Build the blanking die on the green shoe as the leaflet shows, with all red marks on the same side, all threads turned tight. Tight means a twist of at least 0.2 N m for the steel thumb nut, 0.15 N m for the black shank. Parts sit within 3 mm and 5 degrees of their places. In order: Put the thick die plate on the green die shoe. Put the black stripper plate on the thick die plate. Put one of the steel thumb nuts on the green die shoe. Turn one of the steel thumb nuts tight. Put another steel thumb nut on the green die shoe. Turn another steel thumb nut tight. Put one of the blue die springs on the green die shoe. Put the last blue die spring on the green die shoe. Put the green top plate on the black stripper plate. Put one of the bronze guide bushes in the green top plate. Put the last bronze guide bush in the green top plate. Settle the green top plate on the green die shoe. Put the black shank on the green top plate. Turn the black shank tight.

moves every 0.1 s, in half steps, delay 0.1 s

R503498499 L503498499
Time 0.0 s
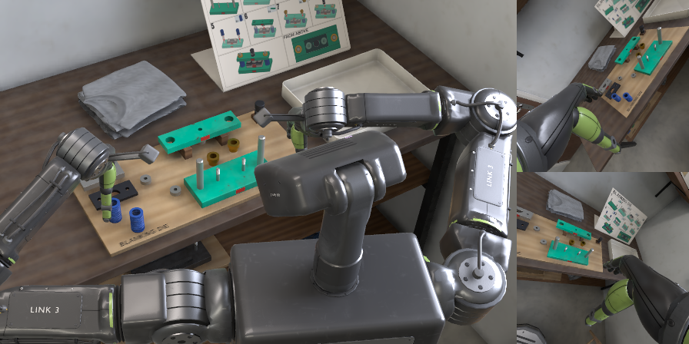C545 R526745512500600499489501599096t515488623i521606624m504606625r487607622l472604602e604707496 L436748489500600501511501401096t515512623i521394624m504394625r487393622l472396602e397726405

hold
Li501500500r500511501l500502501
R502498496 Li502500500m501500500r500542494l502524507
Li502500500m502500500r502563467l506554496
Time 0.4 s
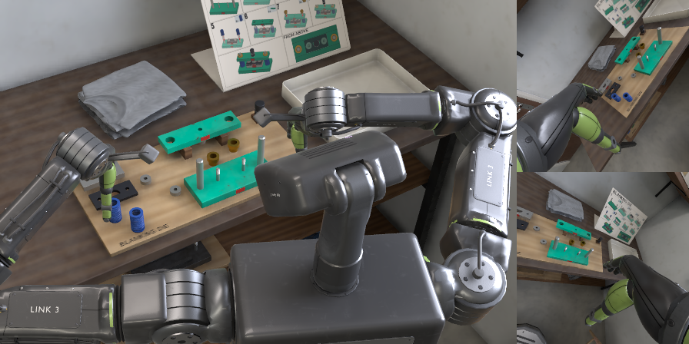C545 R526745512500600499489501599096t515488623i521606624m504606625r487607622l472604602e604707497 L436748489500600501511501401096t515512623i522395624m504394625r487411622l472403606e397725405

Lr503550448l507560468
Ll505537455
Ll501510466
Ll500500486
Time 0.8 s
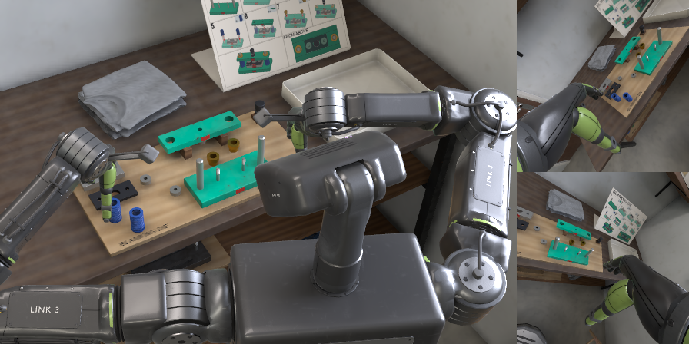C545 R526745512500600499489501599096t515488623i521606624m504606625r487607622l472604602e604707497 L436748489500600501511501401096t515512623i523394624m506394625r490461571l479462566e397725405

Lr500499495l500499494
hold
Ri501500500r500489501l500498501 Lr500500498
Ri502500500m501500500r500458494l502476507 Lr500500499
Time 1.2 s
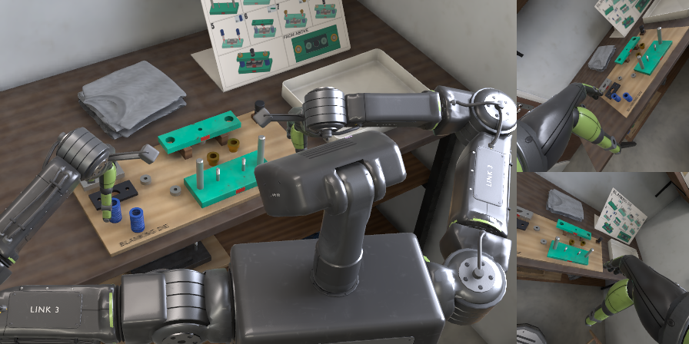C545 R526745512500600499489501599096t515488623i521606624m504606625r487604622l472604603e604707497 L436748489500600501511501401096t515512623i523394624m506394625r490460567l479461560e397725405

Ri502500500m502500500r502437467l506446496
Rm502500500r503451448l507440468
Rl505463455
Rl501490466
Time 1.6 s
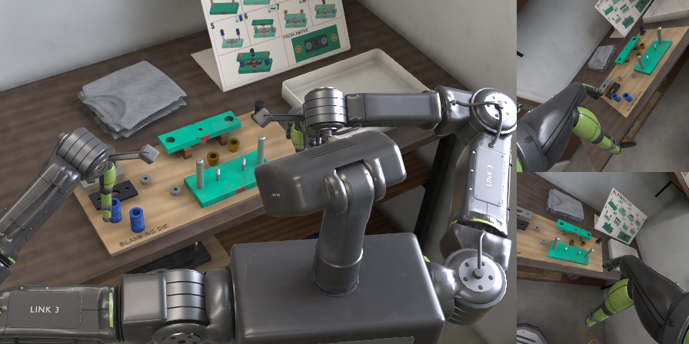C545 R526745512500600499489501599096t515488623i523606624m506606625r490540574l479538576e604707497 L436748489500600501511501401096t515512623i523394624m506394625r490460566l479461560e397725405

Rl500500486
Rr500500495l500501494
B503499504
B512495514
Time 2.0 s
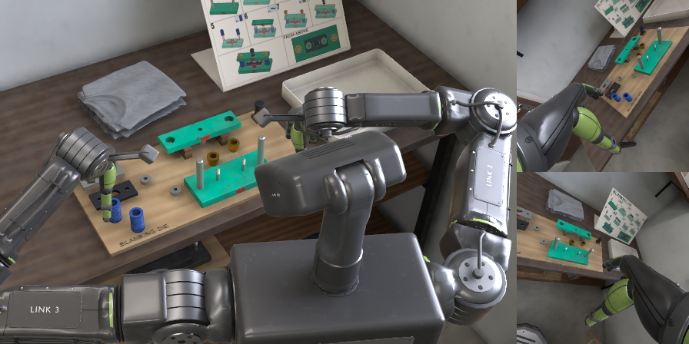C545 R525745512500600499489501599096t515488623i523606624m506606625r490540567l478539560e604707497 L436748489500600501512501401096t515512623i523394624m506394625r490460566l479461560e397725405

B524490527
B536486539
L505500512 B545484550
B551482557
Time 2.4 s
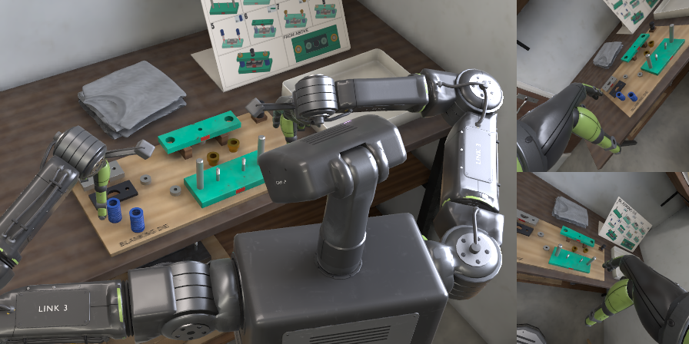C545 R517745525500600499478501598096t515488623i523606624m506606625r490540566l479539560e597707519 L431748492500600501523501403096t515512623i523394624m506394625r490460566l479461560e402724405

B555481561
B556480562
B553481559
B548483554
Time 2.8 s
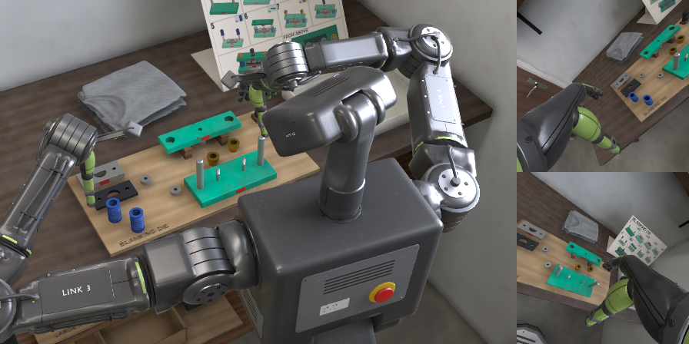C545 R500745546500600499461501592096t515488623i523606624m506606625r490540566l479539560e580707554 L422748498500600501540500408096t515512623i523394624m506394625r490460566l479461560e409726406

B540486545
B530489534
B519493521
hold
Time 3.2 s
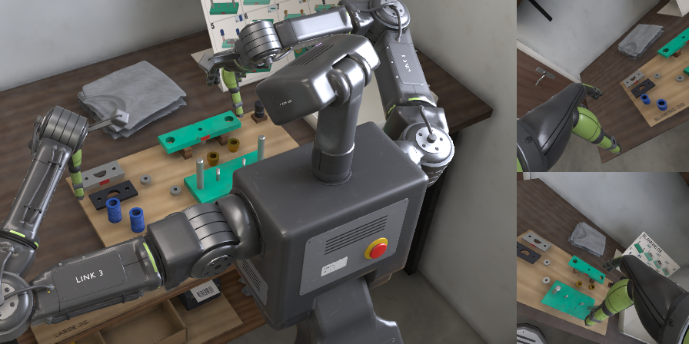C545 R488745556501600499451501587096t515488623i523606624m506606625r490540566l479539560e567706573 L416748500500600500550500413096t515512623i523394624m506394625r490460566l479461560e413727407

hold
R506496498t500501500i500499500m500499500 Lt500499500i500501500m500501500 B500500500
R516500515500504500500t500512501i500485501m500488500 Lt500488501i500515501m500512500
R528508542500510500500
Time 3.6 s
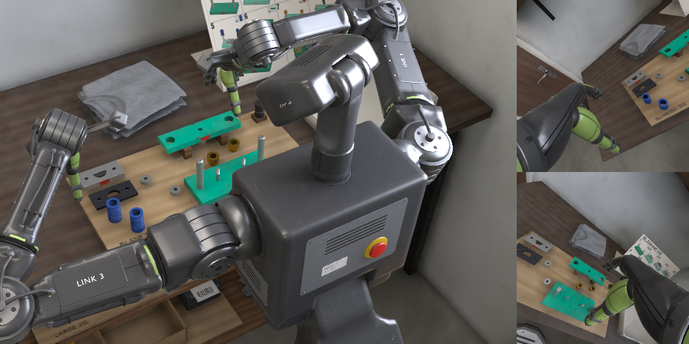C545 R489744556501600500451501587095t515491624i523600625m506603625r490540566l479539560e568707573 L416748498500600501550501413095t515509624i523400625m506397625r490460566l479461560e413726407

R546510560500516500500t500514501i501487500m500488500 Lt500486501i501513500m500512500
R561508569500518500500t500511500i501489500m500488500 Lt500490500i501504500m500510500
R571510574500520500500t500512500i500488500m500488500 Lt500495500i500504500m500505500
R573510577500522500500t500512500i500495500m500488500 Lt500499500i500501500m501500500
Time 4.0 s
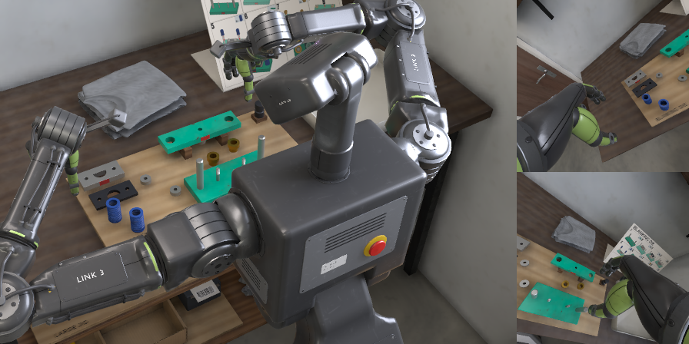C545 R501747571500600499463501593061t515508624i524582625m506586625r490540566l479539560e581710575 L416748499500600501550500413067t515494624i524412625m506412625r490460566l479461560e413726407

R570510579500524500500t500505500i500495500m500495500 Lt500493500i500505500m500502500r500500499l500500499
R570510582503522500500t500503500m500495500 Lt500499500i500501500m500501500r500499500
R572510581503522500500t500499500i500499500m500499500 Lt500492500i500504500m500505500r500499499
R573510580500522500500t500509499i499496500m500494499r500501499l500500499 Lt500502500i500499500m500501500r500500501l501500500
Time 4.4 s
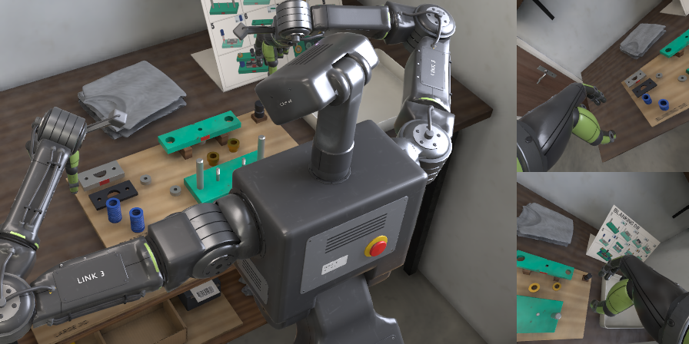C545 R516750589500600500480500598049t515514625i524578625m506578625r490540566l479539560e597715574 L415748499500600501550501413061t515490625i524415625m506413625r490459566l478461559e413726407

R573512580500522500500t500502500i500499500m500499500r500501500
R572510578500522500500t500509499i500495499m500495499r500500499
R566508575503522500500t500498500i500501500m500501500r500500501l501500500 Li500499500
R561508569503520500500
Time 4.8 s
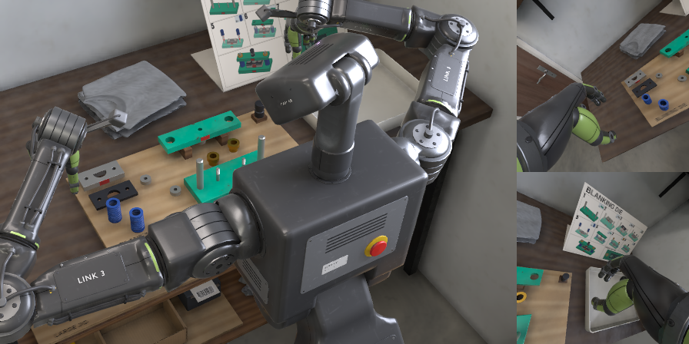C545 R531752606500600499496501600039t515521624i524575625m506575625r490540566l479539559e607718571 L416748499500600501550501413063t515492624i524414625m506414625r490460566l479461559e413726407

R547508552502516499500
R533504532500510500500
R516500515
hold
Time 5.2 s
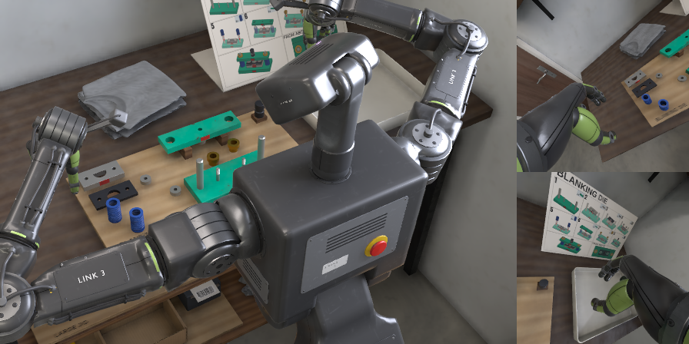C545 R538754614500600499504501600045t515517624i523577625m506577625r490540566l479539559e611719570 L416748499500600501550501413064t515492624i524414625m506414625r490460566l479461559e413726407

hold
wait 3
R503496497 L503496497
hold
hold
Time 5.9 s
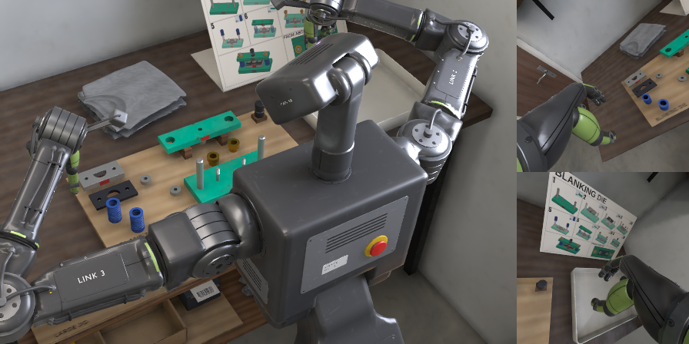C545 R538754614500600500504500600045t515517624i523577625m506577625r490540566l479539559e611719570 L416748499500600501550500413064t515492624i524414625m506414625r490460566l479461559e413726407

hold
hold
L500498500502500499500
L498500501503498497500
L495504504503496495500
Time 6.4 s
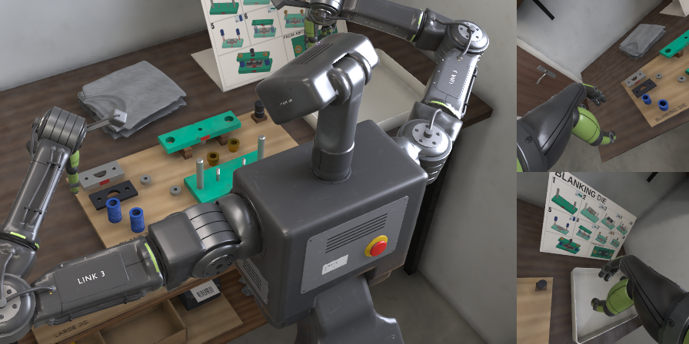C545 R538754614500600500504500600045t515517624i523577625m506577625r490540566l479539559e611719570 L415748499501600502550501414064t515492624i524414625m506414625r490460566l479461559e413727407

L492506506502496493500
Re502500499 L491508511503494492500e497518508
L489510515507494489500
L490514522508494488500e493536516
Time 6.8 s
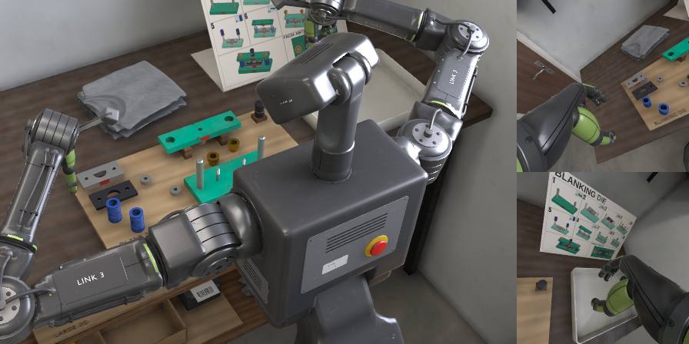C545 R538753614500600500504500600045t515517624i523577625m506577625r490540566l479539559e611719570 L413750502508600505554500416064t515492624i524414625m506413625r490460566l479461559e412731409

L490520525505494488500e493530519
L492518531507494486500e492528525
L494518536507496486500e492528531
L498520544505498488500e490528540
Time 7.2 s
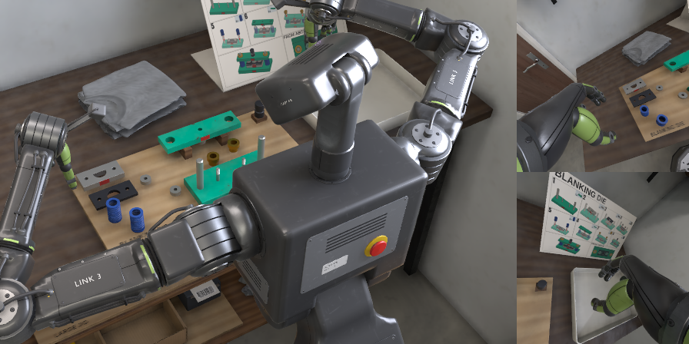C545 R538753614500600500504500600045t515517624i523577625m506577625r490540566l479539559e611719570 L412755509518598510557498418064t515492624i524414625m506413625r490460566l479461559e410738414

L500520550504498489500e488524544
L506520556502500490500e486516546
L511518559502502493500e487512553
L514514562502502496500e488508557
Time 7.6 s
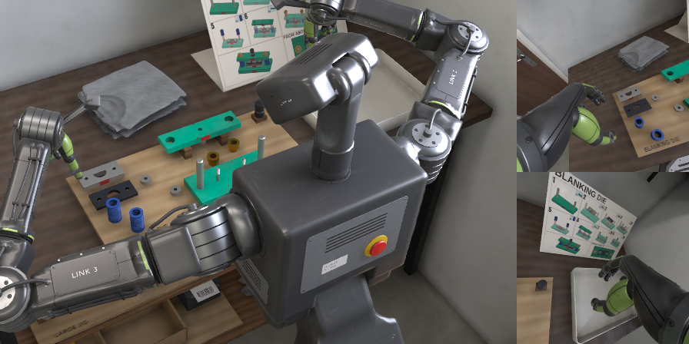C545 R538754614500600500504500600045t515517624i523577625m506577625r490540566l479539559e611720570 L413759522526596511556494417064t515492624i524414625m506413625r490460566l479461559e408742425

L518514564500504497500e489500562
L518512564497504500500e489492562
L518508561497504505500e491482560
L518502558497504508500e494478561
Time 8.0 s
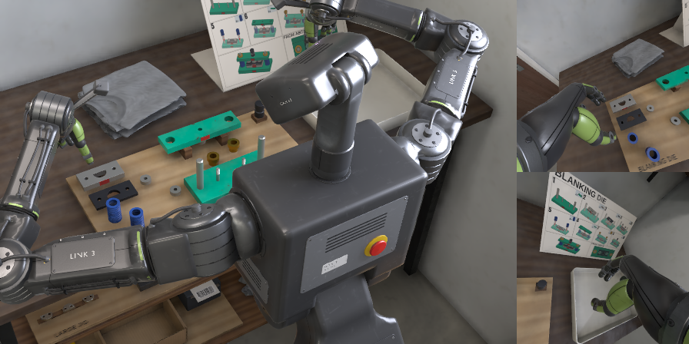C545 R538754614500600500504500600045t515517624i523577625m506577625r490540566l479539559e611719570 L416762536526596508554493416064t515492624i524414625m506413625r490460566l479461559e406740439

L516500555496504511500e496472556
L512498551495504512500e497466552
L506494544496502514500e500464550
L501492538497502515500e502462543
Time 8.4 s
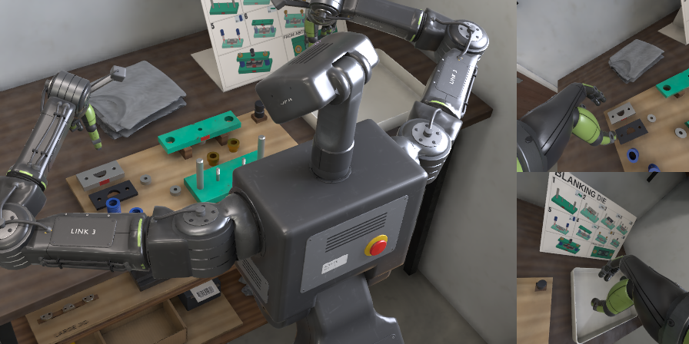C545 R538754614500600500504500600045t515517624i523577625m506577625r490540566l479539559e611719570 L418762547518598504552494415064t515492624i524414625m506413625r490460566l479461559e405733451

L499490533496500517500e503460540
Re498506501 L496488527497500515500e506462535
Re497496500 L494488521496500514500e505468527
L493486516498498513500e505470522
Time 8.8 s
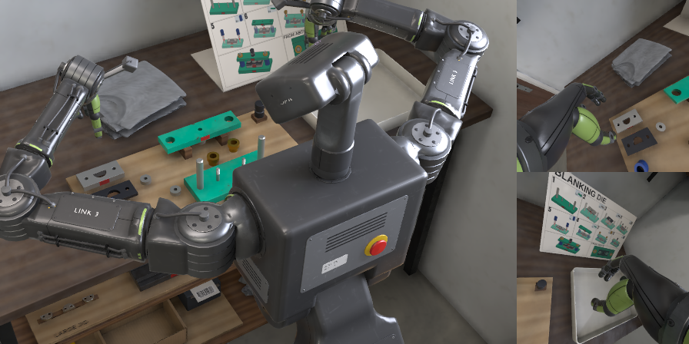C545 R538754614500600500504500600045t515517624i523577625m506577625r490540566l479539559e611719570 L417760554507600501552497415064t515492624i524414625m506413625r490460566l479461559e406725459

L493490511499498511500e506476519
L494490508499500508500e503484510
Le503490510
L500496500500500503500
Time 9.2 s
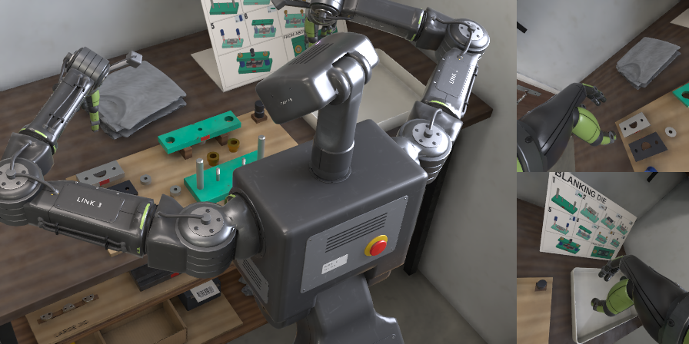C545 R538754614500600500504500600045t515517624i523577625m506577625r490540566l479539559e611719570 L416759556501600500552499415064t515492624i524414625m506413625r490460566l479461559e407721461

hold
hold
L500514497
L500534497
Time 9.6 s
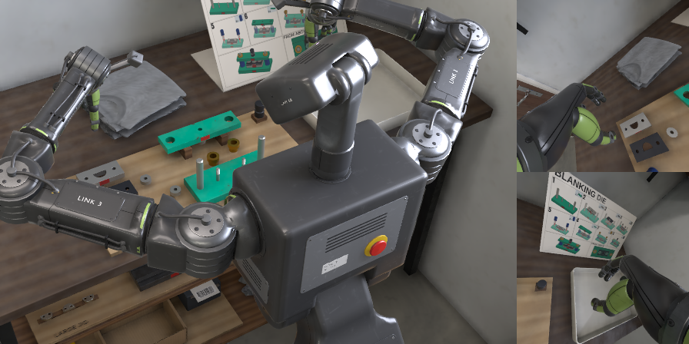C545 R538754614500600500504500600045t515517624i523577625m506577625r490540566l479539559e611719570 L415760556500600500553500415064t515492624i524414625m506413625r490460566l479461559e407721461

L500556497
L503572497502500499500
L503584497
L500588497e500532500
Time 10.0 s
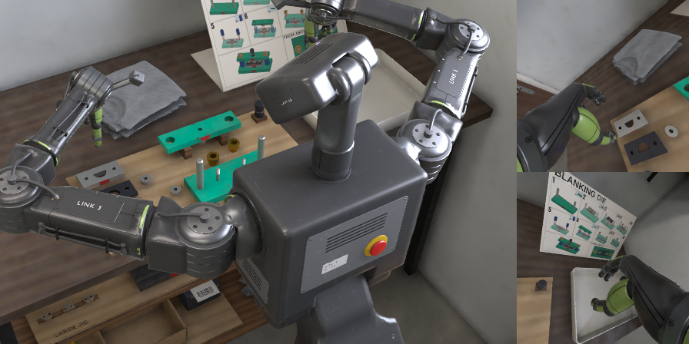C545 R538754614500600500504500600045t515517624i523577625m506577625r490540566l479539559e611719570 L416775556500600500553500415064t515492624i524414625m506413625r490460566l479461559e406728461

L500580497
L500566497
L502548499
L502532499
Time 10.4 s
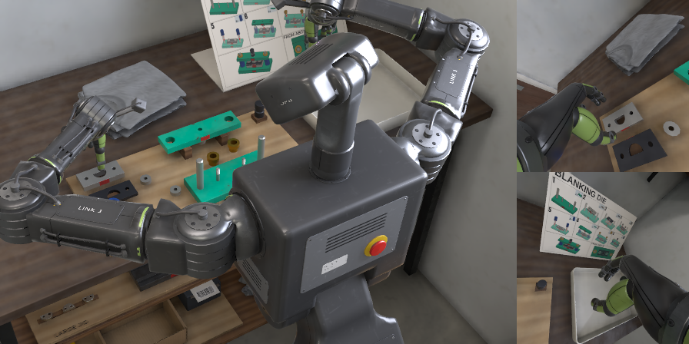C545 R538754614500600500504500600045t515517624i523577625m506577625r490540566l479539559e611719570 L415791556500600500553500415064t515492624i524414625m506413625r490460566l479461559e407734461

L503516497
hold
hold
hold
hold
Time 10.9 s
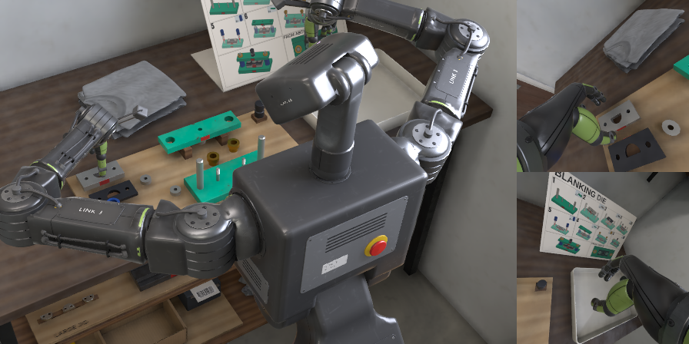C545 R538754614500600500504500600045t515517624i523577625m506577625r490540566l479539559e611719570 L416793556500600500553500415064t515492624i524414625m506413625r490460566l479461559e407735461

L506512500500502500500t500496500i500502500m500502500r500500499
L510526502t501485499i499507500m500507499r500500498l500500499
L510532502500502500500t500494500i500503500m500503500r500500499l499500500
L507530502t500503500r500500501l500500501
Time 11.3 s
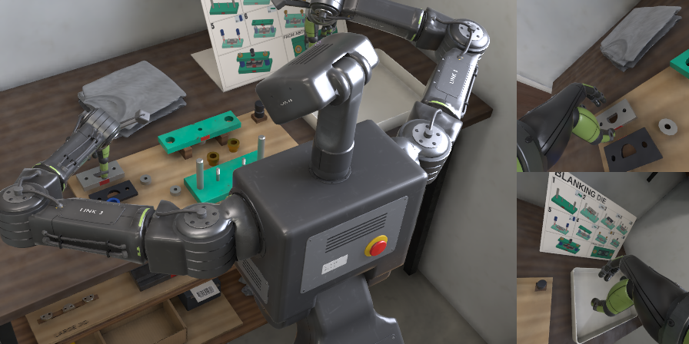C545 R538754614500600500504500600045t515517624i523577625m506577625r490540566l479539559e611719570 L417798557500600500552500414049t516483624i523419625m506418625r490460565l479461559e407737462

L504530499i500498500
L502524499
L502512499
L502502499
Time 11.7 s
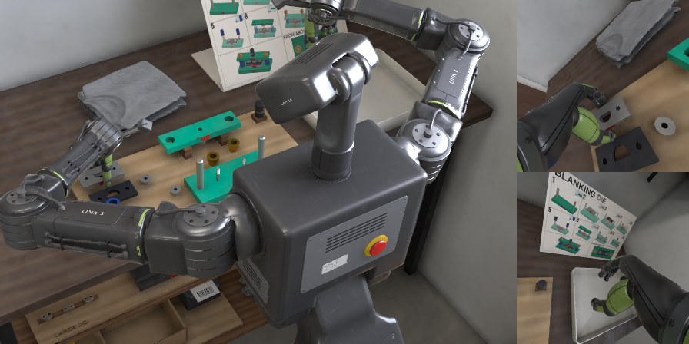C545 R538754614500600500504500600045t515517624i523577625m506577625r490540566l479539559e611719570 L417803557500600500552500414058t515490624i523417625m506417625r490460567l479461560e408740463

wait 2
Lt500494500i500505500m500505500
hold
Li500505500m500505500
Lt500496500i500505500m500505500
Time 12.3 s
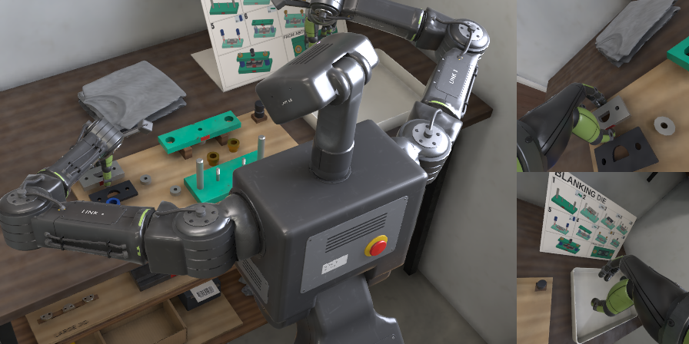C545 R538754614500600500504500600045t515517624i523577625m506577625r490540566l479539559e611719570 L418803557500600500552500414049t515485624i523421625m506421625r490460567l479461560e408740463

Lt500496500i500505500m500505500
Lt500501500i500501500m500501500
Lt501488498i500506499m500506498r500500498l500500499
Lt502474494i499512498m500512496r500500497l500500497
L500494497t503464489i498517496m500517494l501500497
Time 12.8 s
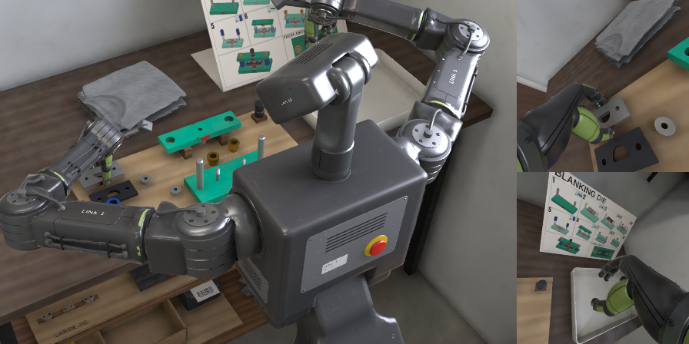C545 R538754614500600500504500600045t515517624i523577625m506577625r490540566l479539559e611719570 L417803557500600500552500414043t515483624i524425625m506424625r490460565l479461559e408740463

L500476497r500500497e498484501
L500454500t503465489i498519495m499519494r500500497l501499497
L500426500
L502410499r500500497l500500498
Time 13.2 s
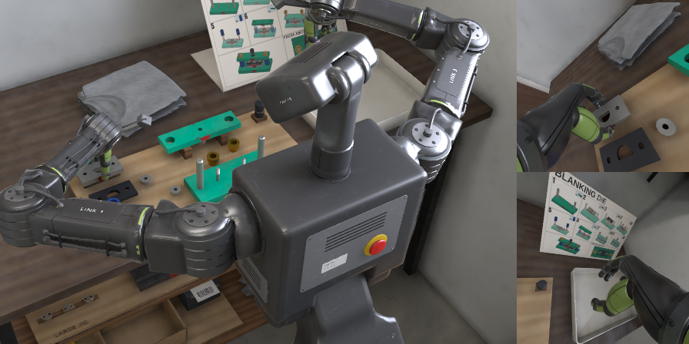C545 R538754614500600500504500600045t515517624i523577625m506577625r490540566l479539559e611719570 L417795557500600500552500414042t516482624i523425625m506425625r491460561l479460555e407736462

L507402499r500500497l500500498
L516408500
Re500500500 L544424499i499518496r499499498l500499498e503466516
L574442500e509468532
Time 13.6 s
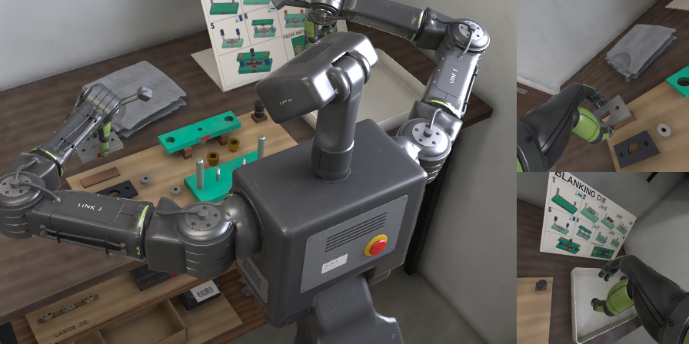C545 R538754614500600500504500600045t515517624i523577625m506577625r490540566l479539559e611718569 L422777557500600500552500414042t516482624i523425625m506425625r490460558l479460553e407728463

L595466500e512482542
L605486503t502464489r500499499l500499499e516492549
L609496501e521496558
L608496500e529500568
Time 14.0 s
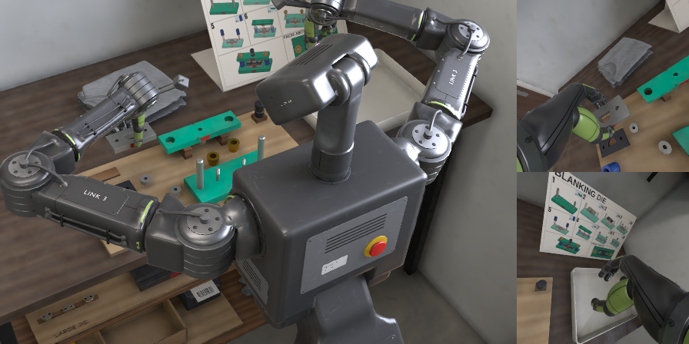C545 R538754614500600500504500600045t515517624i523577625m506577625r490540566l479539559e611719570 L444773557500600500552500414042t515482624i524425625m506425625r490459557l478459551e410726473

L606492501m499518494r500499499e532498568
Re497508503 L607498498500500500500e540496568
L607496498e548496575
L607496498e552496574
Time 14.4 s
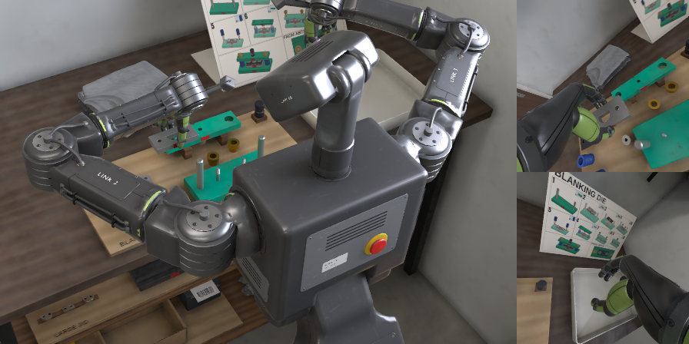C545 R539754614500600499504501600045t515517624i523577625m506577625r490540566l479539559e611719570 L467773558500600500552500415042t515482624i524425625m506425625r490458556l478458551e419725488

L605496500500500500500e561496574
L598504501e560500567
L575514499e551508551
L550522500e537516534
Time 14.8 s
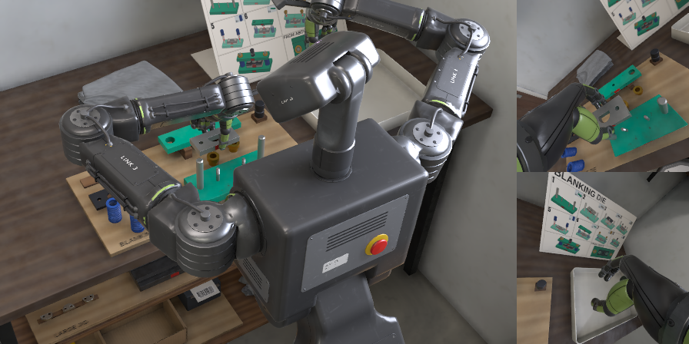C545 R539754614500600500504500600045t515517624i523577625m506577625r490540566l479539559e611719570 L488775558500600500552500415042t515482624i524425625m506425625r490458556l478458551e431725502

L529526497e523520520
L516524497e515514511
L510530497e508520506
L506528498e507516505
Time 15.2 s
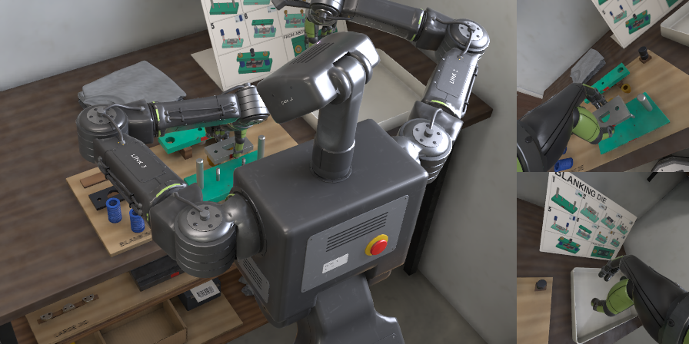C545 R538754614500600500504500600045t515517624i523577625m506577625r490540566l479539559e611719570 L493782558500600500552500415042t515482624i524425625m506425625r490458556l478458551e435730505

L503528497
L502524496
L500512497
hold
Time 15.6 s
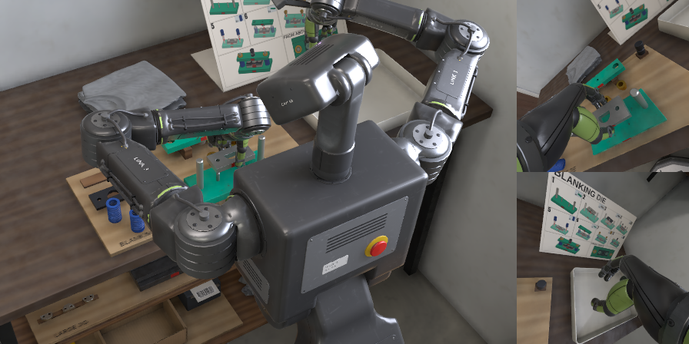C545 R539754614500600500504500600045t515517624i523577625m506577625r490540566l479539559e611719570 L493788558500600500552500415042t515482624i524425625m506425625r490458556l478458551e436733506

hold
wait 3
L499494496
L496494495
hold
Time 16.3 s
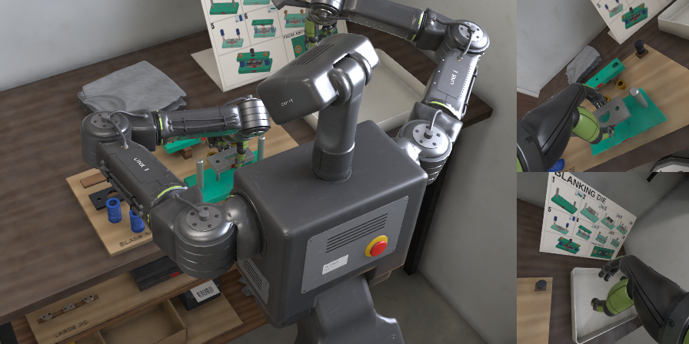C545 R539754614500600500504500600045t515517624i523577625m506577625r490540566l479539559e611719570 L493788558500600500552500415042t515482624i524425625m506425625r490458556l478458551e435733506

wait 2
L500496497
L500500497500502500500
L499504496
L499506496499502498500
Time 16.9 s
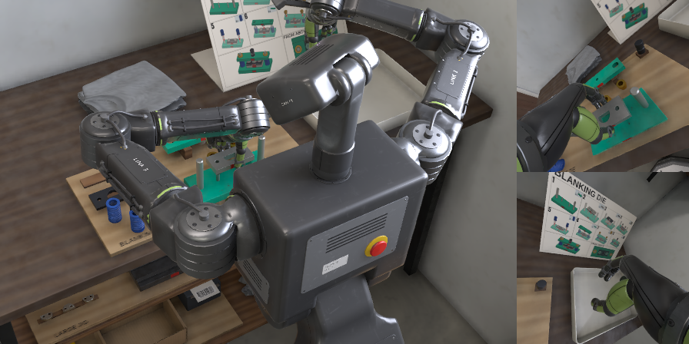C545 R539754614500600500504500600045t515517624i523577625m506577625r490540566l479539559e611719570 L493789558500600500551500414042t515482624i524425625m506425625r490458556l478458551e435733505

L500506497
L499506498
L500506497
L500496497
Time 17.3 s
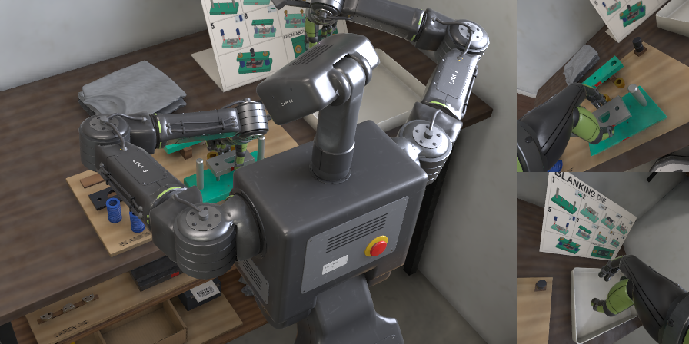C545 R539754614500600500504500600045t515517624i523577625m506577625r490540566l479539559e611719570 L493790558501600499551499414042t515482624i524425625m506425625r490458556l478458551e435735505

hold
L499496498
hold
hold
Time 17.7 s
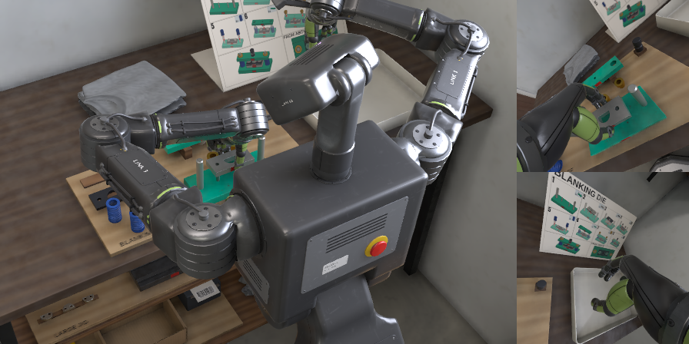C545 R539754614500600500504500600045t515517624i523577625m506577625r490540566l479539559e611719570 L493790558501600499551499414042t515482624i524425625m506425625r490458556l478458551e435734505

hold
L497486497
L497478497
hold
hold
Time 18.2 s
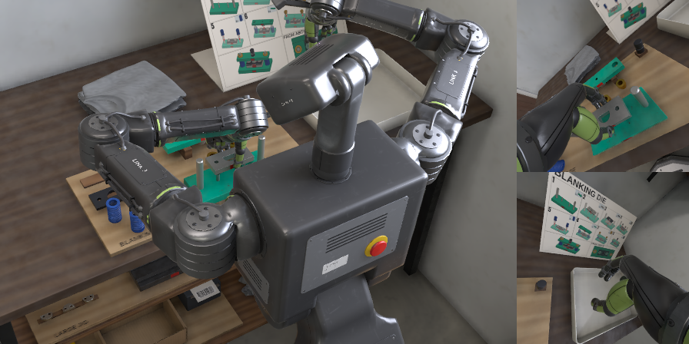C545 R538754614500600500504500600045t515517624i523577625m506577625r490540566l479539559e611719570 L493788558501600499551499414042t515482624i524425625m506425625r490458556l478458551e435733505

hold
L500494497
L500494497
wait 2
L502498499
L502502499
L503506497
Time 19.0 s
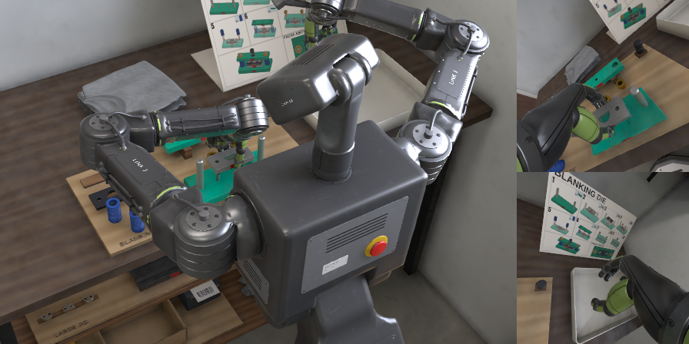C545 R539754614500600500504500600045t515517624i523577625m506577625r490540566l479539559e611719570 L493789558501600499551499414042t515482624i524425625m506425625r490458556l478458551e435734505

L502506499
L500506497
L500504497
L500506497t504464489m500517495r500499499
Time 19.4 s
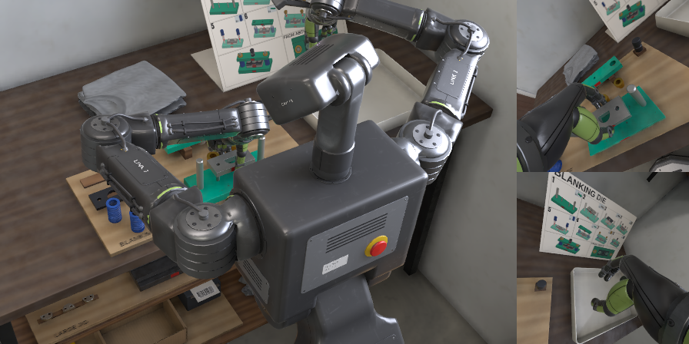C545 R539754614500600500504500600045t515517624i523577625m506577625r490540566l479539559e611719570 L493791558501600499551499414042t515482624i524425625m506425625r490458556l478458551e435735505

L499506498
L499506498
L500506497
L500506497
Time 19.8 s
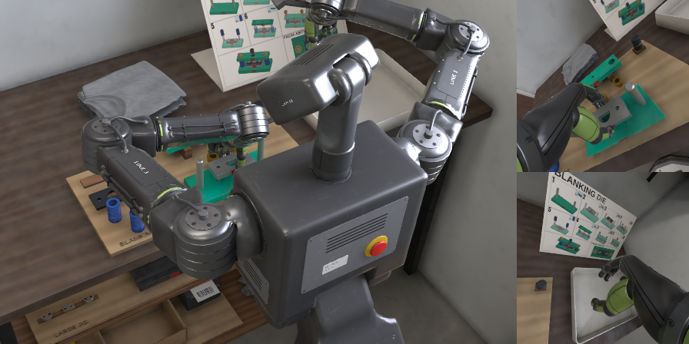C545 R539754614500600500504500600045t515517624i523577625m506577625r490540566l479539559e611719570 L493793558501600499551499414042t516482624i524425625m506425625r490457556l478458551e435737505

L500506497
L500506497
L500508497
L500506497
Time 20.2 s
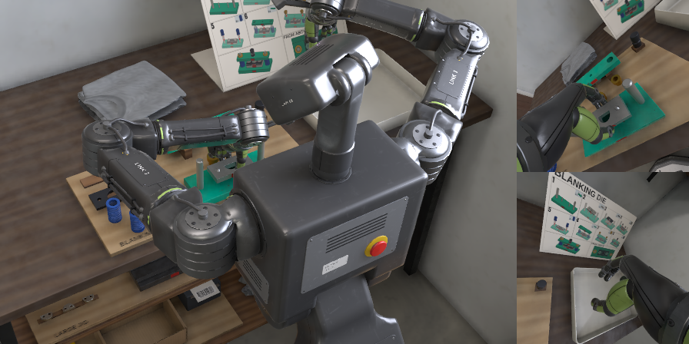C545 R539754614500600500504500600045t515517624i523577625m506577625r490540566l479539559e611719570 L493796558501600499551499414042t516482624i524425625m506425625r490457556l478458551e436738505

L500506497
L499506498
L499506498
L500506497
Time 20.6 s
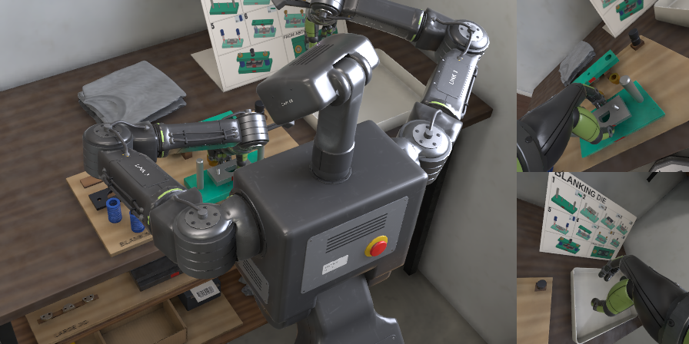C545 R539754614500600500504500600045t515517624i523577625m506577625r490540566l479539559e611719570 L493798558501600499551499414042t516482624i524425625m506425625r490457556l478458551e436740505

L500506497
L500504497
Le501496502
hold
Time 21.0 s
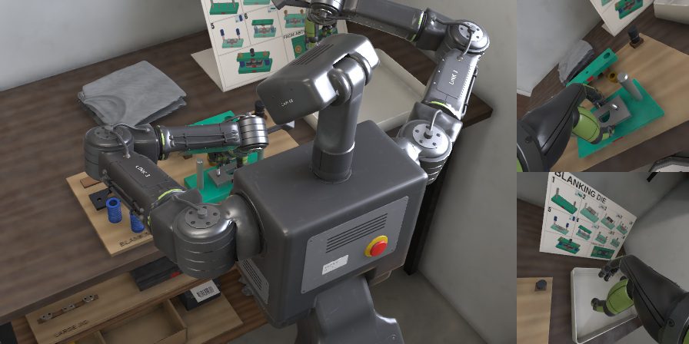C545 R539754614500600500504500600045t515517624i523577625m506577625r490540566l479539559e611719570 L493800558501600499551499414042t516482624i524425625m506425625r490457556l478458551e436740505

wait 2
L499500498t501481496i499510498m500509497
Lt500501500i500501500m500501500
Lt500502500i500498500m500498500
Lt500503500i500496500m500496500
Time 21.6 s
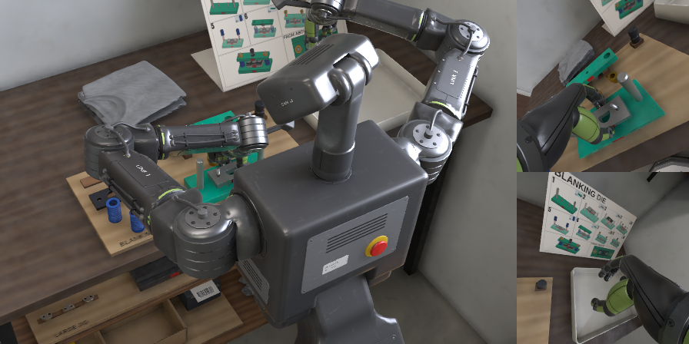C545 R539754614500600500504500600045t515517624i523577625m506577625r490540566l479539559e611719570 L493800558501600499551499414046t516485625i524424625m506424625r490457556l478458551e436740505

Lt500509500i500489500m500489500r500501502l500501501
L499498496t500511499i500489500m500489500r500503503l500501504
Lt500507500i500494500r500502506l500501503
Lt500501500r500501504l501501505
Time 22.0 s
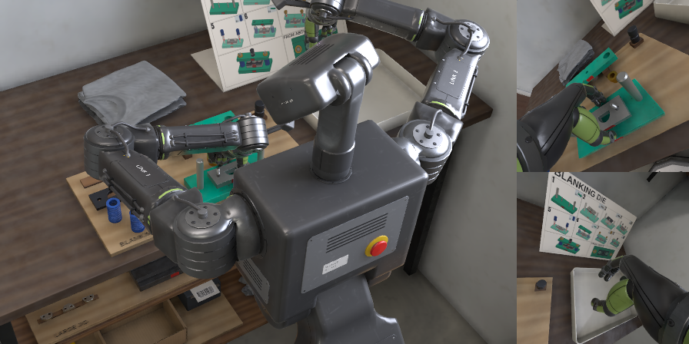C545 R539754614500600500504500600045t515517624i523577625m506577625r490540566l479539559e611719570 L493800558501600499551499414066t515495624i524413625m506413625r490460559l478460554e436740505

Lm500501500l501501504
Lm500501500r500500502l501501504
L499488498r500500502l500500502
L499470498r500500502l500500502
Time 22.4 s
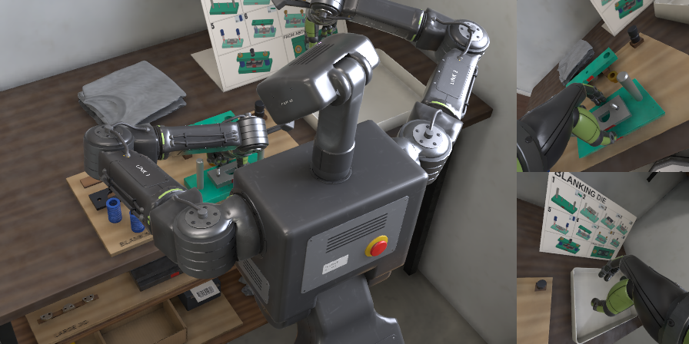C545 R539754614500600500504500600045t515517624i523577625m506577625r490540566l479539559e611719570 L493799558501600499551499414065t515493624i524414625m506413625r490460563l479461559e436740505

L500448497r500500502l500500501
L500430497r500500502e497460503
L493420495e494448500
L482418494
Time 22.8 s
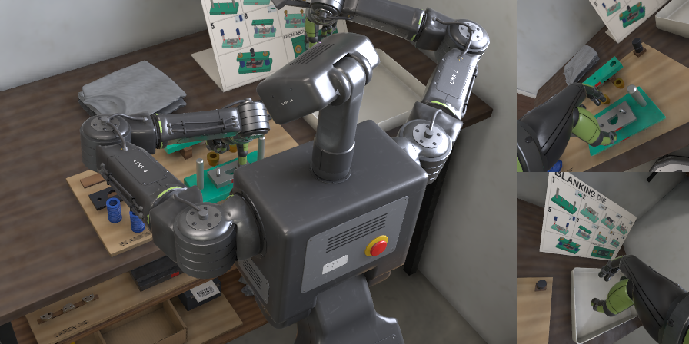C545 R539754614500600500504500600045t515517624i523577625m506577625r490540566l479539559e611719570 L493785558501600499551499414065t515493624i524414625m506413625r490460565l479461560e435732505

L460430490
L432452482
L413474475
L404488474
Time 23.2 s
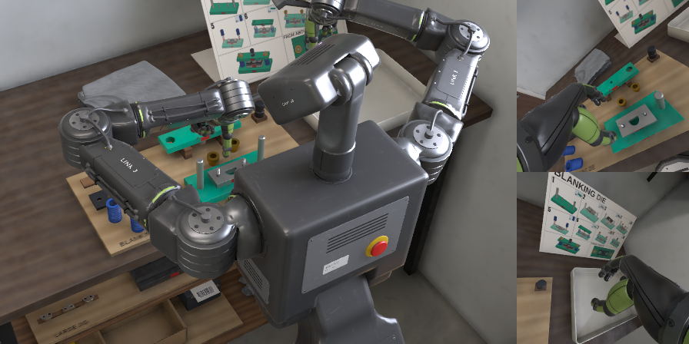C545 R539754614500600500504500600045t515517624i523577625m506577625r490540566l479539559e611719570 L480775555501600499551499414065t515493624i524414625m506413625r490460565l479461560e424726495

L404496474
L401498474e447496416
L403498475
L401498474
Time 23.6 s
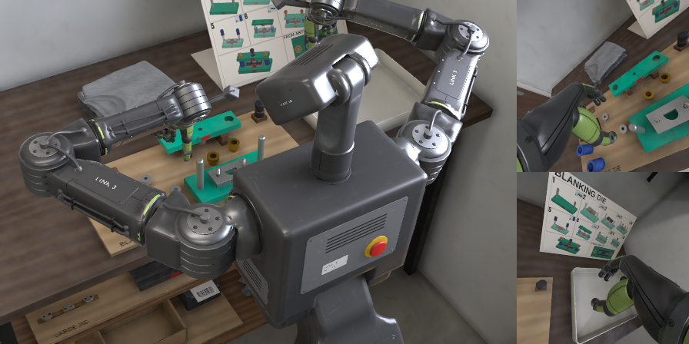C545 R539754614500600500504500600045t515517624i523577625m506577625r490540566l479539559e611719570 L458774550500600500551499414065t515493624i524414625m506413625r490460565l479461560e412726477

L403500473
L404502474503498500500
L410514477
L422532480e486512438
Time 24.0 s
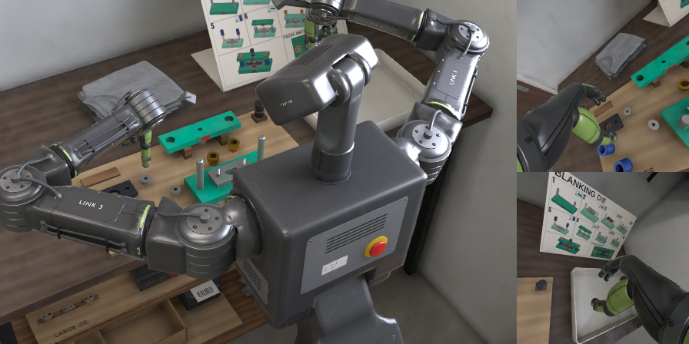C545 R538754614500600500504500600045t515517624i523577625m506577625r490540566l479539559e611719570 L437776545500600501551500414065t515493624i524414625m506413625r490460565l479461560e406728459

L444554484500500500500e493514458
L471568491e497528479
L489566496e499528493
L499550498
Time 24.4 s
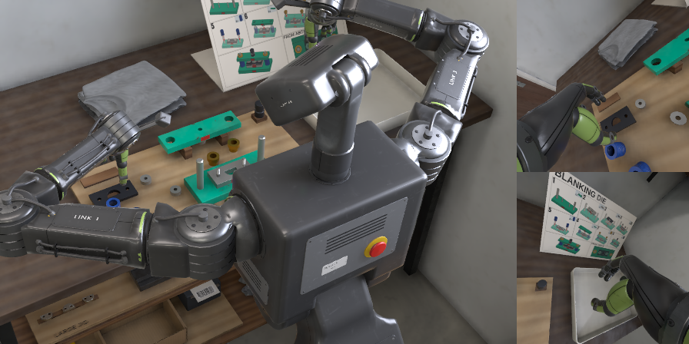C545 R538754614500600500504500600045t515517624i523577625m506577625r490540566l479539559e611719570 L429789543501600500551500414065t515493624i524414625m506413625r490460565l479461560e405733453

L502528499
hold
hold
hold
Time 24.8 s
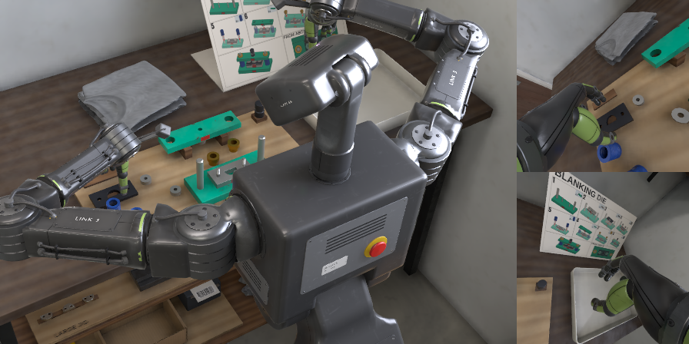C545 R538754614500600500504500600045t515517624i523577625m506577625r490540566l479539559e611719570 L429793543500600501551500414065t515493624i524414625m506413625r490460565l479461560e405735453

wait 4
L502498499
hold
hold
L502498499
hold
L502502499
L500514497t500490500i500505500m500505499l500500499
L499528498t500496500i500503500m500503500l501500500
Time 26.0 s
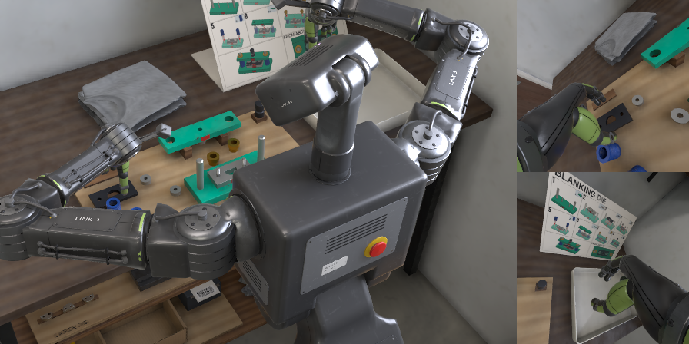C545 R538754614500600500504500600045t515517624i523577625m506577625r490540566l479539559e611719570 L429795543500600501551500414062t515491624i524415625m506414625r490460565l479461559e405735454

L499536498t500487499i499507500m500507499r500500499l500500499
L499536498501500502500t500502500i500499500m500500501r500500501l500500501
L500530497i500499500m500499500
L500524497
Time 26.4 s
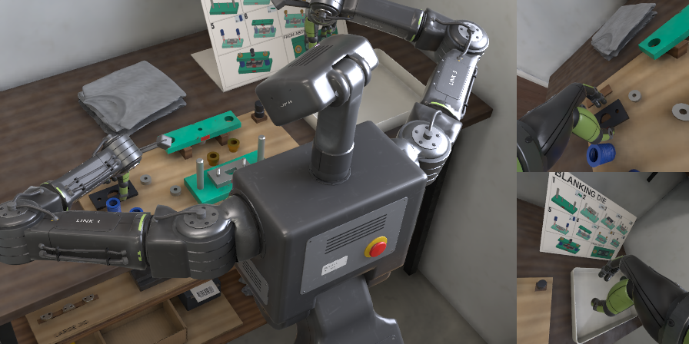C545 R538754614500600500504500600045t515517624i523577625m506577625r490540566l479539559e611719570 L429802543500600501551501414055t515487624i524417625m506417625r490460566l479461560e406739454

L502512499m500499500
hold
L500498497
hold
hold
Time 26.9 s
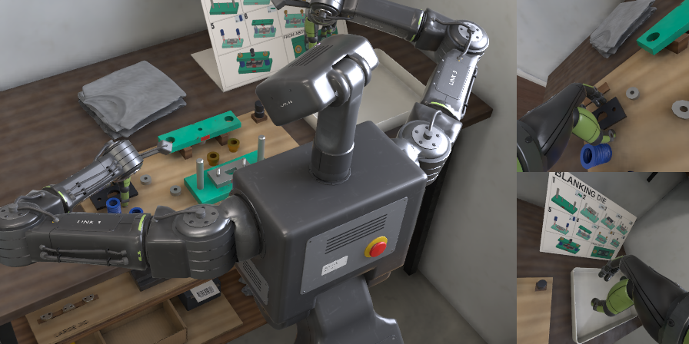C545 R538754614500600500504500600045t515517624i523577625m506577625r490540566l479539559e611719570 L429804543499600501551501414058t515489624i524417625m506416625r490460566l479461560e406740454

hold
Lt500495500i500505500m500505500
hold
Lt500495500i500505500m500505500
Lt500496500i500505500m500505500
Lt500496500i500499500m500505500
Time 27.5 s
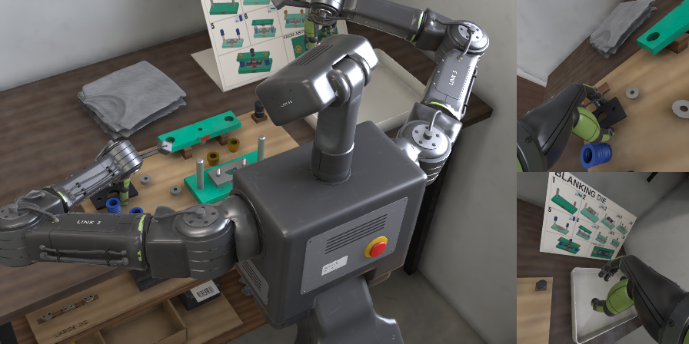C545 R538754614500600500504500600045t515517624i523577625m506577625r490540566l479539559e611719570 L429804543499600501551501414048t515484624i524422625m506421625r490460566l479461560e406740454

L502498499t500501500i500499500m500501500
Lt500491498i500505499m500504498r500500499l500500499
Lt501479496i499512498m499510497r500500497l500500497
Lt502471493i499515497m499514496l501500497
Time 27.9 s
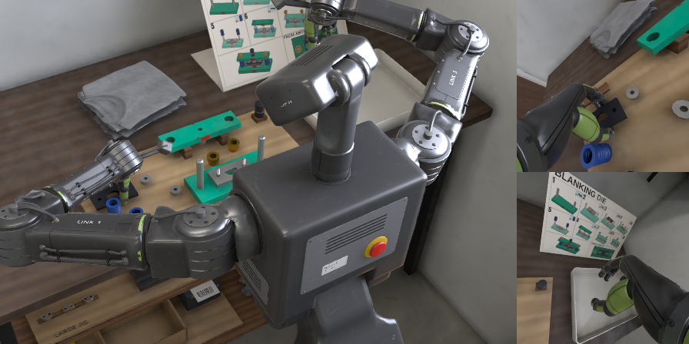C545 R538754614500600500504500600045t515517624i523577625m506577625r490540566l479539559e611719570 L429804543500600501551501414044t515482624i524424625m506423625r490460565l479461559e406740454

Lt502473493r500500497
L500486500t503472492i499515497m500515496r500500497l501499497
L500468500
L500444500r500500497l500500498
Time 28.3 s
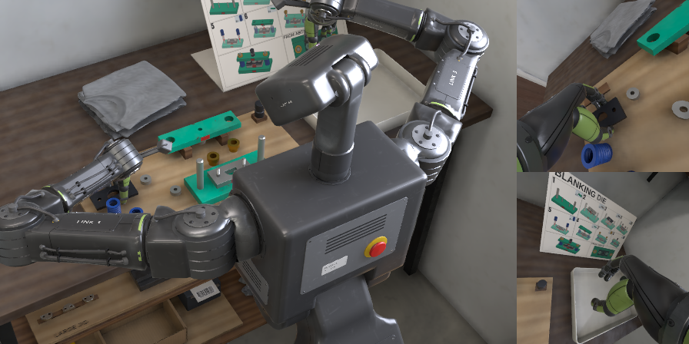C545 R538754614500600500504500600045t515517624i523577625m506577625r490540566l479539559e611719570 L429802543500600501551501414042t516481624i524424625m506424625r491460561l479460555e406739454

L500422497t502472493r500500497l500500498e496464495
L502410499500502500500e496458495
L504406502500504500500r499499497l500499498e498460501
L515418503500520500500e497466497
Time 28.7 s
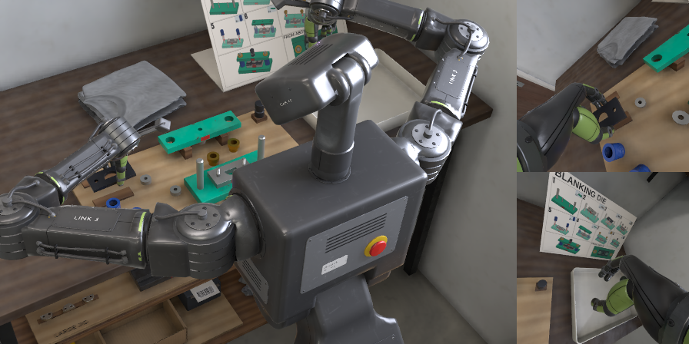C545 R538753614500600500504500600045t515517624i523577625m506577625r490540566l479539559e611719570 L429784544500600501550501413042t516482624i524425625m507424625r490460558l479460553e405731453

L529434504500542500500
L539454506500558500500r500499499l500499499
L546476508500566500500
L549492508500570500500
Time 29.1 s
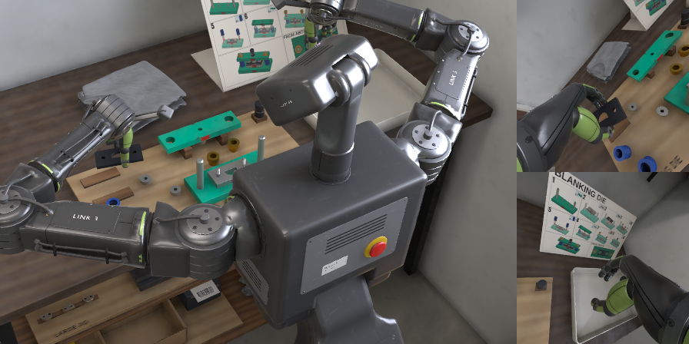C545 R538753614500600500504500600045t515517624i523577625m506577625r490540566l479539559e611719570 L437774545500600501513501401042t516482624i524425625m507424625r490459557l478458552e405728451

L550498510502570499500t502471492r500498499l500500499
L549498508502570499500
L549498508502572499500
L549496508502572499500e507504542
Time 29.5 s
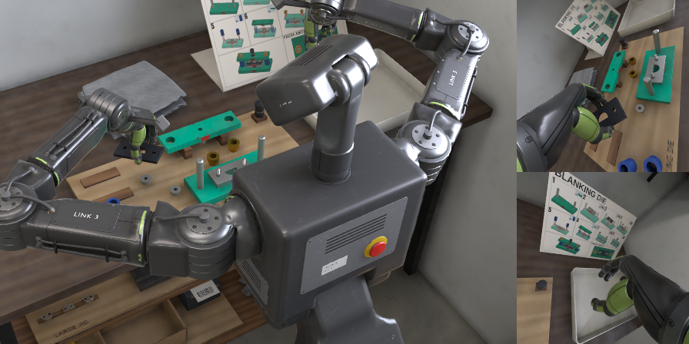C545 R538754614500600500504500600045t515517624i523577625m506577625r490540566l479539559e611719570 L448775547501600501460501408042t516482624i524425625m507424625r490457556l478458551e406729456

L549496508502570499500
L549496508501570502500
L549498508501572502500
L549496508503572500500
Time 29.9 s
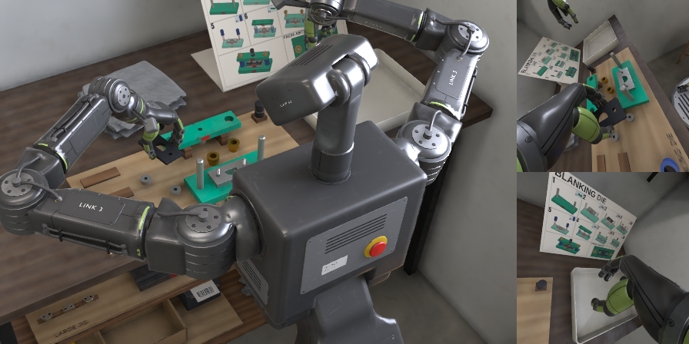C545 R538754614500600500504500600045t515517624i523577625m506577625r490540566l479539559e611719570 L458775550501600501419502441042t515482624i524425625m507424625r490457556l478458551e408732468

L549496508502570499500
L549496508501570502500e534504574
L549498508501572502500e541502576
L547496509503572500500e548506578
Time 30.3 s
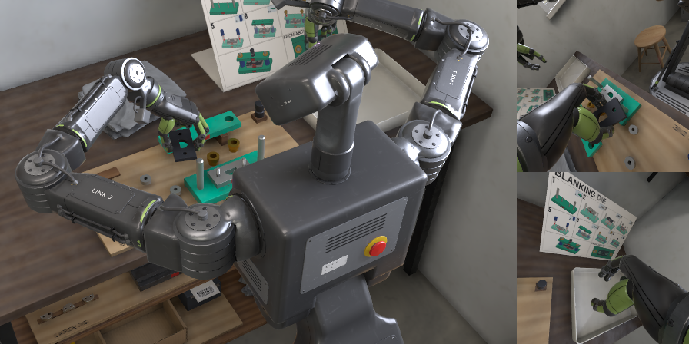C545 R538754614500600500504500600045t515517624i523577625m506577625r490540566l479539559e611719570 L469775552502600502400502491042t515482624i524425625m507424625r490457556l478458551e416734483

L547496509503570500500e555502579
L549496508501570502500e560498573
L548496507501570502500e565494570
L548498507503570500500e571494571
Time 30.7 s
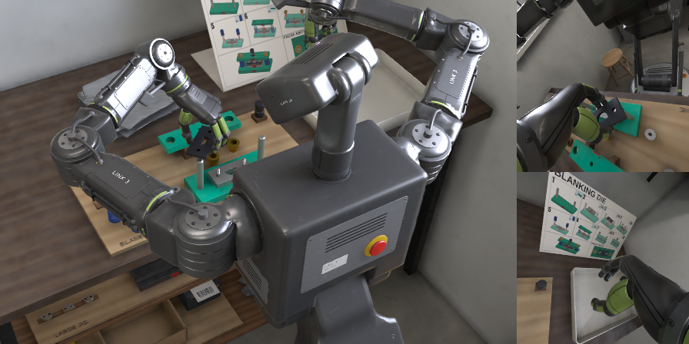C545 R539754614500600500504500600045t515517624i523577625m506577625r490540566l479539559e611719570 L480774554503600502410502543042t515482624i524425625m507424625r490457556l478458551e428734499

L546498508503570500500e575494563
L541504507503562500500e571498552
L534514505503550500500e559496539
L523530502501536502500e542496525
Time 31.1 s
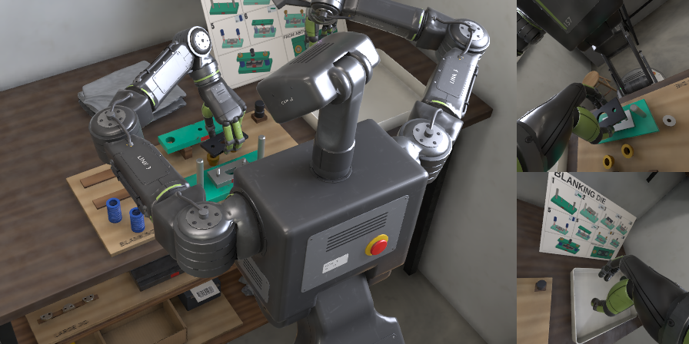C545 R539754614500600500504500600045t515517624i523577625m506577625r490540566l479539559e611719570 L489777556504600502439501579042t515482624i524425625m507424625r490457556l478458551e443733511

L513530500501522502500e528494518
L506528498501512502500e518502511
L503528497
L503530497502502499500
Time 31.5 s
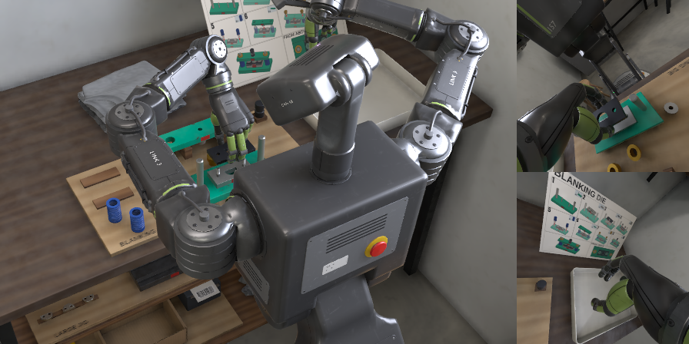C545 R539754614500600500504500600045t515517624i523577625m506577625r490540566l479539559e611720570 L492784556503600502448500586042t515482624i524425625m507424625r490457556l478458551e447734513

L500528497
L500520497
L499506498
L500498497
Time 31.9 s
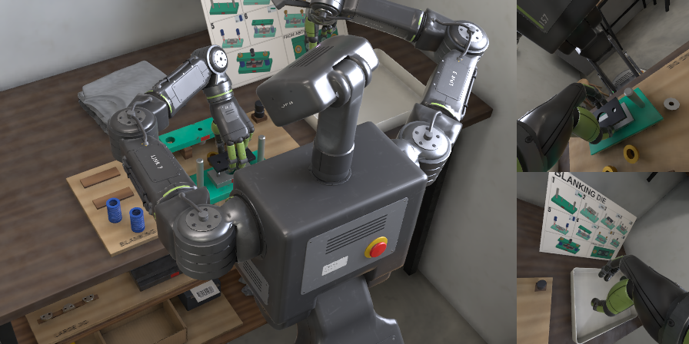C545 R538754614500600500504500600045t515517624i523577625m506577625r490540566l479539559e611720570 L492789557504600502449500586042t515482624i524425625m507424625r490457556l478458551e447736513

hold
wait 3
L499496496
L498496494
hold
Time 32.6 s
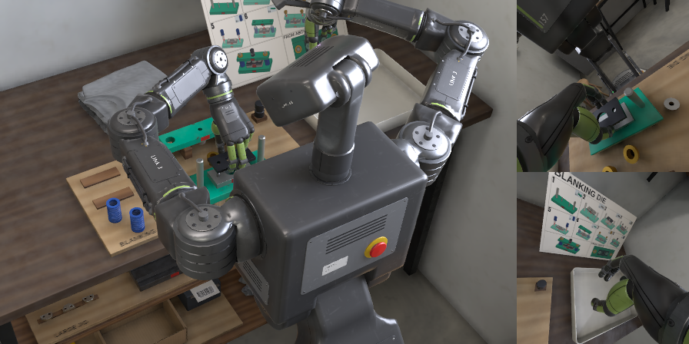C545 R539754614500600500504500600045t515517624i523577625m506577625r490540566l479539559e611720570 L492789556504600503449500586042t515482624i524425625m507424625r490457556l478458551e447737513

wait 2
L500498497t503471492i498515497
L497502497499500498500
L497504497499500496500
L499502496
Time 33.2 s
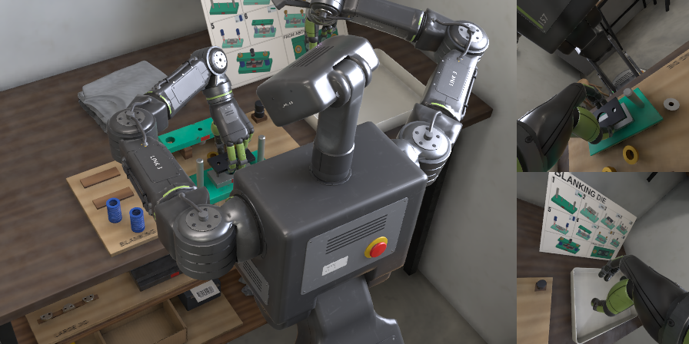C545 R539754614500600500504500600045t515517624i523577625m506577625r490540566l479539559e611720570 L491790556505600502449501586042t516482624i524425625m507425625r490457556l478458551e447737513

L499502496500500497500
L499506496500500497500
L497508497
L497508497
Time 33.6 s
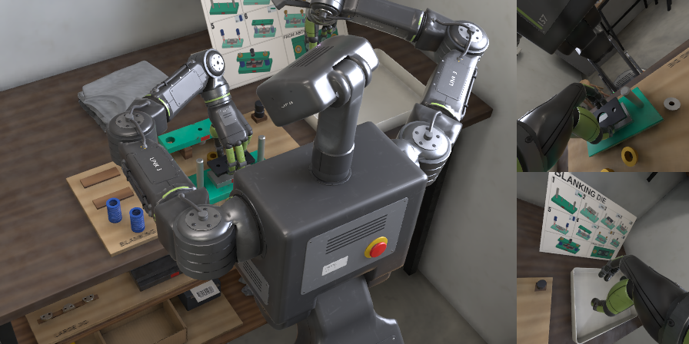C545 R539754614500600500504500600045t515517624i523577625m506577625r490540566l479539559e611720570 L491791556507600502449502586042t516482624i524425625m507425625r490457556l478458551e446739512

L499508496
L499508496
L499508496
L500508497
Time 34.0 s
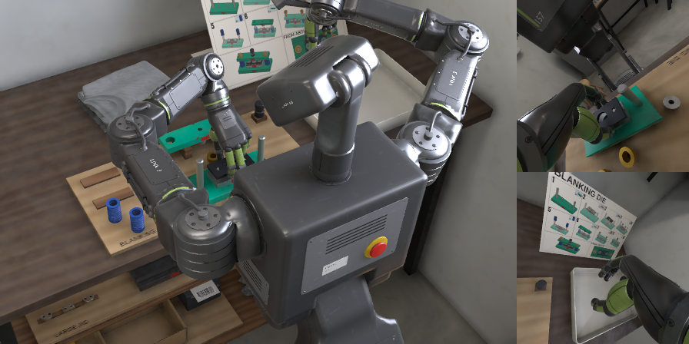C545 R539754614500600500504500600045t515517624i523577625m506577625r490540566l479539559e611720570 L491794556507600502449502586042t516482624i524425625m506425625r490457556l478458551e446740512

L500506497
L499506496
L499508496
L500508497
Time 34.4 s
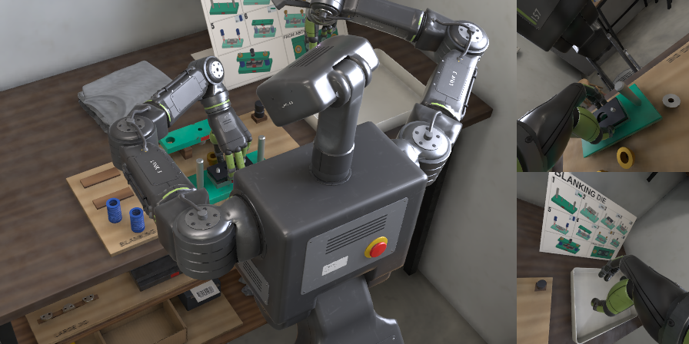C545 R539754614500600500504500600045t515517624i523577625m506577625r490540566l479539559e611720570 L491796556507600502449502586042t516482624i524425625m506425625r490457556l478458551e447742512

L500504497
L499500496
hold
hold
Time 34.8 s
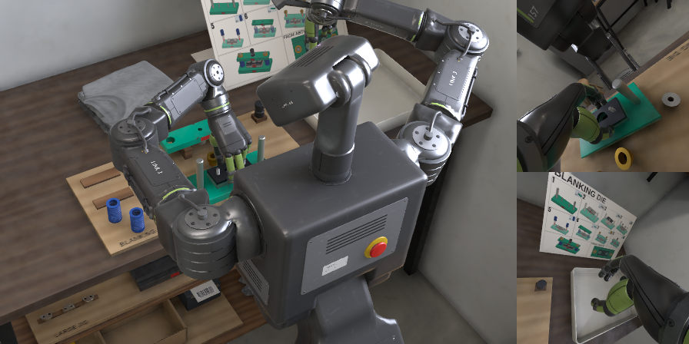C545 R539754614500600500504500600045t515517624i523577625m506577625r490540566l479539559e611720570 L491797556507600502449502586042t516482624i524425625m506425625r490457556l478458551e447742512

L500500497t502478495i499511498m500511497
Lt500492499i500504500m500504499
Lt500501500i500499500m500499500
Lt500503500i500497500m500497500
Lt500504500i500495500m500495500
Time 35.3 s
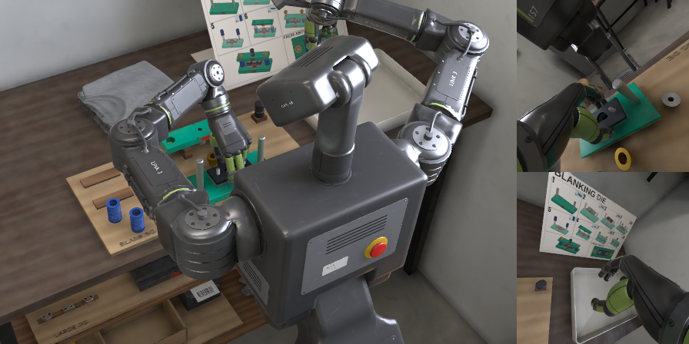C545 R539754614500600500504500600045t515517624i523577625m506577625r490540566l479539559e611720570 L491798556507600502449502586046t516484624i524423625m507423625r490457556l478458551e447742512

Lt500509500i500490500m500491500r500502504l501501504
Lt500507500i500494500m500494500r500501504l500501503
Lt500504500r500502507l501502505
Lt499500500r500501504l500501503
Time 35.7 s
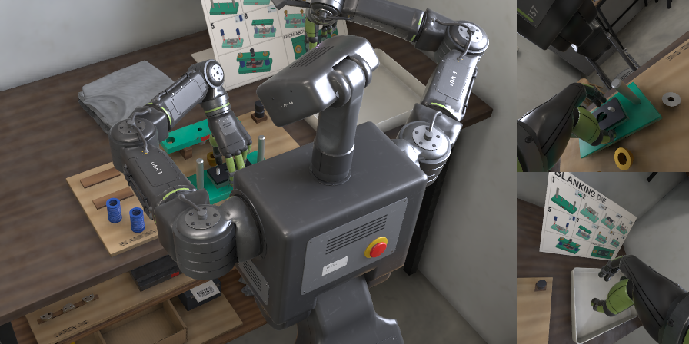C545 R539754614500600500504500600045t515517624i523577625m506577625r490540566l479539559e611720570 L491798556507600502449502586061t516492624i524415625m507415625r490458559l478459554e447742512

Lr500500503l500500503
L497494497r500500502l500500503
L497478497t500499500r500500502l500500502e501480504
L499458498r500500502e498472501
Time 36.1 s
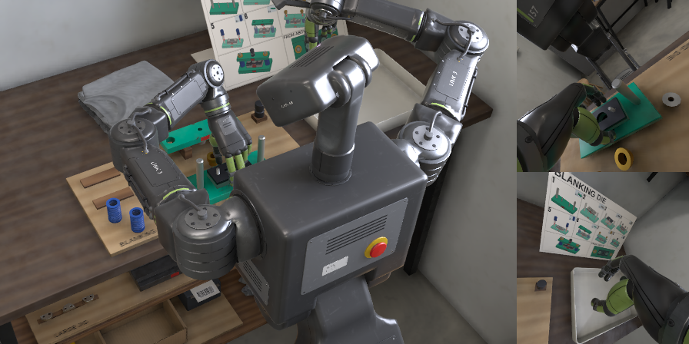C545 R539754614500600500504500600045t515517624i523577625m506577625r490540566l479539559e611719570 L491797556507600502449502586061t515491624i524415625m507415625r490459564l478460558e447741512

L499436498r500500502l501500501e497468503
L496422495500496500500r500501501e492466499
L482416497500488500500e482460494
L463424497498476501500
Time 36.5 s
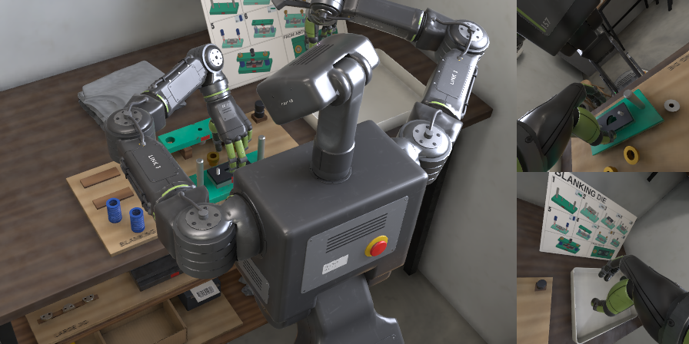C545 R539754614500600500504500600045t515517624i523577625m506577625r490540566l479539559e611719570 L491783556507600502447502585060t515491624i524415625m507415625r490460566l479460559e444732511

L439452494496462501500
L424474494497452500500
L417492495497448500500
L417498495497448503500e446498452
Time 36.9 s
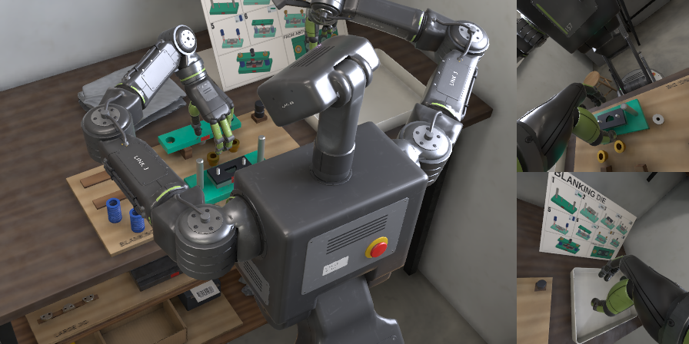C545 R538754614500600500504500600045t515517624i523577625m506577625r490540566l479539559e611720570 L477774556506600502424503565060t515491624i524415625m507415625r490460566l479460559e432731503

L417500495497448503500e449492449
L418498494497448503500e453496448
L418500494497446503500
L420508495498448501500
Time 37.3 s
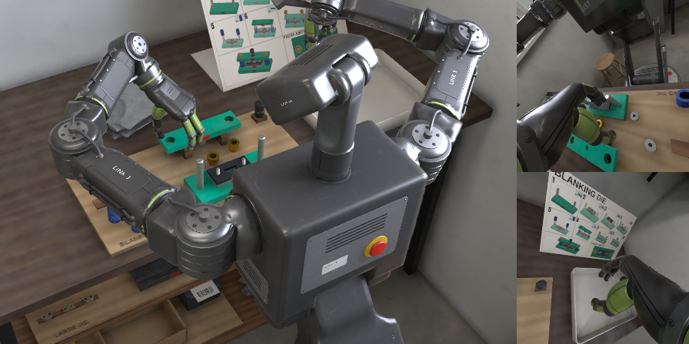C545 R539754614500600500504500600045t515517624i523577625m506577625r490540566l479539559e611720570 L458774555503600501405503530060t515491624i524415625m507415625r490460566l479460559e421730491

L431532496500456503500
L446558496500466503500
L471574496500482500500e492530481
L489576496500494500500
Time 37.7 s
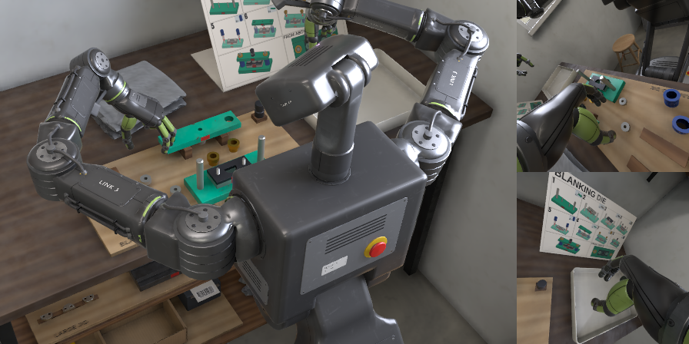C545 R538754614500600500504500600045t515517624i523577625m506577625r490540566l479539559e611719570 L445783555502600500400502500060t515491624i524415625m507415625r490460566l479460559e416735484

L497562497
L502542499501500502500
L502520499
hold
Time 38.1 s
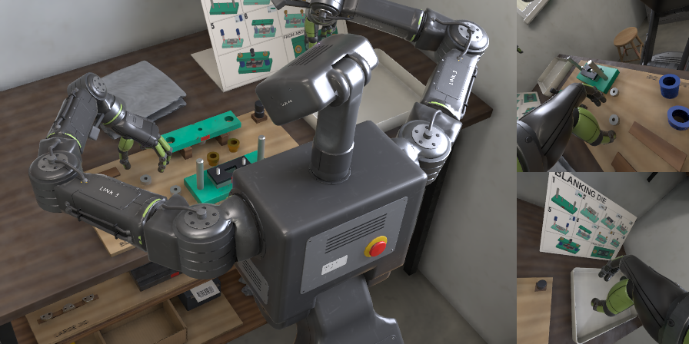C545 R538754614500600500504500600045t515517624i523577625m506577625r490540566l479539559e611719570 L444795555502600500400502499060t515491624i524415625m507415625r490460566l479460559e417740484

L500498497
hold
hold
L500510497501502502500t500494500i500506500m500506500
L499522498501504502500t500498500i500502500m500501500
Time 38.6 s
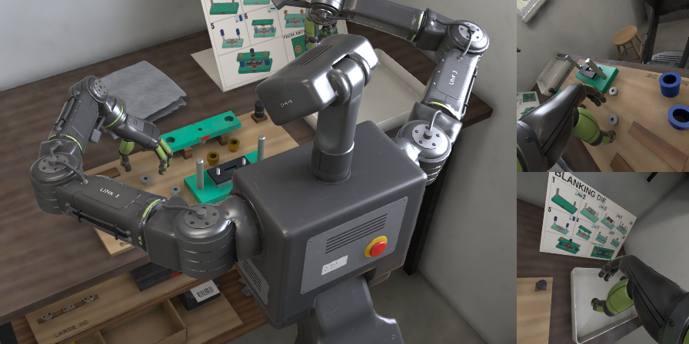C545 R538754614500600500504500600045t515517624i523577625m506577625r490540566l479539559e611719570 L444796555502600500400502499060t515491624i524416625m507416625r490460566l479460559e417740484

L500528500t501488499i499506500m499506499r500500499l500500499
L502526499t500496500i500505500m500505500r499500500l500501500
L500524497t500496500i500505500m500505500
L500520497501502502500t499498500i500505500m500504500r500500501l500500501
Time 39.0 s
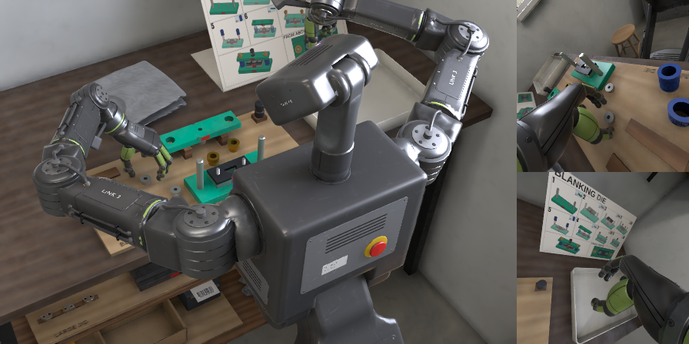C545 R538754614500600500504500600045t515517624i523577625m506577625r490540566l479539559e611719570 L444802555501600501400501501045t515482624i524423625m506422625r490460566l479461559e418743485

L500512497t500494499r500499500
Lt501483497i499508499m500508498r500499498l500499498
Lt500497500i500502500m500502500r500500499l501500500
Lt501490498i500506499m500507499r500500498l501500498
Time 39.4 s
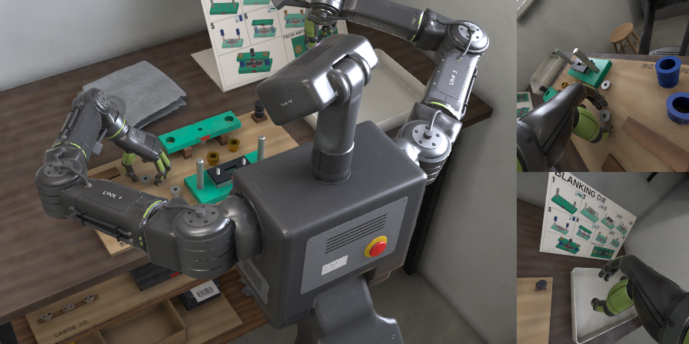C545 R538754614500600500504500600045t515517624i523577625m506577625r490540566l479539559e611719570 L444805555501600501400501502028t516472623i523430625m506429624r490459565l478460558e418744485

Lt499509501i501497500m500498501r500500501l500500501
Lm500497501l500500501
Lt499501502i500502501m500503501
Lt500497501i500503501m500504501r500500501
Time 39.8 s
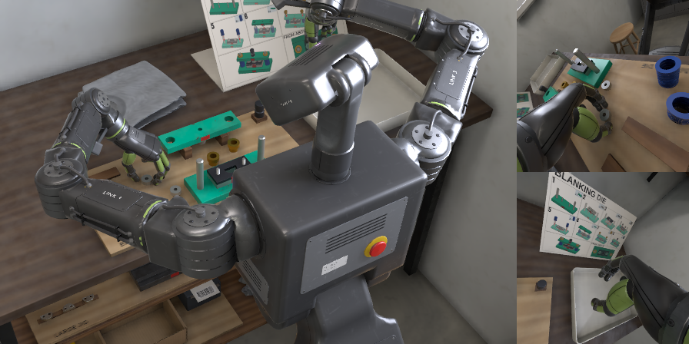C545 R538754614500600500504500600045t515517624i523577625m506577625r490540566l479539559e611719570 L444805555501600501400501502035t515478624i524428625m506428625r490460566l479461559e418744485

Li500504500m500505500
Lt500495500i500505500m500506500
Lt500495500i500505500
Lt500495500i500505500m500506500
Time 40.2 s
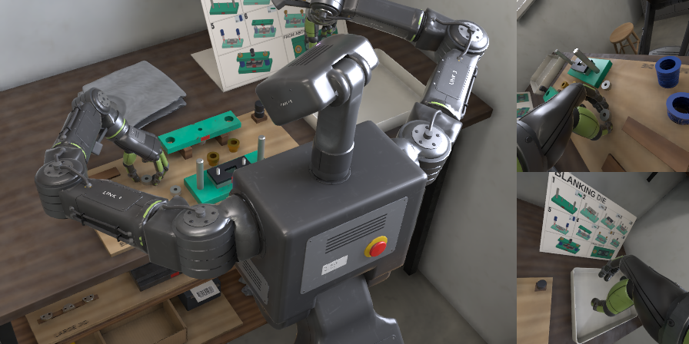C545 R538754614500600500504500600045t515517624i523577625m506577625r490540566l479539559e611719570 L444804555501600501400501502022t515472625i524434625m506435626r490460566l479461560e418744485

Lt500501500m500501500
Lt500495498m500503498r500500499
Lt501488496i499504498m500505497r500500497l500500497
Lt502484495i499506498m500507497l501500497
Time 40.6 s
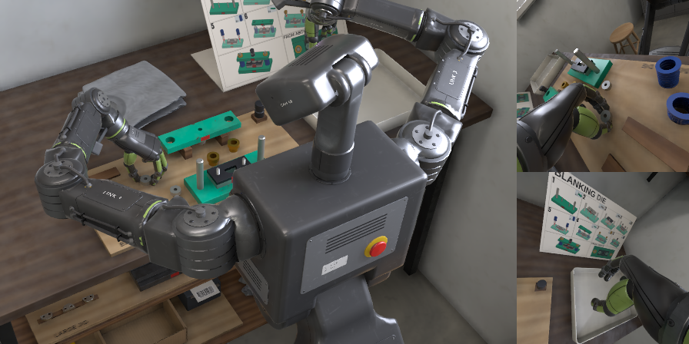C545 R538754614500600500504500600045t515517624i523577625m506577625r490540566l479539559e611719570 L444804555501600501400500502019t515471624i524436626m506437625r490460566l479461559e418744485

L502488499r500500497
L502468499i499507498r500500497l501499498
L500444497t501487497l500500498e493470498
L500426497r500500497l500500498e492460494
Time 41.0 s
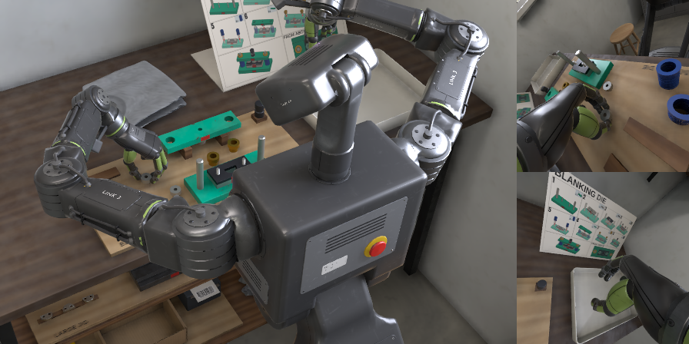C545 R538754614500600500504500600045t515517624i523577625m506577625r490540566l479539559e611719570 L444800555501600501400501502018t515469624i524436625m507437625r490460562l479460556e417741485

L503416497r500500497l500500498e494460500
L504412499500502500500e498462504
L519420497500510500500t501487496r500499497l500499498e505466515
L541432496499524498500e515468527
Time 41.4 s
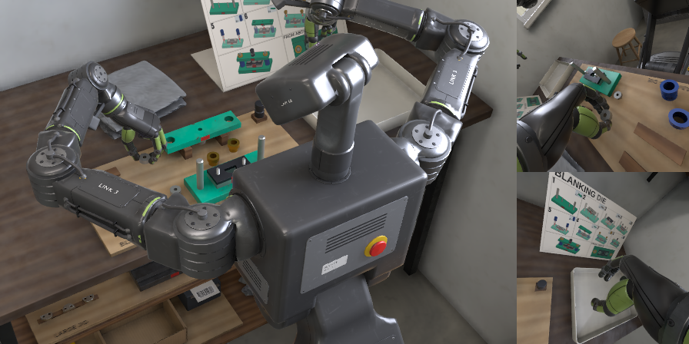C545 R538754614500600500504500600045t515517624i523577625m506577625r490540566l479539559e611719570 L445782555500600502400500503018t515469624i524436625m507437625r490460559l479460553e417733485

L564454495499536498500
L577478495500544500500r500499499l500499499
L580492495500548500500
L579498493500548500500
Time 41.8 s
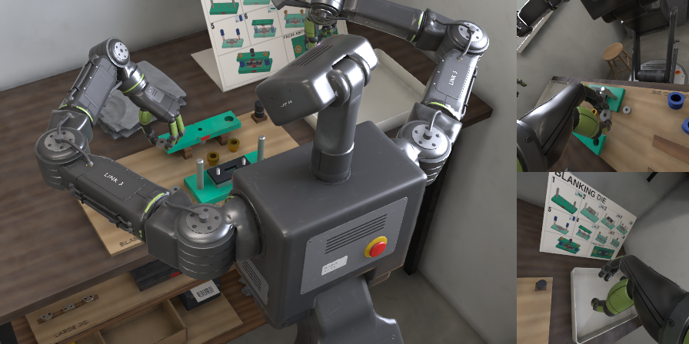C545 R539754614500600500504500600045t515517624i523577625m506577625r490540566l479539559e611719570 L459775554501600501405501531018t515469624i524436625m507437625r490459557l478459552e423730494

L579498493500546500500r499498499
L579498493500546500500e549496548
L573504493500542500500e549496545
L559516495500536500500
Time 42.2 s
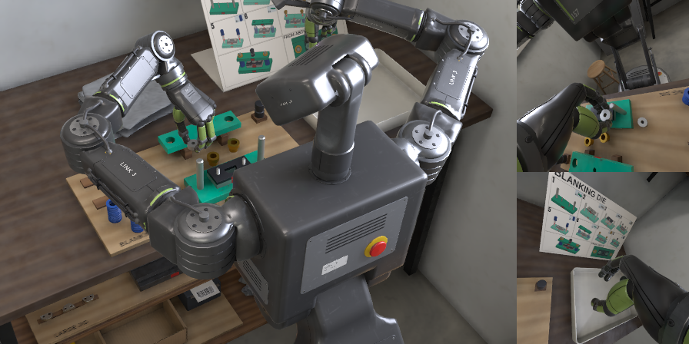C545 R539754614500600500504500600045t515517624i523577625m506577625r490540566l479539559e611719570 L477775553501600501422500562018t515469624i524436625m507437625r490457556l478458551e433730504

L543524495499526498500
L526528496499516498500
L512530495500508500500
L506530495500504500500
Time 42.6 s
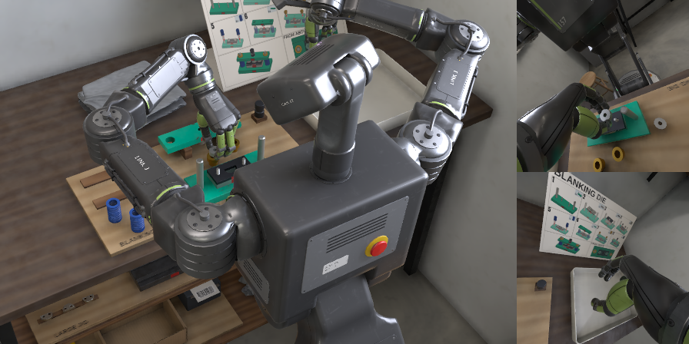C545 R539754614500600500504500600045t515517624i523577625m506577625r490540566l479539559e611719570 L485781553502600500434501575018t515469624i524436625m507437625r490457556l478458551e438733508

L505530496
L503528497502502499500
L500520497
L499508498501500502500
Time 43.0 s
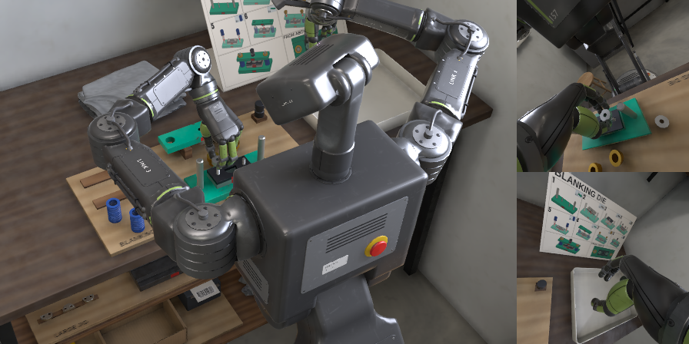C545 R539754614500600500504500600045t515517624i523577625m506577625r490540566l479539559e611719570 L486787553502600500435501576018t515469624i524436625m507437625r490457556l478458551e439737508

hold
hold
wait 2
L500500497
L500504497500502500500
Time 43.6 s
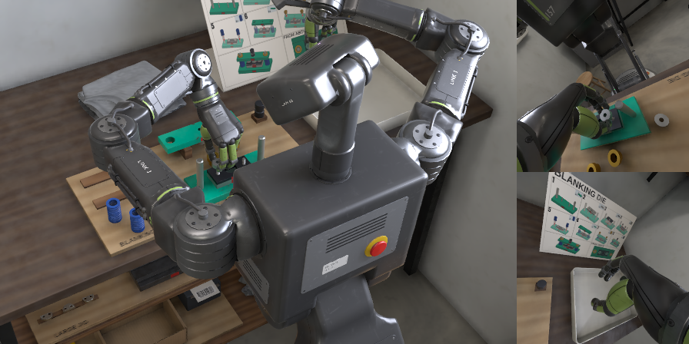C545 R539754614500600500504500600045t515517624i523577625m506577625r490540566l479539559e611719570 L486788553501600501435500576018t515469624i524436625m507437625r490457556l478458551e439737508

L502506499
L502508499501502502500
L502508499501502502500
L500508497e504500502
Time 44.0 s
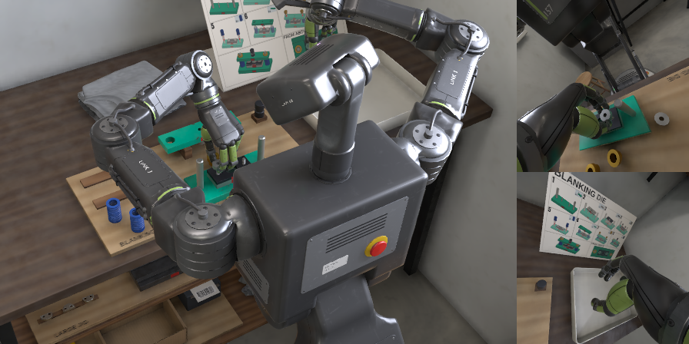C545 R539754614500600500504500600045t515517624i523577625m506577625r490540566l479539559e611719570 L486790553500600501436500577018t515469624i524436625m507437625r490457556l478458551e440738508

L500508497e503500500
L500508497e503504500
L500510497e503506500
L500508497e503506500
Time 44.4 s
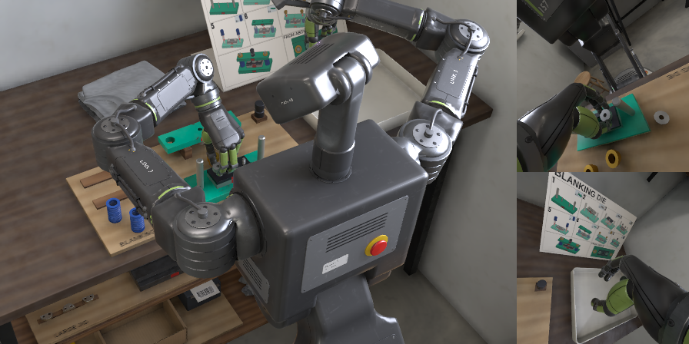C545 R539754614500600500504500600045t515517624i523577625m506577625r490540566l479539559e611719570 L486792553500600501436500577018t515469624i524436625m507437625r490457556l478458551e440738509

L500504497e503504500
Le504500505
hold
hold
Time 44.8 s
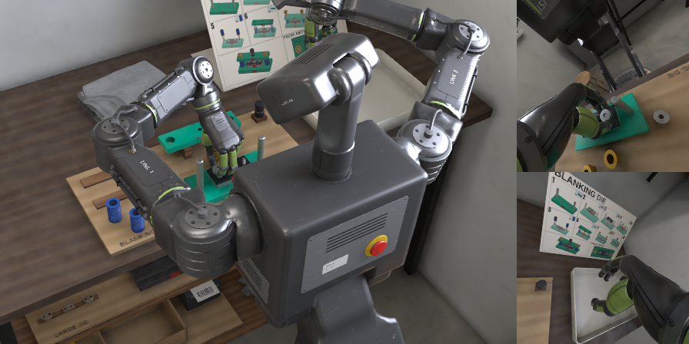C545 R539754614500600500504500600045t515517624i523577625m506577625r490540566l479539559e611720570 L486793553500600501436499577017t515470624i524436625m507438625r490457556l478458551e440738509

Lm499505498
L500498497
hold
hold
hold
L500498497
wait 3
Lt500490497i499505498m500503499
Lt500497500i500502500m500501500
Lt500501500i500499500m500499500
Lt500503500i500497500m500497500
Lt500503500i500496500m500496500
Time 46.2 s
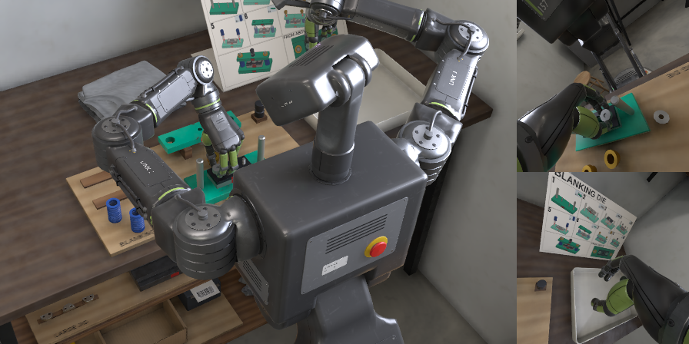C545 R539754614500600500504500600045t515517624i523577625m506577625r490540566l479539559e611720570 L486793553500600501436500577020t515471625i524435625m506437625r490457556l478458551e440738509

hold
Li500499500m500497500r500501502l500500501
Lt500501500r501503503l500500503
L502498499r500501505l500501504
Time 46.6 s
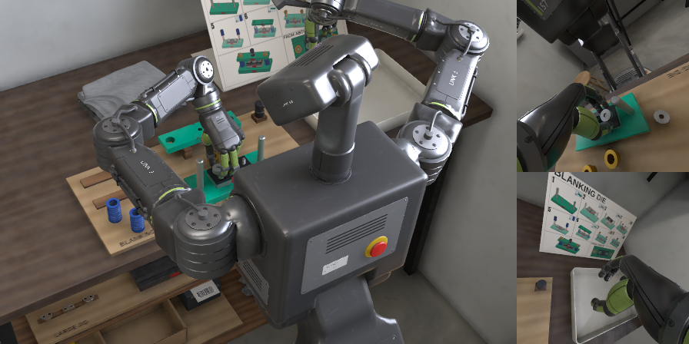C545 R539754614500600500504500600045t515517624i523577625m506577625r490540566l479539559e611720570 L486793553500600501436500577026t515474625i524432625m506433625r490458557l478458552e440738509

L510498505500498500500r500501503l501503504
L516498515499496498500r500500502l501502504
L506498529r500499504
L493498529m501499500r500499504
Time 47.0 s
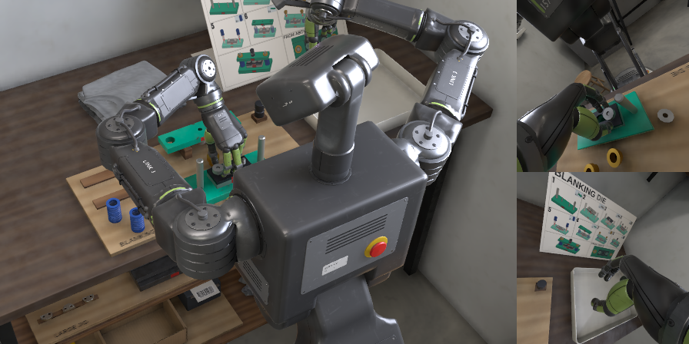C545 R539754614500600500504500600045t515517624i523577625m506577625r490540566l479539559e611720570 L489793556501600500435501576027t515474624i524432625m506432625r490459561l478461557e445739511

L482498497503500500500i499501500r500500502l500500502
L472498464r500501501
L454500458i500505499r500501501
L453500467i500506499l501500500e460498471
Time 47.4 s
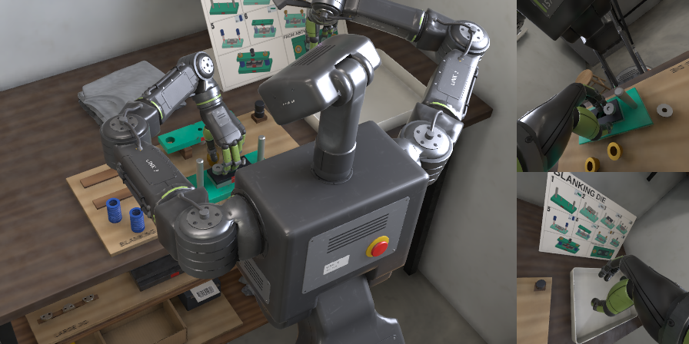C545 R539754614500600500504500600045t515517624i523577625m506577625r490540566l479539559e611719570 L485793555501600501435500576030t515474624i524428626m507431625r490459565l478461559e439739508

L493500461e473496481
L536500462i500500501m500506499r500500501e488502489
L541498489i500499500e512504508
L527498519i500499500m500501500e531502524
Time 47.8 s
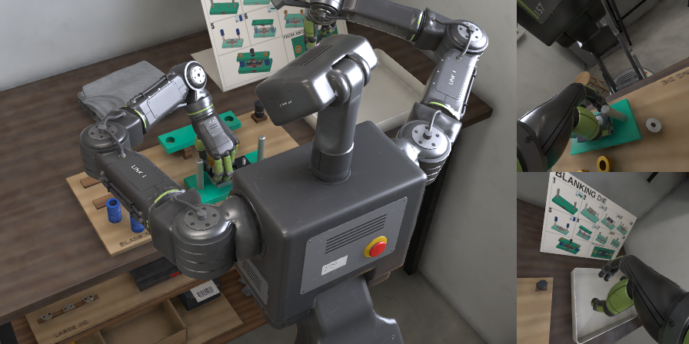C545 R538754614500600500504500600045t515517624i523577625m506577625r490540566l479539559e611719570 L486793548501600501435500576029t517476625i524433626m507432625r490459566l479461559e436739505

L532498525e536498527
L537498521t492497499m500499500
L510496536t492493498
L475496545t495491498
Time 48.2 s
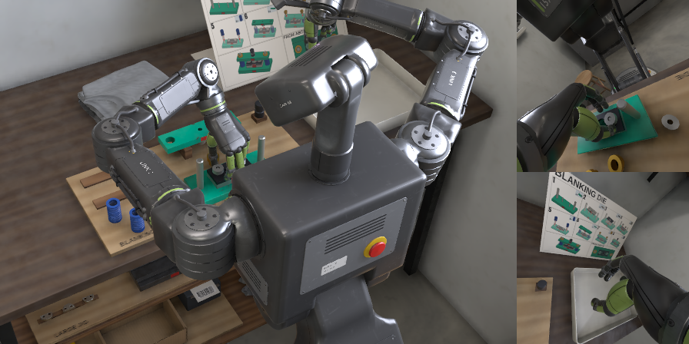C545 R538754614500600500504500600045t515517624i523577625m506577625r490540566l479539559e611720570 L491793554501600501435500576031t515478625i524432625m507432625r490459566l479461559e444739511

L464498510t500498500
L467500468t502501501
L452500459
L453500467i501505499e460496471
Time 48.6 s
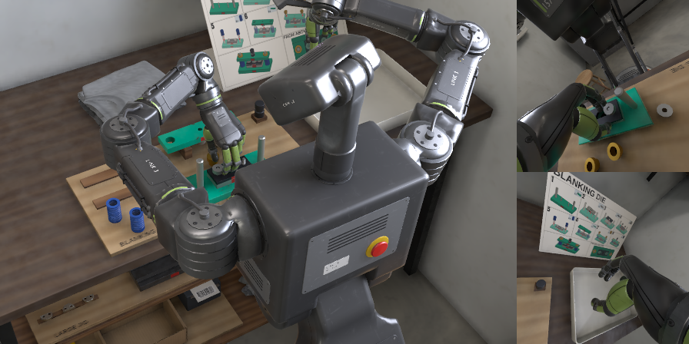C545 R539754614500600500504500600045t515517624i523577625m506577625r490540566l479539559e611720570 L485793555501600501435500576030t514474624i524428626m507431625r490459566l479461559e439739508

L494500463m500504499e474494482
L536498462m500506499
L541498489i500499500
L527498519
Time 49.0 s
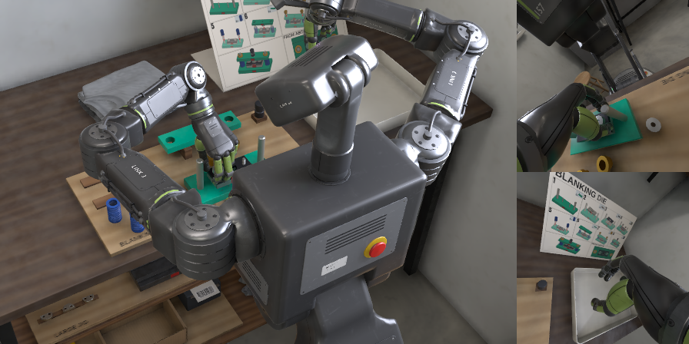C545 R538754614500600500504500600045t515517624i523577625m506577625r490540566l479539559e611720570 L485793548501600501435499576029t516476625i524432625m507432625r490459566l479461559e436739505

L534498524m500499500
L535498520t495495499m500499500
L510498536t494492498
L475496545t497491498
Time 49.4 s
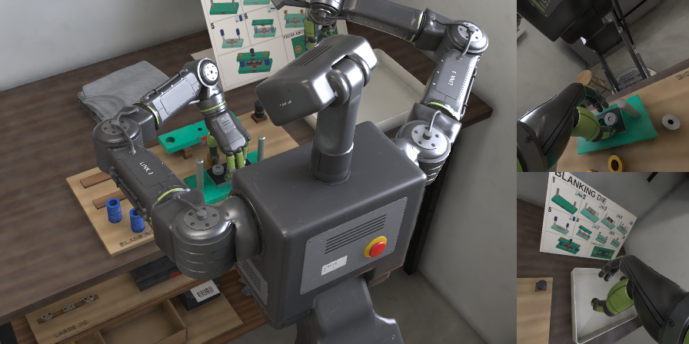C545 R538754614500600500504500600045t515517624i523577625m506577625r490540566l479539559e611720570 L491793554501600501435500576031t515477625i524431625m507431625r490459566l479461559e444739511

L464498510t500498500e500492503
L466500469t501501500
L452500459t502502501i500504500
L453498467i500506499
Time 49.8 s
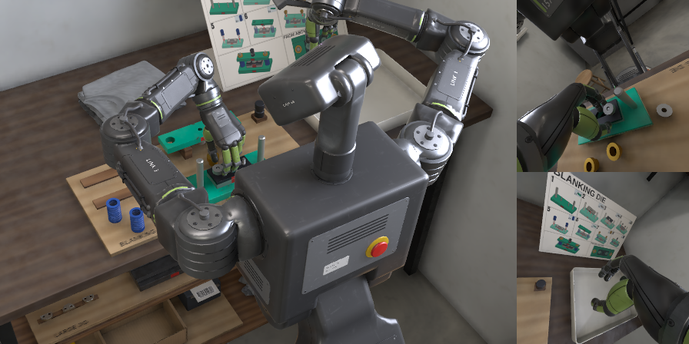C545 R539754614500600500504500600045t515517624i523577625m506577625r490540566l479539559e611720570 L485793555501600501435500576029t514474624i524428626m506431625r490459566l479461559e439739508

L495500460m500504499
L537500460i499500500m500507499
L542498491i500499501m500502500
L528496521
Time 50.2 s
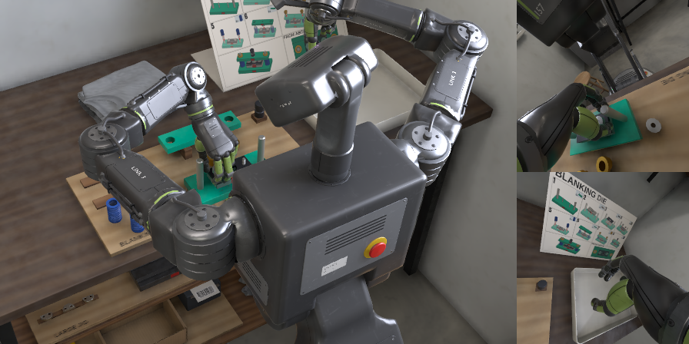C545 R538754614500600500504500600045t515517624i523577625m506577625r490540566l479539559e611720570 L486794548501600501435500576028t517475625i523432625m506432625r490459566l479461559e436740505

L532498525t496499499e537492528
L534498521t492497499e536494527
L510498536t491492499e541498526
L478498545t495492499
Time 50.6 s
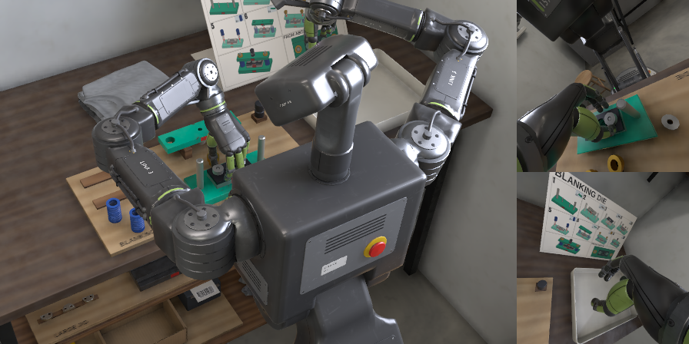C545 R538754614500600500504500600045t515517624i523577625m506577625r490540566l479539559e611720570 L491794554501600501435500576031t515478625i524432626m506432625r490459566l479461559e444739511

L465496509t500498500
L464500467t502501500
L452500459i500503499
L453498467i500505499
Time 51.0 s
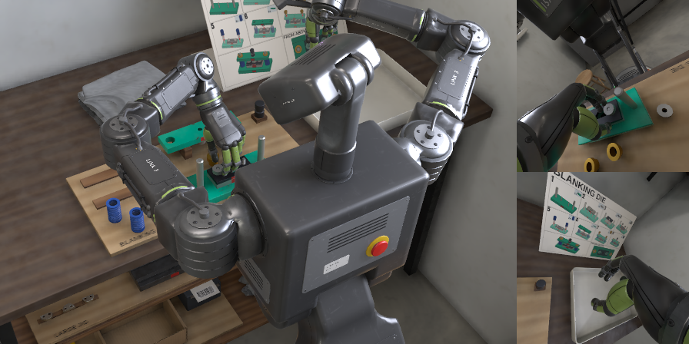C545 R539754614500600500504500600045t515517624i523577625m506577625r490540566l479539559e611719570 L485793555501600501435500576029t514474624i524428626m506431626r490459566l479461559e439739508

L493500461t501500500i500503499e473498481
L536500462t501500500i500501500m500506498e490498495
L542498491i500499500m500502499
L528496521i500499500m500500499
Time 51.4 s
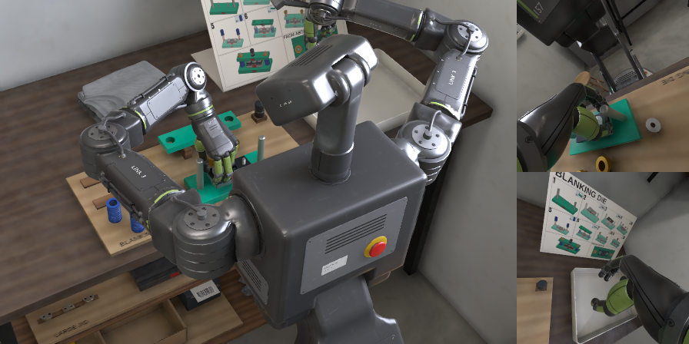C545 R538754614500600500504500600045t515517624i523577625m506577625r490540566l479539559e611720570 L485794548501600501435499576028t516475625i524433625m506432625r490459566l479461559e436739506

L532496525t496499500m500499500
L535498520t493497499
L510498536t492493499
L478498545t496492498
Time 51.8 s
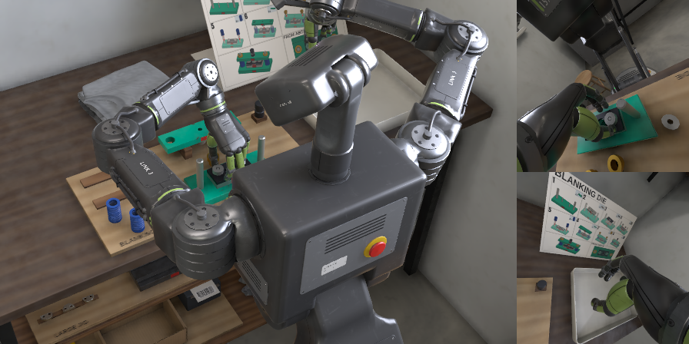C545 R538754615500600500504500600045t515517624i523577625m506577625r490540566l479539559e611720570 L491794554501600501435500576031t515478625i524432625m506432625r490459566l479461559e444739511

L465498509t500498500
L464498467t502500500e461494478
L452500459
L453498467t501501500i500505499
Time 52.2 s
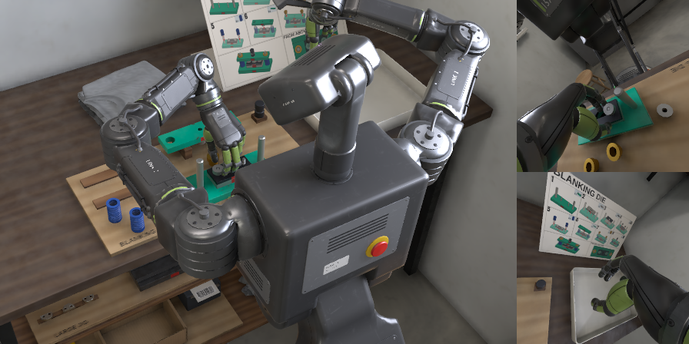C545 R539754614500600500504500600045t515517624i523577625m506577625r490540566l479539559e611720570 L485794555501600501435500576029t514474624i524428626m506431625r490459566l479461559e439739508

L493500461
L536500462i500501500m500506499
L542498491
L528496521i500499500m500501500
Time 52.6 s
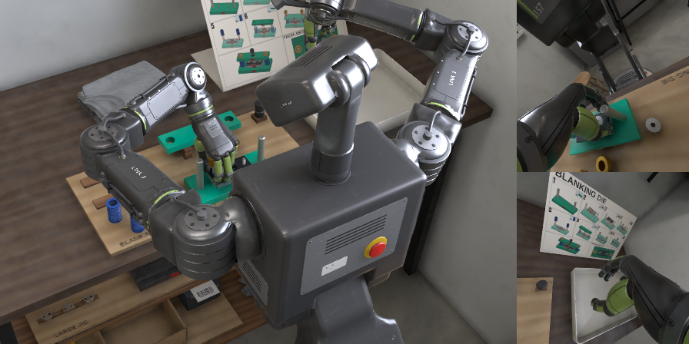C545 R538754614500600500504500600045t515517624i523577625m506577625r490540566l479539559e611720570 L486794548501600501435499576029t516476624i524432625m506432625r490459566l479461559e436740505

L534498524e537494528
L535498520t494496499m500499500
L507498536t494491499
L475498545t497491499
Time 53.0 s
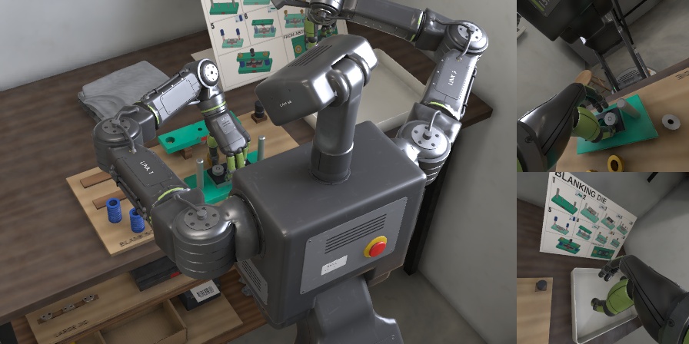C545 R538754614500600500504500600045t515517624i523577625m506577625r490540566l479539559e611720570 L491794554501600501435500576031t515477624i524432625m506432625r490459566l479461559e444739511

L465498509t500498500
L466498469t501501500
L453498461i500504500
L454498474
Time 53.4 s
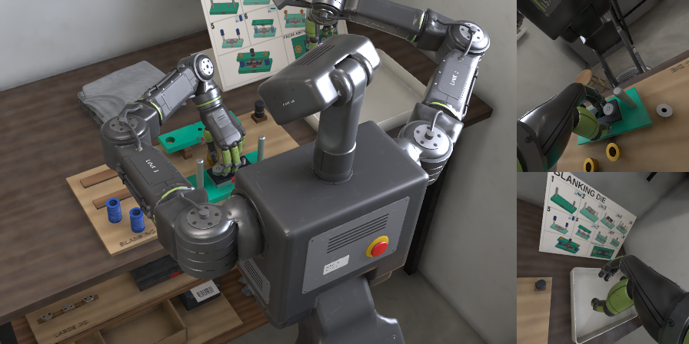C545 R539754614500600500504500600045t515517624i523577625m506577625r490540566l479539559e611720570 L485794555501600501435500576029t514473624i524428626m506431625r490459566l479461559e439739508

L494500487t501501500i500504500m500504499e493498495
L534500500i500501500m500507499e518498511
L534498503i500499500m500507499e519498513
L513498500m500504499e508498506
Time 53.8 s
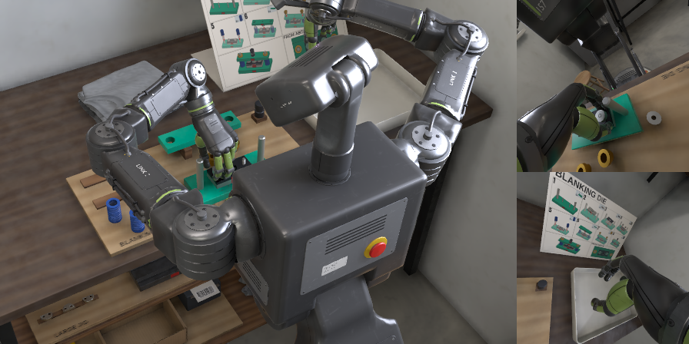C545 R538754614500600500504500600045t515517624i523577625m506577625r490540566l479539559e611719570 L486794553501600501435500576027t515475624i524433625m506431625r490459566l479461559e440739508

Lm500500499
L499498496m500498500
hold
L500498497
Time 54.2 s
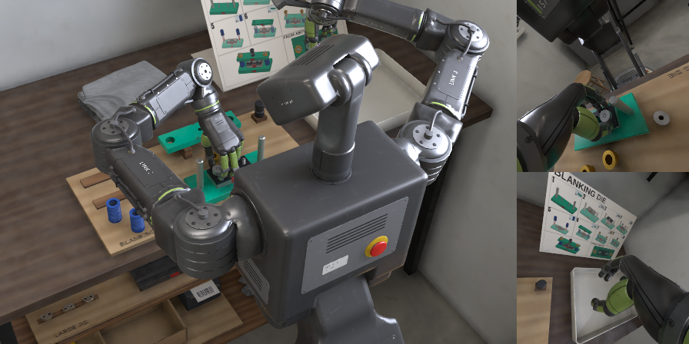C545 R538754614500600500504500600045t515517624i523577625m506577625r490540566l479539559e611719570 L486794553501600501435500576028t515475624i524432626m506432625r490459566l479461559e440739508

hold
hold
L492496491499500498500
L486496480
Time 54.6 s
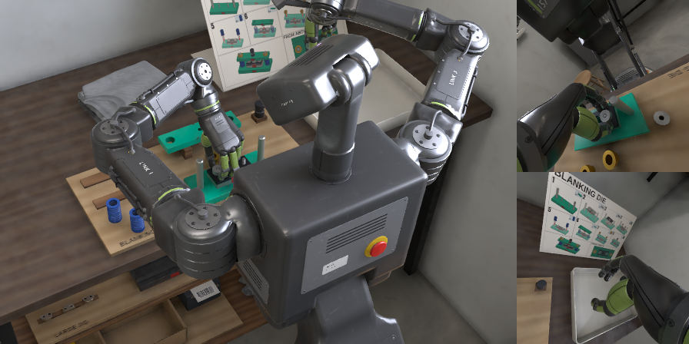C545 R539754614500600500504500600045t515517624i523577625m506577625r490540566l479539559e611719570 L486794553501600501435500576028t515475624i524432626m506432625r490459566l479461559e439739508

L494498468
L510498465
L516498491
L518498521t499498500
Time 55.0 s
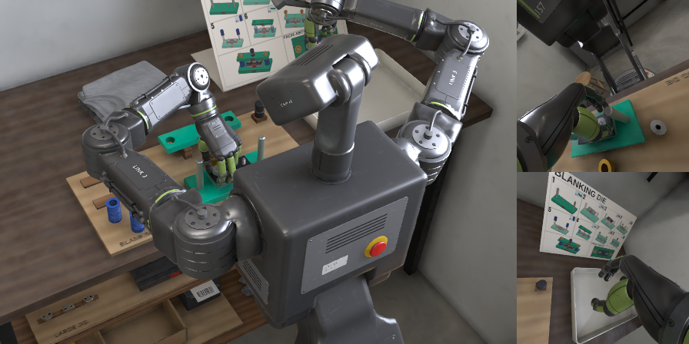C545 R538754614500600500504500600045t515517624i523577625m506577625r490540566l479539559e611719570 L486794548501600501435500576030t517477624i524432626m506432625r490459566l479461559e436740505

L531498527
L538498523t492497500
L514498538t491492499e541494526
L481498548t494490498e539490522
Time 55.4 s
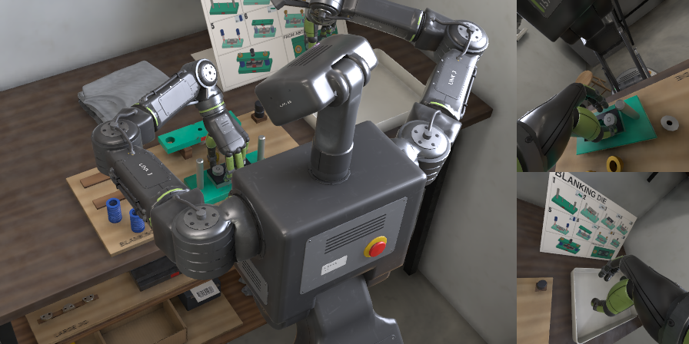C545 R538754615500600500504500600045t515517624i523577625m506577625r490540566l479539559e611720570 L491794554502600500435501576032t515479625i524432626m506432625r490459566l479461559e444739511

L465496514t500497499e504492505
L467498470t502501500
L454500458
L450498466i500505499
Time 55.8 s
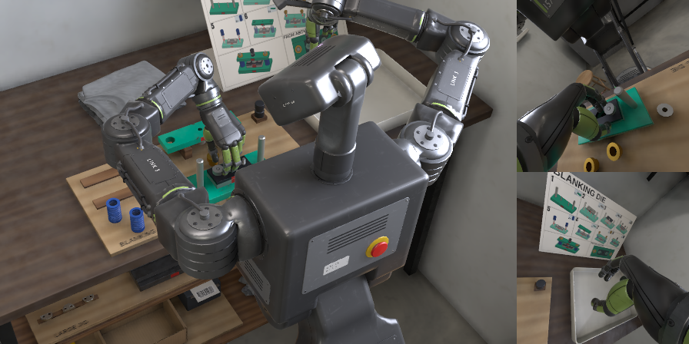C545 R539754614500600500504500600045t515517624i523577625m506577625r490540566l479539559e611720570 L485794555502600500435501576029t514474624i524428626m506431625r490459566l479461559e439739508

L489500462
L534500460i500501500m500506499
L544500486
L528498518m500501500
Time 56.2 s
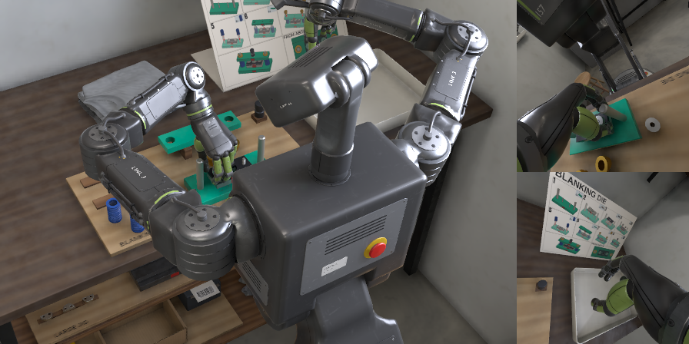C545 R538754614500600500504500600045t515517624i523577625m506577625r490540566l479539559e611720570 L485794548501600501435500576028t516475624i523432625m506432625r490459566l479461559e436740505

L532498525m500499500
L537498521t493497500m500499500e535498523
L514498535t492493499e539492524
L479498547t495491499e541490526
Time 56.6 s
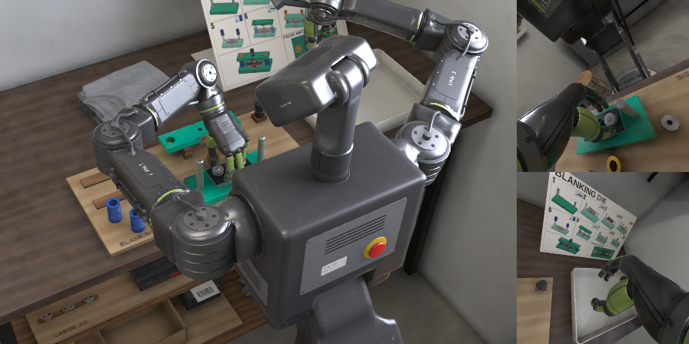C545 R538754614500600500504500600045t515517624i523577625m506577625r490540566l479539559e611720570 L491794554502600500435501576032t515479625i523432625m506431625r490459566l479461559e444739511

L465498514t500497499e503498500
L465498472t502500500e462502474
L452500459e451498471
L450500466e458500470
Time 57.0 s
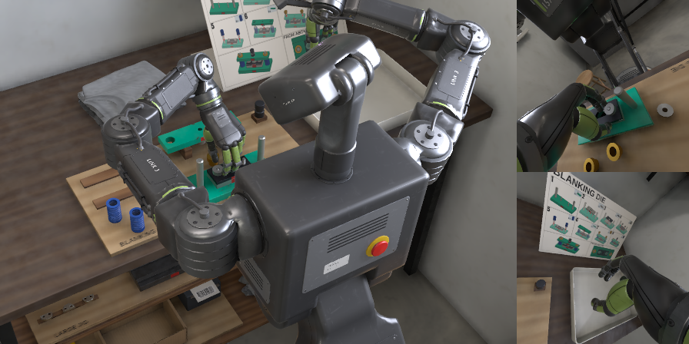C545 R539754614500600500504500600045t515517624i523577625m506577625r490540566l479539559e611720570 L485794555502600500435501576029t514474624i524428626m506431625r490459566l479461559e439739508

L490498461i500503499e472504479
L534498460m500507499e487502490
L544500486i500499500m500503499
L528496518m500501500
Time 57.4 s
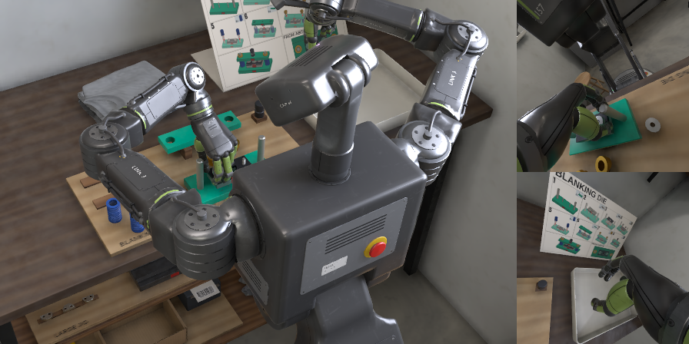C545 R538754614500600500504500600045t515517624i523577625m506577625r490540566l479539559e611720570 L485794548501600501435500576028t516475625i524433625m506432625r490459566l479461559e436739506

L531498524m500499500
L537498521t492497499
L513498536t492493499
L479498547t495491498
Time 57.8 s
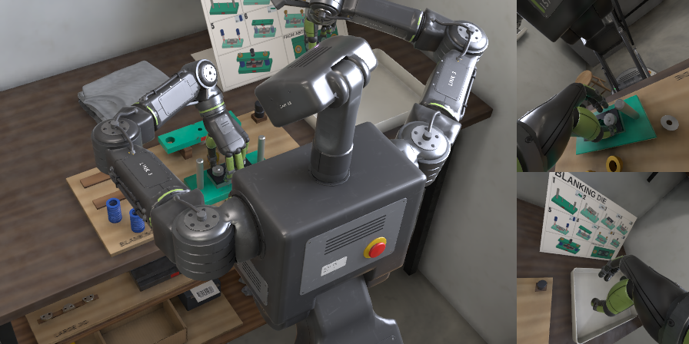C545 R538754614500600500504500600045t515517624i523577625m506577625r490540566l479539559e611720570 L491794554502600500435501576032t515478625i524431625m506432625r490459566l479461559e444740511

L466498513t500497500
L467498470t502500500e463494479
L455500460i500503500
L450498466t501501500i501505499
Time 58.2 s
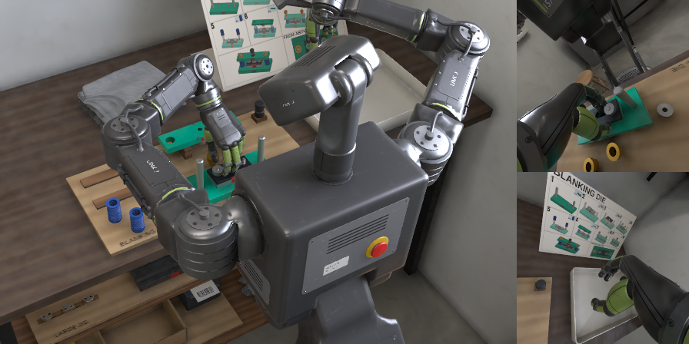C545 R539754614500600500504500600045t515517624i523577625m506577625r490540566l479539559e611720570 L485794555502600500435501576029t514474624i524428626m506431625r490459566l479461559e439739508

L490500461i500504499
L534500460i500501500m501507499
L544498486m500502499
L527496519i500499500
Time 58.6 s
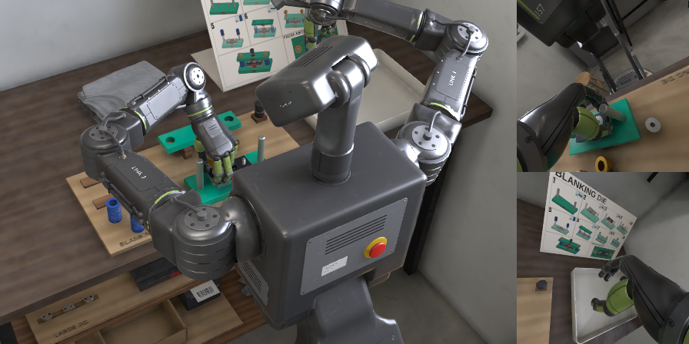C545 R538754614500600500504500600045t515517624i523577625m506577625r490540566l479539559e611720570 L485794548501600501435500576028t516475624i524432625m506432625r490459566l479461559e436740505

L531496524m500499500
L538498520t493497500e535498523
L514498535t492493499e539494524
L481496548t494490498e542490527
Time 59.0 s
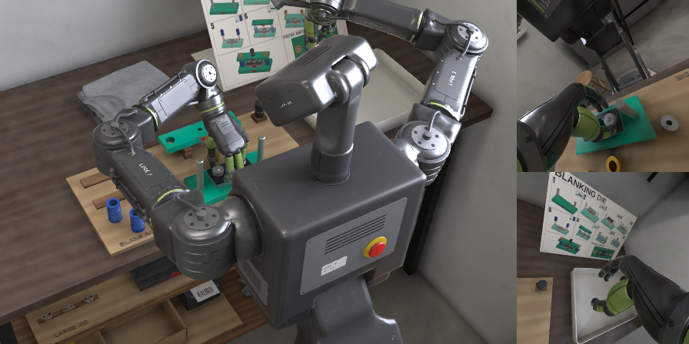C545 R538754614500600500504500600045t515517624i523577625m506577625r490540566l479539559e611719570 L491794554502600500435501576032t516479625i524432625m506432625r490459566l479461559e444739511

L465496514t499497499
L467498470t501500500
L452500459t502502501
L448500470i500505500
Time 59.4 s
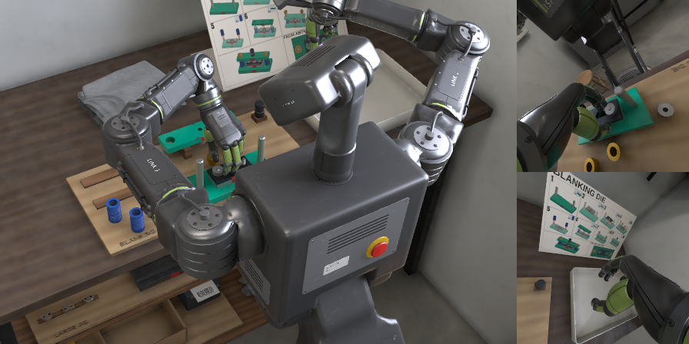C545 R539754614500600500504500600045t515517624i523577625m506577625r490540566l479539559e611720570 L485794555502600500435501576029t514474624i524429626m506431625r490459566l479461559e439739508

L490500485
L534500500500494500500i500501500m500507498
L539500503500464500500m500507499
L517498499500432500500i500499500m500505499e457504465
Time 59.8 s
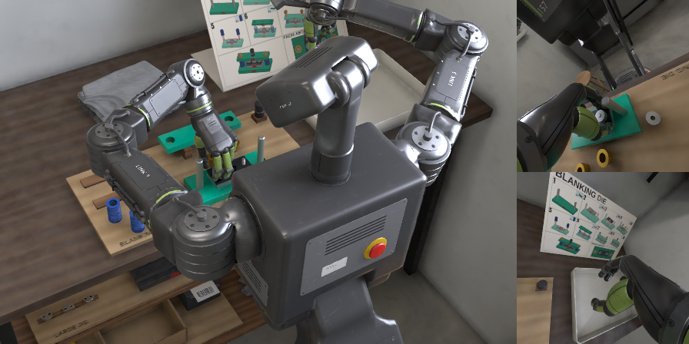C545 R538754614500600500504500600045t515517624i523577625m506577625r490540566l479539559e611720570 L486794553502600500431501572028t515475625i523433625m506431625r490459566l479461559e437740506

L499498493500416500500m499500500e439500450
L496498493500418497500m500498500
L498498494500448497500
hold
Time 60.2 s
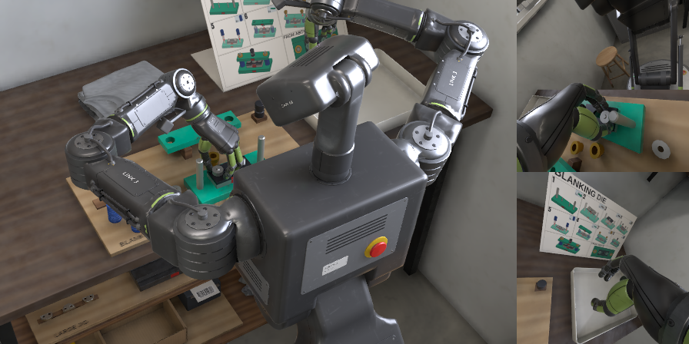C545 R538754614500600500504500600045t515517624i523577625m506577625r490540566l479539559e611720570 L486794553502600501403501524028t515475625i523432626m506432625r490459566l479461559e426741497

hold
hold
hold
Lt500499499
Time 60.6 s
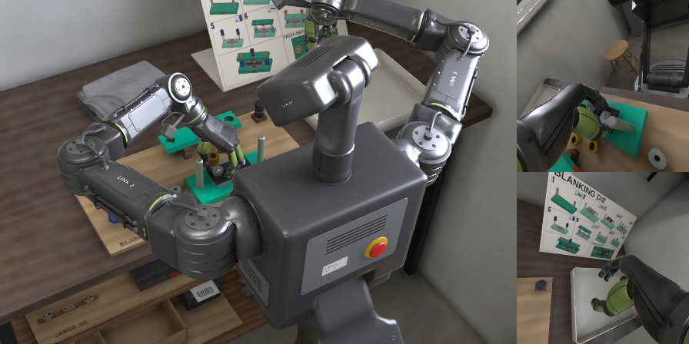C545 R539754615500600500504500600045t515517624i523577625m506577625r490540566l479539559e611720570 L486794553502600501402502521029t515476625i523432626m507432625r490459566l479461559e426741496

hold
Lt500499500
Lt500496500i500505500m500505500
L497498497
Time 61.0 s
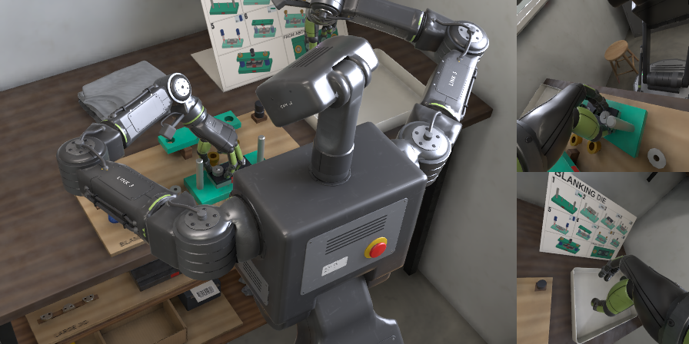C545 R539754614500600500504500600045t515517624i523577625m506577625r490540566l479539559e611720570 L486794553502600501402502521027t515475624i523433626m507433625r490459566l479461559e426741496

L495498497t501500500i500506500m500505500
Lt500501500i500506500m500505500
L497498497i500506500m499500500
Lt501492499i500504499m500503499
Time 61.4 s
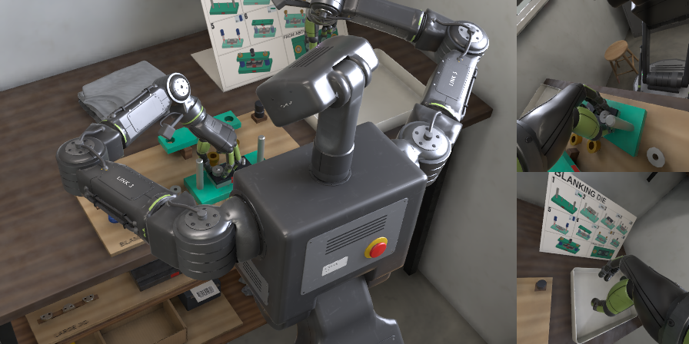C545 R539754614500600500504500600045t515517624i523577625m506577625r490540566l479539559e611720570 L486794553502600501402502521022t515475624i524439626m506437626r490459566l479461559e426741496

Lt502479494i498509496m499509496r500500498l500500498
L496498498500514500500t503469488i497514493m499514493r500500497
L499498498500530500500t502477492i498512495m500512494r500500497l501500497
L500498500500538500500t502479493r500500497
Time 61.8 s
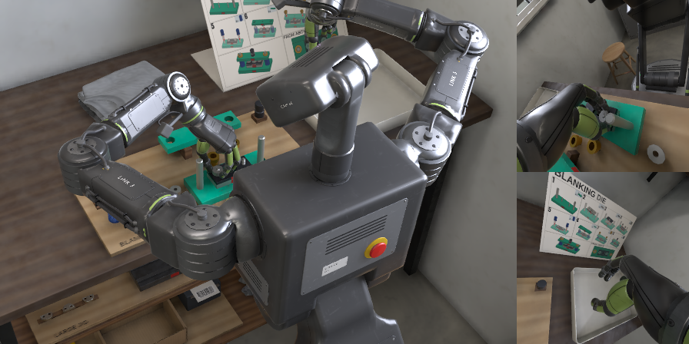C545 R538754614500600500504500600045t515517624i523577625m506577625r490540566l479539559e611720570 L486794553502600500405502532016t516470624i524440625m505438625r490460563l479461557e428741498

L499496498500538500500t501480493r500500497l501499498e529492528
L497496497500538500500t500478492r500500497l500500498
L497496497501536502500t500474490i497514495m499513494r500500497l500500498
L497496497501534502500t499471488i497516494m499515493l500500498
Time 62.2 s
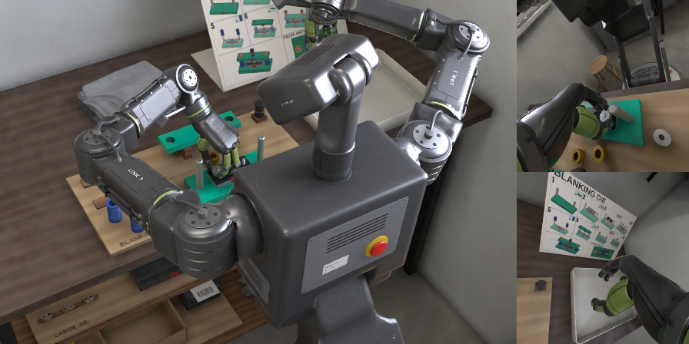C545 R539754614500600500504500600045t515517624i523577625m506577625r490540566l479539559e611719570 L486794553502600500418502557016t518470624i524440625m506438625r490460560l479460554e434740504

L497496497500528500500t499470487i497517493m499516493r500499497l500499498
L497496497500524500500t498471487l500499498
L497496497500522500500i496516493
L499496496500520500500r499499499l500499499
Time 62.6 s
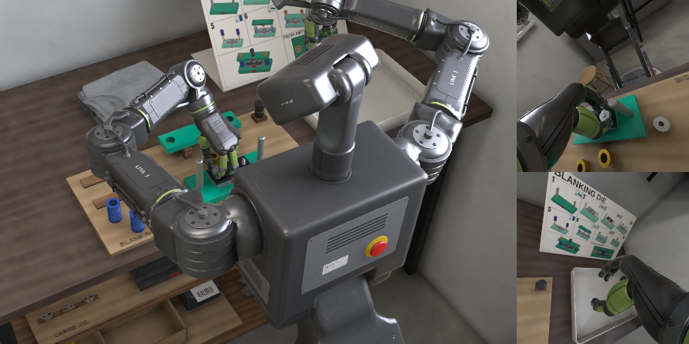C545 R539754614500600500504500600045t515517624i523577625m506577625r490540566l479539559e611719570 L486794553502600500430502571014t519468623i526440625m504438625r490459557l479459552e438740507

L499496496500520500500
L497496497500520500500
L499496498501520502500t496471488m501516492r500498499
L499496498501518502500
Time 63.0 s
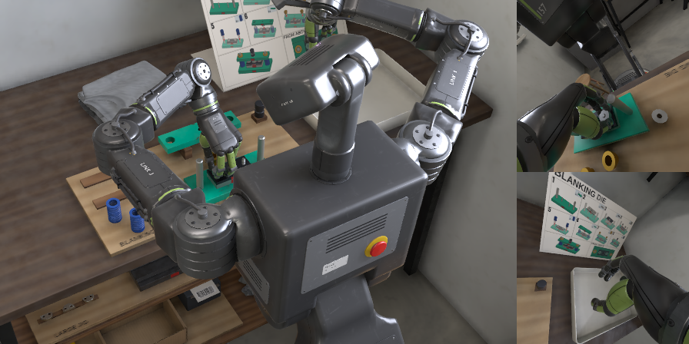C545 R539754614500600500504500600045t515517624i523577625m506577625r490540566l479539559e611719570 L486794553502600499441502581014t519468623i525440625m505438625r490458556l478459551e441740509

L499496498500518500500e519490516
L499496498500520500500
L500496500500520500500t495472487i497514494
L500496500500518500500
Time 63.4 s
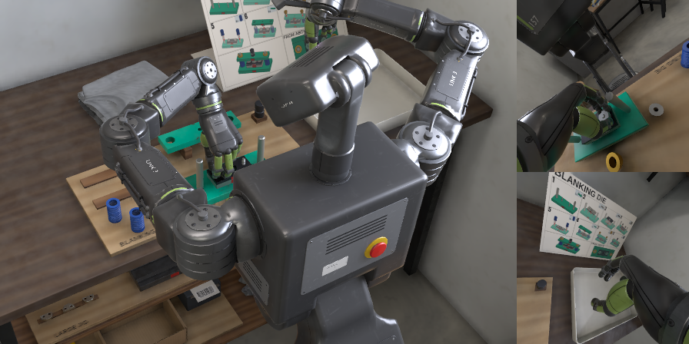C545 R538754614500600500504500600045t515517624i523577625m506577625r490540566l479539559e611720570 L485794553502600499453502588012t519467623i525443624m505438625r490457556l478459551e444739511

L503496500501518502500
L503496500501520502500t493474488i497511496m500518491
L503496500502520499500
L502494499502518499500
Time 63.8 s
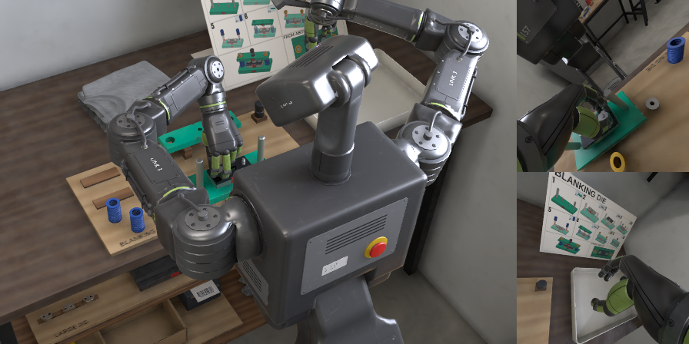C545 R538754614500600500504500600045t515517624i523577625m506577625r490540566l479539559e611720570 L485794553502600499465502594012t519467623i524443624m505437625r490457556l478459551e447738513

L502496499500518500500e516484510
L503496500500520500500e519474510
L503494500500520500500t491474488
L504496499502520499500
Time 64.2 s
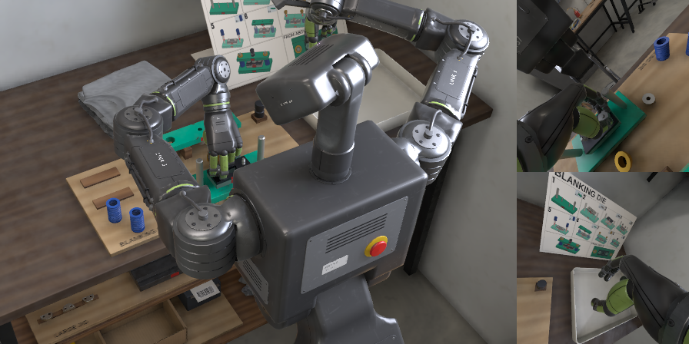C545 R538753614500600500504500600045t515517624i523577625m506577625r490540566l479539559e611719570 L485794553502600498478503598012t519467623i524443624m505437625r490457556l478459551e450735514

L503496497502520499500
L504494499503520500500
L504494499501518502500
L504494499500512500500t489474488i498509496m500519490
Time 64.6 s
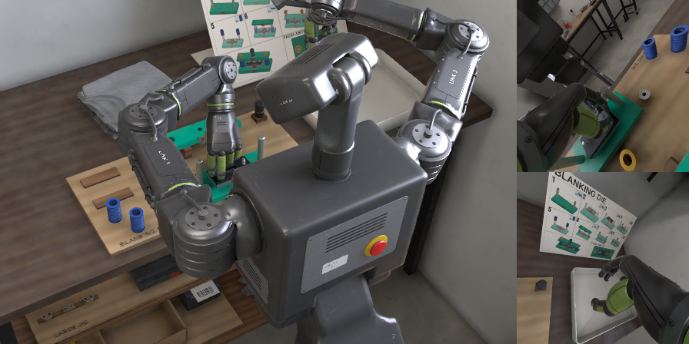C545 R538754614500600500504500600045t515517624i523577625m506577625r490540566l479539559e611719570 L485794553501600498491502600011t519467623i524444624m505437625r490457556l478459551e452735515

hold
hold
L503494497502510499500
L503494497502516499500
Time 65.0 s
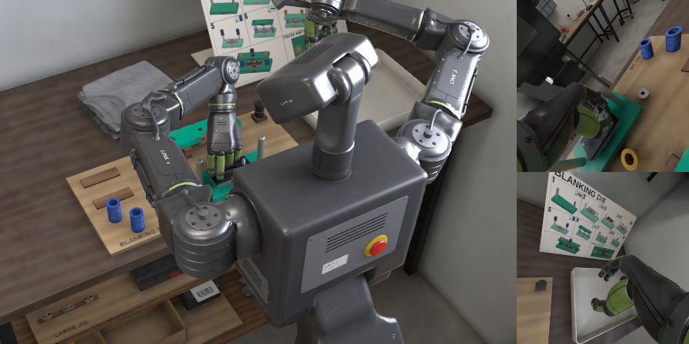C545 R538754614500600500504500600045t515517624i523577625m506577625r490540566l479539559e611719570 L485794553501600498495502600012t519467623i524444624m506437625r490457556l478459551e452735516

L504494499502512499500t488473487i498508497
hold
hold
L500498497500500500500
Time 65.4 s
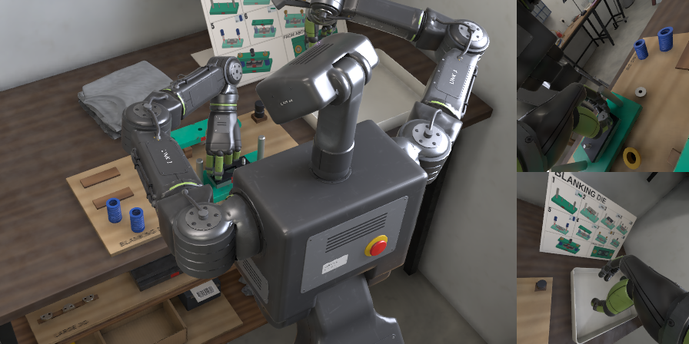C545 R538754614500600500504500600045t515517624i523577625m506577625r490540566l479539559e611719570 L484794553501600498500502600009t515466623i523448622m508437625r490457556l478459551e453735516

Lt491475488i499501500
Lt494476489i499504498m498518491
hold
Lt496486495i499502499m498511495
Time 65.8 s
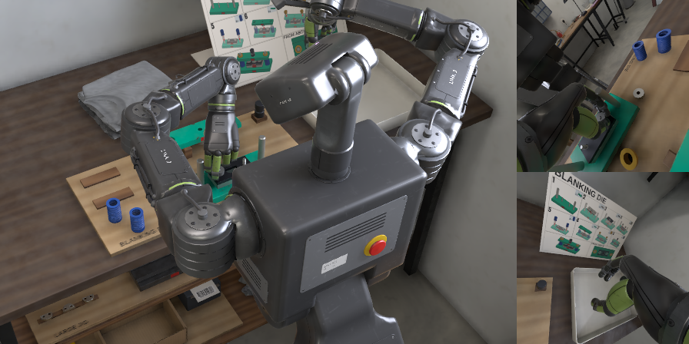C545 R538754614500600500504500600045t515517624i523577625m506577625r490540566l479539559e611719570 L484795553500600497499503600006t513466623i522453620m508437625r490457556l478459551e453735516

Lt499497499i500498501m499502499
Lt500502500i501495502m500498500
Lt499503500i501493502m501497500
Lt499508500i501486503m500493500r500501501l500501501
Lt500510501i502481504m499492500r500500503l500501504
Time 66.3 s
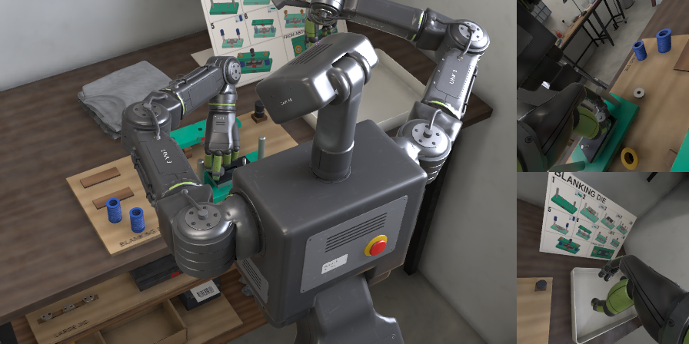C545 R539754614500600500504500600045t515517624i523577625m506577625r490540566l479539559e611719570 L484794553501600497500503600012t513469623i522450621m508433625r490457556l478459551e453735516

Lt501508501i502476504m498495500r500501504l500501503
Li501484502m499500500r500503505l501501506
Lt501501501i500495501r500502505
Lr500501504l501501504
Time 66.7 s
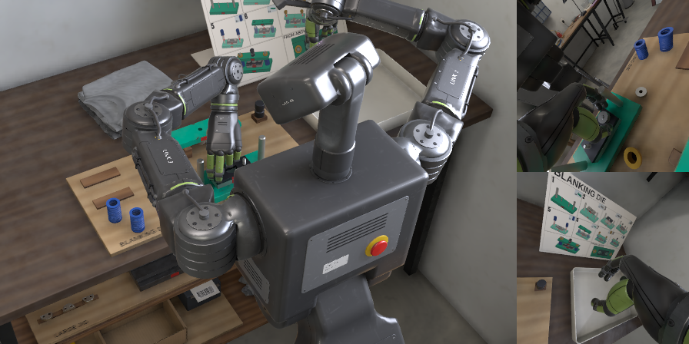C545 R539754614500600500504500600045t515517624i523577625m506577625r490540566l479539559e611719570 L485794553501600498500502600036t514478624i524426625m507428625r490459561l478460557e453735516

L500498497i500503500r500500502
L503494497r500500502
L503488497502502499500t501500500r500500502
L502480499
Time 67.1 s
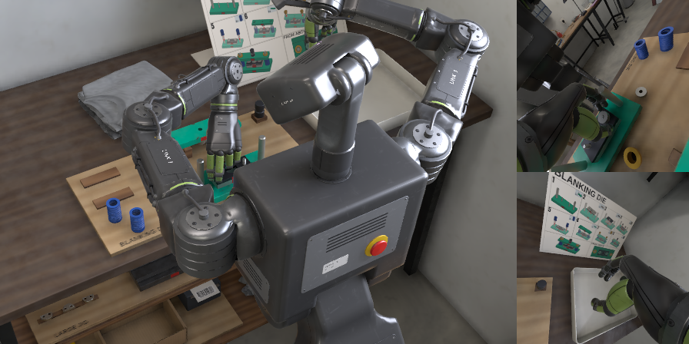C545 R539754614500600500504500600045t515517624i523577625m506577625r490540566l479539559e611719570 L486794553501600498500502600034t514478625i524429625m507429625r490460565l479461559e453734516

L500476497
L500478497
L497484497501488502500
L497490497501460502500e484492493
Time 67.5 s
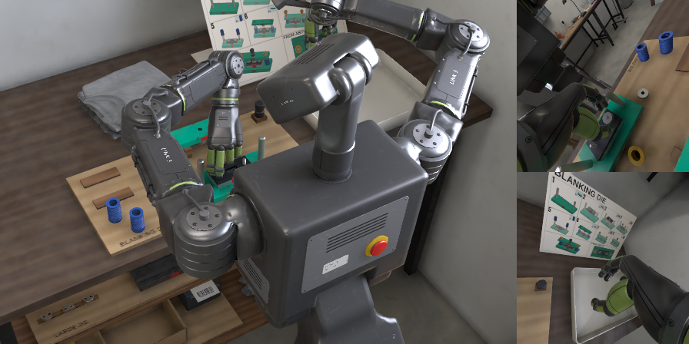C545 R539754614500600500504500600045t515517624i523577625m506577625r490540566l479539559e611719570 L486790553502600498500502600034t515478625i524429625m507429625r490460566l479461559e452733515

L499496496500436500500e471488488
L499498496498428501500
L499500496498426501500
L500498497500426500500e449506468
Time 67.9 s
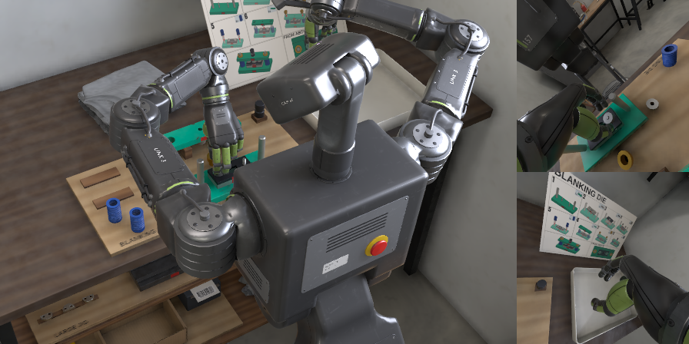C545 R538754614500600500504500600045t515517624i523577625m506577625r490540566l479539559e611719570 L485789553501600498455502589034t515478625i524429625m507429625r490460566l479461559e444732511

L500500497500426500500
L500498497501426502500
L500498494500426500500
L499498496500426500500
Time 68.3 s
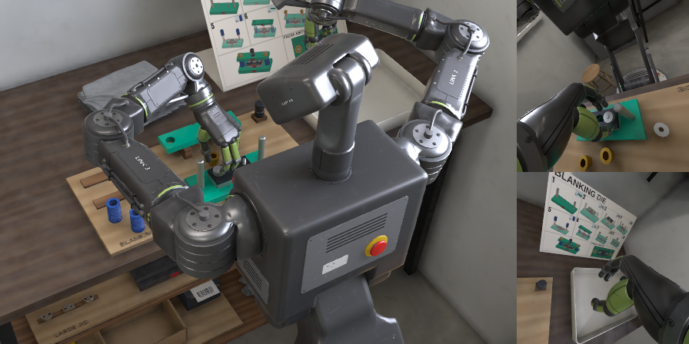C545 R539754614500600500504500600045t515517624i523577625m506577625r490540566l479539559e611719570 L486789553501600498414502552034t515478625i524429625m507429625r490460566l479461559e432733503

L500500497500438500500
L500498497502468499500
L500498497
hold
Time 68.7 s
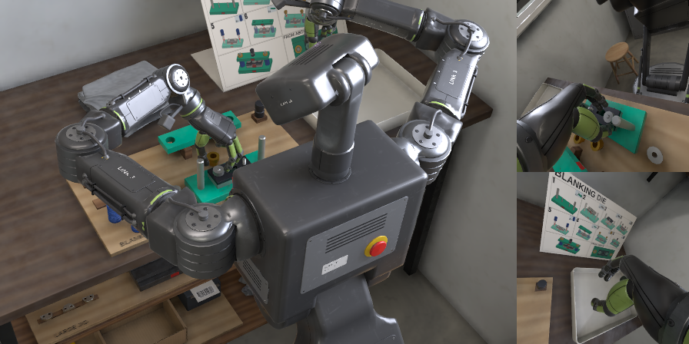C545 R538754614500600500504500600045t515517624i523577625m506577625r490540566l479539559e611719570 L485789553502600498402502519034t515478625i524429625m507429625r490460566l479461559e426733497

L500498497500500500500
hold
hold
L500504497503502500500
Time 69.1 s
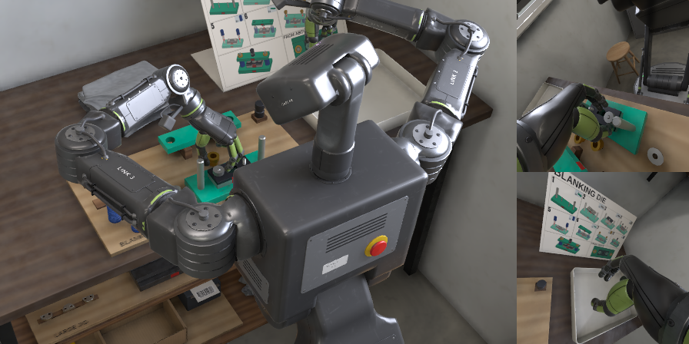C545 R539754614500600500504500600045t515517624i523577625m506577625r490540566l479539559e611719570 L486789553502600498402502519034t515478625i524429625m507429625r490460566l479461559e426733497

L504510499504504502500
L506514498
L503514497e502502499
L499514496502500499500e500502500
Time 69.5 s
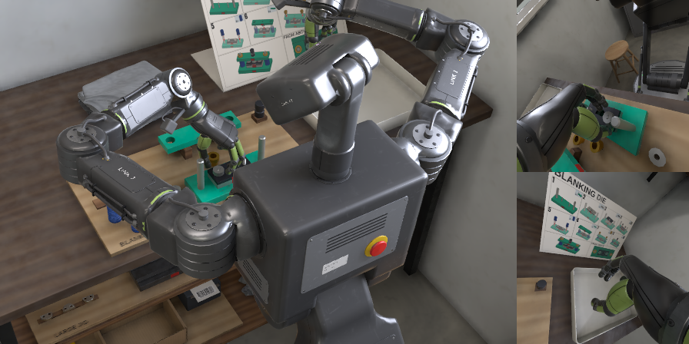C545 R539754614500600500504500600045t515517624i523577625m506577625r490540566l479539559e611719570 L487792553501600500402501520034t515478625i524429625m507429625r490460566l479461559e426734497

L497514497
hold
hold
hold
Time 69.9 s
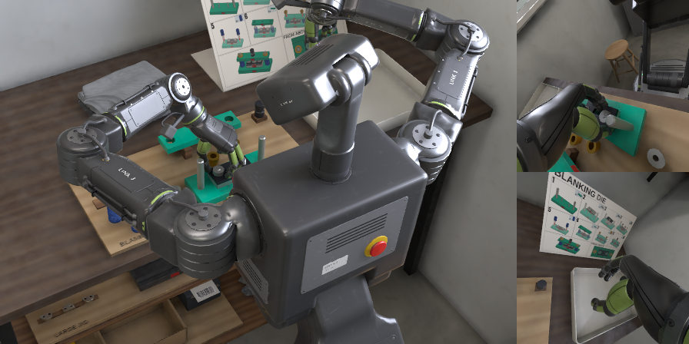C545 R539754614500600500504500600045t515517624i523577625m506577625r490540566l479539559e611719570 L486794553501600500402501520034t515478625i524429625m507429625r490460566l479461559e426735497

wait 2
Lt500494500i500504500m500505500
hold
Lt500494500i500504500m500505500
Lt500495500i500504500m500505500
Lt500500499i500504500m500505500
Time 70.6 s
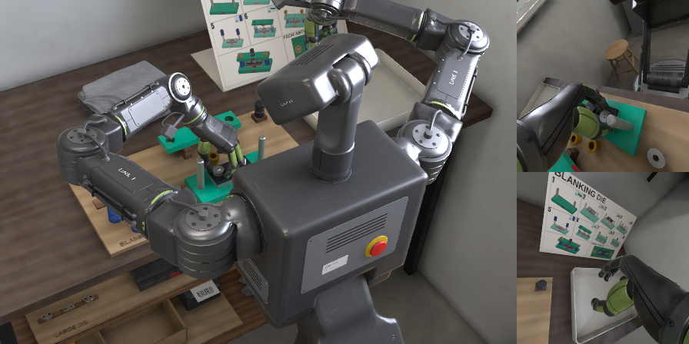C545 R539754614500600500504500600045t515517624i523577625m506577625r490540566l479539559e611719570 L486794553501600500402501520024t515472625i524433625m507434625r490460566l479461559e426735497

Lt500500499i500504500m500505500
Li500504501m499500500
Lt499500500i500504500
L499500498i500506500m500499499
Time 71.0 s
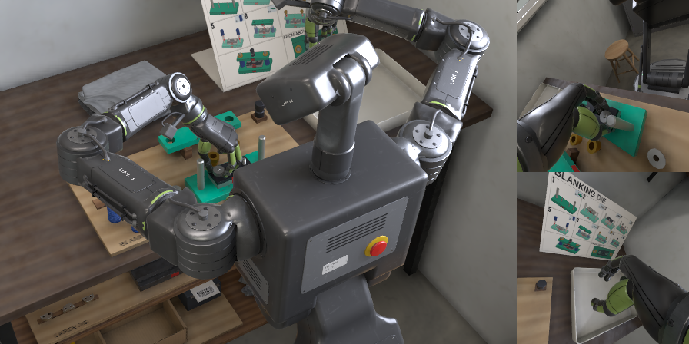C545 R539754614500600500504500600045t515517624i523577625m506577625r490540566l479539559e611719570 L486794553501600500402501520021t515473624i524438626m506436626r490460566l479461559e426735497

Lt500495499i499504499m500504499
Lt502484496i498509497m500509497r500500498l500499498
Lt502478493i498511495m499511495r500500497l501500497
L499498498500508500500t502476492i498513495m499512495r500500497l501500497
L499498498500522500500r500500497l501500497
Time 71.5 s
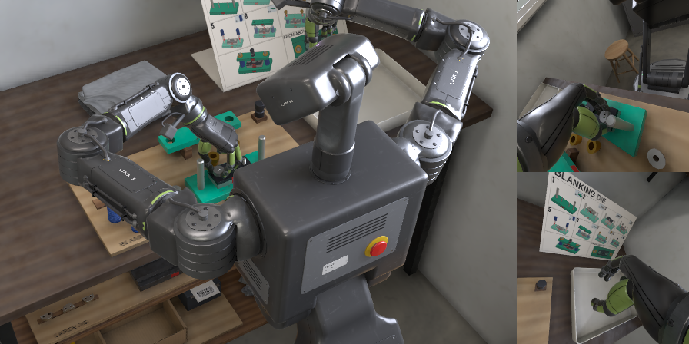C545 R539754614500600500504500600045t515517624i523577625m506577625r490540566l479539559e611719570 L486794553501600500403501522016t515470624i524440625m505438625r490460563l479461557e427735498

L499496498500530500500t502478492r500500497
L499496498500530500500r500500497l500500498
L500498497500526500500t500475490i497515494m500512494r500500497l500500498
L500498497500522500500t499472489i497517493m500514494l500500498
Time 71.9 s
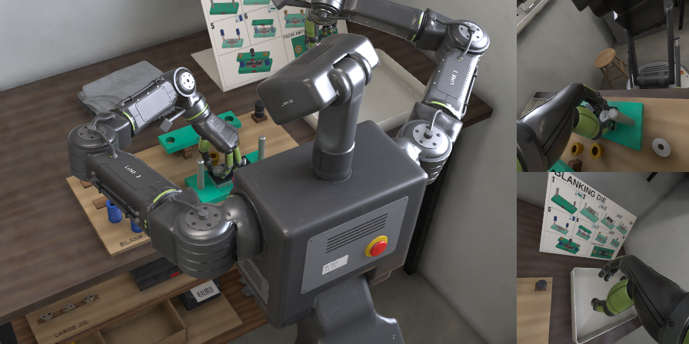C545 R539754614500600500504500600045t515517624i523577625m506577625r490540566l479539559e611719570 L486794553501600500409501542015t518470624i524440625m505439625r490460560l479461554e431736502

L499496498501520502500t499469487i496518492m500515493r500499497l500499498
L499496498501520502500
L499496498500520500500t498470487l500499499e517494514
L499496498500520500500m501514493r499499499l500499499
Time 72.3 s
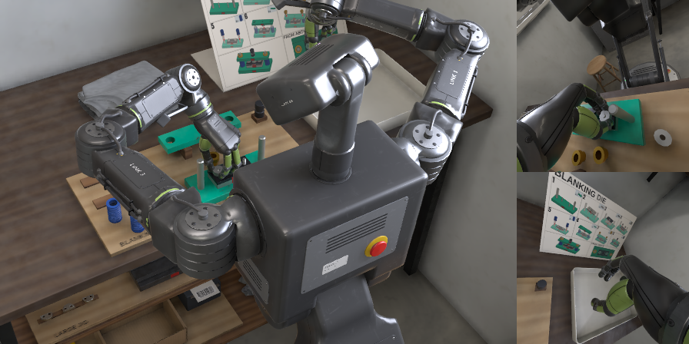C545 R539754614500600500504500600045t515517624i523577625m506577625r490540566l479539559e611719570 L486794553501600500417501555015t519469624i523440625m505440625r490459557l479460552e434736504

L499496498500516500500t496470487
L499496498500510500500
L499496498500508500500t494470487r500498499
L499496498500508500500
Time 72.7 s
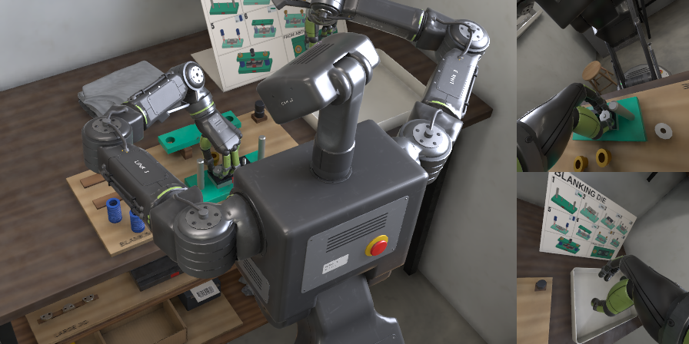C545 R539754614500600500504500600045t515517624i523577625m506577625r490540566l479539559e611719570 L487794553501600499422501562015t520469624i523439625m506440624r490458556l478459551e436736506

L499496498501508502500t492470487m499513494l500499500
L499496498501506502500
L499496498500506500500
L499496498500508500500t491470487
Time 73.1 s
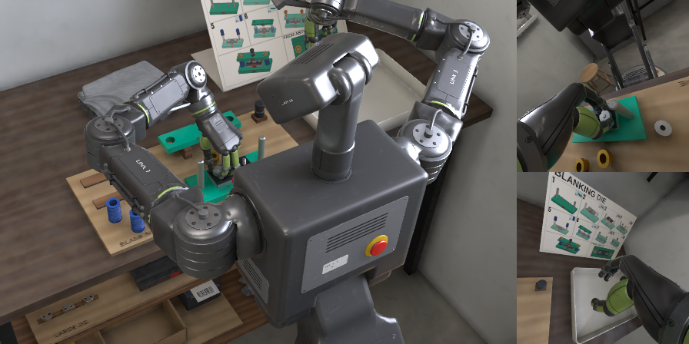C545 R539754614500600500504500600045t515517624i523577625m506577625r490540566l479539559e611719570 L486794553501600499425501566015t520469624i523439625m505440624r490457556l478458551e437736507

L499496498500508500500
L500496500500508500500t490470486
L500496500503508500500
L499496498503508500500t488470486
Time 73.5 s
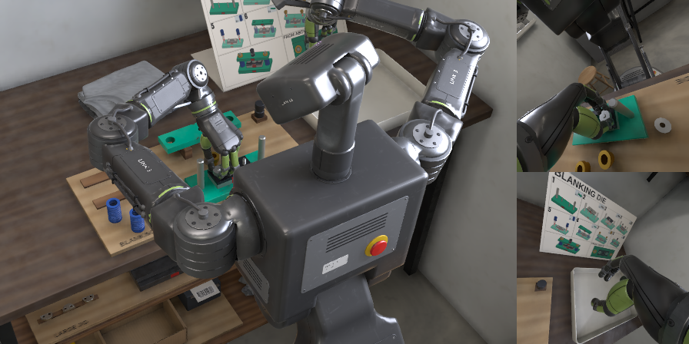C545 R538754614500600500504500600045t515517624i523577625m506577625r490540566l479539559e611719570 L486794553501600499428501569015t520469624i523439626m505440624r490457556l478458551e438736507

L499496498500508500500
L500496500500508500500
L500496500501508502500t487471486
L500498497500498500500
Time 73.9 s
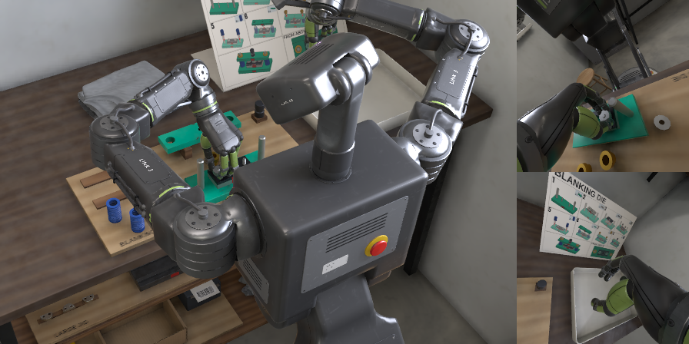C545 R538754614500600500504500600045t515517624i523577625m506577625r490540566l479539559e611719570 L486794553501600499431501573015t519469624i523439626m505440625r490457556l478458551e439736508

hold
hold
Li498517494m501514493
Lt490471487i498514495m501517492
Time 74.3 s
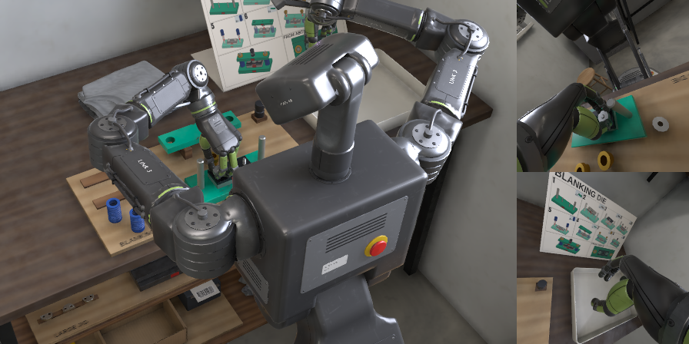C545 R538754614500600500504500600045t515517624i523577625m506577625r490540566l479539559e611719570 L486794552501600499429502571014t516469623i523442624m505437625r490457556l478458551e438736508

L502498499500500500500
Li498512495m499517492
hold
hold
L500498497500500500500i498510496
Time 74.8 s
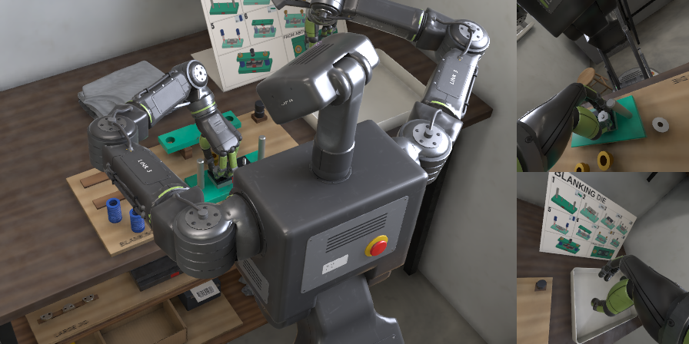C545 R539754614500600500504500600045t515517624i523577625m506577625r490540566l479539559e611719570 L486794552501600498429502570014t516469623i524444624m506437625r490457556l478458551e438737507

hold
Li498508497m499518491
hold
Lt494479492i498505498m500513494
Lt498494499i500501500m501504499
Lt500502500i501499500m501499500
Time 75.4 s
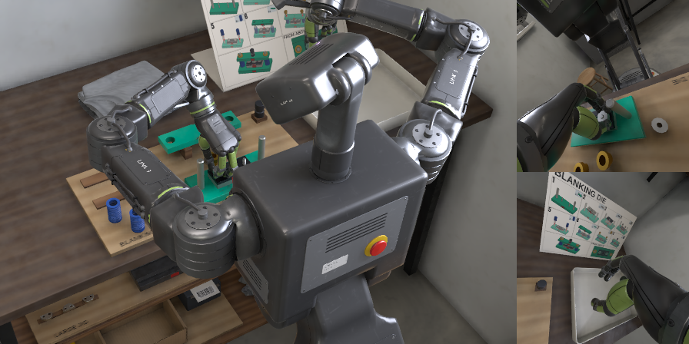C545 R538754614500600500504500600045t515517624i523577625m506577625r490540566l479539559e611719570 L485794552502600498428502570013t515469623i524444624m505436625r490457556l478458551e438737507

Lt500503500i501497500m501497500
Lt499505500i500493500m500495500
Lt498509500i500485500m500491499r500501502l500500503
Lt499508500i499486501m500495500r500502506l501502505
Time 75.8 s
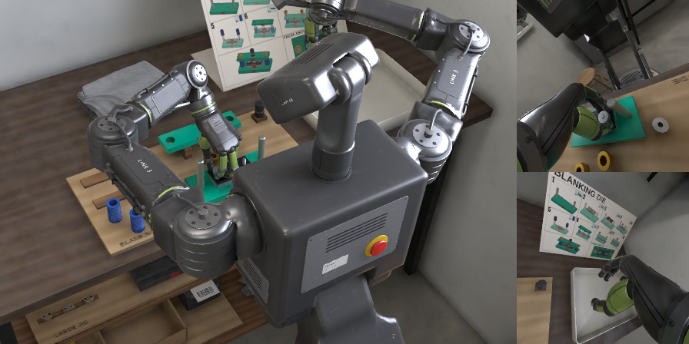C545 R539754614500600500504500600045t515517624i523577625m506577625r490540566l479539559e611719570 L486794552502600498429502570023t516474624i525439624m506432625r490457556l478458551e438736507

Lt500503500i499492501r500501504l501503506
Li499499500m500501500r500502506l500501503
L502496499503502500500i500501500r500501505l500500502
L503492500i500501500r500502503l500500502
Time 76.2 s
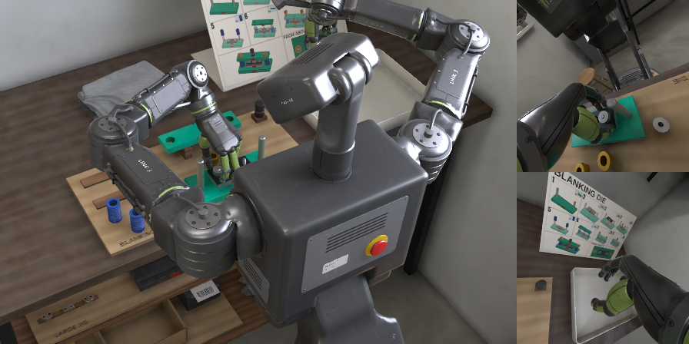C545 R539754614500600500504500600045t515517624i523577625m506577625r490540566l479539559e611719570 L486794552501600498429502570035t515478624i524428625m506428625r490459563l478460557e438736507

L503484500r500500502
L502478499
L500476497
L497480497500494500500l501501501
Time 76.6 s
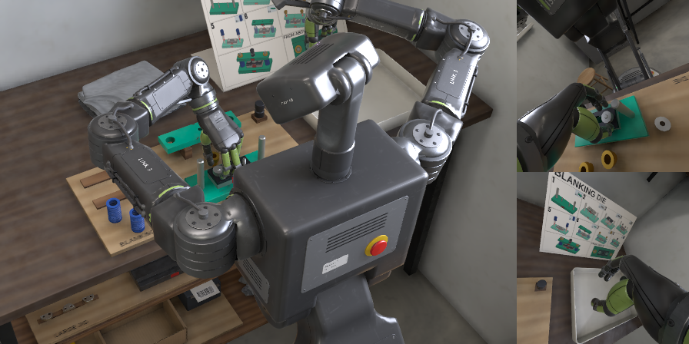C545 R539754614500600500504500600045t515517624i523577625m506577625r490540566l479539559e611719570 L487791553501600499429501571035t515478624i524429625m506428625r490460566l478460559e438735508

L497488497500464500500
L499496496500434500500e452500462
L499500496500422500500
L499498496500428500500
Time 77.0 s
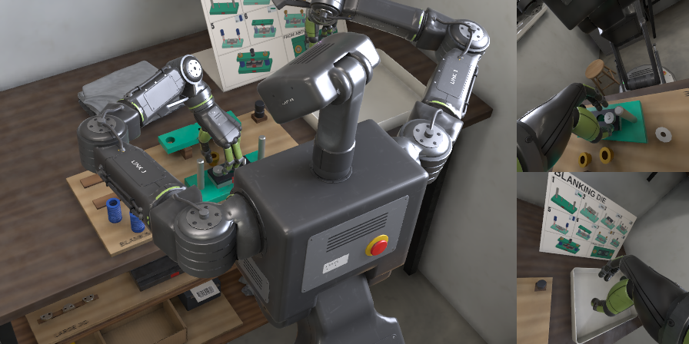C545 R539754614500600500504500600045t515517624i523577625m506577625r490540566l479539559e611719570 L486789553501600499410501544035t515478624i524429625m506428625r490460566l479461560e429734500

L502498496500458497500
L502498499502486499500
L502498499500498500500
hold
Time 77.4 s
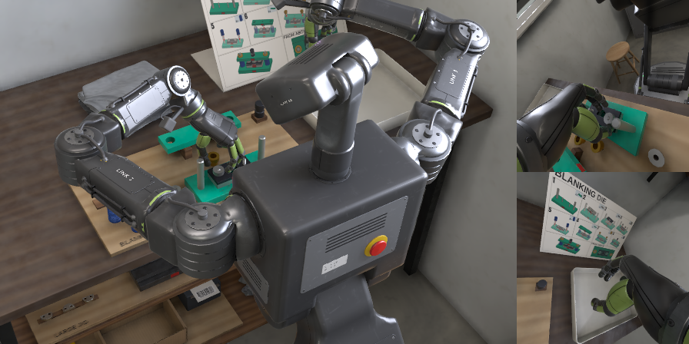C545 R539754614500600500504500600045t515517624i523577625m506577625r490540566l479539559e611719570 L486789553501600500402501519034t515478624i524429625m506428625r490460566l479461560e426734497

hold
hold
L499506498503502500500e501498502
L500514500504504499500e503502503
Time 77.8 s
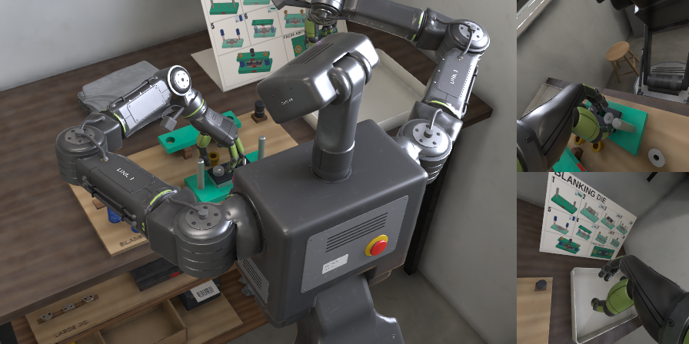C545 R539754614500600500504500600045t515517624i523577625m506577625r490540566l479539559e611719570 L486790553501600500402501520034t515478624i524429625m506428625r490460566l479461560e426734497

L502520499
L500520497
hold
L497502497
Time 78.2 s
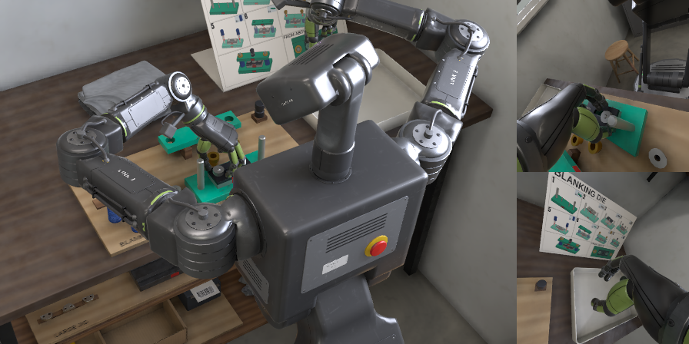C545 R539754614500600500504500600045t515517624i523577625m506577625r490540566l479539559e611719570 L487794553502600501402502521034t515478624i524429625m506428625r490460566l479461560e426736497

hold
L500498497
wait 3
Lt500496500i500505500m500505500
hold
Li500505500m500505500
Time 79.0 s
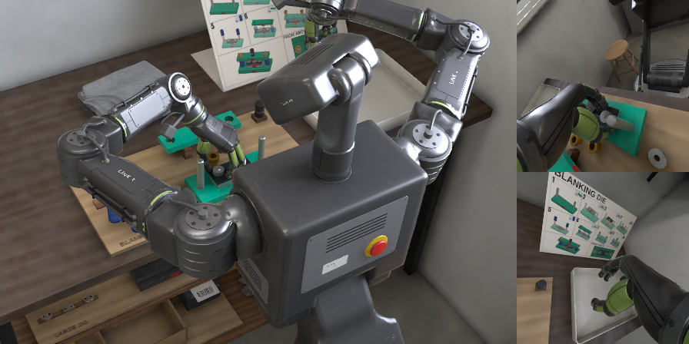C545 R539754614500600500504500600045t515517624i523577625m506577625r490540566l479539559e611719570 L487794553502600501402502521030t515476624i524432625m506431625r490460566l479461560e426736497

Lt500497500i500505500m500505500
Li500505500m500505500
Lt500497500i500505500m500505500
Lt500499500i500505500m500505500
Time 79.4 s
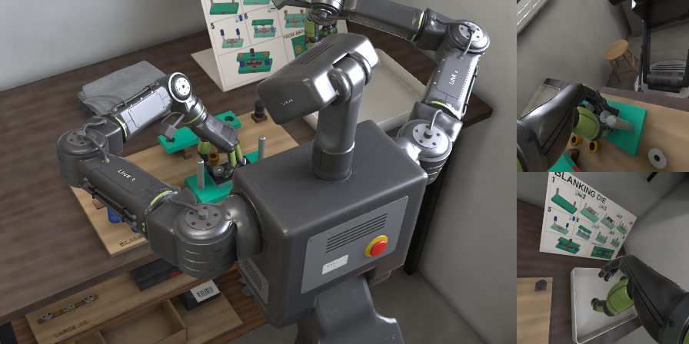C545 R539754614500600500504500600045t515517624i523577625m506577625r490540566l479539559e611719570 L487794553502600501402502521021t515473624i524438626m506437625r490460566l479461560e426736497

Lt500495499i499503499m500502499
Lt501482495i498508497m500508496r500500498l500499498
Lt503470488i497513494m499513493r500500497l501500497
L499498498500508500500t504467486i497516493m499515492r500500497l501500497
L499498498500522500500t504467486i497517493m499516492r500500497l501500497
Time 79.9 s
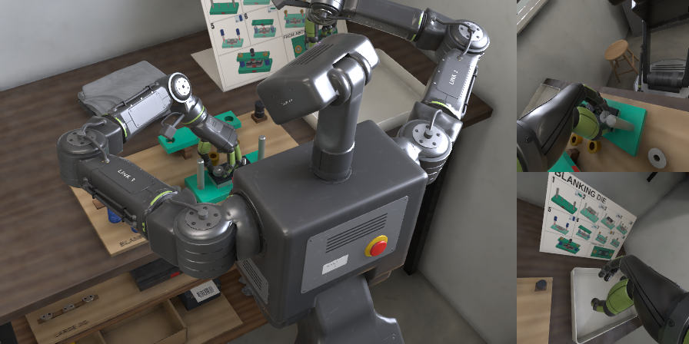C545 R538754614500600500504500600045t515517624i523577625m506577625r490540566l479539559e611719570 L486794553502600501403502523016t515470623i524440625m505439625r490460563l479461557e427736497

L502496499500530500500t504469487r500500497
L502496499500530500500t503469487r500500497l500500498
L500496497500526500500m501515493r500500497l500500498
L499496498501522502500
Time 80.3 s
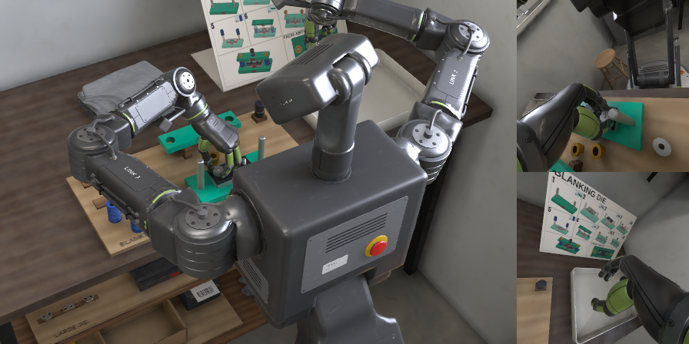C545 R539754614500600500504500600045t515517624i523577625m506577625r490540566l479539559e611719570 L486794553502600500410502543015t519470624i524440625m504441624r490460560l479461554e431737501

L500496497501520502500t499469487r500499498l500499498
L497496497500520500500e516496513
L497496497500520500500t496469487i497518493r500499498
L497496497500520500500
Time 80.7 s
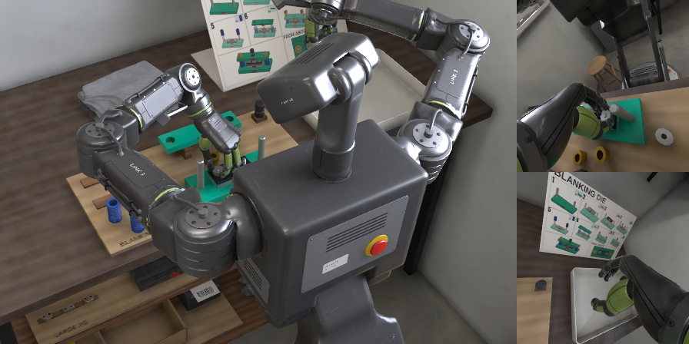C545 R539754614500600500504500600045t515517624i523577625m506577625r490540566l479539559e611719570 L487794553502600500417501556014t521469624i524439625m504441624r490459558l479460552e434737504

L499498496500518500500t494470487r499499499l500499499
L497498497500518500500
L497496497500518500500
L499496498500512500500t492470487r500498499
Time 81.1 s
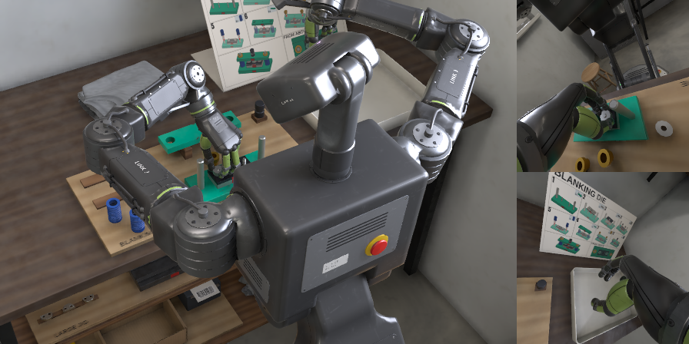C545 R539754614500600500504500600045t515517624i523577625m506577625r490540566l479539559e611719570 L487794553502600500425502566014t521469624i523439625m504441625r490458557l478459551e437737506

L499498498501508502500
L499498498501508502500t491470487
L499496498500508500500
L499496498500506500500t490470487
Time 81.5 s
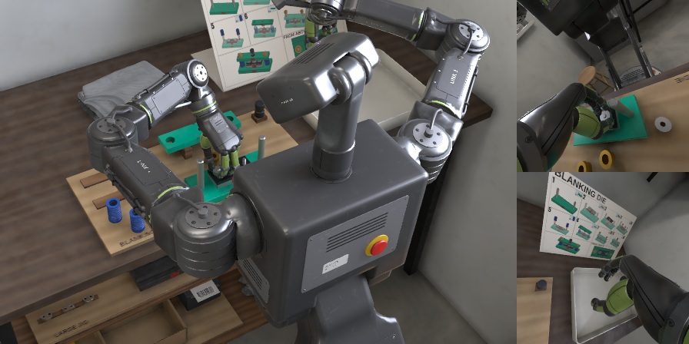C545 R539754614500600500504500600045t515517624i523577625m506577625r490540566l479539559e611719570 L486794553502600500429502570014t521469624i523439625m504441625r490457556l478459551e438737507

L500496500500508500500
L500496500501514502500t488470487
L499496498501516502500e515492511
L500496500500512500500
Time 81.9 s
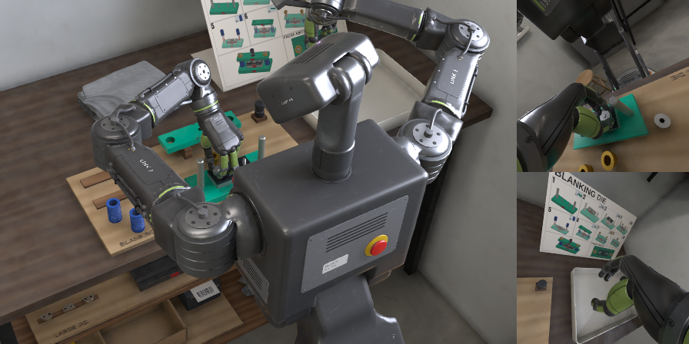C545 R538754614500600500504500600045t515517624i523577625m506577625r490540566l479539559e611719570 L486794553501600499434501576013t520468624i523440625m504440625r490457556l478459551e440736509

L501496502502510499500t487471486
L503496500502508499500i497515494m501517492
L504496502501508502500
L504496502501508502500
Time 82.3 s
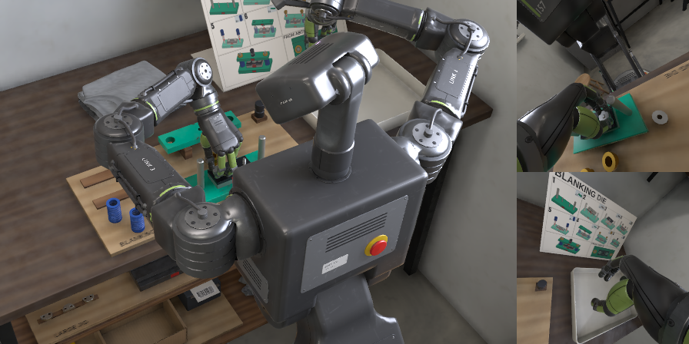C545 R538754614500600500504500600045t515517624i523577625m506577625r490540566l479539559e611719570 L486794553501600499439502579012t520467623i523441625m504439625r490457556l478459551e441736509

L504496502502508499500
L504496502502508499500
hold
Li498515494m501518491
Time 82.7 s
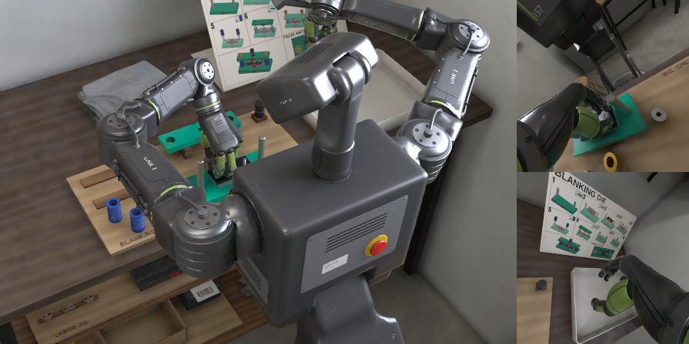C545 R538754614500600500504500600045t515517624i523577625m506577625r490540566l479539559e611719570 L486794553501600499442502582012t520467623i523442625m503439625r490457556l478459551e442736510

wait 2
L502498499500500500500t487473487i498513495m503519490
hold
Lm501518491
Li498506497m495517492
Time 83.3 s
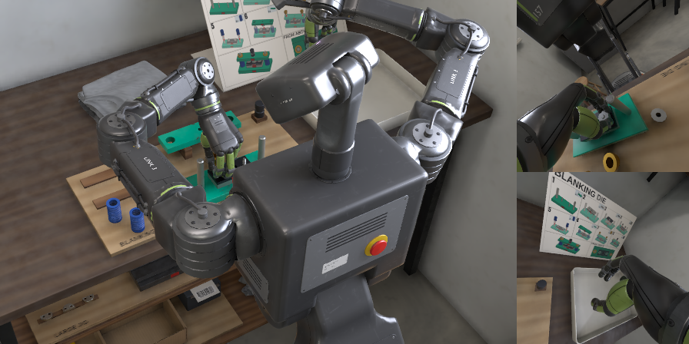C545 R538754614500600500504500600045t515517624i523577625m506577625r490540566l479539559e611719570 L485794552501600498442502581009t515467623i523448623m511437625r490457556l478459551e442736510

Li499500500
Li501495502m497522489
Lt495477490i499504498m498521490
Lt497480493m499520491
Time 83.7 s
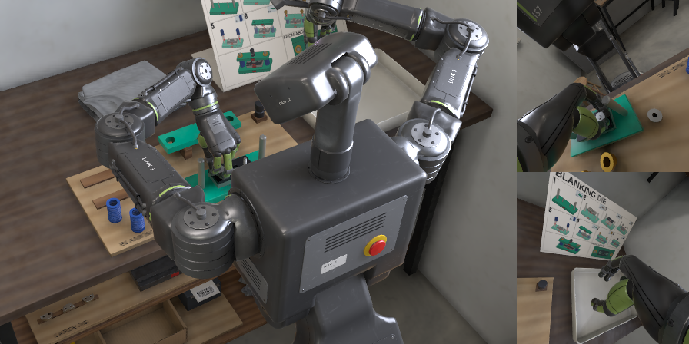C545 R538754614500600500504500600045t515517624i523577625m506577625r490540566l479539559e611719570 L484794552501600498442502581008t511465622i522449622m505436626r490457556l478459551e442736510

Lt498490497i499502499m501509497
Lt501500500i501496502m501499500
Lt500502499i501493502m500497500
Lt499504499i501492502m500496500
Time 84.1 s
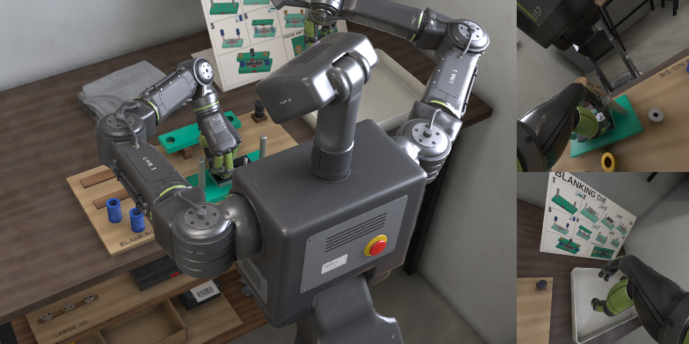C545 R538754614500600500504500600045t515517624i523577625m506577625r490540566l479539559e611719570 L485794553501600498442502582009t513467623i521453620m506434626r490457556l478459551e442736510

Lt499510500i502484503m500492499r500501502l500501502
Lt501511501i502478505m500492499r500502506l501502505
Lt502506501i502473505m500497499r500501504l500501504
L510498494t502502501i502468506m500502500r500503504
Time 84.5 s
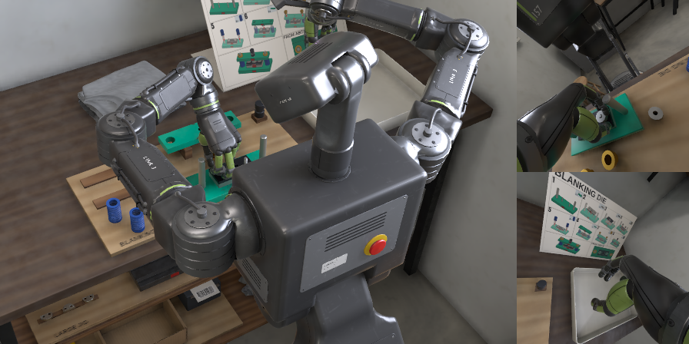C545 R538754614500600500504500600045t515517624i523577625m506577625r490540566l479539559e611719570 L485794553501600499442502582029t513477623i523442622m506426625r490459560l479460555e442736510

Li501488502r500502504l500500502
Li500503500
L499498498i500508500
L501494502502502499500i500506500r500499502l500500502
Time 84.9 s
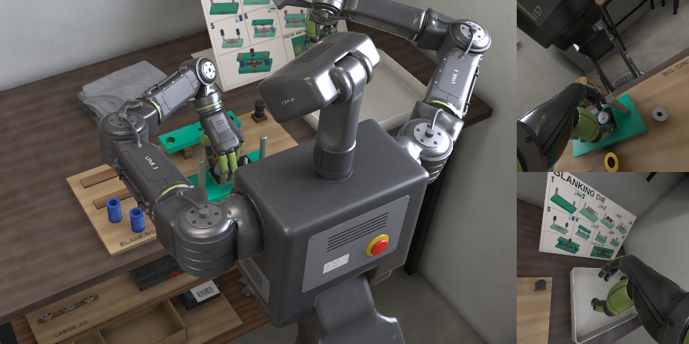C545 R539754614500600500504500600045t515517624i523577625m506577625r490540566l479539559e611719570 L486794553501600499442502582036t515478624i524425625m506428625r490461564l478460557e442736510

L504486502
L502478499
L500476497l501500501
L499480496501498502500
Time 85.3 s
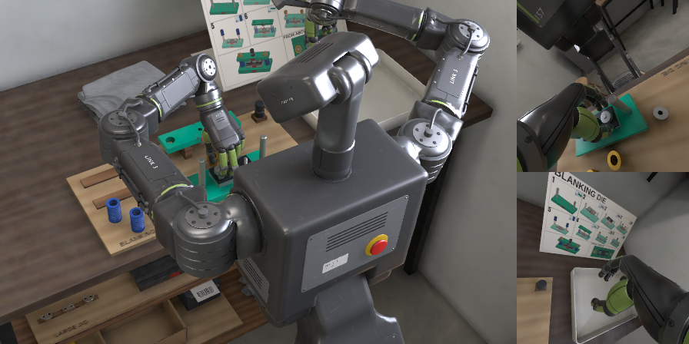C545 R539754614500600500504500600045t515517624i523577625m506577625r490540566l479539559e611719570 L487791553502600499443502582034t515478624i524428626m506428625r490460566l478460559e442735510

L499486496501480502500
L500494497500452500500
L500498497499436498500e454502465
L499498496500432500500
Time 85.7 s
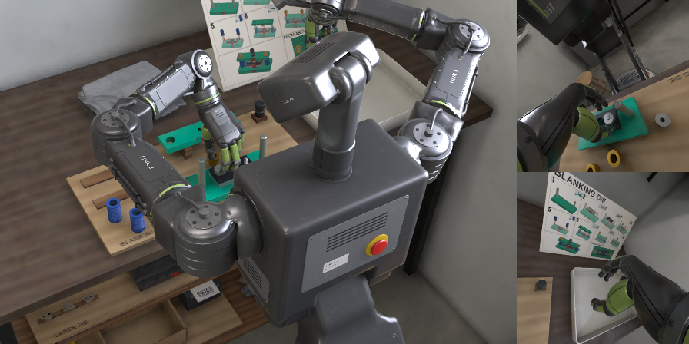C545 R539754614500600500504500600045t515517624i523577625m506577625r490540566l479539559e611719570 L487789553501600500425501567034t515478624i524428626m506428625r490460566l479460559e436735506

L499498496500432500500
L502500496500432500500e454498458
L500498497502452499500
L500496497500480497500
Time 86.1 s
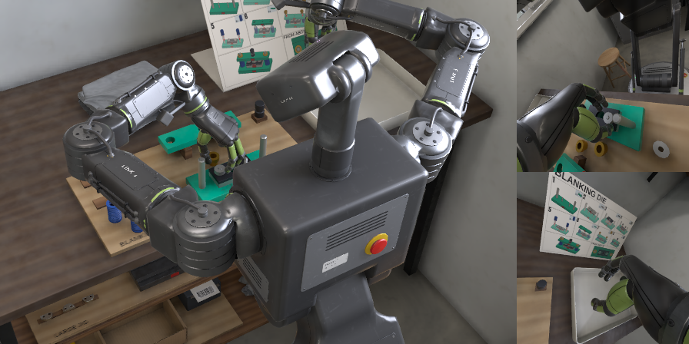C545 R538754614500600500504500600045t515517624i523577625m506577625r490540566l479539559e611719570 L486789553501600499403501523034t515478624i524428626m506428625r490460566l479460559e426734497

hold
hold
hold
hold
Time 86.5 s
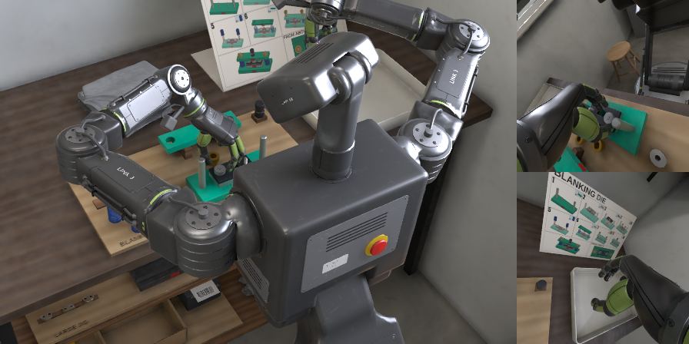C545 R539754614500600500504500600045t515517624i523577625m506577625r490540566l479539559e611719570 L487789553502600499402502519034t515478624i524428626m506428625r490460566l479460559e426734497

L502504499503502500500
L503512500504504502500
L503516500
L500516500
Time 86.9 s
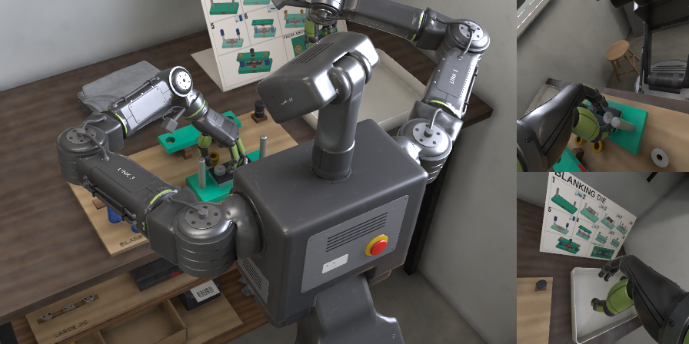C545 R539754614500600500504500600045t515517624i523577625m506577625r490540566l479539559e611719570 L487791554501600501402501521034t515478624i524428626m506428625r490460566l479460559e427735497

L499516498
L499512496
L500506497
hold
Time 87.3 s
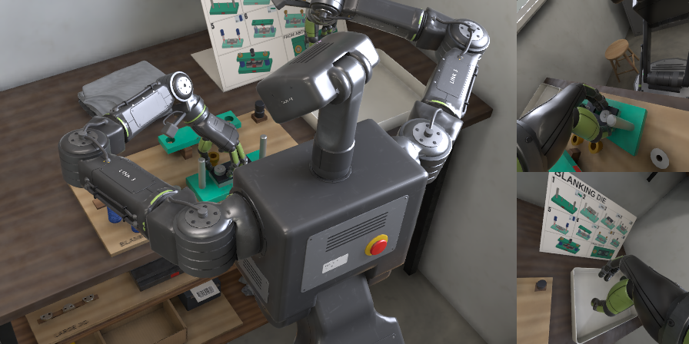C545 R539754614500600500504500600045t515517624i523577625m506577625r490540566l479539559e611719570 L487794554501600501402501521034t515478624i524428626m506428625r490460566l479460559e427737497

hold
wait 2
Lt500496500i500506500m500505500
hold
Lt500496500i500506500m500505500
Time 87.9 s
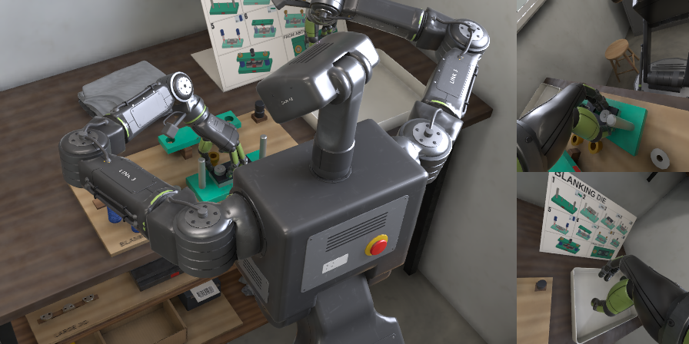C545 R539754614500600500504500600045t515517624i523577625m506577625r490540566l479539559e611719570 L487794554501600501402501521027t515475624i524433626m506432625r490460566l479460559e427737498

Lt500497501i500506500m500505500
Lt500497500i500506500m500505500
Lt500496500i500507500m500505500
Lt500499500i499501499m500505500
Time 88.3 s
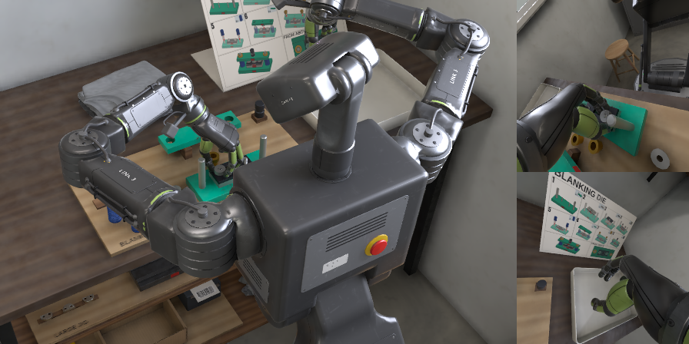C545 R539754614500600500504500600045t515517624i523577625m506577625r490540566l479539559e611719570 L487794554501600501402501521020t515472625i525438627m506438626r490460566l479460559e427737498

Lt501493498i499506498m500503498
L497500497t502480494i498512496m500508496r500500498l500500498
Lt503474490i497515495m500511494r500500497
L497498497500508500500t503475491r500500497l501500497
L500498497500522500500i497515495m499512495r500500497
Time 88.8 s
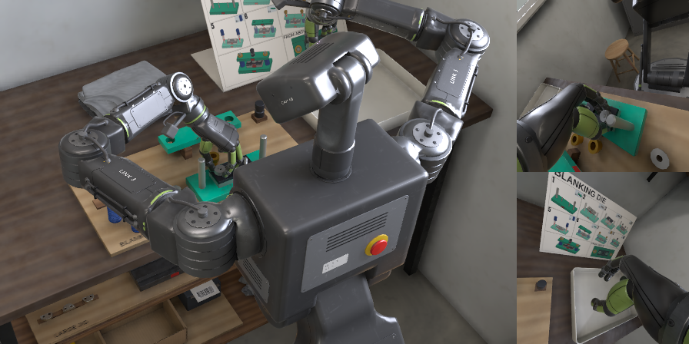C545 R539754614500600500504500600045t515517624i523577625m506577625r490540566l479539559e611719570 L487794554501600501403501523016t515470624i524439626m506439625r490460563l479460557e427737498

L500496497500530500500r500500497l501499498
L499498498500530500500t502474490i497516494r500500497l500500498
L497498497500526500500t501471488i496517493m500513494r500500497l500500498
L499496496501522502500t501468486i496519492m500514493l500500498
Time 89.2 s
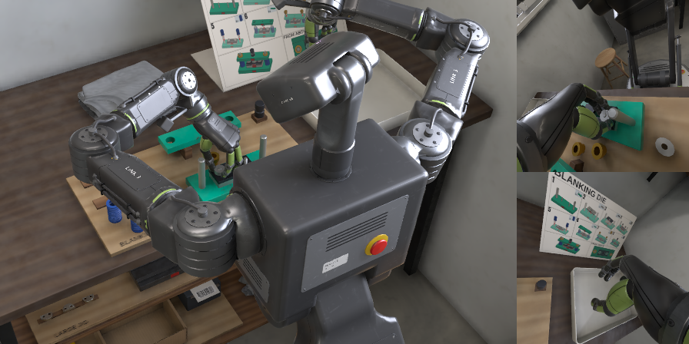C545 R539754614500600500504500600045t515517624i523577625m506577625r490540566l479539559e611719570 L487794554502600500410501543015t518470624i525439626m505440625r490460560l479460554e432738502

L497496497501522502500t500467486i496520492r500499497l500499498e518490518
L497496497500520500500m500514493l500499498
L499496496500516500500t497467486
L499496496500512500500r499499499l500499499
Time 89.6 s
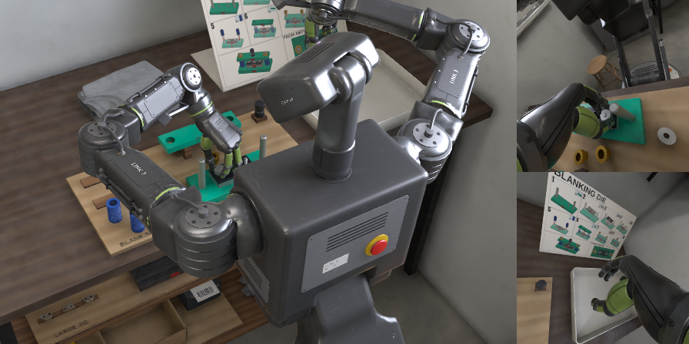C545 R539754614500600500504500600045t515517624i523577625m506577625r490540566l479539559e611719570 L487794554502600501416501554014t520469624i527440626m505441624r490459557l479459552e435737505

L498496494500510500500
L498496494500508500500
L498496494500508500500t494468485r500498499
L499498496500498500500
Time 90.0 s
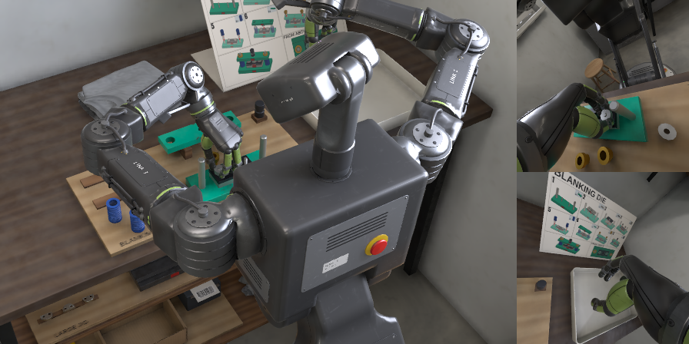C545 R539754614500600500504500600045t515517624i523577625m506577625r490540566l479539559e611719570 L487794554502600501419501559013t521469624i527439626m505441624r490458556l478458551e436737505

hold
hold
Lt493468485
hold
L499498496500506500500
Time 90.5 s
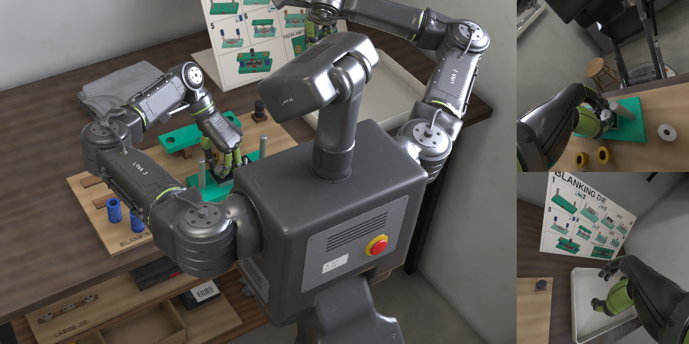C545 R539754614500600500504500600045t515517624i523577625m506577625r490540566l479539559e611719570 L487794554502600500418501557013t520469624i527440626m505441624r490457556l478458551e435737505

L499498496500514500500t492468485
L499498496500522500500
L499496496500524500500t490468485
L499496496500522500500
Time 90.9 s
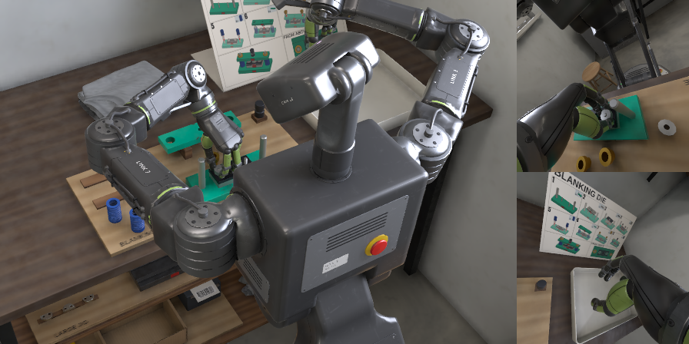C545 R539754614500600500504500600045t515517624i523577625m506577625r490540566l479539559e611719570 L487794554502600500425502566014t521469624i527439626m505441625r490457556l478458551e438738507

L499498498501516502500
L499498498501512502500
Lt488468485i494520491
hold
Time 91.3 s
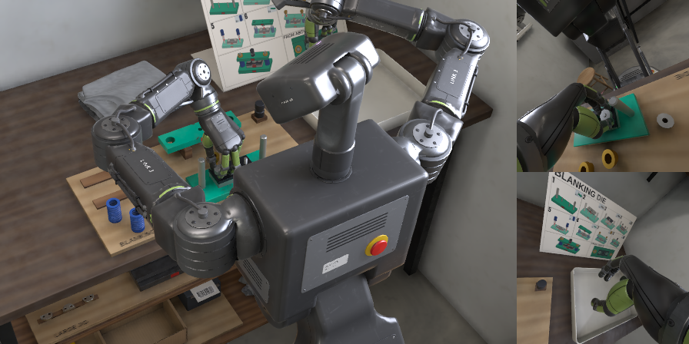C545 R538753614500600500504500600045t515517624i523577625m506577625r490540566l479539559e611719570 L487794554501600500431501572013t518468624i526442625m505438625r490457556l478458551e440737508

Li494516493m500517492
hold
L502498499500500500500
Lt493470486m501520491
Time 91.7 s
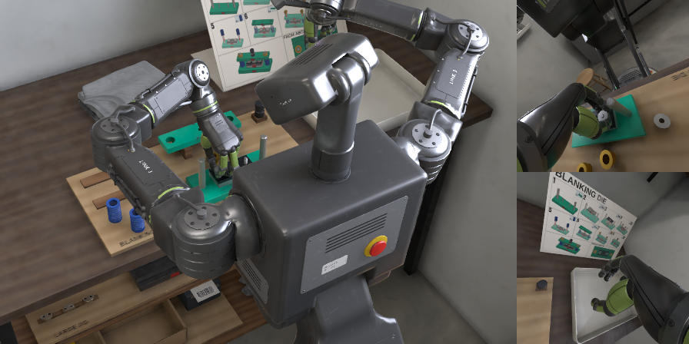C545 R538754614500600500504500600045t515517624i523577625m506577625r490540566l479539559e611719570 L486795553501600499431501572013t515468624i523443625m505437626r490457556l478458551e440738508

hold
Li498514494m500518492
Lt493469486m497517493
Lt495470486i498510496m496519491
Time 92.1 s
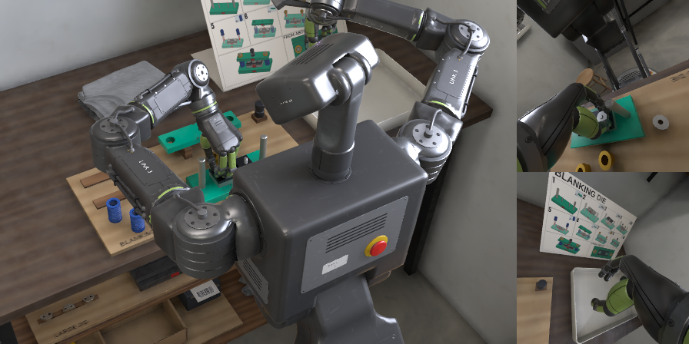C545 R538753614500600500504500600045t515517624i523577625m506577625r490540566l479539559e611719570 L486794553501600499431502572011t512468623i523448623m508436626r490457556l478458551e439738508

Lt497470486i499506497m497521490
hold
Lt498483494i499503499m498512495
Lt500498500i499500500m499501500
Lt500502500i500498500m500498500
Lt499504500i500497500m500496500
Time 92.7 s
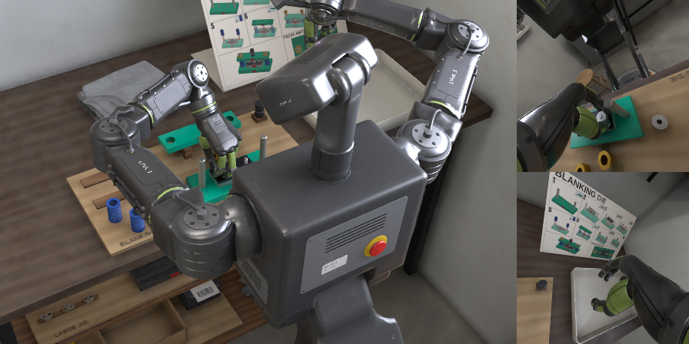C545 R538753614500600500504500600045t515517624i523577625m506577625r490540566l479539559e611719570 L486794553501600499431502572013t513469624i523447623m508434626r490457556l478458551e439737508

Lt499508500i501488501m500492500r500501502l500501501
Lt501510500i500483501m499492499r500503503l501502503
Lt502507500i500483501m498493499r500502506l501503504
Lt502502501i500490501m498498500r500500505l501501505
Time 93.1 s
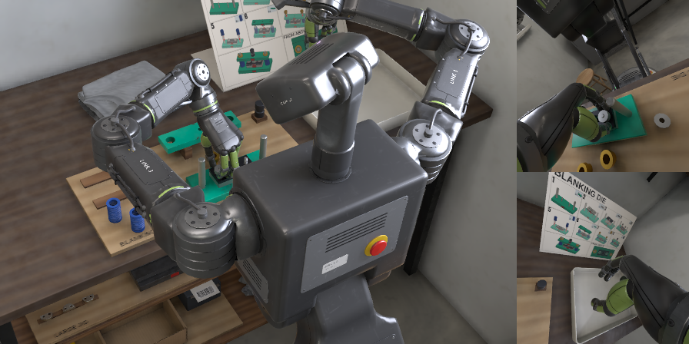C545 R539754614500600500504500600045t515517624i523577625m506577625r490540566l479539559e611719570 L487794554502600499431501572034t513478624i524432624m507426625r490459558l478460553e440737509

L500496497i500499500m499503500r500500503
L502494499502500499500i500503500m500504500r500500502l500500503
L503488500t501499500r500500502
L503482500r500500502l500500502
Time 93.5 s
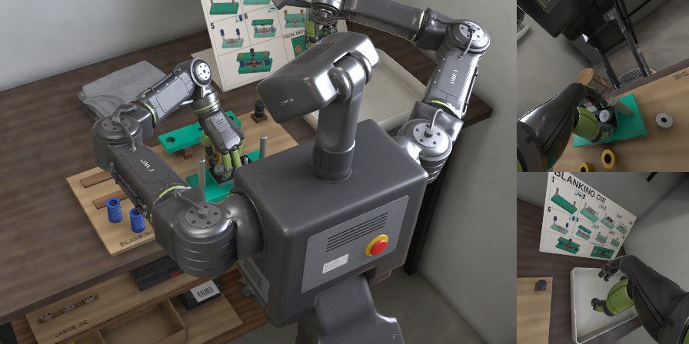C545 R539754614500600500504500600045t515517624i523577625m506577625r490540566l479539559e611719570 L487794554502600500431501572036t514478625i524428625m506428625r490459563l479461558e440737508

L502478499r500500502
L500478497
L497482497500484500500r500501501
L499490496500454500500
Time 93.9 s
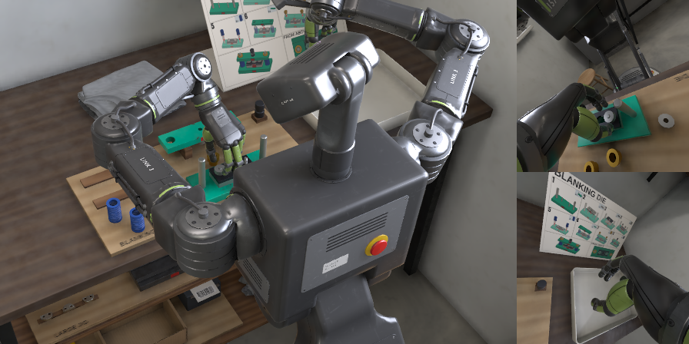C545 R539754614500600500504500600045t515517624i523577625m506577625r490540566l479539559e611719570 L488790554502600500430501571034t515478625i524429625m506428625r490459565l479461559e439735508

L499498496500430500500e448498460
L499500496499420498500
L500498497500432497500
L502498496502464499500
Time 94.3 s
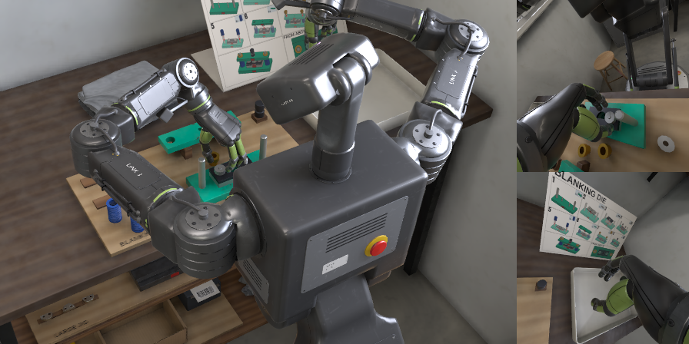C545 R538754614500600500504500600045t515517624i523577625m506577625r490540566l479539559e611719570 L487789554502600500404502529034t515478625i524429625m506428625r490460566l479461560e428736498

hold
L502498499
hold
hold
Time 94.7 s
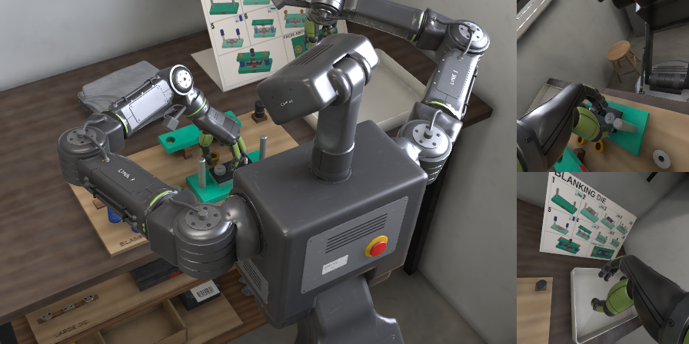C545 R539754614500600500504500600045t515517624i523577625m506577625r490540566l479539559e611719570 L488789554502600500402502520034t515478625i524429625m506428625r490460566l479461560e427736498

L497498497
hold
hold
L497508497500502500500
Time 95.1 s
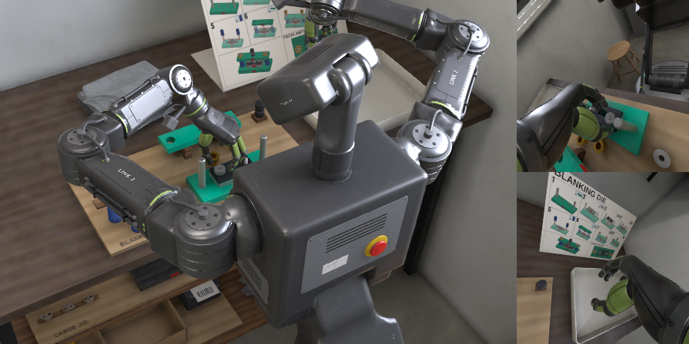C545 R539754614500600500504500600045t515517624i523577625m506577625r490540566l479539559e611719570 L487789554502600501402502520034t515478625i524429625m506428625r490460566l479461560e427736498

L496516495500504500500
L498520494
L499518496
L500512497501500502500
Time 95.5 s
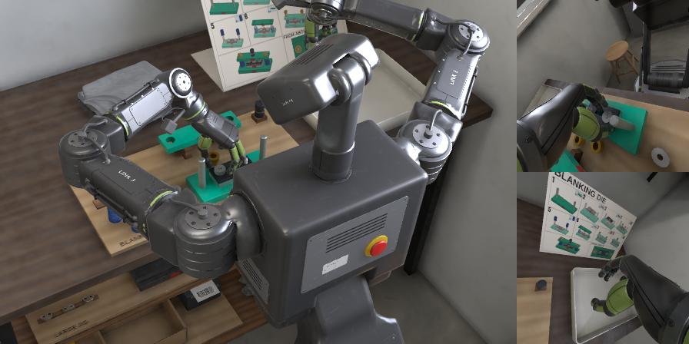C545 R539754614500600500504500600045t515517624i523577625m506577625r490540566l479539559e611719570 L487793554502600500402502522034t515478625i524429625m506428625r490460566l479461560e427738497

hold
hold
hold
hold
Lt500495500i500504500m500505500
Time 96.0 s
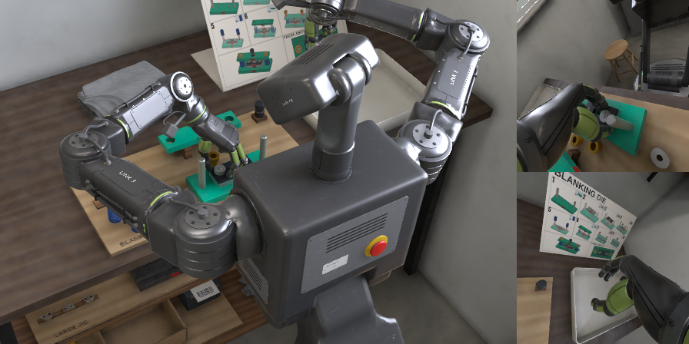C545 R539754614500600500504500600045t515517624i523577625m506577625r490540566l479539559e611719570 L487794554501600501402501522034t515478625i524429625m506428625r490460566l479461560e427738498

hold
Lt500495500i500504500m500505500
Lt500495500i500504500m500505500
Lt500495500i500504500m500505500
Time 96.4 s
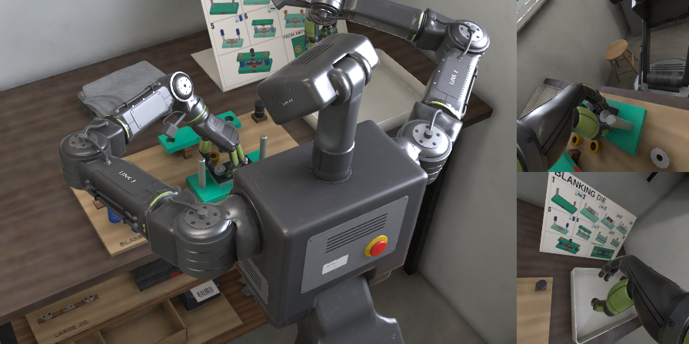C545 R539754614500600500504500600045t515517624i523577625m506577625r490540566l479539559e611719570 L487794554501600501402501522023t515472625i524434625m506435625r490460566l479461560e427738498

Lt500500499i500504500m500505500
Li500504501m501500500
Lt500497499i500499500m500501499
L497498497t502483496i499504498m500507497r500500499l500500499
Lt503471491i498510496m499513495r500500497l501500497
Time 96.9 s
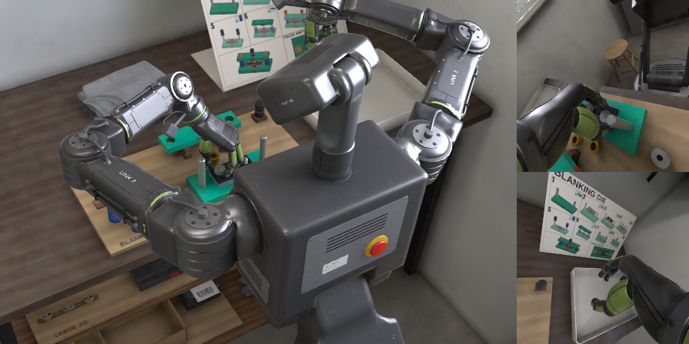C545 R539754614500600500504500600045t515517624i523577625m506577625r490540566l479539559e611719570 L487794554501600501402501522019t515471624i524436625m506437625r490460566l479461559e427738498

Lt503474491i498511496
Lr500500497l501499497
L502498496500508500500i498512496m499513494r500500497
L500498497500522500500r500500497l500500498
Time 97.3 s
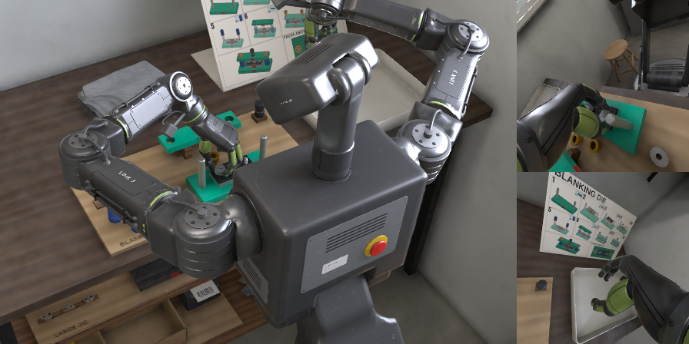C545 R538754614500600500504500600045t515517624i523577625m506577625r490540566l479539559e611719570 L487794554501600501403501524017t515469624i523437625m506437625r490460562l479460556e427738498

L500496497500530500500t503475490m500513494r500500497l500500498e524494525
L500496497500530500500t503472488i498513495m500514493l500500498
L500498497500526500500t501475490i498512496m501512494r500499497l500499498
L500496497500522500500t500472489i498514495m500514494l500499498
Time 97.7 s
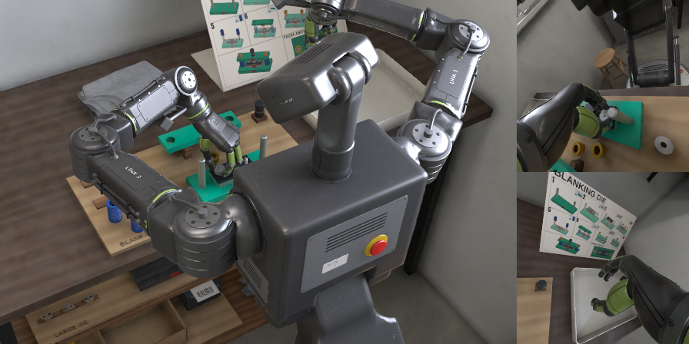C545 R539754615500600500504500600045t515517624i523577625m506577625r490540566l479539559e611719570 L487794554501600501410501544016t518468624i523437625m505438625r490460559l479460553e432738502

L499496496500520500500t500469487i498515495m500515494l500499498
L499496496500520500500t499468486i498516494m500515493r500499499
L499496496500520500500l500499499
L500496494500520500500t497469486r499499499
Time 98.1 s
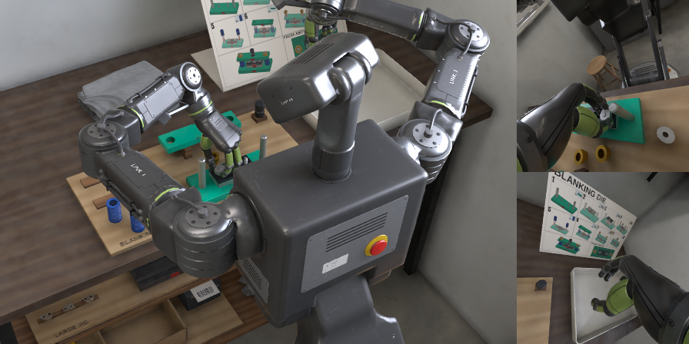C545 R539754614500600500504500600045t515517624i523577625m506577625r490540566l479539559e611719570 L487794554502600500417501556015t520467624i524437625m505439625r490459557l478458551e435738505

L498496494500518500500t496469486r499499499
L498496494500520500500
L498496494500518500500t493469486r500498500
L498496494498512501500
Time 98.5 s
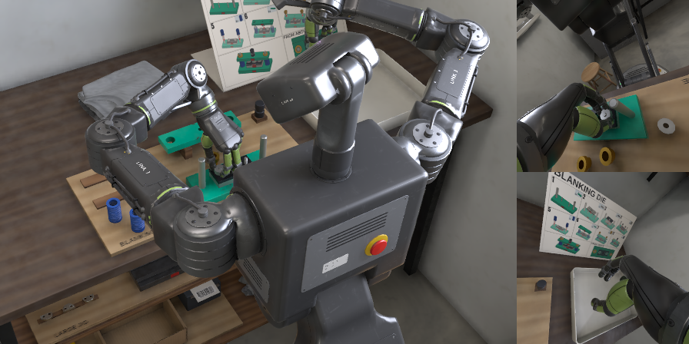C545 R539754614500600500504500600045t515517624i523577625m506577625r490540566l479539559e611719570 L487794554502600500425501566014t522467624i524437625m505439625r490458556l478458551e438738507

L498496494498508501500
L498496494500508500500t491469485
L497496497500508500500
L499496498500506500500
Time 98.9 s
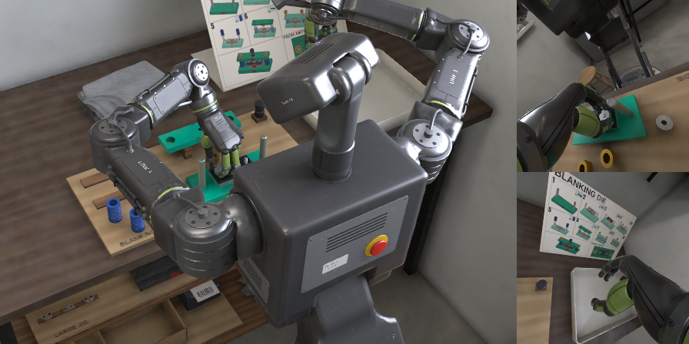C545 R538754614500600500504500600045t515517624i523577625m506577625r490540566l479539559e611719570 L487794554502600500429502570014t520467624i523438624m505438625r490456556l478458551e439738508

L500496497500510500500
L500496497500516500500t491469486i498514495m500516492
L499496498500516500500e515492508
L502496499501512502500
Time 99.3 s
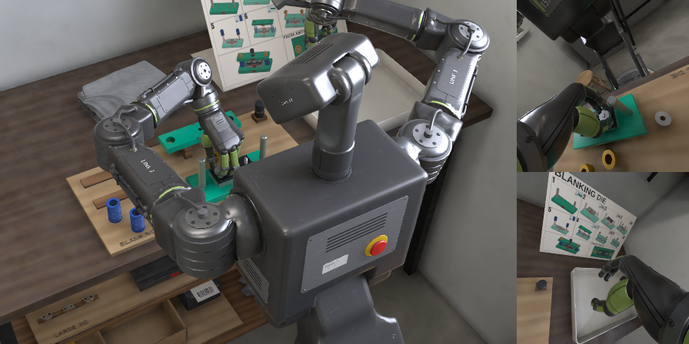C545 R538754614500600500504500600045t515517624i523577625m506577625r490540566l479539559e611719570 L487794554502600499435502576014t520467624i524439624m505438625r490456556l478458551e441738509

L502496499501508502500t490470486
L502496499502506499500
L503496500502508499500
L503496500500508500500t489470486i498511496m501518492
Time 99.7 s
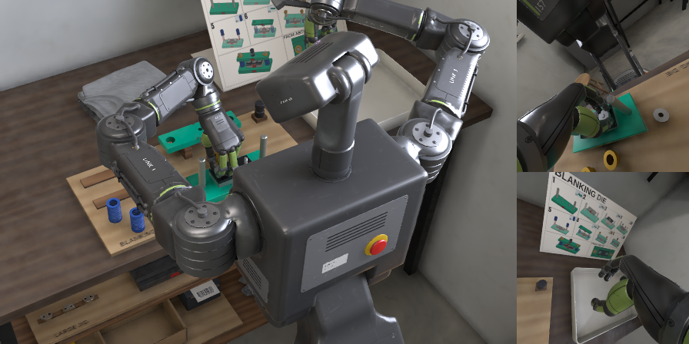C545 R538754614500600500504500600045t515517624i523577625m506577625r490540566l479539559e611719570 L486794554502600499439502579013t519466624i524440624m505437625r490456556l478458551e442737510

L503496500500508500500
hold
L502496499503506500500
hold
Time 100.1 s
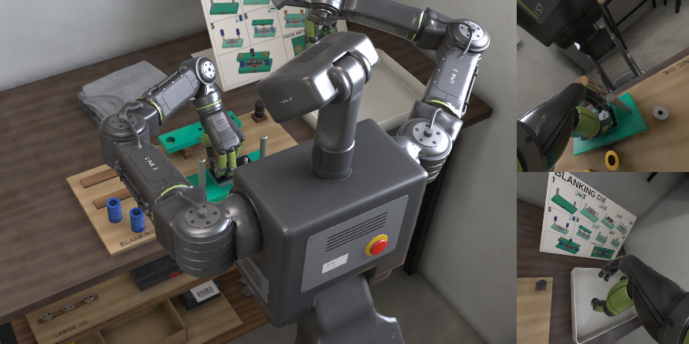C545 R538754614500600500504500600045t515517624i523577625m506577625r490540566l479539559e611719570 L487794554502600499442502582013t519467624i524440624m507437626r490456556l478458551e443737510

hold
L503496500500510500500t488470485i498510496m499517491
L501496502500518500500
L503496500500514500500
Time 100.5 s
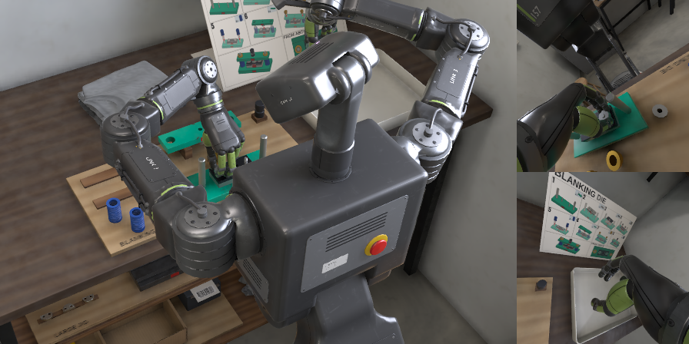C545 R538754614500600500504500600045t515517624i523577625m506577625r490540566l479539559e611719570 L486794554502600499447502585013t520466624i524441624m507435625r490456556l478458551e445737511

L503496500t488471486m498520491
Lt491473487i499504498m497521490
Li500498501m498522490
Li500496502m499524489
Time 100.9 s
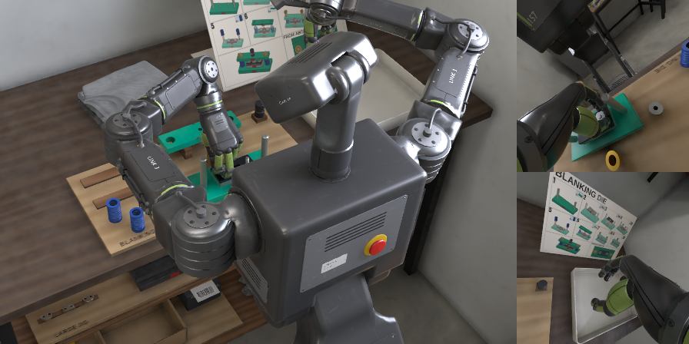C545 R538754614500600500504500600045t515517624i523577625m506577625r490540566l479539559e611719570 L485794554501600498450502586008t514464623i522448621m507435626r490456556l478458551e445737512

L510486499
L510476499i500499500m497523489
L510470502i500501499
L510472502t494478489i499506497
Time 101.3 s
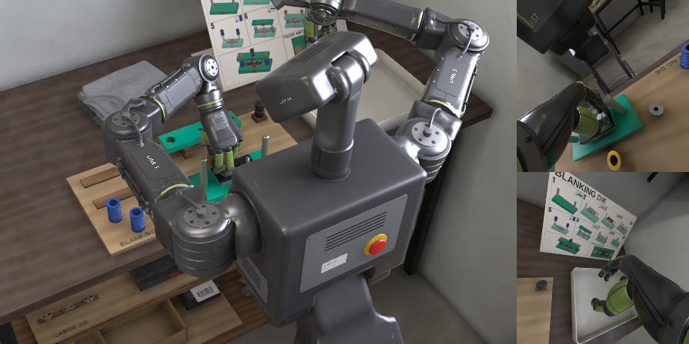C545 R538754614500600500504500600045t515517624i523577625m506577625r490540566l479539559e611719570 L486791553502600498450502587000t509451618i522446622m503441624r490456556l478458551e445736512

L504484502t509485493i499508498m502515493
Lm503512495
Lt506511507i502492505m504499502r500503510l501503509
Lt503510507i502494505m503501502
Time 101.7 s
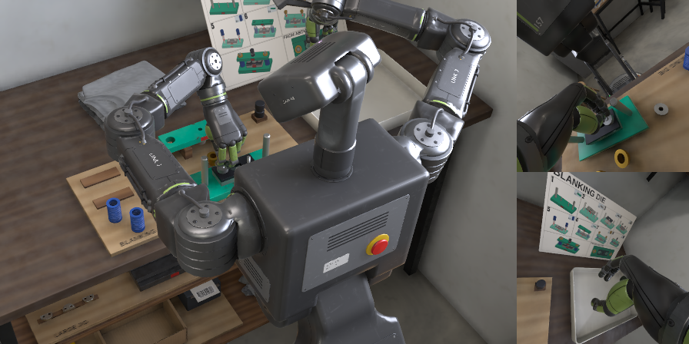C545 R539754614500600500504500600045t515517624i523577625m506577625r490540566l479539559e611719570 L487789554502600499450502587000t512450619i522450622m505443624r490458558l478459553e445735512

Lt503508506i501496503m501503501
Lt502502502i500503500m500505500
Lt501502500i500502500m500501500
Lt500517500i500486500m500486500
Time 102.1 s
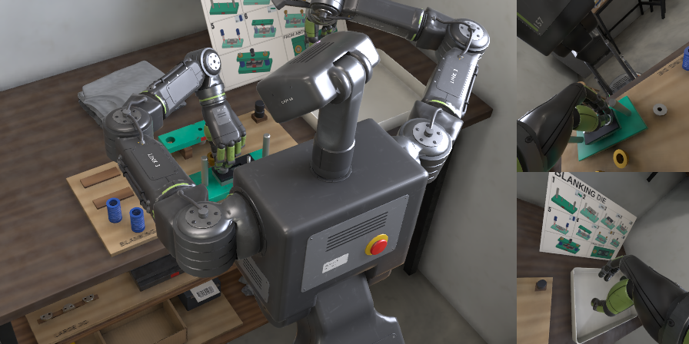C545 R539754614500600500504500600045t515517624i523577625m506577625r490540566l479539559e611719570 L487790554502600499450502586000t515458624i524447625m506446625r490459566l479461560e445735512

Lt500524500i500482500m500483499
Lm500482500
Lt500510500i500489500
hold
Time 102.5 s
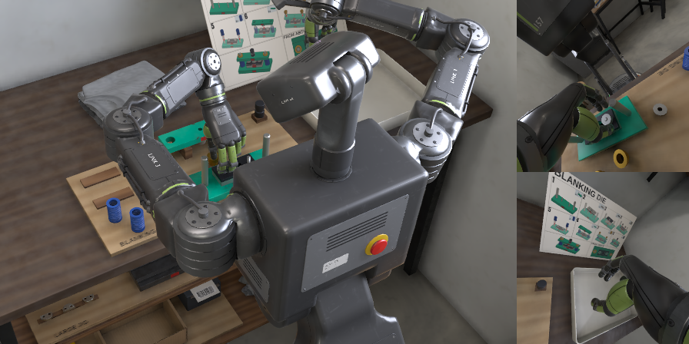C545 R539754614500600500504500600045t515517624i523577625m506577625r490540566l479539559e611719570 L487790554502600499450502586039t515481624i524428625m506426625r490459566l479461560e445735512

hold
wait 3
L500496497
L500484497
L500466497
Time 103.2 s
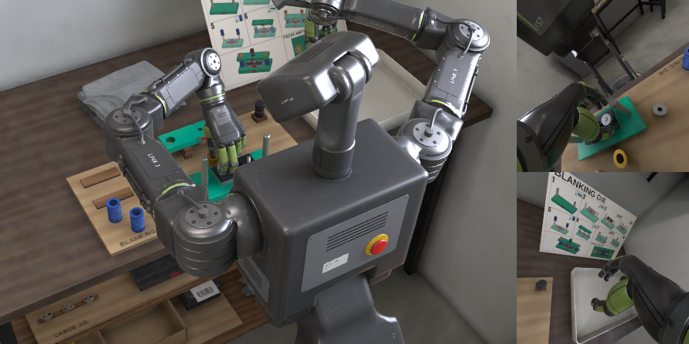C545 R539754614500600500504500600045t515517624i523577625m506577625r490540566l479539559e611719570 L487789554502600499450502586042t515482625i524425625m506425625r490459566l479461560e445734512

L495444497500492500500
L490426495500480500500
L488436492500462500500e465468480
L481462490500444500500
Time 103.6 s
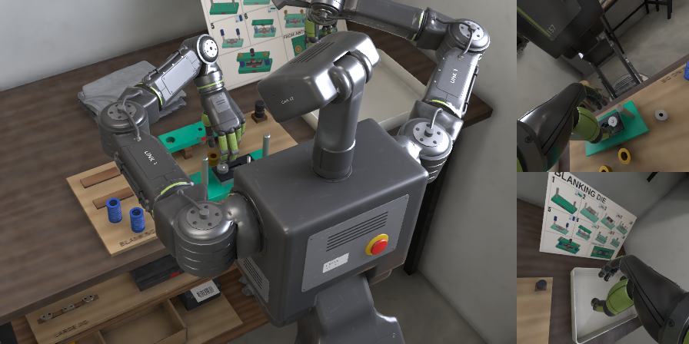C545 R539754614500600500504500600045t515517624i523577625m506577625r490540566l479539559e611719570 L486777554502600499441502581042t515482625i524425625m506425625r490459566l479461560e440728509

L478484490500434500500
L477494491500430500500
L478498490500430500500e439498444
R500498497 L478498490500430500500e442494439
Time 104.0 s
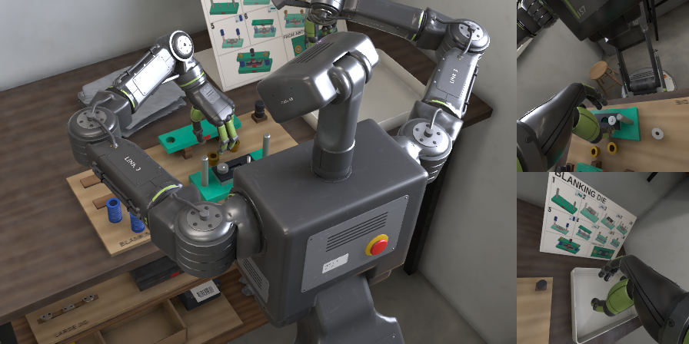C545 R538754614500600500504500600045t515517624i523577625m506577625r490540566l479539559e611719570 L481774552501600500410501543042t515482625i524425625m506425625r490459566l479461560e427728498

L478496490500430500500e447496438
L477498488500432497500e451494434
L477500488502432499500
L477500488500430500500
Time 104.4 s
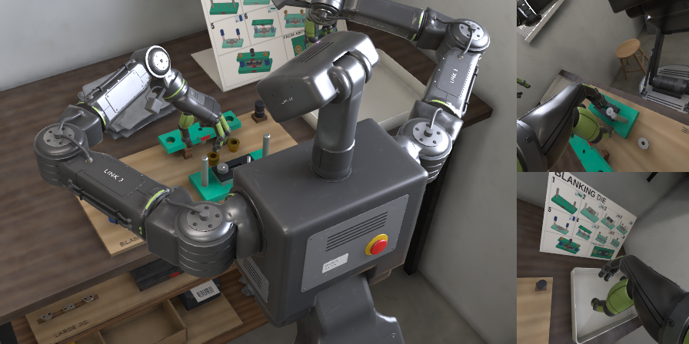C545 R539754614500600500504500600045t515517624i523577625m506577625r490540566l479539559e611719570 L476773551502600500400502492042t515482625i524425625m506425625r490459566l479461560e416726484

L478498490500430500500
L478496490500432500500
L478498490499432498500e480472449
L478498490499430498500e486466456
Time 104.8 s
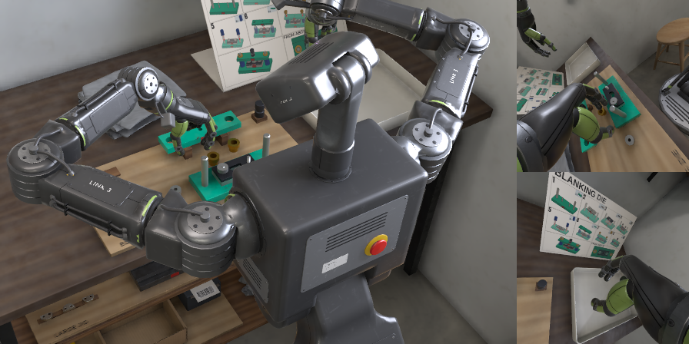C545 R538754614500600500504500600045t515517624i523577625m506577625r490540566l479539559e611719570 L471773549501600500418501443042t515482625i524425625m506425625r490459566l479461560e410722471

L478498490500430500500e490464461
L479496491500430500500e494472471
L479498491500430500500e496478480
L477504491500430500500
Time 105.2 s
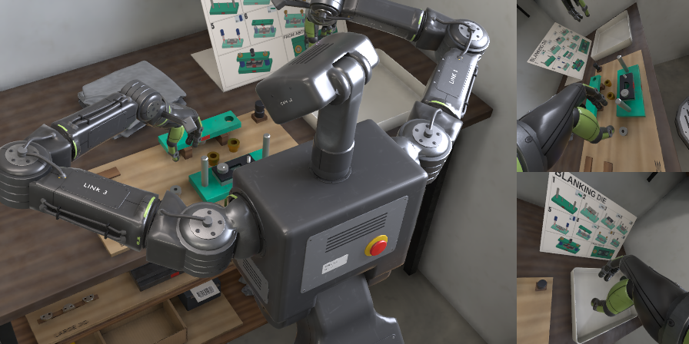C545 R538753614500600500504500600045t515517624i523577625m506577625r490540566l479539559e611719570 L466773548502600501457501410042t515482625i524425625m506425625r490459566l479461560e409715465

L479526491500438500500
L485550495500450500500
L493570495500468500500
L496578495500486500500
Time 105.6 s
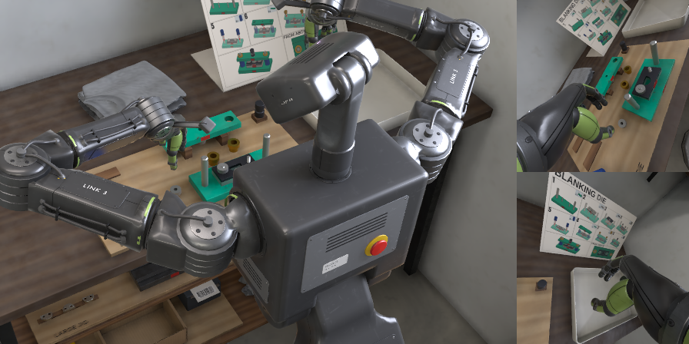C545 R538754614500600500504500600045t515517624i523577625m506577625r490540566l479539559e611719570 L462781546502600501498501400042t515482625i524425625m506425625r490459566l479461560e408720466

L499568496500496500500e502534512
L500548497
L500524497
hold
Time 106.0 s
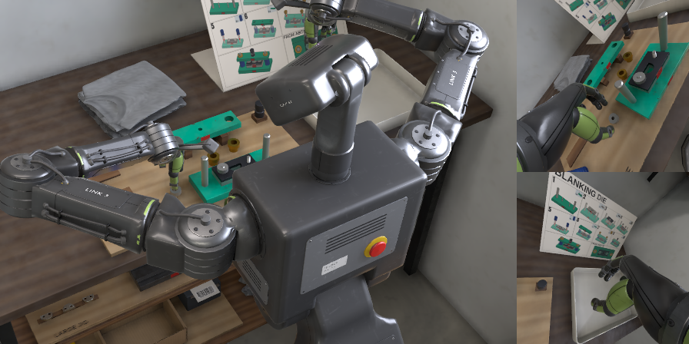C545 R538754614500600500504500600045t515517624i523577625m506577625r490540566l479539559e611719570 L462795546502600501501501400042t515482625i524425625m506425625r490459566l479461560e409726468

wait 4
L502498499
hold
hold
L500512503t500498500i500502500m500502500
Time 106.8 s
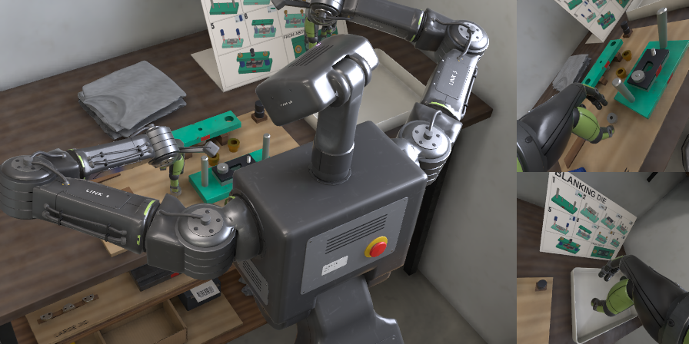C545 R538754614500600500504500600045t515517624i523577625m506577625r490540566l479539559e611719570 L462795546502600501501501400042t515482625i524425625m506425625r490459566l479461560e409726468

L500524503500502503500
L498530501
L498530501501502502500
L500528500
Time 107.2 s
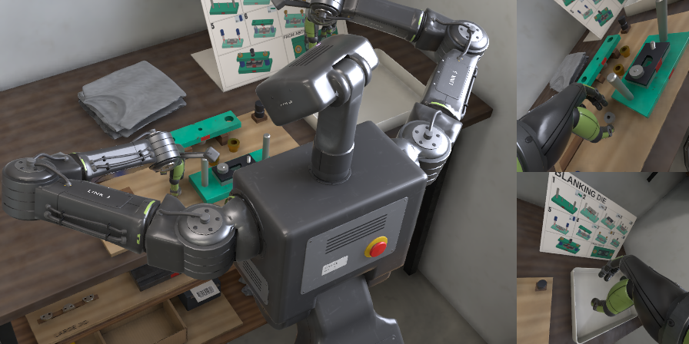C545 R538754614500600500504500600045t515517624i523577625m506577625r490540566l479539559e611719570 L462801547500600501500501400038t515480625i524426625m506427625r490459566l479461560e409730470

L500522497
L500510497
hold
hold
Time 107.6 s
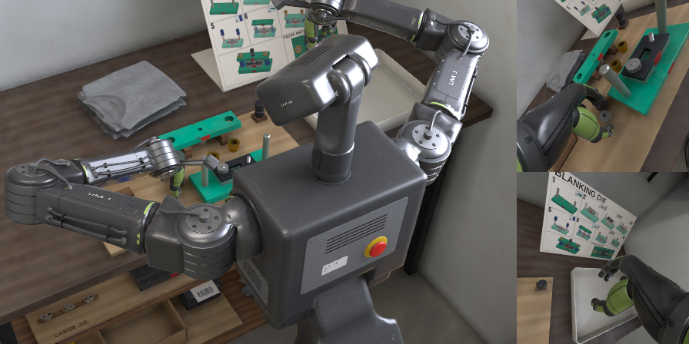C545 R538754614500600500504500600045t515517624i523577625m506577625r490540566l479539559e611719570 L462804547500600501500501400038t515480625i524426625m506427625r490459566l479461560e409732470

Lt500495500i500505500m500505500
hold
Lt500495500i500505500m500505500
Lt500495500i500505500m500505500
Lt500495500i500505500m500505500
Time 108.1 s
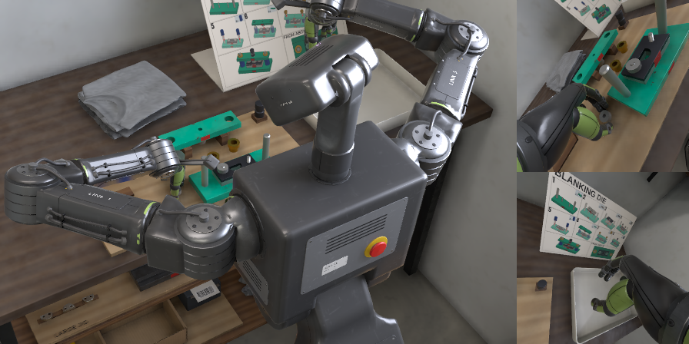C545 R538754614500600500504500600045t515517624i523577625m506577625r490540566l479539559e611719570 L462804547500600501500501400026t515474625i524433625m506433625r490459566l479461560e409732470

Lt500495500i500505500m500505500
Lt500495500i500505500m500505500
Lt500500499i500505500m500500499
Li500506500m500500499
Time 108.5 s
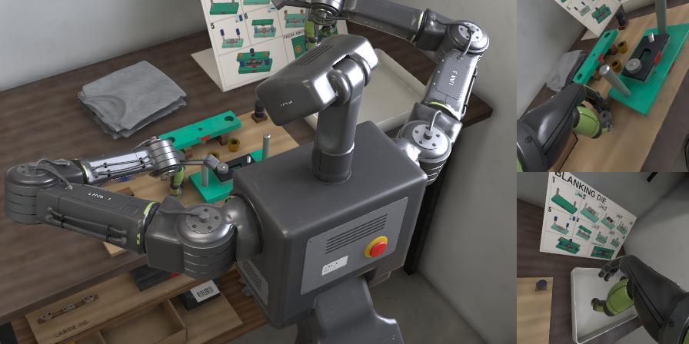C545 R538754614500600500504500600045t515517624i523577625m506577625r490540566l479539559e611719570 L462804547500600501500501400020t515472625i524438626m506436626r490459566l479461560e409732470

L500500497t500492498i499502499m500504498l500500499
Lt501486497i499502498m500507498r500500497l500500497
Lm500505499l501500497
L499496498i499504499m499506498r500500497
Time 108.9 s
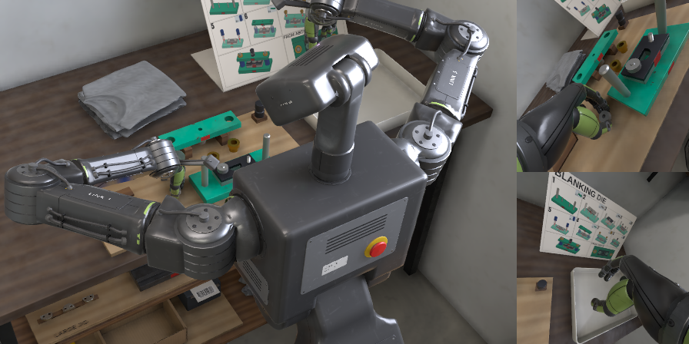C545 R538754614500600500504500600045t515517624i523577625m506577625r490540566l479539559e611719570 L462805547500600501500501400017t515470624i524439625m507436625r490460564l479461557e409732470

L500478500m499507498r500500497l501499497
L500456500
Re500500500 L500432500r500500497l500500498e499454496
L500418497r500500497l500500498
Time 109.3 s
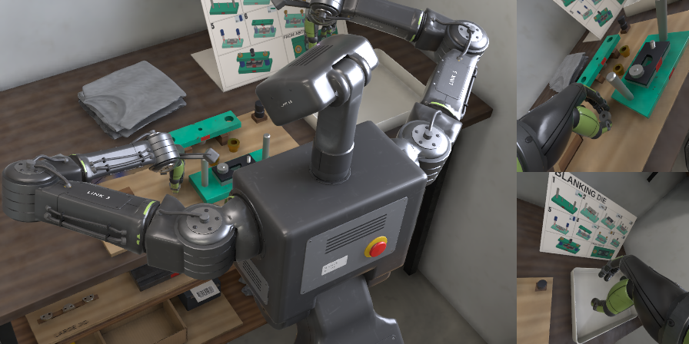C545 R538754614500600500504500600045t515517624i523577625m506577625r490540566l479539559e611719570 L462796548500600501500501400017t515470624i523439626m506436626r490460561l479460554e409727469

L504410499498498501500
L514414504498494501500r500499497l500499498
L540428516500486500500e522454541
L565446526500476500500t500489497m500507497l500499499
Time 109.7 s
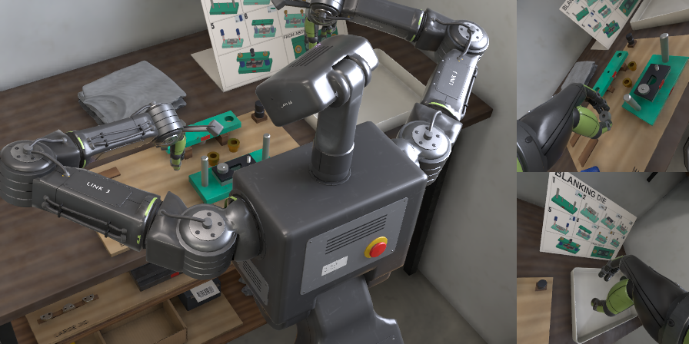C545 R538754614500600500504500600045t515517624i523577625m506577625r490540566l479539559e611719570 L466779549500600501505501400017t515470624i523439625m506436626r490459557l479459552e411716472

L584468534500468500500r500499499l500499499
L595488537500464500500t500488497i500505498m500508497e573484614
L599496539500464500500t500486496i500506498r499499499e590488615
L595498537500464500500t500485496i499506498m500509497r499499499e600492604
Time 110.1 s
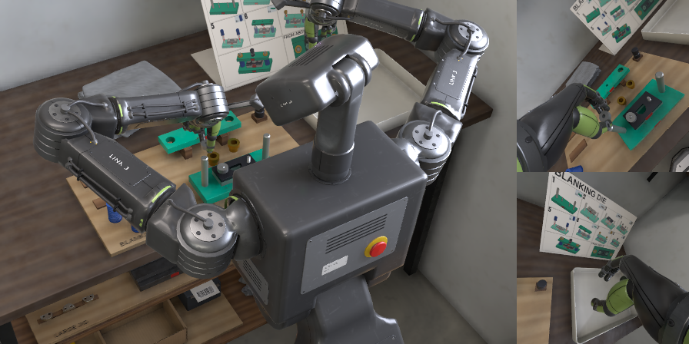C545 R538754614500600500504500600045t515517624i523577625m506577625r490540566l479539559e611719570 L486775557500600500530500405017t515470624i524440625m506437626r490458556l478458551e427712495

L584508531500468500500m500509496e593500584
L569516525503474500500
L546524516503482500500
L525526508500490500500t501487497i499504499m499508497
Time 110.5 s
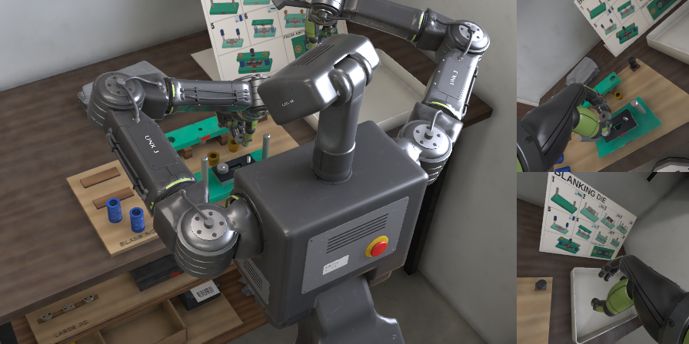C545 R539754614500600500504500600045t515517624i523577625m506577625r490540566l479539559e611719570 L501778563501600501549500413017t515470625i523440625m507437625r490457556l478458551e444714510

L513528502500496500500t501489497i500503499m499507497
L508532501502498499500
L504530499502498499500t500489497
L500526497
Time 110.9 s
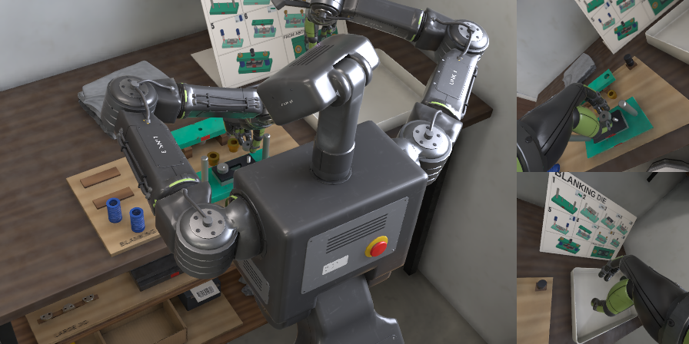C545 R538754614500600500504500600045t515517624i523577625m506577625r490540566l479539559e611719570 L504785564501600501551500414017t515470625i524439625m506437625r490457556l478458551e447718512

L500514497
L500504497
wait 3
L500500497
L502504499500502500500
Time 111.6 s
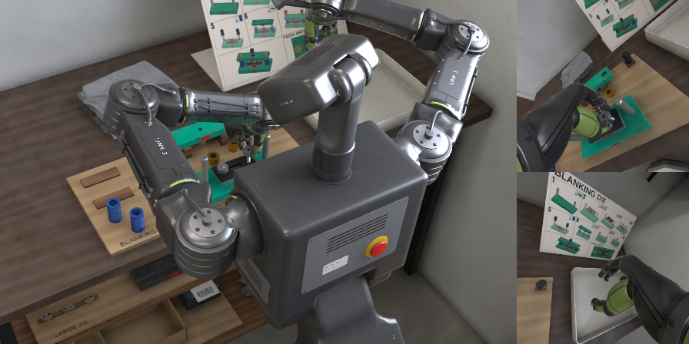C545 R539754614500600500504500600045t515517624i523577625m506577625r490540566l479539559e611719570 L504788564501600501551500414017t515470625i524439625m506437625r490457556l478458551e447720513

L503506500
L503506500501502502500
L502506499
L500508497500502500500
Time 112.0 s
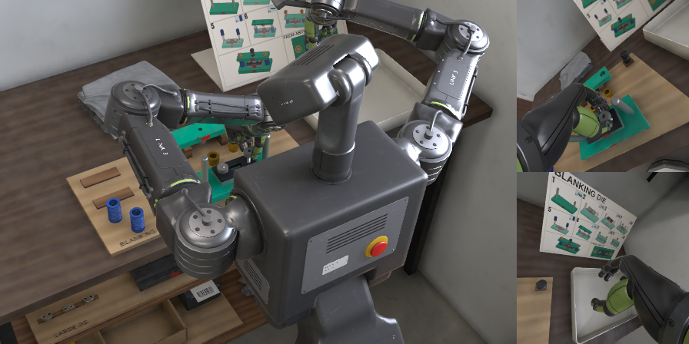C545 R539754614500600500504500600045t515517624i523577625m506577625r490540566l479539559e611719570 L504789564500600501550501413017t515470625i524439625m506437625r490457556l478458551e448721513

L500508497
L499508496
L500508497
L500508497
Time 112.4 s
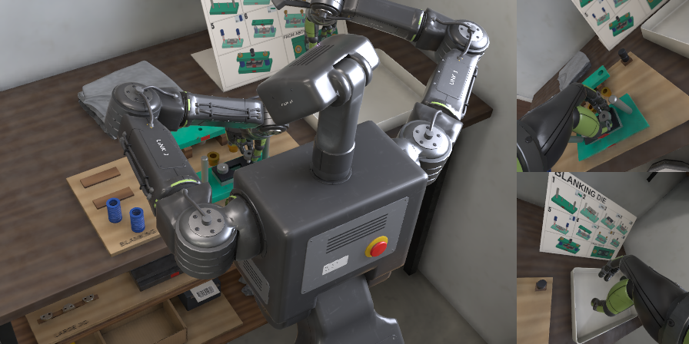C545 R538754614500600500504500600045t515517624i523577625m506577625r490540566l479539559e611719570 L504792564500600501549500413017t515470625i524439625m506437625r490457556l478458551e448722513

L500506497e508498503
Le504496502
hold
Lt500487497i499504499m500509497
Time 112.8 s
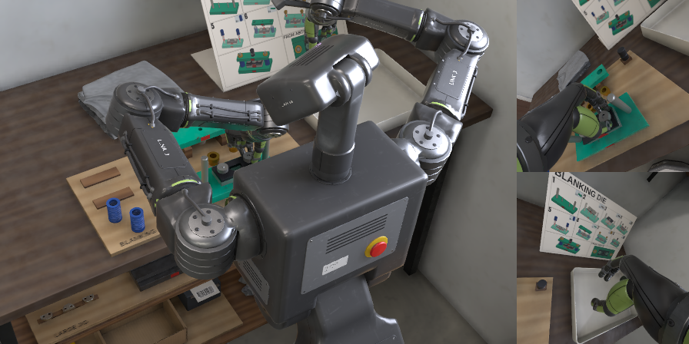C545 R538754614500600500504500600045t515517624i523577625m506577625r490540566l479539559e611719570 L504793564500600501549501413017t515470625i524440625m506437625r490457556l478458551e448722513

Lt501486496i499505499m500510496
Lt500493498i499502499m500505498
Lt500501500i500499500m499500500
Lt500502500i500497500m500498500
Lt500504500i500496500m500496500
Lt500505500i500494500m501495500r500501502l500501501
Lt500503500m501496500r501503503l500501503
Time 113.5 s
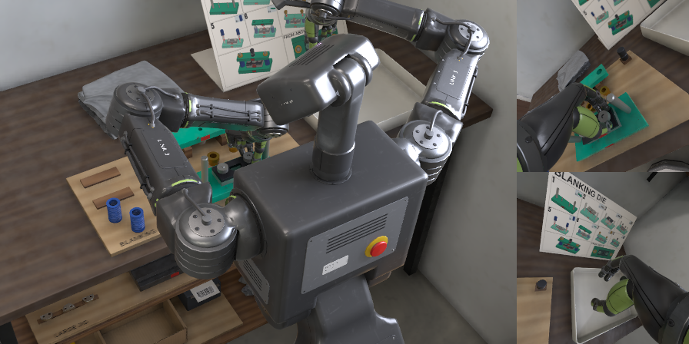C545 R539754614500600500504500600045t515517624i523577625m506577625r490540566l479539559e611719570 L505793564500600501549500413023t515473625i524436625m506433625r490457556l478458551e448722514

Lm501499500r500502506l500501503
Lr500501504l501501506
L491496492500498500500i500499500m500501500r500500503
L479496484500496500500r500500502l500500503
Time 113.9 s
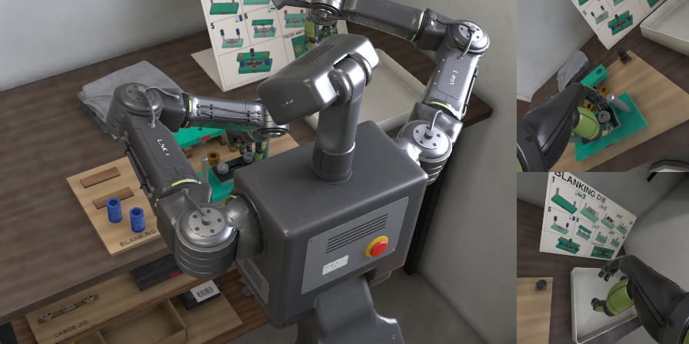C545 R539754614500600500504500600045t515517624i523577625m506577625r490540566l479539559e611719570 L505793564500600501549500413028t514475625i524432625m507431625r490460562l478460556e448722513

L478496471500496500500r500500502l500500502
L489496459r500500502
L506498474r500500502
L523498509i499505500r500500502l501501501
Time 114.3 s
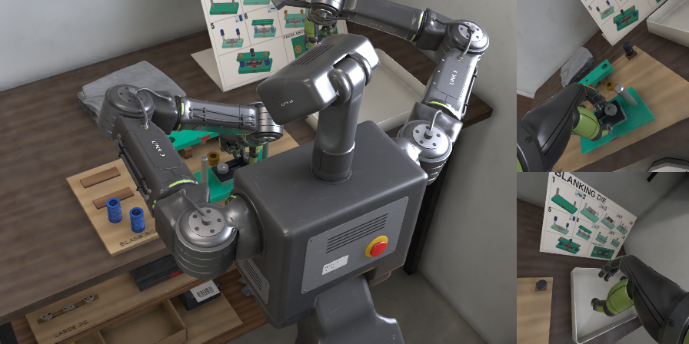C545 R538754614500600500504500600045t515517624i523577625m506577625r490540566l479539559e611719570 L501792559500600501551501414032t514475625i524426626m506432625r490460564l478460559e444722511

L542500527i499509499
L558500522i500510499e548520525
L539498522e526542515
L494498536500502500500i500501500m500507499e494544500
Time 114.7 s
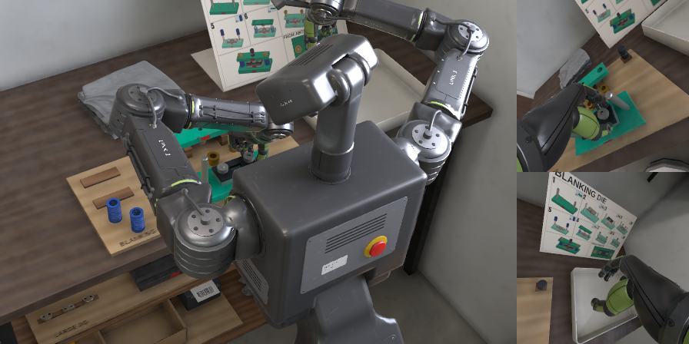C545 R538754614500600500504500600045t515517624i523577625m506577625r490540566l479539559e611719570 L509793563500600500551500414031t514475625i524434625m506425627r490460566l479461560e452727516

L461498531i500498500m500506498e477526488
L462500496i500497500m500501499
L469498476
L460500481t497498499
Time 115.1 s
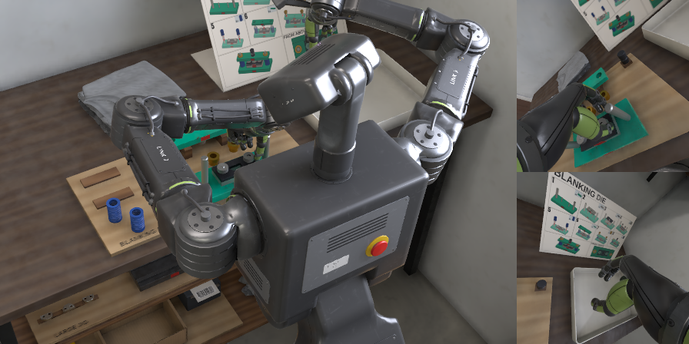C545 R538754614500600500504500600045t515517624i523577625m506577625r490540566l479539559e611719570 L504793567500600500551500414029t518476625i524432625m506433625r490460566l479461560e446730513

L469498474t495496499m500499501
L495498449
L523498456
L534498500t500499500e533496520
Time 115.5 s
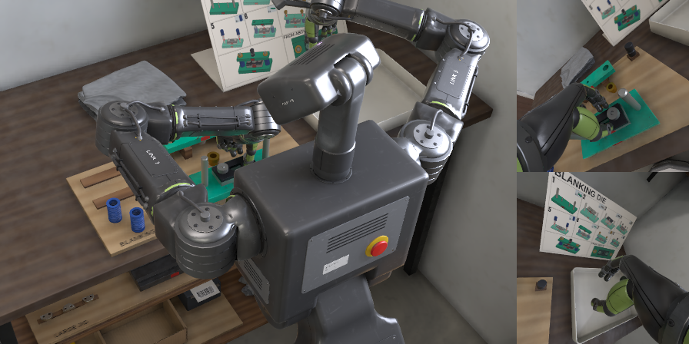C545 R538754614500600500504500600045t515517624i523577625m506577625r490540566l479539559e611719570 L500793559500600501551501414029t514474624i524430625m506431626r490460566l479461560e442731511

L545498525t501500500
L559498520i500507499
L539498522t501501500i500507499e530530514
L496500538i500502500m500508498e503528500
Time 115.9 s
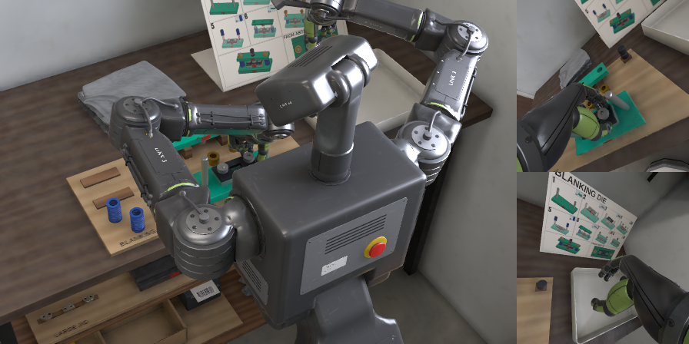C545 R539754615500600500504500600045t515517624i523577625m506577625r490540566l479539559e611719570 L509793563500600500551500414031t515474624i524432625m506425627r490460566l479461560e451733515

L462500530i500499500e481512490
L462498496m500501499
L468498475
L462498480m500499500
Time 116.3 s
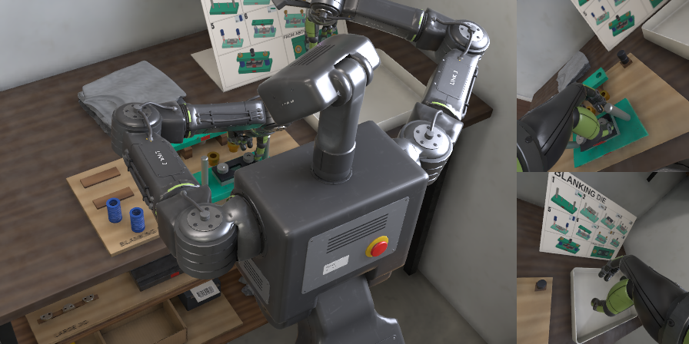C545 R538754614500600500504500600045t515517624i523577625m506577625r490540566l479539559e611719570 L504793567500600500551500414029t519476625i524432625m506432625r490460566l479461560e445734512

L469498474t494497499
L497498450t494494499
L523500456
L534500500t501499500
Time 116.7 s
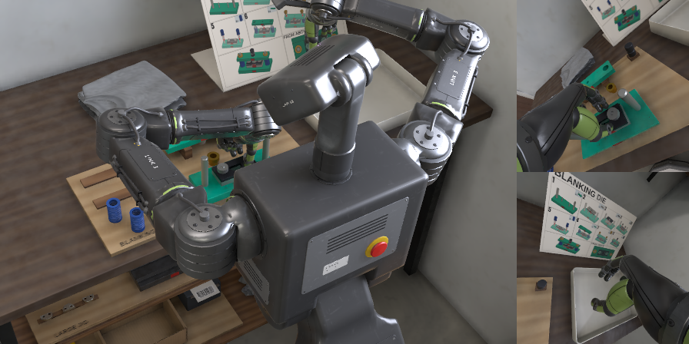C545 R538754614500600500504500600045t515517624i523577625m506577625r490540566l479539559e611719570 L500793559500600501551501414029t514475624i524430625m506432625r490460566l479461560e442735510

L545500525e542498525
L559498520i501507499e552506527
L539498522i500507499e536510517
L494498536i500502500m501507498e504506502
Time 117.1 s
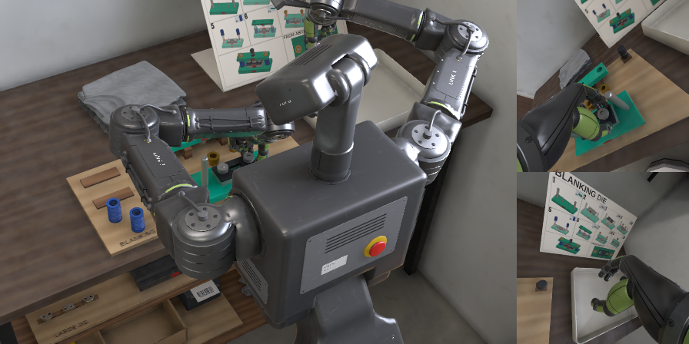C545 R538754614500600500504500600045t515517624i523577625m506577625r490540566l479539559e611719570 L509793563500600500552500414031t515474624i524432625m506425627r490460566l479461560e451736515

L462498530i500499500m500506499
L462496496m500501500
L468498478
L460498481t497500500
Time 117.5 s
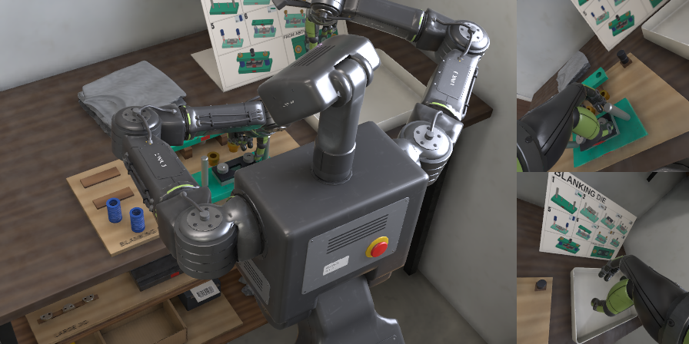C545 R538754614500600500504500600045t515517624i523577625m506577625r490540566l479539559e611719570 L504793566500600500551500414028t519475624i524432625m506433625r490460566l479461560e445736512

L469500474t495498499
L497500450t494494499
L523500456t498496499
L533498498t500499500
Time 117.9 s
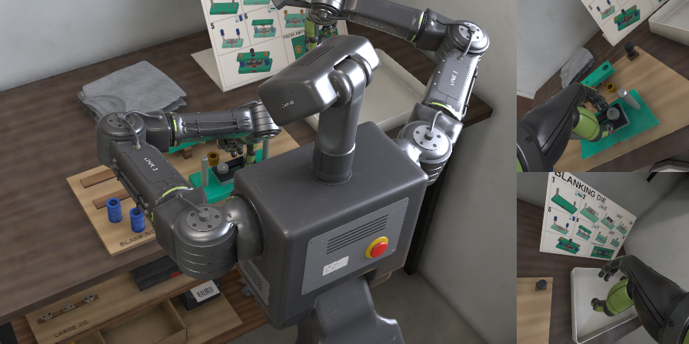C545 R538754614500600500504500600045t515517624i523577625m506577625r490540566l479539559e611719570 L500793559500600501551501414029t514475624i524430625m506432625r490460566l479461560e442737510

L546498524e546498526
L559498520i500507499e552506527
L539498522i500507500e534514515
L496500538t501500500i500502500m500507498e503510500
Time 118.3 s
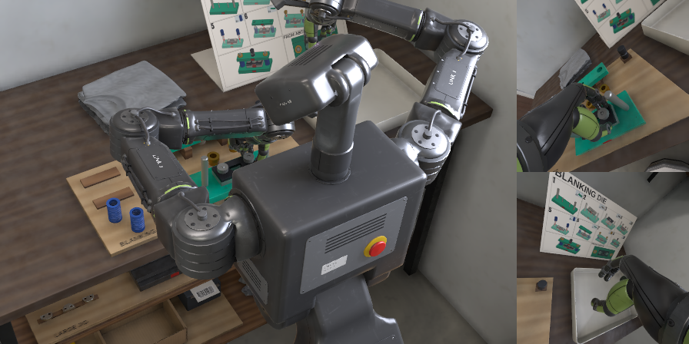C545 R538754614500600500504500600045t515517624i523577625m506577625r490540566l479539559e611719570 L509793563500600500552500414031t514475624i524432625m506425627r490460566l479461560e450738514

L464498531i500499500m500506498e482498492
L462498496m500501500
L468498475
L460498481
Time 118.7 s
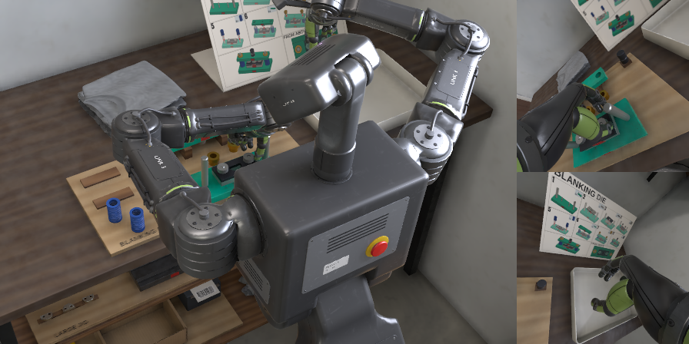C545 R538754614500600500504500600045t515517624i523577625m506577625r490540566l479539559e611719570 L504793566500600500551500414028t519475624i524432625m506432625r490460566l479461560e445738512

L468498475t495498500
L495498449t495494499
L523500456
L534500500t500499500
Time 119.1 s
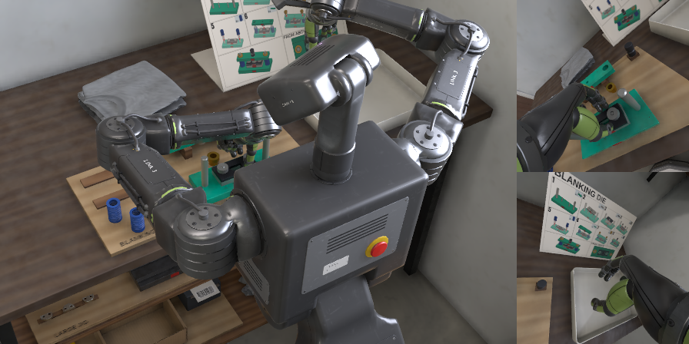C545 R538754614500600500504500600045t515517624i523577625m506577625r490540566l479539559e611719570 L500793559500600501552501414029t514475624i524430625m506432625r490460566l479461560e442739509

L546500524e543496526
L559498520i500507499
L539496522i500507499
L496498538i500502500
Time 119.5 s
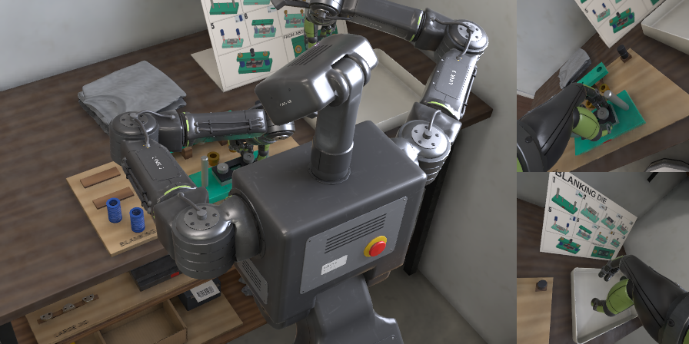C545 R538754615500600500504500600045t515517624i523577625m506577625r490540566l479539559e611719570 L509793563500600500552500414031t514474624i524432625m506425627r490460566l479461560e450739514

L464498531i500499500m500506498
L462498496m500501499
L466498476m500499500
L460498481m500499501
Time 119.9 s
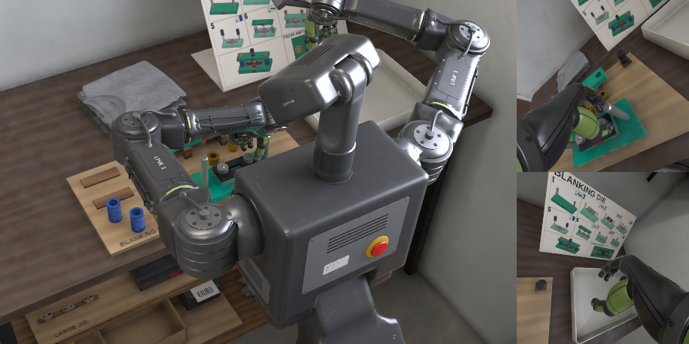C545 R538754614500600500504500600045t515517624i523577625m506577625r490540566l479539559e611719570 L504793567500600500551500414028t518475625i524432625m506433625r490460566l479461560e445739512

L469500474
L495500449t495494499e484500490
L523500456e507500505
L534498500t500499500e528500518
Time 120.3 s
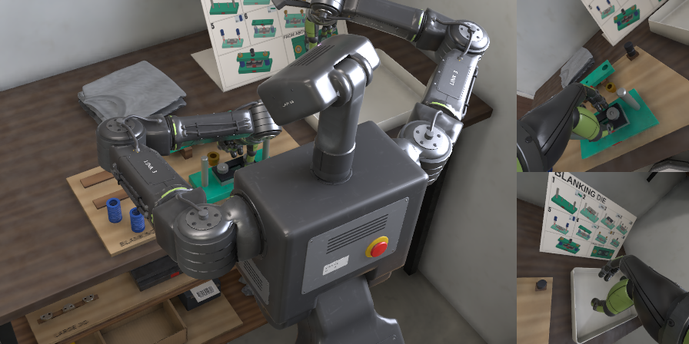C545 R538754614500600500504500600045t515517624i523577625m506577625r490540566l479539559e611719570 L500793559500600501552501414029t514475624i524430625m506432626r490460566l479461560e442739509

L546498524t501500500i500504500e542502525
L559498520i501507500e549502527
L538498510i500507499
L488498502i500502500m500508498
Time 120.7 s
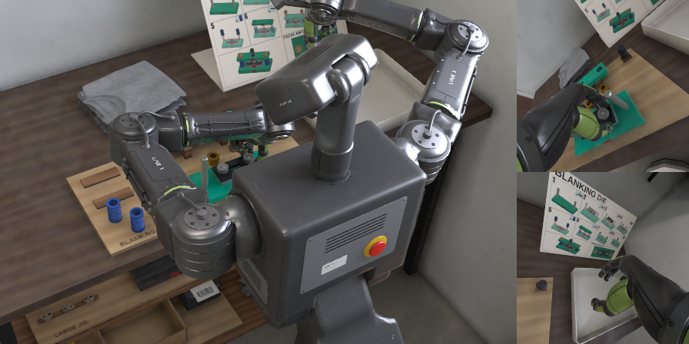C545 R538754615500600500504500600045t515517624i523577625m506577625r490540566l479539559e611719570 L509793563500600500552500414031t515474624i524432626m506425627r490460566l479461560e450739514

L460498500i500499500m500508497
L471498496m500507497
Lm500505498
Lm500501500
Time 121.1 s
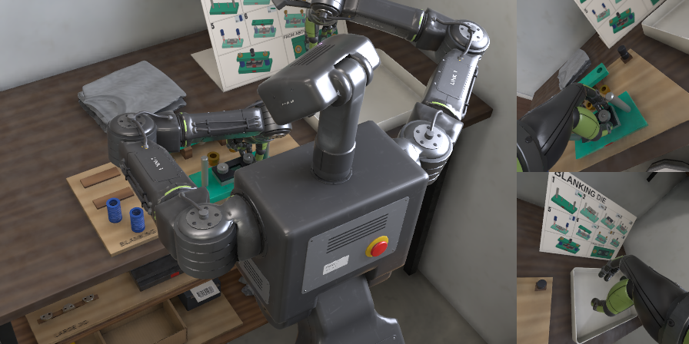C545 R538754614500600500504500600045t515517624i523577625m506577625r490540566l479539559e611719570 L504793563500600500551500414027t515474624i524432626m507433624r490460566l479461560e445739512

Lm500500501
Lm500499501
hold
hold
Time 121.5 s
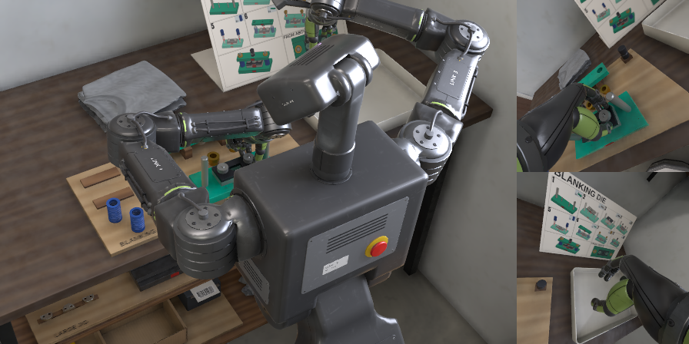C545 R539754614500600500504500600045t515517624i523577625m506577625r490540566l479539559e611719570 L504793563500600500551500414027t515474624i524432626m506432625r490460566l479461560e446739512

hold
L505498503m500499500
L510498512
L505498525
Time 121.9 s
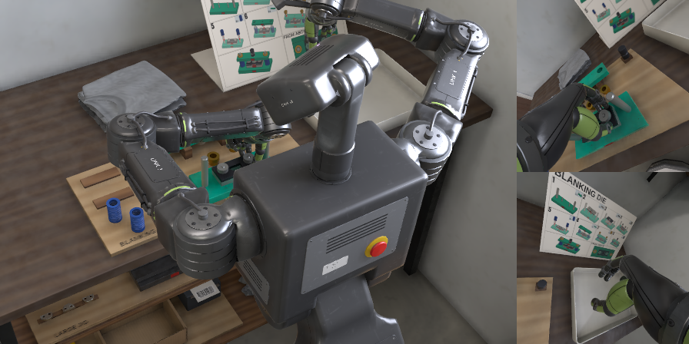C545 R538754614500600500504500600045t515517624i523577625m506577625r490540566l479539559e611719570 L505794564500600500551500414028t515474624i524432626m507432625r490460566l479461560e447739513

L493498529
L485498505
L478498477
L465498475e466494482
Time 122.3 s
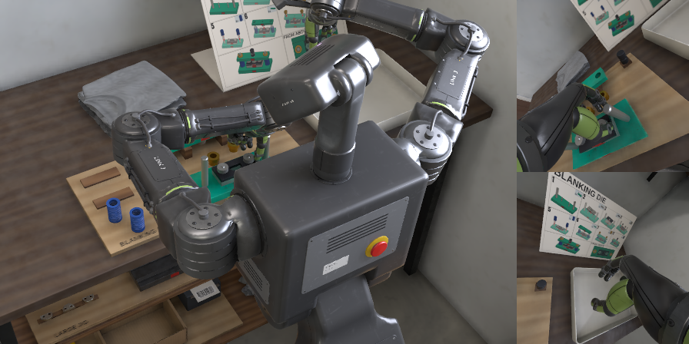C545 R539754614500600500504500600045t515517624i523577625m506577625r490540566l479539559e611719570 L504793568500600500551500414029t518475624i524432626m507431625r490460566l479461560e446739512

L459498480t495499500e465492480
L477498461t494495499e478496487
L509498445t496493499
L530500474t499498500
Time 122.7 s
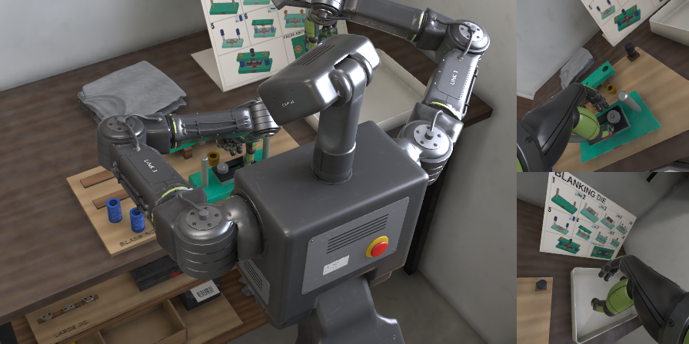C545 R538754614500600500504500600045t515517624i523577625m506577625r490540566l479539559e610719570 L499794560500600501551500414029t514475624i524432626m507431625r490460566l479461560e441738509

L538498517t501500500
L553498525i500504499
L552498518i500507499
L518498530m500504499
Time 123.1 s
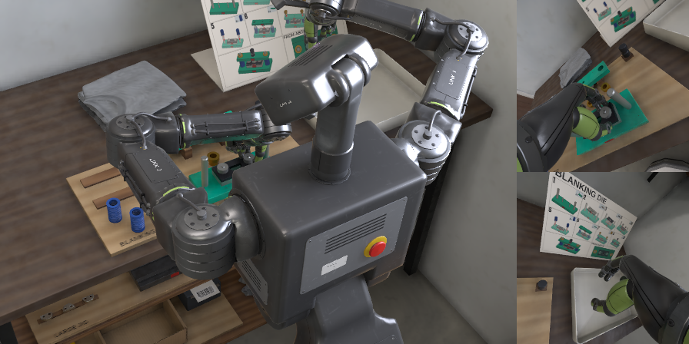C545 R538754614500600500504500600045t515517624i523577625m506577625r490540566l479539559e611719570 L507793563500600500552500415031t514474624i524431625m506425627r490460566l479461560e449740514

L474498541i500501500m500508498e492494497
L458498515i500499500m500503499e470490486
L465500480
L465500475t498500500m500499500
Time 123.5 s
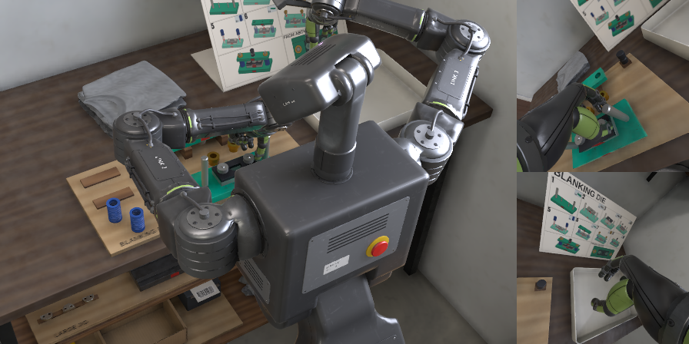C545 R539754614500600500504500600045t515517624i523577625m506577625r490540566l479539559e611719570 L504794567500600500551500414028t519475624i524432625m506432625r490460566l479461560e446738512

L460500481t494499500
L480498464t494495499
L511498446t496493499
L530498474t500498499e518500511
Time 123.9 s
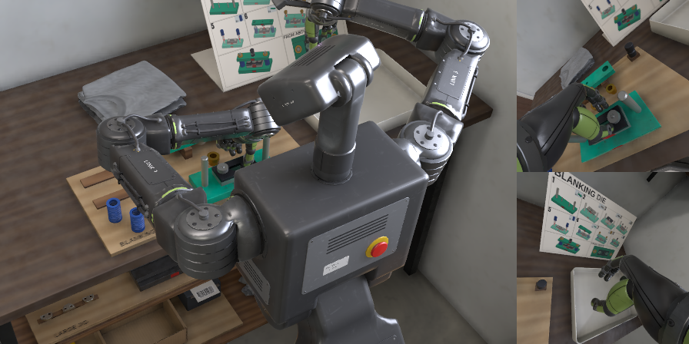C545 R538754614500600500504500600045t515517624i523577625m506577625r490540566l479539559e611719570 L499794561500600500551500414028t514475624i524432625m506432625r490460566l479461560e441739509

L538498517t501500500e535494523
L552498527
L555500519i501507499
L519498528
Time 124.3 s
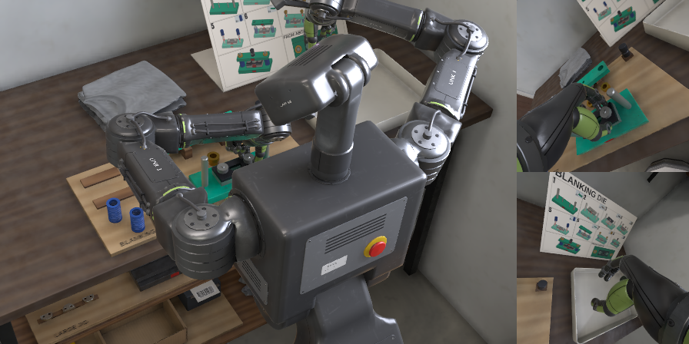C545 R538754614500600500504500600045t515517624i523577625m506577625r490540566l479539559e611719570 L507794563500600500552500415031t514474624i524431625m506426626r490460566l479461560e450739514

L474498541t501500500i500501500m500508499
L456496516i500499500m500503500
L466498482
L465500475m500499500
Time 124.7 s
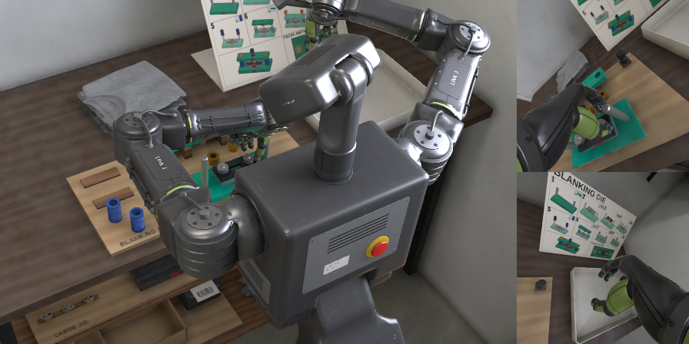C545 R539754614500600500504500600045t515517624i523577625m506577625r490540566l479539559e611719570 L504794567500600500551500414028t519475624i524432625m506432625r490460566l479461560e446739512

L460500481t494499500e469494482
L482498463t493495499e480492488
L511498446t495493499
L529500475t500498500
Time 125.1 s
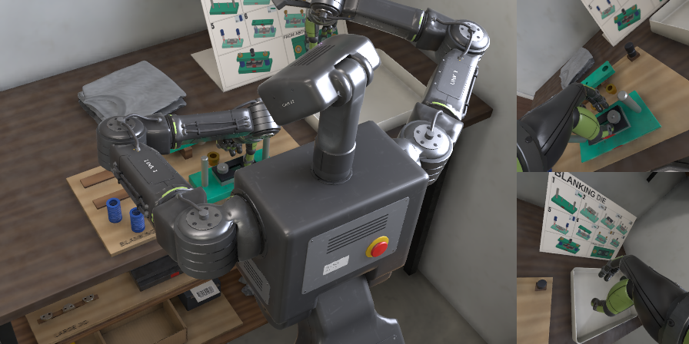C545 R538754614500600500504500600045t515517624i523577625m506577625r490540566l479539559e611719570 L499794560500600501551500414029t514475624i524432625m506432625r490460566l479461560e441739509

L537498516
L553498525t502501500
L554498514i500507499
L514498504
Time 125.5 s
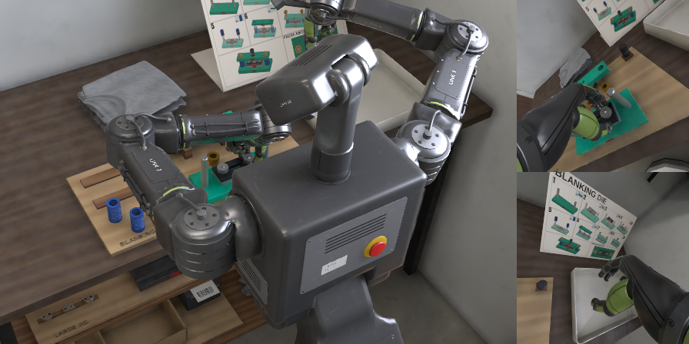C545 R538754614500600500504500600045t515517624i523577625m506577625r490540566l479539559e611719570 L507794563500600500552500415031t515474624i524431625m506425627r490460566l479461560e449740514

L469498500500496497500i500501500m500509498
L460498500502464499500i500499500m500509498e500500500
L480498498502432499500m500507498e547512521
L498498501500416500500m500501500e572522528
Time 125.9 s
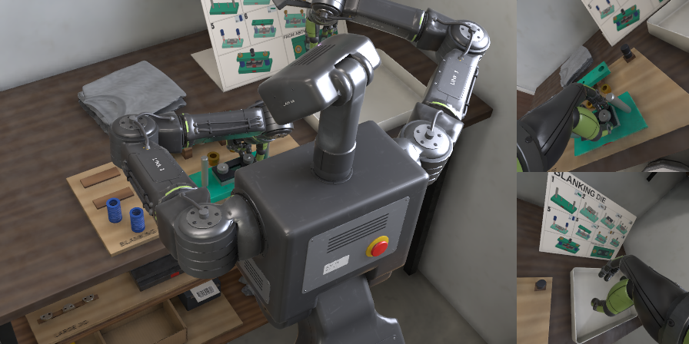C545 R538754614500600500504500600045t515517624i523577625m506577625r490540566l479539559e611719570 L503794563501600501566500425027t515475624i524432625m506433625r490460566l479461560e451741514

L503498500498418501500m500498500e572502528
L502498499501448502500m500497501
L499496498501482502500
hold
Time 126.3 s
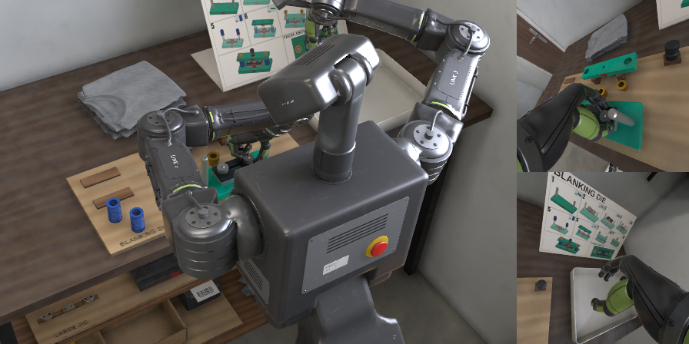C545 R539754615500600500504500600045t515517624i523577625m506577625r490540566l479539559e611719570 L504794564500600500593500463028t515475624i524432625m507432625r490460566l479461560e460742517

hold
L500498497
hold
hold
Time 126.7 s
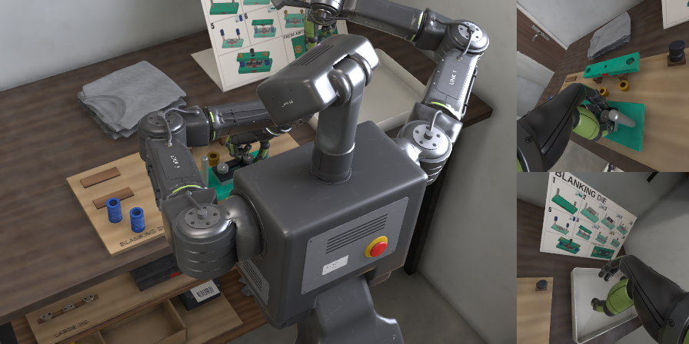C545 R538754614500600500504500600045t515517624i523577625m506577625r490540566l479539559e611719570 L504794563500600500593500463028t515475624i524432625m507432625r490460566l479461560e460741518

hold
L500500497t500495500i500504500m500505500
L502500496499500498500
Li500504500m500505500
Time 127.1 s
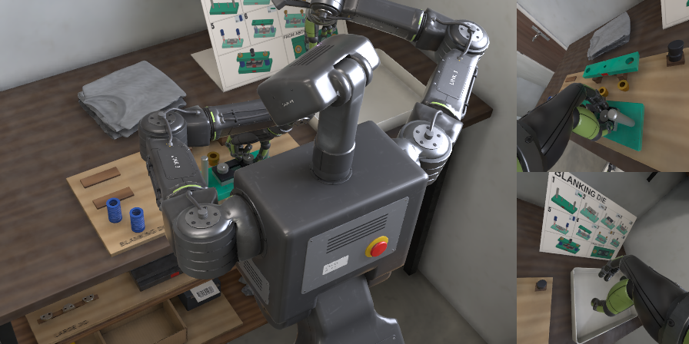C545 R538754614500600500504500600045t515517624i523577625m506577625r490540566l479539559e611719570 L504794563500600500593499463022t515471624i524435625m507434626r490460566l479461560e460742518

Lt500496500i500504500m500500499
Lt500501500i499500500m500502499
L502498499500502500500t501488496i499505498m499508497r500499499l500500498
L500500497500516500500t502478492i498510496m499514495r500500497l500500497
L500498497500530500500t503476491i498512496m499515494l501500497
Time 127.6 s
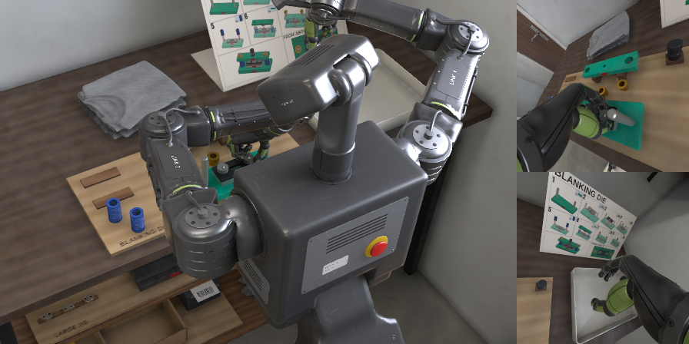C545 R539754614500600500504500600045t515517624i523577625m506577625r490540566l479539559e611719570 L504794563501600499591499458017t515468624i524437625m506435625r490460565l479461558e459741517

L499498496500538500500t502479492m500513495r500500497l501499497e474480494
L500498497500538500500i499510497r500500497
L500498497500538500500t499479492r500500497l500500498
L500498497500538500500r500500497l500500498
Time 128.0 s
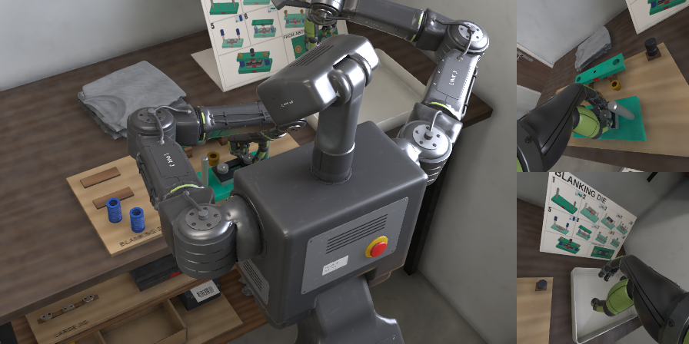C545 R538754614500600500504500600045t515517624i523577625m506577625r490540566l479539559e611719570 L504794563500600499576499435016t518467623i524437625m506436625r490460561l479460555e453738516

L500498497500540500500t499476490i498512496m499514494l500500498
L500498497499538498500t499473488i498514495m499515493r500499497l500499498
L500498497499538498500t499470487i498515495m500517493l500499498
L502498496500538500500
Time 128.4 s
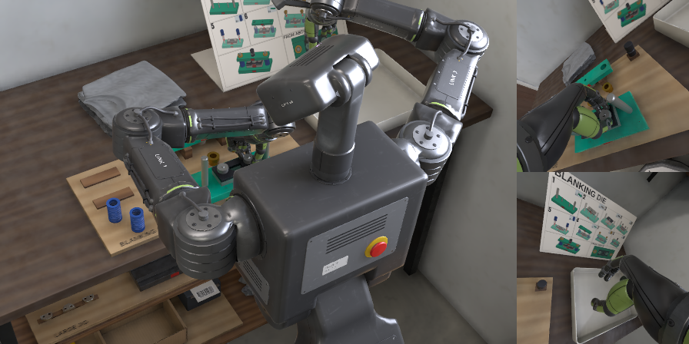C545 R538754614500600500504500600045t515517624i523577625m506577625r490540566l479539559e611719570 L504794563500600499554499416015t518467623i524437625m505437625r490459558l479460552e447736513

L502498496502538499500t498471487r500499499l500499499
L502500496500536497500m499516492l500499499e474488485
L502500496499532498500
L502500496500530500500t496471486r499499499
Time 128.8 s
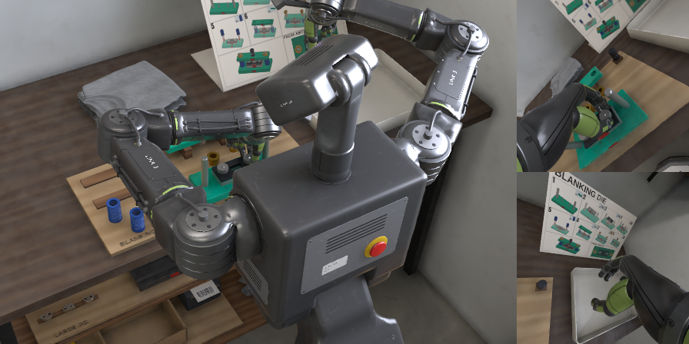C545 R538754614500600500504500600045t515517624i523577625m506577625r490540566l479539559e611719570 L504794563499600499531500405015t520467623i524437625m506437625r490459557l478459551e441734510

L502498496500526500500
L502498496499522498500
L500498497499520498500t494473488m500517492r500499500
L500498497500520500500
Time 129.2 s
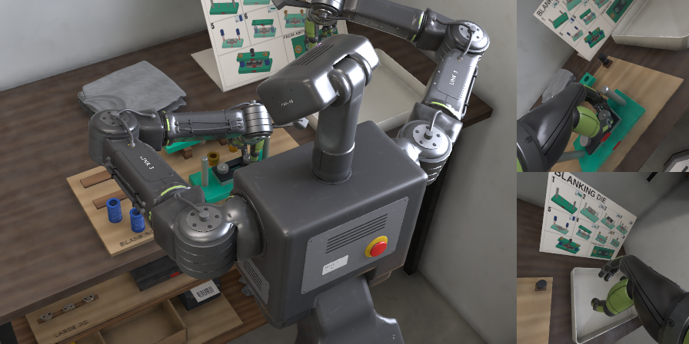C545 R539754614500600500504500600045t515517624i523577625m506577625r490540566l479539559e611719570 L504794564499600499514499401013t520466623i525439625m506436625r490458556l478458551e438733507

L500498497500520500500
L500498497500518497500t492473487i497512495
L499498496500518497500
L500498494500520500500
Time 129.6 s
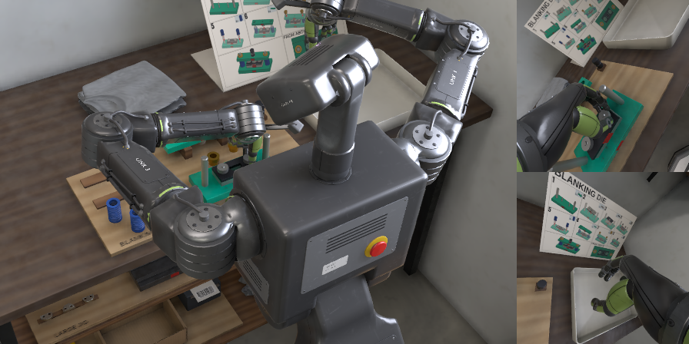C545 R538754614500600500504500600045t515517624i523577625m506577625r490540566l479539559e611719570 L504794564500600500501500400013t520466623i524439624m506436625r490457556l478458551e435733505

L500498497500520500500
L500498497500518500500t491473487
L499498496500512500500
hold
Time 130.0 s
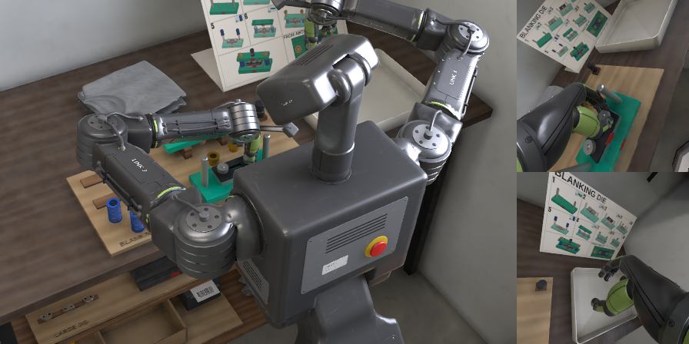C545 R538754614500600500504500600045t515517624i523577625m506577625r490540566l479539559e611719570 L504794564499600500489500401013t520466623i524440624m506436625r490457556l478458551e433733504

Lt489473487i498511496
hold
L499498496500504500500
L497498497500508500500
L492498499500512500500t493475488i499505498m498520491
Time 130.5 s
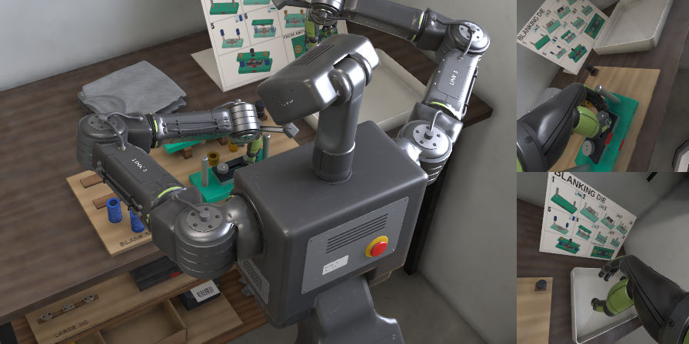C545 R539754614500600500504500600045t515517624i523577625m506577625r490540566l479539559e611719570 L505794563500600500487499401010t515465623i523445622m508434625r490457556l478458551e433733504

L489498499500510500500i500501500m498521491
hold
hold
hold
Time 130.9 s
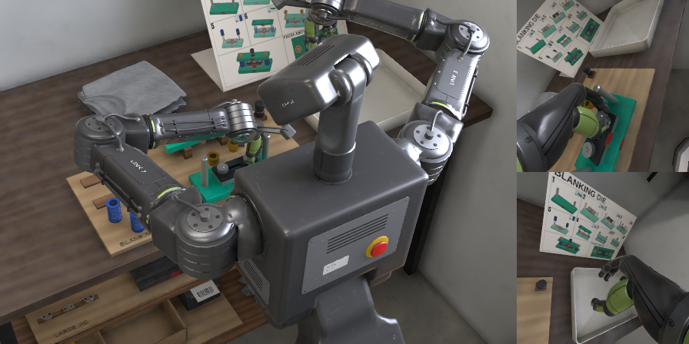C545 R539754614500600500504500600045t515517624i523577625m506577625r490540566l479539559e611719570 L505794563501600499482499402010t515464622i523445623m509434626r490457556l478458551e432733503

L499498498500500500500
hold
L497498497
hold
L500498497500500500500i500501500m496522490
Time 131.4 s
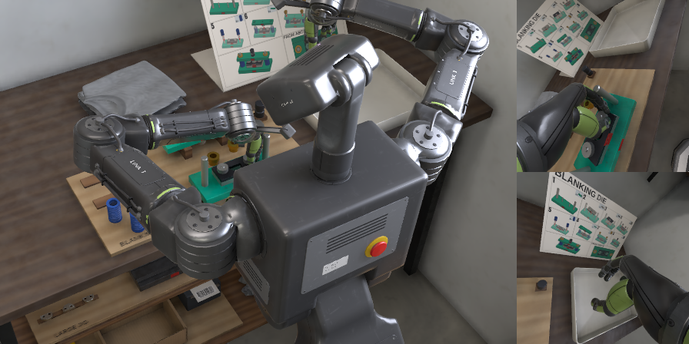C545 R538754614500600500504500600045t515517624i523577625m506577625r490540566l479539559e611719570 L505794563501600499482500402009t515464622i523446622m509434625r490457556l478458551e432733503

hold
hold
Lt496476489i501500500m500523488
hold
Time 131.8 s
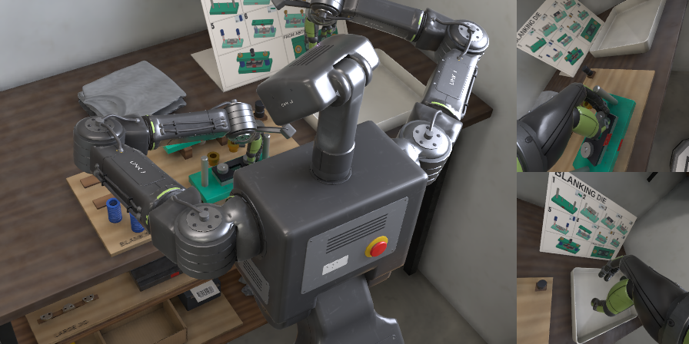C545 R538754614500600500504500600045t515517624i523577625m506577625r490540566l479539559e611719570 L506794563503600499483500401009t513464622i522446623m504434626r490457556l478458551e432734503

L500498497500500500500
Lt496475489i501498500m503524488
hold
hold
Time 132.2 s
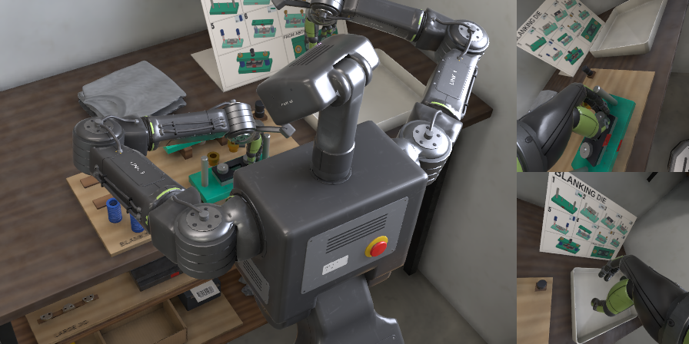C545 R538754614500600500504500600045t515517624i523577625m506577625r490540566l479539559e611719570 L506794563504600499484500401008t513464622i522447622m504434625r490457556l478458551e432734503

Lt497485494i500499500m500515493
Lt499498499i500501500m499503499
Lt500502500i500498500m499499500
Lt499504500i500496501m499497500
L500498497t499509500i501489502m499493500r500501501l500501501
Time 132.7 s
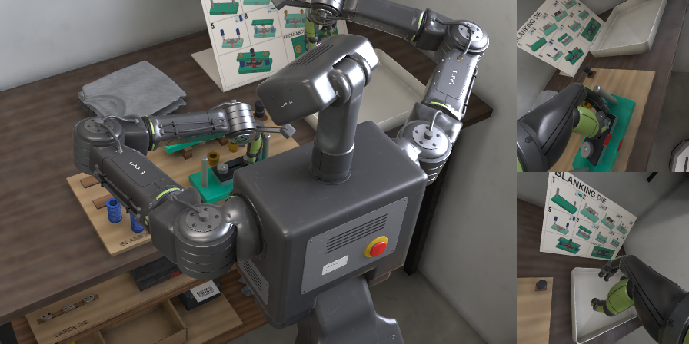C545 R538754614500600500504500600045t515517624i523577625m506577625r490540566l479539559e611719570 L506794563503600499484500401011t514466623i522447622m504432625r490457556l478458551e432734503

Lt500512501i501484503m500492500r500502504
Li502482502m502494500r500501503l501502505
Lt501504501i501485501r500501507l501501504
L499498498501502502500t501501501i501490501l501502504
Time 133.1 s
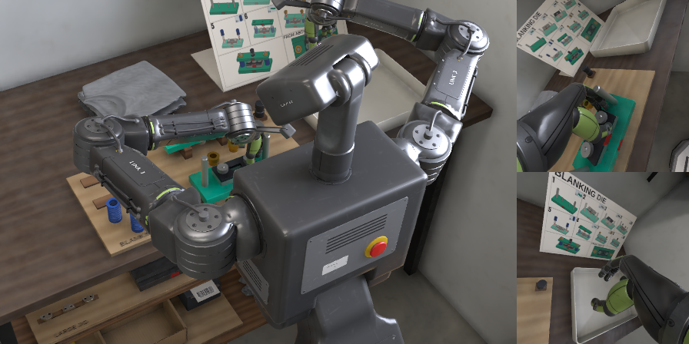C545 R538754614500600500504500600045t515517624i523577625m506577625r490540566l479539559e611719570 L506794563503600499483500401036t514477624i523429625m505425625r490459560l478460554e432734503

L492496499501502504500m502499500r500501505l501501503
L487490500501502507500i501499501m501500500r500500502
L492482499i500504500m500503500
L496478498i500507500m500505500r500500501l500500501
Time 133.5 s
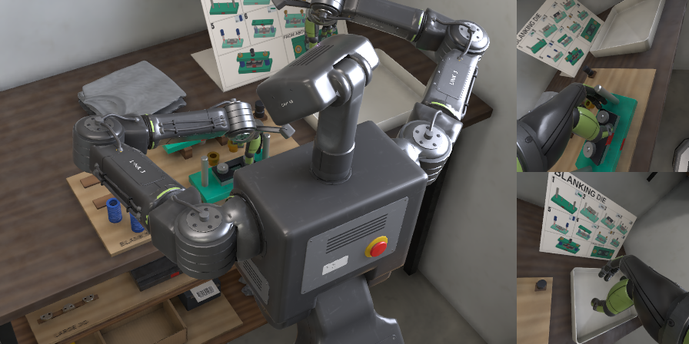C545 R539754614500600500504500600045t515517624i523577625m506577625r490540566l479539559e611719570 L504793563500600499482499402040t515478624i524422626m507424625r490460565l479462558e432732503

L499478498m500504500
L500482497500490500500
L500490497501460502500l500499501
L499496498501436502500e540502532
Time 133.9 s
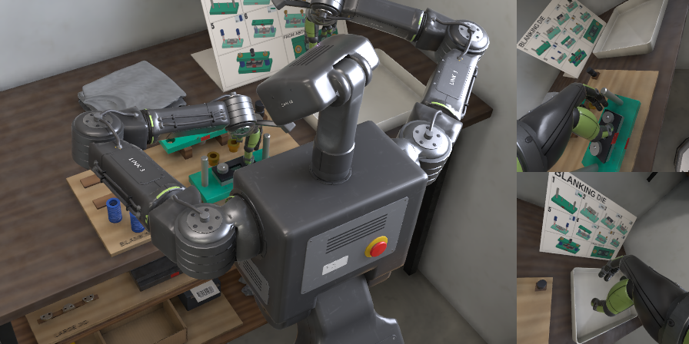C545 R538754614500600500504500600045t515517624i523577625m506577625r490540566l479539559e611719570 L504789563499600499489499401034t515478624i524428626m506429625r490460566l479462559e434731505

L500496500501428502500
L500496500501426502500
L499498498501426502500e560512536
L499498498501426502500
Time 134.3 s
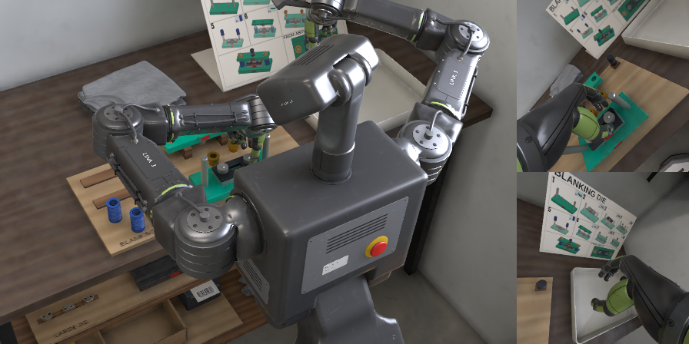C545 R539754614500600500504500600045t515517624i523577625m506577625r490540566l479539559e611719570 L504789563500600499541499409034t515478624i524428626m506429625r490460566l479461560e445732512

L499498498501426502500
L499498498501426502500e562518526
L499498498501426502500
L500496497501438502500e552504518
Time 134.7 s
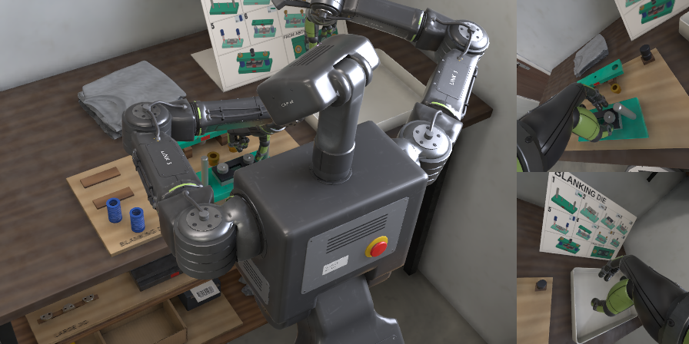C545 R539754614500600500504500600045t515517624i523577625m506577625r490540566l479539559e611719570 L504789564500600499583500445034t515478624i524428626m506429625r490460566l479461560e457737517

L500498497501466502500
hold
hold
hold
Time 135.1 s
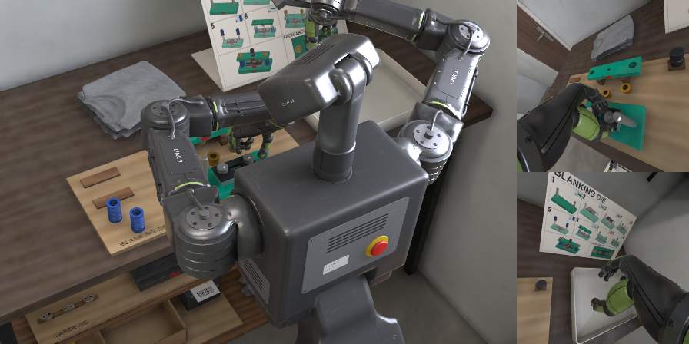C545 R539754614500600500504500600045t515517624i523577625m506577625r490540566l479539559e611719570 L504789563499600499594501465034t515478624i524428626m506429625r490460566l479461560e461736519

hold
hold
L497508497500502497500
L496516495500504497500
L496522495
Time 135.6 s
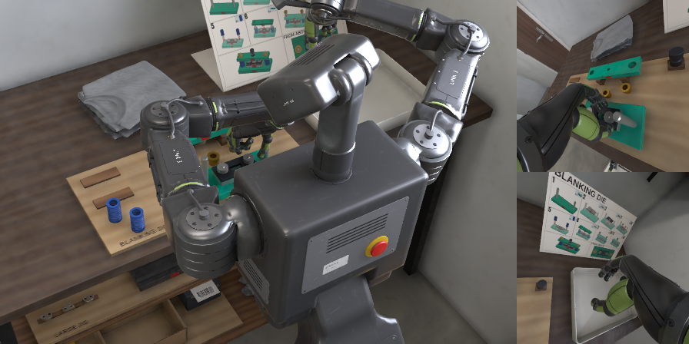C545 R539754614500600500504500600045t515517624i523577625m506577625r490540566l479539559e611719570 L504791563500600499593500464034t515478624i524428626m506429625r490460566l479461560e460737518

L499520496
L499512496
hold
hold
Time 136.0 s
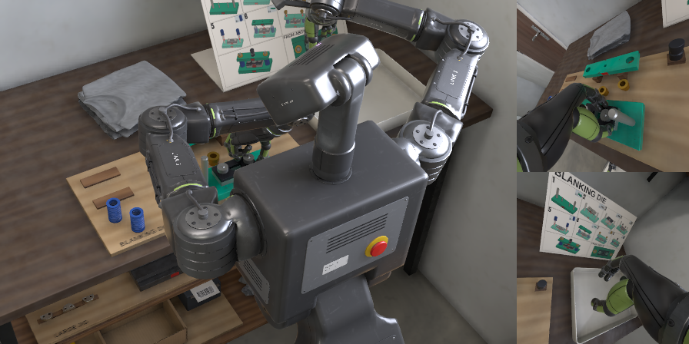C545 R539754614500600500504500600045t515517624i523577625m506577625r490540566l479539559e611719570 L504794563500600499593500463034t515478624i524428626m506429625r490460566l479461560e460739518

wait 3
Lt500495500i500506500m500505500
hold
Lt500495500i500506500m500505500
Lt500496500i500506500m500505500
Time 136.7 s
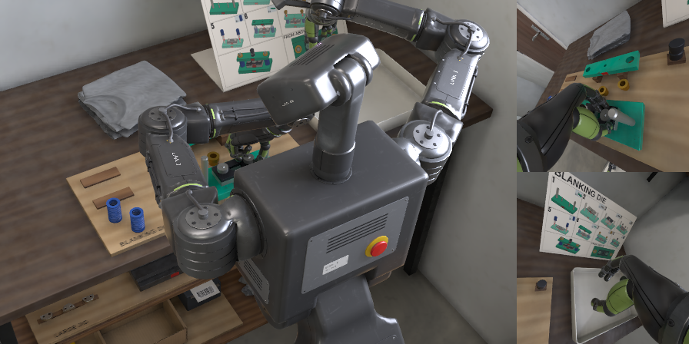C545 R539754614500600500504500600045t515517624i523577625m506577625r490540566l479539559e611719570 L504794563500600499593499463024t515473624i524434626m506434625r490460566l479461560e460739518

Lt500496500i500506500m500505500
Lt500496500i499502499m500501500
Lt501494498i499505498m500503498
Lt502480493i498511496m499509496r500500497l500500498
Lt503469487i497518494m499515493
Lt503468486i497519493m499516493r500500497l501500497
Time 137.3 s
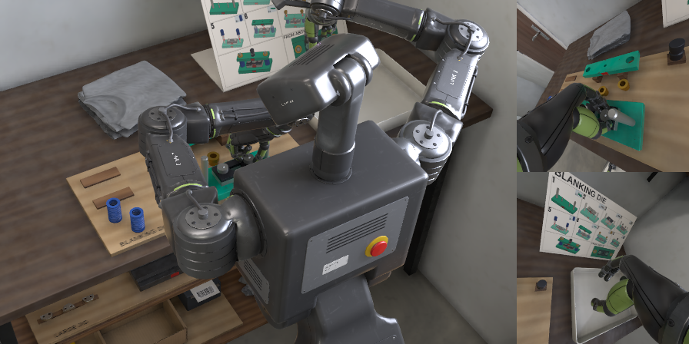C545 R539754614500600500504500600045t515517624i523577625m506577625r490540566l479539559e611719570 L504794563500600499593499463017t515469624i524437625m506436625r490460565l479461558e460739518

L500496497500502500500t503468486m499516493r500500497
L500496497499516498500r500500497l501499498
L499496498499528498500m500515493r500500497l501500498e480484496
L500496497502530499500i496519493r500500497l500500498
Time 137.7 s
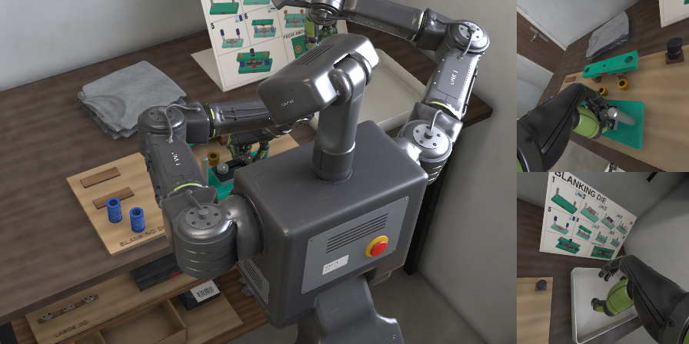C545 R538754614500600500504500600045t515517624i523577625m506577625r490540566l479539559e611719570 L504794563501600499590499456015t517468624i525438625m504439624r490460561l479460556e458738517

L500498497502528499500
L500498497500520500500t499468486m501513494r500499497l500500498
L502498499500512500500
L502498499500508500500
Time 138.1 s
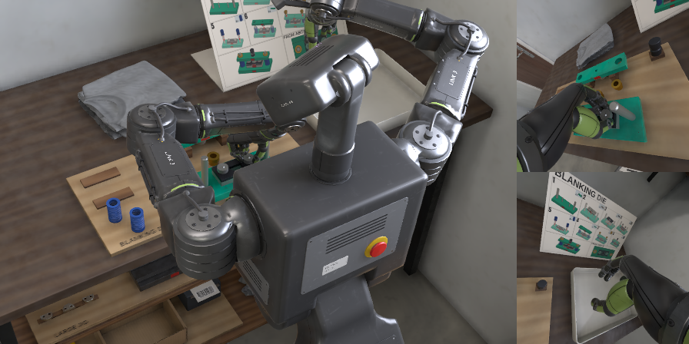C545 R538754614500600500504500600045t515517624i523577625m506577625r490540566l479539559e611719570 L503794563500600499581499442016t519468624i525437626m506439624r490460558l479460553e454736516

L502498499500508500500t497468486r499499499l500499499
L502498499500508500500
L500498497500508500500e495510497
L500498497500508500500t496468485r500499499l500499499e495510497
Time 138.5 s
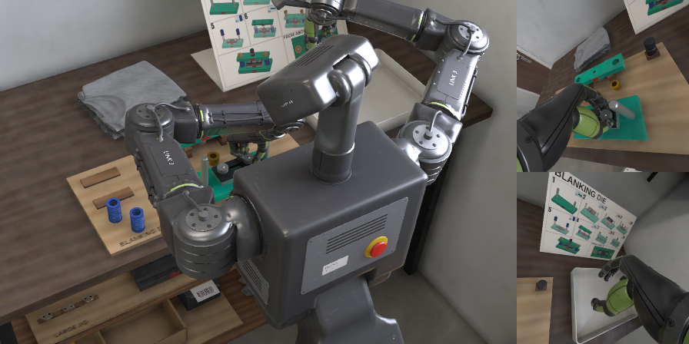C545 R538754614500600500504500600045t515517624i523577625m506577625r490540566l479539559e611719570 L503794563500600499578499438016t520469624i525437626m506439624r490459557l478459552e453737516

L502498496500508500500e495508497
L500498497500498500500t495468485r500498499l500499499e500500500
L499498498
Lt494468485
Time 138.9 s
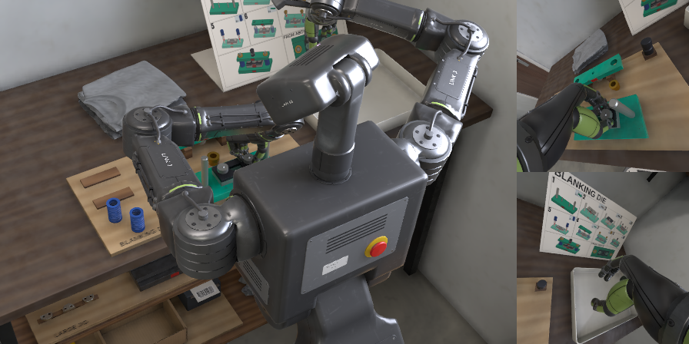C545 R538754614500600500504500600045t515517624i523577625m506577625r490540566l479539559e611719570 L503794563500600499578499437016t520468624i525437626m506439624r490457556l478458551e453737516

hold
hold
L500498497500512500500
L500498497500522500500t493468485e482506492
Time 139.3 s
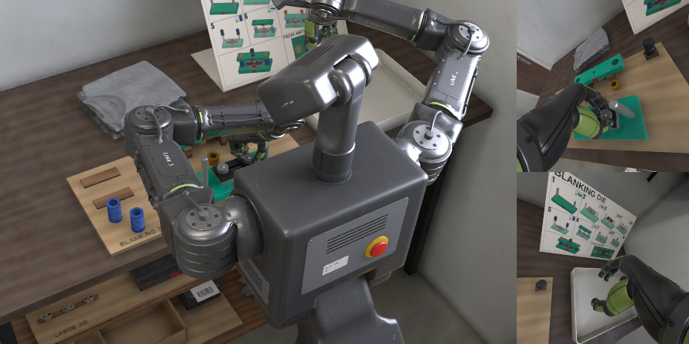C545 R539754614500600500504500600045t515517624i523577625m506577625r490540566l479539559e611719570 L503794563500600499576499435016t519469624i525437626m506439624r490457556l478458551e453737516

L500498497500518500500
Lt500470486m500511495
hold
Lt504470487i495521492
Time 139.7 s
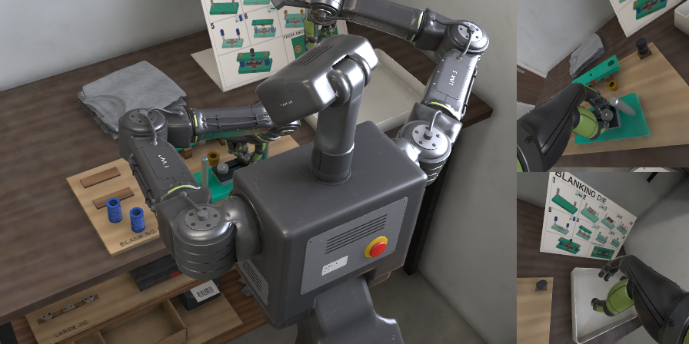C545 R538754614500600500504500600045t515517624i523577625m506577625r490540566l479539559e611719570 L503794563499600499571500430014t510467623i525437626m507440624r490457556l478458551e451738515

hold
L502498499502510499500t505470487
L502498499502518499500
L503498497500514500500
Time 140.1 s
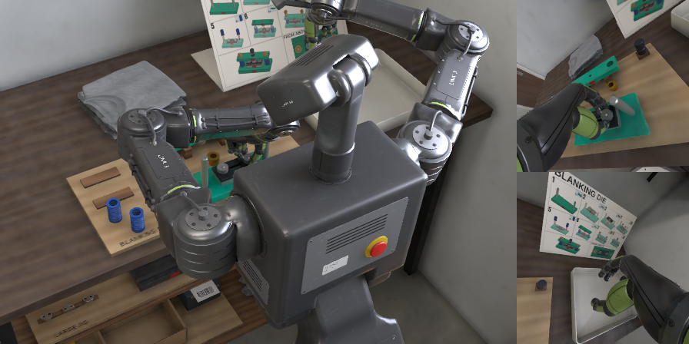C545 R538754614500600500504500600045t515517624i523577625m506577625r490540566l479539559e611719570 L503794563500600500567500426014t511468623i523436626m507440624r490457556l478458551e450738514

hold
Lt505470487i498522491
hold
L503498500500504497500
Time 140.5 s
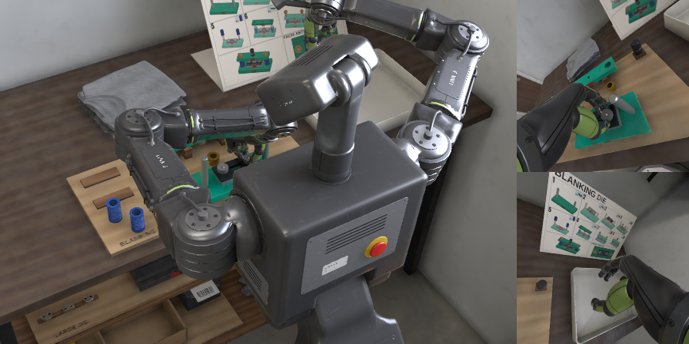C545 R538754614500600500504500600045t515517624i523577625m506577625r490540566l479539559e611719570 L503794563499600499566500425014t512468623i525436626m507440624r490457556l478458551e449737514

L504498499500512497500
L506498500499522498500
L506498500500524500500t504469486i495522491m499509496
L507498499502522499500
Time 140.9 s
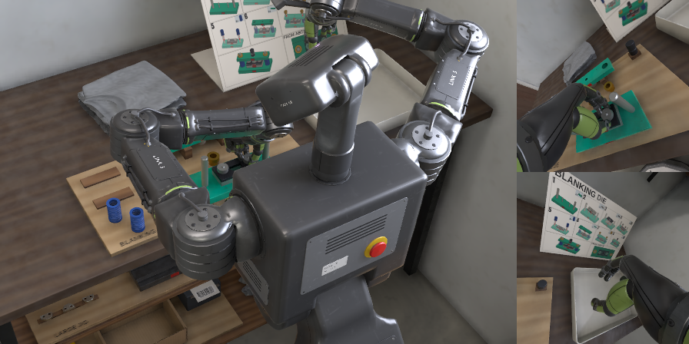C545 R538754614500600500504500600045t515517624i523577625m506577625r490540566l479539559e611719570 L503794563499600499557500418015t514468624i525436626m507441624r490457556l478458551e447737513

L507498499502516499500
hold
hold
L506490500499504498500
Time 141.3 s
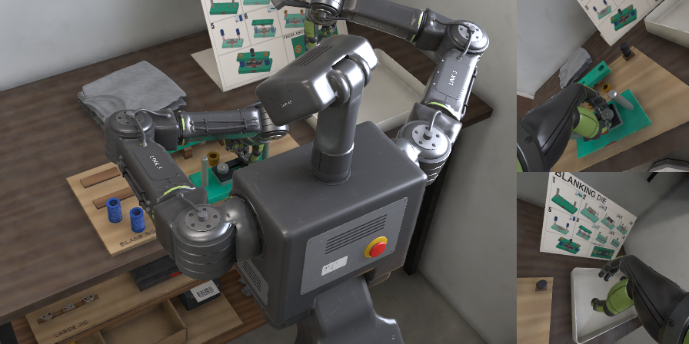C545 R538754614500600500504500600045t515517624i523577625m506577625r490540566l479539559e611719570 L503794563499600500552500414015t514468624i523435626m506442624r490457556l478458551e445736512

L506480500
L506472500
L506468500i497525490
L506468500t505469486i498522492m499511493
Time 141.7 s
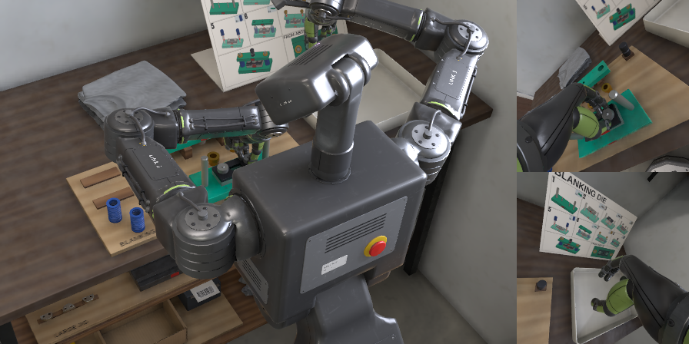C545 R538754615500600500504500600045t515517624i523577625m506577625r490540566l479539559e611719570 L503791563499600499551499414000t512453618i522445623m506444623r490457556l478458551e445735512

Lt506483492i498514495m499511494
Li498509497
Lt502512507i501496503m501499503r500503510l501503509
Lt502510507i501498503m502499503
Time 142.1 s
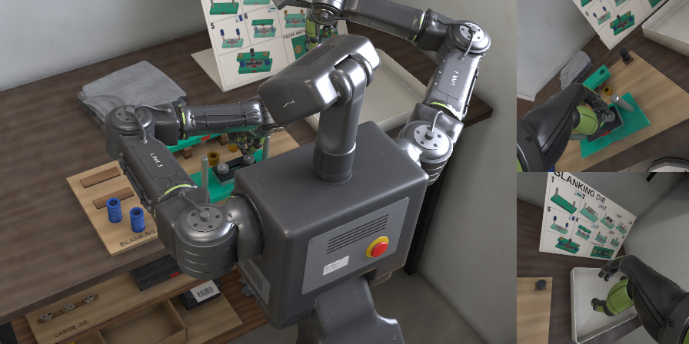C545 R539754614500600500504500600045t515517624i523577625m506577625r490540566l479539559e611719570 L504790563500600499550499414000t513452619i523448623m505445623r490458558l478459553e445734512

Lt502507505i501500502m501501502r500502508
Lt501500502i500503501m500504501
Lt500510500i500491500m500493500
Lt500522500i500479500m500479500
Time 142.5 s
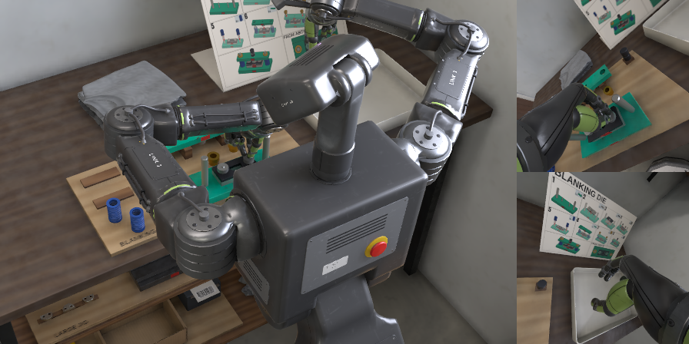C545 R539754614500600500504500600045t515517624i523577625m506577625r490540566l479539559e611719570 L503790563500600499550499414000t515460625i524446626m506445626r490460566l479461560e445734512

Lt500523500i501477499
Li500484499m500486500
hold
hold
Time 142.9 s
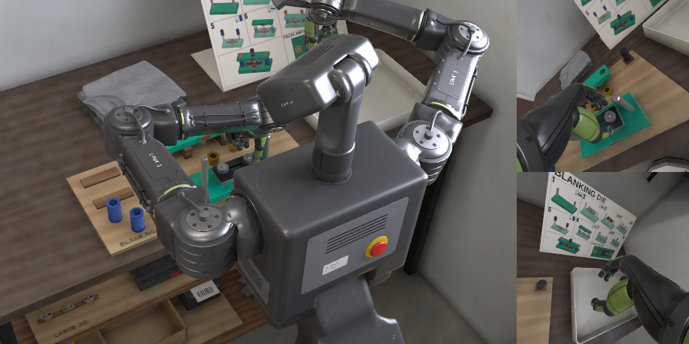C545 R538754614500600500504500600045t515517624i523577625m506577625r490540566l479539559e611719570 L503790563500600499550499414044t515483625i524423625m506424625r490460566l479461560e445734512

hold
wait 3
L499490498
L497472497
L494454492500502500500
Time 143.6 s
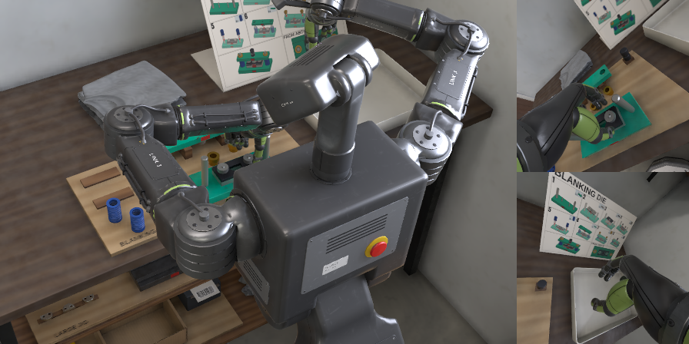C545 R538754614500600500504500600045t515517624i523577625m506577625r490540566l479539559e611719570 L503789563500600499550499414045t515483625i524423625m506423625r490460566l479461560e445733512

L480438483500506500500
L463434472500512500500
L438452453500520500500
L421476438499526498500e406484420
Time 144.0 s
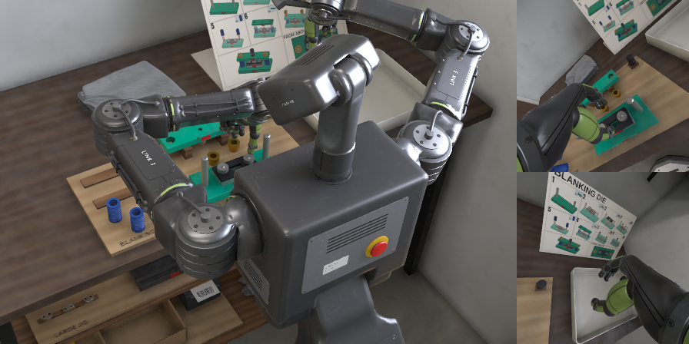C545 R539754614500600500504500600045t515517624i523577625m506577625r490540566l479539559e611719570 L497776559500600499544500410045t515483625i524423625m506423625r490460566l479461560e434727505

L414490434499528498500e400492401
L413496432500528500500e408504389
L414498434499528498500e419504377
L414498434499528498500
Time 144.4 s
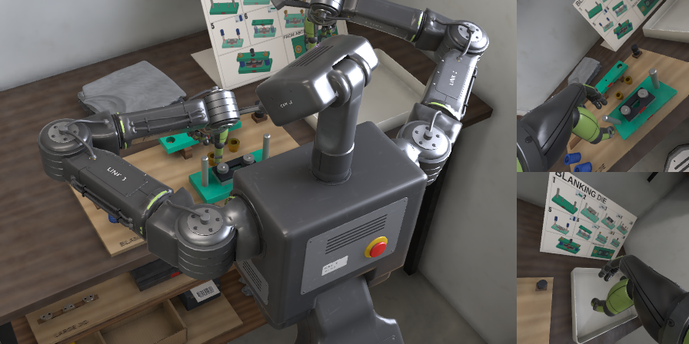C545 R538754614500600500504500600045t515517624i523577625m506577625r490540566l479539559e611719570 L478774545500600500524500403045t515483625i524423625m506423625r490460566l479461560e414727481

L414500434500528497500
L414498434502528499500
L413498435500528500500
L417502440500528500500
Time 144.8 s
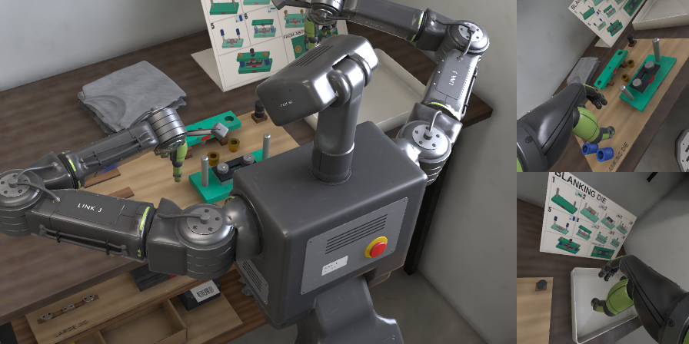C545 R538754614500600500504500600045t515517624i523577625m506577625r490540566l479539559e611719570 L459774531500600500503500400045t515483625i524423625m506423625r490460566l479461560e405728448

L428514446502524499500
L442526457500520500500
L463538472500514500500
L481544484
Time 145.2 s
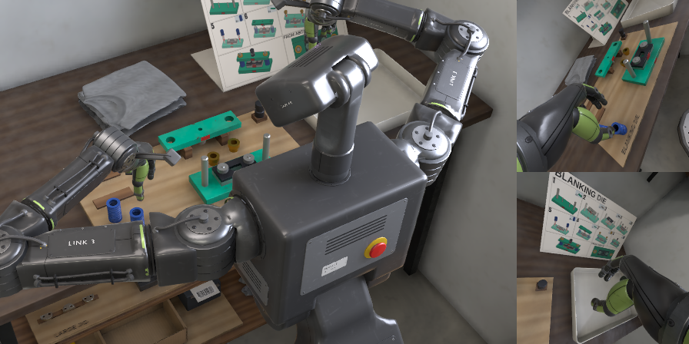C545 R538753614500600500504500600045t515517624i523577625m506577625r490540566l479539559e611719570 L445779521500600501486501401045t515483625i524423625m506423625r490460566l479461560e406731428

L492542491498502501500
L497532497
L502516499500500500500
hold
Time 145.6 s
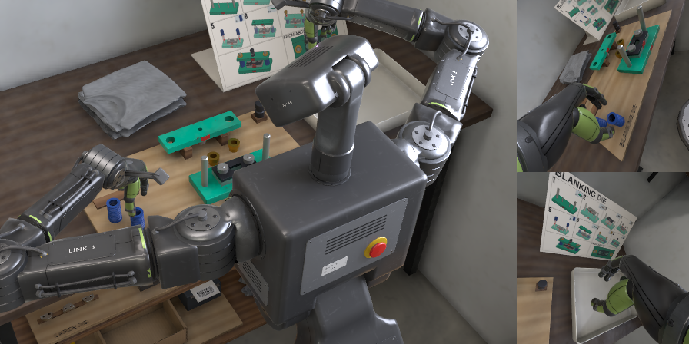C545 R538754614500600500504500600045t515517624i523577625m506577625r490540566l479539559e611719570 L443787520500600500485500401045t515483625i524423625m506423625r490460566l479461560e406732427

hold
hold
hold
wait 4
L498512501501502502500t500498500i500502500m500502500
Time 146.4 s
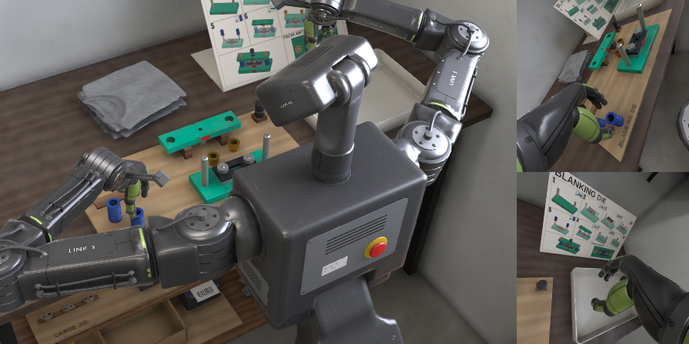C545 R538754614500600500504500600045t515517624i523577625m506577625r490540566l479539559e611719570 L443787520500600500485500401045t515483625i524423625m506423625r490460566l479461560e406732427

L497524503501504502500
L498532501
L500532500
L500528497e500502506
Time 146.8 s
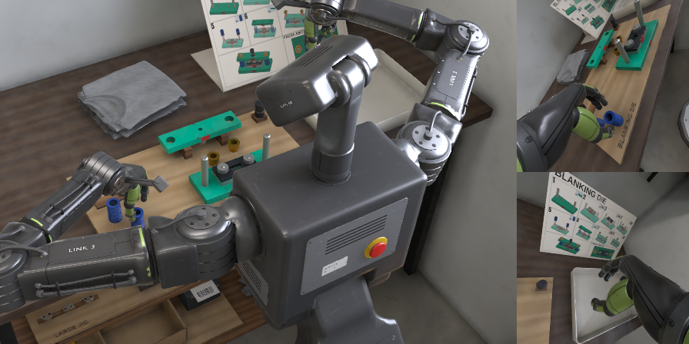C545 R538754614500600500504500600045t515517624i523577625m506577625r490540566l479539559e611719570 L442793520500600501483501401042t515482625i524425625m506425625r490460566l479461560e406734428

L500522497
L502512499
hold
hold
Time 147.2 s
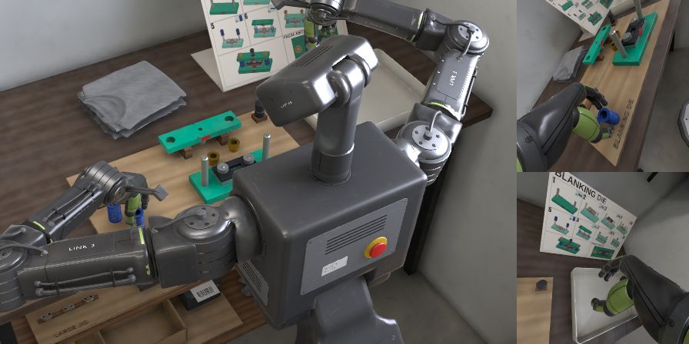C545 R538754614500600500504500600045t515517624i523577625m506577625r490540566l479539559e611719570 L442797520500600501483501401042t515481625i524425625m506425625r490460566l479461560e406734428

hold
Lt500495500i500504500m500505500
hold
Lt500495500i500504500m500505500
Lt500495500i500504500m500505500
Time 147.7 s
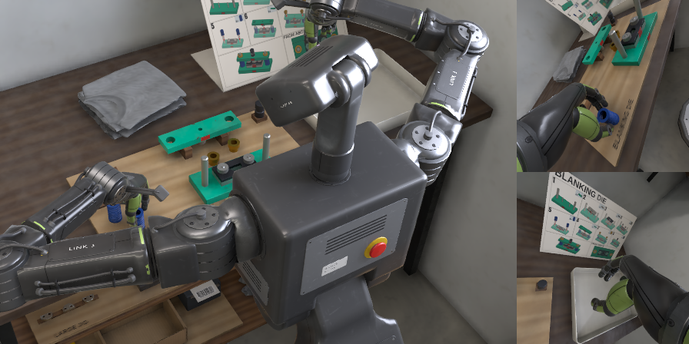C545 R538754614500600500504500600045t515517624i523577625m506577625r490540566l479539559e611719570 L442797520500600501483501401033t515477625i524429625m506430625r490460566l479461560e406734428

Lt500495500i500504500m500505500
Lt500495500i500504501m500505500
Lt500497500i500504501m500501500
Lt500500499i500505500
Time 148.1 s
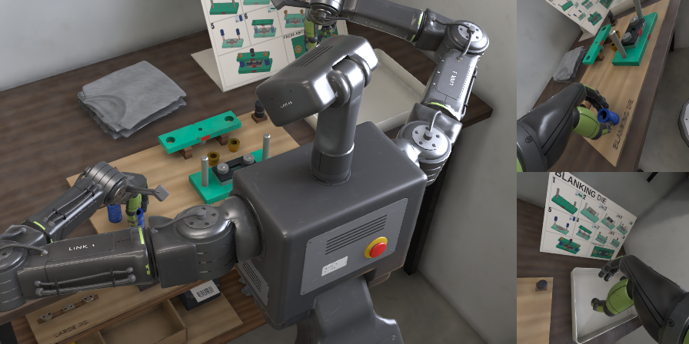C545 R538754614500600500504500600045t515517624i523577625m506577625r490540566l479539559e611719570 L442797520500600501483501401025t515473625i524433626m506433626r490460566l479461560e406734428

Li500507499
Lt500494499i500504499m500504499
Lt501486497i499505498m500506498r500500498l500499498
Li499503499r500500497l501500497
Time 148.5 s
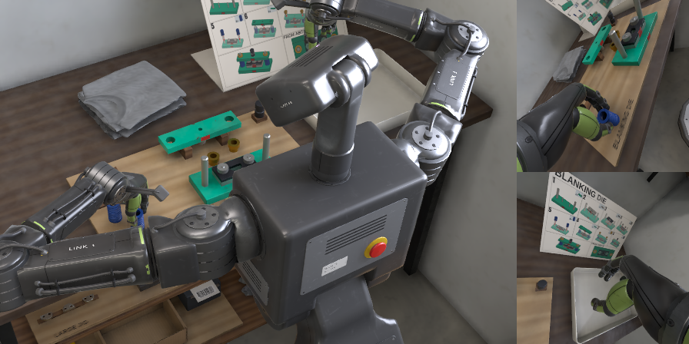C545 R538754614500600500504500600045t515517624i523577625m506577625r490540566l479539559e611719570 L442797520500600501483501401023t515473625i524436626m506434626r490460565l479461559e406734428

L502486499t501486497i499505499m500506498r500500497l501500497
L503468500t501486496i499507498r500500497l501499497
L515448511501492502500r500500497l501500497
L532434525500482500500t502486496m500507497r500500497l500500498
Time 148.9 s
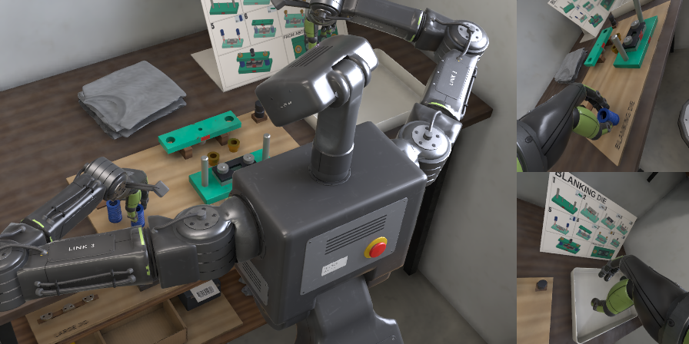C545 R538754614500600500504500600045t515517624i523577625m506577625r490540566l479539559e611719570 L443791521499600501485501401022t515472624i524436626m506434626r490460561l479460555e406733429

L549432539500474500500t502484496i498508498m500508497r500499497l500500498
L562440547500466500500t502482495m500509496r500499497l500500498
L567446551500464500500i498509497l500499498e503480626
L568446552500462500500r500499498
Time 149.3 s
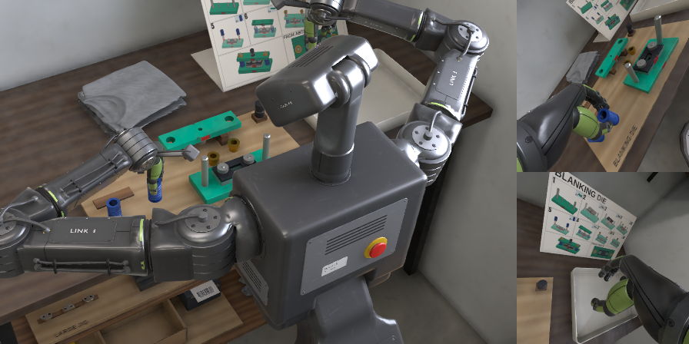C545 R538754614500600500504500600045t515517624i523577625m506577625r490540566l479539559e611720570 L456778531500600501508501400022t515472624i524436626m507434625r490459558l479460553e405731450

L565446552498462501500m499509497l500499499
L567446551500462500500l500499499
L564450550500464500500t502481495r499499499
L562454547500466500500e561460611
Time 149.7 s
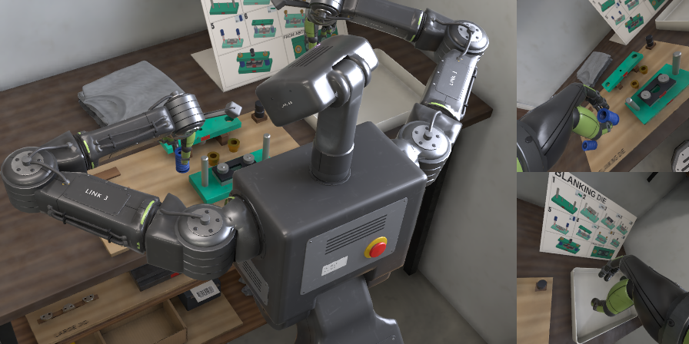C545 R538754614500600500504500600045t515517624i523577625m506577625r490540566l479539559e611720570 L471767543500600500536500407022t515472624i524436625m506435625r490458556l478459551e413724479

L551468538501472502500
L535494525501480502500
L519514513500488500500
L505524503
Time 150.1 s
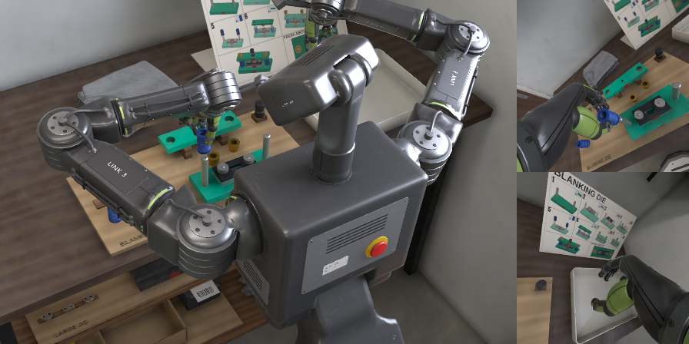C545 R539754614500600500504500600045t515517624i523577625m506577625r490540566l479539559e611719570 L479765549500600500550500414022t515472625i524436625m506435625r490458556l478459551e422721492

L502520499502498499500
L500510497
hold
hold
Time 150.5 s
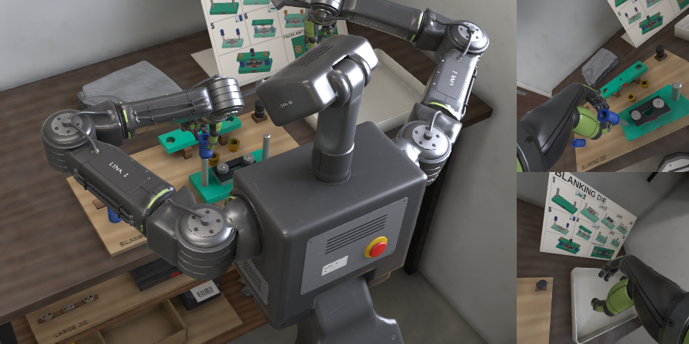C545 R538754614500600500504500600045t515517624i523577625m506577625r490540566l479539559e611719570 L479768549501600501551500414022t515472625i524436625m506435625r490458556l478459551e423723493

hold
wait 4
L498498494
hold
hold
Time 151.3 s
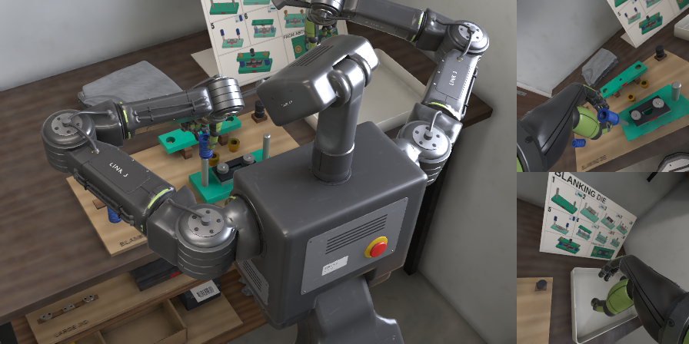C545 R539754614500600500504500600045t515517624i523577625m506577625r490540566l479539559e611719570 L479768549501600501551500414022t515472625i524436625m506435625r490458556l478459551e422723493

L499496498
hold
L499500498
L497504497500502500500
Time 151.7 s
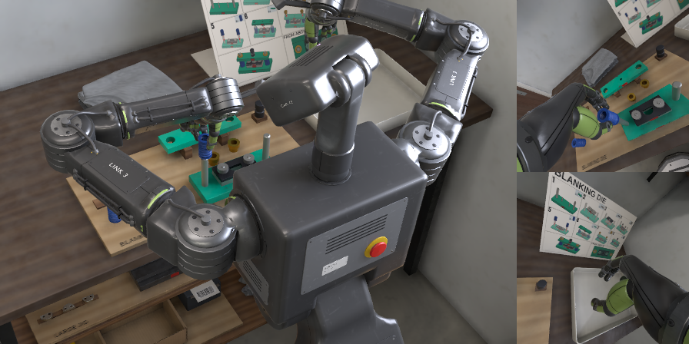C545 R538754614500600500504500600045t515517624i523577625m506577625r490540566l479539559e611719570 L479768549501600501551500414022t515472625i524436625m506435625r490458556l478459551e422723493

L496506495498504501500
L496506498
L497506497
L499506498
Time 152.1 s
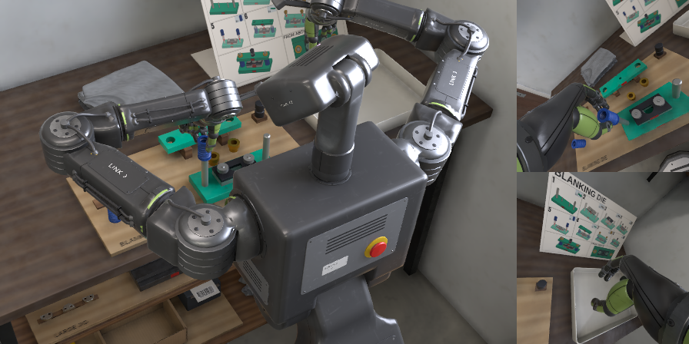C545 R538754614500600500504500600045t515517624i523577625m506577625r490540566l479539559e611719570 L479770549500600500550500413022t515472625i524436625m506435625r490458556l478459551e422724492

L500508497
L500508497
L500506497
hold
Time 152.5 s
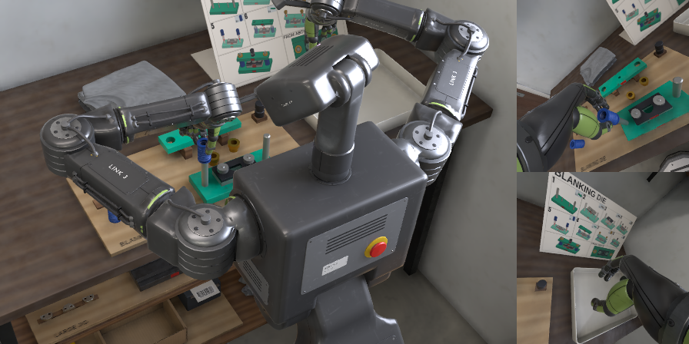C545 R538754614500600500504500600045t515517624i523577625m506577625r490540566l479539559e611719570 L479772549500600500550500413022t515472625i524436625m506434625r490458556l478459551e422725492

hold
hold
L499496496
hold
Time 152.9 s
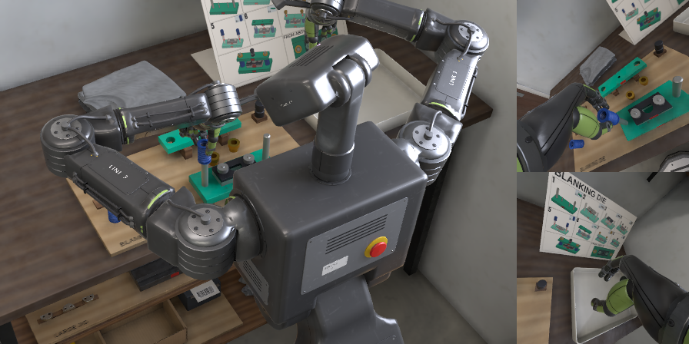C545 R539754614500600500504500600045t515517624i523577625m506577625r490540566l479539559e611719570 L479772549500600500550500413022t515472625i524436625m506434625r490458556l478459551e422725492

hold
L500512497
L500530497
L500544497
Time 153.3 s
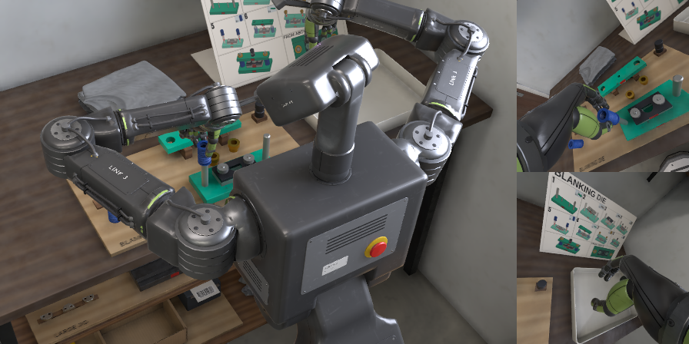C545 R539754614500600500504500600045t515517624i523577625m506577625r490540566l479539559e611719570 L479775549500600500550500413022t515472625i524436625m506434625r490458556l478459551e422727492

L499550496e497522500
L499552496
L499550496
L499538496
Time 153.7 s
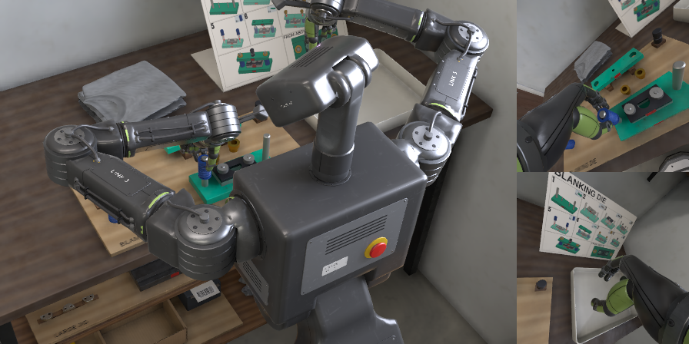C545 R539754614500600500504500600045t515517624i523577625m506577625r490540566l479539559e611720570 L479787549500600500550500413022t515471625i524435626m506434626r490458556l478459551e422733493

L499526496502502499500t502482495m500510496r500499499
L499516496
L499512496500500500500
hold
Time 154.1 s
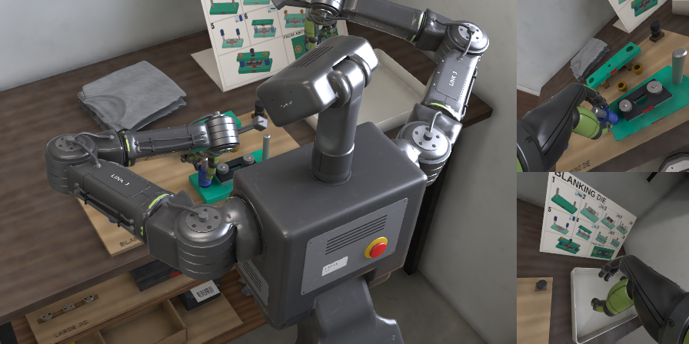C545 R538754614500600500504500600045t515517624i523577625m506577625r490540566l479539559e611720570 L478792549500600500549500413022t516471625i524435626m506434625r490457556l478459551e422736492

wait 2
L500498497t500489497i499506498m500506497
Lt500498500i500501500m500501500
Lt500502500i500498500m500498500
Lt500504500i500496500m500497500
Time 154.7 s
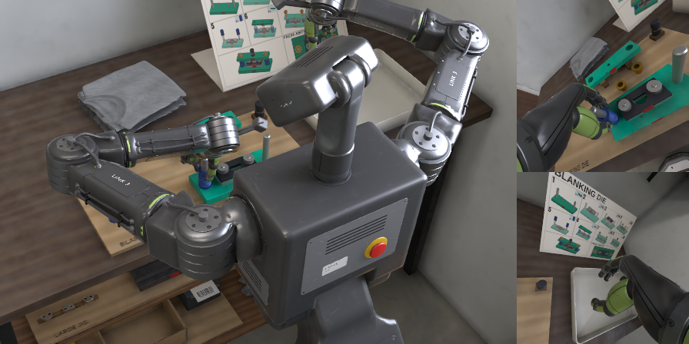C545 R538754614500600500504500600045t515517624i523577625m506577625r490540566l479539559e611720570 L479792549500600500549500413024t516472625i524434626m506433626r490457556l478459551e422736492

Lt500508500i500493500m500493500r500501501l500501501
Lt500511500i500489500m500488500r500501502l501502503
Li500492500m500492500r500500505l501502505
Lt499504500r500501504l500500504
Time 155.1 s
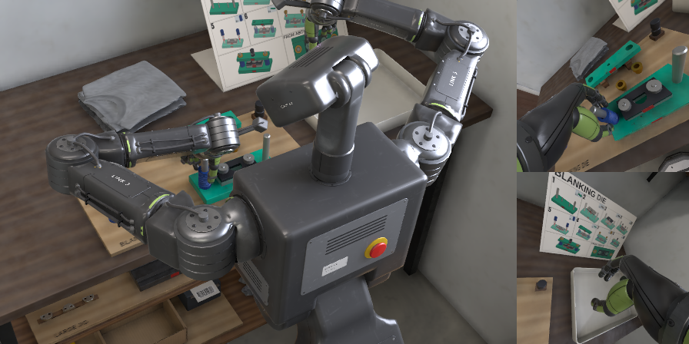C545 R539754614500600500504500600045t515517624i523577625m506577625r490540566l479539559e611720570 L479792549500600500549500413043t516482625i524424626m506423626r490458557l478460553e422736492

Lr500501506l500500503
Lm500501500
Lr500501504l501500502
Lr500500502
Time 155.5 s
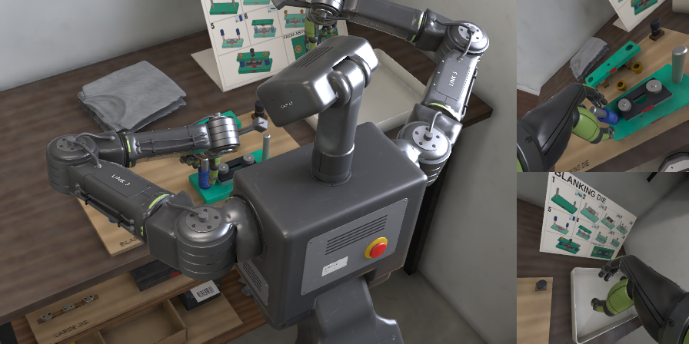C545 R539754614500600500504500600045t515517624i523577625m506577625r490540566l479539559e611720570 L479792549500600500549500413047t515484625i524422626m506422626r490459564l478461557e422736492

L497490497r500500502l500500502
L496472495r500500501
L484456490
L458450478
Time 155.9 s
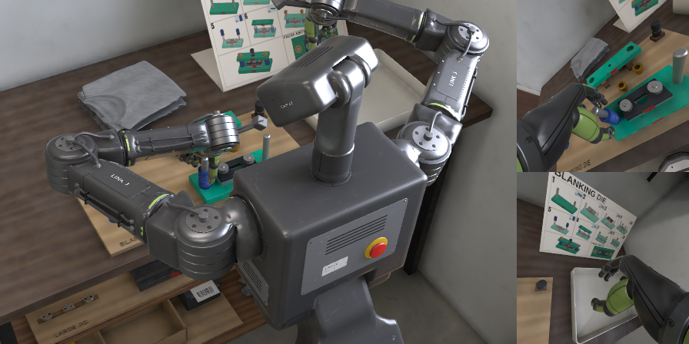C545 R539754614500600500504500600045t515517624i523577625m506577625r490540566l479539559e611720570 L478788549500600500549500413047t515484625i524422626m506423626r490460566l478461559e421733491

L432458466e454472431
L415476456e446478409
L406492451500498500500e449490394
L403500451e457500385
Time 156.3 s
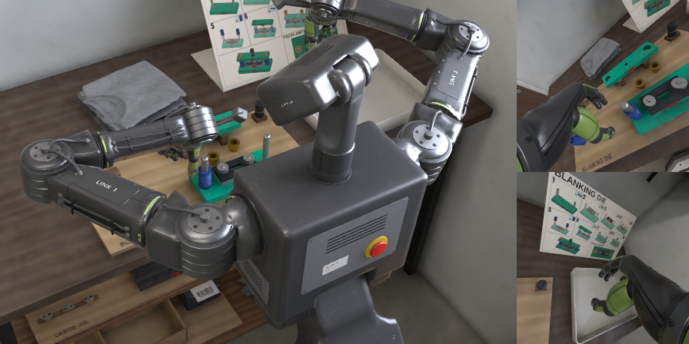C545 R538754614500600500504500600045t515517624i523577625m506577625r490540566l479539559e611719570 L462781542500600501549501413047t515484625i524422626m506423626r490460566l478461559e410729472

L404498453e465502382
L404498453499498498500e475502382
L409500455e485500390
L419506461e494500407
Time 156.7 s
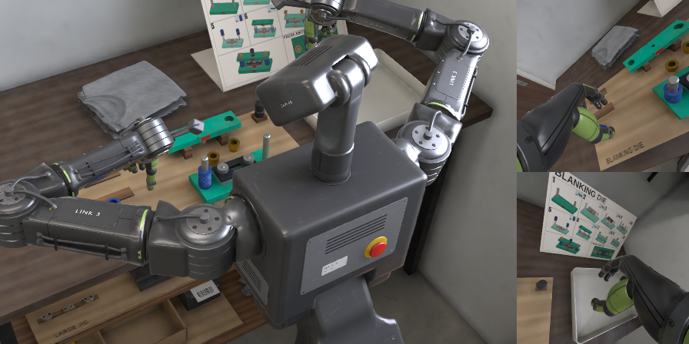C545 R538754614500600500504500600045t515517624i523577625m506577625r490540566l479539559e611719570 L441781532500600500551500414047t515484625i524422626m506423626r490460566l478461559e405729447

L438516471
L467526483
L488528492
L497514497503500500500
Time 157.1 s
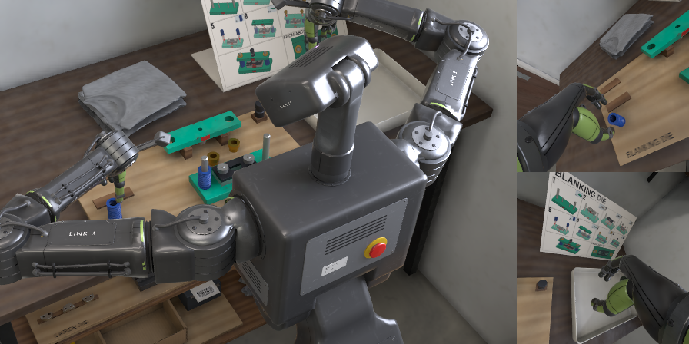C545 R538754614500600500504500600045t515517624i523577625m506577625r490540566l479539559e611719570 L430786526500600500551500414047t515484625i524422626m506423626r490460566l478461559e405731437

hold
hold
hold
hold
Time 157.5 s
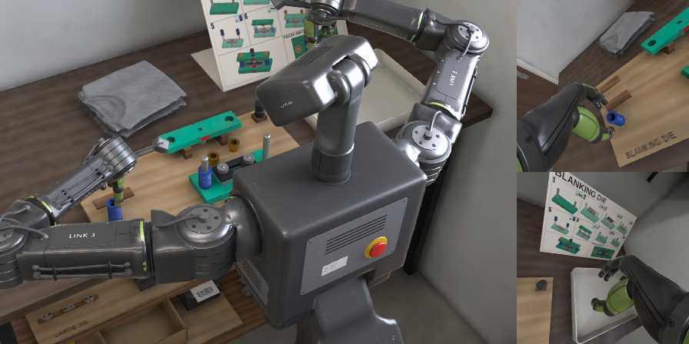C545 R538754614500600500504500600045t515517624i523577625m506577625r490540566l479539559e611719570 L430787526500600501551501414047t515484625i524422626m506423626r490460566l478461559e405731437

hold
hold
L503498500
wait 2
L502498499
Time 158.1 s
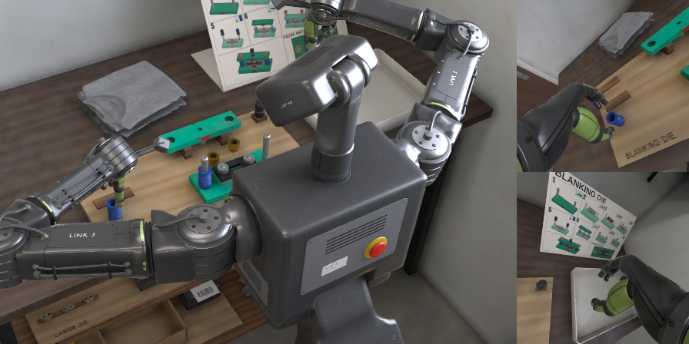C545 R538754614500600500504500600045t515517624i523577625m506577625r490540566l479539559e611719570 L430787527500600501551501414047t515484625i524422626m506423626r490460566l478461559e405731437

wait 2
L499512498t500497499i500502499m500502499
L497526500498502501500t501491499i499505500m500504499r500500499l501500499
L498532501t500496500i500502500m500502500l501500500
L500530500501502502500t500501500r500501500
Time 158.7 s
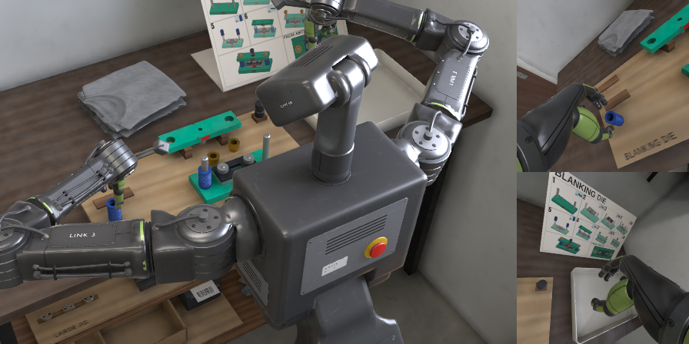C545 R538754614500600500504500600045t515517624i523577625m506577625r490540566l479539559e611719570 L429791527500600500550500413038t516479624i524425625m506425625r490460566l479461559e405733438

L500528497m501499500r500500501
L500524497
hold
L502502499
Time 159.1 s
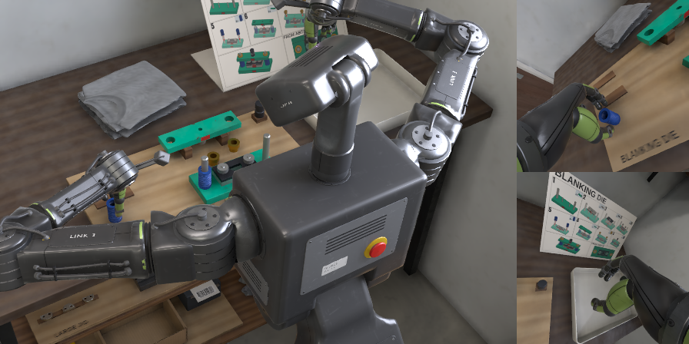C545 R538754614500600500504500600045t515517624i523577625m506577625r490540566l479539559e611719570 L429797527499600501550501413041t515481624i524425625m507425625r490460566l479461559e405735438

hold
hold
Lt500495500i500505500m500504500
hold
Lt500495500i500505500m500504500
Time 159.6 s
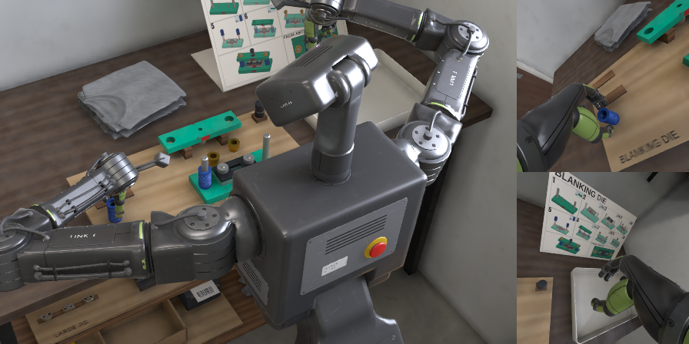C545 R538754614500600500504500600045t515517624i523577625m506577625r490540566l479539559e611719570 L429797527499600501550501413035t515478624i524429625m507428625r490460566l479461559e405735438

Lt500496500i500505500m500504500
Lt500497500i500505500m500504500
Lt500496500i500505500m500504500
Lt500496500i500506500m500504500
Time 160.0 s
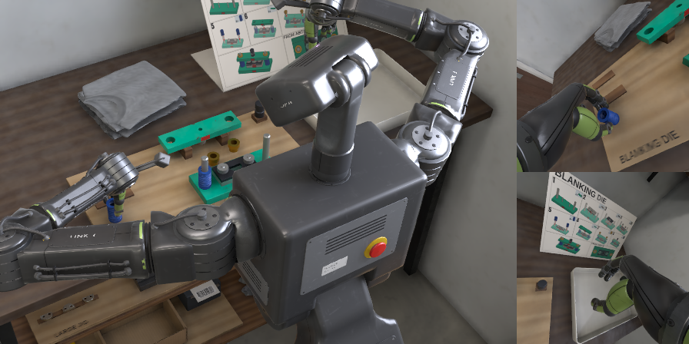C545 R538754614500600500504500600045t515517624i523577625m506577625r490540566l479539559e611719570 L429797527499600501550501413026t515474624i524434626m507432625r490460566l479461559e405735438

Lt500501500i500501500m500504500
Lt500497499i499503499m500501500
Lt501490498i499505499m499502499r500500498l500500499
Lt501483496i499508498m499505498r500500497l500500497
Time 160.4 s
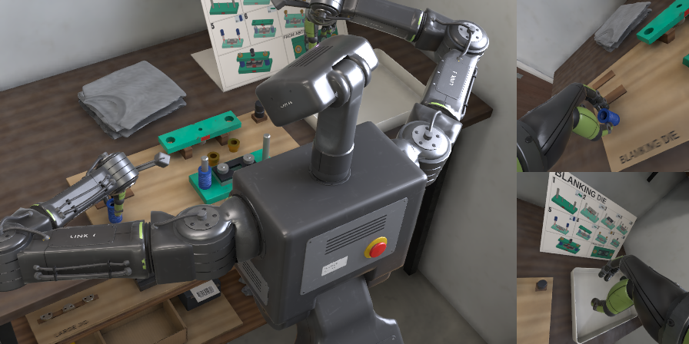C545 R538754614500600500504500600045t515517624i523577625m506577625r490540566l479539559e611719570 L429797527499600501550501413024t515474624i524435626m506434625r490460566l479460559e405735438

Lr500500497
L502494499t501485496i498510497m500507498r500500497l501500498
L500478500t502485496r500500497l501499498
L500458500r500500497l501499498
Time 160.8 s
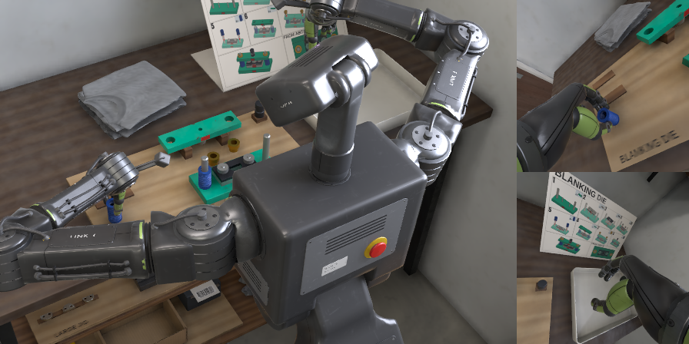C545 R538754614500600500504500600045t515517624i523577625m506577625r490540566l479539559e611719570 L429796527499600501550501413022t515472624i524436626m506435625r490460562l479460556e405734438

L502436499r500500497l500500498
L506420500t502483495m500507497r500500497l500500498e497466500
L516416507i499510497l500500498
L533424517r500499498l500499498
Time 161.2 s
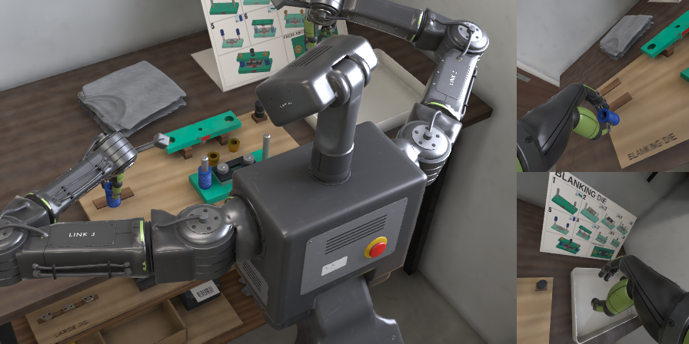C545 R538753614500600500504500600045t515517624i523577625m506577625r490540566l479539559e611719570 L431780528499600501550501413022t515472624i524436626m506435625r490460559l479460553e405728438

L557442530r500499498
L578460539
L589474542498498501500e514480612
L591480545t502483495r499499499l500499499e523478617
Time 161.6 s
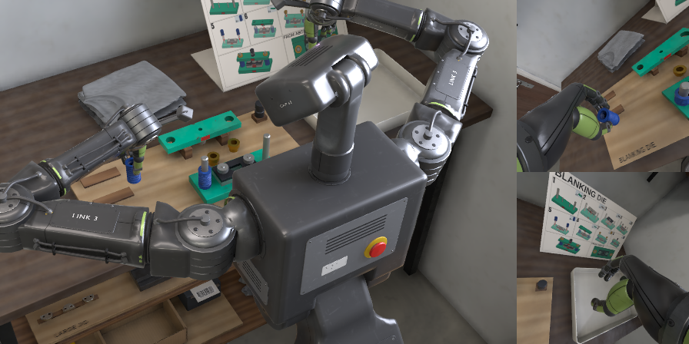C545 R538754614500600500504500600045t515517624i523577625m506577625r490540566l479539559e611719570 L446771535500600501550501413022t515472624i525436626m506435625r490459557l478459552e406724457

L591484545e534478613
L593484544
L592484543r500498499
L590482544
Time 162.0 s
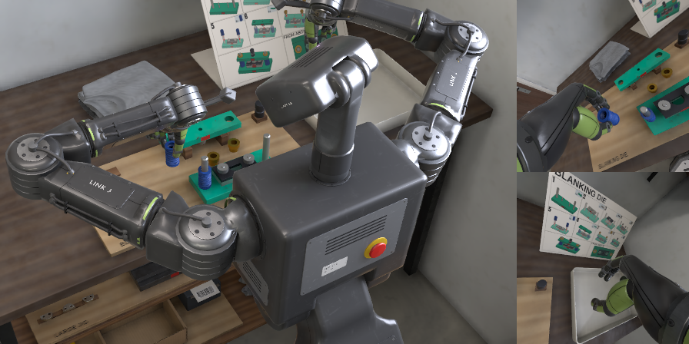C545 R538754614500600500504500600045t515517624i523577625m506577625r490540566l479539559e611720570 L467768546500600500550500414022t515472624i525436626m506435625r490458556l478458551e415720481

L589484545
L589484542e570482585
L590482544e575482578
L590482544503498500500e580484571
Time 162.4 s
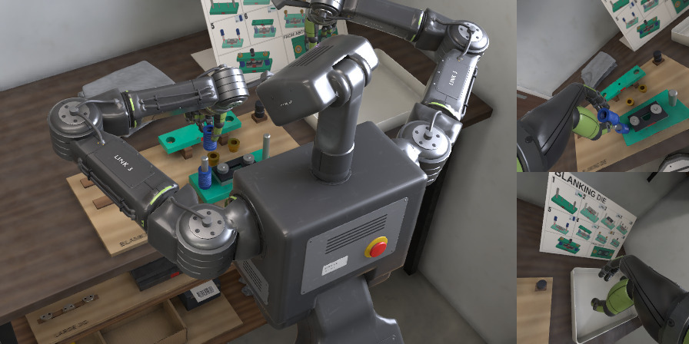C545 R538754614500600500504500600045t515517624i523577625m506577625r490540566l479539559e611719570 L487764556500600500550500414022t515472624i525436626m506435625r490457556l478458551e430717500

L590484544e584488565
L589484542e585490556
L579488537e579494546
L567494532e571488534
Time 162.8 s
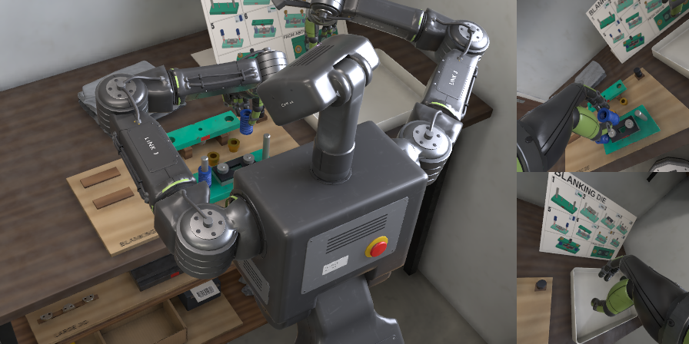C545 R539754614500600500504500600045t515517624i523577625m506577625r490540566l479539559e611719570 L506762565500600500551500414022t515472624i525436626m506435625r490457556l478458551e448714512

L545508522e549490521
L525520510
L510524502
L504524499
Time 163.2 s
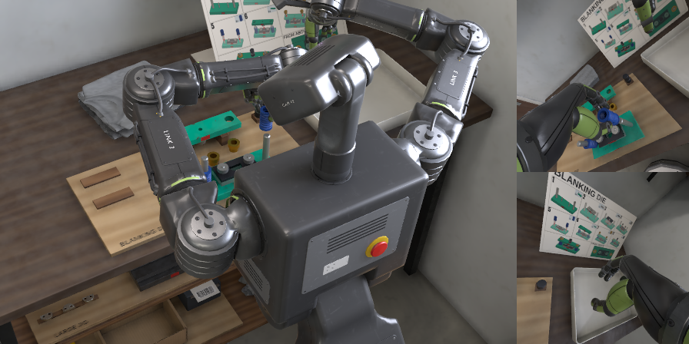C545 R539754614500600500504500600045t515517624i523577625m506577625r490540566l479539559e611719570 L513766569500600500551500414022t515472624i525436626m506435625r490457556l478458551e455714515

L500514497
hold
Lt503483495i497511497
hold
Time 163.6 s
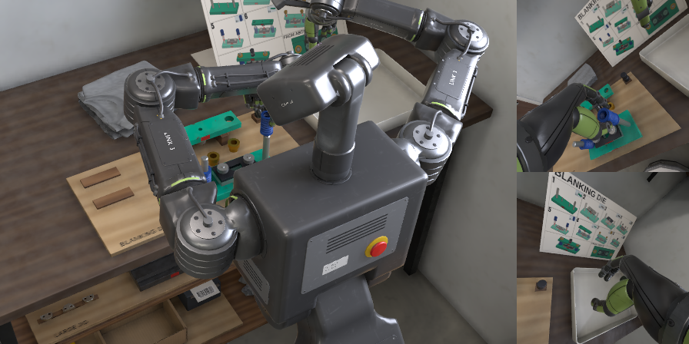C545 R539754614500600500504500600045t515517624i523577625m506577625r490540566l479539559e611719570 L513768569500600500551500414022t515472624i524436626m506435625r490457556l478458551e455716516

hold
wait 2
L497498497
hold
hold
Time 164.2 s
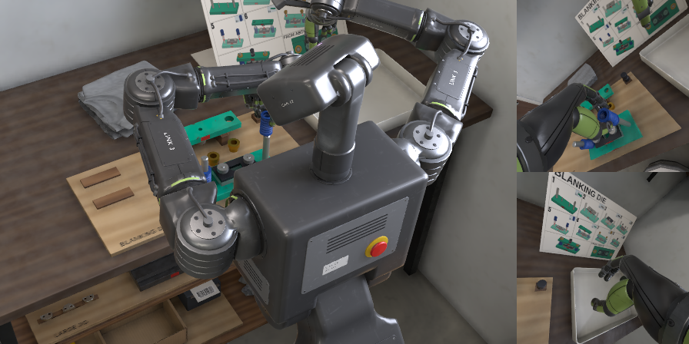C545 R539754614500600500504500600045t515517624i523577625m506577625r490540566l479539559e611719570 L513768569500600500551500414022t516472624i523436626m506435625r490457556l478458551e455716516

hold
L499498496
L499500496502500499500
L500502497
L500504497502502496500
L500504497
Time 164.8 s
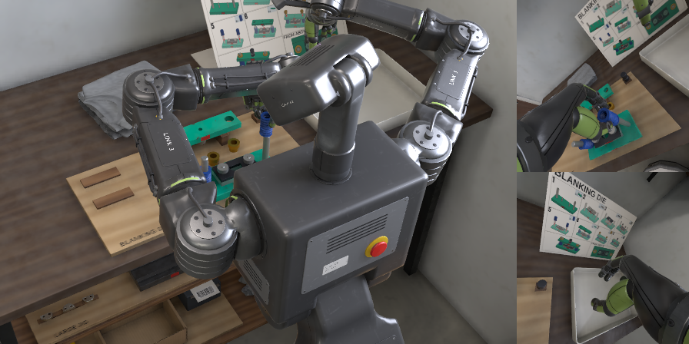C545 R539754614500600500504500600045t515517624i523577625m506577625r490540566l479539559e611719570 L513769569501600501550500414022t516472624i523436626m506435625r490457556l478458551e454717515

L499504498
L500506497502500499500
L500506497t501483495
L500506497
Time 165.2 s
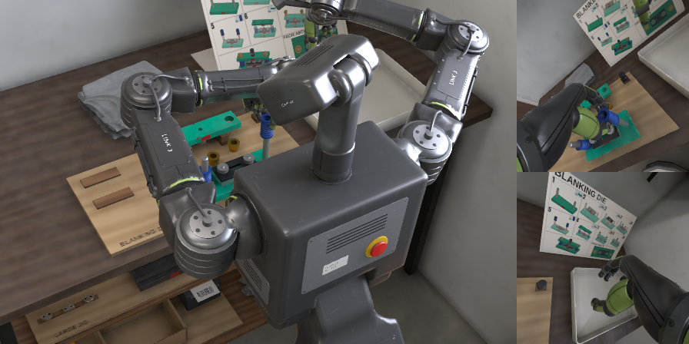C545 R538754614500600500504500600045t515517624i523577625m506577625r490540566l479539559e611719570 L513771569503600502550500414022t516472624i523436626m506435625r490457556l478458551e453718515

L500506497
L499504496
hold
L499498498
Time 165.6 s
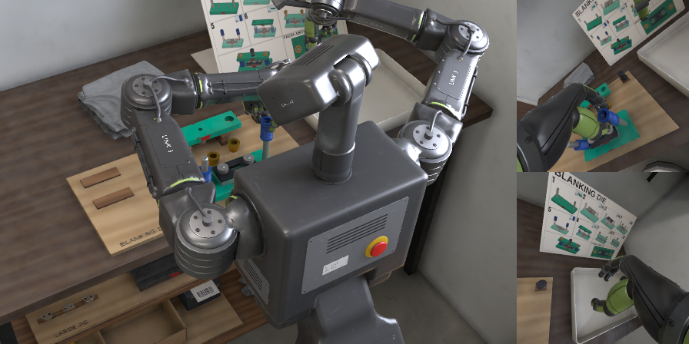C545 R539754614500600500504500600045t515517624i523577625m506577625r490540566l479539559e611719570 L513772569503600502550500414022t515472624i523436626m506435625r490457556l478458551e453719516

hold
hold
L499498496
L499508496
L499524496
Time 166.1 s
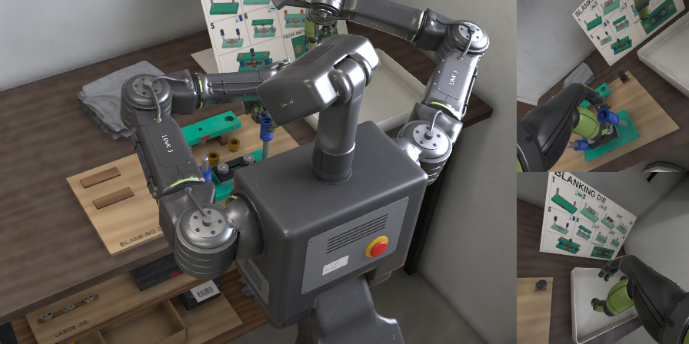C545 R539754614500600500504500600045t515517624i523577625m506577625r490540566l479539559e611719570 L513772569503600502550500414022t515472624i523436626m506435625r490457556l478458551e453719516

L500540497500502500500e497542503
L500548497e501552504
L499552496e500552503
L500550497e503556500
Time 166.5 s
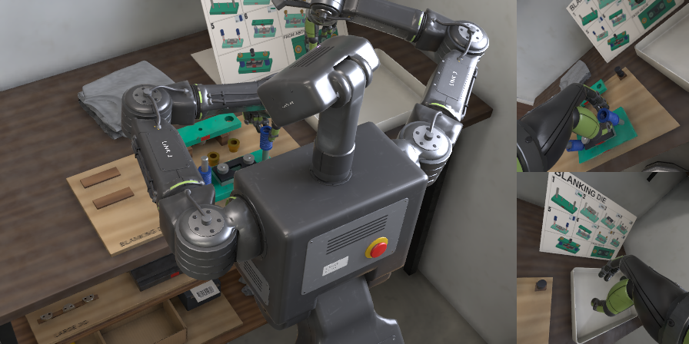C545 R539754614500600500504500600045t515517624i523577625m506577625r490540566l479539559e611720570 L513782569503600502550500413022t515472624i523436626m506435625r490457556l478458551e453729516

L500544497e502554499
L500530497e503544497
L499520496e499536496
L500510497e500522497
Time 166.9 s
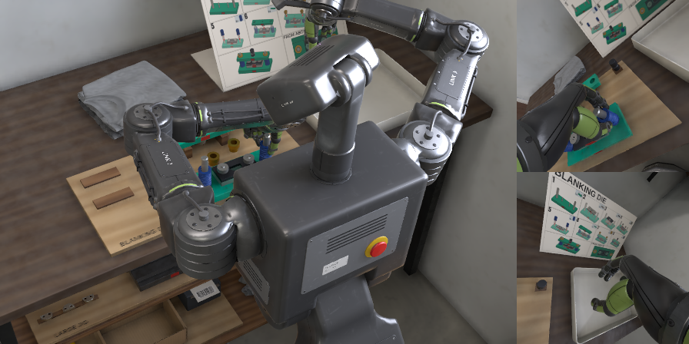C545 R538754614500600500504500600045t515517624i523577625m506577625r490540566l479539559e611719570 L513791569503600502550500413022t515472624i523436626m506435625r490457556l478458551e453739516

L500506497e502516499
hold
hold
hold
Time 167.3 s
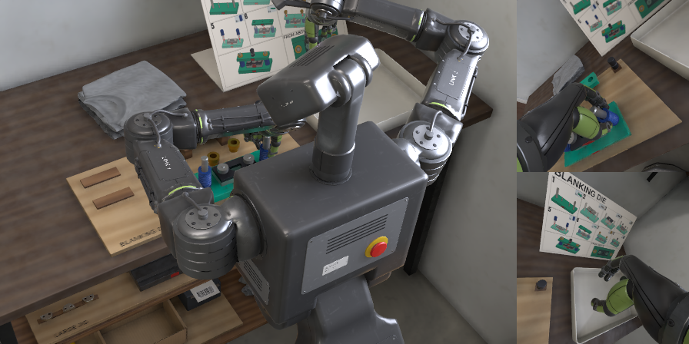C545 R539754614500600500504500600045t515517624i523577625m506577625r490540566l479539559e611719570 L513792569503600502550500413022t515472624i523436626m506435625r490457556l478458551e453741515

Lt500491498i499506498m500503499
Lt500499500i500500501m500501500
Lt500502500i500498500m500498500
Lt500504500i500496500m500496500
Lt500510500i500488499m500489500r500501502l500501501
Lt500521500i500477499m500478500r500504503l501503503
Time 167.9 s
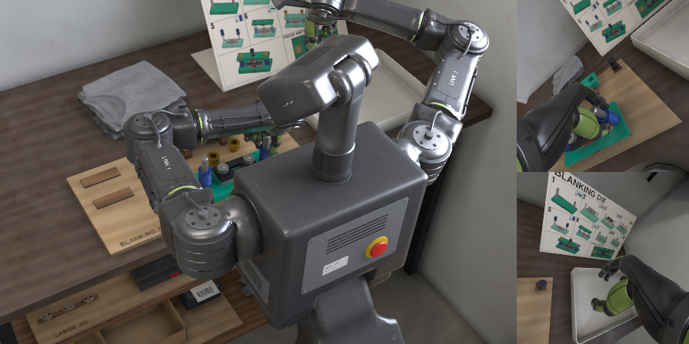C545 R538754614500600500504500600045t515517624i523577625m506577625r490540566l479539559e611719570 L513792569503600502550500413029t515476624i524432626m506431625r490457556l478458551e453741515

Lt500518500i500481499m500482500r500501505l500501504
Lt500511500m500490500r500501504l500501503
Li500498500r500499505l501501505
Lr500501505
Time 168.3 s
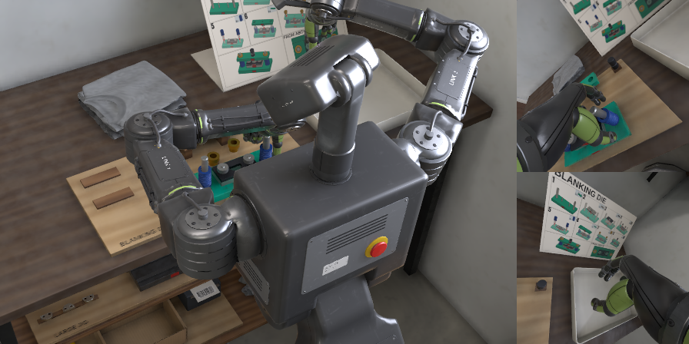C545 R538754614500600500504500600045t515517624i523577625m506577625r490540566l479539559e611719570 L513792569503600502550500413068t515495625i524411625m506412625r490459561l478460555e453741515

Ll501500504
Lr500500502l500500502
L499488498r500500501
L499468498
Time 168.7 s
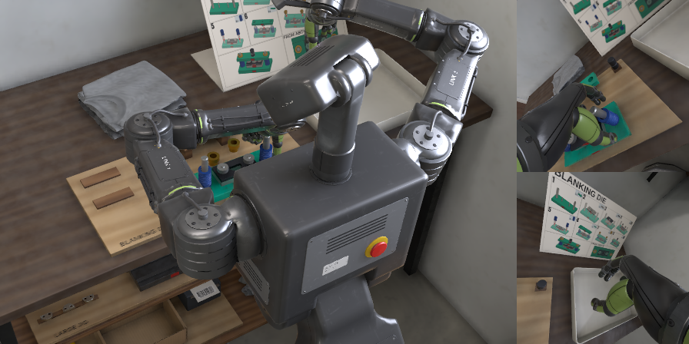C545 R538754614500600500504500600045t515517624i523577625m506577625r490540566l479539559e611719570 L513792569503600502550500413069t515495625i524412626m506412625r490460566l479461559e453740515

L496444498
L488424502e493458501
L471424512e485442497
L444438527500498500500
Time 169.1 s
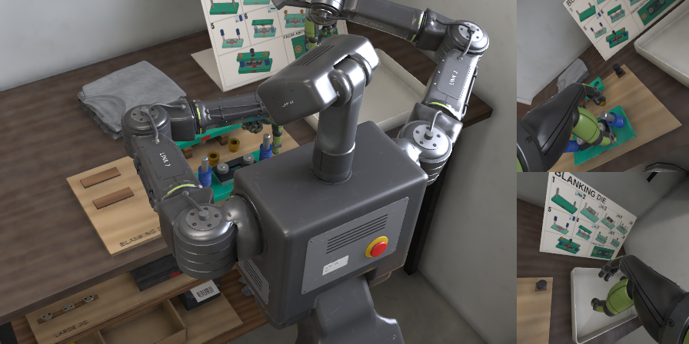C545 R539754614500600500504500600045t515517624i523577625m506577625r490540566l479539559e611719570 L512779570503600502550500413069t515495625i524412626m506412625r490460566l479461560e451731515

L422462538498498501500
L409482544
L404496545498498501500
L403500546498498501500e466500479
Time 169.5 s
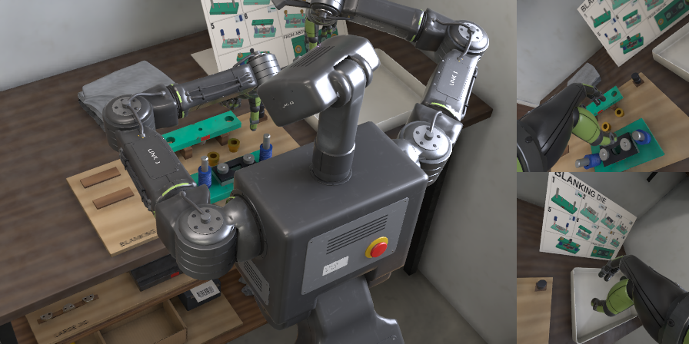C545 R538754614500600500504500600045t515517624i523577625m506577625r490540566l479539559e611720570 L494773579502600501551500414069t515495625i524412626m506412625r490460566l479461560e442729510

L413508540e474500482
L428522533
L450536522500500503500
L469542513
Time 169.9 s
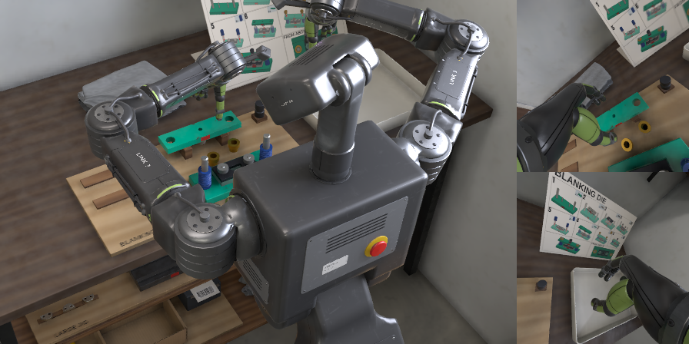C545 R538754614500600500504500600045t515517624i523577625m506577625r490540567l479539559e611719570 L477776587501600500551499414069t515495625i524412626m506412625r490460566l479461560e438731507

L485544505
L494540500
L497528497
hold
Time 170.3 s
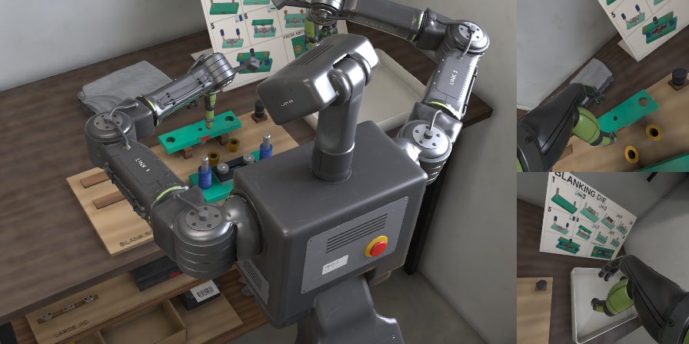C545 R539754614500600500504500600045t515517624i523577625m506577625r490540566l479539559e611719570 L474786589500600499551499414069t515495625i524412626m506412625r490460566l479461560e437736507

L500500497
L500498497
hold
hold
L500514497t500497500i500503500m500503500
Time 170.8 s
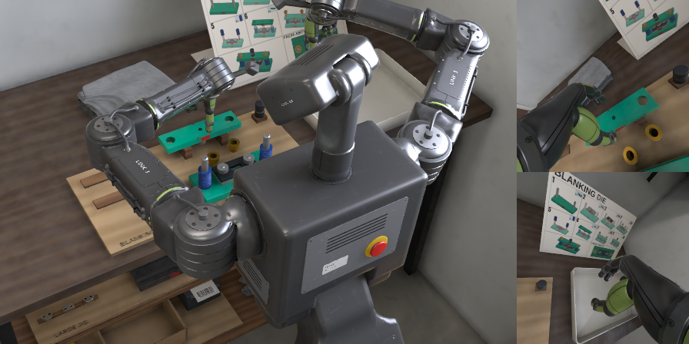C545 R539754614500600500504500600045t515517624i523577625m506577625r490540566l479539559e611719570 L474787589500600500551500414069t515495625i524412626m506412625r490460566l479461560e437736507

L502528499502498499500
L502534499
L502532499t500498500m500502500e506516500
L500530497t500493500i500504500m500504500r500500498l500500498e504510502
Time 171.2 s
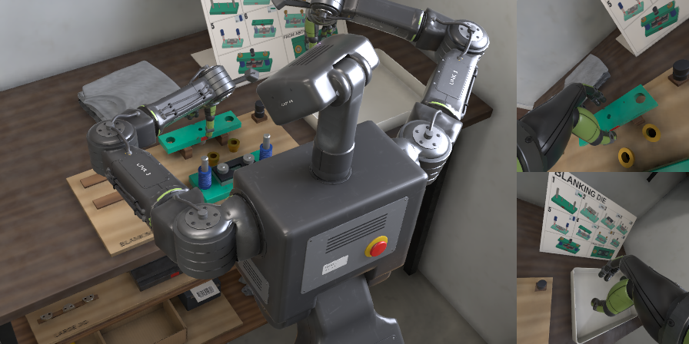C545 R538754614500600500504500600045t515517624i523577625m506577625r490540566l479539559e611719570 L474794589501600500552500415063t515492625i524414626m506415625r490460566l479461560e438740507

L500524497t500499500i500501500m500501500r499500500l501500500
L500514497i500499500m500499500r500500501
Ll500500501
hold
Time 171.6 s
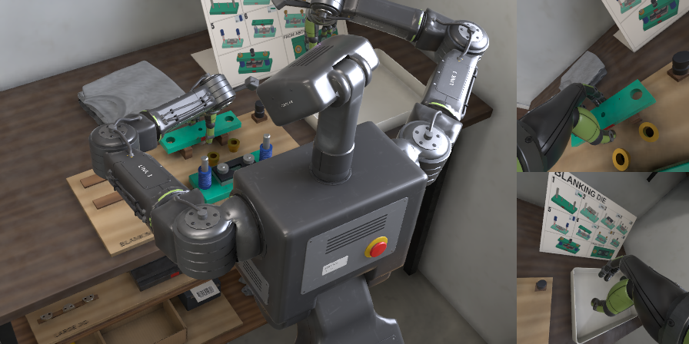C545 R539754614500600500504500600045t515517624i523577625m506577625r490540566l479539559e611719570 L474797589501600500552500415061t515491625i524415626m506415625r490460566l479461560e439741507

Lm500499500
Lt500496500i500504500m500505500
hold
Li500504500m500505500
Lt500497500i500505500m500501500
Lt500497500i500505500
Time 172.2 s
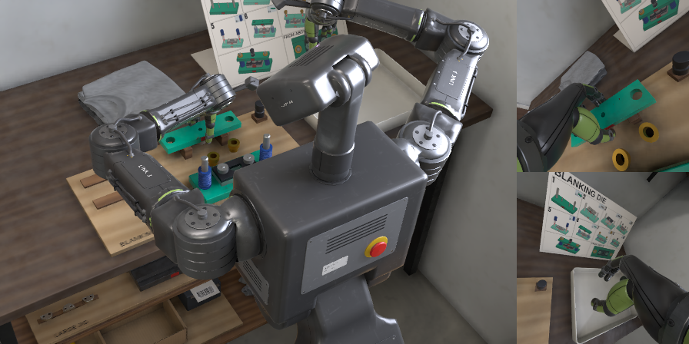C545 R538754614500600500504500600045t515517624i523577625m506577625r490540566l479539559e611719570 L474798590501600500552500415054t515487625i524419626m506419626r490460566l479461560e439741507

Lt500496500i500500499
Lt500496500i500499500
Lt500496500
Lt500500499i500501500
Lt501488497i499508499m500508498r500500498l500500499
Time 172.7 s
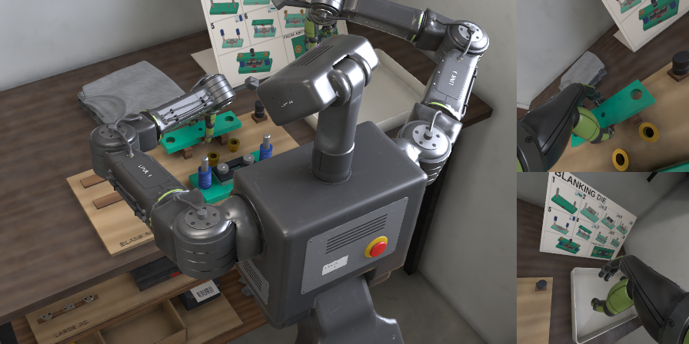C545 R539754614500600500504500600045t515517624i523577625m506577625r490540566l479539559e611719570 L474797589501600500552500415050t515483624i524419625m506418626r490460566l478461560e439741507

Lt502475494i499515498m500514496r500500497l501500497
Lt503466490i498519497m500519495r500500497
L499494496r500500497l501499497
L500478494t503465490i499519497r500500497
L503458492m499519495r500500497l500500498
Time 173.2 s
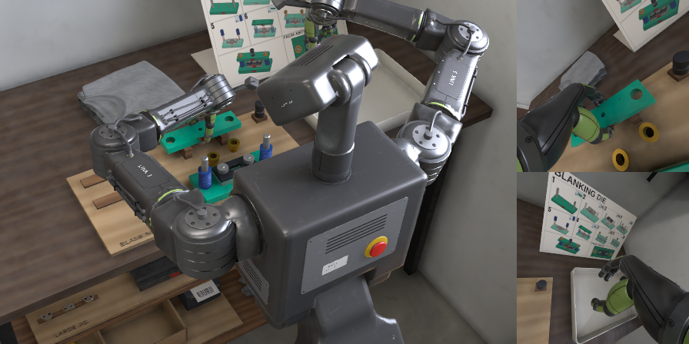C545 R538754614500600500504500600045t515517624i523577625m506577625r490540566l479539559e611720570 L474797589501600500552500415046t515481624i523420625m507420625r490460562l479460556e438741507

L516434479t503465489r500500497l500500498
L529412460
L542418438500502500500r500499497l500499498e488460495
L548432430e492466497
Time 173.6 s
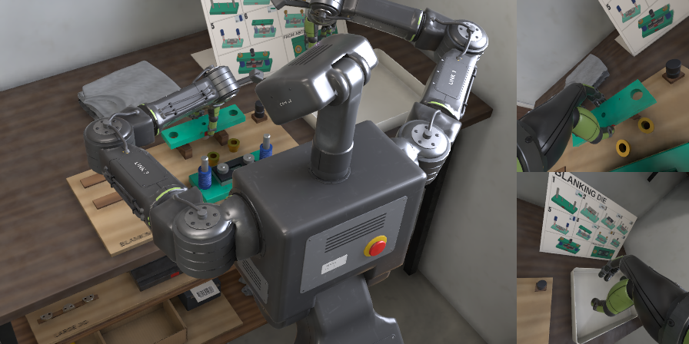C545 R538754614500600500504500600045t515517624i523577625m506577625r490540567l479539559e611719570 L479785583501600500552500415046t515482624i524421625m507421625r490460559l479460554e436734506

L551444425e497472500
L551444427r500499499l500499498e503476503
L547446431e506478508
L543456440e508482506
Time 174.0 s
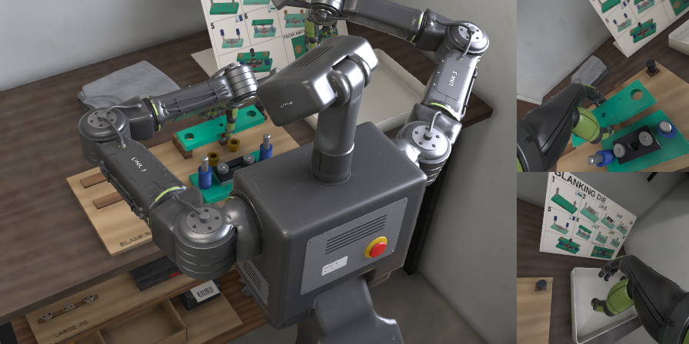C545 R538754614500600500504500600045t515517624i523577625m506577625r490540567l479539559e611719570 L490775568501600500551500414046t515482624i524421625m507421625r490459557l478459552e436730506

L532480454r499499499e509492508
L521502469e508500506
L510514484499500498500e501506502
L503518492e500510500
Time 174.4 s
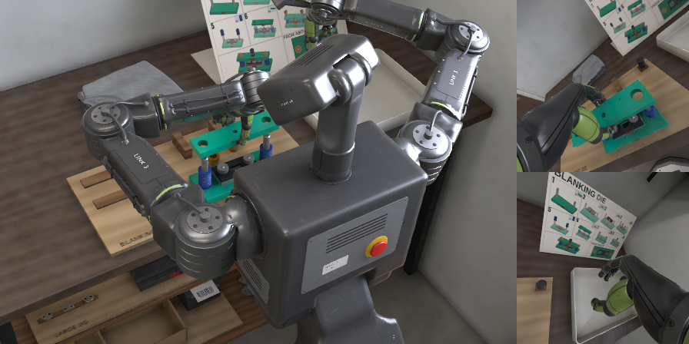C545 R539754614500600500504500600045t515517624i523577625m506577625r490540566l479539559e611719570 L496773559501600500551500414046t515482625i524421625m507421625r490458556l478459551e437730507

L499506496
hold
L500490497
hold
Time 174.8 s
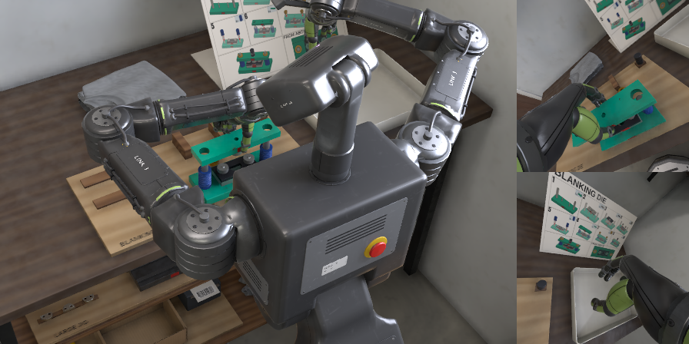C545 R538754614500600500504500600045t515517624i523577625m506577625r490540566l479539559e611720570 L496776559501600500551499414046t515482625i524421625m507421625r490458556l478459551e437731507

hold
hold
L499492498
L499494498498500501500
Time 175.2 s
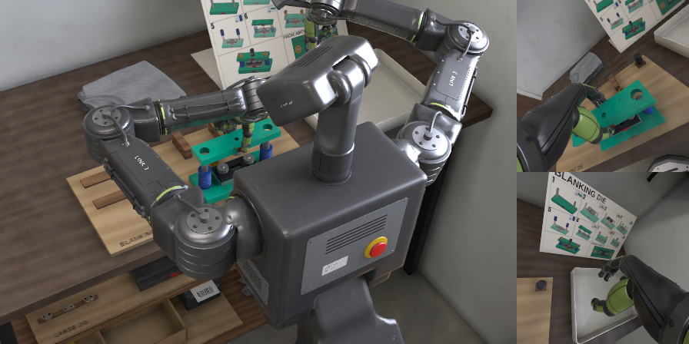C545 R538754614500600500504500600045t515517624i523577625m506577625r490540566l479539559e611720570 L496776559501600500551499414046t515482625i524421625m507421625r490458556l478459551e437731507

L500496500497500503500
L500498500
L499500498498502501500
L500502497
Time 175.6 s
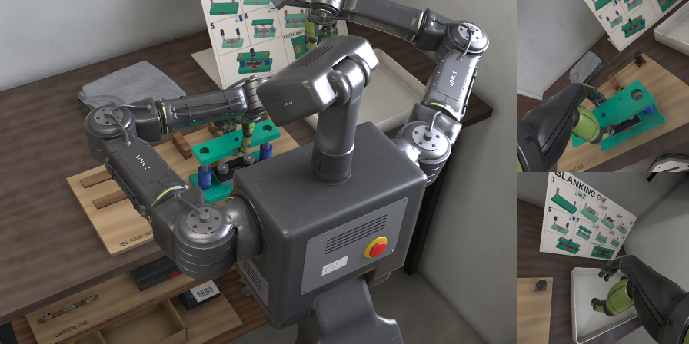C545 R539754614500600500504500600045t515517624i523577625m506577625r490540567l479539559e611720570 L496778559500600498551498414046t515482625i524421625m507421625r490458556l478459551e438731508

L500500497
L500500497
L500500497
L499502496
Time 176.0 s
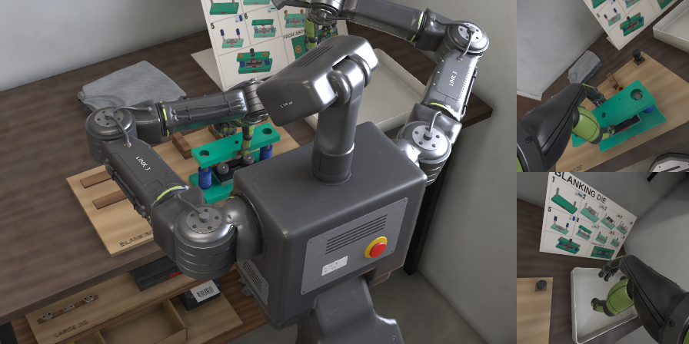C545 R538754614500600500504500600045t515517624i523577625m506577625r490540567l479539559e611720570 L496780559500600497550498414046t515482625i524421625m507421625r490458556l478459551e438733508

L499500496
L500500497
L500502497
L500502497
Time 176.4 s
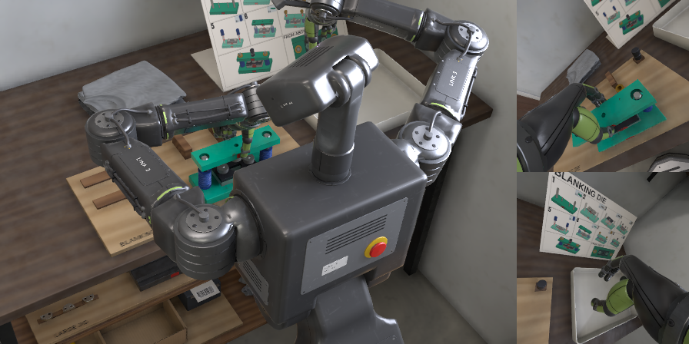C545 R538754614500600500504500600045t515517624i523577625m506577625r490540566l479539559e611720570 L496782559500600497550498414046t515482625i524421625m507421625r490458556l478459551e438734508

L497502497
L497500497
L499500496
L500500497
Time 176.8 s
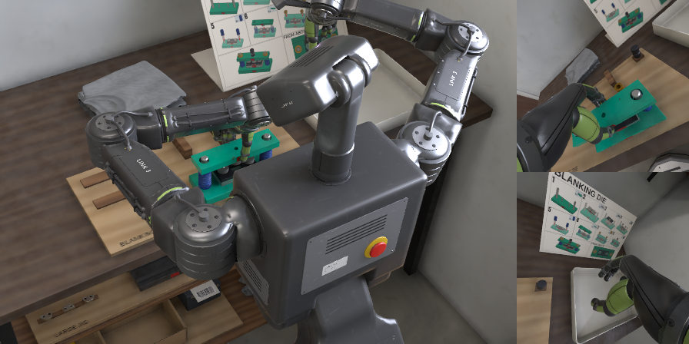C545 R538754614500600500504500600045t515517624i523577625m506577625r490540566l479539559e611720570 L496785559500600497551498414046t515482625i524421625m507421625r490458556l478459551e438735507

L500498497
L500494497
hold
hold
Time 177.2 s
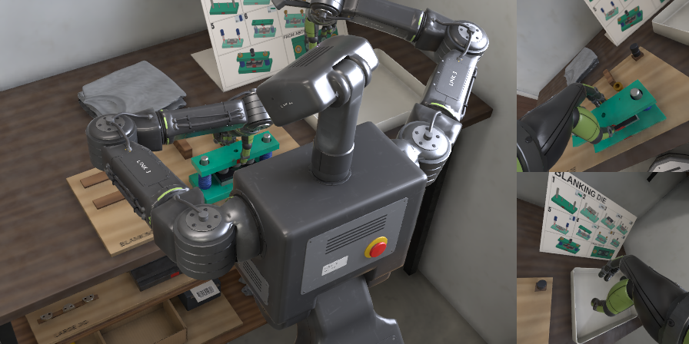C545 R538754614500600500504500600045t515517624i523577625m506577625r490540567l479539559e611720570 L496786559500600497550498414046t515482625i524421625m507421625r490458556l478459551e438736507

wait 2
L500492497
L500496497
L500498497
L500498497
L500498497
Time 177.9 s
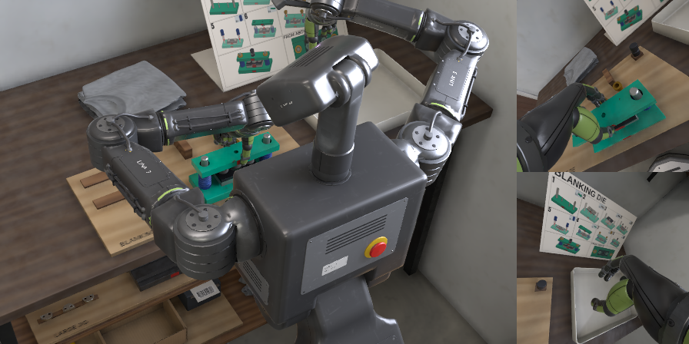C545 R538754614500600500504500600045t515517624i523577625m506577625r490540567l479539559e611720570 L496787559500600498550498414046t515482625i524421625m507421625r490458556l478459551e438737507

L499498496
L499498496
hold
hold
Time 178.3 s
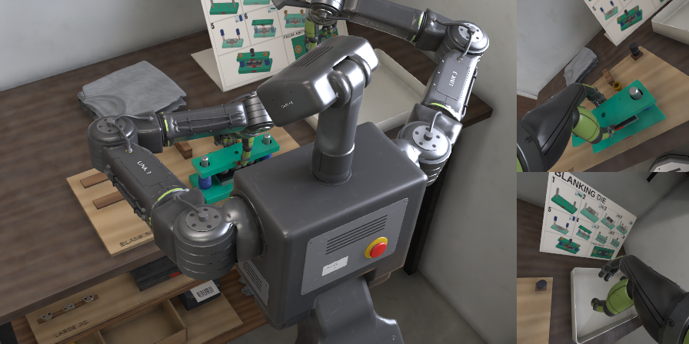C545 R539754614500600500504500600045t515517624i523577625m506577625r490540566l479539559e611720570 L496787559500600498551498414046t515482625i524421625m507421625r490458556l478459551e438737507

L500498497499500498500
Lt504465489i498518496m499518495r500499500
L499498496
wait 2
L500490497500500500500
hold
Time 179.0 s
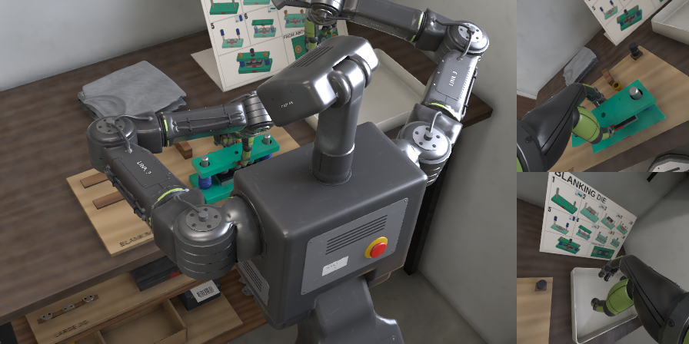C545 R539754614500600500504500600045t515517624i523577625m506577625r490540566l479539559e611720570 L496787559500600498550498414046t515482625i524421625m506421625r490457556l478459551e438737507

hold
L499492498
L500490497
hold
hold
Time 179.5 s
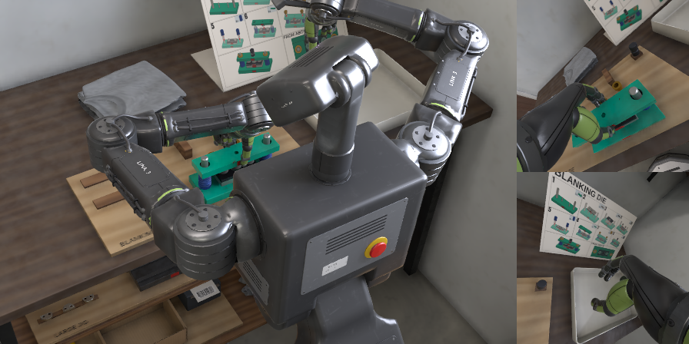C545 R538754614500600500504500600045t515517624i523577625m506577625r490540566l479539559e611720570 L496787559500600497550498414046t516482625i524421625m506421625r490457556l478459551e438737507

hold
L500498497t502475494i499513498m500512497
L500502497t500492499i500504500m500504499
L500504497t500501500i500499500m500499500
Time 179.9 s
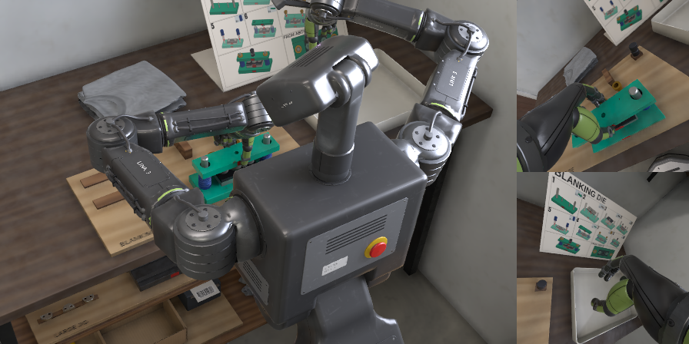C545 R538754614500600500504500600045t515517624i523577625m506577625r490540566l479539559e611720570 L496787559500600498550498414047t516483625i524421625m506421625r490457556l478459551e438737507

Lt500503500i500497500m500497500
Lt500506500i500495500m500495500
Lt500512499i500489500m500489500r500500503l501502503
L497500497t500509500i500493500m500494500r500500504l500502505
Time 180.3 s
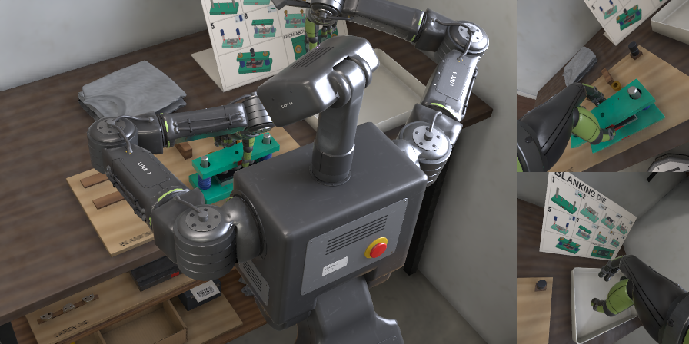C545 R539754614500600500504500600045t515517624i523577625m506577625r490540567l479539559e611720570 L497788559500600498550498414061t515490625i524414625m506414626r490457557l478459551e438738507

Lt500504500i500499500m500499500r500504505l500501504
R496498495 Lt500499500i500503500r500502505l500501505
R485506489500504500500 Lm500502500r500500503
R472518479500508500500 L499492498r500499503l501500503
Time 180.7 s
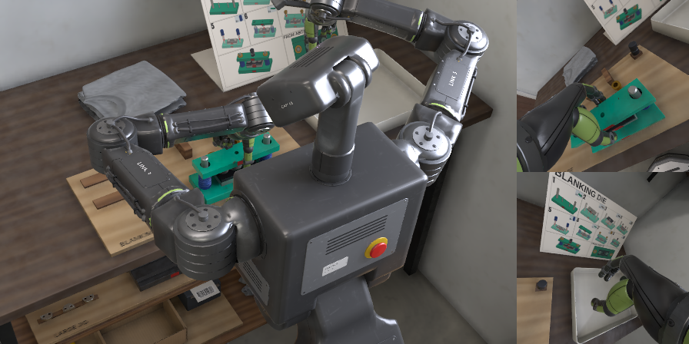C545 R537754614500600500505500600045t515517624i523577625m506577625r490540567l479539559e610720570 L496788559500600498550498414065t515493624i524413625m506413626r490459563l478461558e438738507

R454532468500512500500 L497478497r500500502
R441542461500516500500 L490460495500502500500
R431548456500518500500 L472446492500508500500r500501501l500500501
R428550453500520500500 L450442490500516500500
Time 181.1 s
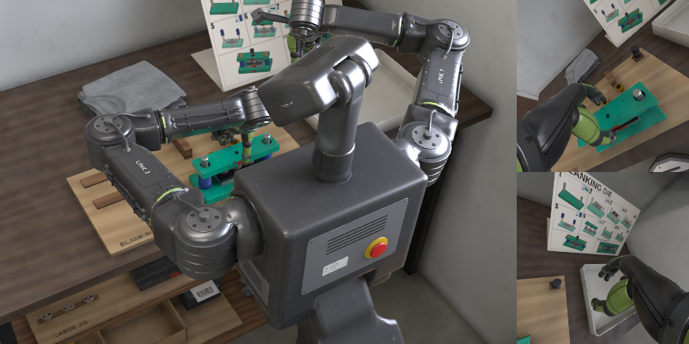C545 R526764606500600499516501599045t515517624i523577625m506577625r490540567l479539559e598722574 L494781559500600498548498412064t515493624i524413625m506413626r490459565l479461559e435734505

R428548453500520500500 L426454487502524499500
R427550452500518500500e414504510 L410470484502530499500e419482417
R427550452500518500500e410482503 L403478482502532499500
R431548453500520500500e405480497 L403478482500530500500
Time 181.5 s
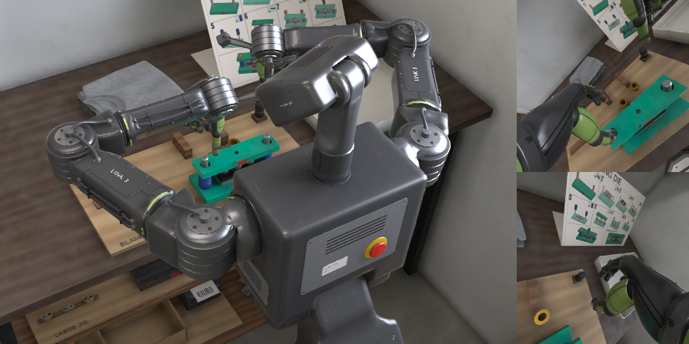C545 R510775597500600499530501595045t515517624i523577625m506577625r490540567l479539559e579722577 L475774556500600499529499404064t515493624i524413625m506413626r490460566l478461560e419730489

R433548455500520500500e403488491 L403478482500530500500
R433548455500518500500e403494485 L406478486502532499500
R439546460501516502500e413502482 L412480486502530499500
R451542468501512502500 L422480485502526499500
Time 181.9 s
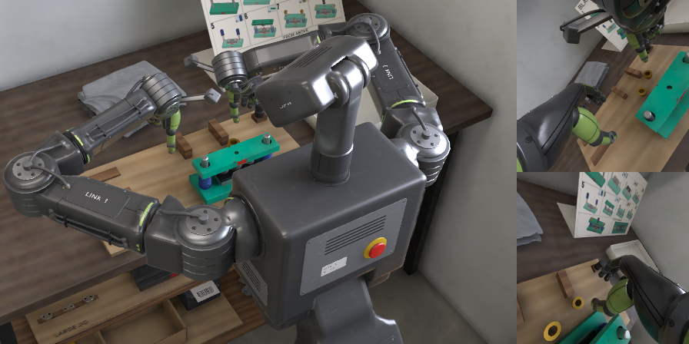C545 R495786587500600500544500590045t515517624i523577625m506577625r490540567l479539559e559721574 L455769553500600499506499400064t515493624i524413625m506413626r490460566l478461560e409729469

R473536481500508500500 L441484490500520500500
R491528492 L466490495501512502500
R502514499 L487494498
L499498498500502500500
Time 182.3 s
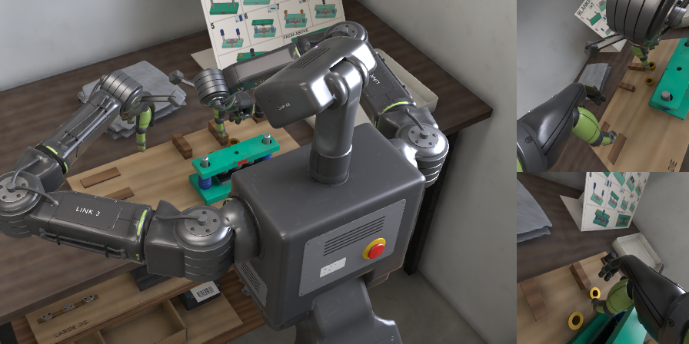C545 R491792585500600500547500588045t515517624i523577625m506577625r490540567l479539559e553725572 L445767552500600500496500400064t515493624i524413625m506413626r490460566l478461560e407730461

hold
L502498499
hold
hold
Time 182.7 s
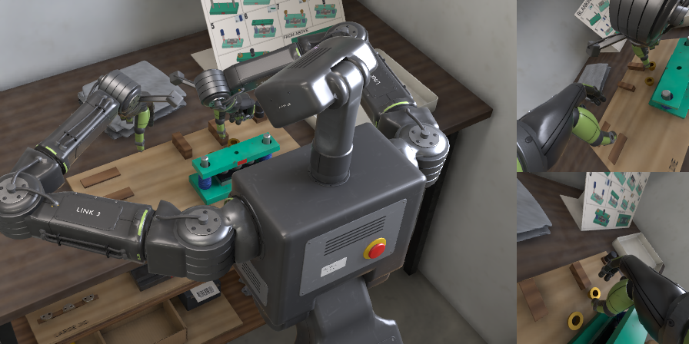C545 R491792585500600500547500588045t515517624i523577625m506577625r490540567l479539559e553724572 L445767552500600500496500400064t515493624i524413625m506413626r490460566l478461560e407730461

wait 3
L506498500
R503498500 L508498501
hold
hold
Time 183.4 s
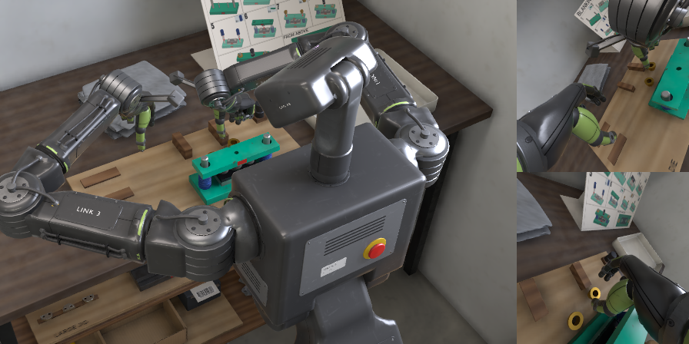C545 R491792585500600500547500588045t515517624i523577625m506577625r490540567l479539559e553724572 L446767552500600500496500400064t515493624i524413625m506413626r490460566l478461560e407730462

hold
R510512497498502501500t500503500i500499500m500499500r500500499 Le500490503
R518528493t500509499i500496499m500496499r500500498l500500499
R516536491500502500500t500504500i500498500m500499500r500500499l499500500
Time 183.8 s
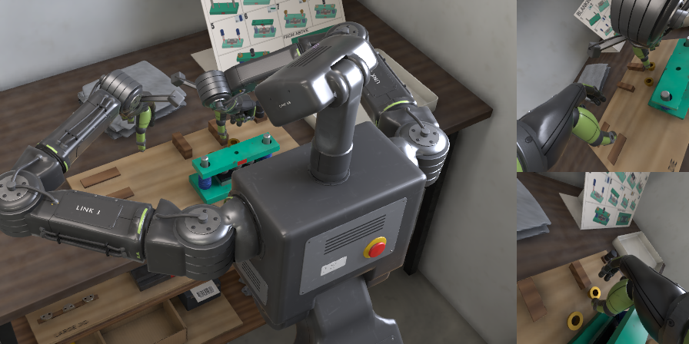C545 R493795584500600500548501588040t515520624i523575625m506575625r490540566l479539559e554725573 L446767552500600500496500400064t515493624i524413625m506413626r490460566l478461560e407728461

R512540492500502500500t500498500r500500501l500500501
R507530496r500500501
R506524498
R504514499
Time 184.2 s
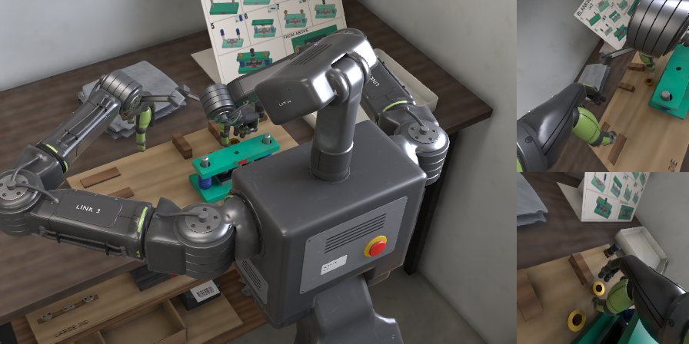C545 R495802583500600499548500588042t515519624i523575625m506575625r490540566l479539560e554729573 L446767552500600500496500400064t515493624i524413625m506413626r490460566l478461560e407728461

R502504499
hold
hold
Rt500505500i500495500m500496500
hold
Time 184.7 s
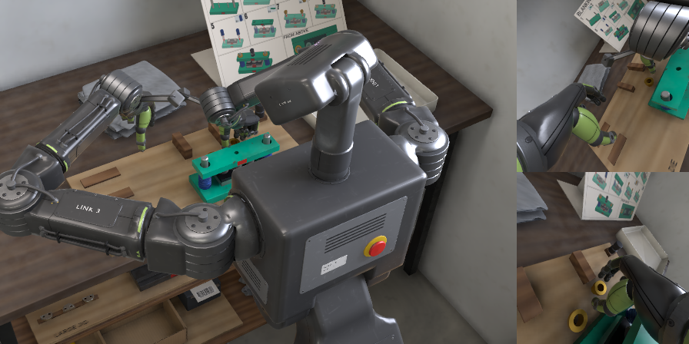C545 R494803583500600499548501588040t515519624i523574625m506575625r490540566l479539560e553730573 L446767552500600500496500400064t515493624i524413625m506413626r490460566l478461560e407728461

Ri500495500m500496500
Rt500503500i500495500m500496500
Rt500503500i500495500m500496500
Ri500495500m500496500
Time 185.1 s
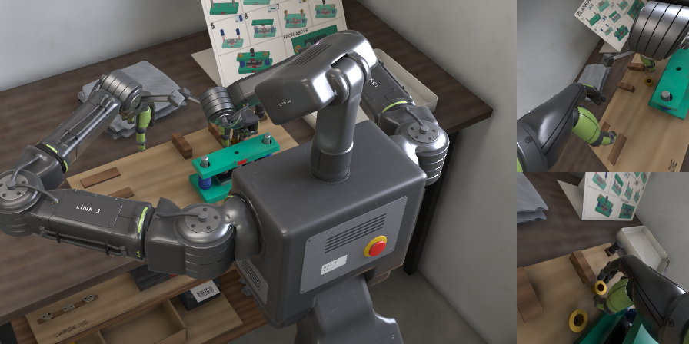C545 R494803583500600499548501588029t515524624i523567625m506569625r490540566l479539560e553730573 L446767552500600500496500400064t515493624i524413625m506413626r490460566l478461560e407728461

Rt500503500i500495500m500496500
Rt500503501i500499500m500496501
Rt500499500m500496500
Rm500495500
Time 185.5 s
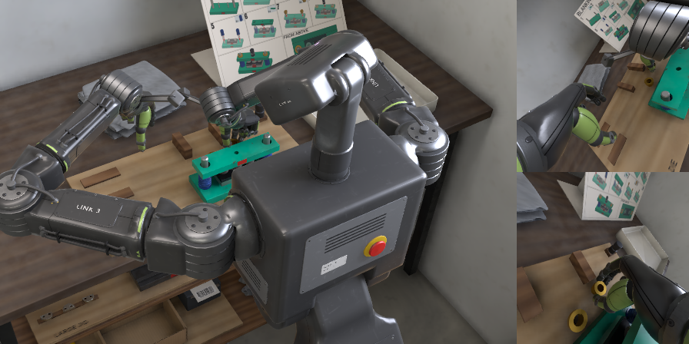C545 R494803583500600499548501588025t515524625i524565626m506564626r490540566l479539560e553730573 L446767552500600500496500400064t515493624i524413625m506413626r490460566l478461560e407728461

Rt501510497i499493498m500496498r500500499l500500499
Rt501520495i499490497m500494497r500500497l500500497
R503494500t501515497i499494498m500497498l501500497
R504478499t501515496i499493498m500495497r500500497
R506456498500496500500t502517496i499491498m500492497r500500497l501501497
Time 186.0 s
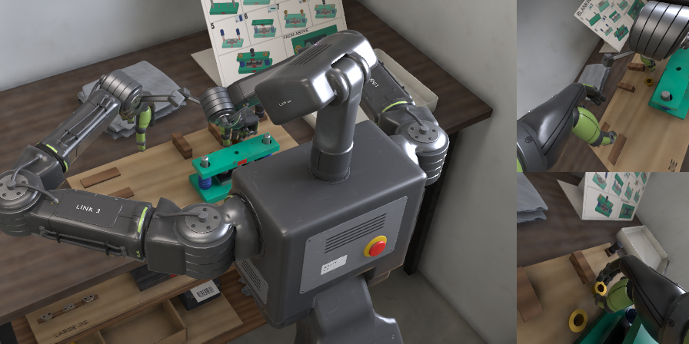C545 R495803583500600499548501588022t515527624i524563625m506564625r490540563l479539557e554729573 L446767552500600500496500400064t515493624i524413625m506413626r490460566l478461560e407728461

R513432491500482500500t502518495i499490497
R524418482500468500500r500500497l500500498
R535420473500450500500t502520494i498489496m499490496r500500497l500500498
R545430467500436500500t502522493i498488496m499489495l500500498
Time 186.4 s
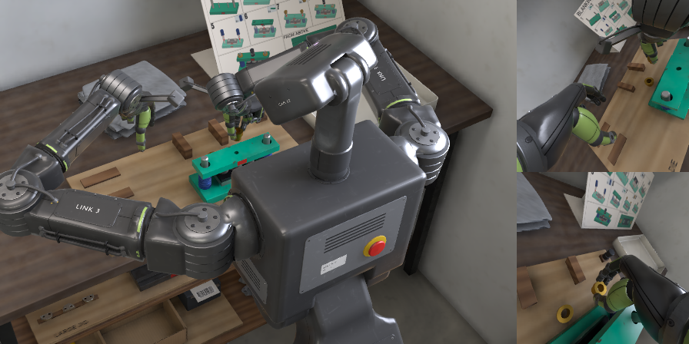C545 R498788581500600500532501595021t515527624i524563625m506564625r491540560l479540554e564718575 L446767552500600500496500400064t515493624i524413625m506413626r490460566l478461560e407728461

R550438463500430500500t503525492i498487496m499488495r499501497l500501498
R548440464500428500500
R545444467500432500500l500501499
R541450468500438500500r500501499l500501499
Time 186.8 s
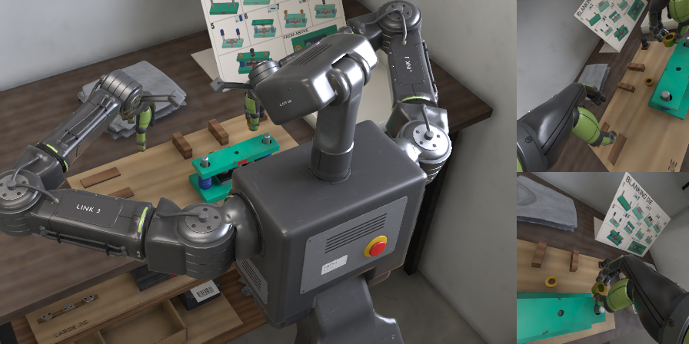C545 R508775573500600500480500598020t515528624i525562625m506564625r490541557l479541552e587710575 L446767552500600500496500400064t515493624i524413625m506413626r490460566l478461560e407728461

R533476474499452498500
R523502483499466498500
R511518491500482500500r500502499
R505524496
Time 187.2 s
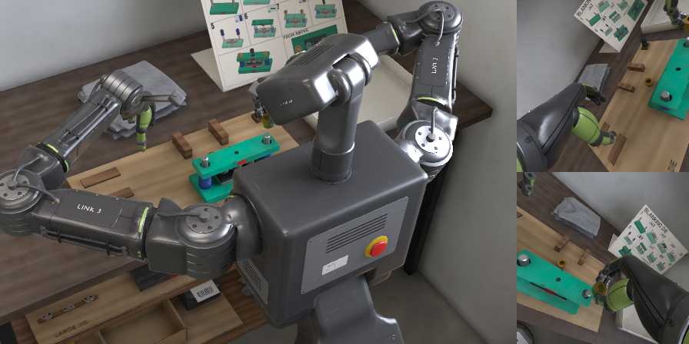C545 R514772569500600500449500586020t515528624i525562625m506564625r490542556l478542551e599712573 L446767552500600500496500400064t515493624i524413625m506413626r490460566l478461560e407728461

R502516499
R500504497498500501500
hold
hold
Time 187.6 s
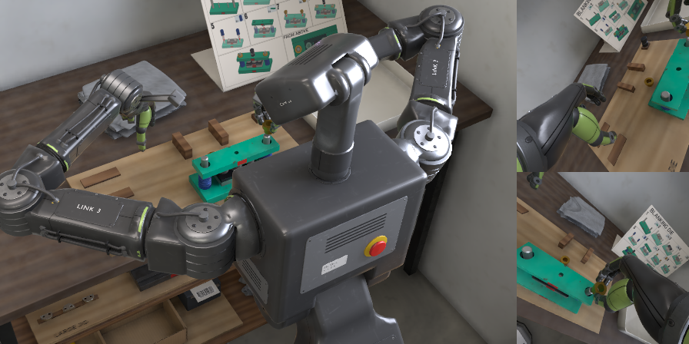C545 R514775568499600499449501586020t515528624i525562625m506564625r490543556l478542551e599713573 L446767552500600500496500400064t515493624i524413625m506413626r490460566l478461560e407728461

hold
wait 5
R499500498
R497504497
R497508497500502503500
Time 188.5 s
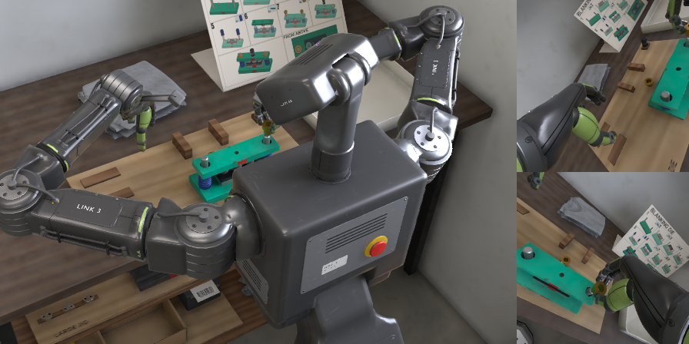C545 R514775568499600499449501586020t515528624i525562625m506564625r490543556l478542551e598714573 L446767552500600500496500400064t515493624i524413625m506413626r490460566l478461560e407728461

R500508497
R502508499t504525491i497487495
R502508499
R500510497
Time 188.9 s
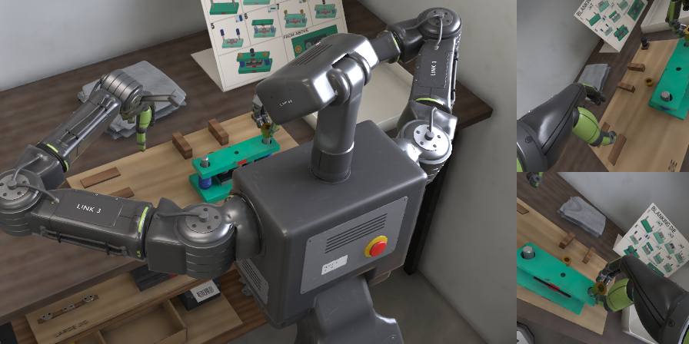C545 R513777568498600499449500586020t516528624i524562625m506564625r490543556l478542551e598715573 L446767552500600500496500400064t515493624i524413625m506413626r490460566l478461560e407728461

R500510497
R502510499
R502510499
R502510499
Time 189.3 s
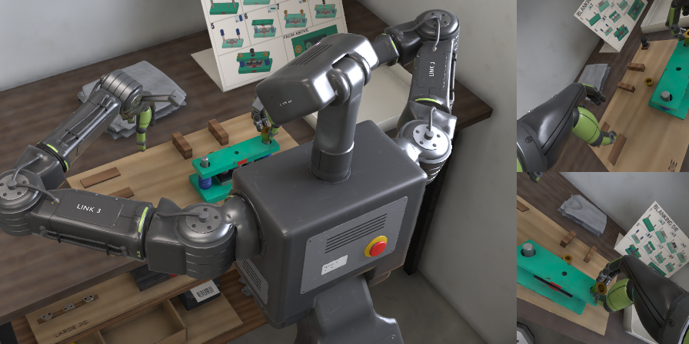C545 R513780568498600499449500586020t517528624i524562625m505564625r490543556l478542551e598717574 L446767552500600500496500400064t515493624i524413625m506413626r490460566l478461560e407728461

R502510499
R502508499
R502508499t501524492e498500501
R502510499e496500501
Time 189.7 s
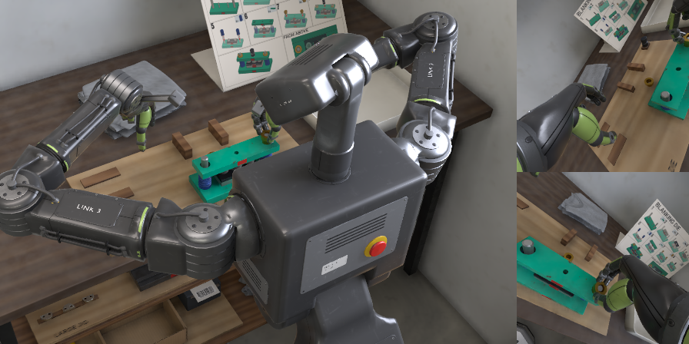C545 R513783568498600499449500586020t517528624i524562625m505564625r490543556l478542551e597718574 L446767552500600500496500400064t515493624i524413625m506413626r490460566l478461560e407728461

R502510499
R502510499
R502508499
R502506499
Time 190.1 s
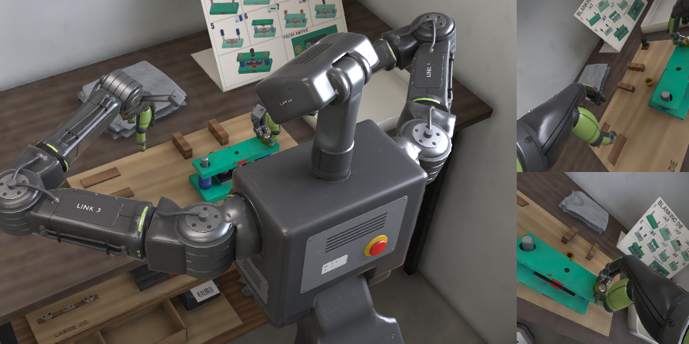C545 R513785568498600499449500586020t516528624i524562625m505564625r490543556l478542551e597718574 L446767552500600500496500400064t515493624i524413625m506413626r490460566l478461560e407728461

hold
hold
hold
R502498499t500524492m500489496
hold
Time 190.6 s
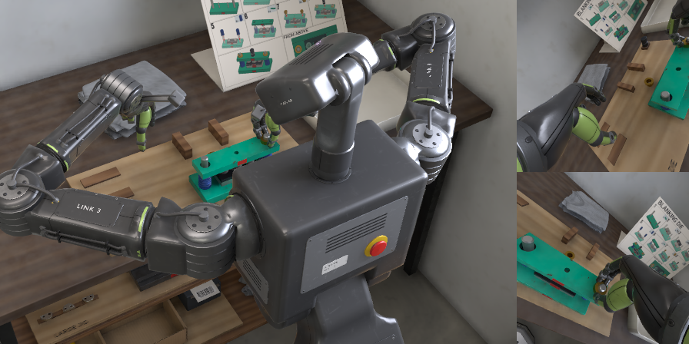C545 R513785568498600498449500586020t516528624i524562625m505564625r490543556l478542551e597718574 L446767552500600500496500400064t515493624i524413625m506413626r490460566l478461560e407728461

hold
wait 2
R502498499
hold
hold
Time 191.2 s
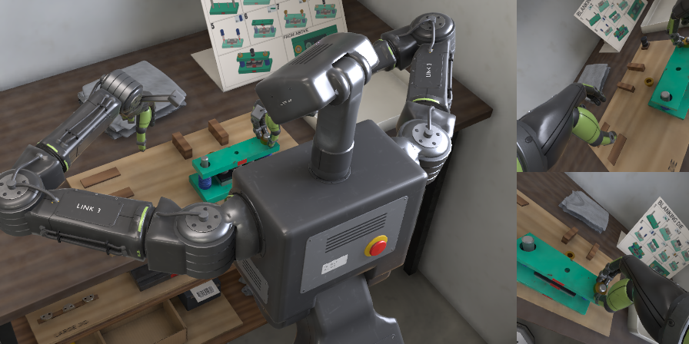C545 R513785568498600499449500586020t515528624i524562625m506564625r490543556l478542551e597718574 L446767552500600500496500400064t515493624i524413625m506413626r490460566l478461560e407728461

R502500499t501517495i498491497m500492497 L512504505500506500500t500495500i500505500m500505500
R503502500t500505499i499497499m500497499 L526514512500512500500
Rt500499500i500501500m500501500 L544524520500520500500t500495500i500505500m500505500
R504500499t500497500i500503500m500504500 L556530528500526500500t499496500i500505500m500505500
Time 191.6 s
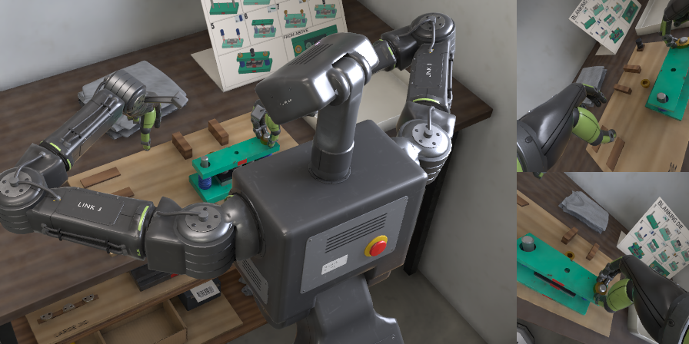C545 R513785568498600499449500586022t515527624i524563625m506565625r490543556l478542551e597719574 L451770555500600500487500401055t516488624i524418625m506418626r490460566l478461560e408730466

R503486500t500495500i500506500m500505500 L563534533500530500500t499496500
R501468504t500487500i500515500m500514500r500499502l501498503 L565538534500532500500t500496500m500502499
R498450520t500490500i500513500m500510500r500498506l500498505 L568536534502532499500t501485498i499507499m500507498r500500498l501500498
R497442539t500495500i500507500r500498504l500499504 L567536532502532499500t500496500i500503500m500503500r500499500l501500500e528518555
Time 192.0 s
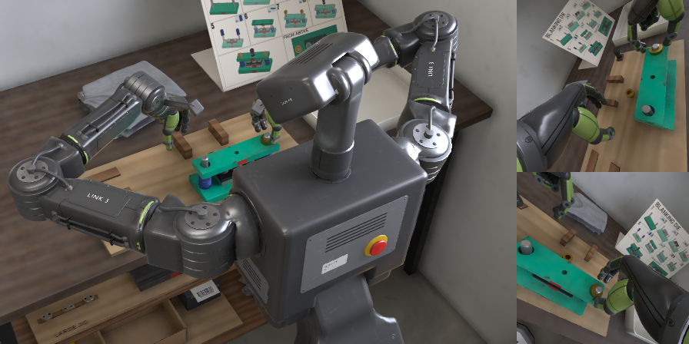C545 R513779570498600499450500586045t515516624i524576625m506577625r490542558l479540554e598716574 L465779563501600499464500407043t515481624i524424625m506423625r490460565l479461559e413735477

R491452563m501501500r500498506l500500502 L565536534502534499500t500503500i500499500m500499501r500500501
R488468581502498499500r500499505l500500502 L565538534503532500500l500500501
R487478590 L557538530500528500500
R489480591l500500502 L548534525500524500500
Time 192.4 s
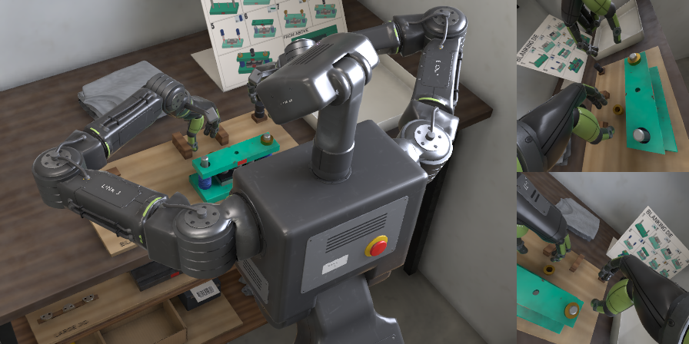C545 R511772587499600499449500586047t515516624i524577625m507578625r490540565l478540557e600713573 L479787570501600499443500418046t515483624i524423625m506423625r490460566l479461560e420739489

R487480590502498499500r500500501 L530530514502516499500
R487480587l501500502e480492504 L514526504
R488480581 L503514497
R489482573503500500500
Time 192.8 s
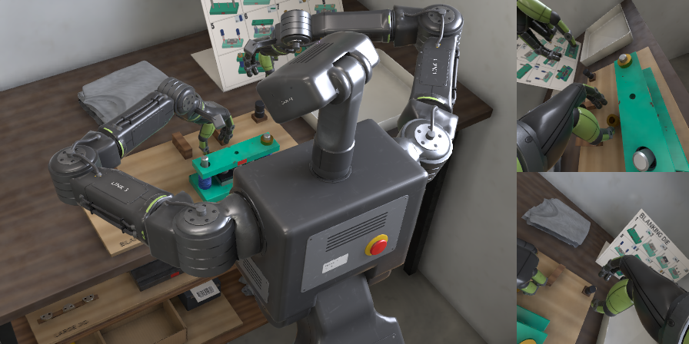C545 R508768607500600499448501585047t515516624i524577625m507578625r490540566l479540559e597712573 L483793572501600500437500422046t515484624i524423625m506423625r490460566l479461560e423743492

R491488555
R495490534
R497494515
R500496503
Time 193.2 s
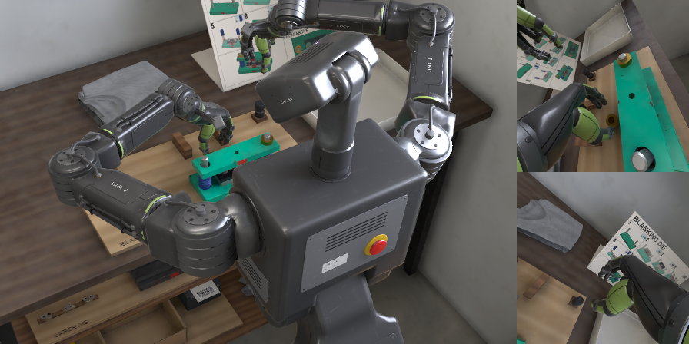C545 R507767616500600499448500585047t515516624i524577625m507578625r490540566l479540559e594713574 L483793572501600500437500422046t515484624i524423625m506423625r490460566l479461560e423743492

R500496497502500499500
L499498498
hold
hold
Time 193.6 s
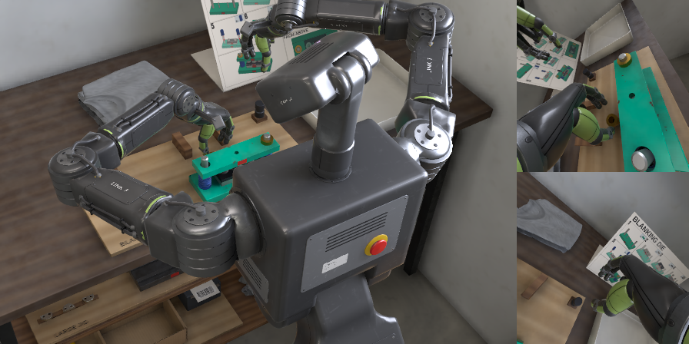C545 R507766616500600500448500585047t515516624i524577625m507578625r490540566l479540559e594713574 L483793572501600500437500422046t515484624i524423625m506423625r490460566l479461560e423743492

R500498497
R499498496 L499498496
hold
L497498497
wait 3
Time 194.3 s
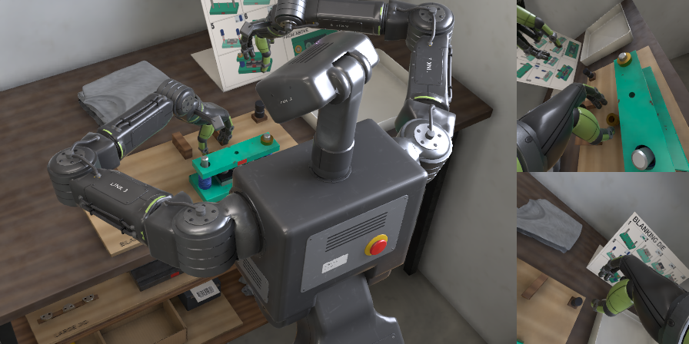C545 R507766615500600500448500585047t515516624i524577625m507578625r490540566l479540559e594713574 L483793572501600500437500422046t515484624i524423625m506423625r490460566l479461560e423743492

L497510497501502502500t500496500i500501500m500502499
L497522497t500489499i500505500m500505499r500500498l500500498
L497528497503502500500t500495500i500502500m500503500r500500499l500500499
L499528498t500502500m500500501r500500501l500500501
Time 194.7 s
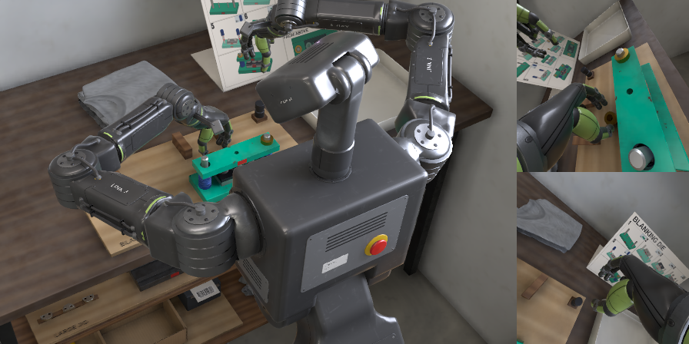C545 R507766615500600500448500585047t515516624i524577625m507578625r490540566l479540559e594713574 L482797572500600501436501423035t515476624i524426625m506426625r490460565l479461559e423745491

L499524498t500505501r500500501l500500501
L500520497m500499500
L500510497
hold
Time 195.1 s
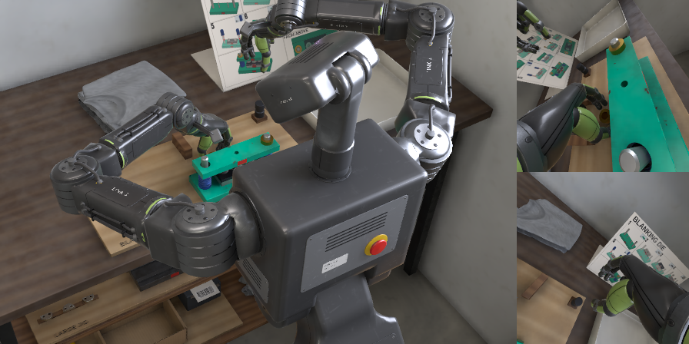C545 R507766615500600500448500585047t515516624i524577625m507578625r490540566l479540559e594713574 L482802572500600501436501423042t515481625i524425625m506425625r490460566l478461560e424748491

hold
Lt500494500i500505500m500505500
hold
Lt500494500i500505500m500505500
Lt500495500i500505500m500505500
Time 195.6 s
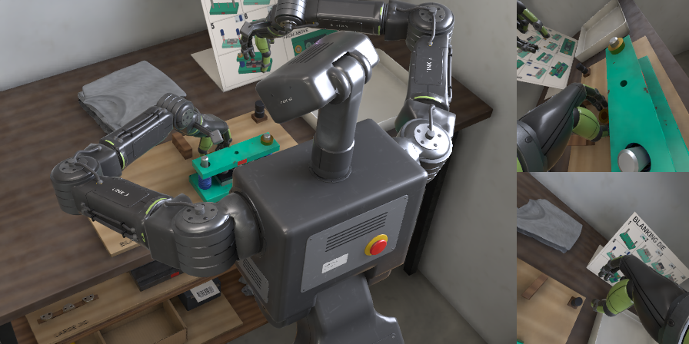C545 R507766615500600500448500585047t515516624i524577625m507578625r490540566l479540559e594713574 L482802572500600501436501423031t515476625i524430625m506430625r490460566l478461560e424748491

Lt500495500i500505500m500505500
Lt500495500i500505500m500505500
Lt500500499i500505500m500501500
Lt500494499i500502500m500503499
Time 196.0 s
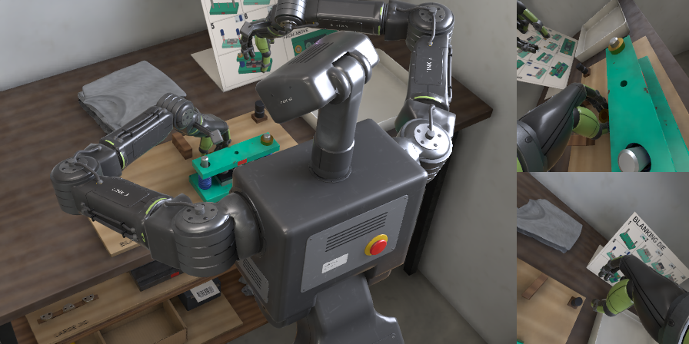C545 R507766615500600500448500585047t515516624i524577625m507578625r490540566l479540559e594713574 L482802572501600501436501423025t515474625i524434626m506433626r490460566l478461560e424748491

Lt501484495i499506498m500507497r500499498l501500498
Lt502475493i498509497m499511496r500500497
L500494497t502481494i498508497m499509496r500500497l501499497
L500476497i499509497m500510496r500500497
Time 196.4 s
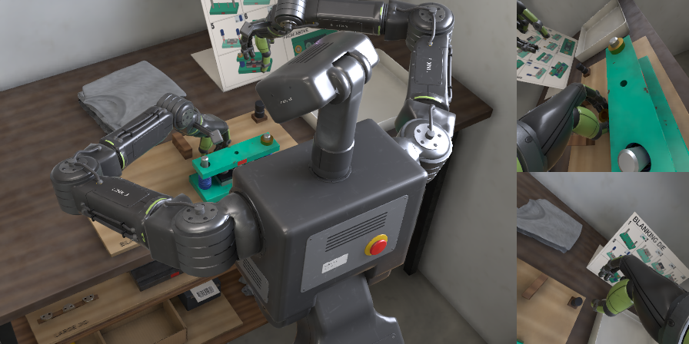C545 R507766615500600500448500585047t515516624i524577625m507578625r490540566l479540559e594713574 L482802572500600501436501423022t515471624i524434625m506434625r490460563l479461557e424748491

L499454498501498502500t502482494i499510497r500500497l501500497e494474502
L498432494500492500500t502481494r500500497l500500498e489460499
L498418486500484500500e486454496
L498418473500462500500t502479493i498511497m499510496r500499497l500500498
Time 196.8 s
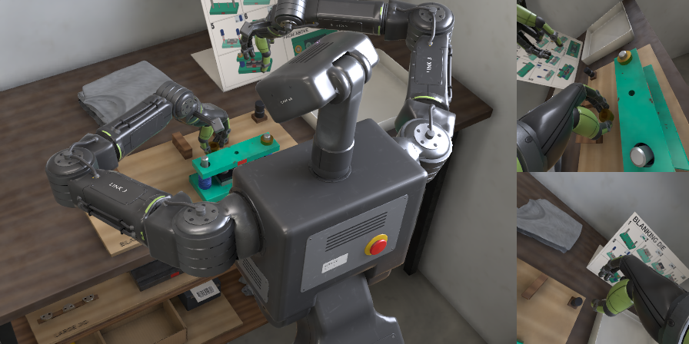C545 R507766615500600500448500585047t515516624i524577625m507578625r490540566l479540559e594713574 L482789571500600501441501419022t515471624i524435625m507434625r490460560l479460555e421740490

L495428460499442498500t502476492i498512497m499512496l500499498
L494442453499432498500t503475491i498513496m499512495r500499497l500499498
L494456450499428498500l500499498
L495460451499426498500r499499499
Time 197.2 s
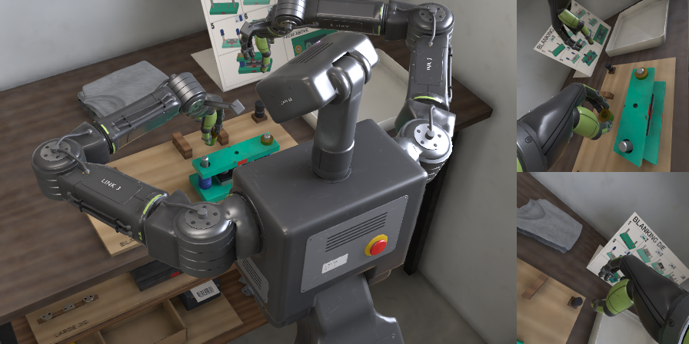C545 R507766615500600500448500585047t515516624i524577625m507578625r490540566l479540559e594713574 L481776562501600501485501401021t515471624i524435625m506435625r490459557l478459552e418733487

L494462453499426498500r499499499l500499499e507468515
L492464454498428501500e516468525
L494470456497434503500e519476528
L497488466498450501500
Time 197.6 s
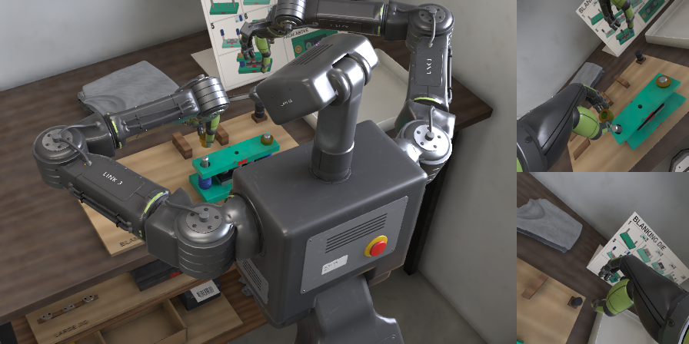C545 R507766615500600500448500585047t515516624i524577625m507578625r490540566l479540559e594712574 L479769552501600501537501407021t515471624i524435625m506435625r490458556l478458551e420727491

L499514477497468500500
L500528487497484500500
L499526493
L499516496
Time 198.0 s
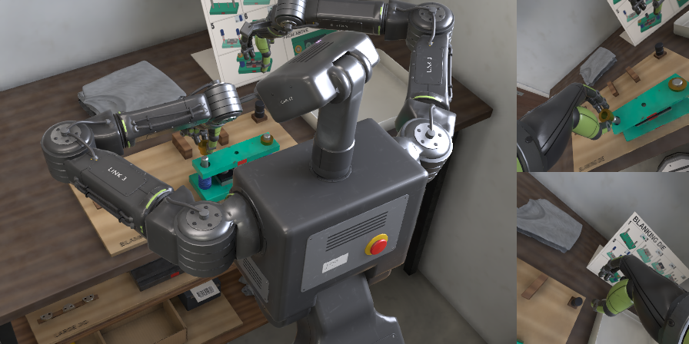C545 R507767615500600500448500585047t515516624i524577625m507578625r490540566l479540559e594712574 L479773549501600501551500414021t515471624i524435625m506435625r490458556l478458551e422730493

hold
hold
hold
L500496497500498500500
hold
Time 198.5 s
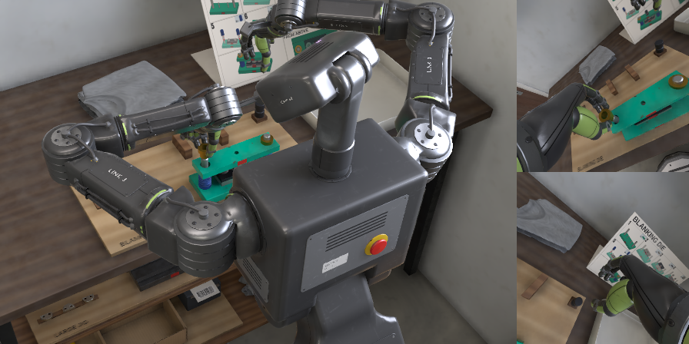C545 R507766615500600500448500585047t515516624i524577625m507578625r490540566l479540559e594712574 L479774549501600500551500414021t515471624i524435625m506435625r490458556l478458551e422730493

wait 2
L500500497
L502500496503502500500
L502502496504502499500
L500502494504500499500
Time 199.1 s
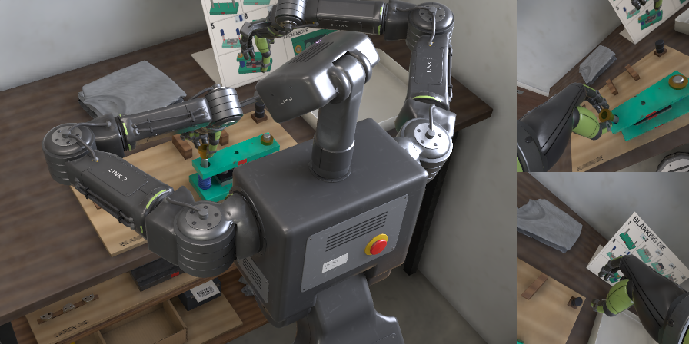C545 R507766615500600500448500585047t515516624i524577625m507578625r490540566l479540559e594712574 L479774549501600501551501414021t515471624i524435625m506435625r490458556l478458551e422730493

L500504494503500500500
L500506497
L500510497
L500510497t502475492i498514496m500511496r500499500
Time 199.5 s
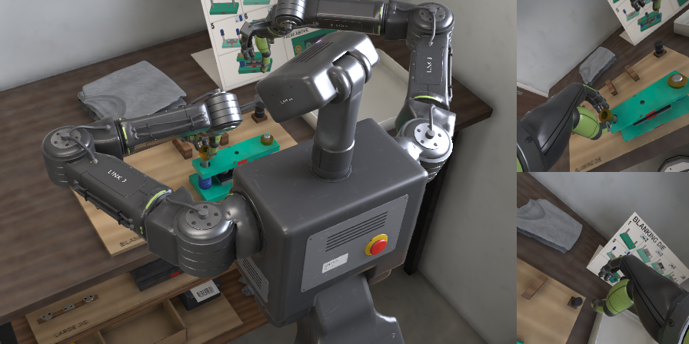C545 R507766615500600500448500585047t515516624i524577625m507578625r490540566l479540559e594712574 L479776549501600503551502414021t515471624i524435625m506435625r490458556l478458551e422732492

L502510496
L502512496
L502510496
L502508496
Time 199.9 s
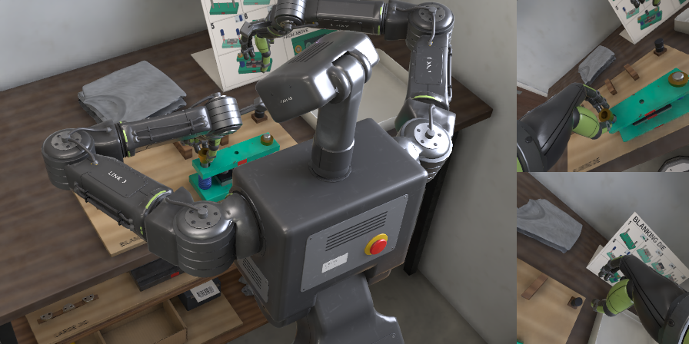C545 R506767615500600500448500585047t515516624i524577625m507578625r490540566l479540559e594712574 L479778549501600503551502414021t515470624i525435626m506434625r490457556l478458551e422733492

L502508496
L502510496
L502512496
L502510496
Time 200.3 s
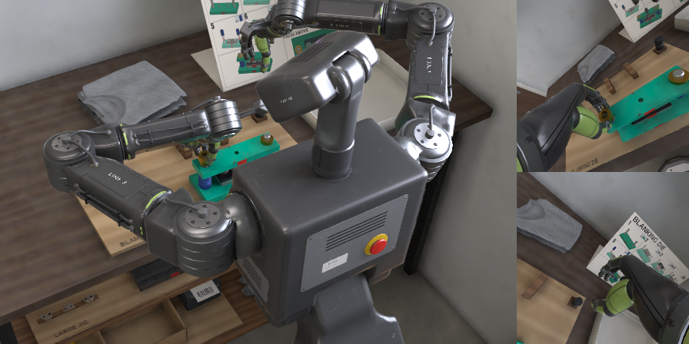C545 R506766615500600500448500585047t515516624i524577625m507578625r490540566l479540559e594712574 L479780549501600503551502414021t515470624i525434626m506434625r490457556l478458551e422735492

L503510495
L503514495e501500502
L500498497500500500500e500500500
hold
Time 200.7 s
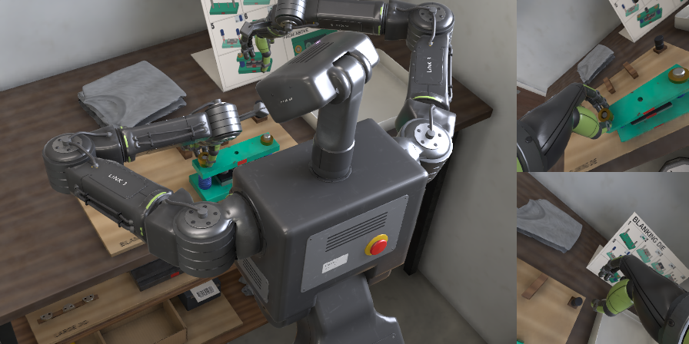C545 R507766615500600500448500585047t515516624i524577625m507578625r490540566l479540559e594713574 L479781549500600504551503414021t514470624i525435626m506434625r490457556l478458551e422734492

Lt503476491i497515494m500512495
hold
hold
hold
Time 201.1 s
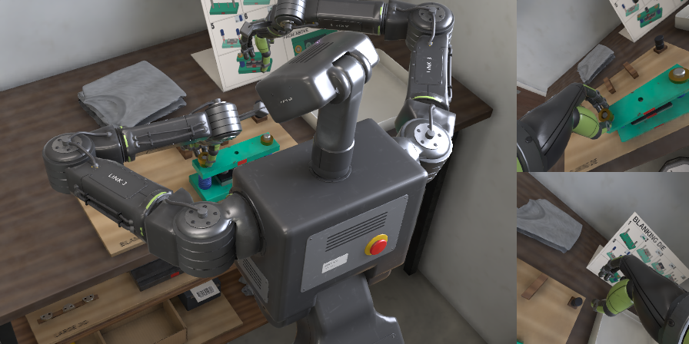C545 R506766615500600500448500585047t515516624i524577625m507578625r490540566l479540559e594712574 L479781549501600504551503414021t514470624i524435625m507434625r490457556l478458551e422735492

L503496495499502498500
Lt505469487i497518494m499515494
L502496499490500495500t505468486i497519493m499517493
L501496502485500492500i497520493
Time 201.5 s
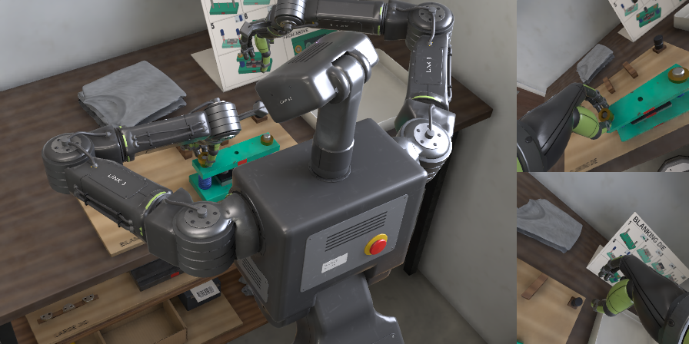C545 R506766615500600500448500585047t515516624i524577625m507578625r490540566l479540559e594712574 L479781549502600500551499414020t514469624i524434625m506434625r490457556l478458551e422735492

L500498500489500493500t505468486
L500502497495500497500
L502504496
L502506496500500500500
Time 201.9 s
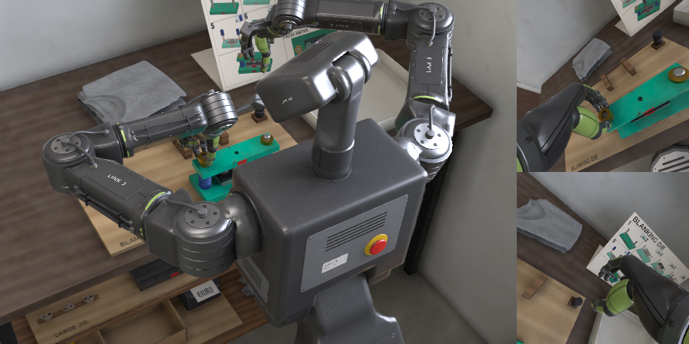C545 R507766615500600500448500585047t515516624i524577625m507578625r490540566l479540559e594712574 L479781549505600496551494414020t514470624i525435625m506434625r490457556l478458551e422735492

L503508495505500503500
L503508492511500507500
L503508492514500507500
L503506492512502505500
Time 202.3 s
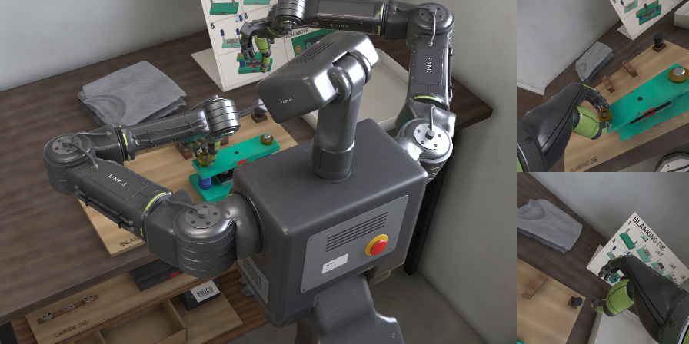C545 R506766615500600500448500585047t515516624i524577625m507578625r490540566l479540559e594712574 L479781549501600503551502414020t514470624i525435625m506435625r490457556l478458551e422735492

L505506493507502505500
hold
L503506495500500500500t506468486
hold
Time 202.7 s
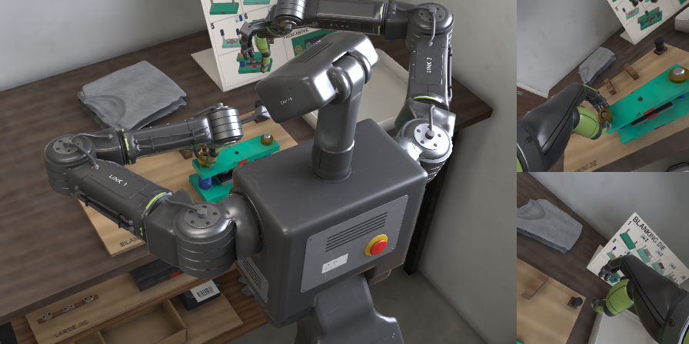C545 R506766615500600500448500585047t515516624i524577625m507578625r490540566l479540559e594712574 L479781549499600507551507414020t514469624i525435625m506434625r490457556l478458551e422736492

hold
L503502495
L502498496496500498500
L502496499486500493500
L500494503477500488500
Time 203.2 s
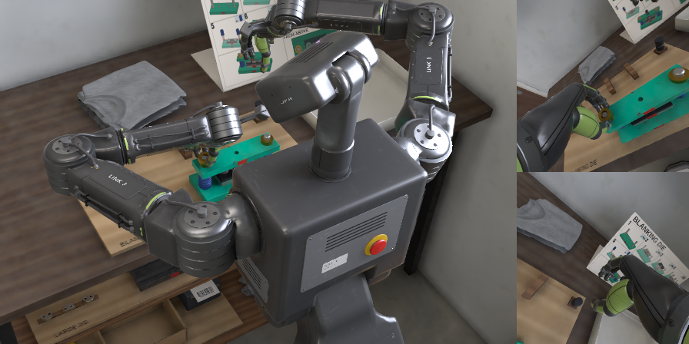C545 R506767615500600500448500585047t515516624i524577625m507578625r490540566l479540559e594712574 L479781549501600503551502414020t515469624i525434625m506434625r490457556l478458551e422735492

L500498500484500490500t506468486i496521492
L502502499
L502504496499500498500
L503506495
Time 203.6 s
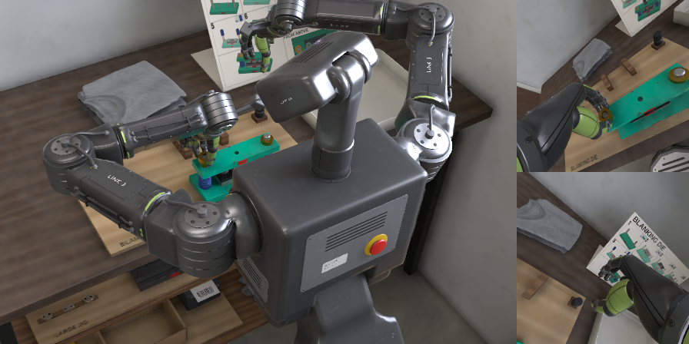C545 R506766615500600500448500585047t515516624i524577625m507578625r490540566l479540559e594712574 L479781549505600496551494414020t516470624i525435625m506435625r490457556l478458551e422735492

L503506495505500503500
L505508493511502507500
L505508490512502508500e501500502
L505506490512500505500
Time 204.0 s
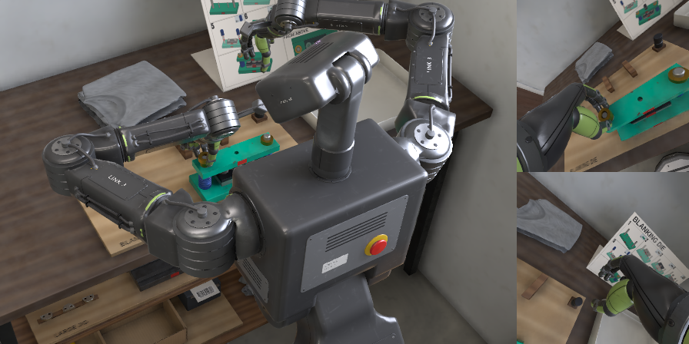C545 R506766615500600500448500585047t515516624i524577625m507578625r490540566l479540559e594712574 L479781549501600503551502414020t516470624i525435625m506435625r490457556l478458551e422735492

L505506493508500503500
hold
hold
L503502495
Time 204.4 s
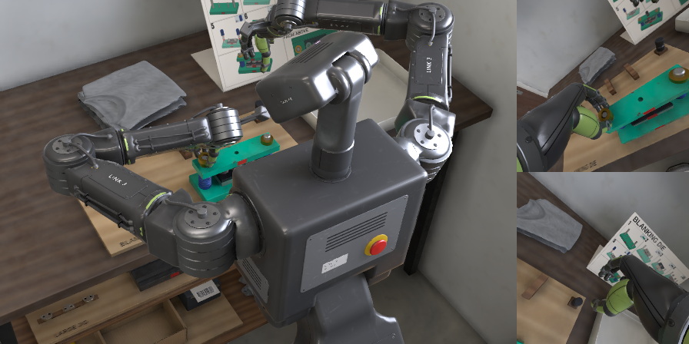C545 R506766615500600500448500585047t515516624i524577625m507578625r490540566l479540559e594712574 L479781549499600507551507414020t515470624i525435625m506435625r490457556l478458551e422735492

L505498496496500498500
L502496499486500493500
L501494502477500488500
L500498500482500492500
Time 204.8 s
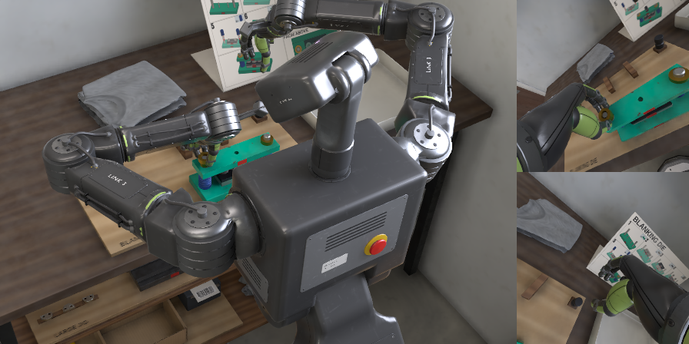C545 R506766615500600500448500585047t515516624i524577625m507578625r490540566l479540559e594712574 L479781549504600498551496414020t516470624i525435625m506435625r490457556l478458551e422735492

L503502497
L503504495m500515494
L503506495
L503506495504502502500
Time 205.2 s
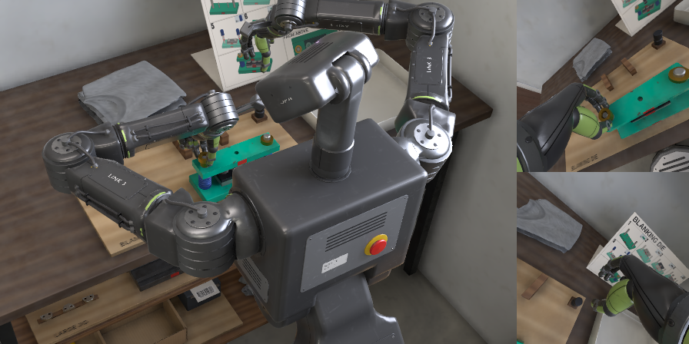C545 R506766615500600500448500585047t515516624i524577625m507578625r490540566l479540559e594712574 L479781549504600496551494414020t516470624i525435625m507435625r490457556l478458551e422735492

L505508493512502505500
L506508492514500507500
L506506492512500505500
L506506492508502503500
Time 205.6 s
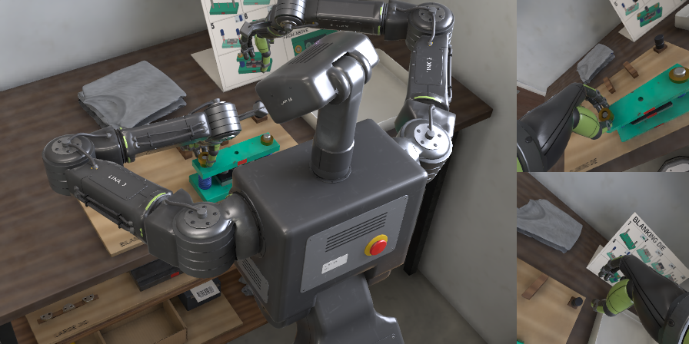C545 R506766615500600500448500585047t515516624i524577625m507578625r490540566l479540559e594712574 L479781549500600506551505414020t516470624i525435625m507435625r490457556l478458551e422736492

hold
hold
L502498499500500500500
hold
hold
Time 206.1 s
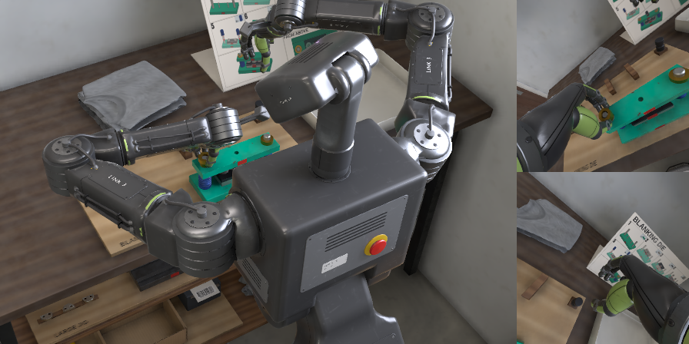C545 R506766615500600500448500585047t515516624i524577625m507578625r490540566l479540559e594713574 L479781549499600507551507414020t516470624i525435625m507435625r490457556l478458551e422736492

hold
L500498497
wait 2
L502498499
L500498497
hold
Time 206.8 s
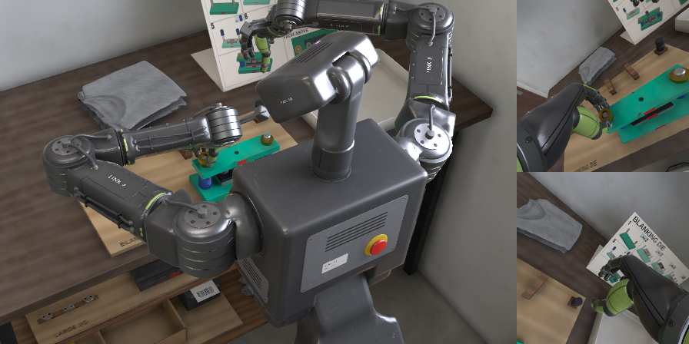C545 R507766615500600500448500585047t515516624i524577625m507578625r490540566l479540559e594712574 L478781549499600507551507414020t516470624i525435625m507435625r490457556l478458551e422736491

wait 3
L503500497t503481494i497512496m499508497
L505504496t500498500i500501500m500501500
L506506495t500502500i500498500m500498500
L505506496497500500500t500504500i501496500m501497500
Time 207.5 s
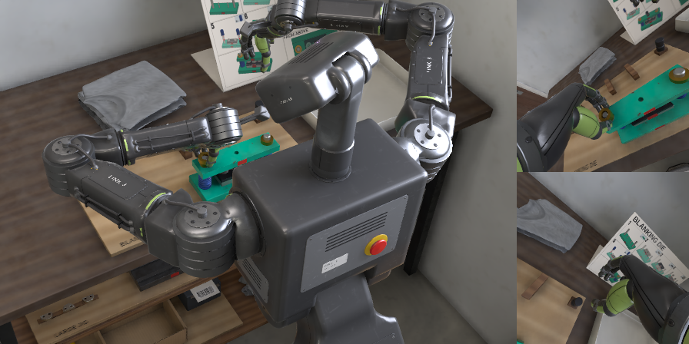C545 R506766615500600500448500585047t515516624i524577625m507578625r490540566l479540559e594712574 L479781549499600508551507414023t516471625i525433625m507433625r490457556l478458551e422736492

Lt500510500i500492500m500492500r500501502l500501501
Lt500521499i501479499m500481499l501502503
Lt499517500i499485500m499478499r500502506l501502505
Lm499490500r500501504
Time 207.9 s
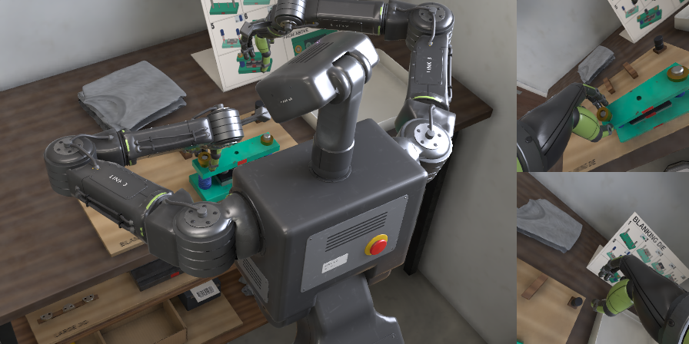C545 R507766615500600500448500585047t515516624i524577625m507578625r490540566l479540559e594712574 L479782549499600506551506414053t516486624i526418625m507418625r490458558l478460553e422737492

Li498500500m499500500
Li499501500m500504500r500500502l500500502
hold
Lr500500502l500500502
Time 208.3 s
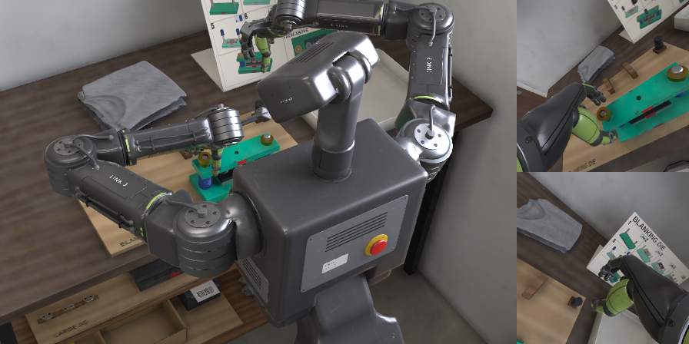C545 R507766615500600500448500585047t515516624i524577625m507578625r490540566l479540559e594712574 L479782549499600506551506414063t515492624i524415625m506414625r490459563l478461557e422737492

L500490497r500500502
L504476499r500500502l500500502
L518470508l501500501
L541478526497500500500r500501501
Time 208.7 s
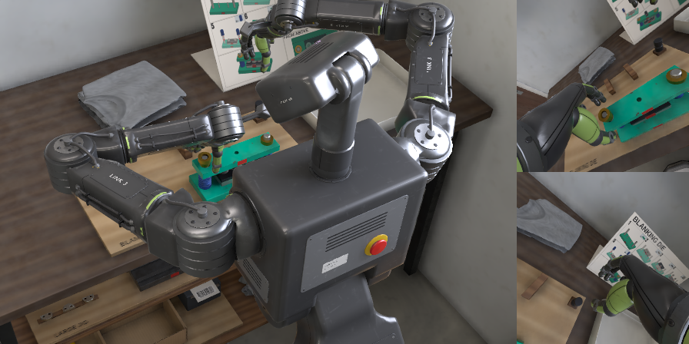C545 R506766615500600500448500585047t515516624i524577625m507578625r490540566l479540559e594712574 L481778549499600506551506414063t515492624i524415625m506414625r490459565l478461559e423735494

L560494536494498500500
L565508539494498500500e563500559
L555520534494498500500
L535528520
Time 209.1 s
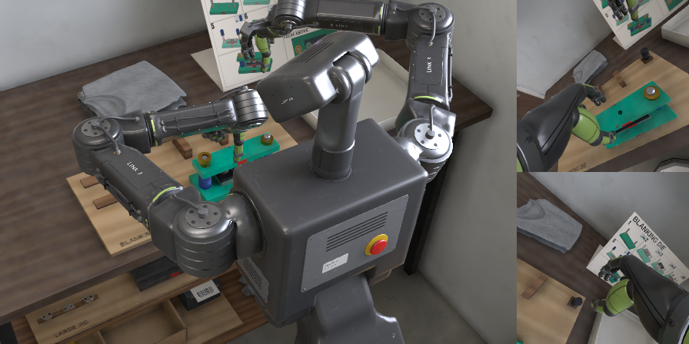C545 R507767616500600500448500585047t515516624i524577625m507578625r490540566l479540559e594712574 L494780558500600501552501415063t515492625i524415625m506414625r490460566l479461559e436735506

L518534508
L507532502
L502524499
L500510497
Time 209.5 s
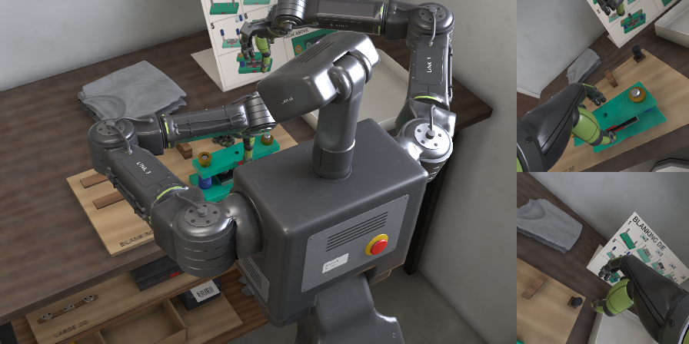C545 R506766615500600500448500585047t515516624i524577625m507578625r490540566l479540559e594712574 L496787559500600501552501415063t515492625i524415625m506414625r490460566l479461559e438739507

hold
hold
hold
Lt500496500i500505500m500505500
hold
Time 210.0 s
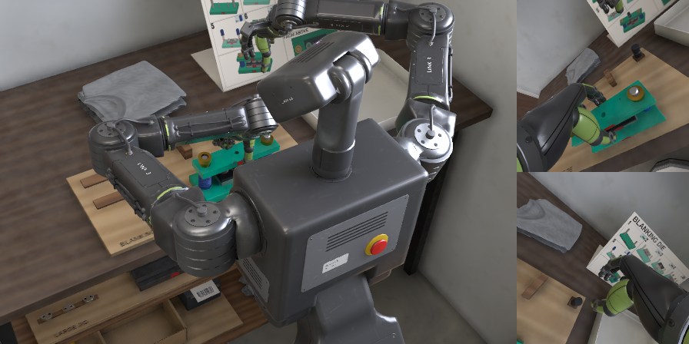C545 R507766615500600500448500585047t515516624i524577625m507578625r490540566l479540559e594712574 L496787559500600501552501415061t515491625i524416625m506415625r490460566l479461559e438739507

Lt500496500i500505500m500505500
Lt500496500i500505500m500505500
Lt500496500i500500501m500500501
Lt500496500i500499500m500499500
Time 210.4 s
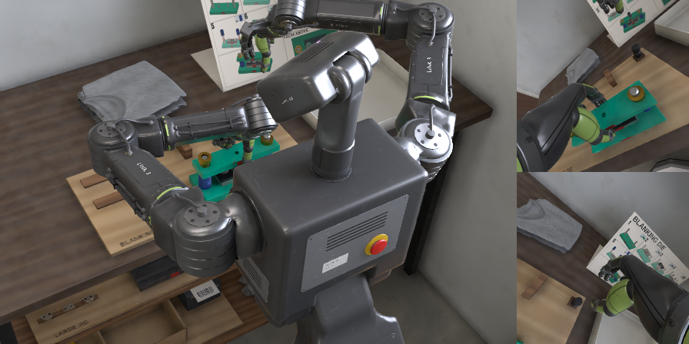C545 R507767616500600500448500585047t515516624i524577625m507578625r490540566l479540559e594712574 L496787559500600501552501415051t515486625i524420626m506420626r490460566l479461559e438739507

Lt500496500
Lt500496500
Lt500501500
Lt501490498i499506499m500506499r500500499
Lt502476494i499513498m499513497r500500497l500500497
Lt503465489i499518497m499518495
L499498498500500500500t503466490r500500497
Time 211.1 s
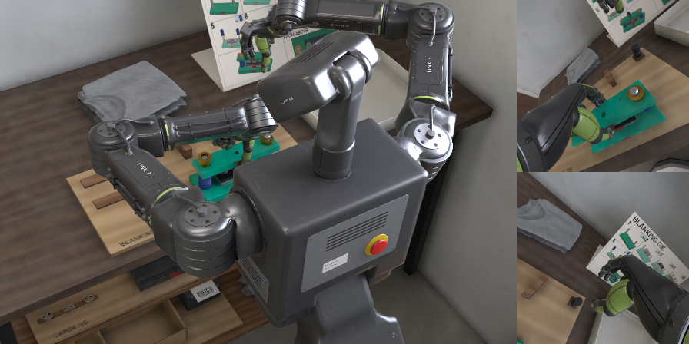C545 R507766616500600500448500585047t515516624i524577625m507578625r490540566l479540559e594712574 L496787559500600501552501415047t515482624i524420625m506420625r490460564l479461558e438739507

Lt503466489i498519497m500518495r500500497l501499498
Ll501499498
Lr500500497l501499498
Ll500500498
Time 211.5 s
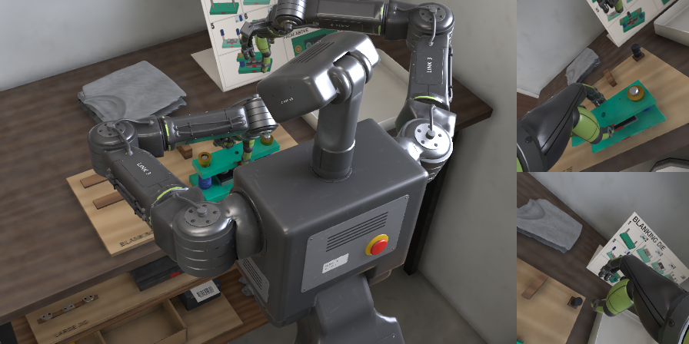C545 R507766615500600500448500585047t515516624i524577625m507578625r490540566l479540559e594712574 L496787559500600501552501415046t515481624i523421625m507420625r490460560l479460554e438739507

Lr500499497l500500498
L500494497
L500492497t503465489i499518497l500499498
L499490498
L499488498r500499499
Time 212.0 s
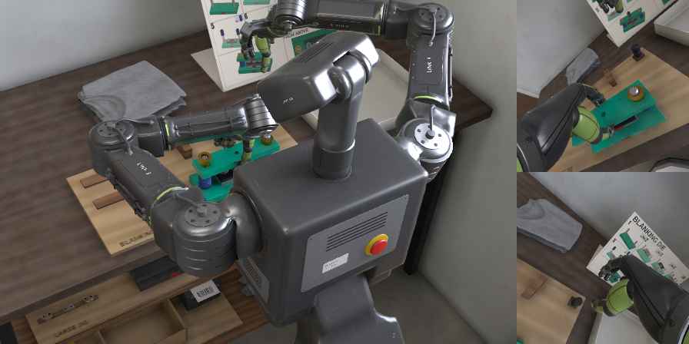C545 R507767616500600500448500585047t515516624i524577625m507578625r490540566l479540559e594712574 L496787559500600501552501415046t515481624i524421625m507420625r490459557l479459552e438739507

L499486498
L499488498500502500500
Lr499499499
hold
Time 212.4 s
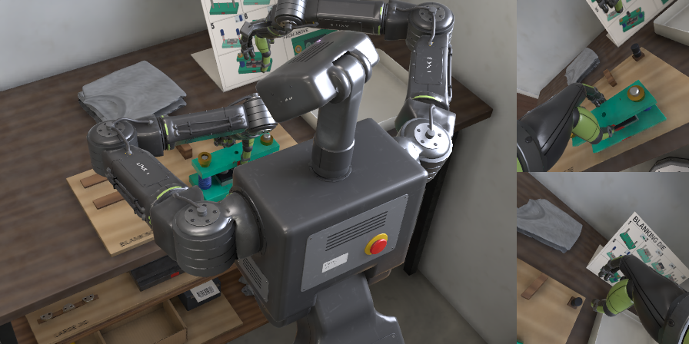C545 R507767616500600500448500585047t515516624i524577625m507578625r490540566l479540559e594712574 L496787559500600500552500414046t515481624i524421625m507420625r490458556l478459551e438739507

hold
L499488496
hold
L502488496
hold
L502490499
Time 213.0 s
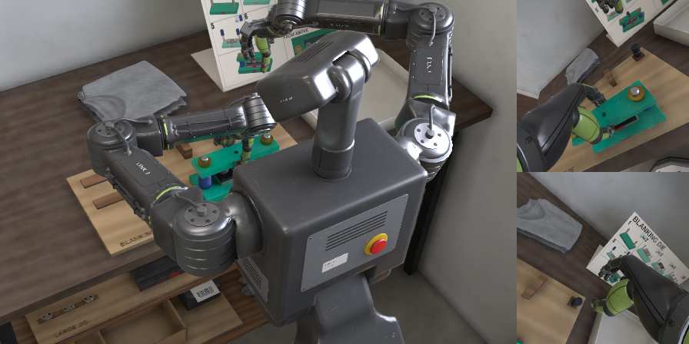C545 R507766616500600500448500585047t515516624i524577625m507578625r490540566l479540559e594712574 L496787559500600500552500414046t515481624i524421625m507420625r490458556l478459551e438739507

hold
hold
L499492496
L499496496
L499498496
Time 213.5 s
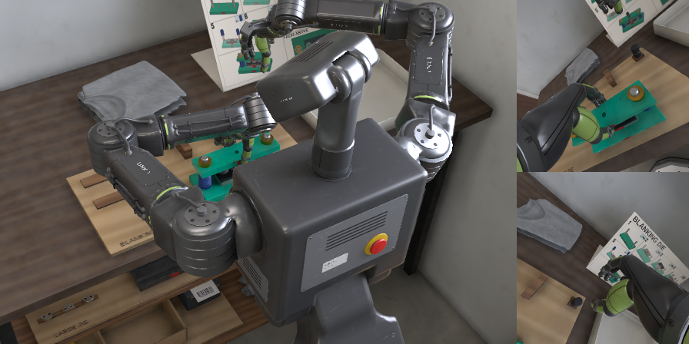C545 R507766616500600500448500585047t515516624i524577625m507578625r490540566l479540559e594712574 L496787559500600500552500414046t515481624i524421625m507420625r490458556l478459551e438739507

L500498497
hold
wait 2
Lt501480496i499510499m499510498
Lt500498500i500501500m500501500
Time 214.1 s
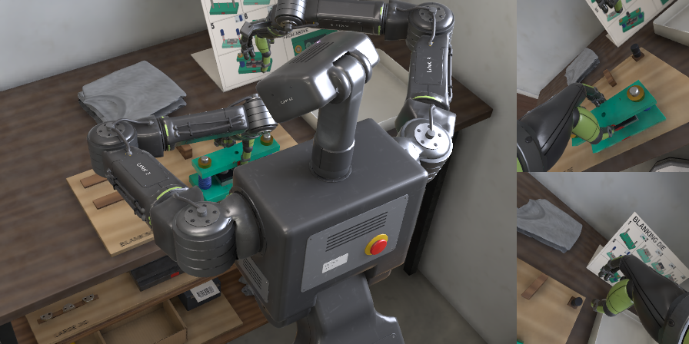C545 R507766615500600500448500585047t515516624i524577625m507578625r490540566l479540559e594712574 L496787559500600500552501414047t515482624i524420625m506420625r490458556l478459551e438740507

Lt500502500i500498500m500498500
Lt500503500i500496500m500496500
Lt500511500i500491500m500491500r500501502l500501502
Lr500501504
L497500497t500506500i500498500m500499500l500502505
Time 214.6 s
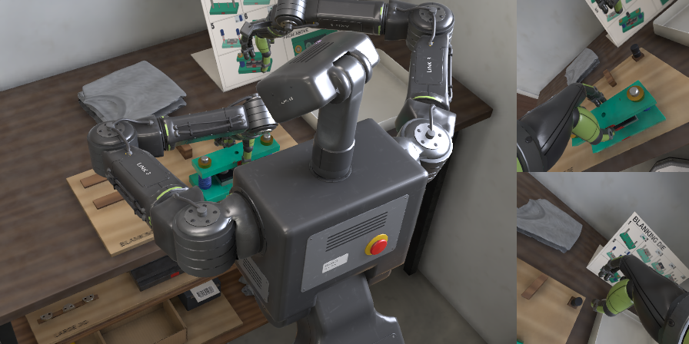C545 R507766615500600500448500585047t515516624i524577625m507578625r490540566l479540559e594712574 L497787559500600500552501414062t515490625i524413625m507413625r490459557l478459552e438739507

Li500503500m500503500r500501506l500501503
Lt500499500
Lr500500504l501500502
L500490497t500499500r500500502
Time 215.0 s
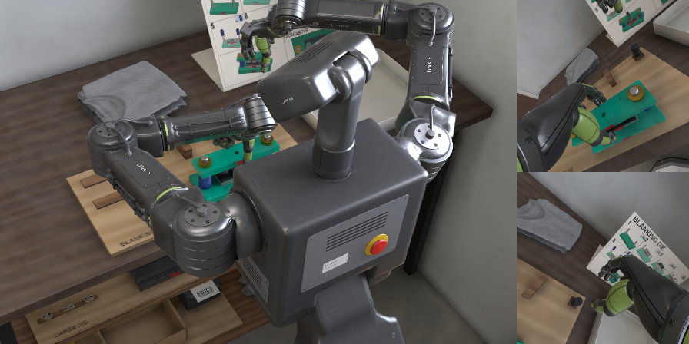C545 R507766615500600500448500585047t515516624i524577625m507578625r490540566l479540559e594712574 L496787559500600500552500414063t515493624i524415625m507414625r490460564l478461556e438740507

L497476497r500500502
L489460491l500500502e489474496
L474448482e476464487
L459446474
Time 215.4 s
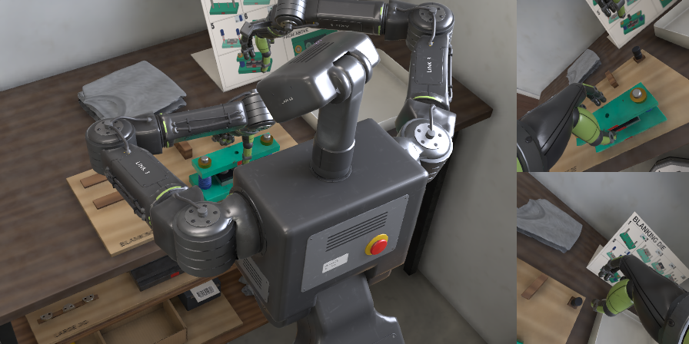C545 R507767616500600500448500585047t515516624i524577625m507578625r490540566l479540559e594713574 L495781558500600500551501414063t515492624i524415625m507414625r490460566l478461558e436735506

L451454468
L454464468
L466476476500502500500
L480486486
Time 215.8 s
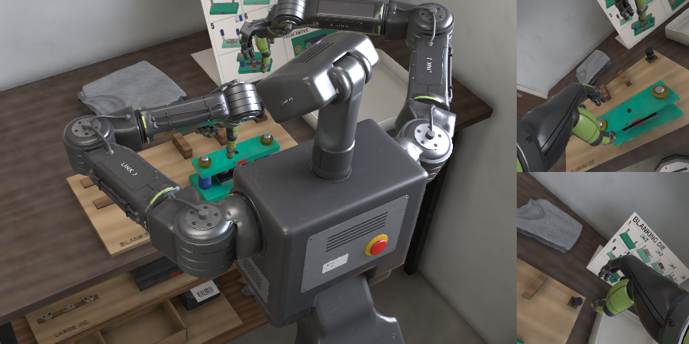C545 R506766615500600500448500585047t515516624i524577625m507578625r490540566l479540559e594713574 L485773552500600501551501414063t515492624i524415625m507414625r490460566l478461559e427731498

hold
L497496497
hold
hold
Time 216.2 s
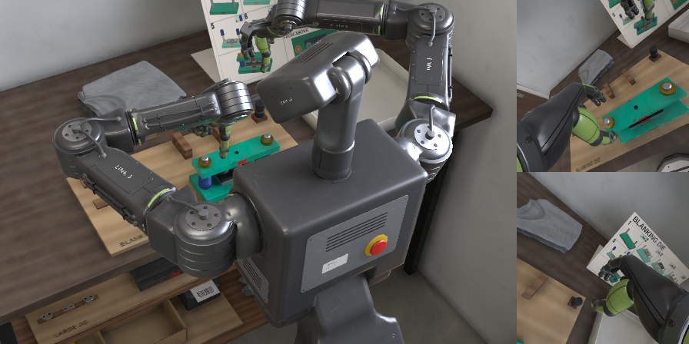C545 R507766616500600500448500585047t515516624i524577625m507578625r490540566l479540559e594713574 L483772551500600501551501414063t515492624i524415625m507414625r490460566l478461559e426731497

hold
R503512495t500503500i500499500m500498500 Li500499500m500499500
R506528492t501511499i500495500m500495499r500500498l500500499
R509550489t500505500i500498500m500497500r499500500l500499500
R511562488t501513498i499493499m500493498r500500498l500500499 L500494497
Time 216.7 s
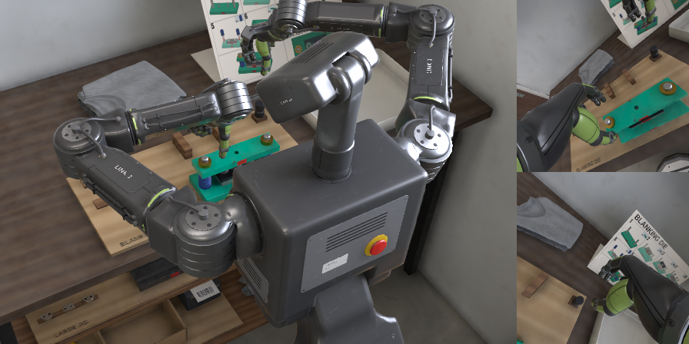C545 R507771615500600500448500585037t516522624i524574625m507574625r490540565l479540559e595715574 L483771551500600501551501414063t515492624i524414625m507414625r490460566l478461559e426731497

R511564488500502500500t499496500i500501500m500501500r500500501l500500501 L497480497t500501500
R508558488 L489464493e492462491
R505544490t499492501 L465462477e470450465
R502528493i500501500 L438468461e452466438
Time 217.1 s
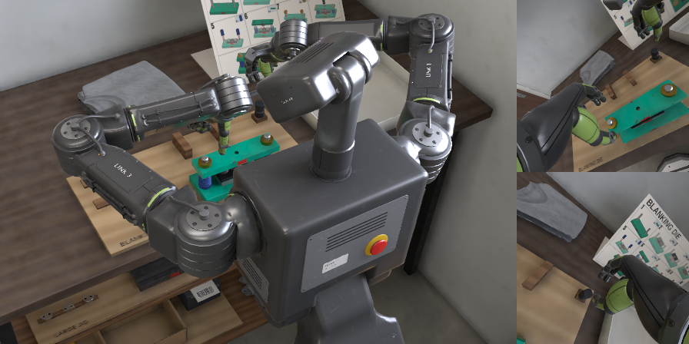C545 R510785613500600500448500586038t515521624i524574625m507574625r490540566l479539559e596721575 L482767550500600501551501414064t515493624i524414625m507414625r490460566l478461559e423724494

R499512496 L420480450e443490417
L413488448499500498500
L412494446
L413494448
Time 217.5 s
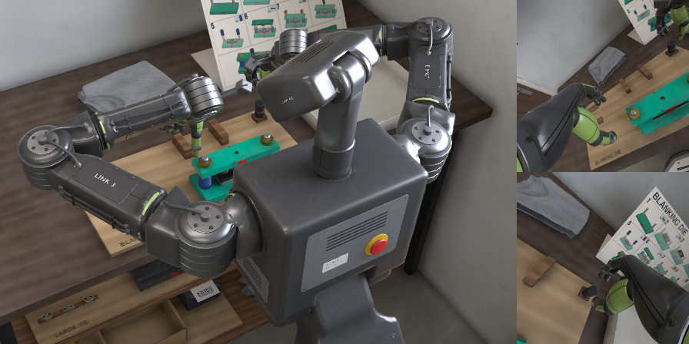C545 R510787612500600500448500586041t515519624i524575625m507575625r490540566l479539560e596721575 L464763540500600501551500414064t515493624i524414625m507414625r490460566l478461559e411724474

L413492448
L415494449
L419494451
L425494456
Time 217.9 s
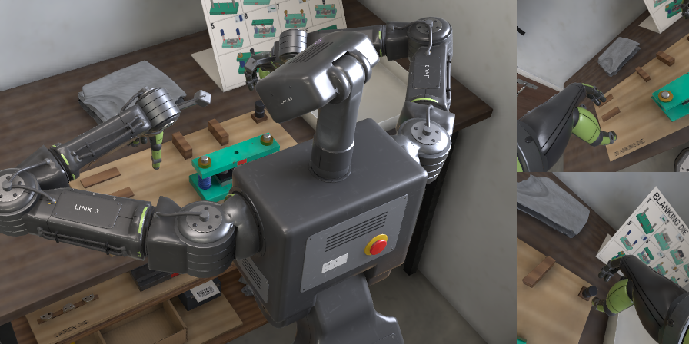C545 R510787612500600500448500586041t515519624i524575625m507575625r490540566l479539560e596721575 L445762530500600501550501414064t515493624i524414625m507414625r490460566l478461559e405726449

L445494466
L463496479
L484498490
hold
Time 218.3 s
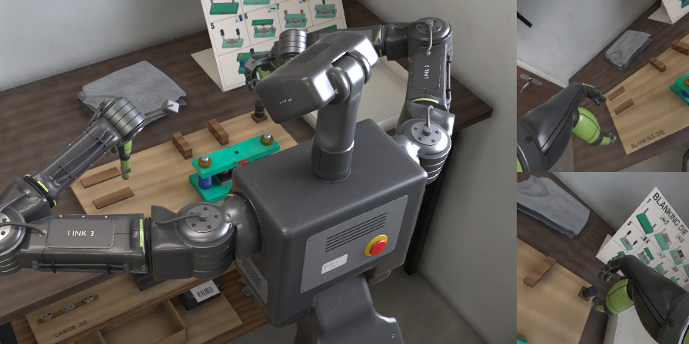C545 R510787612500600500448500586041t515519624i524575625m507575625r490540566l479539560e596721575 L434761523500600501551501414064t515493624i524414625m507414625r490460566l478461559e405726438

L502498499
hold
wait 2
L504498499
R503498500
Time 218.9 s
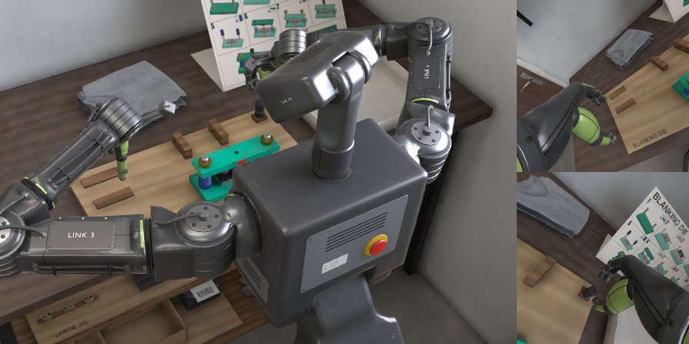C545 R510787612500600500448500586041t515519624i524575625m507575625r490540566l479539560e596721575 L434761523500600500551501414064t515493624i524414625m507414625r490460566l478461559e405726438

hold
hold
hold
R502512499498502501500t501504500i500499500m500499500
R503526500t501511498i500495499m500496499r500500498l500500498
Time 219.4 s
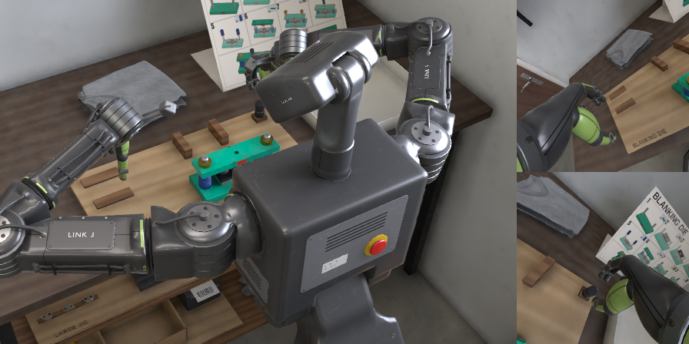C545 R510788613500600500449500586041t515519624i524575625m507575625r490540566l479539560e596722575 L434761523500600500551501414064t515493624i524414625m507414625r490460566l478461559e405726438

R503532500498502501500t501504500i500498500m500498500r500501500l501500500
R502530499t501510498i500495499m500495499r500500498l500500498
R502528499t499495501i500501501m500501501r500500501l500500501
R502522499
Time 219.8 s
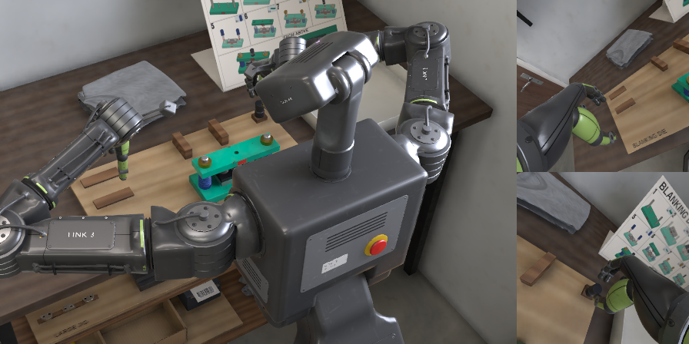C545 R510795613499600498450501586027t516528623i524570625m507571624r490540565l479539558e595725575 L434761523500600500551501414064t515493624i524414625m507414625r490460566l478461559e405726438

R500512497t499492501
Rt500497500
hold
hold
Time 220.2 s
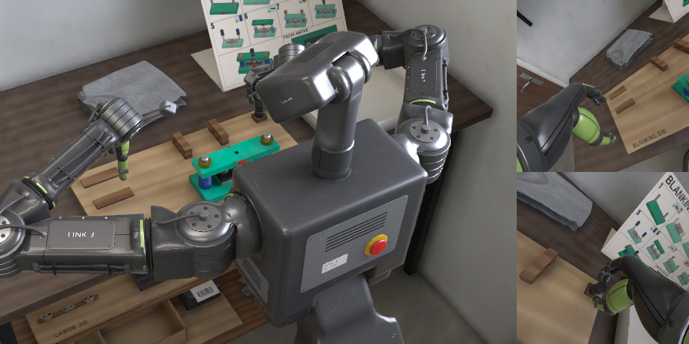C545 R510797613499600499450501586037t515521624i524573626m507573625r490540566l478539559e595726575 L434761523500600500551501414064t515493624i524414625m507414625r490460566l478461559e405726438

Rt500505500i500494500m500495500
hold
Ri500494500m500495500
Rt500503500i500494500m500495500
Rt500503500i500494500m500495500
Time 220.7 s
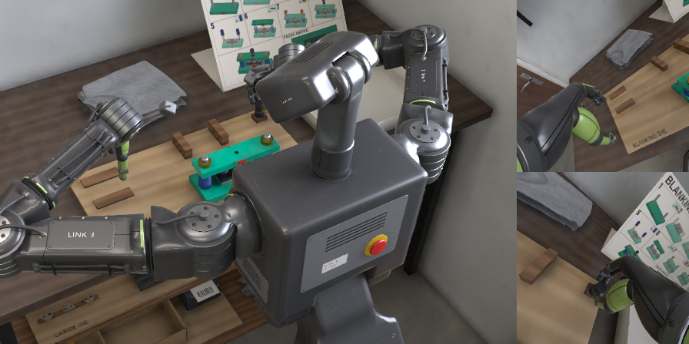C545 R510797613499600499450501586025t515526624i524565626m507567625r490540566l478539559e595726575 L434761523500600500551501414064t515493624i524414625m507414625r490460566l478461559e405726438

Rt500503500i500493499m500495500
Rt500504500i500498499m500495500
Rt500503499i500497499m500498499
Rt501510498i499495499m499496498r500500498l501500498
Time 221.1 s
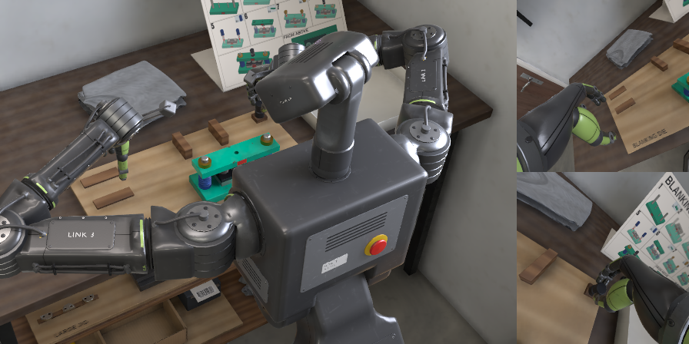C545 R510797613499600499450501586020t515528624i524561625m507563626r490540566l478539559e595726575 L434761523500600500551501414064t515493624i524414625m507414625r490460566l478461559e405726438

Rt501512497i499493498m499495497r500500497
R503488497r500500497l501500497
R502472496t501512497i499492498m500494498r500500497
R497452484500494500500r500500497l500500498
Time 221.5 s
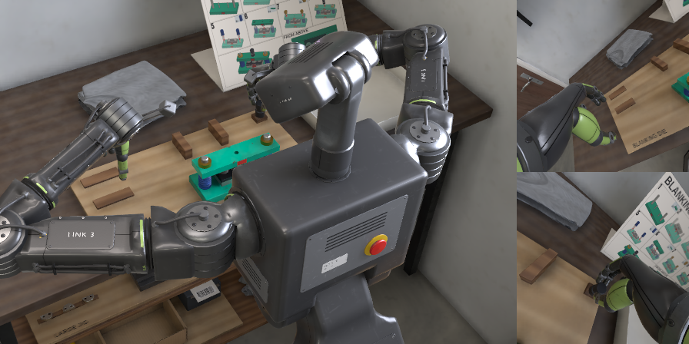C545 R510795613499600499450501586018t515529624i524560625m506562625r490540562l479539556e595725575 L434762523500600500551501414064t515493624i524414625m507414625r490460566l478461559e405726438

R490440461500486500500t501513497m500494498r500500497l500500498
R488440439500480500500t502515496m500493498r500500497l500500498
R482450421500474500500t502516495i498491497m500493497r500500497l500501498
R479460410500470500500t502517495m500492497l500501498e505476496
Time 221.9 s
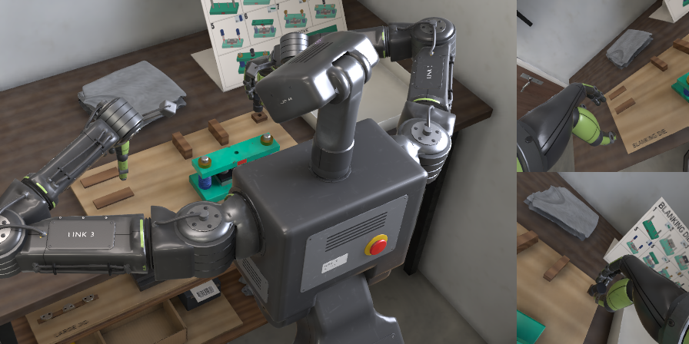C545 R507783600500600499438501578017t515529624i524560626m506562625r490540559l479540554e598720574 L434761523500600500551501414064t515493624i524414625m507414625r490460566l478461559e405726438

R479464410500468500500r500501498l500501498e497476497
R479464410500468500500l500501498e496480498
R476460410500470500500e492478499
R477462409500470500500r499501499l500501499
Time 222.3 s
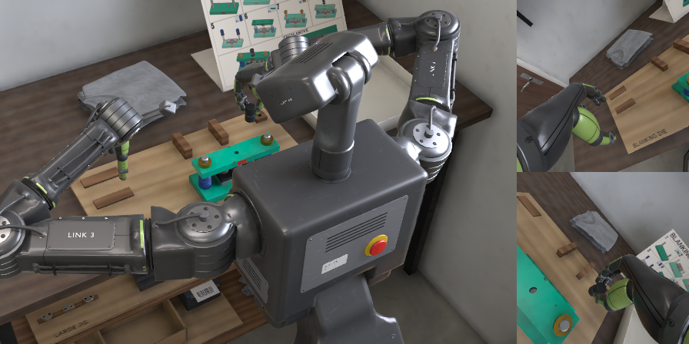C545 R502776581500600499421500562017t515529624i524560626m506562625r491541557l478541551e597715574 L434761523500600500551501414064t515493624i524414625m507414625r490460566l478461559e405727438

R479462410500468500500
R481466416498470501500
R483474422498474501500r500502499
R488488439500480500500
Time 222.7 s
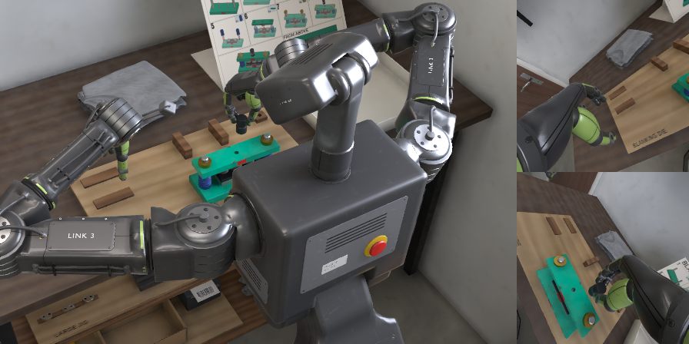C545 R497769563499600499410500543017t515529624i524560626m506562625r490542556l478542551e594711574 L434761523500600500551501414064t515493624i524414625m507414625r490460566l478461559e405727438

R492506462500486500500
R496520480
R501524492
R502518496500498500500
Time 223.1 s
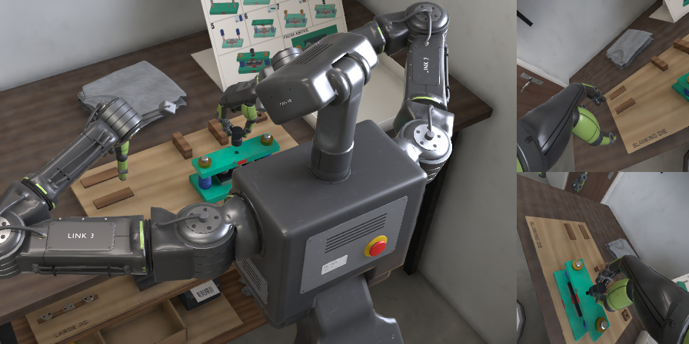C545 R496773558500600499407500537017t515529624i524560626m506562625r490543556l478542551e591713575 L434762523500600500551501414064t515493624i524414625m507414625r490460566l478461559e405727438

hold
hold
hold
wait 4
R503500500498502501500
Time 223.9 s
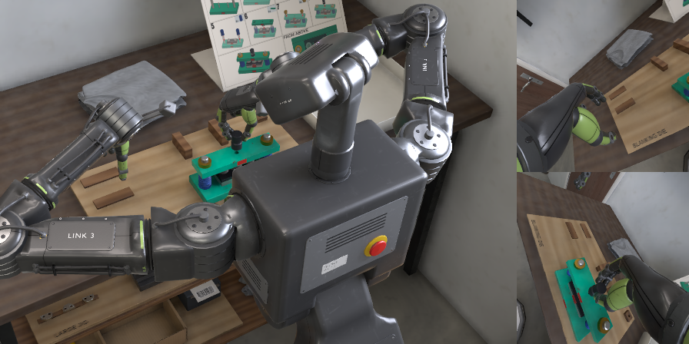C545 R496774557500600499407500536017t515529624i524560626m506562625r490543556l478542551e591714575 L434761523500600500551501414064t515493624i524414625m507414625r490460566l478461559e405727438

R503502500
R503502500498502501500
R503502500498502501500
R503502500498502501500
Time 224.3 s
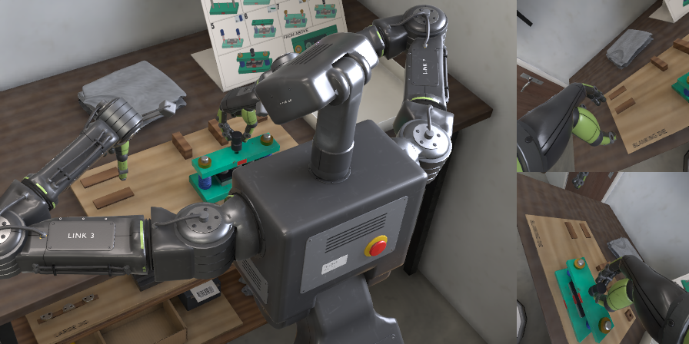C545 R496775558499600498408500538017t515529624i524560626m506562625r490543556l478542551e591715575 L434761523500600500551501414064t515493624i524414625m507414625r490460566l478461559e405727438

R503502500498502501500t503517495i497490497
R503504500498502501500
R502506499
R502506499
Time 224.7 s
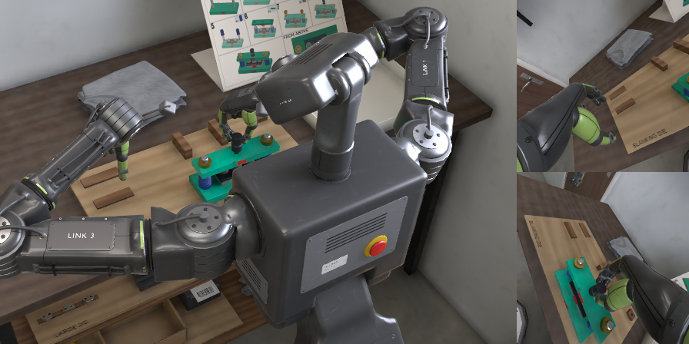C545 R496776558498600497408499539017t515529624i523560626m506562625r490543556l478542551e591716575 L434761523500600500551501414064t515493624i524414625m507414625r490460566l478461559e405727438

R502506499
hold
R502498499
R503498500
hold
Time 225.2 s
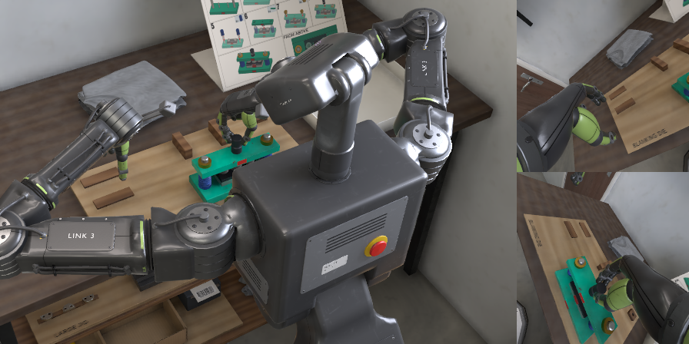C545 R496777558498600497408499539017t515529624i523560626m506562625r490543556l478542551e591716575 L434762523500600500551501414064t515493624i524414625m507414625r490460566l478461559e405727438

hold
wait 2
R503498500500506500500
R502498499499534498500
R502498499499566498500
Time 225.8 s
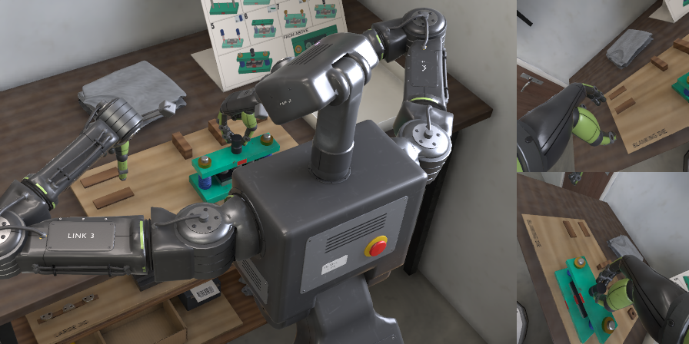C545 R496777558498600497413500549017t515529624i523560626m506562625r490543556l478542551e589716575 L434761523500600500551501414064t515493624i524414625m507414625r490460566l478461559e405727438

R502498499499578498500
R503498497499576498500
R503494497500548500500
R503492497
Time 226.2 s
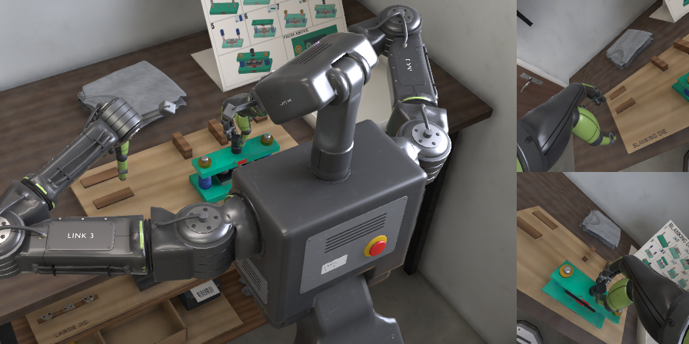C545 R496777558498600497447501585017t515529624i523560626m506562626r490543556l478542551e577715576 L434762523500600500551500414064t515493624i524414625m507414625r490460566l478461559e405727438

R503490497500502500500
hold
hold
hold
R503496497
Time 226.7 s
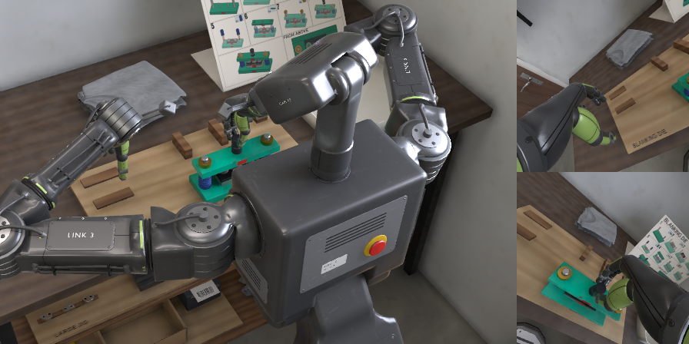C545 R496777558498600498447501585017t515529624i523560626m506563626r490543556l478542551e576715576 L434761523500600500551501414064t515493624i524414625m507414625r490460566l478461559e405727438

hold
hold
Rt501516495
R502496499
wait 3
R503498497t501512497i499493498m500494498
Rt500503499i500498499m500498499
Rt500499500i500501500m500501500
Rt500497500i499503500m500503500
Rt500495500i500506500m500505500
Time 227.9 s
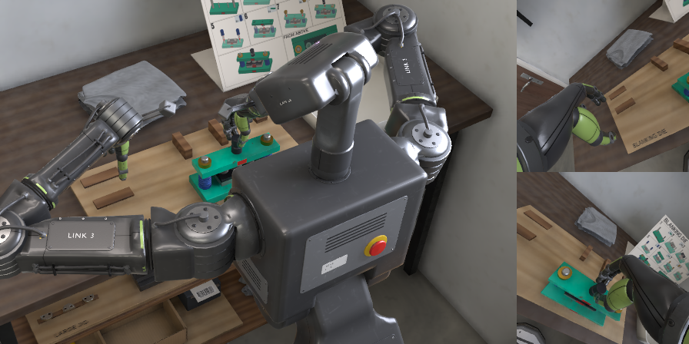C545 R496777558498600497447501585020t515528624i524562626m506564626r490543556l478542551e576715576 L434761523500600500551501414064t515493624i524414625m507414625r490460566l478461559e405727438

Rt500495500i500508499m500505499r500499502l500499501
R503498500t500499500i500506499m500503499r500498506l501498505
Ri500502499m500500499r500498504l500498504
R502500499i500499500m500499500r500497504l501499506
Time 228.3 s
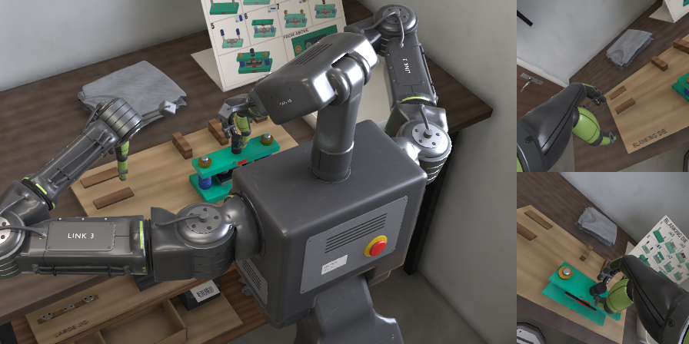C545 R496777558498600497447501585030t515524624i523570625m506569625r490541560l478540554e576715576 L434761523500600500551501414064t515493624i524414625m507414625r490460566l478461559e405727438

R489502491500504497500r500499505
R480504480502506496500l501499504
R487504466r500501503l500500502
R503502466502502499500l500500501
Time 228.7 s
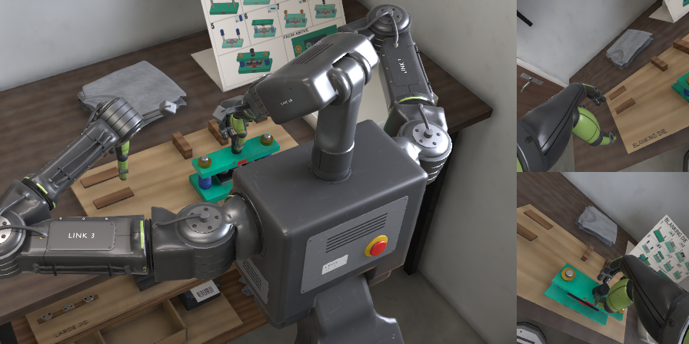C545 R493778555500600498450502586029t515525624i523569626m506569625r490540565l479539559e569715575 L434762523500600500551501414064t515493624i524414625m507414625r490460566l478461559e405727438

R523498496r500500501
R539498524
R557500533m499495499
R556500526m498491498
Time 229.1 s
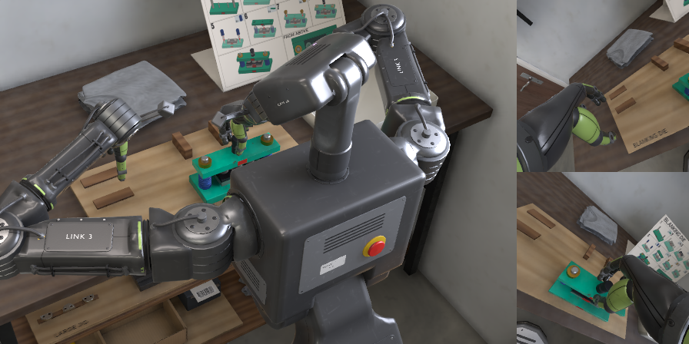C545 R497778555500600499450501586032t515525624i524570626m507575627r490540566l479539560e576715576 L433762523500600501551501414064t515493624i524414625m507414625r490460566l478461559e405727438

R514500535i499494499m499492498
R471498540i499491498m500499499
R459498514i500497499m500502500
R467498483i500501500
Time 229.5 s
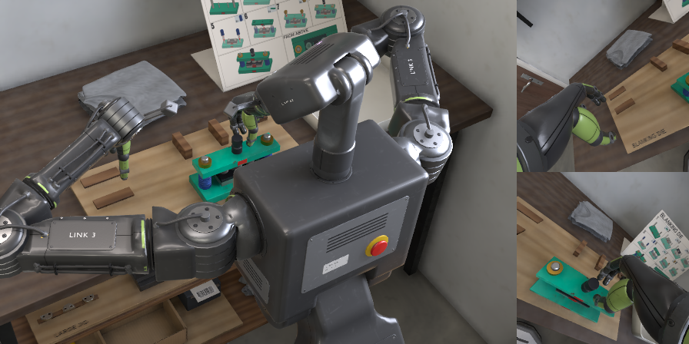C545 R498778563500600498450502587027t514525624i524567625m506566625r490540566l479539560e577716576 L434761523499600501550501414064t515493624i524414625m507414625r490460566l478461559e405727438

R466498479t504502500
R466498479t507503500
R486498459t508507500
R515498447t505507499
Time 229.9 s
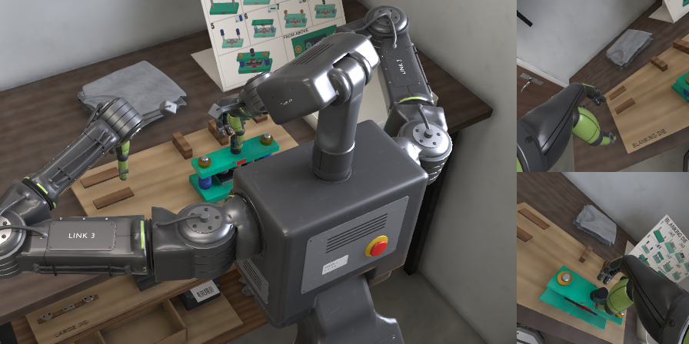C545 R491778558500600498450502587030t515523625i524569625m506568625r490540566l479539560e568716575 L434761523500600500551501414064t515493624i524414625m507414625r490460566l478461559e405727438

R534498479t500502500
R545498519t498499500
R557500530m500496499
R556500526m499492498
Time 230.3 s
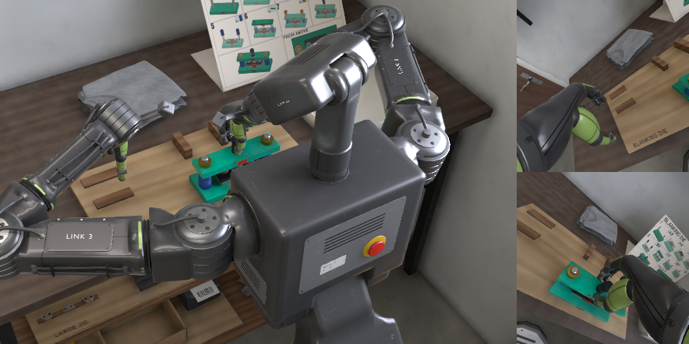C545 R497778556500600499450501586031t516526624i524570625m507574626r490540566l479539560e576716576 L433762523500600501551501414064t515493624i524414625m507414625r490460566l478461559e405727438

R514500535i499495499m500493498
R473500539i498491499m500499500
R461498513i499497500
R467498483m500502501e462492498
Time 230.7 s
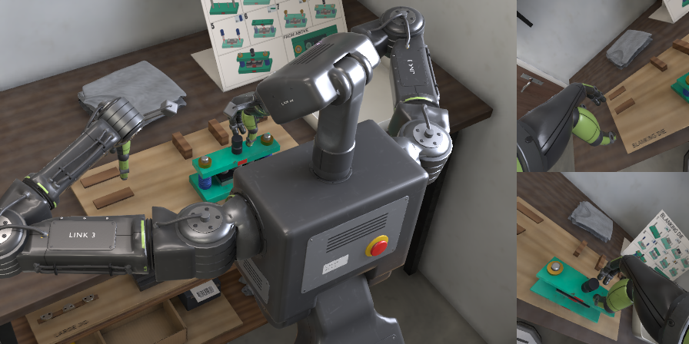C545 R498778562500600498450502587028t514525624i523568625m506567625r490540566l479539560e577717576 L434761523499600501551501414064t515493624i524414625m507414625r490460566l478461559e405727438

R466498479i500501500
R467498480t505504500
R487498461t506507500
R515498447t504506499
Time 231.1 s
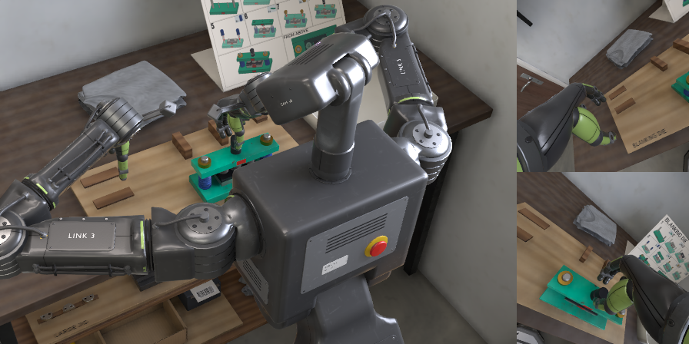C545 R491778558500600498450502587030t515524625i523568625m506568625r490540566l479539560e568716575 L434761523500600500551501414064t515493624i524414625m507414625r490460566l478461559e405727438

R534498479t500501500
R545498519t499499500
R557500530m499496499
R555500527t499499500m498491498
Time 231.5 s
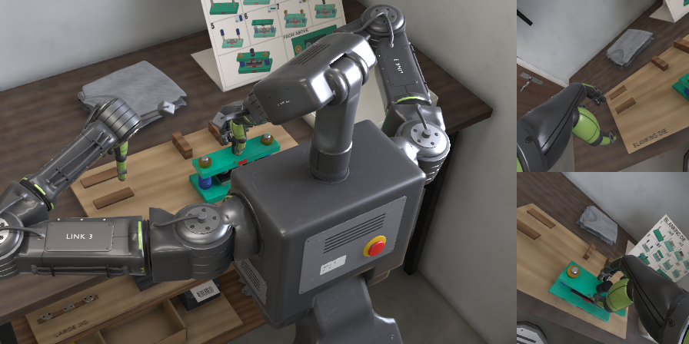C545 R497778555500600499450501586031t516526624i524570626m507575627r490540566l479539560e576716576 L433762523500600501551501414064t515493624i524414625m507414625r490460566l478461559e405727438

R514502535m499493498
R473500539i499492499m500499500
R461498513i500497500
R467498483i500499500m500502500
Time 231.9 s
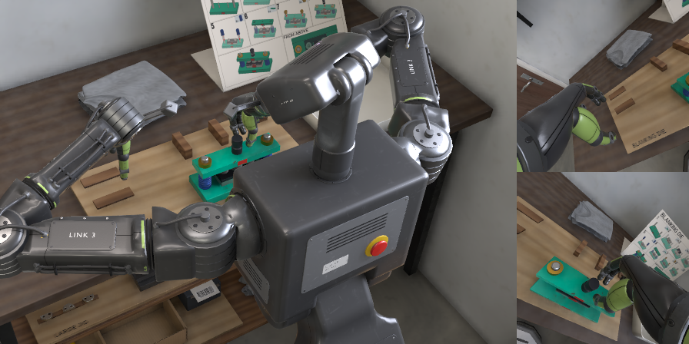C545 R498778562500600498450502587028t514525624i523568625m506567625r490540566l479539560e577716576 L434761523499600501550501414064t515493624i524414625m507414625r490460566l478461559e405727438

R466498479i500501500m500501500
R466498479t507503500
R487496461t507507499
R515498447t504506499
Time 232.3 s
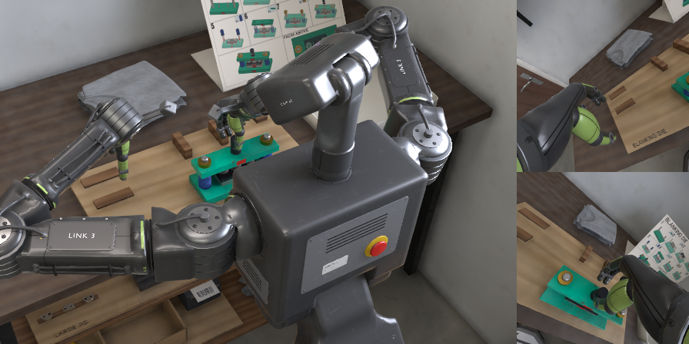C545 R491778558500600498450502587030t515523625i523568625m506568625r490540566l479539560e568716575 L434761523500600500551501414064t515493624i524414625m507414625r490460566l478461559e405727438

R534498479t500501500
R544498518t499499500
R557500530t498499500
R555500527m499491498
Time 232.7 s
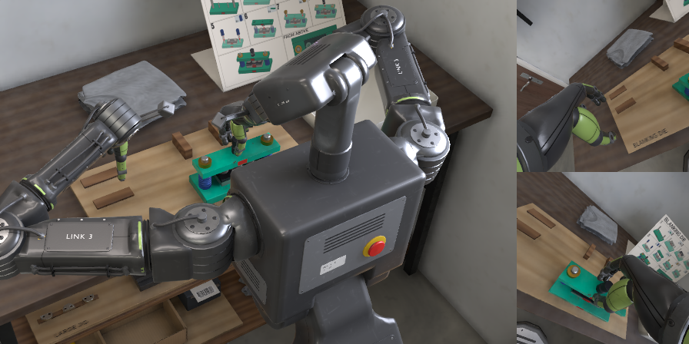C545 R497778555500600499450501586031t516526624i524569626m507575627r490540566l479539560e576716576 L433762523500600501551501414064t515493624i524414625m507414625r490460566l478461559e405727438

R516502537m499492498
R473500539i499492499m500499500e489496499
R461498513
R467498483i500499500
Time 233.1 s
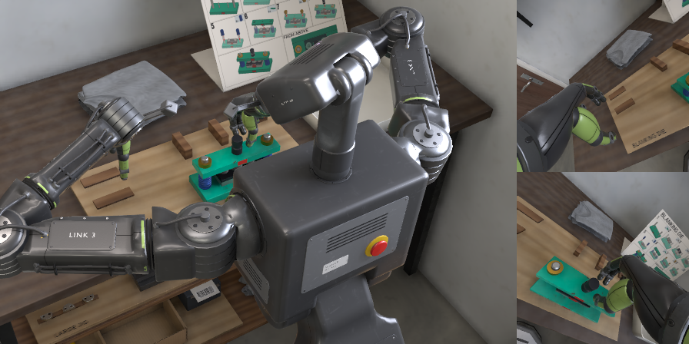C545 R498778562500600498450502587028t514525624i524568625m506567625r490540566l479539560e577716576 L434761523499600500550501414064t515493624i524414625m507414625r490460566l478461559e405727438

R466498479i500501500m500501500
R466498479t507503501
R487498461t508506500
R515498447t504506500
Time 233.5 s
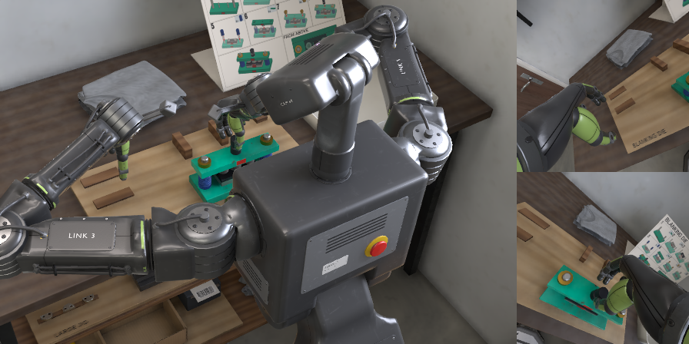C545 R491778558500600498450502587030t515524625i524568625m506568625r490540566l479539560e568716575 L434761523500600500551501414064t515493624i524414625m507414625r490460566l478461559e405727438

R534498479t500501500
R545498519t498500500
R557500530t498499500
R556500526m499492498
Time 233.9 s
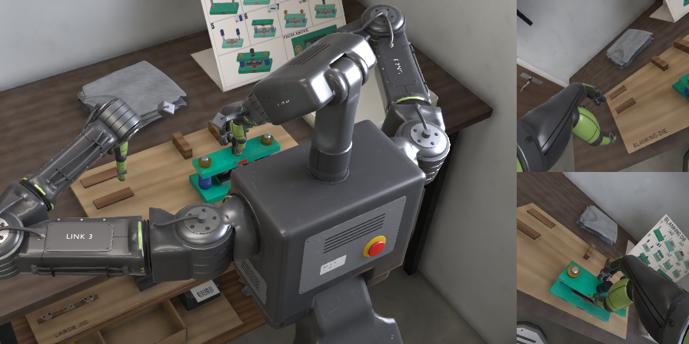C545 R497778555500600499450501586031t516526625i524570625m507575627r490540566l479539560e576716576 L433762523500600501551501414064t515493624i524414625m507414625r490460566l478461559e405727438

R514502535i499495499m499493498
R471500540i498491499m500499500
R461498513i500497500
R467498483
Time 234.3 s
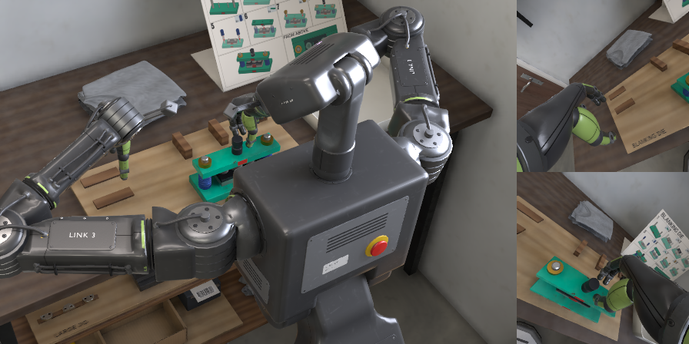C545 R498779563500600498450502587028t514524625i523567625m506567625r490540566l479539560e577716576 L434761523499600501550501414064t515493624i524414625m507414625r490460566l478461559e405727438

R466498479i500501500m500501500
R466498479t507503500i500501500
R487496461t508507499
R515498447t504506499
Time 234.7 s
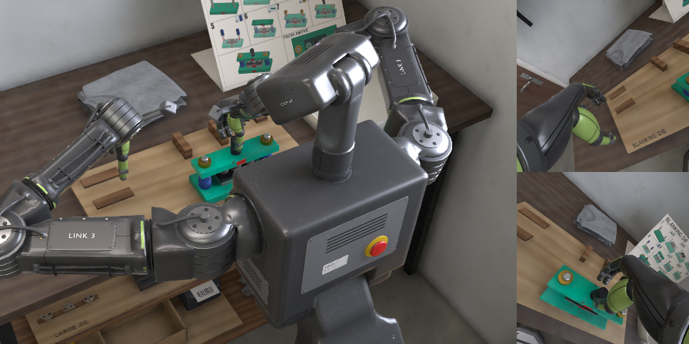C545 R491779558500600498450502587030t515523625i524568625m506568625r490540566l479539560e568716575 L434761523500600500551501414064t515493624i524414625m507414625r490460566l478461559e405727438

R534498479t500501500
R544498520t498499500
R557500530m499495499
R554500520m499492498
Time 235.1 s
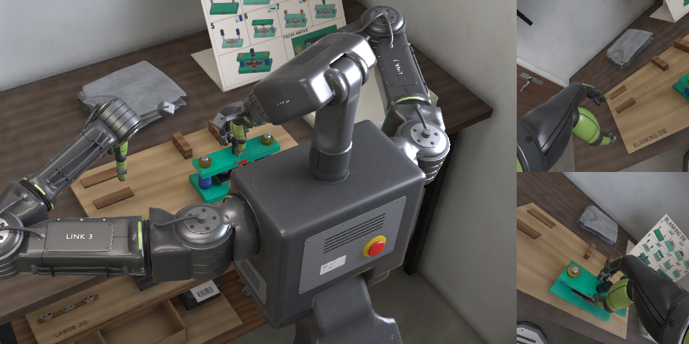C545 R497778556500600499450501586031t516526624i524569626m507574627r490540566l479539560e576716576 L433762523500600501551501414064t515493624i524414625m507414625r490460566l478461559e405727438

R511502509m500493498e508494501
R467500502i498490498m500499499
R463498497i499491498m500501500
Ri499494499m500502501
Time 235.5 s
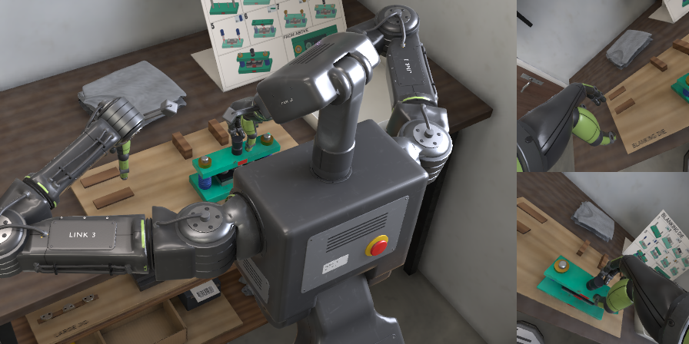C545 R497779558500600498450501587027t515525624i524568625m506567624r490540566l479539560e574715576 L434761523499600500550501414064t515493624i524414625m507414625r490460566l478461559e405727438

Ri500500501
Ri500503501
hold
hold
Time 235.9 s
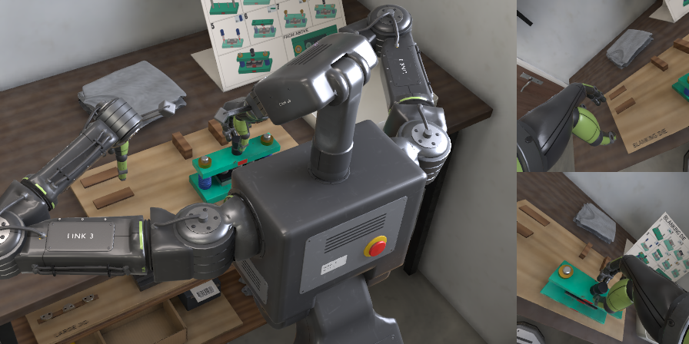C545 R496779557500600498450502587028t515525624i523567625m506568625r490540566l479539560e574716576 L434761523500600500551501414064t515493624i524414625m507414625r490460566l478461559e405727438

hold
R512500505
R520500514501498502500
R516498528
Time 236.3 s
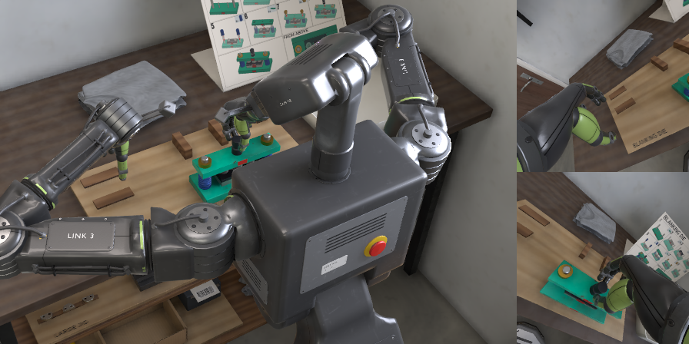C545 R498779558500600499450501587028t515525624i523568625m506568625r490540566l479539560e577716576 L434762523500600500551501414064t515493624i524414625m507414625r490460566l478461559e405727438

R502498533
R489498509
R479498481
R466498476t502502500
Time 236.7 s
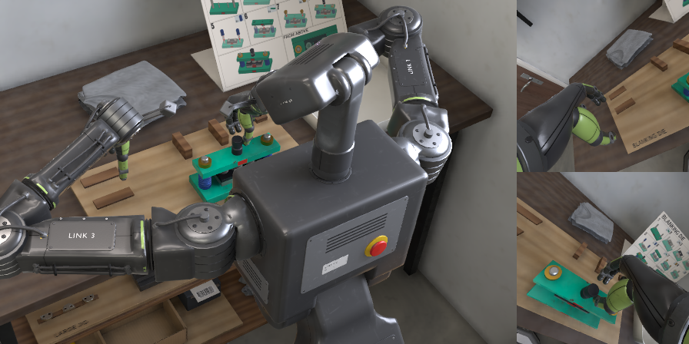C545 R497779562500600499449501586030t512524624i523568625m506568625r490540566l479539560e576716576 L434761523500600500551501414064t515493624i524414625m507414625r490460566l478461559e405727438

R463498479t505503500
R483498459t507506500
R510498444t506508500
R532498476t502503500
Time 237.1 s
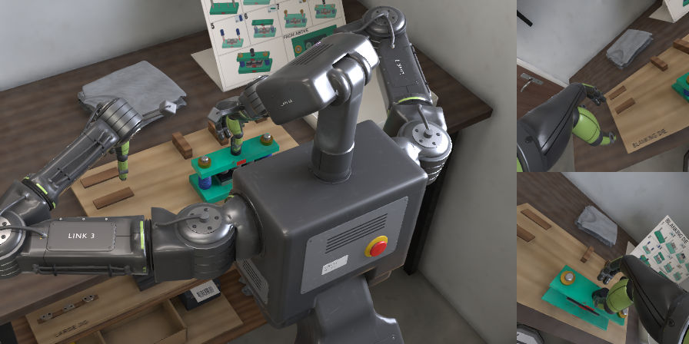C545 R493779555500600499449501586028t516525624i523568625m506568625r490540566l479539560e568716575 L434762523500600500551501414064t515493624i524414625m507414625r490460566l478461559e405727438

R544498518t499500500
R557500530t498498500m499494498
R558500524m499491498
R517500533i499494499m499495498
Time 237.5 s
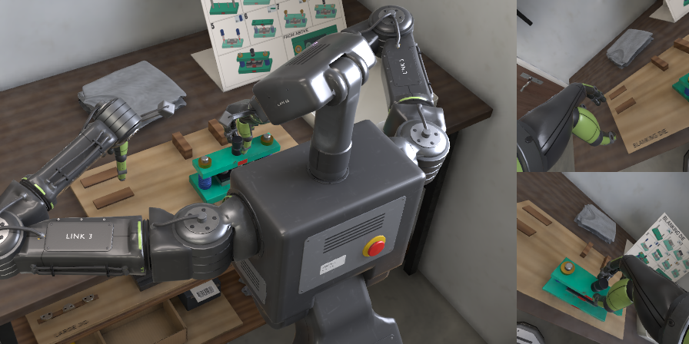C545 R501779557499600499449500586032t515526625i525576626m506569625r490540566l479539560e580716576 L434762523500600500551501414064t515493624i524414625m507414625r490460566l478461559e405727438

R471498540i499492499m500499500
R459498517i500498500m500502501
R469498485m500502501
R468498478t502501500i500501500
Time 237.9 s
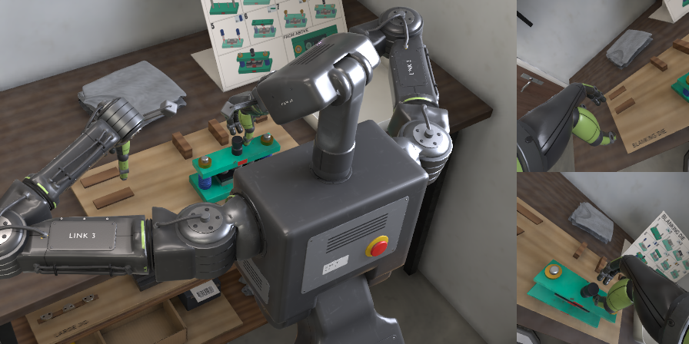C545 R497779562500600499449501586029t511524624i524567626m506568625r490540566l479539560e576717576 L434761523500600500551501414064t515493624i524414625m507414625r490460566l478461559e405727438

R466498482t505502500
R485498461t508506500
R511498446t506508499e475492495
R532498476t501503500
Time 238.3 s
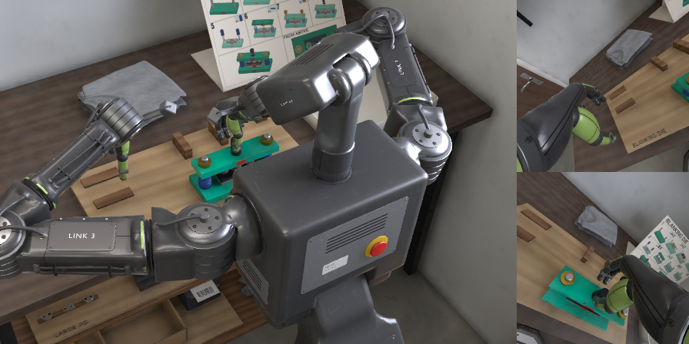C545 R493779555500600499449501586029t516525625i524568625m506568626r490540566l479539560e568716575 L434762523500600500551501414064t515493624i524414625m507414625r490460566l478461559e405727438

R544498518t499500500
R557500530m500494498
R558500524t499499500m499492498
R520500533i499494499m500495498
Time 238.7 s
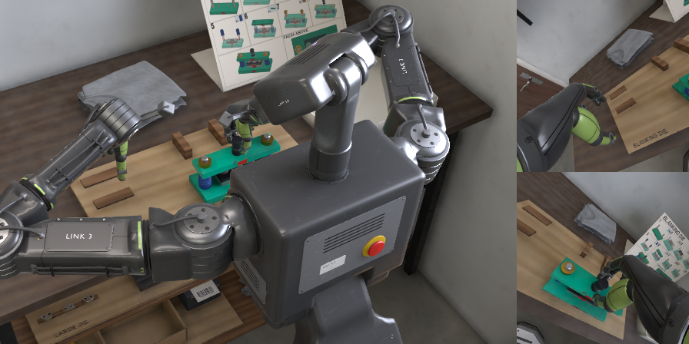C545 R501779557499600499449500586032t516526625i525575626m506569625r490540566l479539560e580716576 L434762523500600500551501414064t515493624i524414625m507414625r490460566l478461559e405727438

R474498541i499492499m500499500
R459498517m500501501
R467500486i499500500
R468498478i500501500m500501500
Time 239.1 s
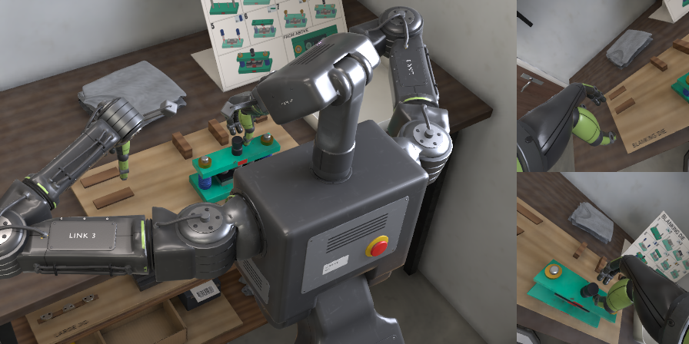C545 R497779562500600499449501586028t511524624i524567625m506568626r490540566l479539560e576716576 L434761523500600500551501414064t515493624i524414625m507414625r490460566l478461559e405727438

R467498480t505502500
R485496461t508506500
R510496447t506508499
R532498476t501503499
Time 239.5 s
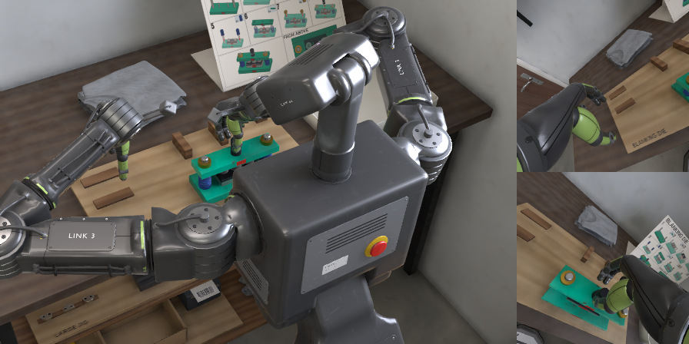C545 R492779555500600499449501586029t516525625i524568625m506568625r490540566l479539560e568716575 L434762523500600500551501414064t515493624i524414625m507414625r490460566l478461559e405727438

R544500518t499500500
R557500530t498499500m499495499
R558500524m499492498
R520500533m499494498
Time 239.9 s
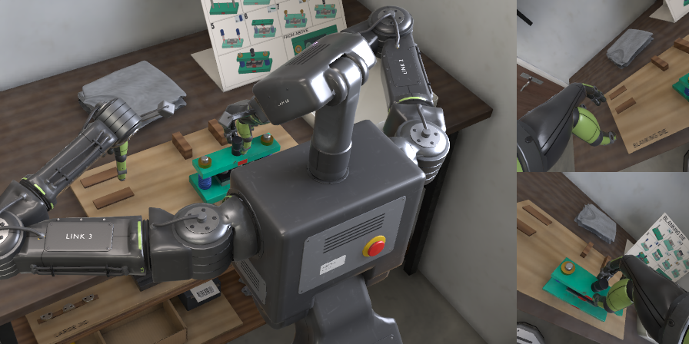C545 R501779557499600499449500586032t516526624i525575626m506570626r490540566l479539560e580717576 L434762523500600500551501414064t515493624i524414625m507414625r490460566l478461559e405727438

R474500541i498492499m500499500
R459498517m500501500e469496500
R467498486i500499500m500502501e462492498
R468498478t502500500i501501500
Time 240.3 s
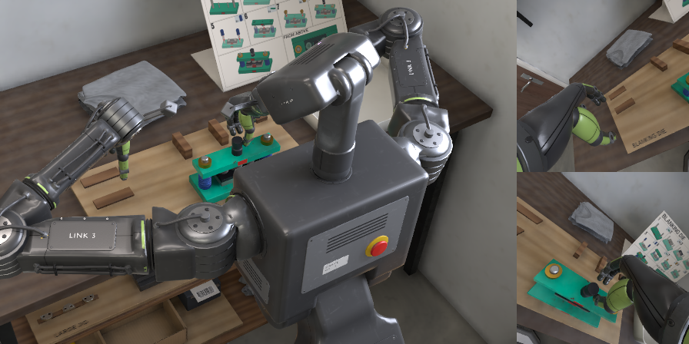C545 R497779562500600499449501586028t511525624i523567625m506567625r490540566l479539560e576716576 L434761523500600500551501414064t515493624i524414625m507414625r490460566l478461559e405727438

R467498480t506501500
R485496461t509505500i500501500
R511496446t506508500
R532498476t501503500
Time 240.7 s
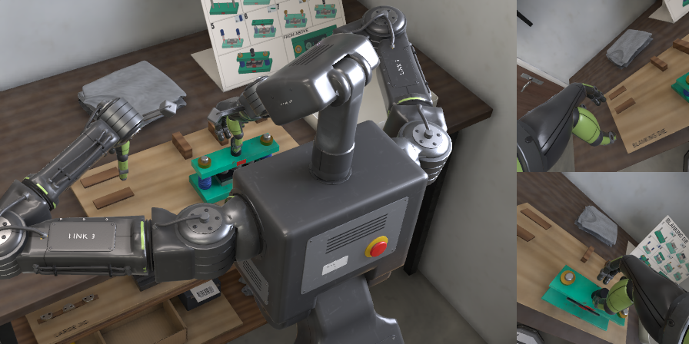C545 R493779555500600499449501586029t516524624i524568625m506568626r490540566l479539560e568716575 L434761523500600500551501414064t515493624i524414625m507414625r490460566l478461559e405727438

R544498518t499500500m500498499
R557500530t498499500m500494498
R557500520m499491498
R515500508i499494499
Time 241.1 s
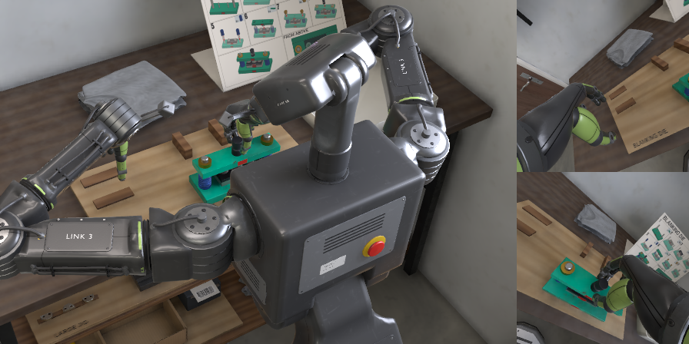C545 R501779557499600499449500586032t516526624i525575626m506569625r490540566l479539560e580716576 L434762523500600500551501414064t515493624i524414625m507414625r490460566l478461559e405727438

R467500502500494500500i499491499m500499500
R462500498500464500500i499493499m500502500
R483500499500432500500i499494499
R501498502501416502500i500499500
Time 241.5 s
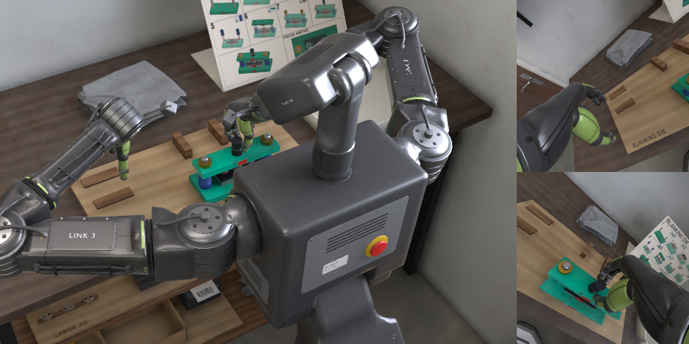C545 R497779558500600499435501576027t515525624i523567625m506568625r490540566l479539560e582717576 L434762523500600501551501414064t515493624i524414625m507414625r490460566l478461559e405727438

R507498502501418502500i501502500e569496494
R505498503501448502500
hold
hold
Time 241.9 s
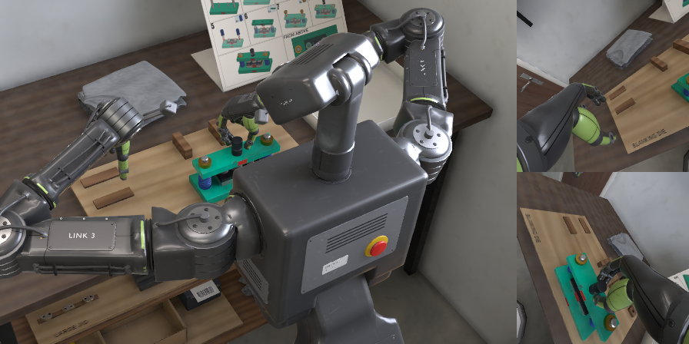C545 R497779558500600499408500538028t515525624i524568625m506568625r490540566l479539560e591716575 L434761523499600500550501414064t515493624i524414625m507414625r490460566l478461559e405727438

hold
hold
hold
hold
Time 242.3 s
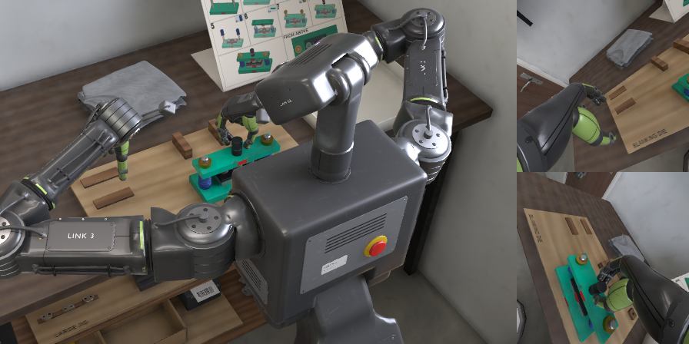C545 R497779558500600499408500538028t515525624i524568625m506568625r490540566l479539560e591716575 L434761523500600500551501414064t515493624i524414625m507414625r490460566l478461559e405727438

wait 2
R504500499
hold
R503498497500498500500
R502498499
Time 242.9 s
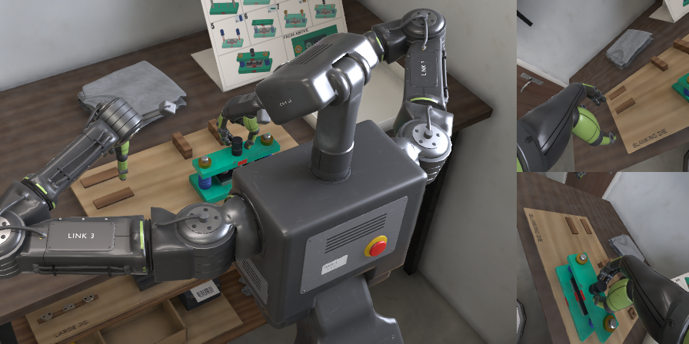C545 R497780558500600499407500538028t515525624i524568625m506568625r490540566l479539560e591717575 L434761523500600500551501414064t515493624i524414625m507414625r490460566l478461559e405727438

hold
R502498499t500505500i500496500m500496500
R502496496
R500496494t500505500i500496500m500496500
Rt500505500i499501500m500495500
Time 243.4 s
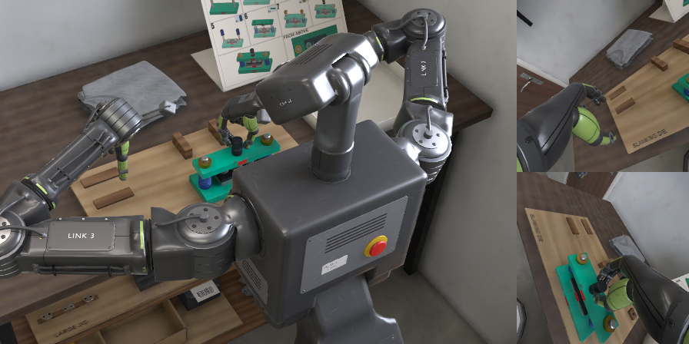C545 R497779558500600499407500538021t515529625i524565625m506565625r490540566l479539560e591716575 L434761523500600500551501414064t515493624i524414625m507414625r490460566l478461559e405727438

Rt500506498i499498499m500498499
Rt502519493i498491497m500492496r500501498l500500498
R502498499500508500500t503529487i498485495m499486493r500500497
R502496499500524500500t503528489r500500497l501500497
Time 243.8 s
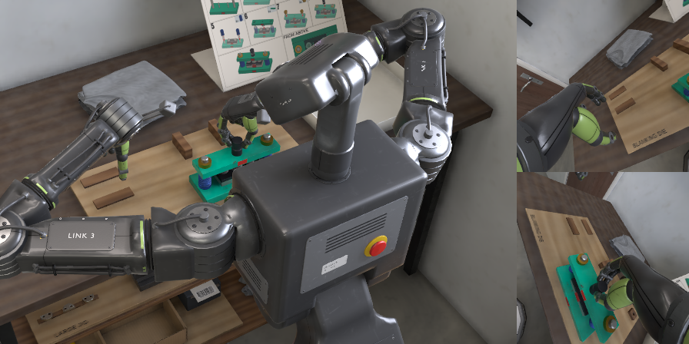C545 R497780557500600499408500540017t515532624i523564625m506564625r490540564l478539558e590717575 L434761523500600500551501414064t515493624i524414625m507414625r490460566l478461559e405727438

R502496499500534500500r500500497
R500496500500538500500t505528488i498486495m500485493r500500497l501501498
R502496499500540500500t506530486i498486495m500484493r500500497l501500498
R503496500500540500500t507532485i498485495r500500497l500500498
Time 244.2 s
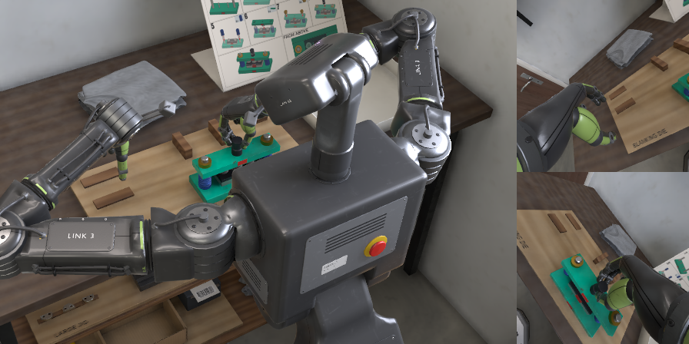C545 R497780557500600499422501563016t512533624i524563624m505564625r490540561l479540555e585717576 L434761523500600500551501414064t515493624i524414625m507414625r490460566l478461559e405727438

R503496500500538500500m500483492l500500498
R503496500500538500500t509531486r500501497l500500498
R502496499500540500500
R502496499500540500500t511531486i496486495l500501498
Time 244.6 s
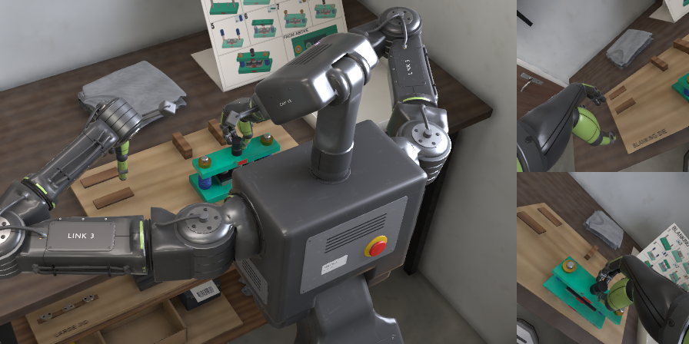C545 R497780557499600499444501583015t510533623i525562625m507564625r491541558l479540553e577717576 L434762523500600500551501414064t515493624i524414625m507414625r490460566l478461559e405727438

R503496500500538500500
R503496500500538500500t513531486m499482492r499501499
R504496499500540500500
R504496499500540500500t515531486r499501499l500501499e457496492
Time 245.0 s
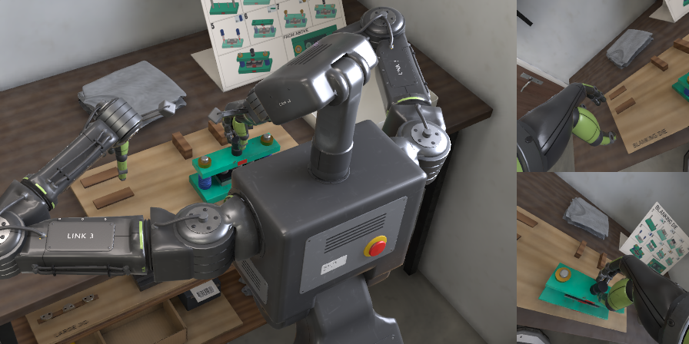C545 R496780557499600499469500595015t509533623i525561625m507565625r490542556l478541552e568717575 L434762523500600500551501414064t515493624i524414625m507414625r490460566l478461559e405727438

R504496499499540498500
R504496499499540498500t517532485i496486495r500501499e461494491
R506496498500540500500e459476485
R506496498500540500500e460458481
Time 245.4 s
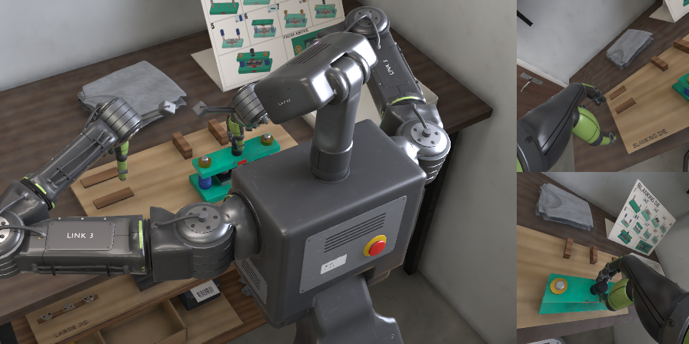C545 R496780558498600500497500600014t506534623i525561624m508565625r490542556l478542551e560714574 L434762523500600500551500414064t515493624i524414625m507414625r490460566l478461559e405727438

R506496498499538498500t522532485m497480491r500501500e466456482
R509498498499534498500e469464482
R510498499499528498500e477474485
R507498499500520500500t519531485i496484494m501482491
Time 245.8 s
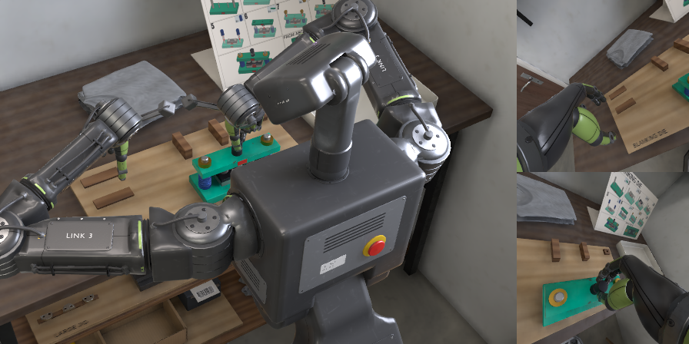C545 R496779557499600500520500598014t510534623i525563625m504563625r490543556l478542551e554707570 L434761523500600501551501414064t515493624i524414625m507414625r490460566l478461559e405727438

R504498499500514500500
Rt518531484i496481492m501486493
hold
hold
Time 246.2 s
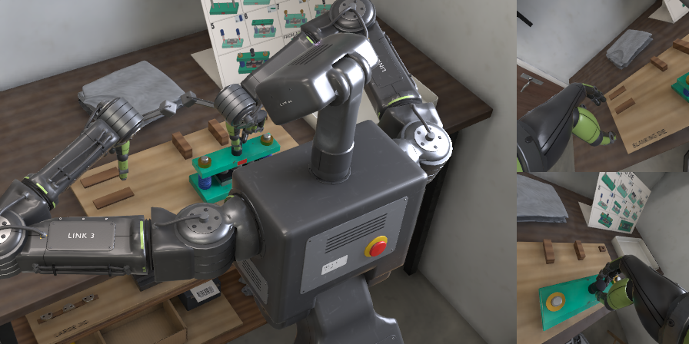C545 R497779557499600500526500597014t514534623i525565625m505561624r490543556l478542551e553707569 L434761523500600500550501414064t515493624i524414625m507414625r490460566l478461559e405727438

Rt516531485i495479492
Rt509516495i497489497m500493497
Rt500499500i500499500m501500500
Rt500498500i501502500m500502500
Rt501496500i500504500m500504500
Rt502489500i500510499m500511500r500499502l500499501
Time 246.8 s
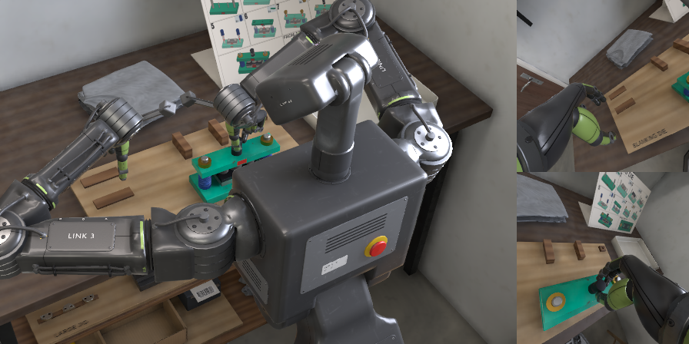C545 R497779557499600500526500596019t512531624i525567626m505563624r490543556l478542551e552707569 L434762523500600500551501414064t515493624i524414625m507414625r490460566l478461559e405727438

Rt502480500i499514499m500520500r500496503l501497503
Rt501485501i499509500m501516501r500499505l501498505
Rt501493500m501506500r500499504
Rm501499500r500501505l500500502
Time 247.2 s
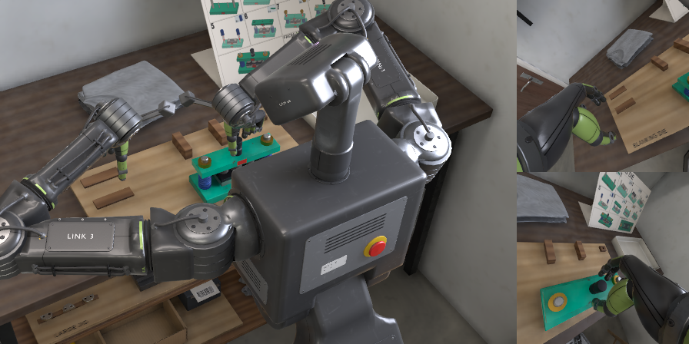C545 R497779557499600500526500596052t514514624i524580625m506582625r490541560l479539555e552707569 L434762523500600500551501414064t515493624i524414625m507414625r490460566l478461559e405727438

Rm500498500l500500503
Rr500500503
Rt500500501r500500502l500500503
R504486502e503486497
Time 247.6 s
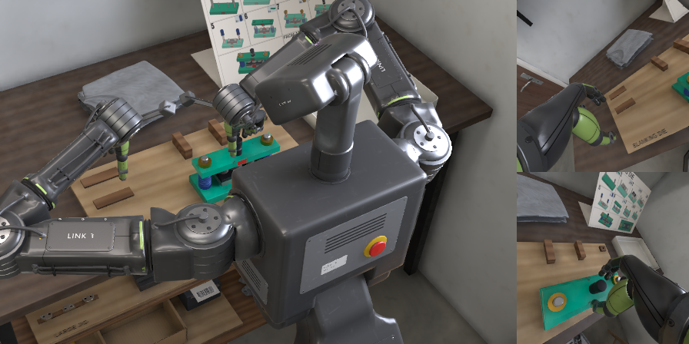C545 R497779557499600500526500596050t515514624i524580626m506580625r490541564l478539558e552707569 L434761523500600500551501414064t515493624i524414625m507414625r490460566l478461559e405727438

R508468503500498500500r500499501e511460491
R524456516500490500500r500499501l501500501e539450496
R551454535500482500500e582462509
R573458551500474500500e616478516
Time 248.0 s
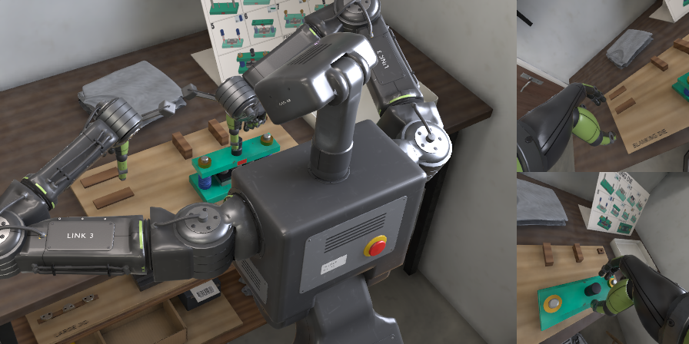C545 R500773560499600500521500598050t515514625i524580626m506580625r490540566l479539560e562698569 L434762523500600501551501414064t515493624i524414625m507414625r490460566l478461559e405726438

R585468559500470500500e637492512
R587474562500468500500e646508504
R587476565500468497500e651526495
R585476562502468499500
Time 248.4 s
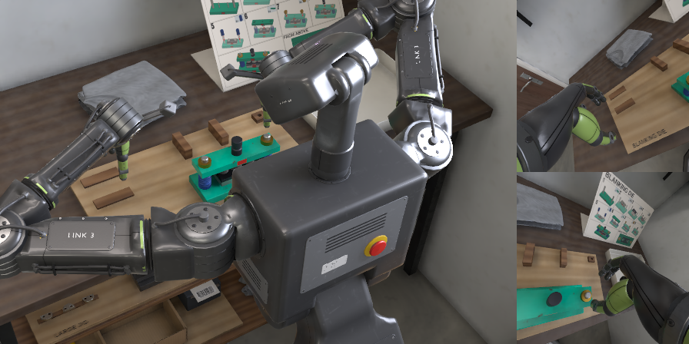C545 R518766573499600499499501600050t515515625i524580626m506580625r490540566l479539560e593700570 L434761523500600500550501414064t515493624i524414625m507414625r490460566l478461559e405727438

R582478559502468499500
R568480549502474499500
R551486535502482499500
R530490519502490499500
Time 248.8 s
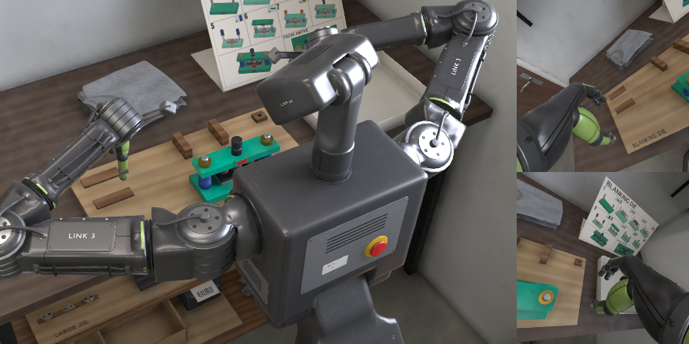C545 R533762585499600499478500598050t515515625i524580626m506580625r490540566l479539560e617707564 L434761523500600501551501414064t515493624i524414625m507414625r490460566l478461559e405727438

R512494508
hold
R499498498500500500500
R500498497
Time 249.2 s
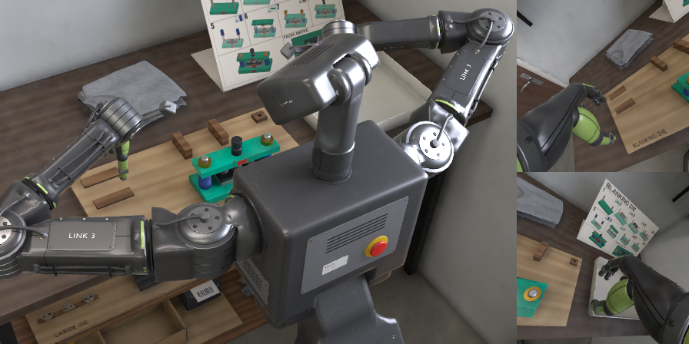C545 R536762587500600500475500597050t515515625i524580626m506580625r490540566l479539560e619708563 L434761523500600500551501414064t515493624i524414625m507414625r490460566l478461559e405727438

hold
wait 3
R499498498
hold
hold
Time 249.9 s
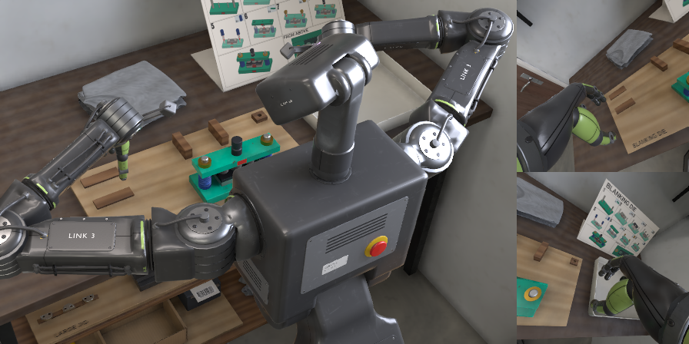C545 R535762587500600500475500597050t515515625i524580626m506580625r490540566l479539560e619708563 L434761523500600500551501414064t515493624i524414625m507414625r490460566l478461559e405727438

hold
hold
hold
hold
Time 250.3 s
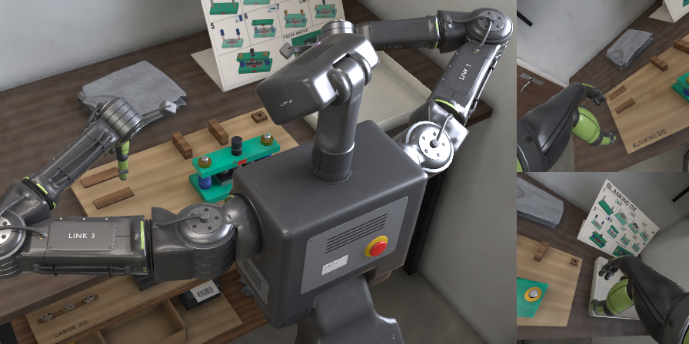C545 R535762587500600500475500597050t515515625i524580626m506580625r490540566l479539560e619708563 L434761523500600500551501414064t515493624i524414625m507414625r490460566l478461559e405727438

hold
hold
hold
hold
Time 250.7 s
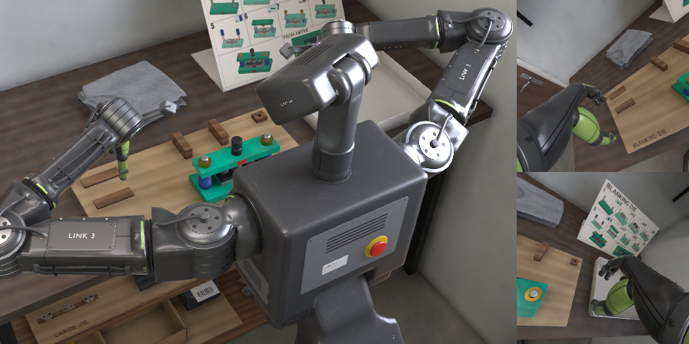C545 R535762587500600500475500597050t515515625i524580626m506580625r490540566l479539560e619708563 L434761523500600500551501414064t515493624i524414625m507414625r490460566l478461559e405727438

done
